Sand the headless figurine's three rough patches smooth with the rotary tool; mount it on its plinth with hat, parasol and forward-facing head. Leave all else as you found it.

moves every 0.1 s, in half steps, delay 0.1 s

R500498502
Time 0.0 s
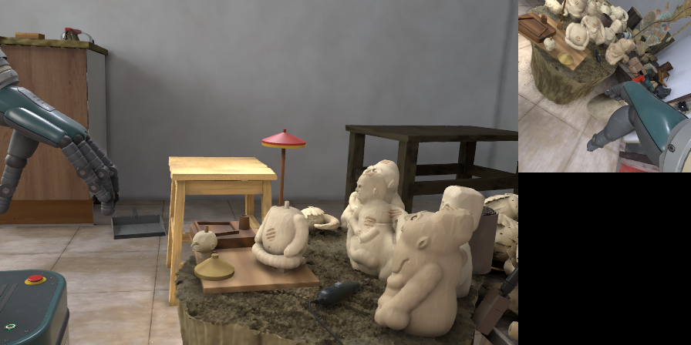C511 R441538382500600499597500524096t515488623i521606624m504606625r487607622l472604602e346460396

hold
R504496504500498496500
R512492510500496492500
R522486516500494486500e504500498
R532480522500494480500e504498496
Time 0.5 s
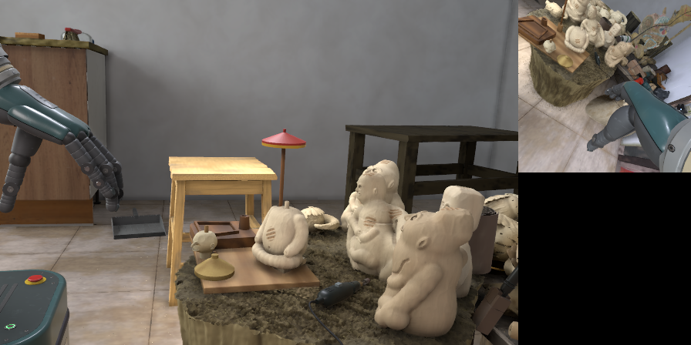C511 R443537383503600500597497526096t515488623i521606624m504606625r487607622l472604602e346461397

R538474526500492476500e504498496
R544466529500492470500e504500498
R550458529498492466500e504500498
R552454529496494462500e504500498
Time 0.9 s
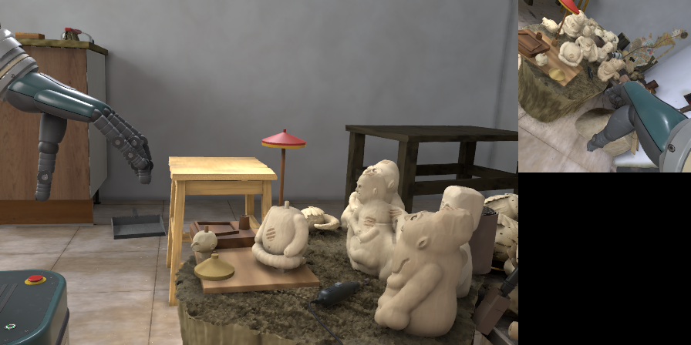C511 R452531388521598500593480531096t515488623i521606624m504606625r487607622l472604602e346460396

R554448525494498462500e504500498
R554446521494504462500e504500500
R550444517492508462500e504502500
R544448511490512464500e502502502
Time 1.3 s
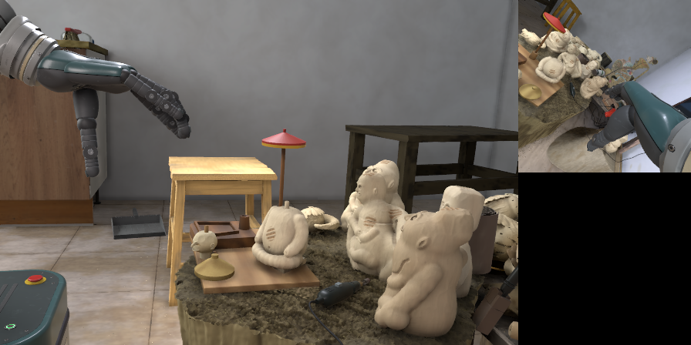C511 R464521392546589495585458533096t515488623i521606624m504606625r487607622l472604602e346460395

R536454504488518470500e502504502
R528464496486524480500
R518476492486528488500e504504504
R506490488486528498500e502504506
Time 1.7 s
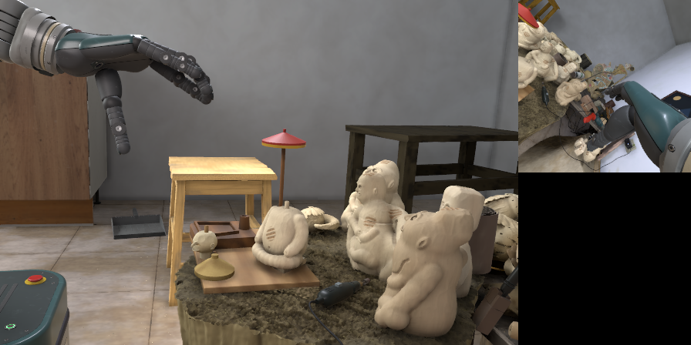C511 R471512392559578480580446526096t515488623i521606624m504606625r487607622l472604602e347459394

R492508492486528510500e502506508
R482522496488526522500e504502500
R474534504492522530500e508500498
R470538514496516536500e512500496
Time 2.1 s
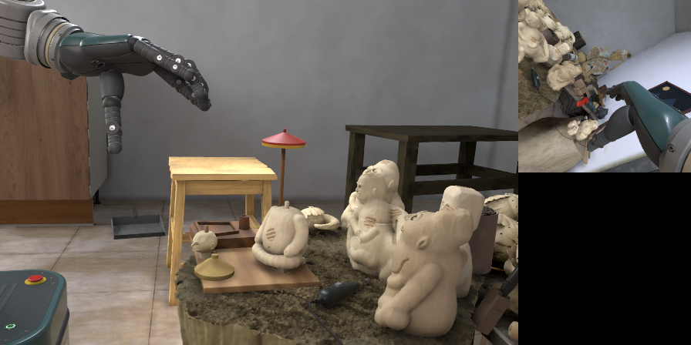C511 R468516390544582463590458513096t515488623i521606624m504606625r487607622l472604602e348460395

R470538526503510540500e516500494
R474532538511504540500e522500492
R485520544518500536500e528500490
R495508550524498532500e534498490
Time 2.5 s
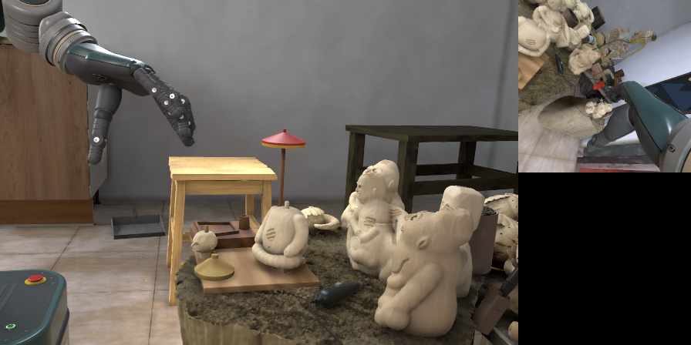C511 R462523396519592467598483507096t515488623i521606624m504606625r487607622l472604602e351460394

R509494554528498526500e540498489
R517482558530496520500e542498489
R525472558532496514500e542498487
R529464554532496510500e542496487
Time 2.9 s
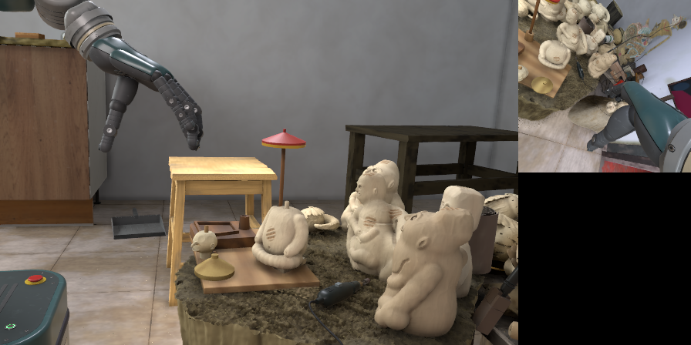C511 R465520408505599486600496508096t515488623i521606624m504606625r487607622l472604602e359460392

R529460550532496508500e540494489
R527456546530496508500e538494492
R525456542528496506500
R522458536524496504500
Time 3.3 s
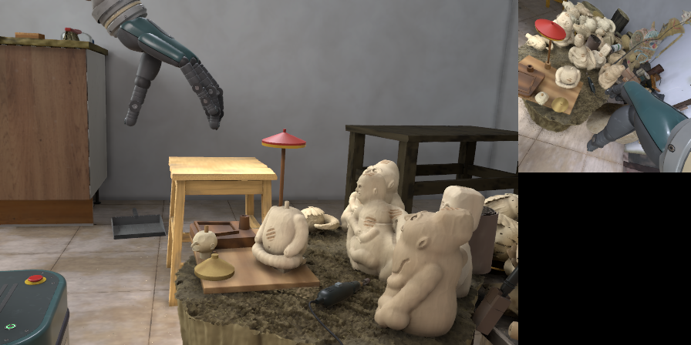C511 R470513417501600505600499510096t515488623i521606624m504606625r487607622l472604602e365459391

R518462532520496502500
R512468526516496502500
R508474520512498500500
R504482512508498500500
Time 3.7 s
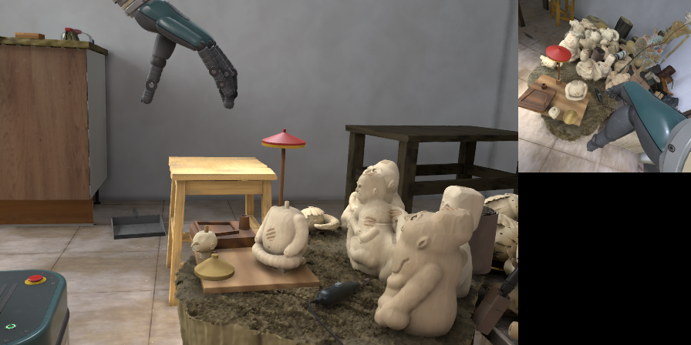C511 R474506424499598519599499512096t515488623i521606624m504606625r487607622l472604602e371458389

R502490508
R500496502502500500500
hold
hold
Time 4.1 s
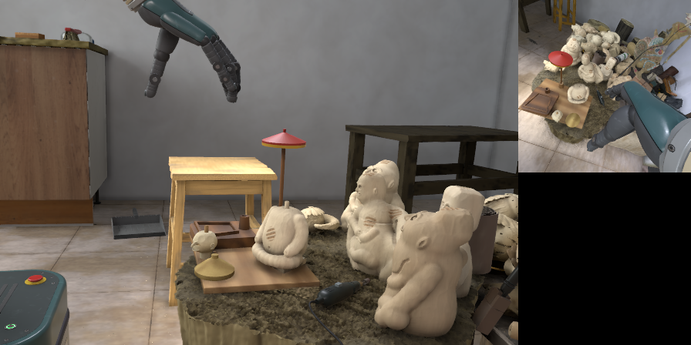C511 R474505424499598521599499512096t515488623i521606624m504606625r487607622l472604602e371458389

hold
hold
R496498502
hold
hold
R498498502
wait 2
B500498502
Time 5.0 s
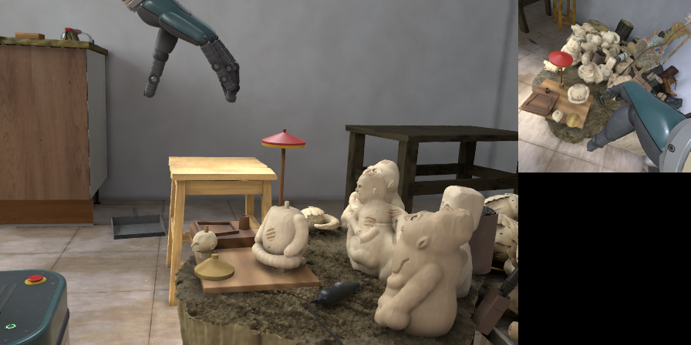C511 R474505425499598521599499512096t515488623i521606624m504606625r487607622l472604602e371458389

B499493509
B499485520
B498476533
B498468544
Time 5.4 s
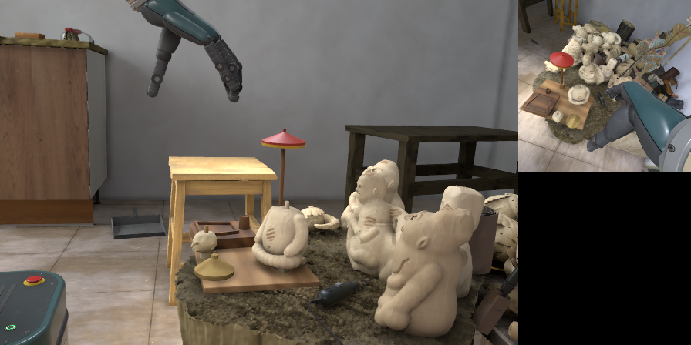C511 R476504426498598521599498516096t515488623i521606624m504606625r487607622l472604602e376458385

R500500500 B497461553
B497456560
B497452566
B498449569
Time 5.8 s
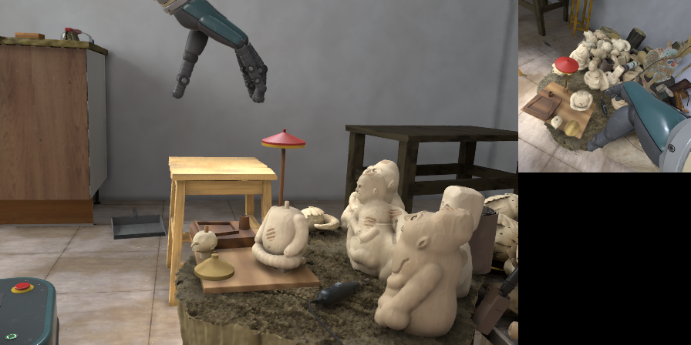C511 R487505431495598521595499531096t515488623i521606624m504606625r487607622l472604602e395458375

B498448570
B498449569
B498452567
B498455562
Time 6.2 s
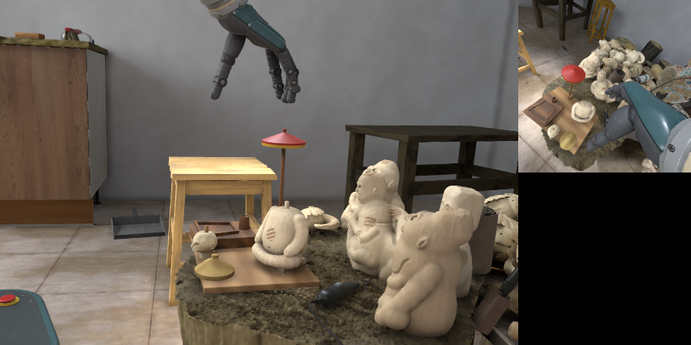C511 R499505440491598519587499549096t515488623i521606624m504606625r487607622l472604602e420458368

B498460554
B498467545
B498475535
B498483524
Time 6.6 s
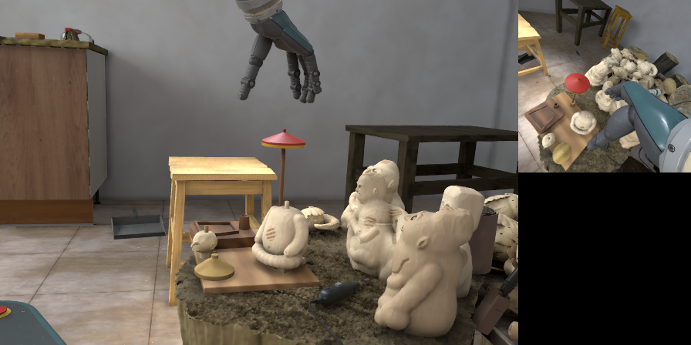C511 R507505448488598518579499561096t515488623i521606624m504606625r487607622l472604602e438458365

B499491512
hold
hold
hold
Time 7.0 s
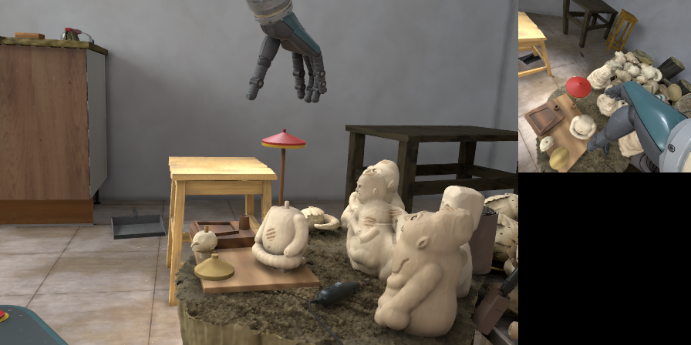C511 R508505450488598517577499564096t515488623i521606624m504606625r487607622l472604602e441458365

hold
hold
R498500500
R498508500e500508500
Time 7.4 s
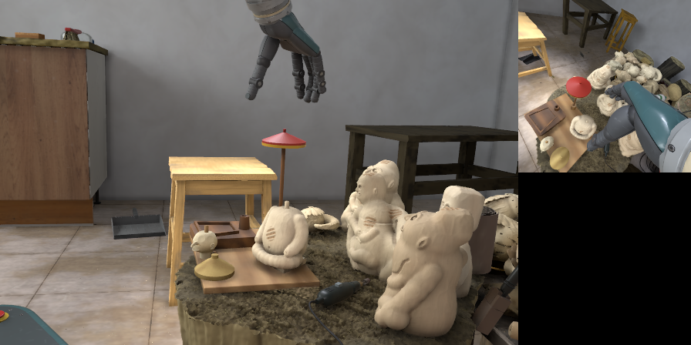C511 R508505450488598517577499563096t515488623i521606624m504606625r487607622l472604602e440458365

R496520500e500522500
R498536500e500536500
R498546500e500544500
R498554500e500546502
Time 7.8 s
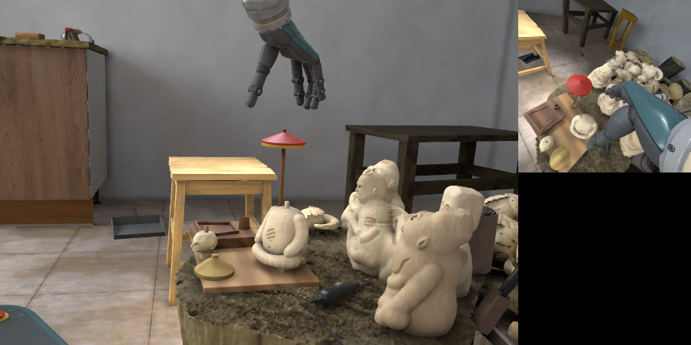C511 R508510450488598517577499563096t515488623i521606624m504606625r487607622l472604602e440464365

R498550500e500544500
R498544500e500542500
R498538502e502542500
R498542502e500544500
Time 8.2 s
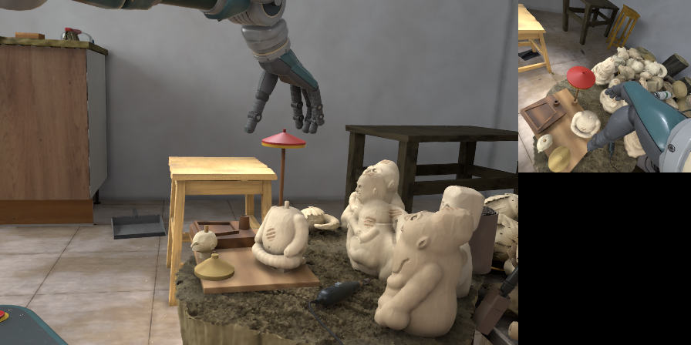C511 R508519450487598517577499563096t515488623i521606624m504606625r487607622l472604602e440471365

R498542500e500544500
R498542500e500542498
R498538500e502542498
R498542500e502544498
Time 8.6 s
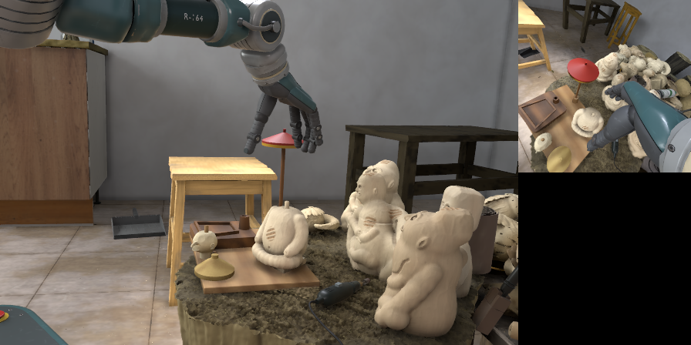C511 R508528450488598517577499563096t515488623i521606624m504606625r487607622l472604602e440480365

R498542500e500546498
R498544500e500544498
R498536500e502542498
R498524500e502534498
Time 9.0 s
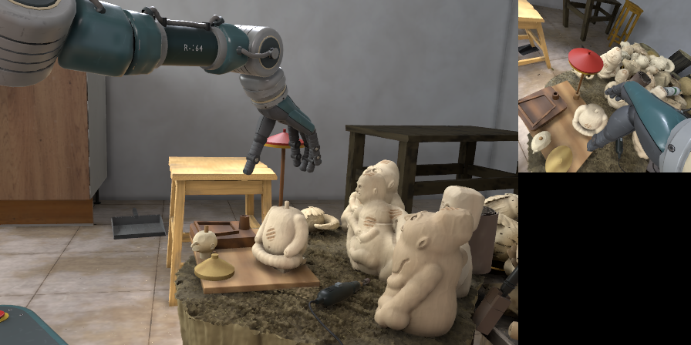C511 R508537450488598517577498563096t515488623i521606624m504606625r487607622l472604602e440489365

hold
hold
hold
hold
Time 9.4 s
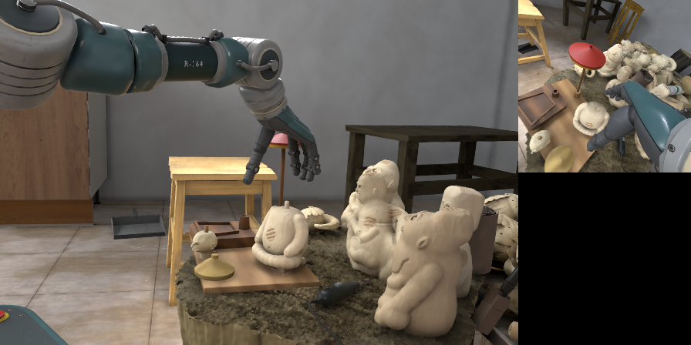C511 R508540450488598517577499563096t515488623i521606624m504606625r487607622l472604602e440493365

hold
R502508504t500503501i500497501m500497500r500497500l500498501
R508516510t500505501i500495501m500495500r500495500l500497502
R516532518m500495500r500495500
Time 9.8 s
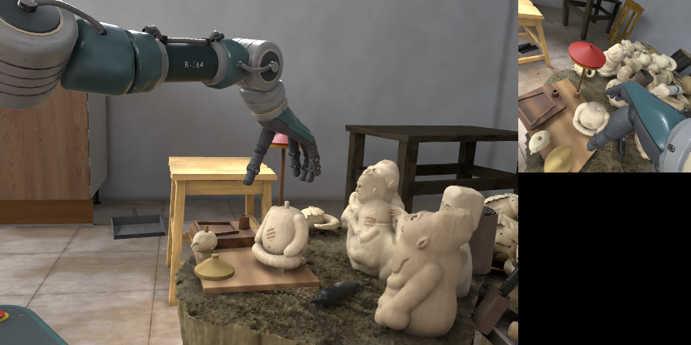C511 R509541451487598517577499563096t515490624i521603625m504604625r488604622l472603603e441494366

R522544524498498500500t500503501i500497500m500499500r500496500l500498501
R522544526t500506501i500497500m500499500l500498501
R520536522t500501500i500499500m500498500l500499500
R510520512500500500500t500504501i500498501m500499500l500499500
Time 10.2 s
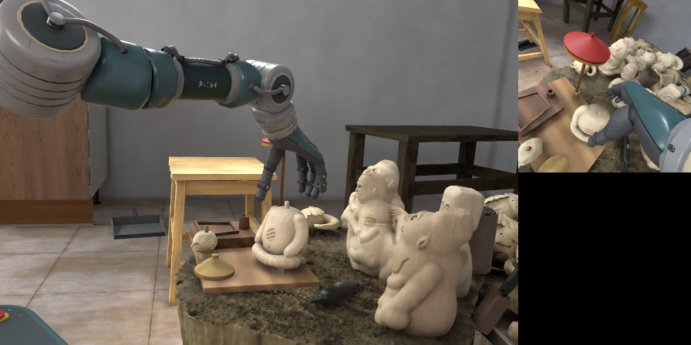C511 R513549455487598516577500564089t515496625i521598625m504602625r488600622l472600604e444496372

R504508504t500498499i500501500m500498500l500499500
hold
hold
Rl500501500
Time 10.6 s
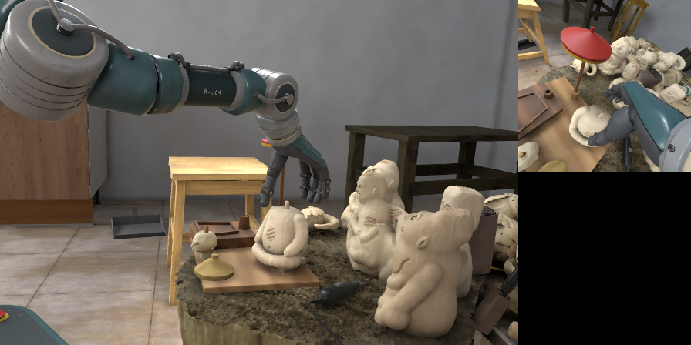C511 R514551456487598516577500564090t515494624i521599625m504599625r488600622l472600604e445497374

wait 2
R498508500l500499501
R498520500
R498538502
R498552502
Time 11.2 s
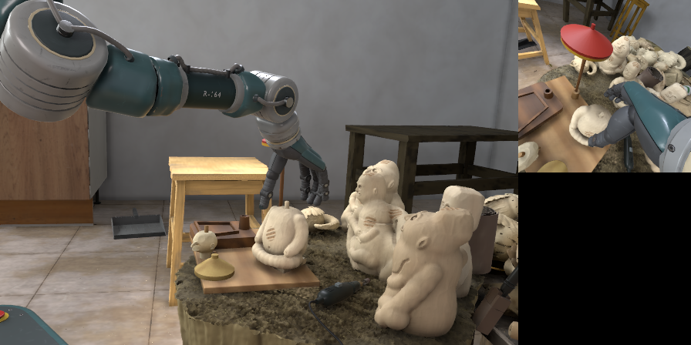C511 R514554456487598516577500564090t515494624i521599625m504599625r488600622l472599605e444498375

R498560500
R498558498l500501500
R498548500
R498534500
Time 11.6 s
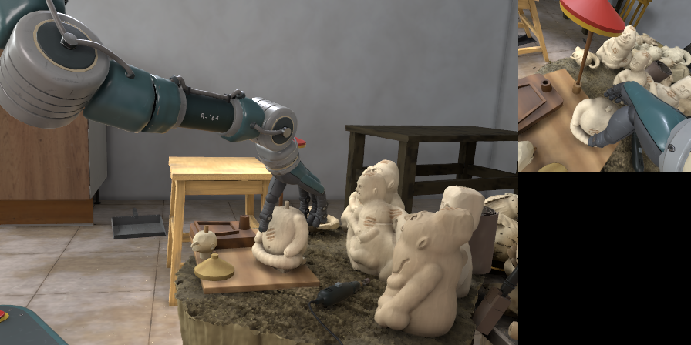C511 R514564456486598516577500564090t515494624i521599625m504599625r488600622l472599605e443500378

R500518500
hold
hold
hold
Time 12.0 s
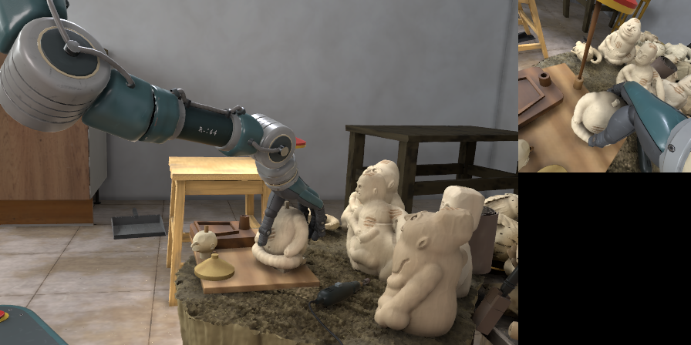C511 R514569456487598516577500564090t515494624i521599625m504599625r488600622l472598606e443501380

Rt500507500i500494500m500494500r500495500l500495502
Rt500513500i500489500m500489500r500489500l500490504
Rt500513500i500489500m500488500r500488500
Rt500503500i500499500m500499500r500494500l500498501
Rt500512501i500497501m500499500r500498500
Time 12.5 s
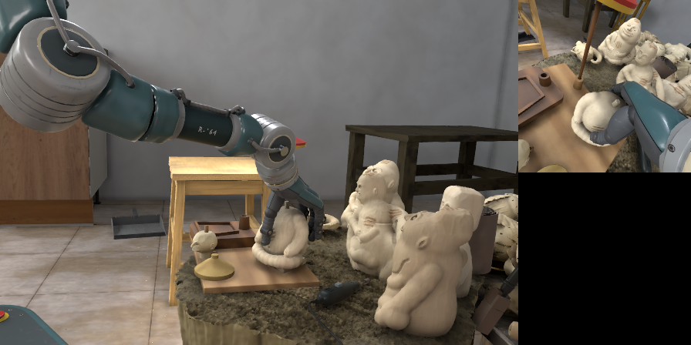C511 R514569456487598516577500564073t515503624i521590625m504591625r488589622l472588610e443501380

Rt501524500i500491501m500496500l500502499
Rt501532497i499485500m500492499
Rt501529497i499484500m500491499r500495500
Rt501529496i499482499m500488499l500499500
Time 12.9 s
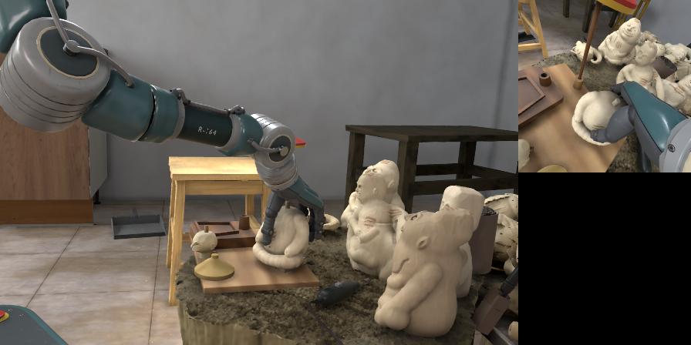C511 R514569456487598516577500564070t516507625i521592626m504593625r488589622l472590609e443501380

hold
Rt500529496
Rm501489499
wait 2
R498494500
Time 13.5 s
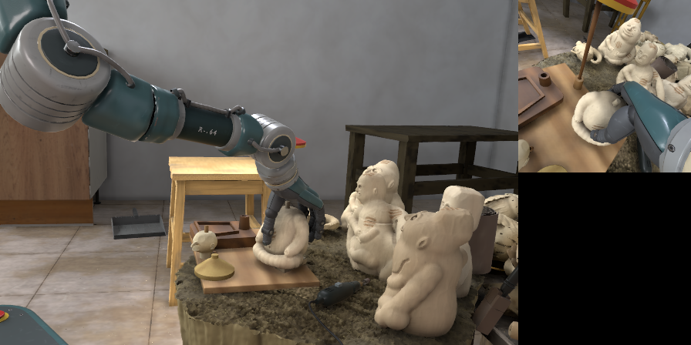C511 R514569456487598516577500564070t516506625i521590625m504592625r487587622l472588609e443501380

R498492500
R498488500
R498486500
R498490500500506500500
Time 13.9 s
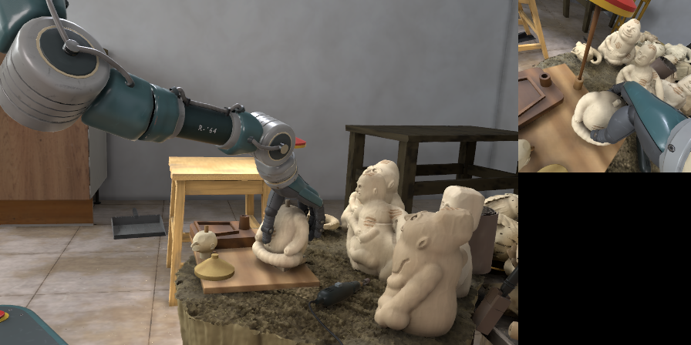C511 R514568456487598516577500564070t516506625i521590625m504592625r487587622l472588609e443501379

R498494500500514500500
R496496500500524500500
R494494498500532500500
R490496496500538500500
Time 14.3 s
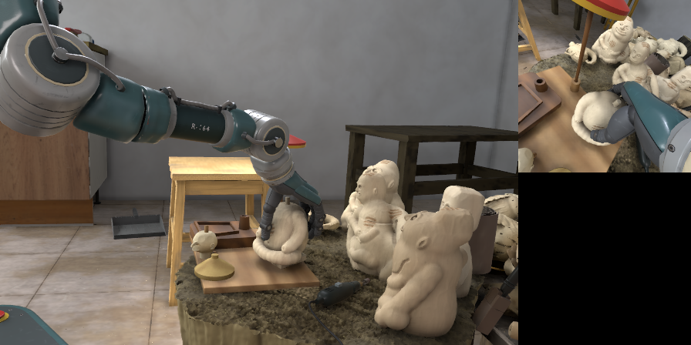C511 R514567456489598518585500552070t516506625i521590625m504592625r487587622l472588609e438504381

R490496496500538498500
R488496496500538498500
R488496496500536500500
R486496496500538500500
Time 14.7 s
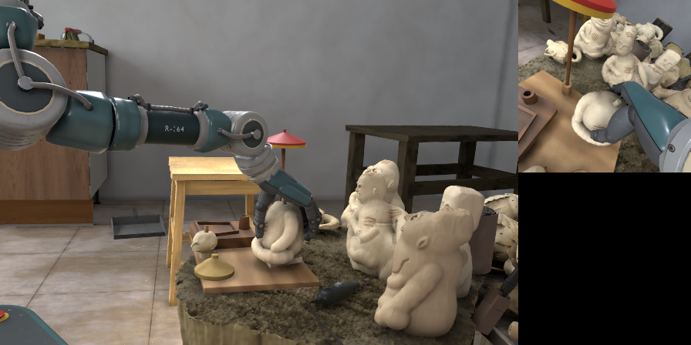C511 R512567455494598520595500531070t516506625i521590625m504592625r487587622l472589609e429508385

R488496496500538500500
R486496496500538500500t499530496r501496500
R488496494498536500500e462514538
R488496496498536500500e474508526
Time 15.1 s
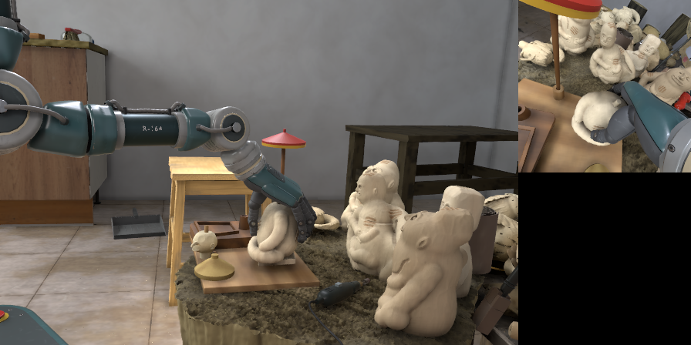C511 R510567454500598521600500502070t515506625i521590625m504592625r488587622l472589609e416514396

R490496496500536498500e486506518
R492496500500534498500e492504514
R494498500500530500500e502502510
R498496502500520500500e510498502
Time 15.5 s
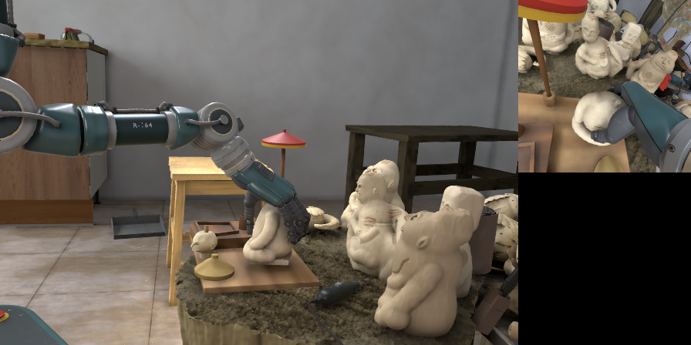C511 R509566453505598520598499480070t514506625i521590625m504592625r488587622l472589609e414515399

R498498500
hold
R498498500500500500500
R498498500
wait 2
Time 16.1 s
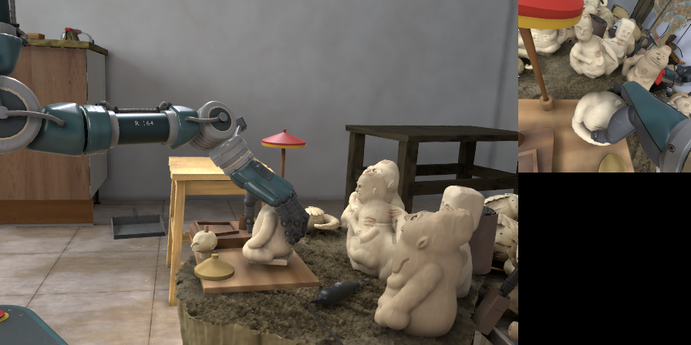C511 R509566454506598520597499474070t514506625i521590625m504592625r488587622l472589609e415514399

R500504500500502502500t502530496i499484500e514498494
R500510500498504506500e524496494
R502512500e524496492
R500512500e518496492
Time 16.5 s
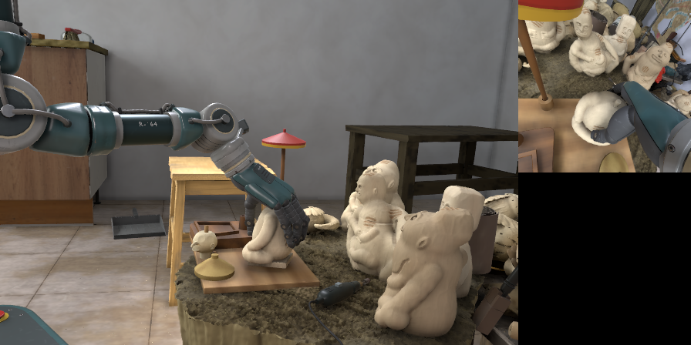C511 R509568454504598519596502472070t515506625i521590625m504592625r488587622l472589609e417514399

R500506500e510498494
R498502500e506498498
R498502500e502500500
Re502500500
hold
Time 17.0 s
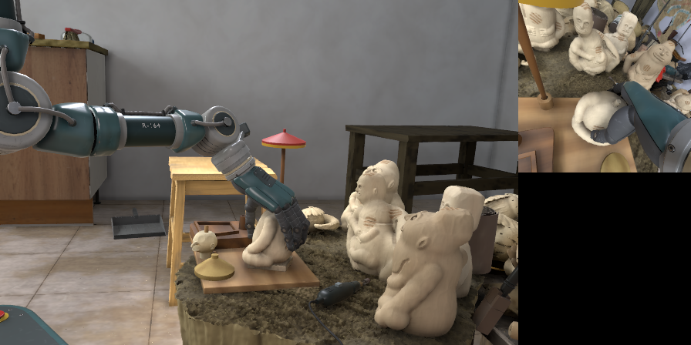C511 R509569454504598519596501472071t515505624i521590625m504592625r488587622l472589609e419514397

Rt500515499i500492500m500495500r500498500
Rt500501500i500500501m500500501r500500501
Rt500499500i500501500m500501500r500501500l500501500
Rt500499500i500502500m500502500r500502500
Rt500499500i500502499m500502499r500503500l500503499
R498500500500502500500t500498500i500503500m500503500r500503500l500503499
Rt500492500i500506500m500506500r500508500l500509497
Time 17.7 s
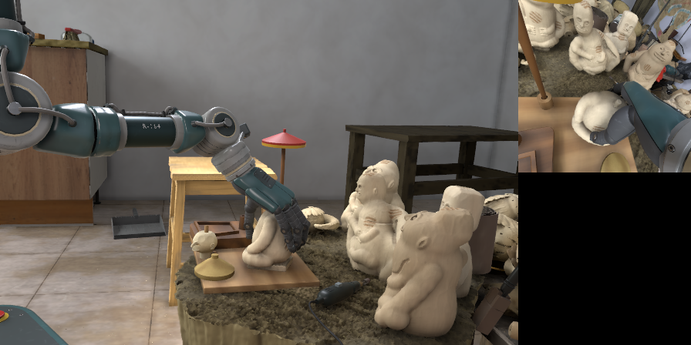C511 R509570454504598519596502472077t516502624i521593625m504594625r487590622l472591608e419514398

Rt500494500i500504500m500504500
Rm500501500l500504498
Rl500501500
R500492500
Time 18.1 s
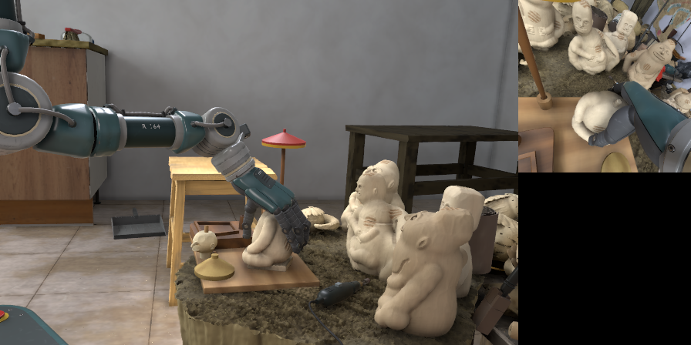C511 R509570454504598519596502471086t515496624i521597625m504598625r487597622l472598606e419514398

R500486500
R500472500
R498458500
R498446500
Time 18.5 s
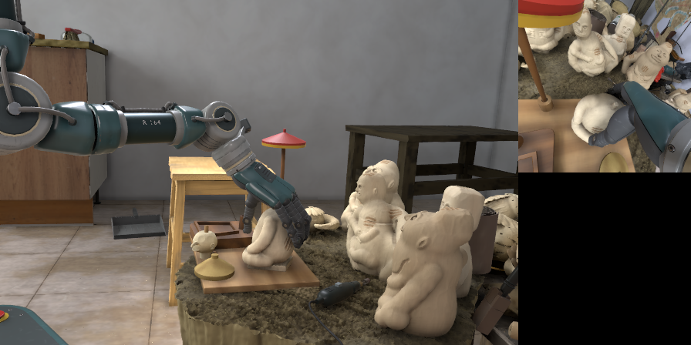C511 R509565454504598519596501471086t515496624i521597625m504598625r487597622l472598606e419514397

R498440500
R498444500
R498454500e512496490
R498470500e512498492
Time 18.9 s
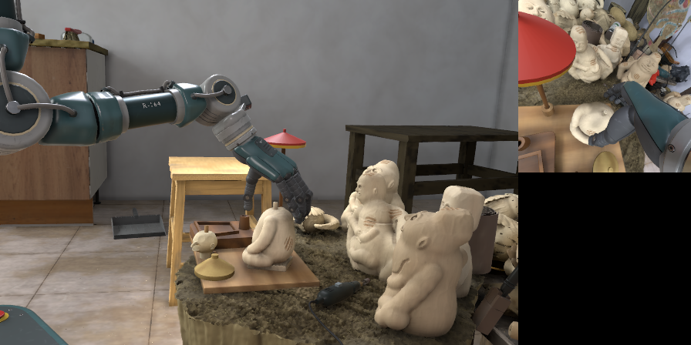C511 R509555454504598519596501471086t515496624i521597625m504598625r487597622l472598606e420513397

R498484500e506498496
hold
hold
hold
R504492494t500504500i500497500m500497500r500498500
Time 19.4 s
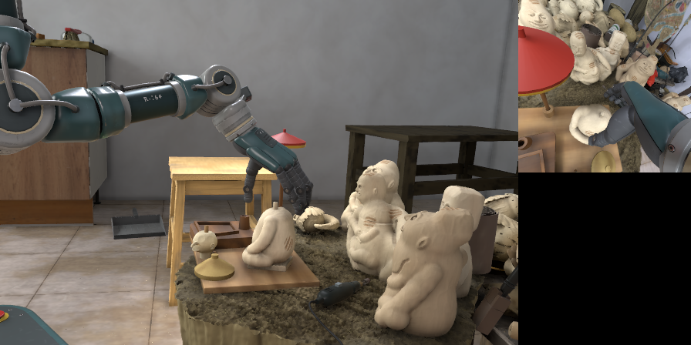C511 R509552454504598519596502471086t515496624i521597625m504598625r487597622l472598606e421513396

R512484486498504498500t500509500i500491500m500491500r500493500l500495502
R528476472496510494500t499513500i500488500m500488500r500489500l500492503
R541476457494516492500t499512500i500488500m500488500r500489500l500492503
R557494441492520492500t500512500i500488500m500488500r500489500l500491502
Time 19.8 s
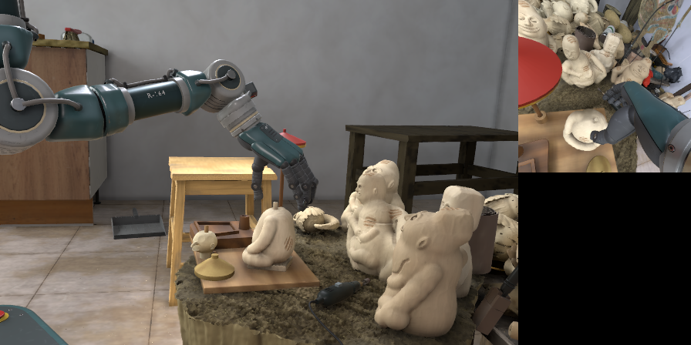C511 R514549448508598516594498466062t515508624i521585625m504586625r487587622l472591608e423513395

R567518431490522492500t500501500i500499500m501500500l500491501
R567546431488522492500t501508500i500496500m500498500r500494500l500491500e530494500
R561564437490520490500t499500500m500498500r500498500l500500499
R553576447490516492500t500504500i500495500m500495500r500496500l500497500
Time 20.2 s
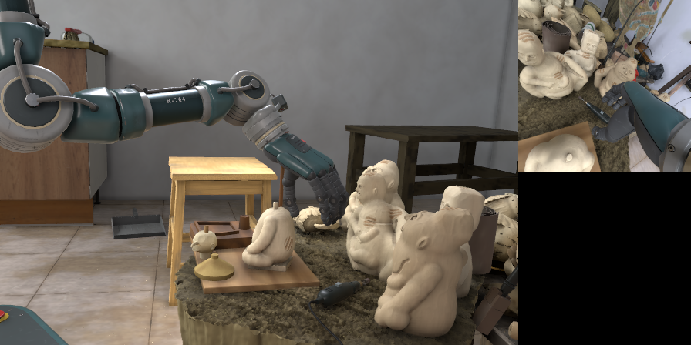C511 R528557435515599508588490453049t515515624i521579625m504581625r487579622l472581609e429512396

R545576455492514494500t500503500i500496500m500495500l500497500
R532564468494512494500t501508499i500496499m500498499
R520550478496510496500t501519497i500491499m500496499
R510528488t500501500i500499500m500499500
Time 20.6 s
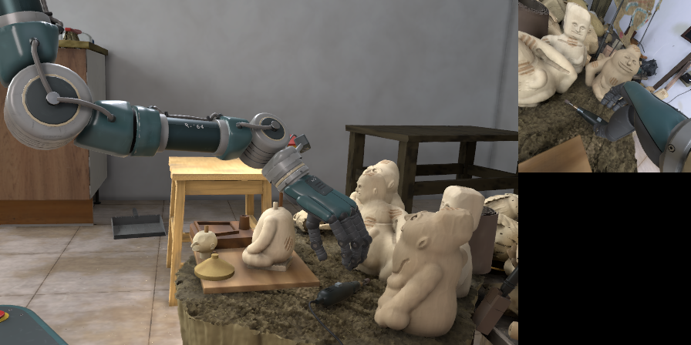C511 R535570427518598502583485446036t516524624i521573625m504576625r487576622l472578609e433511400

R504510494498502498500t499495501i500502501m500499501
R500502498
hold
hold
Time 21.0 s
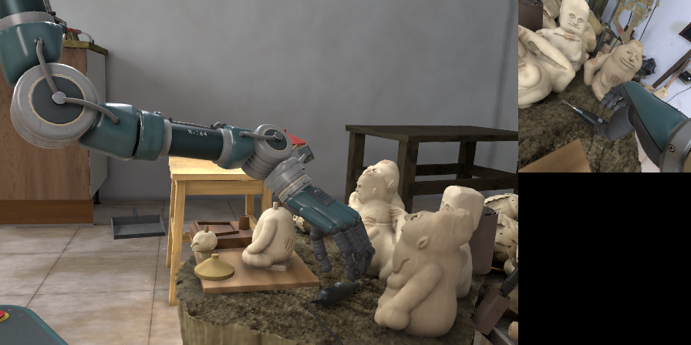C511 R536572426519598501582484445041t515519624i521575626m504575625r487576622l472578609e434511401

hold
R498504500
R496516500
R494530500
R494540500500502500500
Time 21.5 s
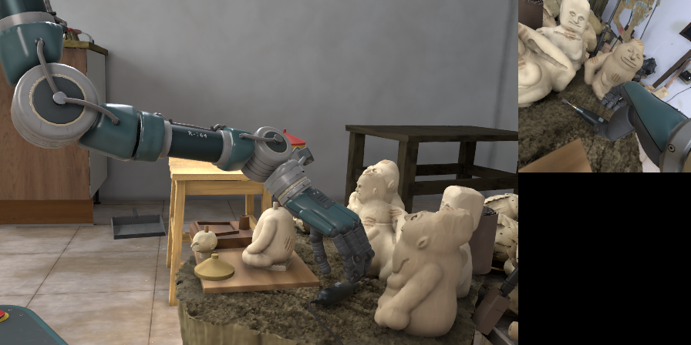C511 R535574426519598501582484445041t515519625i521575626m504575625r487576622l472578609e434511402

R494536500
R496528500
R498516498
R500506500
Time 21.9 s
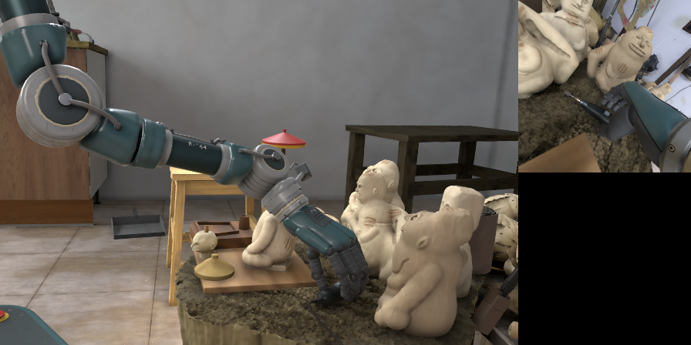C511 R535581426519598501582485445041t515519625i521575626m504575625r487576622l472578609e434511404

R498502500
hold
Rt501499500
hold
Rt502499500
Rt501505500i500494500m500495500r500494500l500495500
hold
Ri500494500m500495500r500494500l500495500
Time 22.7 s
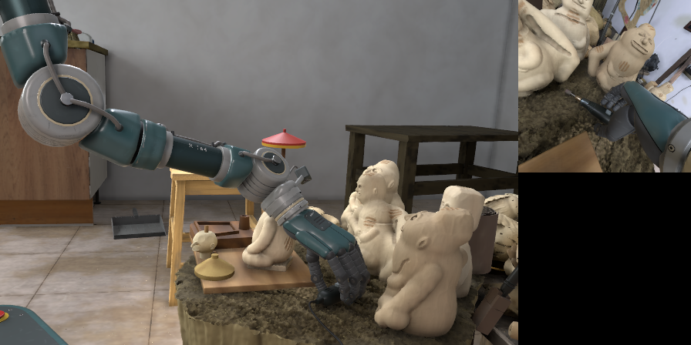C511 R535581426519598501582485445037t514520624i521572626m504573626r487573622l472575609e434511404

Rt501504500i500494500m500495500r500494500l500495500
Rt500504500i500494500m500495500r500494500l500495500
Rt500505500i500499500m500495500r500494500l500495500
Rt500505500m500494500r500494500l500495500
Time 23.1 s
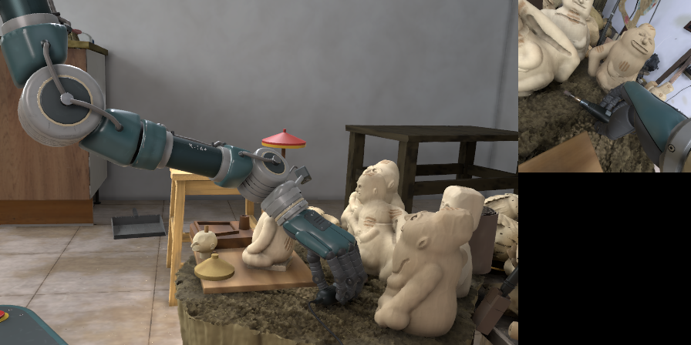C511 R535582426519598501582485445027t515523624i521565626m504567626r488565622l472569609e434511404

Rt500505500m500494500r500494499l500495500
Rt500502500i500498500m500499500r500498499l501494500
Rt501513497i500492498m500498498r500498499
Rt502524492i499486496m500495497r500497499
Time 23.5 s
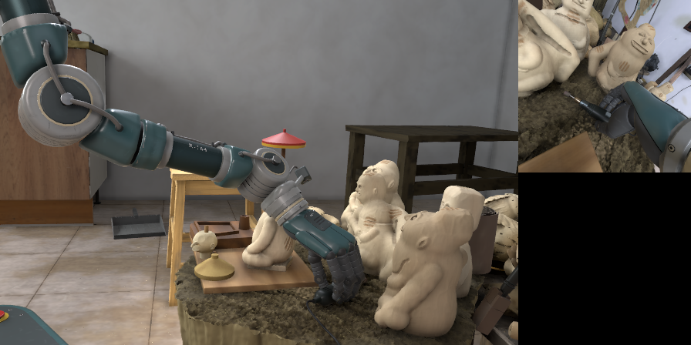C511 R535581426519598501582485445025t515525625i521566626m504564626r487561622l472563609e434511404

Rt503531488i499484494m500492496l500499500
Ri499485495r501496499
Rt502529489i499483494m501491496l500498500
Rm501491497
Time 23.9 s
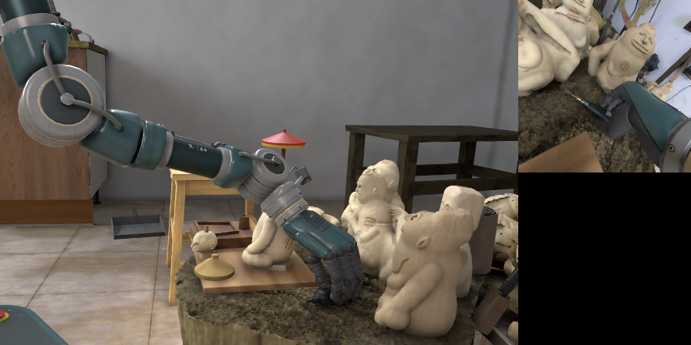C511 R535582426519598501582485445020t516528624i521564625m503564625r487561622l473561609e434511404

hold
hold
R496494496
R492490492
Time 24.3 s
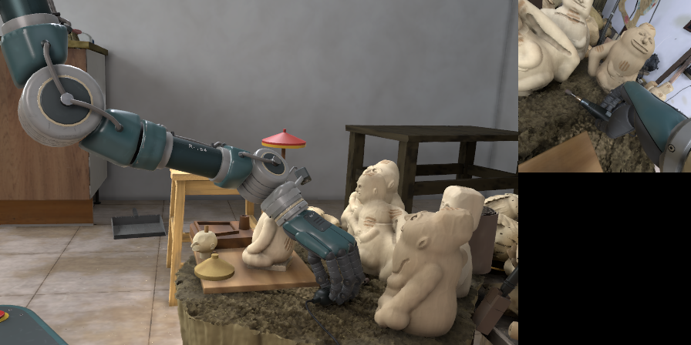C511 R535582426519598501582485445021t516528624i520564625m504563625r488561622l473559609e434511404

R486486484
R480484478500498500500t500529489
R482484482502492500500e484500462
R486486490504486500500e487496460
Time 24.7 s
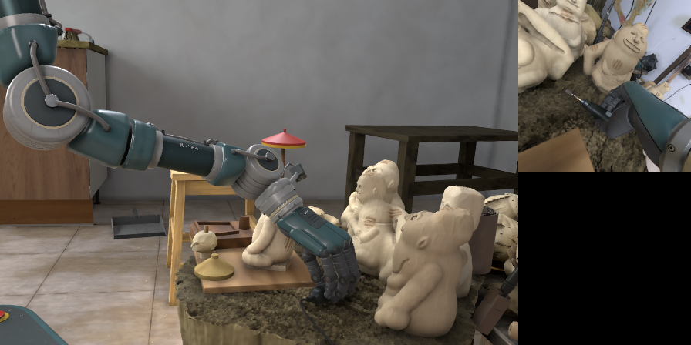C511 R531579423519598501583485446021t516528624i520564625m504563625r488561622l473559609e430512398

R486486498504476498500e487494452
R482486502506468498500
R480488502508462498500
R480492502508460500500
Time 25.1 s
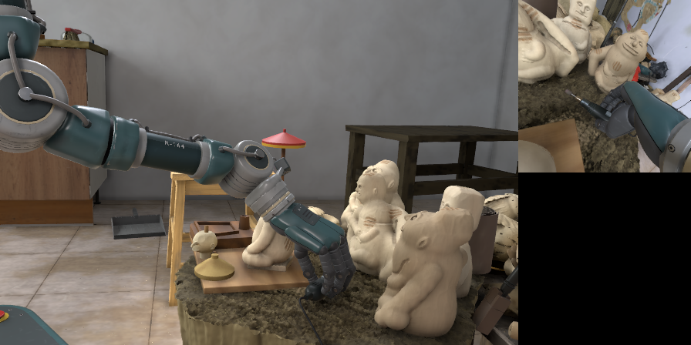C511 R529577423519598509592486464021t516528624i520564625m504563625r488561622l473559609e427510387

R478498502508460500500
R478500502508460500500
R480502502508462500500
R482504502508462502500
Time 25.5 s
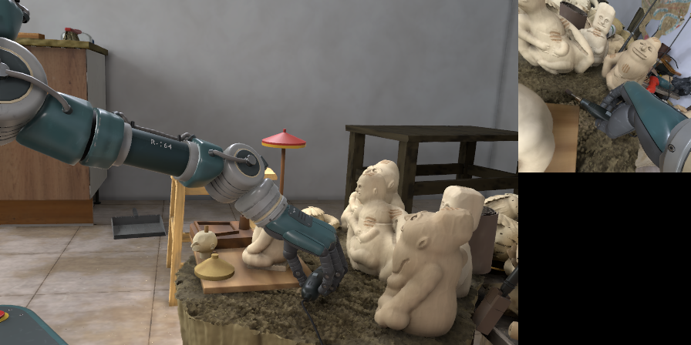C511 R525577424515597518598487486021t516528624i520564625m504563625r488561622l473559609e427506377

R482504500508464502500t499529489
R484500500506468502500
R490498500504480502500
R494498500502490502500
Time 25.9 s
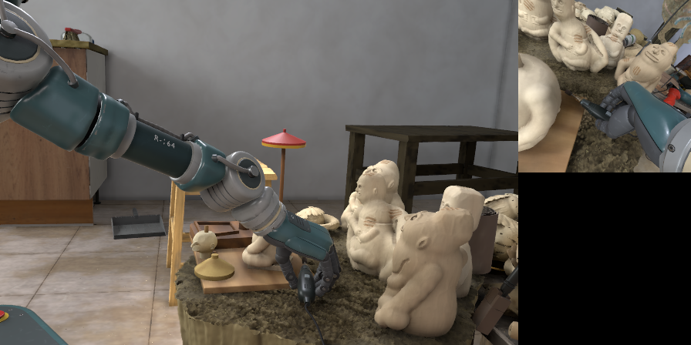C511 R521578424509596525599489510021t515528624i520564625m504563625r488561622l473559609e434496365

hold
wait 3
R500498500
R502498500
hold
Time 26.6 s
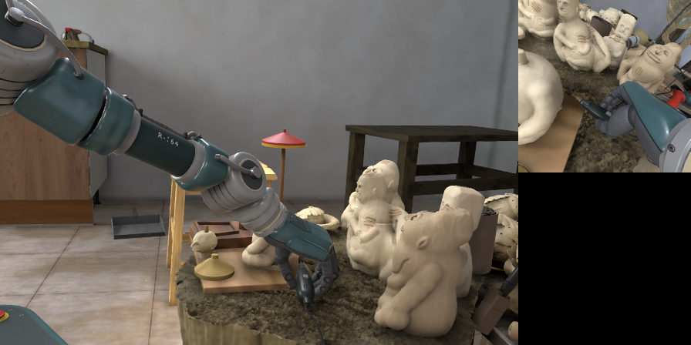C511 R521578424508596526599489512021t515528624i520564625m504563625r488561622l473559609e435496364

hold
hold
R498502500502500498500
R500508502
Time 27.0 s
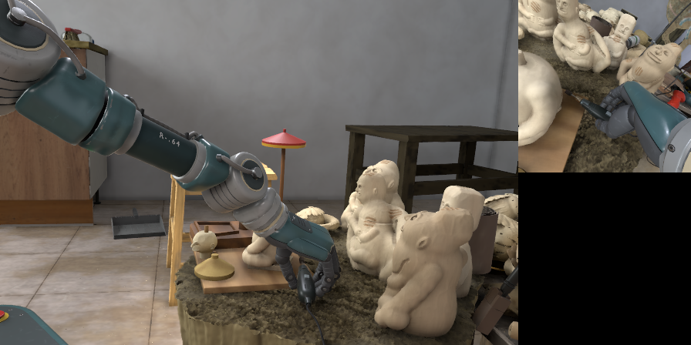C511 R522578424508596526599489511021t515528624i520564625m504563625r488561622l473559609e435496365

R500512502t498528489r500495498
R500510502
hold
R498500500r501496499l500498500
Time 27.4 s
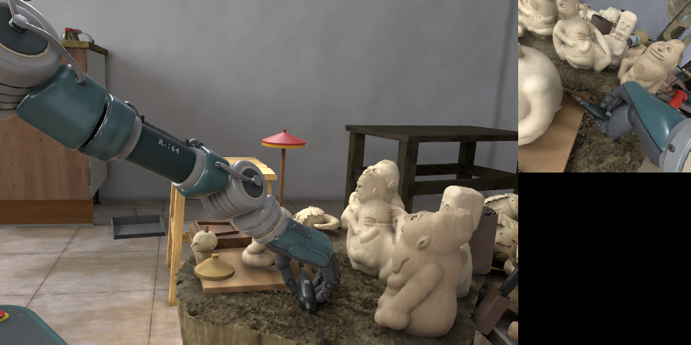C511 R522580425508596527599488511021t514528624i520564625m504563625r487561622l473559609e435497366

hold
Ri501484495l500499500
hold
Rt499515496i500492498m500495498r500498499
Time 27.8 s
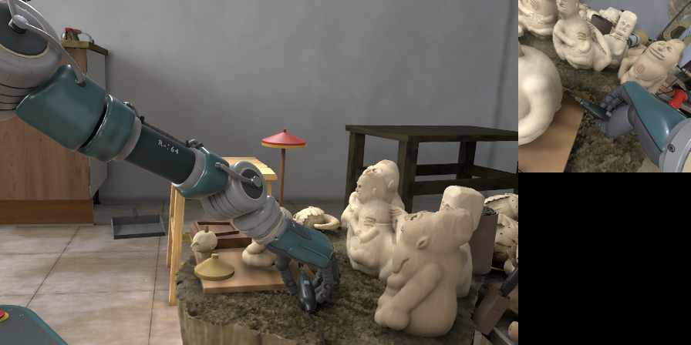C511 R522580425508596527599488511021t514527624i522563625m504563625r488562622l472559610e435497366

Rt500501500i499500500m499500500r500499500
Rt500499500i498502500m500501500r500501500l500501500
Rt500499500i499502500m500502500r500502500l500502500
Ri499503500m501503500r500503500l500503500
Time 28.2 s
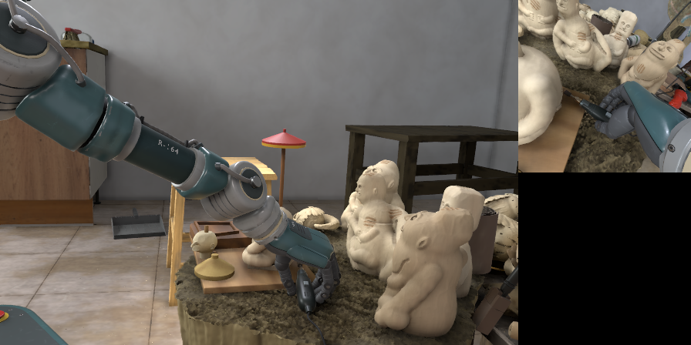C511 R522580425508596527599488511025t515525625i520565625m503565626r487563622l473560610e435497366

Rt500498500i500503500m500503500r500503500l500503500
Rt500493500i500508500m500508500r500509500l500511500
Ri501508500m500509500r500509499l500512500
Rr500509499l500510500
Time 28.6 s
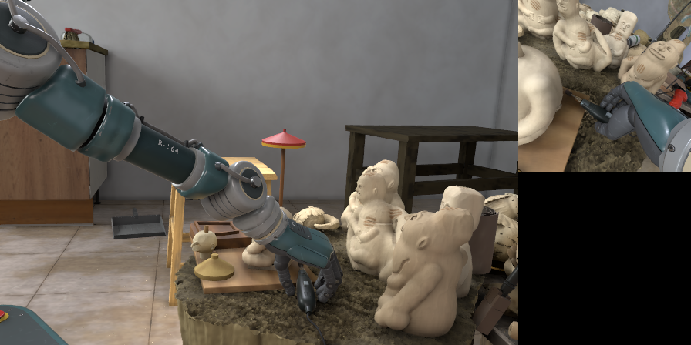C511 R522580425508596527599488511038t514520625i520572626m504572625r487571622l473570610e435497366

Rl500508499
Rt501500500
Rl500503500
hold
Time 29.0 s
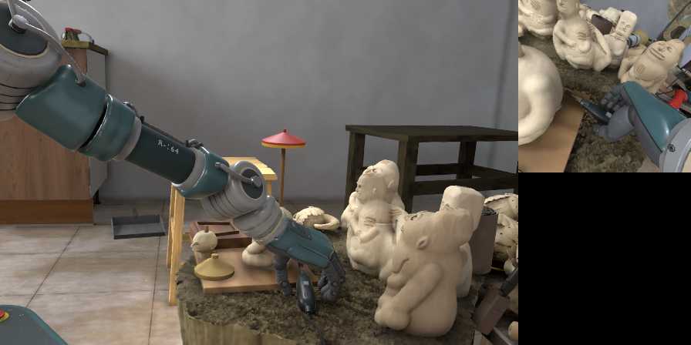C511 R522580425508596527599488511042t515518624i521575626m504576626r487576621l473578609e435497366

hold
R498498500
R496498500
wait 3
R498486500
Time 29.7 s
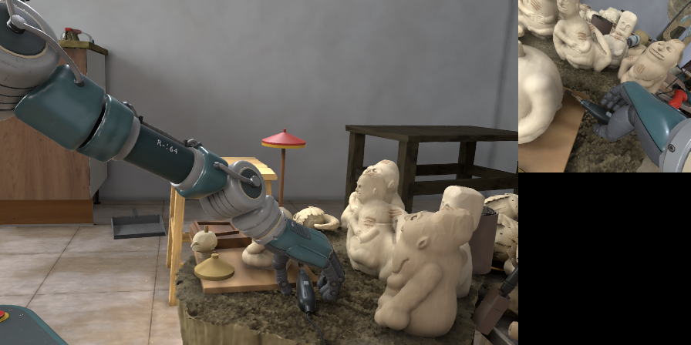C511 R521580425508596527599488511042t515518624i521575626m504576626r487576621l473578609e435497366

R498474500
R498466500
R496466500498500502500
R492468500494502504500
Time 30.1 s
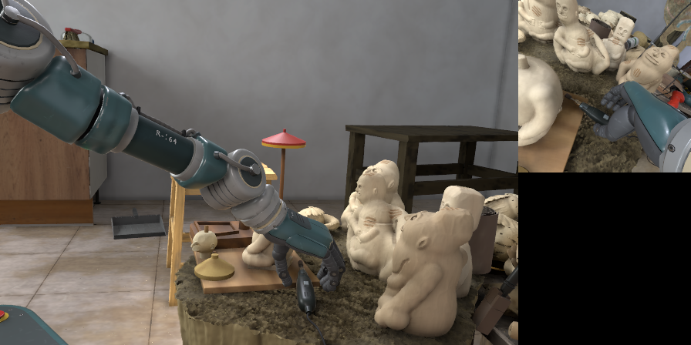C511 R521575425508596526599489511042t515518624i521575626m504576626r487576621l473578609e435495363

R488476498490506508500e508484486
R480486496484508512500e510488492
R476492494480510514500e512492498
R474500494480510516500
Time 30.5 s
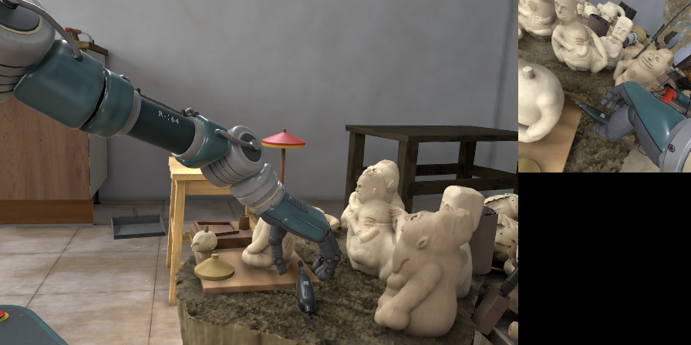C511 R518571424503598518600496508042t515518624i521575626m504576626r487576621l473578609e436493361

R478504496484510514500
R486506498490506510500
R492508500494502506500
R496510500
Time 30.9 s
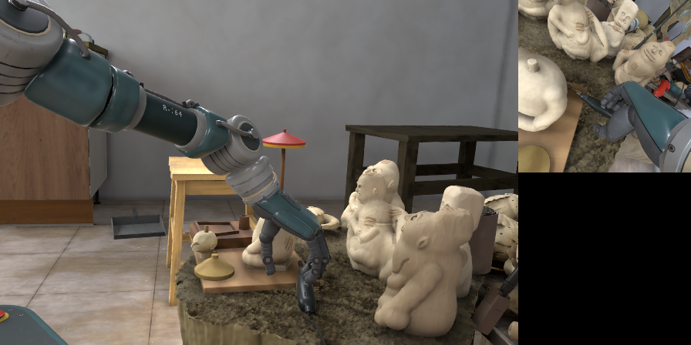C511 R514572423495599509600505502042t515518624i521575626m504576626r487576621l473578609e437493362

R498510500
R498508500
R498508500
R498506502i500501500
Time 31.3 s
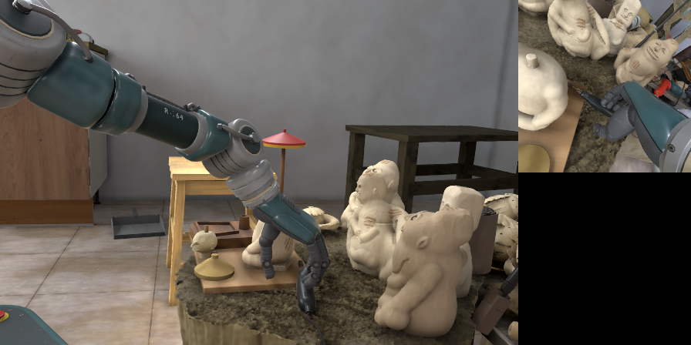C511 R514574422495600508600505502041t515518624i521574625m504575625r487576621l473578609e437493363

R496506504
R496506508
R496506508i500502500
R496506508
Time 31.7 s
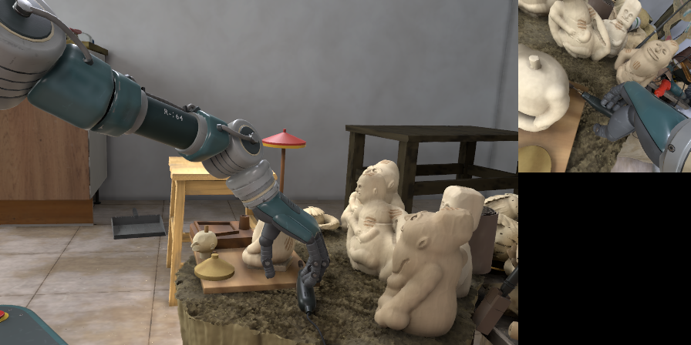C511 R514574424495600508600505502041t515518624i521574625m504574625r487576621l473578609e437494364

R496506506
R496504504i501503501m500502501
R496500502
R496494502i501503501m501502501
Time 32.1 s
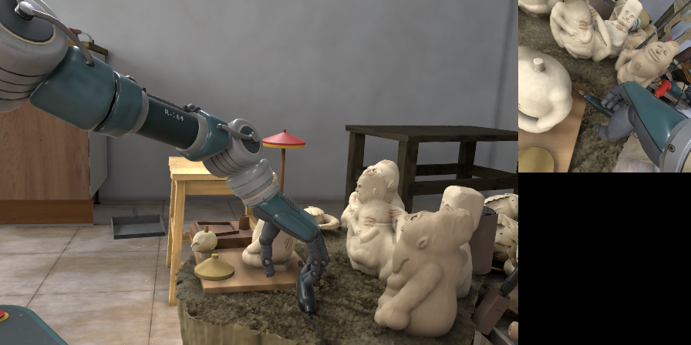C511 R514574424495600508600505502042t515518624i521576626m504575625r487576621l473578609e437494364

R498486502i499500500
R502484500504500500500i499499500
R506486498506498498500
R512494496512492498500m499499500
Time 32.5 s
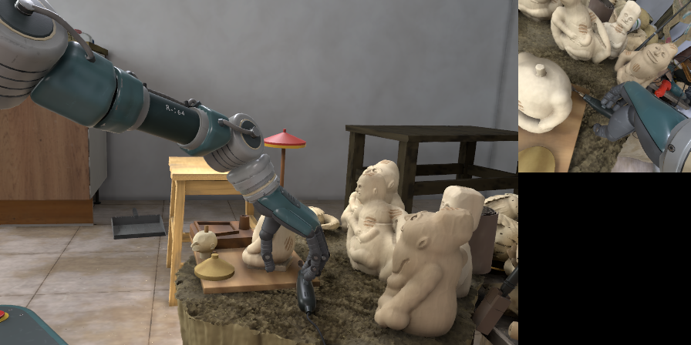C511 R515571424495599510600505503043t515518624i521576626m505576626r487576621l473578609e438493363

R518498496520488498500
R524502494524486498500
R526506496526484498500
R522510496520488498500
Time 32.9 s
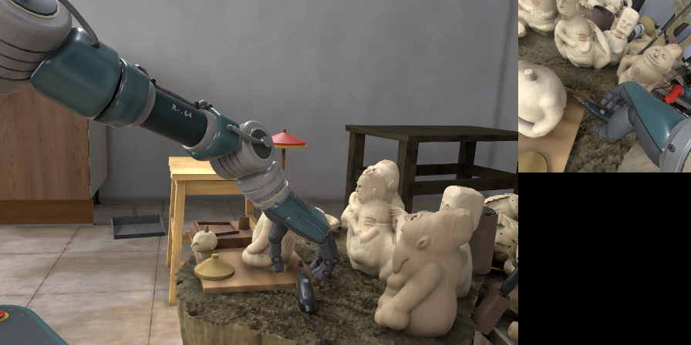C511 R519572424495597525599502513042t515518624i521576626m504575626r487576621l473578609e442488360

R516514496514492498500
R506522500
R500528500
R496532500
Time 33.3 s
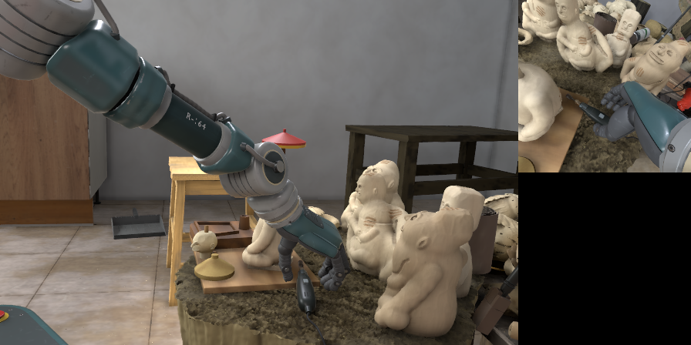C511 R521576424494595530599501517042t515518624i521576626m504575626r487576621l473578609e445487361

R498528500
R498518500
R500508502
R498502500
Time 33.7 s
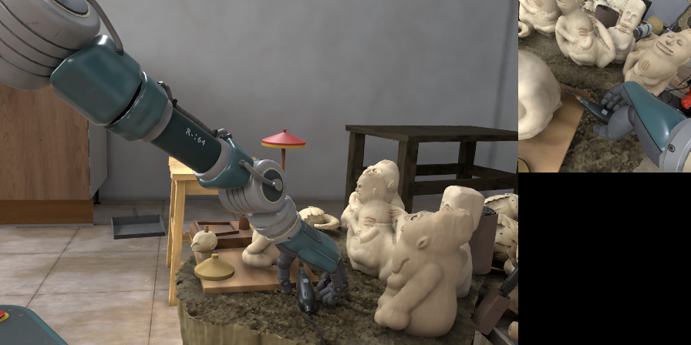C511 R521580424494595530599501516042t515518624i521576626m504575626r487576621l473578609e446489363

hold
hold
hold
hold
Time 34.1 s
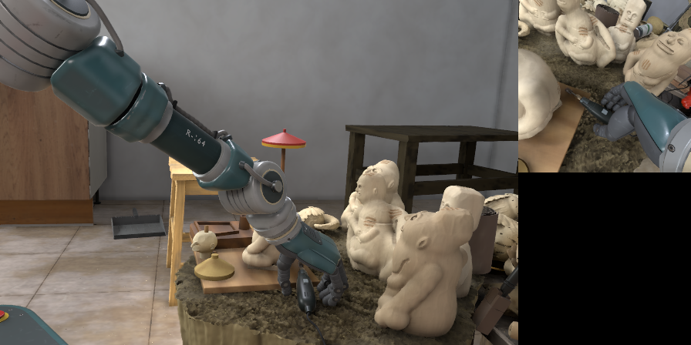C511 R521581424494595530599501516042t515518624i521576626m504575626r487576621l473578609e446489363

R496498500
hold
hold
hold
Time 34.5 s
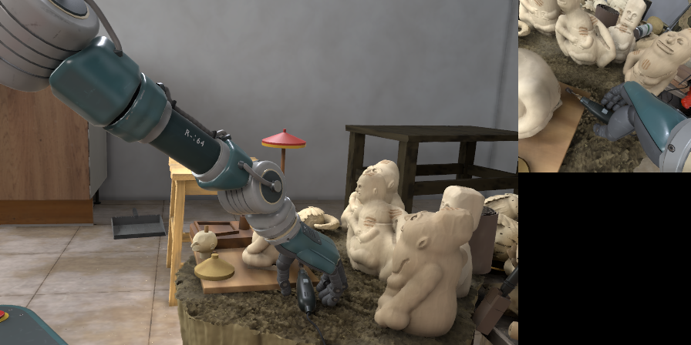C511 R521581424494595530599501516042t515518624i521576626m504575626r487576621l473578609e445489363

hold
hold
hold
hold
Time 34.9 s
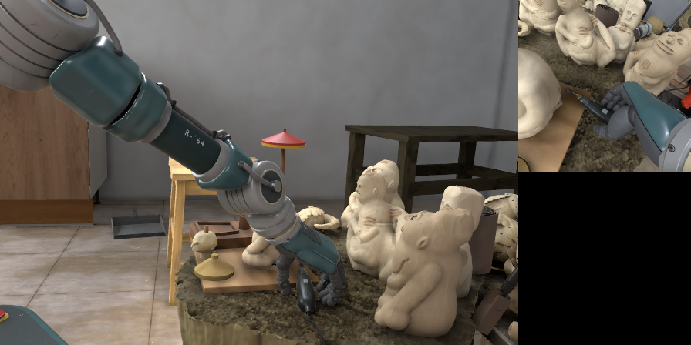C511 R521581424494595530599501516042t515518624i521576626m504575626r487576621l473578609e445489363

R500498502t500501500i500497500m500498500r500499500
R502498502t500505500i500493500m500494500r500495500l500496500
hold
Rt500505500i500493500m500494500r500496500l500496500
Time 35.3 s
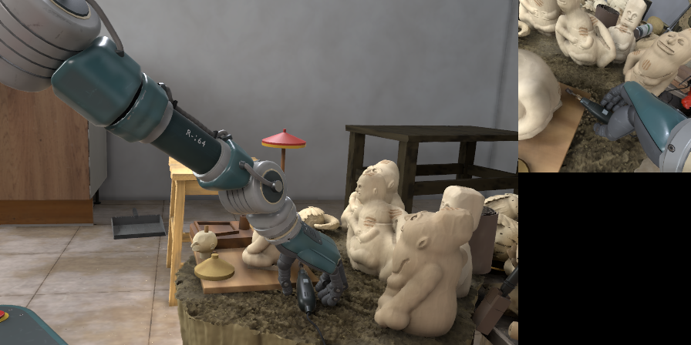C511 R522581424494595530599501516033t515522625i521570626m504571626r487572621l473575609e446489363

Rt500504500i500493500m500494500r500496500l500496500
Rt500504500i500493500m500494500r500496500l500496500
Rt500505500i500493500m500494500r500496500l500496500
Rt500500499i500498499m500494499r500496500l500495500
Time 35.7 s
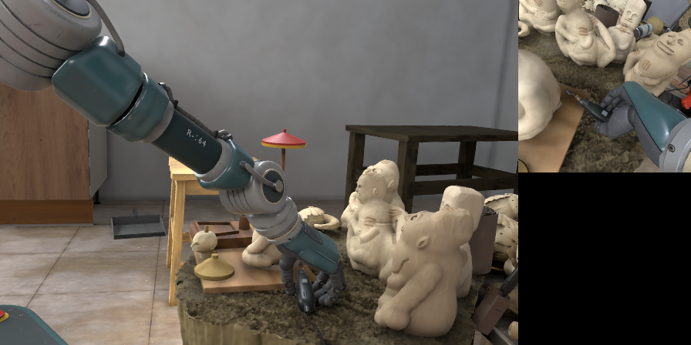C511 R522581424494595530599501516024t515525625i521564626m504564626r487567621l473570609e446489363

Rm500496500r500496500l500495500
Rt501513497i500491497m500497498r500491500l500491500
R498498502t502526493i500486496m501496498r500491500l500490500
R498498502t503534488i499482494m501493496
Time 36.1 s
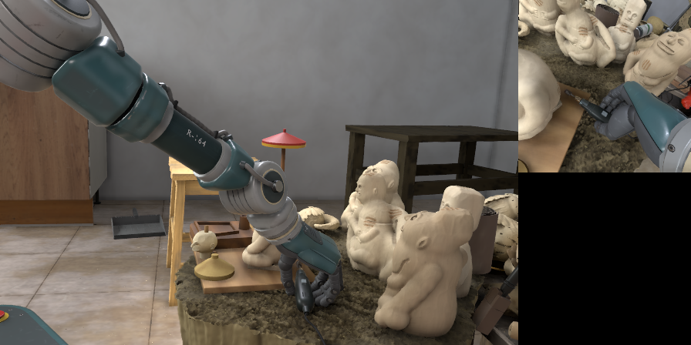C511 R522581424494595530599501516022t516525624i521562626m504562625r487560622l473561610e446489363

Rt503532489r501496499
Rt502530489r501495498
Ri500481493r501494498
Rr500495498
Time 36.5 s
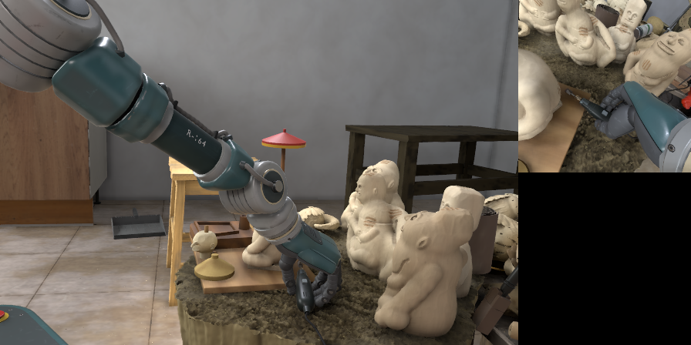C511 R522581424494595530599501516021t516527624i521563626m504562625r487559622l473557609e446489363

hold
hold
hold
hold
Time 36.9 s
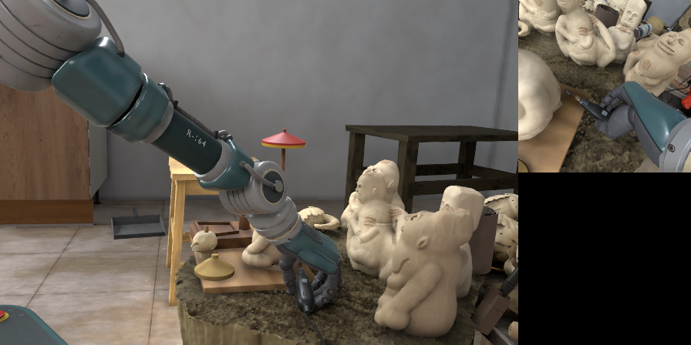C511 R522581424494595530599501516021t516526624i522563626m504562625r487559622l473557609e446489363

hold
hold
R498492500
R498486500
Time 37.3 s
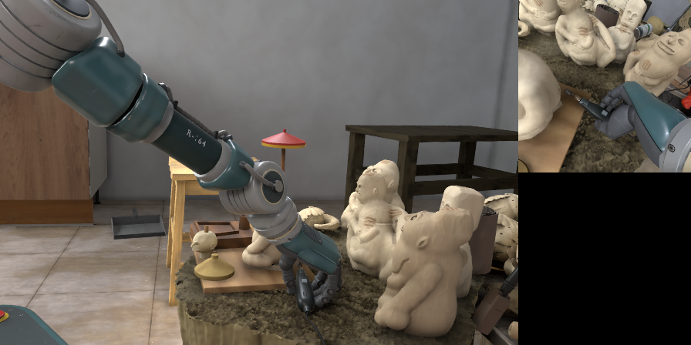C511 R522581424494595530599501516021t516526624i522563626m504562625r487559622l473557609e446489363

R498482500
R498484500500502500500
R500488500498506506500
R498492502496510512500t501530489r501494498
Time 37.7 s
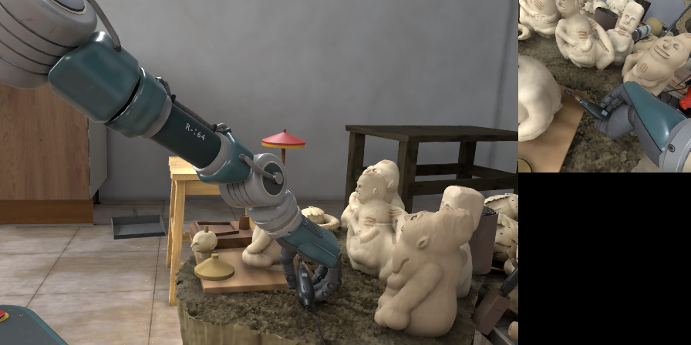C511 R522578424494595530599502515021t516526624i522563626m504562625r487559622l473557609e445488362

R496492502494516520500
R494490502494522528500
R492488502494524532500
R486486502496524532500
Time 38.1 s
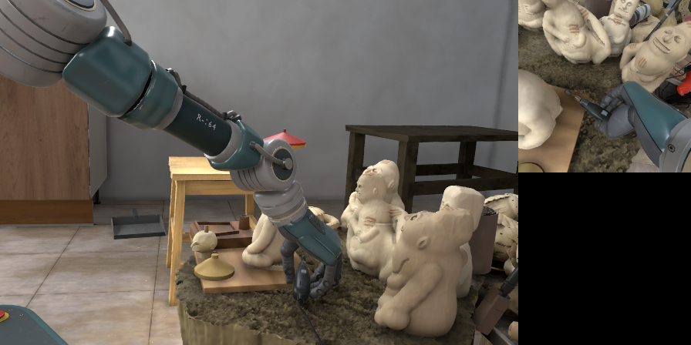C511 R521577424483594528599517503021t516526624i522563626m504562625r487559622l473557609e447488363

R482484502496524532500
R482482502498524532500
R480480502500524532500
R478480500502526532500
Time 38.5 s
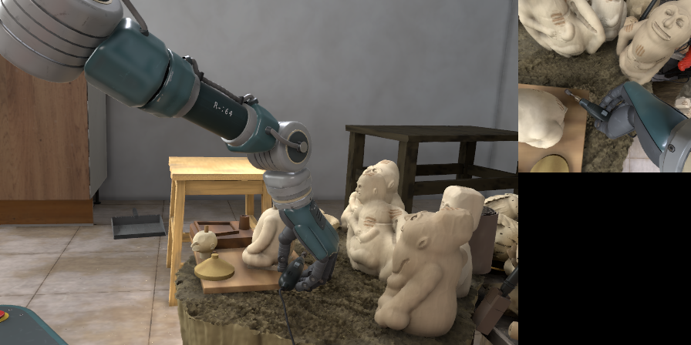C511 R517574425467589531591538486021t516526624i522563626m504562625r487559622l473557609e451487365

R478480500504526532500
R478480500506524532500
R478482500508524530500
R480482498508524530500r501493497
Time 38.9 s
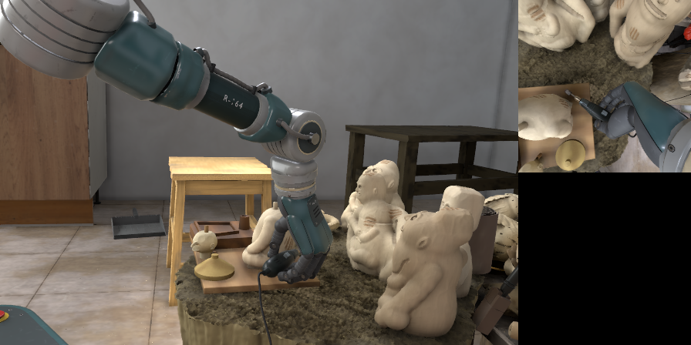C511 R512569426454578543575560472021t516526624i522563626m504562625r487559622l473557609e452486365

R478484498508520526500
R480484500508516520500
R484488500504510512500e502494494
R490492500
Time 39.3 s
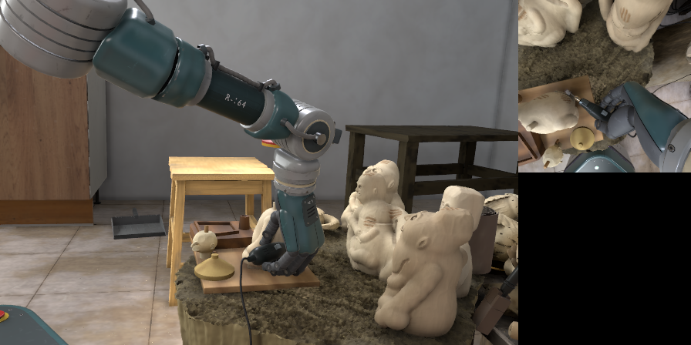C511 R508566426449568552562571467021t516526624i522563626m504562625r487559622l473557609e452485365

hold
hold
hold
hold
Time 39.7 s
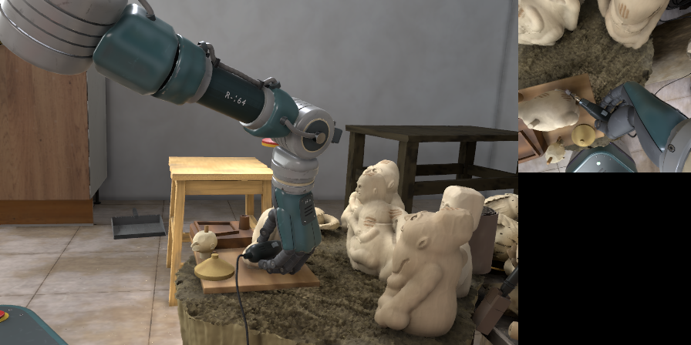C511 R507566426449568553561572467021t516526624i522563626m504562625r487559622l473557609e452485364

hold
hold
hold
hold
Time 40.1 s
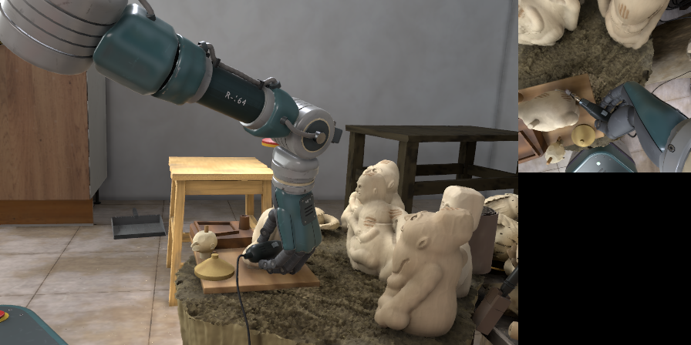C511 R507566426449568553561572467021t516526624i522563626m504562625r487559622l473557609e452485364

hold
hold
hold
hold
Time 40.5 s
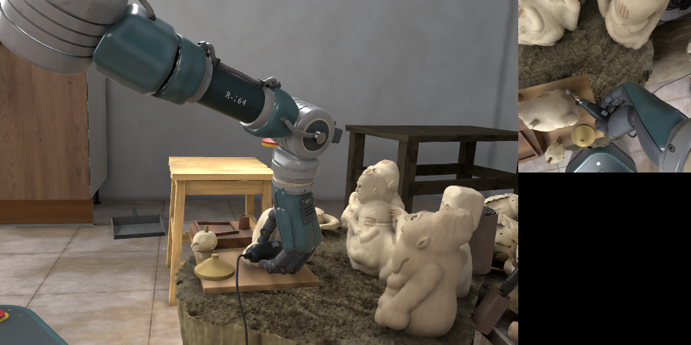C511 R507566426449568553561572467021t516526624i522563626m504562625r487559622l473557609e452485364

R500498504500496502500
R500498506500492502500
R502498508498492504500
R500498506498492504500
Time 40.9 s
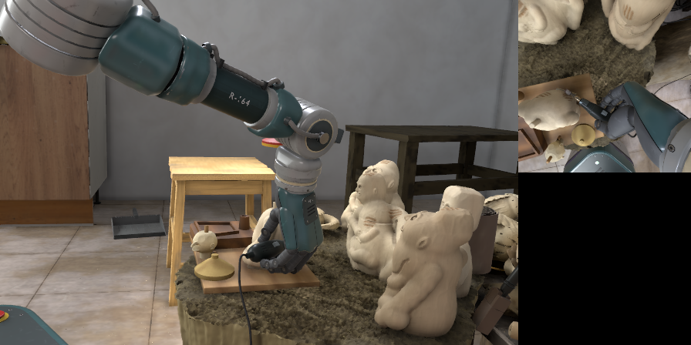C511 R508566427446567551561573469021t516526624i522563626m504562625r487559622l473557609e453485365

R500498506
R494500504
hold
R494498502
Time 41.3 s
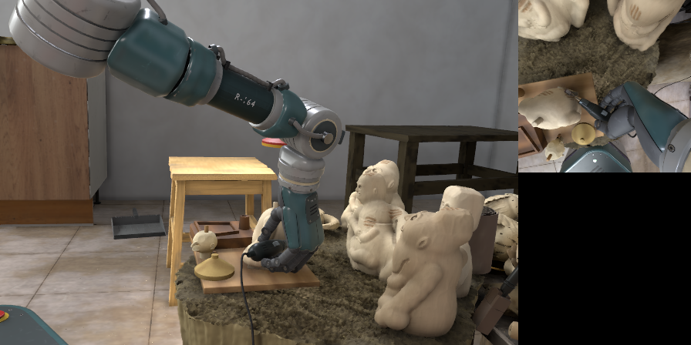C511 R507566428444567549561573470021t516526624i522563626m504562625r487559622l473557609e455485367

R498498504500498500500t499530489m500493497r501493497
R498498502500496500500
R500498502
R500498500500498500500
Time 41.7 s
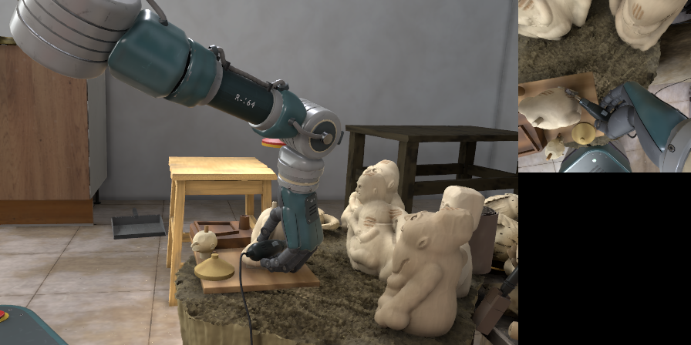C511 R507566428443567548561573471021t516526624i522563626m504562625r488558622l473557609e455485367

R500498500500498500500
R498498500
hold
R496498500
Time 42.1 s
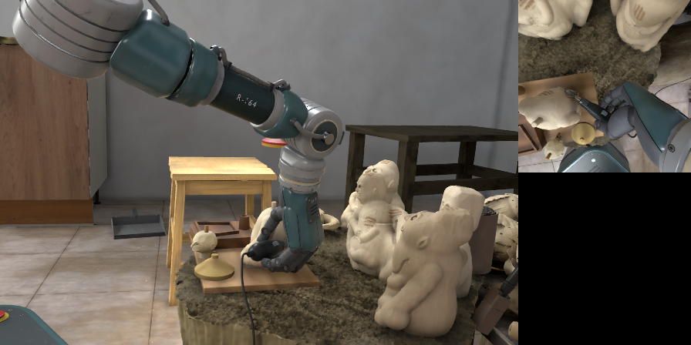C511 R507566428443567547561573471021t516526624i522563626m504562625r488558621l473557609e455485368

R496498500500502500500
R494498500500504498500
R494498500
R494498498500504500500
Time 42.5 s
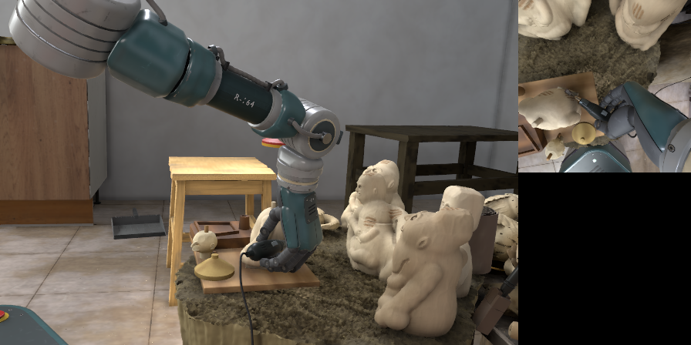C511 R507566428444567548561573470021t516526624i522563626m504562625r488558621l473557609e455485367

R496496500
hold
R496498500500502498500
hold
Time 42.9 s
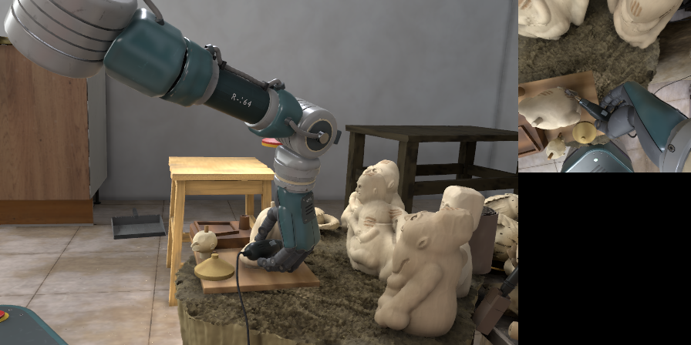C511 R506566428444567549561573469021t516526624i522563626m504562625r488559621l473557609e454485367

hold
hold
R500498500500498500500
R502498500500496500500
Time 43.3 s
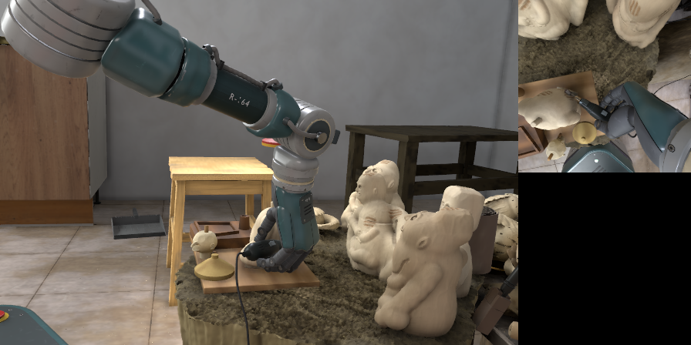C511 R506566428445567550561573468021t516526624i522563626m504562625r488559621l473557609e454485366

hold
R502498502500496500500i498482494m501494498r501492496
hold
hold
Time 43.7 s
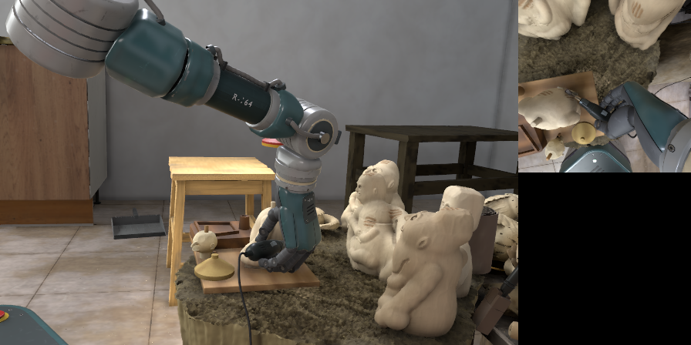C511 R507566428444567548562573470021t516526624i521563626m504562625r488558621l473557609e454485367

hold
Rr501494497
hold
R498496500502500500500
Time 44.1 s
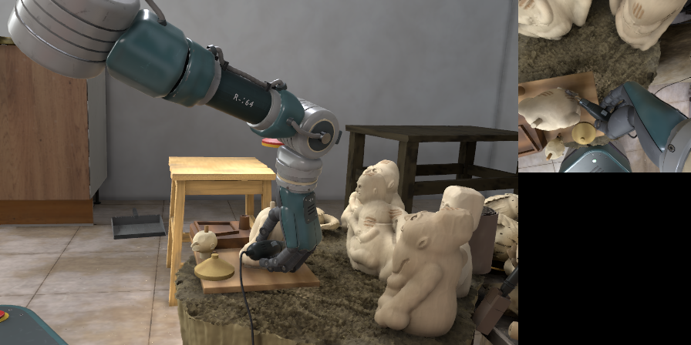C511 R507566428444567548562573470021t516526624i521563626m505562625r488559621l473557609e454485367

R496494500504502500500
hold
R498496500502500498500
hold
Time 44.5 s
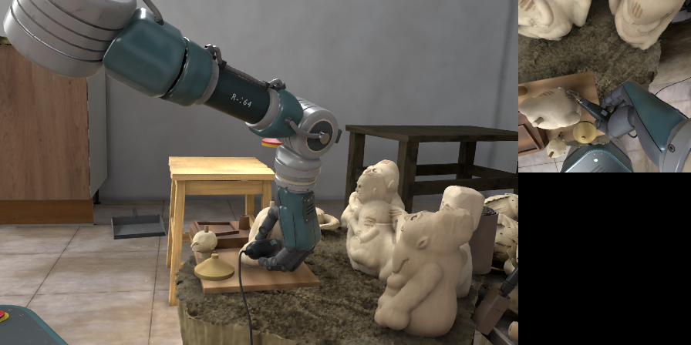C511 R507566428444566550561574471021t516526624i521563626m505562625r488559621l473557609e454485366

hold
hold
R496498500500502500500
R494498500
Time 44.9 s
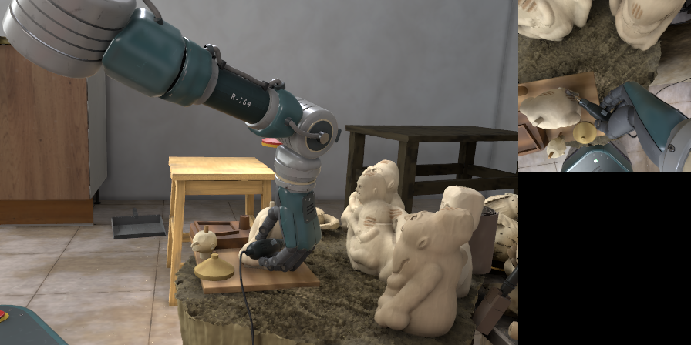C511 R507566428444566550562573471021t516526624i521563626m505562625r488559621l473557609e454485366

R494498500500504500500
R494498500
R494498500500504500500
hold
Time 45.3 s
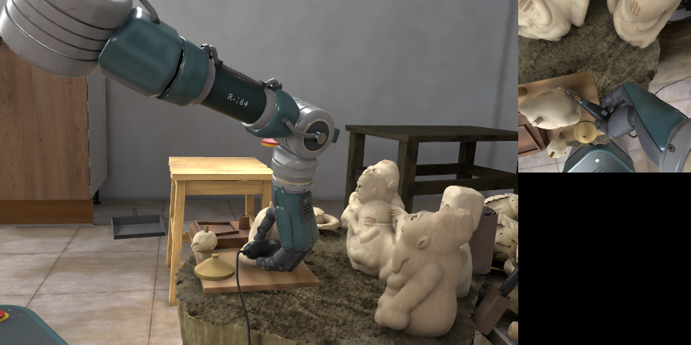C511 R506566428445566551561573470021t516526624i521563626m505562625r488559621l473557609e453485366

R496498500500502500500
hold
hold
Rt498529489r501495497
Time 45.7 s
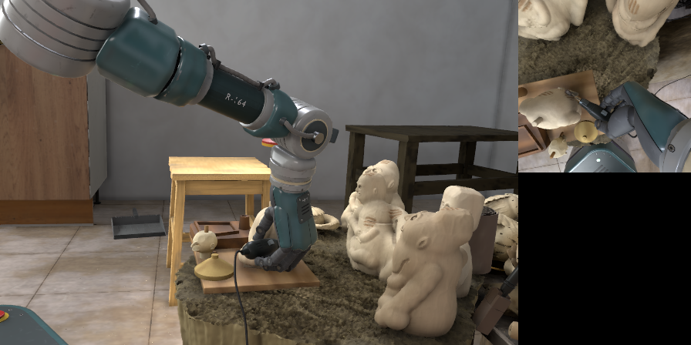C511 R505566428446566552561573469021t516526624i521563626m505562625r488559621l473557609e453485365

hold
hold
R494496500500504498500r500496498
R490494500500506498500
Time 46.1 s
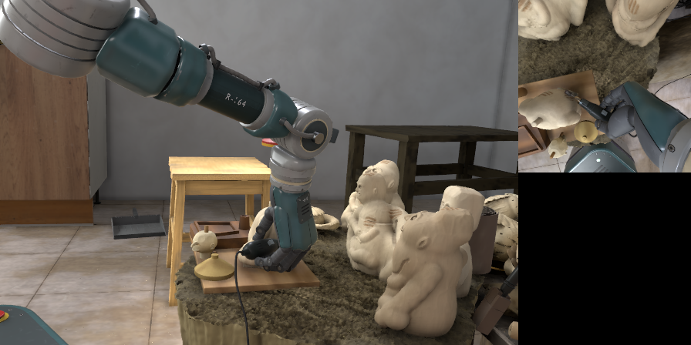C511 R505566428446566552560573469021t516527624i521563626m505562626r489560620l473557610e453485365

R488494498502508498500
R490496498502508498500
R488498500500508500500
R488496500500508500500
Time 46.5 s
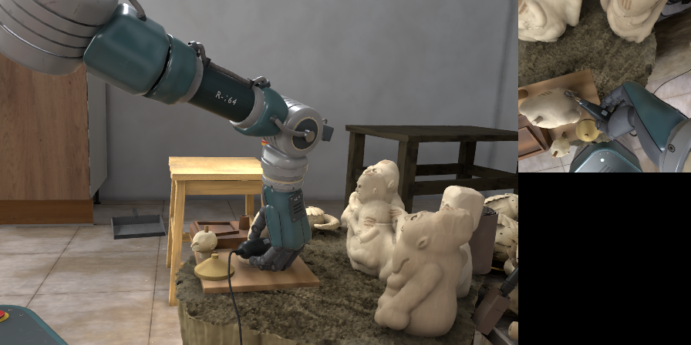C511 R504565428450567555560573466021t515527624i521563626m505563626r488560620l473558610e451485363

R488496500500508500500
R490496500500508498500
hold
Rt500529490m500493497l501498499
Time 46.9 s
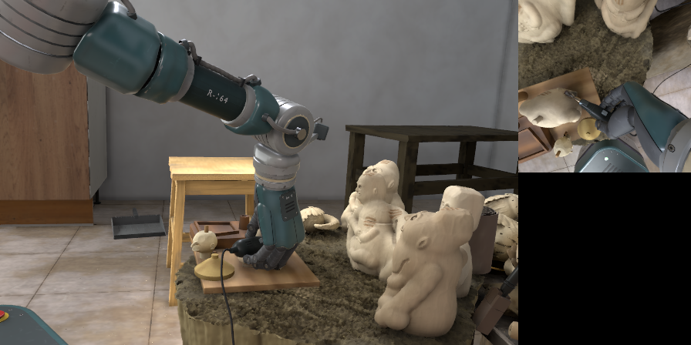C511 R502565428454567558558572462021t515527624i521563626m505563626r488560620l473558610e448485361

R502498500500498500500
R502498500500496500500
hold
R500498500500498500500
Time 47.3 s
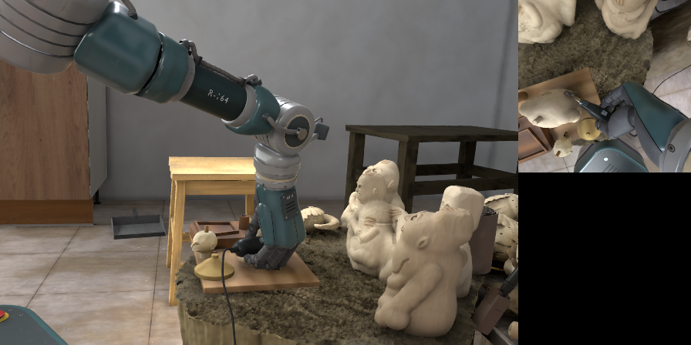C511 R502565428453567557558572463021t515526624i521563626m504562625r488560620l473557609e449485361

hold
hold
hold
hold
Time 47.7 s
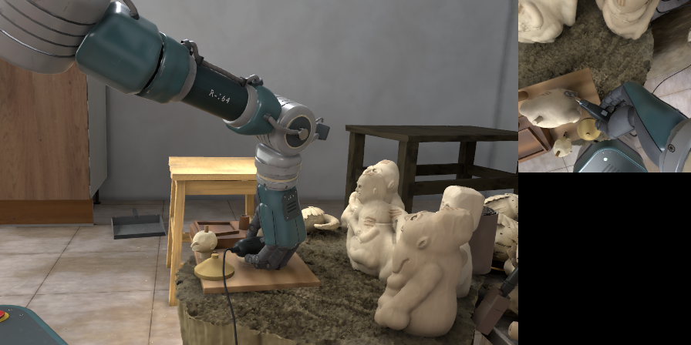C511 R503565428452567557558572463021t515526624i521563626m504562625r488560620l473557609e449485361

R494498504500506500500
R490498506500510502500
R490498504500510502500
R494496500
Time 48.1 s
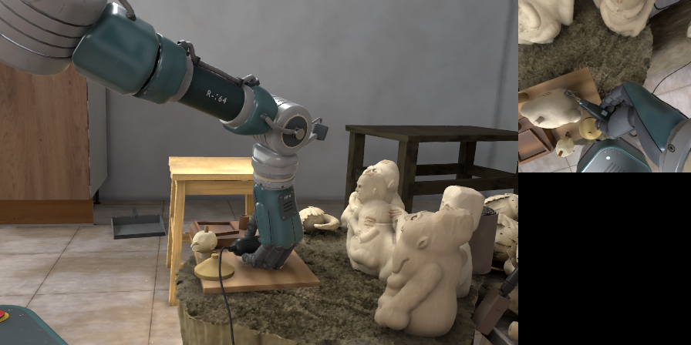C511 R502565429455567559556573460021t515526624i521563626m504562625r488560620l473557609e448485361

R494498500500504500500
Rt501529489r500497499
R494498500500504500500
R494496500
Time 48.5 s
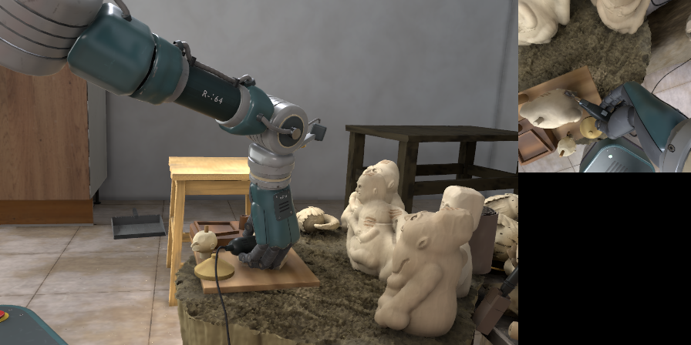C511 R501565429456567560555573459021t515527624i521563626m504562625r488560620l473557609e447485360

R494498500500504498500
hold
R496498500
hold
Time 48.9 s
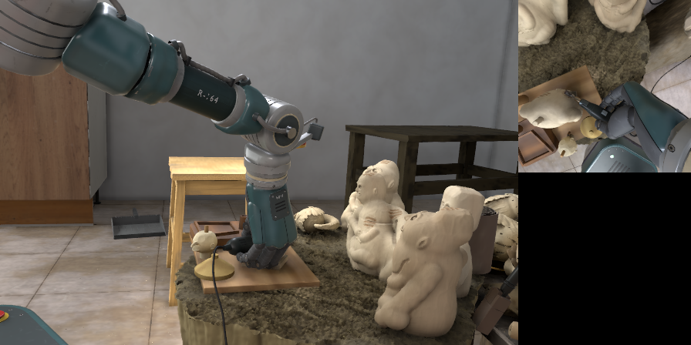C511 R500565429458567561555573458021t515527624i521563626m504563625r488560620l473557609e447485360

R498498500
hold
R500498500500498500500
R502498500
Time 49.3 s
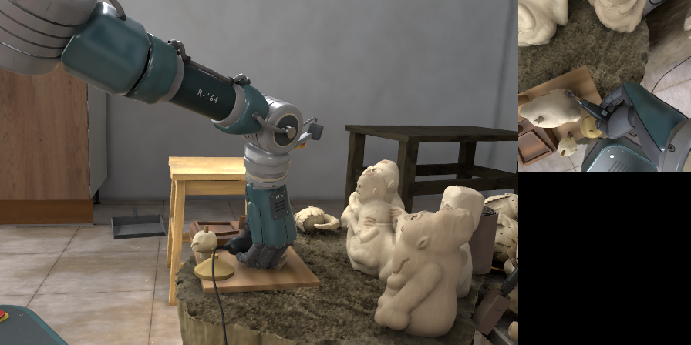C511 R500565429458567561555573458021t515527624i521563626m504563625r488560620l473557609e447485360

R502498500500496500500
R502498500
R502498500500496500500
R502498500
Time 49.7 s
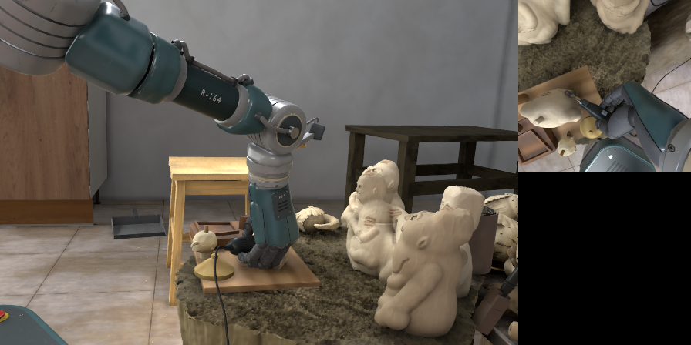C511 R501565429456567560555573460021t515527624i521563626m504563625r488560620l473557609e447485360

R500498500500498500500
hold
hold
hold
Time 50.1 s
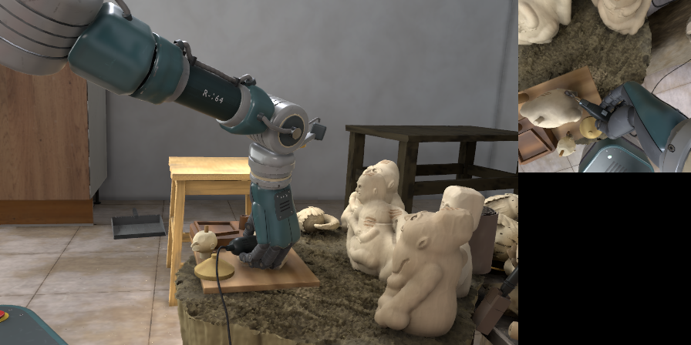C511 R501565429455567560556573460021t515527624i521563626m504563625r488560620l473557609e448485360

R498498502
R496498502500502500500
R494498500
R494498500500504500500
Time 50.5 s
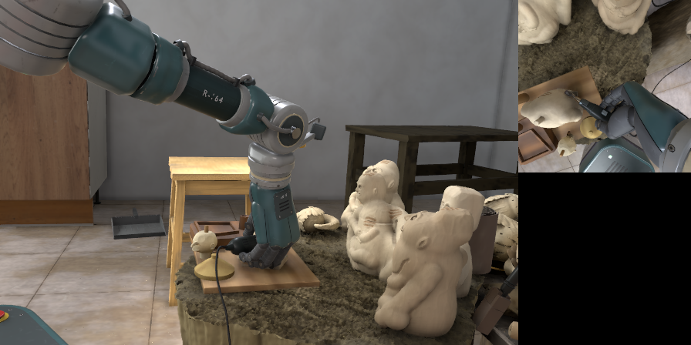C511 R501565429456567560555573460021t515527624i521563626m504563625r488560620l473557609e448485360

R494498500t501529490i499481493
R494498500500504498500
hold
R496498500500502500500
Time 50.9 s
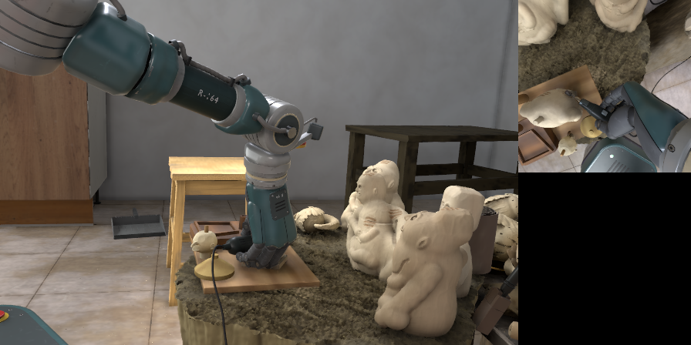C511 R500565429458567561555572458021t515527624i520563626m504563625r488560620l473557609e446485359

hold
hold
R496500500500504498500
R492502500500508498500
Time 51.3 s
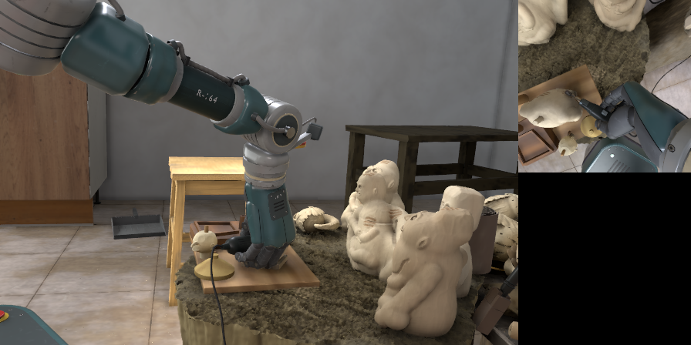C511 R500565429458567561554573457021t515527624i520563626m504563625r488560620l473557609e446485359

R488502500500510498500
R486502500500510500500
R486502500500508500500
R488504500500508500500
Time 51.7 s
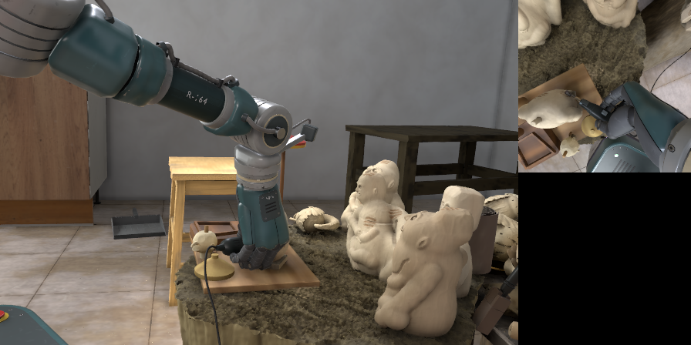C511 R498566430463567564551572454021t515527624i520563626m504563625r488560620l473557609e443486358

R492502500500506498500
hold
R500498500500498500500
R502498500
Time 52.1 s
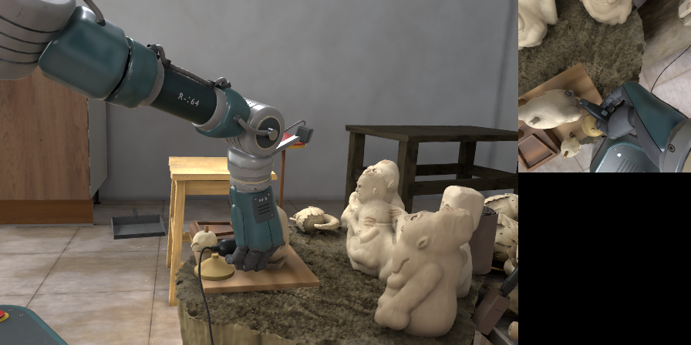C511 R497566430465567565551572453021t515527624i520563626m504563625r488560620l473557609e442486358

R504498500500496500500
hold
hold
hold
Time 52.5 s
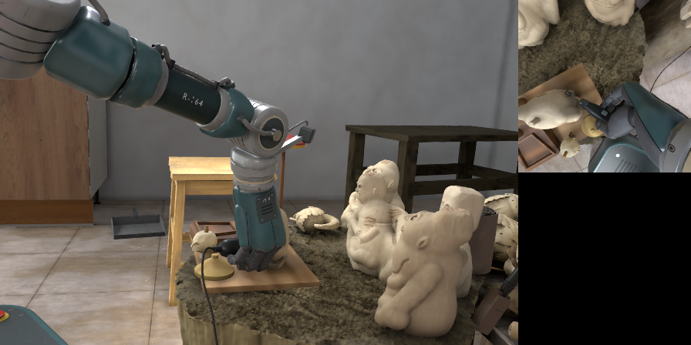C511 R497566430463567564552572454021t515527624i520563626m504563625r488560620l473557609e443486358

Rm500492497r501498500
hold
hold
R500498502502500498500
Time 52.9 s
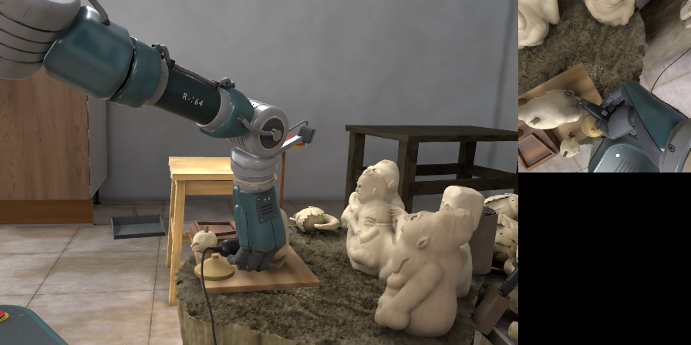C511 R497566430463567564552572454021t515527624i520563626m504562625r488560621l473557609e443486358

R498498502502500496500
hold
R496498500500502498500
R496498500
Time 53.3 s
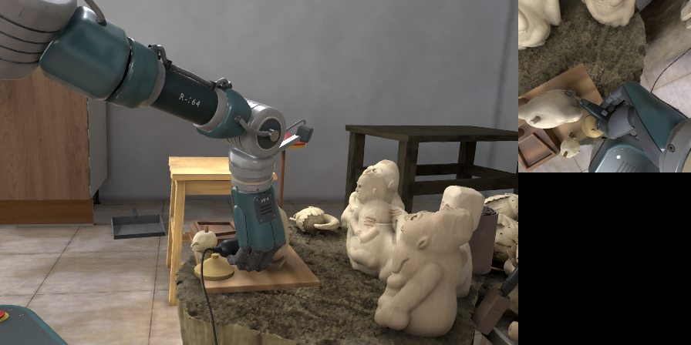C511 R497566430465567565553572454021t515527624i520563626m504562625r488560621l473557609e442486358

R494498500500504500500
hold
R494498502500504500500
hold
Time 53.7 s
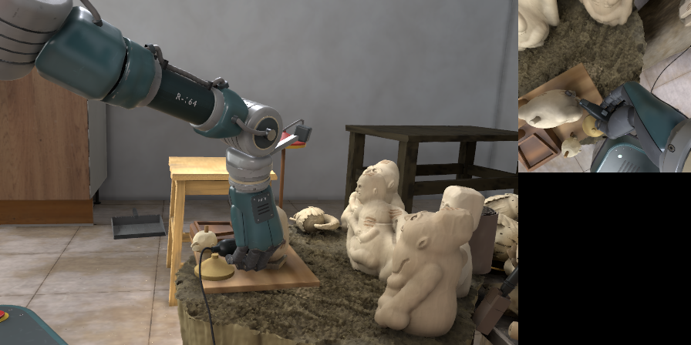C511 R497566430466567566552572453021t515527624i520563626m504562625r488560621l473557609e442486357

R494500500
hold
hold
hold
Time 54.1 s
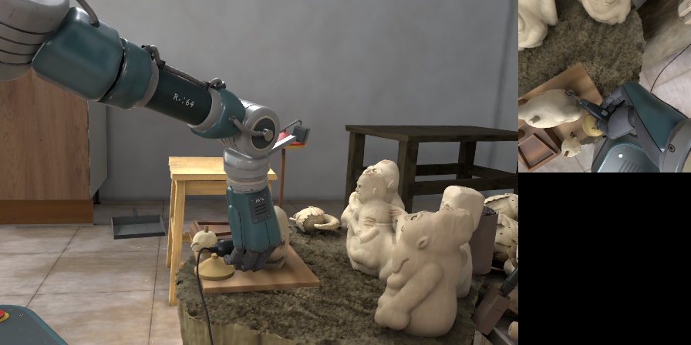C511 R496566430467567566551572453021t515527624i520563626m504562625r488560621l473557609e441487357

R500498502
R502498502500498500500
R502498500
R502498498500496500500
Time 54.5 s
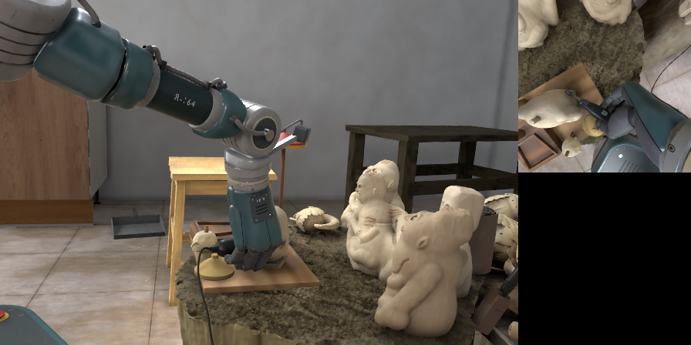C511 R497566430466567566552572453021t515527624i520563626m504562625r488560621l473557609e441487358

R502498500500496500500
R502498500500496500500
hold
R500496500500498500500
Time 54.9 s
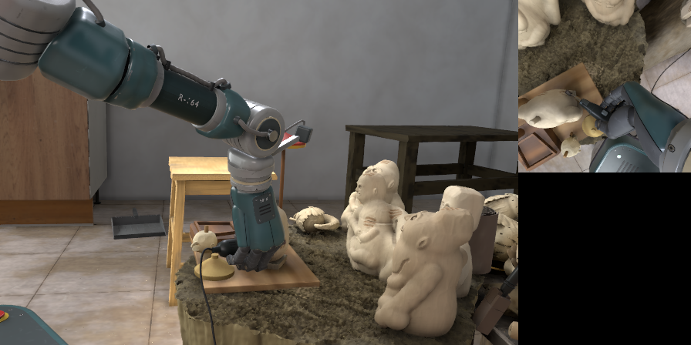C511 R497566430465567565552572454021t515527624i520563626m504562625r488560621l473557609e442486358

hold
hold
hold
R496498500500502498500i501480492r500497499
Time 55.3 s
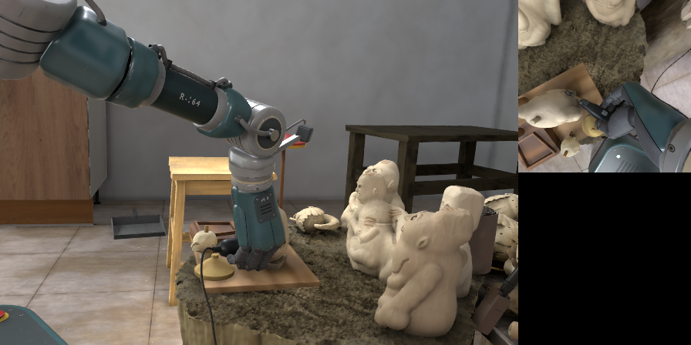C511 R497566430464567565553572455021t515527624i520563626m504562625r488560621l473557609e442486358

hold
R494500500500504500500
R494500502500504500500i498482493m500493497
R494500502500504500500
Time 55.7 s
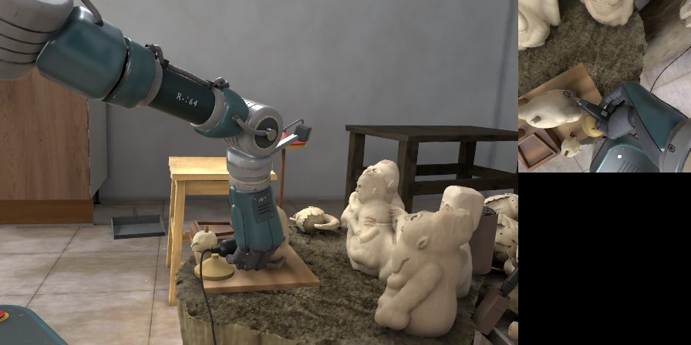C511 R497566430466567566552572453021t515526625i523562626m504562625r488560621l473557609e442486357

R494498500
R496498500500502500500
hold
R500502500
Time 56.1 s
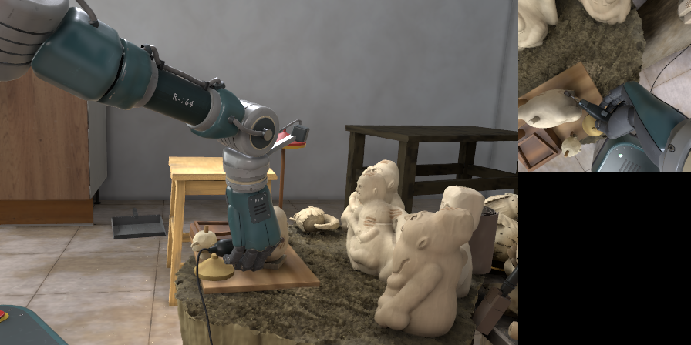C511 R496566430467567566551572452021t515526624i522562626m503562625r488560621l473557609e441487357

R500504500500498500500
R502504500500496500500
R502504500500496500500
R502504498
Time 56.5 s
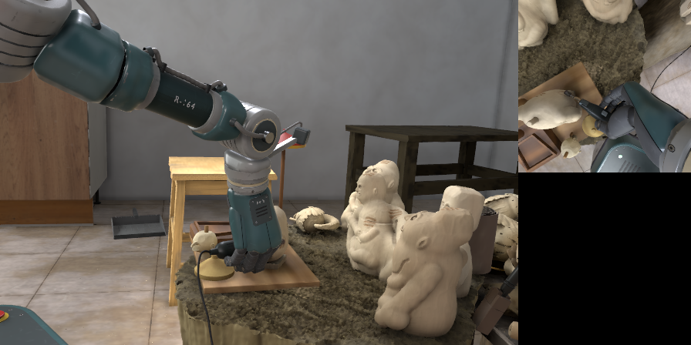C511 R497567430466567566552572453021t515526624i521562626m503562625r488560621l473557609e441487358

R502504500500496500500
R502504500
hold
hold
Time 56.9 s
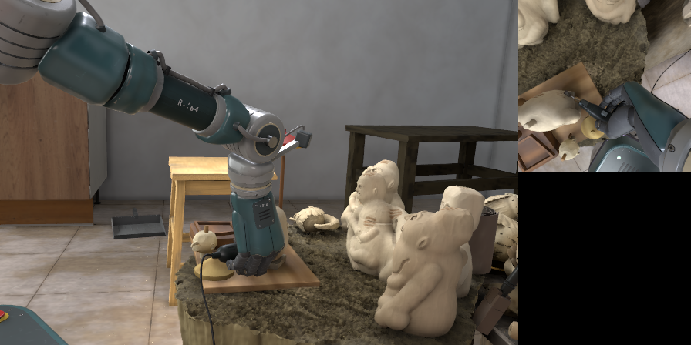C511 R497569430464567565553572454021t515526624i521562626m503562625r488560621l473557609e442487359

R500498500500498500500
hold
R502498500500496500500
hold
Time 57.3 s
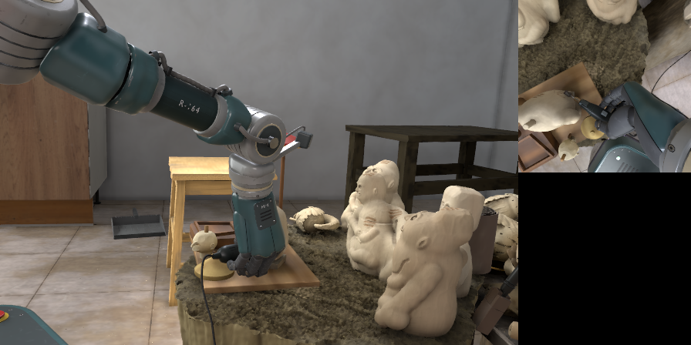C511 R497569430463567564553572455021t515526624i521562626m503562625r488560621l473557609e442487359

R502498500
hold
hold
hold
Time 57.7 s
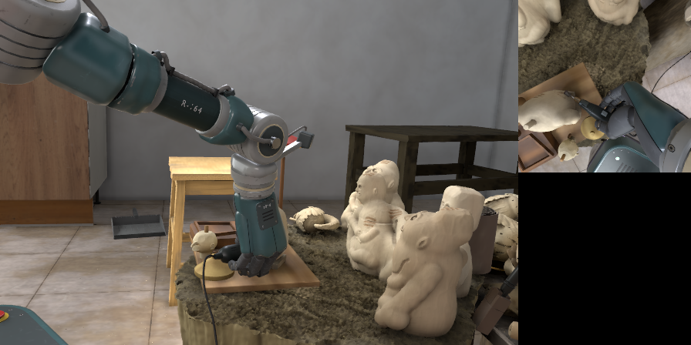C511 R498568430463567564553572456021t515526624i521562626m503562625r488560621l473557609e443487359

hold
R496500500502502500500t502530489m501494498r500498499
R494502502504504500500
R494502502
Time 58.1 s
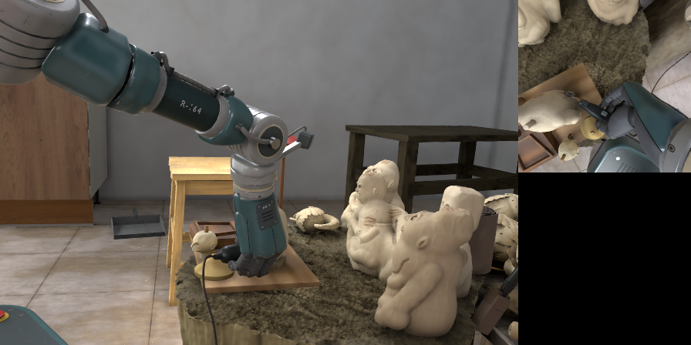C511 R497569430463567565553572456021t515526624i521562626m504562625r488560621l473557609e443487359

R496500502500504500500
R496498500
R494498500500502500500
R494498500500504500500
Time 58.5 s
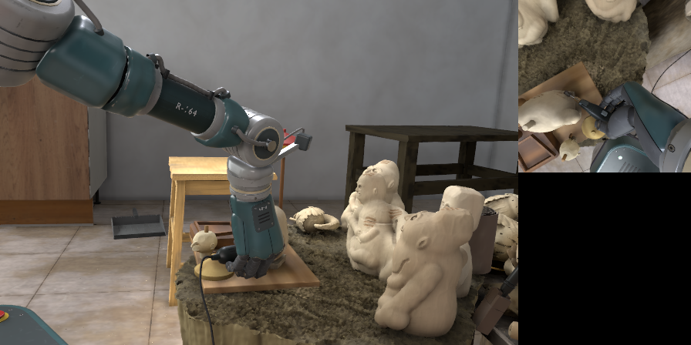C511 R497569430465566566552573455021t515526624i522562626m504562625r488560621l473557609e441488359

hold
R496498502500502498500e500496496
R496498502500502498500
hold
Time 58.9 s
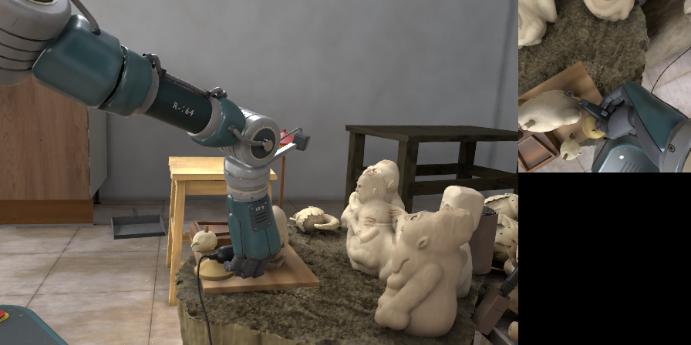C511 R496569430467566567551572454021t515526624i522562626m504562625r488560621l473557609e441487358

R496500500500502500500
hold
R498498500500500500500
R502498500500498500500
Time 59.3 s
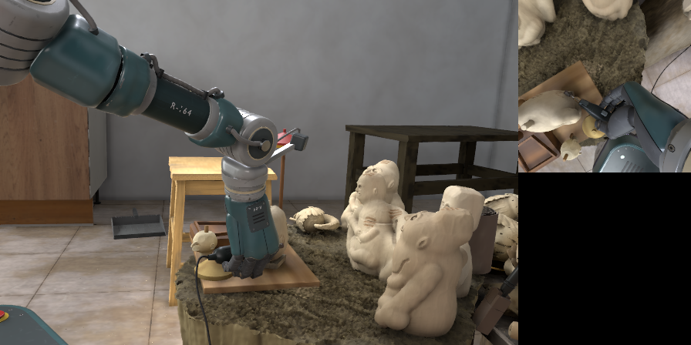C511 R496569430467566567551572453021t515526624i522562626m504562625r488560621l473557609e440488358

R502498500500496500500
R502498500500496500500
R502498500500496500500
R502498500
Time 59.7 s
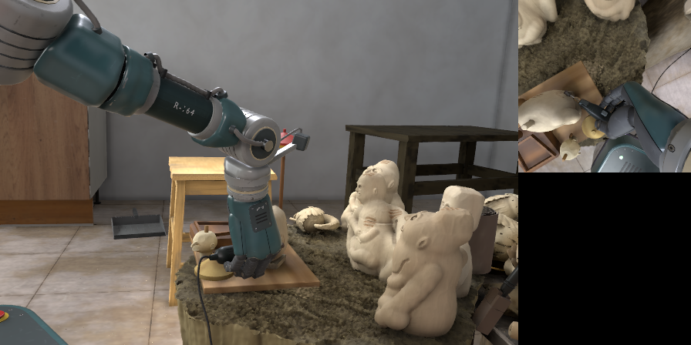C511 R496569430466566567552572454021t515526624i522562626m504562625r488560621l473557609e441487358

R502498500500496500500
hold
hold
hold
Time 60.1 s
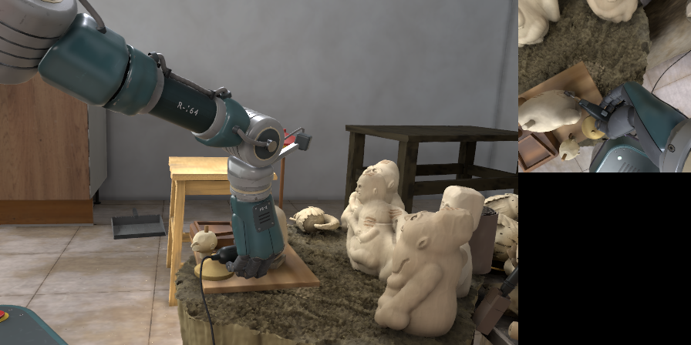C511 R497569430464566566553573456021t515526624i522562626m504562626r488560621l473557609e442487359

hold
R498498500500502500500
R496498500
R494498500500504500500t503530489m500493497
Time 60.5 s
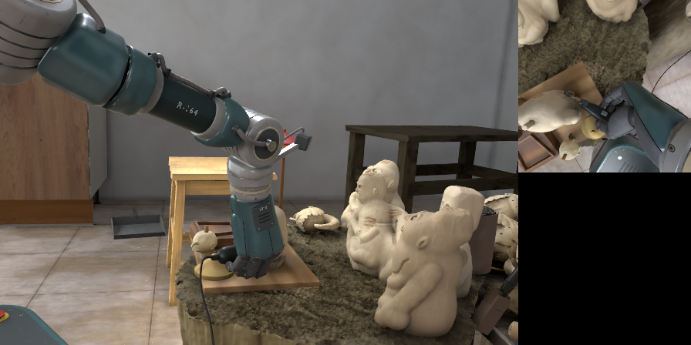C511 R497569430465566566552573455021t515526624i522562626m504562626r488560621l473557609e442487359

R494498502
R494498502500504500500
hold
R496498500
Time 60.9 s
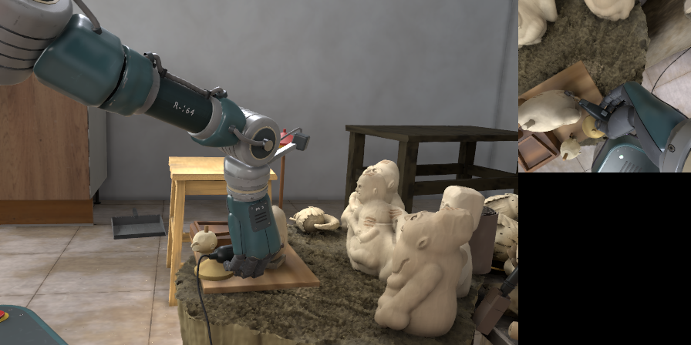C511 R496569430466566567551573454021t516526624i522562626m504562625r488560621l473557609e441488358

hold
R500500500500498500500
R506500500500494500500
R510500498500490500500
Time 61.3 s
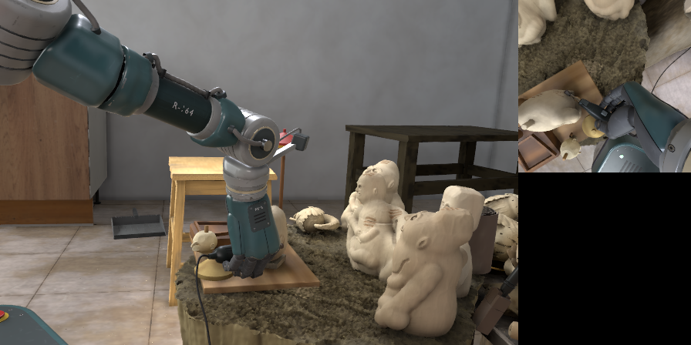C511 R496569430465566566552573455021t516526624i522563626m504562625r488560621l473557609e441488359

R510498500500490500500
R510500498500490500500
R510500500500490502500
R510500500500490502500
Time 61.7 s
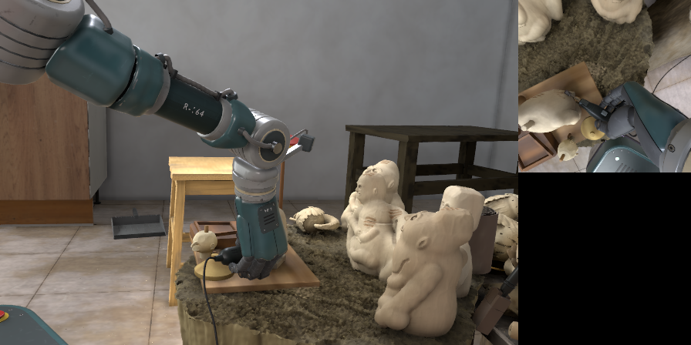C511 R498570430460566564554573459021t516526624i522562626m504562625r488560621l473557609e444487360

R508498500500490500500
R504498500
R502498500500496500500
hold
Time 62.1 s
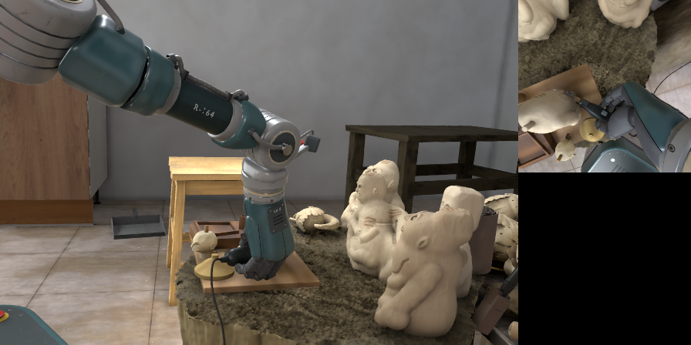C511 R499570430457566562556573461021t516526624i522563626m504562625r488560621l473557609e446487361

R502498500500498500500
R502498500500498500500
R502498500500496500500
hold
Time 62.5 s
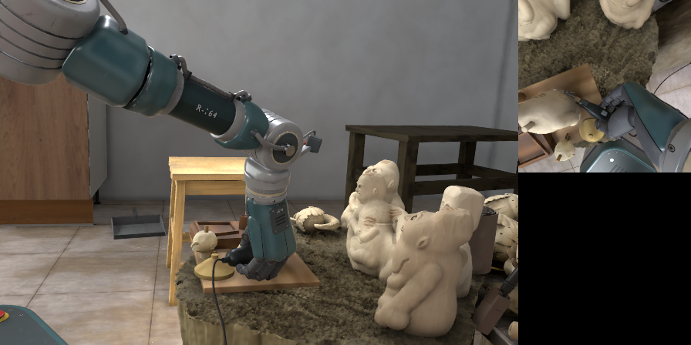C511 R500570430455565561556574462021t516526624i522563626m504562625r488560621l473557609e447487362

hold
hold
Rt502530489l502499499
hold
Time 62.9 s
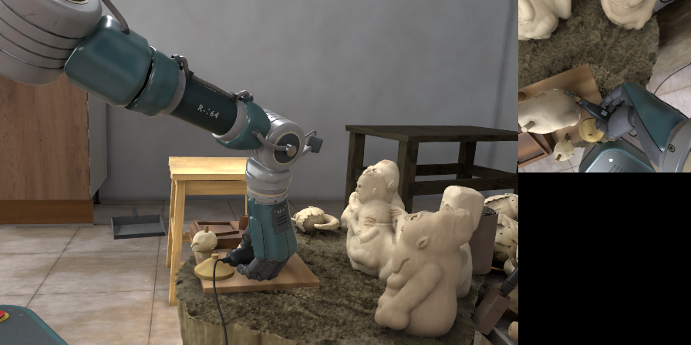C511 R500570430455565561556574463021t516526624i522563626m504562625r488560621l473557609e447487362

hold
R498498502502500498500r500499500l500501500
hold
hold
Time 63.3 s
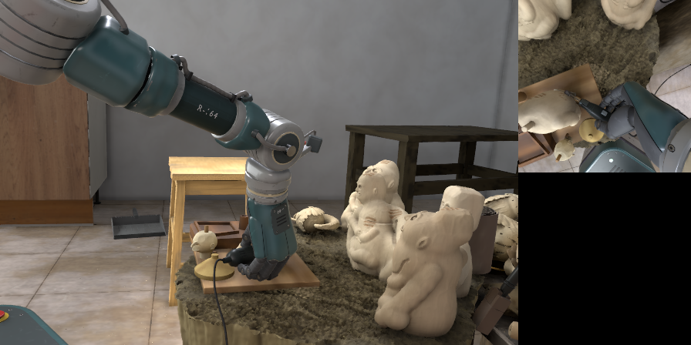C511 R500570430455565561557574463021t516527624i522563626m504562625r488561621l474558609e446487362

R496498500500502498500r500498499l499501500
hold
R494498500500504500500
R494498500500504500500
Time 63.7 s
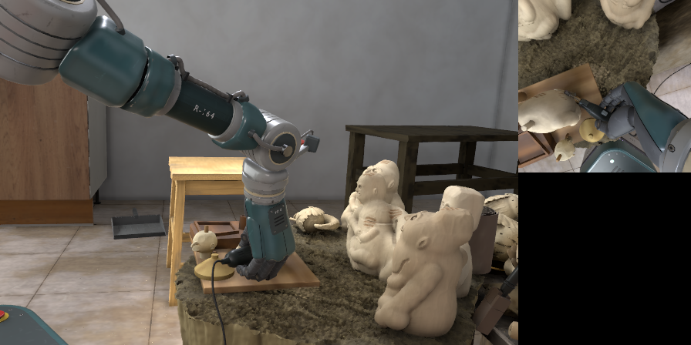C511 R500570430457565562557573462021t516527624i522563626m504562625r488561621l473559609e446487361

R494498500500504500500
R496498500
R496498500500502498500
hold
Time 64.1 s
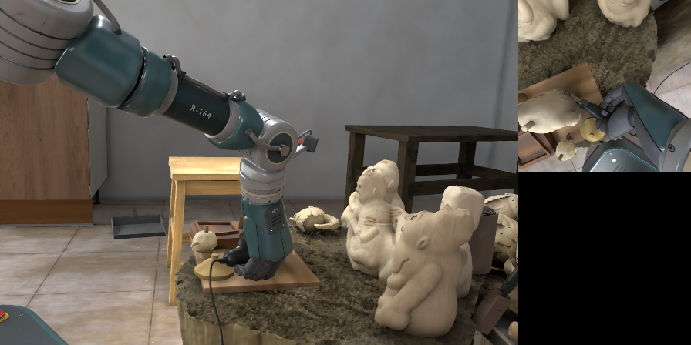C511 R499570430458565563556573461021t516527624i522563626m504562625r488561621l473559609e445487361

hold
hold
R500498500500498502500
R502498500
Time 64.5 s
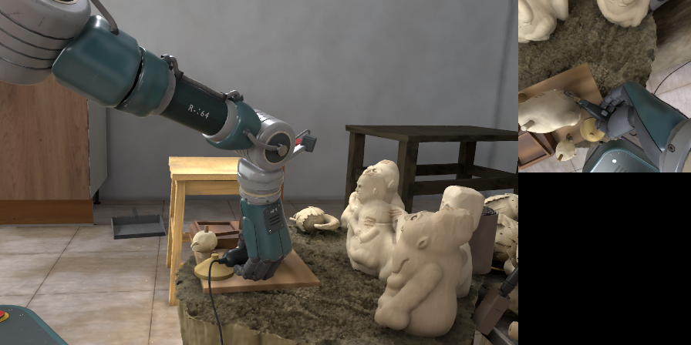C511 R499570430458566563556573461021t516527624i522563626m504562625r488561621l473559609e445487361

R504498500500496500500
hold
R502498502500496500500
R502498502500496500500
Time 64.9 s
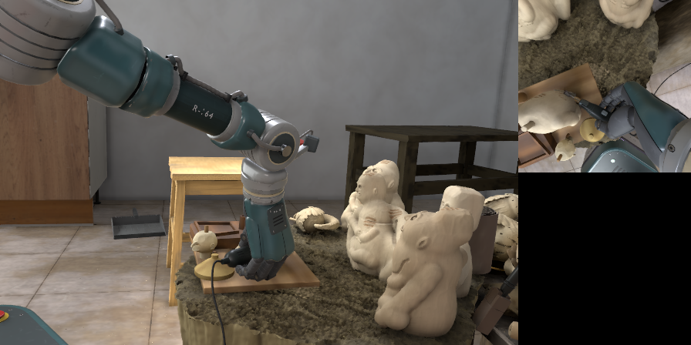C511 R499570430457565562557573462021t515527624i522563626m504562625r488561621l473559609e445487361

hold
R500498500500498500500
hold
R498498500
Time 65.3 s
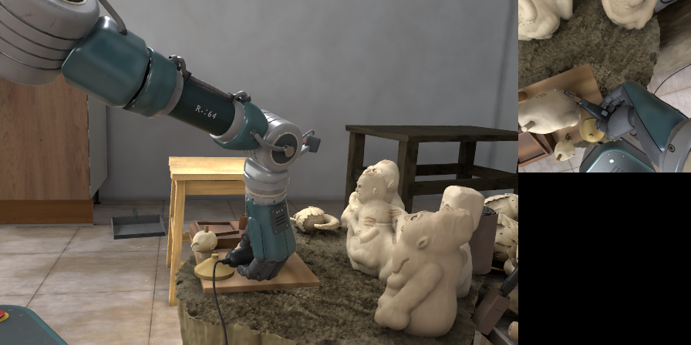C511 R500570430455565561557573463021t515527624i522563626m504562625r488561621l473559609e446487362

R496498500500502500500
hold
R496498500500504498500
R494498500500504498500
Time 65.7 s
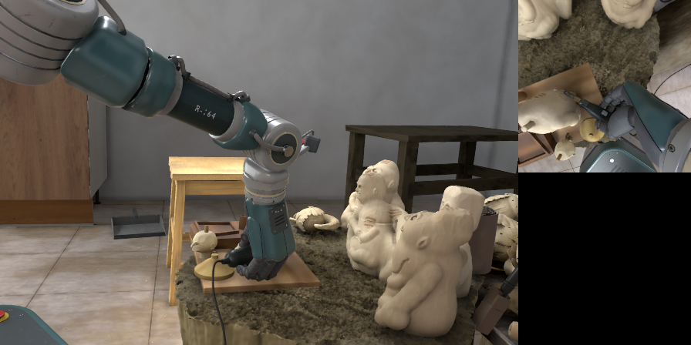C511 R500570430456566562557573463021t515527624i522563626m504562625r488561621l473559609e446487361

hold
R494498500500502500500
R496498500500504500500
R494498500
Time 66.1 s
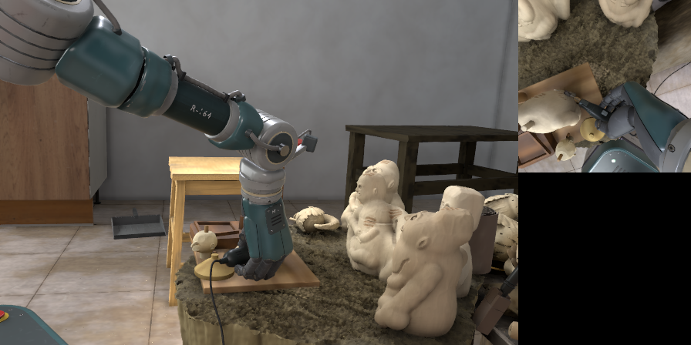C511 R499570430458566563556573461021t515527624i522563626m504562625r488561621l473559609e445487361

hold
R498498500
R504496500500496500500
R506496500500492500500
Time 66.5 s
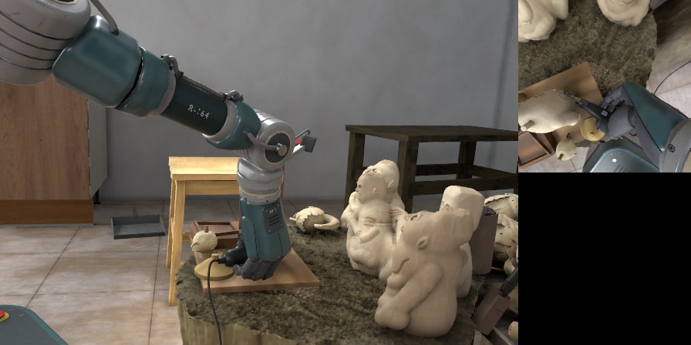C511 R499570430458566563556573461021t515527624i522563626m504562625r488561621l473559609e445487361

R510494502500490500500
R508496502500490502500
R510494502500490502500
R508494500500490500500
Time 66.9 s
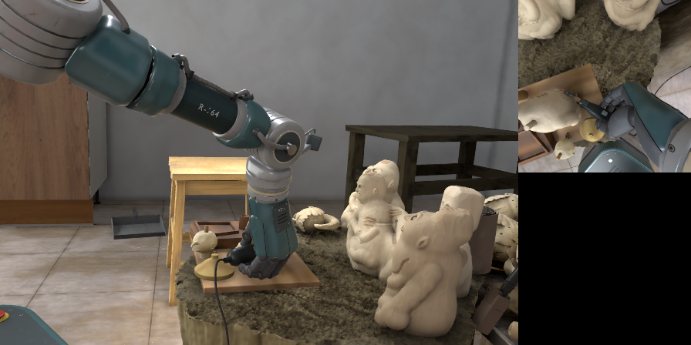C511 R501569430453565560558574465021t515527624i522563626m504562625r487561621l473559609e448487363

R508494502500490500500
R508496502500490500500
hold
hold
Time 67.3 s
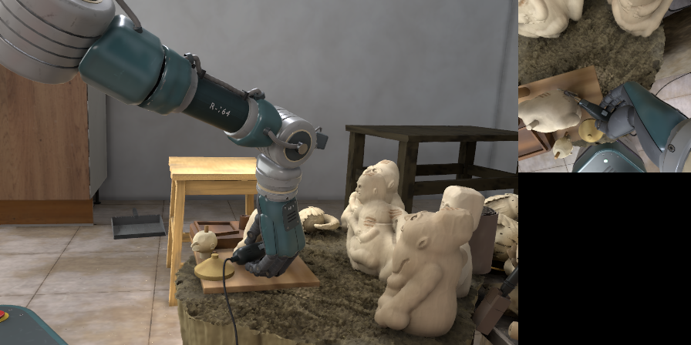C511 R502569431449565557560574469021t515527624i522563626m504562625r487561621l473559609e449487364

R500498500498498500500
hold
R502498500500498500500
R500498500500498500500
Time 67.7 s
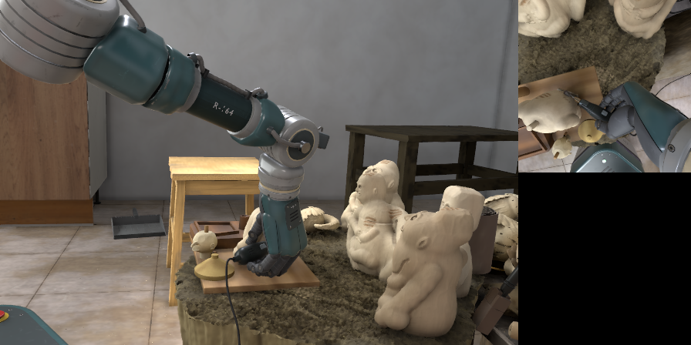C511 R503569431449565556560574469021t515527624i522563626m504562625r487561621l473559609e450487365

R500498500500498500500
hold
hold
hold
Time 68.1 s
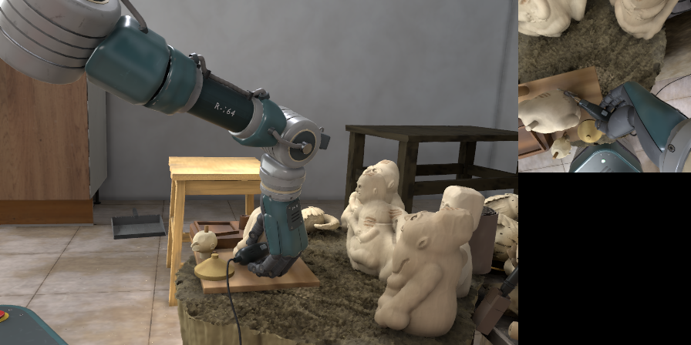C511 R503569430448565555560574470021t515527624i522563626m504562625r487561621l473559609e450487365

hold
R496498502500504500500
R494498504498506500500
R494498502498506500500
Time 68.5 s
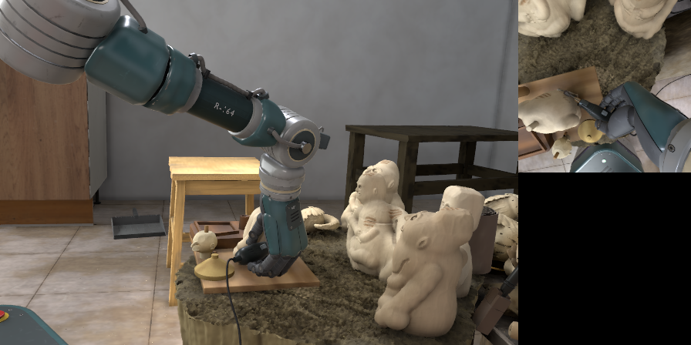C511 R502569431449565556560574468021t515527624i522563626m504562625r487561621l473559609e450487365

R496498500
R496498500500502500500
R494498500500502500500
R494498500500504500500
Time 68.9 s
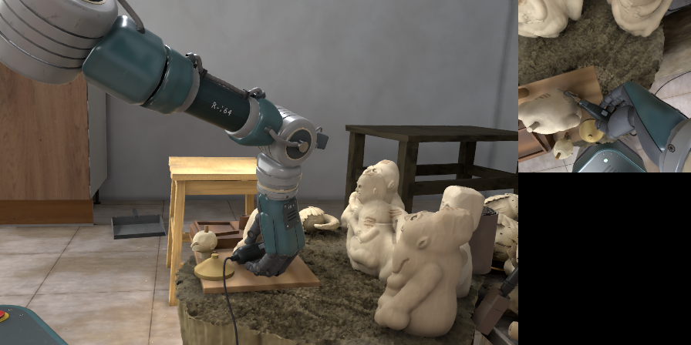C511 R502569431450566557559574466021t515527624i522563626m504562625r487561621l473559609e450487364

R494498500500504500500
hold
R496498500500502500500
R496498500
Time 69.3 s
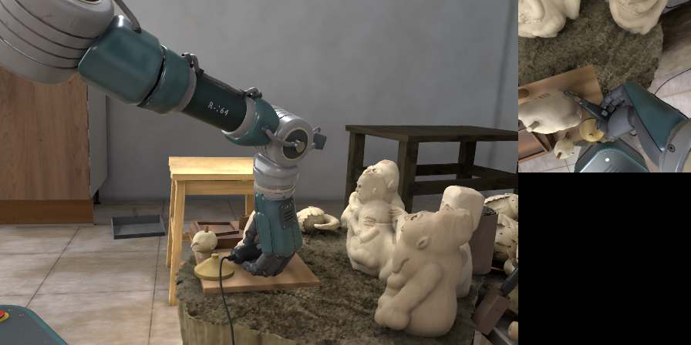C511 R501569431451566558558574465021t515527624i522563626m504562625r487561621l473559609e449487364

hold
hold
hold
R500498500
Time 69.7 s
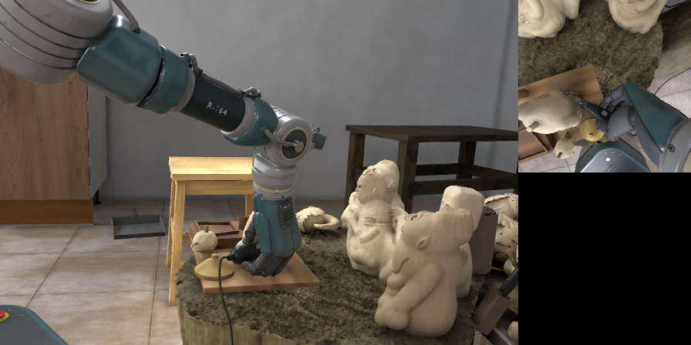C511 R501569431451566558558574465021t515527624i522563626m504562625r487561621l473559609e449487364

R502498500500498500500
R502498500500496500500
R502498500500496500500
R502496502500496500500
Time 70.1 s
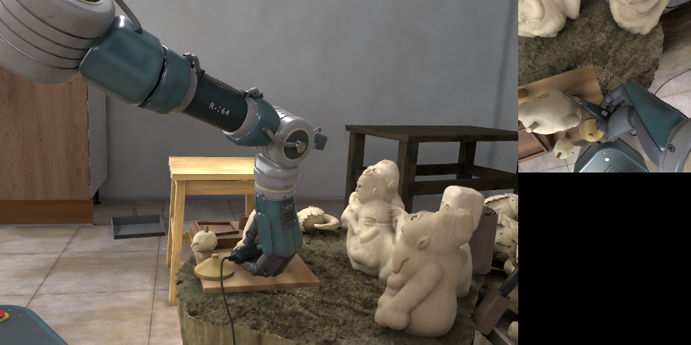C511 R501569431450565557558574466021t515527624i522563626m504562625r487561621l473559609e449487364

R502496502t504530489m501492497
R500498502500498500500
hold
R498498500
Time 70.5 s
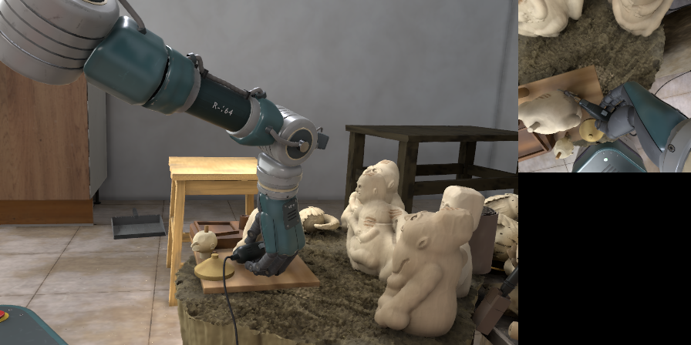C511 R502569431449565556559574467021t516527624i522563626m504562625r488561621l473559609e450487365

hold
hold
R496498500500502498500
R494498500500504498500
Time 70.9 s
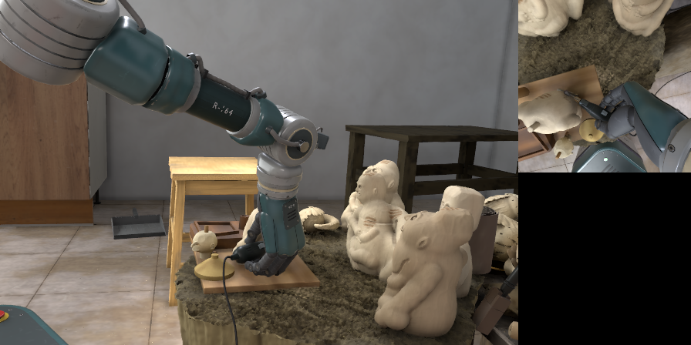C511 R502569431449565556559574467021t516527624i522563626m504562625r488561621l473559609e450487365

R494498500
R494498500500504500500
R496498498
R500498496
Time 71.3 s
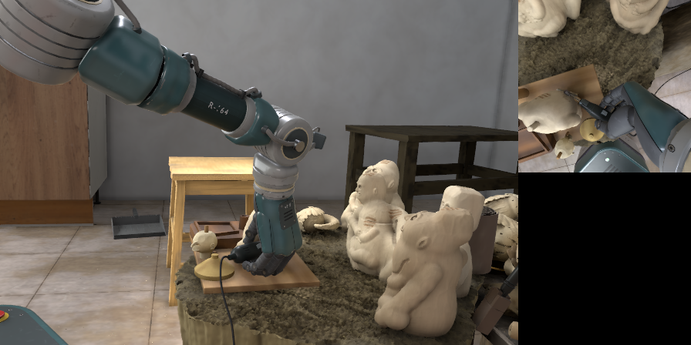C511 R501569431451566558558574465021t516527624i522563626m504562625r488561621l473559609e449487364

R506498492
R500496490500502500500
R490496488500506498500
R476494482500510498500
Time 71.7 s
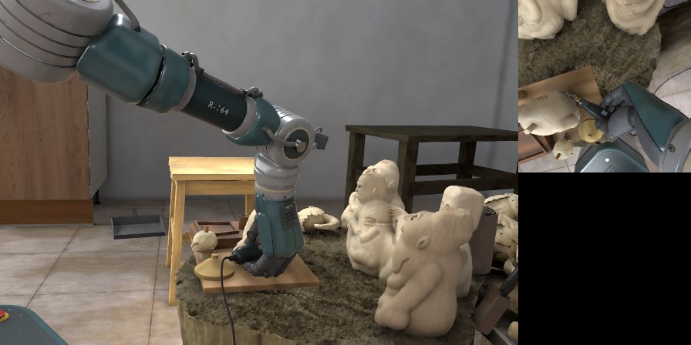C511 R501568430452566558557574464021t516527624i522563626m504562625r488561621l473559609e448486362

R470494476500514498500
R472494476500514498500
R476496480500510498500e482486472
R484496488502506500500
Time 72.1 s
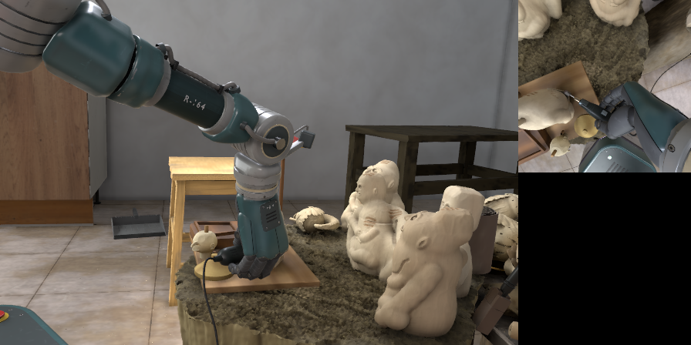C511 R497568426458566562555573459021t516527624i522563626m504562625r488561621l473559609e444485357

hold
hold
hold
hold
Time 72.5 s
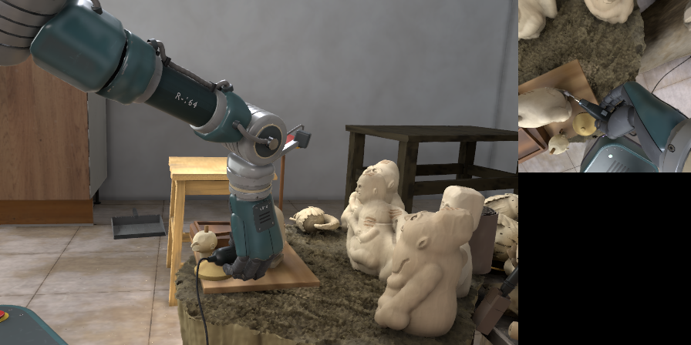C511 R495567425459566563554573459021t516527624i522563626m504562625r488561621l473559609e443483355

hold
hold
hold
hold
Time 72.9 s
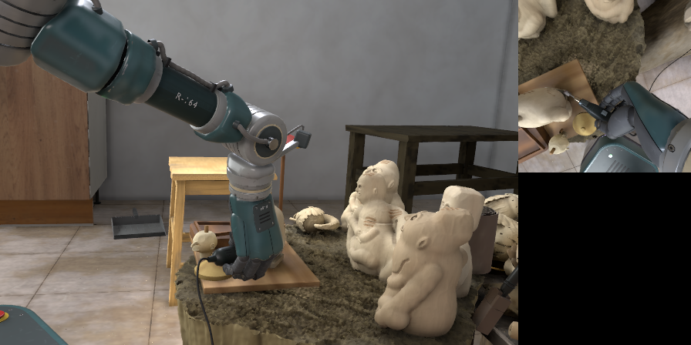C511 R495567425459566563554573459021t516527624i522563626m504562625r488561621l473559609e443483355

hold
hold
hold
hold
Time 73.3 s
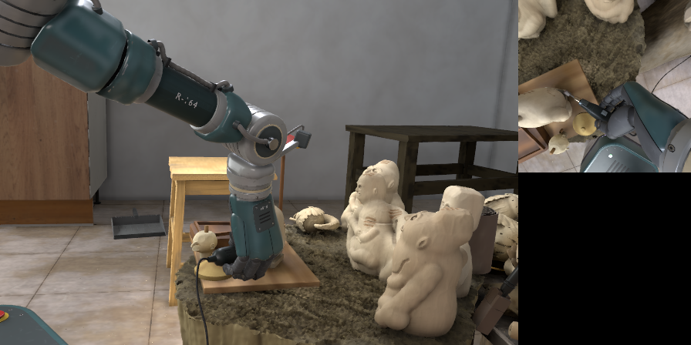C511 R495567425459566563554573459021t516527624i522563626m504562625r488561621l473559609e443483355

hold
hold
hold
hold
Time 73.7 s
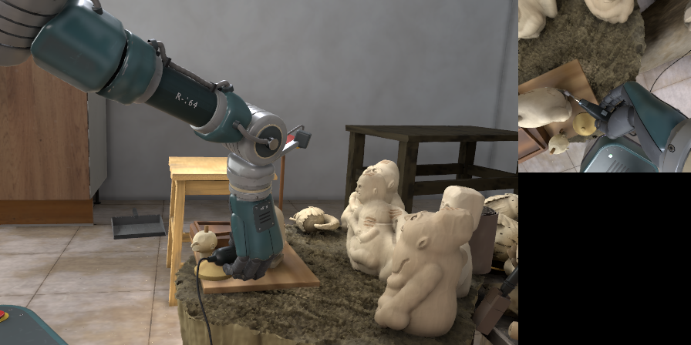C511 R495567425459566563554573459021t516527624i522563626m504562625r488561621l473559609e443483355

hold
hold
hold
hold
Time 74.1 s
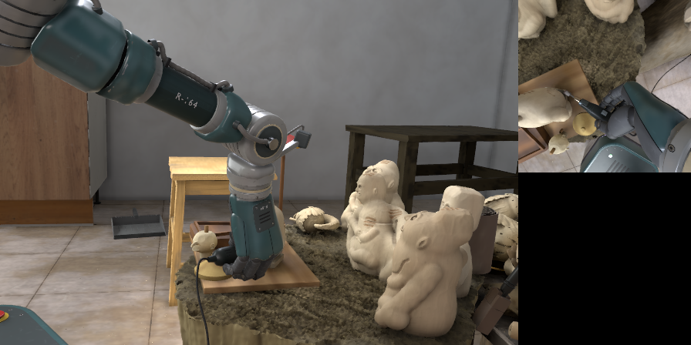C511 R495567425459566563554573459021t516527624i522563626m504562625r488561621l473559609e443483355

hold
hold
hold
hold
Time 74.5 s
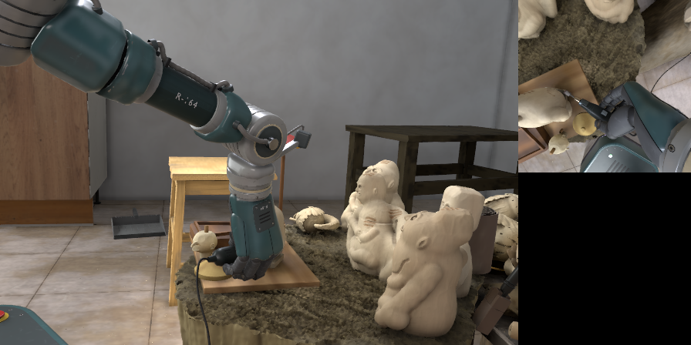C511 R495567425459566563554573459021t516527624i522563626m504562625r488561621l473559609e443483355

hold
hold
hold
hold
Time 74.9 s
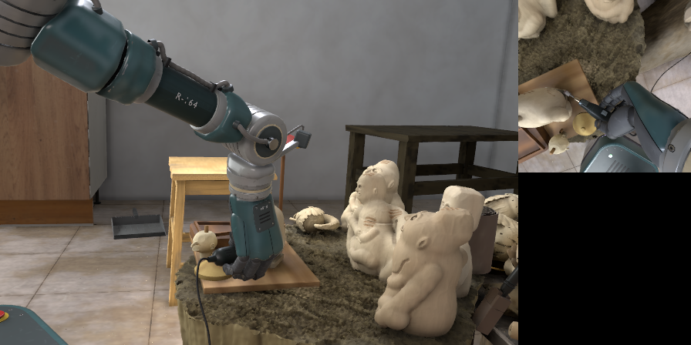C511 R495567425459566563554573459021t516527624i522563626m504562625r488561621l473559609e443483355

hold
hold
R504498506498498500500
R510496512498494500500
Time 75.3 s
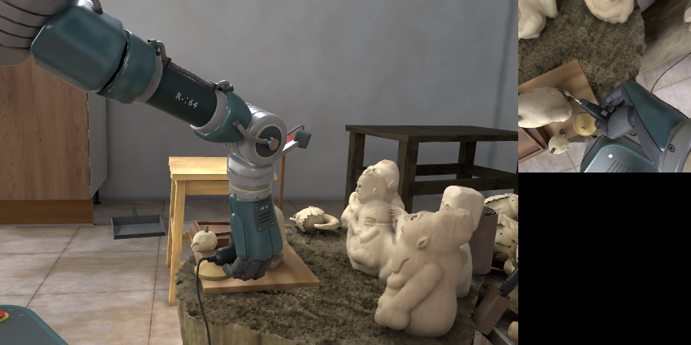C511 R495567425459566563555573459021t516527624i522563626m504562625r488561621l473559609e443483355

R518494520498490500500
R522494522500488500500
R522494524500488500500
R520494522498488500500
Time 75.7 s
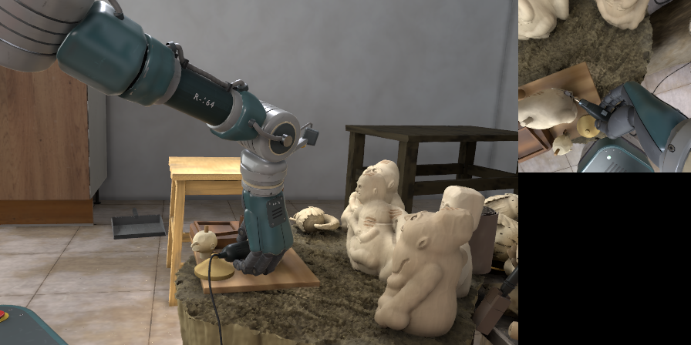C511 R500567429454566559557573463021t516527624i522563626m504562625r488561621l473559609e448485360

R512494516498492498500
R506496508500496498500
R498498502t502529489i498481493m500491496
R496498504
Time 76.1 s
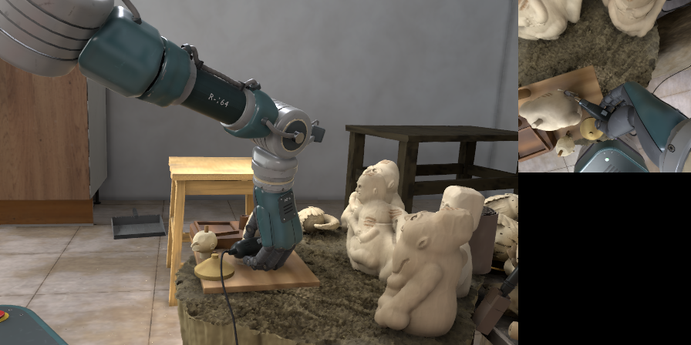C511 R501566431452567557559573465021t516527624i521563626m504562625r488561621l473559609e450485362

R494498504500500500500
R494498504
R498498502500498500500
hold
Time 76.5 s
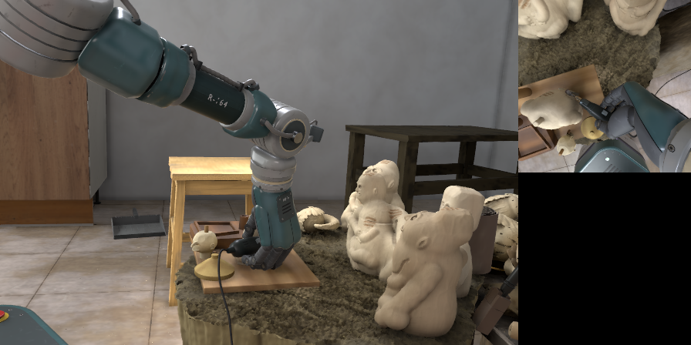C511 R501566432452567557559573465020t516527624i520563626m504562625r487560621l473559609e449486362

R502498500500496500500
hold
R500498500
hold
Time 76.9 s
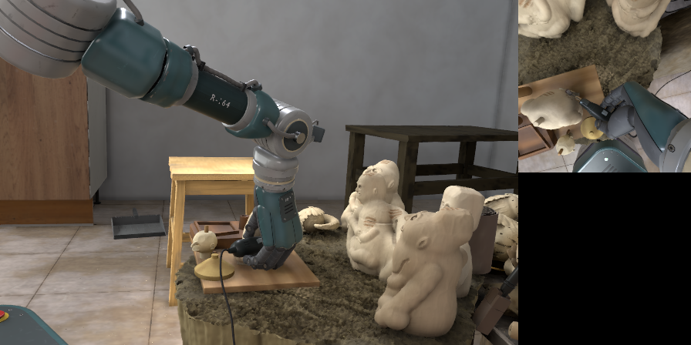C511 R501566432451567556560573466020t516527624i520563626m504562625r487560621l473559609e450486363

hold
R496498500
R496498500500502500500
R494498500
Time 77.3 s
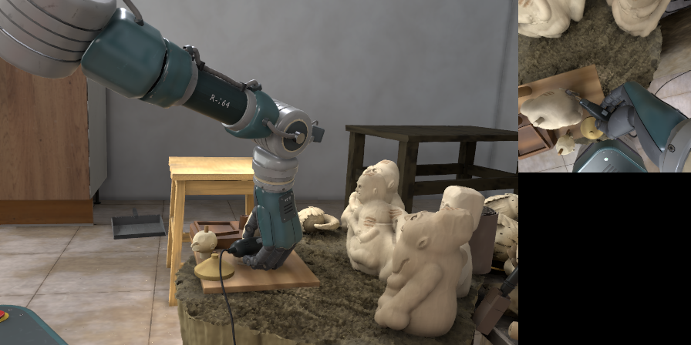C511 R501566432451567556559573466020t516527624i520563626m504562625r487560621l473559609e450486363

R494498500500504500500
R494498500
R496498500500504498500
R496498500
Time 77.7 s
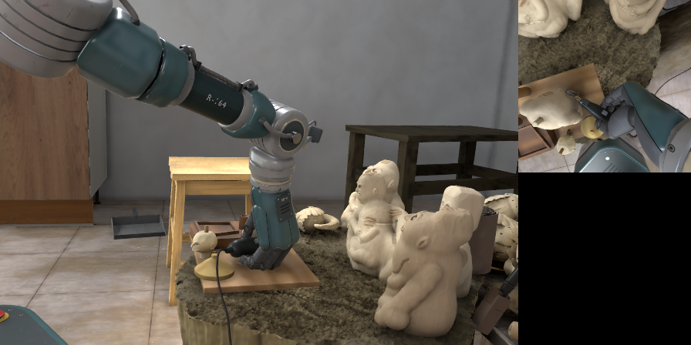C511 R500566432452567557559573464020t516527624i520563626m504562625r487560621l473559609e449486362

R496498500500502500500
Rt501529489
hold
hold
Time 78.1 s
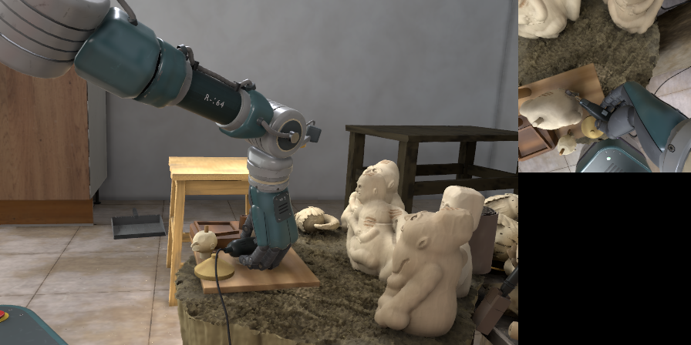C511 R500566432453567558558573464020t516527624i520563626m504562625r487560621l473559609e449486362

R500498502500498500500
hold
R502498502500496500500
R502498500500496500500
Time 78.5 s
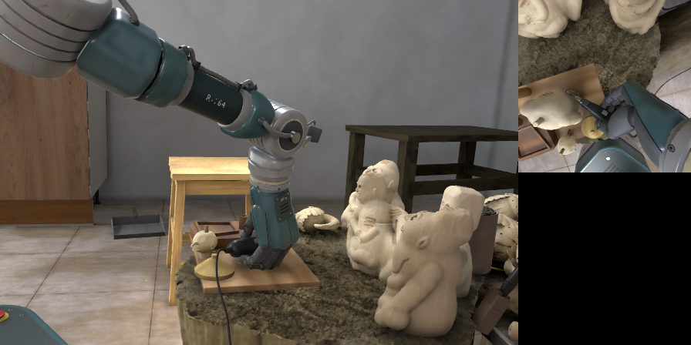C511 R500566432452567557559573465020t516527624i520563626m504562625r487560621l473559609e449486362

hold
hold
hold
hold
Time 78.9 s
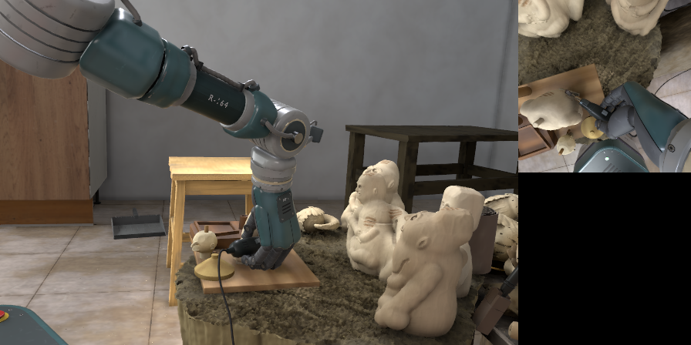C511 R501566432451567556559573465020t516527624i520563626m504562625r487560621l473559609e450486363

R500496500502496498500
R502496500504494496500
R502496500
R500498500500498498500
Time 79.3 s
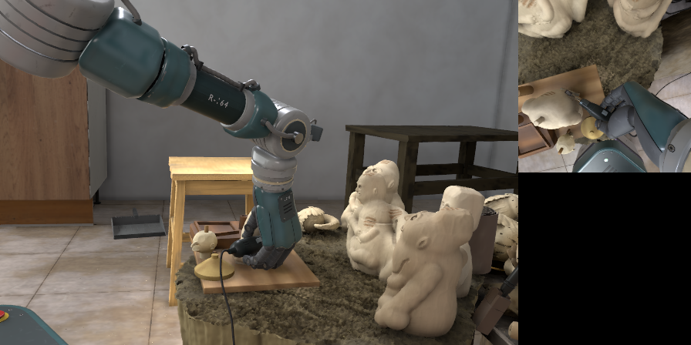C511 R501566432451567556561572468020t515527624i520563626m504563625r487560621l473559609e450485362

hold
hold
hold
R496496500500502500500
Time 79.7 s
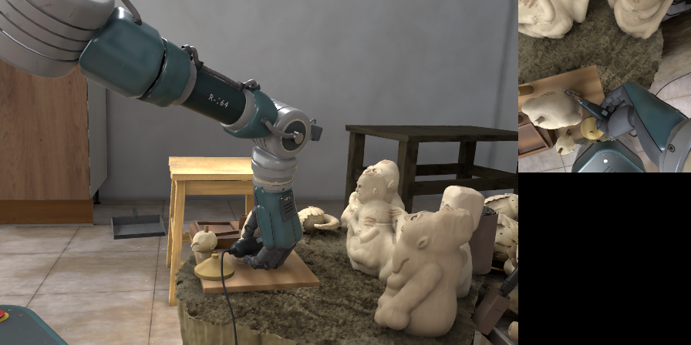C511 R501566432451567556562572468020t515527624i520563626m504563625r487561621l473559609e450485362

R494498500
R492498500502504498500
R490498500502508498500t500529490r500499500
R488496500500510498500
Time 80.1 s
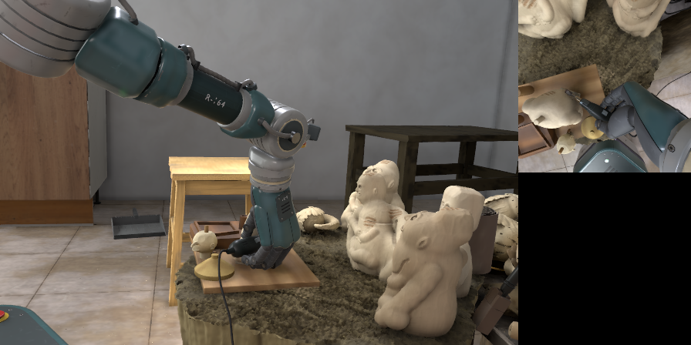C511 R500566432453567558561572466020t515527624i520563626m504563625r487561621l473559609e448485361

R486496500500512500500
R486496500500512498500
R484496500500512498500
R486496500500510498500
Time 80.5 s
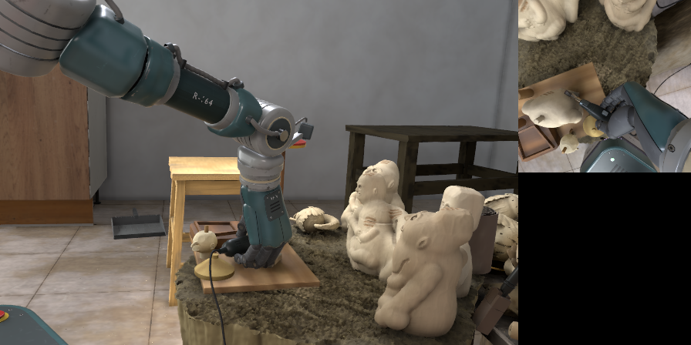C511 R498566432459567561559571461021t514527624i520563626m504563625r487561621l473559609e445485359

hold
R496498500500502500500t502529489r501497499
hold
R500498500500498500500
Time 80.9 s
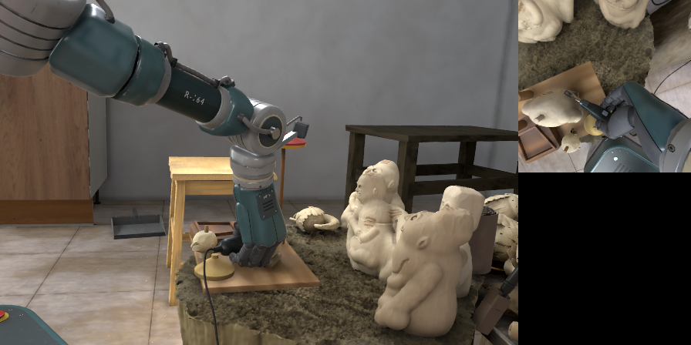C511 R497565432461567563558571460021t514527624i520563626m504563625r488561621l473559609e444485358

R502498500
R502498500500498500500
R500498500500498500500
hold
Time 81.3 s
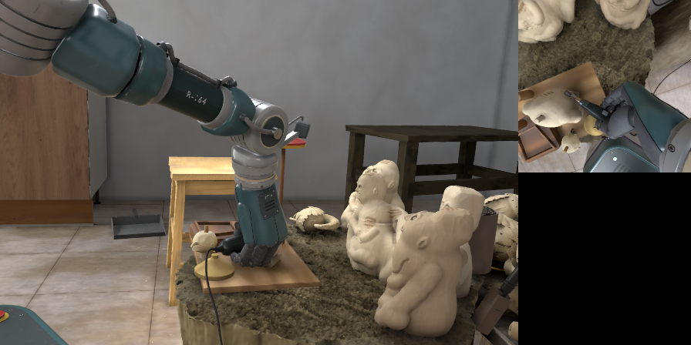C511 R497565432460567562558571461021t514527624i520563626m504563625r488561621l473559609e445485359

hold
hold
hold
R494498502498506502500
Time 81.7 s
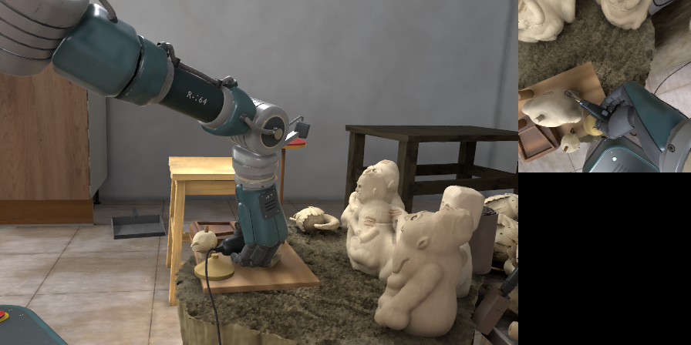C511 R497565432460567562558571461021t514527624i520563626m504563625r488561621l473559609e445485359

R492498504498510504500
R492500504498508502500
R494500502500504500500
R494498500500504500500t503529490r500497499
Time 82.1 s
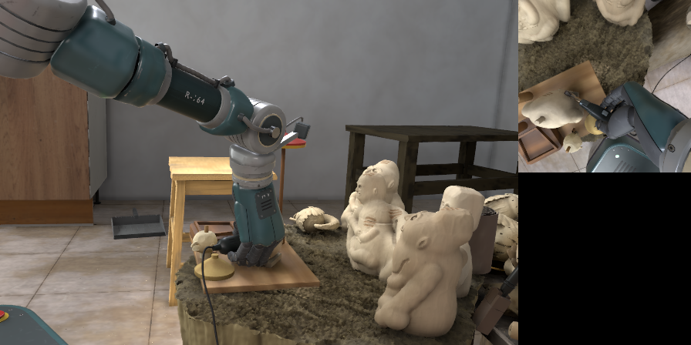C511 R496566433462567563555572457021t514527624i520563626m504563625r488561621l473559609e444486359

R494498500
R494498500500504500500
R494500500
R494498500500504498500
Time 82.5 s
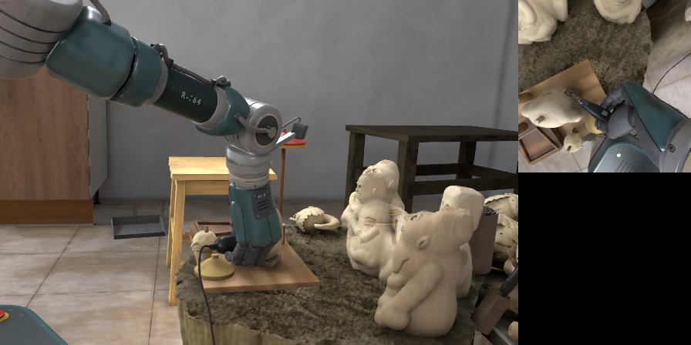C511 R495566433463567564554572456021t515527624i520563626m504563625r488561621l473559609e443486358

hold
hold
R498498502
hold
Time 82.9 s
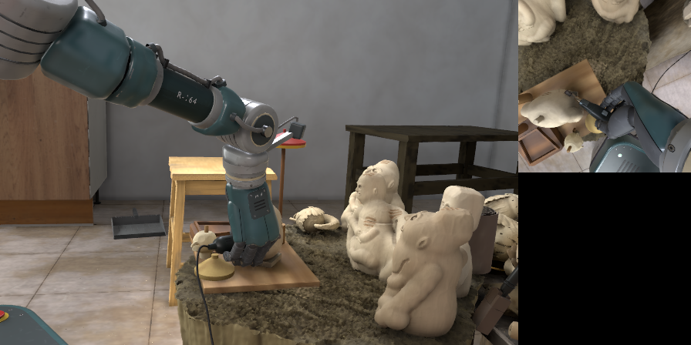C511 R495566433465568565554571455021t515527624i520563626m504563625r488561621l473559609e443486358

hold
R500498500500498500500
R502498500
R504498500500496500500
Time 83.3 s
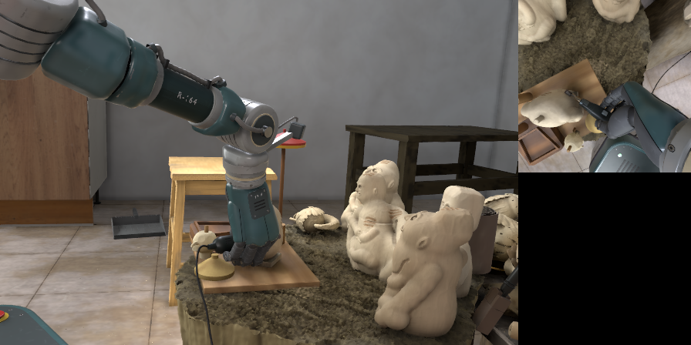C511 R495566433464568564554571455021t515527624i520563626m504563625r488561621l473559609e443486358

hold
R502498500500496500500
hold
R502498500500498500500
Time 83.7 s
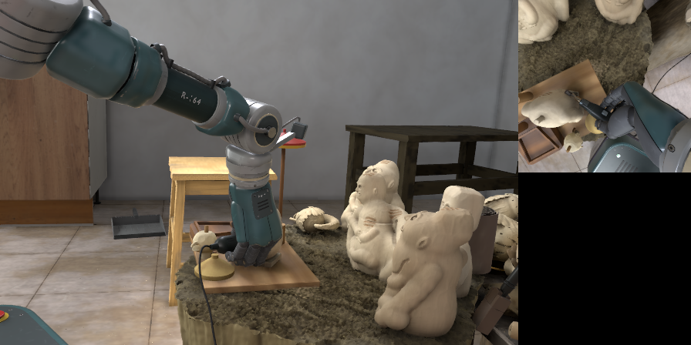C511 R496566433462567564555571457021t515527624i520563626m504563625r488561621l473559609e444486358

hold
R494498500500504500500
R488500500500508500500
R484500500500512498500
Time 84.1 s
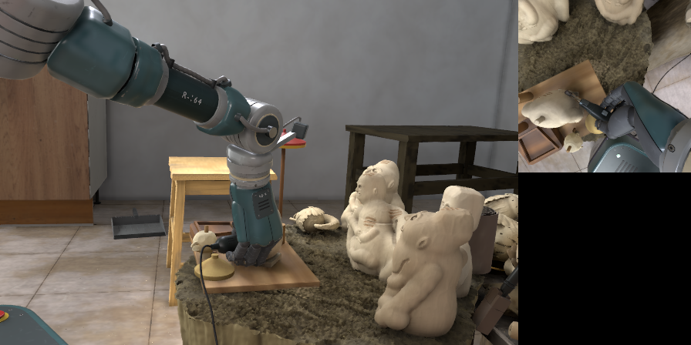C511 R495566433464567564554572455021t515527624i520563626m504563625r488561621l473559609e443486358

R486500500500512498500
R486500502500512498500
R486502502500510498500e490500494
hold
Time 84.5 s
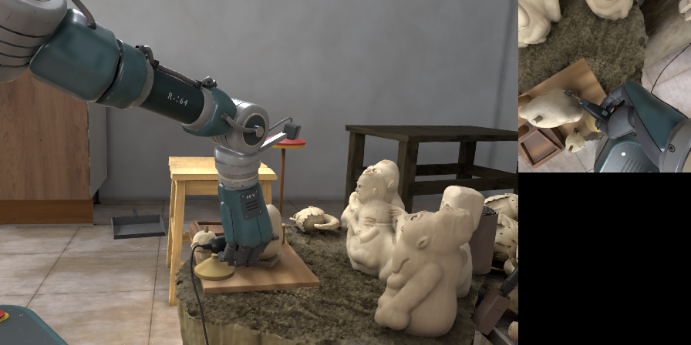C511 R493566433470568567551571451021t515527624i520563626m504563625r488561621l473559609e440487357

R496500500500502500500
hold
R500498500500498500500
hold
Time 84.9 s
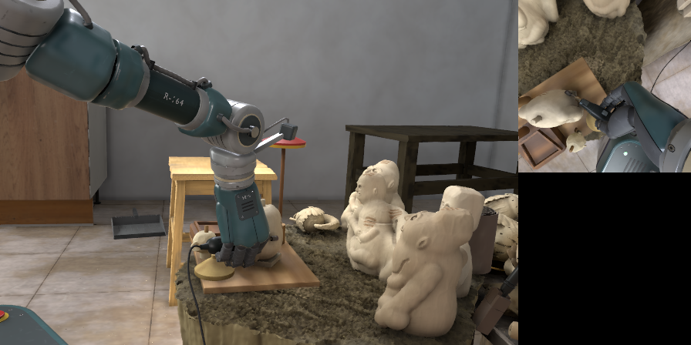C511 R493566433471568567551571451021t515527624i520563626m504563625r488561621l473559609e440487357

R502498500500496500500
hold
hold
hold
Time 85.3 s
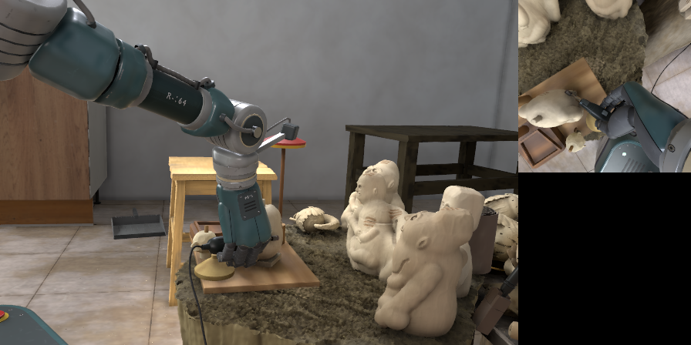C511 R493566433469568567551571452021t515527624i520563626m504563625r488561621l473559609e440487357

hold
R500498500
R502498500502498500500
hold
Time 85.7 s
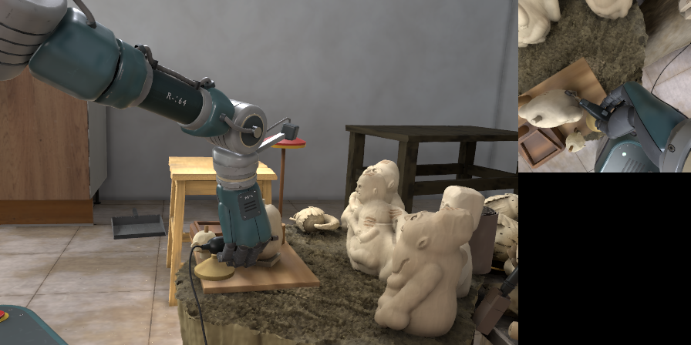C511 R493566433469568567552571452021t515527624i520563626m504563625r488561621l473559609e441487357

R498498502500500498500
hold
R494498502500502500500
R494498500500504500500
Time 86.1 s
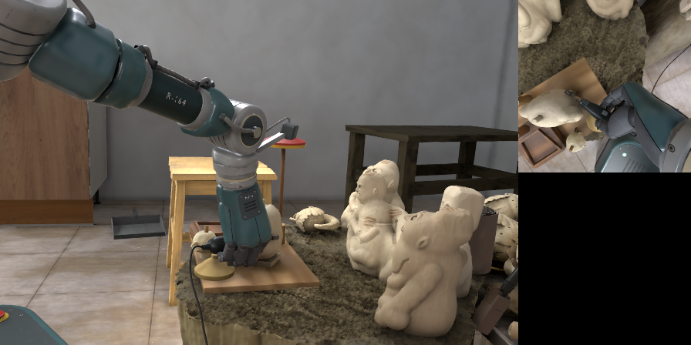C511 R493566434469568567552571452021t515527624i520563626m504563625r488561621l473559609e440487357

R494498500
R494500500500504500500
hold
R496498502
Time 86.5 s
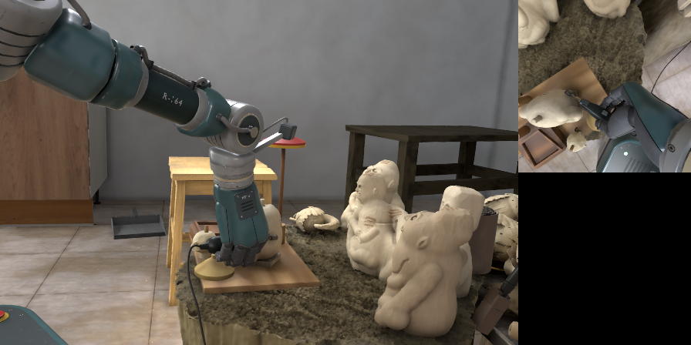C511 R492566434471568568550571451021t515527624i520563626m504563625r488561621l473559609e439487357

R498498502500500498500
R498498500
hold
hold
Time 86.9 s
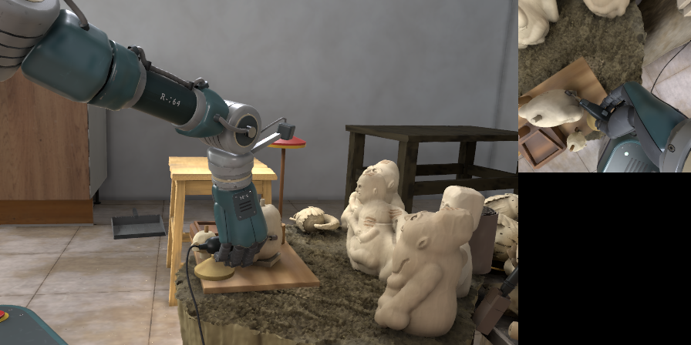C511 R492566434472568568551571451021t515527624i520563626m504563625r488561621l473559609e439487356

R502498500500498500500
R502498500500496500500
R504498500500496500500
R502498500500496500500
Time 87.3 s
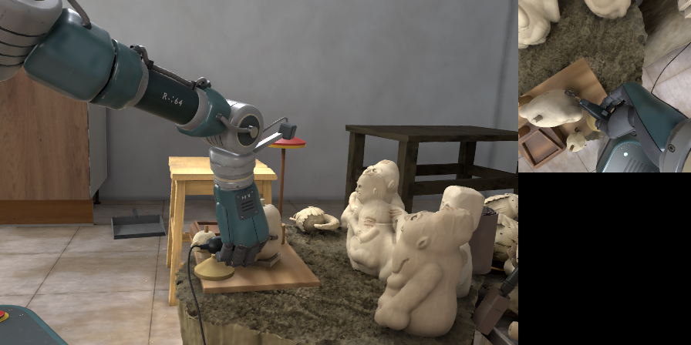C511 R493566434470568567552571452021t515527624i520563626m504563625r488561621l473559609e440487357

R502498500
R500498500500498500500
R500498500500498500500
R504498496
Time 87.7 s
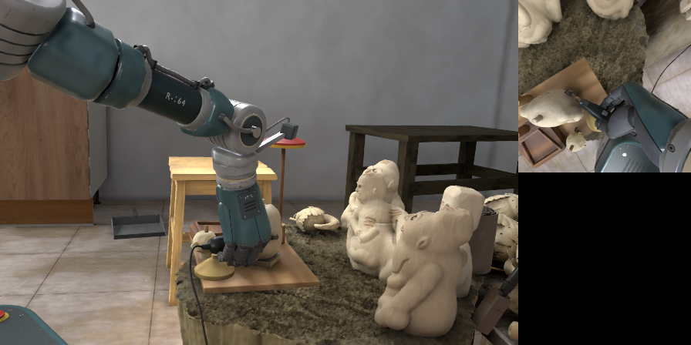C511 R493566434469568567552571453021t515527624i520563626m504563625r488561621l473559609e440487357

R506500492
R504500486500496500500
R498502482500492502500
R494504474500488502500
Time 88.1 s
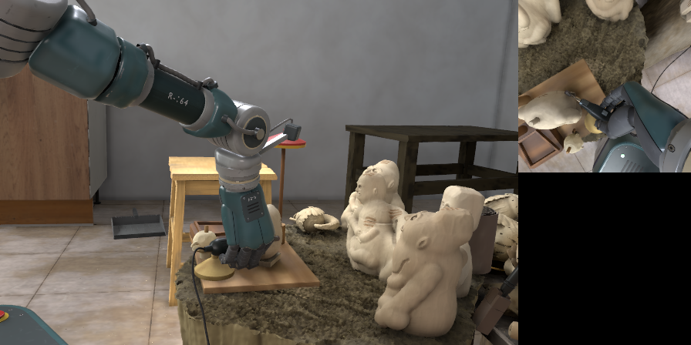C511 R494566432468567566553571454021t515527624i520563626m504563625r488561621l473559609e441486356

R492506470500488502500
R494504476498492500500
R496500488500496500500
R498498498500498500500
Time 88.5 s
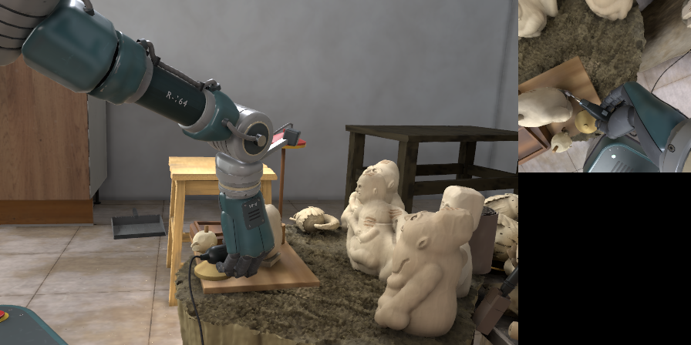C511 R493568426462567564555571457021t515527624i520563626m504563625r488561621l473559609e441483354

hold
hold
hold
hold
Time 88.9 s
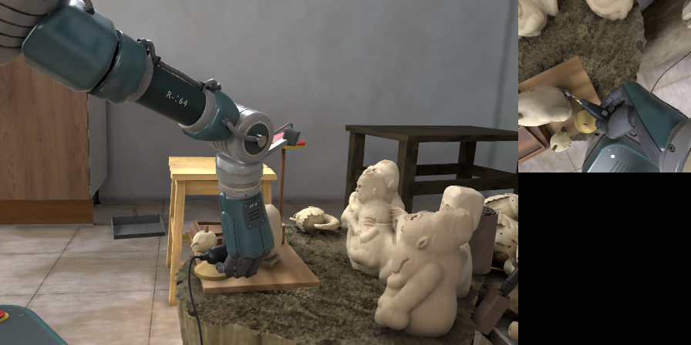C511 R493568426462567564555572457021t515527624i520563626m504563625r488561621l473559609e441483354

hold
hold
Ri501481493r499498500
hold
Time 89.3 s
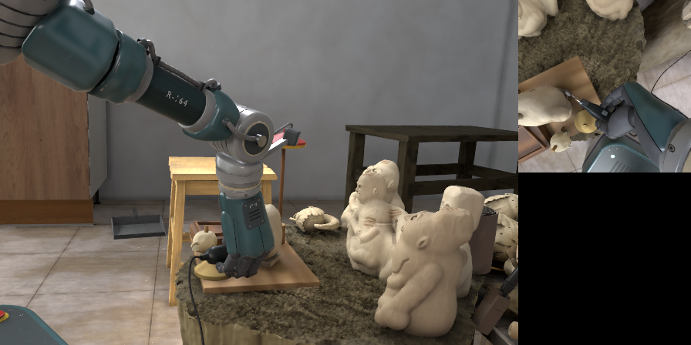C511 R493567426462567564555572457021t515527624i521563626m504563625r487561621l473559609e441483354

hold
Ri498483494r500497499
hold
hold
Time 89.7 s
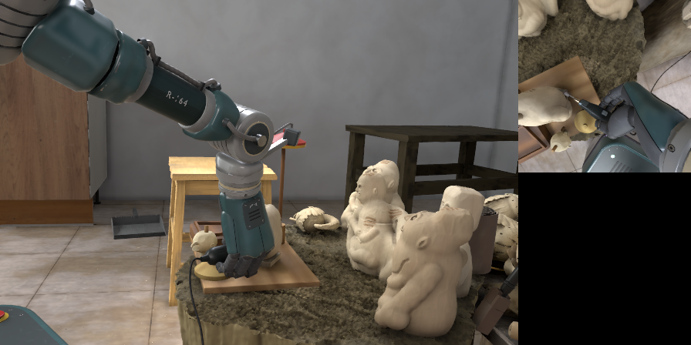C511 R493567426462567564555572457021t515527624i522563626m504563625r486561622l473559609e441483354

hold
hold
hold
hold
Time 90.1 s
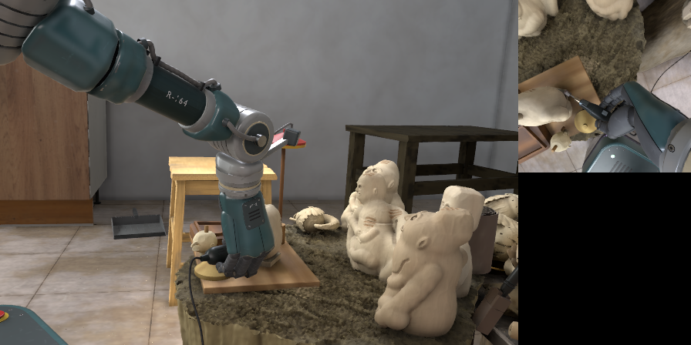C511 R493567426462567564555572457021t515527624i521563626m504563625r486561621l473559609e441483354

hold
hold
hold
hold
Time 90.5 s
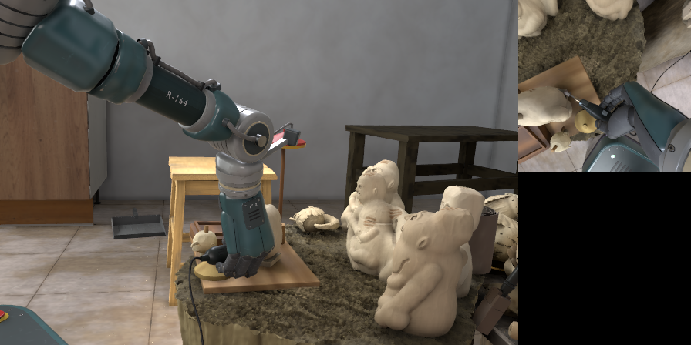C511 R493567426462567564555572457021t515527624i521563626m504563625r486561621l473559609e441483354

hold
hold
hold
hold
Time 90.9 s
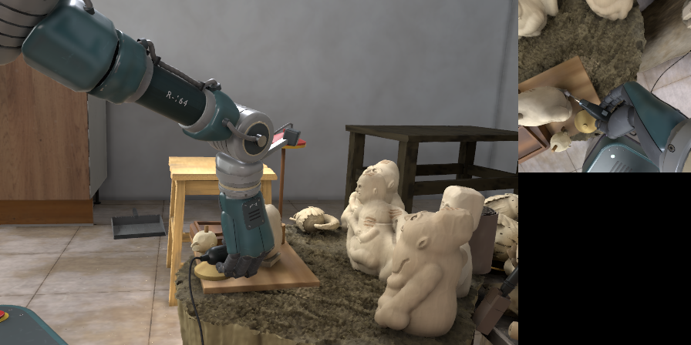C511 R493567426462567564555572457021t515527624i521563626m504563625r486561621l473559609e441483354

hold
hold
Ri499482494r501496499
hold
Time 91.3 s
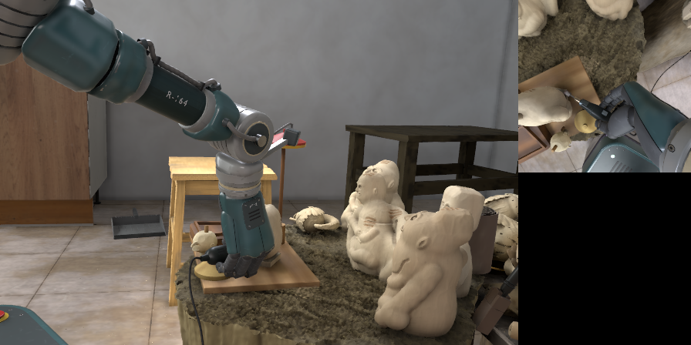C511 R493567426462567564555572457021t515527624i521563626m504563625r486561621l473559609e441483354

hold
R502500506
R504504512500502500500
R506506518498504502500
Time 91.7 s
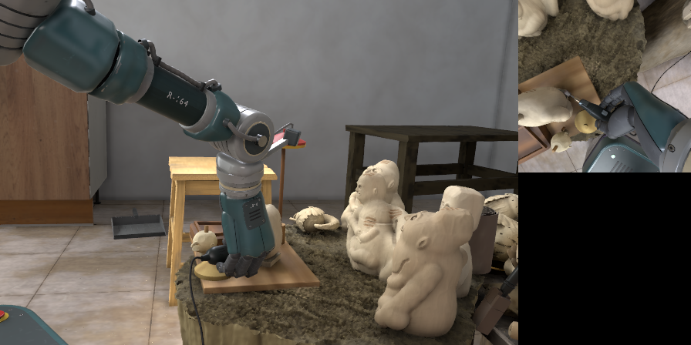C511 R493568428462567564555572457021t515527624i521563626m504563625r487560622l473559609e441484355

R506508520498506502500
R506506520498506500500
R506506518500506500500
R504502512
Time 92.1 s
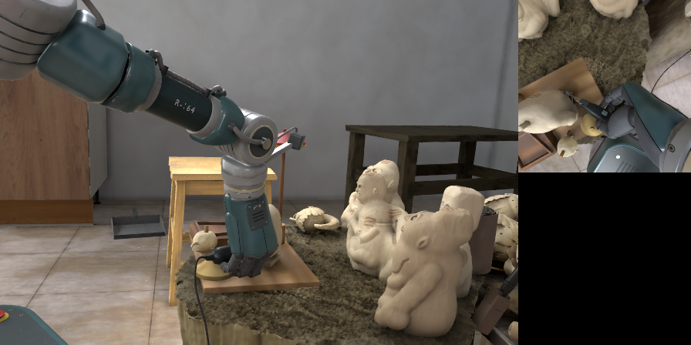C511 R495570431464567565553572454021t515527624i521563626m504563625r487560622l473559609e442487358

R502500506
R496500502
R494500504
R494498504
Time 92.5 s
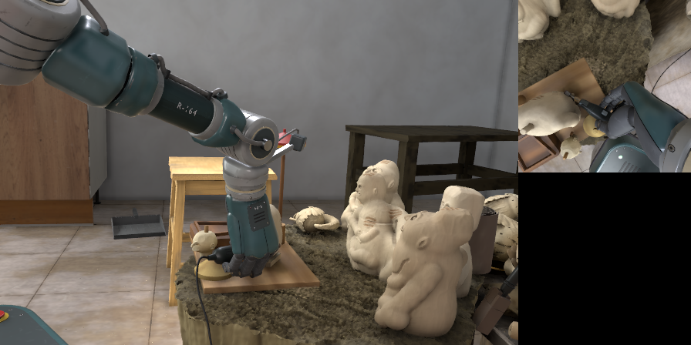C511 R495570432464567565552572454021t515527624i521563626m504563625r487560622l473559609e442488359

R496498504
hold
R500498502500498500500
hold
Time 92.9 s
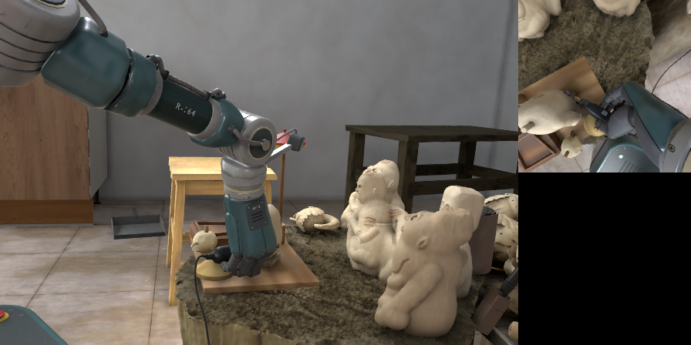C511 R494570433464567565553572454021t516527624i521563626m504563625r487560622l473559609e442488359

R502498500500496500500
hold
Rm500492497r501495498
R496498500
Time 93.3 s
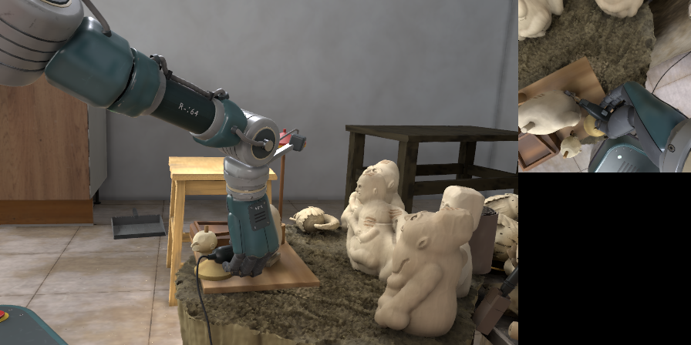C511 R495570433463567564553572455021t516527624i521563626m504563625r487560622l473559609e443488360

R496498500500502500500
R496498500
R496498502500504500500
R494498500
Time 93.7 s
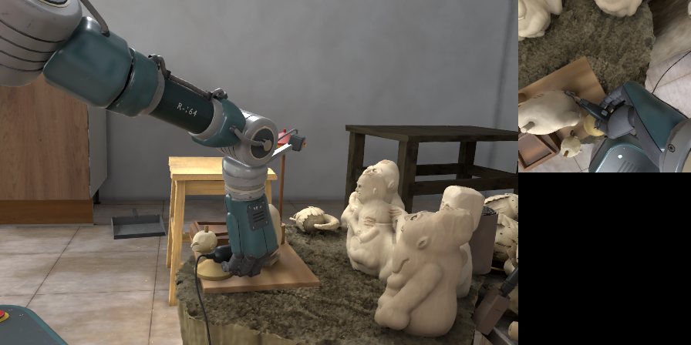C511 R494570433464567565552572455021t516527624i521563626m503563625r487560621l473559609e443488360

R494498500500504500500
R494498500
R496500502500502500500
R496500500500502498500
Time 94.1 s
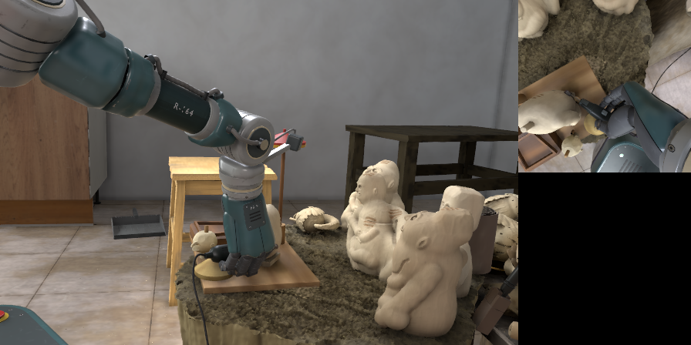C511 R494570433465567565551572453021t516527624i521563626m503563625r487560621l473559609e442488359

hold
hold
hold
R500498502500498500500
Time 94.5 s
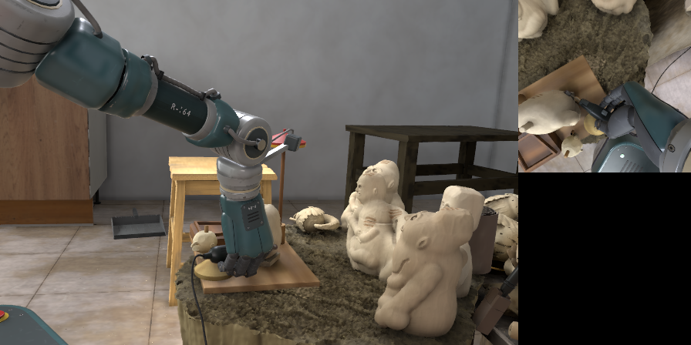C511 R493570433466567566552572453021t516527624i521563626m503563625r487560621l473559609e441488359

R502498502
R504498500500496502500
hold
R502498500500496500500
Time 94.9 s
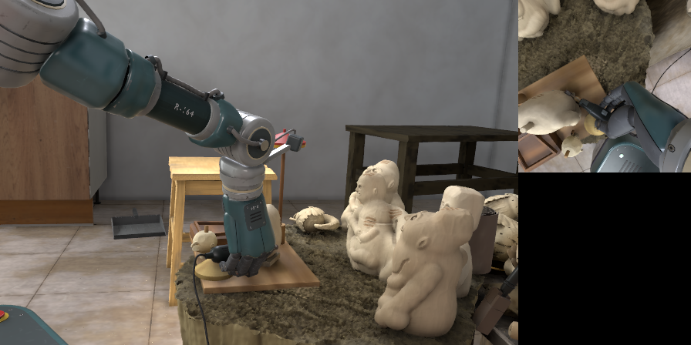C511 R494570433464567565552572454021t516527624i521563626m503563625r487560621l473559609e442488360

R500498500
R502496500500498500500
R500498500500498500500
hold
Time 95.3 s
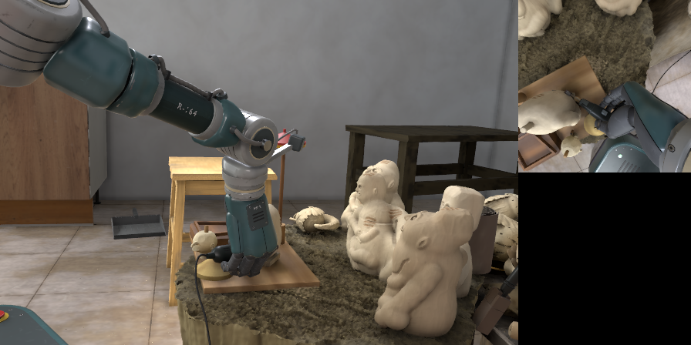C511 R494570433463567564553572455021t516527624i521563626m503563625r487560621l473559609e443488360

Rt501528490i499481493r500496499
hold
R496498500500502500500
R500498496
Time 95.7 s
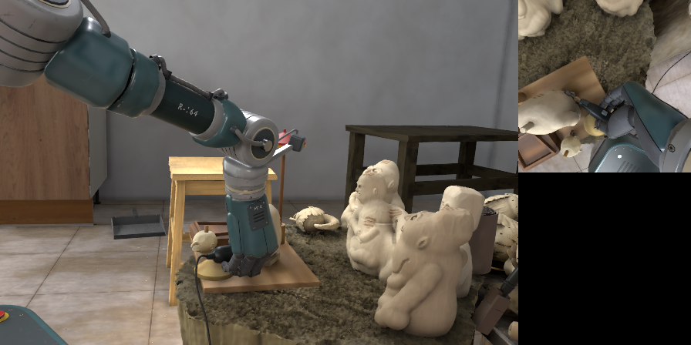C511 R494570433463567564553572455021t516527624i522563626m503563625r487560622l473559609e443488360

R504498492
R504496488
R496492486
R488488482500498500500
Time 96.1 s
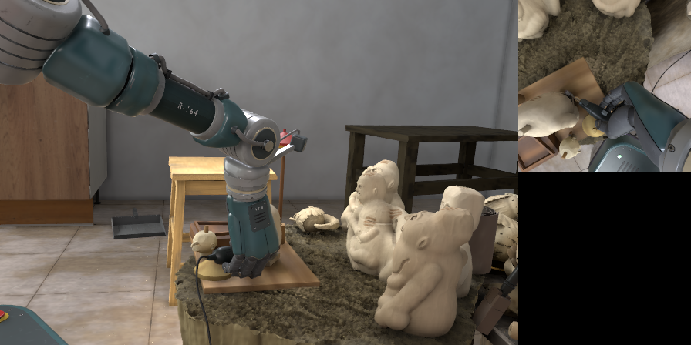C511 R495570431463567564552572455021t516527624i522563626m503563625r487560622l473559609e443487359

R484488476
R486488478500498500500t500528490r501495498
R490492484500498500500
R494494492
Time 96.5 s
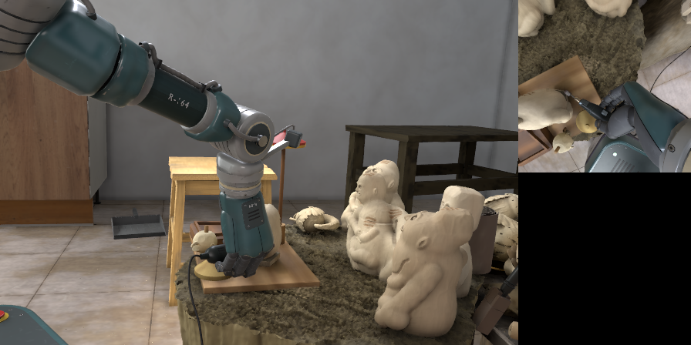C511 R492568427462567564553572455021t515527624i522563626m503563625r487560621l473559609e441484355

hold
hold
hold
hold
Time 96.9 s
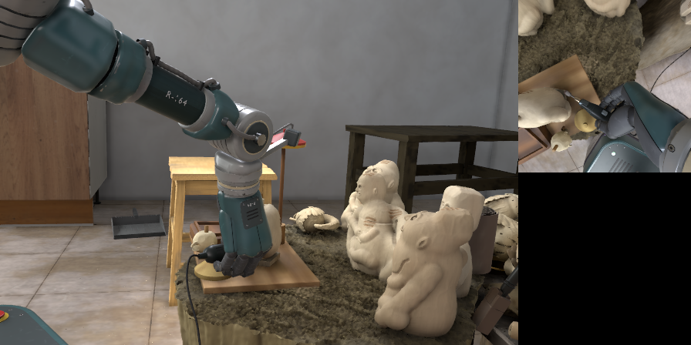C511 R492567427462567564553572456021t515527624i522563626m503563625r487560621l473559609e441484354

hold
hold
hold
hold
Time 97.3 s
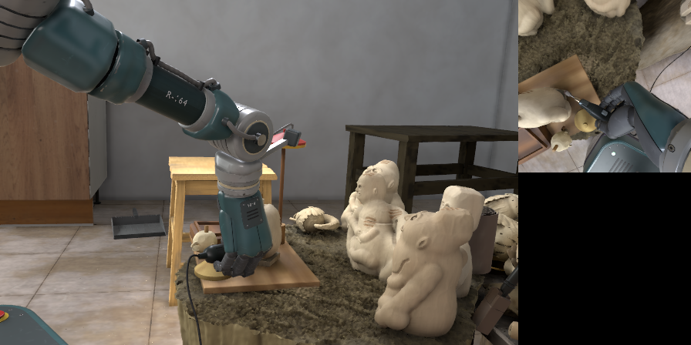C511 R492567427462567564553572456021t515527624i522563626m503563625r487560621l473559609e441484354

hold
hold
hold
hold
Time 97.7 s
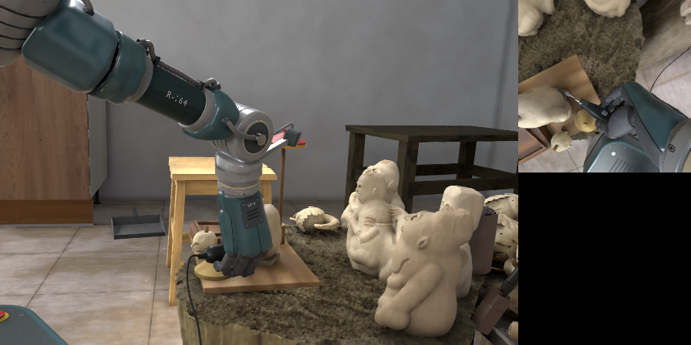C511 R492567427462567564553572456021t515527624i522563626m503563625r487560621l473559609e441484354

hold
hold
hold
hold
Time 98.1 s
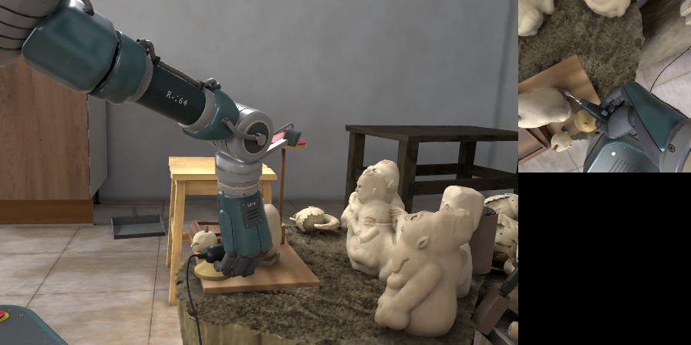C511 R492567427462567564553572456021t515527624i522563626m503563625r487560621l473559609e441484354

hold
hold
R498490500498498498500
R498476502494496496500
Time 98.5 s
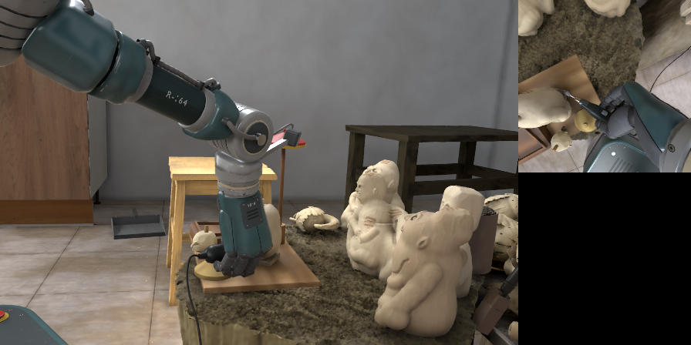C511 R492567427462567564553572456021t515527624i522563626m503563625r487560621l473559609e441484354

R498454502488494492500
R498434506484490488500
R496420510480486484500e532452484
R494416514476484482500e538452490
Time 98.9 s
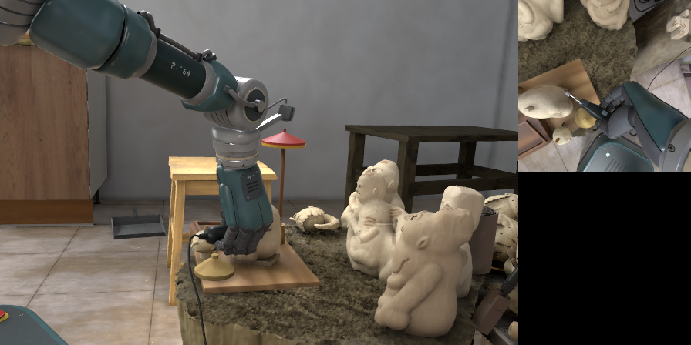C511 R492556427464576553561563452021t515527624i522563626m503563625r487560621l473559609e445477351

R492424518474482480500e540462499
R490438520474482478500
R488452522474482478500
R486464524476482476500
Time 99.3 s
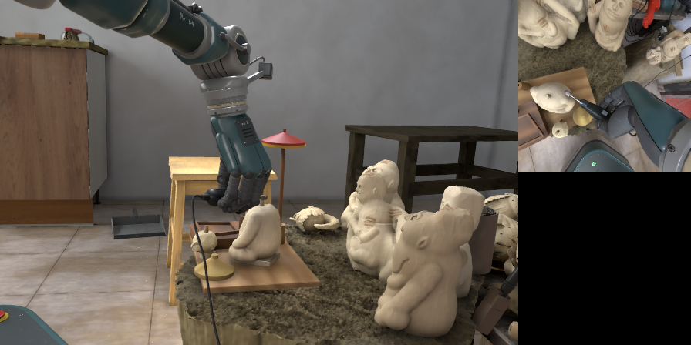C511 R491544430470588536574546450021t515527624i522563626m503563625r487560621l473559609e451471351

R486478526476482476500
R484488528478482474500
R484498528478482474500
R484508528480482474500
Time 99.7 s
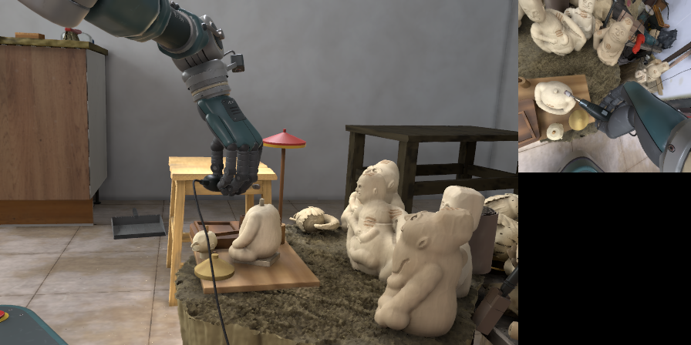C511 R489540434482597518586524455021t515527624i522563626m503563625r487560621l473559609e455474357

R484516528480482472500
R484522528482482472500
R484528526482482472500
R486532524482482470500
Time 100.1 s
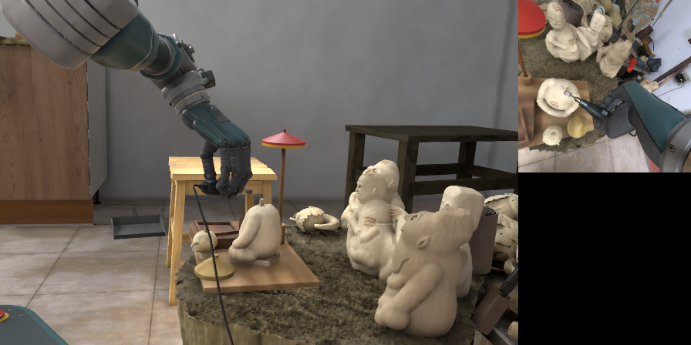C511 R487544439499600502593501464021t515527624i522563626m503563625r487560621l473559609e454483364

R486536522484482468500
R486536518486482468500
R488538516486482468500e488526524
R490536512486482470500
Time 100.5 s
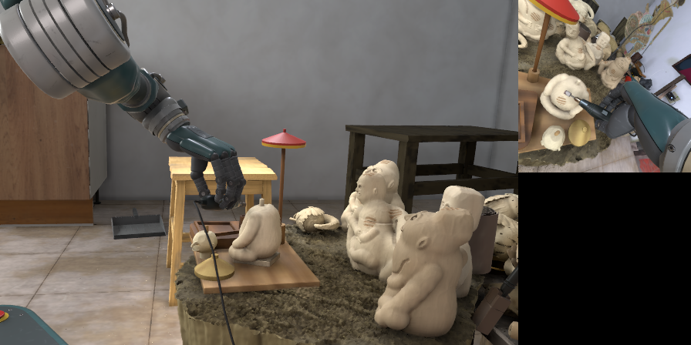C511 R485551443521597492595478477021t515527624i522563626m503563625r487560621l473559609e451491371

R490534510488484472500
R492526506492486476500
R494516502496492484500
R498506500498496492500
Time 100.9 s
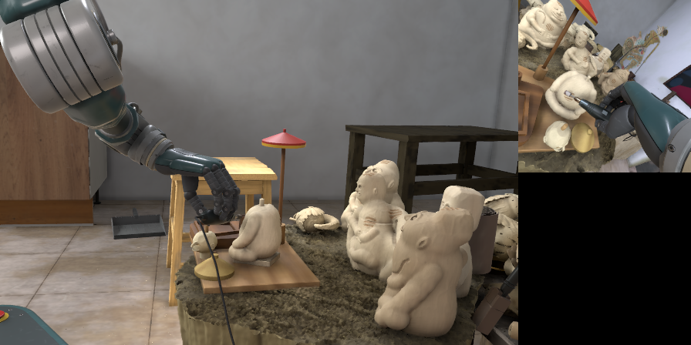C511 R484558445540591487590459491021t515527624i522563626m503563625r487560621l473559609e448496375

hold
Rt501528490r501494497
hold
hold
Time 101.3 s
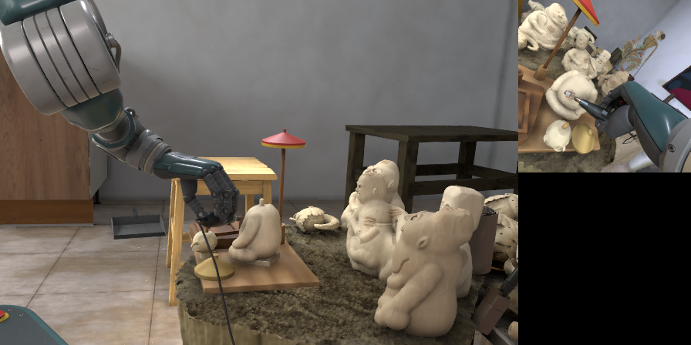C511 R485558445541590487590458491021t515527624i522563626m503562625r487560621l473559609e448496376

hold
Ri499481493m501493497r501496498
hold
hold
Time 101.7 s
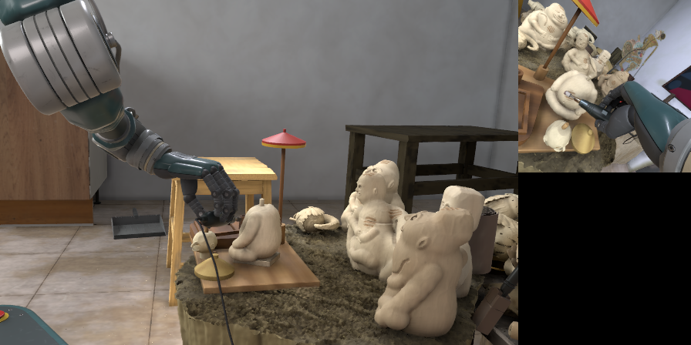C511 R485558445541590487590458491021t515527624i522563626m504562625r488560621l473559609e448496375

hold
hold
hold
R500500500500502500500
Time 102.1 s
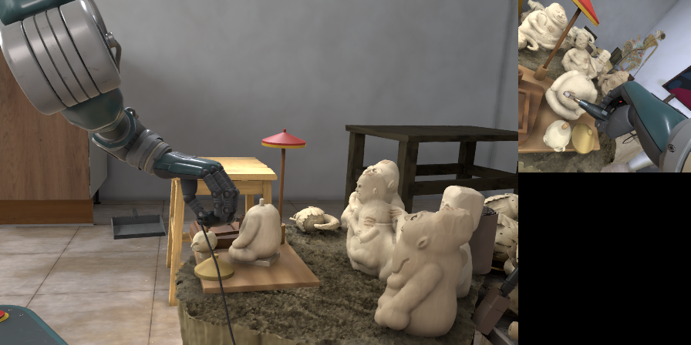C511 R485558445541590487590458491021t515526624i522562626m504562625r488560621l473559609e448496375

R502502502498504502500
R502502502498504502500
R504500502498504502500
R504500500t502529490r500496498
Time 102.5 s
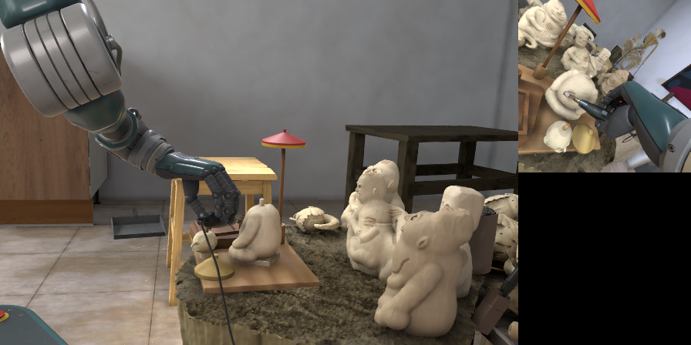C511 R485559445540591485590459489021t515526624i522562626m504562625r488560621l473559609e448497377

R504500500
R504502498
hold
R500500500498502500500
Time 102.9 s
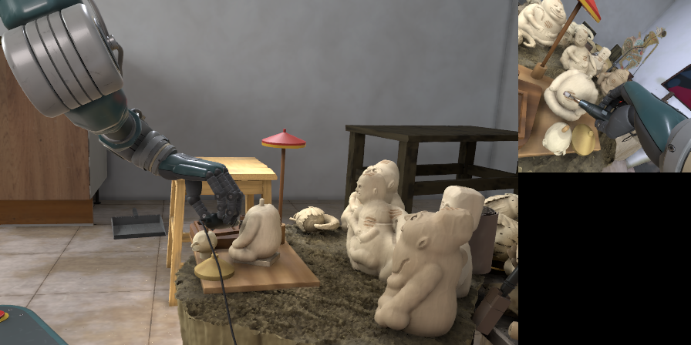C511 R486559445539591485591459489021t515526624i522562626m504562625r488560620l473559609e448497377

R498498502
R498498502498502498500
R498498502500502498500
R498498502500502500500
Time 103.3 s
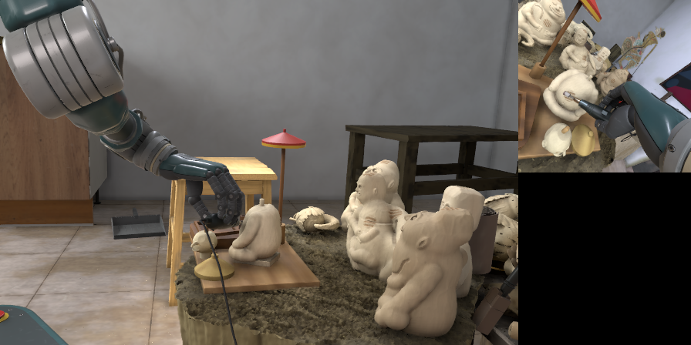C511 R486559445540590483590458488021t515526624i522562626m504562625r488560620l473559609e448497378

hold
hold
R498498498
R500498496500498500500t503529490r500497499
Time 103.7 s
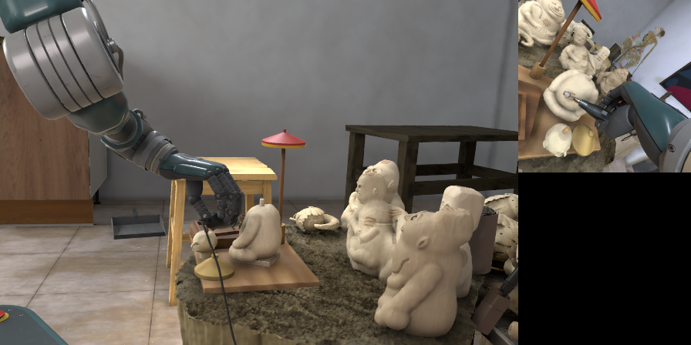C511 R486559445539591483590459488021t515526624i522562626m504562625r488560620l473559609e448497378

R500500496502496500500
R500500496
R500498496502498500500
R500498496500498500500
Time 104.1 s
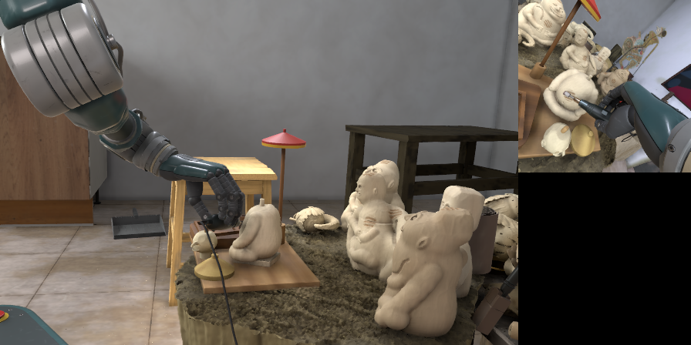C511 R487559444539591485591459489021t516526624i522562626m504562625r487561621l473559609e448496376

R500498498500496500500
R500500498
Ri497480492r501496499
hold
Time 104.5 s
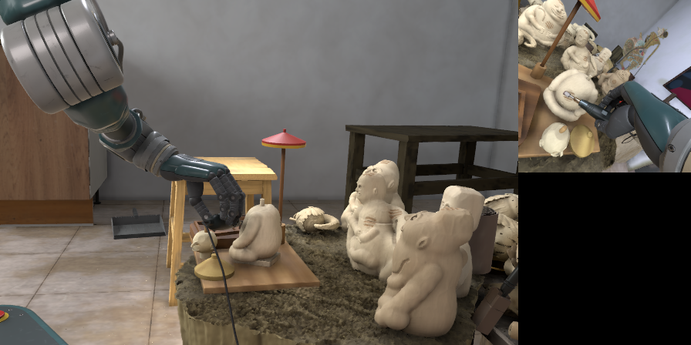C511 R487560444539591486591459491021t516526624i522562626m504562625r488561621l473559609e449496375

R498498500500502500500
R498498502t504529490i500481493
R498498502498504500500
R498498504
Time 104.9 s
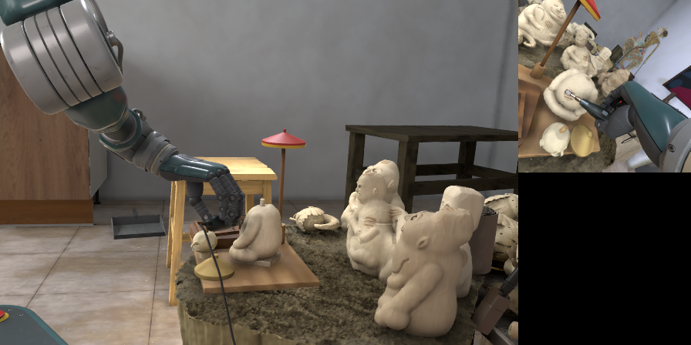C511 R487559444539591485591459490021t516526624i520562626m504562625r488560621l473559609e448496376

R496498504498504498500
hold
R498498500
hold
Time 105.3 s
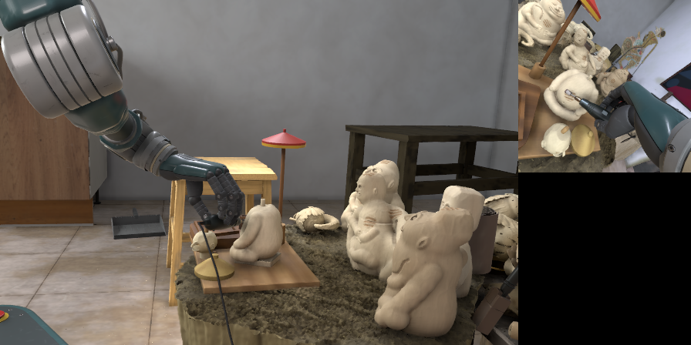C511 R487559444540590484590459488021t516526624i520562626m504562625r488560621l473559609e448497377

hold
Rt502529490
hold
hold
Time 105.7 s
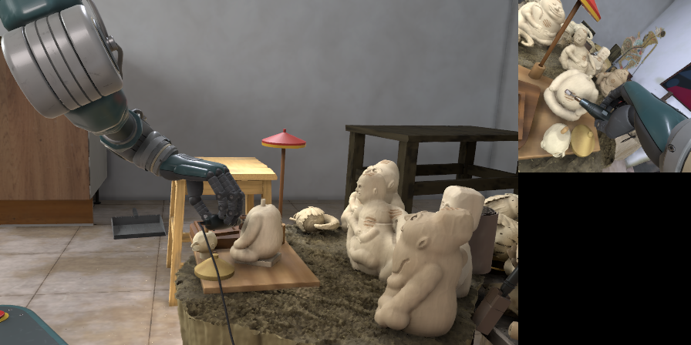C511 R487559444540590484590459488021t516526624i520562626m504562625r488560621l473559609e448497377

R500496502496498502500
R500494506494498504500
R500494506494498502500
hold
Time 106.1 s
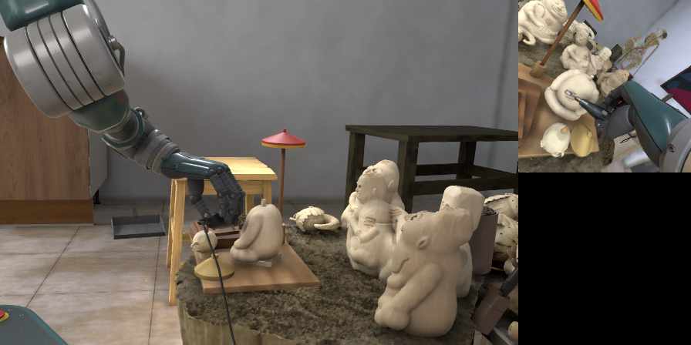C511 R487559445538591482591460491021t516526624i520562626m504562625r488560621l473559609e448497378

hold
hold
hold
R500498498502498500500
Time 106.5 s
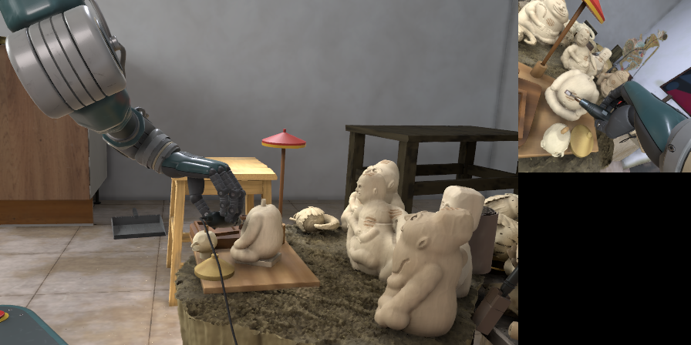C511 R487559445538590481591460491021t516526624i520562626m504562625r488560621l473559609e448497378

R500498496
R500498494502498502500
R500498496500496502500
R502498496500496500500
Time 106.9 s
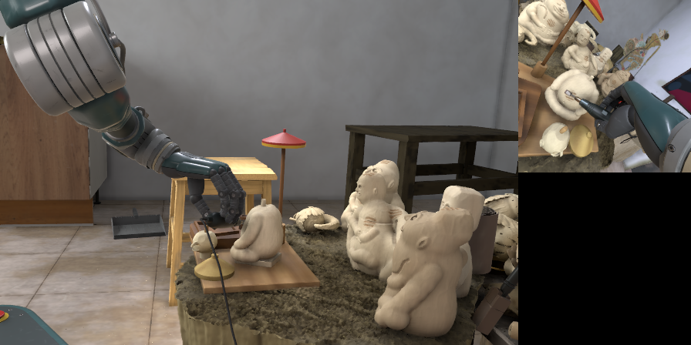C511 R487559444538591483592461492021t516526624i520562626m504562625r488560621l473559609e449496376

hold
R500498498502498500500t501529490r500497499
hold
R498498498500500500500
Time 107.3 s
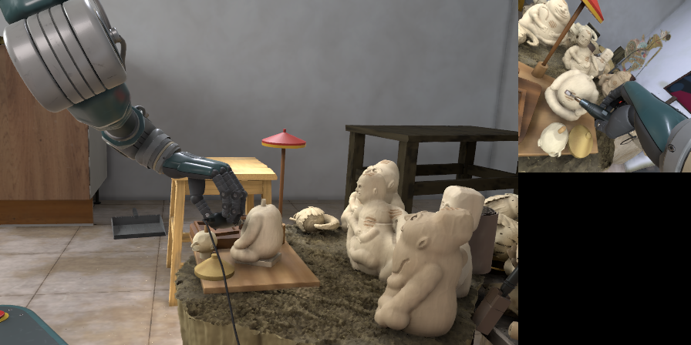C511 R488559444538591485592461494021t516526624i520562626m504562625r488560621l473559609e449495375

hold
R498498502
R500498498
R502498494502496500500
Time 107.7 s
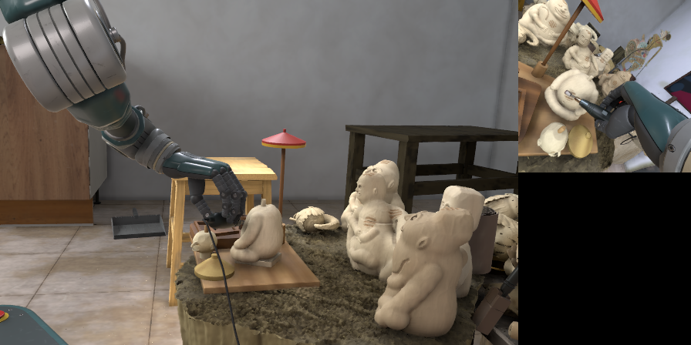C511 R488559444538591484592461494021t516526624i520562626m504562625r488560621l473559609e449495375

R504498492504492500500
R504498492504490500500e516476480
R504498492504492502500
R506498492504492502500
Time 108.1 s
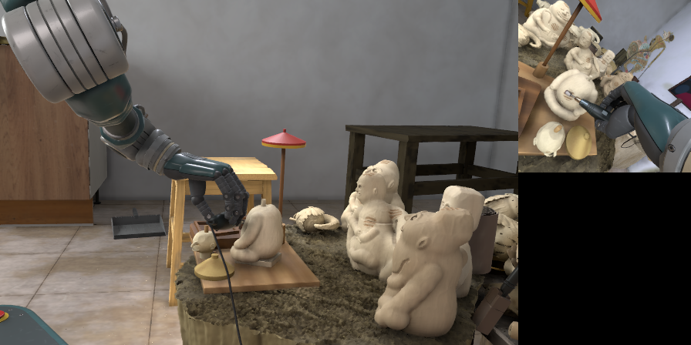C511 R489559442538592489592461498021t516526624i520562626m504562625r488560621l473559609e452491372

R504498492504492502500
R504498492504492500500
hold
hold
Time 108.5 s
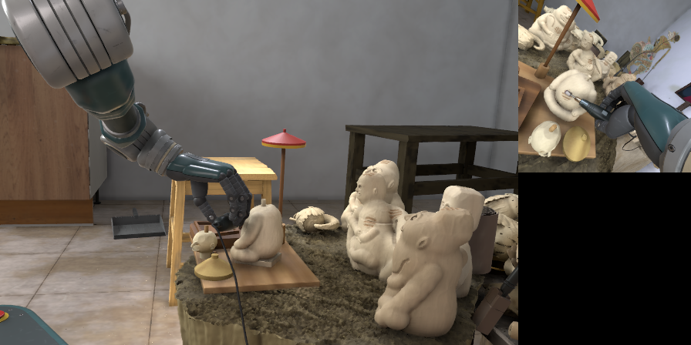C511 R490559441538592493592462501021t516526624i520562626m504562625r488560621l473559609e453489369

hold
R498498502500502500500
R498498502
R498498502498502500500
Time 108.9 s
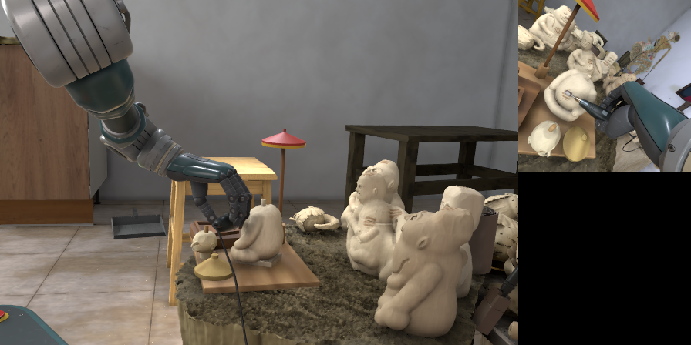C511 R490559441538592493593462501021t516526624i520562626m504562625r488560621l473559609e453489369

hold
hold
hold
hold
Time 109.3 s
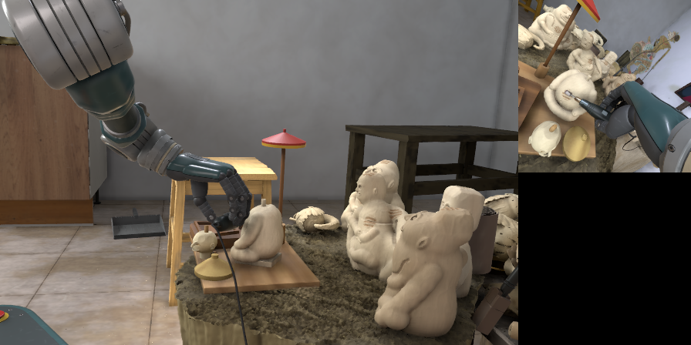C511 R490559441538592492593462501021t515526624i520562626m504562625r488560621l473559609e453489370

hold
hold
R498498500500502498500
R498496500500504498500
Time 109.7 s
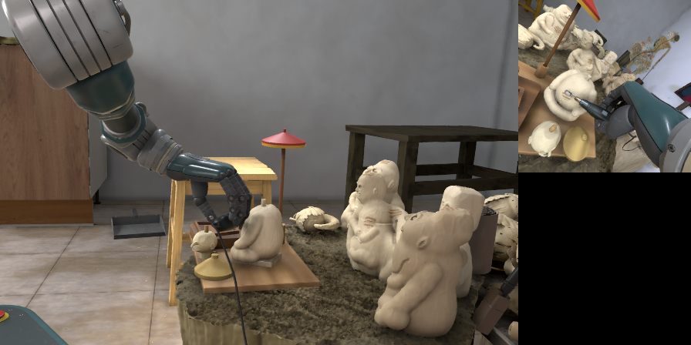C511 R490559441538592492593462501021t515526624i520562626m504562625r488560621l473559609e453489370

hold
R498498500
R500500498502498500500
hold
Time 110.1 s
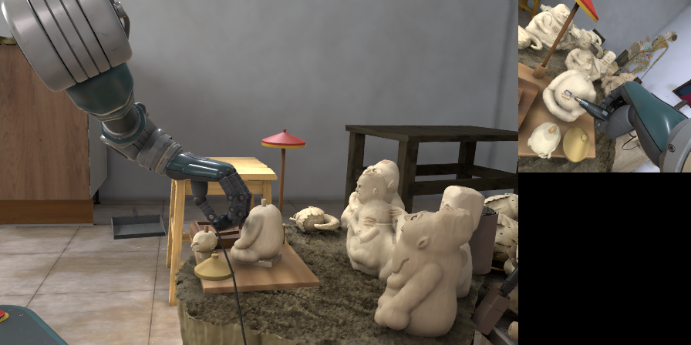C511 R489558441538592492592462499021t515526624i520562626m504562625r488560621l473559609e452489370

R500500496502496500500
R500498498
R500498496502498500500
R500498498502498500500
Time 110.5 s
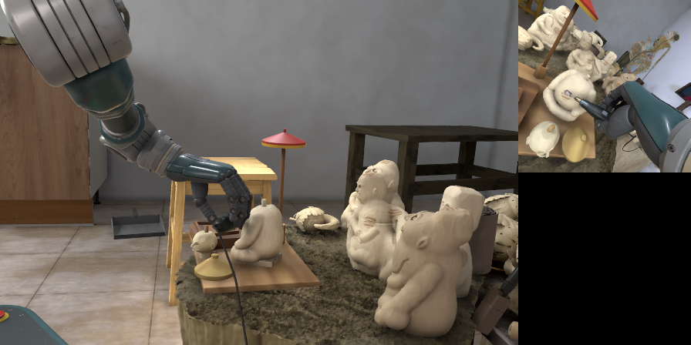C511 R490559441538592494592462501021t515526624i520562626m504562625r488560621l473559609e453488369

hold
R500498500
hold
hold
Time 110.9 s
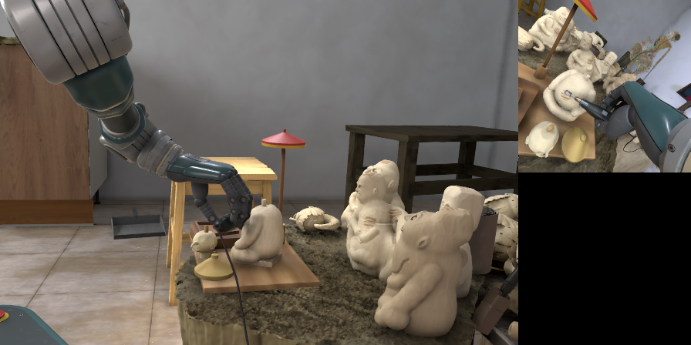C511 R490559441538592495592462501021t515526624i520562626m504562625r488560621l473559609e453487368

R498498502
R498498502498502498500
R496498504498504498500
R496498504498504500500
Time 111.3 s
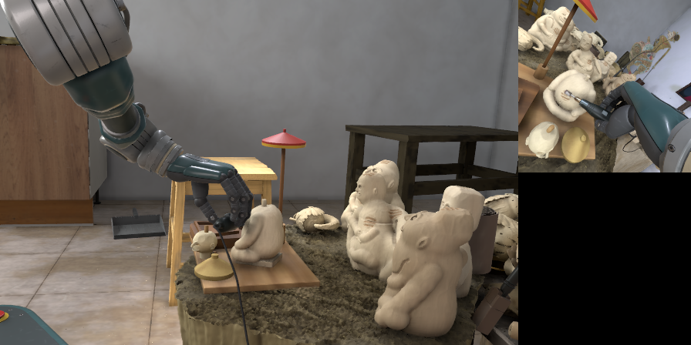C511 R490559441539592493592461500021t515526624i520562626m504562625r488560621l473559609e452488369

R498498504498504500500
hold
R498498500
hold
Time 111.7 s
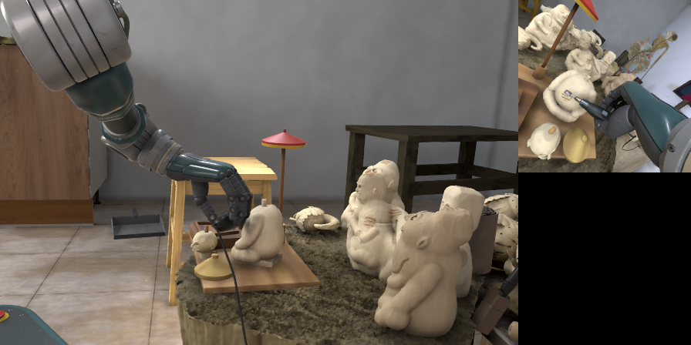C511 R490559441539592492592461499021t515526624i520562626m504562625r488560621l473559609e452489370

hold
hold
hold
R500498498
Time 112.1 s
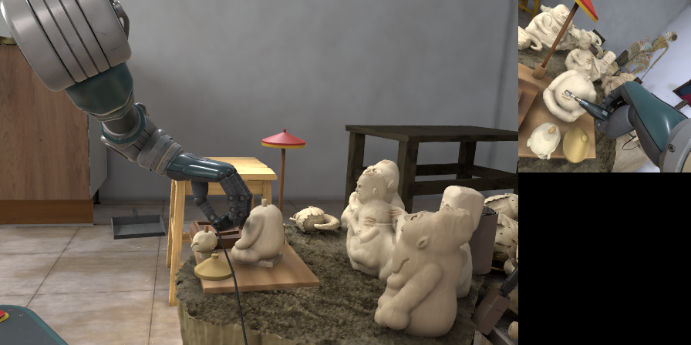C511 R490559441539592492592461499021t515526624i520562626m504562625r488560621l473559609e452489370

R500500496502498500500
R500500496502496500500
R500498496
R502498498502498500500
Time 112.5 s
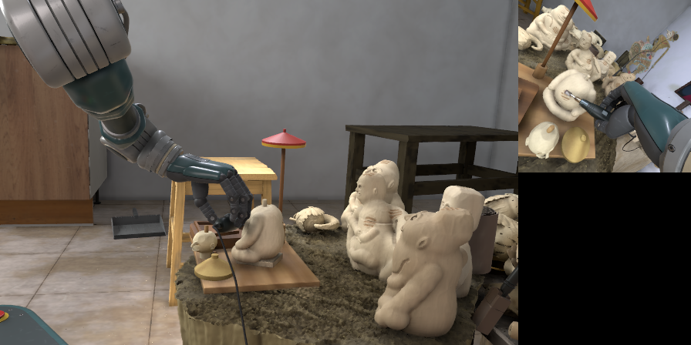C511 R490559441539592493592461500021t515526624i520562626m504562625r488560621l473559609e452488369

R500498500502498500500
R500498498
hold
hold
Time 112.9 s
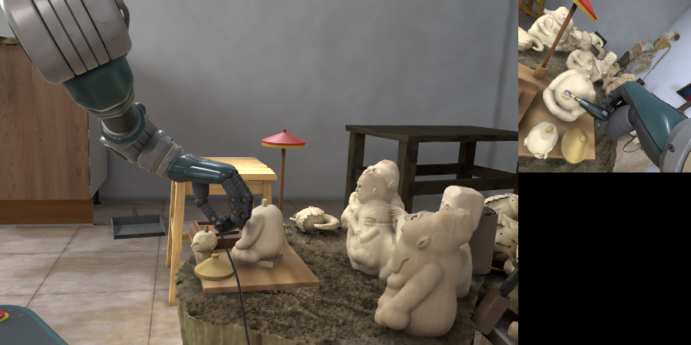C511 R490559440538592495592462501021t515526624i520562626m504562625r488560621l473559609e453487368

R500502498500496500500t501529489m500494498r500497499
R500504496502494502500
R502504492504492502500
R502502492504494500500
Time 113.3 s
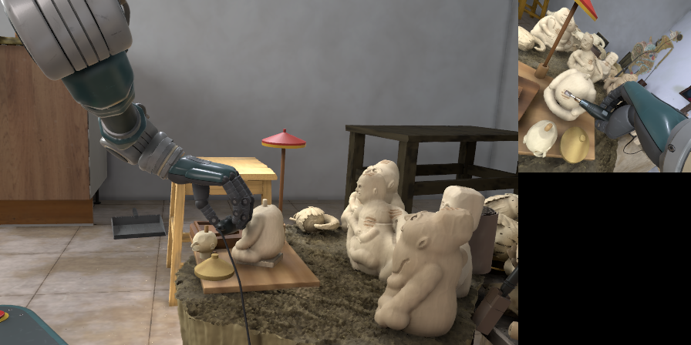C511 R491559440538593497593462504021t515526624i520562626m504562626r487560621l473559609e453486366

R500504492504494500500
R500504494502494500500
hold
R500500500500498500500
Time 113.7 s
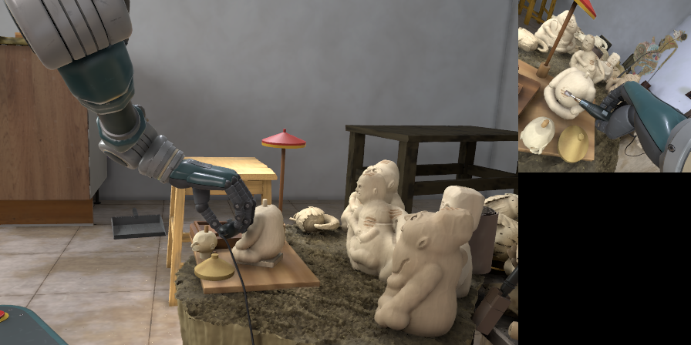C511 R491560438538593500592462506021t515526624i520562626m504562626r487560621l473559609e454484365

hold
R498498502500502500500
hold
R496496502498502500500
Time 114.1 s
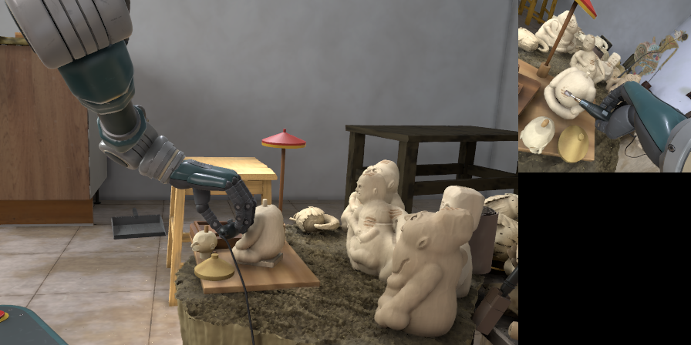C511 R491560439538593500592462506021t515526624i520562626m504562626r487560621l473559609e454484365

R498498502
R498498502
hold
hold
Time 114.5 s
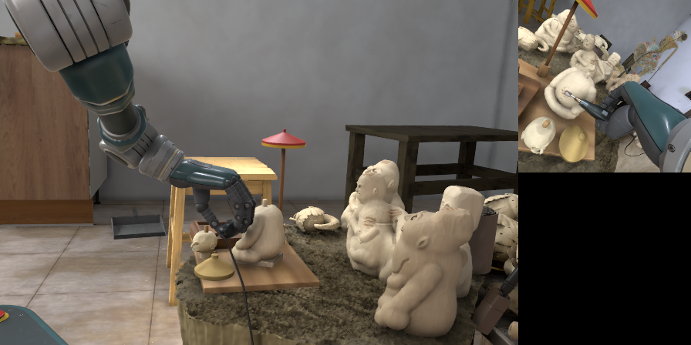C511 R491560439537593499593463506021t515526624i520562626m504562626r487560621l473559609e454484365

hold
R498498500502502498500
R498500502
hold
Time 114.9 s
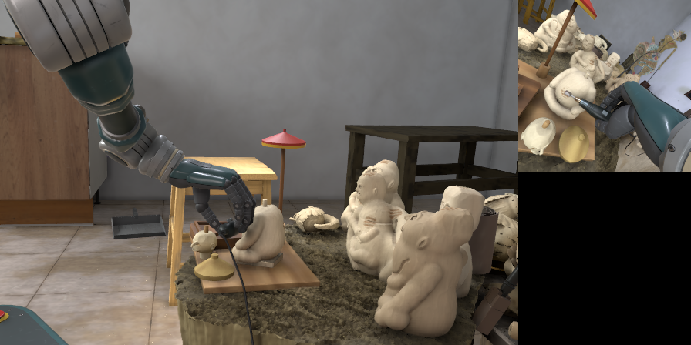C511 R491560439538592500592462505021t515526624i520562626m504562626r487560621l473559609e453485365

R502500500
R502498498502498500500
R502498496
R500498496502496500500
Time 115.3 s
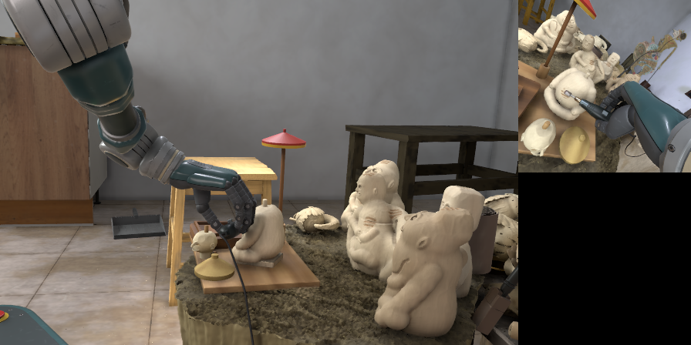C511 R491561439538592501592462505021t515526624i520562626m504563626r487560621l473559609e453484365

R500500498
R500500498500496500500
R500500498
R500498498502498500500
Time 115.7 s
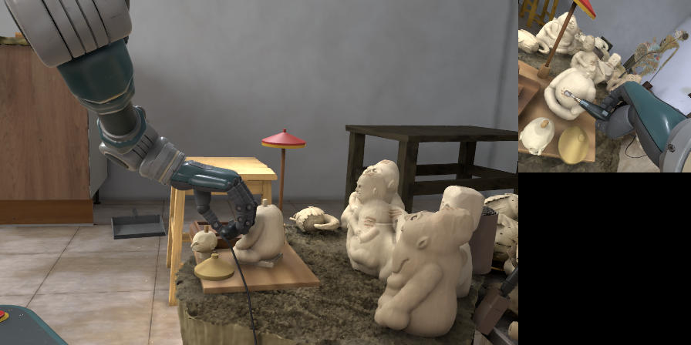C511 R492561438538593502592462507021t515526624i520562626m504563626r487560621l473559609e454483364

R500498498
R500498498500500500500
R498498500
R498498502498502500500
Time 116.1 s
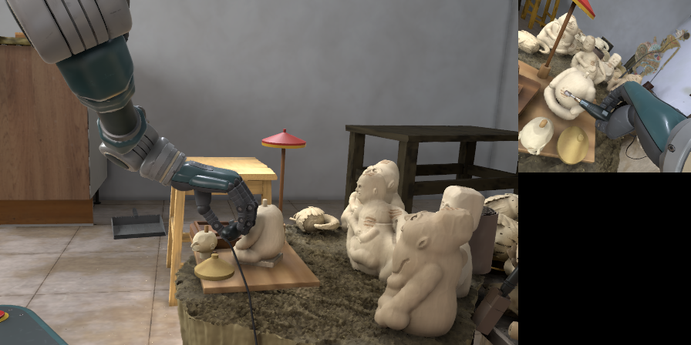C511 R492561438538593503592462507021t515526624i520562626m504563626r487560621l473559609e454483364

hold
R498498502498504498500
R496498502
R496498504498504500500
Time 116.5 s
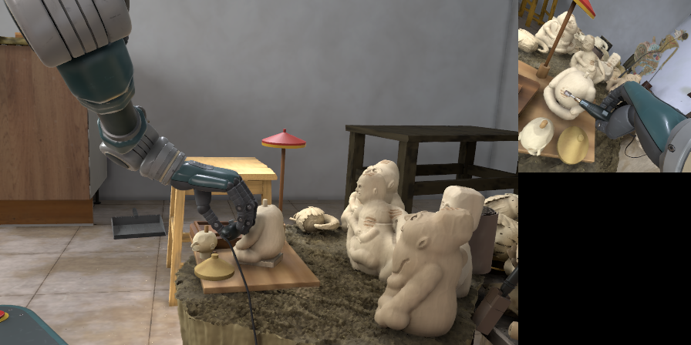C511 R492561438538592501592462506021t515526624i520562626m504563626r487560621l473559609e453484364

R496496504
hold
R498498502500502498500
hold
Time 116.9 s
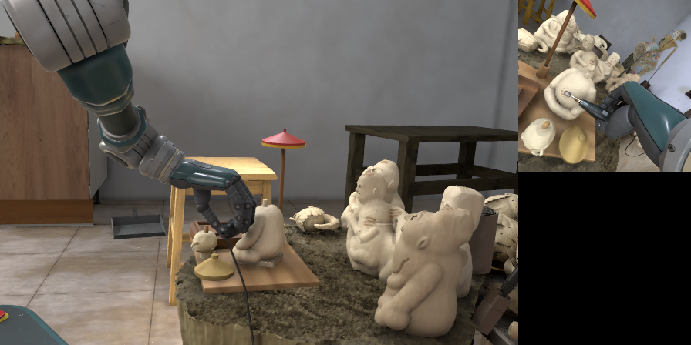C511 R491560439538593500592462505021t515526624i520562626m504563626r487560621l473559609e453485365

R500498500500500500500
R500498498500498500500
R500498496
R500500496502498500500
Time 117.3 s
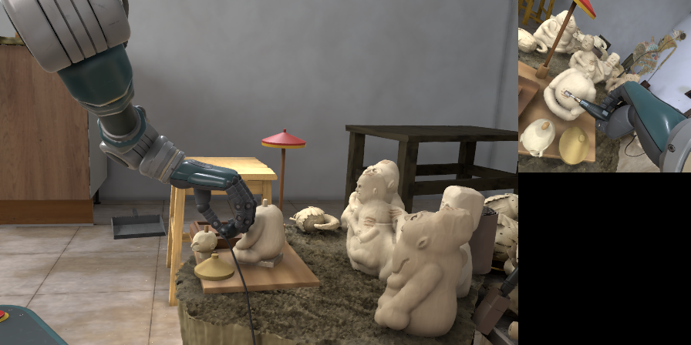C511 R492561439538592500592462505021t515526624i520562626m504563626r487560621l473559609e453485365

R502500498502496500500
R502500498
R500498496500498500500
R500498498500498500500
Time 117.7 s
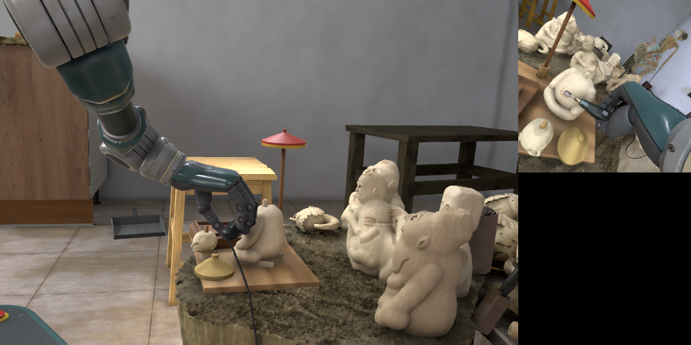C511 R492561438538592502592462506021t515526624i520562626m504563626r487560621l473559609e454484364

hold
R498500500500500500500
R496502500500502500500
R494504502498504500500
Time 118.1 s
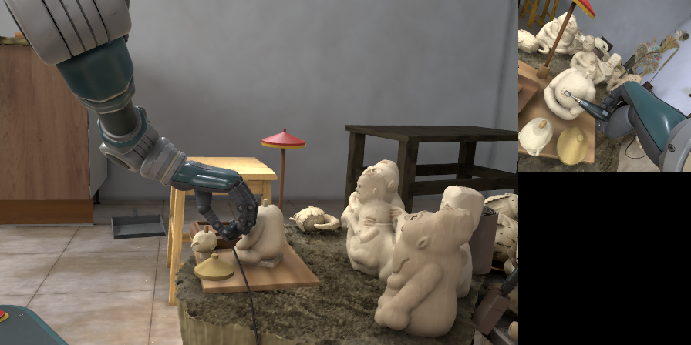C511 R492561438538593502592462507021t515526624i520562626m504563626r487560621l473559609e454483364

R492502504498506500500e500508510
R492502504498506498500t503529490i500482493m501493497
R494502504498504498500
R494502504498504500500
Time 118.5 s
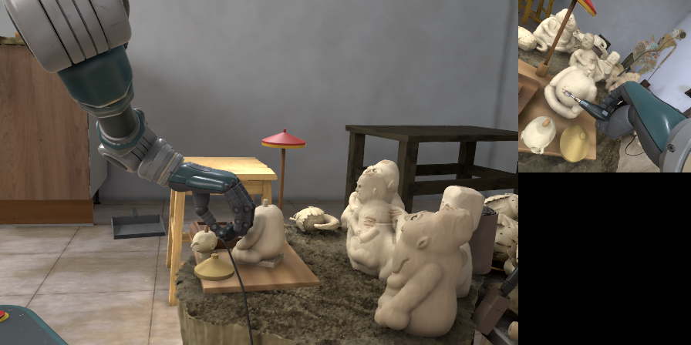C511 R491562439538592500592462504021t515526624i520562626m504562626r487560621l473559609e453485366

R494502504498504500500
hold
R498500500498502498500
R500498500
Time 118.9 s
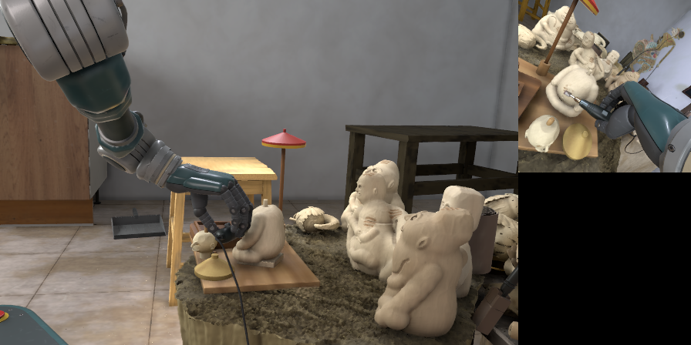C511 R490562439539592498592461503021t515526624i521562626m504562626r487560621l473559609e452487367

R498498502498502500500
hold
R496496502500502500500
hold
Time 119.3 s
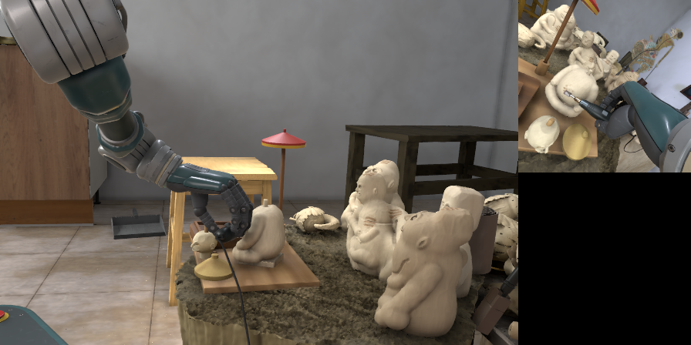C511 R490562439539592497592462502021t515526624i521562626m504562626r487560621l473559609e452488367

hold
hold
hold
R498500500498502500500
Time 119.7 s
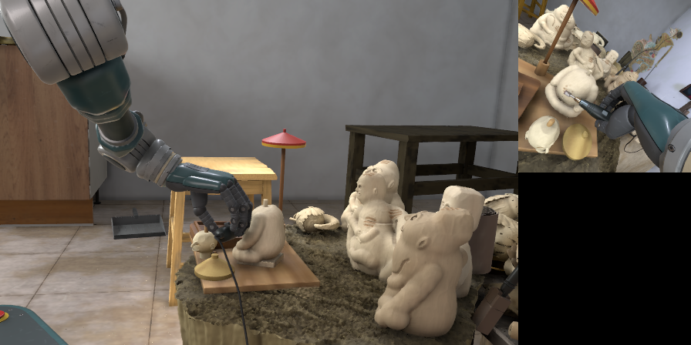C511 R490562439539592497592461502021t515526624i521562626m504562625r487560621l473559609e452488367

R496500500498504500500
hold
hold
R502498498502498500500
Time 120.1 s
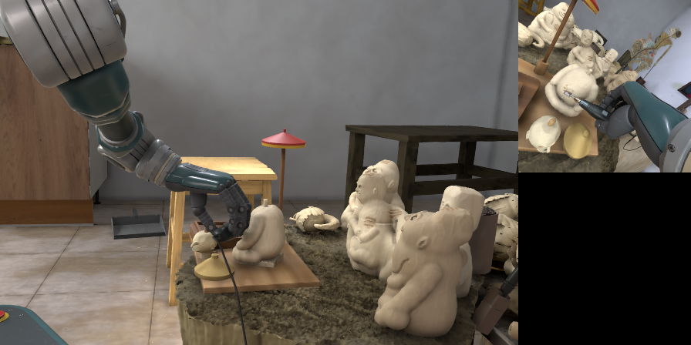C511 R490562439538592495592462500021t515526624i521562626m504562625r487560621l473559609e451489368

hold
R502498496502496500500
hold
R500500496502496500500
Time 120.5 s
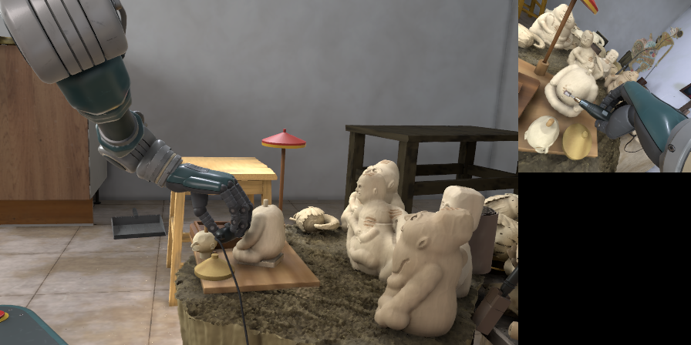C511 R490562439538592497592462502021t515526624i521562626m504562625r487560621l473559609e452487367

hold
R500498498
R500498500
hold
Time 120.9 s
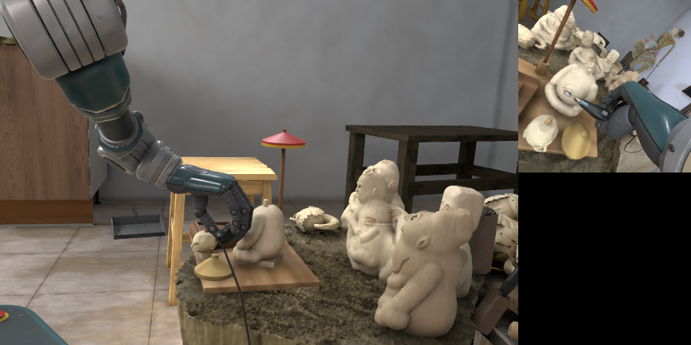C511 R490563438538592498592462503021t515526624i521562626m504562625r487560621l473559609e452486366

hold
R498498502498502500500
hold
R498498504498504500500
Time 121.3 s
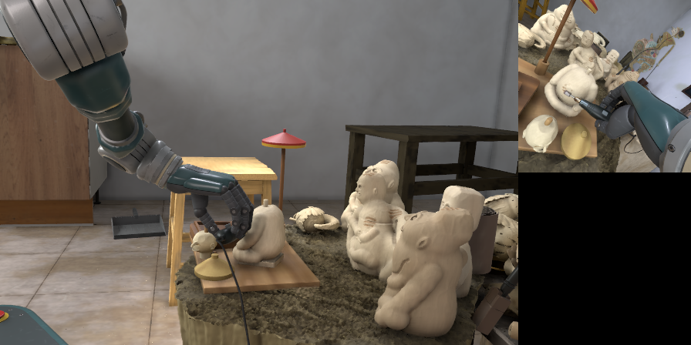C511 R490563439538592497593462502021t515526624i521562626m504562625r487560621l473559609e452487367

R498498502
R496496502498504498500
R496496502t504529490m500493497
hold
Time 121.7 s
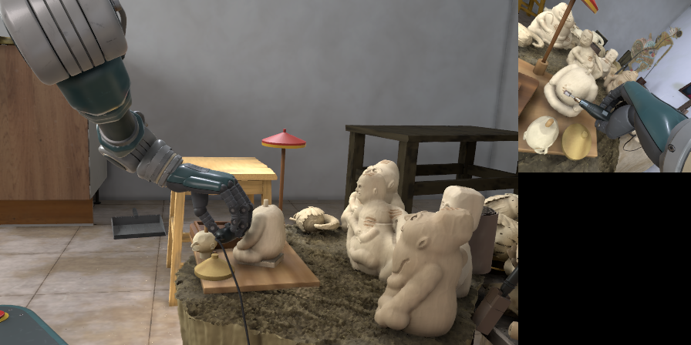C511 R490562439539592496592461500021t515526624i521562626m504562625r487560621l473559609e452488368

hold
hold
hold
R500500498
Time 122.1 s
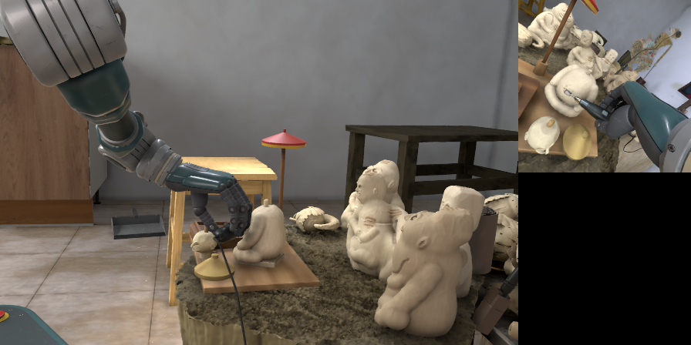C511 R490562439539592496592461500021t516526624i521562626m504562625r487560621l473559609e452488368

hold
R500500496502498500500
R500498498502496500500
R502498496502496500500
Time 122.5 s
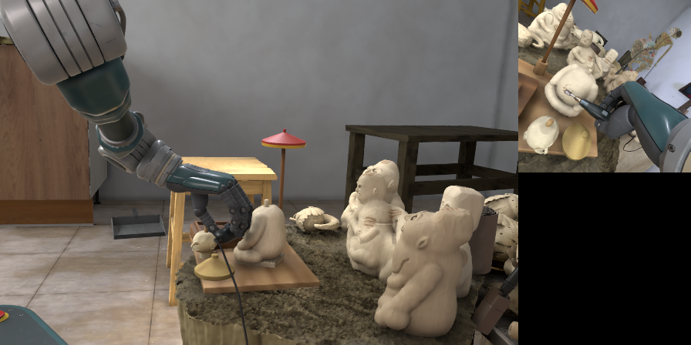C511 R490563439538592497592462501021t516526624i521562626m504562625r487560621l473559609e452487367

hold
R502498498500498500500
R500498500
R498498502498502500500
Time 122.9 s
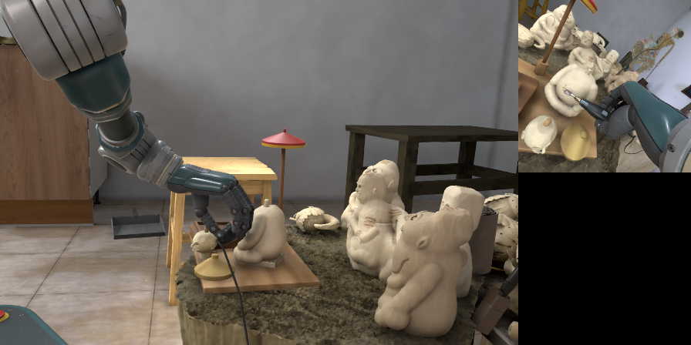C511 R491562438538592498592462503021t516526624i521562626m504562625r487560621l473559609e452486366

R492498506498508500500
R492498510496510498500
R492498508494510498500
R492498508494510498500
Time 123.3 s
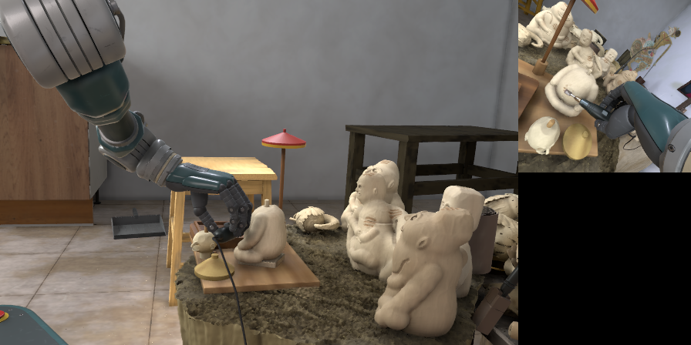C511 R490562439539592494592461499021t516526624i521562626m504562625r487560621l473559609e451489368

R492498508496510498500
R492498510496510498500
R494498510496510498500t502529490i500482494
hold
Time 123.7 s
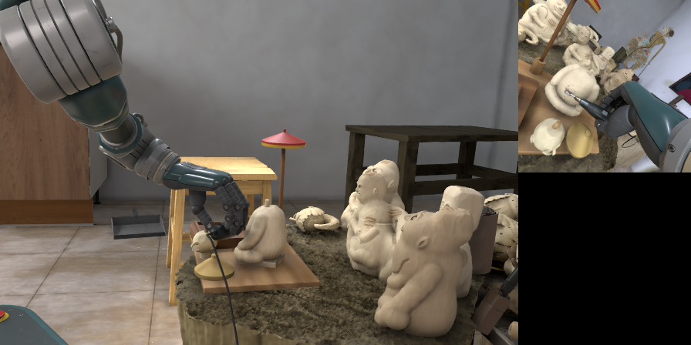C511 R489562441539591488591460493021t516526624i521562626m504562625r487560621l473559609e449494373

hold
R498498500498502500500
R498498502
R498498504498502500500
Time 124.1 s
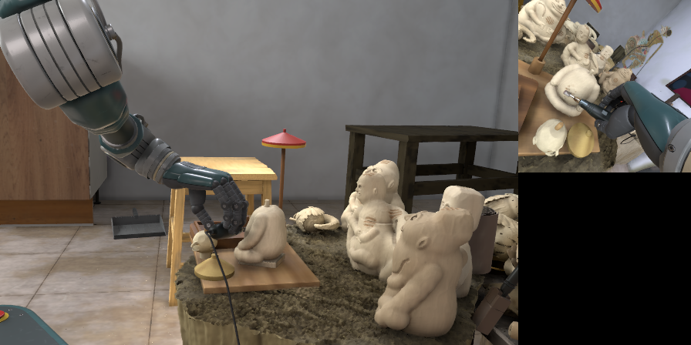C511 R488562441539591486591460492021t516526624i522562626m504562625r487560621l473559609e448495374

R498498502498502498500
hold
hold
hold
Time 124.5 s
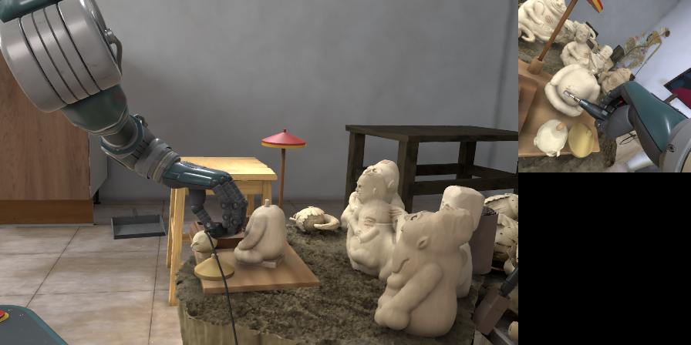C511 R488562442539591485591459492021t516526624i522562626m504562625r487560621l473559609e448495375

hold
R500498498500496500500
R502496496500494500500
R502498496500494500500
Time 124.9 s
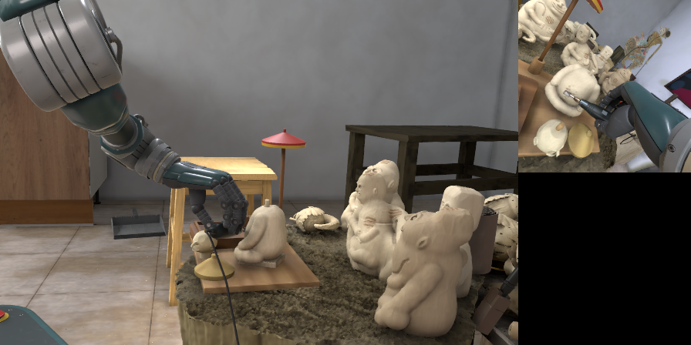C511 R489562441539591486591460494021t516526624i522562626m504562625r487560621l473559609e449494374

R500498498
R500498498500498500500
R500498498502498500500
R500500496502496500500
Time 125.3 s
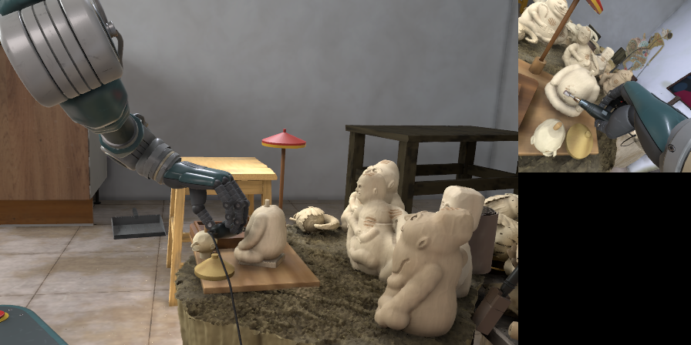C511 R489562441540591487591460495021t516526624i522562626m504562625r487560621l473559609e449494373

R500500496
R500498496500498500500
R500498498502498500500
R500498498
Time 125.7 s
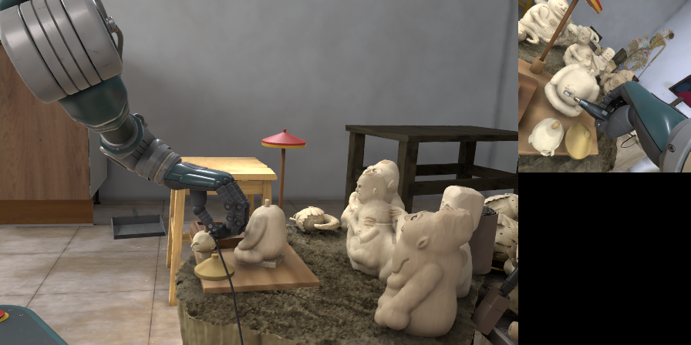C511 R489562440540591489592460496021t516526624i522562626m504562625r487560621l473559609e449493372

hold
hold
hold
R498498502498502500500
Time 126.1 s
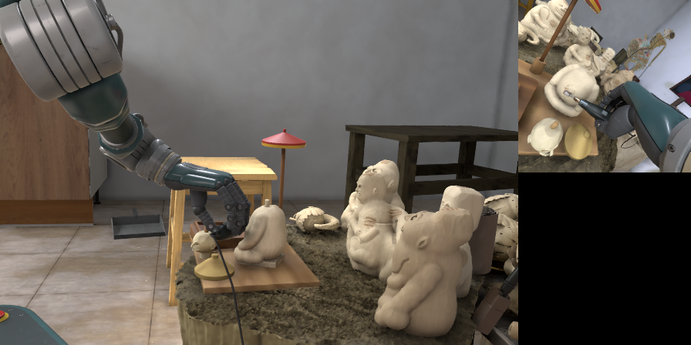C511 R489562440540591490592460497021t516526624i522562626m504562625r487560621l473559609e450492371

hold
R498498504498502500500
R498498502498504500500e504502508
R496498502
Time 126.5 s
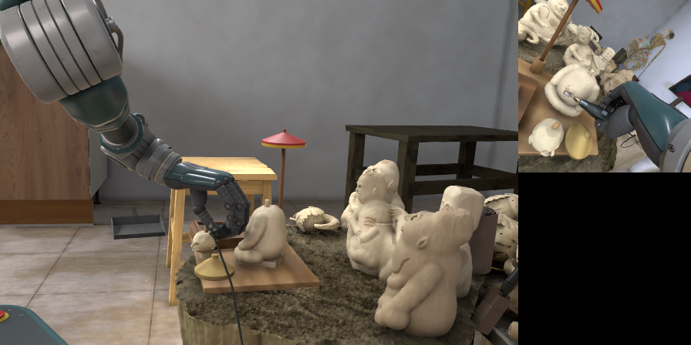C511 R489562441539591488592460496021t516526624i522562626m504562625r487560621l473559609e449493372

R496498502498504498500r500496498
hold
hold
hold
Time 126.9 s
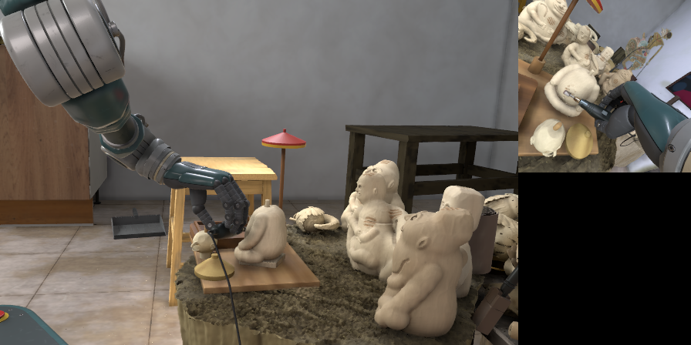C511 R489562441540591486591459494021t516526624i523562626m504562625r487560621l473559609e450494373

hold
R500498500500498500500
R500498498
R500498496502498500500
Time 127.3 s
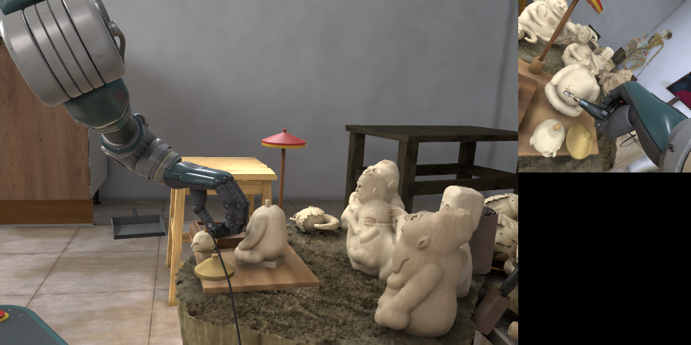C511 R489562441540591487591460495021t516526624i523562626m504562625r487560621l473559609e450493373

R500500496502498500500
R502498498502496500500
R502498498
R500498496
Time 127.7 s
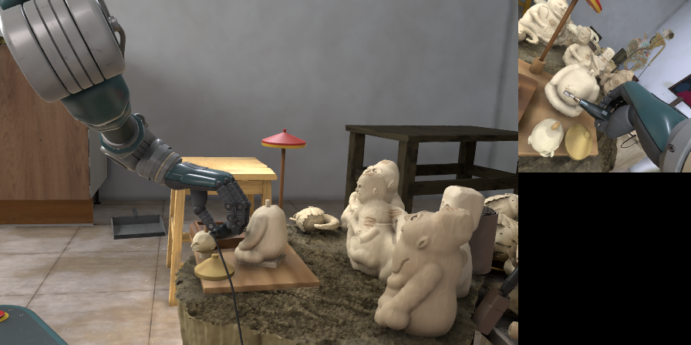C511 R490562440540591489591460497021t516526624i523562626m504562625r487560621l473559609e450492372

R500500498500498500500
hold
R498498500500500500500
R496496502500504500500
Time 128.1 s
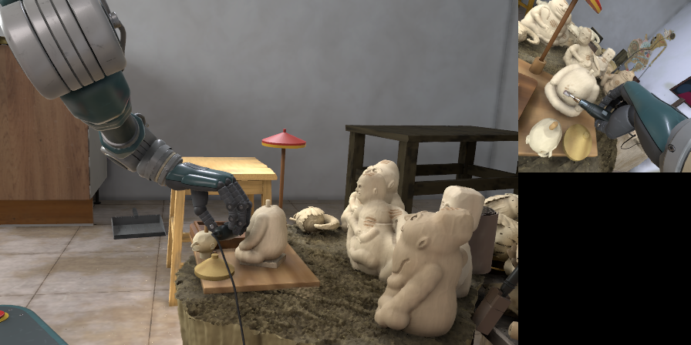C511 R490562440540591489592460497021t516526624i523562626m504562625r487560621l473559609e450492371

R496496506498506500500
R496494510496508498500
R496494508496508498500
R496494508496508498500
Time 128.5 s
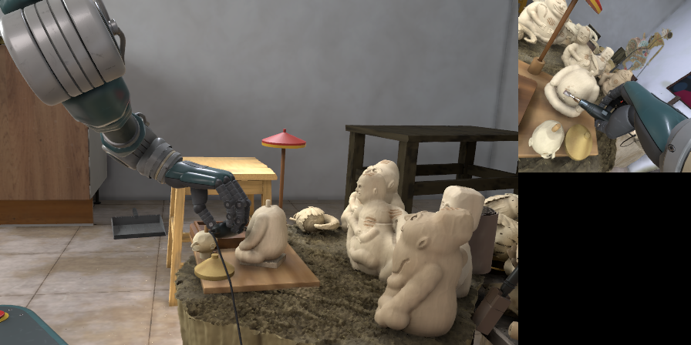C511 R489562441539591486591459494021t516526624i523562626m504562625r487560621l473559609e450493373

R496494508496508498500
R496494508496508498500
R496494508496508500500
hold
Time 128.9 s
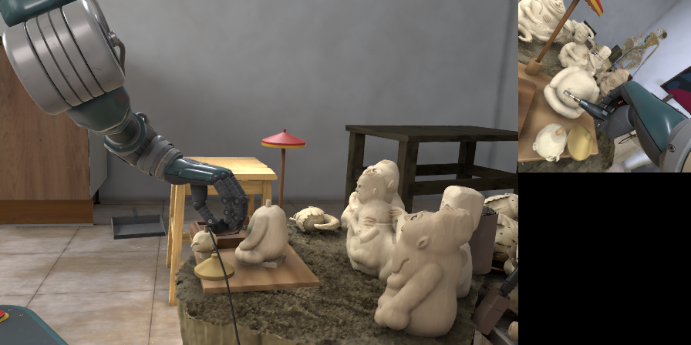C511 R489561443539590481590459490021t516526624i523562626m504562625r487560621l473559609e448496377

hold
R498498502498502498500
hold
R496498504
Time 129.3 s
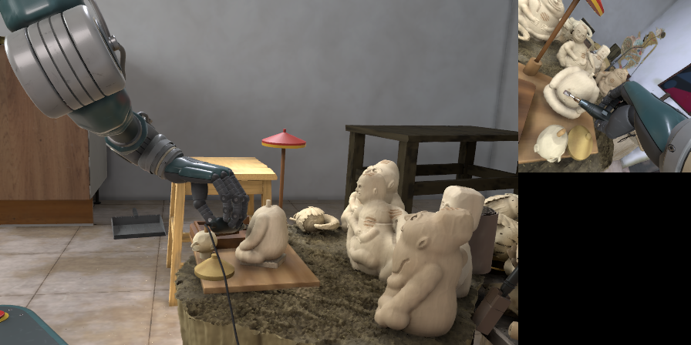C511 R489560443539590479590458489021t516526624i523562626m504562625r487560621l473559609e448497378

R498498502500502500500
Rt501529490i498481493r501496499
hold
hold
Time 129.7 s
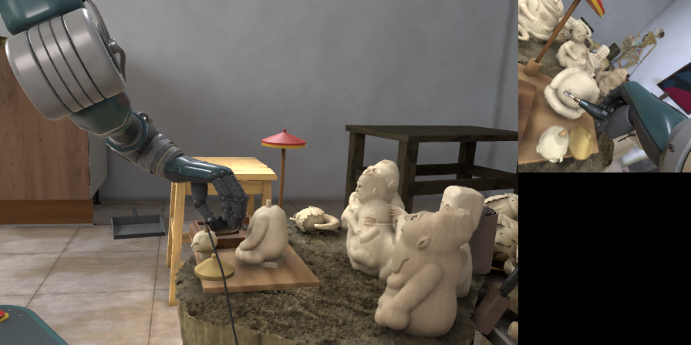C511 R489560443539590479590458488021t516526624i523562626m504562625r487560621l473559609e448498379

hold
hold
hold
R498498498
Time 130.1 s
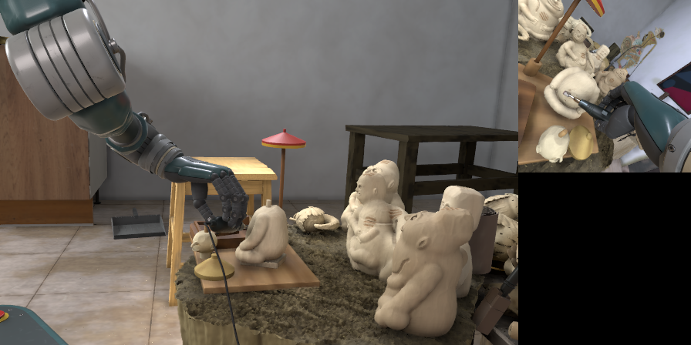C511 R489560443539590479590458488021t516526624i523562626m504562625r488560621l473559609e448498379

hold
R500498498502498500500
R500500498
R500500496502498500500
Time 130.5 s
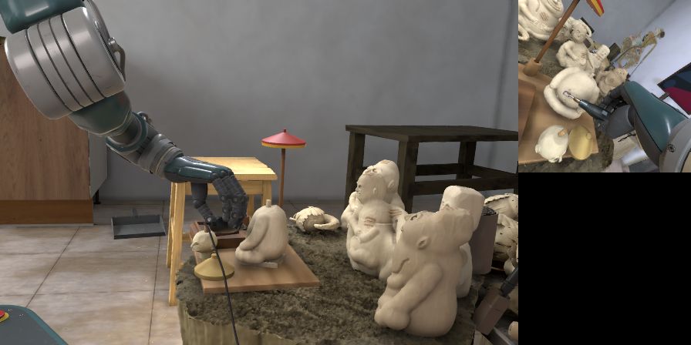C511 R489561443539590480590458488021t516526624i523562626m504562625r488560621l473559609e448497378

R500498496502498500500
R500496496502496500500
R500498498
hold
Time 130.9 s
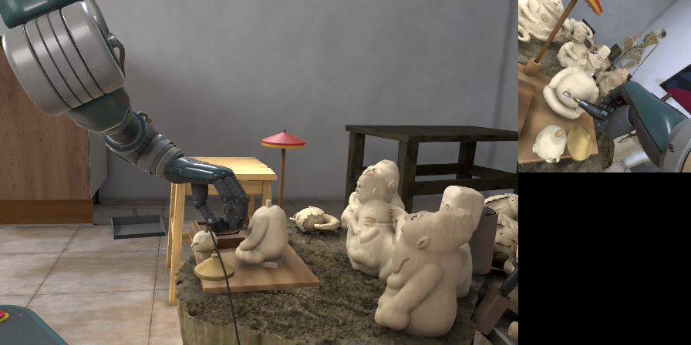C511 R489561442539590482590459490021t516526624i523562626m504562625r488560621l473559609e448496377

hold
hold
Rt503529490m500494498
hold
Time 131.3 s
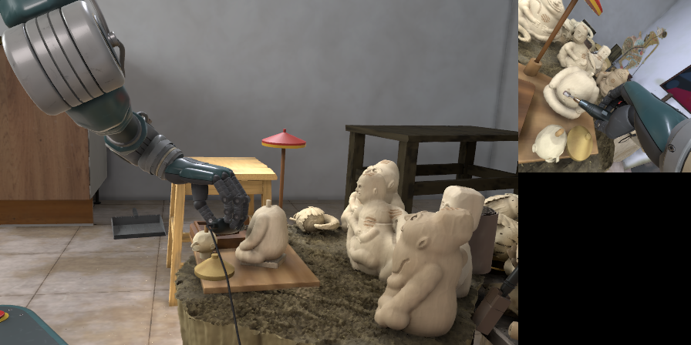C511 R489561442539590482591459490021t516526624i523562626m504562625r488560621l473559609e448496377

R498498502498502498500
R498498502498504498500
R496498504
R498498502498504500500
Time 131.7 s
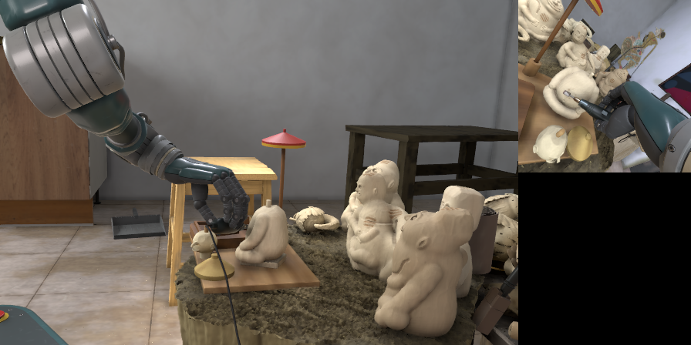C511 R489561443539590481590458489021t516526624i523562626m504562626r488560621l473559609e448497378

R498498502
R498498502
hold
hold
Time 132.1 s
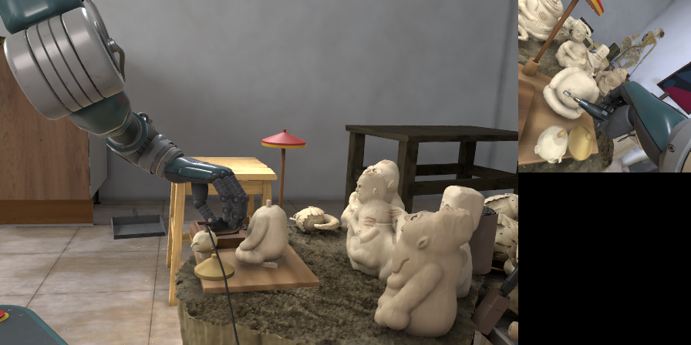C511 R489561443539590479590458488021t516526624i523562626m504562626r488560621l473559609e448497379

hold
R500498498
hold
R500498496502498500500
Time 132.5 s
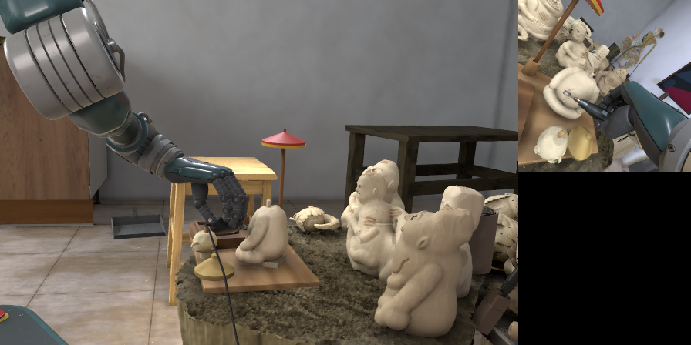C511 R489560443539590479590458488021t516526624i523562626m504562626r488560621l473559609e448497378

R500498496502496500500
R502498496
R500500498502498500500
R494500500
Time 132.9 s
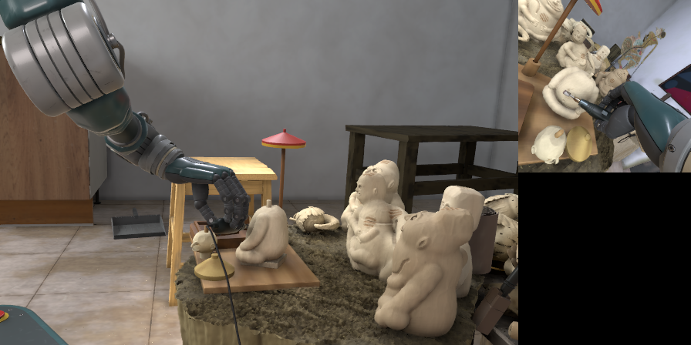C511 R489560442539590481590458489021t516526624i523562626m504562626r488560621l473559609e448496377

R488498502500498500500
R488496496500496500500i497480492m501493497r501495498
R494494486502494500500e512482480
R498492472504492502500
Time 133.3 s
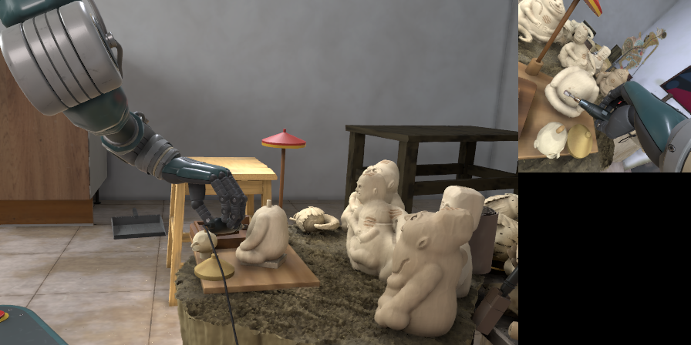C511 R488560441540590483591459491021t516526624i520562626m504562625r488559621l473559609e449495375

R500490464506488502500i500481493m500494498r500497499
R498490462506488502500
R498492468506488502500
R498494482
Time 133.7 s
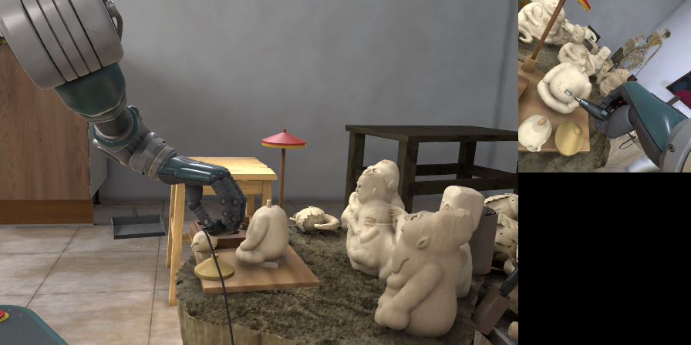C511 R488559435539591490592460497021t516526624i521562626m504562626r488559621l473559609e451487366

R500496492
hold
hold
hold
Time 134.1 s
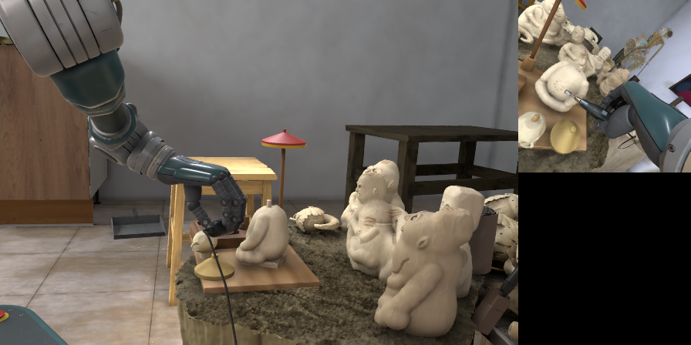C511 R488559434539592491592461498021t516526624i521562626m504562626r488559621l473559609e452486365

hold
Rt501530489
hold
hold
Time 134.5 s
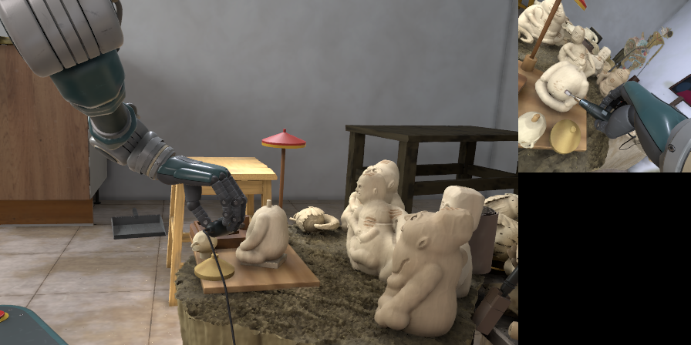C511 R488559434539592491592461498021t516526624i521562626m504562626r488559621l473559609e452486365

hold
hold
hold
hold
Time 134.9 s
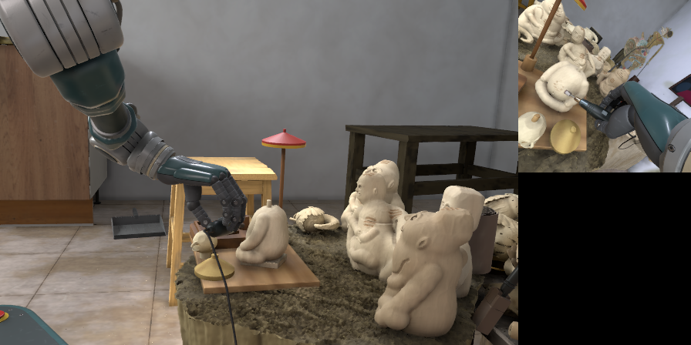C511 R488559434539592491592461498021t516526624i521562626m504562626r488559621l473559609e452486365

hold
hold
hold
hold
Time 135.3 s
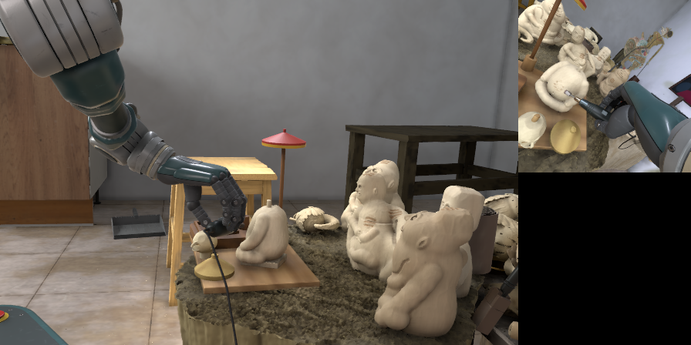C511 R488559434539592491592461498021t516526624i521562626m504562626r488559621l473559609e452486365

hold
hold
hold
hold
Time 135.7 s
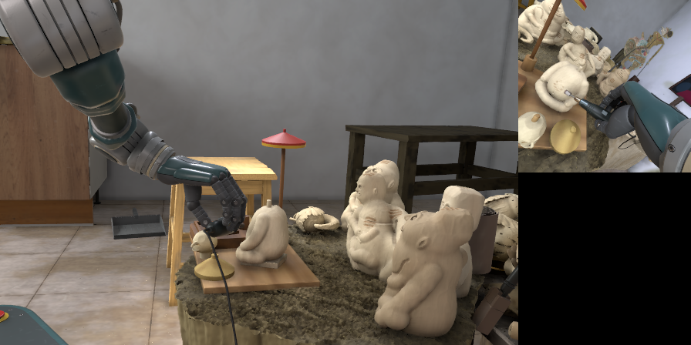C511 R488559434539592491592461498021t516526624i521562626m504562626r488559621l473559609e452486365

hold
hold
hold
hold
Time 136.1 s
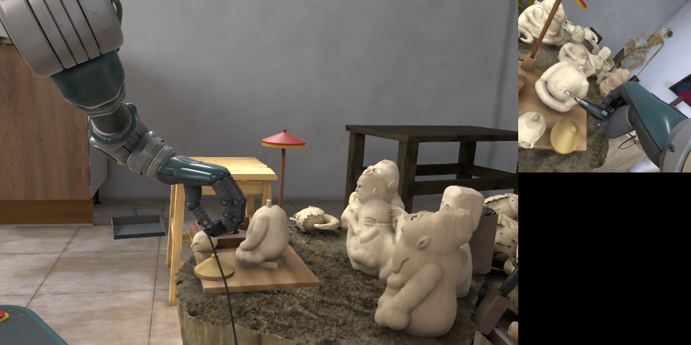C511 R488559434539592491592461498021t516526624i521562626m504562626r488559621l473559609e452486365

Rt500529489m501493497
hold
hold
hold
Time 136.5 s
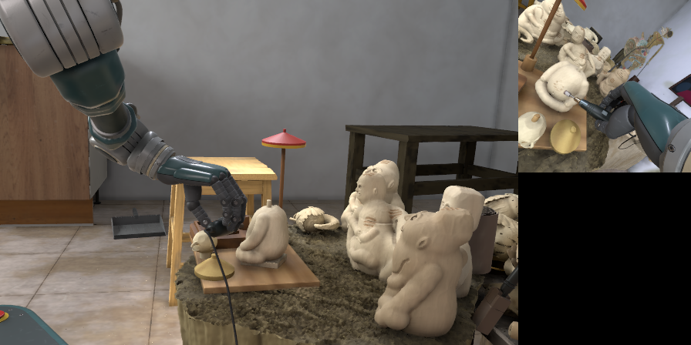C511 R488559434539592491592461498021t516526624i521562626m505562626r488560621l473559609e452486365

hold
R502500502502496500500
R506504506504492500500
R514506510504486500500
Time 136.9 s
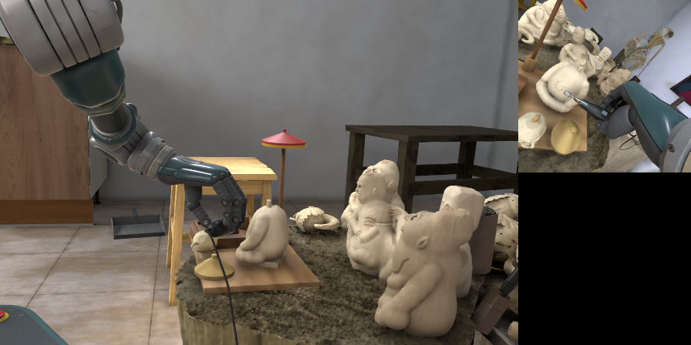C511 R489559434539592493592461499021t515526624i521562626m505562626r488560621l473559609e452485365

R518508512506484502500
R518508512506484502500
R514506510506486502500
R508502506504490500500
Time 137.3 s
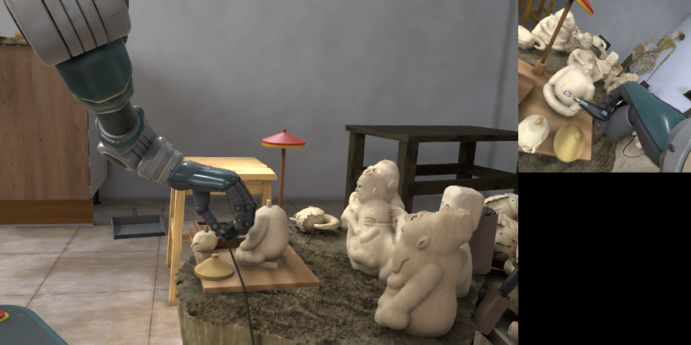C511 R492561437538592500592462507021t515526624i521562626m505562626r488560621l473559609e454483364

R504500502
R502502500
R502502500
R504500498t502529490m500493497
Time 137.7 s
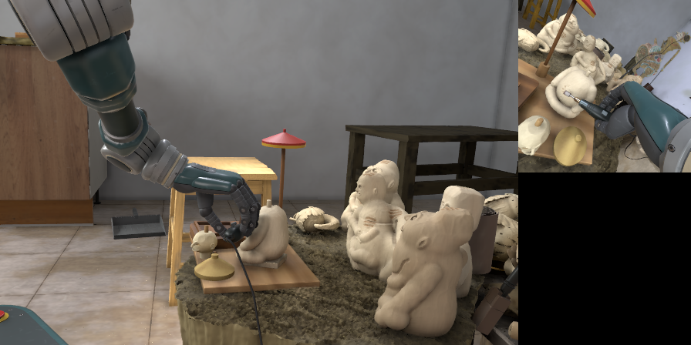C511 R493561437539592502592461509021t515526624i521562626m505562626r488560621l473559609e454482363

hold
R502498500
R498498502498502500500
hold
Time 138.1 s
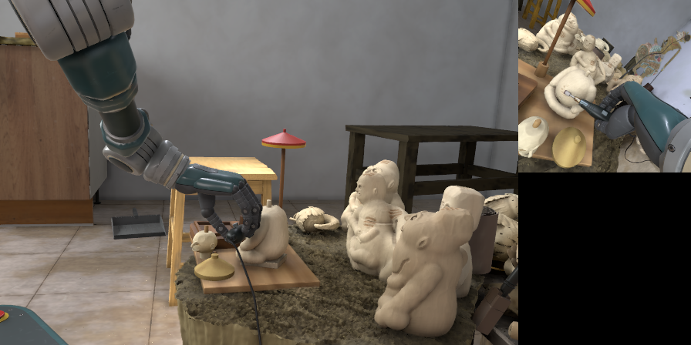C511 R494562437538592502592462509021t516526624i521562626m505562626r488560621l473559609e455482363

R496498502498502500500
hold
hold
R500498500
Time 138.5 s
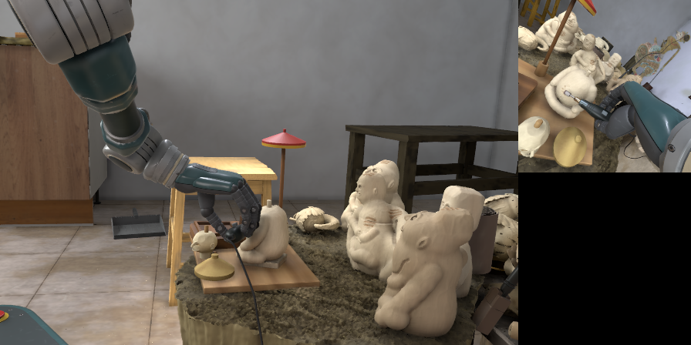C511 R494562437538592501592462509021t516526624i521562626m505562626r488560621l473559609e454483364

R500498498
R502498498502498500500
hold
R502500498502498500500
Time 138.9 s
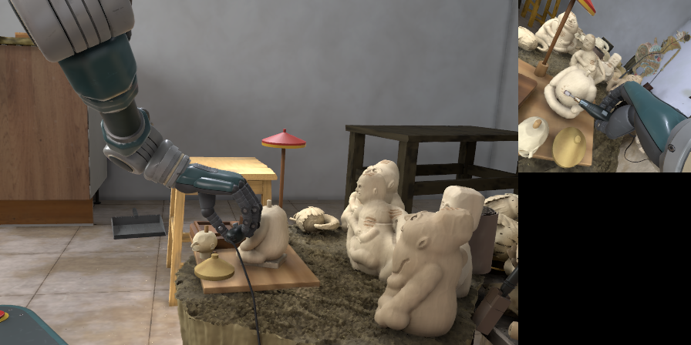C511 R494562437538592502592462509021t516526624i521562626m505562626r488560621l473559609e455482364

R500500496502498500500
hold
R500498498500498500500
R500498500500498500500
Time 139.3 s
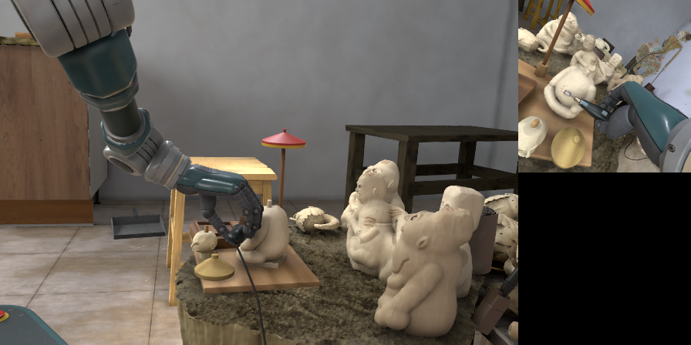C511 R494562436538592504592462510021t516526624i521562626m505562626r488560621l473559609e455481363

R500498498
hold
hold
R498498502
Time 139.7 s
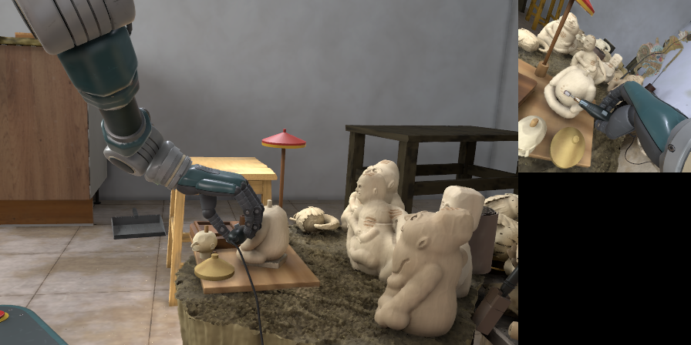C511 R494562436538592504592462511021t516526624i521562626m505562626r488560621l473559609e455481362

R498498502498502498500
R496498504498504498500
R496498502498504500500
R498498502
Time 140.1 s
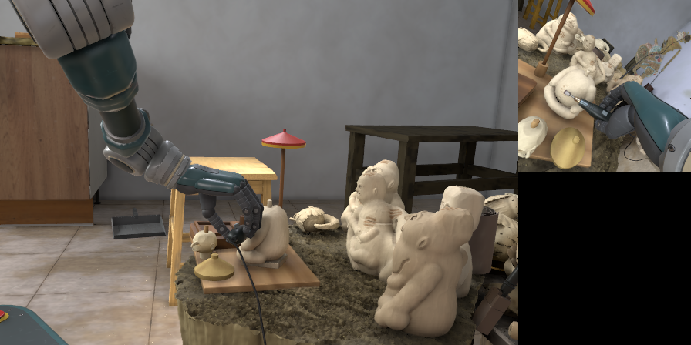C511 R494562437538592502592462509021t516526624i521562626m505562626r488560621l473559609e455482363

hold
hold
hold
hold
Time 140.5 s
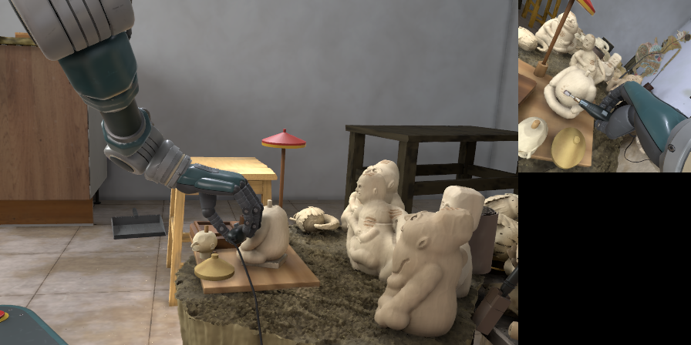C511 R494562437538592502592462509021t516526624i521562626m505562626r488560621l473559609e455482363

R498496502498502498500
R498494504496502498500
R498494506496502500500
hold
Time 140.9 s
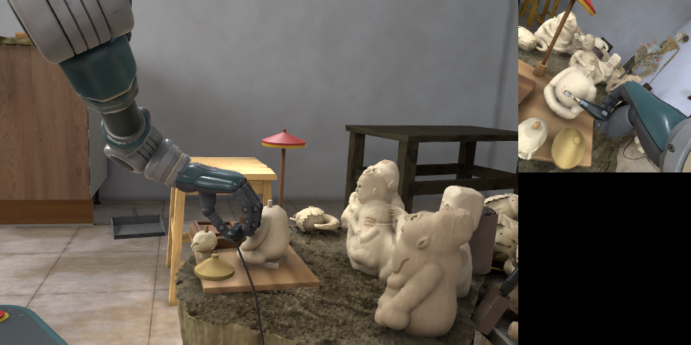C511 R494561437539592500592461509021t516526624i521562626m505562626r488560621l473559609e454483364

hold
R500498498
hold
R500498498500498500500
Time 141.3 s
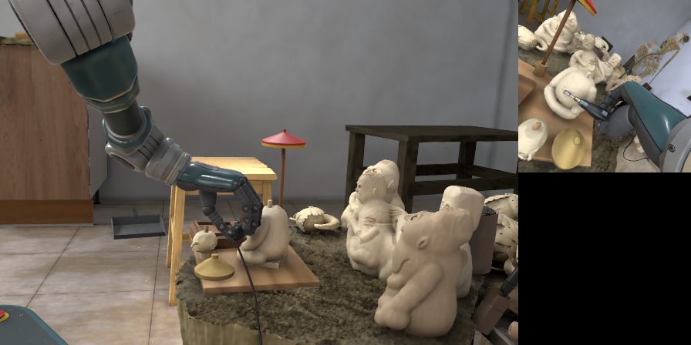C511 R494561437538592500592462509021t516526624i521562626m505562626r488560621l473559609e455483364

R502498498500496500500
hold
R498500498
R494502500500502500500
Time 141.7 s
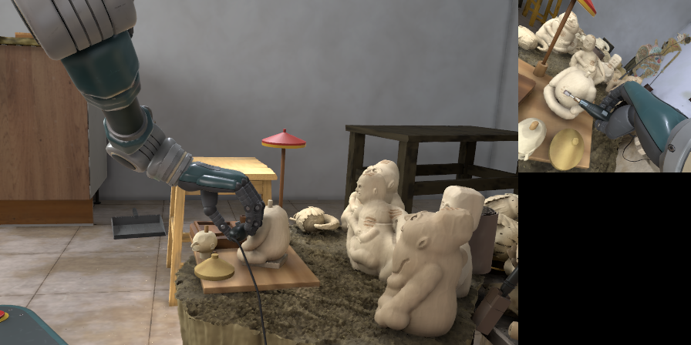C511 R495561437538592500592462510021t516526624i521562626m505562626r488560621l473559609e455482363

R494504502
R494502502500504498500
R496502502498504498500
R496502502
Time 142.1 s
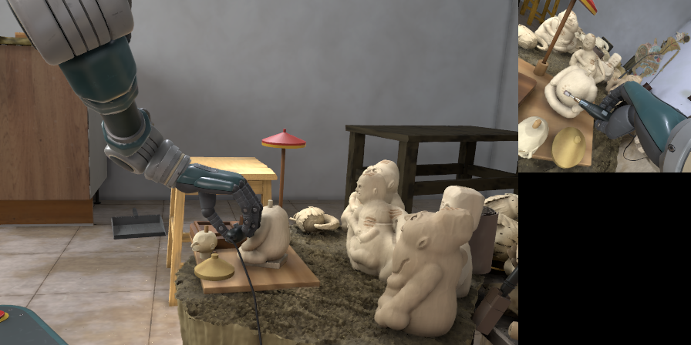C511 R494562437539592500592462509021t516526624i521562626m505562626r488560621l473559609e454483364

R496502502498504500500
R494502502
hold
hold
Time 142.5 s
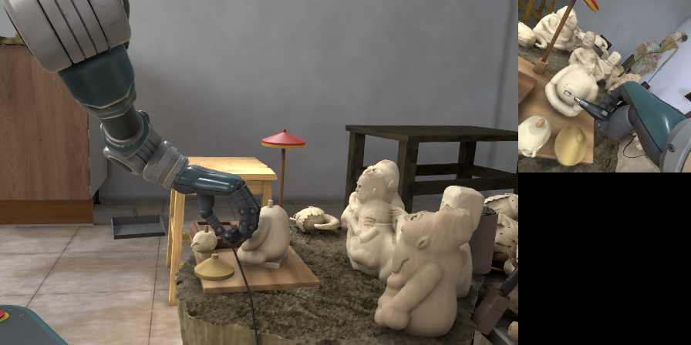C511 R493563437538592498592462507021t516526624i521562626m505562626r488560621l473559609e453485365

R498498500498502498500
hold
R498498502e504500506
R498498502500502500500e506498506
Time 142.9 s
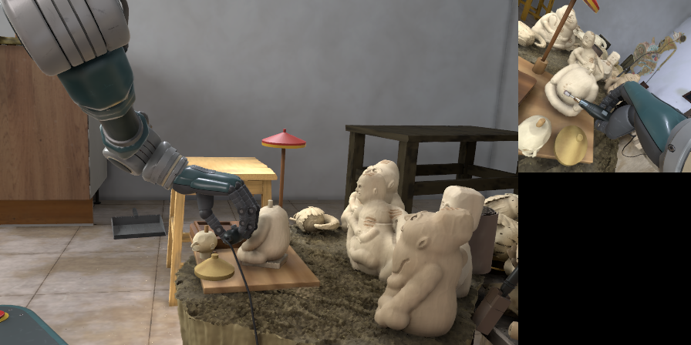C511 R493563437539592497592461507021t516526624i521562626m505562626r488560621l473559609e453485366

hold
hold
hold
hold
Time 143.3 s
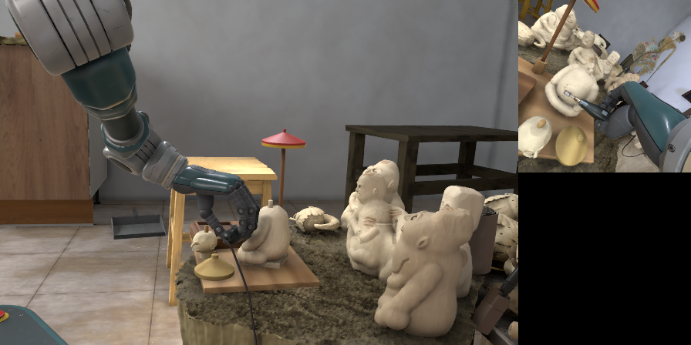C511 R493563438539592496592461506021t516526624i521562626m505562626r488560621l473559609e454485366

R496496500500502500500
R496496500500504500500
hold
hold
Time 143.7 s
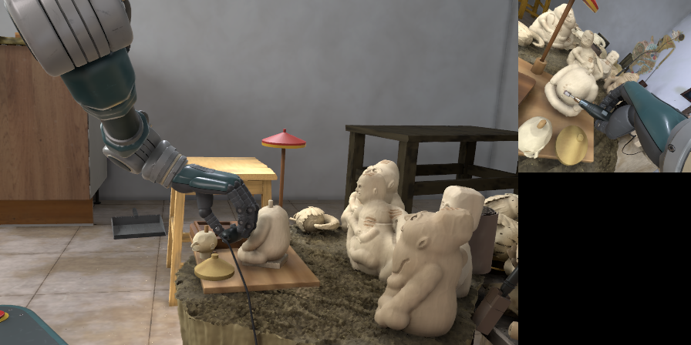C511 R493562438539592496592461504021t516526624i521562626m505562626r488560621l473559609e453486367

R500500498500498500500
R500500498500496500500
R502500496502496500500
R502498496
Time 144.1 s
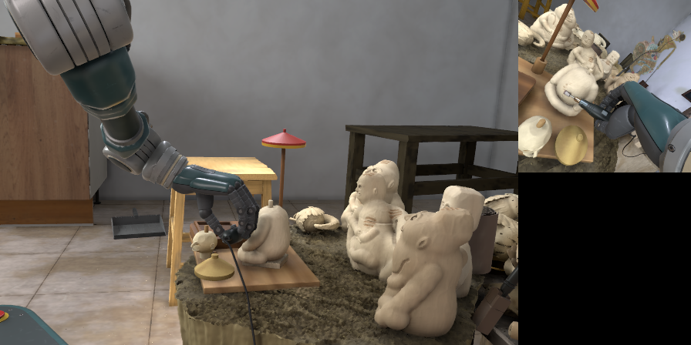C511 R493563437539592496592462506021t516526624i521562626m505562626r488560621l473559609e454485366

R502498496502498500500
Rt503529490i499481492
R500498498500498500500
hold
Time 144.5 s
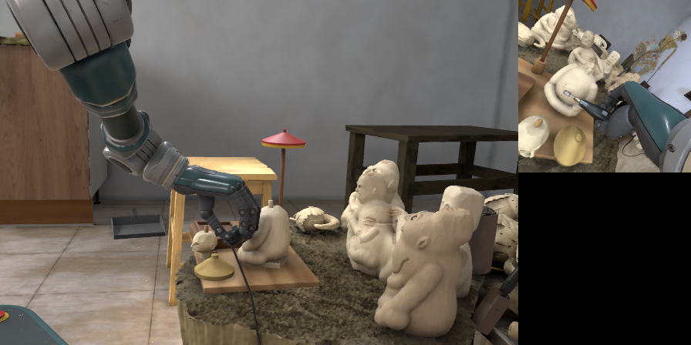C511 R493563437539592498592462507021t516526624i521562626m505562626r488560621l473559609e454484365

hold
hold
R498498502
R496498502498502498500
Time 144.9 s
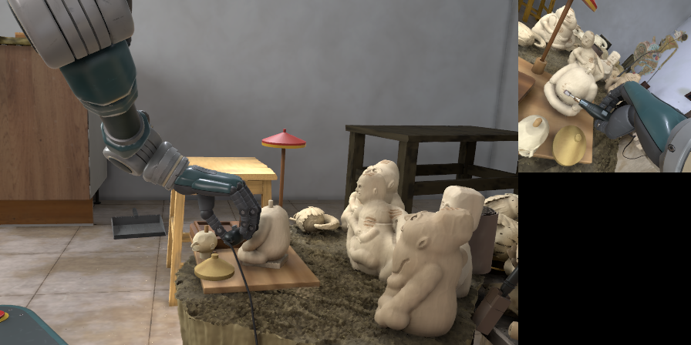C511 R493563437538592498592462507021t516526624i521562626m505562626r488560621l473559609e454484365

R496498504498504498500
hold
R498498502500504500500
R498498502
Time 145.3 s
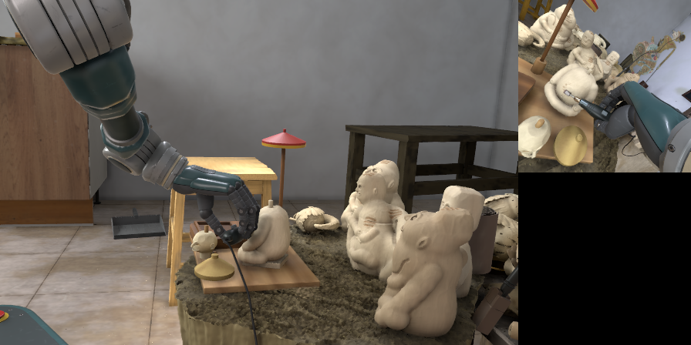C511 R493562437539592496592461505021t516526624i521562626m505562625r488560621l473559609e453485366

R498498502498502500500
hold
R498498500
hold
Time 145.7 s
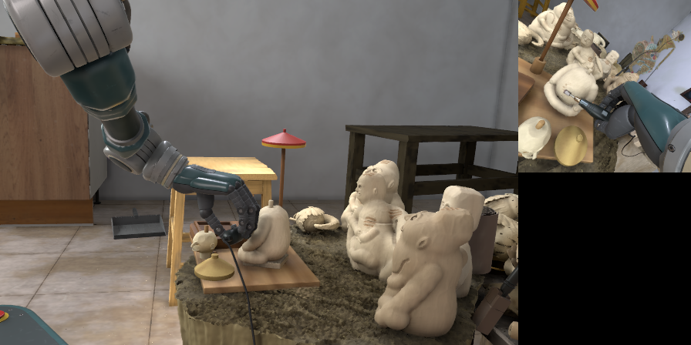C511 R493562437539592495592461505021t516526624i521562626m505562625r488560621l473559609e453486366

hold
R500498498502498500500
hold
R502498496502496500500
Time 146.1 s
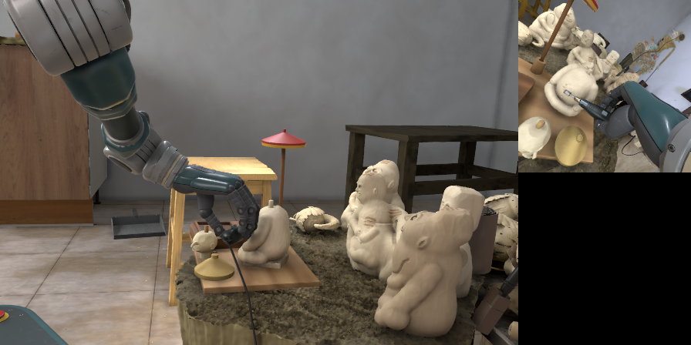C511 R493562437539592497592461505021t516526624i521562626m505562625r488560621l473559609e453485366

hold
R500500496
R496500502498502500500
R494498504496506498500
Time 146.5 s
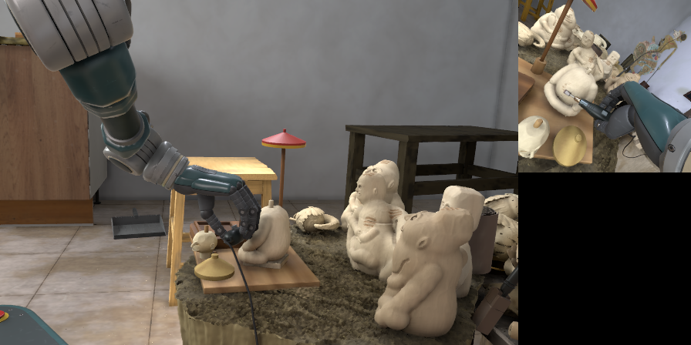C511 R493563437539592497592462506021t516526624i521562626m505562625r488560621l473559609e454484365

R492496510496510498500
R492498508496510498500
R492498510496510498500
R492498508494510498500
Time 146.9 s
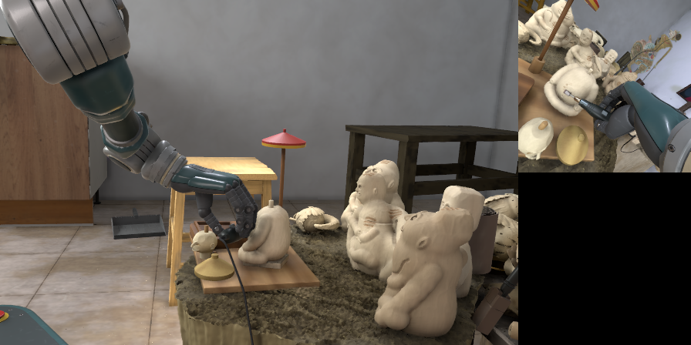C511 R492562438539592492592461502021t516526624i521562626m505562625r488560621l473559609e452488368

R492496510494510498500
R492498508496510498500
R494498506498506498500
hold
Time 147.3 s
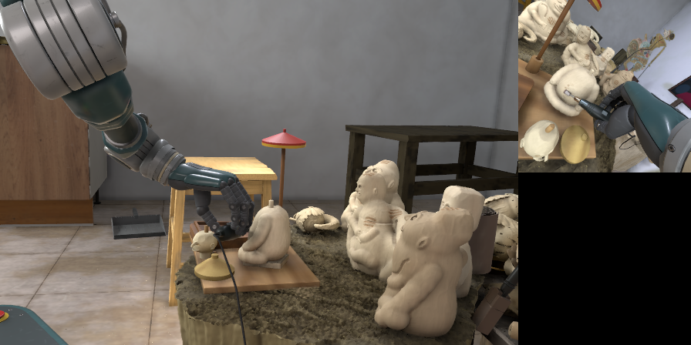C511 R491562440540591487591460496021t516526624i521562626m505562625r488560621l473559609e450492372

R500498502498502498500
R498498502
R498498502498502500500
R498498502500502500500
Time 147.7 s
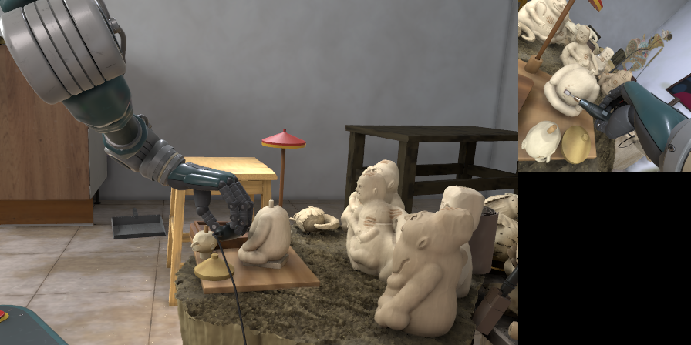C511 R491562440540590485591459496021t516526624i522562626m505562625r488560621l473559609e450493373

R498498502500502500500
hold
hold
hold
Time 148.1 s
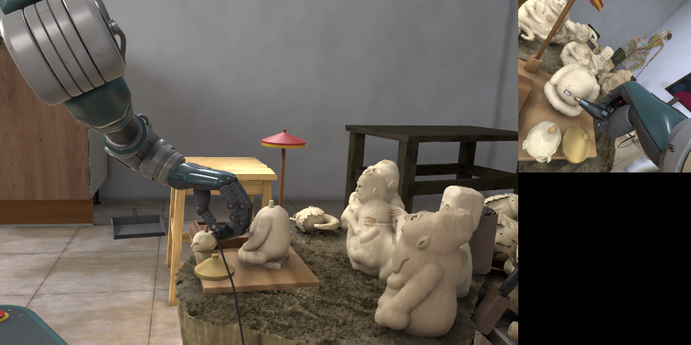C511 R491562440540591485591459495021t516526624i522562626m505562625r488560621l473559609e450493373

R500498500498498500500
R500498500496496502500
hold
R500498500
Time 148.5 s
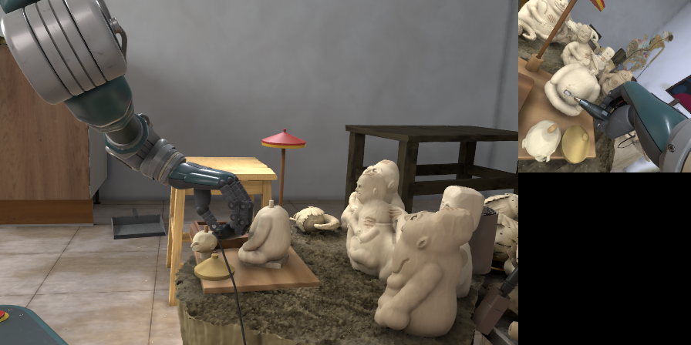C511 R491562440539591484592460497021t516526624i522562626m505562625r488560621l473559609e450493373

R500500498502498500500
R502500496
R502498496502496500500
hold
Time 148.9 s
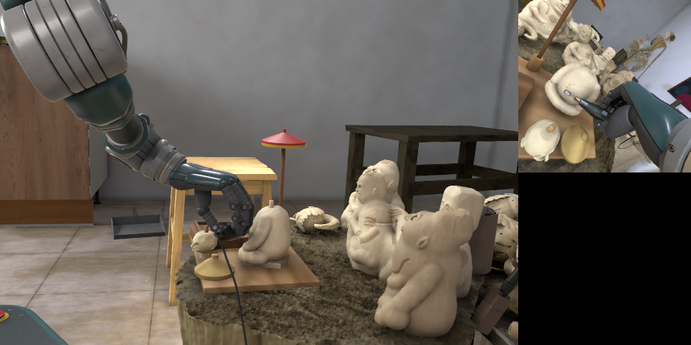C511 R491562440539591485592460498021t516526624i522562626m505562625r488560621l473559609e450492372

R500498498500496500500
R500500496
R500500496500498500500t501530490i498482493m500492496
hold
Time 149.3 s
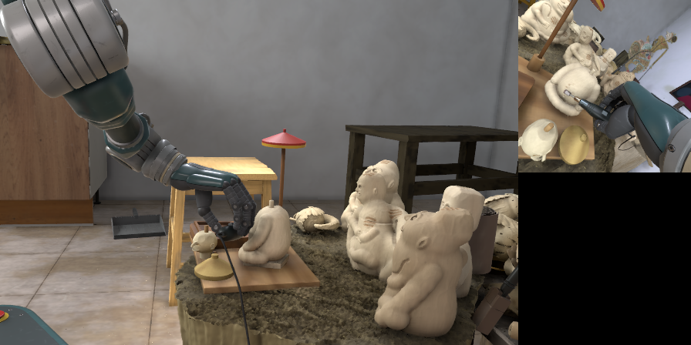C511 R492562439539591487592461500021t516526624i521562626m504562625r488560621l473559609e451491371

hold
hold
R498498502500502500500
R498498502500504500500
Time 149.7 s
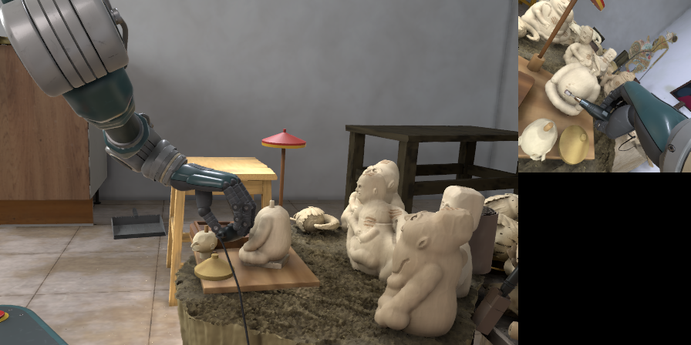C511 R492563439539591487592461500021t515526625i519562626m504562625r488559621l473559609e451491371

R498496504498504498500
R496496504498504498500
R496498504
R498498502498502500500
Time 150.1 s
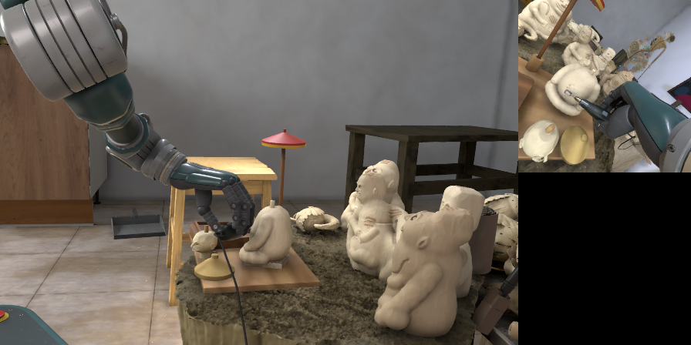C511 R491562440539591485592460498021t515526625i519562626m504562625r488559621l473559609e450492372

R498498502498502500500
hold
R498498500
hold
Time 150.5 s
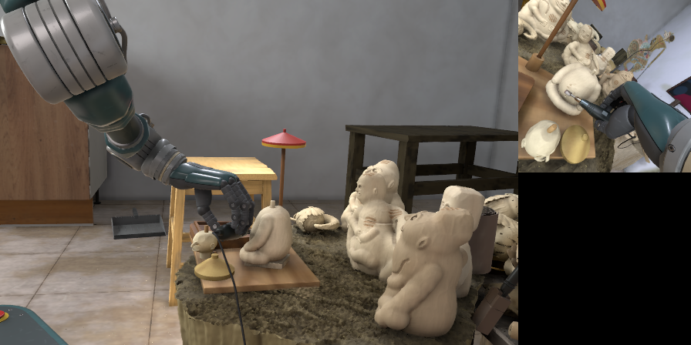C511 R491562440539591484592460498021t515526625i519562626m504562625r488559621l473559609e450493373

R500498498
R500498498502498500500
R502498498
R502498496502498500500
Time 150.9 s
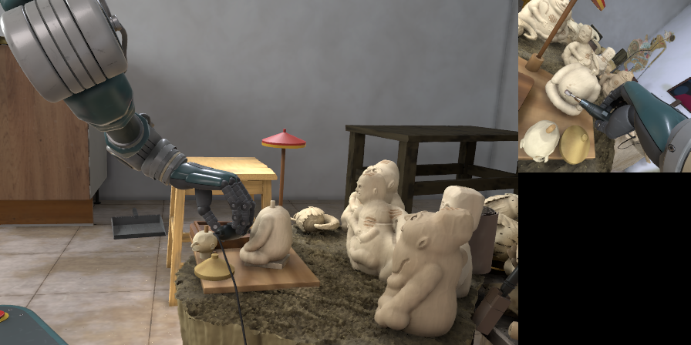C511 R492562440539591485592460498021t515526625i519562626m504562625r488559621l473559609e450492372

R500500496500496500500
R500500496m500493497
R500500498500498500500
hold
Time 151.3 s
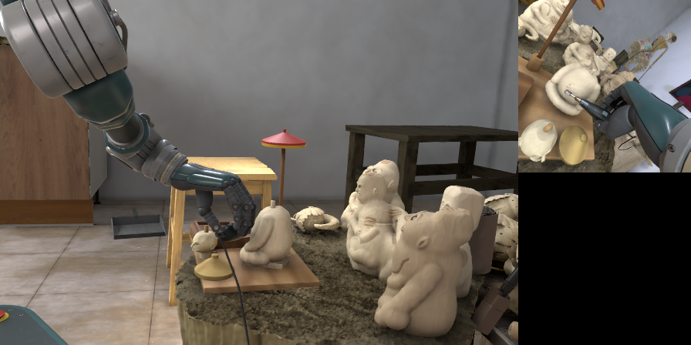C511 R492562439539591486592461500021t515526625i519562626m504562625r488559621l473559609e451491371

R498496502500502500500
R496494506498506498500
R494494508496508498500
R494494510496510498500e500512520
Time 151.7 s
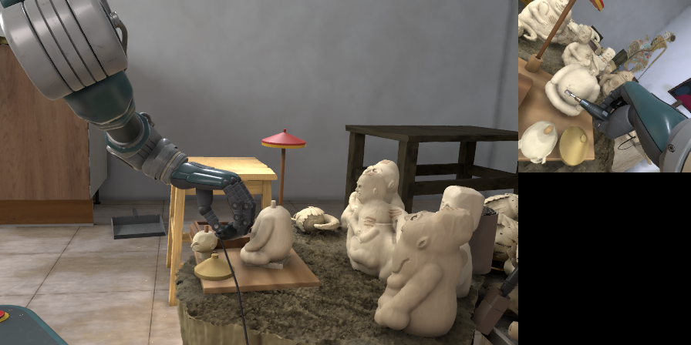C511 R492562440539591484592460498021t515526625i519562626m504562625r488559621l473559609e450493373

R496494510496510498500
R496494510496508498500
R494494508496508498500
R496494508496508498500
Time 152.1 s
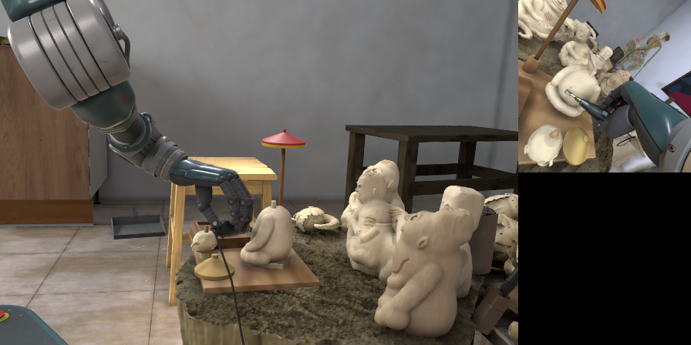C511 R491561441539590480591459494021t515526625i519562626m504562625r488559621l473559609e450494376

hold
R498498502498502500500
R498498500498502500500
R498498502
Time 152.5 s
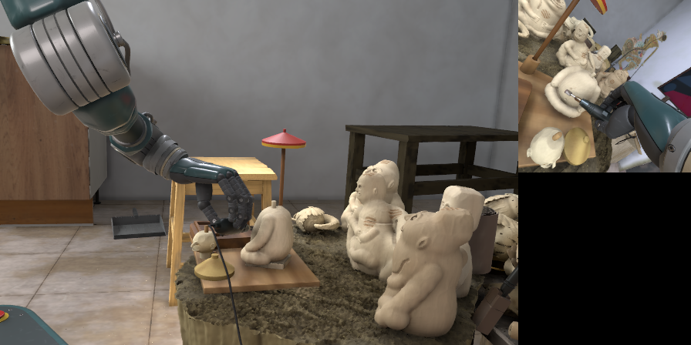C511 R491561442539589477591459491021t515526625i519562626m504562625r488559621l473559609e450496378

R498498502498502498500
hold
R498498502500502500500
R498498502
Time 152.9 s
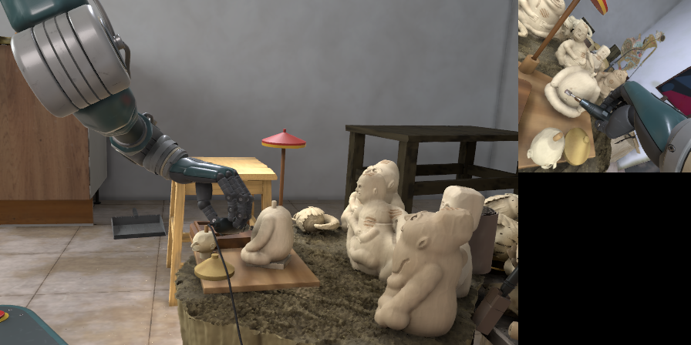C511 R491561442539589476590458491021t515526625i519562626m504562625r488559621l473559609e449497379

hold
hold
hold
R498496502496502500500
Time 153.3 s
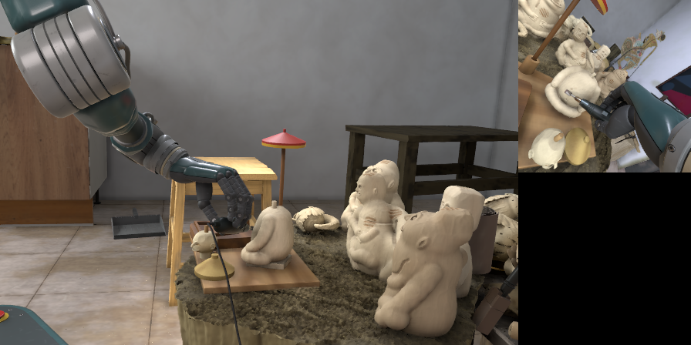C511 R491560442539589476590458490021t515526625i519562626m504562625r488559621l473559609e449497379

R498496502492504502500
R500496502
R502498498
hold
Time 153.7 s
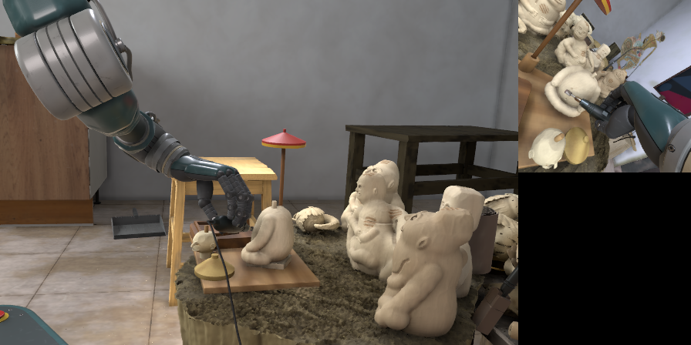C511 R491560443537589472591459490021t515526625i519562626m504562625r488559621l473559609e449498381

R500498496500498500500t501530489i501483494m500494498r501498499
R500498496502496500500
R500498496
R500498496502498500500
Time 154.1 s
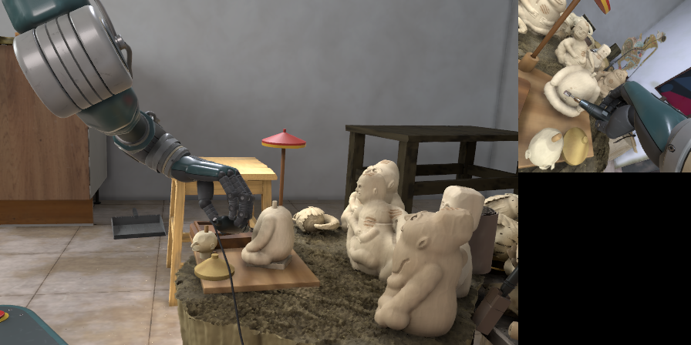C511 R491560442537589474591459491021t515526624i521562626m503562625r488560621l473559609e450497380

R500498498502498500500
hold
R500498500500498500500
hold
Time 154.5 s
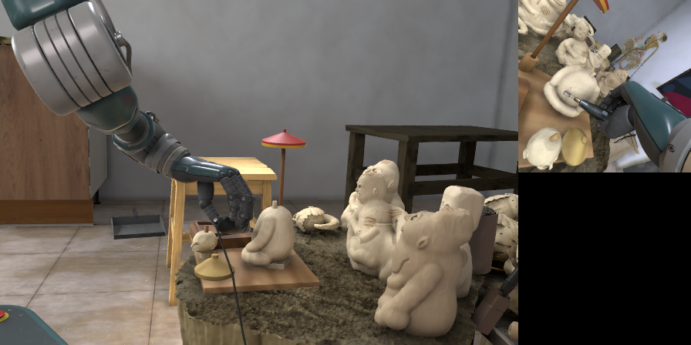C511 R491560442538589475591460492021t515526624i521562626m503562626r488560621l473559609e450496378

hold
R498498502500502500500
R496498502498504498500
R496498504
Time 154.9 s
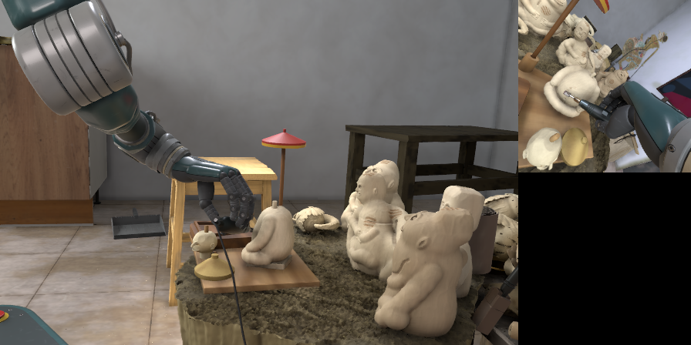C511 R491560442537589475591460492021t515526624i521562626m503562626r488560621l473559609e450496378

R496498504498502500500
R498498504498504500500
hold
R498498502
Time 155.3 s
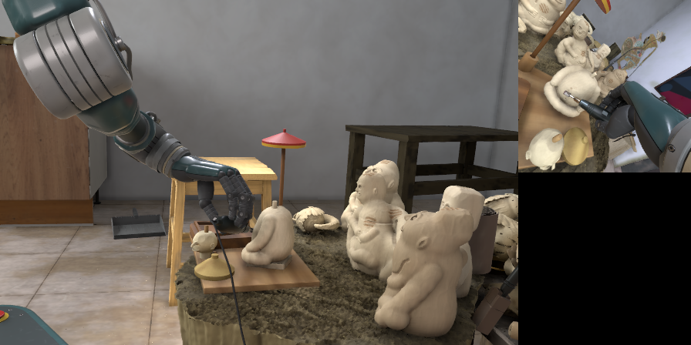C511 R491560442537589472591459490021t515526624i521562626m503562626r488560621l473559609e449497380

hold
hold
hold
R500498498
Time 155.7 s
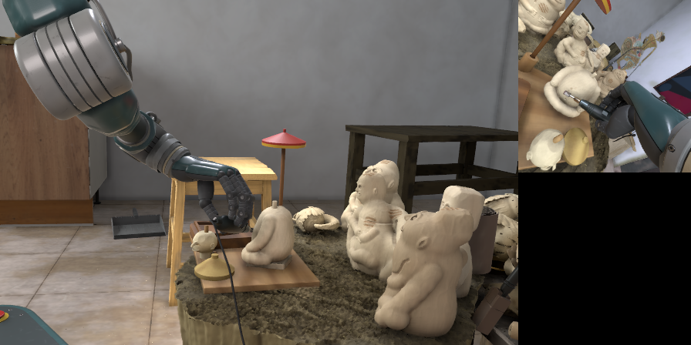C511 R491560442537589472591459490021t515526624i521562626m503562626r488560621l473559609e449498381

R500498498502498500500t503530489m501493497r500497499
R500498496
R500498496502498500500
R500498496500496500500
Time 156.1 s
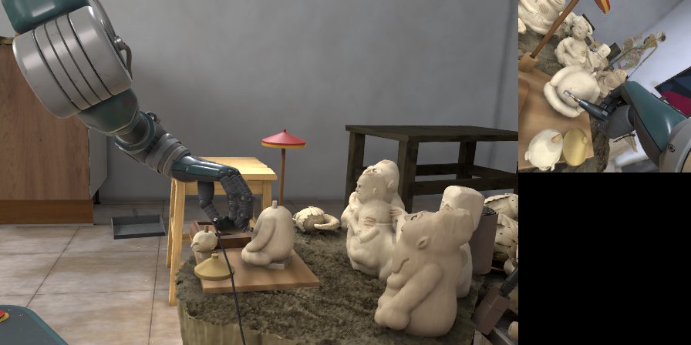C511 R491560442537589473591459491021t515526624i521562626m504562626r488561621l473559609e449497380

R500498498
R500498498500498500500
R502496500
R502494500502498500500
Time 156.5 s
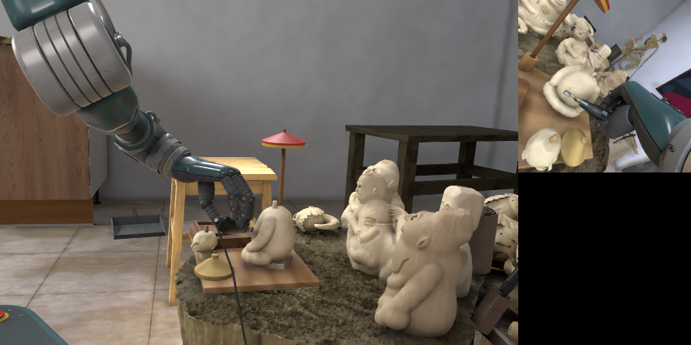C511 R492560441538589474591459492021t515526624i521562626m504562626r488561621l473559609e450496378

R502492500
hold
R502494498
R502494500
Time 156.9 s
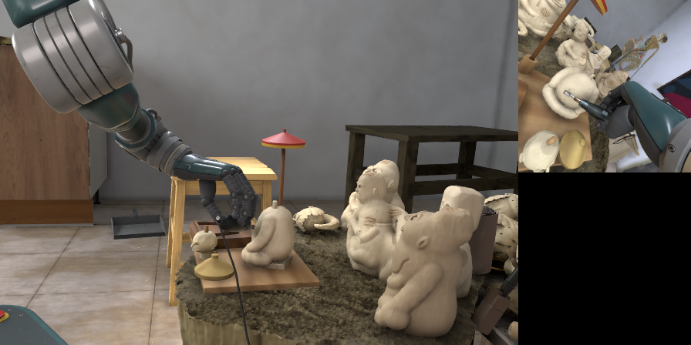C511 R492559441538589475591460493021t515526624i521562626m504562626r488561621l473559609e450495378

R502494500
hold
hold
hold
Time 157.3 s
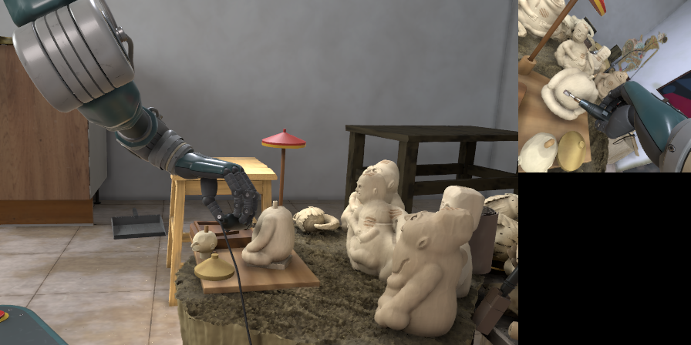C511 R493559441538589475591460493021t515526624i521562626m504562626r488561621l473559609e451495378

R496498502498502500500
hold
hold
R500498502500502498500
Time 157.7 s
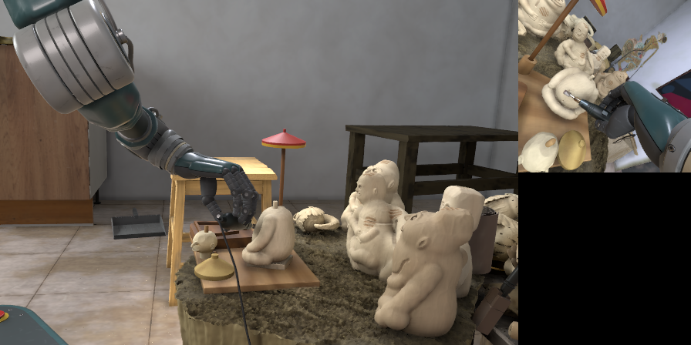C511 R493559442537589474591460492021t515526624i521562626m504562626r488561621l473559609e450496378

hold
hold
hold
hold
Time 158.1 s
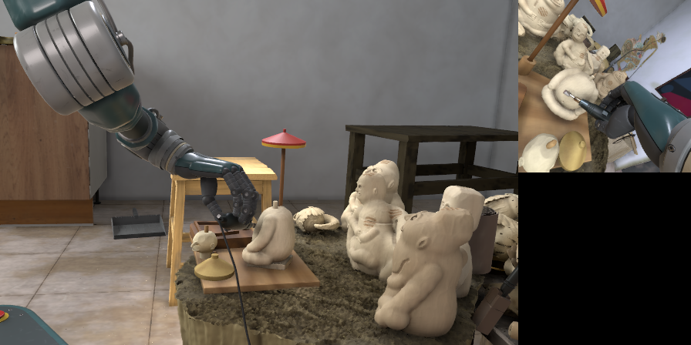C511 R493559442538589474591459491021t515526624i521562626m504562626r488561621l473559609e450496379

R500498498504500498500
R500500496506498498500
R500500496506498498500
hold
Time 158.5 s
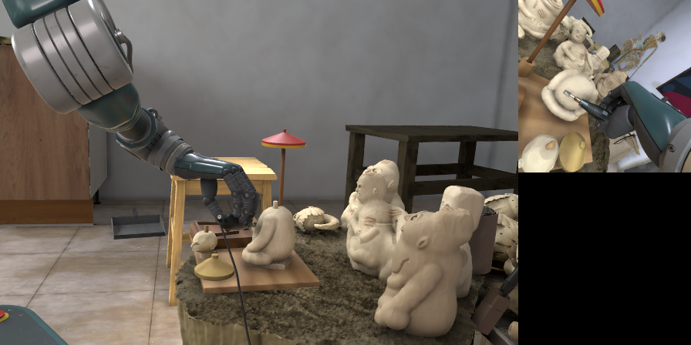C511 R493559442539589477591458491021t515526624i521562626m504562626r488561621l473559609e450495378

R500498498502498500500
R500498496t504530489m500492496r500497499
R500498496502496500500
R500498496
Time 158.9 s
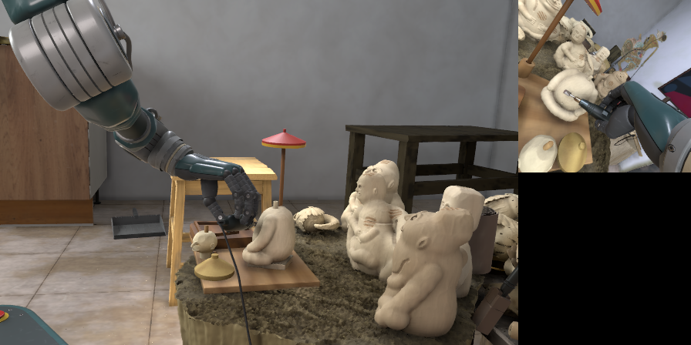C511 R493559441539590479591459492021t516526624i521562626m503562625r488560621l473559609e450494376

R500498496500496500500
hold
R500500498
R500500500502500500500
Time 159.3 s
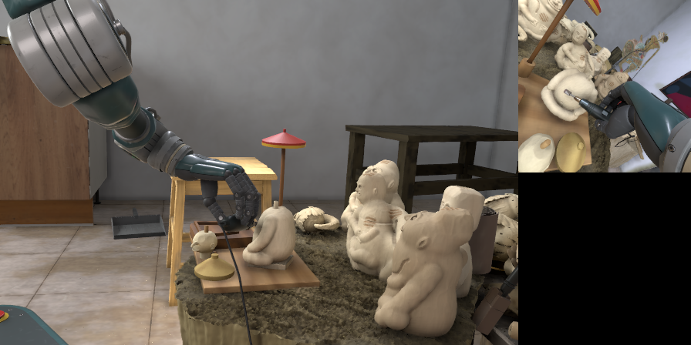C511 R494559440539590480591459494021t516526624i521562626m503562625r488560621l473559609e451493375

hold
R498498500500502500500
R498498502
R498498504498502500500
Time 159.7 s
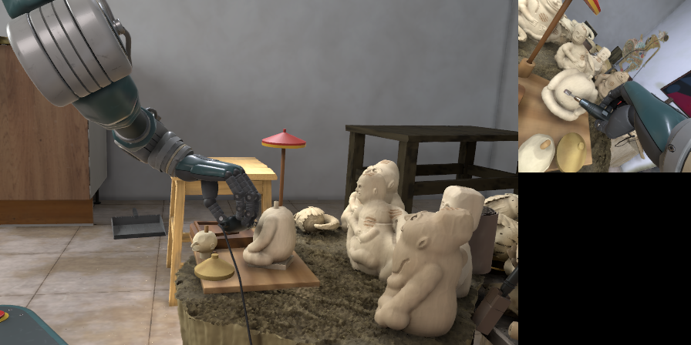C511 R494559441539590480591459493021t516526624i521562626m503562625r488560621l473559609e451494375

R498498504498502498500
R496498502498504498500
R496498502
R498496502498504500500
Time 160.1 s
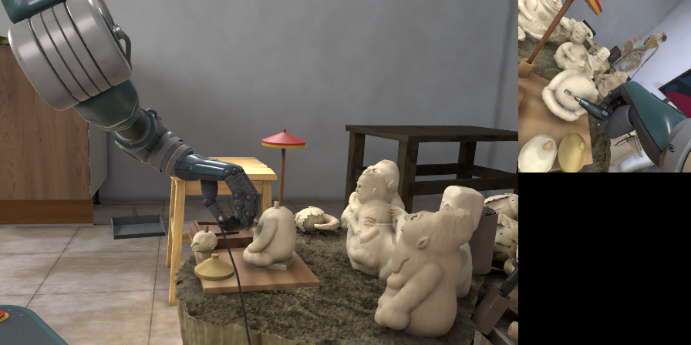C511 R493559441539589479590458492021t516526624i521562626m503562625r488560621l473559609e450494376

R498498502t502530489
hold
hold
hold
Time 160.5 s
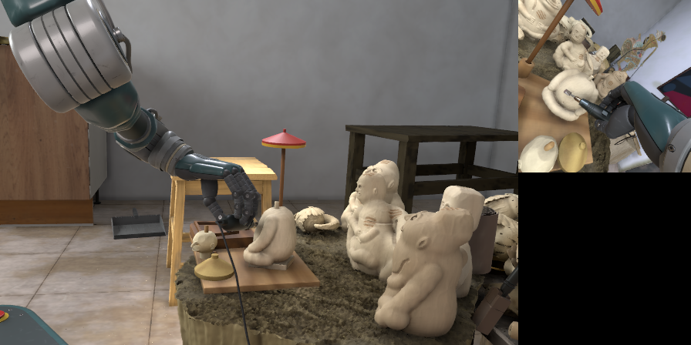C511 R493559441539589478590458491021t516526624i521562626m503562625r488560621l473559609e450495377

R500498498
R500498498500498500500
R500498496502496500500e510490492
R500498496
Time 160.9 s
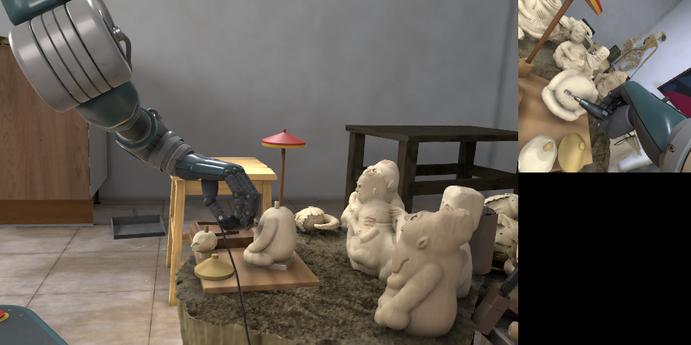C511 R493559441539590479591459492021t516526624i521562626m503562625r488560621l473559609e451494376

R502498496502498500500
R502498498502498500500
R500498498
R500498498500498500500
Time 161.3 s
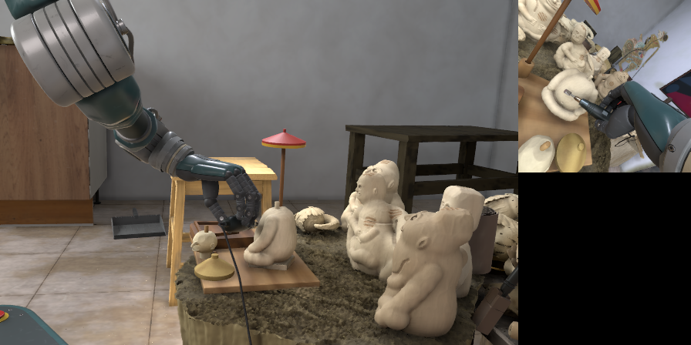C511 R494559440539590480591459493021t516526624i521562626m503562625r488560621l473559609e451493375

R502498496502496500500
R504498494502492502500
R504496492504492502500
R504496492504492502500
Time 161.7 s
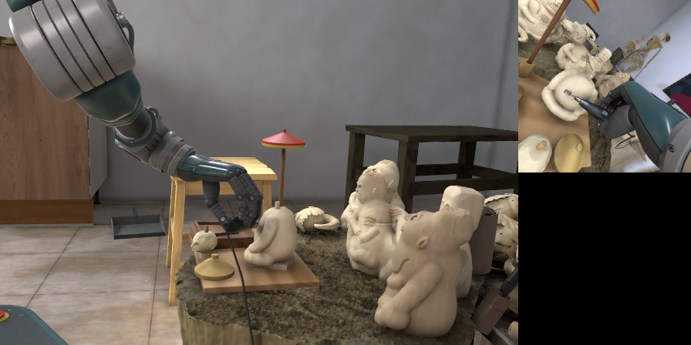C511 R495559439539590483591460496021t516526624i521562626m503562625r488560621l473559609e452491372

R504498492504492500500
R504498494502492500500
R502498496
hold
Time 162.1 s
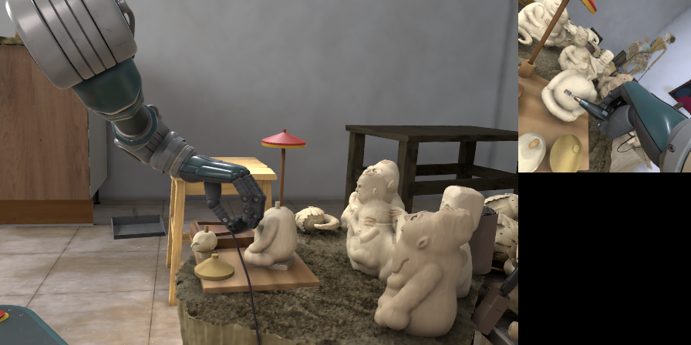C511 R496559438540591487592460500021t516526624i521562626m503562625r488560621l473559609e454488370

hold
R498498502500502500500
hold
R498498504500504500500
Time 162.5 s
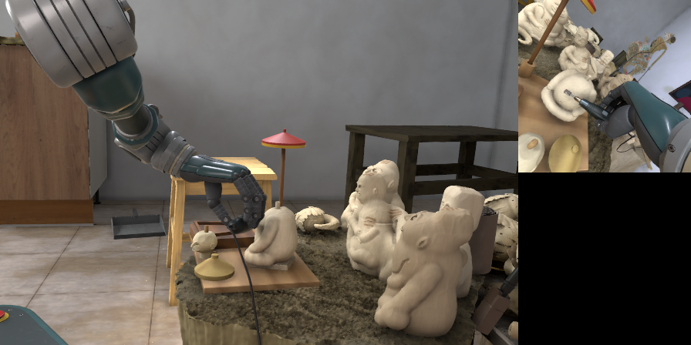C511 R496559438539591487592460499021t516526624i521562626m503562625r488560621l473559609e453488370

R498498502
hold
R498498498498500498500
hold
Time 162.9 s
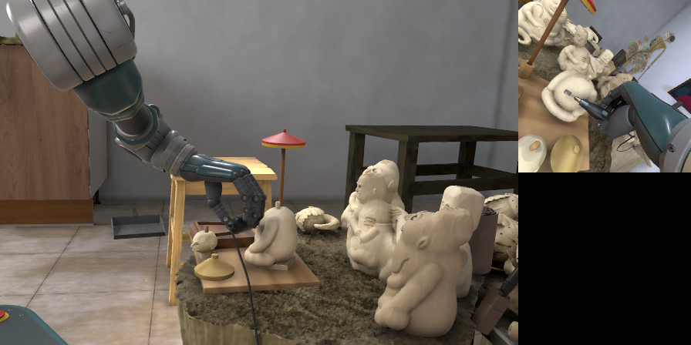C511 R496558439539591486592460498021t516526624i521562626m503562625r488560621l473559609e453489370

R498498500
hold
hold
R500498498500496500500t501530489m501492497
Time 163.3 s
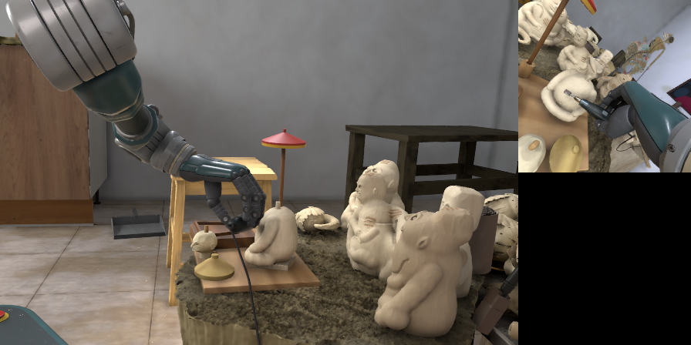C511 R496558439540591486592460498021t516526624i521562626m503562625r488560621l473559609e453489371

R502498494500494502500
R502498494500494502500
R502500496
R500500498502498500500
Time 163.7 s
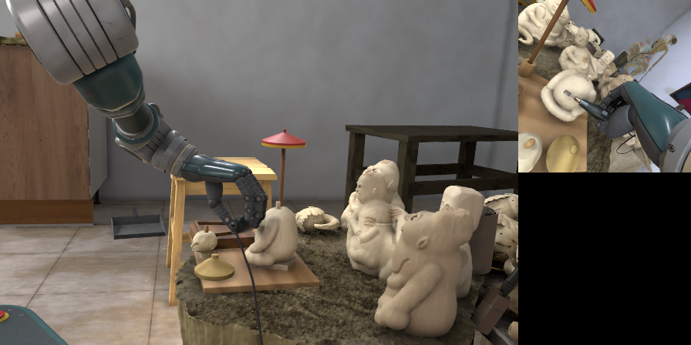C511 R496558438539591487592461501021t515526624i521562626m504562625r488560621l473559609e454487369

R500498496502498500500
R500498496502496500500
hold
R500500498500496500500
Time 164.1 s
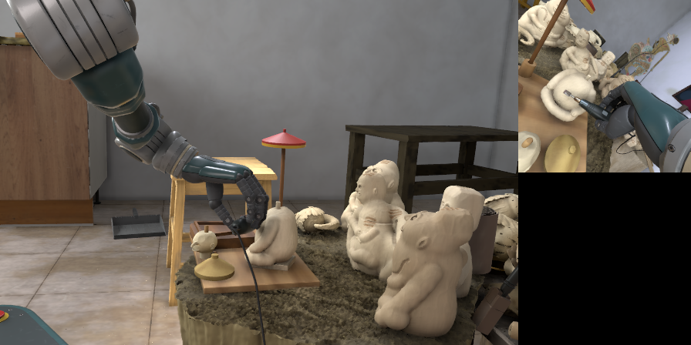C511 R497559437539591489592461503021t515526624i521562626m504562625r488560621l473559609e454486368

R500498498
R500498498500498500500
R500498500
hold
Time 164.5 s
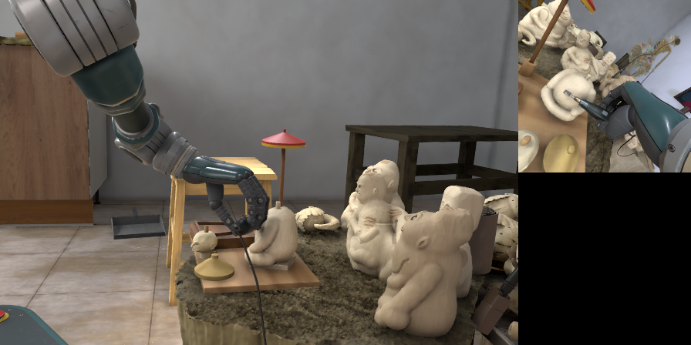C511 R497559437539591490592461504021t515526624i521562626m504562625r488560621l473559609e455485367

hold
R498498500500502500500
R496498502
R496498504498504500500
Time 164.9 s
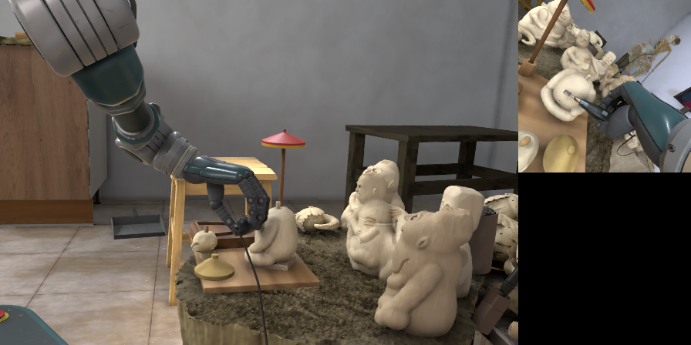C511 R497559437539592490592461503021t515526624i521562626m504562625r488561621l473559609e454486367

R496498504498504498500
hold
R496498500498502498500
hold
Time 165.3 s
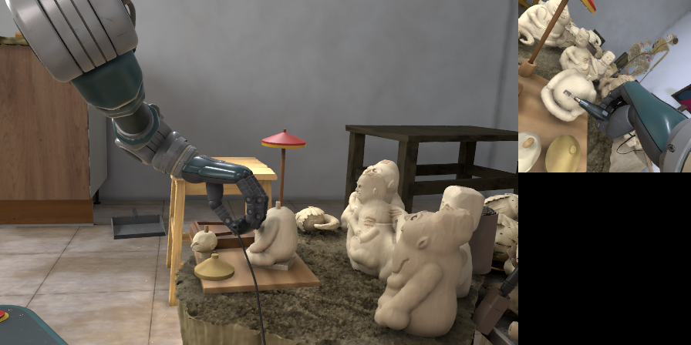C511 R497559437539591488592460502021t515526624i521562626m504562625r488561621l473559609e454487368

R498498502500502500500
hold
R500498500
R500498498500498500500
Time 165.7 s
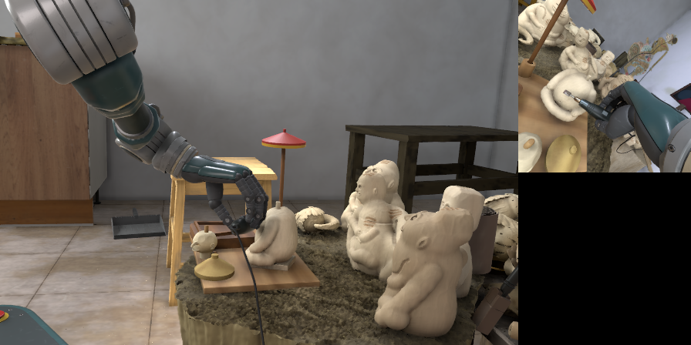C511 R497559438539591487592461501021t515526624i521562626m504562625r488561621l473559609e454487369

hold
R494498500
R488498500
R486498492
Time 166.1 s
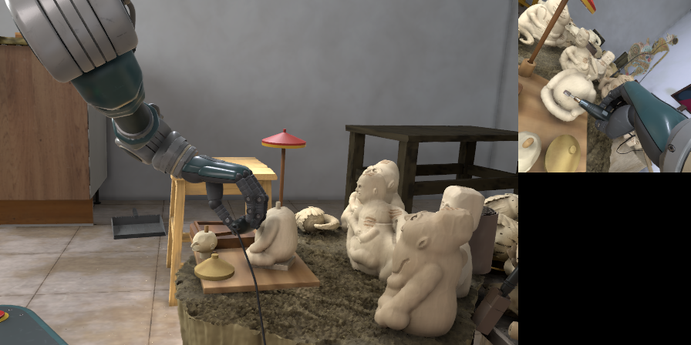C511 R496559438539591488592461502021t515526624i521562626m504562625r488561621l473559609e454487368

R488498482500498500500
R490498470
R488500466502498500500
R490500472
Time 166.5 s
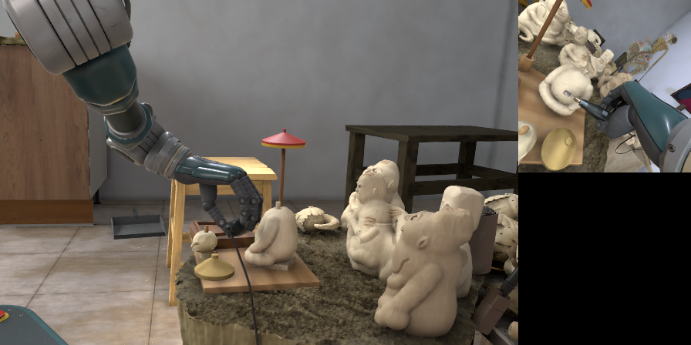C511 R494559433539591488592461503021t515526624i521562626m504562625r488561621l473559609e453485366

R494498486e508486492
Rt503530489r500497499
R498498500
hold
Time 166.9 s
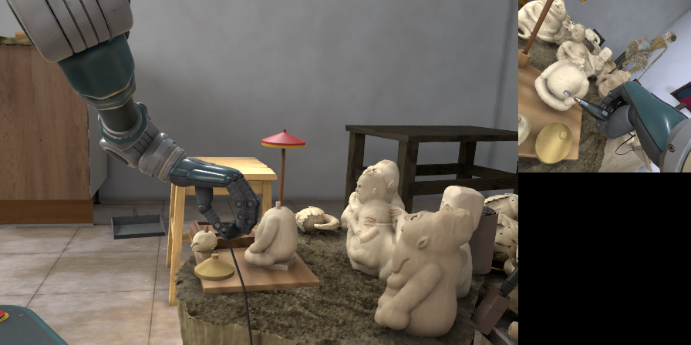C511 R493559431539591489592461503021t516526624i521562626m504562625r488560621l473559609e454482363

hold
hold
hold
hold
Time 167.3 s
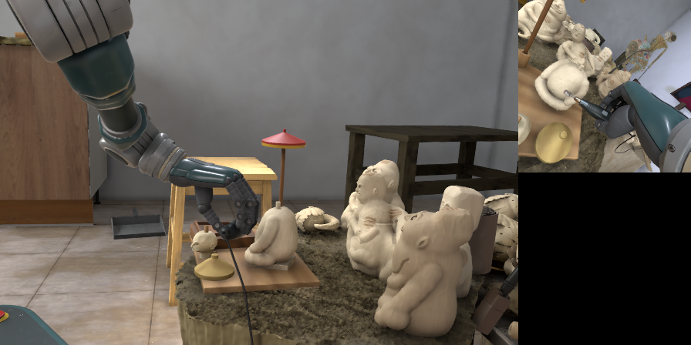C511 R493559431539591489592461503021t516526624i521562626m504562625r488560621l473559609e454482363

hold
hold
hold
hold
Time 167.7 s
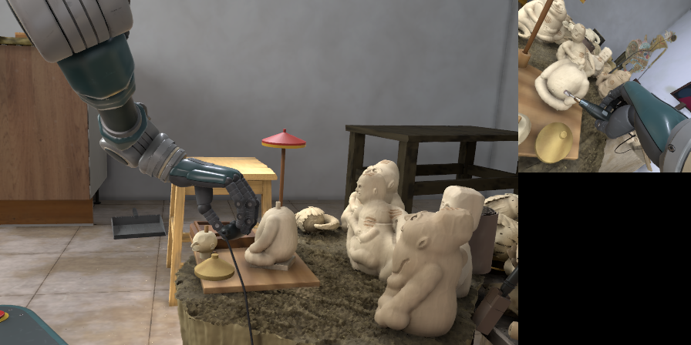C511 R493559431539591489592461503021t516526624i521562626m504562625r488560621l473559609e454482363

hold
hold
hold
hold
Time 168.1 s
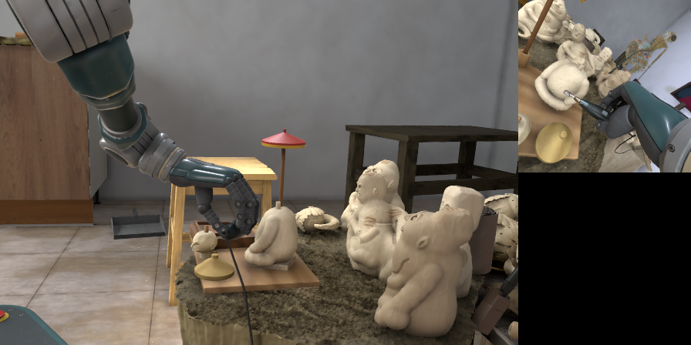C511 R493559431539591489592461503021t516526624i521562626m504562625r488560621l473559609e454482363

hold
hold
hold
hold
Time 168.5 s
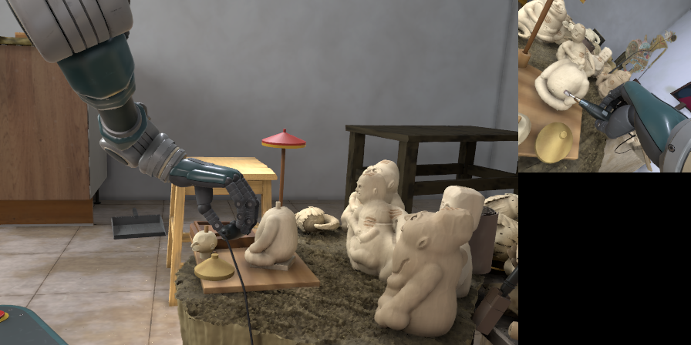C511 R493559431539591489592461503021t516526624i521562626m504562625r488560621l473559609e454482363

hold
hold
hold
hold
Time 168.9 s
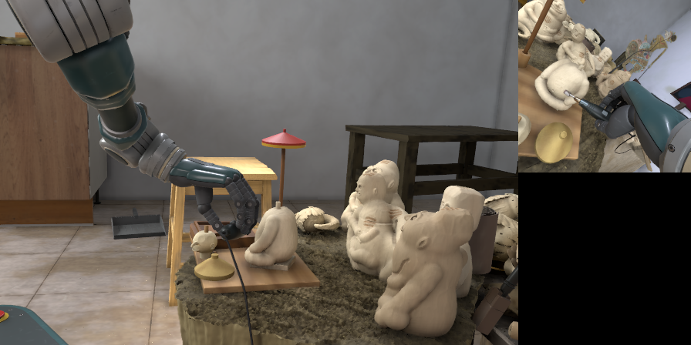C511 R493559431539591489592461503021t516526624i521562626m504562625r488560621l473559609e454482363

hold
hold
hold
hold
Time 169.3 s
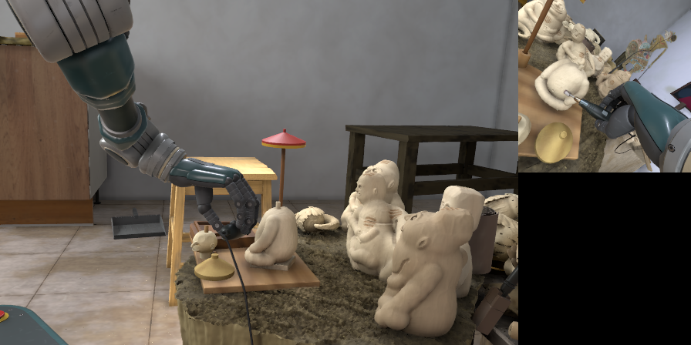C511 R493559431539591489592461503021t516526624i521562626m504562625r488560621l473559609e454482363

hold
hold
hold
R502498508
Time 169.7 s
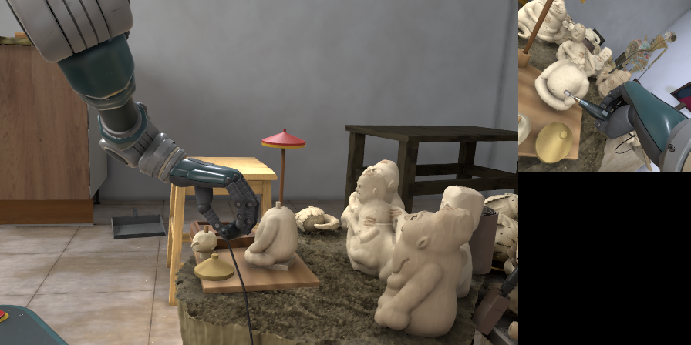C511 R493559431539591489592461503021t516526624i521562626m504562625r488560621l473559609e454482363

R504498516500502500500
R506498524500504498500
R506498528500504498500
R506496530500504498500
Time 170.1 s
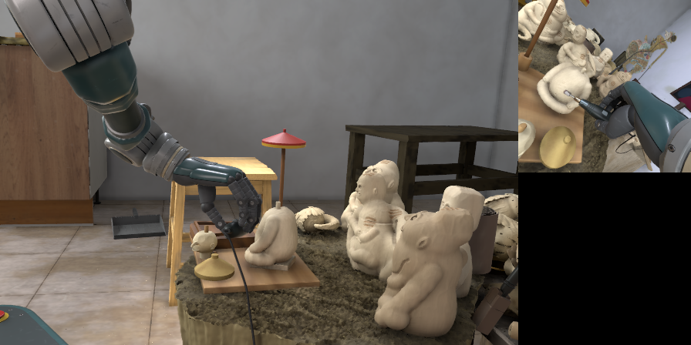C511 R494559434539591489592460501021t516526624i521562626m504562625r488560621l473559609e454484365

R506496526500504498500
R502498518
R500500508500502500500
R502500500
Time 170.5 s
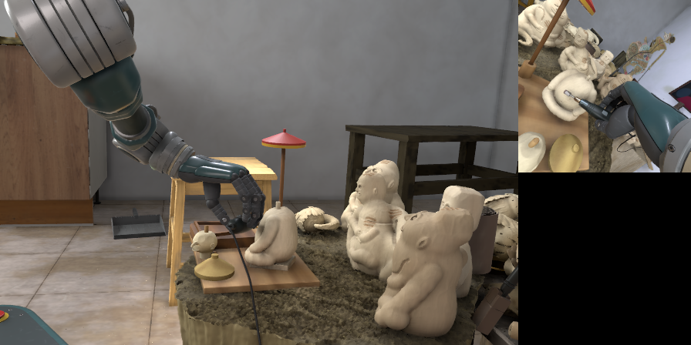C511 R495559438540591488592460499021t516526624i521562626m504562625r488560621l473559609e453489370

R504500498
R504500498
R502500500
hold
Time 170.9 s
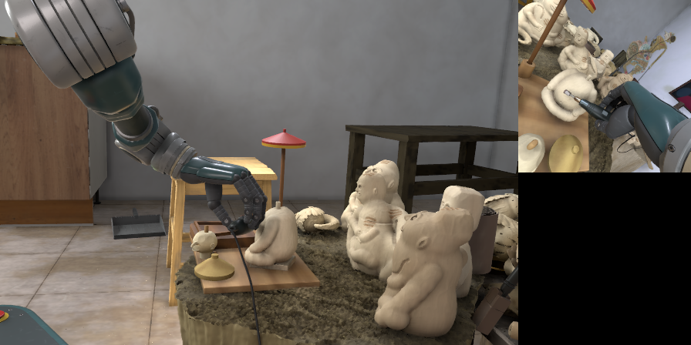C511 R496559438540591487592460499021t516526624i521562626m504562625r488560621l473559609e453488370

R498498502498502498500
hold
R498498502498502500500
R500498500500502500500
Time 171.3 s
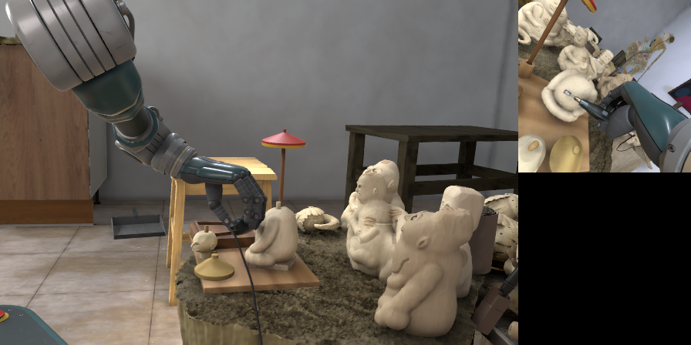C511 R496559438540591486591460498021t516526624i521562626m504562625r488561621l473559609e453489370

hold
hold
R498498498
R500498498500498500500
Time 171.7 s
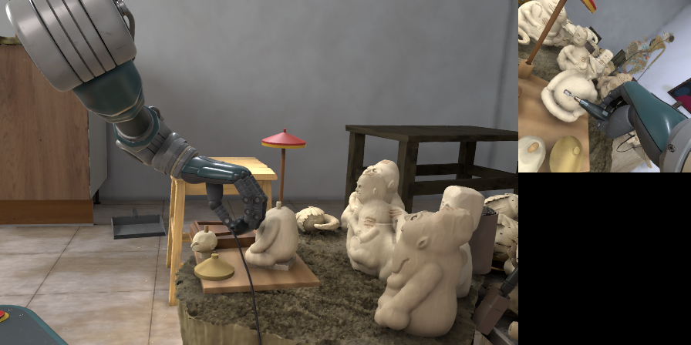C511 R496559438540591486591460498021t516526624i521562626m504562625r488561621l473559609e453489371

R500498496
R500498496502496500500
R500498498
R502498498
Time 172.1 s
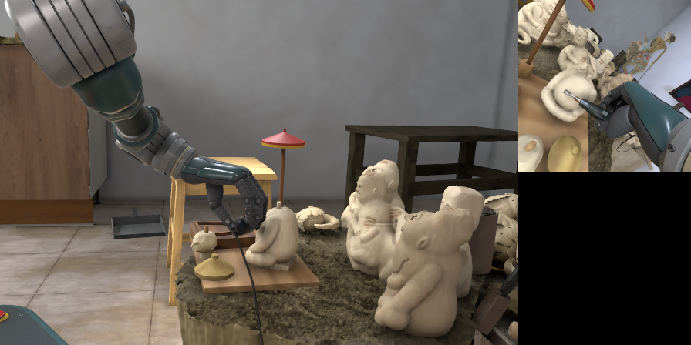C511 R497559438540591488592460499021t516526624i521562626m504562625r488561621l473559609e453488369

R500500498500498500500
hold
hold
hold
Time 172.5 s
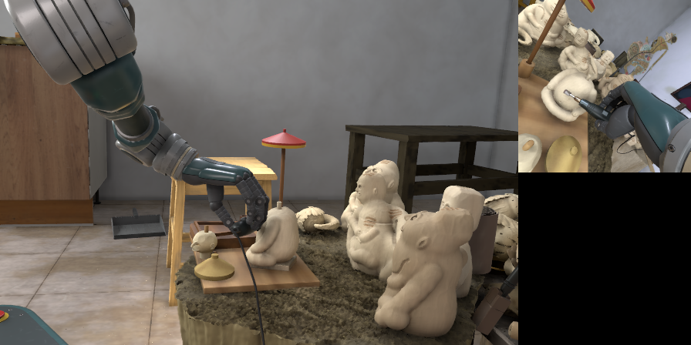C511 R497559438540591489592460500021t516526624i521562626m504562625r488561621l473559609e454487369

hold
R498498500500502500500
R498498502
R498498504498504500500
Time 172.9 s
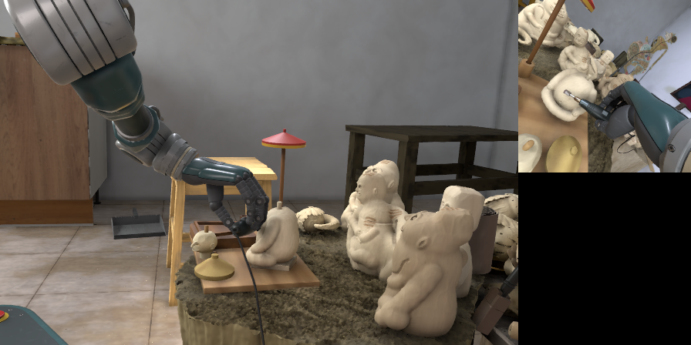C511 R497559438540591488592460500021t516526624i521562626m504562625r488561621l473559609e454488369

hold
R496496502
R496496502498502498500
hold
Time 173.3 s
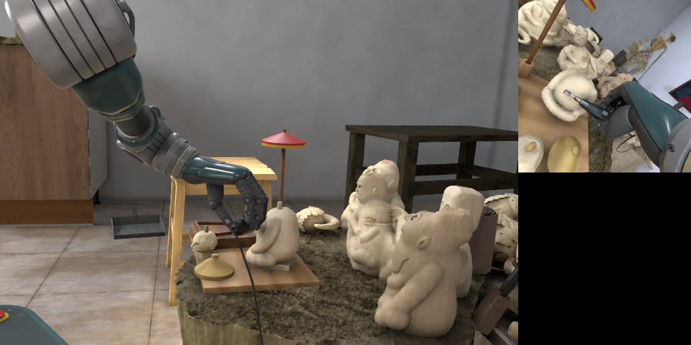C511 R497559438540591486592460498021t516526624i521562626m504562625r488561621l473559609e453489370

R498498502500502500500
R500498500
hold
R500498498
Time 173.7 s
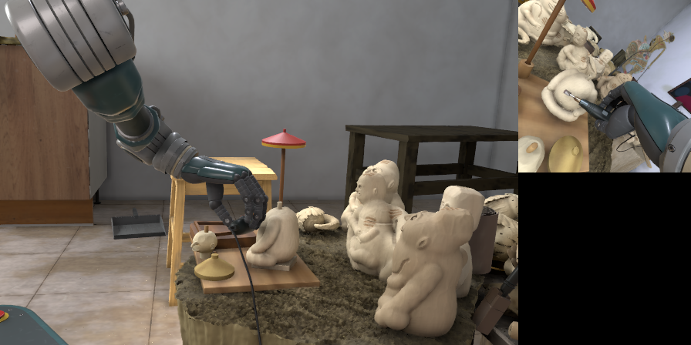C511 R497559438539591486592460498021t516526624i521562626m504562625r488561621l473559609e453489370

R500498498500498500500
R500498498502496500500
R500500496
R500500496502498500500
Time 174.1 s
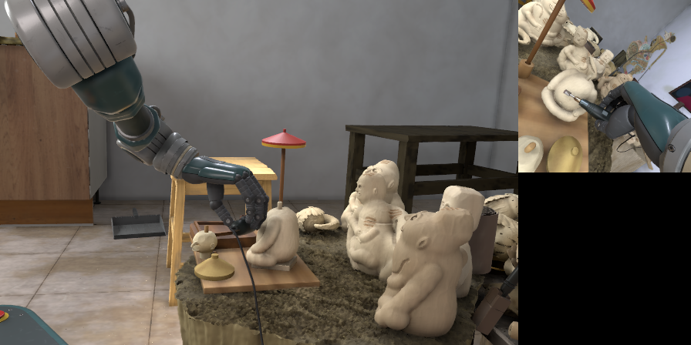C511 R497559438540591488592460499021t516526624i521562626m504562625r488561621l473559609e453488369

R500498496500498500500
R500498498500498500500
R500498498500498500500
hold
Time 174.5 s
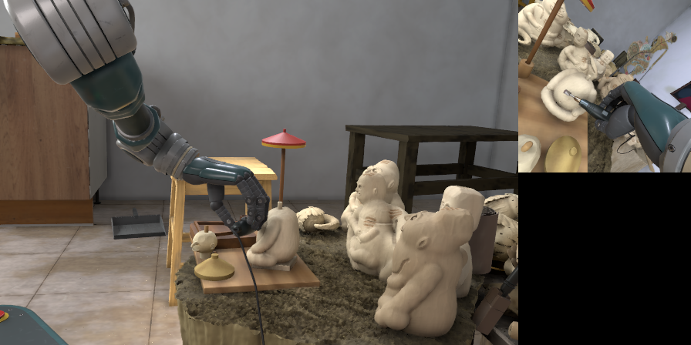C511 R497559437540591489592460500021t516526624i521562626m504562625r488561621l473559609e454487368

hold
R498498502
hold
R492498504500502500500
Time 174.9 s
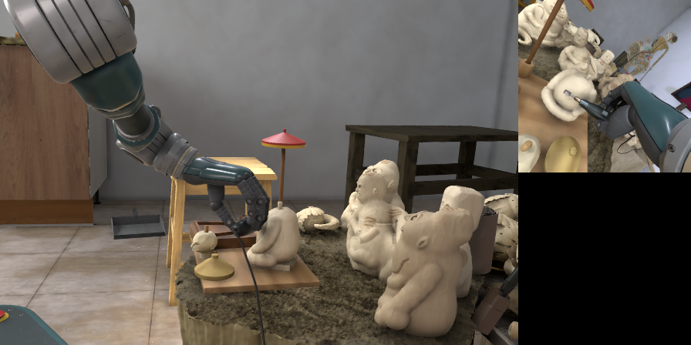C511 R497559437540591489592460500021t516526624i521562626m504562625r488561621l473559609e454487369

R488498502
R486498494
R486498482500498500500
R484498470
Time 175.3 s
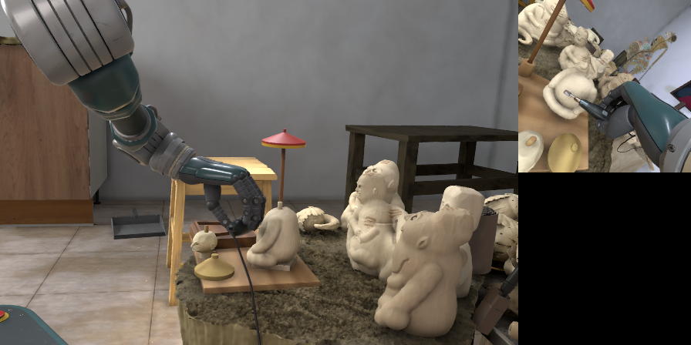C511 R495559437539591488592460500021t516526624i521562626m504562625r488560621l473559609e453488368

R484496466e506474476
R488496474
R494498486
hold
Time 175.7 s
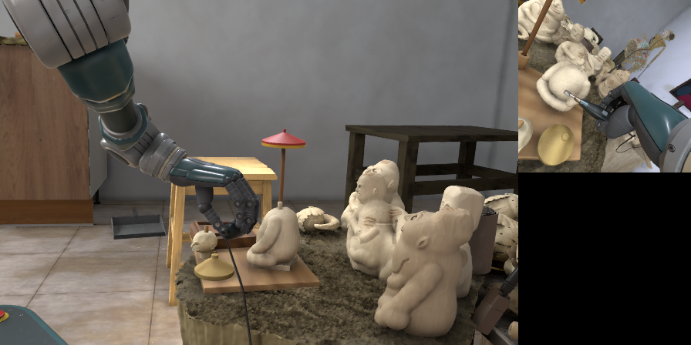C511 R493559431539591489592460500021t516526624i521562626m504562625r488560621l473559609e453484364

hold
hold
hold
hold
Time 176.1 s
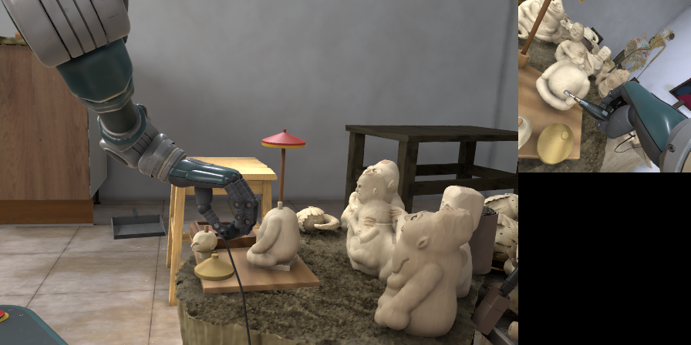C511 R493559431539591489592460500021t516526624i521562626m504562625r488560621l473559609e453484364

hold
hold
hold
hold
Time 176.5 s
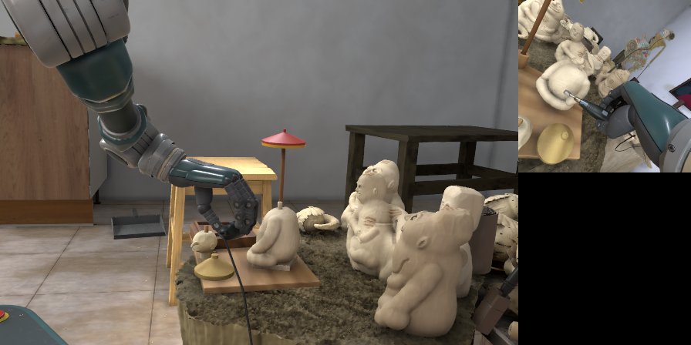C511 R493559431539591489592460500021t516526624i521562626m504562625r488560621l473559609e453484364

hold
hold
hold
hold
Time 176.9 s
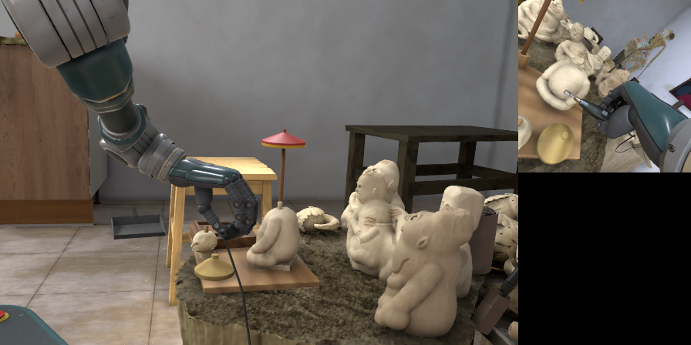C511 R493559431539591489592460500021t516526624i521562626m504562625r488560621l473559609e453484364

hold
hold
hold
hold
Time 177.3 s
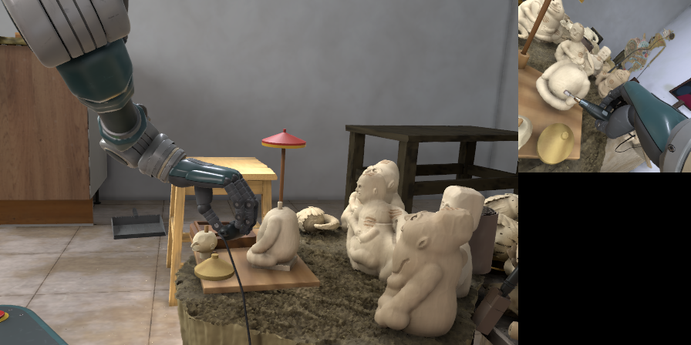C511 R493559431539591489592460500021t516526624i521562626m504562625r488560621l473559609e453484364

hold
hold
hold
Rt503530489m501491496
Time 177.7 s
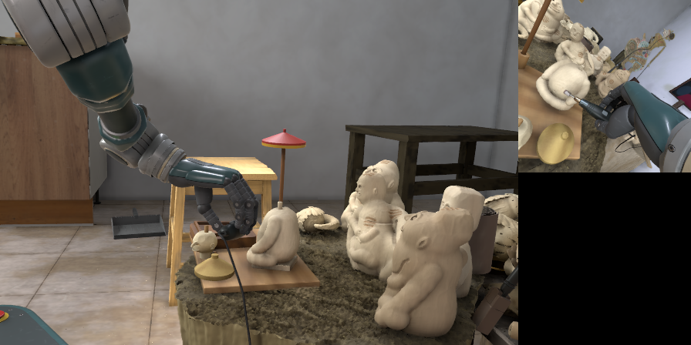C511 R493559431539591489592460500021t516526624i521562626m504562625r488560621l473559609e453484364

hold
hold
hold
hold
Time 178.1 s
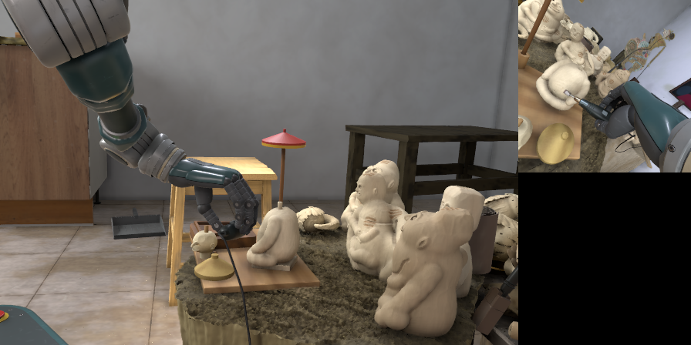C511 R493559431539591489592460500021t516526624i521562626m505562625r488560621l473559609e453484364

hold
hold
hold
R502500504502496500500
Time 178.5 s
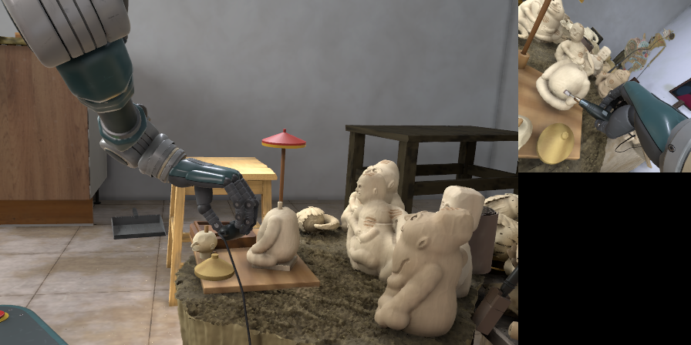C511 R493559431539591489592460500021t516526624i521562626m505562625r488560621l473559609e453484364

R506504508502494500500
R512508510504490500500
R514510512504490500500
R516510512504488502500
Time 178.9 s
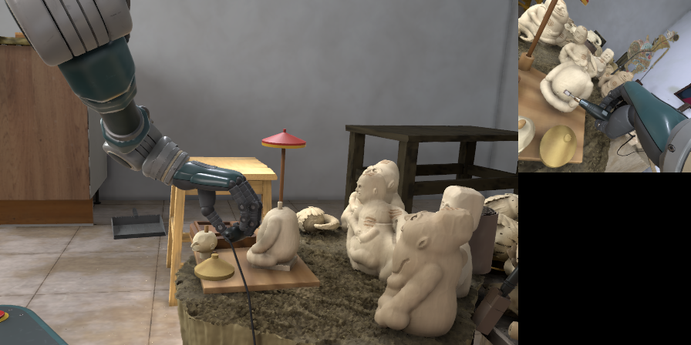C511 R495561433540592493592461505021t516526624i521562626m505562625r488560621l473559609e454483364

R512508514504490502500
R508504508502494500500
R504502504
R502500500
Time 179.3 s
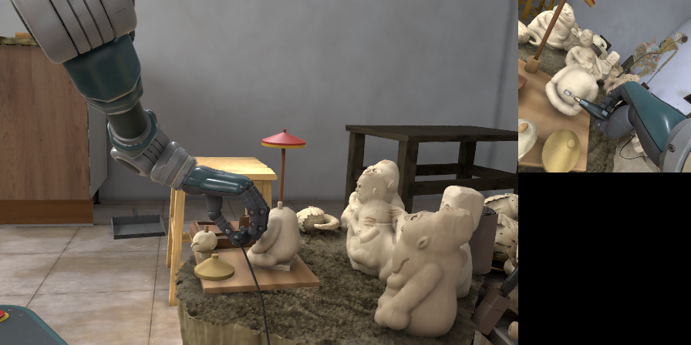C511 R497562435539592497592461508021t516526624i521562626m505562625r488560621l473559609e455483364

R504500500
R504500498
R504500498
hold
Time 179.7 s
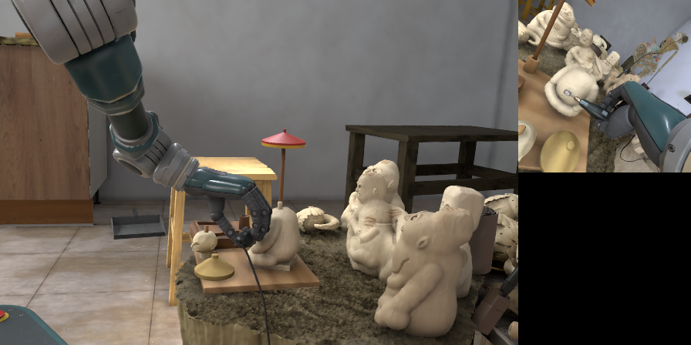C511 R498563435539592497592461508021t516526624i521562626m505562625r488560621l473559609e455483364

R498498502
R498498502498502500500
R496498502498504500500
R498498502
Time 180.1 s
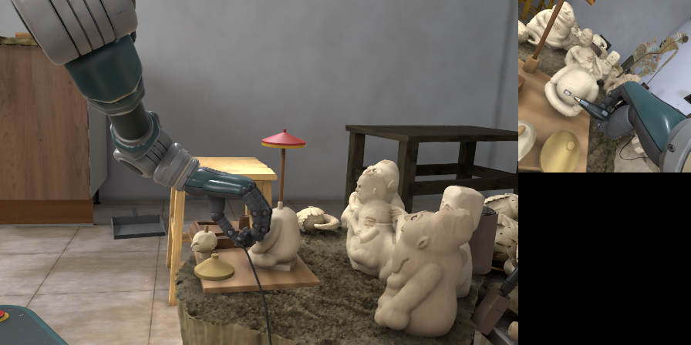C511 R498563435539592496592461508021t516526624i521562626m505562625r488560621l473559609e455483365

hold
R500498500
R500498498500498498500
hold
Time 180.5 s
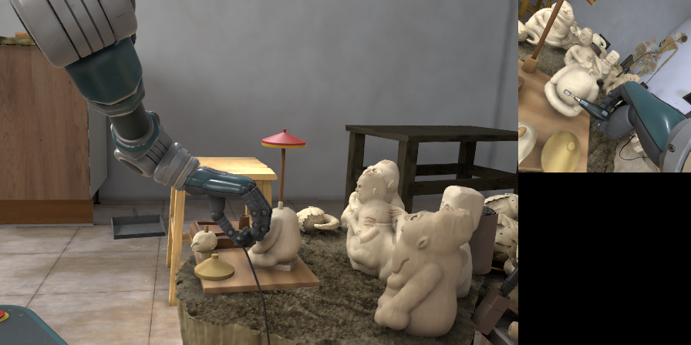C511 R498563435539592495592461507021t516526624i521562626m505562625r488560621l473559609e455483365

R500500496502498500500
R500500496502498502500
R502498496502496500500
hold
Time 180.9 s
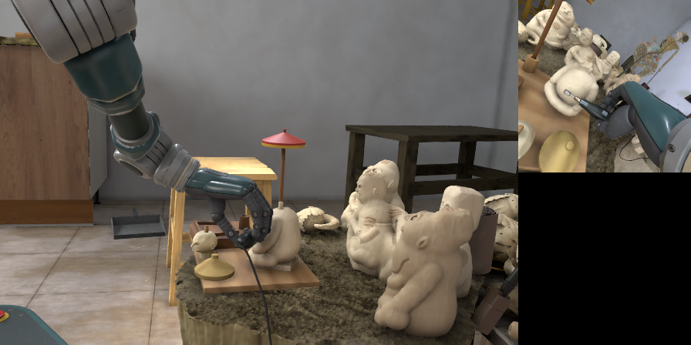C511 R498563434539592497592461509021t516526624i521562626m505562625r488560621l473559609e455482364

R500498498500498500500
hold
R500498500500498500500
hold
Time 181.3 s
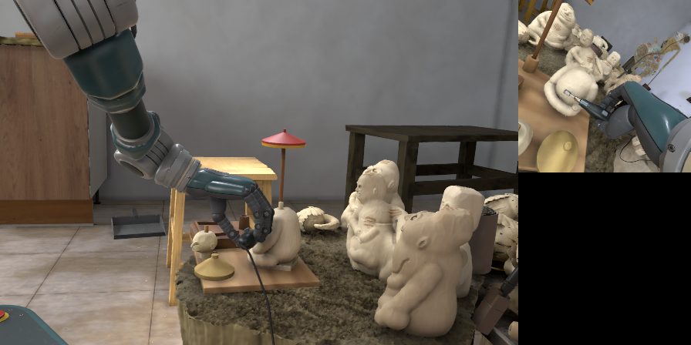C511 R499563434539592498592461510021t516526624i521562626m505562625r488560621l473559609e455481364

R500498500500500500500
R498498500500502500500
R496498502500504500500
R496498504498504500500
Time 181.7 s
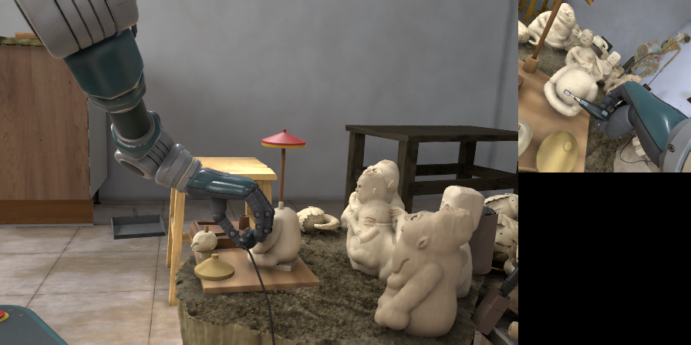C511 R499563434539592498592461510021t516526624i521562626m505562625r488560621l473559609e455481364

R496498504
R498498502498502498500
R498498502498504498500
R498498502
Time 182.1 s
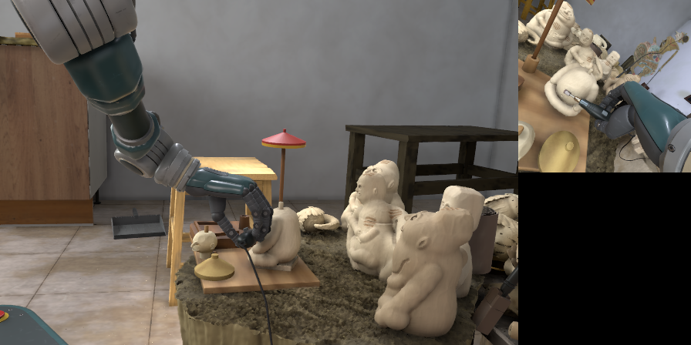C511 R498563435539592496592461508021t516526624i521562626m505562625r488560621l473559609e455483364

hold
hold
hold
R498498498500498500500
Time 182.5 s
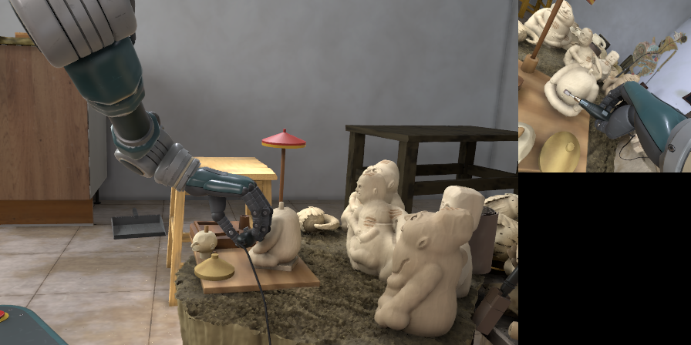C511 R498563435539592495592461507021t516526624i521562626m505562625r488560621l473559609e455483365

R500498498502498500500
R500498496502498500500
R500498498502498500500
R496498500
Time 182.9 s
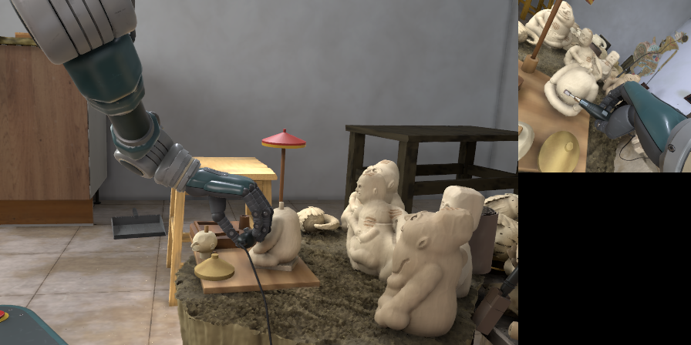C511 R499563434539592497592461508021t516526624i521562626m505562625r488560621l473559609e455483364

R490498502
R486494498498502500500
R484488490496506498500
R484480484494510498500
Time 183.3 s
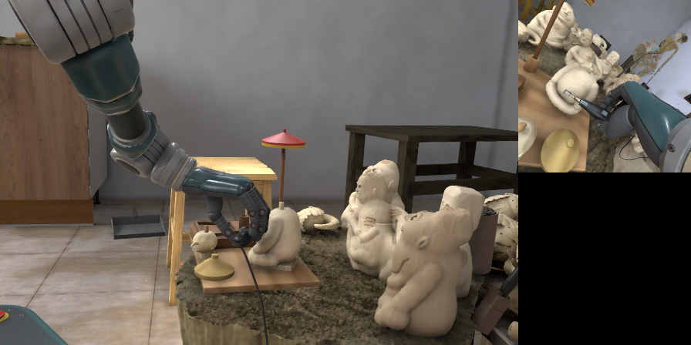C511 R497562434539592495592461507021t516526624i521562626m505562625r488560621l473559609e454483364

R480478482494512498500
R486484486496510498500
R492492492498506498500
R498496498
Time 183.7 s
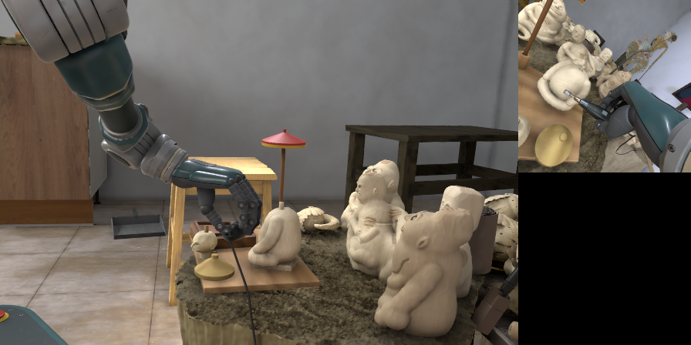C511 R494559431540591490592460503021t516526624i521562626m505562625r488560621l473559609e453483363

hold
hold
hold
hold
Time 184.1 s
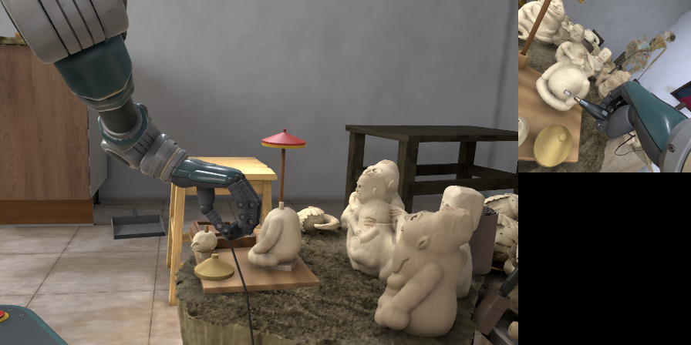C511 R494559431540591490592460502021t516526624i521562626m505562625r488560621l473559609e453483363

hold
hold
hold
hold
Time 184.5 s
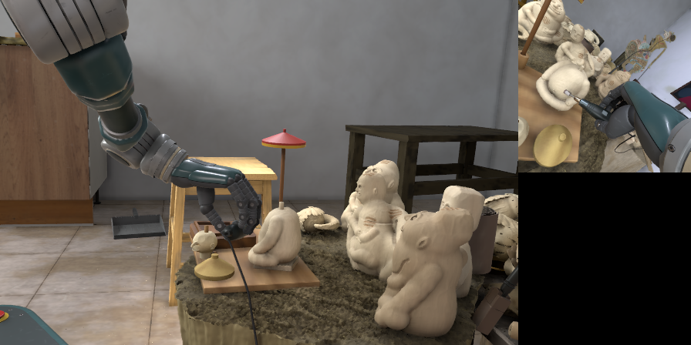C511 R494559431540591490592460502021t516526624i521562626m505562625r488560621l473559609e453483363

hold
hold
hold
hold
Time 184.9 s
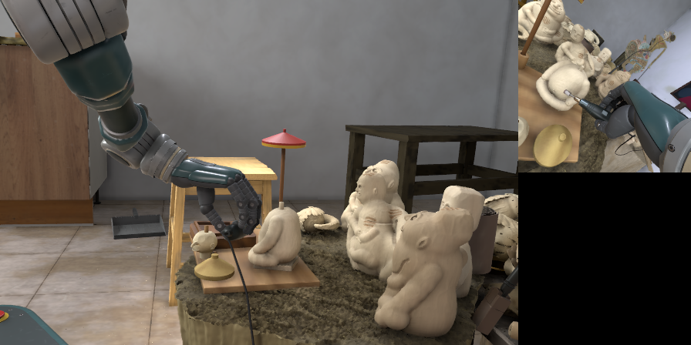C511 R494559431540591490592460502021t516526624i521562626m505562625r488560621l473559609e453483363

hold
hold
hold
hold
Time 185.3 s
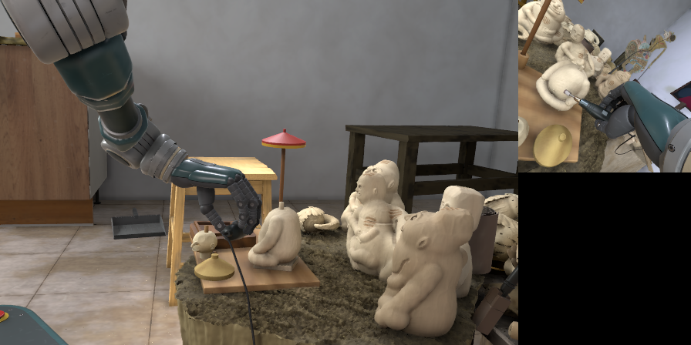C511 R494559431540591490592460502021t516526624i521562626m505562625r488560621l473559609e453483363

hold
hold
R502490496500500504500
R508482490502500510500e524466488
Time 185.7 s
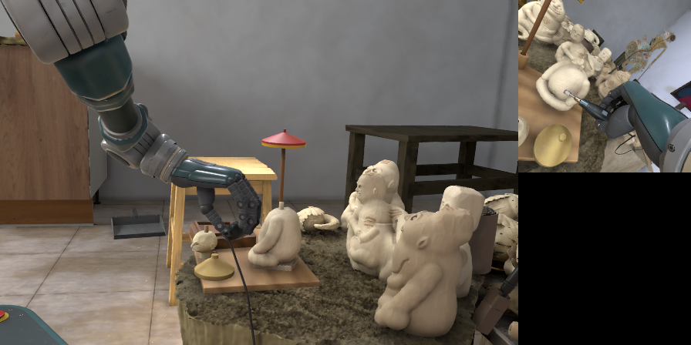C511 R494558430539591490592461502021t516526624i521562626m505562625r488560621l473559609e454482363

R520466482504498520500
R530456478504498530500
R540450475504498536500
R544454479506498538500
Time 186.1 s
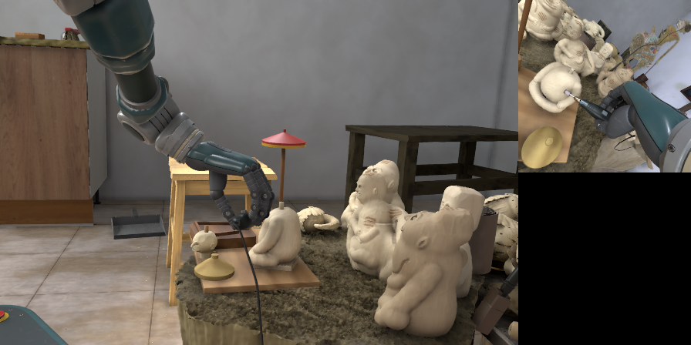C511 R499551426522597493598478502021t516526624i521562626m505562625r488560621l473559609e462467358

R548460483507498540500
R550468489507498540500
R552478493507498540500
R552486497507498540500
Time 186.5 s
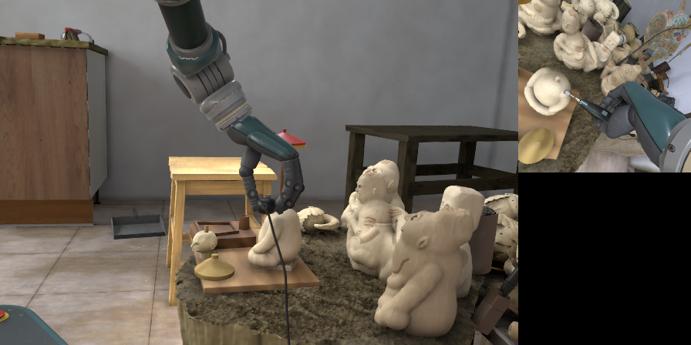C511 R508545424494600498600506504021t516526624i521562626m505562625r488560621l473559609e468450356

R552494503507498540500
R552502509506498538500
R550512515506498538500
R546518517505498540500
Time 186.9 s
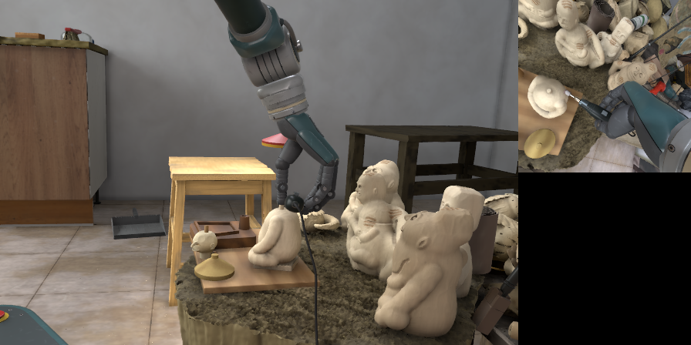C511 R518546425468595502595532506021t516526624i521562626m505562625r488560621l473559609e471453360

R542528523505498540500
R538536528505498540500
R532544532504498538500
R526548532504498538500
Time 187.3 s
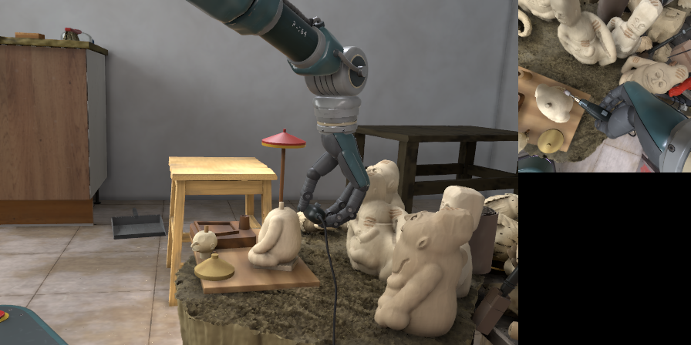C511 R525551430445583505583555508021t516526624i521562626m505562625r488560621l473559609e473465370

R516546530504498532500t502530489r501496499
R508538524502498524500
R504524512500498512500
R500510504
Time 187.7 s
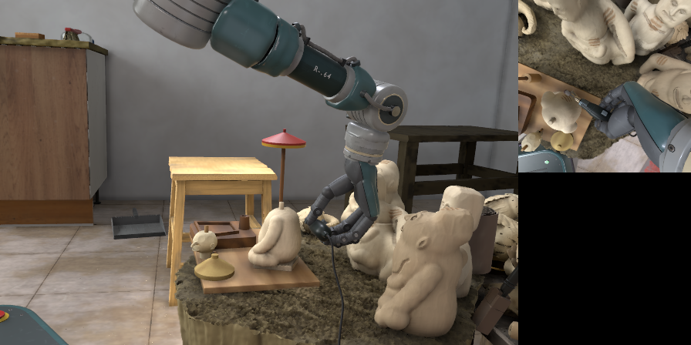C511 R528560436428569506569571511021t516526624i521562626m505562625r488560621l473559609e477476396

R498500498500500500500
R498498498
hold
hold
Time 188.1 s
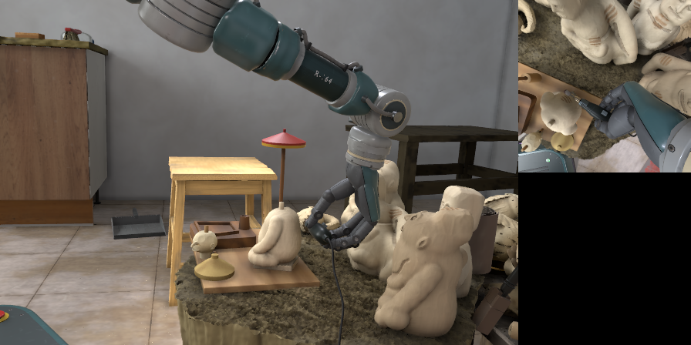C511 R528560436428569507569571511021t516526624i521562626m505562625r488560621l473559609e477476397

hold
hold
hold
R498496498
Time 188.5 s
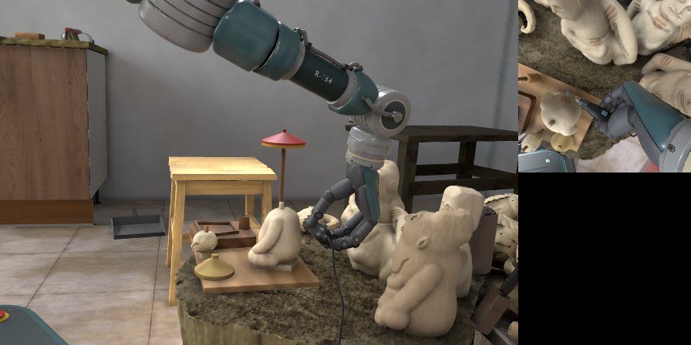C511 R528560436428569506569571511021t516526624i521562626m505562625r488560621l473559609e477476397

hold
hold
hold
hold
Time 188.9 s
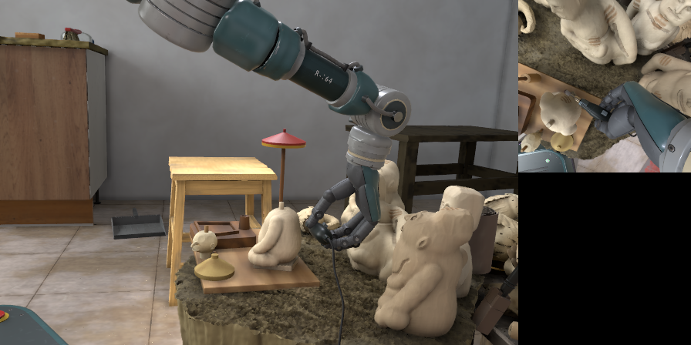C511 R528560436428569506569571511021t516526624i521562626m505562625r488560621l473559609e477476397

hold
hold
hold
hold
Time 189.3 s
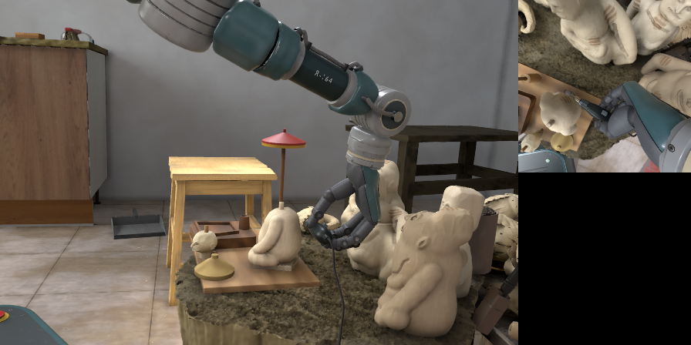C511 R528560436428569506569571511021t516526624i521562626m505562625r488560621l473559609e477476397

hold
hold
hold
hold
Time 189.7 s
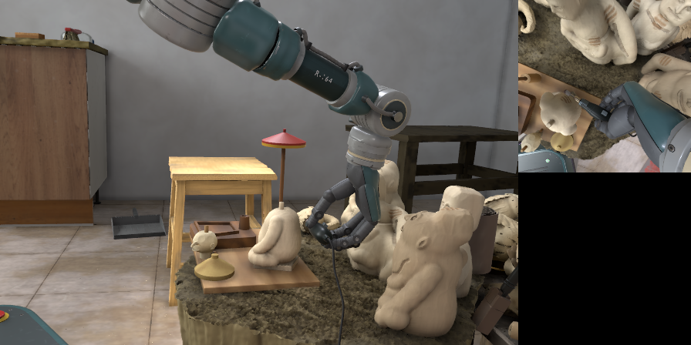C511 R528560436428569506569571511021t516526624i521562626m505562625r488560621l473559609e477476397

R496498500498496500500
R494500502498492500500
R492500504498488500500
R492500504500488500500
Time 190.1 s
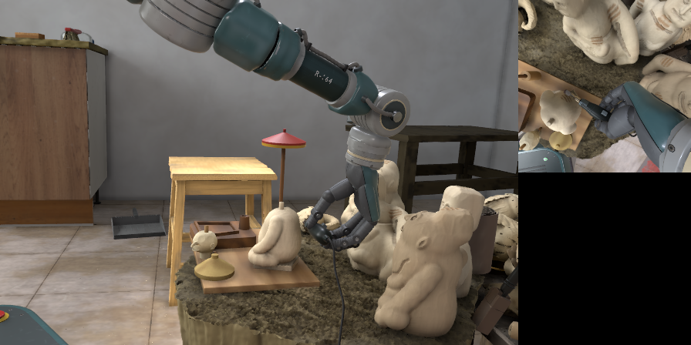C511 R528561436428569502568572514021t516526624i521562626m505562625r488560621l473559609e477476398

R492498504
R490498502
R490498500
R492498498
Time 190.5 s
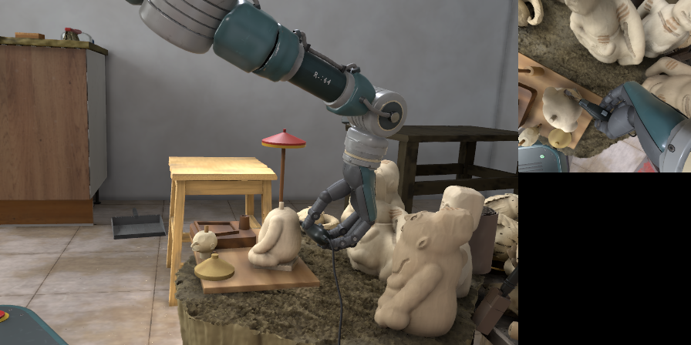C511 R526561437427569500568572516021t516526624i521562626m505562625r488560621l473559609e477477398

R496498500
R498498502498498500500
R498496502498496500500
R498496502500496500500
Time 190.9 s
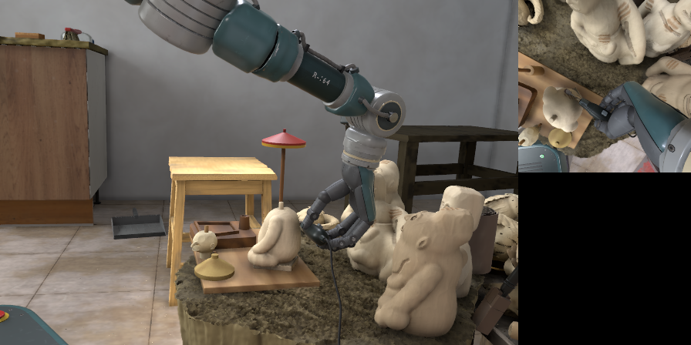C511 R526561437427569499568572516021t517526624i521562626m505562625r488560621l473559609e477477398

hold
hold
hold
R496498500
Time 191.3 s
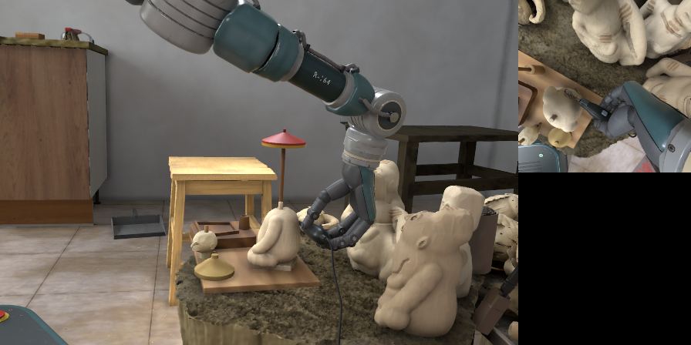C511 R526561437427569499568572517021t517526624i521562626m505562625r488560621l473559609e477477398

R494498498500502498500
hold
R496496496500504500500
R496496496500504500500
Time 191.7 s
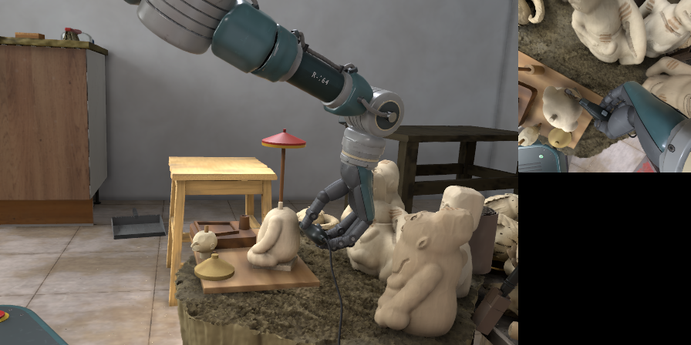C511 R526561437428569499568571516021t517526624i521563626m505562625r488560621l473559609e477477397

R494498496500504500500
hold
hold
hold
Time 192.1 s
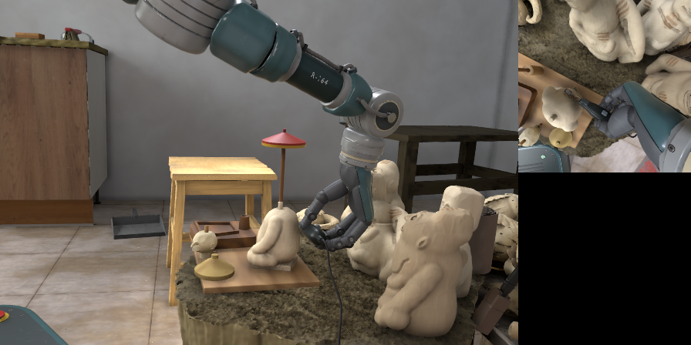C511 R525561436428569501568571515021t517526624i521563626m505562625r488560621l473559609e476477396

hold
hold
hold
R498496502500498500500
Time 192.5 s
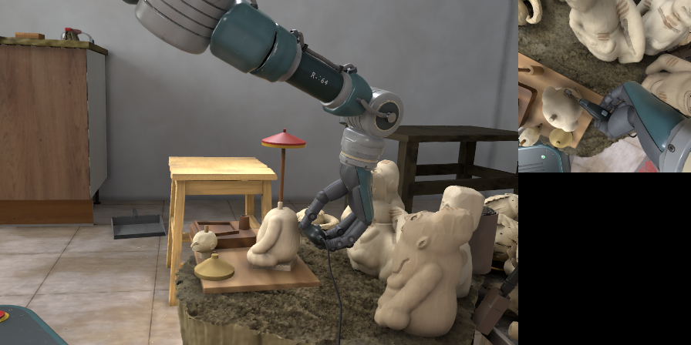C511 R525561436428569501568571515021t517526624i521563626m505562625r488560621l473559609e476477396

R500496504500496500500
R500496504500496500500
hold
hold
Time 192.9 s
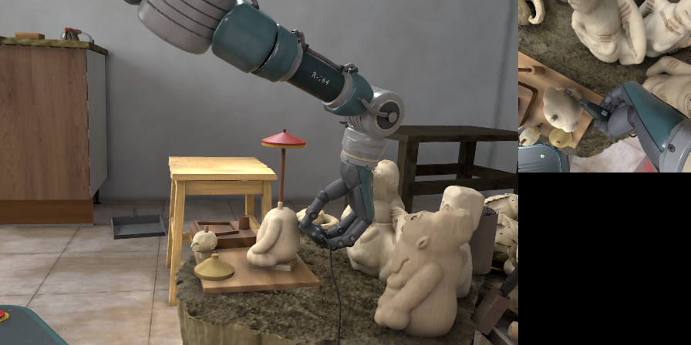C511 R526561437427569500568572516021t517526624i521563626m505562625r488560621l473559609e477477397

hold
Rt500530489
R498498500502498500500
R500498502504492500500
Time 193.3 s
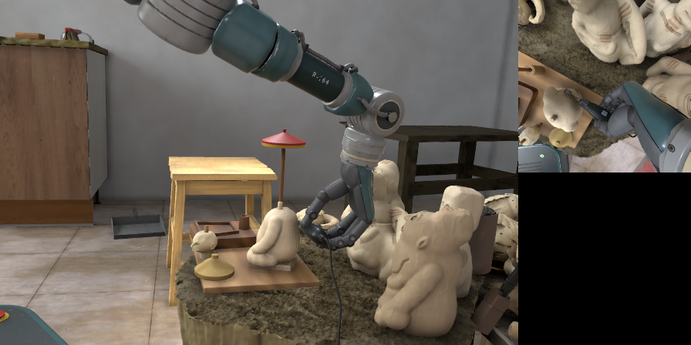C511 R526561437427569499568572517021t516526624i521563626m505562625r488560621l473559609e477477397

R502496504506490500500
R500496504
hold
hold
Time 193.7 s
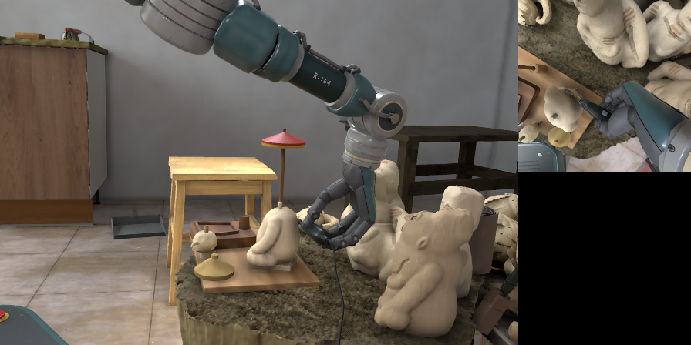C511 R526561437427569498567571521021t516526624i521563626m505562625r488560621l473559609e477477399

hold
hold
R496498498500502500500
R496498496500504500500
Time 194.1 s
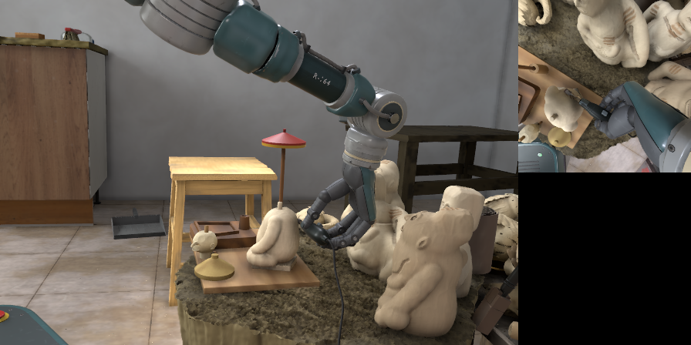C511 R526561437427569498567571521021t516526624i521562626m505562625r488560621l473559609e477477399

R494496496
R494496498502504500500
R494498498
R496498496500502500500
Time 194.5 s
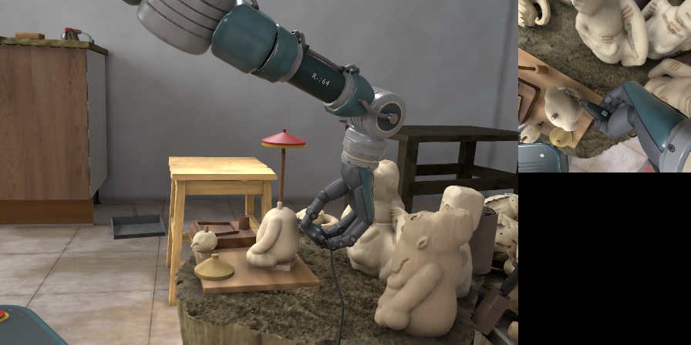C511 R526561437427569501567571520021t516526624i521562626m505562625r488560621l473559609e477477397

hold
hold
hold
R498498502
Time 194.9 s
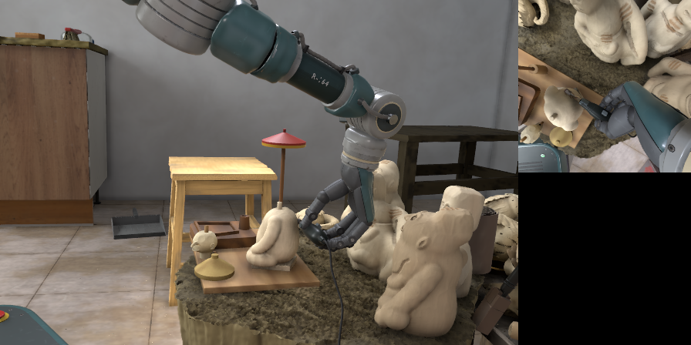C511 R526561437427569501567571519021t516526624i521563626m505562625r488560621l473559609e476477396

R498496502500498500500
R498496504
R500496502500496500500
R500498504500496500500
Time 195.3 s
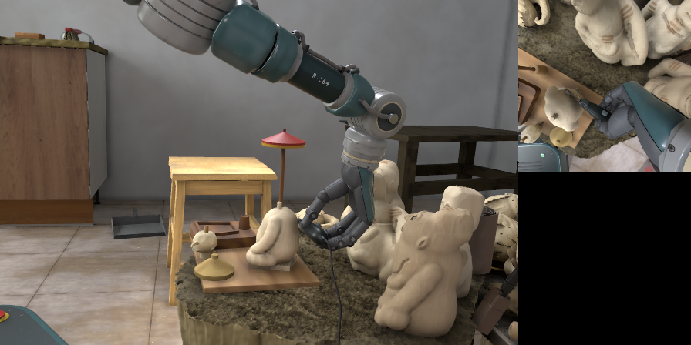C511 R526561437427568500567571520021t516526624i521562626m505562625r488560621l473559609e477477398

R498498502
R494496498500504498500
R490494492500508498500
R490494490502510500500
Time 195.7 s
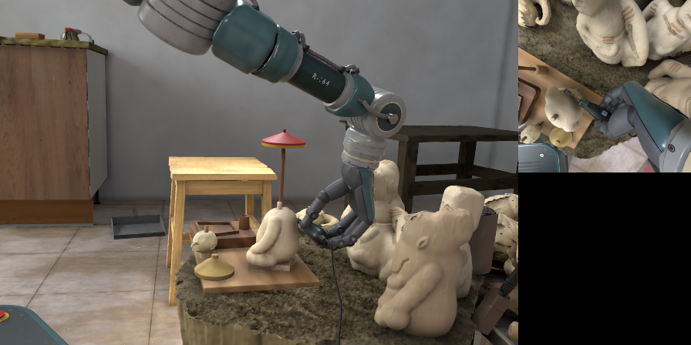C511 R526561437427569500568571520021t516526624i521562626m505562625r488560621l473559609e477477398

R490496492502510500500
R490496492502510500500
R488494492502510498500
R490494490502510498500
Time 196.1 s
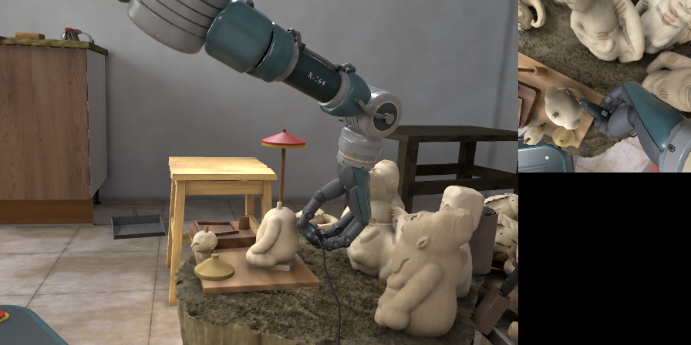C511 R524560435428569507569571515021t516526624i521562626m505562625r488560621l473559609e475477390

R490496492500508500500
R494498496500506500500
R496498500
R498498502500498500500
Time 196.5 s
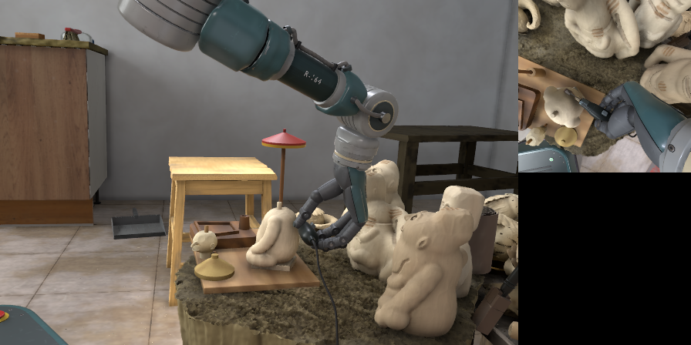C511 R523560435429569510570570512021t516526624i521563626m505562625r488560621l473559609e474477387

R500496502500496500500
R500496504500496500500
hold
hold
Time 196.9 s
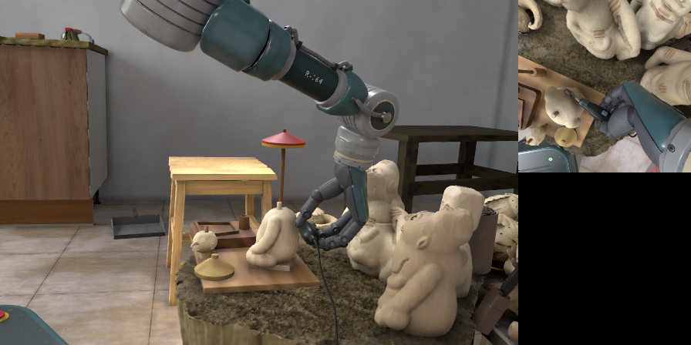C511 R523560435428569509570570514021t516526624i521562626m505562625r488560621l473559609e474477388

hold
hold
hold
R498498498
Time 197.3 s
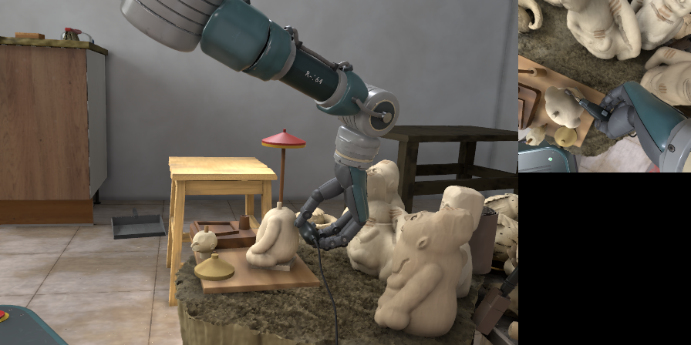C511 R523560435428569509570570514021t516526624i521563626m505562625r488560621l473559609e474477388

R498500498498498500500
hold
R496498500500500500500
R496496498500502498500i499483494r500495498
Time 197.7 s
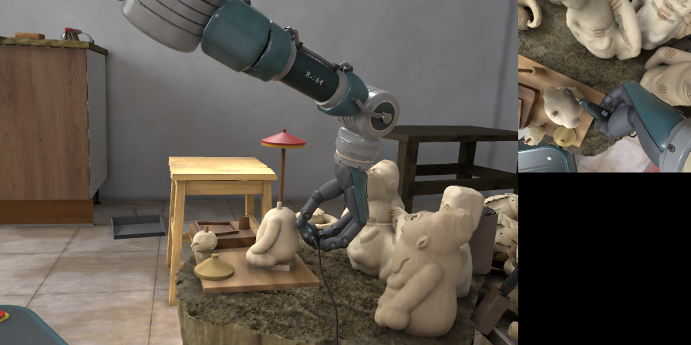C511 R523560435428569508569571513021t516526624i521563626m505562625r488560621l473559609e474477389

R496496496500504498500
R496498496
R494498498502504500500
hold
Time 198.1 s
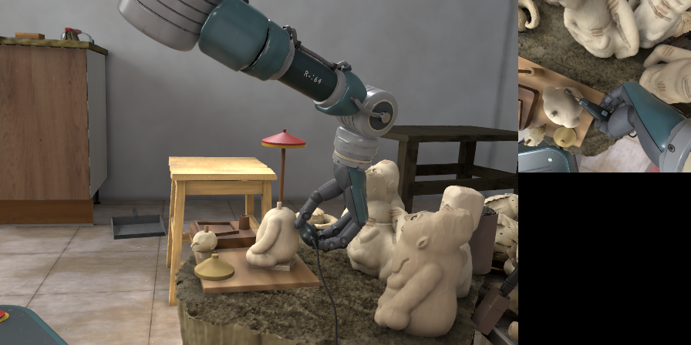C511 R523560434429570510570570512021t516526624i521563626m505562625r488560621l473559609e474477387

R494498498500502500500
hold
hold
hold
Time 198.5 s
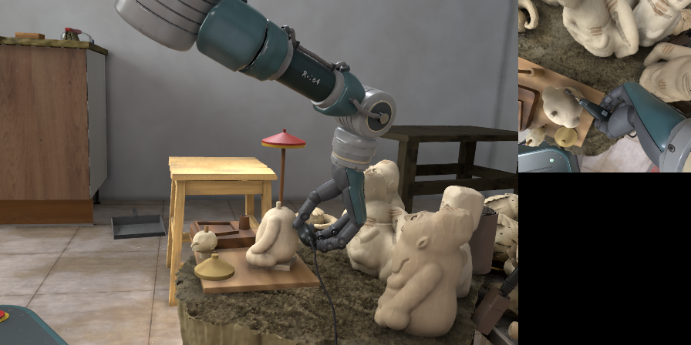C511 R522560434429570511570570511021t516526624i521563626m505562625r488560621l473559609e474477386

hold
R498496502500498500500
R500496502
R500498502500496500500
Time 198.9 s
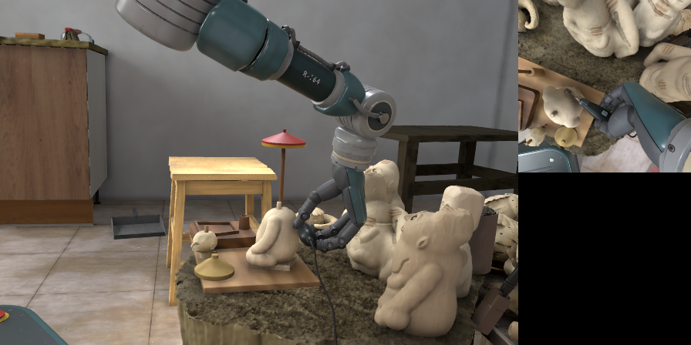C511 R522560434429569511570570512021t516526624i521563626m505562625r488560621l473559609e474477386

R500498502500496500500
R500498504500496500500
R500496504500496500500
hold
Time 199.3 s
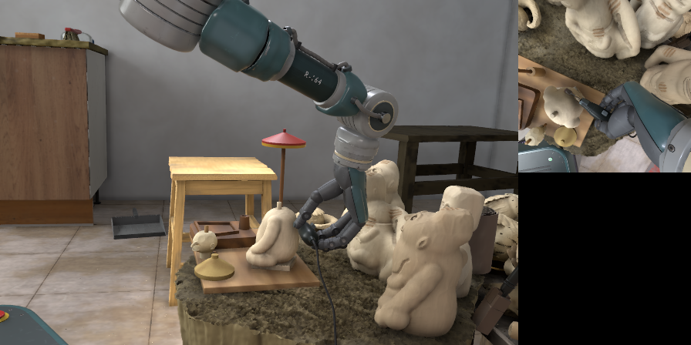C511 R523560435428569509570570513021t516526624i521563626m505562625r488560621l473559609e474477388

hold
hold
hold
R496498498
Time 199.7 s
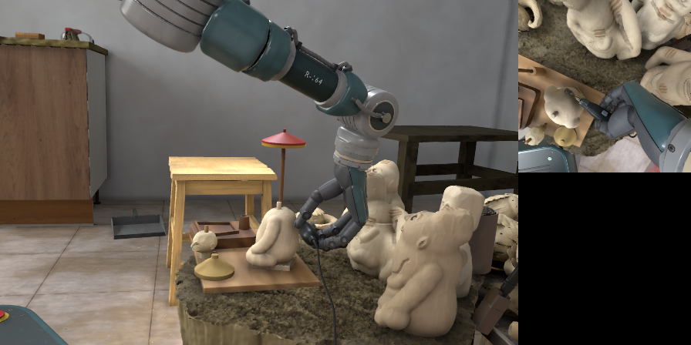C511 R523560435428569508570571514021t516527624i522563626m505562625r488560621l473559609e474477388

R496498498500502500500
R494498498
R494496498500504498500
hold
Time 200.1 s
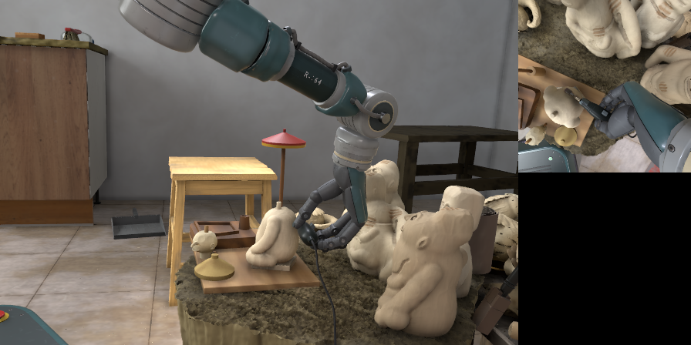C511 R522560435429569509570570512021t516526624i522563626m505562625r488560621l473559609e474477387

R496496498500504500500
R496498498
hold
R496498498
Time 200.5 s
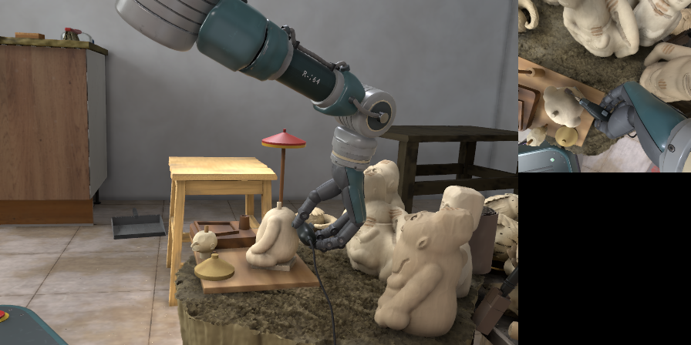C511 R522560434429569511570570511021t516526624i522563626m505562625r488560621l473559609e474477386

R496498500
hold
R498498502500498500500
R500498502500496500500
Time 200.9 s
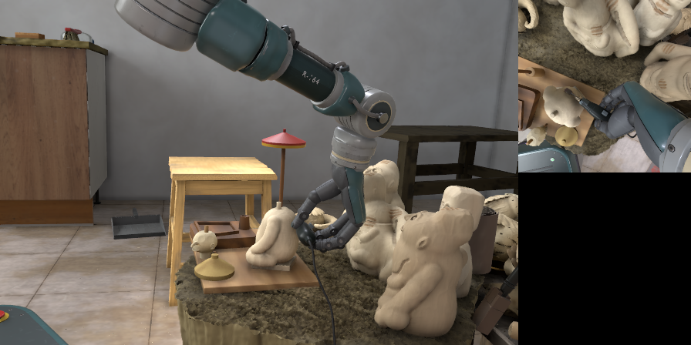C511 R522560434429569511570571511021t516527624i522563626m505562625r488560621l473559609e474477386

hold
R496498500500502498500
R492500496502506498500
R492500494502508500500e498494486
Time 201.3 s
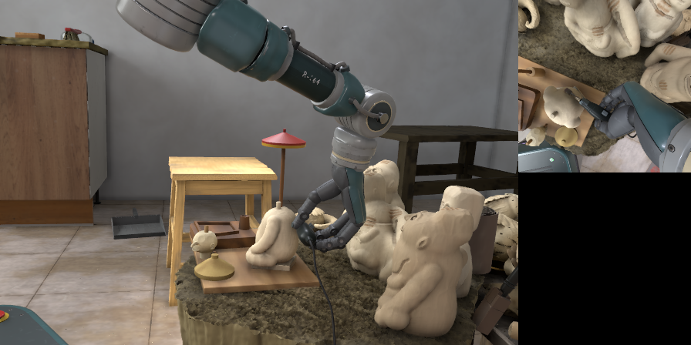C511 R522561434429570511571570511021t516527624i522563626m505562625r488560621l473559609e473477386

R492500492502508500500
R492500494502508500500
R490502494502508500500
R490502494500508498500
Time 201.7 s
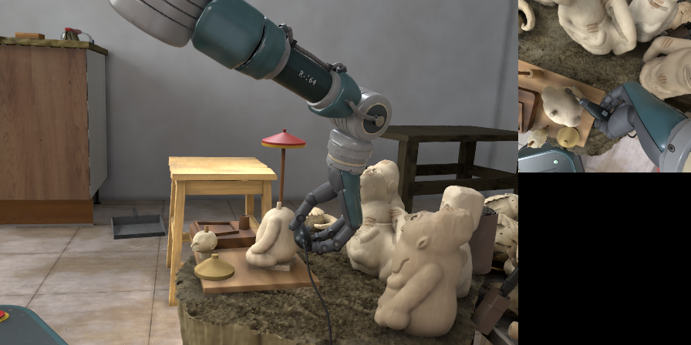C511 R521561433430569516571570508021t516527624i522563626m505562625r488560621l473559609e473476383

R492500494500508498500
hold
hold
R498498502500498500500
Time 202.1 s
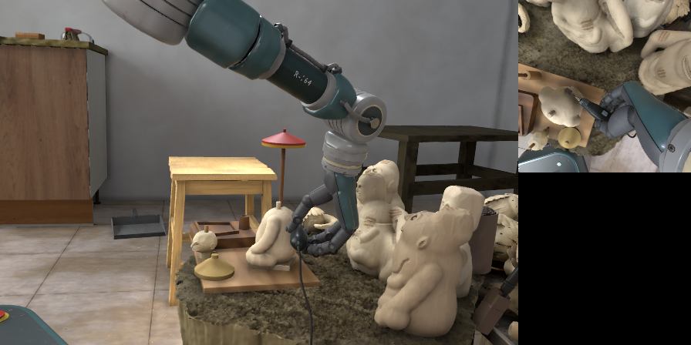C511 R520562432431570519572570505021t516527624i522563626m505562625r488560621l473559609e472476380

hold
R500498502500496500500
hold
hold
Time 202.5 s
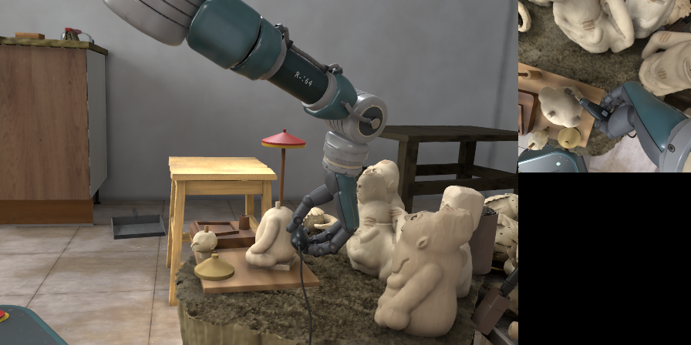C511 R520562433431570518571570506021t516527624i522563626m505562625r488560621l473559609e472476381

hold
hold
hold
R500498500500496500500
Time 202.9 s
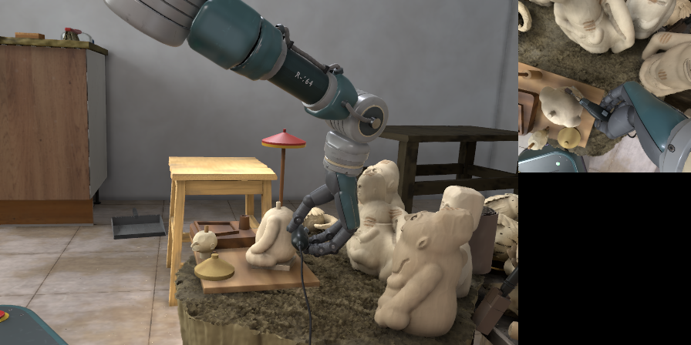C511 R520562433431570518571570506021t516527624i522563626m505562625r488560621l473559609e472476381

R502498500500494500500
hold
hold
R496496498
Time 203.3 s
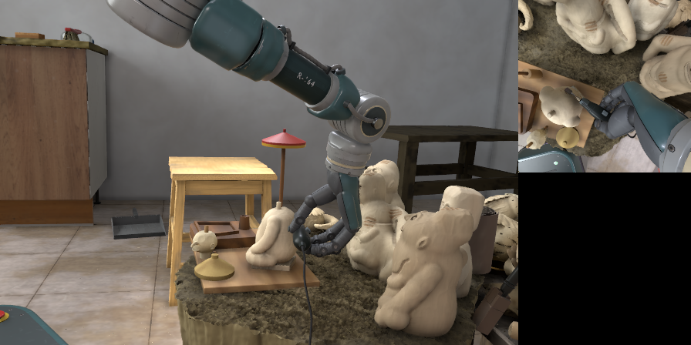C511 R521562433430570516571570508021t516527624i522563626m505562625r488560621l473559609e473476382

R494496498500502500500
R494498498500504500500
R494498498
R496498498500502498500
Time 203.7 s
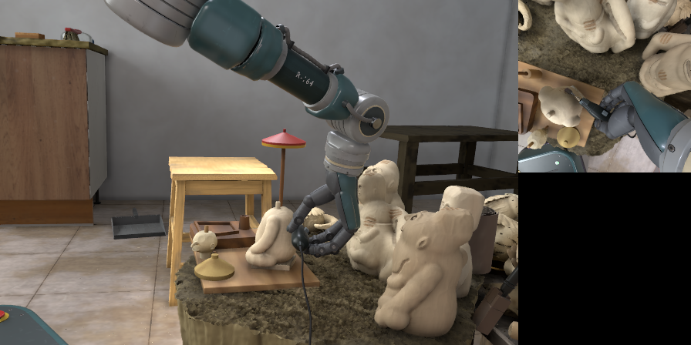C511 R520562432430569517571570506021t516527624i522563626m505562625r488559621l473559609e472476381

R496498498500502498500
R496498498500502500500
hold
Rt499529489m500492496
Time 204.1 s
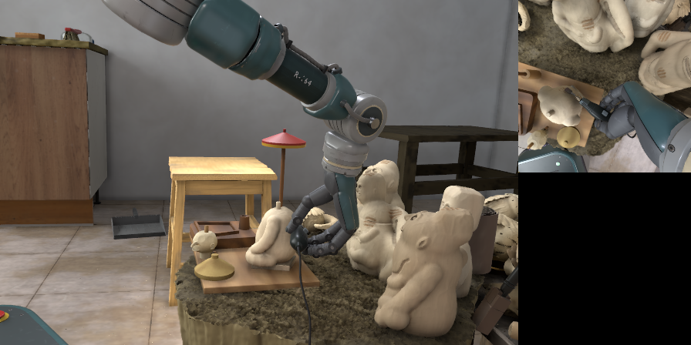C511 R520562432431570518571570505021t516527624i522563626m505562625r488559621l473559609e472476380

hold
R498498502500498500500
R500498502500496500500
R500496504
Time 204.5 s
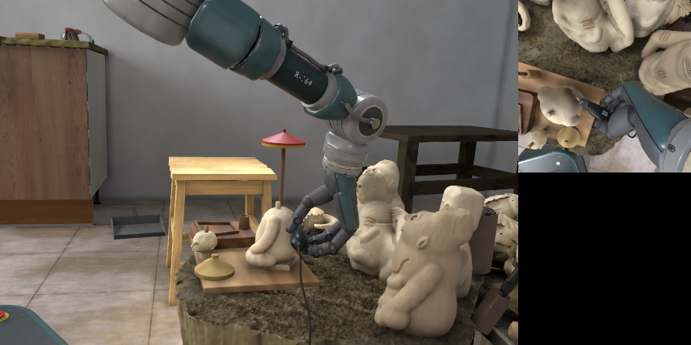C511 R520562432430570518571570506021t516527624i522563626m504562625r488560621l473559609e472476380

R500496502500496500500
R500496502500496500500
R500498502
hold
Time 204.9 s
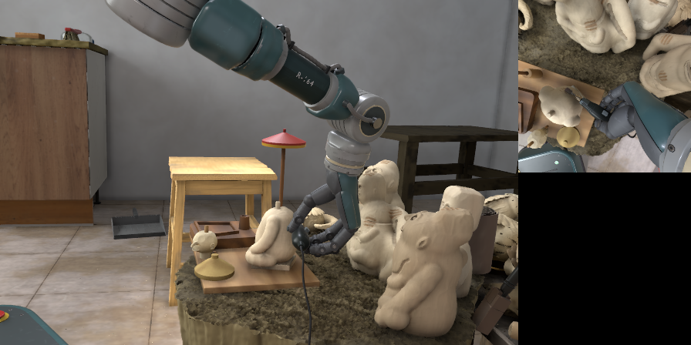C511 R520562433430569516571570508021t516527624i522563626m504562625r488560621l473559609e472476382

R498498500500498500500
hold
hold
R496498500
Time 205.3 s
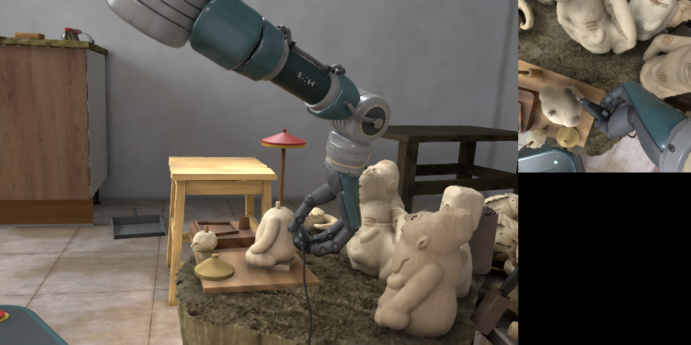C511 R520562433430569516571570508021t516527624i522563626m504562625r488560621l473559609e473476382

R494498498500502498500
hold
R494498496500504500500
hold
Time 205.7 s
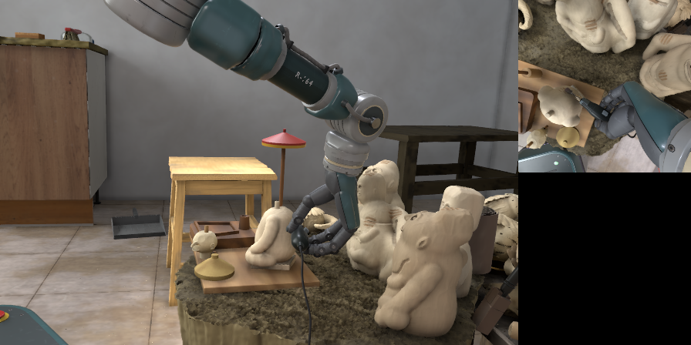C511 R520562433430570517572570507021t516527624i522563626m504562625r488560621l473559609e472476381

R494498498500504500500
hold
hold
hold
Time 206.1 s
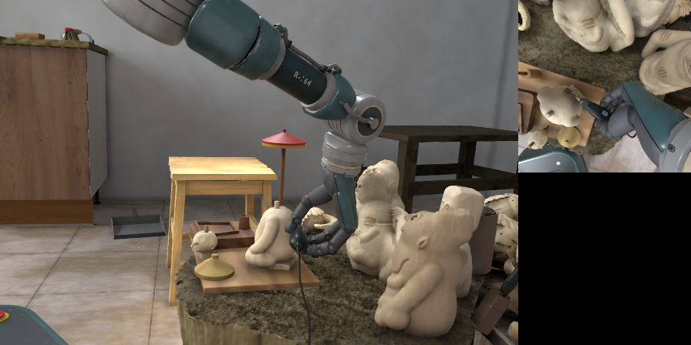C511 R519562432431570518571570506021t516527624i522563626m504562625r488560621l473559609e472476380

hold
hold
hold
R500500502500498500500
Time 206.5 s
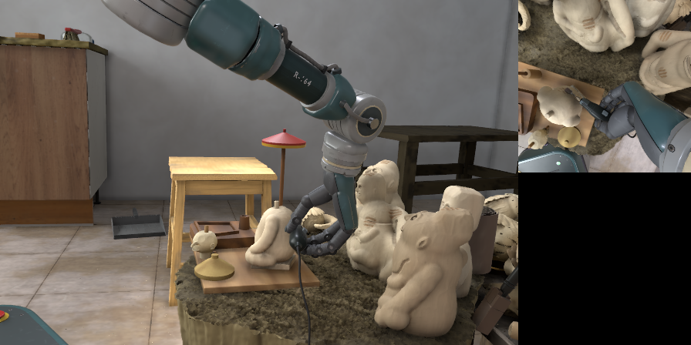C511 R519562432431570518571570506021t516527624i522563626m504562625r488560621l473559609e472476380

R500502502500496500500
R500502502
R500502500
R500502500500498500500
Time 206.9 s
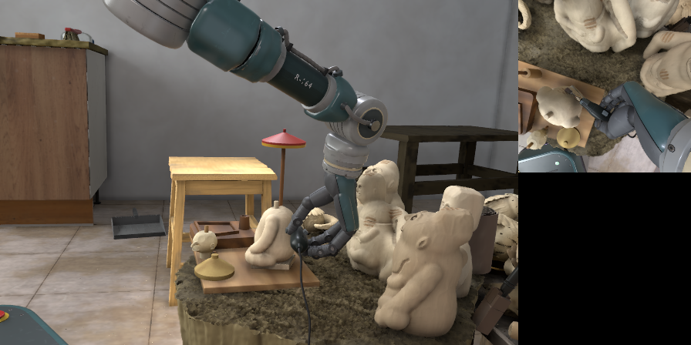C511 R520563433430569517571570507021t516527624i522563626m504562625r488560621l473559609e472476382

R500504500500496500500
R500504502
hold
R498500502500498498500
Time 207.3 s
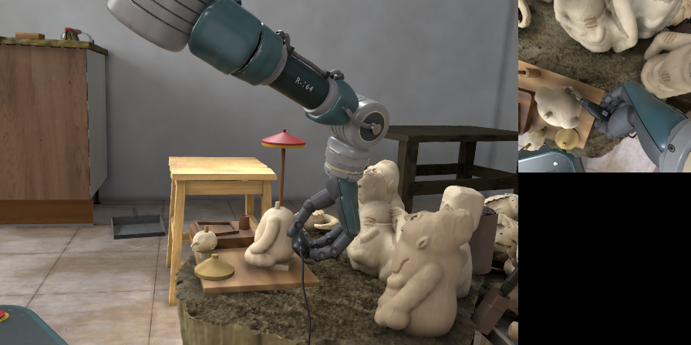C511 R520564433430569516571570508021t516527624i522563626m504562625r488560621l473559609e472477383

hold
R500498500500498500500
R500498500500496500500
R500498502
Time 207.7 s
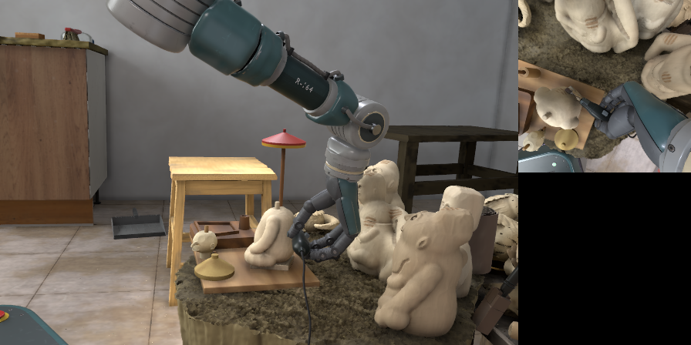C511 R521564433430570515571570509021t516527624i522563626m504562625r488560621l473559609e472478384

R500496502
hold
hold
hold
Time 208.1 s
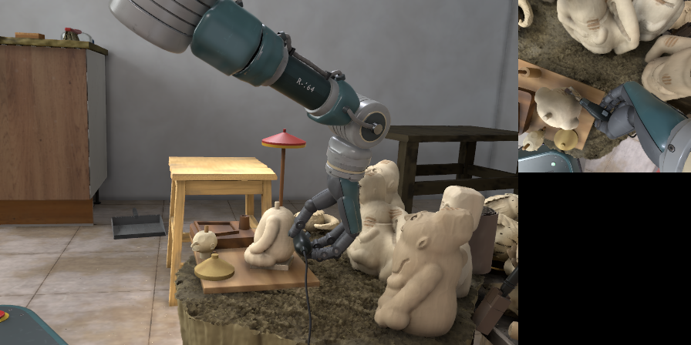C511 R521564433430570514571570509021t516527624i522563626m504562625r488560621l473559609e473478385

hold
R500498504498494500500
R504498506498490500500
hold
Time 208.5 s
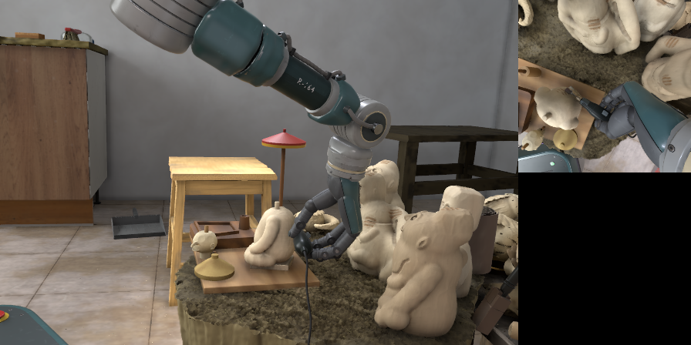C511 R521564434429570511571570511021t516527624i522563626m504562625r488560621l473559609e473478387

hold
R496498498
R494496498500502500500
R494498498500504500500
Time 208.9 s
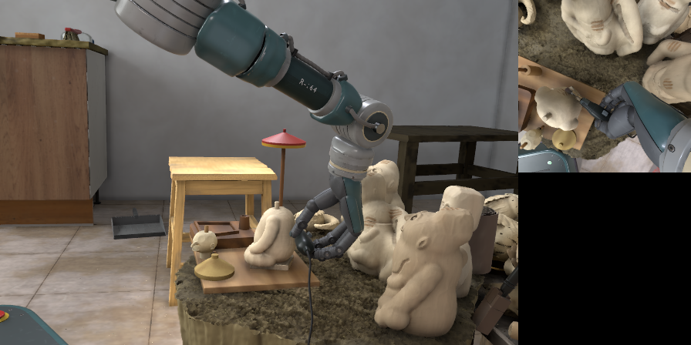C511 R521564434429570511571570512021t516527624i522563626m504562625r488560621l473559609e473478387

R494498498
R496498498502504500500
R496496498
hold
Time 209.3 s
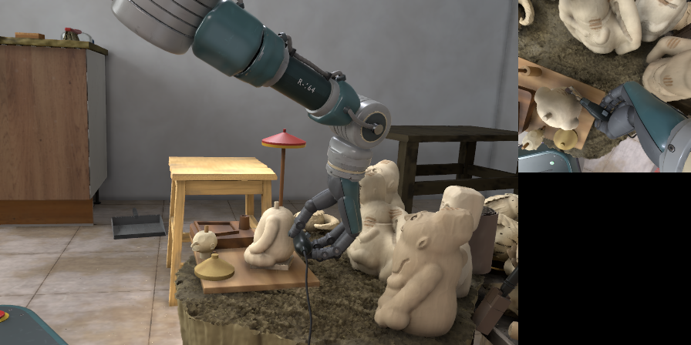C511 R521564434429569514571570510021t516527624i522563626m504562625r488560621l473559609e473478385

R496498498
hold
hold
R498496502
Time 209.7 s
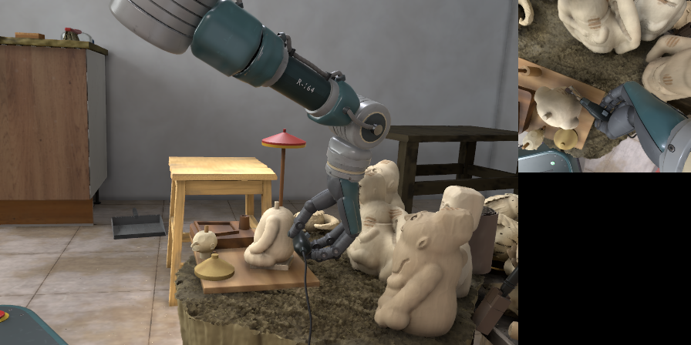C511 R521564433429569514571570510021t516527624i522563626m504562625r488560621l473559609e473478385

R500496502498496500500
R500498504
R500498504500496500500i498482493m500492497r501495498
R500498504500496500500
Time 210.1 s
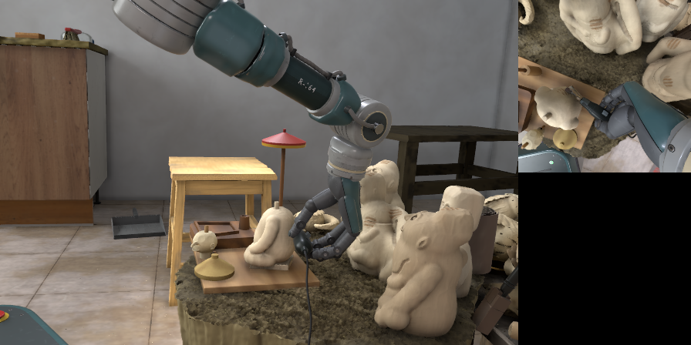C511 R521564434429569512570570511021t516527624i521563626m504562625r488560621l473559609e473478386

R500496502
hold
R498496500500498498500
hold
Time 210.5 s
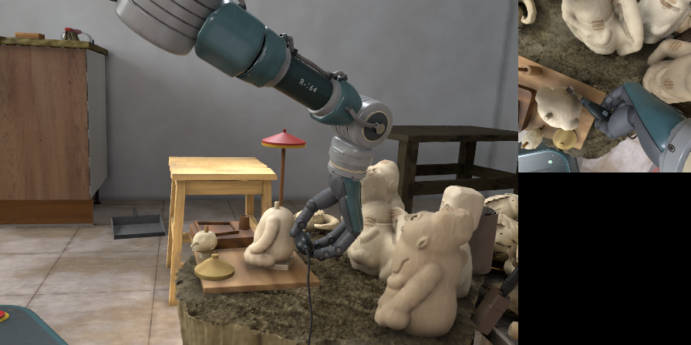C511 R521564434429570510570570512021t516527624i519563626m504562625r488559621l473559609e473478387

hold
R496498500500502500500
R496498498
R494498498500502500500
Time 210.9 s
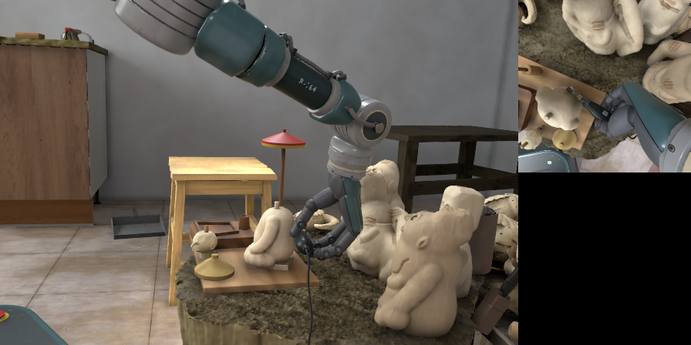C511 R521564434429570511571570512021t516527624i519563626m504562625r488559621l473559609e473478387

R494498498502504500500
R494498498
R496498496500504500500
R496498498
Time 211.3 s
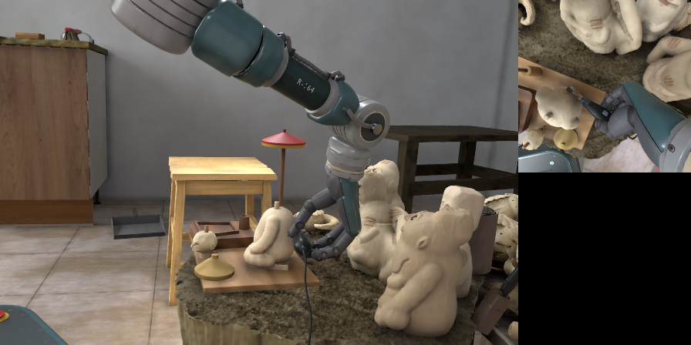C511 R521564434429570513571570510021t516527624i519563626m504562625r488559621l473559609e473478385

Rt498528490r500496499
hold
hold
hold
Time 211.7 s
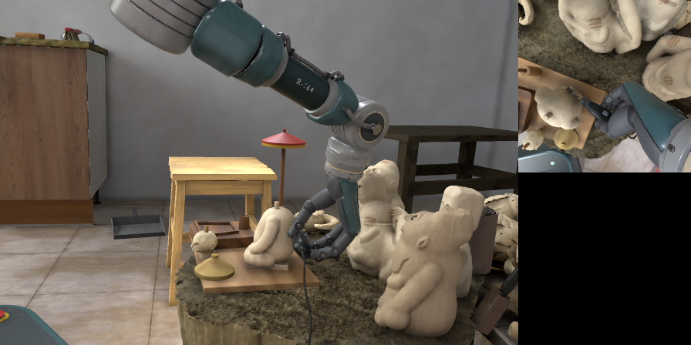C511 R520564434429570513571570510021t515527624i519563626m504563625r488560621l473559609e473478385

R498496502500498500500
R500496504500494500500
R504498506500492500500
R506498508500490500500
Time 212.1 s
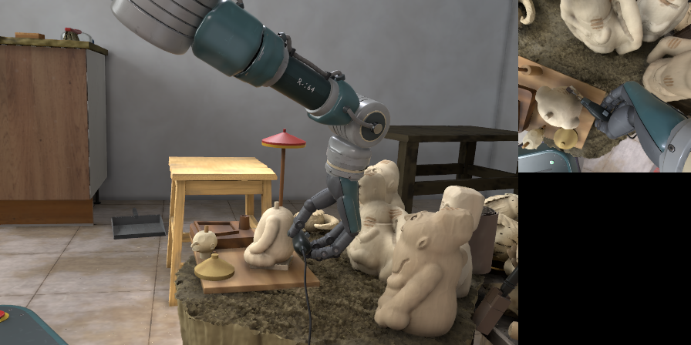C511 R521564434429570511570570511021t515527624i519563626m504563625r488560621l473559609e473478386

R506498508498490500500
R504498508498490500500
R504498508498490500500
R504500506498490500500
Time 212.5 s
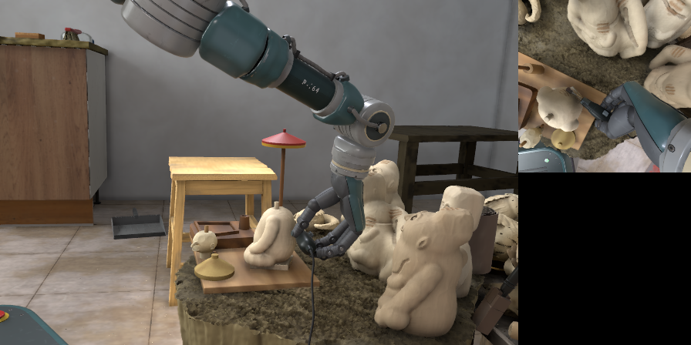C511 R522564435428569505569571516021t515527624i519563626m504563625r488560621l473559609e474478391

R504498506500490500500
R502498504500494500500
hold
R498498502500498500500
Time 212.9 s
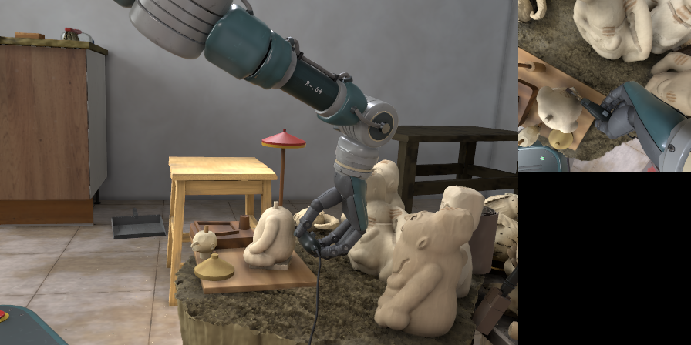C511 R523564436428569502568571518021t515527624i519563626m504563625r488560621l473559609e475478394

hold
R500496502500496500500
R500496502
hold
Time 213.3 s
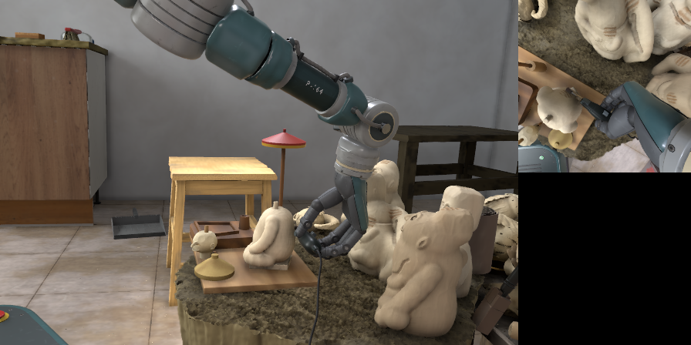C511 R524564437428569500568571520021t515527624i519563626m504563625r488560621l473559609e475478396

hold
hold
hold
R500496502500496500500
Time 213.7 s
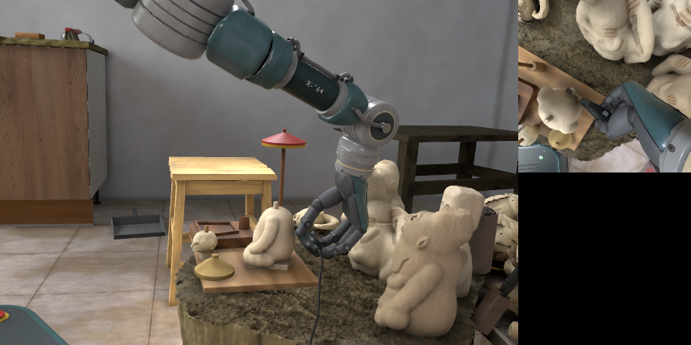C511 R524564437428569500568571520021t515527624i519563626m504563625r488560621l473559609e476479396

R502496504500492498500
hold
R498498500
R496498498500502500500
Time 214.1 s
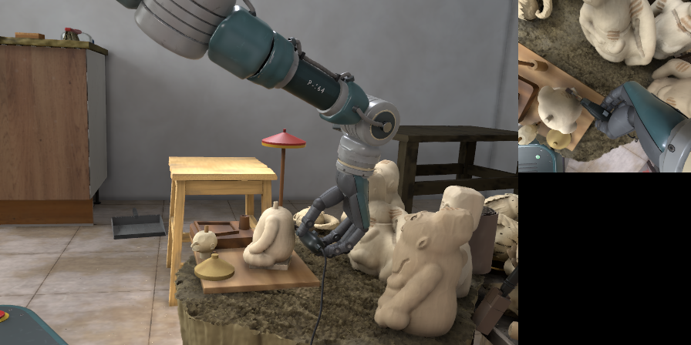C511 R524564437428569498567570522021t515527624i519563626m504563625r488560621l473559609e476478397

R496498496
R494498496500504500500
hold
R494496498500504500500
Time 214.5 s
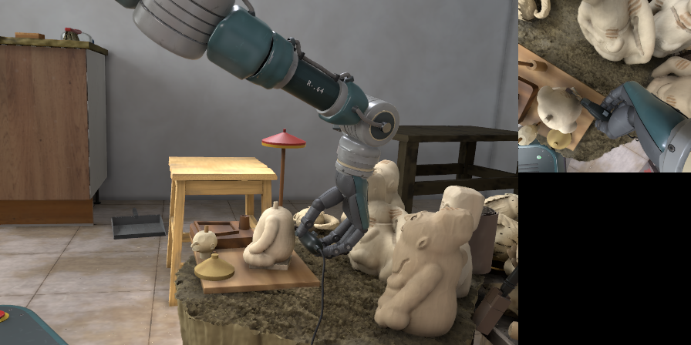C511 R524564437428569499568571521021t515527624i519563626m504563625r488560621l473559609e475479396

R496496498
hold
hold
hold
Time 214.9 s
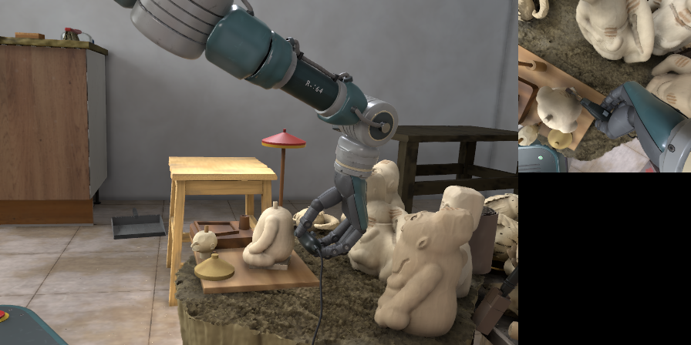C511 R523564436428569500568571520021t515527624i519563626m504563625r488560621l473559609e475479395

hold
R498496502500498500500
hold
R500498502500496500500
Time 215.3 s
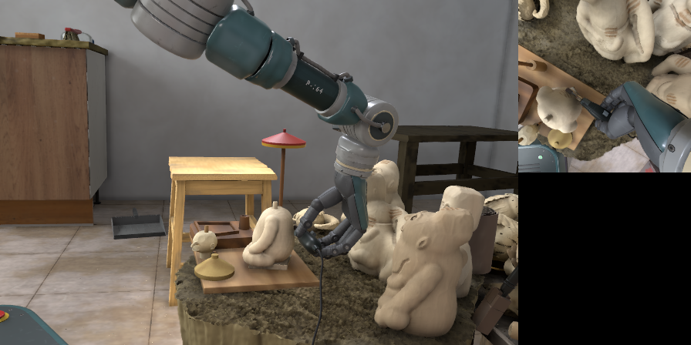C511 R523564437428569500568571521021t515527624i519563626m504563625r488560621l473559609e475478396

R500498502
R500498504500496500500
hold
R498496502500498500500
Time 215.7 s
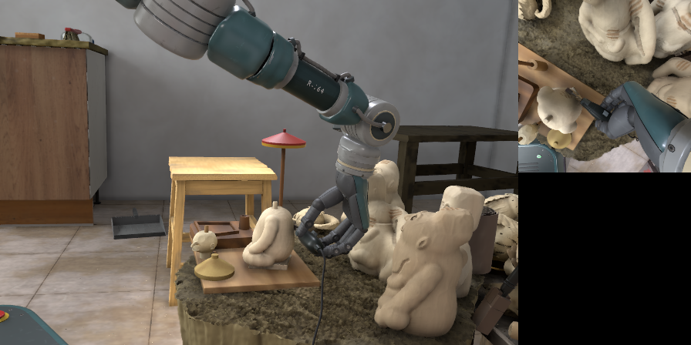C511 R524564437428569498567571522021t515527624i519563626m504563625r488560621l473559609e476479398

R498496502500498498500
hold
hold
R496498498500502500500
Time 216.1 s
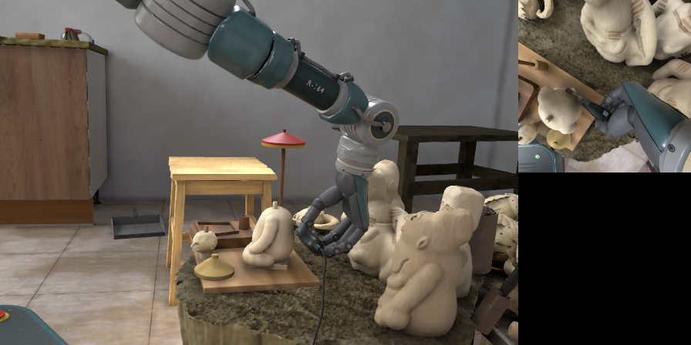C511 R524564437428570497567570523021t515527624i519563626m504563625r488560621l473559609e476478397

R494498496
R494498496500504500500
hold
R496496498500504500500
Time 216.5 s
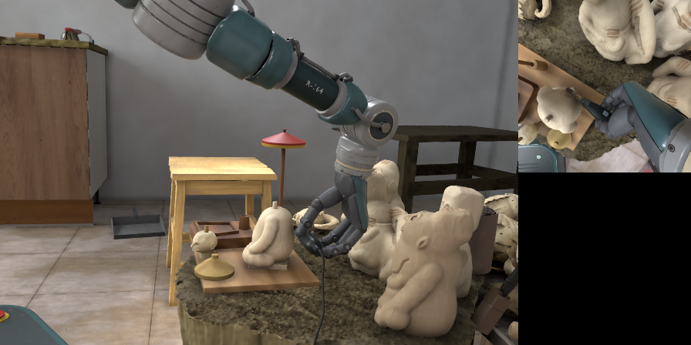C511 R523564437428569499568571521021t515527624i519563626m504563625r488560621l473559609e475479396

R496496498
R496496496
R496498498502502500500
hold
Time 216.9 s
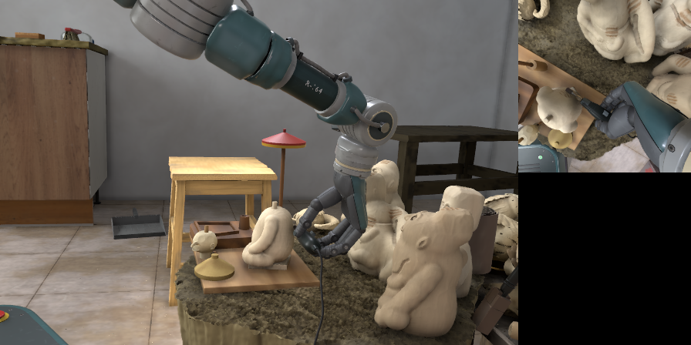C511 R523564437428569500568571520021t515527624i519563626m504563625r488560621l473559609e475479395

R496498500500500500500
hold
R498496502500498500500
R500496502500496500500
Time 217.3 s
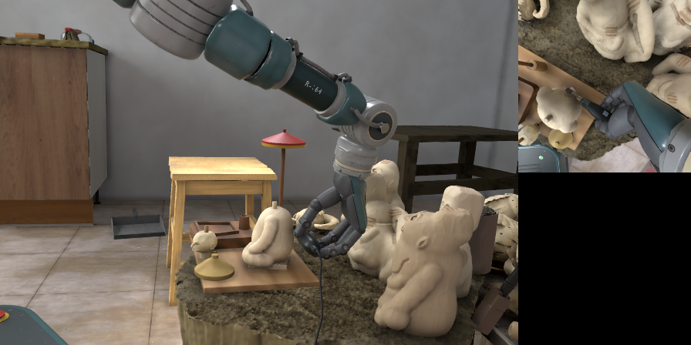C511 R523564437428569500568571520021t515527624i519563626m504563625r488560621l473559609e475479395

R500496504
R500496506498494500500
R500496506498492500500
R502494508500492500500
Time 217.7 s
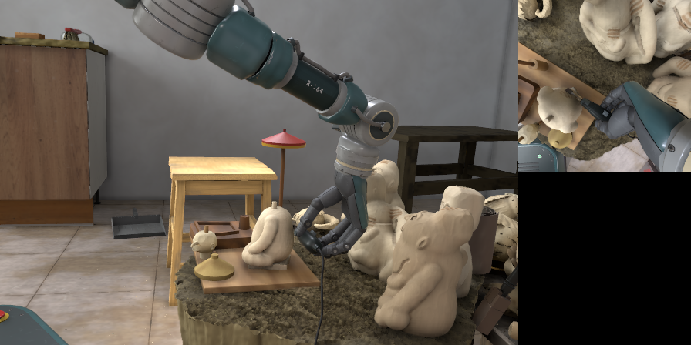C511 R524564437428569497567571523021t515527624i519563626m504563625r488560621l473559609e476478398

R502494506500492500500
R502494508498492500500
R502494508498492500500
R500494508498492500500
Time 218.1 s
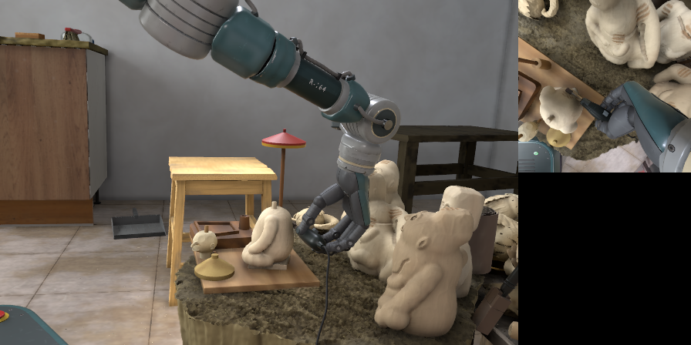C511 R524564439428569493565571525021t515527624i519563626m504563625r488560621l473559609e477478400

R500494506500492500500
R500496504500494500500
hold
R498496502
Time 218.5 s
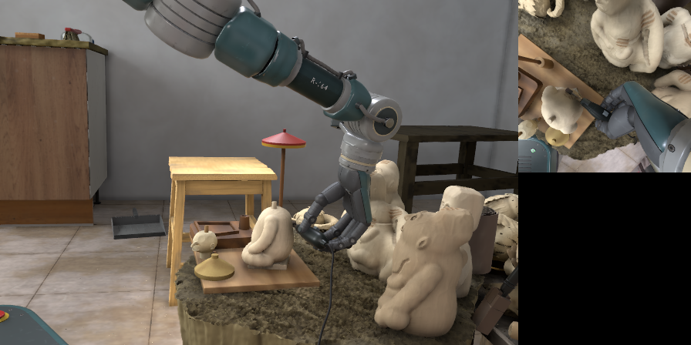C511 R525563440428569490564572528021t515527624i519563626m504563625r488560621l473559609e477478404

R496498502498498500500
R498498502498496500500
R498496502
hold
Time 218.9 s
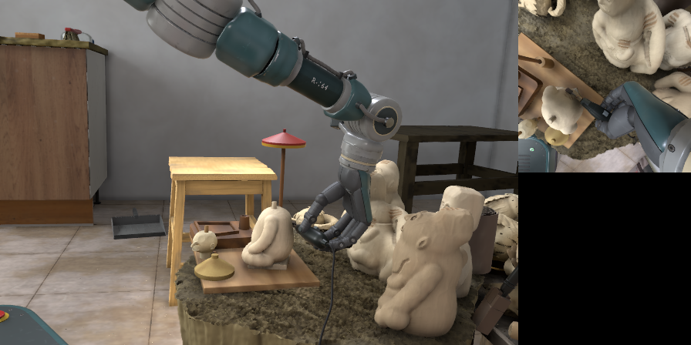C511 R525563440428568488563572529021t515527624i519563626m504563625r488560621l473559609e478478405

hold
hold
hold
Ri501482494r500495497
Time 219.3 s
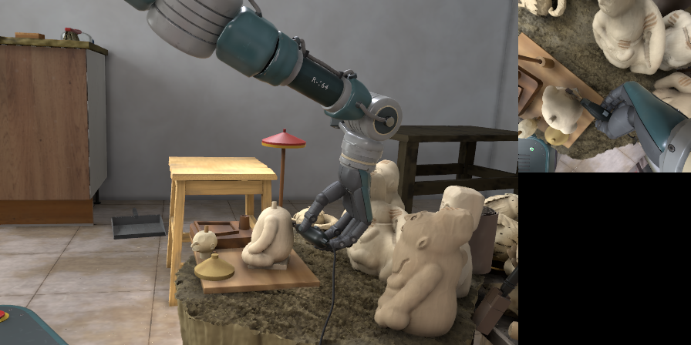C511 R525563440428568488563572529021t515527624i519563626m504563625r488560621l473559609e478478405

hold
R498498502500496498500
R500498502500494498500
Ri499483494r501496498
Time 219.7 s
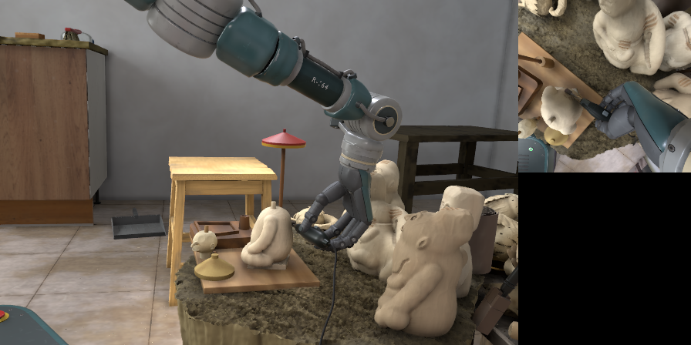C511 R526563440429569486563571530021t515527624i521563626m504563625r487560620l473559609e478478406

hold
R496496496
R496496496500502500500
R496496496500504500500
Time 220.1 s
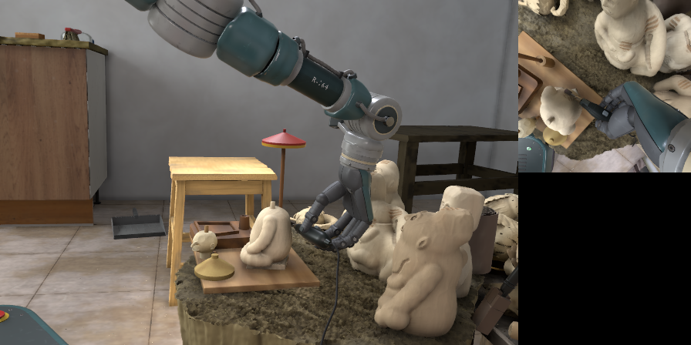C511 R526563440429569486563571530021t515527624i521563626m504563625r488561620l473559609e478477406

R496498496500504500500
R496498496
R494498498500502500500
Rt501528490r500496499
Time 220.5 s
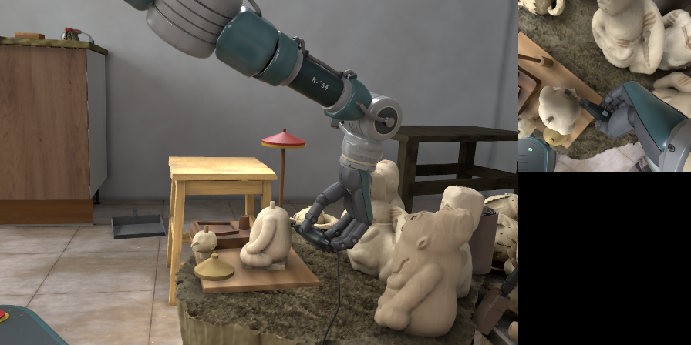C511 R525563439428569488564572529021t514527624i521563626m504563625r488561620l473559609e477478404

R496496498500502500500
hold
hold
R498498502500498500500
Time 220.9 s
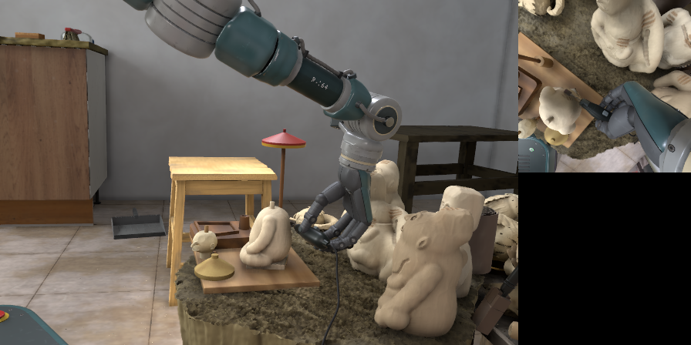C511 R525563439428569488564572528021t515527624i521563626m504563625r487561621l473559609e477478404

hold
R498496504500496500500
R498496504
R498496504500496498500
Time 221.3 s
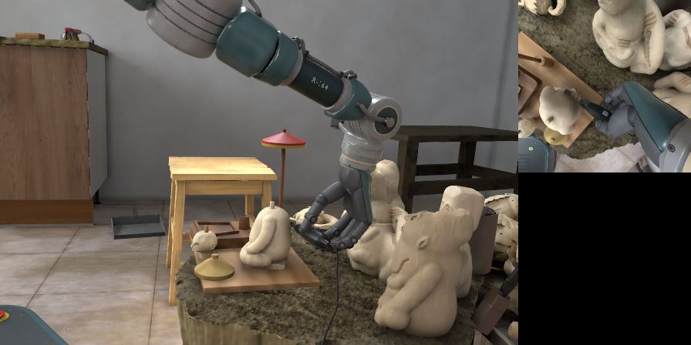C511 R525563440428568487563572529021t515527624i521563626m504563625r487561621l473559609e478478405

R498498502500496498500
hold
R498496502500498500500
hold
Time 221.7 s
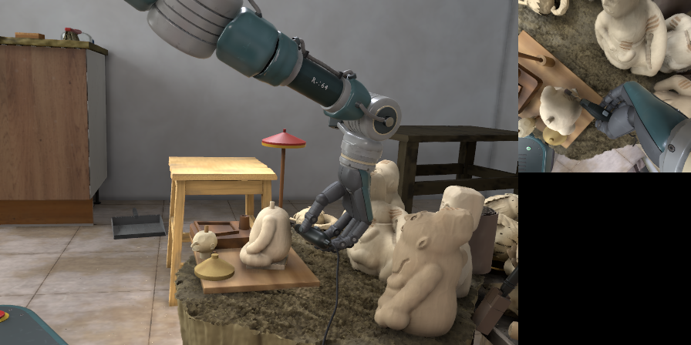C511 R525563440429569486563571530021t515527624i521563626m504563625r487561621l473559609e478478406

hold
R496498498500502500500
Rt502528490
R496498496500504500500
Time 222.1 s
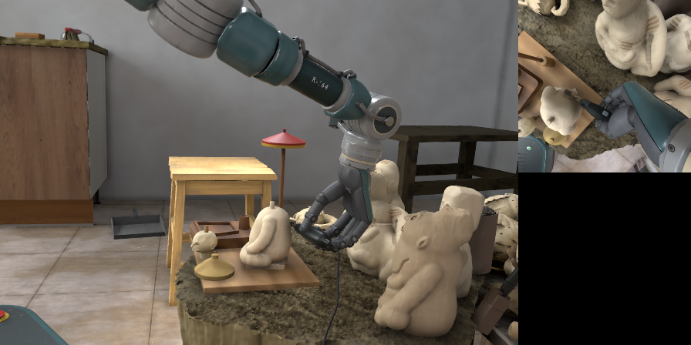C511 R525563440429569486563572530021t515527624i521563626m504563625r487561621l473559609e478478406

R494496496
R494496496500504500500
R494496498
R496498498500504500500
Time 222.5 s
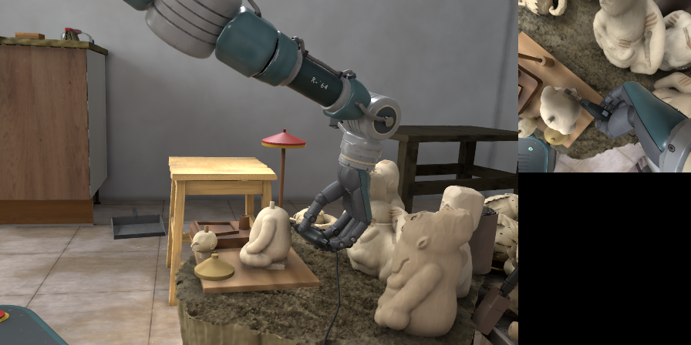C511 R525563440428569488564572529021t515527624i521563626m504563625r487561621l473559609e477478404

R496498498
hold
hold
R502496500
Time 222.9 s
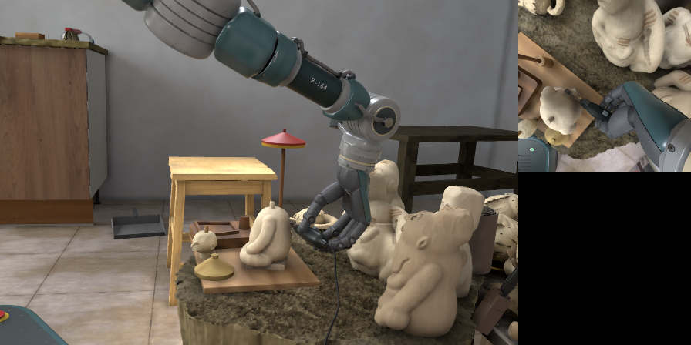C511 R525563440428569488564572528021t515527624i521563626m504563625r487561621l473559609e477478404

R508496502
R506496496500502498500
R502496488500504498500
R500494474502508498500
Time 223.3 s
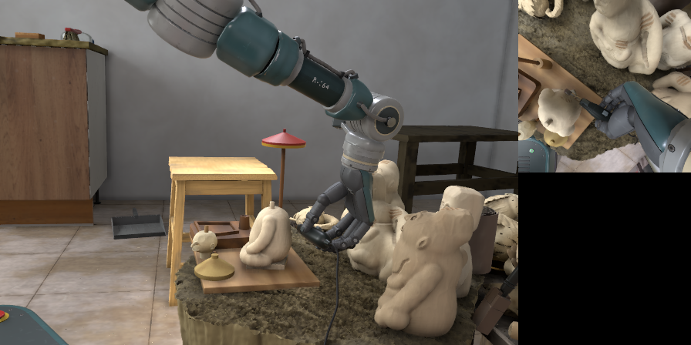C511 R526563439428569489565571527021t515527624i521563626m504563625r487561621l473559609e478477404

R498492466502512500500
R498492462502512500500
R498494468502512500500
R498496480
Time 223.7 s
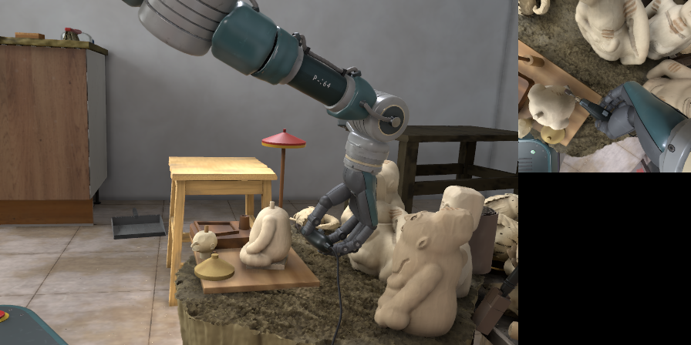C511 R526562432428569496567571523021t515527624i521563626m504563625r487561621l473559609e476477396

R498496490
hold
hold
hold
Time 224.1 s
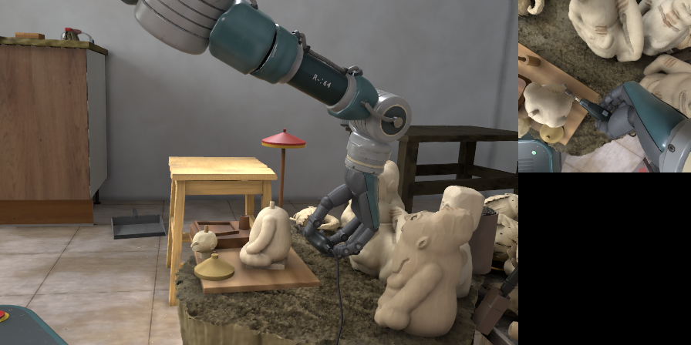C511 R526562431428569497567571522021t515527624i521563626m504563625r487561621l473559609e476477395

hold
hold
hold
Rt503528490i499482494
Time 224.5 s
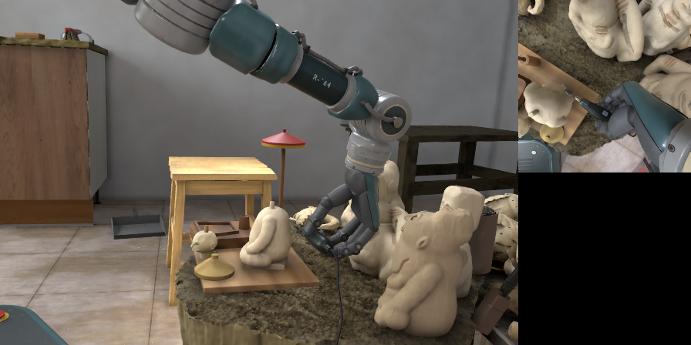C511 R526562431428569497567571522021t515527624i521563626m504563625r487561621l473559609e476477395

hold
hold
hold
hold
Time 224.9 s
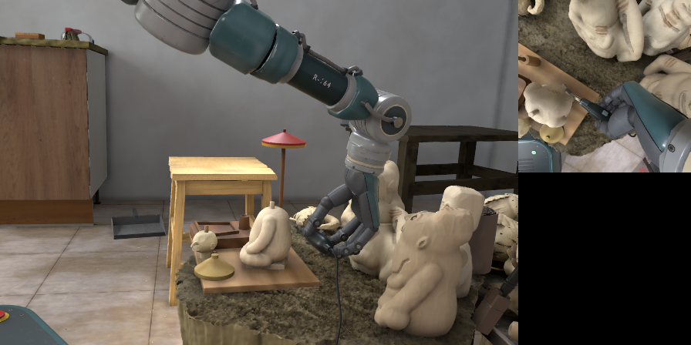C511 R526562431428569497567571522021t516527624i522563626m504563625r487560621l473559609e476477395

hold
hold
hold
hold
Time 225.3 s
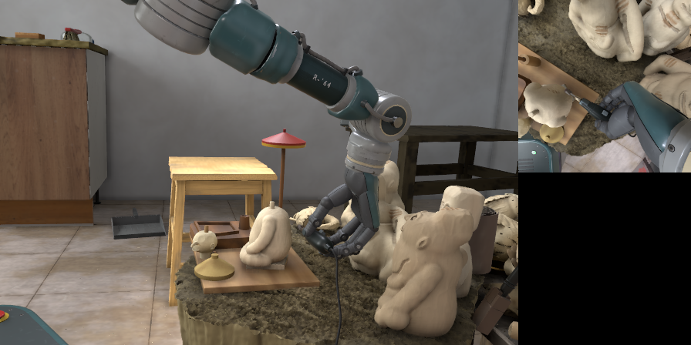C511 R526562431428569497567571522021t516527624i522563626m504563625r487560621l473559609e476477395

hold
hold
hold
hold
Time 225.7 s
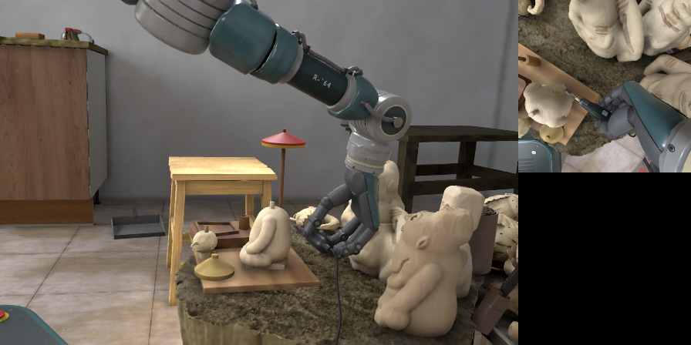C511 R526562431428569497567571522021t516527624i522563626m504563625r487560621l473559609e476477395

hold
hold
hold
hold
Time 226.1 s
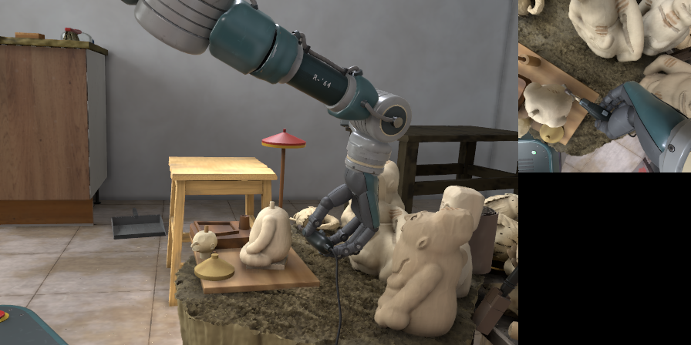C511 R526562431428569497567571522021t516527624i522563626m504563625r487560621l473559609e476477395

hold
hold
hold
hold
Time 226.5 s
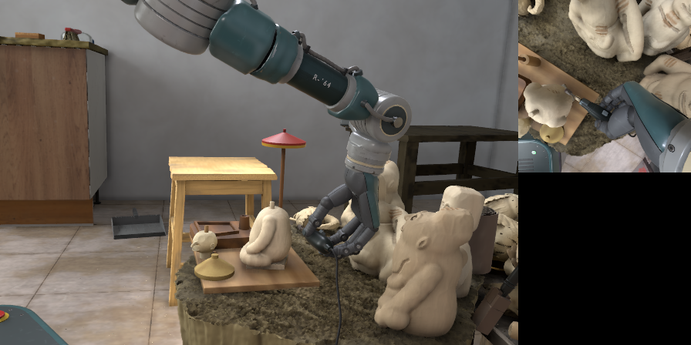C511 R526562431428569497567571522021t516527624i522563626m504563625r487560621l473559609e476477395

hold
hold
hold
R492498502500504498500
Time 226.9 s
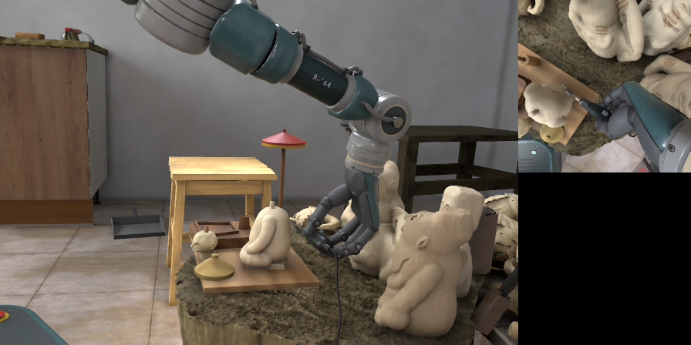C511 R526562431428569497567571522021t516527624i522563626m504563625r487560621l473559609e476477395

R486500504502508498500
R480502506502514498500e494500476
R478502510502516500500e492498476
R476502510502516500500
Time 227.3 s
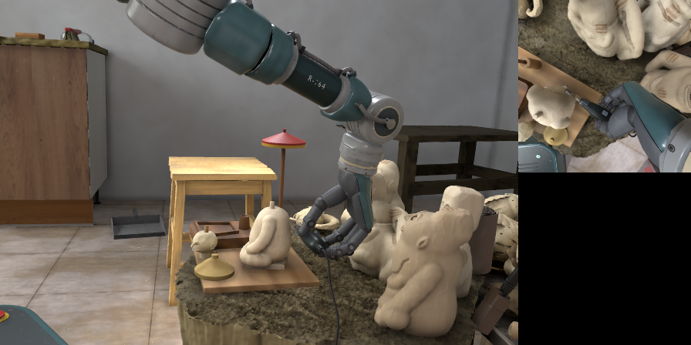C511 R524563433429570504569570517021t516527624i522563626m504563625r487560621l473559609e475477390

R476502510502514500500
R486500506
R492498504
R494498500
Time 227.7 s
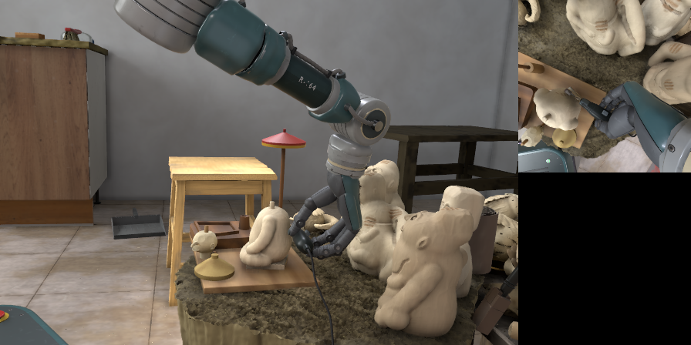C511 R521563434429570509570570514021t516527624i522563626m504563625r487560621l473559609e473477387

R492498498
R492498498
R492498500
R496498500
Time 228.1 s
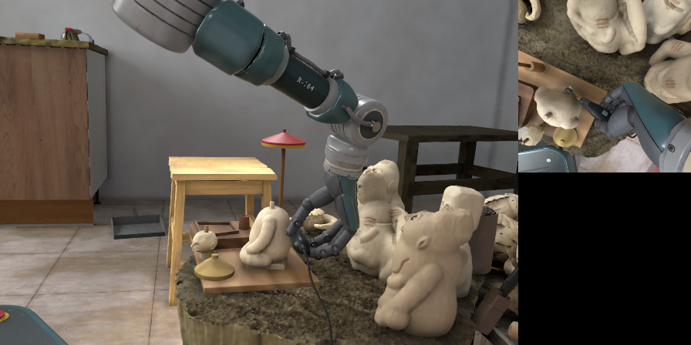C511 R519564434429570509570570514021t517527624i522563626m504562625r487560620l473559609e473477385

R500498500500498500500t500528490i499481493m500491496r501498499
R500496502
R498496504500496500500
hold
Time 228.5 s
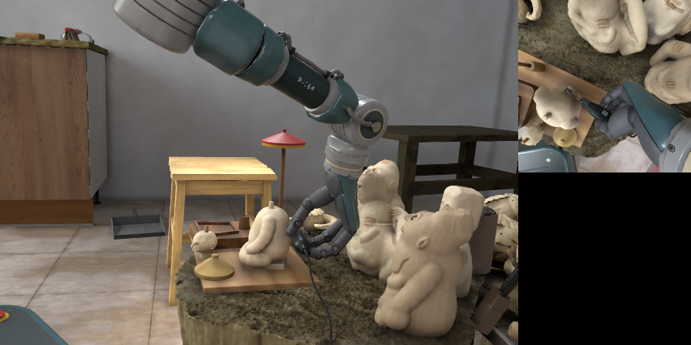C511 R520563434429570508570570514020t516527624i522563626m503562625r488560620l473559609e473477386

hold
hold
R496498498500502498500
hold
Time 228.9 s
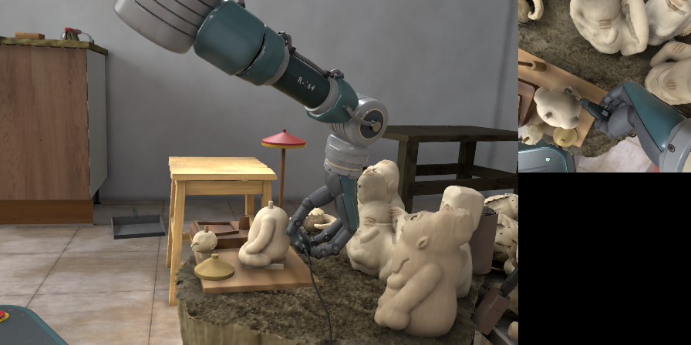C511 R520563435429570507570570515020t516527624i522563626m503562625r488561620l473559609e473477386

R496498496500502500500
R496498498500504500500
R494498498
R496498498500504500500
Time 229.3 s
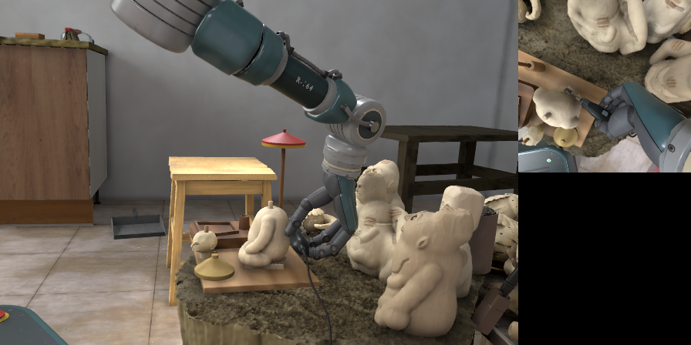C511 R519564434429570509571570513020t516527624i522563626m503562625r488561620l473559609e473477385

R496496496502502500500
R496498498
hold
hold
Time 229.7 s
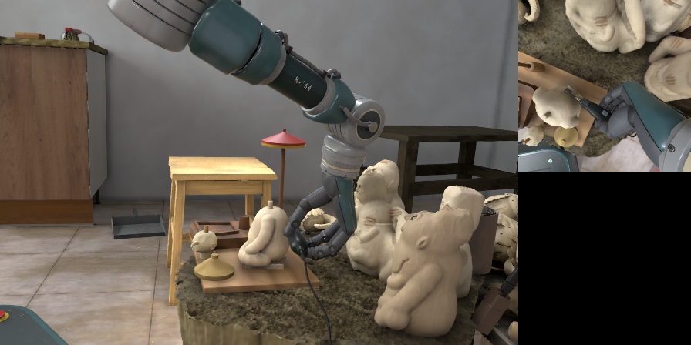C511 R519564434429570511571569512020t516527624i522563626m503562625r488561620l473559609e472477384

hold
hold
R500496502498498500500
R500496504498496500500
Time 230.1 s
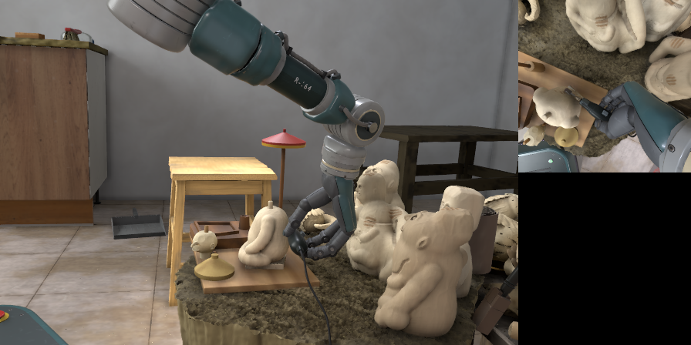C511 R519564434429570510571570512020t516527624i522563626m503562625r488561620l473559609e472477384

hold
R498498500500496500500
hold
hold
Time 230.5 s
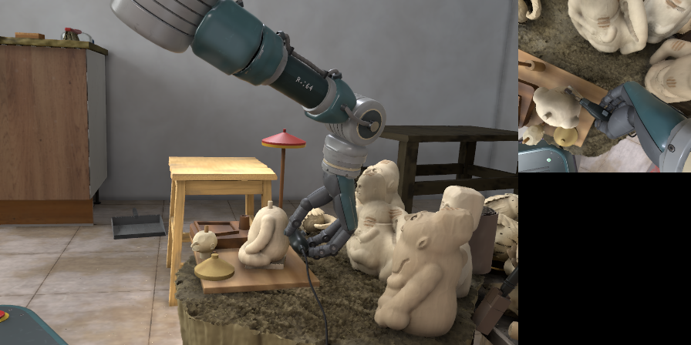C511 R519564434429570508570570514020t516527624i522563626m503562625r488561620l473559609e473477385

Ri498480492m501491496r500498500
hold
hold
R504496508500492498500
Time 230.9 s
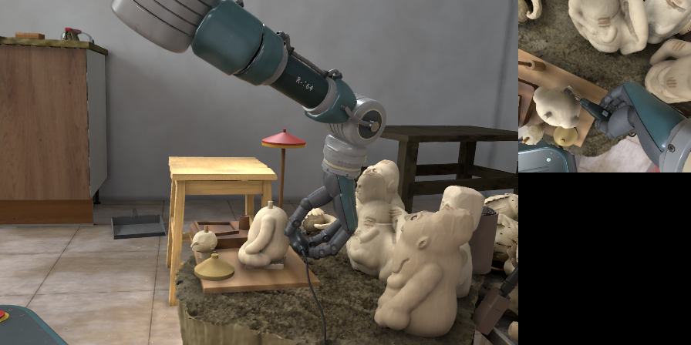C511 R519564434429570508570570514020t516527624i523562626m504562625r488561621l473559609e473477385

R508496512500486498500
R508496512498486500500
Rm501491496r500496499
hold
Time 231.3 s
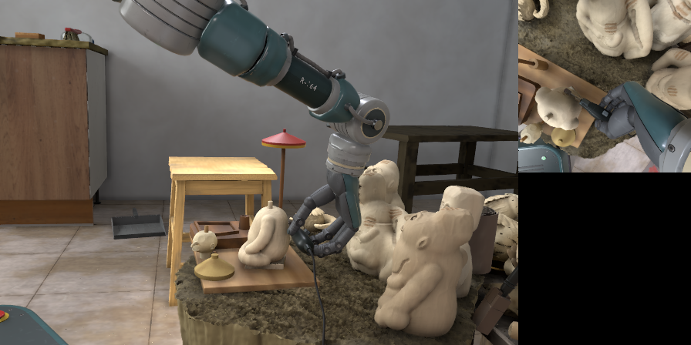C511 R521563436429570502569570518020t515527624i523562626m504562625r488561621l473559609e474478390

R496498500
R496498500502502500500
R496498498
R496498496500504498500
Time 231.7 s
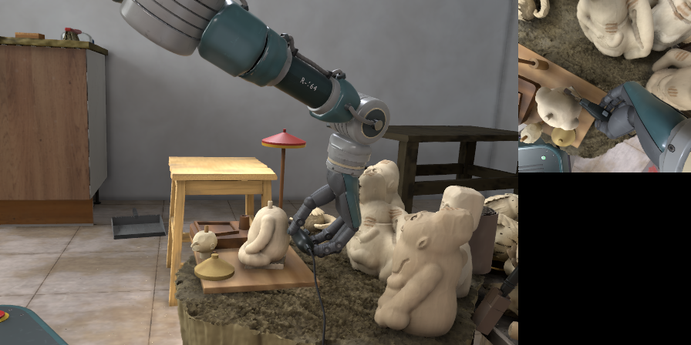C511 R521563436429570503569570518020t516527624i523562626m504562625r488561621l473559609e474478390

R494498496500504498500
hold
R496498498500502500500
R496498498500502500500
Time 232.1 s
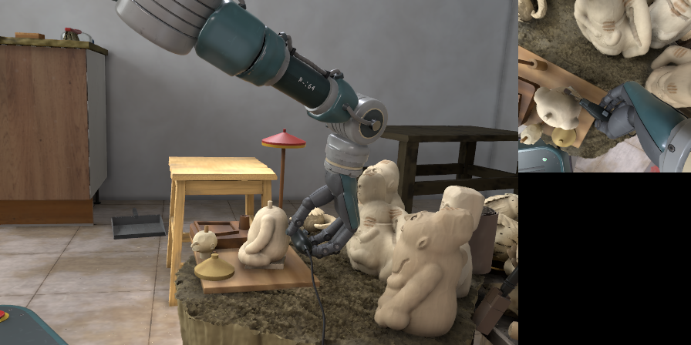C511 R520564435429570505570569517020t516527624i523562626m504562625r488561621l473559609e473478388

R494498498
Rt502528490
hold
R498496502
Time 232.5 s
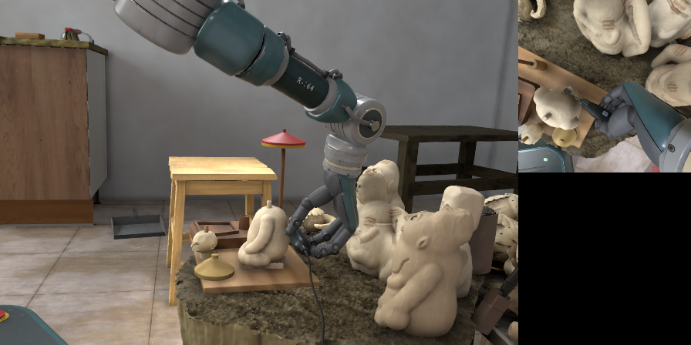C511 R520564435429570505570569516020t516527624i523562626m504562625r488560621l473559609e473478387

hold
R498496502500498500500
R498494502
R498492502
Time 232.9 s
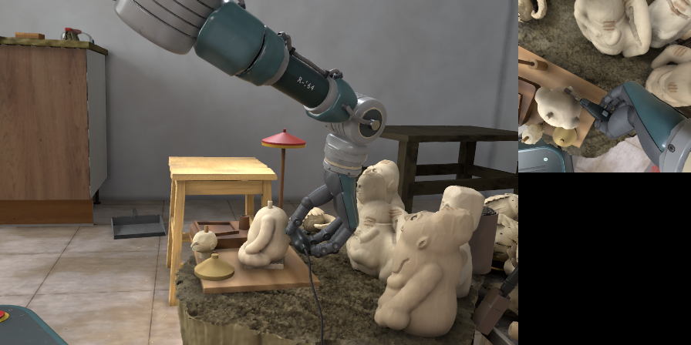C511 R520563435429570505570570516020t516527624i523562626m504562625r488560621l473559609e473478387

R498490500
R498490500
R496492500500498500500
hold
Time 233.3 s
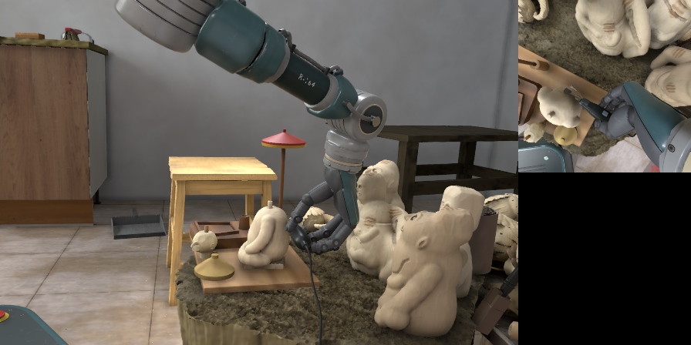C511 R520562436429570504570570517020t516527624i523562626m504562625r488560621l473559609e474477387

R498496500
R498496502
R500496504500498500500
R500498504500496500500
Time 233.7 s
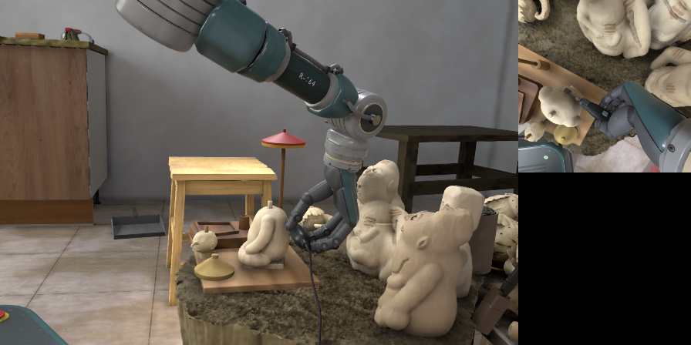C511 R520562436429570504570570517020t516527624i523562626m504562625r488560621l473559609e474477387

hold
hold
hold
hold
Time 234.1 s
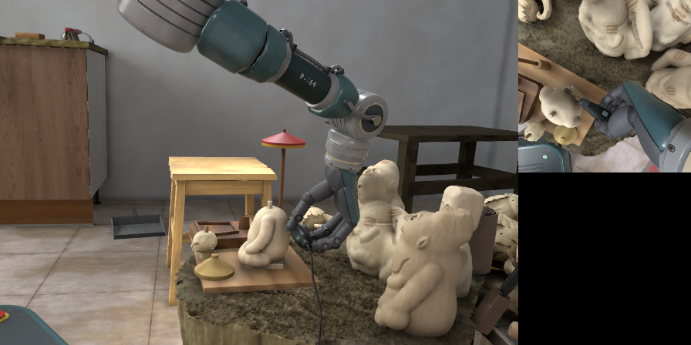C511 R520562436429570503569570518020t516527624i523562626m504562625r488560621l473559609e474477388

R500498500498496500500t502529490i497480492r501496498
R502498500496494500500
R502498500
R498498498
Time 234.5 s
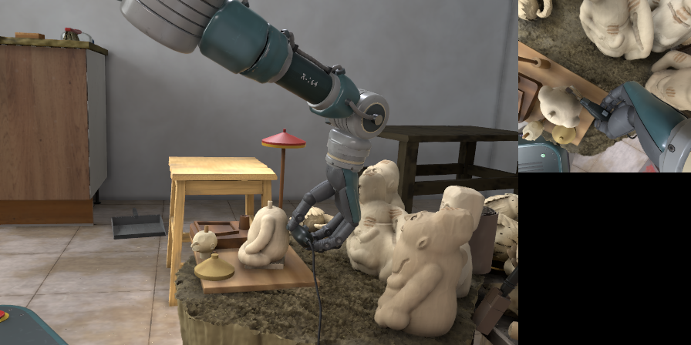C511 R520562436429570500569570519020t517527624i520563626m504562625r488559620l473559609e474477389

R496498496500502498500i500480493r500499500
hold
R496496496500504500500
R494496498
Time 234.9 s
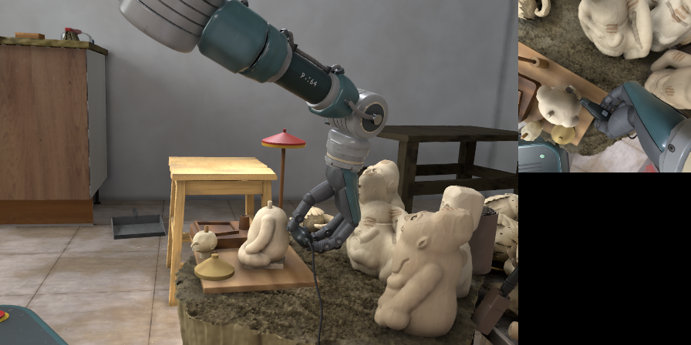C511 R520562436429570501569570518020t517527624i521563626m504562625r488560621l473559609e474477388

R494498498500504500500
R496498498
R496498498
hold
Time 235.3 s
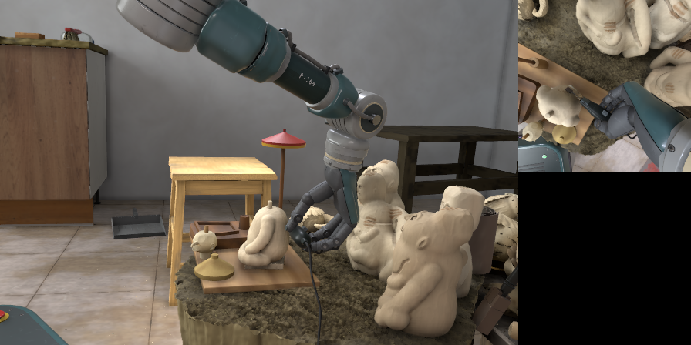C511 R520562435429570502570570516020t517527624i521563626m504562625r488560621l473559609e474477387

hold
Rt500528490i499479492r500497499
R498498502500498500500
R500498504
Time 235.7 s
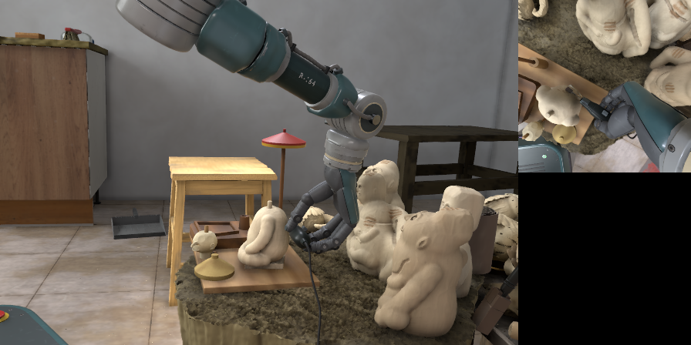C511 R520562435429570502570570516020t517527624i522563626m504562625r488559621l473559609e474477387

R500498504500496500500
R500496502500496500500
R500496502500496500500
R500496502500496500500
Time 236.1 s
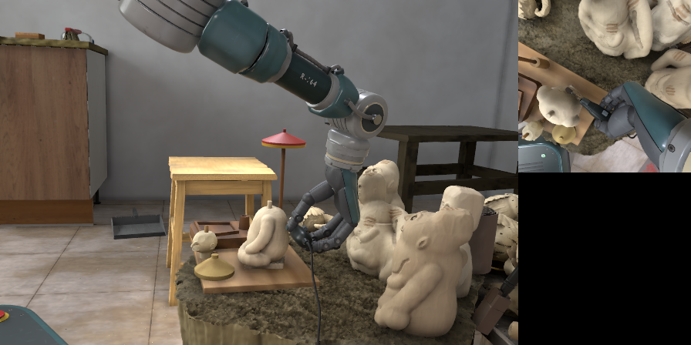C511 R520562436429570501569570518020t517527624i522563626m504562625r488559621l473559609e474477388

R498498502
hold
hold
hold
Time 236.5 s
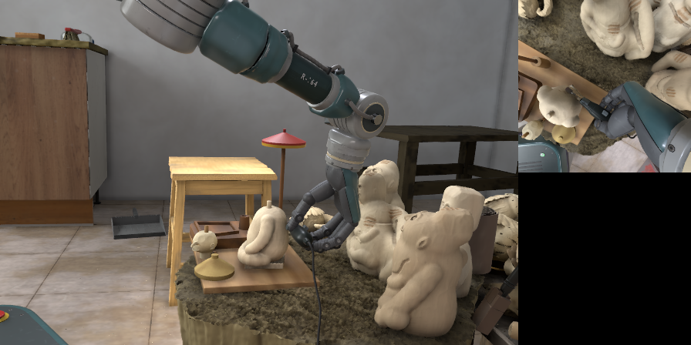C511 R520562436429570500569570519020t517527624i522563626m504562625r488559621l473559609e474477389

hold
R496498498500502500500
R494498498
R494498496500504498500
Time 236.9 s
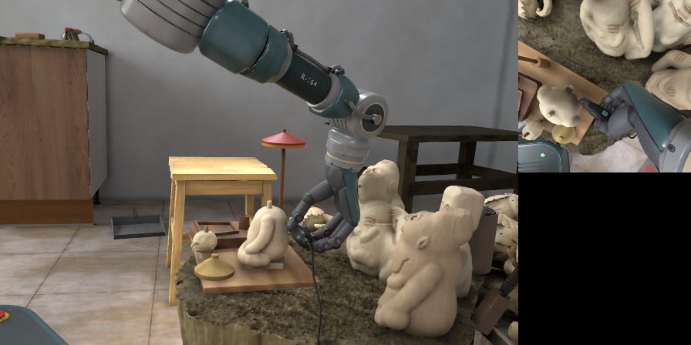C511 R520562436429570500569570518020t517527624i522563626m504562625r488559621l473559609e474477388

hold
R496496496500504500500t499528490m501492497
R496496500
hold
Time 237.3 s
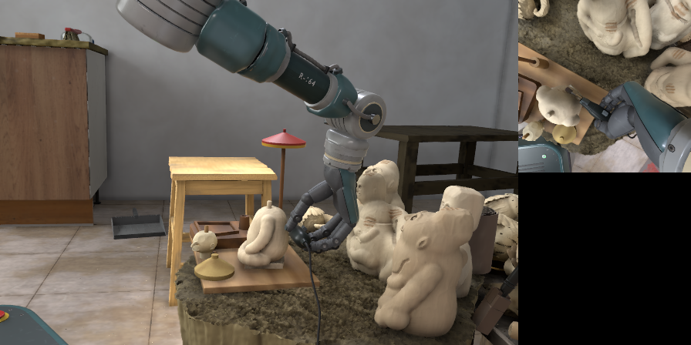C511 R519562435429570502570570516021t516527624i522563626m505562625r488560621l473559609e474477387

R496498500
hold
hold
R498498502500498500500
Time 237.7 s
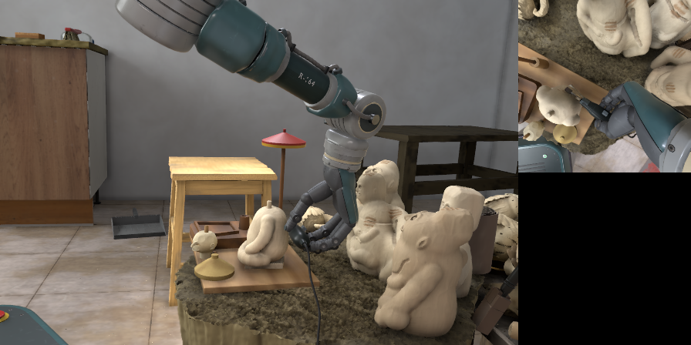C511 R519562435429570502570570516021t516527624i522563626m505562625r488560621l473559609e474477387

hold
R500498504500496500500
R500496504500496500500
R500496504500496500500
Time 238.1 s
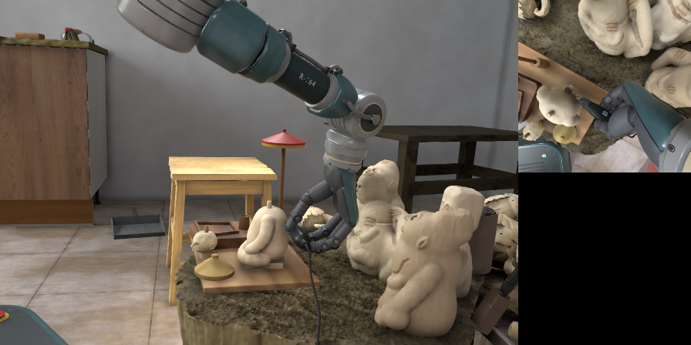C511 R520562436429570501569570518021t516527624i522563626m505562625r488560621l473559609e474477388

R500498502500496500500
hold
hold
R498496500500498498500
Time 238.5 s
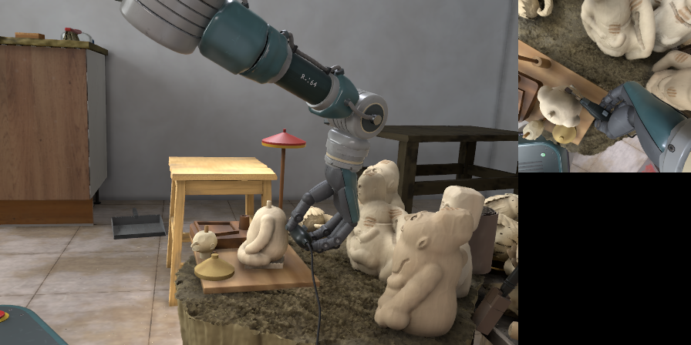C511 R520562436428570500569570519021t516527624i522563626m505562625r488560621l473559609e474477389

R498494502
R498494502498496500500
R500494504498494500500
R500494504
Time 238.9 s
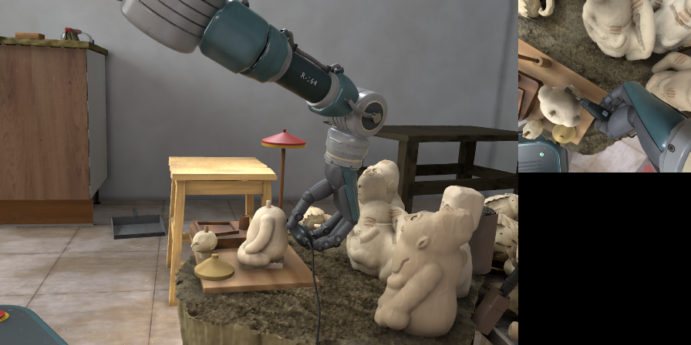C511 R520561437429570498568570520021t516527624i522563626m505562625r488560621l473559609e475477390

R500492504500494500500
R498492504
hold
R498498502500498500500
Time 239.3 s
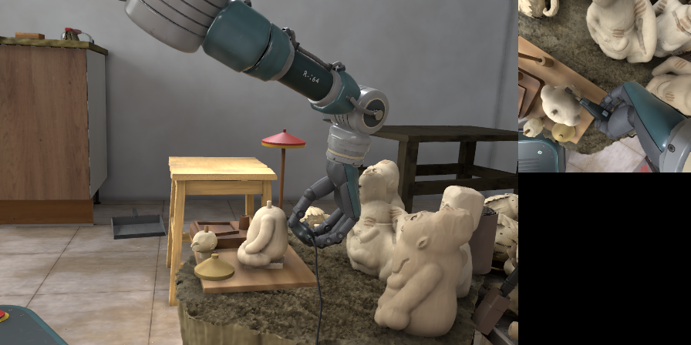C511 R520560438429570496568570521021t516527624i522563626m505562625r488560621l473559609e475477391

hold
R498498502500496500500
R498496502
R498496504
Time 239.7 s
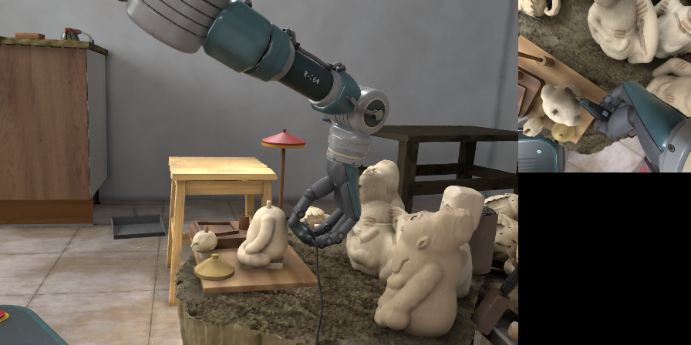C511 R520560438429570494567570523021t516527624i522563626m505562625r488560621l473559609e475477391

R498498502500498500500
hold
hold
hold
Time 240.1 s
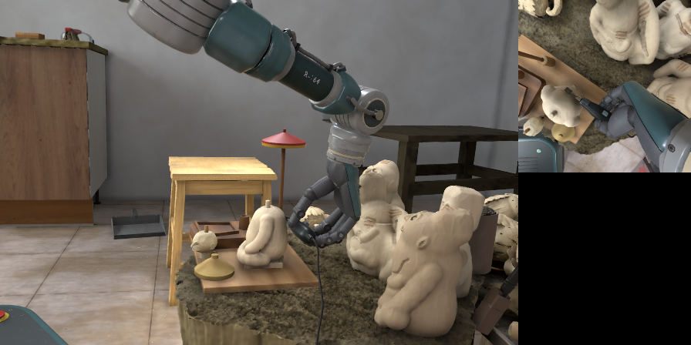C511 R521561438429570494567571523021t516527624i522563626m505562625r488560621l473559609e475477392

hold
R504496502500494498500
R506496502500488498500
hold
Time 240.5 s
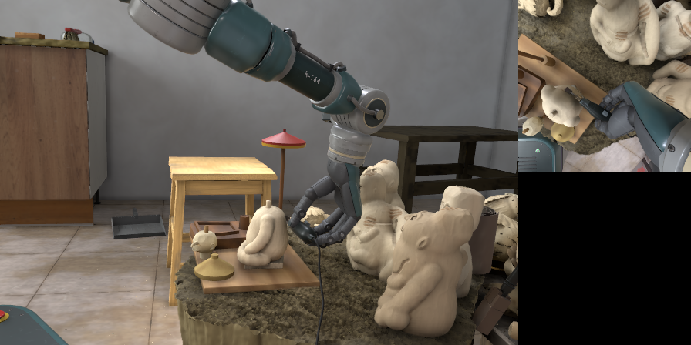C511 R521560438429570492567570525021t516527624i522563626m505562625r488560621l473559609e475477392

hold
R498498498
R496498498502502500500
R496498498502504500500
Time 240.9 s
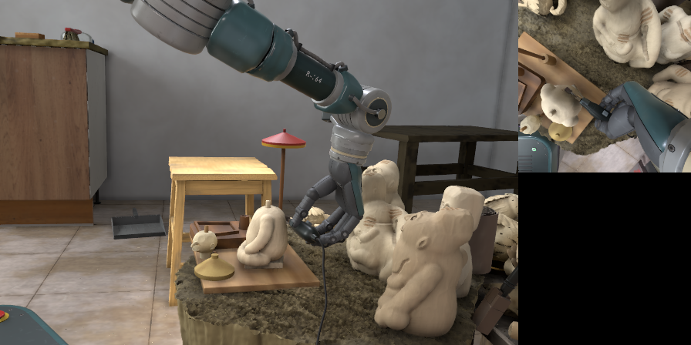C511 R522561438429570491566570526021t516527624i522563626m505562625r488560621l473559609e476477394

R494498496500504500500
R494498496500504500500
hold
hold
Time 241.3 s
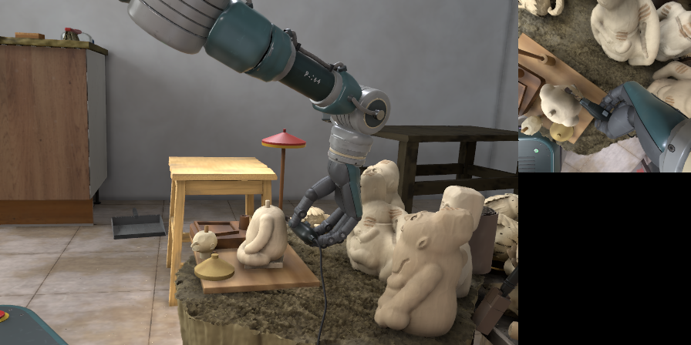C511 R521561438429570493567570525021t516527624i522563626m505562625r488560621l473559609e475477392

hold
hold
hold
R498498502500498500500
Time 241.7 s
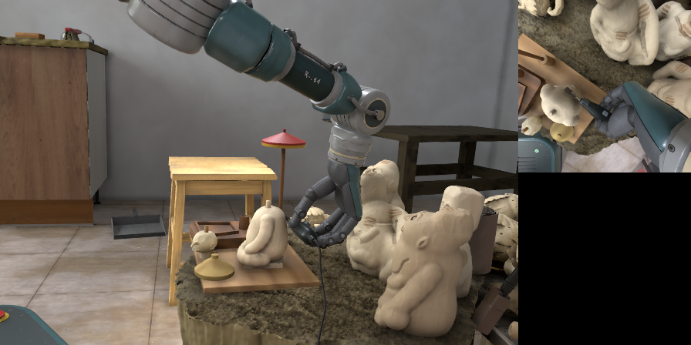C511 R521561438429570493567570525021t516527624i522563626m505562625r488560621l473559609e475477392

hold
R500496502500496500500
R500496502
R500498504500496500500
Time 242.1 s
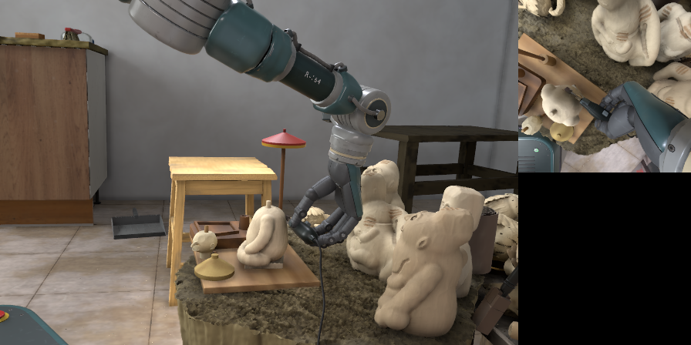C511 R521560438429570492566570526021t516527624i522563626m505562625r488560621l473559609e476477393

R498498502498496500500
hold
R498496502500498498500
hold
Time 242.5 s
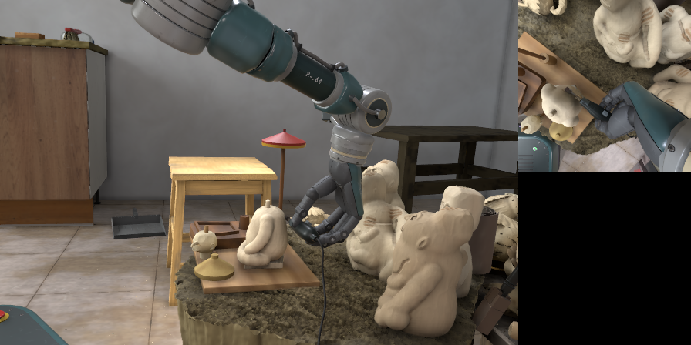C511 R521560438429570490566570527021t516527624i522563626m505562625r488560621l473559609e476477394

R496498500
R496498498
R496498498500502500500
R496498496500504500500
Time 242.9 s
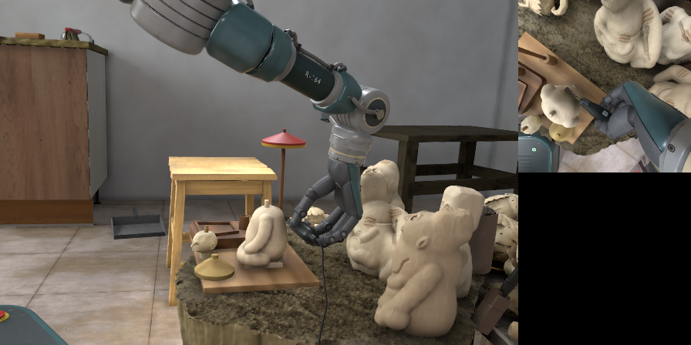C511 R521561438430570490566570527021t516527624i522563626m505562625r488560621l473559609e476477394

R494498496
R494498496500502500500
R496498496500502500500
R496498498502502500500
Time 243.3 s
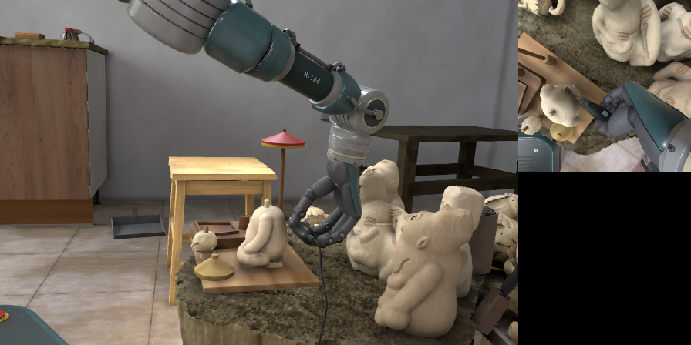C511 R521561438429570492567570525021t516527624i522563626m505562625r488560621l473559609e475477392

R496496498502502500500t501528490i498479491r501496499
hold
hold
R498498502
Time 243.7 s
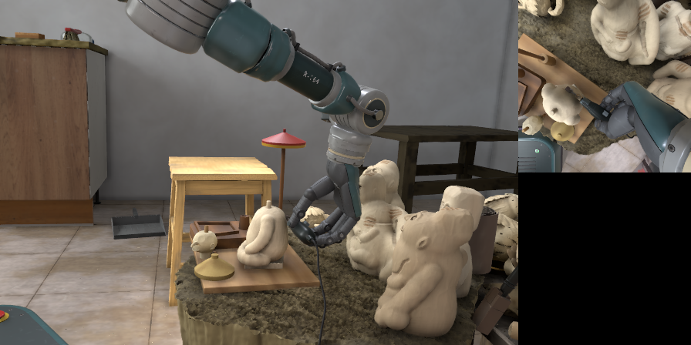C511 R521560438429570494567570525021t516527624i521563626m505562625r488560621l473559609e475477391

R498498504500498500500
R498498504498496500500
R500496504
R500496502500496500500
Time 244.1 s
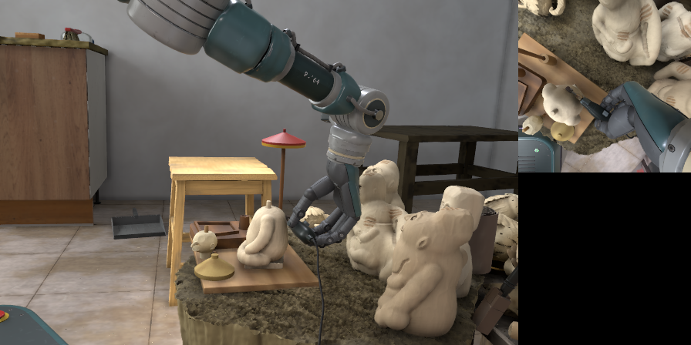C511 R521561438429570492566570525021t516527624i521563626m505562625r488560621l473559609e475477392

R500498502500496500500
hold
R498498502
R498496500500498498500
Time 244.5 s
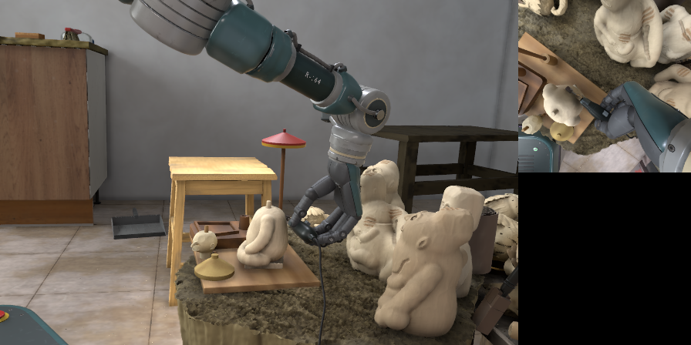C511 R521561439429570491566570527021t516527624i521563626m505562625r488560621l473559609e476477394

R498496502
R500498504498494500500
R502498508498490500500
R502496512498488500500
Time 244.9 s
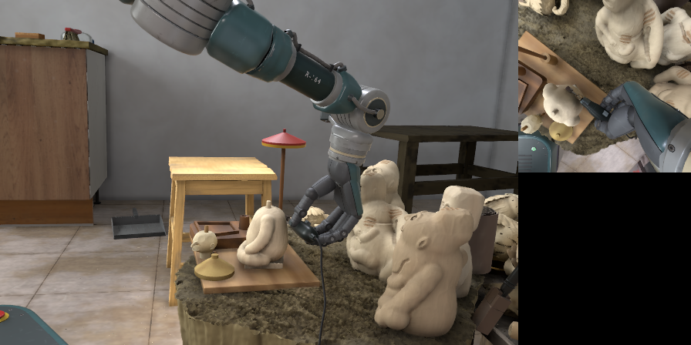C511 R522561439430570488565570528021t516527624i521563626m505562625r488560621l473559609e476477396

R502496510498488500500
R502496510498488500500
R502496510498490500500
R500498506500494500500
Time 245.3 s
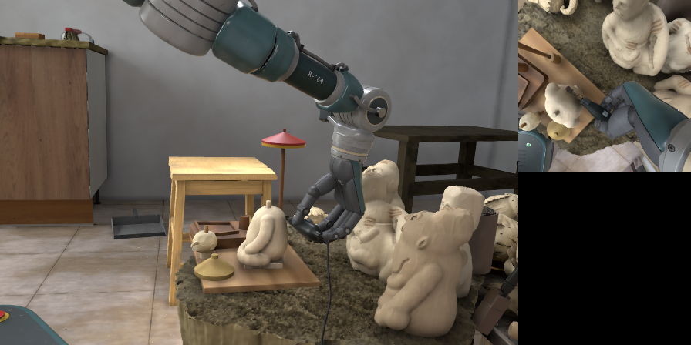C511 R522560441431570482563571532021t516527624i521563626m505562625r488559621l473559609e477477399

R500498502500496500500
R498498500
R498496504500496500500
hold
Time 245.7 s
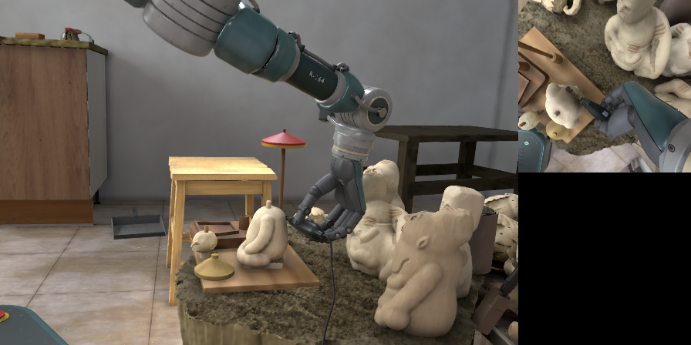C511 R523560442431570480562571533021t516527624i521563626m505562625r488559621l473559609e477477401

hold
hold
hold
hold
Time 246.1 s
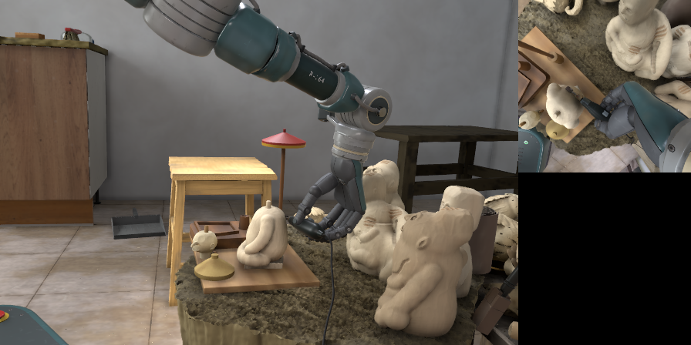C511 R523560442431569479561571534021t516527624i521563626m505562625r488559621l473559609e477477402

R500498502500496500500
R502496502500492500500
R502496500
hold
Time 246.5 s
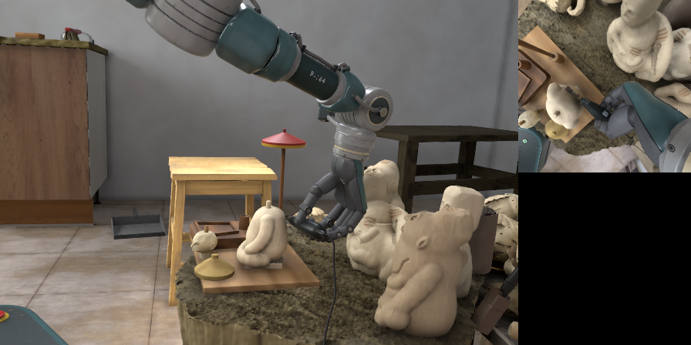C511 R524560442432569477560571536021t516527624i521563626m505562625r488559621l473559609e478477404

R496498496500502500500t500528491i499480493m499492497
R496498496
R496498496500504500500
R496498496
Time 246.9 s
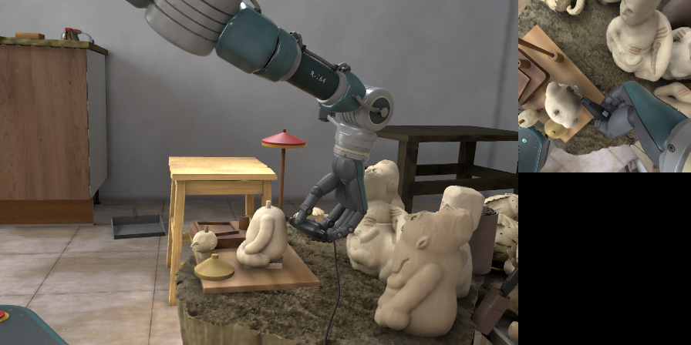C511 R523560441431569478560571536021t516527624i520563626m503562625r488559621l473559609e478477403

R494498496500504500500
hold
hold
hold
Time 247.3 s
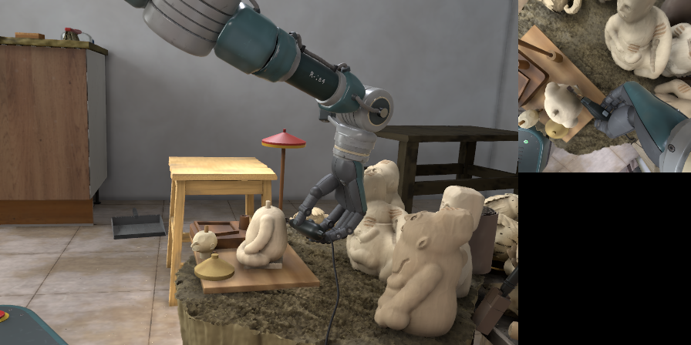C511 R523560441431569479561571534021t516527625i519563626m503562626r488559621l473559609e477477402

hold
Rt499528490
R498496502500498500500
hold
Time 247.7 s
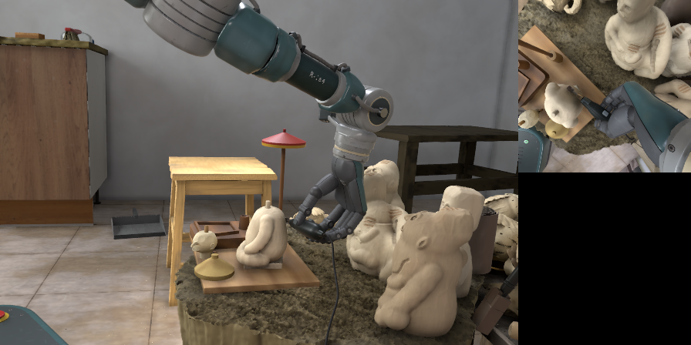C511 R523560441431569479561571534020t516527625i519563626m503562626r488559621l473559609e477477402

R498496504500496500500
hold
R498498504500496498500
R498498502500496498500
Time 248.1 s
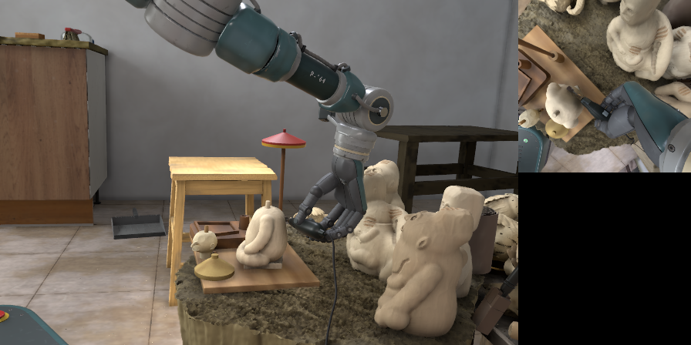C511 R523560442431569478560571536020t516527625i519563626m503562626r488559621l473559609e477477403

hold
Rt498527490i501479492
hold
hold
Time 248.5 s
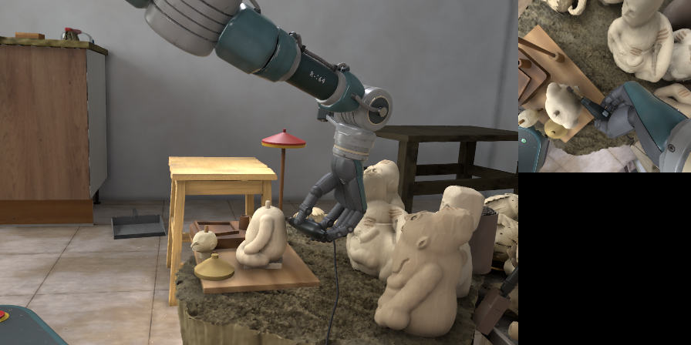C511 R523560442432570477560571537021t515526625i522563626m503562626r488560621l473559609e477477403

hold
R496498498500502500500
R496498496
R496498496500504500500
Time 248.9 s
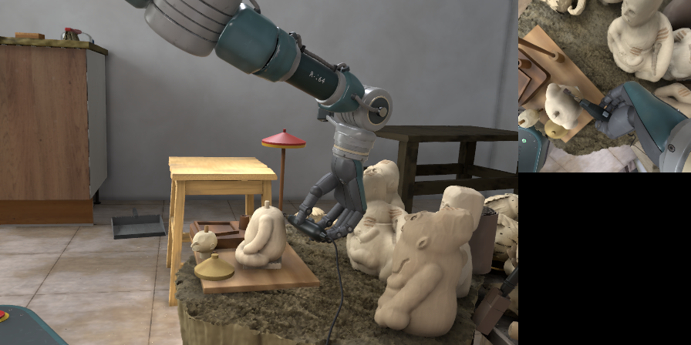C511 R523560442432569478560571536021t514526624i523562626m503562626r488561622l473559609e477477403

R496496496t501529490i497482493r500495498
R494496498500504500500
R496498498
R496498498
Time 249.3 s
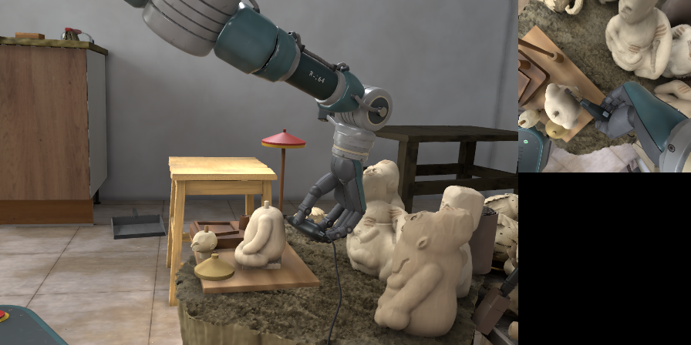C511 R523560441431569480561571534021t514526624i519562626m503562626r488560621l473559609e477477401

hold
hold
R502498502
R506498502
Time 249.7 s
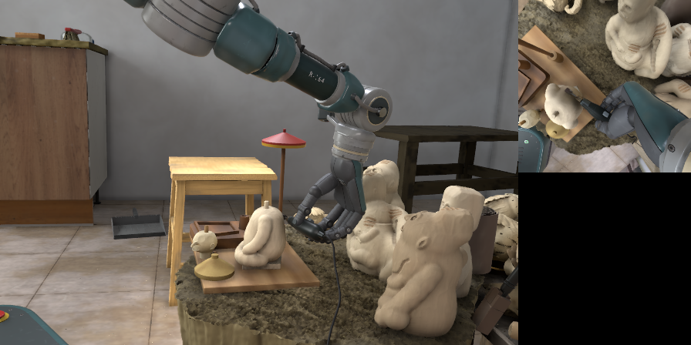C511 R523560441431569480561571534021t514526624i519562626m503562626r488560621l473559609e477477401

R508498498500502500500
R506500488
R506502476502506498500
R508506468502508498500
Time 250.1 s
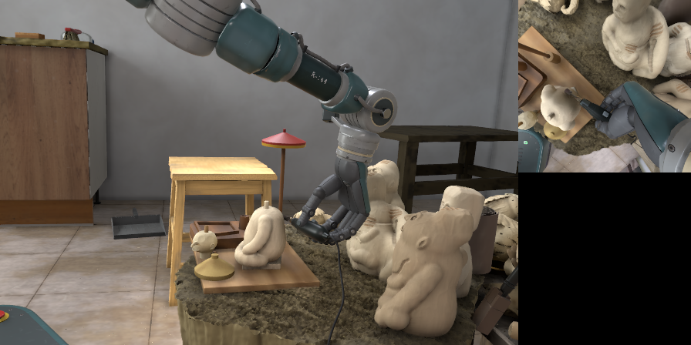C511 R524561440431569480561571534021t514526624i519562626m503562626r488560621l473559609e478477403

R508504468502508500500
R506504474500506500500t502529490r500496499
R504502484
R500500492
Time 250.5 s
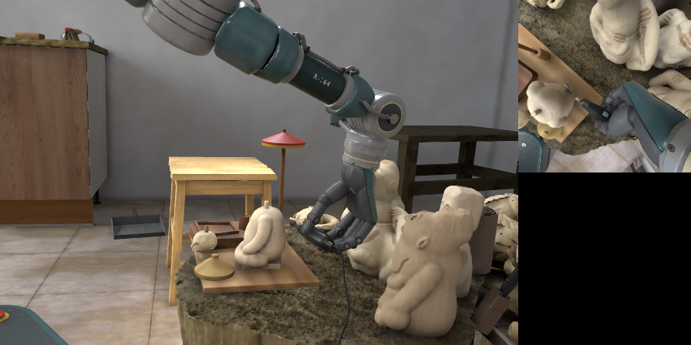C511 R526562434430570485564571531021t514526624i519562626m503562626r488560621l473559609e477477401

hold
hold
hold
hold
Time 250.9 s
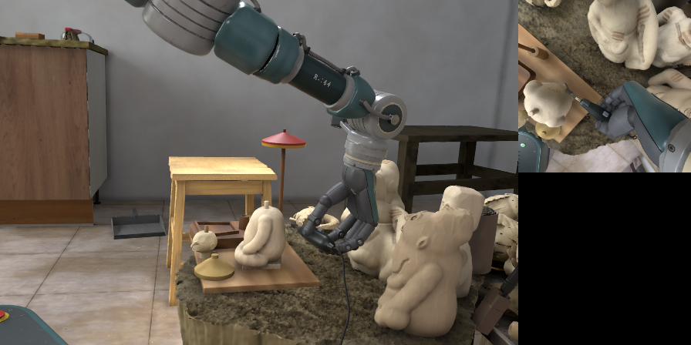C511 R526562434430570484564571531021t514526624i519562626m503562626r487560621l473559609e477477401

hold
hold
hold
hold
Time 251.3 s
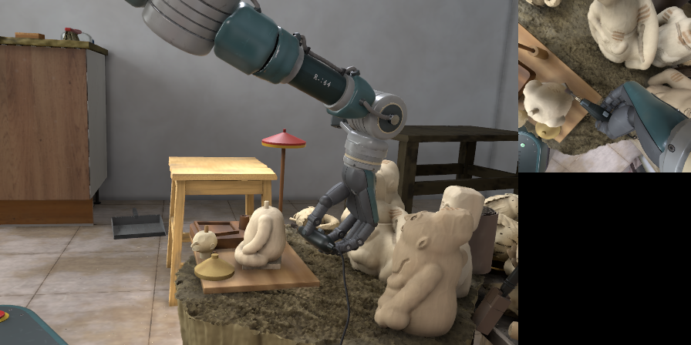C511 R526562434430570484564571531021t514526624i519562626m503562626r487560621l473559609e477477401

hold
hold
hold
hold
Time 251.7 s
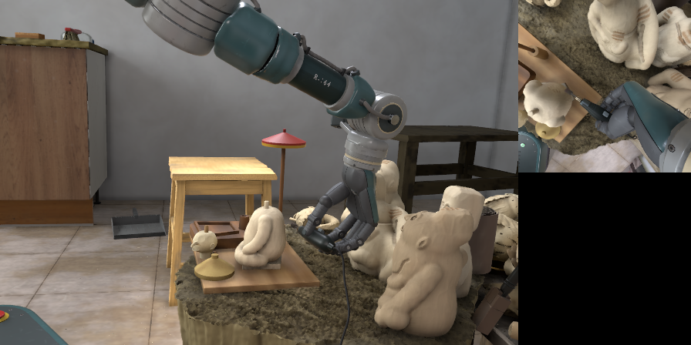C511 R526562434430570484564571531021t514526624i519562626m503562626r487560621l473559609e477477401

hold
hold
Rt503529490i501482493
hold
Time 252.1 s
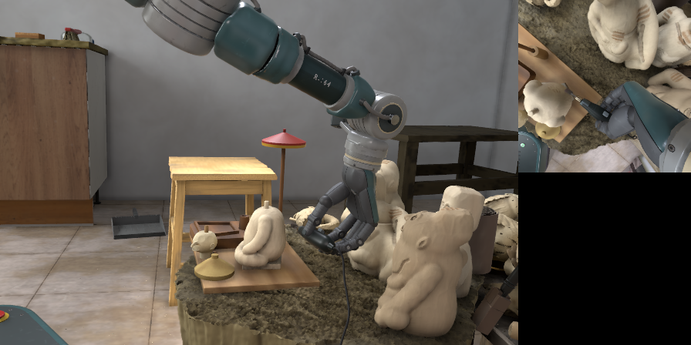C511 R526562434430570484564571531021t515526624i520562626m503562626r487560621l473559609e477477401

hold
hold
hold
hold
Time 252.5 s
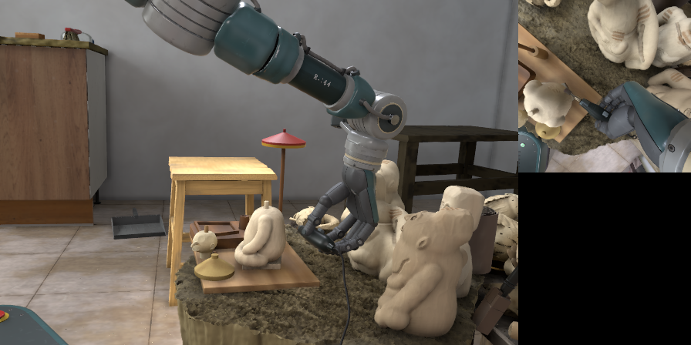C511 R526562434430570484564571531021t515526625i522562626m503562626r488560621l473559609e477477401

hold
hold
hold
hold
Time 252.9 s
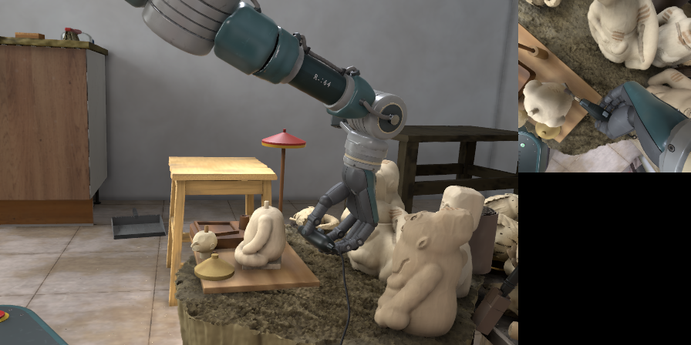C511 R526562434430570484564571531021t515526625i522562626m503562626r488560621l473559609e477477401

hold
hold
hold
hold
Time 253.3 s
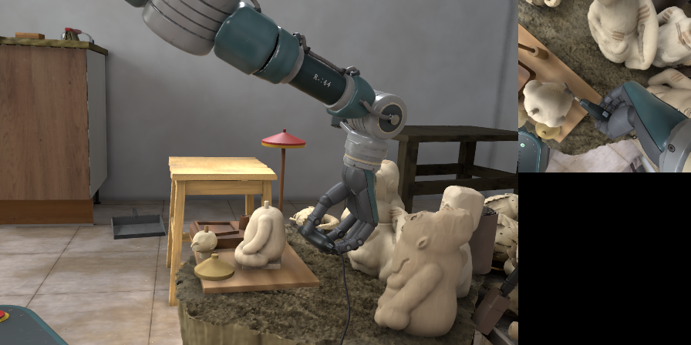C511 R526562434430570484564571531021t515526625i522562626m503562626r488560621l473559609e477477401

hold
R492498502500504500500
R488500504500508500500
R482502506498512500500
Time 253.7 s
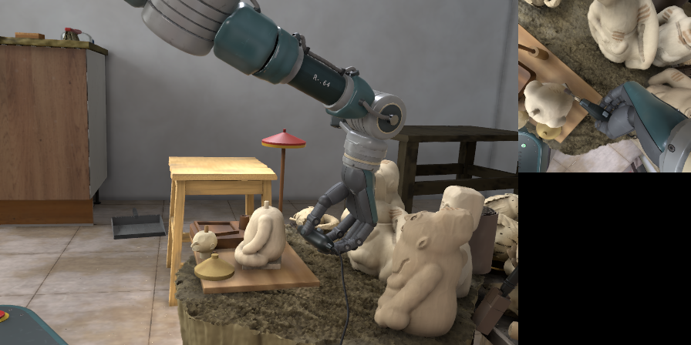C511 R526563434430570486564571530021t515526625i522562626m503562626r488560621l473559609e477477400

R478502508496516498500
R474502508496516498500e496500476
R478502508498514500500e496498482
R486500504500508500500
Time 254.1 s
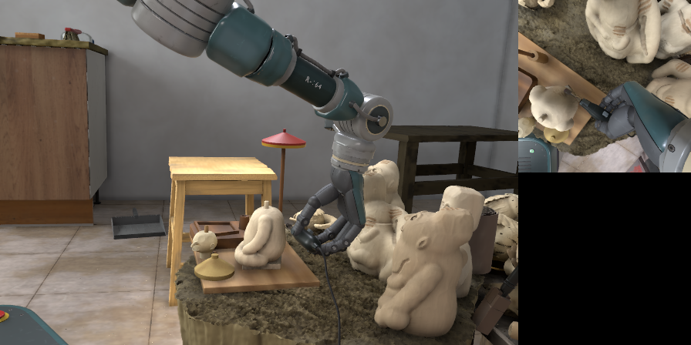C511 R521564436429570492567571521021t515526625i522562626m503562626r488560621l473559609e476478394

R492500502500504500500t504529490
R494498500
R494498498
R492498498
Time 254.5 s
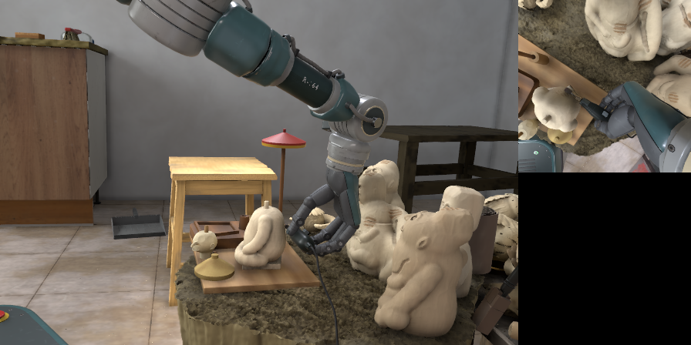C511 R520564437429570493568571520021t516526625i522562626m503562625r488559621l473559609e475478393

hold
R496498500500498500500
R498496502
R498496502500496500500t501529490
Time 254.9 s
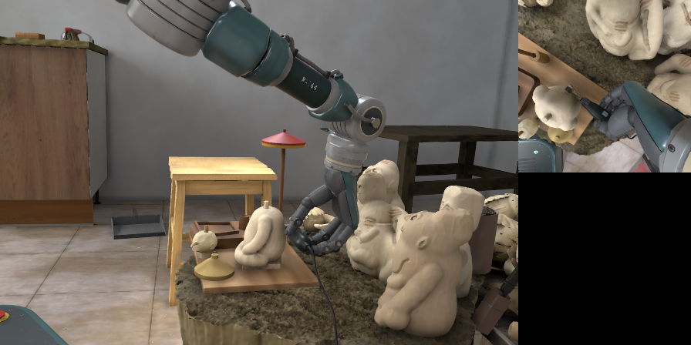C511 R520564436429570493567571520021t517526625i522562626m503561625r488559621l473559609e475478393

R498496502
R498498502
hold
hold
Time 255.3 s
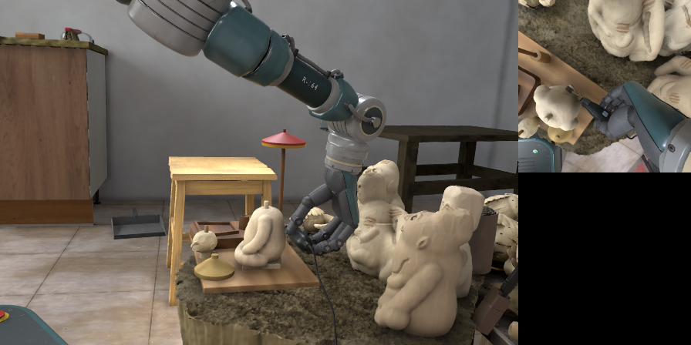C511 R520564437429570492567571521021t517526625i522562626m503561625r488559621l473559609e475478393

R496498498
R496498496500502500500
R496498496
R496496498500504500500t500529490i498481493
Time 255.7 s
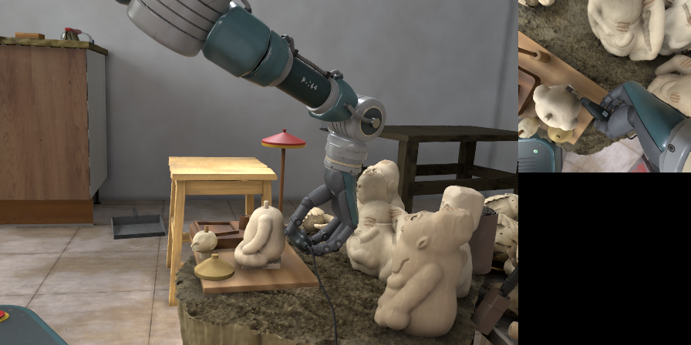C511 R520564436429569492567571520021t517526625i522562626m503562625r488559621l473559609e475478393

R494496498
R494498496500504498500
hold
hold
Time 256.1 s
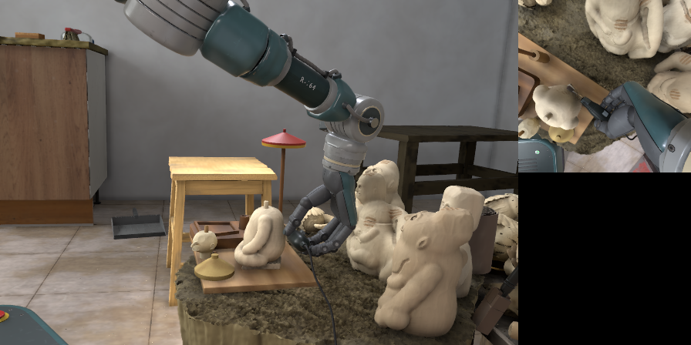C511 R519564436429570494568571518020t517526625i520563626m503562625r488559621l473559609e475478391

hold
hold
Rt499529490m501492496r500497499
R498496502500498500500
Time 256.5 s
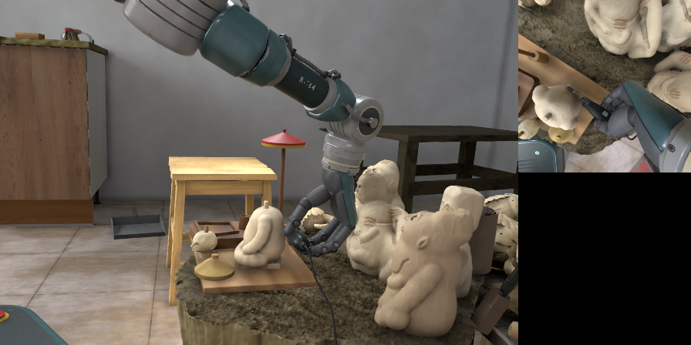C511 R519564436429570494568571518020t517526625i520563626m503562625r488559621l473559609e475478391

hold
R500498502500496500500
R500498502
hold
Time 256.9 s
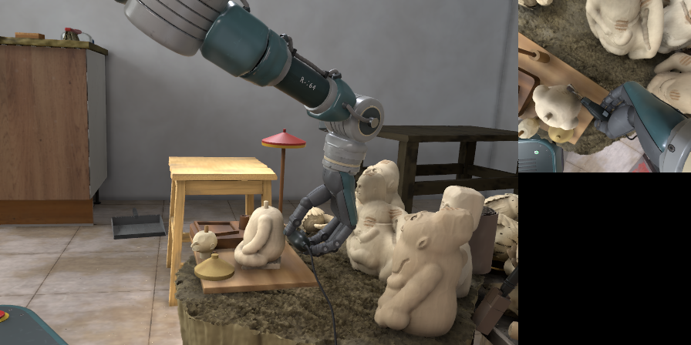C511 R519564436429570493568571520020t516526624i520563626m504562625r487559621l473559609e475478392

hold
hold
Rt498528490
R498496500500498500500
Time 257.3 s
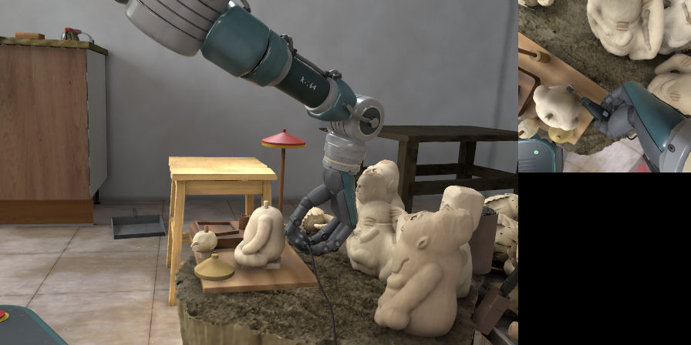C511 R519564437429570493568571520021t516526624i520563626m504562625r487559621l473559609e475478392

R502496504500492500500
R506494508502484502500
R506494508502486502500
R502496504500492500500
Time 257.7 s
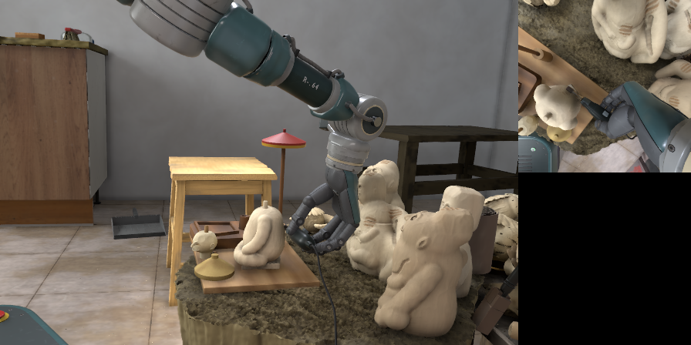C511 R520563438429569488565572525021t516526624i520563626m504562625r487559621l473559609e476478396

hold
hold
R496498498500502500500
hold
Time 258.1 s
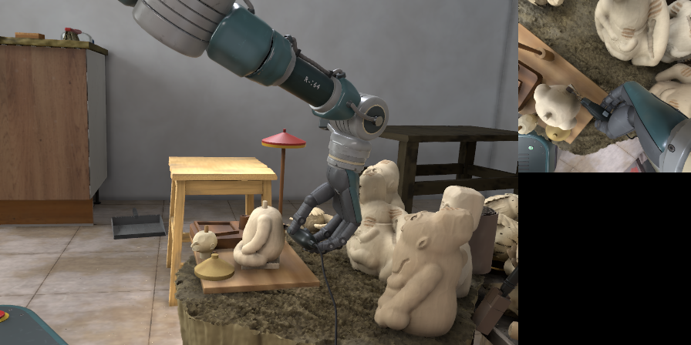C511 R521563437429569487565571525021t515526624i520563626m504562625r487559621l473559609e476478396

R494498498502504500500
R494496498
R496496496500504500500
R496498498
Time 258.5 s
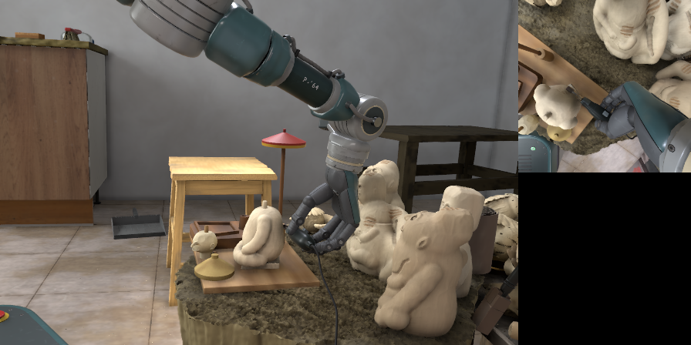C511 R520563437429569489566571524021t515526624i520563626m504562625r487559621l473559609e475478394

R496498498500502500500
R496498498
hold
R496498500
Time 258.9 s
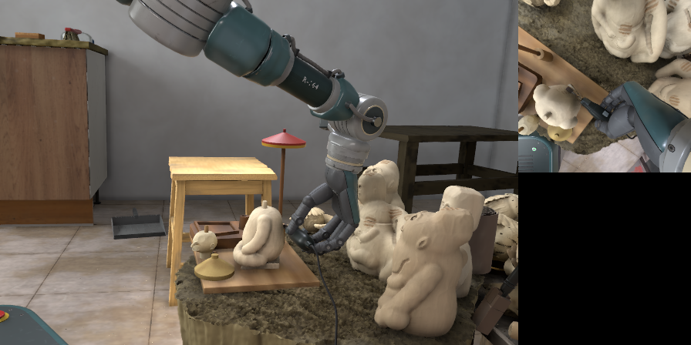C511 R520563437429569490566571524021t515526624i520563626m504562625r487559621l473559609e475478394

hold
hold
R496496500
R496494500
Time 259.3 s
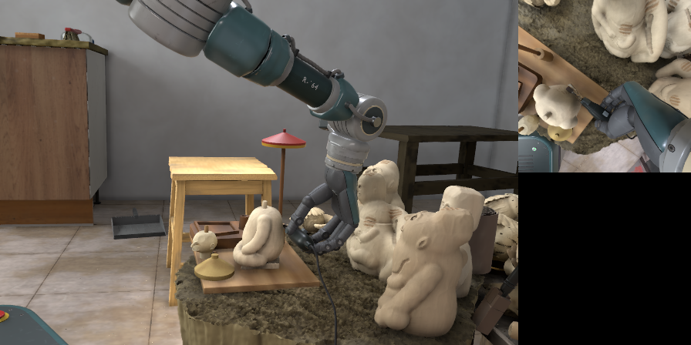C511 R520563437429569490566571524021t515526624i520563626m504562625r487559621l473559609e475478394

R496492498500502500500
R496492498
R494492498
R496492500502502500500
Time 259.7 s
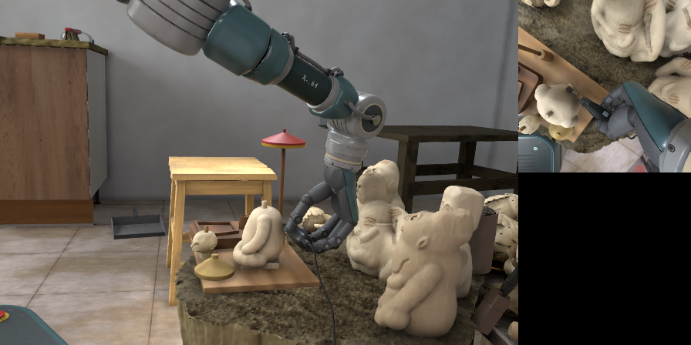C511 R519562437428569491566571523021t515526624i520563626m504562625r487559621l473559609e475478392

R496492500
hold
R498496500500498498500
R500498502
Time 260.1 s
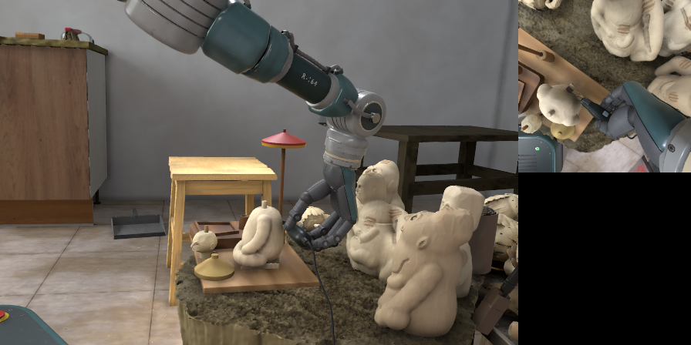C511 R519562437429570492566571523021t515526624i520563626m504562625r487559621l473559609e475477391

R498498502498496500500t498528490m501492497r501495498
R498498504
hold
hold
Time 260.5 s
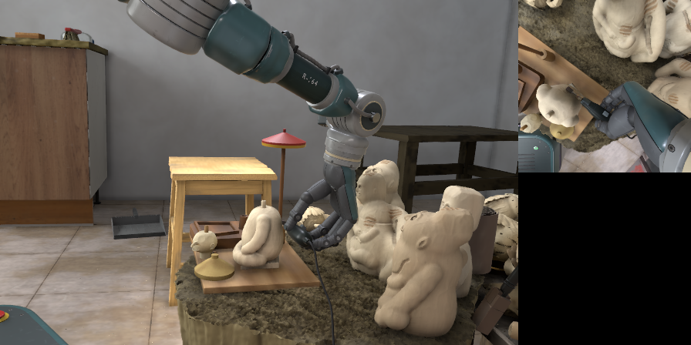C511 R519562437429569490566571523021t515526624i520563626m504562625r487559621l473559609e475477392

hold
hold
R500498502504496500500
R500498504506492498500
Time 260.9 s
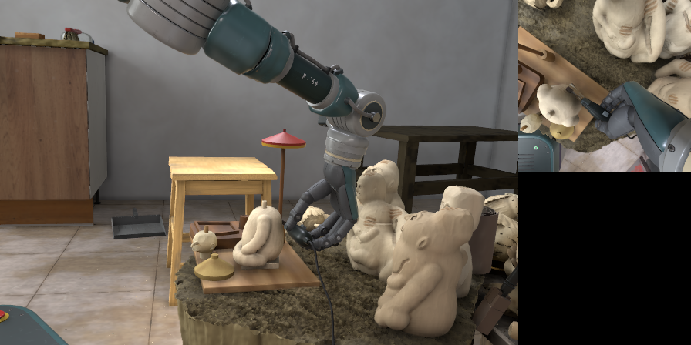C511 R519562437429569490566571524021t515526624i520563626m504562625r488559621l473559609e475477392

hold
hold
R496498498500502500500
R496498498500504500500
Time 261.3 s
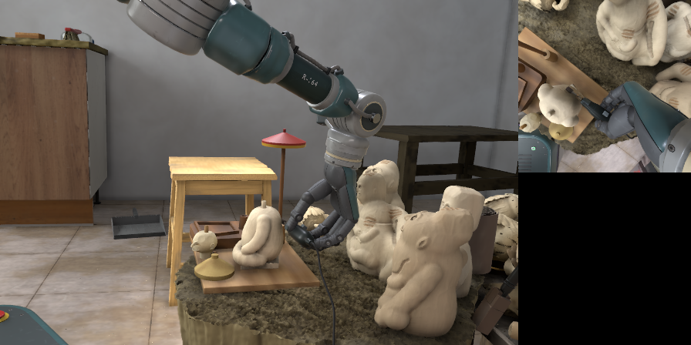C511 R519562438429570490566570527021t515526624i520563626m504562625r488559621l473559609e475478392

R496498496500504500500
R496496496500504500500
R494498496
R494498498502502500500
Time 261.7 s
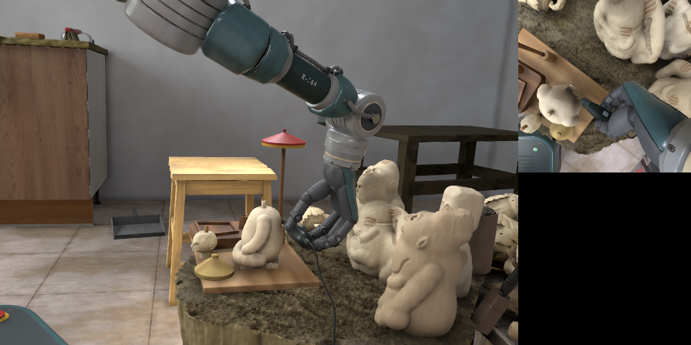C511 R519562437429570492566570525021t515526624i520563626m504562625r488559621l473559609e475477391

hold
hold
hold
hold
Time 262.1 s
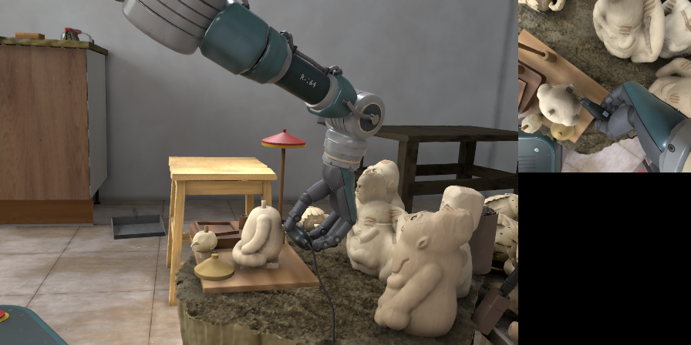C511 R519562437429570493567570526021t515526624i520563626m504562626r488559621l473559609e474478390

R498498502498498500500
hold
R498496504500496500500
R498496502500496500500
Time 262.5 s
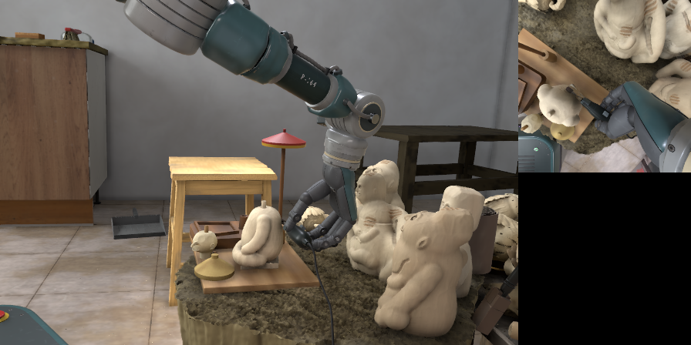C511 R519562437429570492566570525021t515526624i520563626m504562626r488559621l473559609e475478391

R500498504500496500500
R500498502500496500500
hold
R498496502
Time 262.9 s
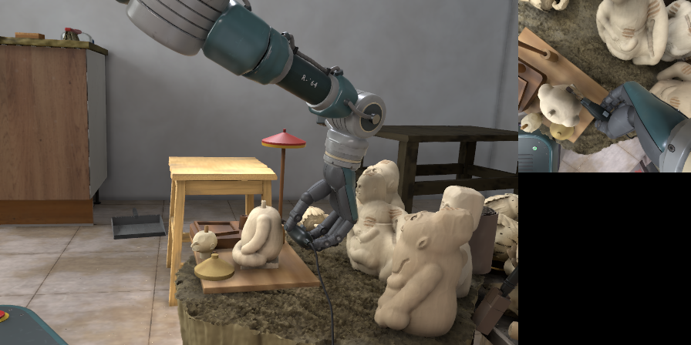C511 R519562438429570490565570527021t515526624i520563626m504562626r488559621l473559609e475478392

hold
hold
R496498498
R496498496500502500500
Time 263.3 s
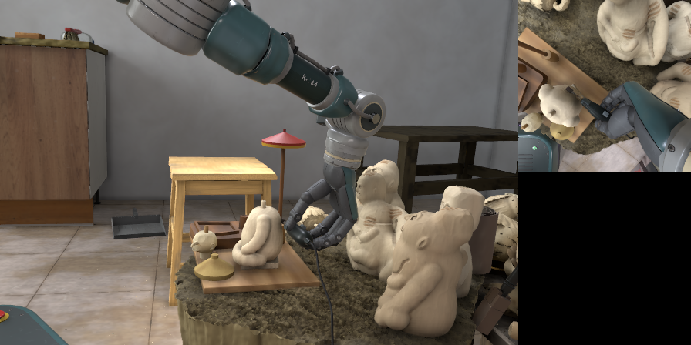C511 R519562438429570490565570528021t515526624i520563626m504562626r488559621l473559609e475478392

R496498496
R496496498500504498500
R494498498
R494498496500504500500
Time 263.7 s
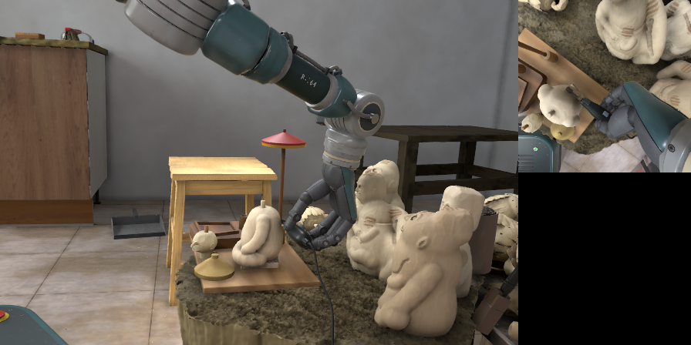C511 R519562438429570491567570526021t515526624i520563626m504562626r488559621l473559609e475478391

hold
R496498498
hold
hold
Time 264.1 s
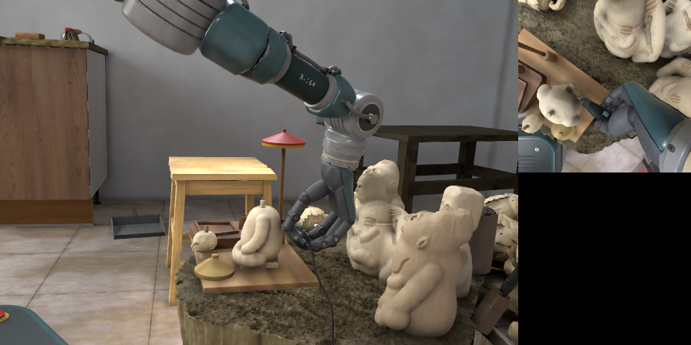C511 R518562437429570492567570525021t515526624i520563626m504562626r488559621l473559609e474478390

R498496502
R498496502500498500500
R498498504500496500500
R498498502
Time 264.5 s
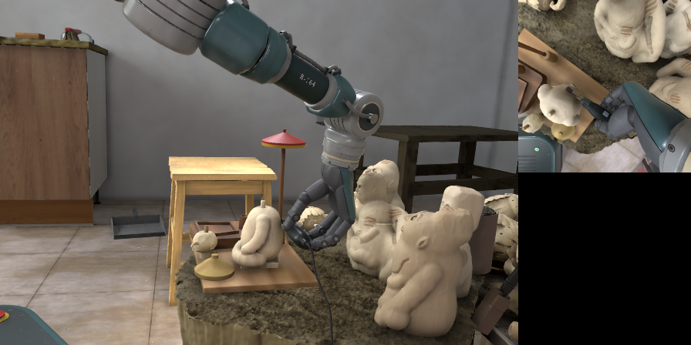C511 R518562437429570492566570526021t515526624i520563626m504562626r488559621l473559609e475478391

R498498504500496500500
R500496502
R500498504500496500500
hold
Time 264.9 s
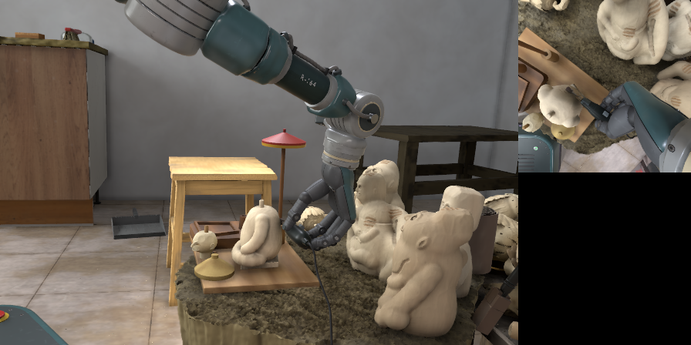C511 R519562438429570490566570527021t515526624i520563626m504562626r488559621l473559609e475478392

hold
R498496500
R498494500
R498492500500498498500
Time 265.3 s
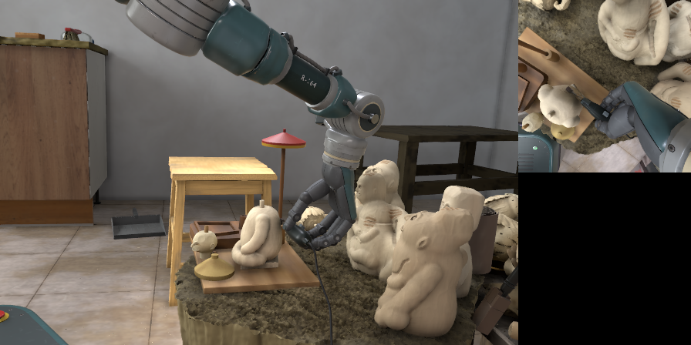C511 R519562438429570490565571527021t515526624i520563626m504562626r488559621l473559609e475478392

R498492500
R496494502500498500500
R496494502
R496492502500498500500
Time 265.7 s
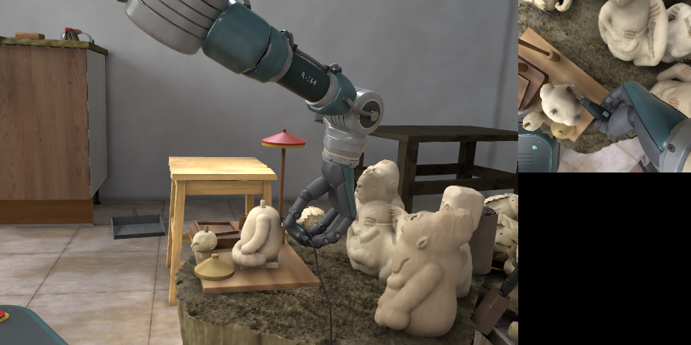C511 R518561438429570489565570528021t515526624i520563626m504562626r488559621l473559609e475477392

hold
hold
R498498502498498500500
R498498504498496500500
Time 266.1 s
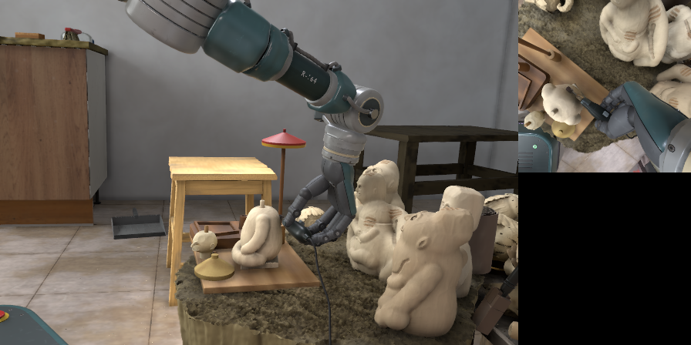C511 R519560438429570488565570528021t515526624i520563626m504562626r488559621l473559609e475477392

hold
R498498502
R498498500500498500500
hold
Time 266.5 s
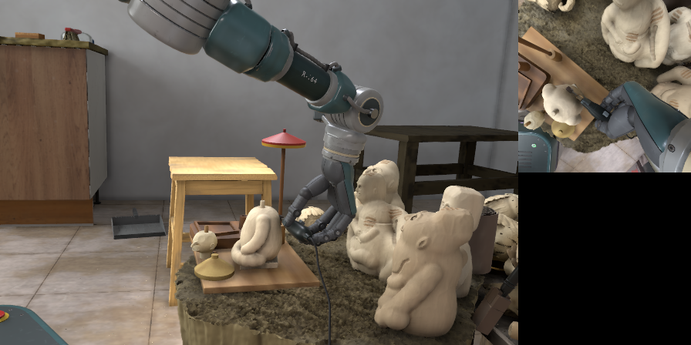C511 R519560439430570487565571529021t515526624i520563626m504562626r488559621l473559609e475477393

hold
hold
hold
R502498500500494500500
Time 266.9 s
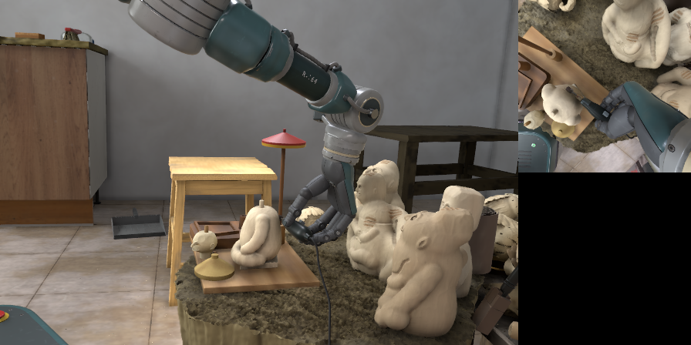C511 R519560439430570487564571529021t515526624i520563626m504562626r488559621l473559609e475477393

R506498502500488500500
hold
hold
R496498498500500498500
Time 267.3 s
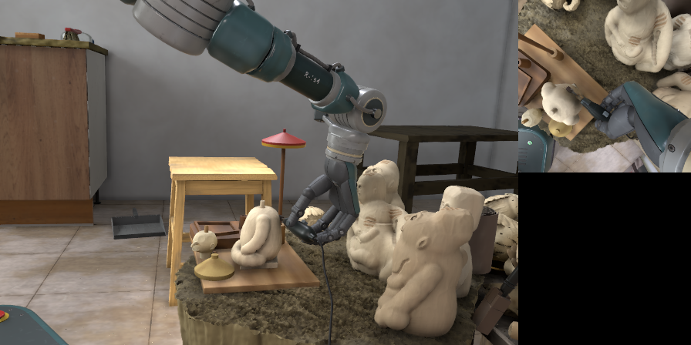C511 R520561439430570483563571532021t515526624i520563626m504562626r488559621l473559609e476477395

R496498496500502498500
R496498496500504500500
R496498498500504500500
R496498498
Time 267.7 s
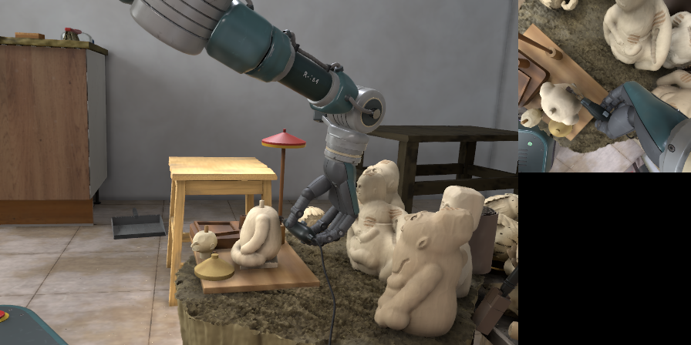C511 R519561439430570485564571531021t515526624i520563626m504562626r488559621l473559609e476477394

R496498498502502500500
R496496498
hold
hold
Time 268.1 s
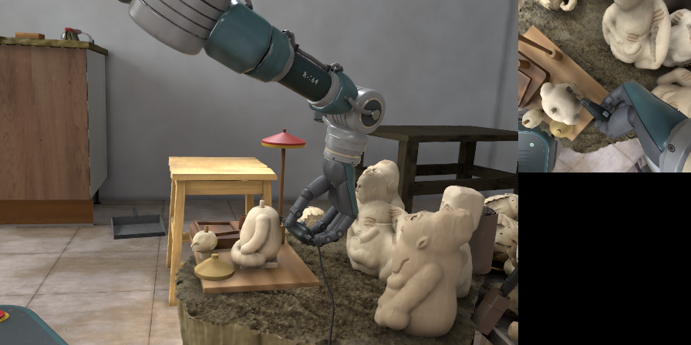C511 R519561439430570486564570531021t515526624i520563626m504562626r488559621l473559609e475477393

hold
R498498500498498500500
R498498502
R498498504500496498500
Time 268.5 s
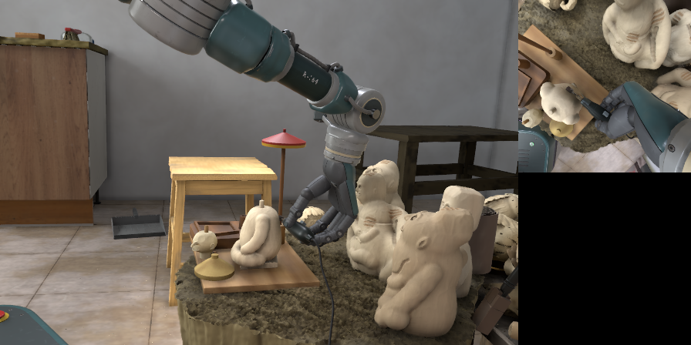C511 R519561439430570485564571531021t515526624i520563626m504562626r488559621l473559609e475477393

R498498504500496498500
R500496502500496500500
R500496502500496500500t500528490i501482493r500495498
R498498504500496500500
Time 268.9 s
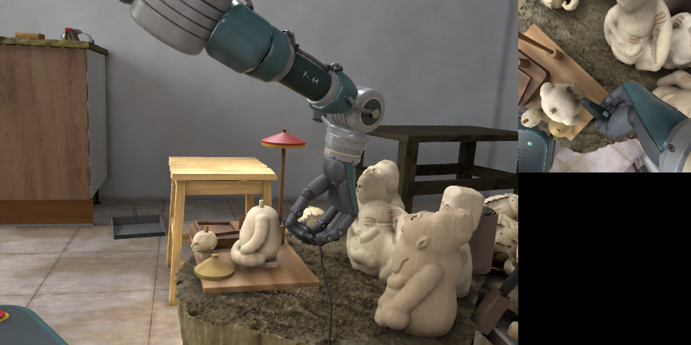C511 R520561439430570484563570532021t515526624i520563626m504562626r488559621l473559609e476477394

hold
Ri499484495m500493497
hold
R496496498500502500500
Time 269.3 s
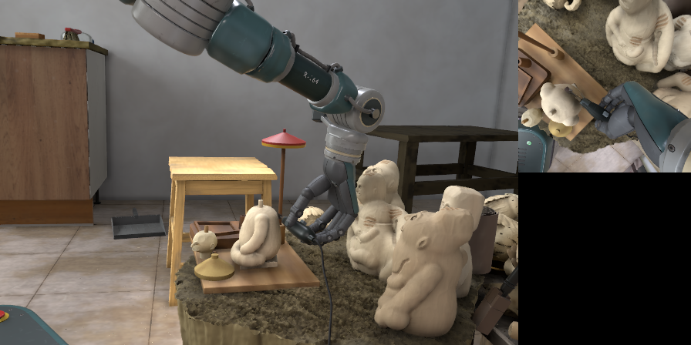C511 R519561440431570483563570533021t515526624i523562626m504562626r487560621l473559609e476477395

R496496496
R496498496500502500500
R496498498500502500500
R496498498500504500500
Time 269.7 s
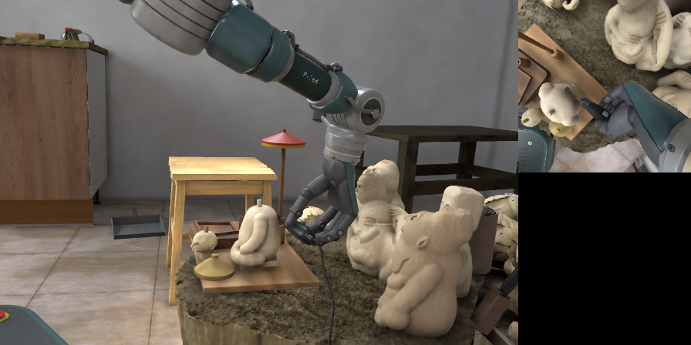C511 R519561439430570484563571532021t515526624i523562626m504562626r487560621l473559609e476477394

R496496496
R496498496502502500500
R496498498
hold
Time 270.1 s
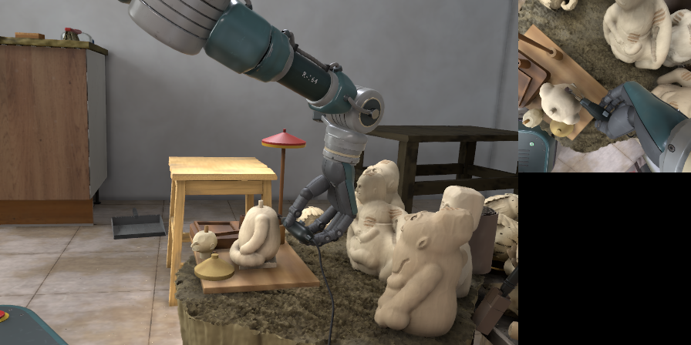C511 R519561439430570486564570531021t515526624i523562626m504562626r487560621l473559609e475477393

hold
hold
R498498502
R502498504
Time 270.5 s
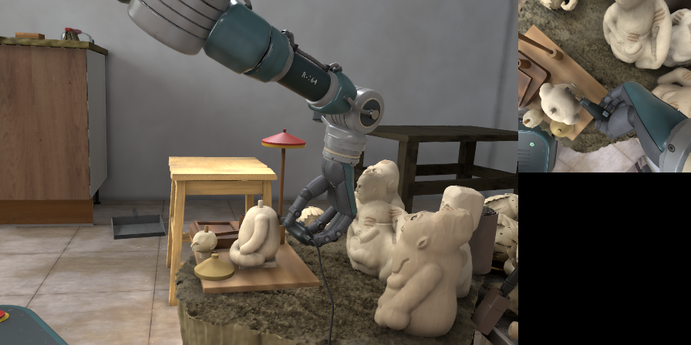C511 R519561439430570486564570531021t515526624i523562626m504562626r487560621l473559609e475477393

R508498504498498500500
R514498498498494498500
R516500494498490498500
R522502488498488500500
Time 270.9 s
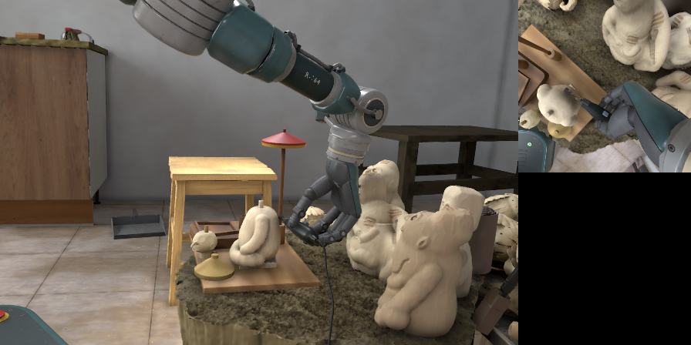C511 R521561439431570483563570532021t515526624i523562626m504562626r487560621l473559609e476477395

R524504486498486500500
R518502490498488500500t501529490i498483494
R508500494
hold
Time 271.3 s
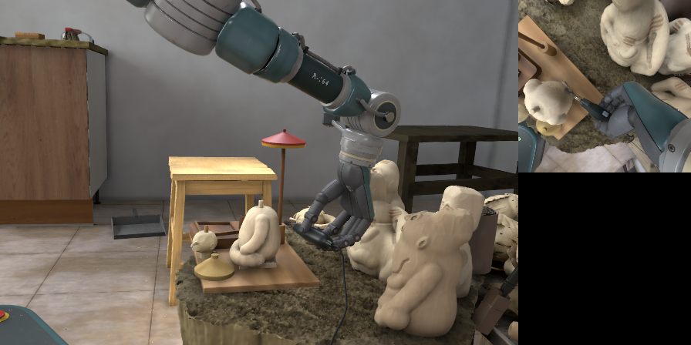C511 R525562436432569477560571536021t515526624i523562626m504562626r487560621l473559609e478477403

hold
hold
hold
hold
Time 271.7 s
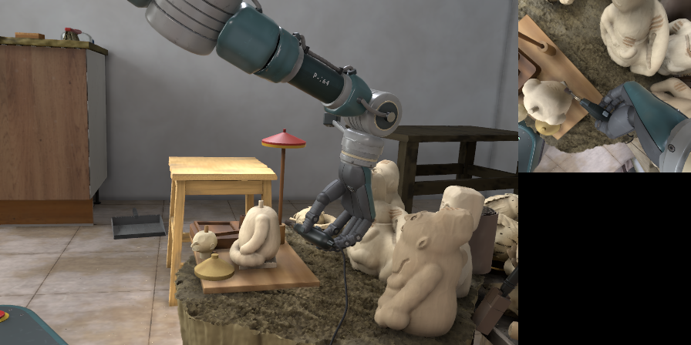C511 R525562436432569476560571536021t515526624i523562626m504562626r487560621l473559609e478477403

hold
hold
hold
hold
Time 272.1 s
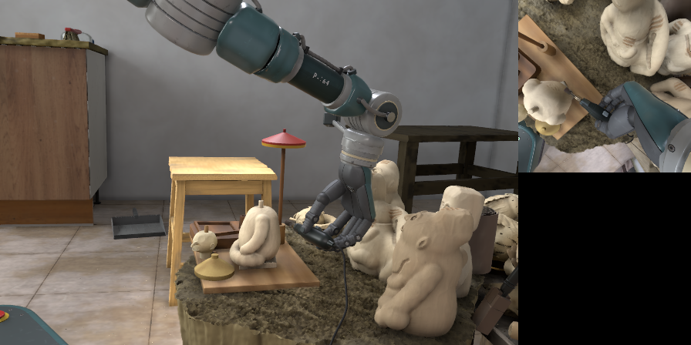C511 R525562436432569477560571536021t515526624i523562626m504562626r487560621l473559609e478477403

hold
hold
Rt502529490i497483493r501494497
hold
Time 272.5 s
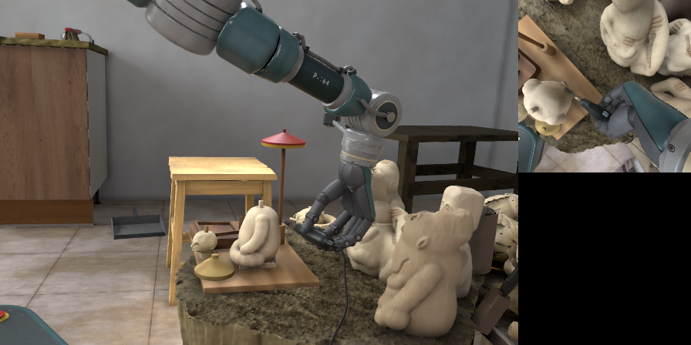C511 R525562436432569477560571536021t515526624i522562626m504562626r487559621l473559609e478477403

hold
hold
Ri500482493r500496498
hold
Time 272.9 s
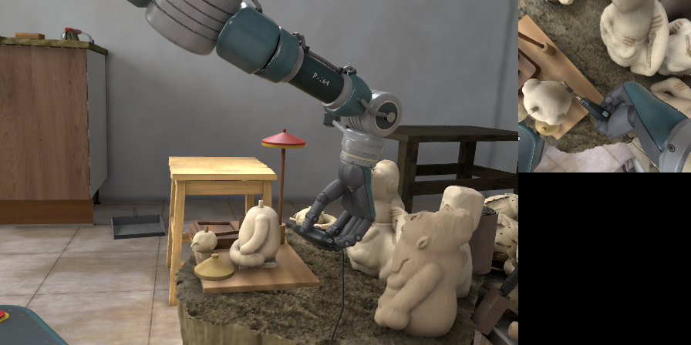C511 R525562436432569477560571536021t516526624i520563626m504562625r487559620l473559609e478477403

hold
hold
Ri499482494r501497499
hold
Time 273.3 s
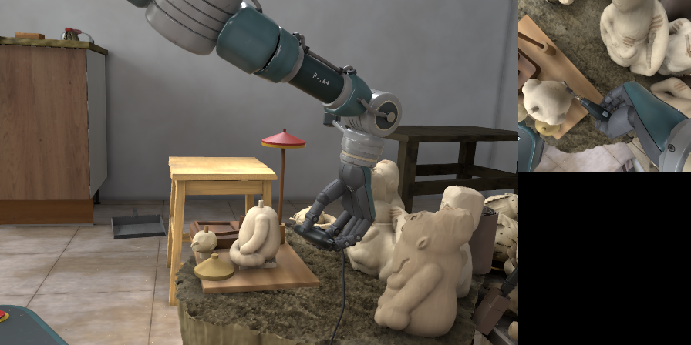C511 R525562436432569477560571536021t516526624i521562626m504562625r487559620l473559609e478477403

hold
hold
hold
hold
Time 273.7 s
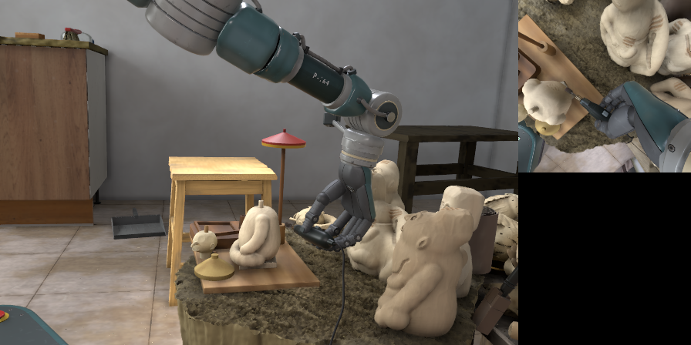C511 R525562436432569477560571536021t516526624i521562626m504562625r488559620l473559609e478477403

hold
hold
hold
hold
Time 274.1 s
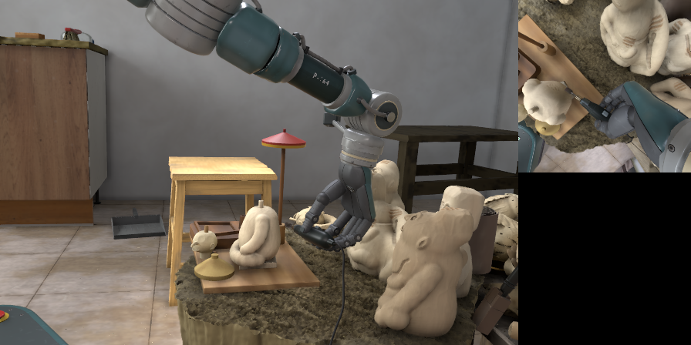C511 R525562436432569477560571536021t516526624i521562626m504562625r488559620l473559609e478477403

hold
hold
hold
hold
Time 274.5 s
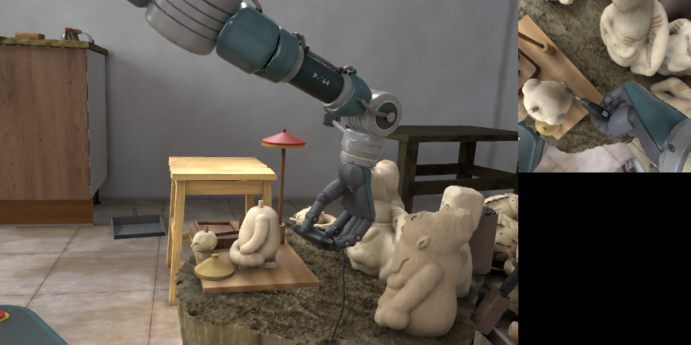C511 R525562436432569477560571536021t516526624i521562626m504562625r488559620l473559609e478477403

hold
hold
hold
hold
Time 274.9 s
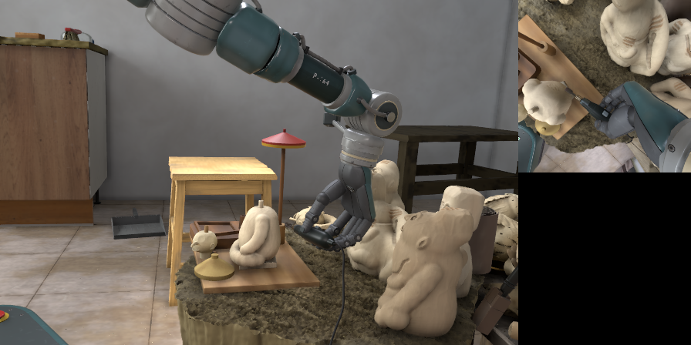C511 R525562436432569477560571536021t516526624i521562626m504562625r488559620l473559609e478477403

hold
hold
hold
hold
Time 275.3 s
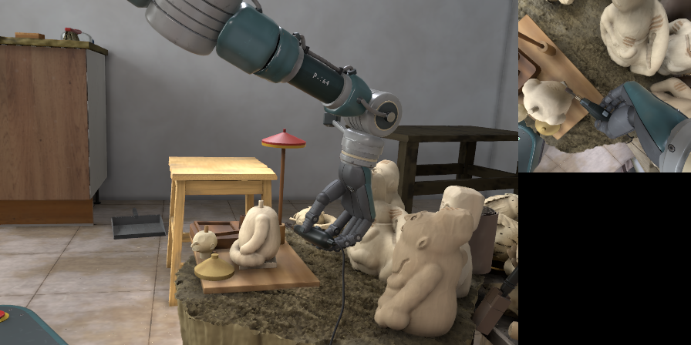C511 R525562436432569477560571536021t516526624i521562626m504562625r488559620l473559609e478477403

hold
hold
hold
hold
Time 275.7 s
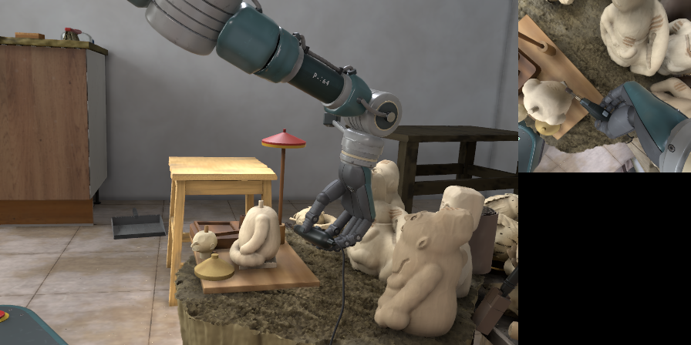C511 R525562436432569477560571536021t516526624i521562626m504562625r488559620l473559609e478477403

hold
hold
hold
hold
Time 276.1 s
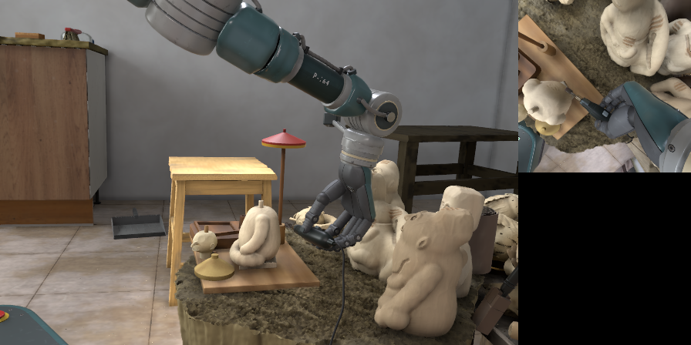C511 R525562436432569477560571536021t516526624i521562626m504562625r488559620l473559609e478477403

Rt500529490i499481493r500497499
hold
hold
hold
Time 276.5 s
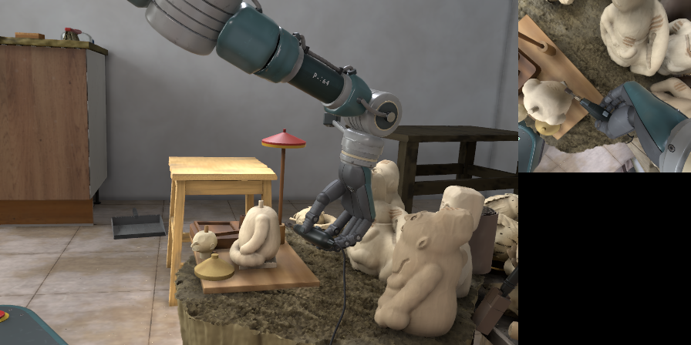C511 R525562436432569477560571536021t515526624i522562626m504562625r487560621l473559609e478477403

hold
hold
hold
R492498502500502500500
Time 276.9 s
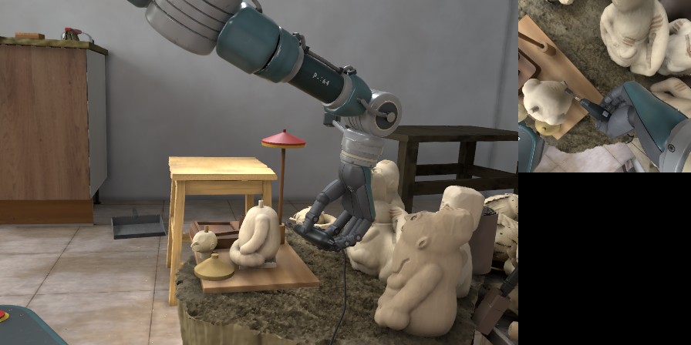C511 R525562436432569477560571536021t515526624i522562626m504562625r487560621l473559609e478477403

R488498506500506498500
R482498508500510498500
R478496510502512498500
R476498510500512500500
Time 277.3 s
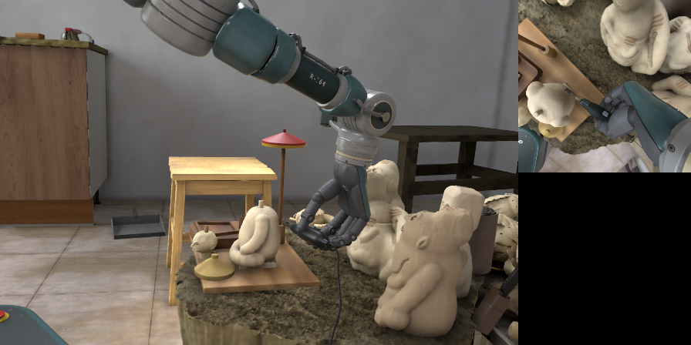C511 R523562437431570480562571533021t515526624i522562626m504562625r487560621l473559609e477477400

R478498510500512500500
R486498508
R492498502
R496498498
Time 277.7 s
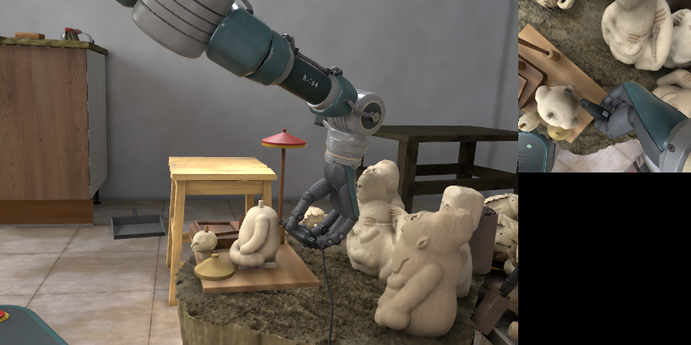C511 R520562439430570484564571529021t515526624i522562626m504562625r487560621l473559609e476478396

R494498498
R492496498
R492496498
hold
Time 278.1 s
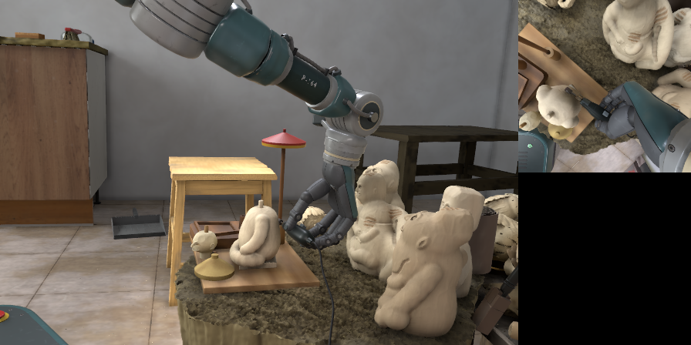C511 R519562439430570484565571529021t515526624i522562626m504562625r487560621l473559609e475478394

R498498500500498500500
R498498502500496500500
R498498504
hold
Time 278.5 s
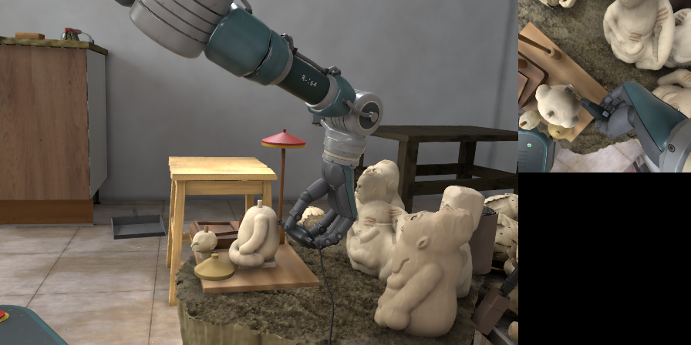C511 R519562439431570483564571530021t515526624i522562626m504562625r487560621l473559609e475478395

hold
hold
R496498498
R496498498500502500500
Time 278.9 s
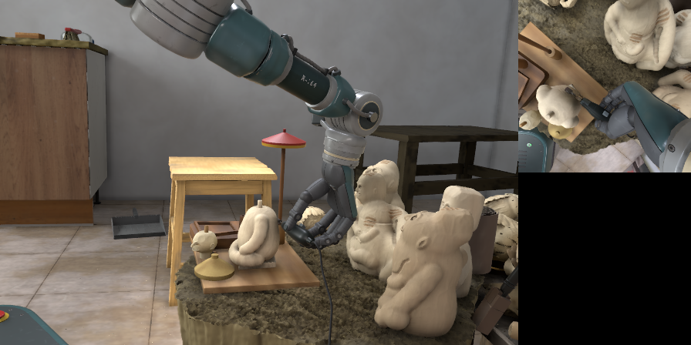C511 R519562439431570483564571530021t515526624i522562626m504562625r487560621l473559609e475478395

R496498496t502529490m501492497
R496498496500502500500
R496498496500502500500
R496498498500504500500
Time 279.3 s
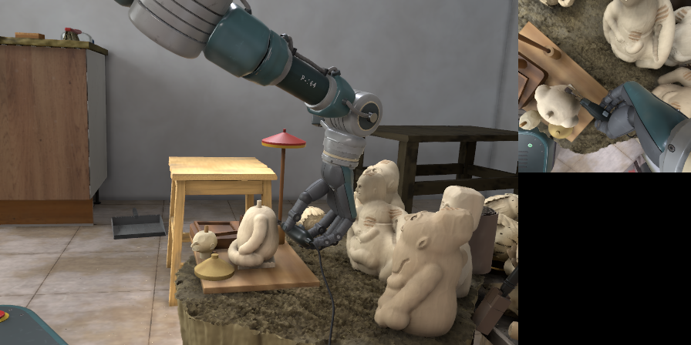C511 R519562439430570485564571529021t516526624i522562626m504562626r487560621l473559609e475478394

R496498498
R496498498
hold
hold
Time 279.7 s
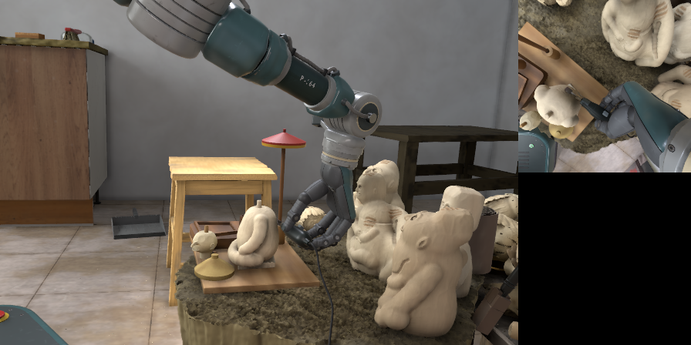C511 R518562438430570486565571528021t516526624i522562626m504562626r487560621l473559609e475478393

hold
R498496502
R498496504500498500500
R498496504500496500500
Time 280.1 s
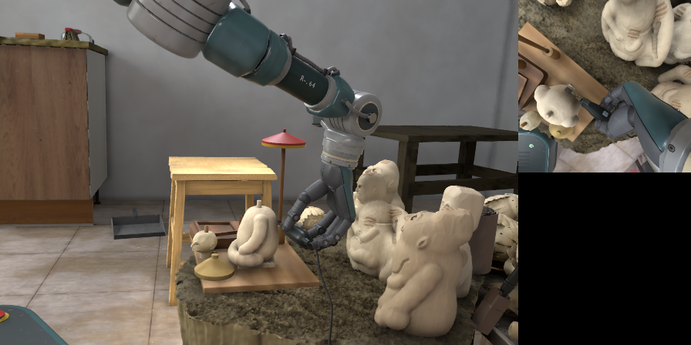C511 R518562439430570485565571528021t516526624i522562626m504562626r487560621l473559609e475478394

R498498502
R498498502500496498500
R498498500
hold
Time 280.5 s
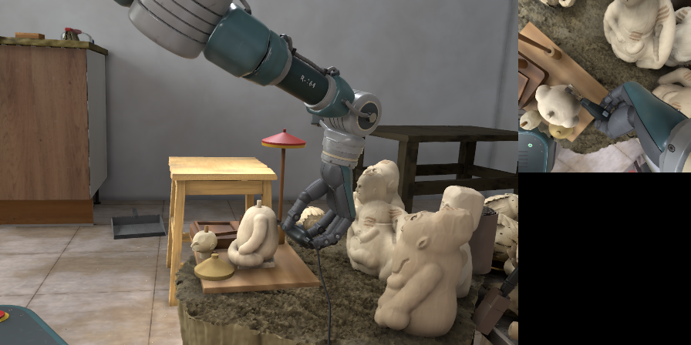C511 R519562439431570484564570530021t516526624i522562626m504562626r487560621l473559609e475478394

hold
hold
hold
R500498504502494500500
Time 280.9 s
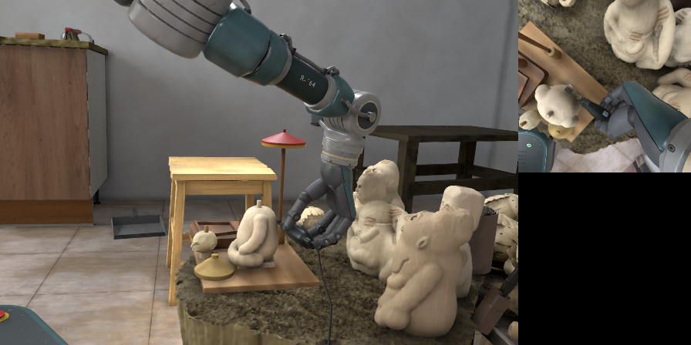C511 R519562439431570484564570530021t516526624i522562626m504562626r487560621l473559609e475478394

R504496508504490502500
R502496508502490502500
hold
R498498500
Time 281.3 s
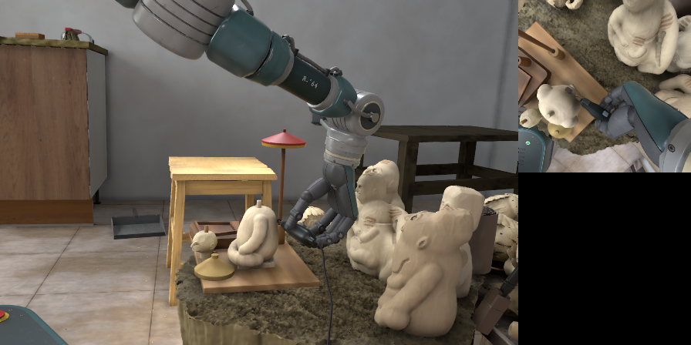C511 R519562440431570481562571534021t516526624i522562626m504562626r487560621l473559609e476478397

hold
R496498498500502498500
hold
R496498496502504500500
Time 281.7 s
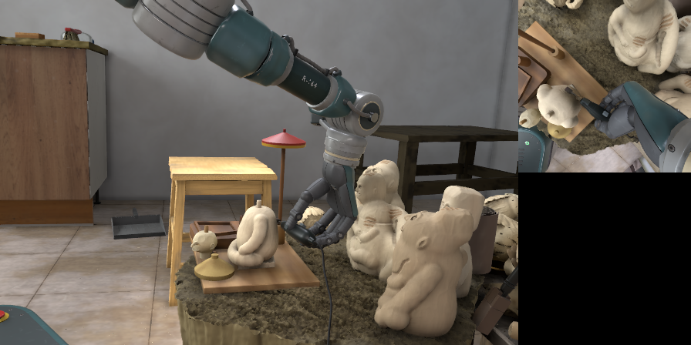C511 R519562440431570481563570533021t516526624i522562626m504562626r487560621l473559609e475478396

R498496498
R498496498500500500500
R498494502
R498492504500496500500
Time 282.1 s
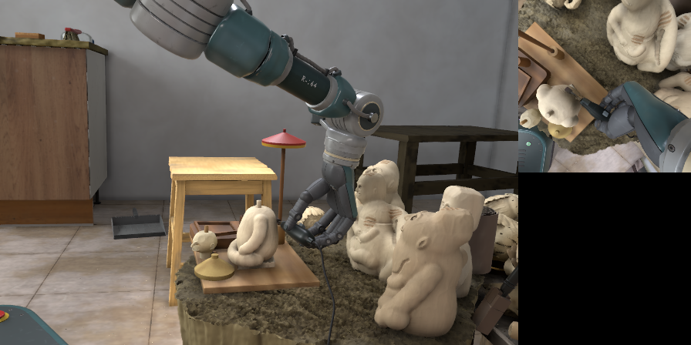C511 R519562440431570483563570533021t516526624i522562626m504562626r487560621l473559609e475479395

R498492504500494500500
R498492504
R498492504498496500500
R498492504498496500500
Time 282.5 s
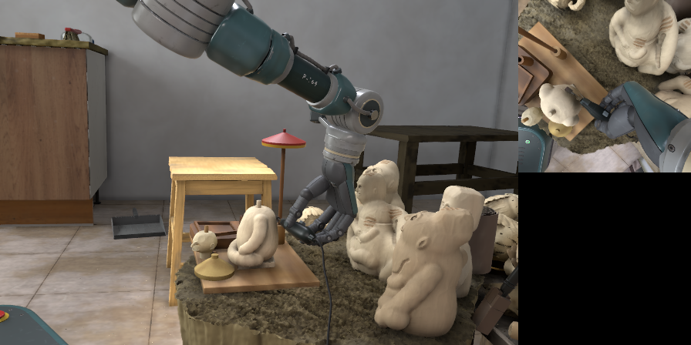C511 R519561440431570480562571535021t516526624i522562626m504562626r487560621l473559609e476478396

R498492504500494500500
Ri498480492r501498499e506494504
R498496502
hold
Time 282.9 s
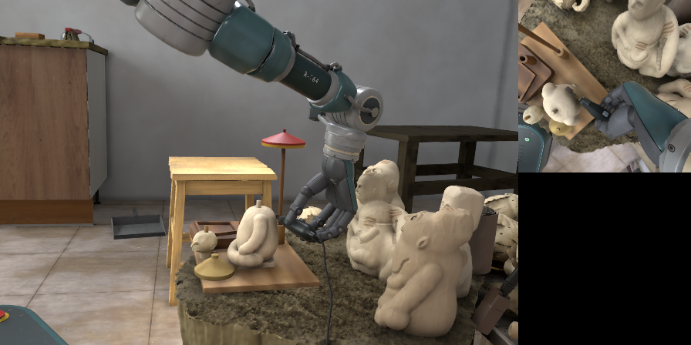C511 R519560441432570478561571536021t516526624i521563626m504562626r488560621l473559609e476478397

R498498502500498498500
R498498502498496498500
R498498502
hold
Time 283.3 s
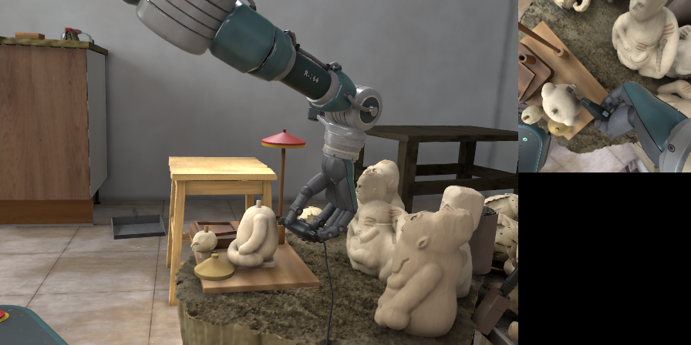C511 R519560441433570477561571537021t516526624i520563626m504562626r488560620l473559609e477477397

hold
hold
hold
R500496504498494500500
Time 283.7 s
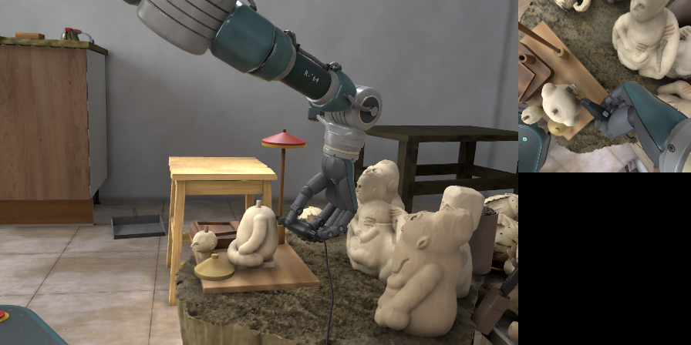C511 R519560441433570477561571537021t516526624i520563626m504562626r488560620l473559609e477477397

R500496506498492500500
R500496506498494500500
hold
R496498498
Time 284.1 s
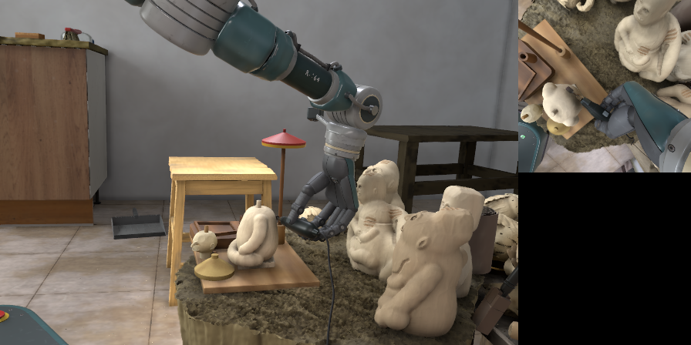C511 R520560442433570473559571538021t516526624i520563626m504562626r488560620l473559609e477477399

R494498496500502498500m500492496r500499500
R496498496500504498500
R496496496500504500500
hold
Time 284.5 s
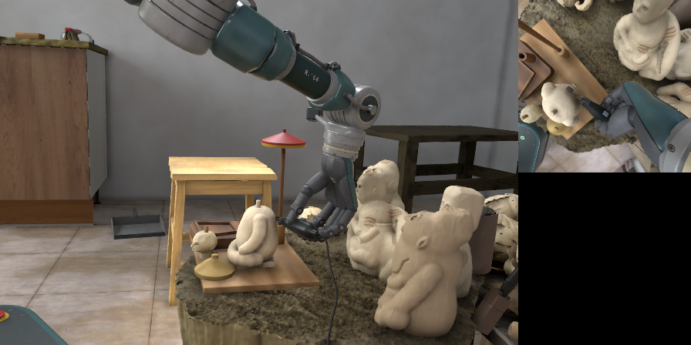C511 R520560442433570475560571537021t516526624i520563626m504562625r488560621l473559609e477477398

R496498496502502500500
hold
hold
hold
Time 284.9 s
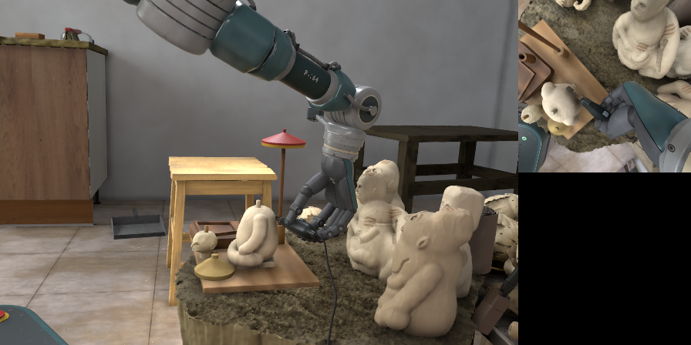C511 R519560441433570476561571537021t516527624i520563626m504562625r488560621l473559609e477477397

hold
R498496502498498500500
hold
R498498504500496500500
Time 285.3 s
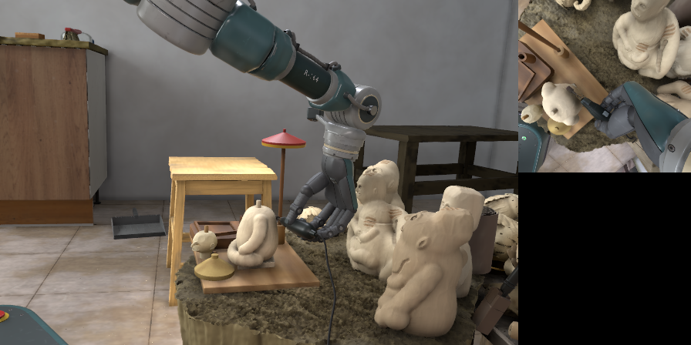C511 R519560441433570475560571537021t516527624i520563626m504562625r488560621l473559609e477477398

R498498504500496500500t500528490
R498498504500496500500
R498496504500496500500
hold
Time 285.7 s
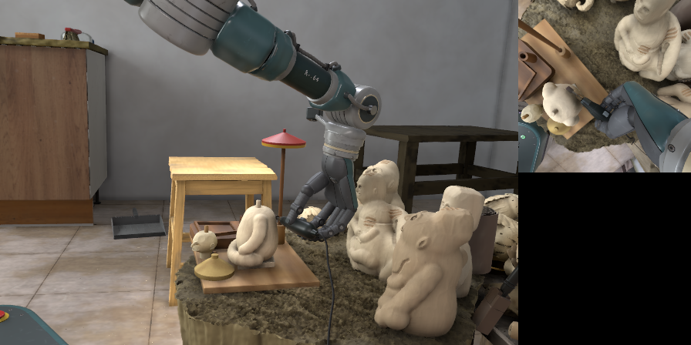C511 R520560442433570474559571538021t515526624i520563626m504562625r488560621l473559609e477477398

hold
hold
hold
R496498500
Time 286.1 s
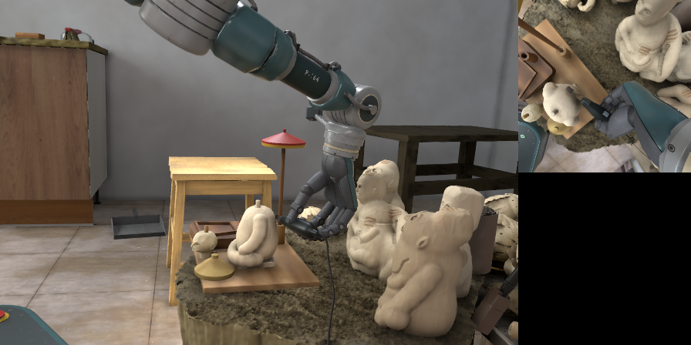C511 R520560442434570473559571538021t515526624i520563626m504562625r488560621l473559609e477477399

R496498498500502500500
R496498496
R496498496500504498500
R496498496
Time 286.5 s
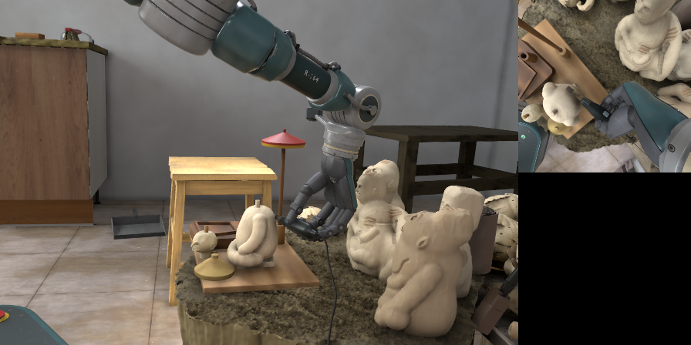C511 R519560442433570474560571537021t515526624i520563626m504562625r488560621l473559609e477477398

R496498496500504500500
hold
R496498498
hold
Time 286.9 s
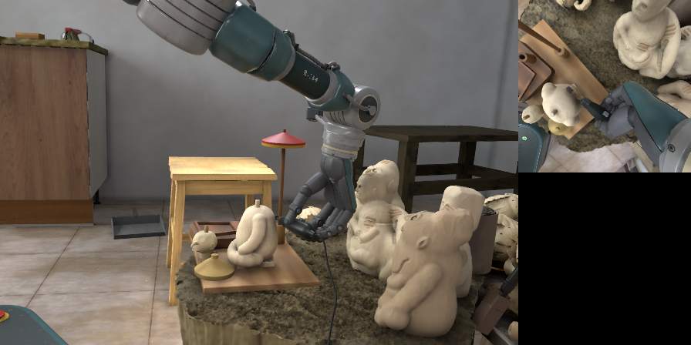C511 R519560441433570476561571536021t515526624i520563626m504562625r488560621l473559609e477477397

hold
R498496500
R498496502500498500500
hold
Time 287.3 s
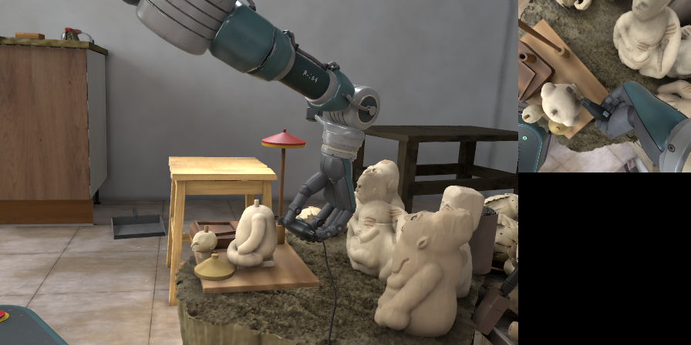C511 R519560441433570476560571536021t515526624i520563626m504562625r488560621l473559609e477477397

R498498504500496500500
R498498504500496500500
R500498504500496500500
R504498504
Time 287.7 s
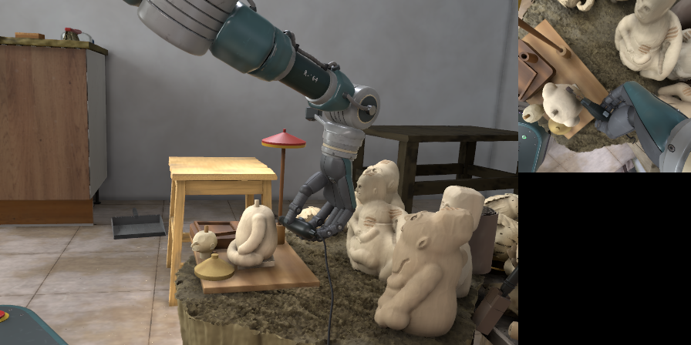C511 R519560442433570474559571538021t515526624i520563626m504562625r488560621l473559609e477477398

R508498504500498498500
R510500498500498498500
R514502488498496500500
R518506480498494500500
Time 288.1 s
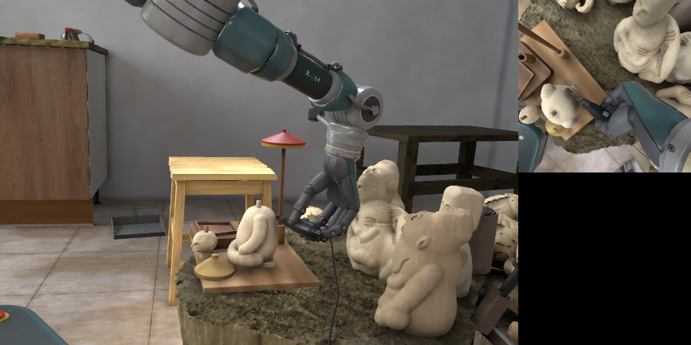C511 R521561442434570473559571538021t515526624i520562626m504562625r488561621l473559609e477477400

R522508478
R516506484500496498500
R506502492
R500498498
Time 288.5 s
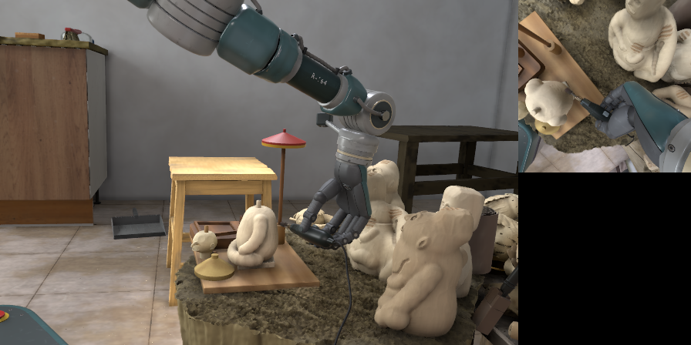C511 R525562438435570471558571540021t514527624i520562626m504562625r488561621l473559609e478477404

hold
hold
hold
R498496500500500500500
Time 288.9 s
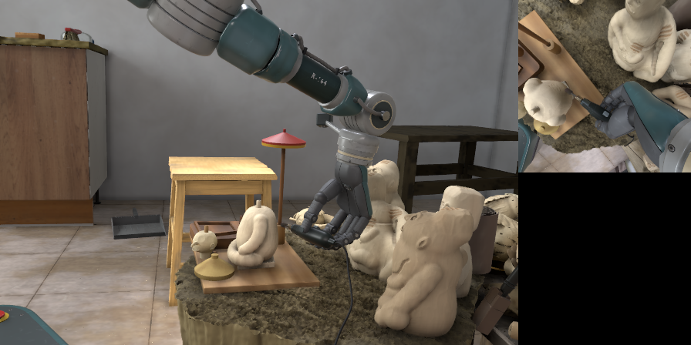C511 R525562438435570471558571540021t514527624i520562626m504562625r488561621l473559609e478477405

hold
hold
hold
hold
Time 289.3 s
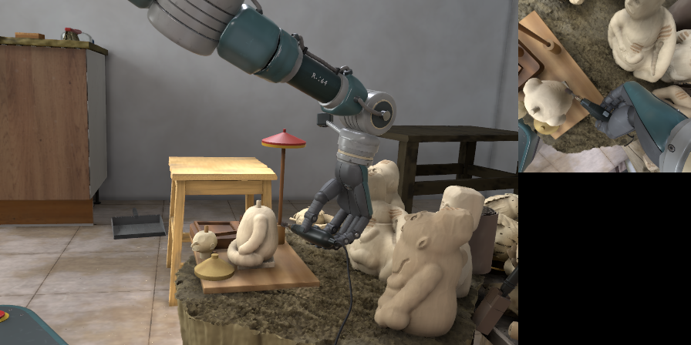C511 R525562438435570471558571540021t514527624i520562626m504562625r488561621l473559609e478477405

hold
hold
hold
Rt503529490m501492497r499498500
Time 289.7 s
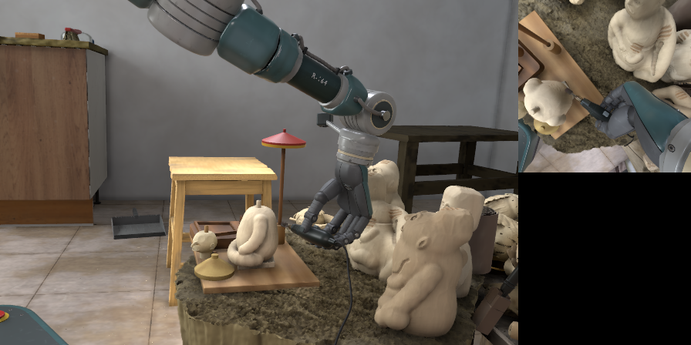C511 R525562438435570471558571540021t514527624i520562626m504562625r488561621l473559609e478477405

hold
hold
hold
hold
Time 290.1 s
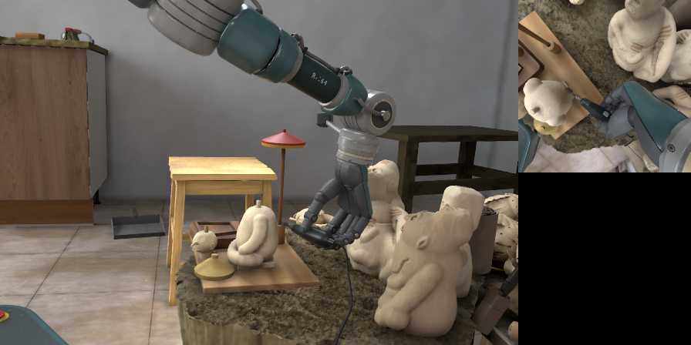C511 R525562438435570471558571540021t515527624i520562626m504563625r487561621l473559609e478477405

hold
hold
hold
hold
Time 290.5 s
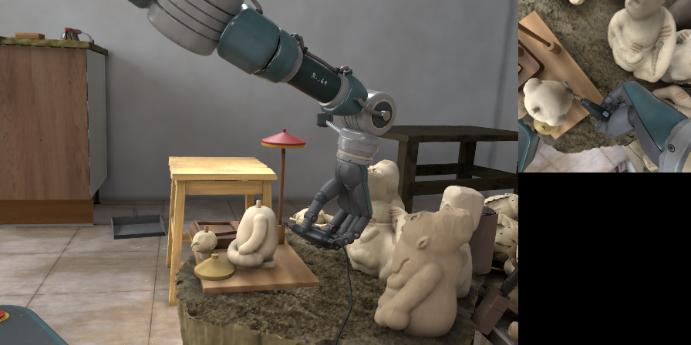C511 R525562438435570471558571540021t515527624i520562626m504563625r487561621l473559609e478477405

hold
hold
hold
hold
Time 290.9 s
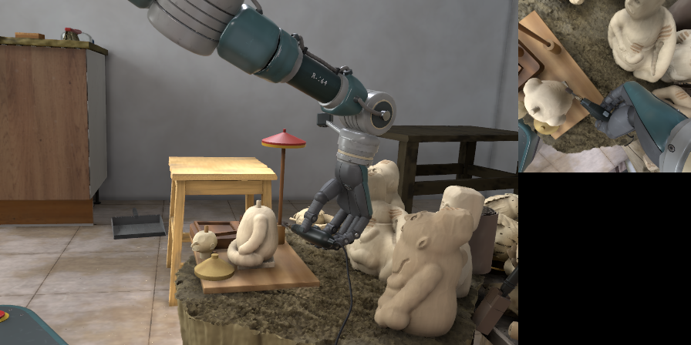C511 R525562438435570471558571540021t515527624i520562626m504563625r487561621l473559609e478477405

hold
hold
hold
hold
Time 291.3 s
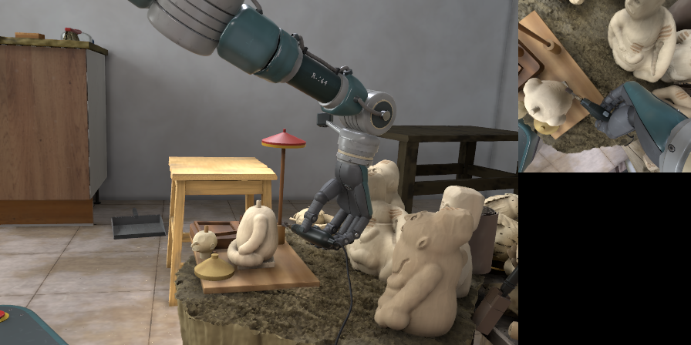C511 R525562438435570471558571540021t515527624i520562626m504563625r487561621l473559609e478477405

hold
R492498500500504500500r501497499
R488500502502508500500
R482502502502514500500
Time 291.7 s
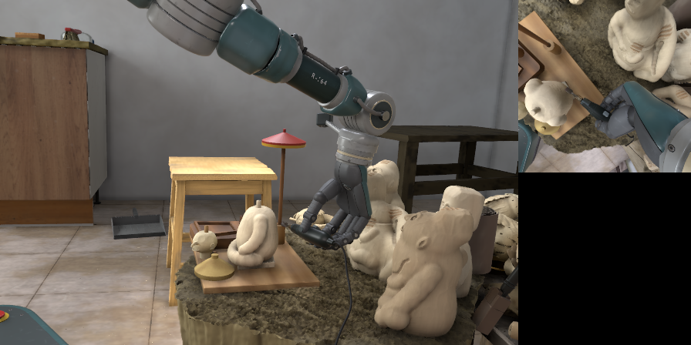C511 R524562438434570472559571539021t515527624i520562626m504562625r487560621l473559609e478477403

R478502504502516502500
R476502506502516502500
R478502504502514502500
R486500502502510500500
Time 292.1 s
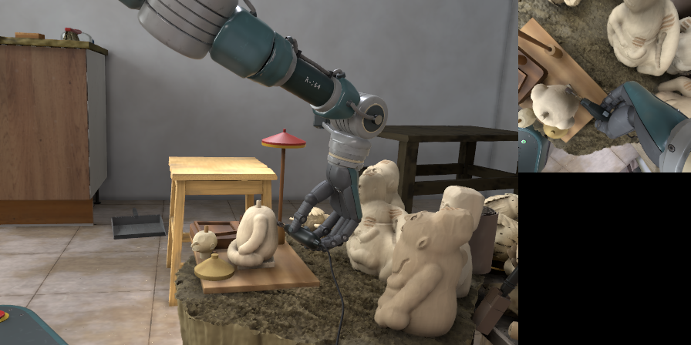C511 R520563440431570481562571533021t515527624i520562626m504562625r487560621l473559609e476478398

R492500500
R494498500
R492498498
R492498496
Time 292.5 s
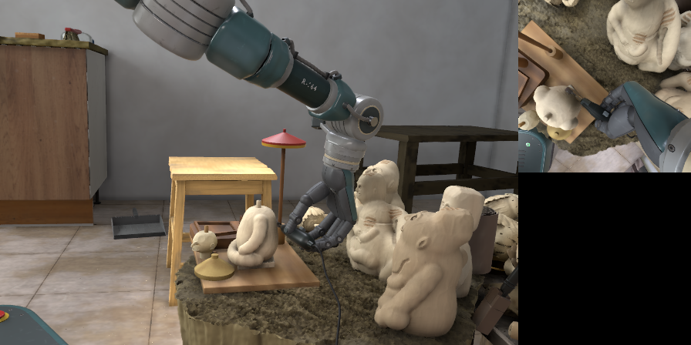C511 R519564440430570482563571532021t515527624i520562626m504562625r487560621l473559609e476479397

hold
hold
R498496502500498500500
R498496504500496500500
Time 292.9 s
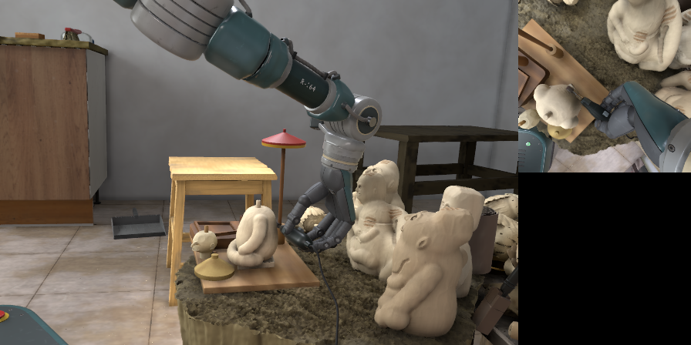C511 R518564439430570482563571532021t516527624i520563626m504562625r487560621l473559609e475479396

hold
hold
hold
hold
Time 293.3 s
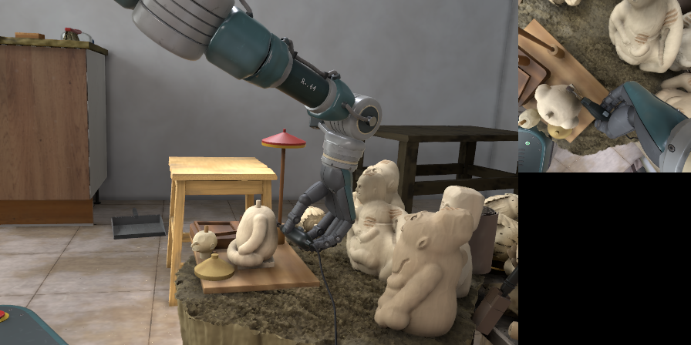C511 R519564440431570481562571533021t516527624i520563626m504562625r487560621l473559609e475479397

R496498498
R496498498500502500500
R496498496
R496498496500502500500t500528490i501480492m500493497
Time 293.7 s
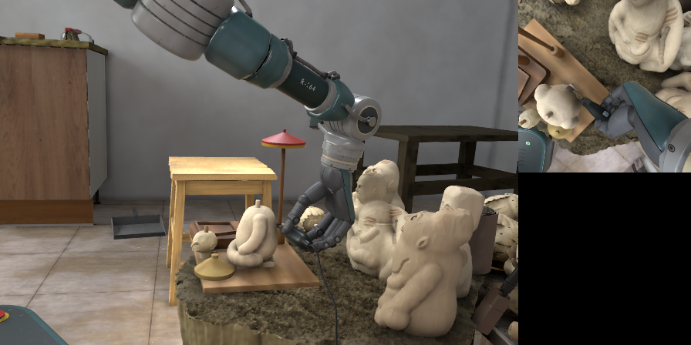C511 R518564440430569482562571533021t516527624i520563626m504562625r487560621l473559609e475479396

R496498496500504500500
hold
R496496498i498483493r500497499
hold
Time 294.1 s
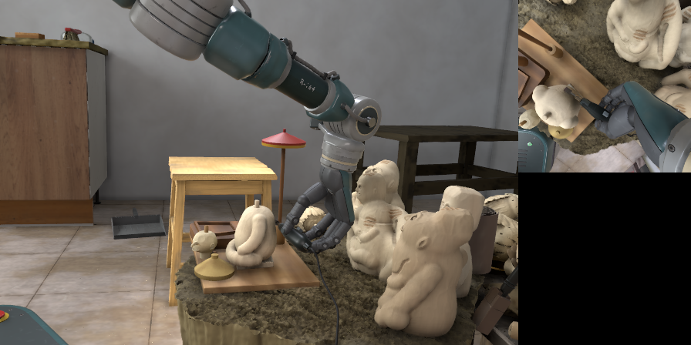C511 R518564439430569483563571531021t515526624i523562626m504562625r487561621l473559609e475479395

R496498498500502500500
hold
R498498500500500500500
R500498502500498500500
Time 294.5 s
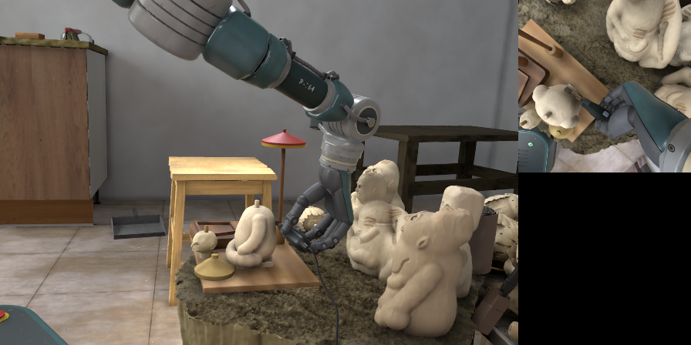C511 R518564439430569484563571531021t515526624i522562626m504562625r487560621l473559609e475479395

R498498502500496500500
R498496502500496498500
R500496504500496498500
hold
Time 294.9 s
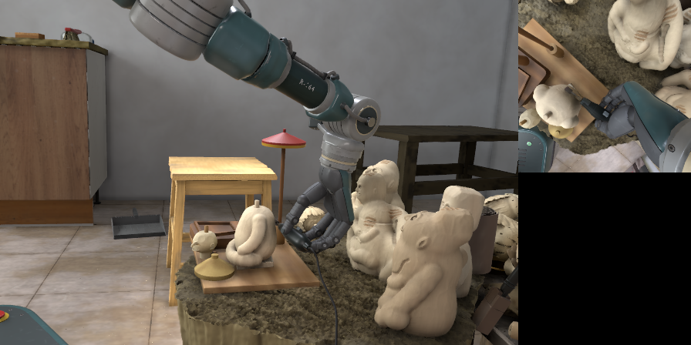C511 R518564439431570482563571532021t515526624i522562626m504562625r487560621l473559609e475479395

hold
hold
hold
hold
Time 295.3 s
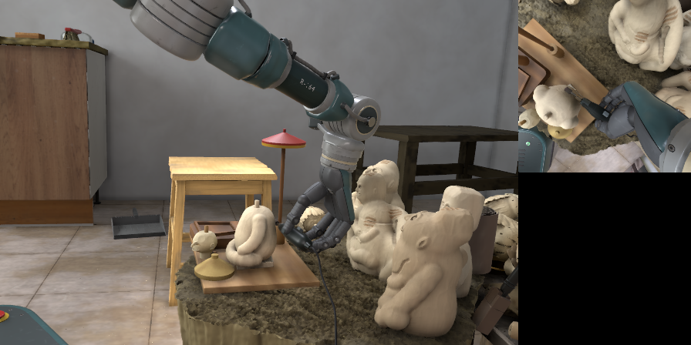C511 R518564440431570482563571532021t515526624i522562626m504562625r487560621l473559609e475479396

R500498506496494500500
R502496510492488498500t502529490i498482494
R502496510
R500496504498494498500
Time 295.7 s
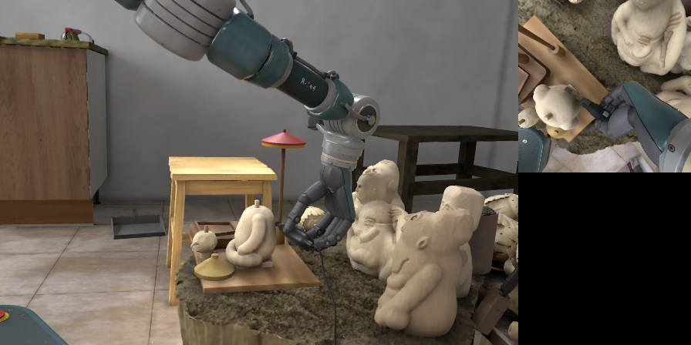C511 R519564441432569476561572533021t515527624i521563626m504563625r487560621l473559609e476479399

hold
R496498500500500500500t502528490i499480493r500496499
R496498498
R496498496500502500500
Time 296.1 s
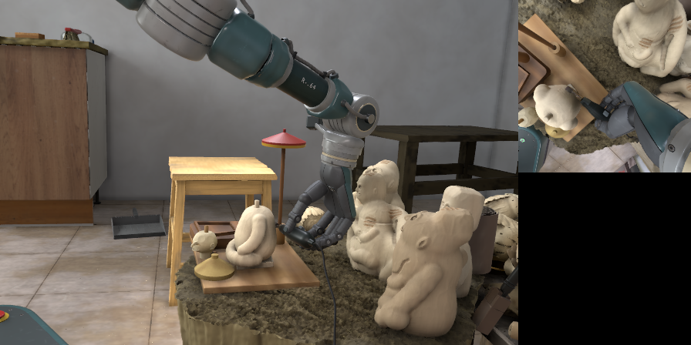C511 R519564441432569476561572533021t516527624i522563626m503563625r487560621l473559609e476479399

R496498496500504500500
R496498496
R496498498500502500500
R496496498500502500500
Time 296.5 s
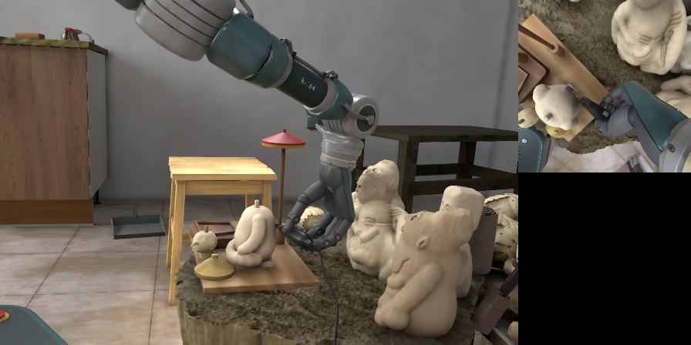C511 R518564440432569477562572532021t516527624i522563626m503563625r487560621l473559609e476479398

R496496498
R496498496502502500500
hold
R498498500
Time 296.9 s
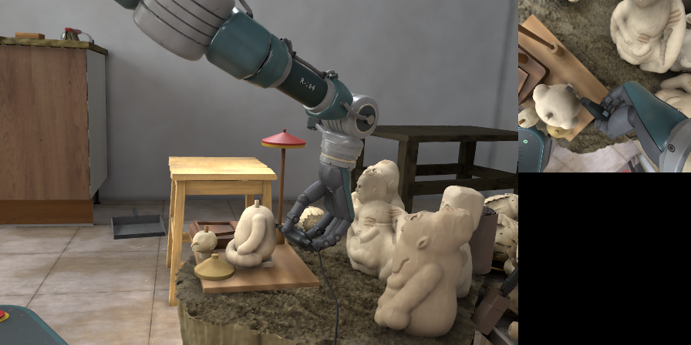C511 R518564440431569478562572532021t516527624i522563626m503563625r487560621l473559609e476479397

hold
R498496504498498500500t500528490r501496498
R500498506498494498500
R502500508498490498500
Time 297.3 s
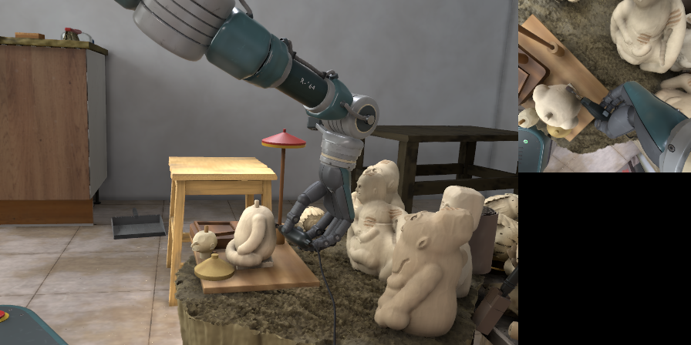C511 R518564440432569477562572532021t516527624i522563626m503563625r487560621l473559609e476479398

R502500510498488500500
R502498510498488500500
R502500512500488500500
R502500510500490500500
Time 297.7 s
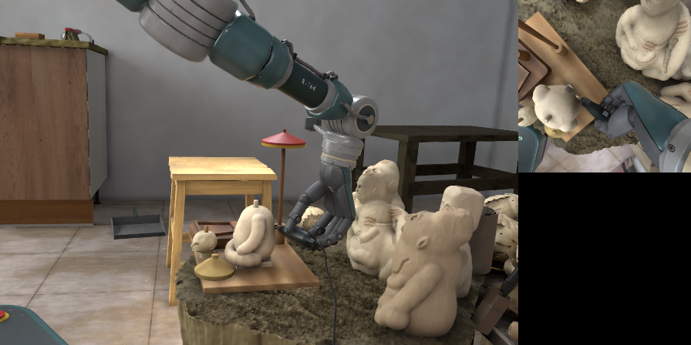C511 R519564442434569471559572536021t516527624i522563626m503563625r487560621l473559609e476479403

R500500506498494500500
hold
R498496502500498498500
R498496502500496500500
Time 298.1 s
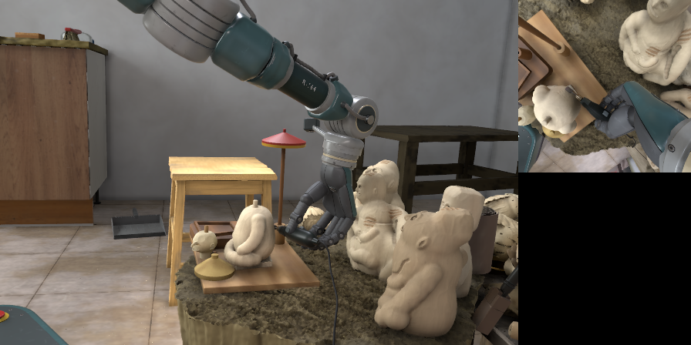C511 R520565443435569468558572538021t516527624i522563626m503563625r487560621l473559609e477479405

R498496502500496500500
hold
hold
R498498500
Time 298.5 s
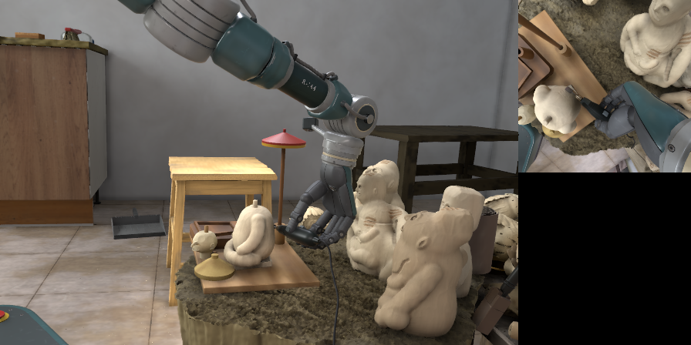C511 R520564443435569467557572539021t516527624i522563626m503563625r487560621l473559609e477479406

hold
hold
hold
hold
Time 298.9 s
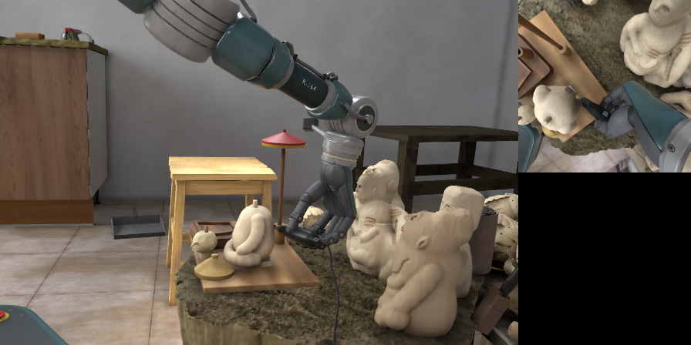C511 R520564444435569467557572539021t516527624i522563626m503563625r487560621l473559609e477479406

R500496502500494498500
R502494504500490498500
hold
hold
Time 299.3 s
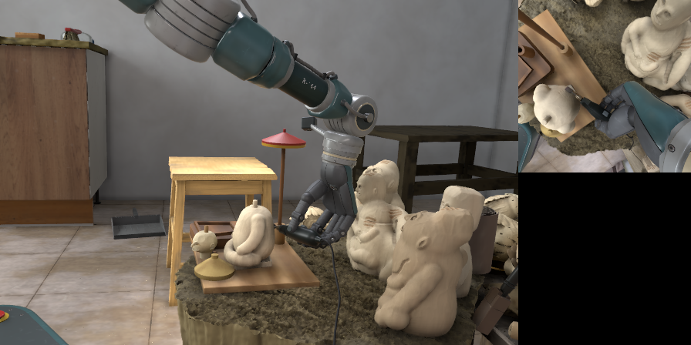C511 R520564444437569465556572541021t516527624i522563626m503563625r487560621l473559609e477479407

R496496498500502500500
hold
R496498496500504500500
R496498496
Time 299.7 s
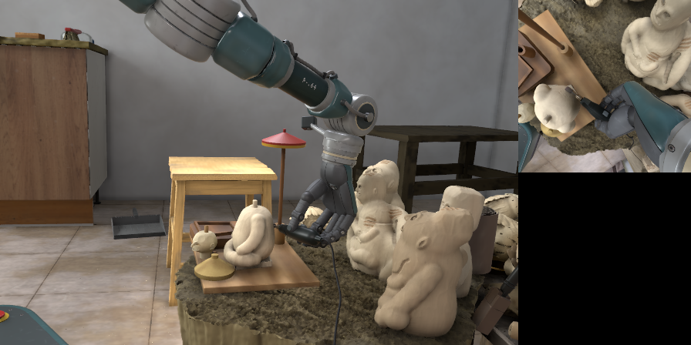C511 R520564444437569466557572540021t516527624i522563626m503563625r487560621l473559609e477479406

R496498494502504498500
Rt499528490i498480492
R496498498500502500500
hold
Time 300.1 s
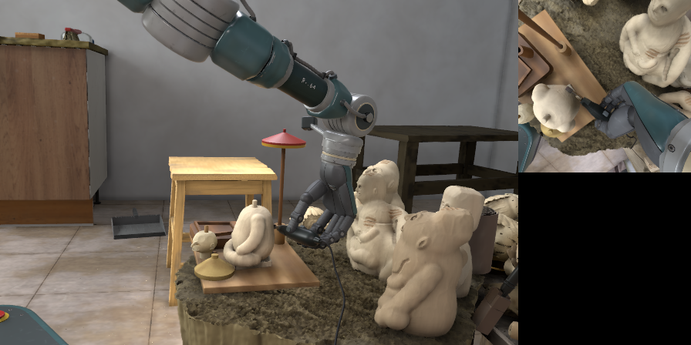C511 R520564443436570467558571539021t515527624i520563626m503563625r487560621l473559609e476479404

hold
hold
R498496502500498500500
R498496502500496500500
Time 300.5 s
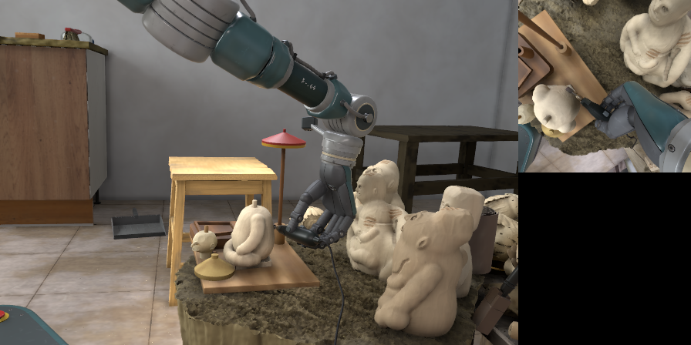C511 R520564443436569467558572539021t515527624i520563626m503563625r487560621l473559609e477479405

R498496504
R498498502500496498500
R498498504
R498498502500496500500
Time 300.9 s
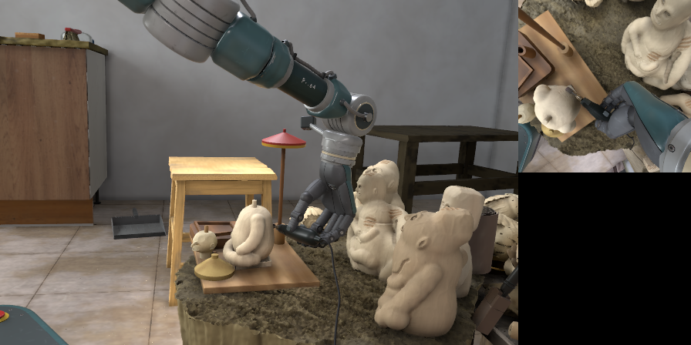C511 R520564444437570465557571541021t515527624i520563626m503563625r487560621l473559609e477479405

R500496506498494500500
R500494508498492500500
R500494508498492500500
R500494508498492500500
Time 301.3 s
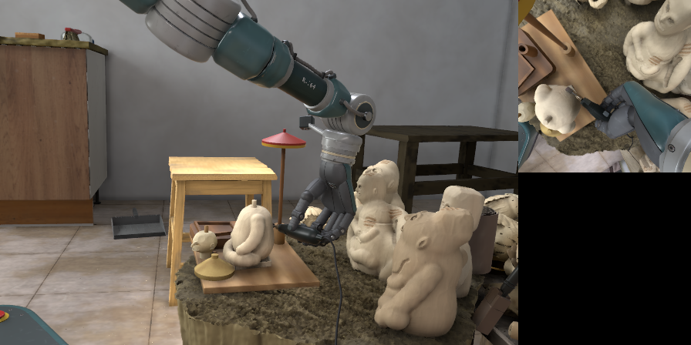C511 R520564445439569462555572543021t515527624i520563626m503563625r487560621l473559609e477479408

R498494510500490500500
R498494510500490500500
R498496508498492500500
R498496508498492498500
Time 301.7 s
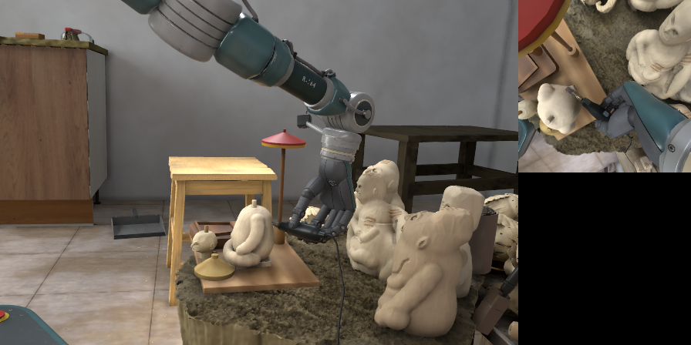C511 R521563447441569458552572545021t515527624i520563626m503563625r487560621l473559609e477478410

R498496506
hold
R498496502500498500500
R496496504500496500500
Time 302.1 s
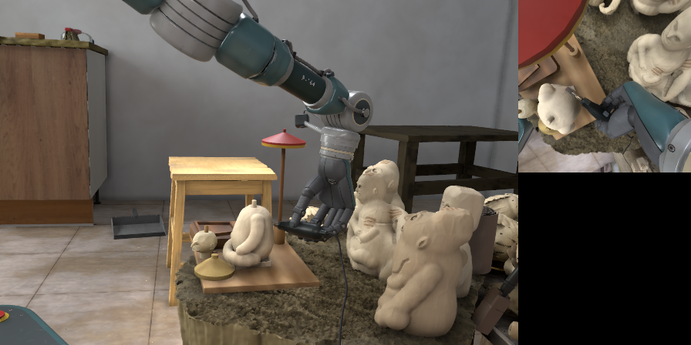C511 R521563448443569456551572546021t515527624i520563626m503563625r487560621l473559609e477478411

hold
R498498502500498500500
R498498500
hold
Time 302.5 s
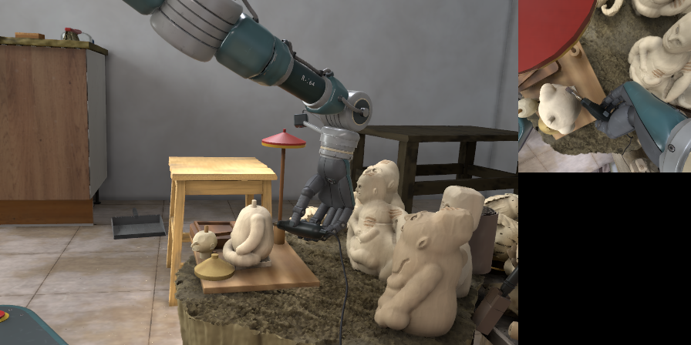C511 R521563448443569455550573547021t515527624i520563626m503563625r487560621l473559609e477478412

hold
hold
hold
R498498500500498500500
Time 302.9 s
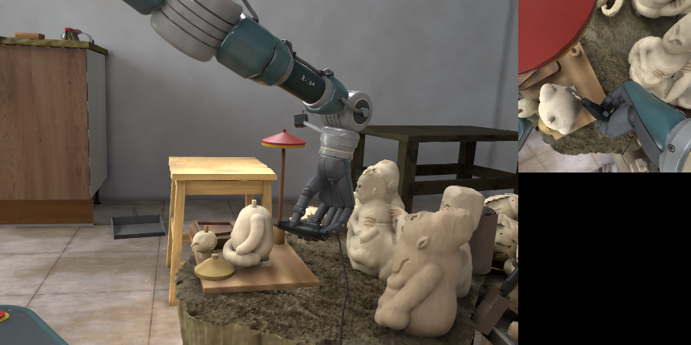C511 R521563448443569455550573547021t515527624i520563626m503563625r487560621l473559609e477478412

R498498502
hold
R498496498
hold
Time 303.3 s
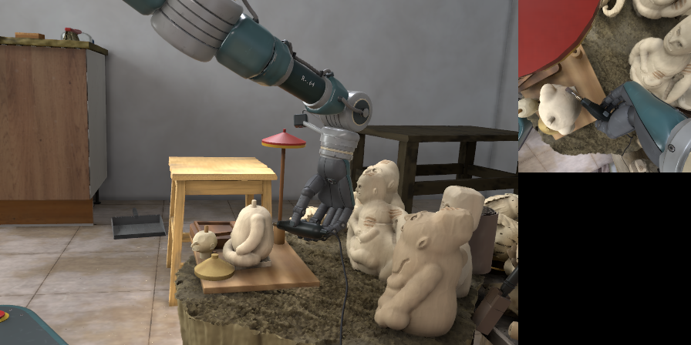C511 R521563448443569454549573548021t515527624i520563626m503563625r487560621l473559609e477478413

R496496496500502500500
R496498496502504500500
R496498496502504500500
R496498496
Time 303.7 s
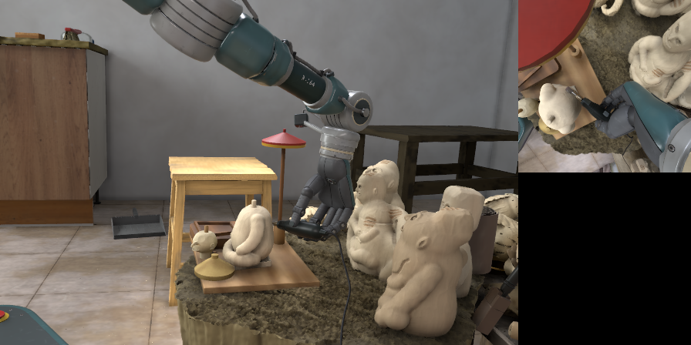C511 R521563448442569456550572547021t515527624i520563626m503563625r487560621l473559609e477478411

R496496498500502500500
hold
R498498500500502500500
R498498500
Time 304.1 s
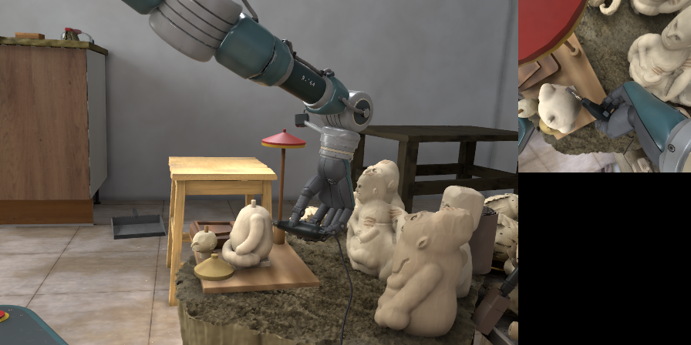C511 R520563447442569457551572547021t515527624i520563626m503563625r487560621l473559609e477478410

hold
R498496502500498500500
R498496502500496500500
R496498504
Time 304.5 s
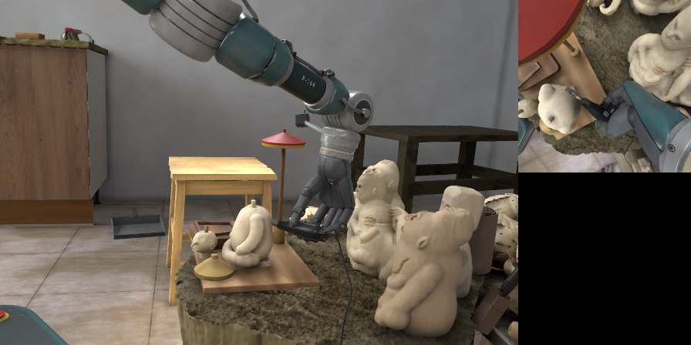C511 R521563448442569456550572547021t515527624i520563626m503563625r487560621l473559609e477478411

R496498504498496500500
R498498504498496500500
R498496504
R498496500500498500500
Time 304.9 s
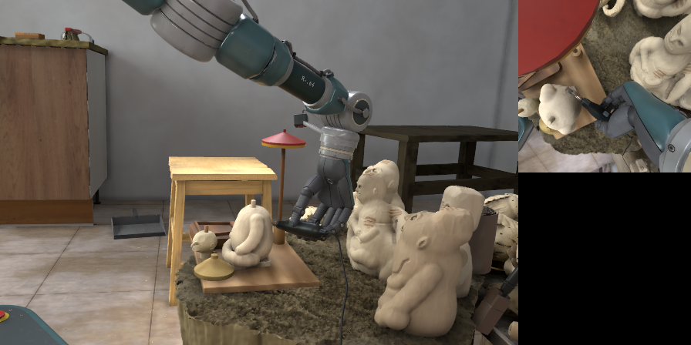C511 R521563448443568454549573548021t515527624i520563626m503563625r487560621l473559609e477478413

R496496500
hold
hold
R498498498
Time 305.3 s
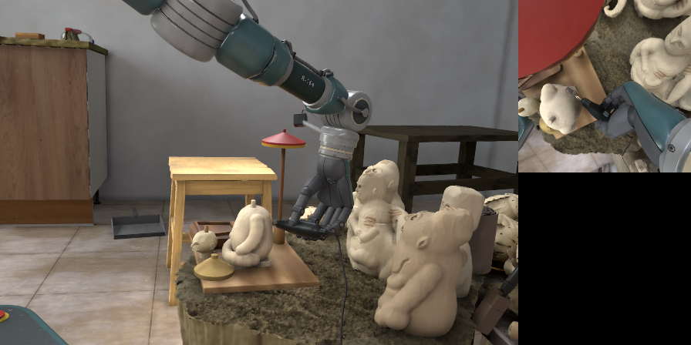C511 R520563449443568454549573548021t515527624i520563626m503563625r487560621l473559609e477478413

R498498498500502498500
R502498500
R506496502
R508496498502502500500
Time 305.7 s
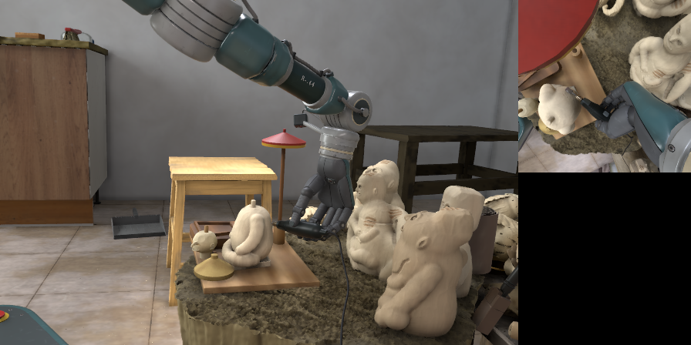C511 R521563448443569455550573548021t515527624i520563626m503563625r487560621l473559609e477478412

R506496488502506500500
R508494474502512500500
R512494466502516500500
R514494462502516500500
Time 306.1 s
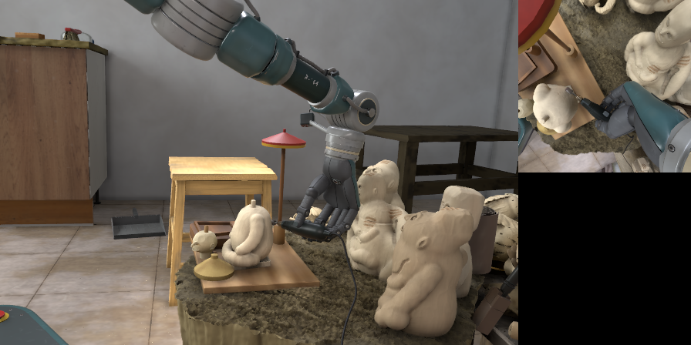C511 R523562444440569460553572545021t515527624i520563626m503563625r487560621l473559609e478478410

R510494470502514500500
R504494480
R500496492
hold
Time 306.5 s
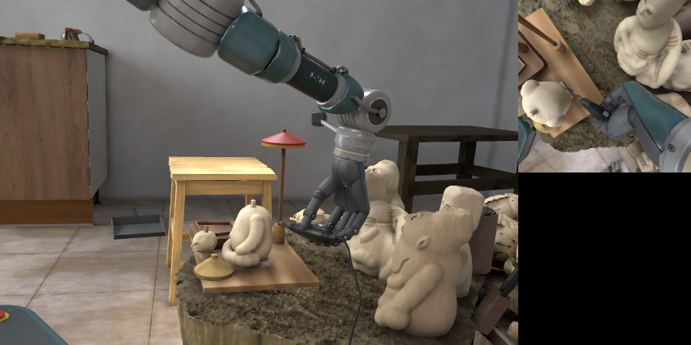C511 R525562440437569464555572542021t515527624i520563626m503563625r487560621l473559609e478477408

hold
hold
hold
hold
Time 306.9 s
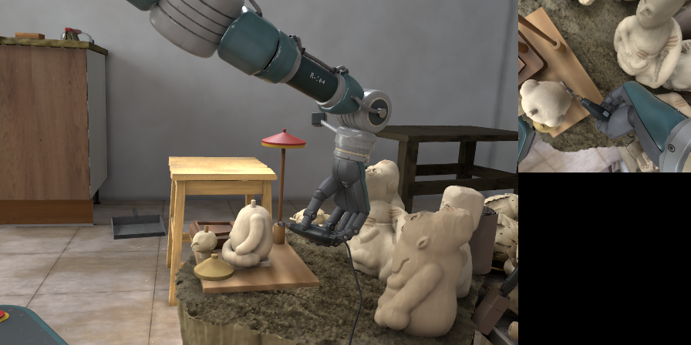C511 R525562440437569464555572542021t515527624i520563626m503563625r487560621l473559609e478477408

hold
hold
hold
hold
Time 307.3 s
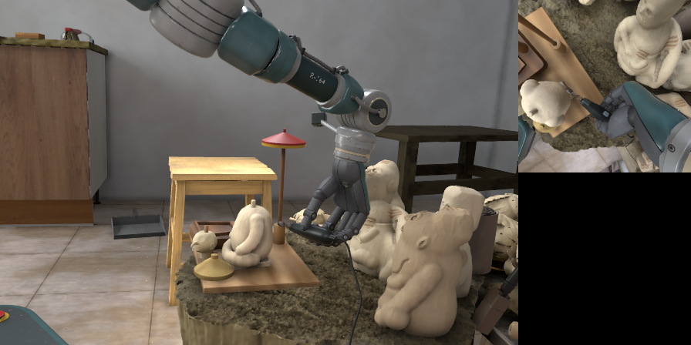C511 R525562440437569464555572542021t515527624i520563626m503563625r487560621l473559609e478477408

hold
hold
hold
hold
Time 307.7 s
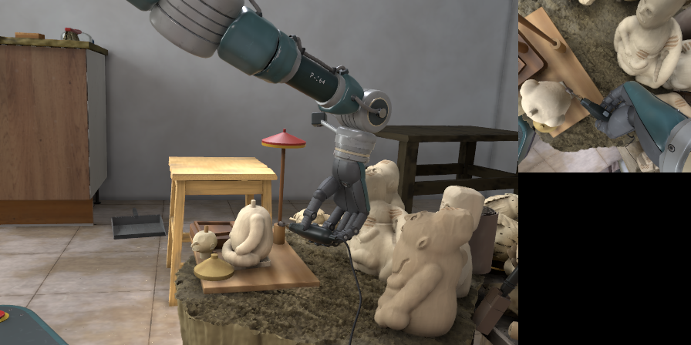C511 R525562440437569464555572542021t515527624i520563626m503563625r487560621l473559609e478477408

hold
hold
hold
Rt501528490r500497499
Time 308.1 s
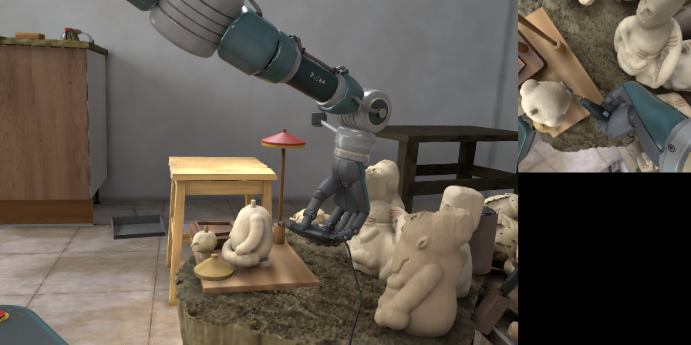C511 R525562440437569464555572542021t515527624i520563626m503563625r487560621l473559609e478477408

hold
hold
hold
hold
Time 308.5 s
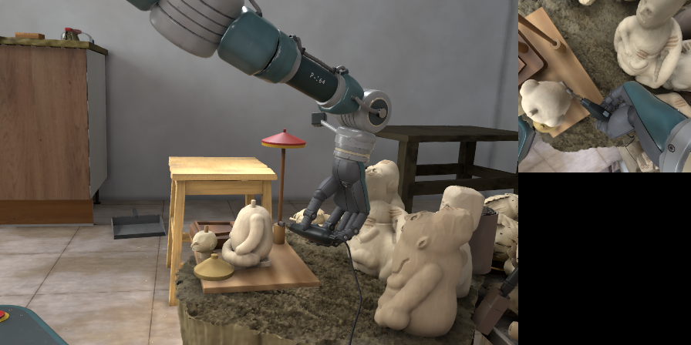C511 R525562440437569464555572542021t515527624i520563626m503563625r487560621l473559609e478477408

hold
hold
hold
hold
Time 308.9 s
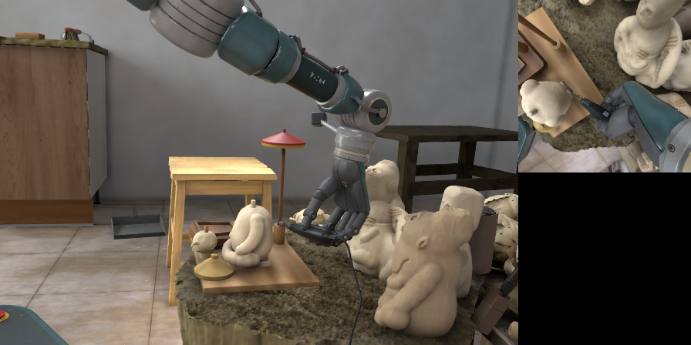C511 R525562440437569464555572542021t515527624i520563626m503563625r487560621l473559609e478477408

hold
hold
hold
hold
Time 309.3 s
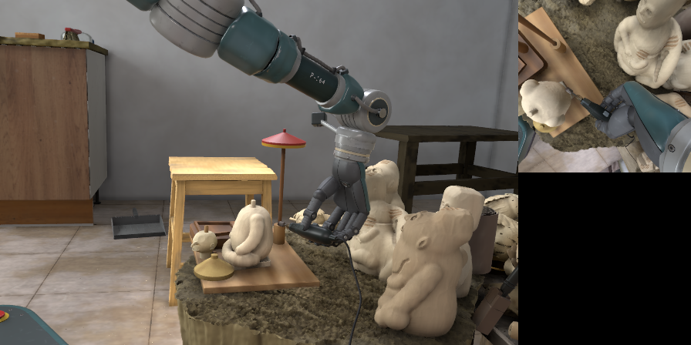C511 R525562440437569464555572542021t515527624i520563626m503563625r487560621l473559609e478477408

R496498498504504496500e500496482
R496500494510506490500
R494504486516510484500
R492510480522514478500
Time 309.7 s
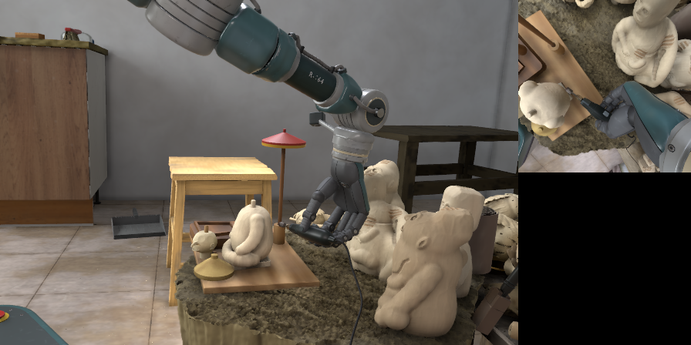C511 R525562440440573469560567544021t515527624i520563626m503563625r487560621l473559609e478477403

R488520472524516476500
R488526466524516474500
R486532464522516474500
R486532462522516472500
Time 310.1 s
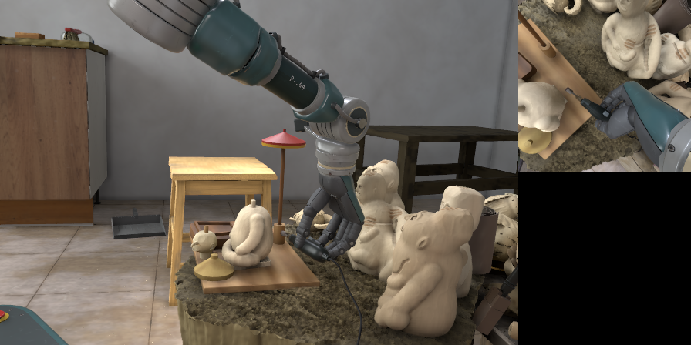C511 R523568434453588489576546545021t515527624i520563626m503563625r487560621l473559609e471477380

R486534462522514472500
R486534462522514472500
R486530466522516472500
R488524470520516472500
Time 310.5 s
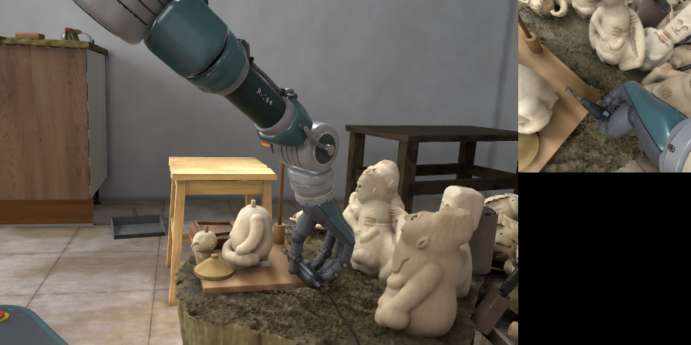C511 R521575428469595504586526543021t515527624i520563626m503563625r487560621l473559609e466476370

R490516480518514474500
R490510488516512478500
R492504494510508486500
R496500498504504492500
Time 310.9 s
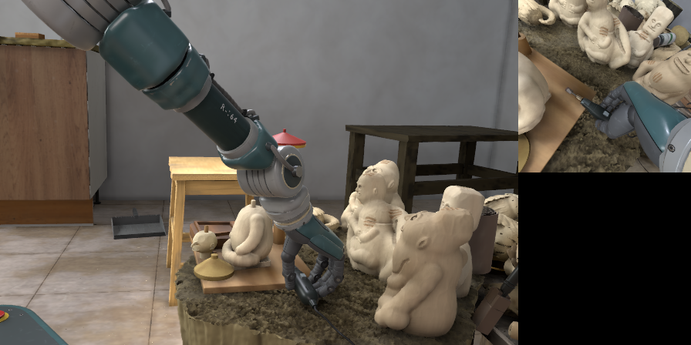C511 R520579424486597518593506536021t515527624i520563626m503563625r487560621l473559609e458479363

hold
hold
hold
hold
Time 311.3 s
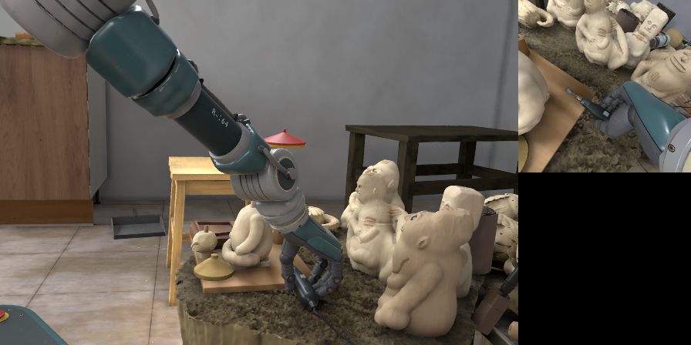C511 R520579424489598519593504536021t515527624i520563626m503563625r487560621l473559609e455481362

hold
hold
R496498502
hold
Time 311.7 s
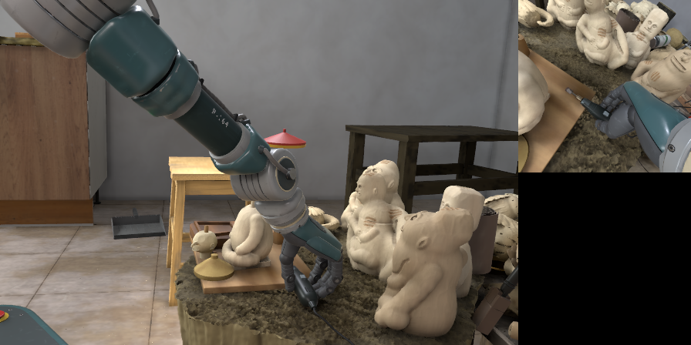C511 R520579424489598519593504536021t515527624i520563626m503563625r487560621l473559609e455481362

hold
hold
hold
hold
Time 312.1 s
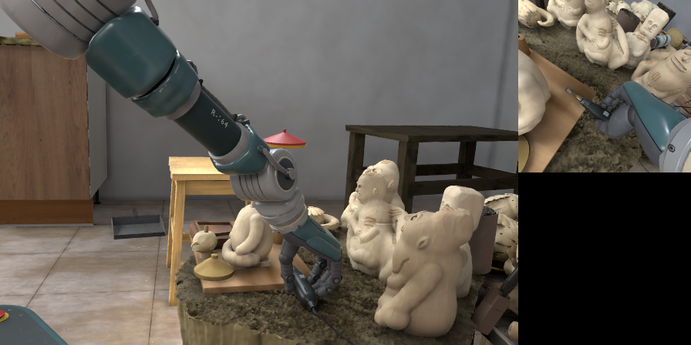C511 R520579425488598519593504536021t515527624i520563626m503563625r487560621l473559609e455481362

hold
R498500500502498498500
R498504498
R498506498502498498500
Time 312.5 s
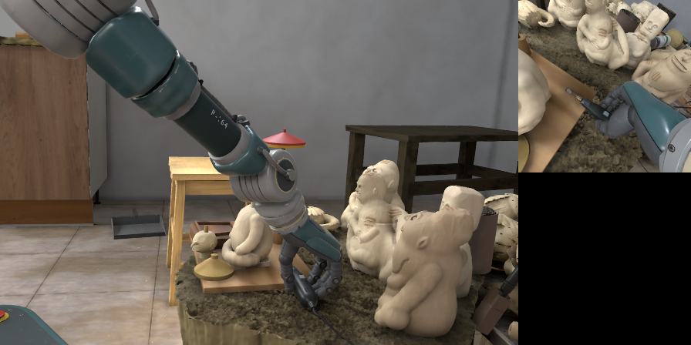C511 R520579425489598519593503536021t515527624i520563626m503563625r487560621l473559609e455481362

R498506500
R496504500
hold
R498498500500500498500
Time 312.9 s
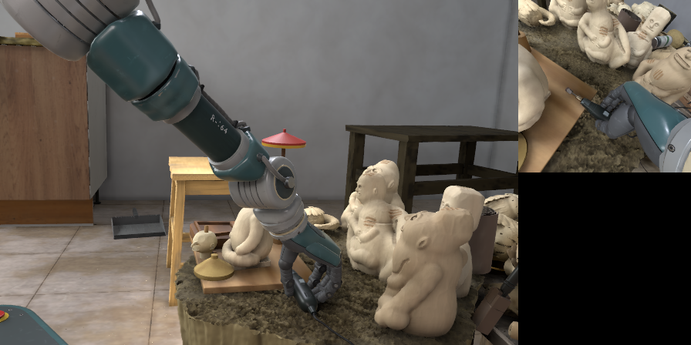C511 R520581424489597520593503537021t515527624i520563626m503563625r487560621l473559609e455481363

hold
hold
hold
hold
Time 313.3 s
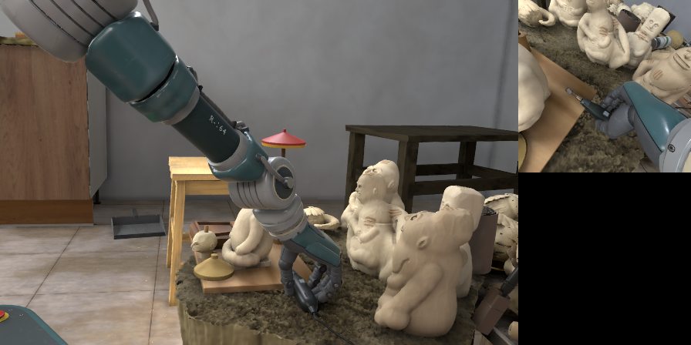C511 R520581424490598520593502537021t515527624i520563626m503563625r487560621l473559609e455482363

hold
Rt500519495i500487496m501495499r501498499
R496498500t500504499i500497499m500499500r500499500
Rt500499500i500501500m500501500r500501500l500501500
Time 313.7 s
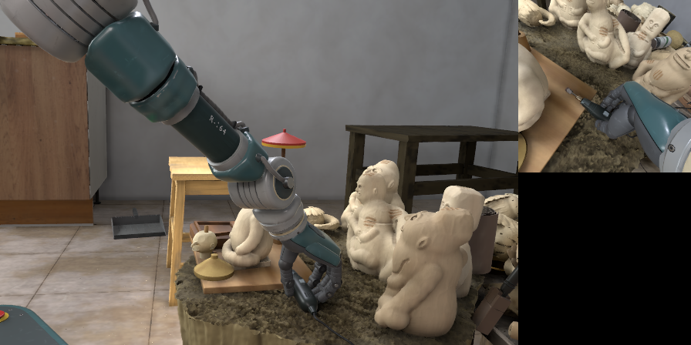C511 R520581424490598520593502537021t515526625i520563626m504563626r487560621l473559609e455482363

Rt500499500i500502500m500502500r500502500l500502500
Rt500499500i500502500m500502500r500503500l500503500
Rt500498500i500502500m500503500r500503500l500503500
Rt500495499i500508499m500506499r500508500l500509500
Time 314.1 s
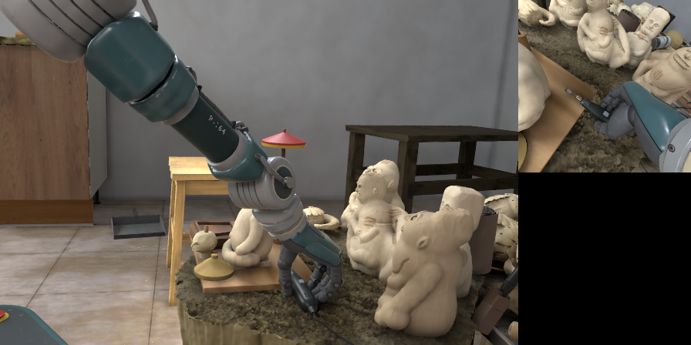C511 R520581424490598520593502537026t515524625i520565626m503565626r487563621l473561609e454482363

Rt500492499i500511499m500510499r500510500l499515501
Rt500495500r500511500l500512501
Rt500498500i501504500r501507500l500508500
hold
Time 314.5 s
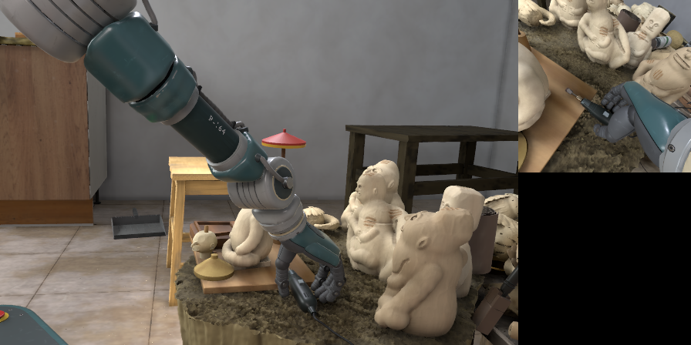C511 R520581424490598520593502537043t515517624i520576625m503575625r487575621l473576610e454482363

hold
hold
R496498500
hold
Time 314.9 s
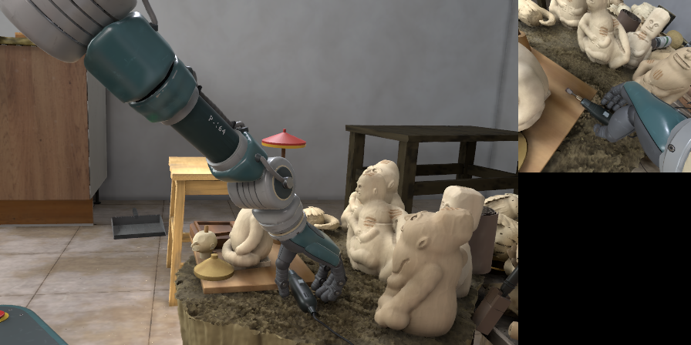C511 R520581424490598520593502537043t515518624i521576625m503575625r488576621l473578609e454482363

R494496500
hold
hold
R496498500
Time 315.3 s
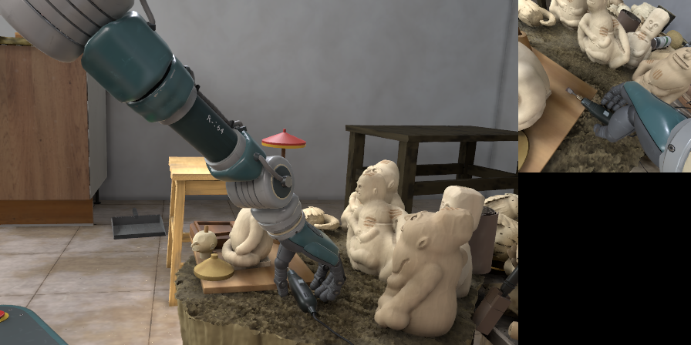C511 R520581424490598520593502537043t515518624i521576625m503575625r488576621l473578609e454482362

hold
hold
hold
hold
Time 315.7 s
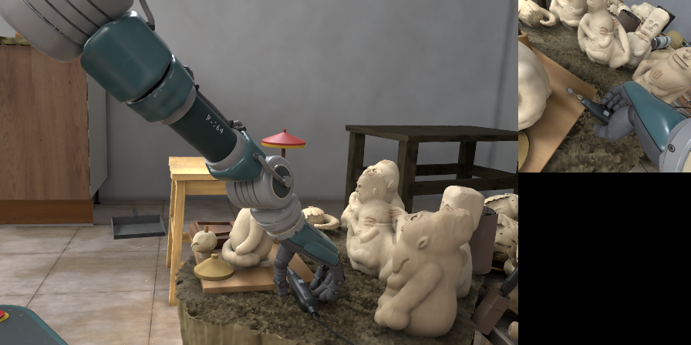C511 R519580424490598520593502537043t515518624i521576625m503575625r488576621l473578609e454482362

hold
hold
hold
hold
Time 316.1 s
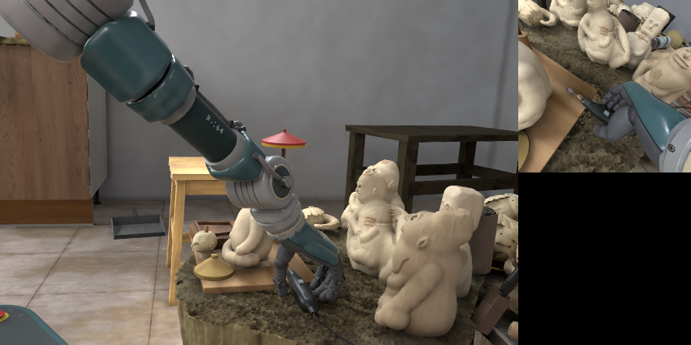C511 R519581424490598520593502537043t515518624i521576625m503575625r488576621l473578609e454482362

hold
Re498504502
Re484516502
Re470528504
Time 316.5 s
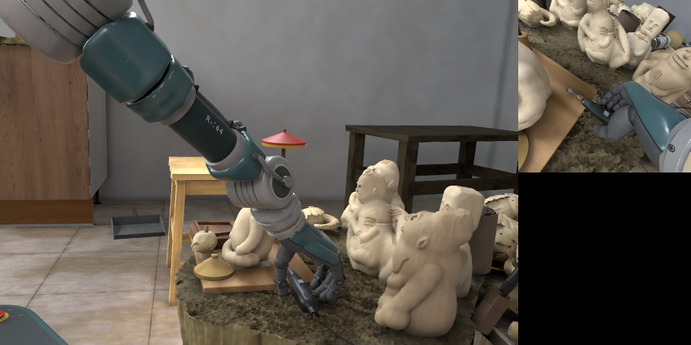C511 R520580424490598520593502537043t515518624i521576625m503575625r488576621l473578609e452483362

Re462536508
R500498502e460540513
Re458544517
Re456544523
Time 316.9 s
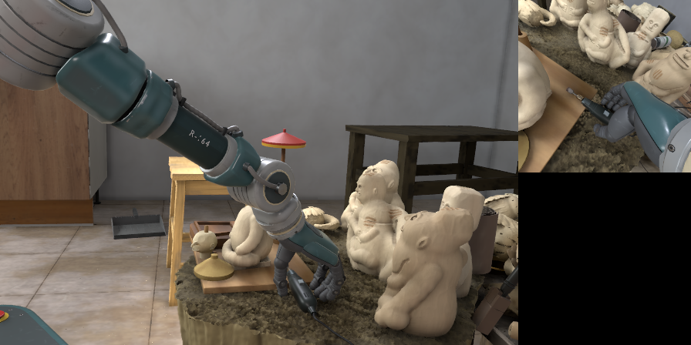C511 R520581424490597520593502537043t515518624i521576625m503575625r488576621l473578609e444491364

Re454544529
Re458542531
hold
R498498500
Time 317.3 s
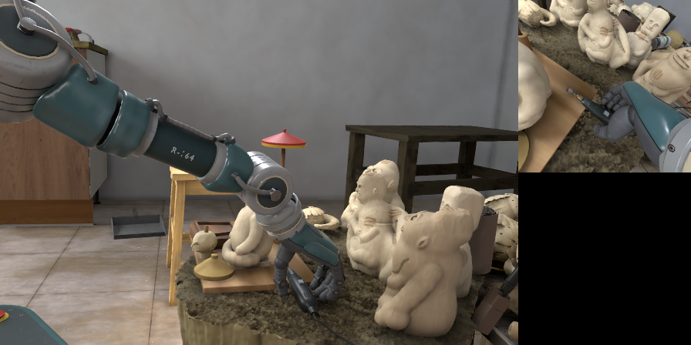C511 R519581424490597520593502537043t515518624i521576625m503575625r488576621l473578609e437499369

hold
hold
hold
hold
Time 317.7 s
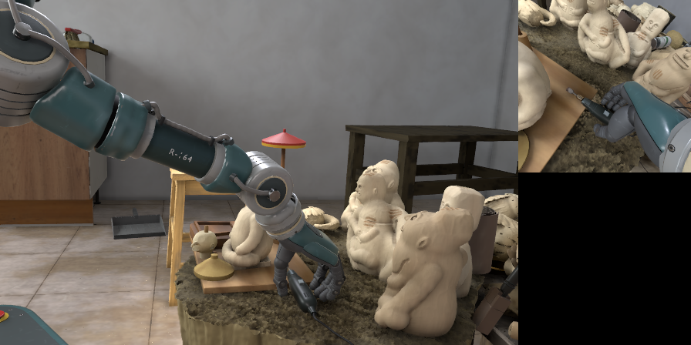C511 R519581424490598520593502537043t515518624i521576625m503575625r488576621l473578609e436498369

hold
hold
hold
hold
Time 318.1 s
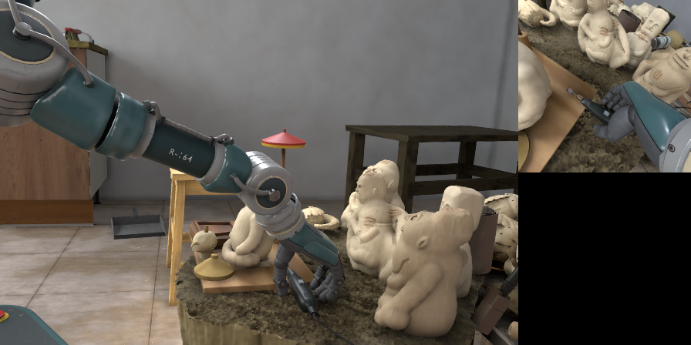C511 R519581424490598520593502537043t515518624i521576625m503575625r488576621l473578609e437498369

hold
R498486500
R498472500
R498462500
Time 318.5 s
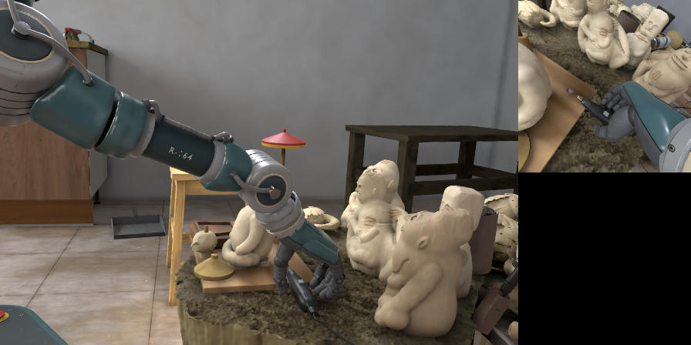C511 R519578424490598520593502537043t515518624i521576625m503575625r488576621l473578609e436498368

R496462500500502500500
R492468500496504500500
R484476498492506498500
R478484496488508498500
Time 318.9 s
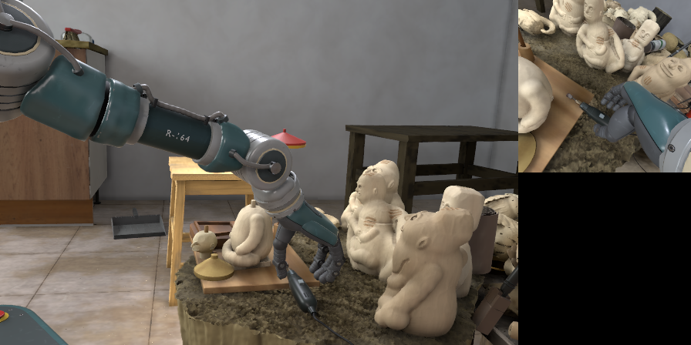C511 R518572424491598517594503535043t515518624i521576625m503575625r488576621l473578609e433498366

R474492494486512498500
R474500494486512498500
R476506496486512498500
R486508496
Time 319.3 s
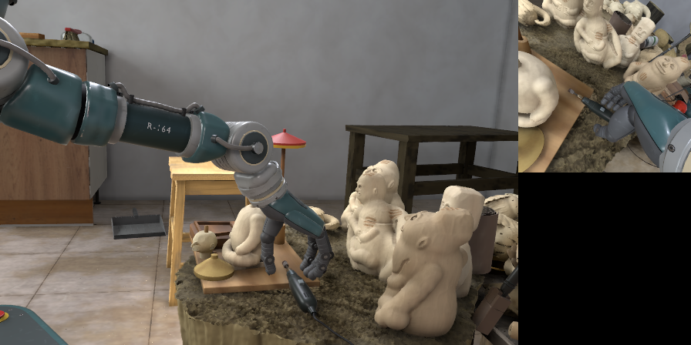C511 R514571422493599510596504528043t515518624i521576625m503575625r488576621l473578609e428500367

R494508500496504500500
R498510498
R498510500
R498508500
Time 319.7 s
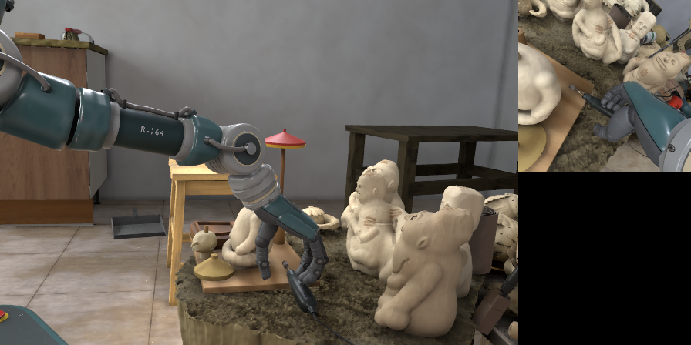C511 R513573422493600507597505525043t515518624i521576625m503575625r488576621l473578609e425502369

R498506500
R498506498
R498506496
R498506494
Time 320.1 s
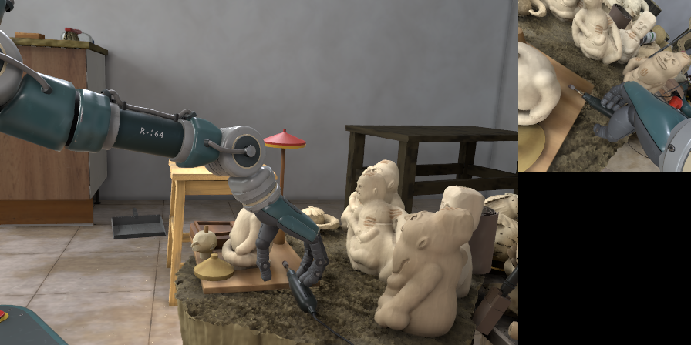C511 R513574422494600507597505525042t515518624i521575625m503575625r488576621l473578609e425502369

R498506492
R498506492
R498506492
R498504496
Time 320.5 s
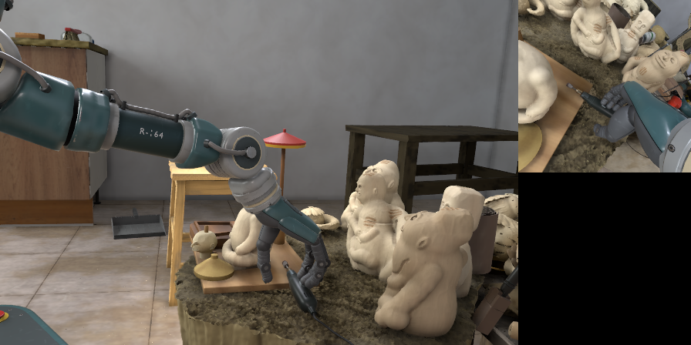C511 R513574420494600507597504525042t515518624i521575625m503575625r488576621l473578609e425502369

R498500498
R496494500
R498486500
R502484502502498500500
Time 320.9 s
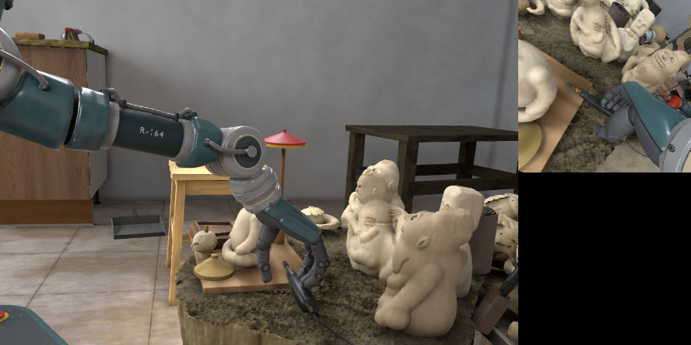C511 R513573420493600507597505525042t515518624i521576625m503575625r488576621l473578609e425502368

R506486504506496500500
R510492506514492502500
R518496508520488502500
R524502508524484504500
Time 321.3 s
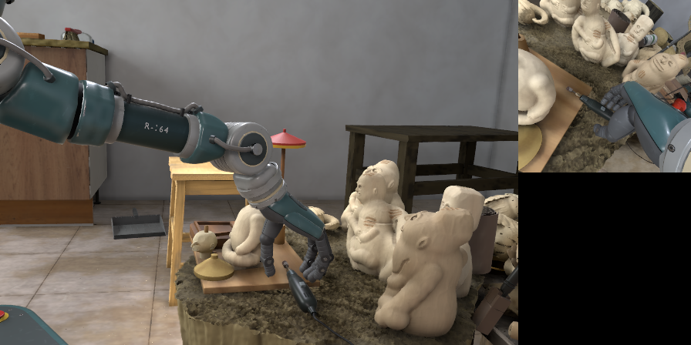C511 R515571421491599515595504530042t515518624i521576625m503575625r488576621l473578609e429498365

R526506510524484504500
R522510508520488502500
R514516506514494502500
R506522502
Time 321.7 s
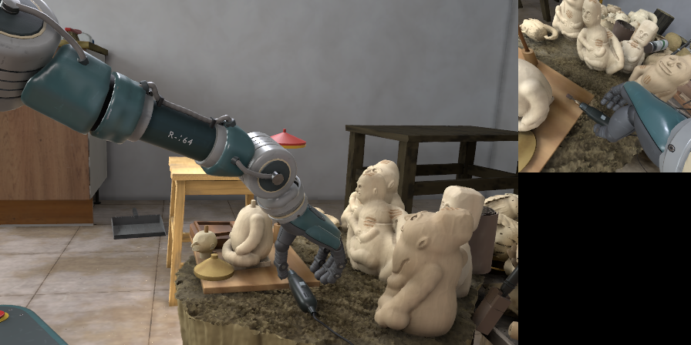C511 R520574423488595527592501539042t515518624i521576625m503575625r488576621l473578609e438494364

R500528500
R498528502
R498526502
R498518502
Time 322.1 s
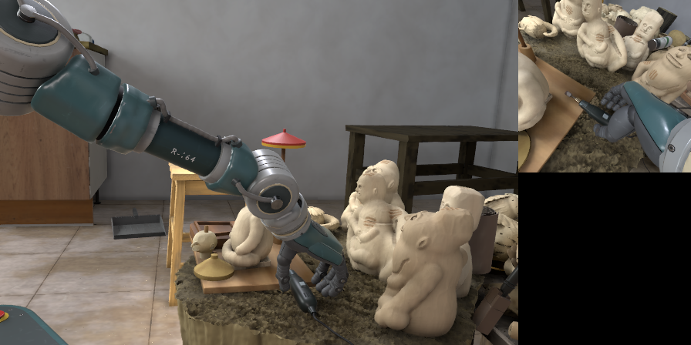C511 R520579423487595528592501539042t515518624i521576625m503575625r488576621l473578609e439495366

R498510500
hold
hold
hold
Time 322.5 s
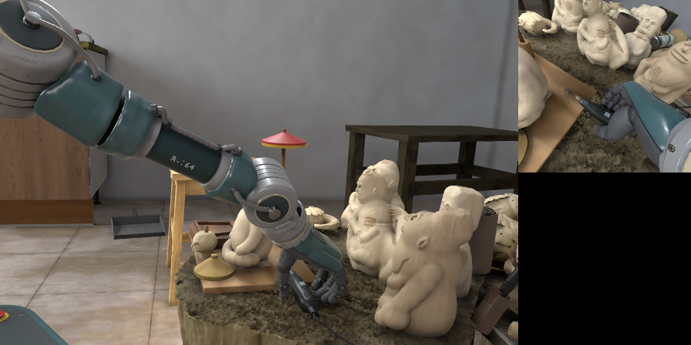C511 R520581423487595528592501539042t515518624i521576625m503575625r488576621l473578609e439496368

hold
hold
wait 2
Rt500505500i500495500m501496500r500496500l500495500
hold
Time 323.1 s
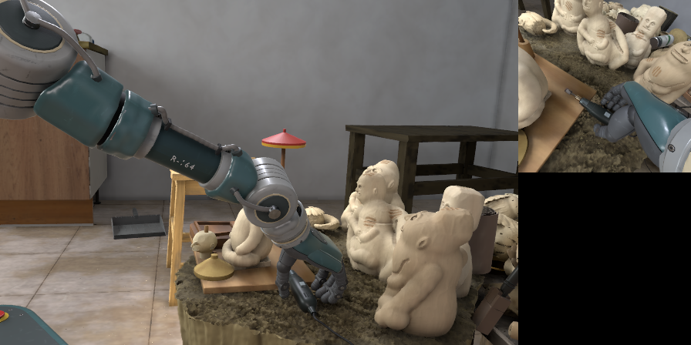C511 R520581423487595528592501539042t515518624i521576625m503575625r488576621l473577609e439496368

R496496500t500505500i500495500m500496500r500496500l500495500
Rt500504500i500495500m500496500r500496500l500495500
R498498500i500495500m500496500r500496500l500495500
Rt500503500i500495500m500496500r500496500l500495500
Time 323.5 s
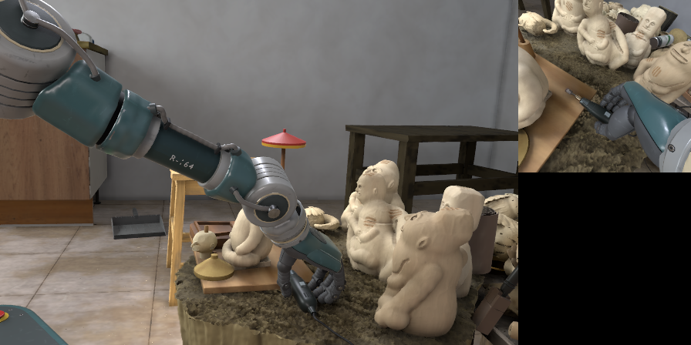C511 R520581423487595528592501539031t515523624i521570626m504570625r488571621l473571609e439496367

Rt500503500i500494500m500496500r500496500l500495500
R498498502t500504500i500494500m500496500r500496500l500495500
Rt500499500i500500499m500496500r500496500l500495500
Ri500501499m500496500r500496500l500495500
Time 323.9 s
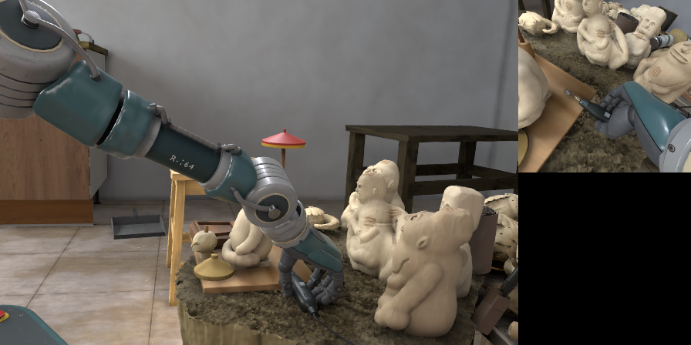C511 R520581423487595528592501539025t515525624i521565626m504565625r488566621l473565609e439496368

Rt500501500i500498499m500501500r500496500
Rt501514497i500491498m500499499r500494500
Rt502525493i499486496m500496498
Rt503531489i499483495m500493497r500497499
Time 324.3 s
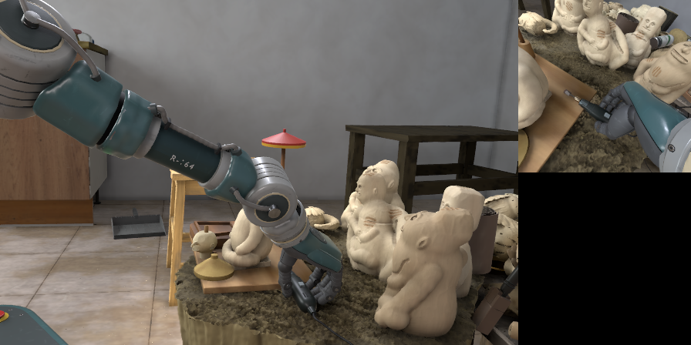C511 R520581423487595528592501539023t515525624i521563625m504564625r488561622l473560609e439496368

Rr500495498
Ri499482494m500493498
hold
R498496500
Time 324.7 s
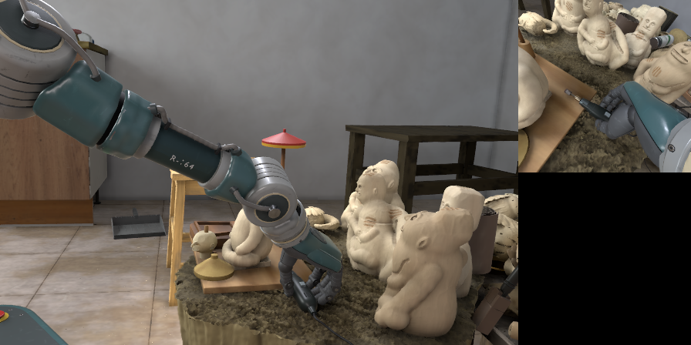C511 R520581423487595528592501539021t515527624i521564626m504564625r487561622l473560609e439496368

R498492500t502528490m501493497
R498486500
R500484500
R500486502498502500500
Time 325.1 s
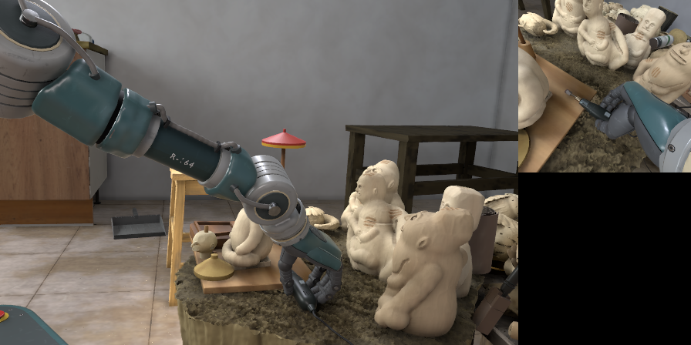C511 R520579423487595528592501539021t515527624i520564626m504563625r487560622l473560609e439496366

R502492502498510500500
R506494504496520500500
R510496506496530500500
R516492508494536498500
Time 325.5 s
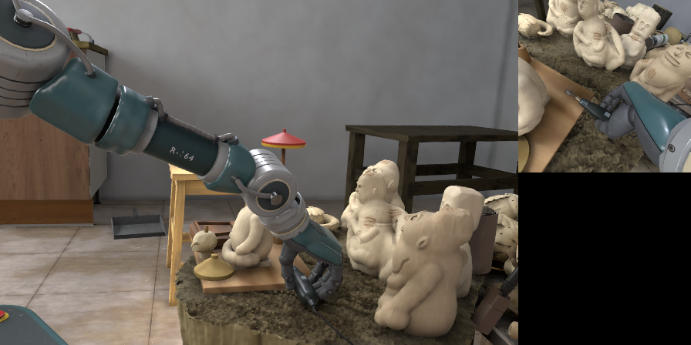C511 R521578423490596527595502530021t515527624i520564626m504563625r487560622l473560609e436498368

R516494508494538500500
R518492508494538500500
R518494506492538500500
R518494506492540500500
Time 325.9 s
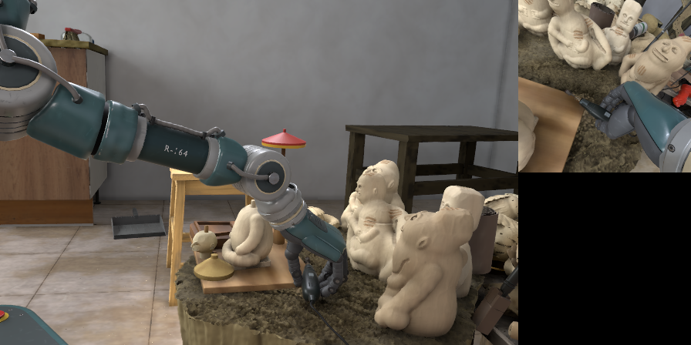C511 R525577425496597525600503504021t515527624i520564626m504563625r487560622l473560609e430506380

R518494506494540502500t501528490i500481493r501495498
R518496506494540502500
R518500506492538502500
R518502508494538504500
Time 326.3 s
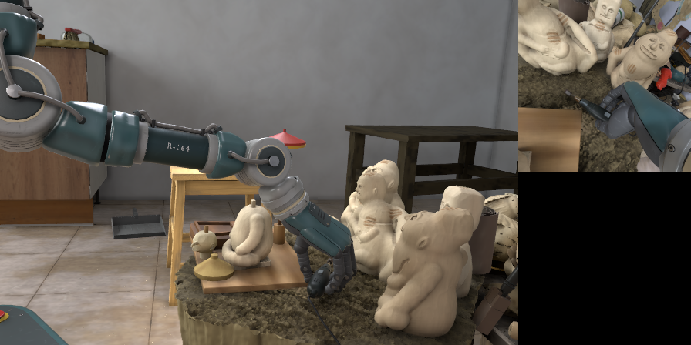C511 R529577426501598521597504476021t515527624i521563626m504563625r487561622l473560609e428511394

R520504508494538504500
R518506506494536504500
R514508506494534502500
R510506504496526502500
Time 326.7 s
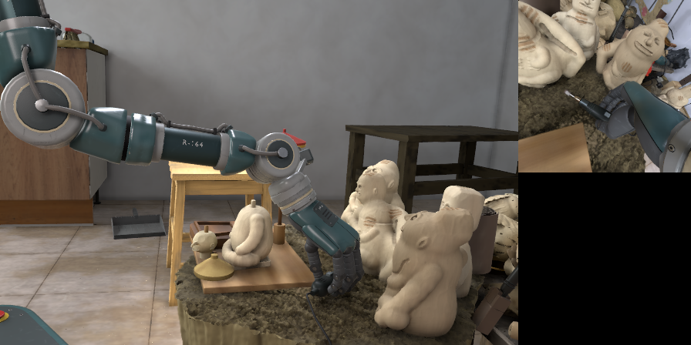C511 R532578427503598517589505455021t515527624i521563626m504563625r487561622l473560609e431512404

R506504502498514502500
hold
hold
hold
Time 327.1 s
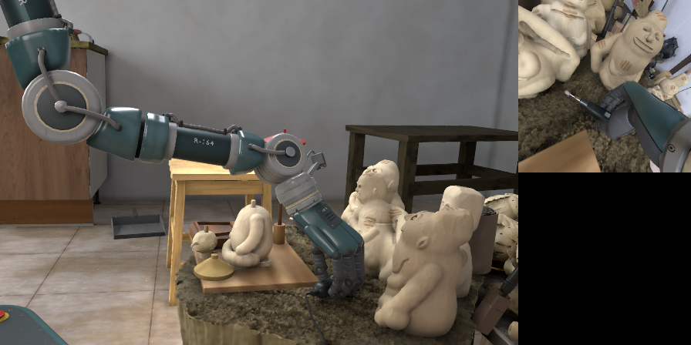C511 R534579427504599515583506444021t515527624i521563626m504563625r487561622l473560609e433512410

hold
Rt500528490
hold
R496500500498502498500
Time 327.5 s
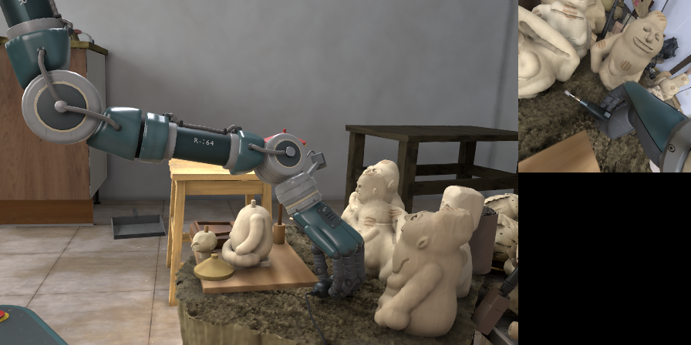C511 R534579427504599515583505444021t515527624i521563626m504563625r487561622l473560609e433512410

R496502502496504498500
R494506502496502498500
R498508500496502498500
R496508498
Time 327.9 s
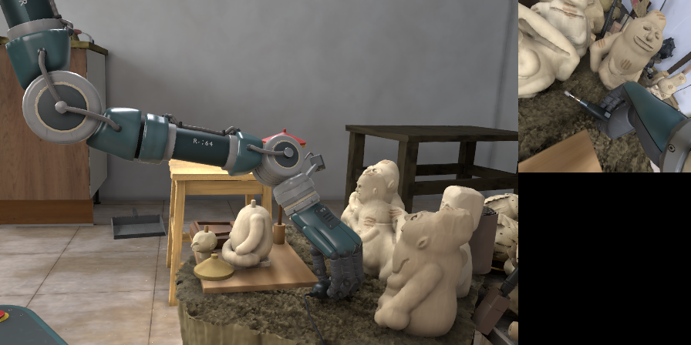C511 R534580427505599513582503443021t515527624i521563626m504563625r487561622l473560609e433512411

hold
hold
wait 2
Rt500518495i499488496m500496498r501496499
Rt500504499i500497499m500499499r500499500
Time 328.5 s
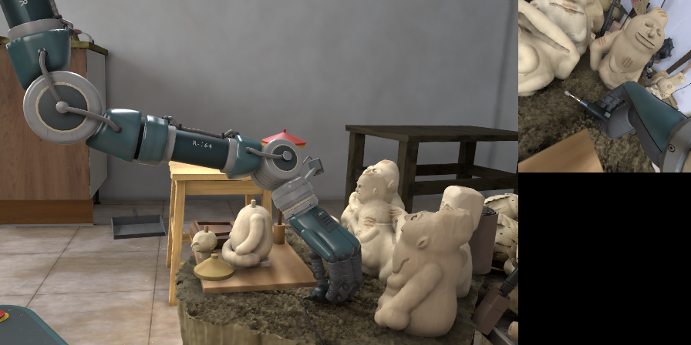C511 R533581427505599512582503442021t515527624i521563626m504563625r487561622l473560609e433512411

Rt500499500i500501500m500501500r500501500l500501500
Rt500499500i500502500m500502500r500502500l500502500
Rt500499500i500502500m500502500r500502500l500503500
Rt500499500i500502500m500503500r500503500l500503500
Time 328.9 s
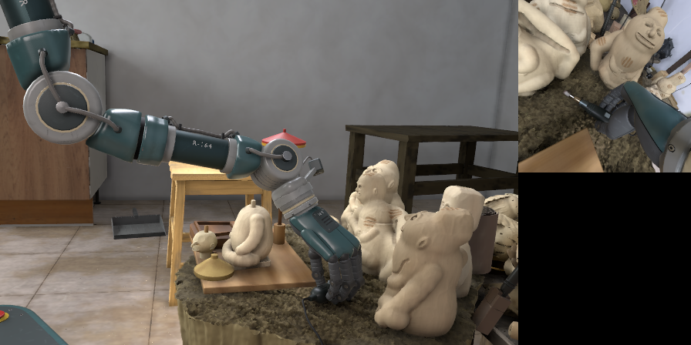C511 R533581427505599512582503442026t515524624i521565626m504565625r488563622l473561609e433512411

Rt500495500i500507500m500506500r500509500l500509500
Rt500493500i500510500m500509501r500512500l499514500
Rt500495500i500508500m500507500l500511500
Rl500508500
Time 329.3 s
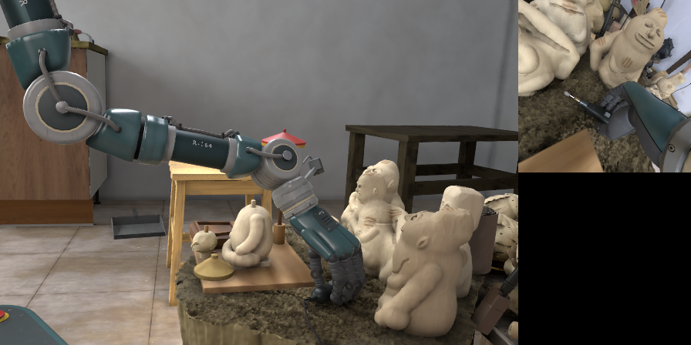C511 R533581427505599512582503442039t514519624i521574626m504573625r487573622l473573609e433512411

Rl500503500
hold
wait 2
R498498502
hold
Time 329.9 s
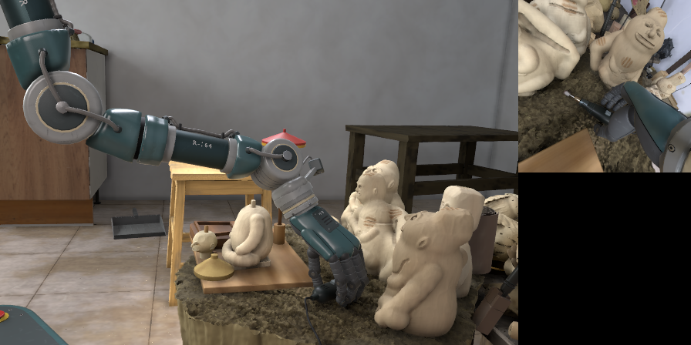C511 R533581427505599512582503442042t514518624i521576626m504575625r487576622l473578609e433512411

hold
R498498500
R496494500
R496484500
R498472500
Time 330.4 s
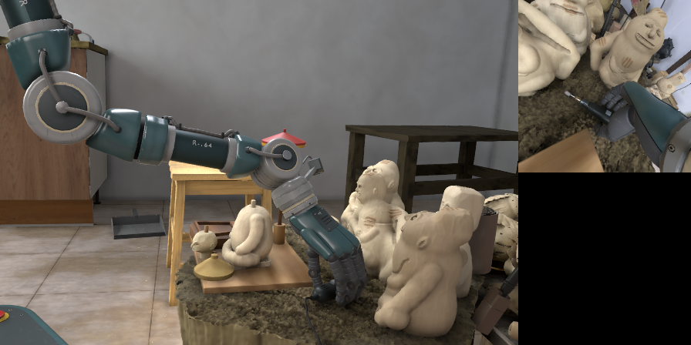C511 R533581427505599512582503442042t514518624i521576626m504575625r487576622l473578609e433512411

R498460500
R498456500e502498480
R498468500
R500484500
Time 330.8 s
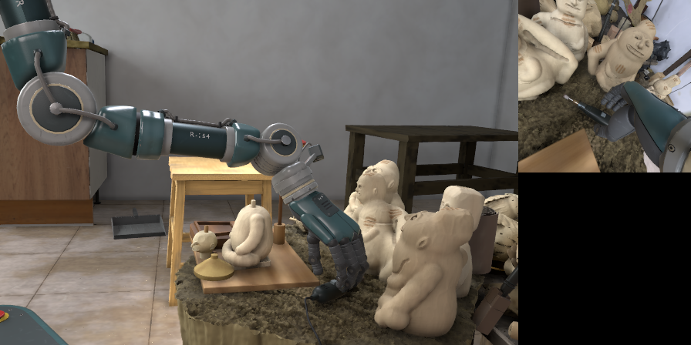C511 R533574427505599512582503442042t514518624i521576626m504575625r487576622l473578609e432512410

hold
hold
hold
R496494496500494500500t501497500i500503499m500504500r500504500l500504500
R492490492498488500500t501491500i500509499m500510500r500509500l500506500
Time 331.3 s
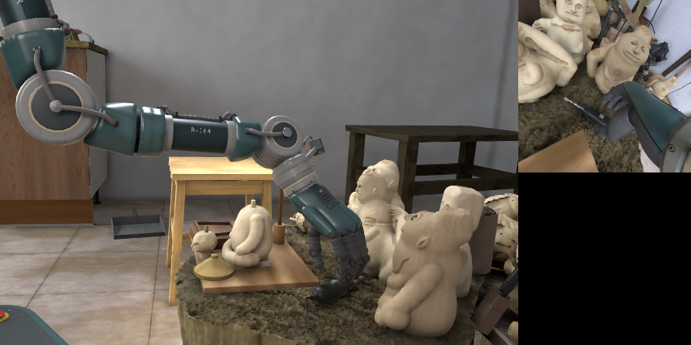C511 R533572428505599512582503443042t514518624i521576626m504575625r487576622l473578609e432512408

R484478490494480498500t500486500i500514500m500514500r500513500l500512499
R474468494494472496500t500483500i500516500m500517500r500516500l500513498
R460460505492466494500t500484500i500515500m500515500r500515499l500513497
R448454515492464494500r500511499
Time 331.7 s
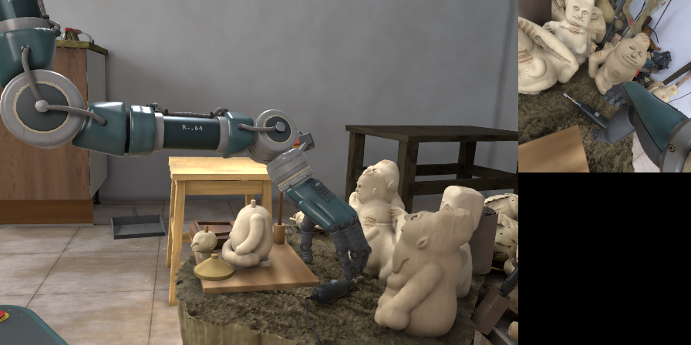C511 R529568426505599509590500456075t515502625i521592625m504592625r487592622l473593608e426513400

R438450531492464496500l500505498
R435450541494464496500r500502500l499504498
R431454551494466494500
R429458557494466494500e466496466
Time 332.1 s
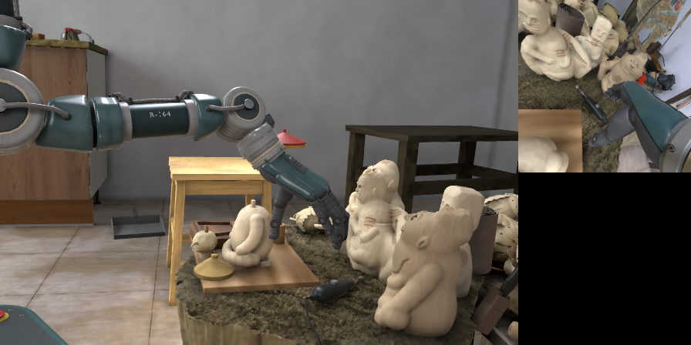C511 R518558432507600505598494480090t515494624i521599625m504599625r487600621l472599605e417513392

R429462563494464494500
R433470567494464494500
R439482567496466492500
R447492563498470494500
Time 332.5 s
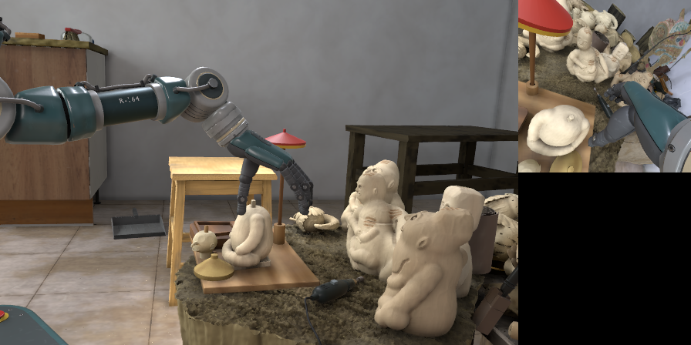C511 R506552443510599503599490502090t515494624i521599625m504599625r487600621l472600605e412512388

R461500551498476496500
R474502538498482496500
R486504522
R494502510500496498500
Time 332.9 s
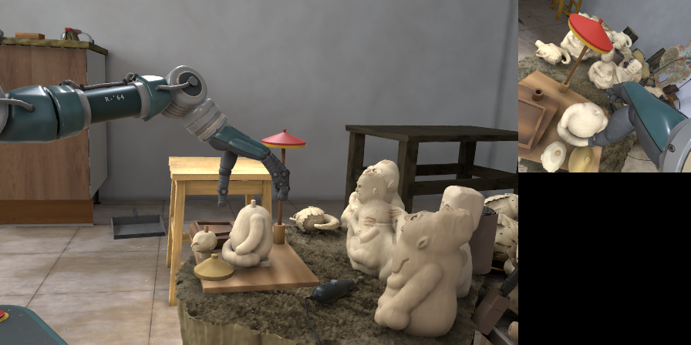C511 R498551454513599503597486519090t515494624i521599625m504599625r487600621l472600605e410512388

R498500502
hold
hold
hold
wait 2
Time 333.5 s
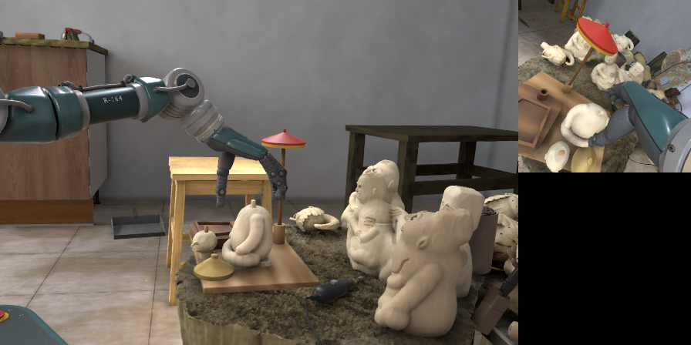C511 R497551455514599503597486521090t515494624i521599625m504599625r487600621l472600605e410512388

R500500498
hold
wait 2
R500508502
R500518502500498500500
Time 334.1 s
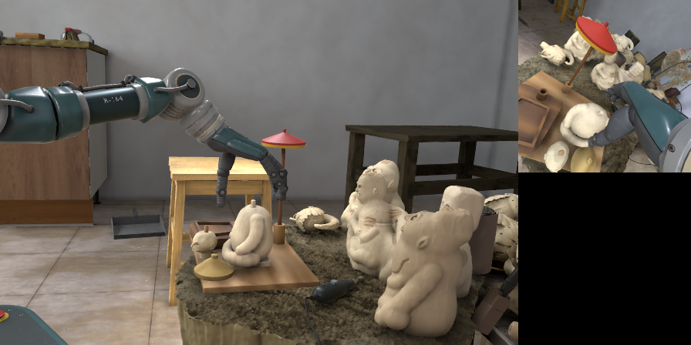C511 R497552455514599503597486521090t515494624i521599625m504599625r487600621l472600605e410512388

R502536502
R504552502500498502500
R504560502
R504558502e506502504
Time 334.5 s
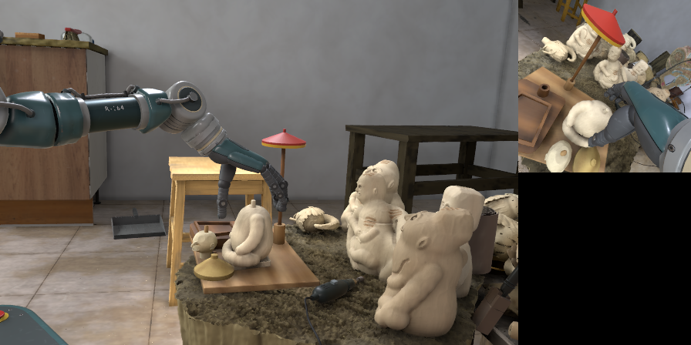C511 R498558455513599503597487522090t515494624i521599625m504599625r487600621l472600605e410513389

R502546500
R500534500
R498518500
R498508500
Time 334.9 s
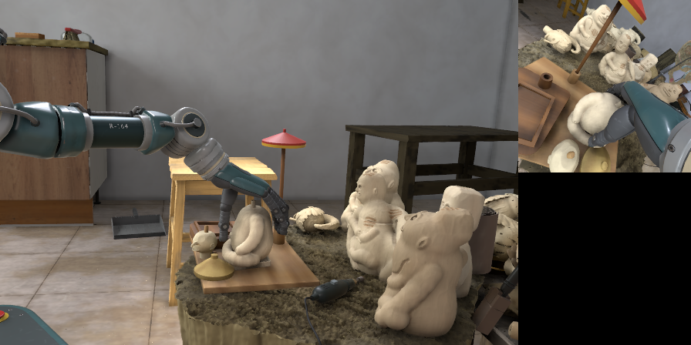C511 R499568455513599503597487522090t515494624i521599625m504599625r487600621l472600605e411513390

hold
hold
hold
Rt500505500i500494500m500494500r500494500
Rt500511500i500488500m500488500r500488500l500496502
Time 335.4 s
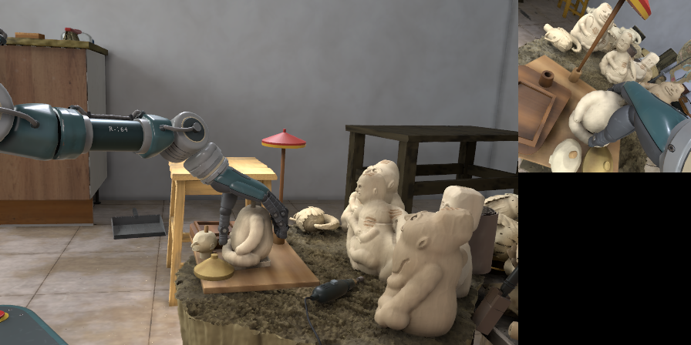C511 R499569455513599503597487522087t515495625i521598625m504598625r487599621l472600605e410513390

Rt500511500i500488500m500488500r500488500l500495503
Rt500510500i500495500m500495500r500495500l500494503
Rt500504500m500499500r500496500l501492503
Rt500517501i500492501m500497500l500493502
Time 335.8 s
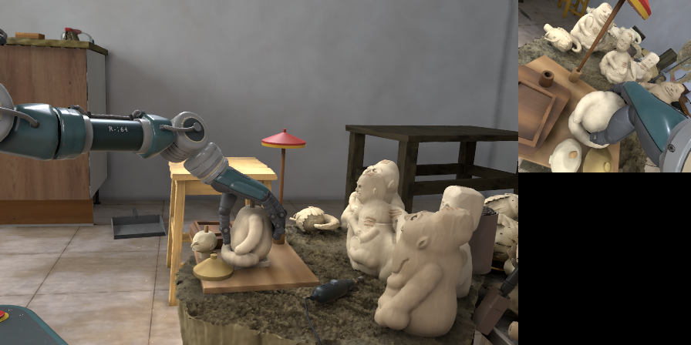C511 R499569455513599503597487522073t515502624i521590625m504590625r487588621l472594608e410513390

Rt501529499i499486500m500493500l500495501
Rt501531498i499484500m500492500
Rt501530497i499482499m500490499r500496500l500499500
Rm501489499l500499500
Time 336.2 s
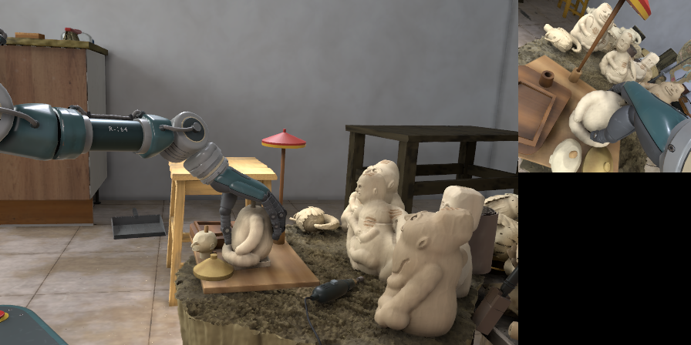C511 R499569455513599503597487522070t515505625i521590626m504591625r487586621l472587609e410513390

Rr501495500
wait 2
R498494500
R498488500
R498484500
R500484500
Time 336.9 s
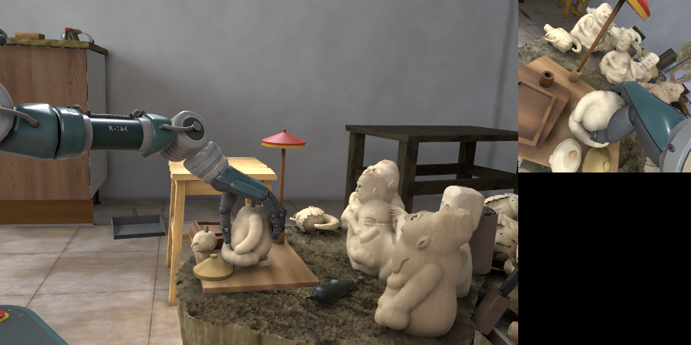C511 R499568455513599503597487522070t516504625i521589625m504590625r488585622l473586609e410513390

R498480500500498500500
R496472504
R490456512502498500500
R482442524500496500500
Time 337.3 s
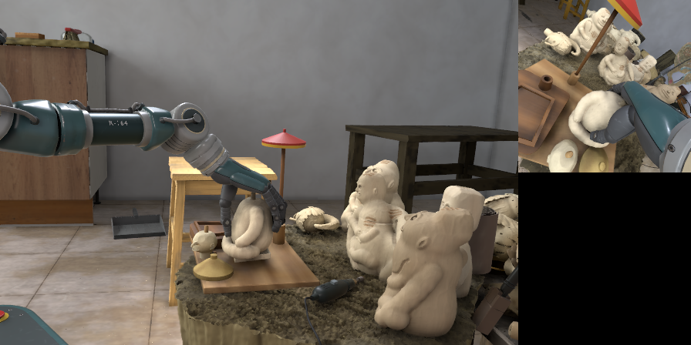C511 R498564456513599503596487523070t516504625i521589625m504590625r488585622l473586609e411513389

R467438546500494500500e510500504
R453446567500494500500e514502512
R443466581500496500500e518504520
R439486585500496500500e518506530
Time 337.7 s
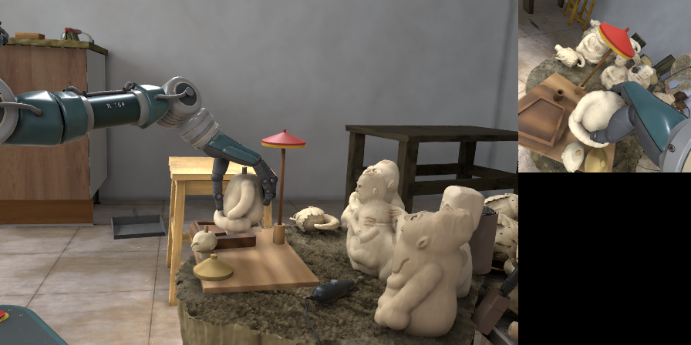C511 R491553466513599504596487527070t516504625i521589625m504590625r488585622l473586609e413513391

R443510581500494500500e524504526
R451526571500494500500e516504528
R465534548500494500500e508502520
R478534528e508500508
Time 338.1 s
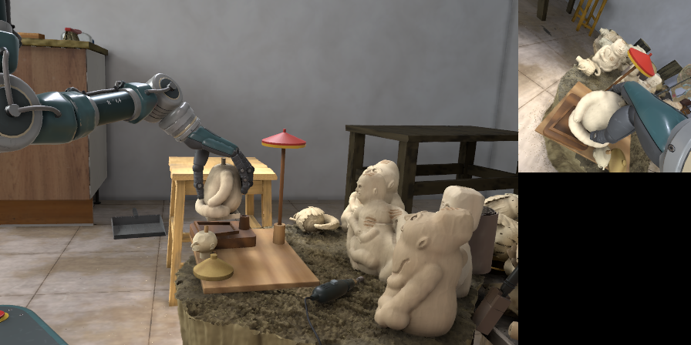C511 R481556482513599504595487530070t516504625i521589625m504590625r488585622l473586609e416514397

R490524510e512498498
Re508498496
R498500500
hold
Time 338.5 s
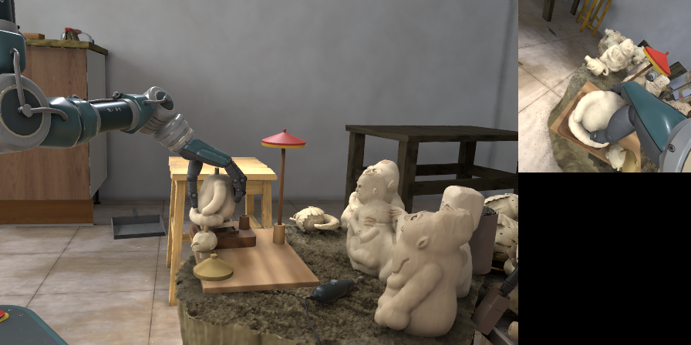C511 R479560484513599504594487531070t516504625i521589625m504590625r488585622l473586609e417514397

hold
R498498500500498500500
hold
R498498500
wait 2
R502502500500500502500
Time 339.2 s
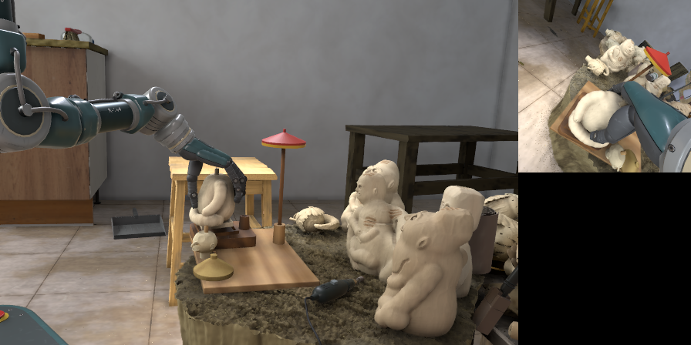C511 R479560484512599504594487532070t516504625i521589625m504590625r488585622l473586609e417514397

R504508502500498502500
R504512502
R502512502500498500500
R500510502
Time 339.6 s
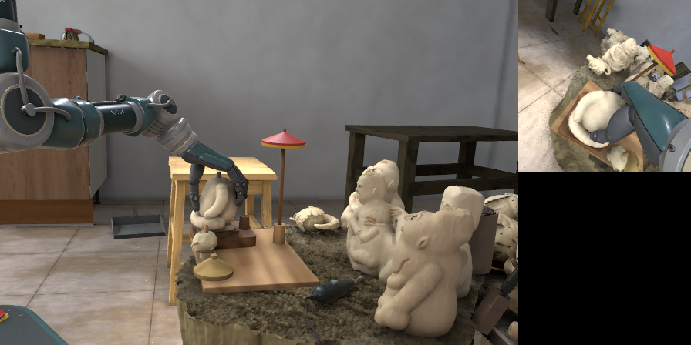C511 R480563484511599505594488533070t516504625i521589625m504590625r488585622l473586609e418514397

R500510500t499530497r500496500
hold
hold
hold
R498502500t500516500i500492500m500495500r500498500
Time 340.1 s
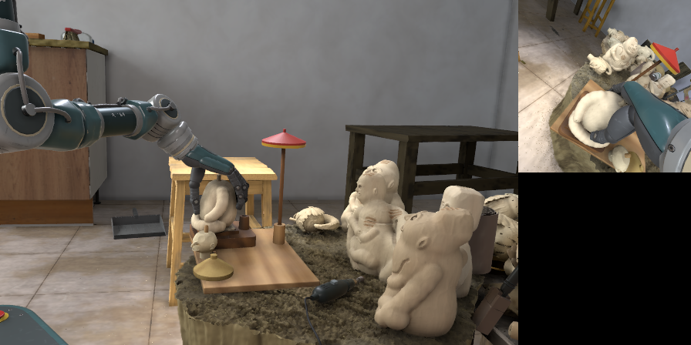C511 R480564484512599505594488533071t515503625i521589625m504590625r487585622l473586609e418514398

Rt501500500i500500501m500499500r501500500
Rt500499500i500501500m500501500r500501500l500501500
Rt500499500i500502500m500502500r500502500
Rt499499500m500502500r500503500l500503500
Rt500498500i500503500m500503500r500503500l500503500
Rt500495500i500506500m500506500r500509500l500508498
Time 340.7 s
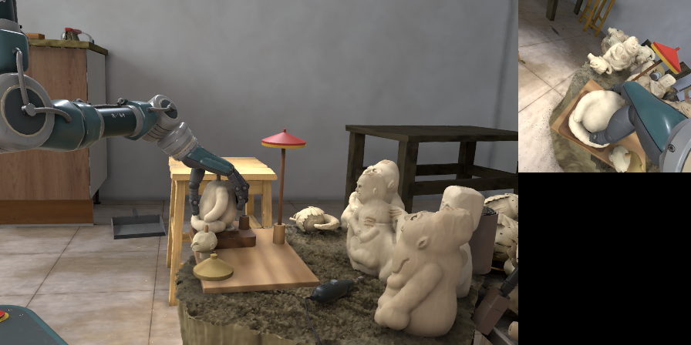C511 R480564484511599504594488533077t515500625i521592626m504593625r488588622l472590609e418514398

Rt500496500m500505500r500510500l500508497
hold
hold
R500494500
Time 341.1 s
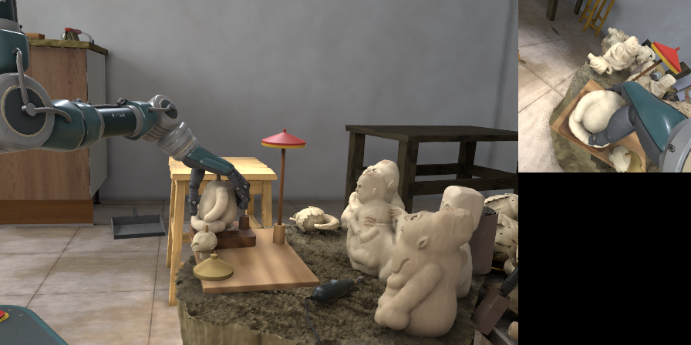C511 R480564484511599505594488533086t515496625i521597626m504597625r487597622l472598606e418514398

R500486500
R498470500
R498454500
R498444500
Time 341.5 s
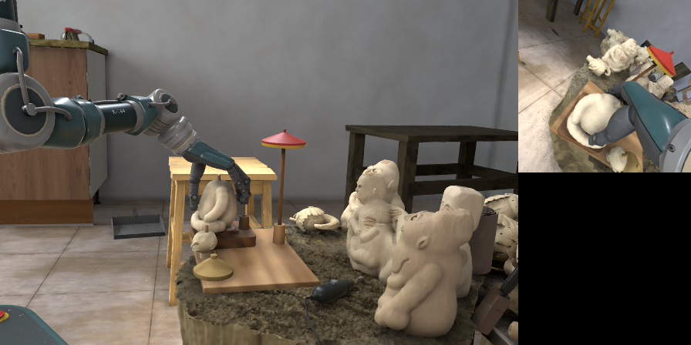C511 R480559484511599505594488533086t515496625i521597626m504597625r487598622l472598606e418514397

R498438500
R498442500
R498450500
R498466500
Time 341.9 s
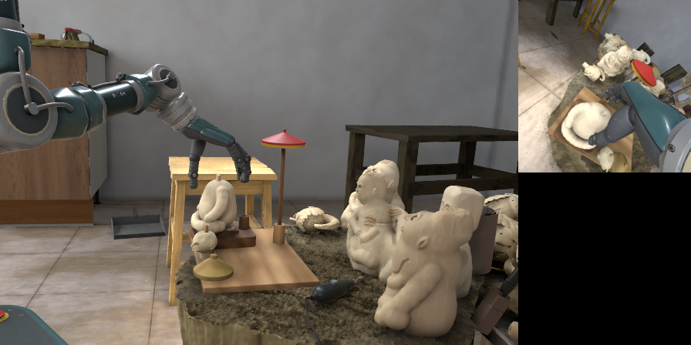C511 R480548484511599505594488533086t515496625i521597626m504597625r487598622l472598606e420514397

R500482500
R500494500
hold
hold
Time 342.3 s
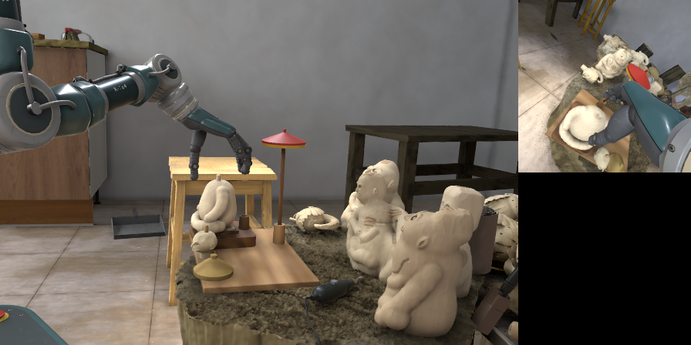C511 R480546484511599505594488533086t515496625i521597626m504597625r487598622l472598606e420514398

hold
Rt500499500i500502500r500499500
Rt500497500i501504500m501503500r500482498l501492503
Rt500494499i502505500m502506500r501453482l503467502
Rt500493498i502505499m502508500r502447457l507444482
Ri501504499r503464452l506452457
Rt500497499r502488467l503477454
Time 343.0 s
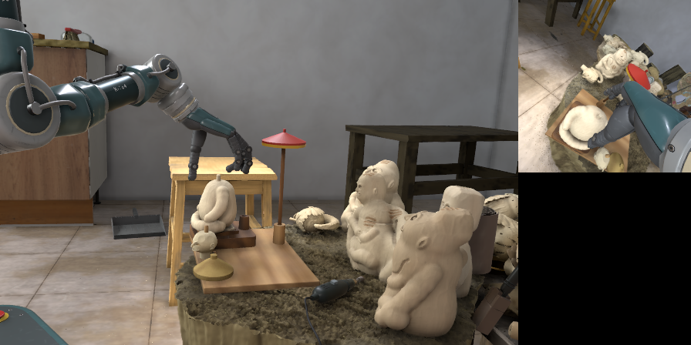C511 R480546484511599505594488533096t515491624i523603625m505603625r488552603l475562607e420514398

Rl500496474
Rl500501493
R498498498t500508502i500498501m500498500r500501496l500501496
R498494492500502502500t500514502i500492501m500492500
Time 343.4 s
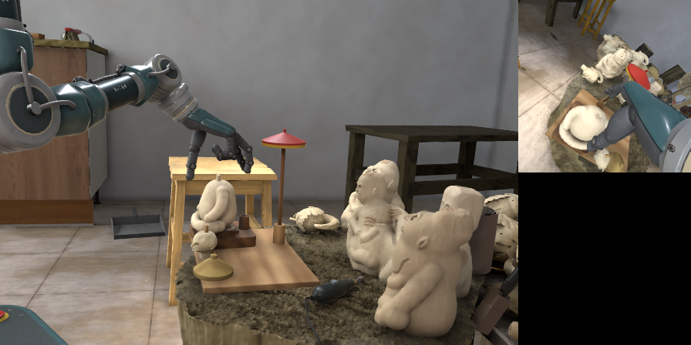C511 R480546484511599505594488533096t515488623i524605624m506606625r490540570l479538563e420514398

R496490482498508502500t500516501i500489501m500488500
R496486462498516504500t500512500i500488500m500488500
R493488444498524506500t500510500i500490500m500488500e482500480
R493508424498532510500t500505500i500490500m500489500e472498470
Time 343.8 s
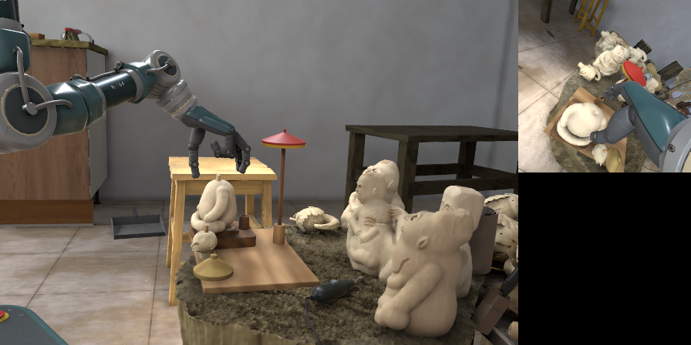C511 R480544479509600503596490526071t515505624i523592626m506593625r490541567l478539559e417514395

R491532416498536510500t500510500i500498500m500497500r500500499e462498466
R491558420498534510500t500501500m500499500
R493570434498528508500i500501500m500499500
R495568454498520506500t500507499i500494499m500493499r500500499l501500499
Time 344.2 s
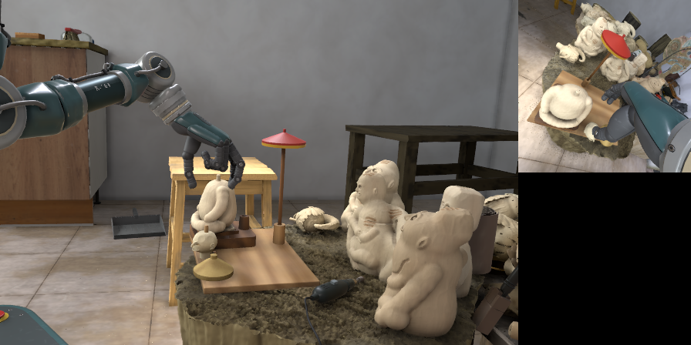C511 R478551463502600501600498503059t515512625i523588626m506587625r490541566l478539559e409513389

R496554470498514504500t500499500i500499500m500498500r500500501l501500500e494494484
R498534484t500499500i501500500m500499500e508494486
R498516492t500495500i500499500r500500501l500500501e508496490
Ri500498500
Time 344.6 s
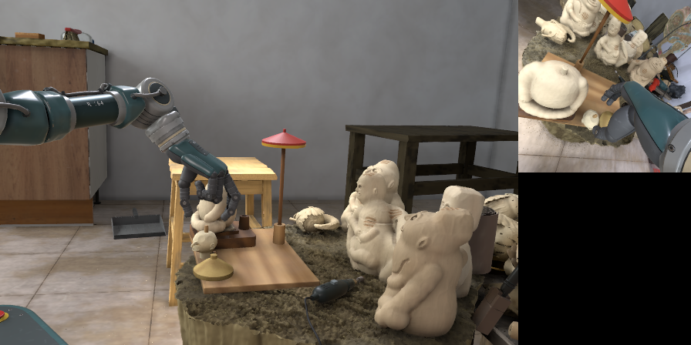C511 R477561457500600500600500495057t515512624i524585626m506583625r490540566l479539559e409512387

hold
hold
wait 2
R500510500
R498522502
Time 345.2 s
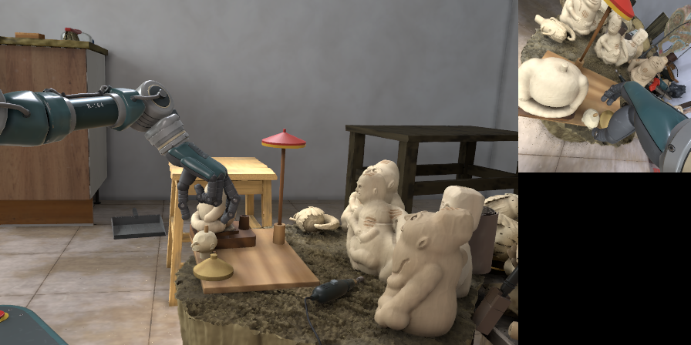C511 R477561457500600500600500495058t515510624i524583625m506583625r490540566l479539560e409512387

R496538502
R496550504
R498548502
R498538502
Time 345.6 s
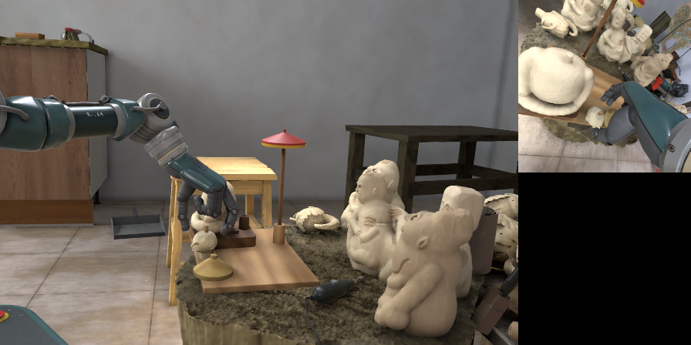C511 R477570458500600500600500495058t515510624i524583625m506583625r490540566l479539560e408513389

R498522500
R498510500
hold
hold
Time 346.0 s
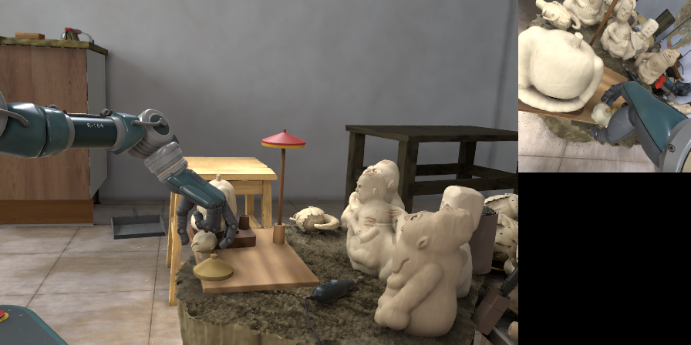C511 R477574458500600500600500495058t515510624i524583625m506583625r490540566l479539560e408513389

Rt500503500i500497500m500497500
Rt500509500i500492500m500492500
R500500500t500512500i500488500m500488500
Rt500504500i500499500m500499500r500500499
Rt500507499i500497499m500497499r500500497l500500498
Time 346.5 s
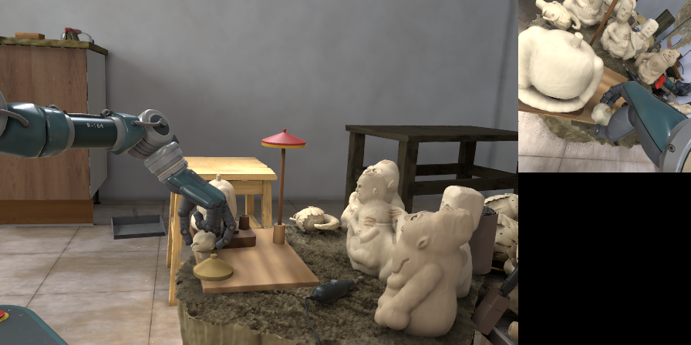C511 R477574458500600500600500495040t515519624i524574626m506574625r490540566l479539560e408513389

Rt501509498i500497499m500497498
Rt501509498i500495499m500495499r500500497l501500497
Ri499495500r500500497
Rt500508499m500495499l501501497
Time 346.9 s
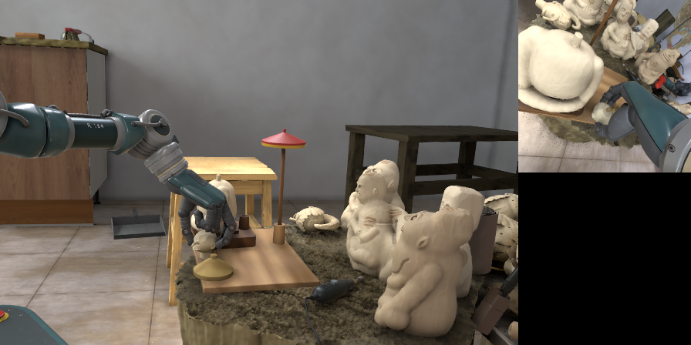C511 R477574458500600500600500495038t515521624i524575625m506575625r491540563l479539557e408513389

Rr500500497
Rl500500498
Rr499500497l500500498
R498494500
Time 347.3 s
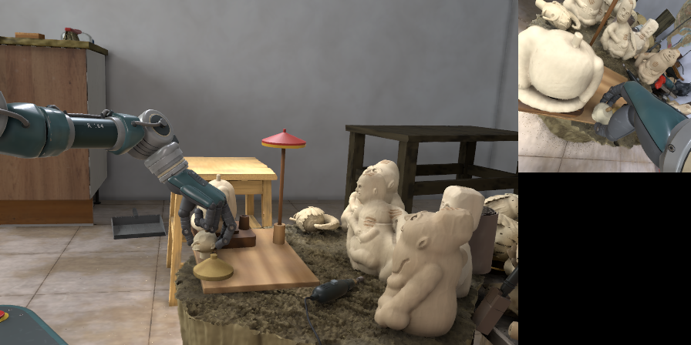C511 R477574458500600500600500495038t515521624i523574626m506574625r490540560l479540554e408513389

R498486500r500501497l500501498
R498478500
R500476500
R498476500500502500500r499501499l500501499e506500496
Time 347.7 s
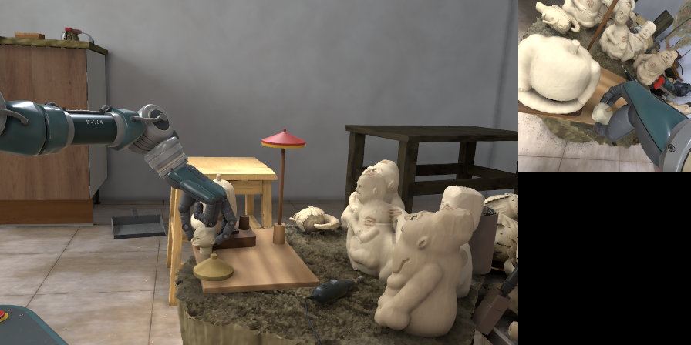C511 R477571458500600500600500495038t515521624i523574626m506574625r490541557l479541552e408513389

R498476502500504500500
R498466506500508500500e512500500
R500450512500512498500i500496499r500502499e524500506
R500430524500518498500e528504522
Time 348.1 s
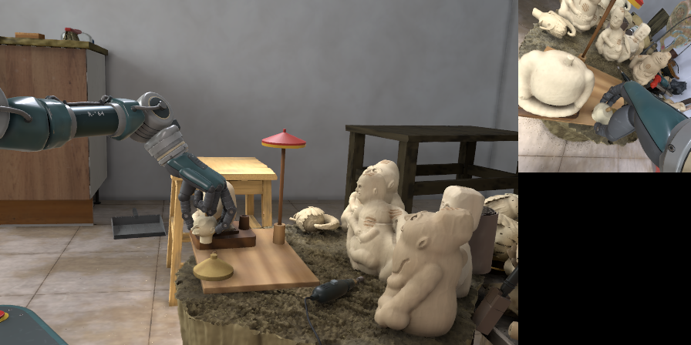C511 R477564459501600500599500490038t515521624i523574625m506574625r490542556l478542551e410513389

R501416540500524498500e541508543
R503412556500528498500e543510569
R505414568500528498500e555506585
R503426574500528498500e547504599
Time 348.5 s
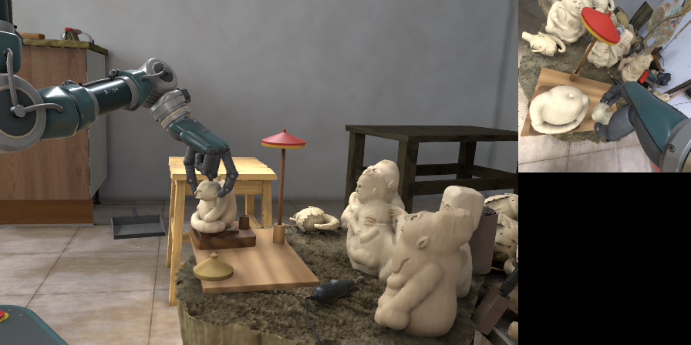C511 R478547469502600500596498472038t515521624i524574625m506574625r490543556l478542551e419514401

R505438574500528498500e533500606
R503458566500524498500
R503476554500518498500
R500492534
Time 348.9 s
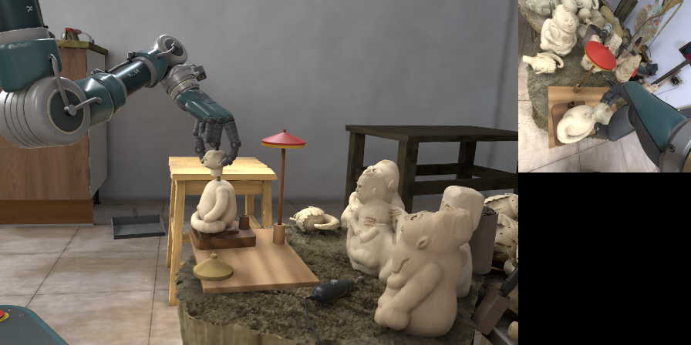C511 R479538482504600500590497456038t515521624i524574625m506574625r490543556l478542551e423514420

R500500516
R498502504500500500500
hold
hold
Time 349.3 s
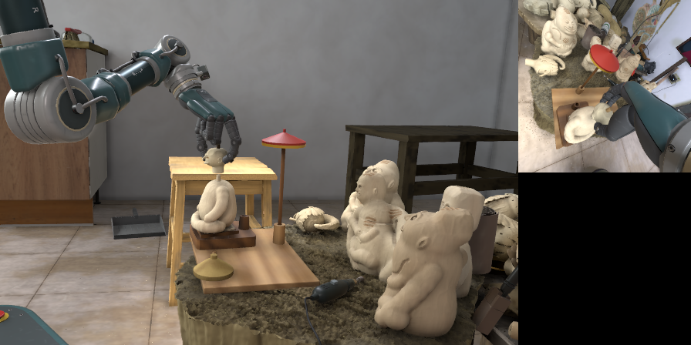C511 R479538485503600500589497455038t515521624i524574625m506574625r490543556l478542551e423514422

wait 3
R502502498502500502500
R504504498502500504500
R502506498
R500506500500500502500
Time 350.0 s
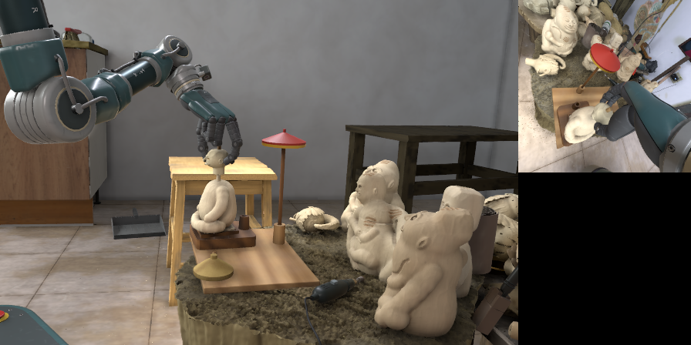C511 R480539484502600501589499455038t515521624i524574625m506574625r490543556l478542551e423514422

R498508500
R498506500
hold
hold
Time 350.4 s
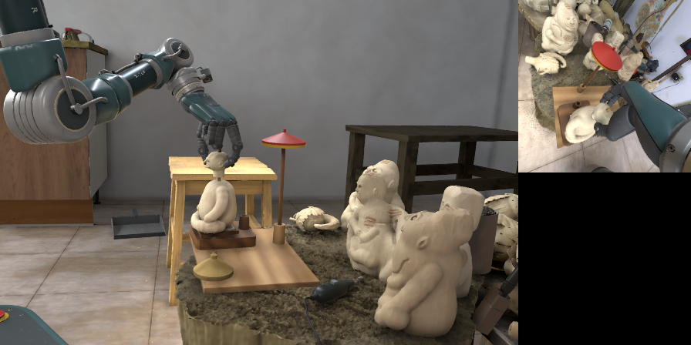C511 R480540484501600501589499455038t515521624i524574625m506574625r490543556l478542551e423514422

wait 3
Rt500504500i500498500m500498500
Rt501500500i500500501m500499500
Rt500499500i500501500m500501500
Rt500498500i500502500m500502500
Rt500498500i500502500m500503500
Rt500497500i500503500m500503500
Rt500496500i500504500m500503500r500498502l500499502
Rt500496500r500499504l501498503
Rt500497500m500502500r500498507l501498506
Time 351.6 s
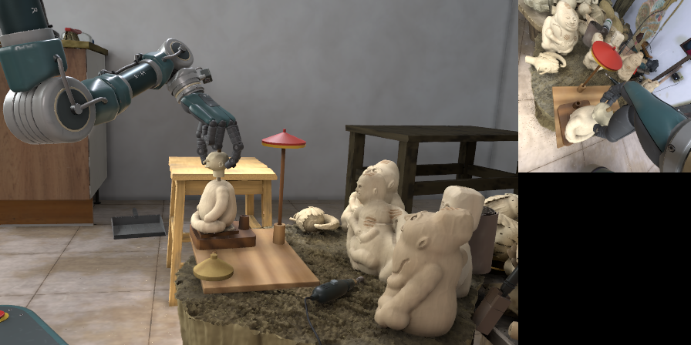C511 R480540484501600500589499455048t515516624i524579626m506579625r490542557l478541552e423514422

Rl500500504
R498496500r500500504l500500503
R498488500500498500500r500500502l500500502
R500482500500492500500r500500502
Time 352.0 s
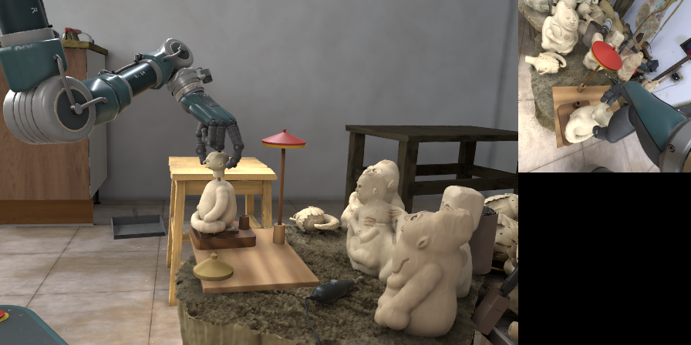C511 R480540484501600500589499455051t515514624i524580626m506580625r490541563l478540557e423514422

R502476500500482500500
R502478500498476500500r500500502l500500501
R500480500498478500500r500499501
R500488500500484500500r500499501
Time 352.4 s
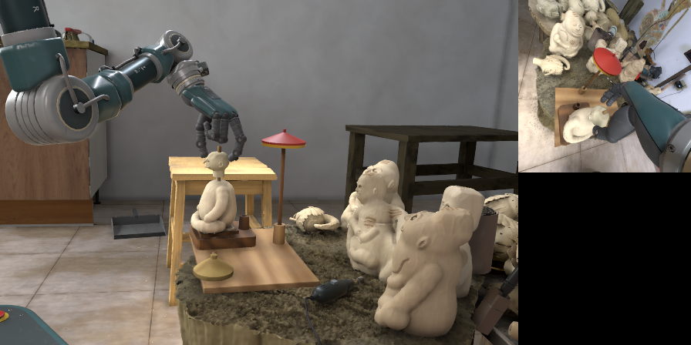C511 R480536484501600500594499467051t515514624i524580626m506580625r490541565l478540559e426513419

R500492502l501499501
hold
hold
hold
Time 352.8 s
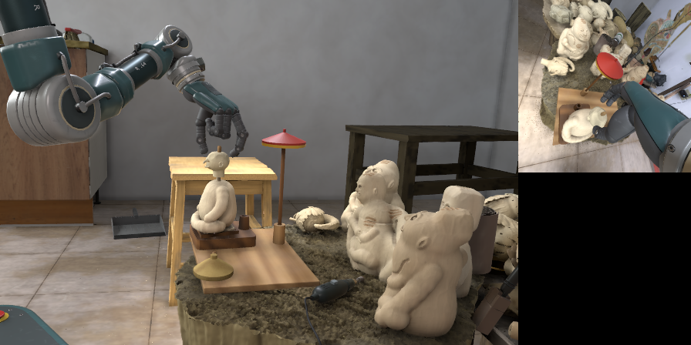C511 R480534485500600500596500471051t515514624i524580626m506580625r490540566l479539560e426513419

R498496500t500503500i500497500m500498500
R498492500t500508500i500491500m500492500
R498490500t500512500i500488500m500489500
R498490500t500511500i500487500m500489500
R498490500t500510500i500487500m500489500
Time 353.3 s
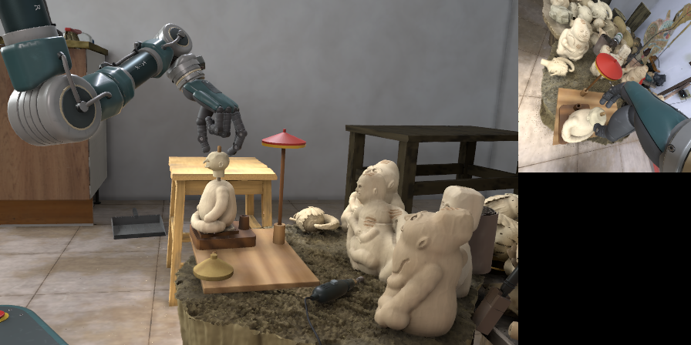C511 R480533484500600500596500471033t515523624i524570626m506571625r490540566l479539560e427513419

Rt500509500i500494500m500490500
Rt500505500i500495499m500496500
Rt500503500i500498500m500496500
R498500500t500499500i500499500m501500500
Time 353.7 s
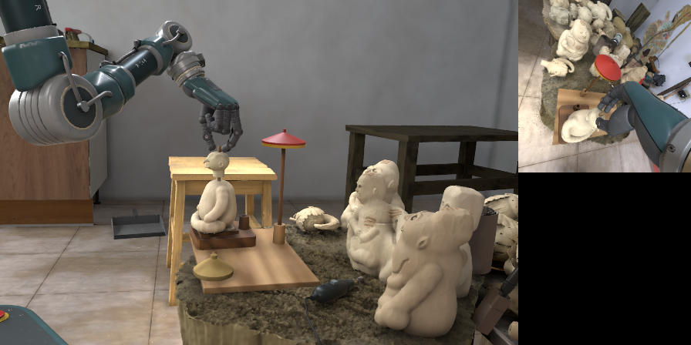C511 R480532485501600500596500471014t515532624i524561625m506561625r490540566l479539560e427513419

Rt500505498i499497499m500497499r500500499l500500499
R498502500t500502500i500499500m500499500r500501500
Rt500504499i499498499m500498499
Rt501509498i499495499m500496499r500501498l500501498
Rt500500501i500501501m500500501r500499500l500500501
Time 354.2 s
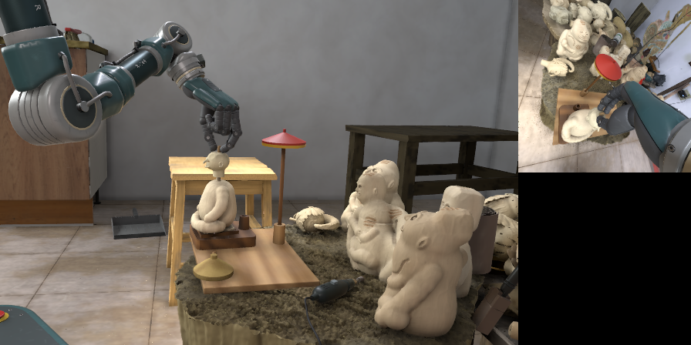C511 R480533485500600500596500471008t515535623i523558625m506559624r490541566l479539559e427513419

R498500500t500501500i501500500m500499500r500499500l500500501
R498502500t499495502i501503501m500502501
R498506500
R498512500
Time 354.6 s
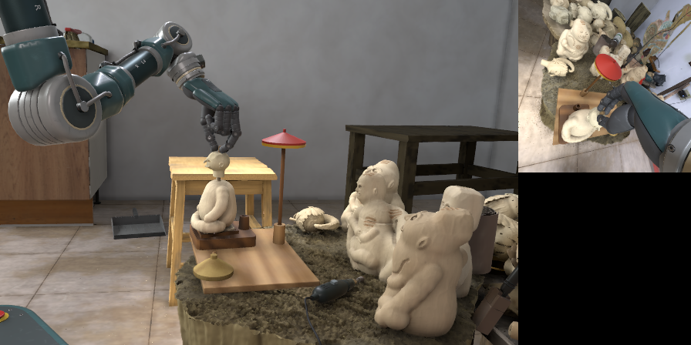C511 R480533485501600500596500471007t515536624i524558625m506558625r490540566l479539560e426513419

R498520498m500502501e502500492
R498526498m500503502
R498530498498500502500t501499500
R496534498m500504503
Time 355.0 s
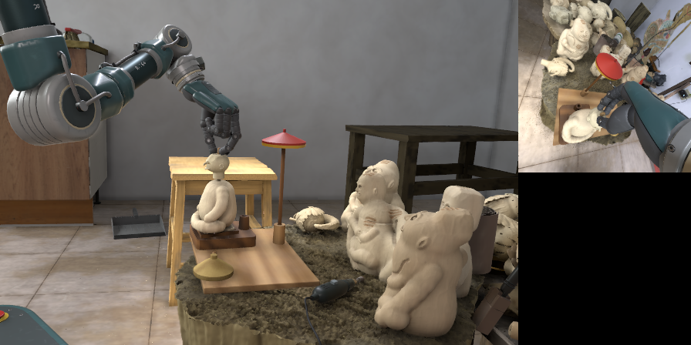C511 R480534485501600501596499471008t514534625i524559626m506557624r490540566l479539560e427513418

R496536498m501505503
R496540498m501506504
R496542498t502501500m501507505
R496542498m501508505
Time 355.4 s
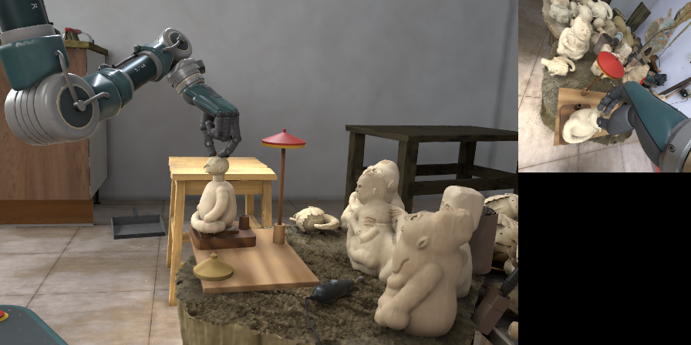C511 R480536485501600501596499471009t514533624i524559626m506556623r490540566l479539560e426513418

R496542498t503503500m501509506
R496540498
R496532498t503504500m501511507
R496522498t503505499
R496512498m500512507
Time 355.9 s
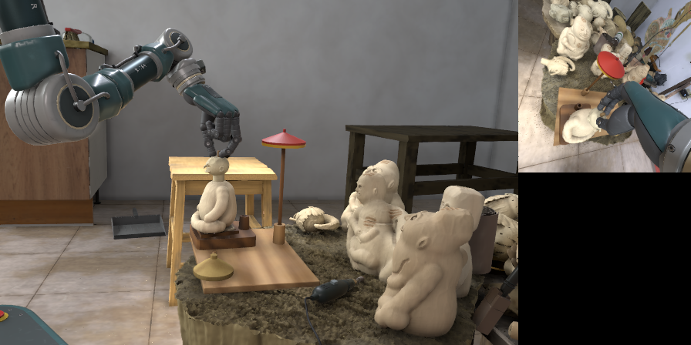C511 R481536485500600500596500471010t514532625i524559626m506556623r490540566l479539560e427513419

R496504498t503505499m500513507
R496504498m500513507
Rt501501500m501513506
Rt499498501
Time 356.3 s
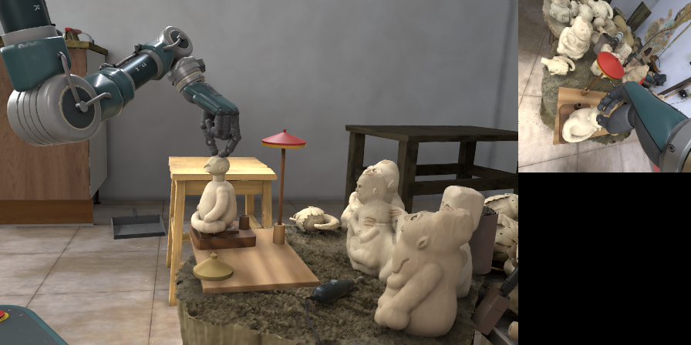C511 R480535485500600500596500471007t517537624i524559626m506559626r490540566l479539560e426513419

Rt498497501m501512505
hold
Rt499499500
hold
R498512498
R498518498
R500524498m500512504
R498530498
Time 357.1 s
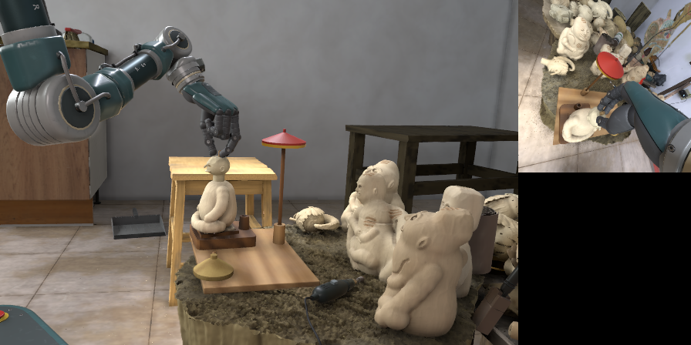C511 R480535485501600500596499471009t515534625i524559626m506559626r490540566l479539560e426513419

R498536496m501514505
R496542496
R496548496m501515507
R496554496m501516508
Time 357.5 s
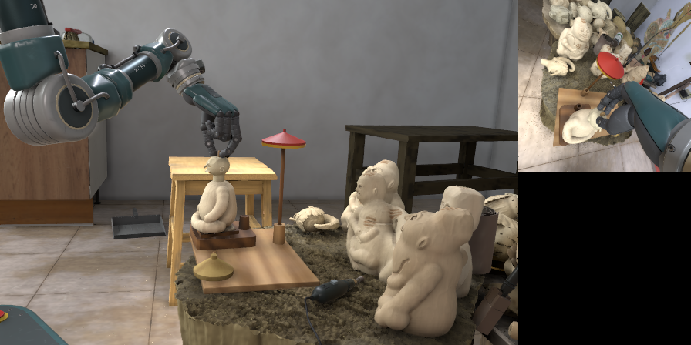C511 R481536485501600501596499471010t515532625i524559626m506557623r490540566l479539560e426513418

R498556496t500503499m501517508
R496558496m501518509
R502504502500500500500i500501500m501520509
R504504502t501504500
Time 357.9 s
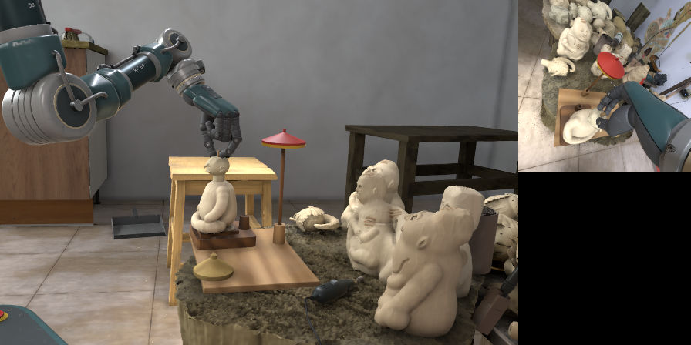C511 R481536485501600501596499471011t514532624i524559626m506556622r490540566l479539560e426513419

Rt501503500m502520508
Rt500500501
Rt500499500
R498514498
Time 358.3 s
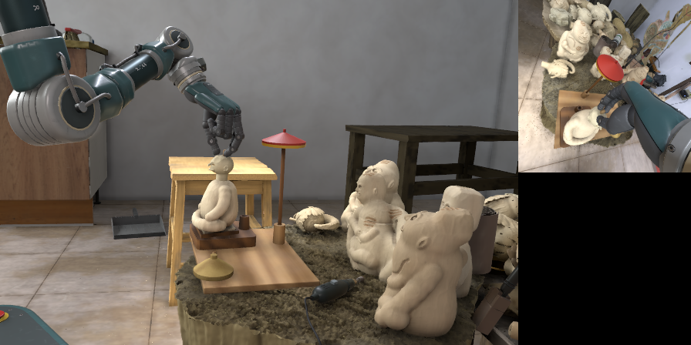C511 R481534485502600501596498471011t515535624i524560626m507562626r490540566l479539560e426513419

R496512498t500499500m501514505
R496510498m500513505
hold
R498504500500500502500m499494498
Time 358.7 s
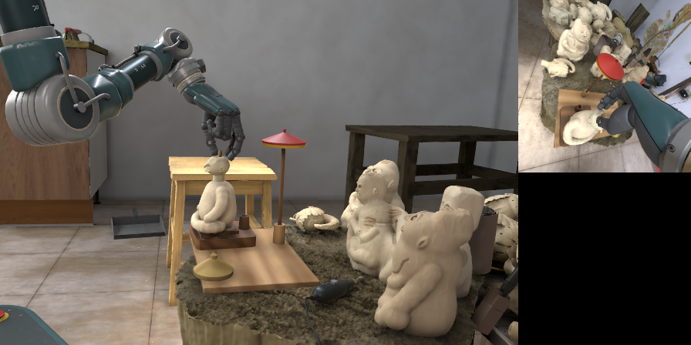C511 R481535485502600501596499471019t515533625i524560626m507575631r490540566l479539560e426513419

R496506498m499487495
R494512496498500502500m499487495
R492516494498500504500m500493497
R492520492498498504500
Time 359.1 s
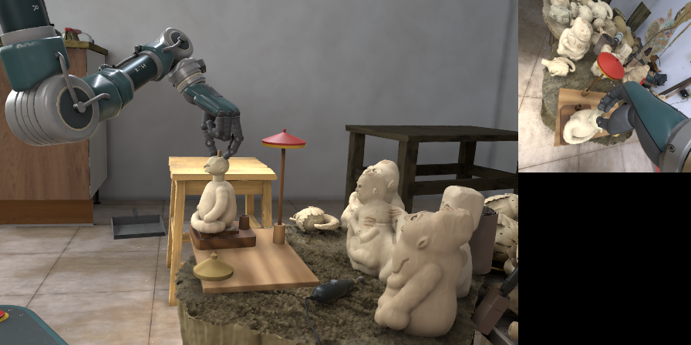C511 R481536485500600501596500471014t515532625i524560626m506563627r490540566l479539560e426513419

R492520492m500495498
Rt500502499
Rm499494498
Rt499503499m499493498
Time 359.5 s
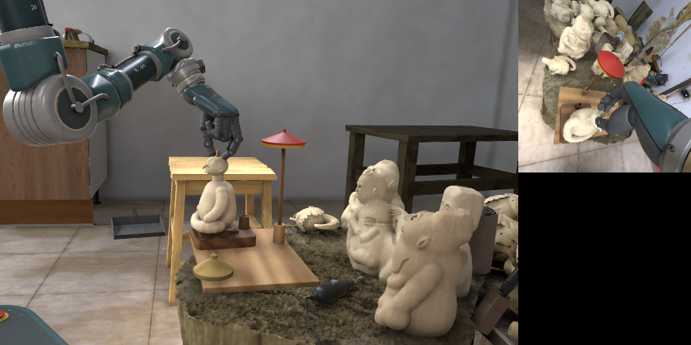C511 R480536484500600501596501472015t516532625i524560626m507564626r490540566l479539560e425513418

Ri500498499m500495498
Rt499507499i499496499r500501499l500500499
Rt499508498i499496499m500494498r500500497l501500497
Rm500495498r500500498l501500498
Rt499498500i500506501m500503500
Rt498480502i502523502m500514501r500500502l500500501
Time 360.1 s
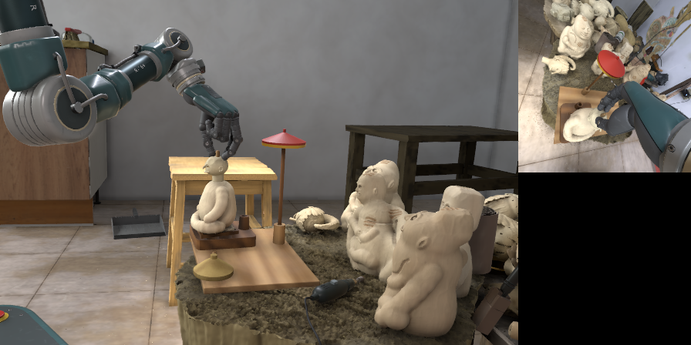C511 R480536484499600501596501472015t517532624i524559625m507564626r490540563l479539557e425514418

Rt499469501i503533501m500528500l500500502
R498510498498500500500t498468499i500527499m500523499
Ri498517498m500517498r500500501
Rt500493499i498507499
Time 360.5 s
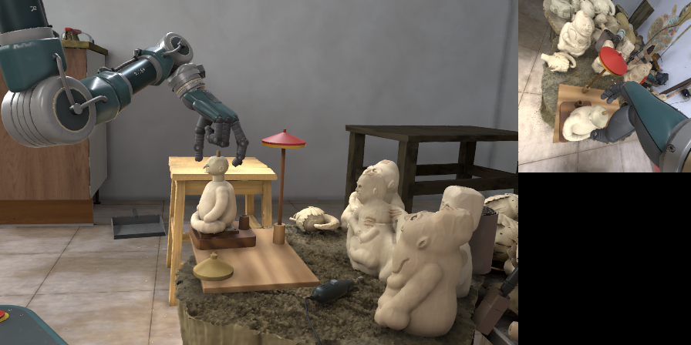C511 R480538484498600500596501472077t515499624i525592626m507591626r490540565l479539559e425514418

hold
R498498500
R498490500
R498482500
R500476500
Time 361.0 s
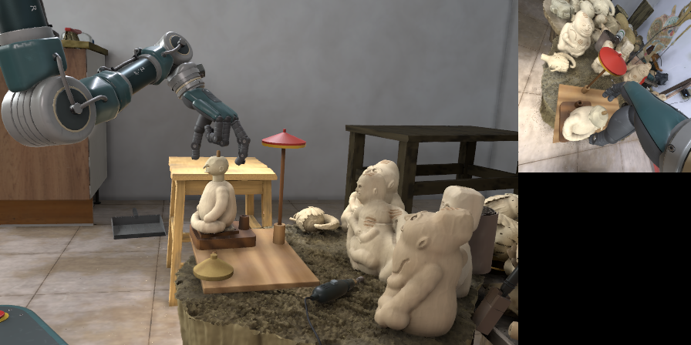C511 R480537484499600500596501472082t515498625i524596626m507595625r490540566l479539559e425514418

R500478498
R500486490
R500498478
R501516458
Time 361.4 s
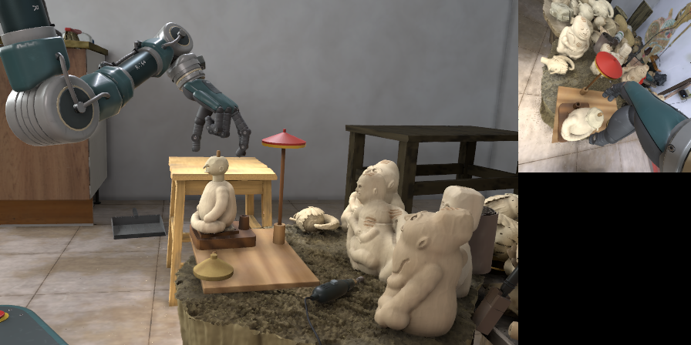C511 R480533483499600500596501472082t515498625i524596626m507595625r490540566l479539559e425514417

R503532440
R505552426e485500416
R505568422
R505578424500500498500
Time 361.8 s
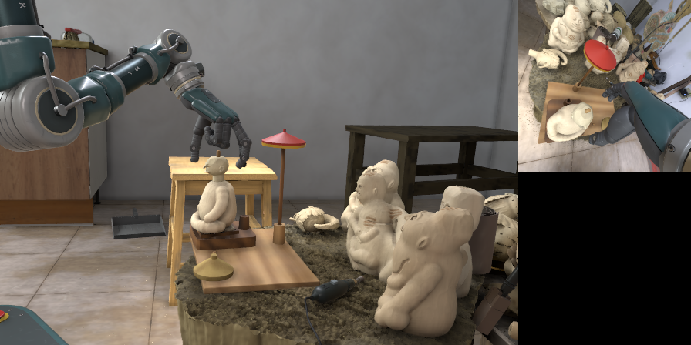C511 R481541470499600500596501472082t515498625i524596626m507595625r490540566l479539559e422514402

R503582426
R503584426500498498500
R503582426
R505576426e487482436
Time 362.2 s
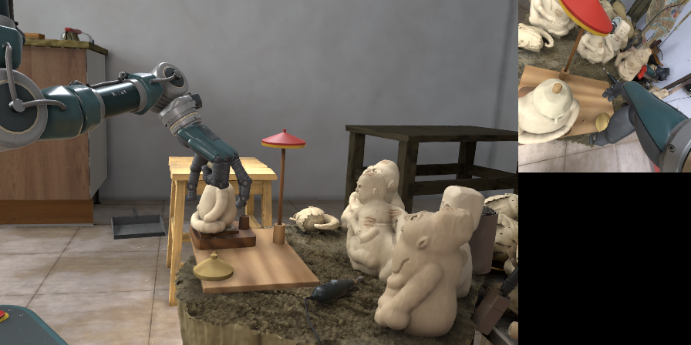C511 R482558455499600500596501473082t515498625i524596626m507595625r490540566l479539559e416512388

R505566428e491482442
R505550438e493484454
R501532454e494488466
R500516474
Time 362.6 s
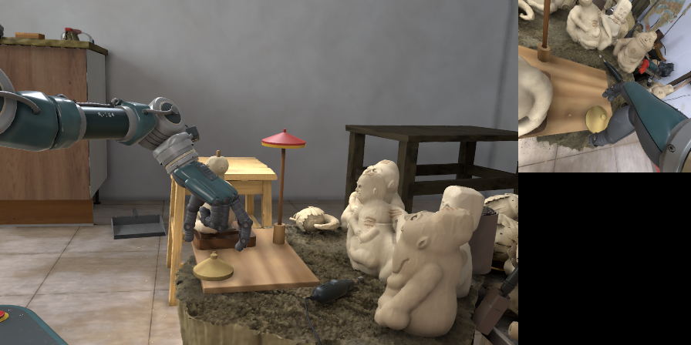C511 R483570442500600500596500473082t515498625i524596626m507595625r490540566l479539559e415509378

R500506488
hold
hold
hold
R498510500500500498500
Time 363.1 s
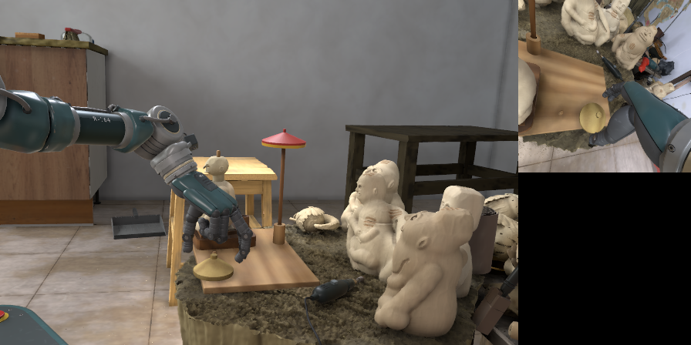C511 R483572439500600500596500473082t515498625i524596626m507595625r490540566l479539559e414508377

R498522502
R498532502500498498500
R500534502
R498526500500500498500
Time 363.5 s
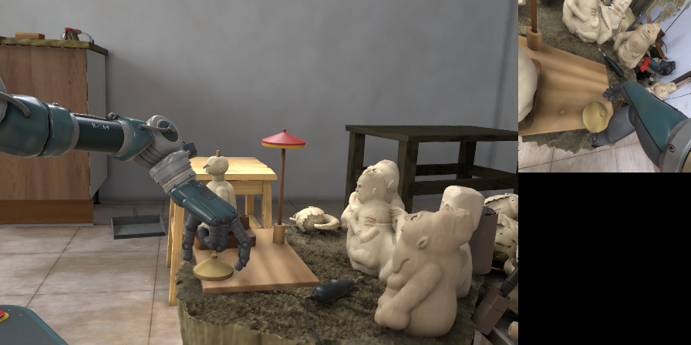C511 R483577439501600500596499474082t515498625i524596626m507595625r490540566l479539559e414509378

R498512502
R500502502
hold
hold
hold
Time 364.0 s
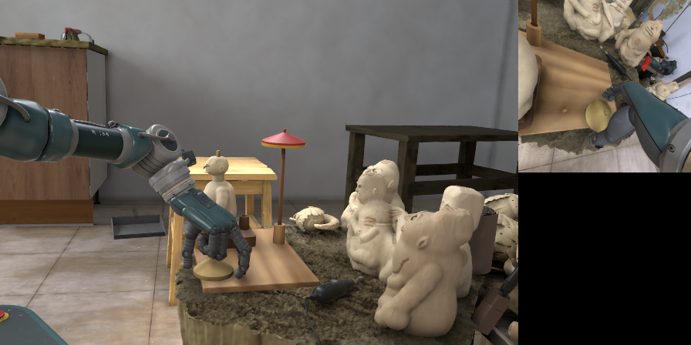C511 R483579439501600500596499473082t515498625i524596626m507595625r490540566l479539559e413509379

R498504502t500504500i500497500m500496500
R498510506
R498514506t500504500i500497500
R496514504t499500500i500500499m500499501
R494514502t500506500i500498500m501496501
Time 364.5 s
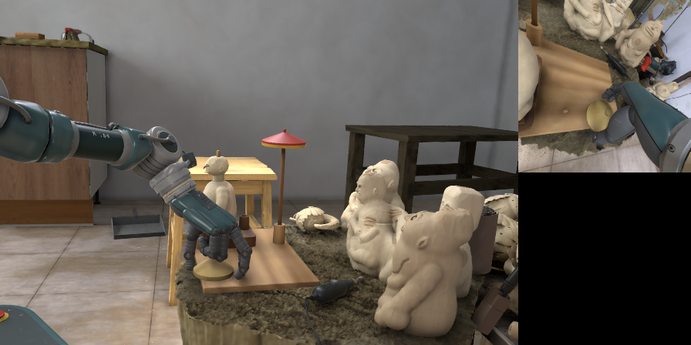C511 R484580440503600499596497473075t515502625i524593626m505592624r490540566l479539559e413510380

R494514502502500504500t500514500i499494500m501492500r500500497l500500498
Rt501520499i499491501m501489500l501500497
Rt500496500i500499500m501499502r500500501l500500501
Rt500491500i500499500m501499502l500500502
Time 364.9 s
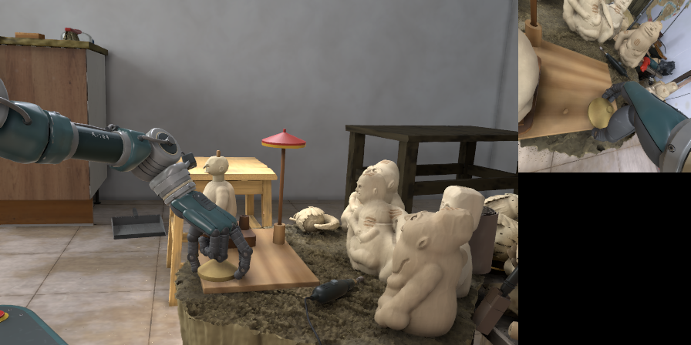C511 R484580440504600500596496472065t515511625i523591625m505591624r490540563l479539557e413510380

Rt500504499i500498500m501497501
Rt501516499i500494501m501492501r500501498l500501498
Rt501525497i500490500m501489500r500500497l501500497
Ri499489500m501488500l501500497
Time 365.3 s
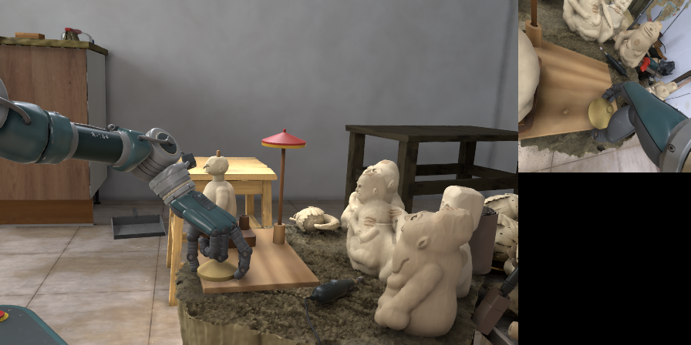C511 R484580440504600499596496472064t515511624i524590626m505591624r490540565l479539558e413510380

Ri499488500m501487500r500500497l501500498
Ri499487500l500500498
Rr500500497l500500498
Rt501519498r499500497l500500498
hold
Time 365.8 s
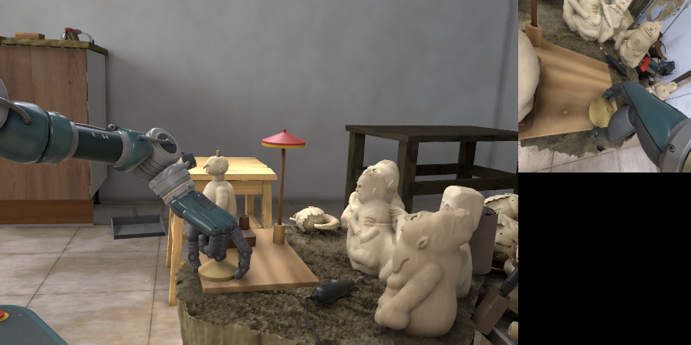C511 R484580440504600499596496472063t515513624i524590625m505591624r491540560l479539555e413510380

Rt501519497r500501497l500501498
R494508502
R494502502
R494490502t502519497m501485499r499501499l500501499
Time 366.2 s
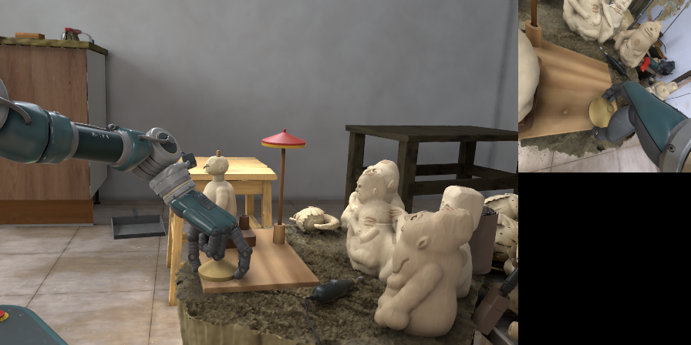C511 R484580440503600500596497472062t515513624i524590625m506591625r491541557l479540552e413510380

R494480502
R498474500
R500478500t501521497i499489500m500488499r500501499l500501499
R500486500
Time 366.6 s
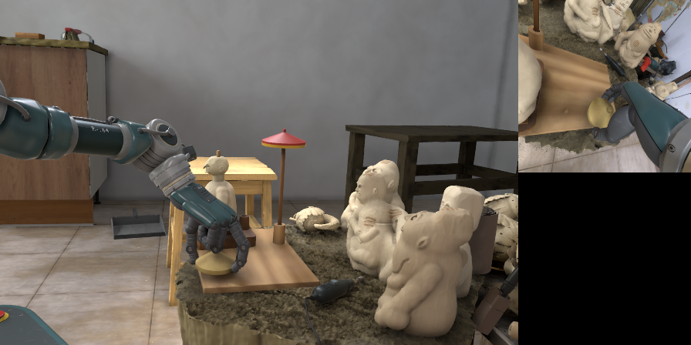C511 R483576440501600500596499473062t516511624i524588626m506589625r490542557l478541552e413509379

hold
hold
hold
R498492506
R498480512e508498502
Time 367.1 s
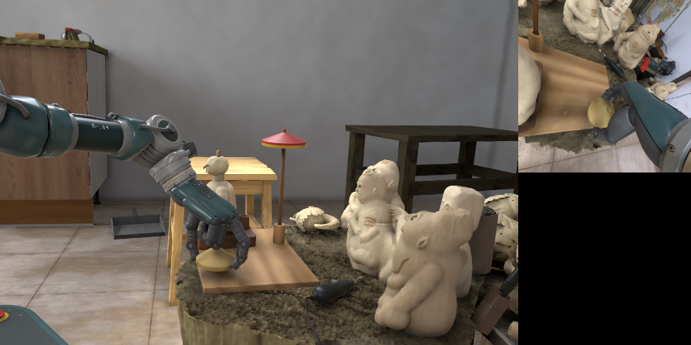C511 R483575440501600500596499473062t516511624i524588626m506589625r490542556l478542551e413509379

R496460526e512502508
R496444534498500500500
R495426548
R495414554
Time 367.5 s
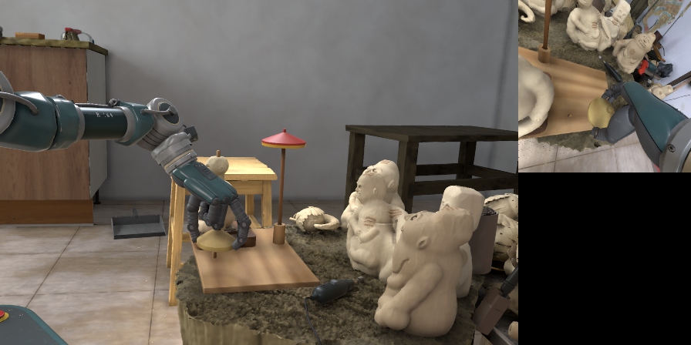C511 R483566446501600500596499473062t516511624i524588626m506589625r490542556l478542551e415510380

R495408558498500500500
R493408560e527512554
R493410562e531510560
R493412564498500500500
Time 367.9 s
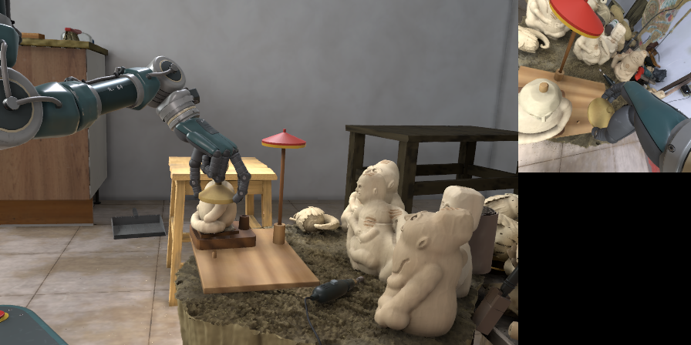C511 R482548457501600499596499473062t516511624i524588626m506589625r490542556l478542551e418512390

R493416568
R491422574498500500500
R491440580498500498500
R491460582
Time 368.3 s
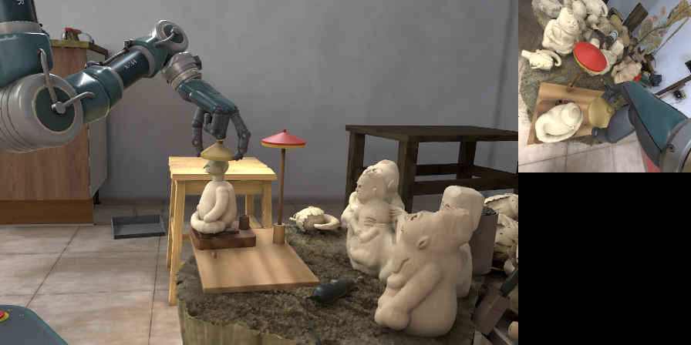C511 R481532472501600498596498473062t516511624i524588626m506589625r490542556l478542551e424514406

R491486568498500500500
R493504548
R496510526
R498504512
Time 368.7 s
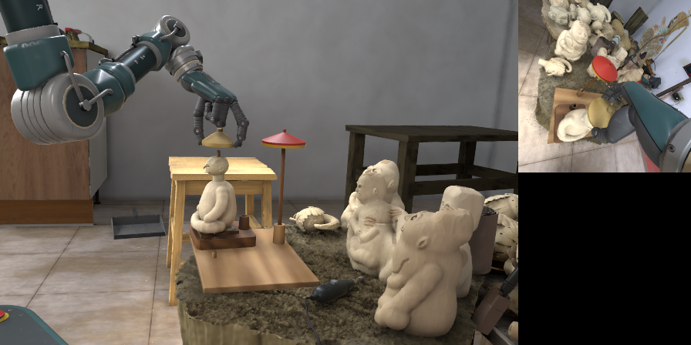C511 R480530485501600496596498473062t516511624i524588626m506589625r490542556l478542551e427513421

hold
R498500500
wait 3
R498502498500500498500
R498506496500500496500e504500490
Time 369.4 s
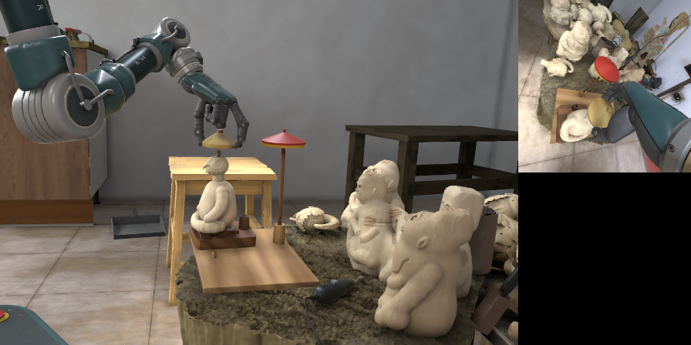C511 R480530485501600497596498473062t516511624i524588626m506589625r490542556l478542551e427513421

R498508496
R498508496500498496500
R496510500
R496514500
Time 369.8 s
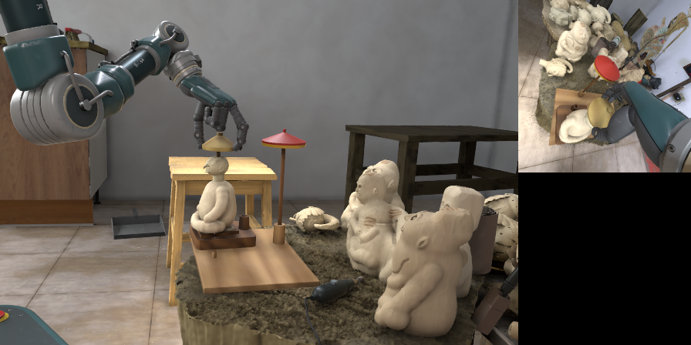C511 R480532484504600496596495473062t516511624i524588626m506589625r490542556l478542551e427513419

R498518500
R498518500
R498512500
R498508500
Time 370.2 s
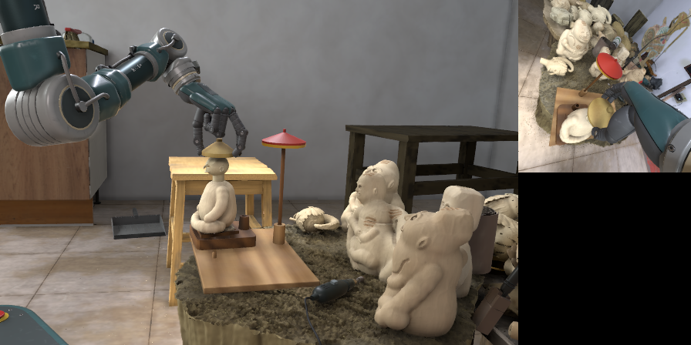C511 R479535484504600497596495473062t516511624i524588626m506589625r490542556l478542551e426513418

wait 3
Rt500511499i500495500m500494499
Rt501500500i500500501m500499500
Rt500499500i500501500m500501500
Rt500499500i500502500m500502500
Rt500499500m500502500
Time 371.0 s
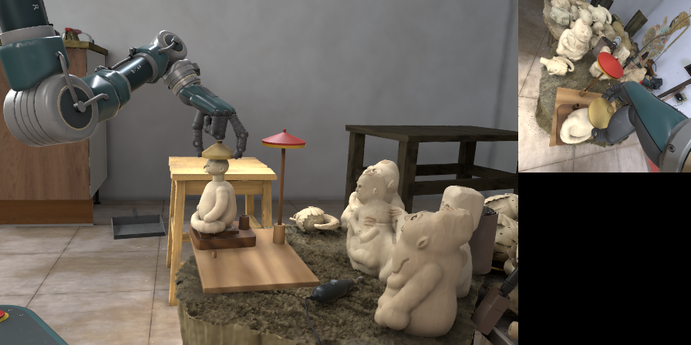C511 R480536484504600497596495473065t516509624i524590626m506590625r490542556l478542551e426513418

Rt500498500i500503500m500503500
Rt500488500i500508500m500508500r500500503l501498502
Rt500484500i499509500m500512500r500499504l500499503
Rt500483499i499508500m500512501r500498508l501498506
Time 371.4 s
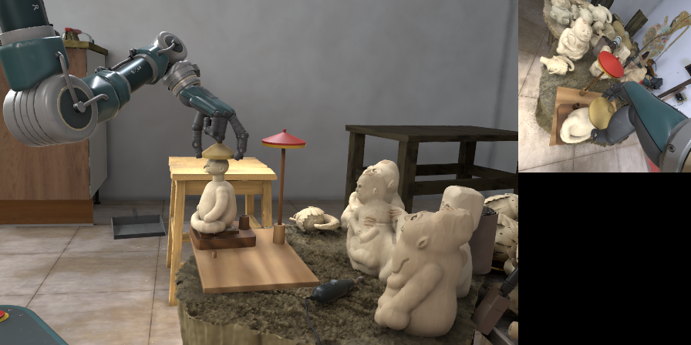C511 R479536484504600497596495473073t516506624i524594626m506594625r490542556l478542551e426513418

Rt500489498i499505499m500508500l500499504
Ri500505499m500503500
Rr500500502l500500502
Rr500500502
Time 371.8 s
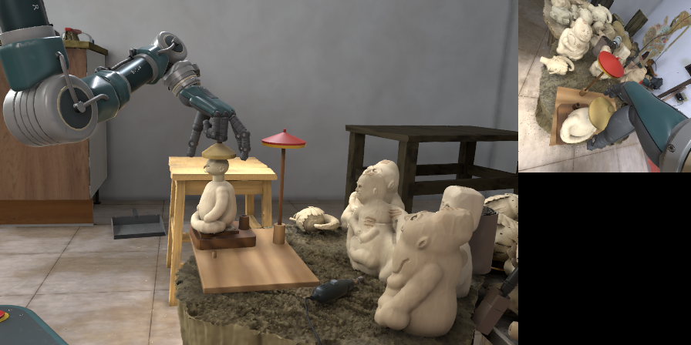C511 R479536484504600497596495473096t516488623i523604625m506606625r490540564l478540557e426513418

Rt499500500
Rl501500501
hold
Rl500500501
hold
hold
hold
hold
Rl501499500
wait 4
R498494500
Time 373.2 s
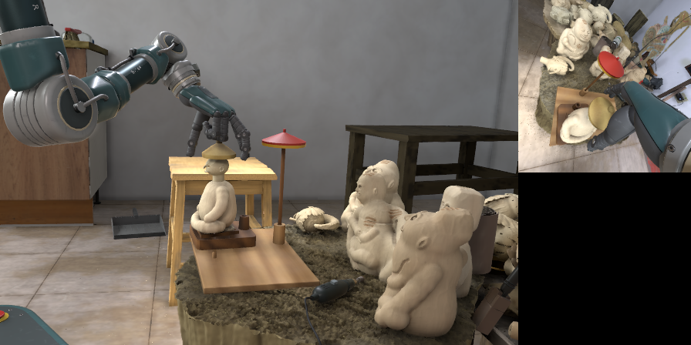C511 R479536484504600497596495473096t515488623i524606624m506606625r490540566l479539559e426513418

R498490500
R498480500
R498470500
R500468500
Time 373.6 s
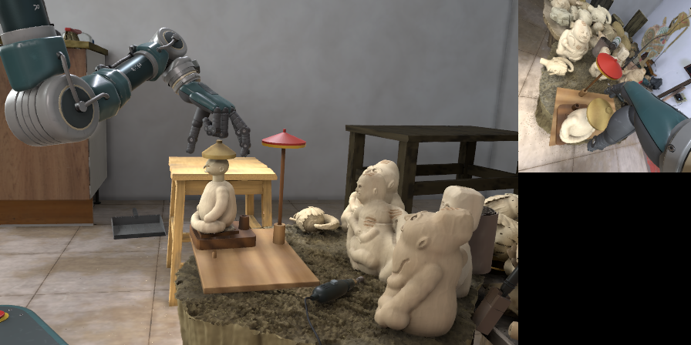C511 R479534484504600497596495473096t515488623i524606624m506606625r490540566l479539559e426513418

R500474500
R502480500
R506478500
R518466500500498500500
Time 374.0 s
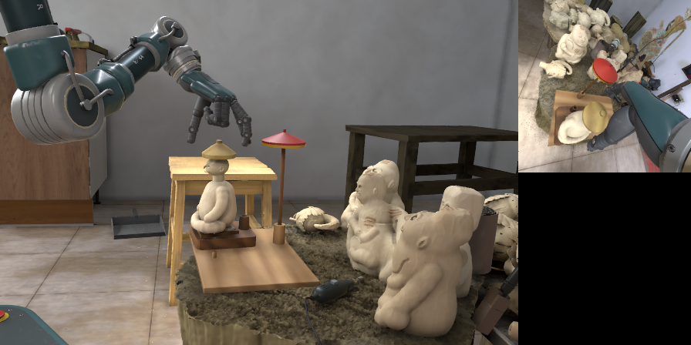C511 R480529484504600497596495473096t515488623i524606624m506606625r490540566l479539559e427513420

R536450500500494502500e542486513
R562444501500490502500
R588454501502488502500
R600478501502486502500
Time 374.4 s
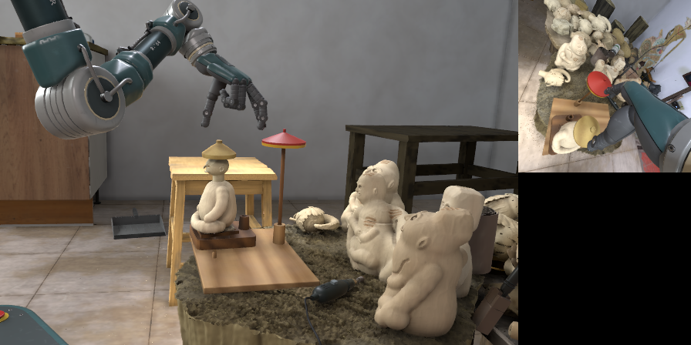C511 R489520484503600497597497478096t515488623i524606624m506606625r490540566l479539559e434510422

R602504501502486502500
R588522501502486502500
R568528501504490502500
R542520499502494500500
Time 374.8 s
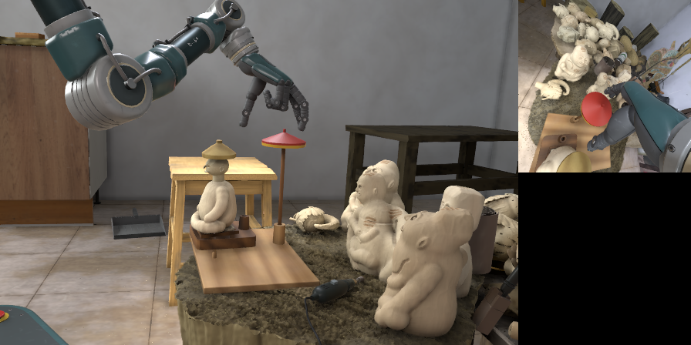C511 R510521485500600499599500488096t515488623i524606624m506606625r490540566l479539559e446506422

R520512500
R506504500500498500500
hold
hold
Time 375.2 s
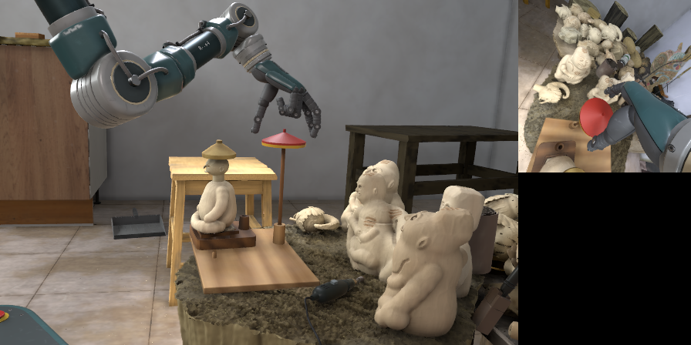C511 R513523485500600499599500490096t515488623i524606624m506606625r490540566l479539559e447505422

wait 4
R498504500502500498500
R498510498
R496518496
R496522498500500498500
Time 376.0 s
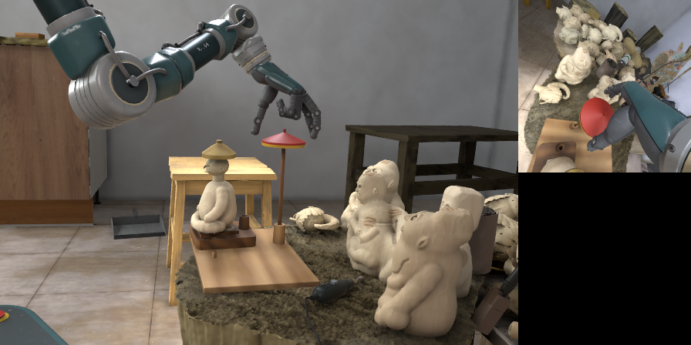C511 R513525484501600500599499490096t515488623i524606624m506606625r490540566l479539559e446506421

R496520500
R498516500
hold
hold
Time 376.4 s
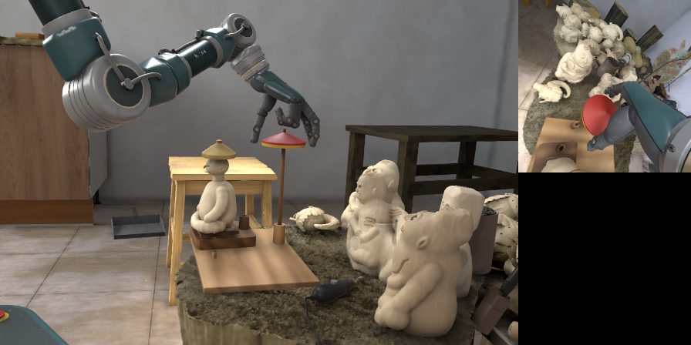C511 R513528484501600500599499490096t515488623i524606624m506606625r490540566l479539559e444506420

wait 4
Rt500506502i500496501m500498500
Rt500511502i500492501m500495500
Rt500509501m500495500
Ri500495500m500495500
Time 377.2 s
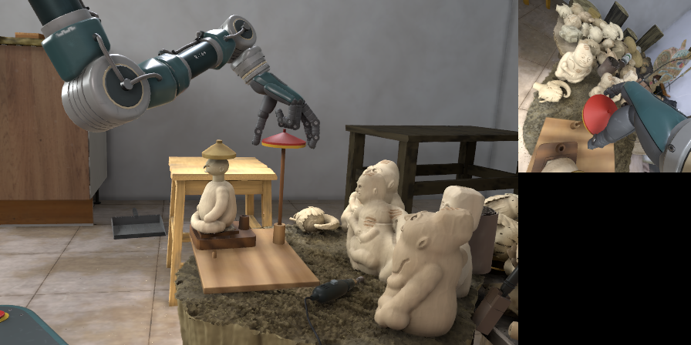C511 R513529484501600500599499490090t515496625i523599625m506603625r490540566l479539559e444506420

Rt500498500i501500500m500495500
Rm500495500
Rm500495500
Ri499500500m500495500
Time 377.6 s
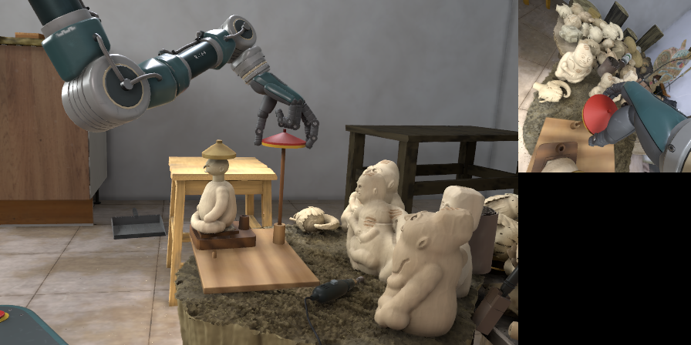C511 R513529484501600500599499490088t515494624i524599625m506597625r490540566l479539559e444506420

Rt500503500i499498500m500499500
Rt500512502i499494501m500496500r500500498l500501499
Rt500520502i500491501m500493500r500500497l500500497
Rt500521502i500490502m500489500
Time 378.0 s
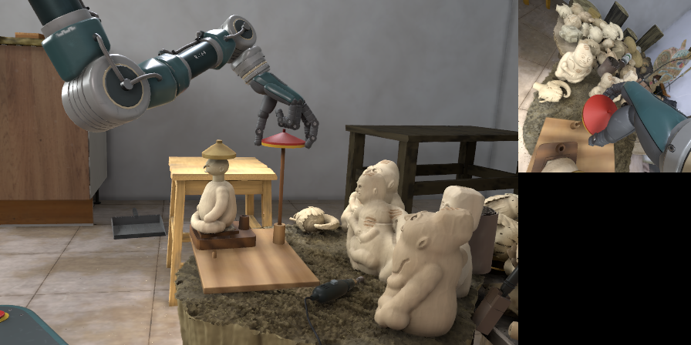C511 R513529484501600500599499490084t515497625i524596626m506596625r490540565l479539558e444506420

Rt500521501i499490501m500488500r500500497l501500497
Rr500500497
Rt501520501l501501498
Rr500500497l500501498
hold
Rr500501497l500500498
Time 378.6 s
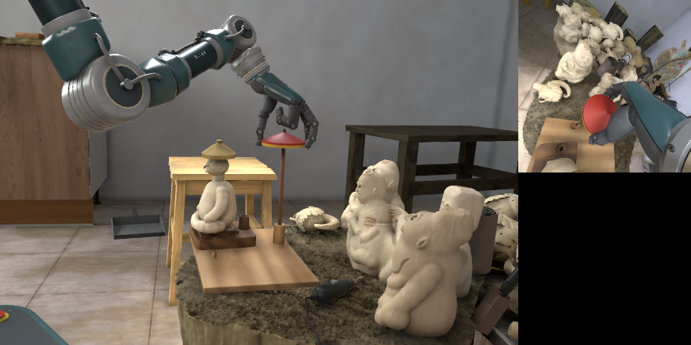C511 R513529484501600500599499490083t515498625i523595626m506596625r490540560l479540554e444506420

R498494500
R498486500r500501498l500501498e510496496
R498472500
R498460500
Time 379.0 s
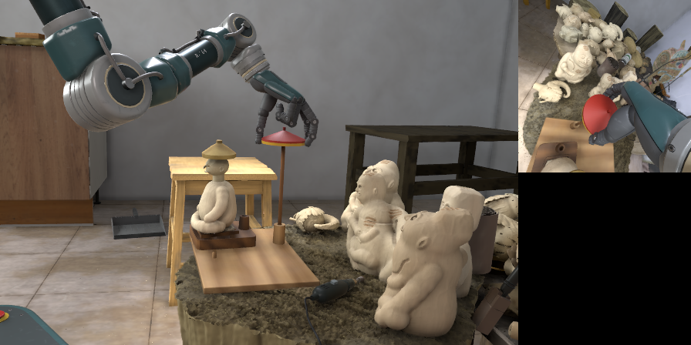C511 R513526484502600500599498490083t515498625i523595626m506596625r490541557l479541552e446506420

R498452500t500520501r499501499l500501499
R498452500
R500458500
R498476500r500502499
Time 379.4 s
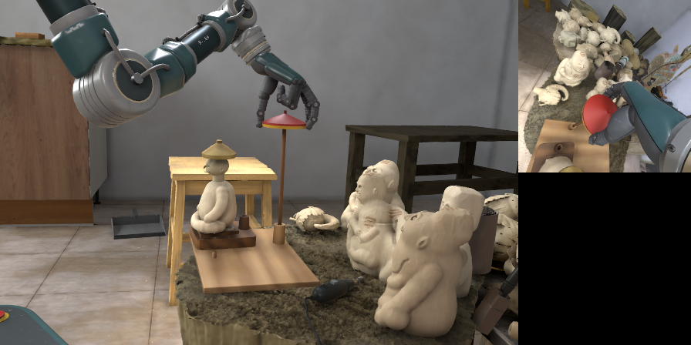C511 R513518484502600500599498490083t515498625i523595626m506596625r490542556l478542551e448505421

R496488500
R486496502
R474494504
R458490509
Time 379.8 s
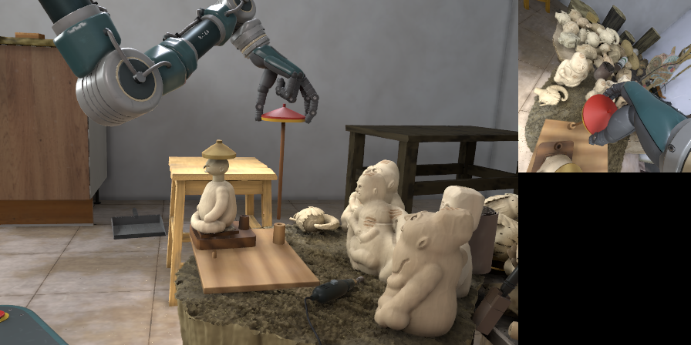C511 R511516485501600500599499490083t515498625i523595626m506596625r490543556l478542551e448504422

R444486511
R434482513
R434484513
R446488511
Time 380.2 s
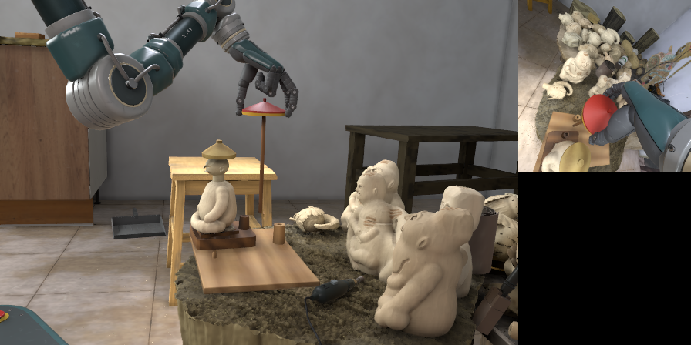C511 R499513487502600500599498490083t515498625i523595626m506596625r490543556l478542551e443507424

R462494508
R480496504
hold
hold
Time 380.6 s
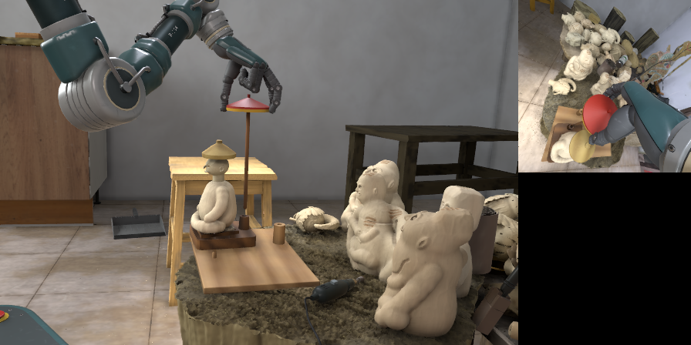C511 R494512488502600500599498490083t515498625i523595626m506596625r490543556l478542551e441507425

hold
R498498500
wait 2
R498504502
R498510502
R498512502
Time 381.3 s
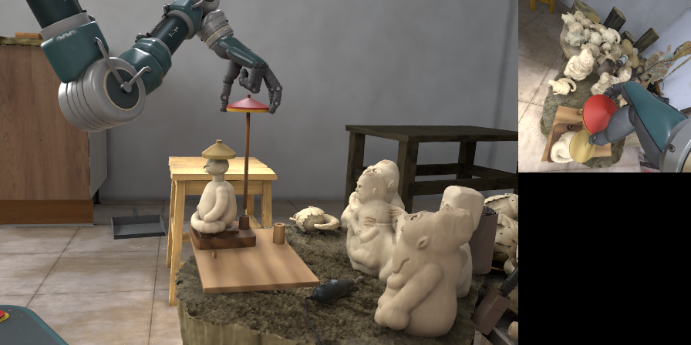C511 R494513488501600500599499490083t515498625i523595626m506596625r490543556l478542551e441507425

R498510502
R498506502
hold
R498500500
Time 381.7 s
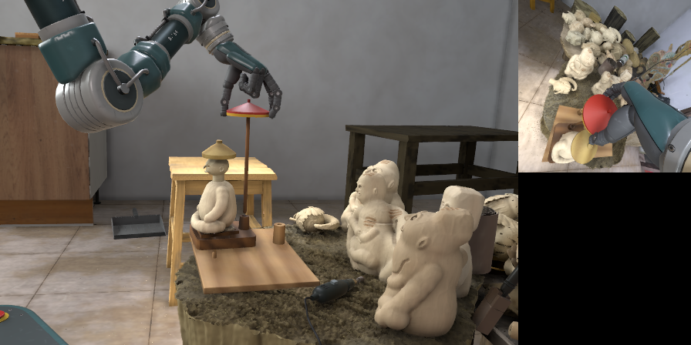C511 R494515489501600500599499490083t515498625i523595626m506596625r490543556l478542551e440508425

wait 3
R498500500
R500502498
R500504498
R498504498
R498506500
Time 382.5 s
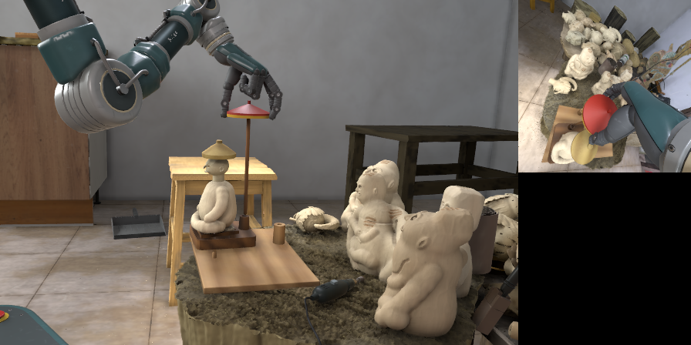C511 R495516488501600500599499490083t515498625i523595626m506596625r490543556l478542551e440508424

R498508500
R498508500e504498494
R498508500
R498504500500500500500
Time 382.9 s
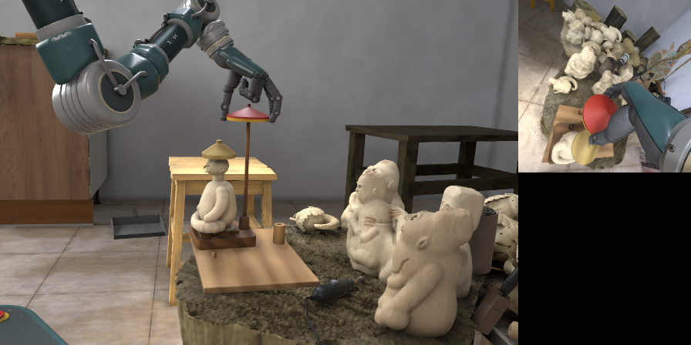C511 R495517488501600500599499490083t515498625i523595626m506596625r490543556l478542551e440508423

Rt499520501m501489500
hold
hold
R498506500
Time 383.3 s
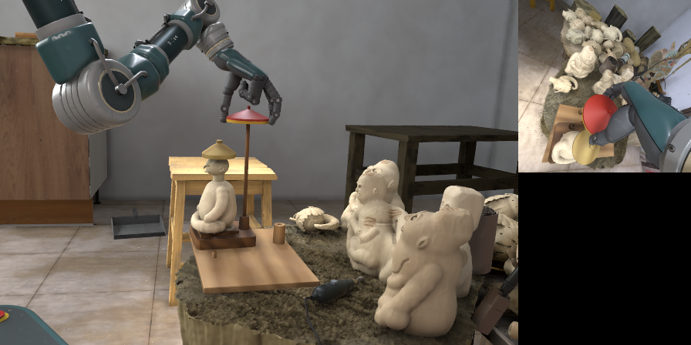C511 R495518488501600500599499490083t514498625i524595626m506596625r490543556l478542551e440508423

R498516500
R498526500
R498528500
R498520500
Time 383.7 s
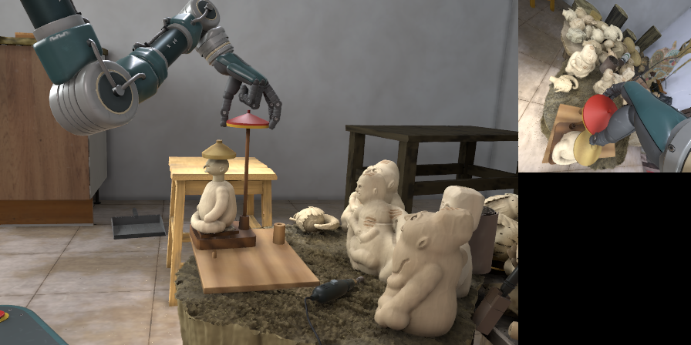C511 R495521488501600500599499490083t514498625i524595626m506596625r490543556l478542551e439509422

R498510500
Rt502520501
hold
hold
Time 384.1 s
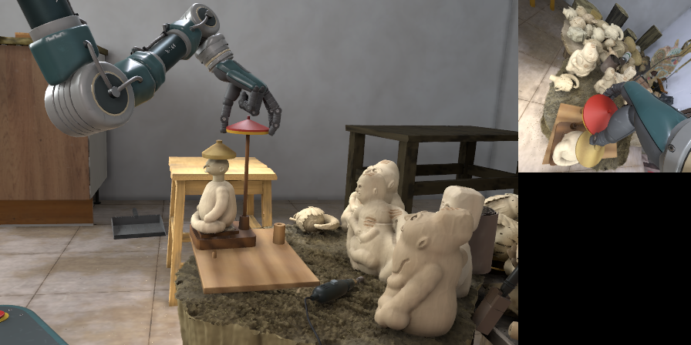C511 R495523489501600500599499490083t514498625i524595626m506596625r490543556l478542551e438509421

Rt500510501i500495501m500494500
Rt499500500i500499500m500500501
Rt499499500i500501500m500501500
Rt500499500i500502500m500502500
Rt500499500i500502500m500502499
Rt500498500i500503500m500503500
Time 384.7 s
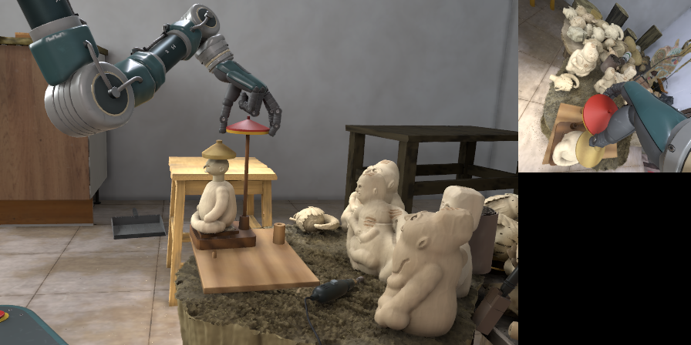C511 R495524488501600500599499490087t514495624i524598626m506598625r490543556l478542551e438509421

Rt501494499i500507499m500508500r500498504l500499503
Rt501494499i500507499
Rr500498507l501498506
Rr500500504l500499503
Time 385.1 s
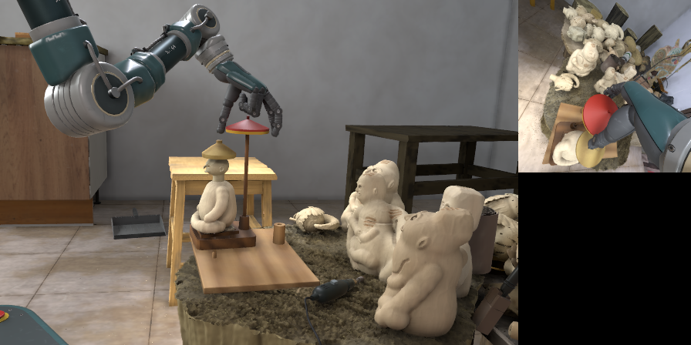C511 R495524488501600500599499490096t515489623i524605624m506605625r490541559l478541553e438509421

Rr500500504l501498503
Rr500500502l501499503
R498494500r500500502
R498484500r500500502
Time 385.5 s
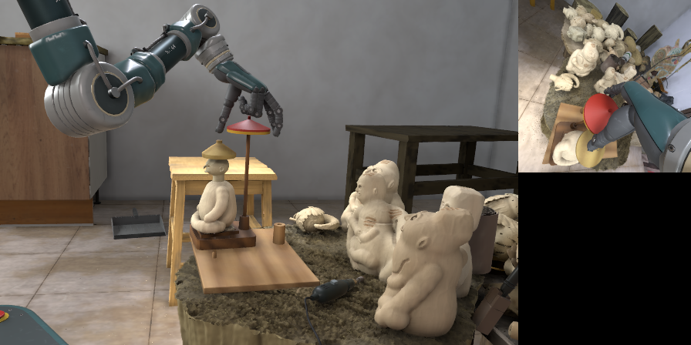C511 R495524488501600500599499490096t515488623i524606624m506606625r490541564l479539558e438509421

R498468500l500500501
R498454500r500499501
R496446498
R490444496
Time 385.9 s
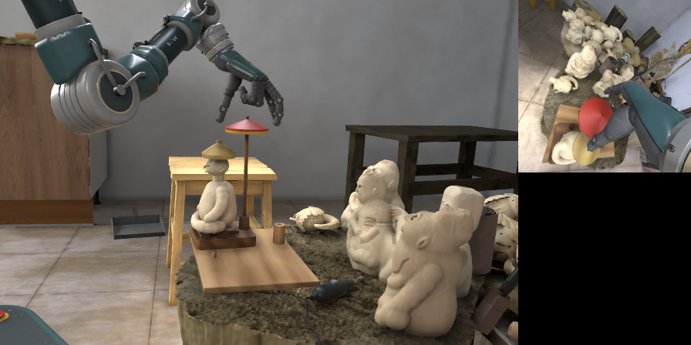C511 R494516488501600500599499490096t515488623i524606624m506606625r490540566l479539559e440508424

R474444488
R454446479e474508520
R436448471e415522547
R424452467e373524568
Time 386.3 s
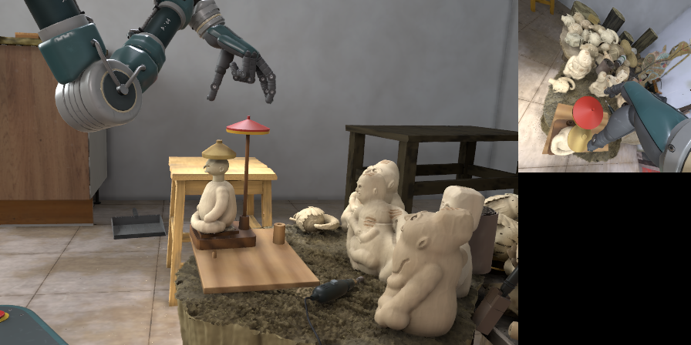C511 R489506486501600500599499490096t515488623i524606624m506606625r490540566l479539559e440508426

R428458467e377512564
R444466471e409502547
R464478480e442498531
R480490490e472498516
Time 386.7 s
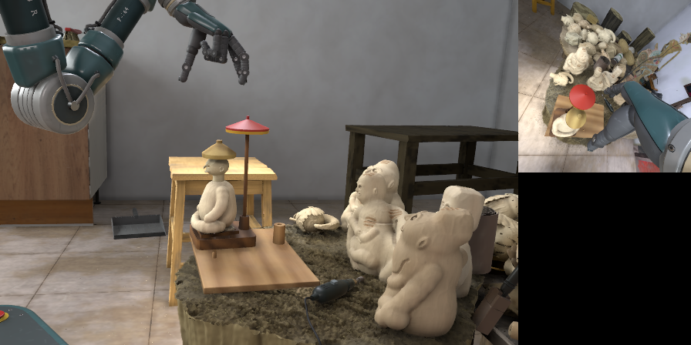C511 R476498480501600501599499490096t515488623i524606624m506606625r490540566l479539559e417511438

hold
hold
R498498502
hold
hold
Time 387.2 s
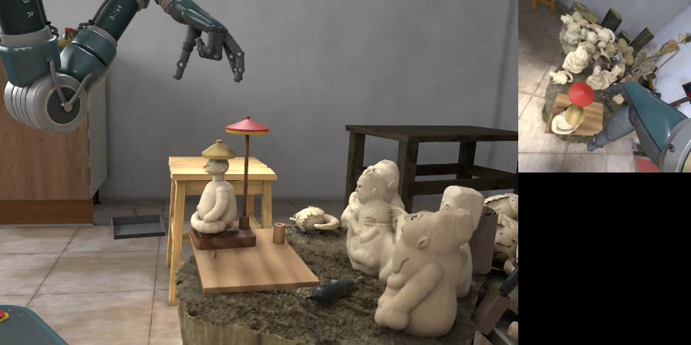C511 R474497479501600500599499490096t515488623i524606624m506606625r490540566l479539559e414511440

hold
hold
hold
hold
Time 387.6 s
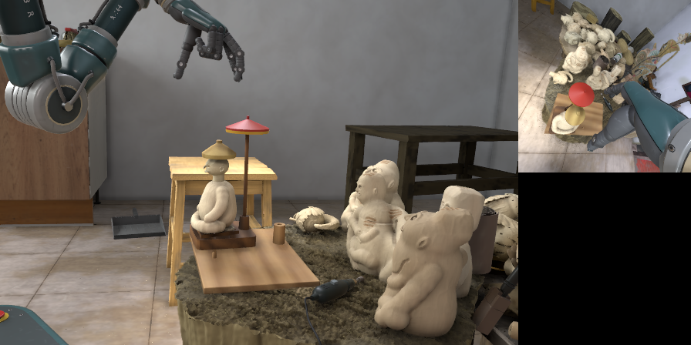C511 R474497479501600500599499490096t515488623i524606624m506606625r490540566l479539559e414511440

hold
hold
hold
hold
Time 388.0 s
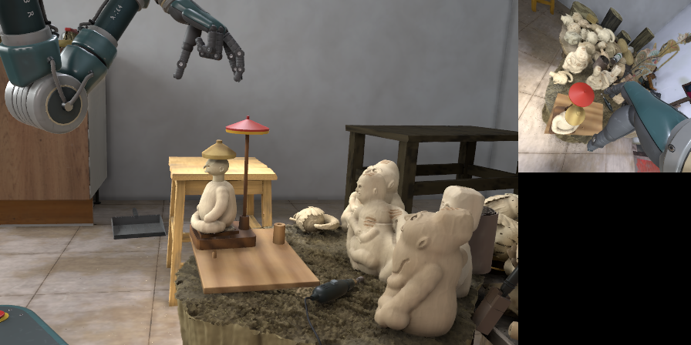C511 R474497479501600500599499490096t515488623i524606624m506606625r490540566l479539559e414511440

done
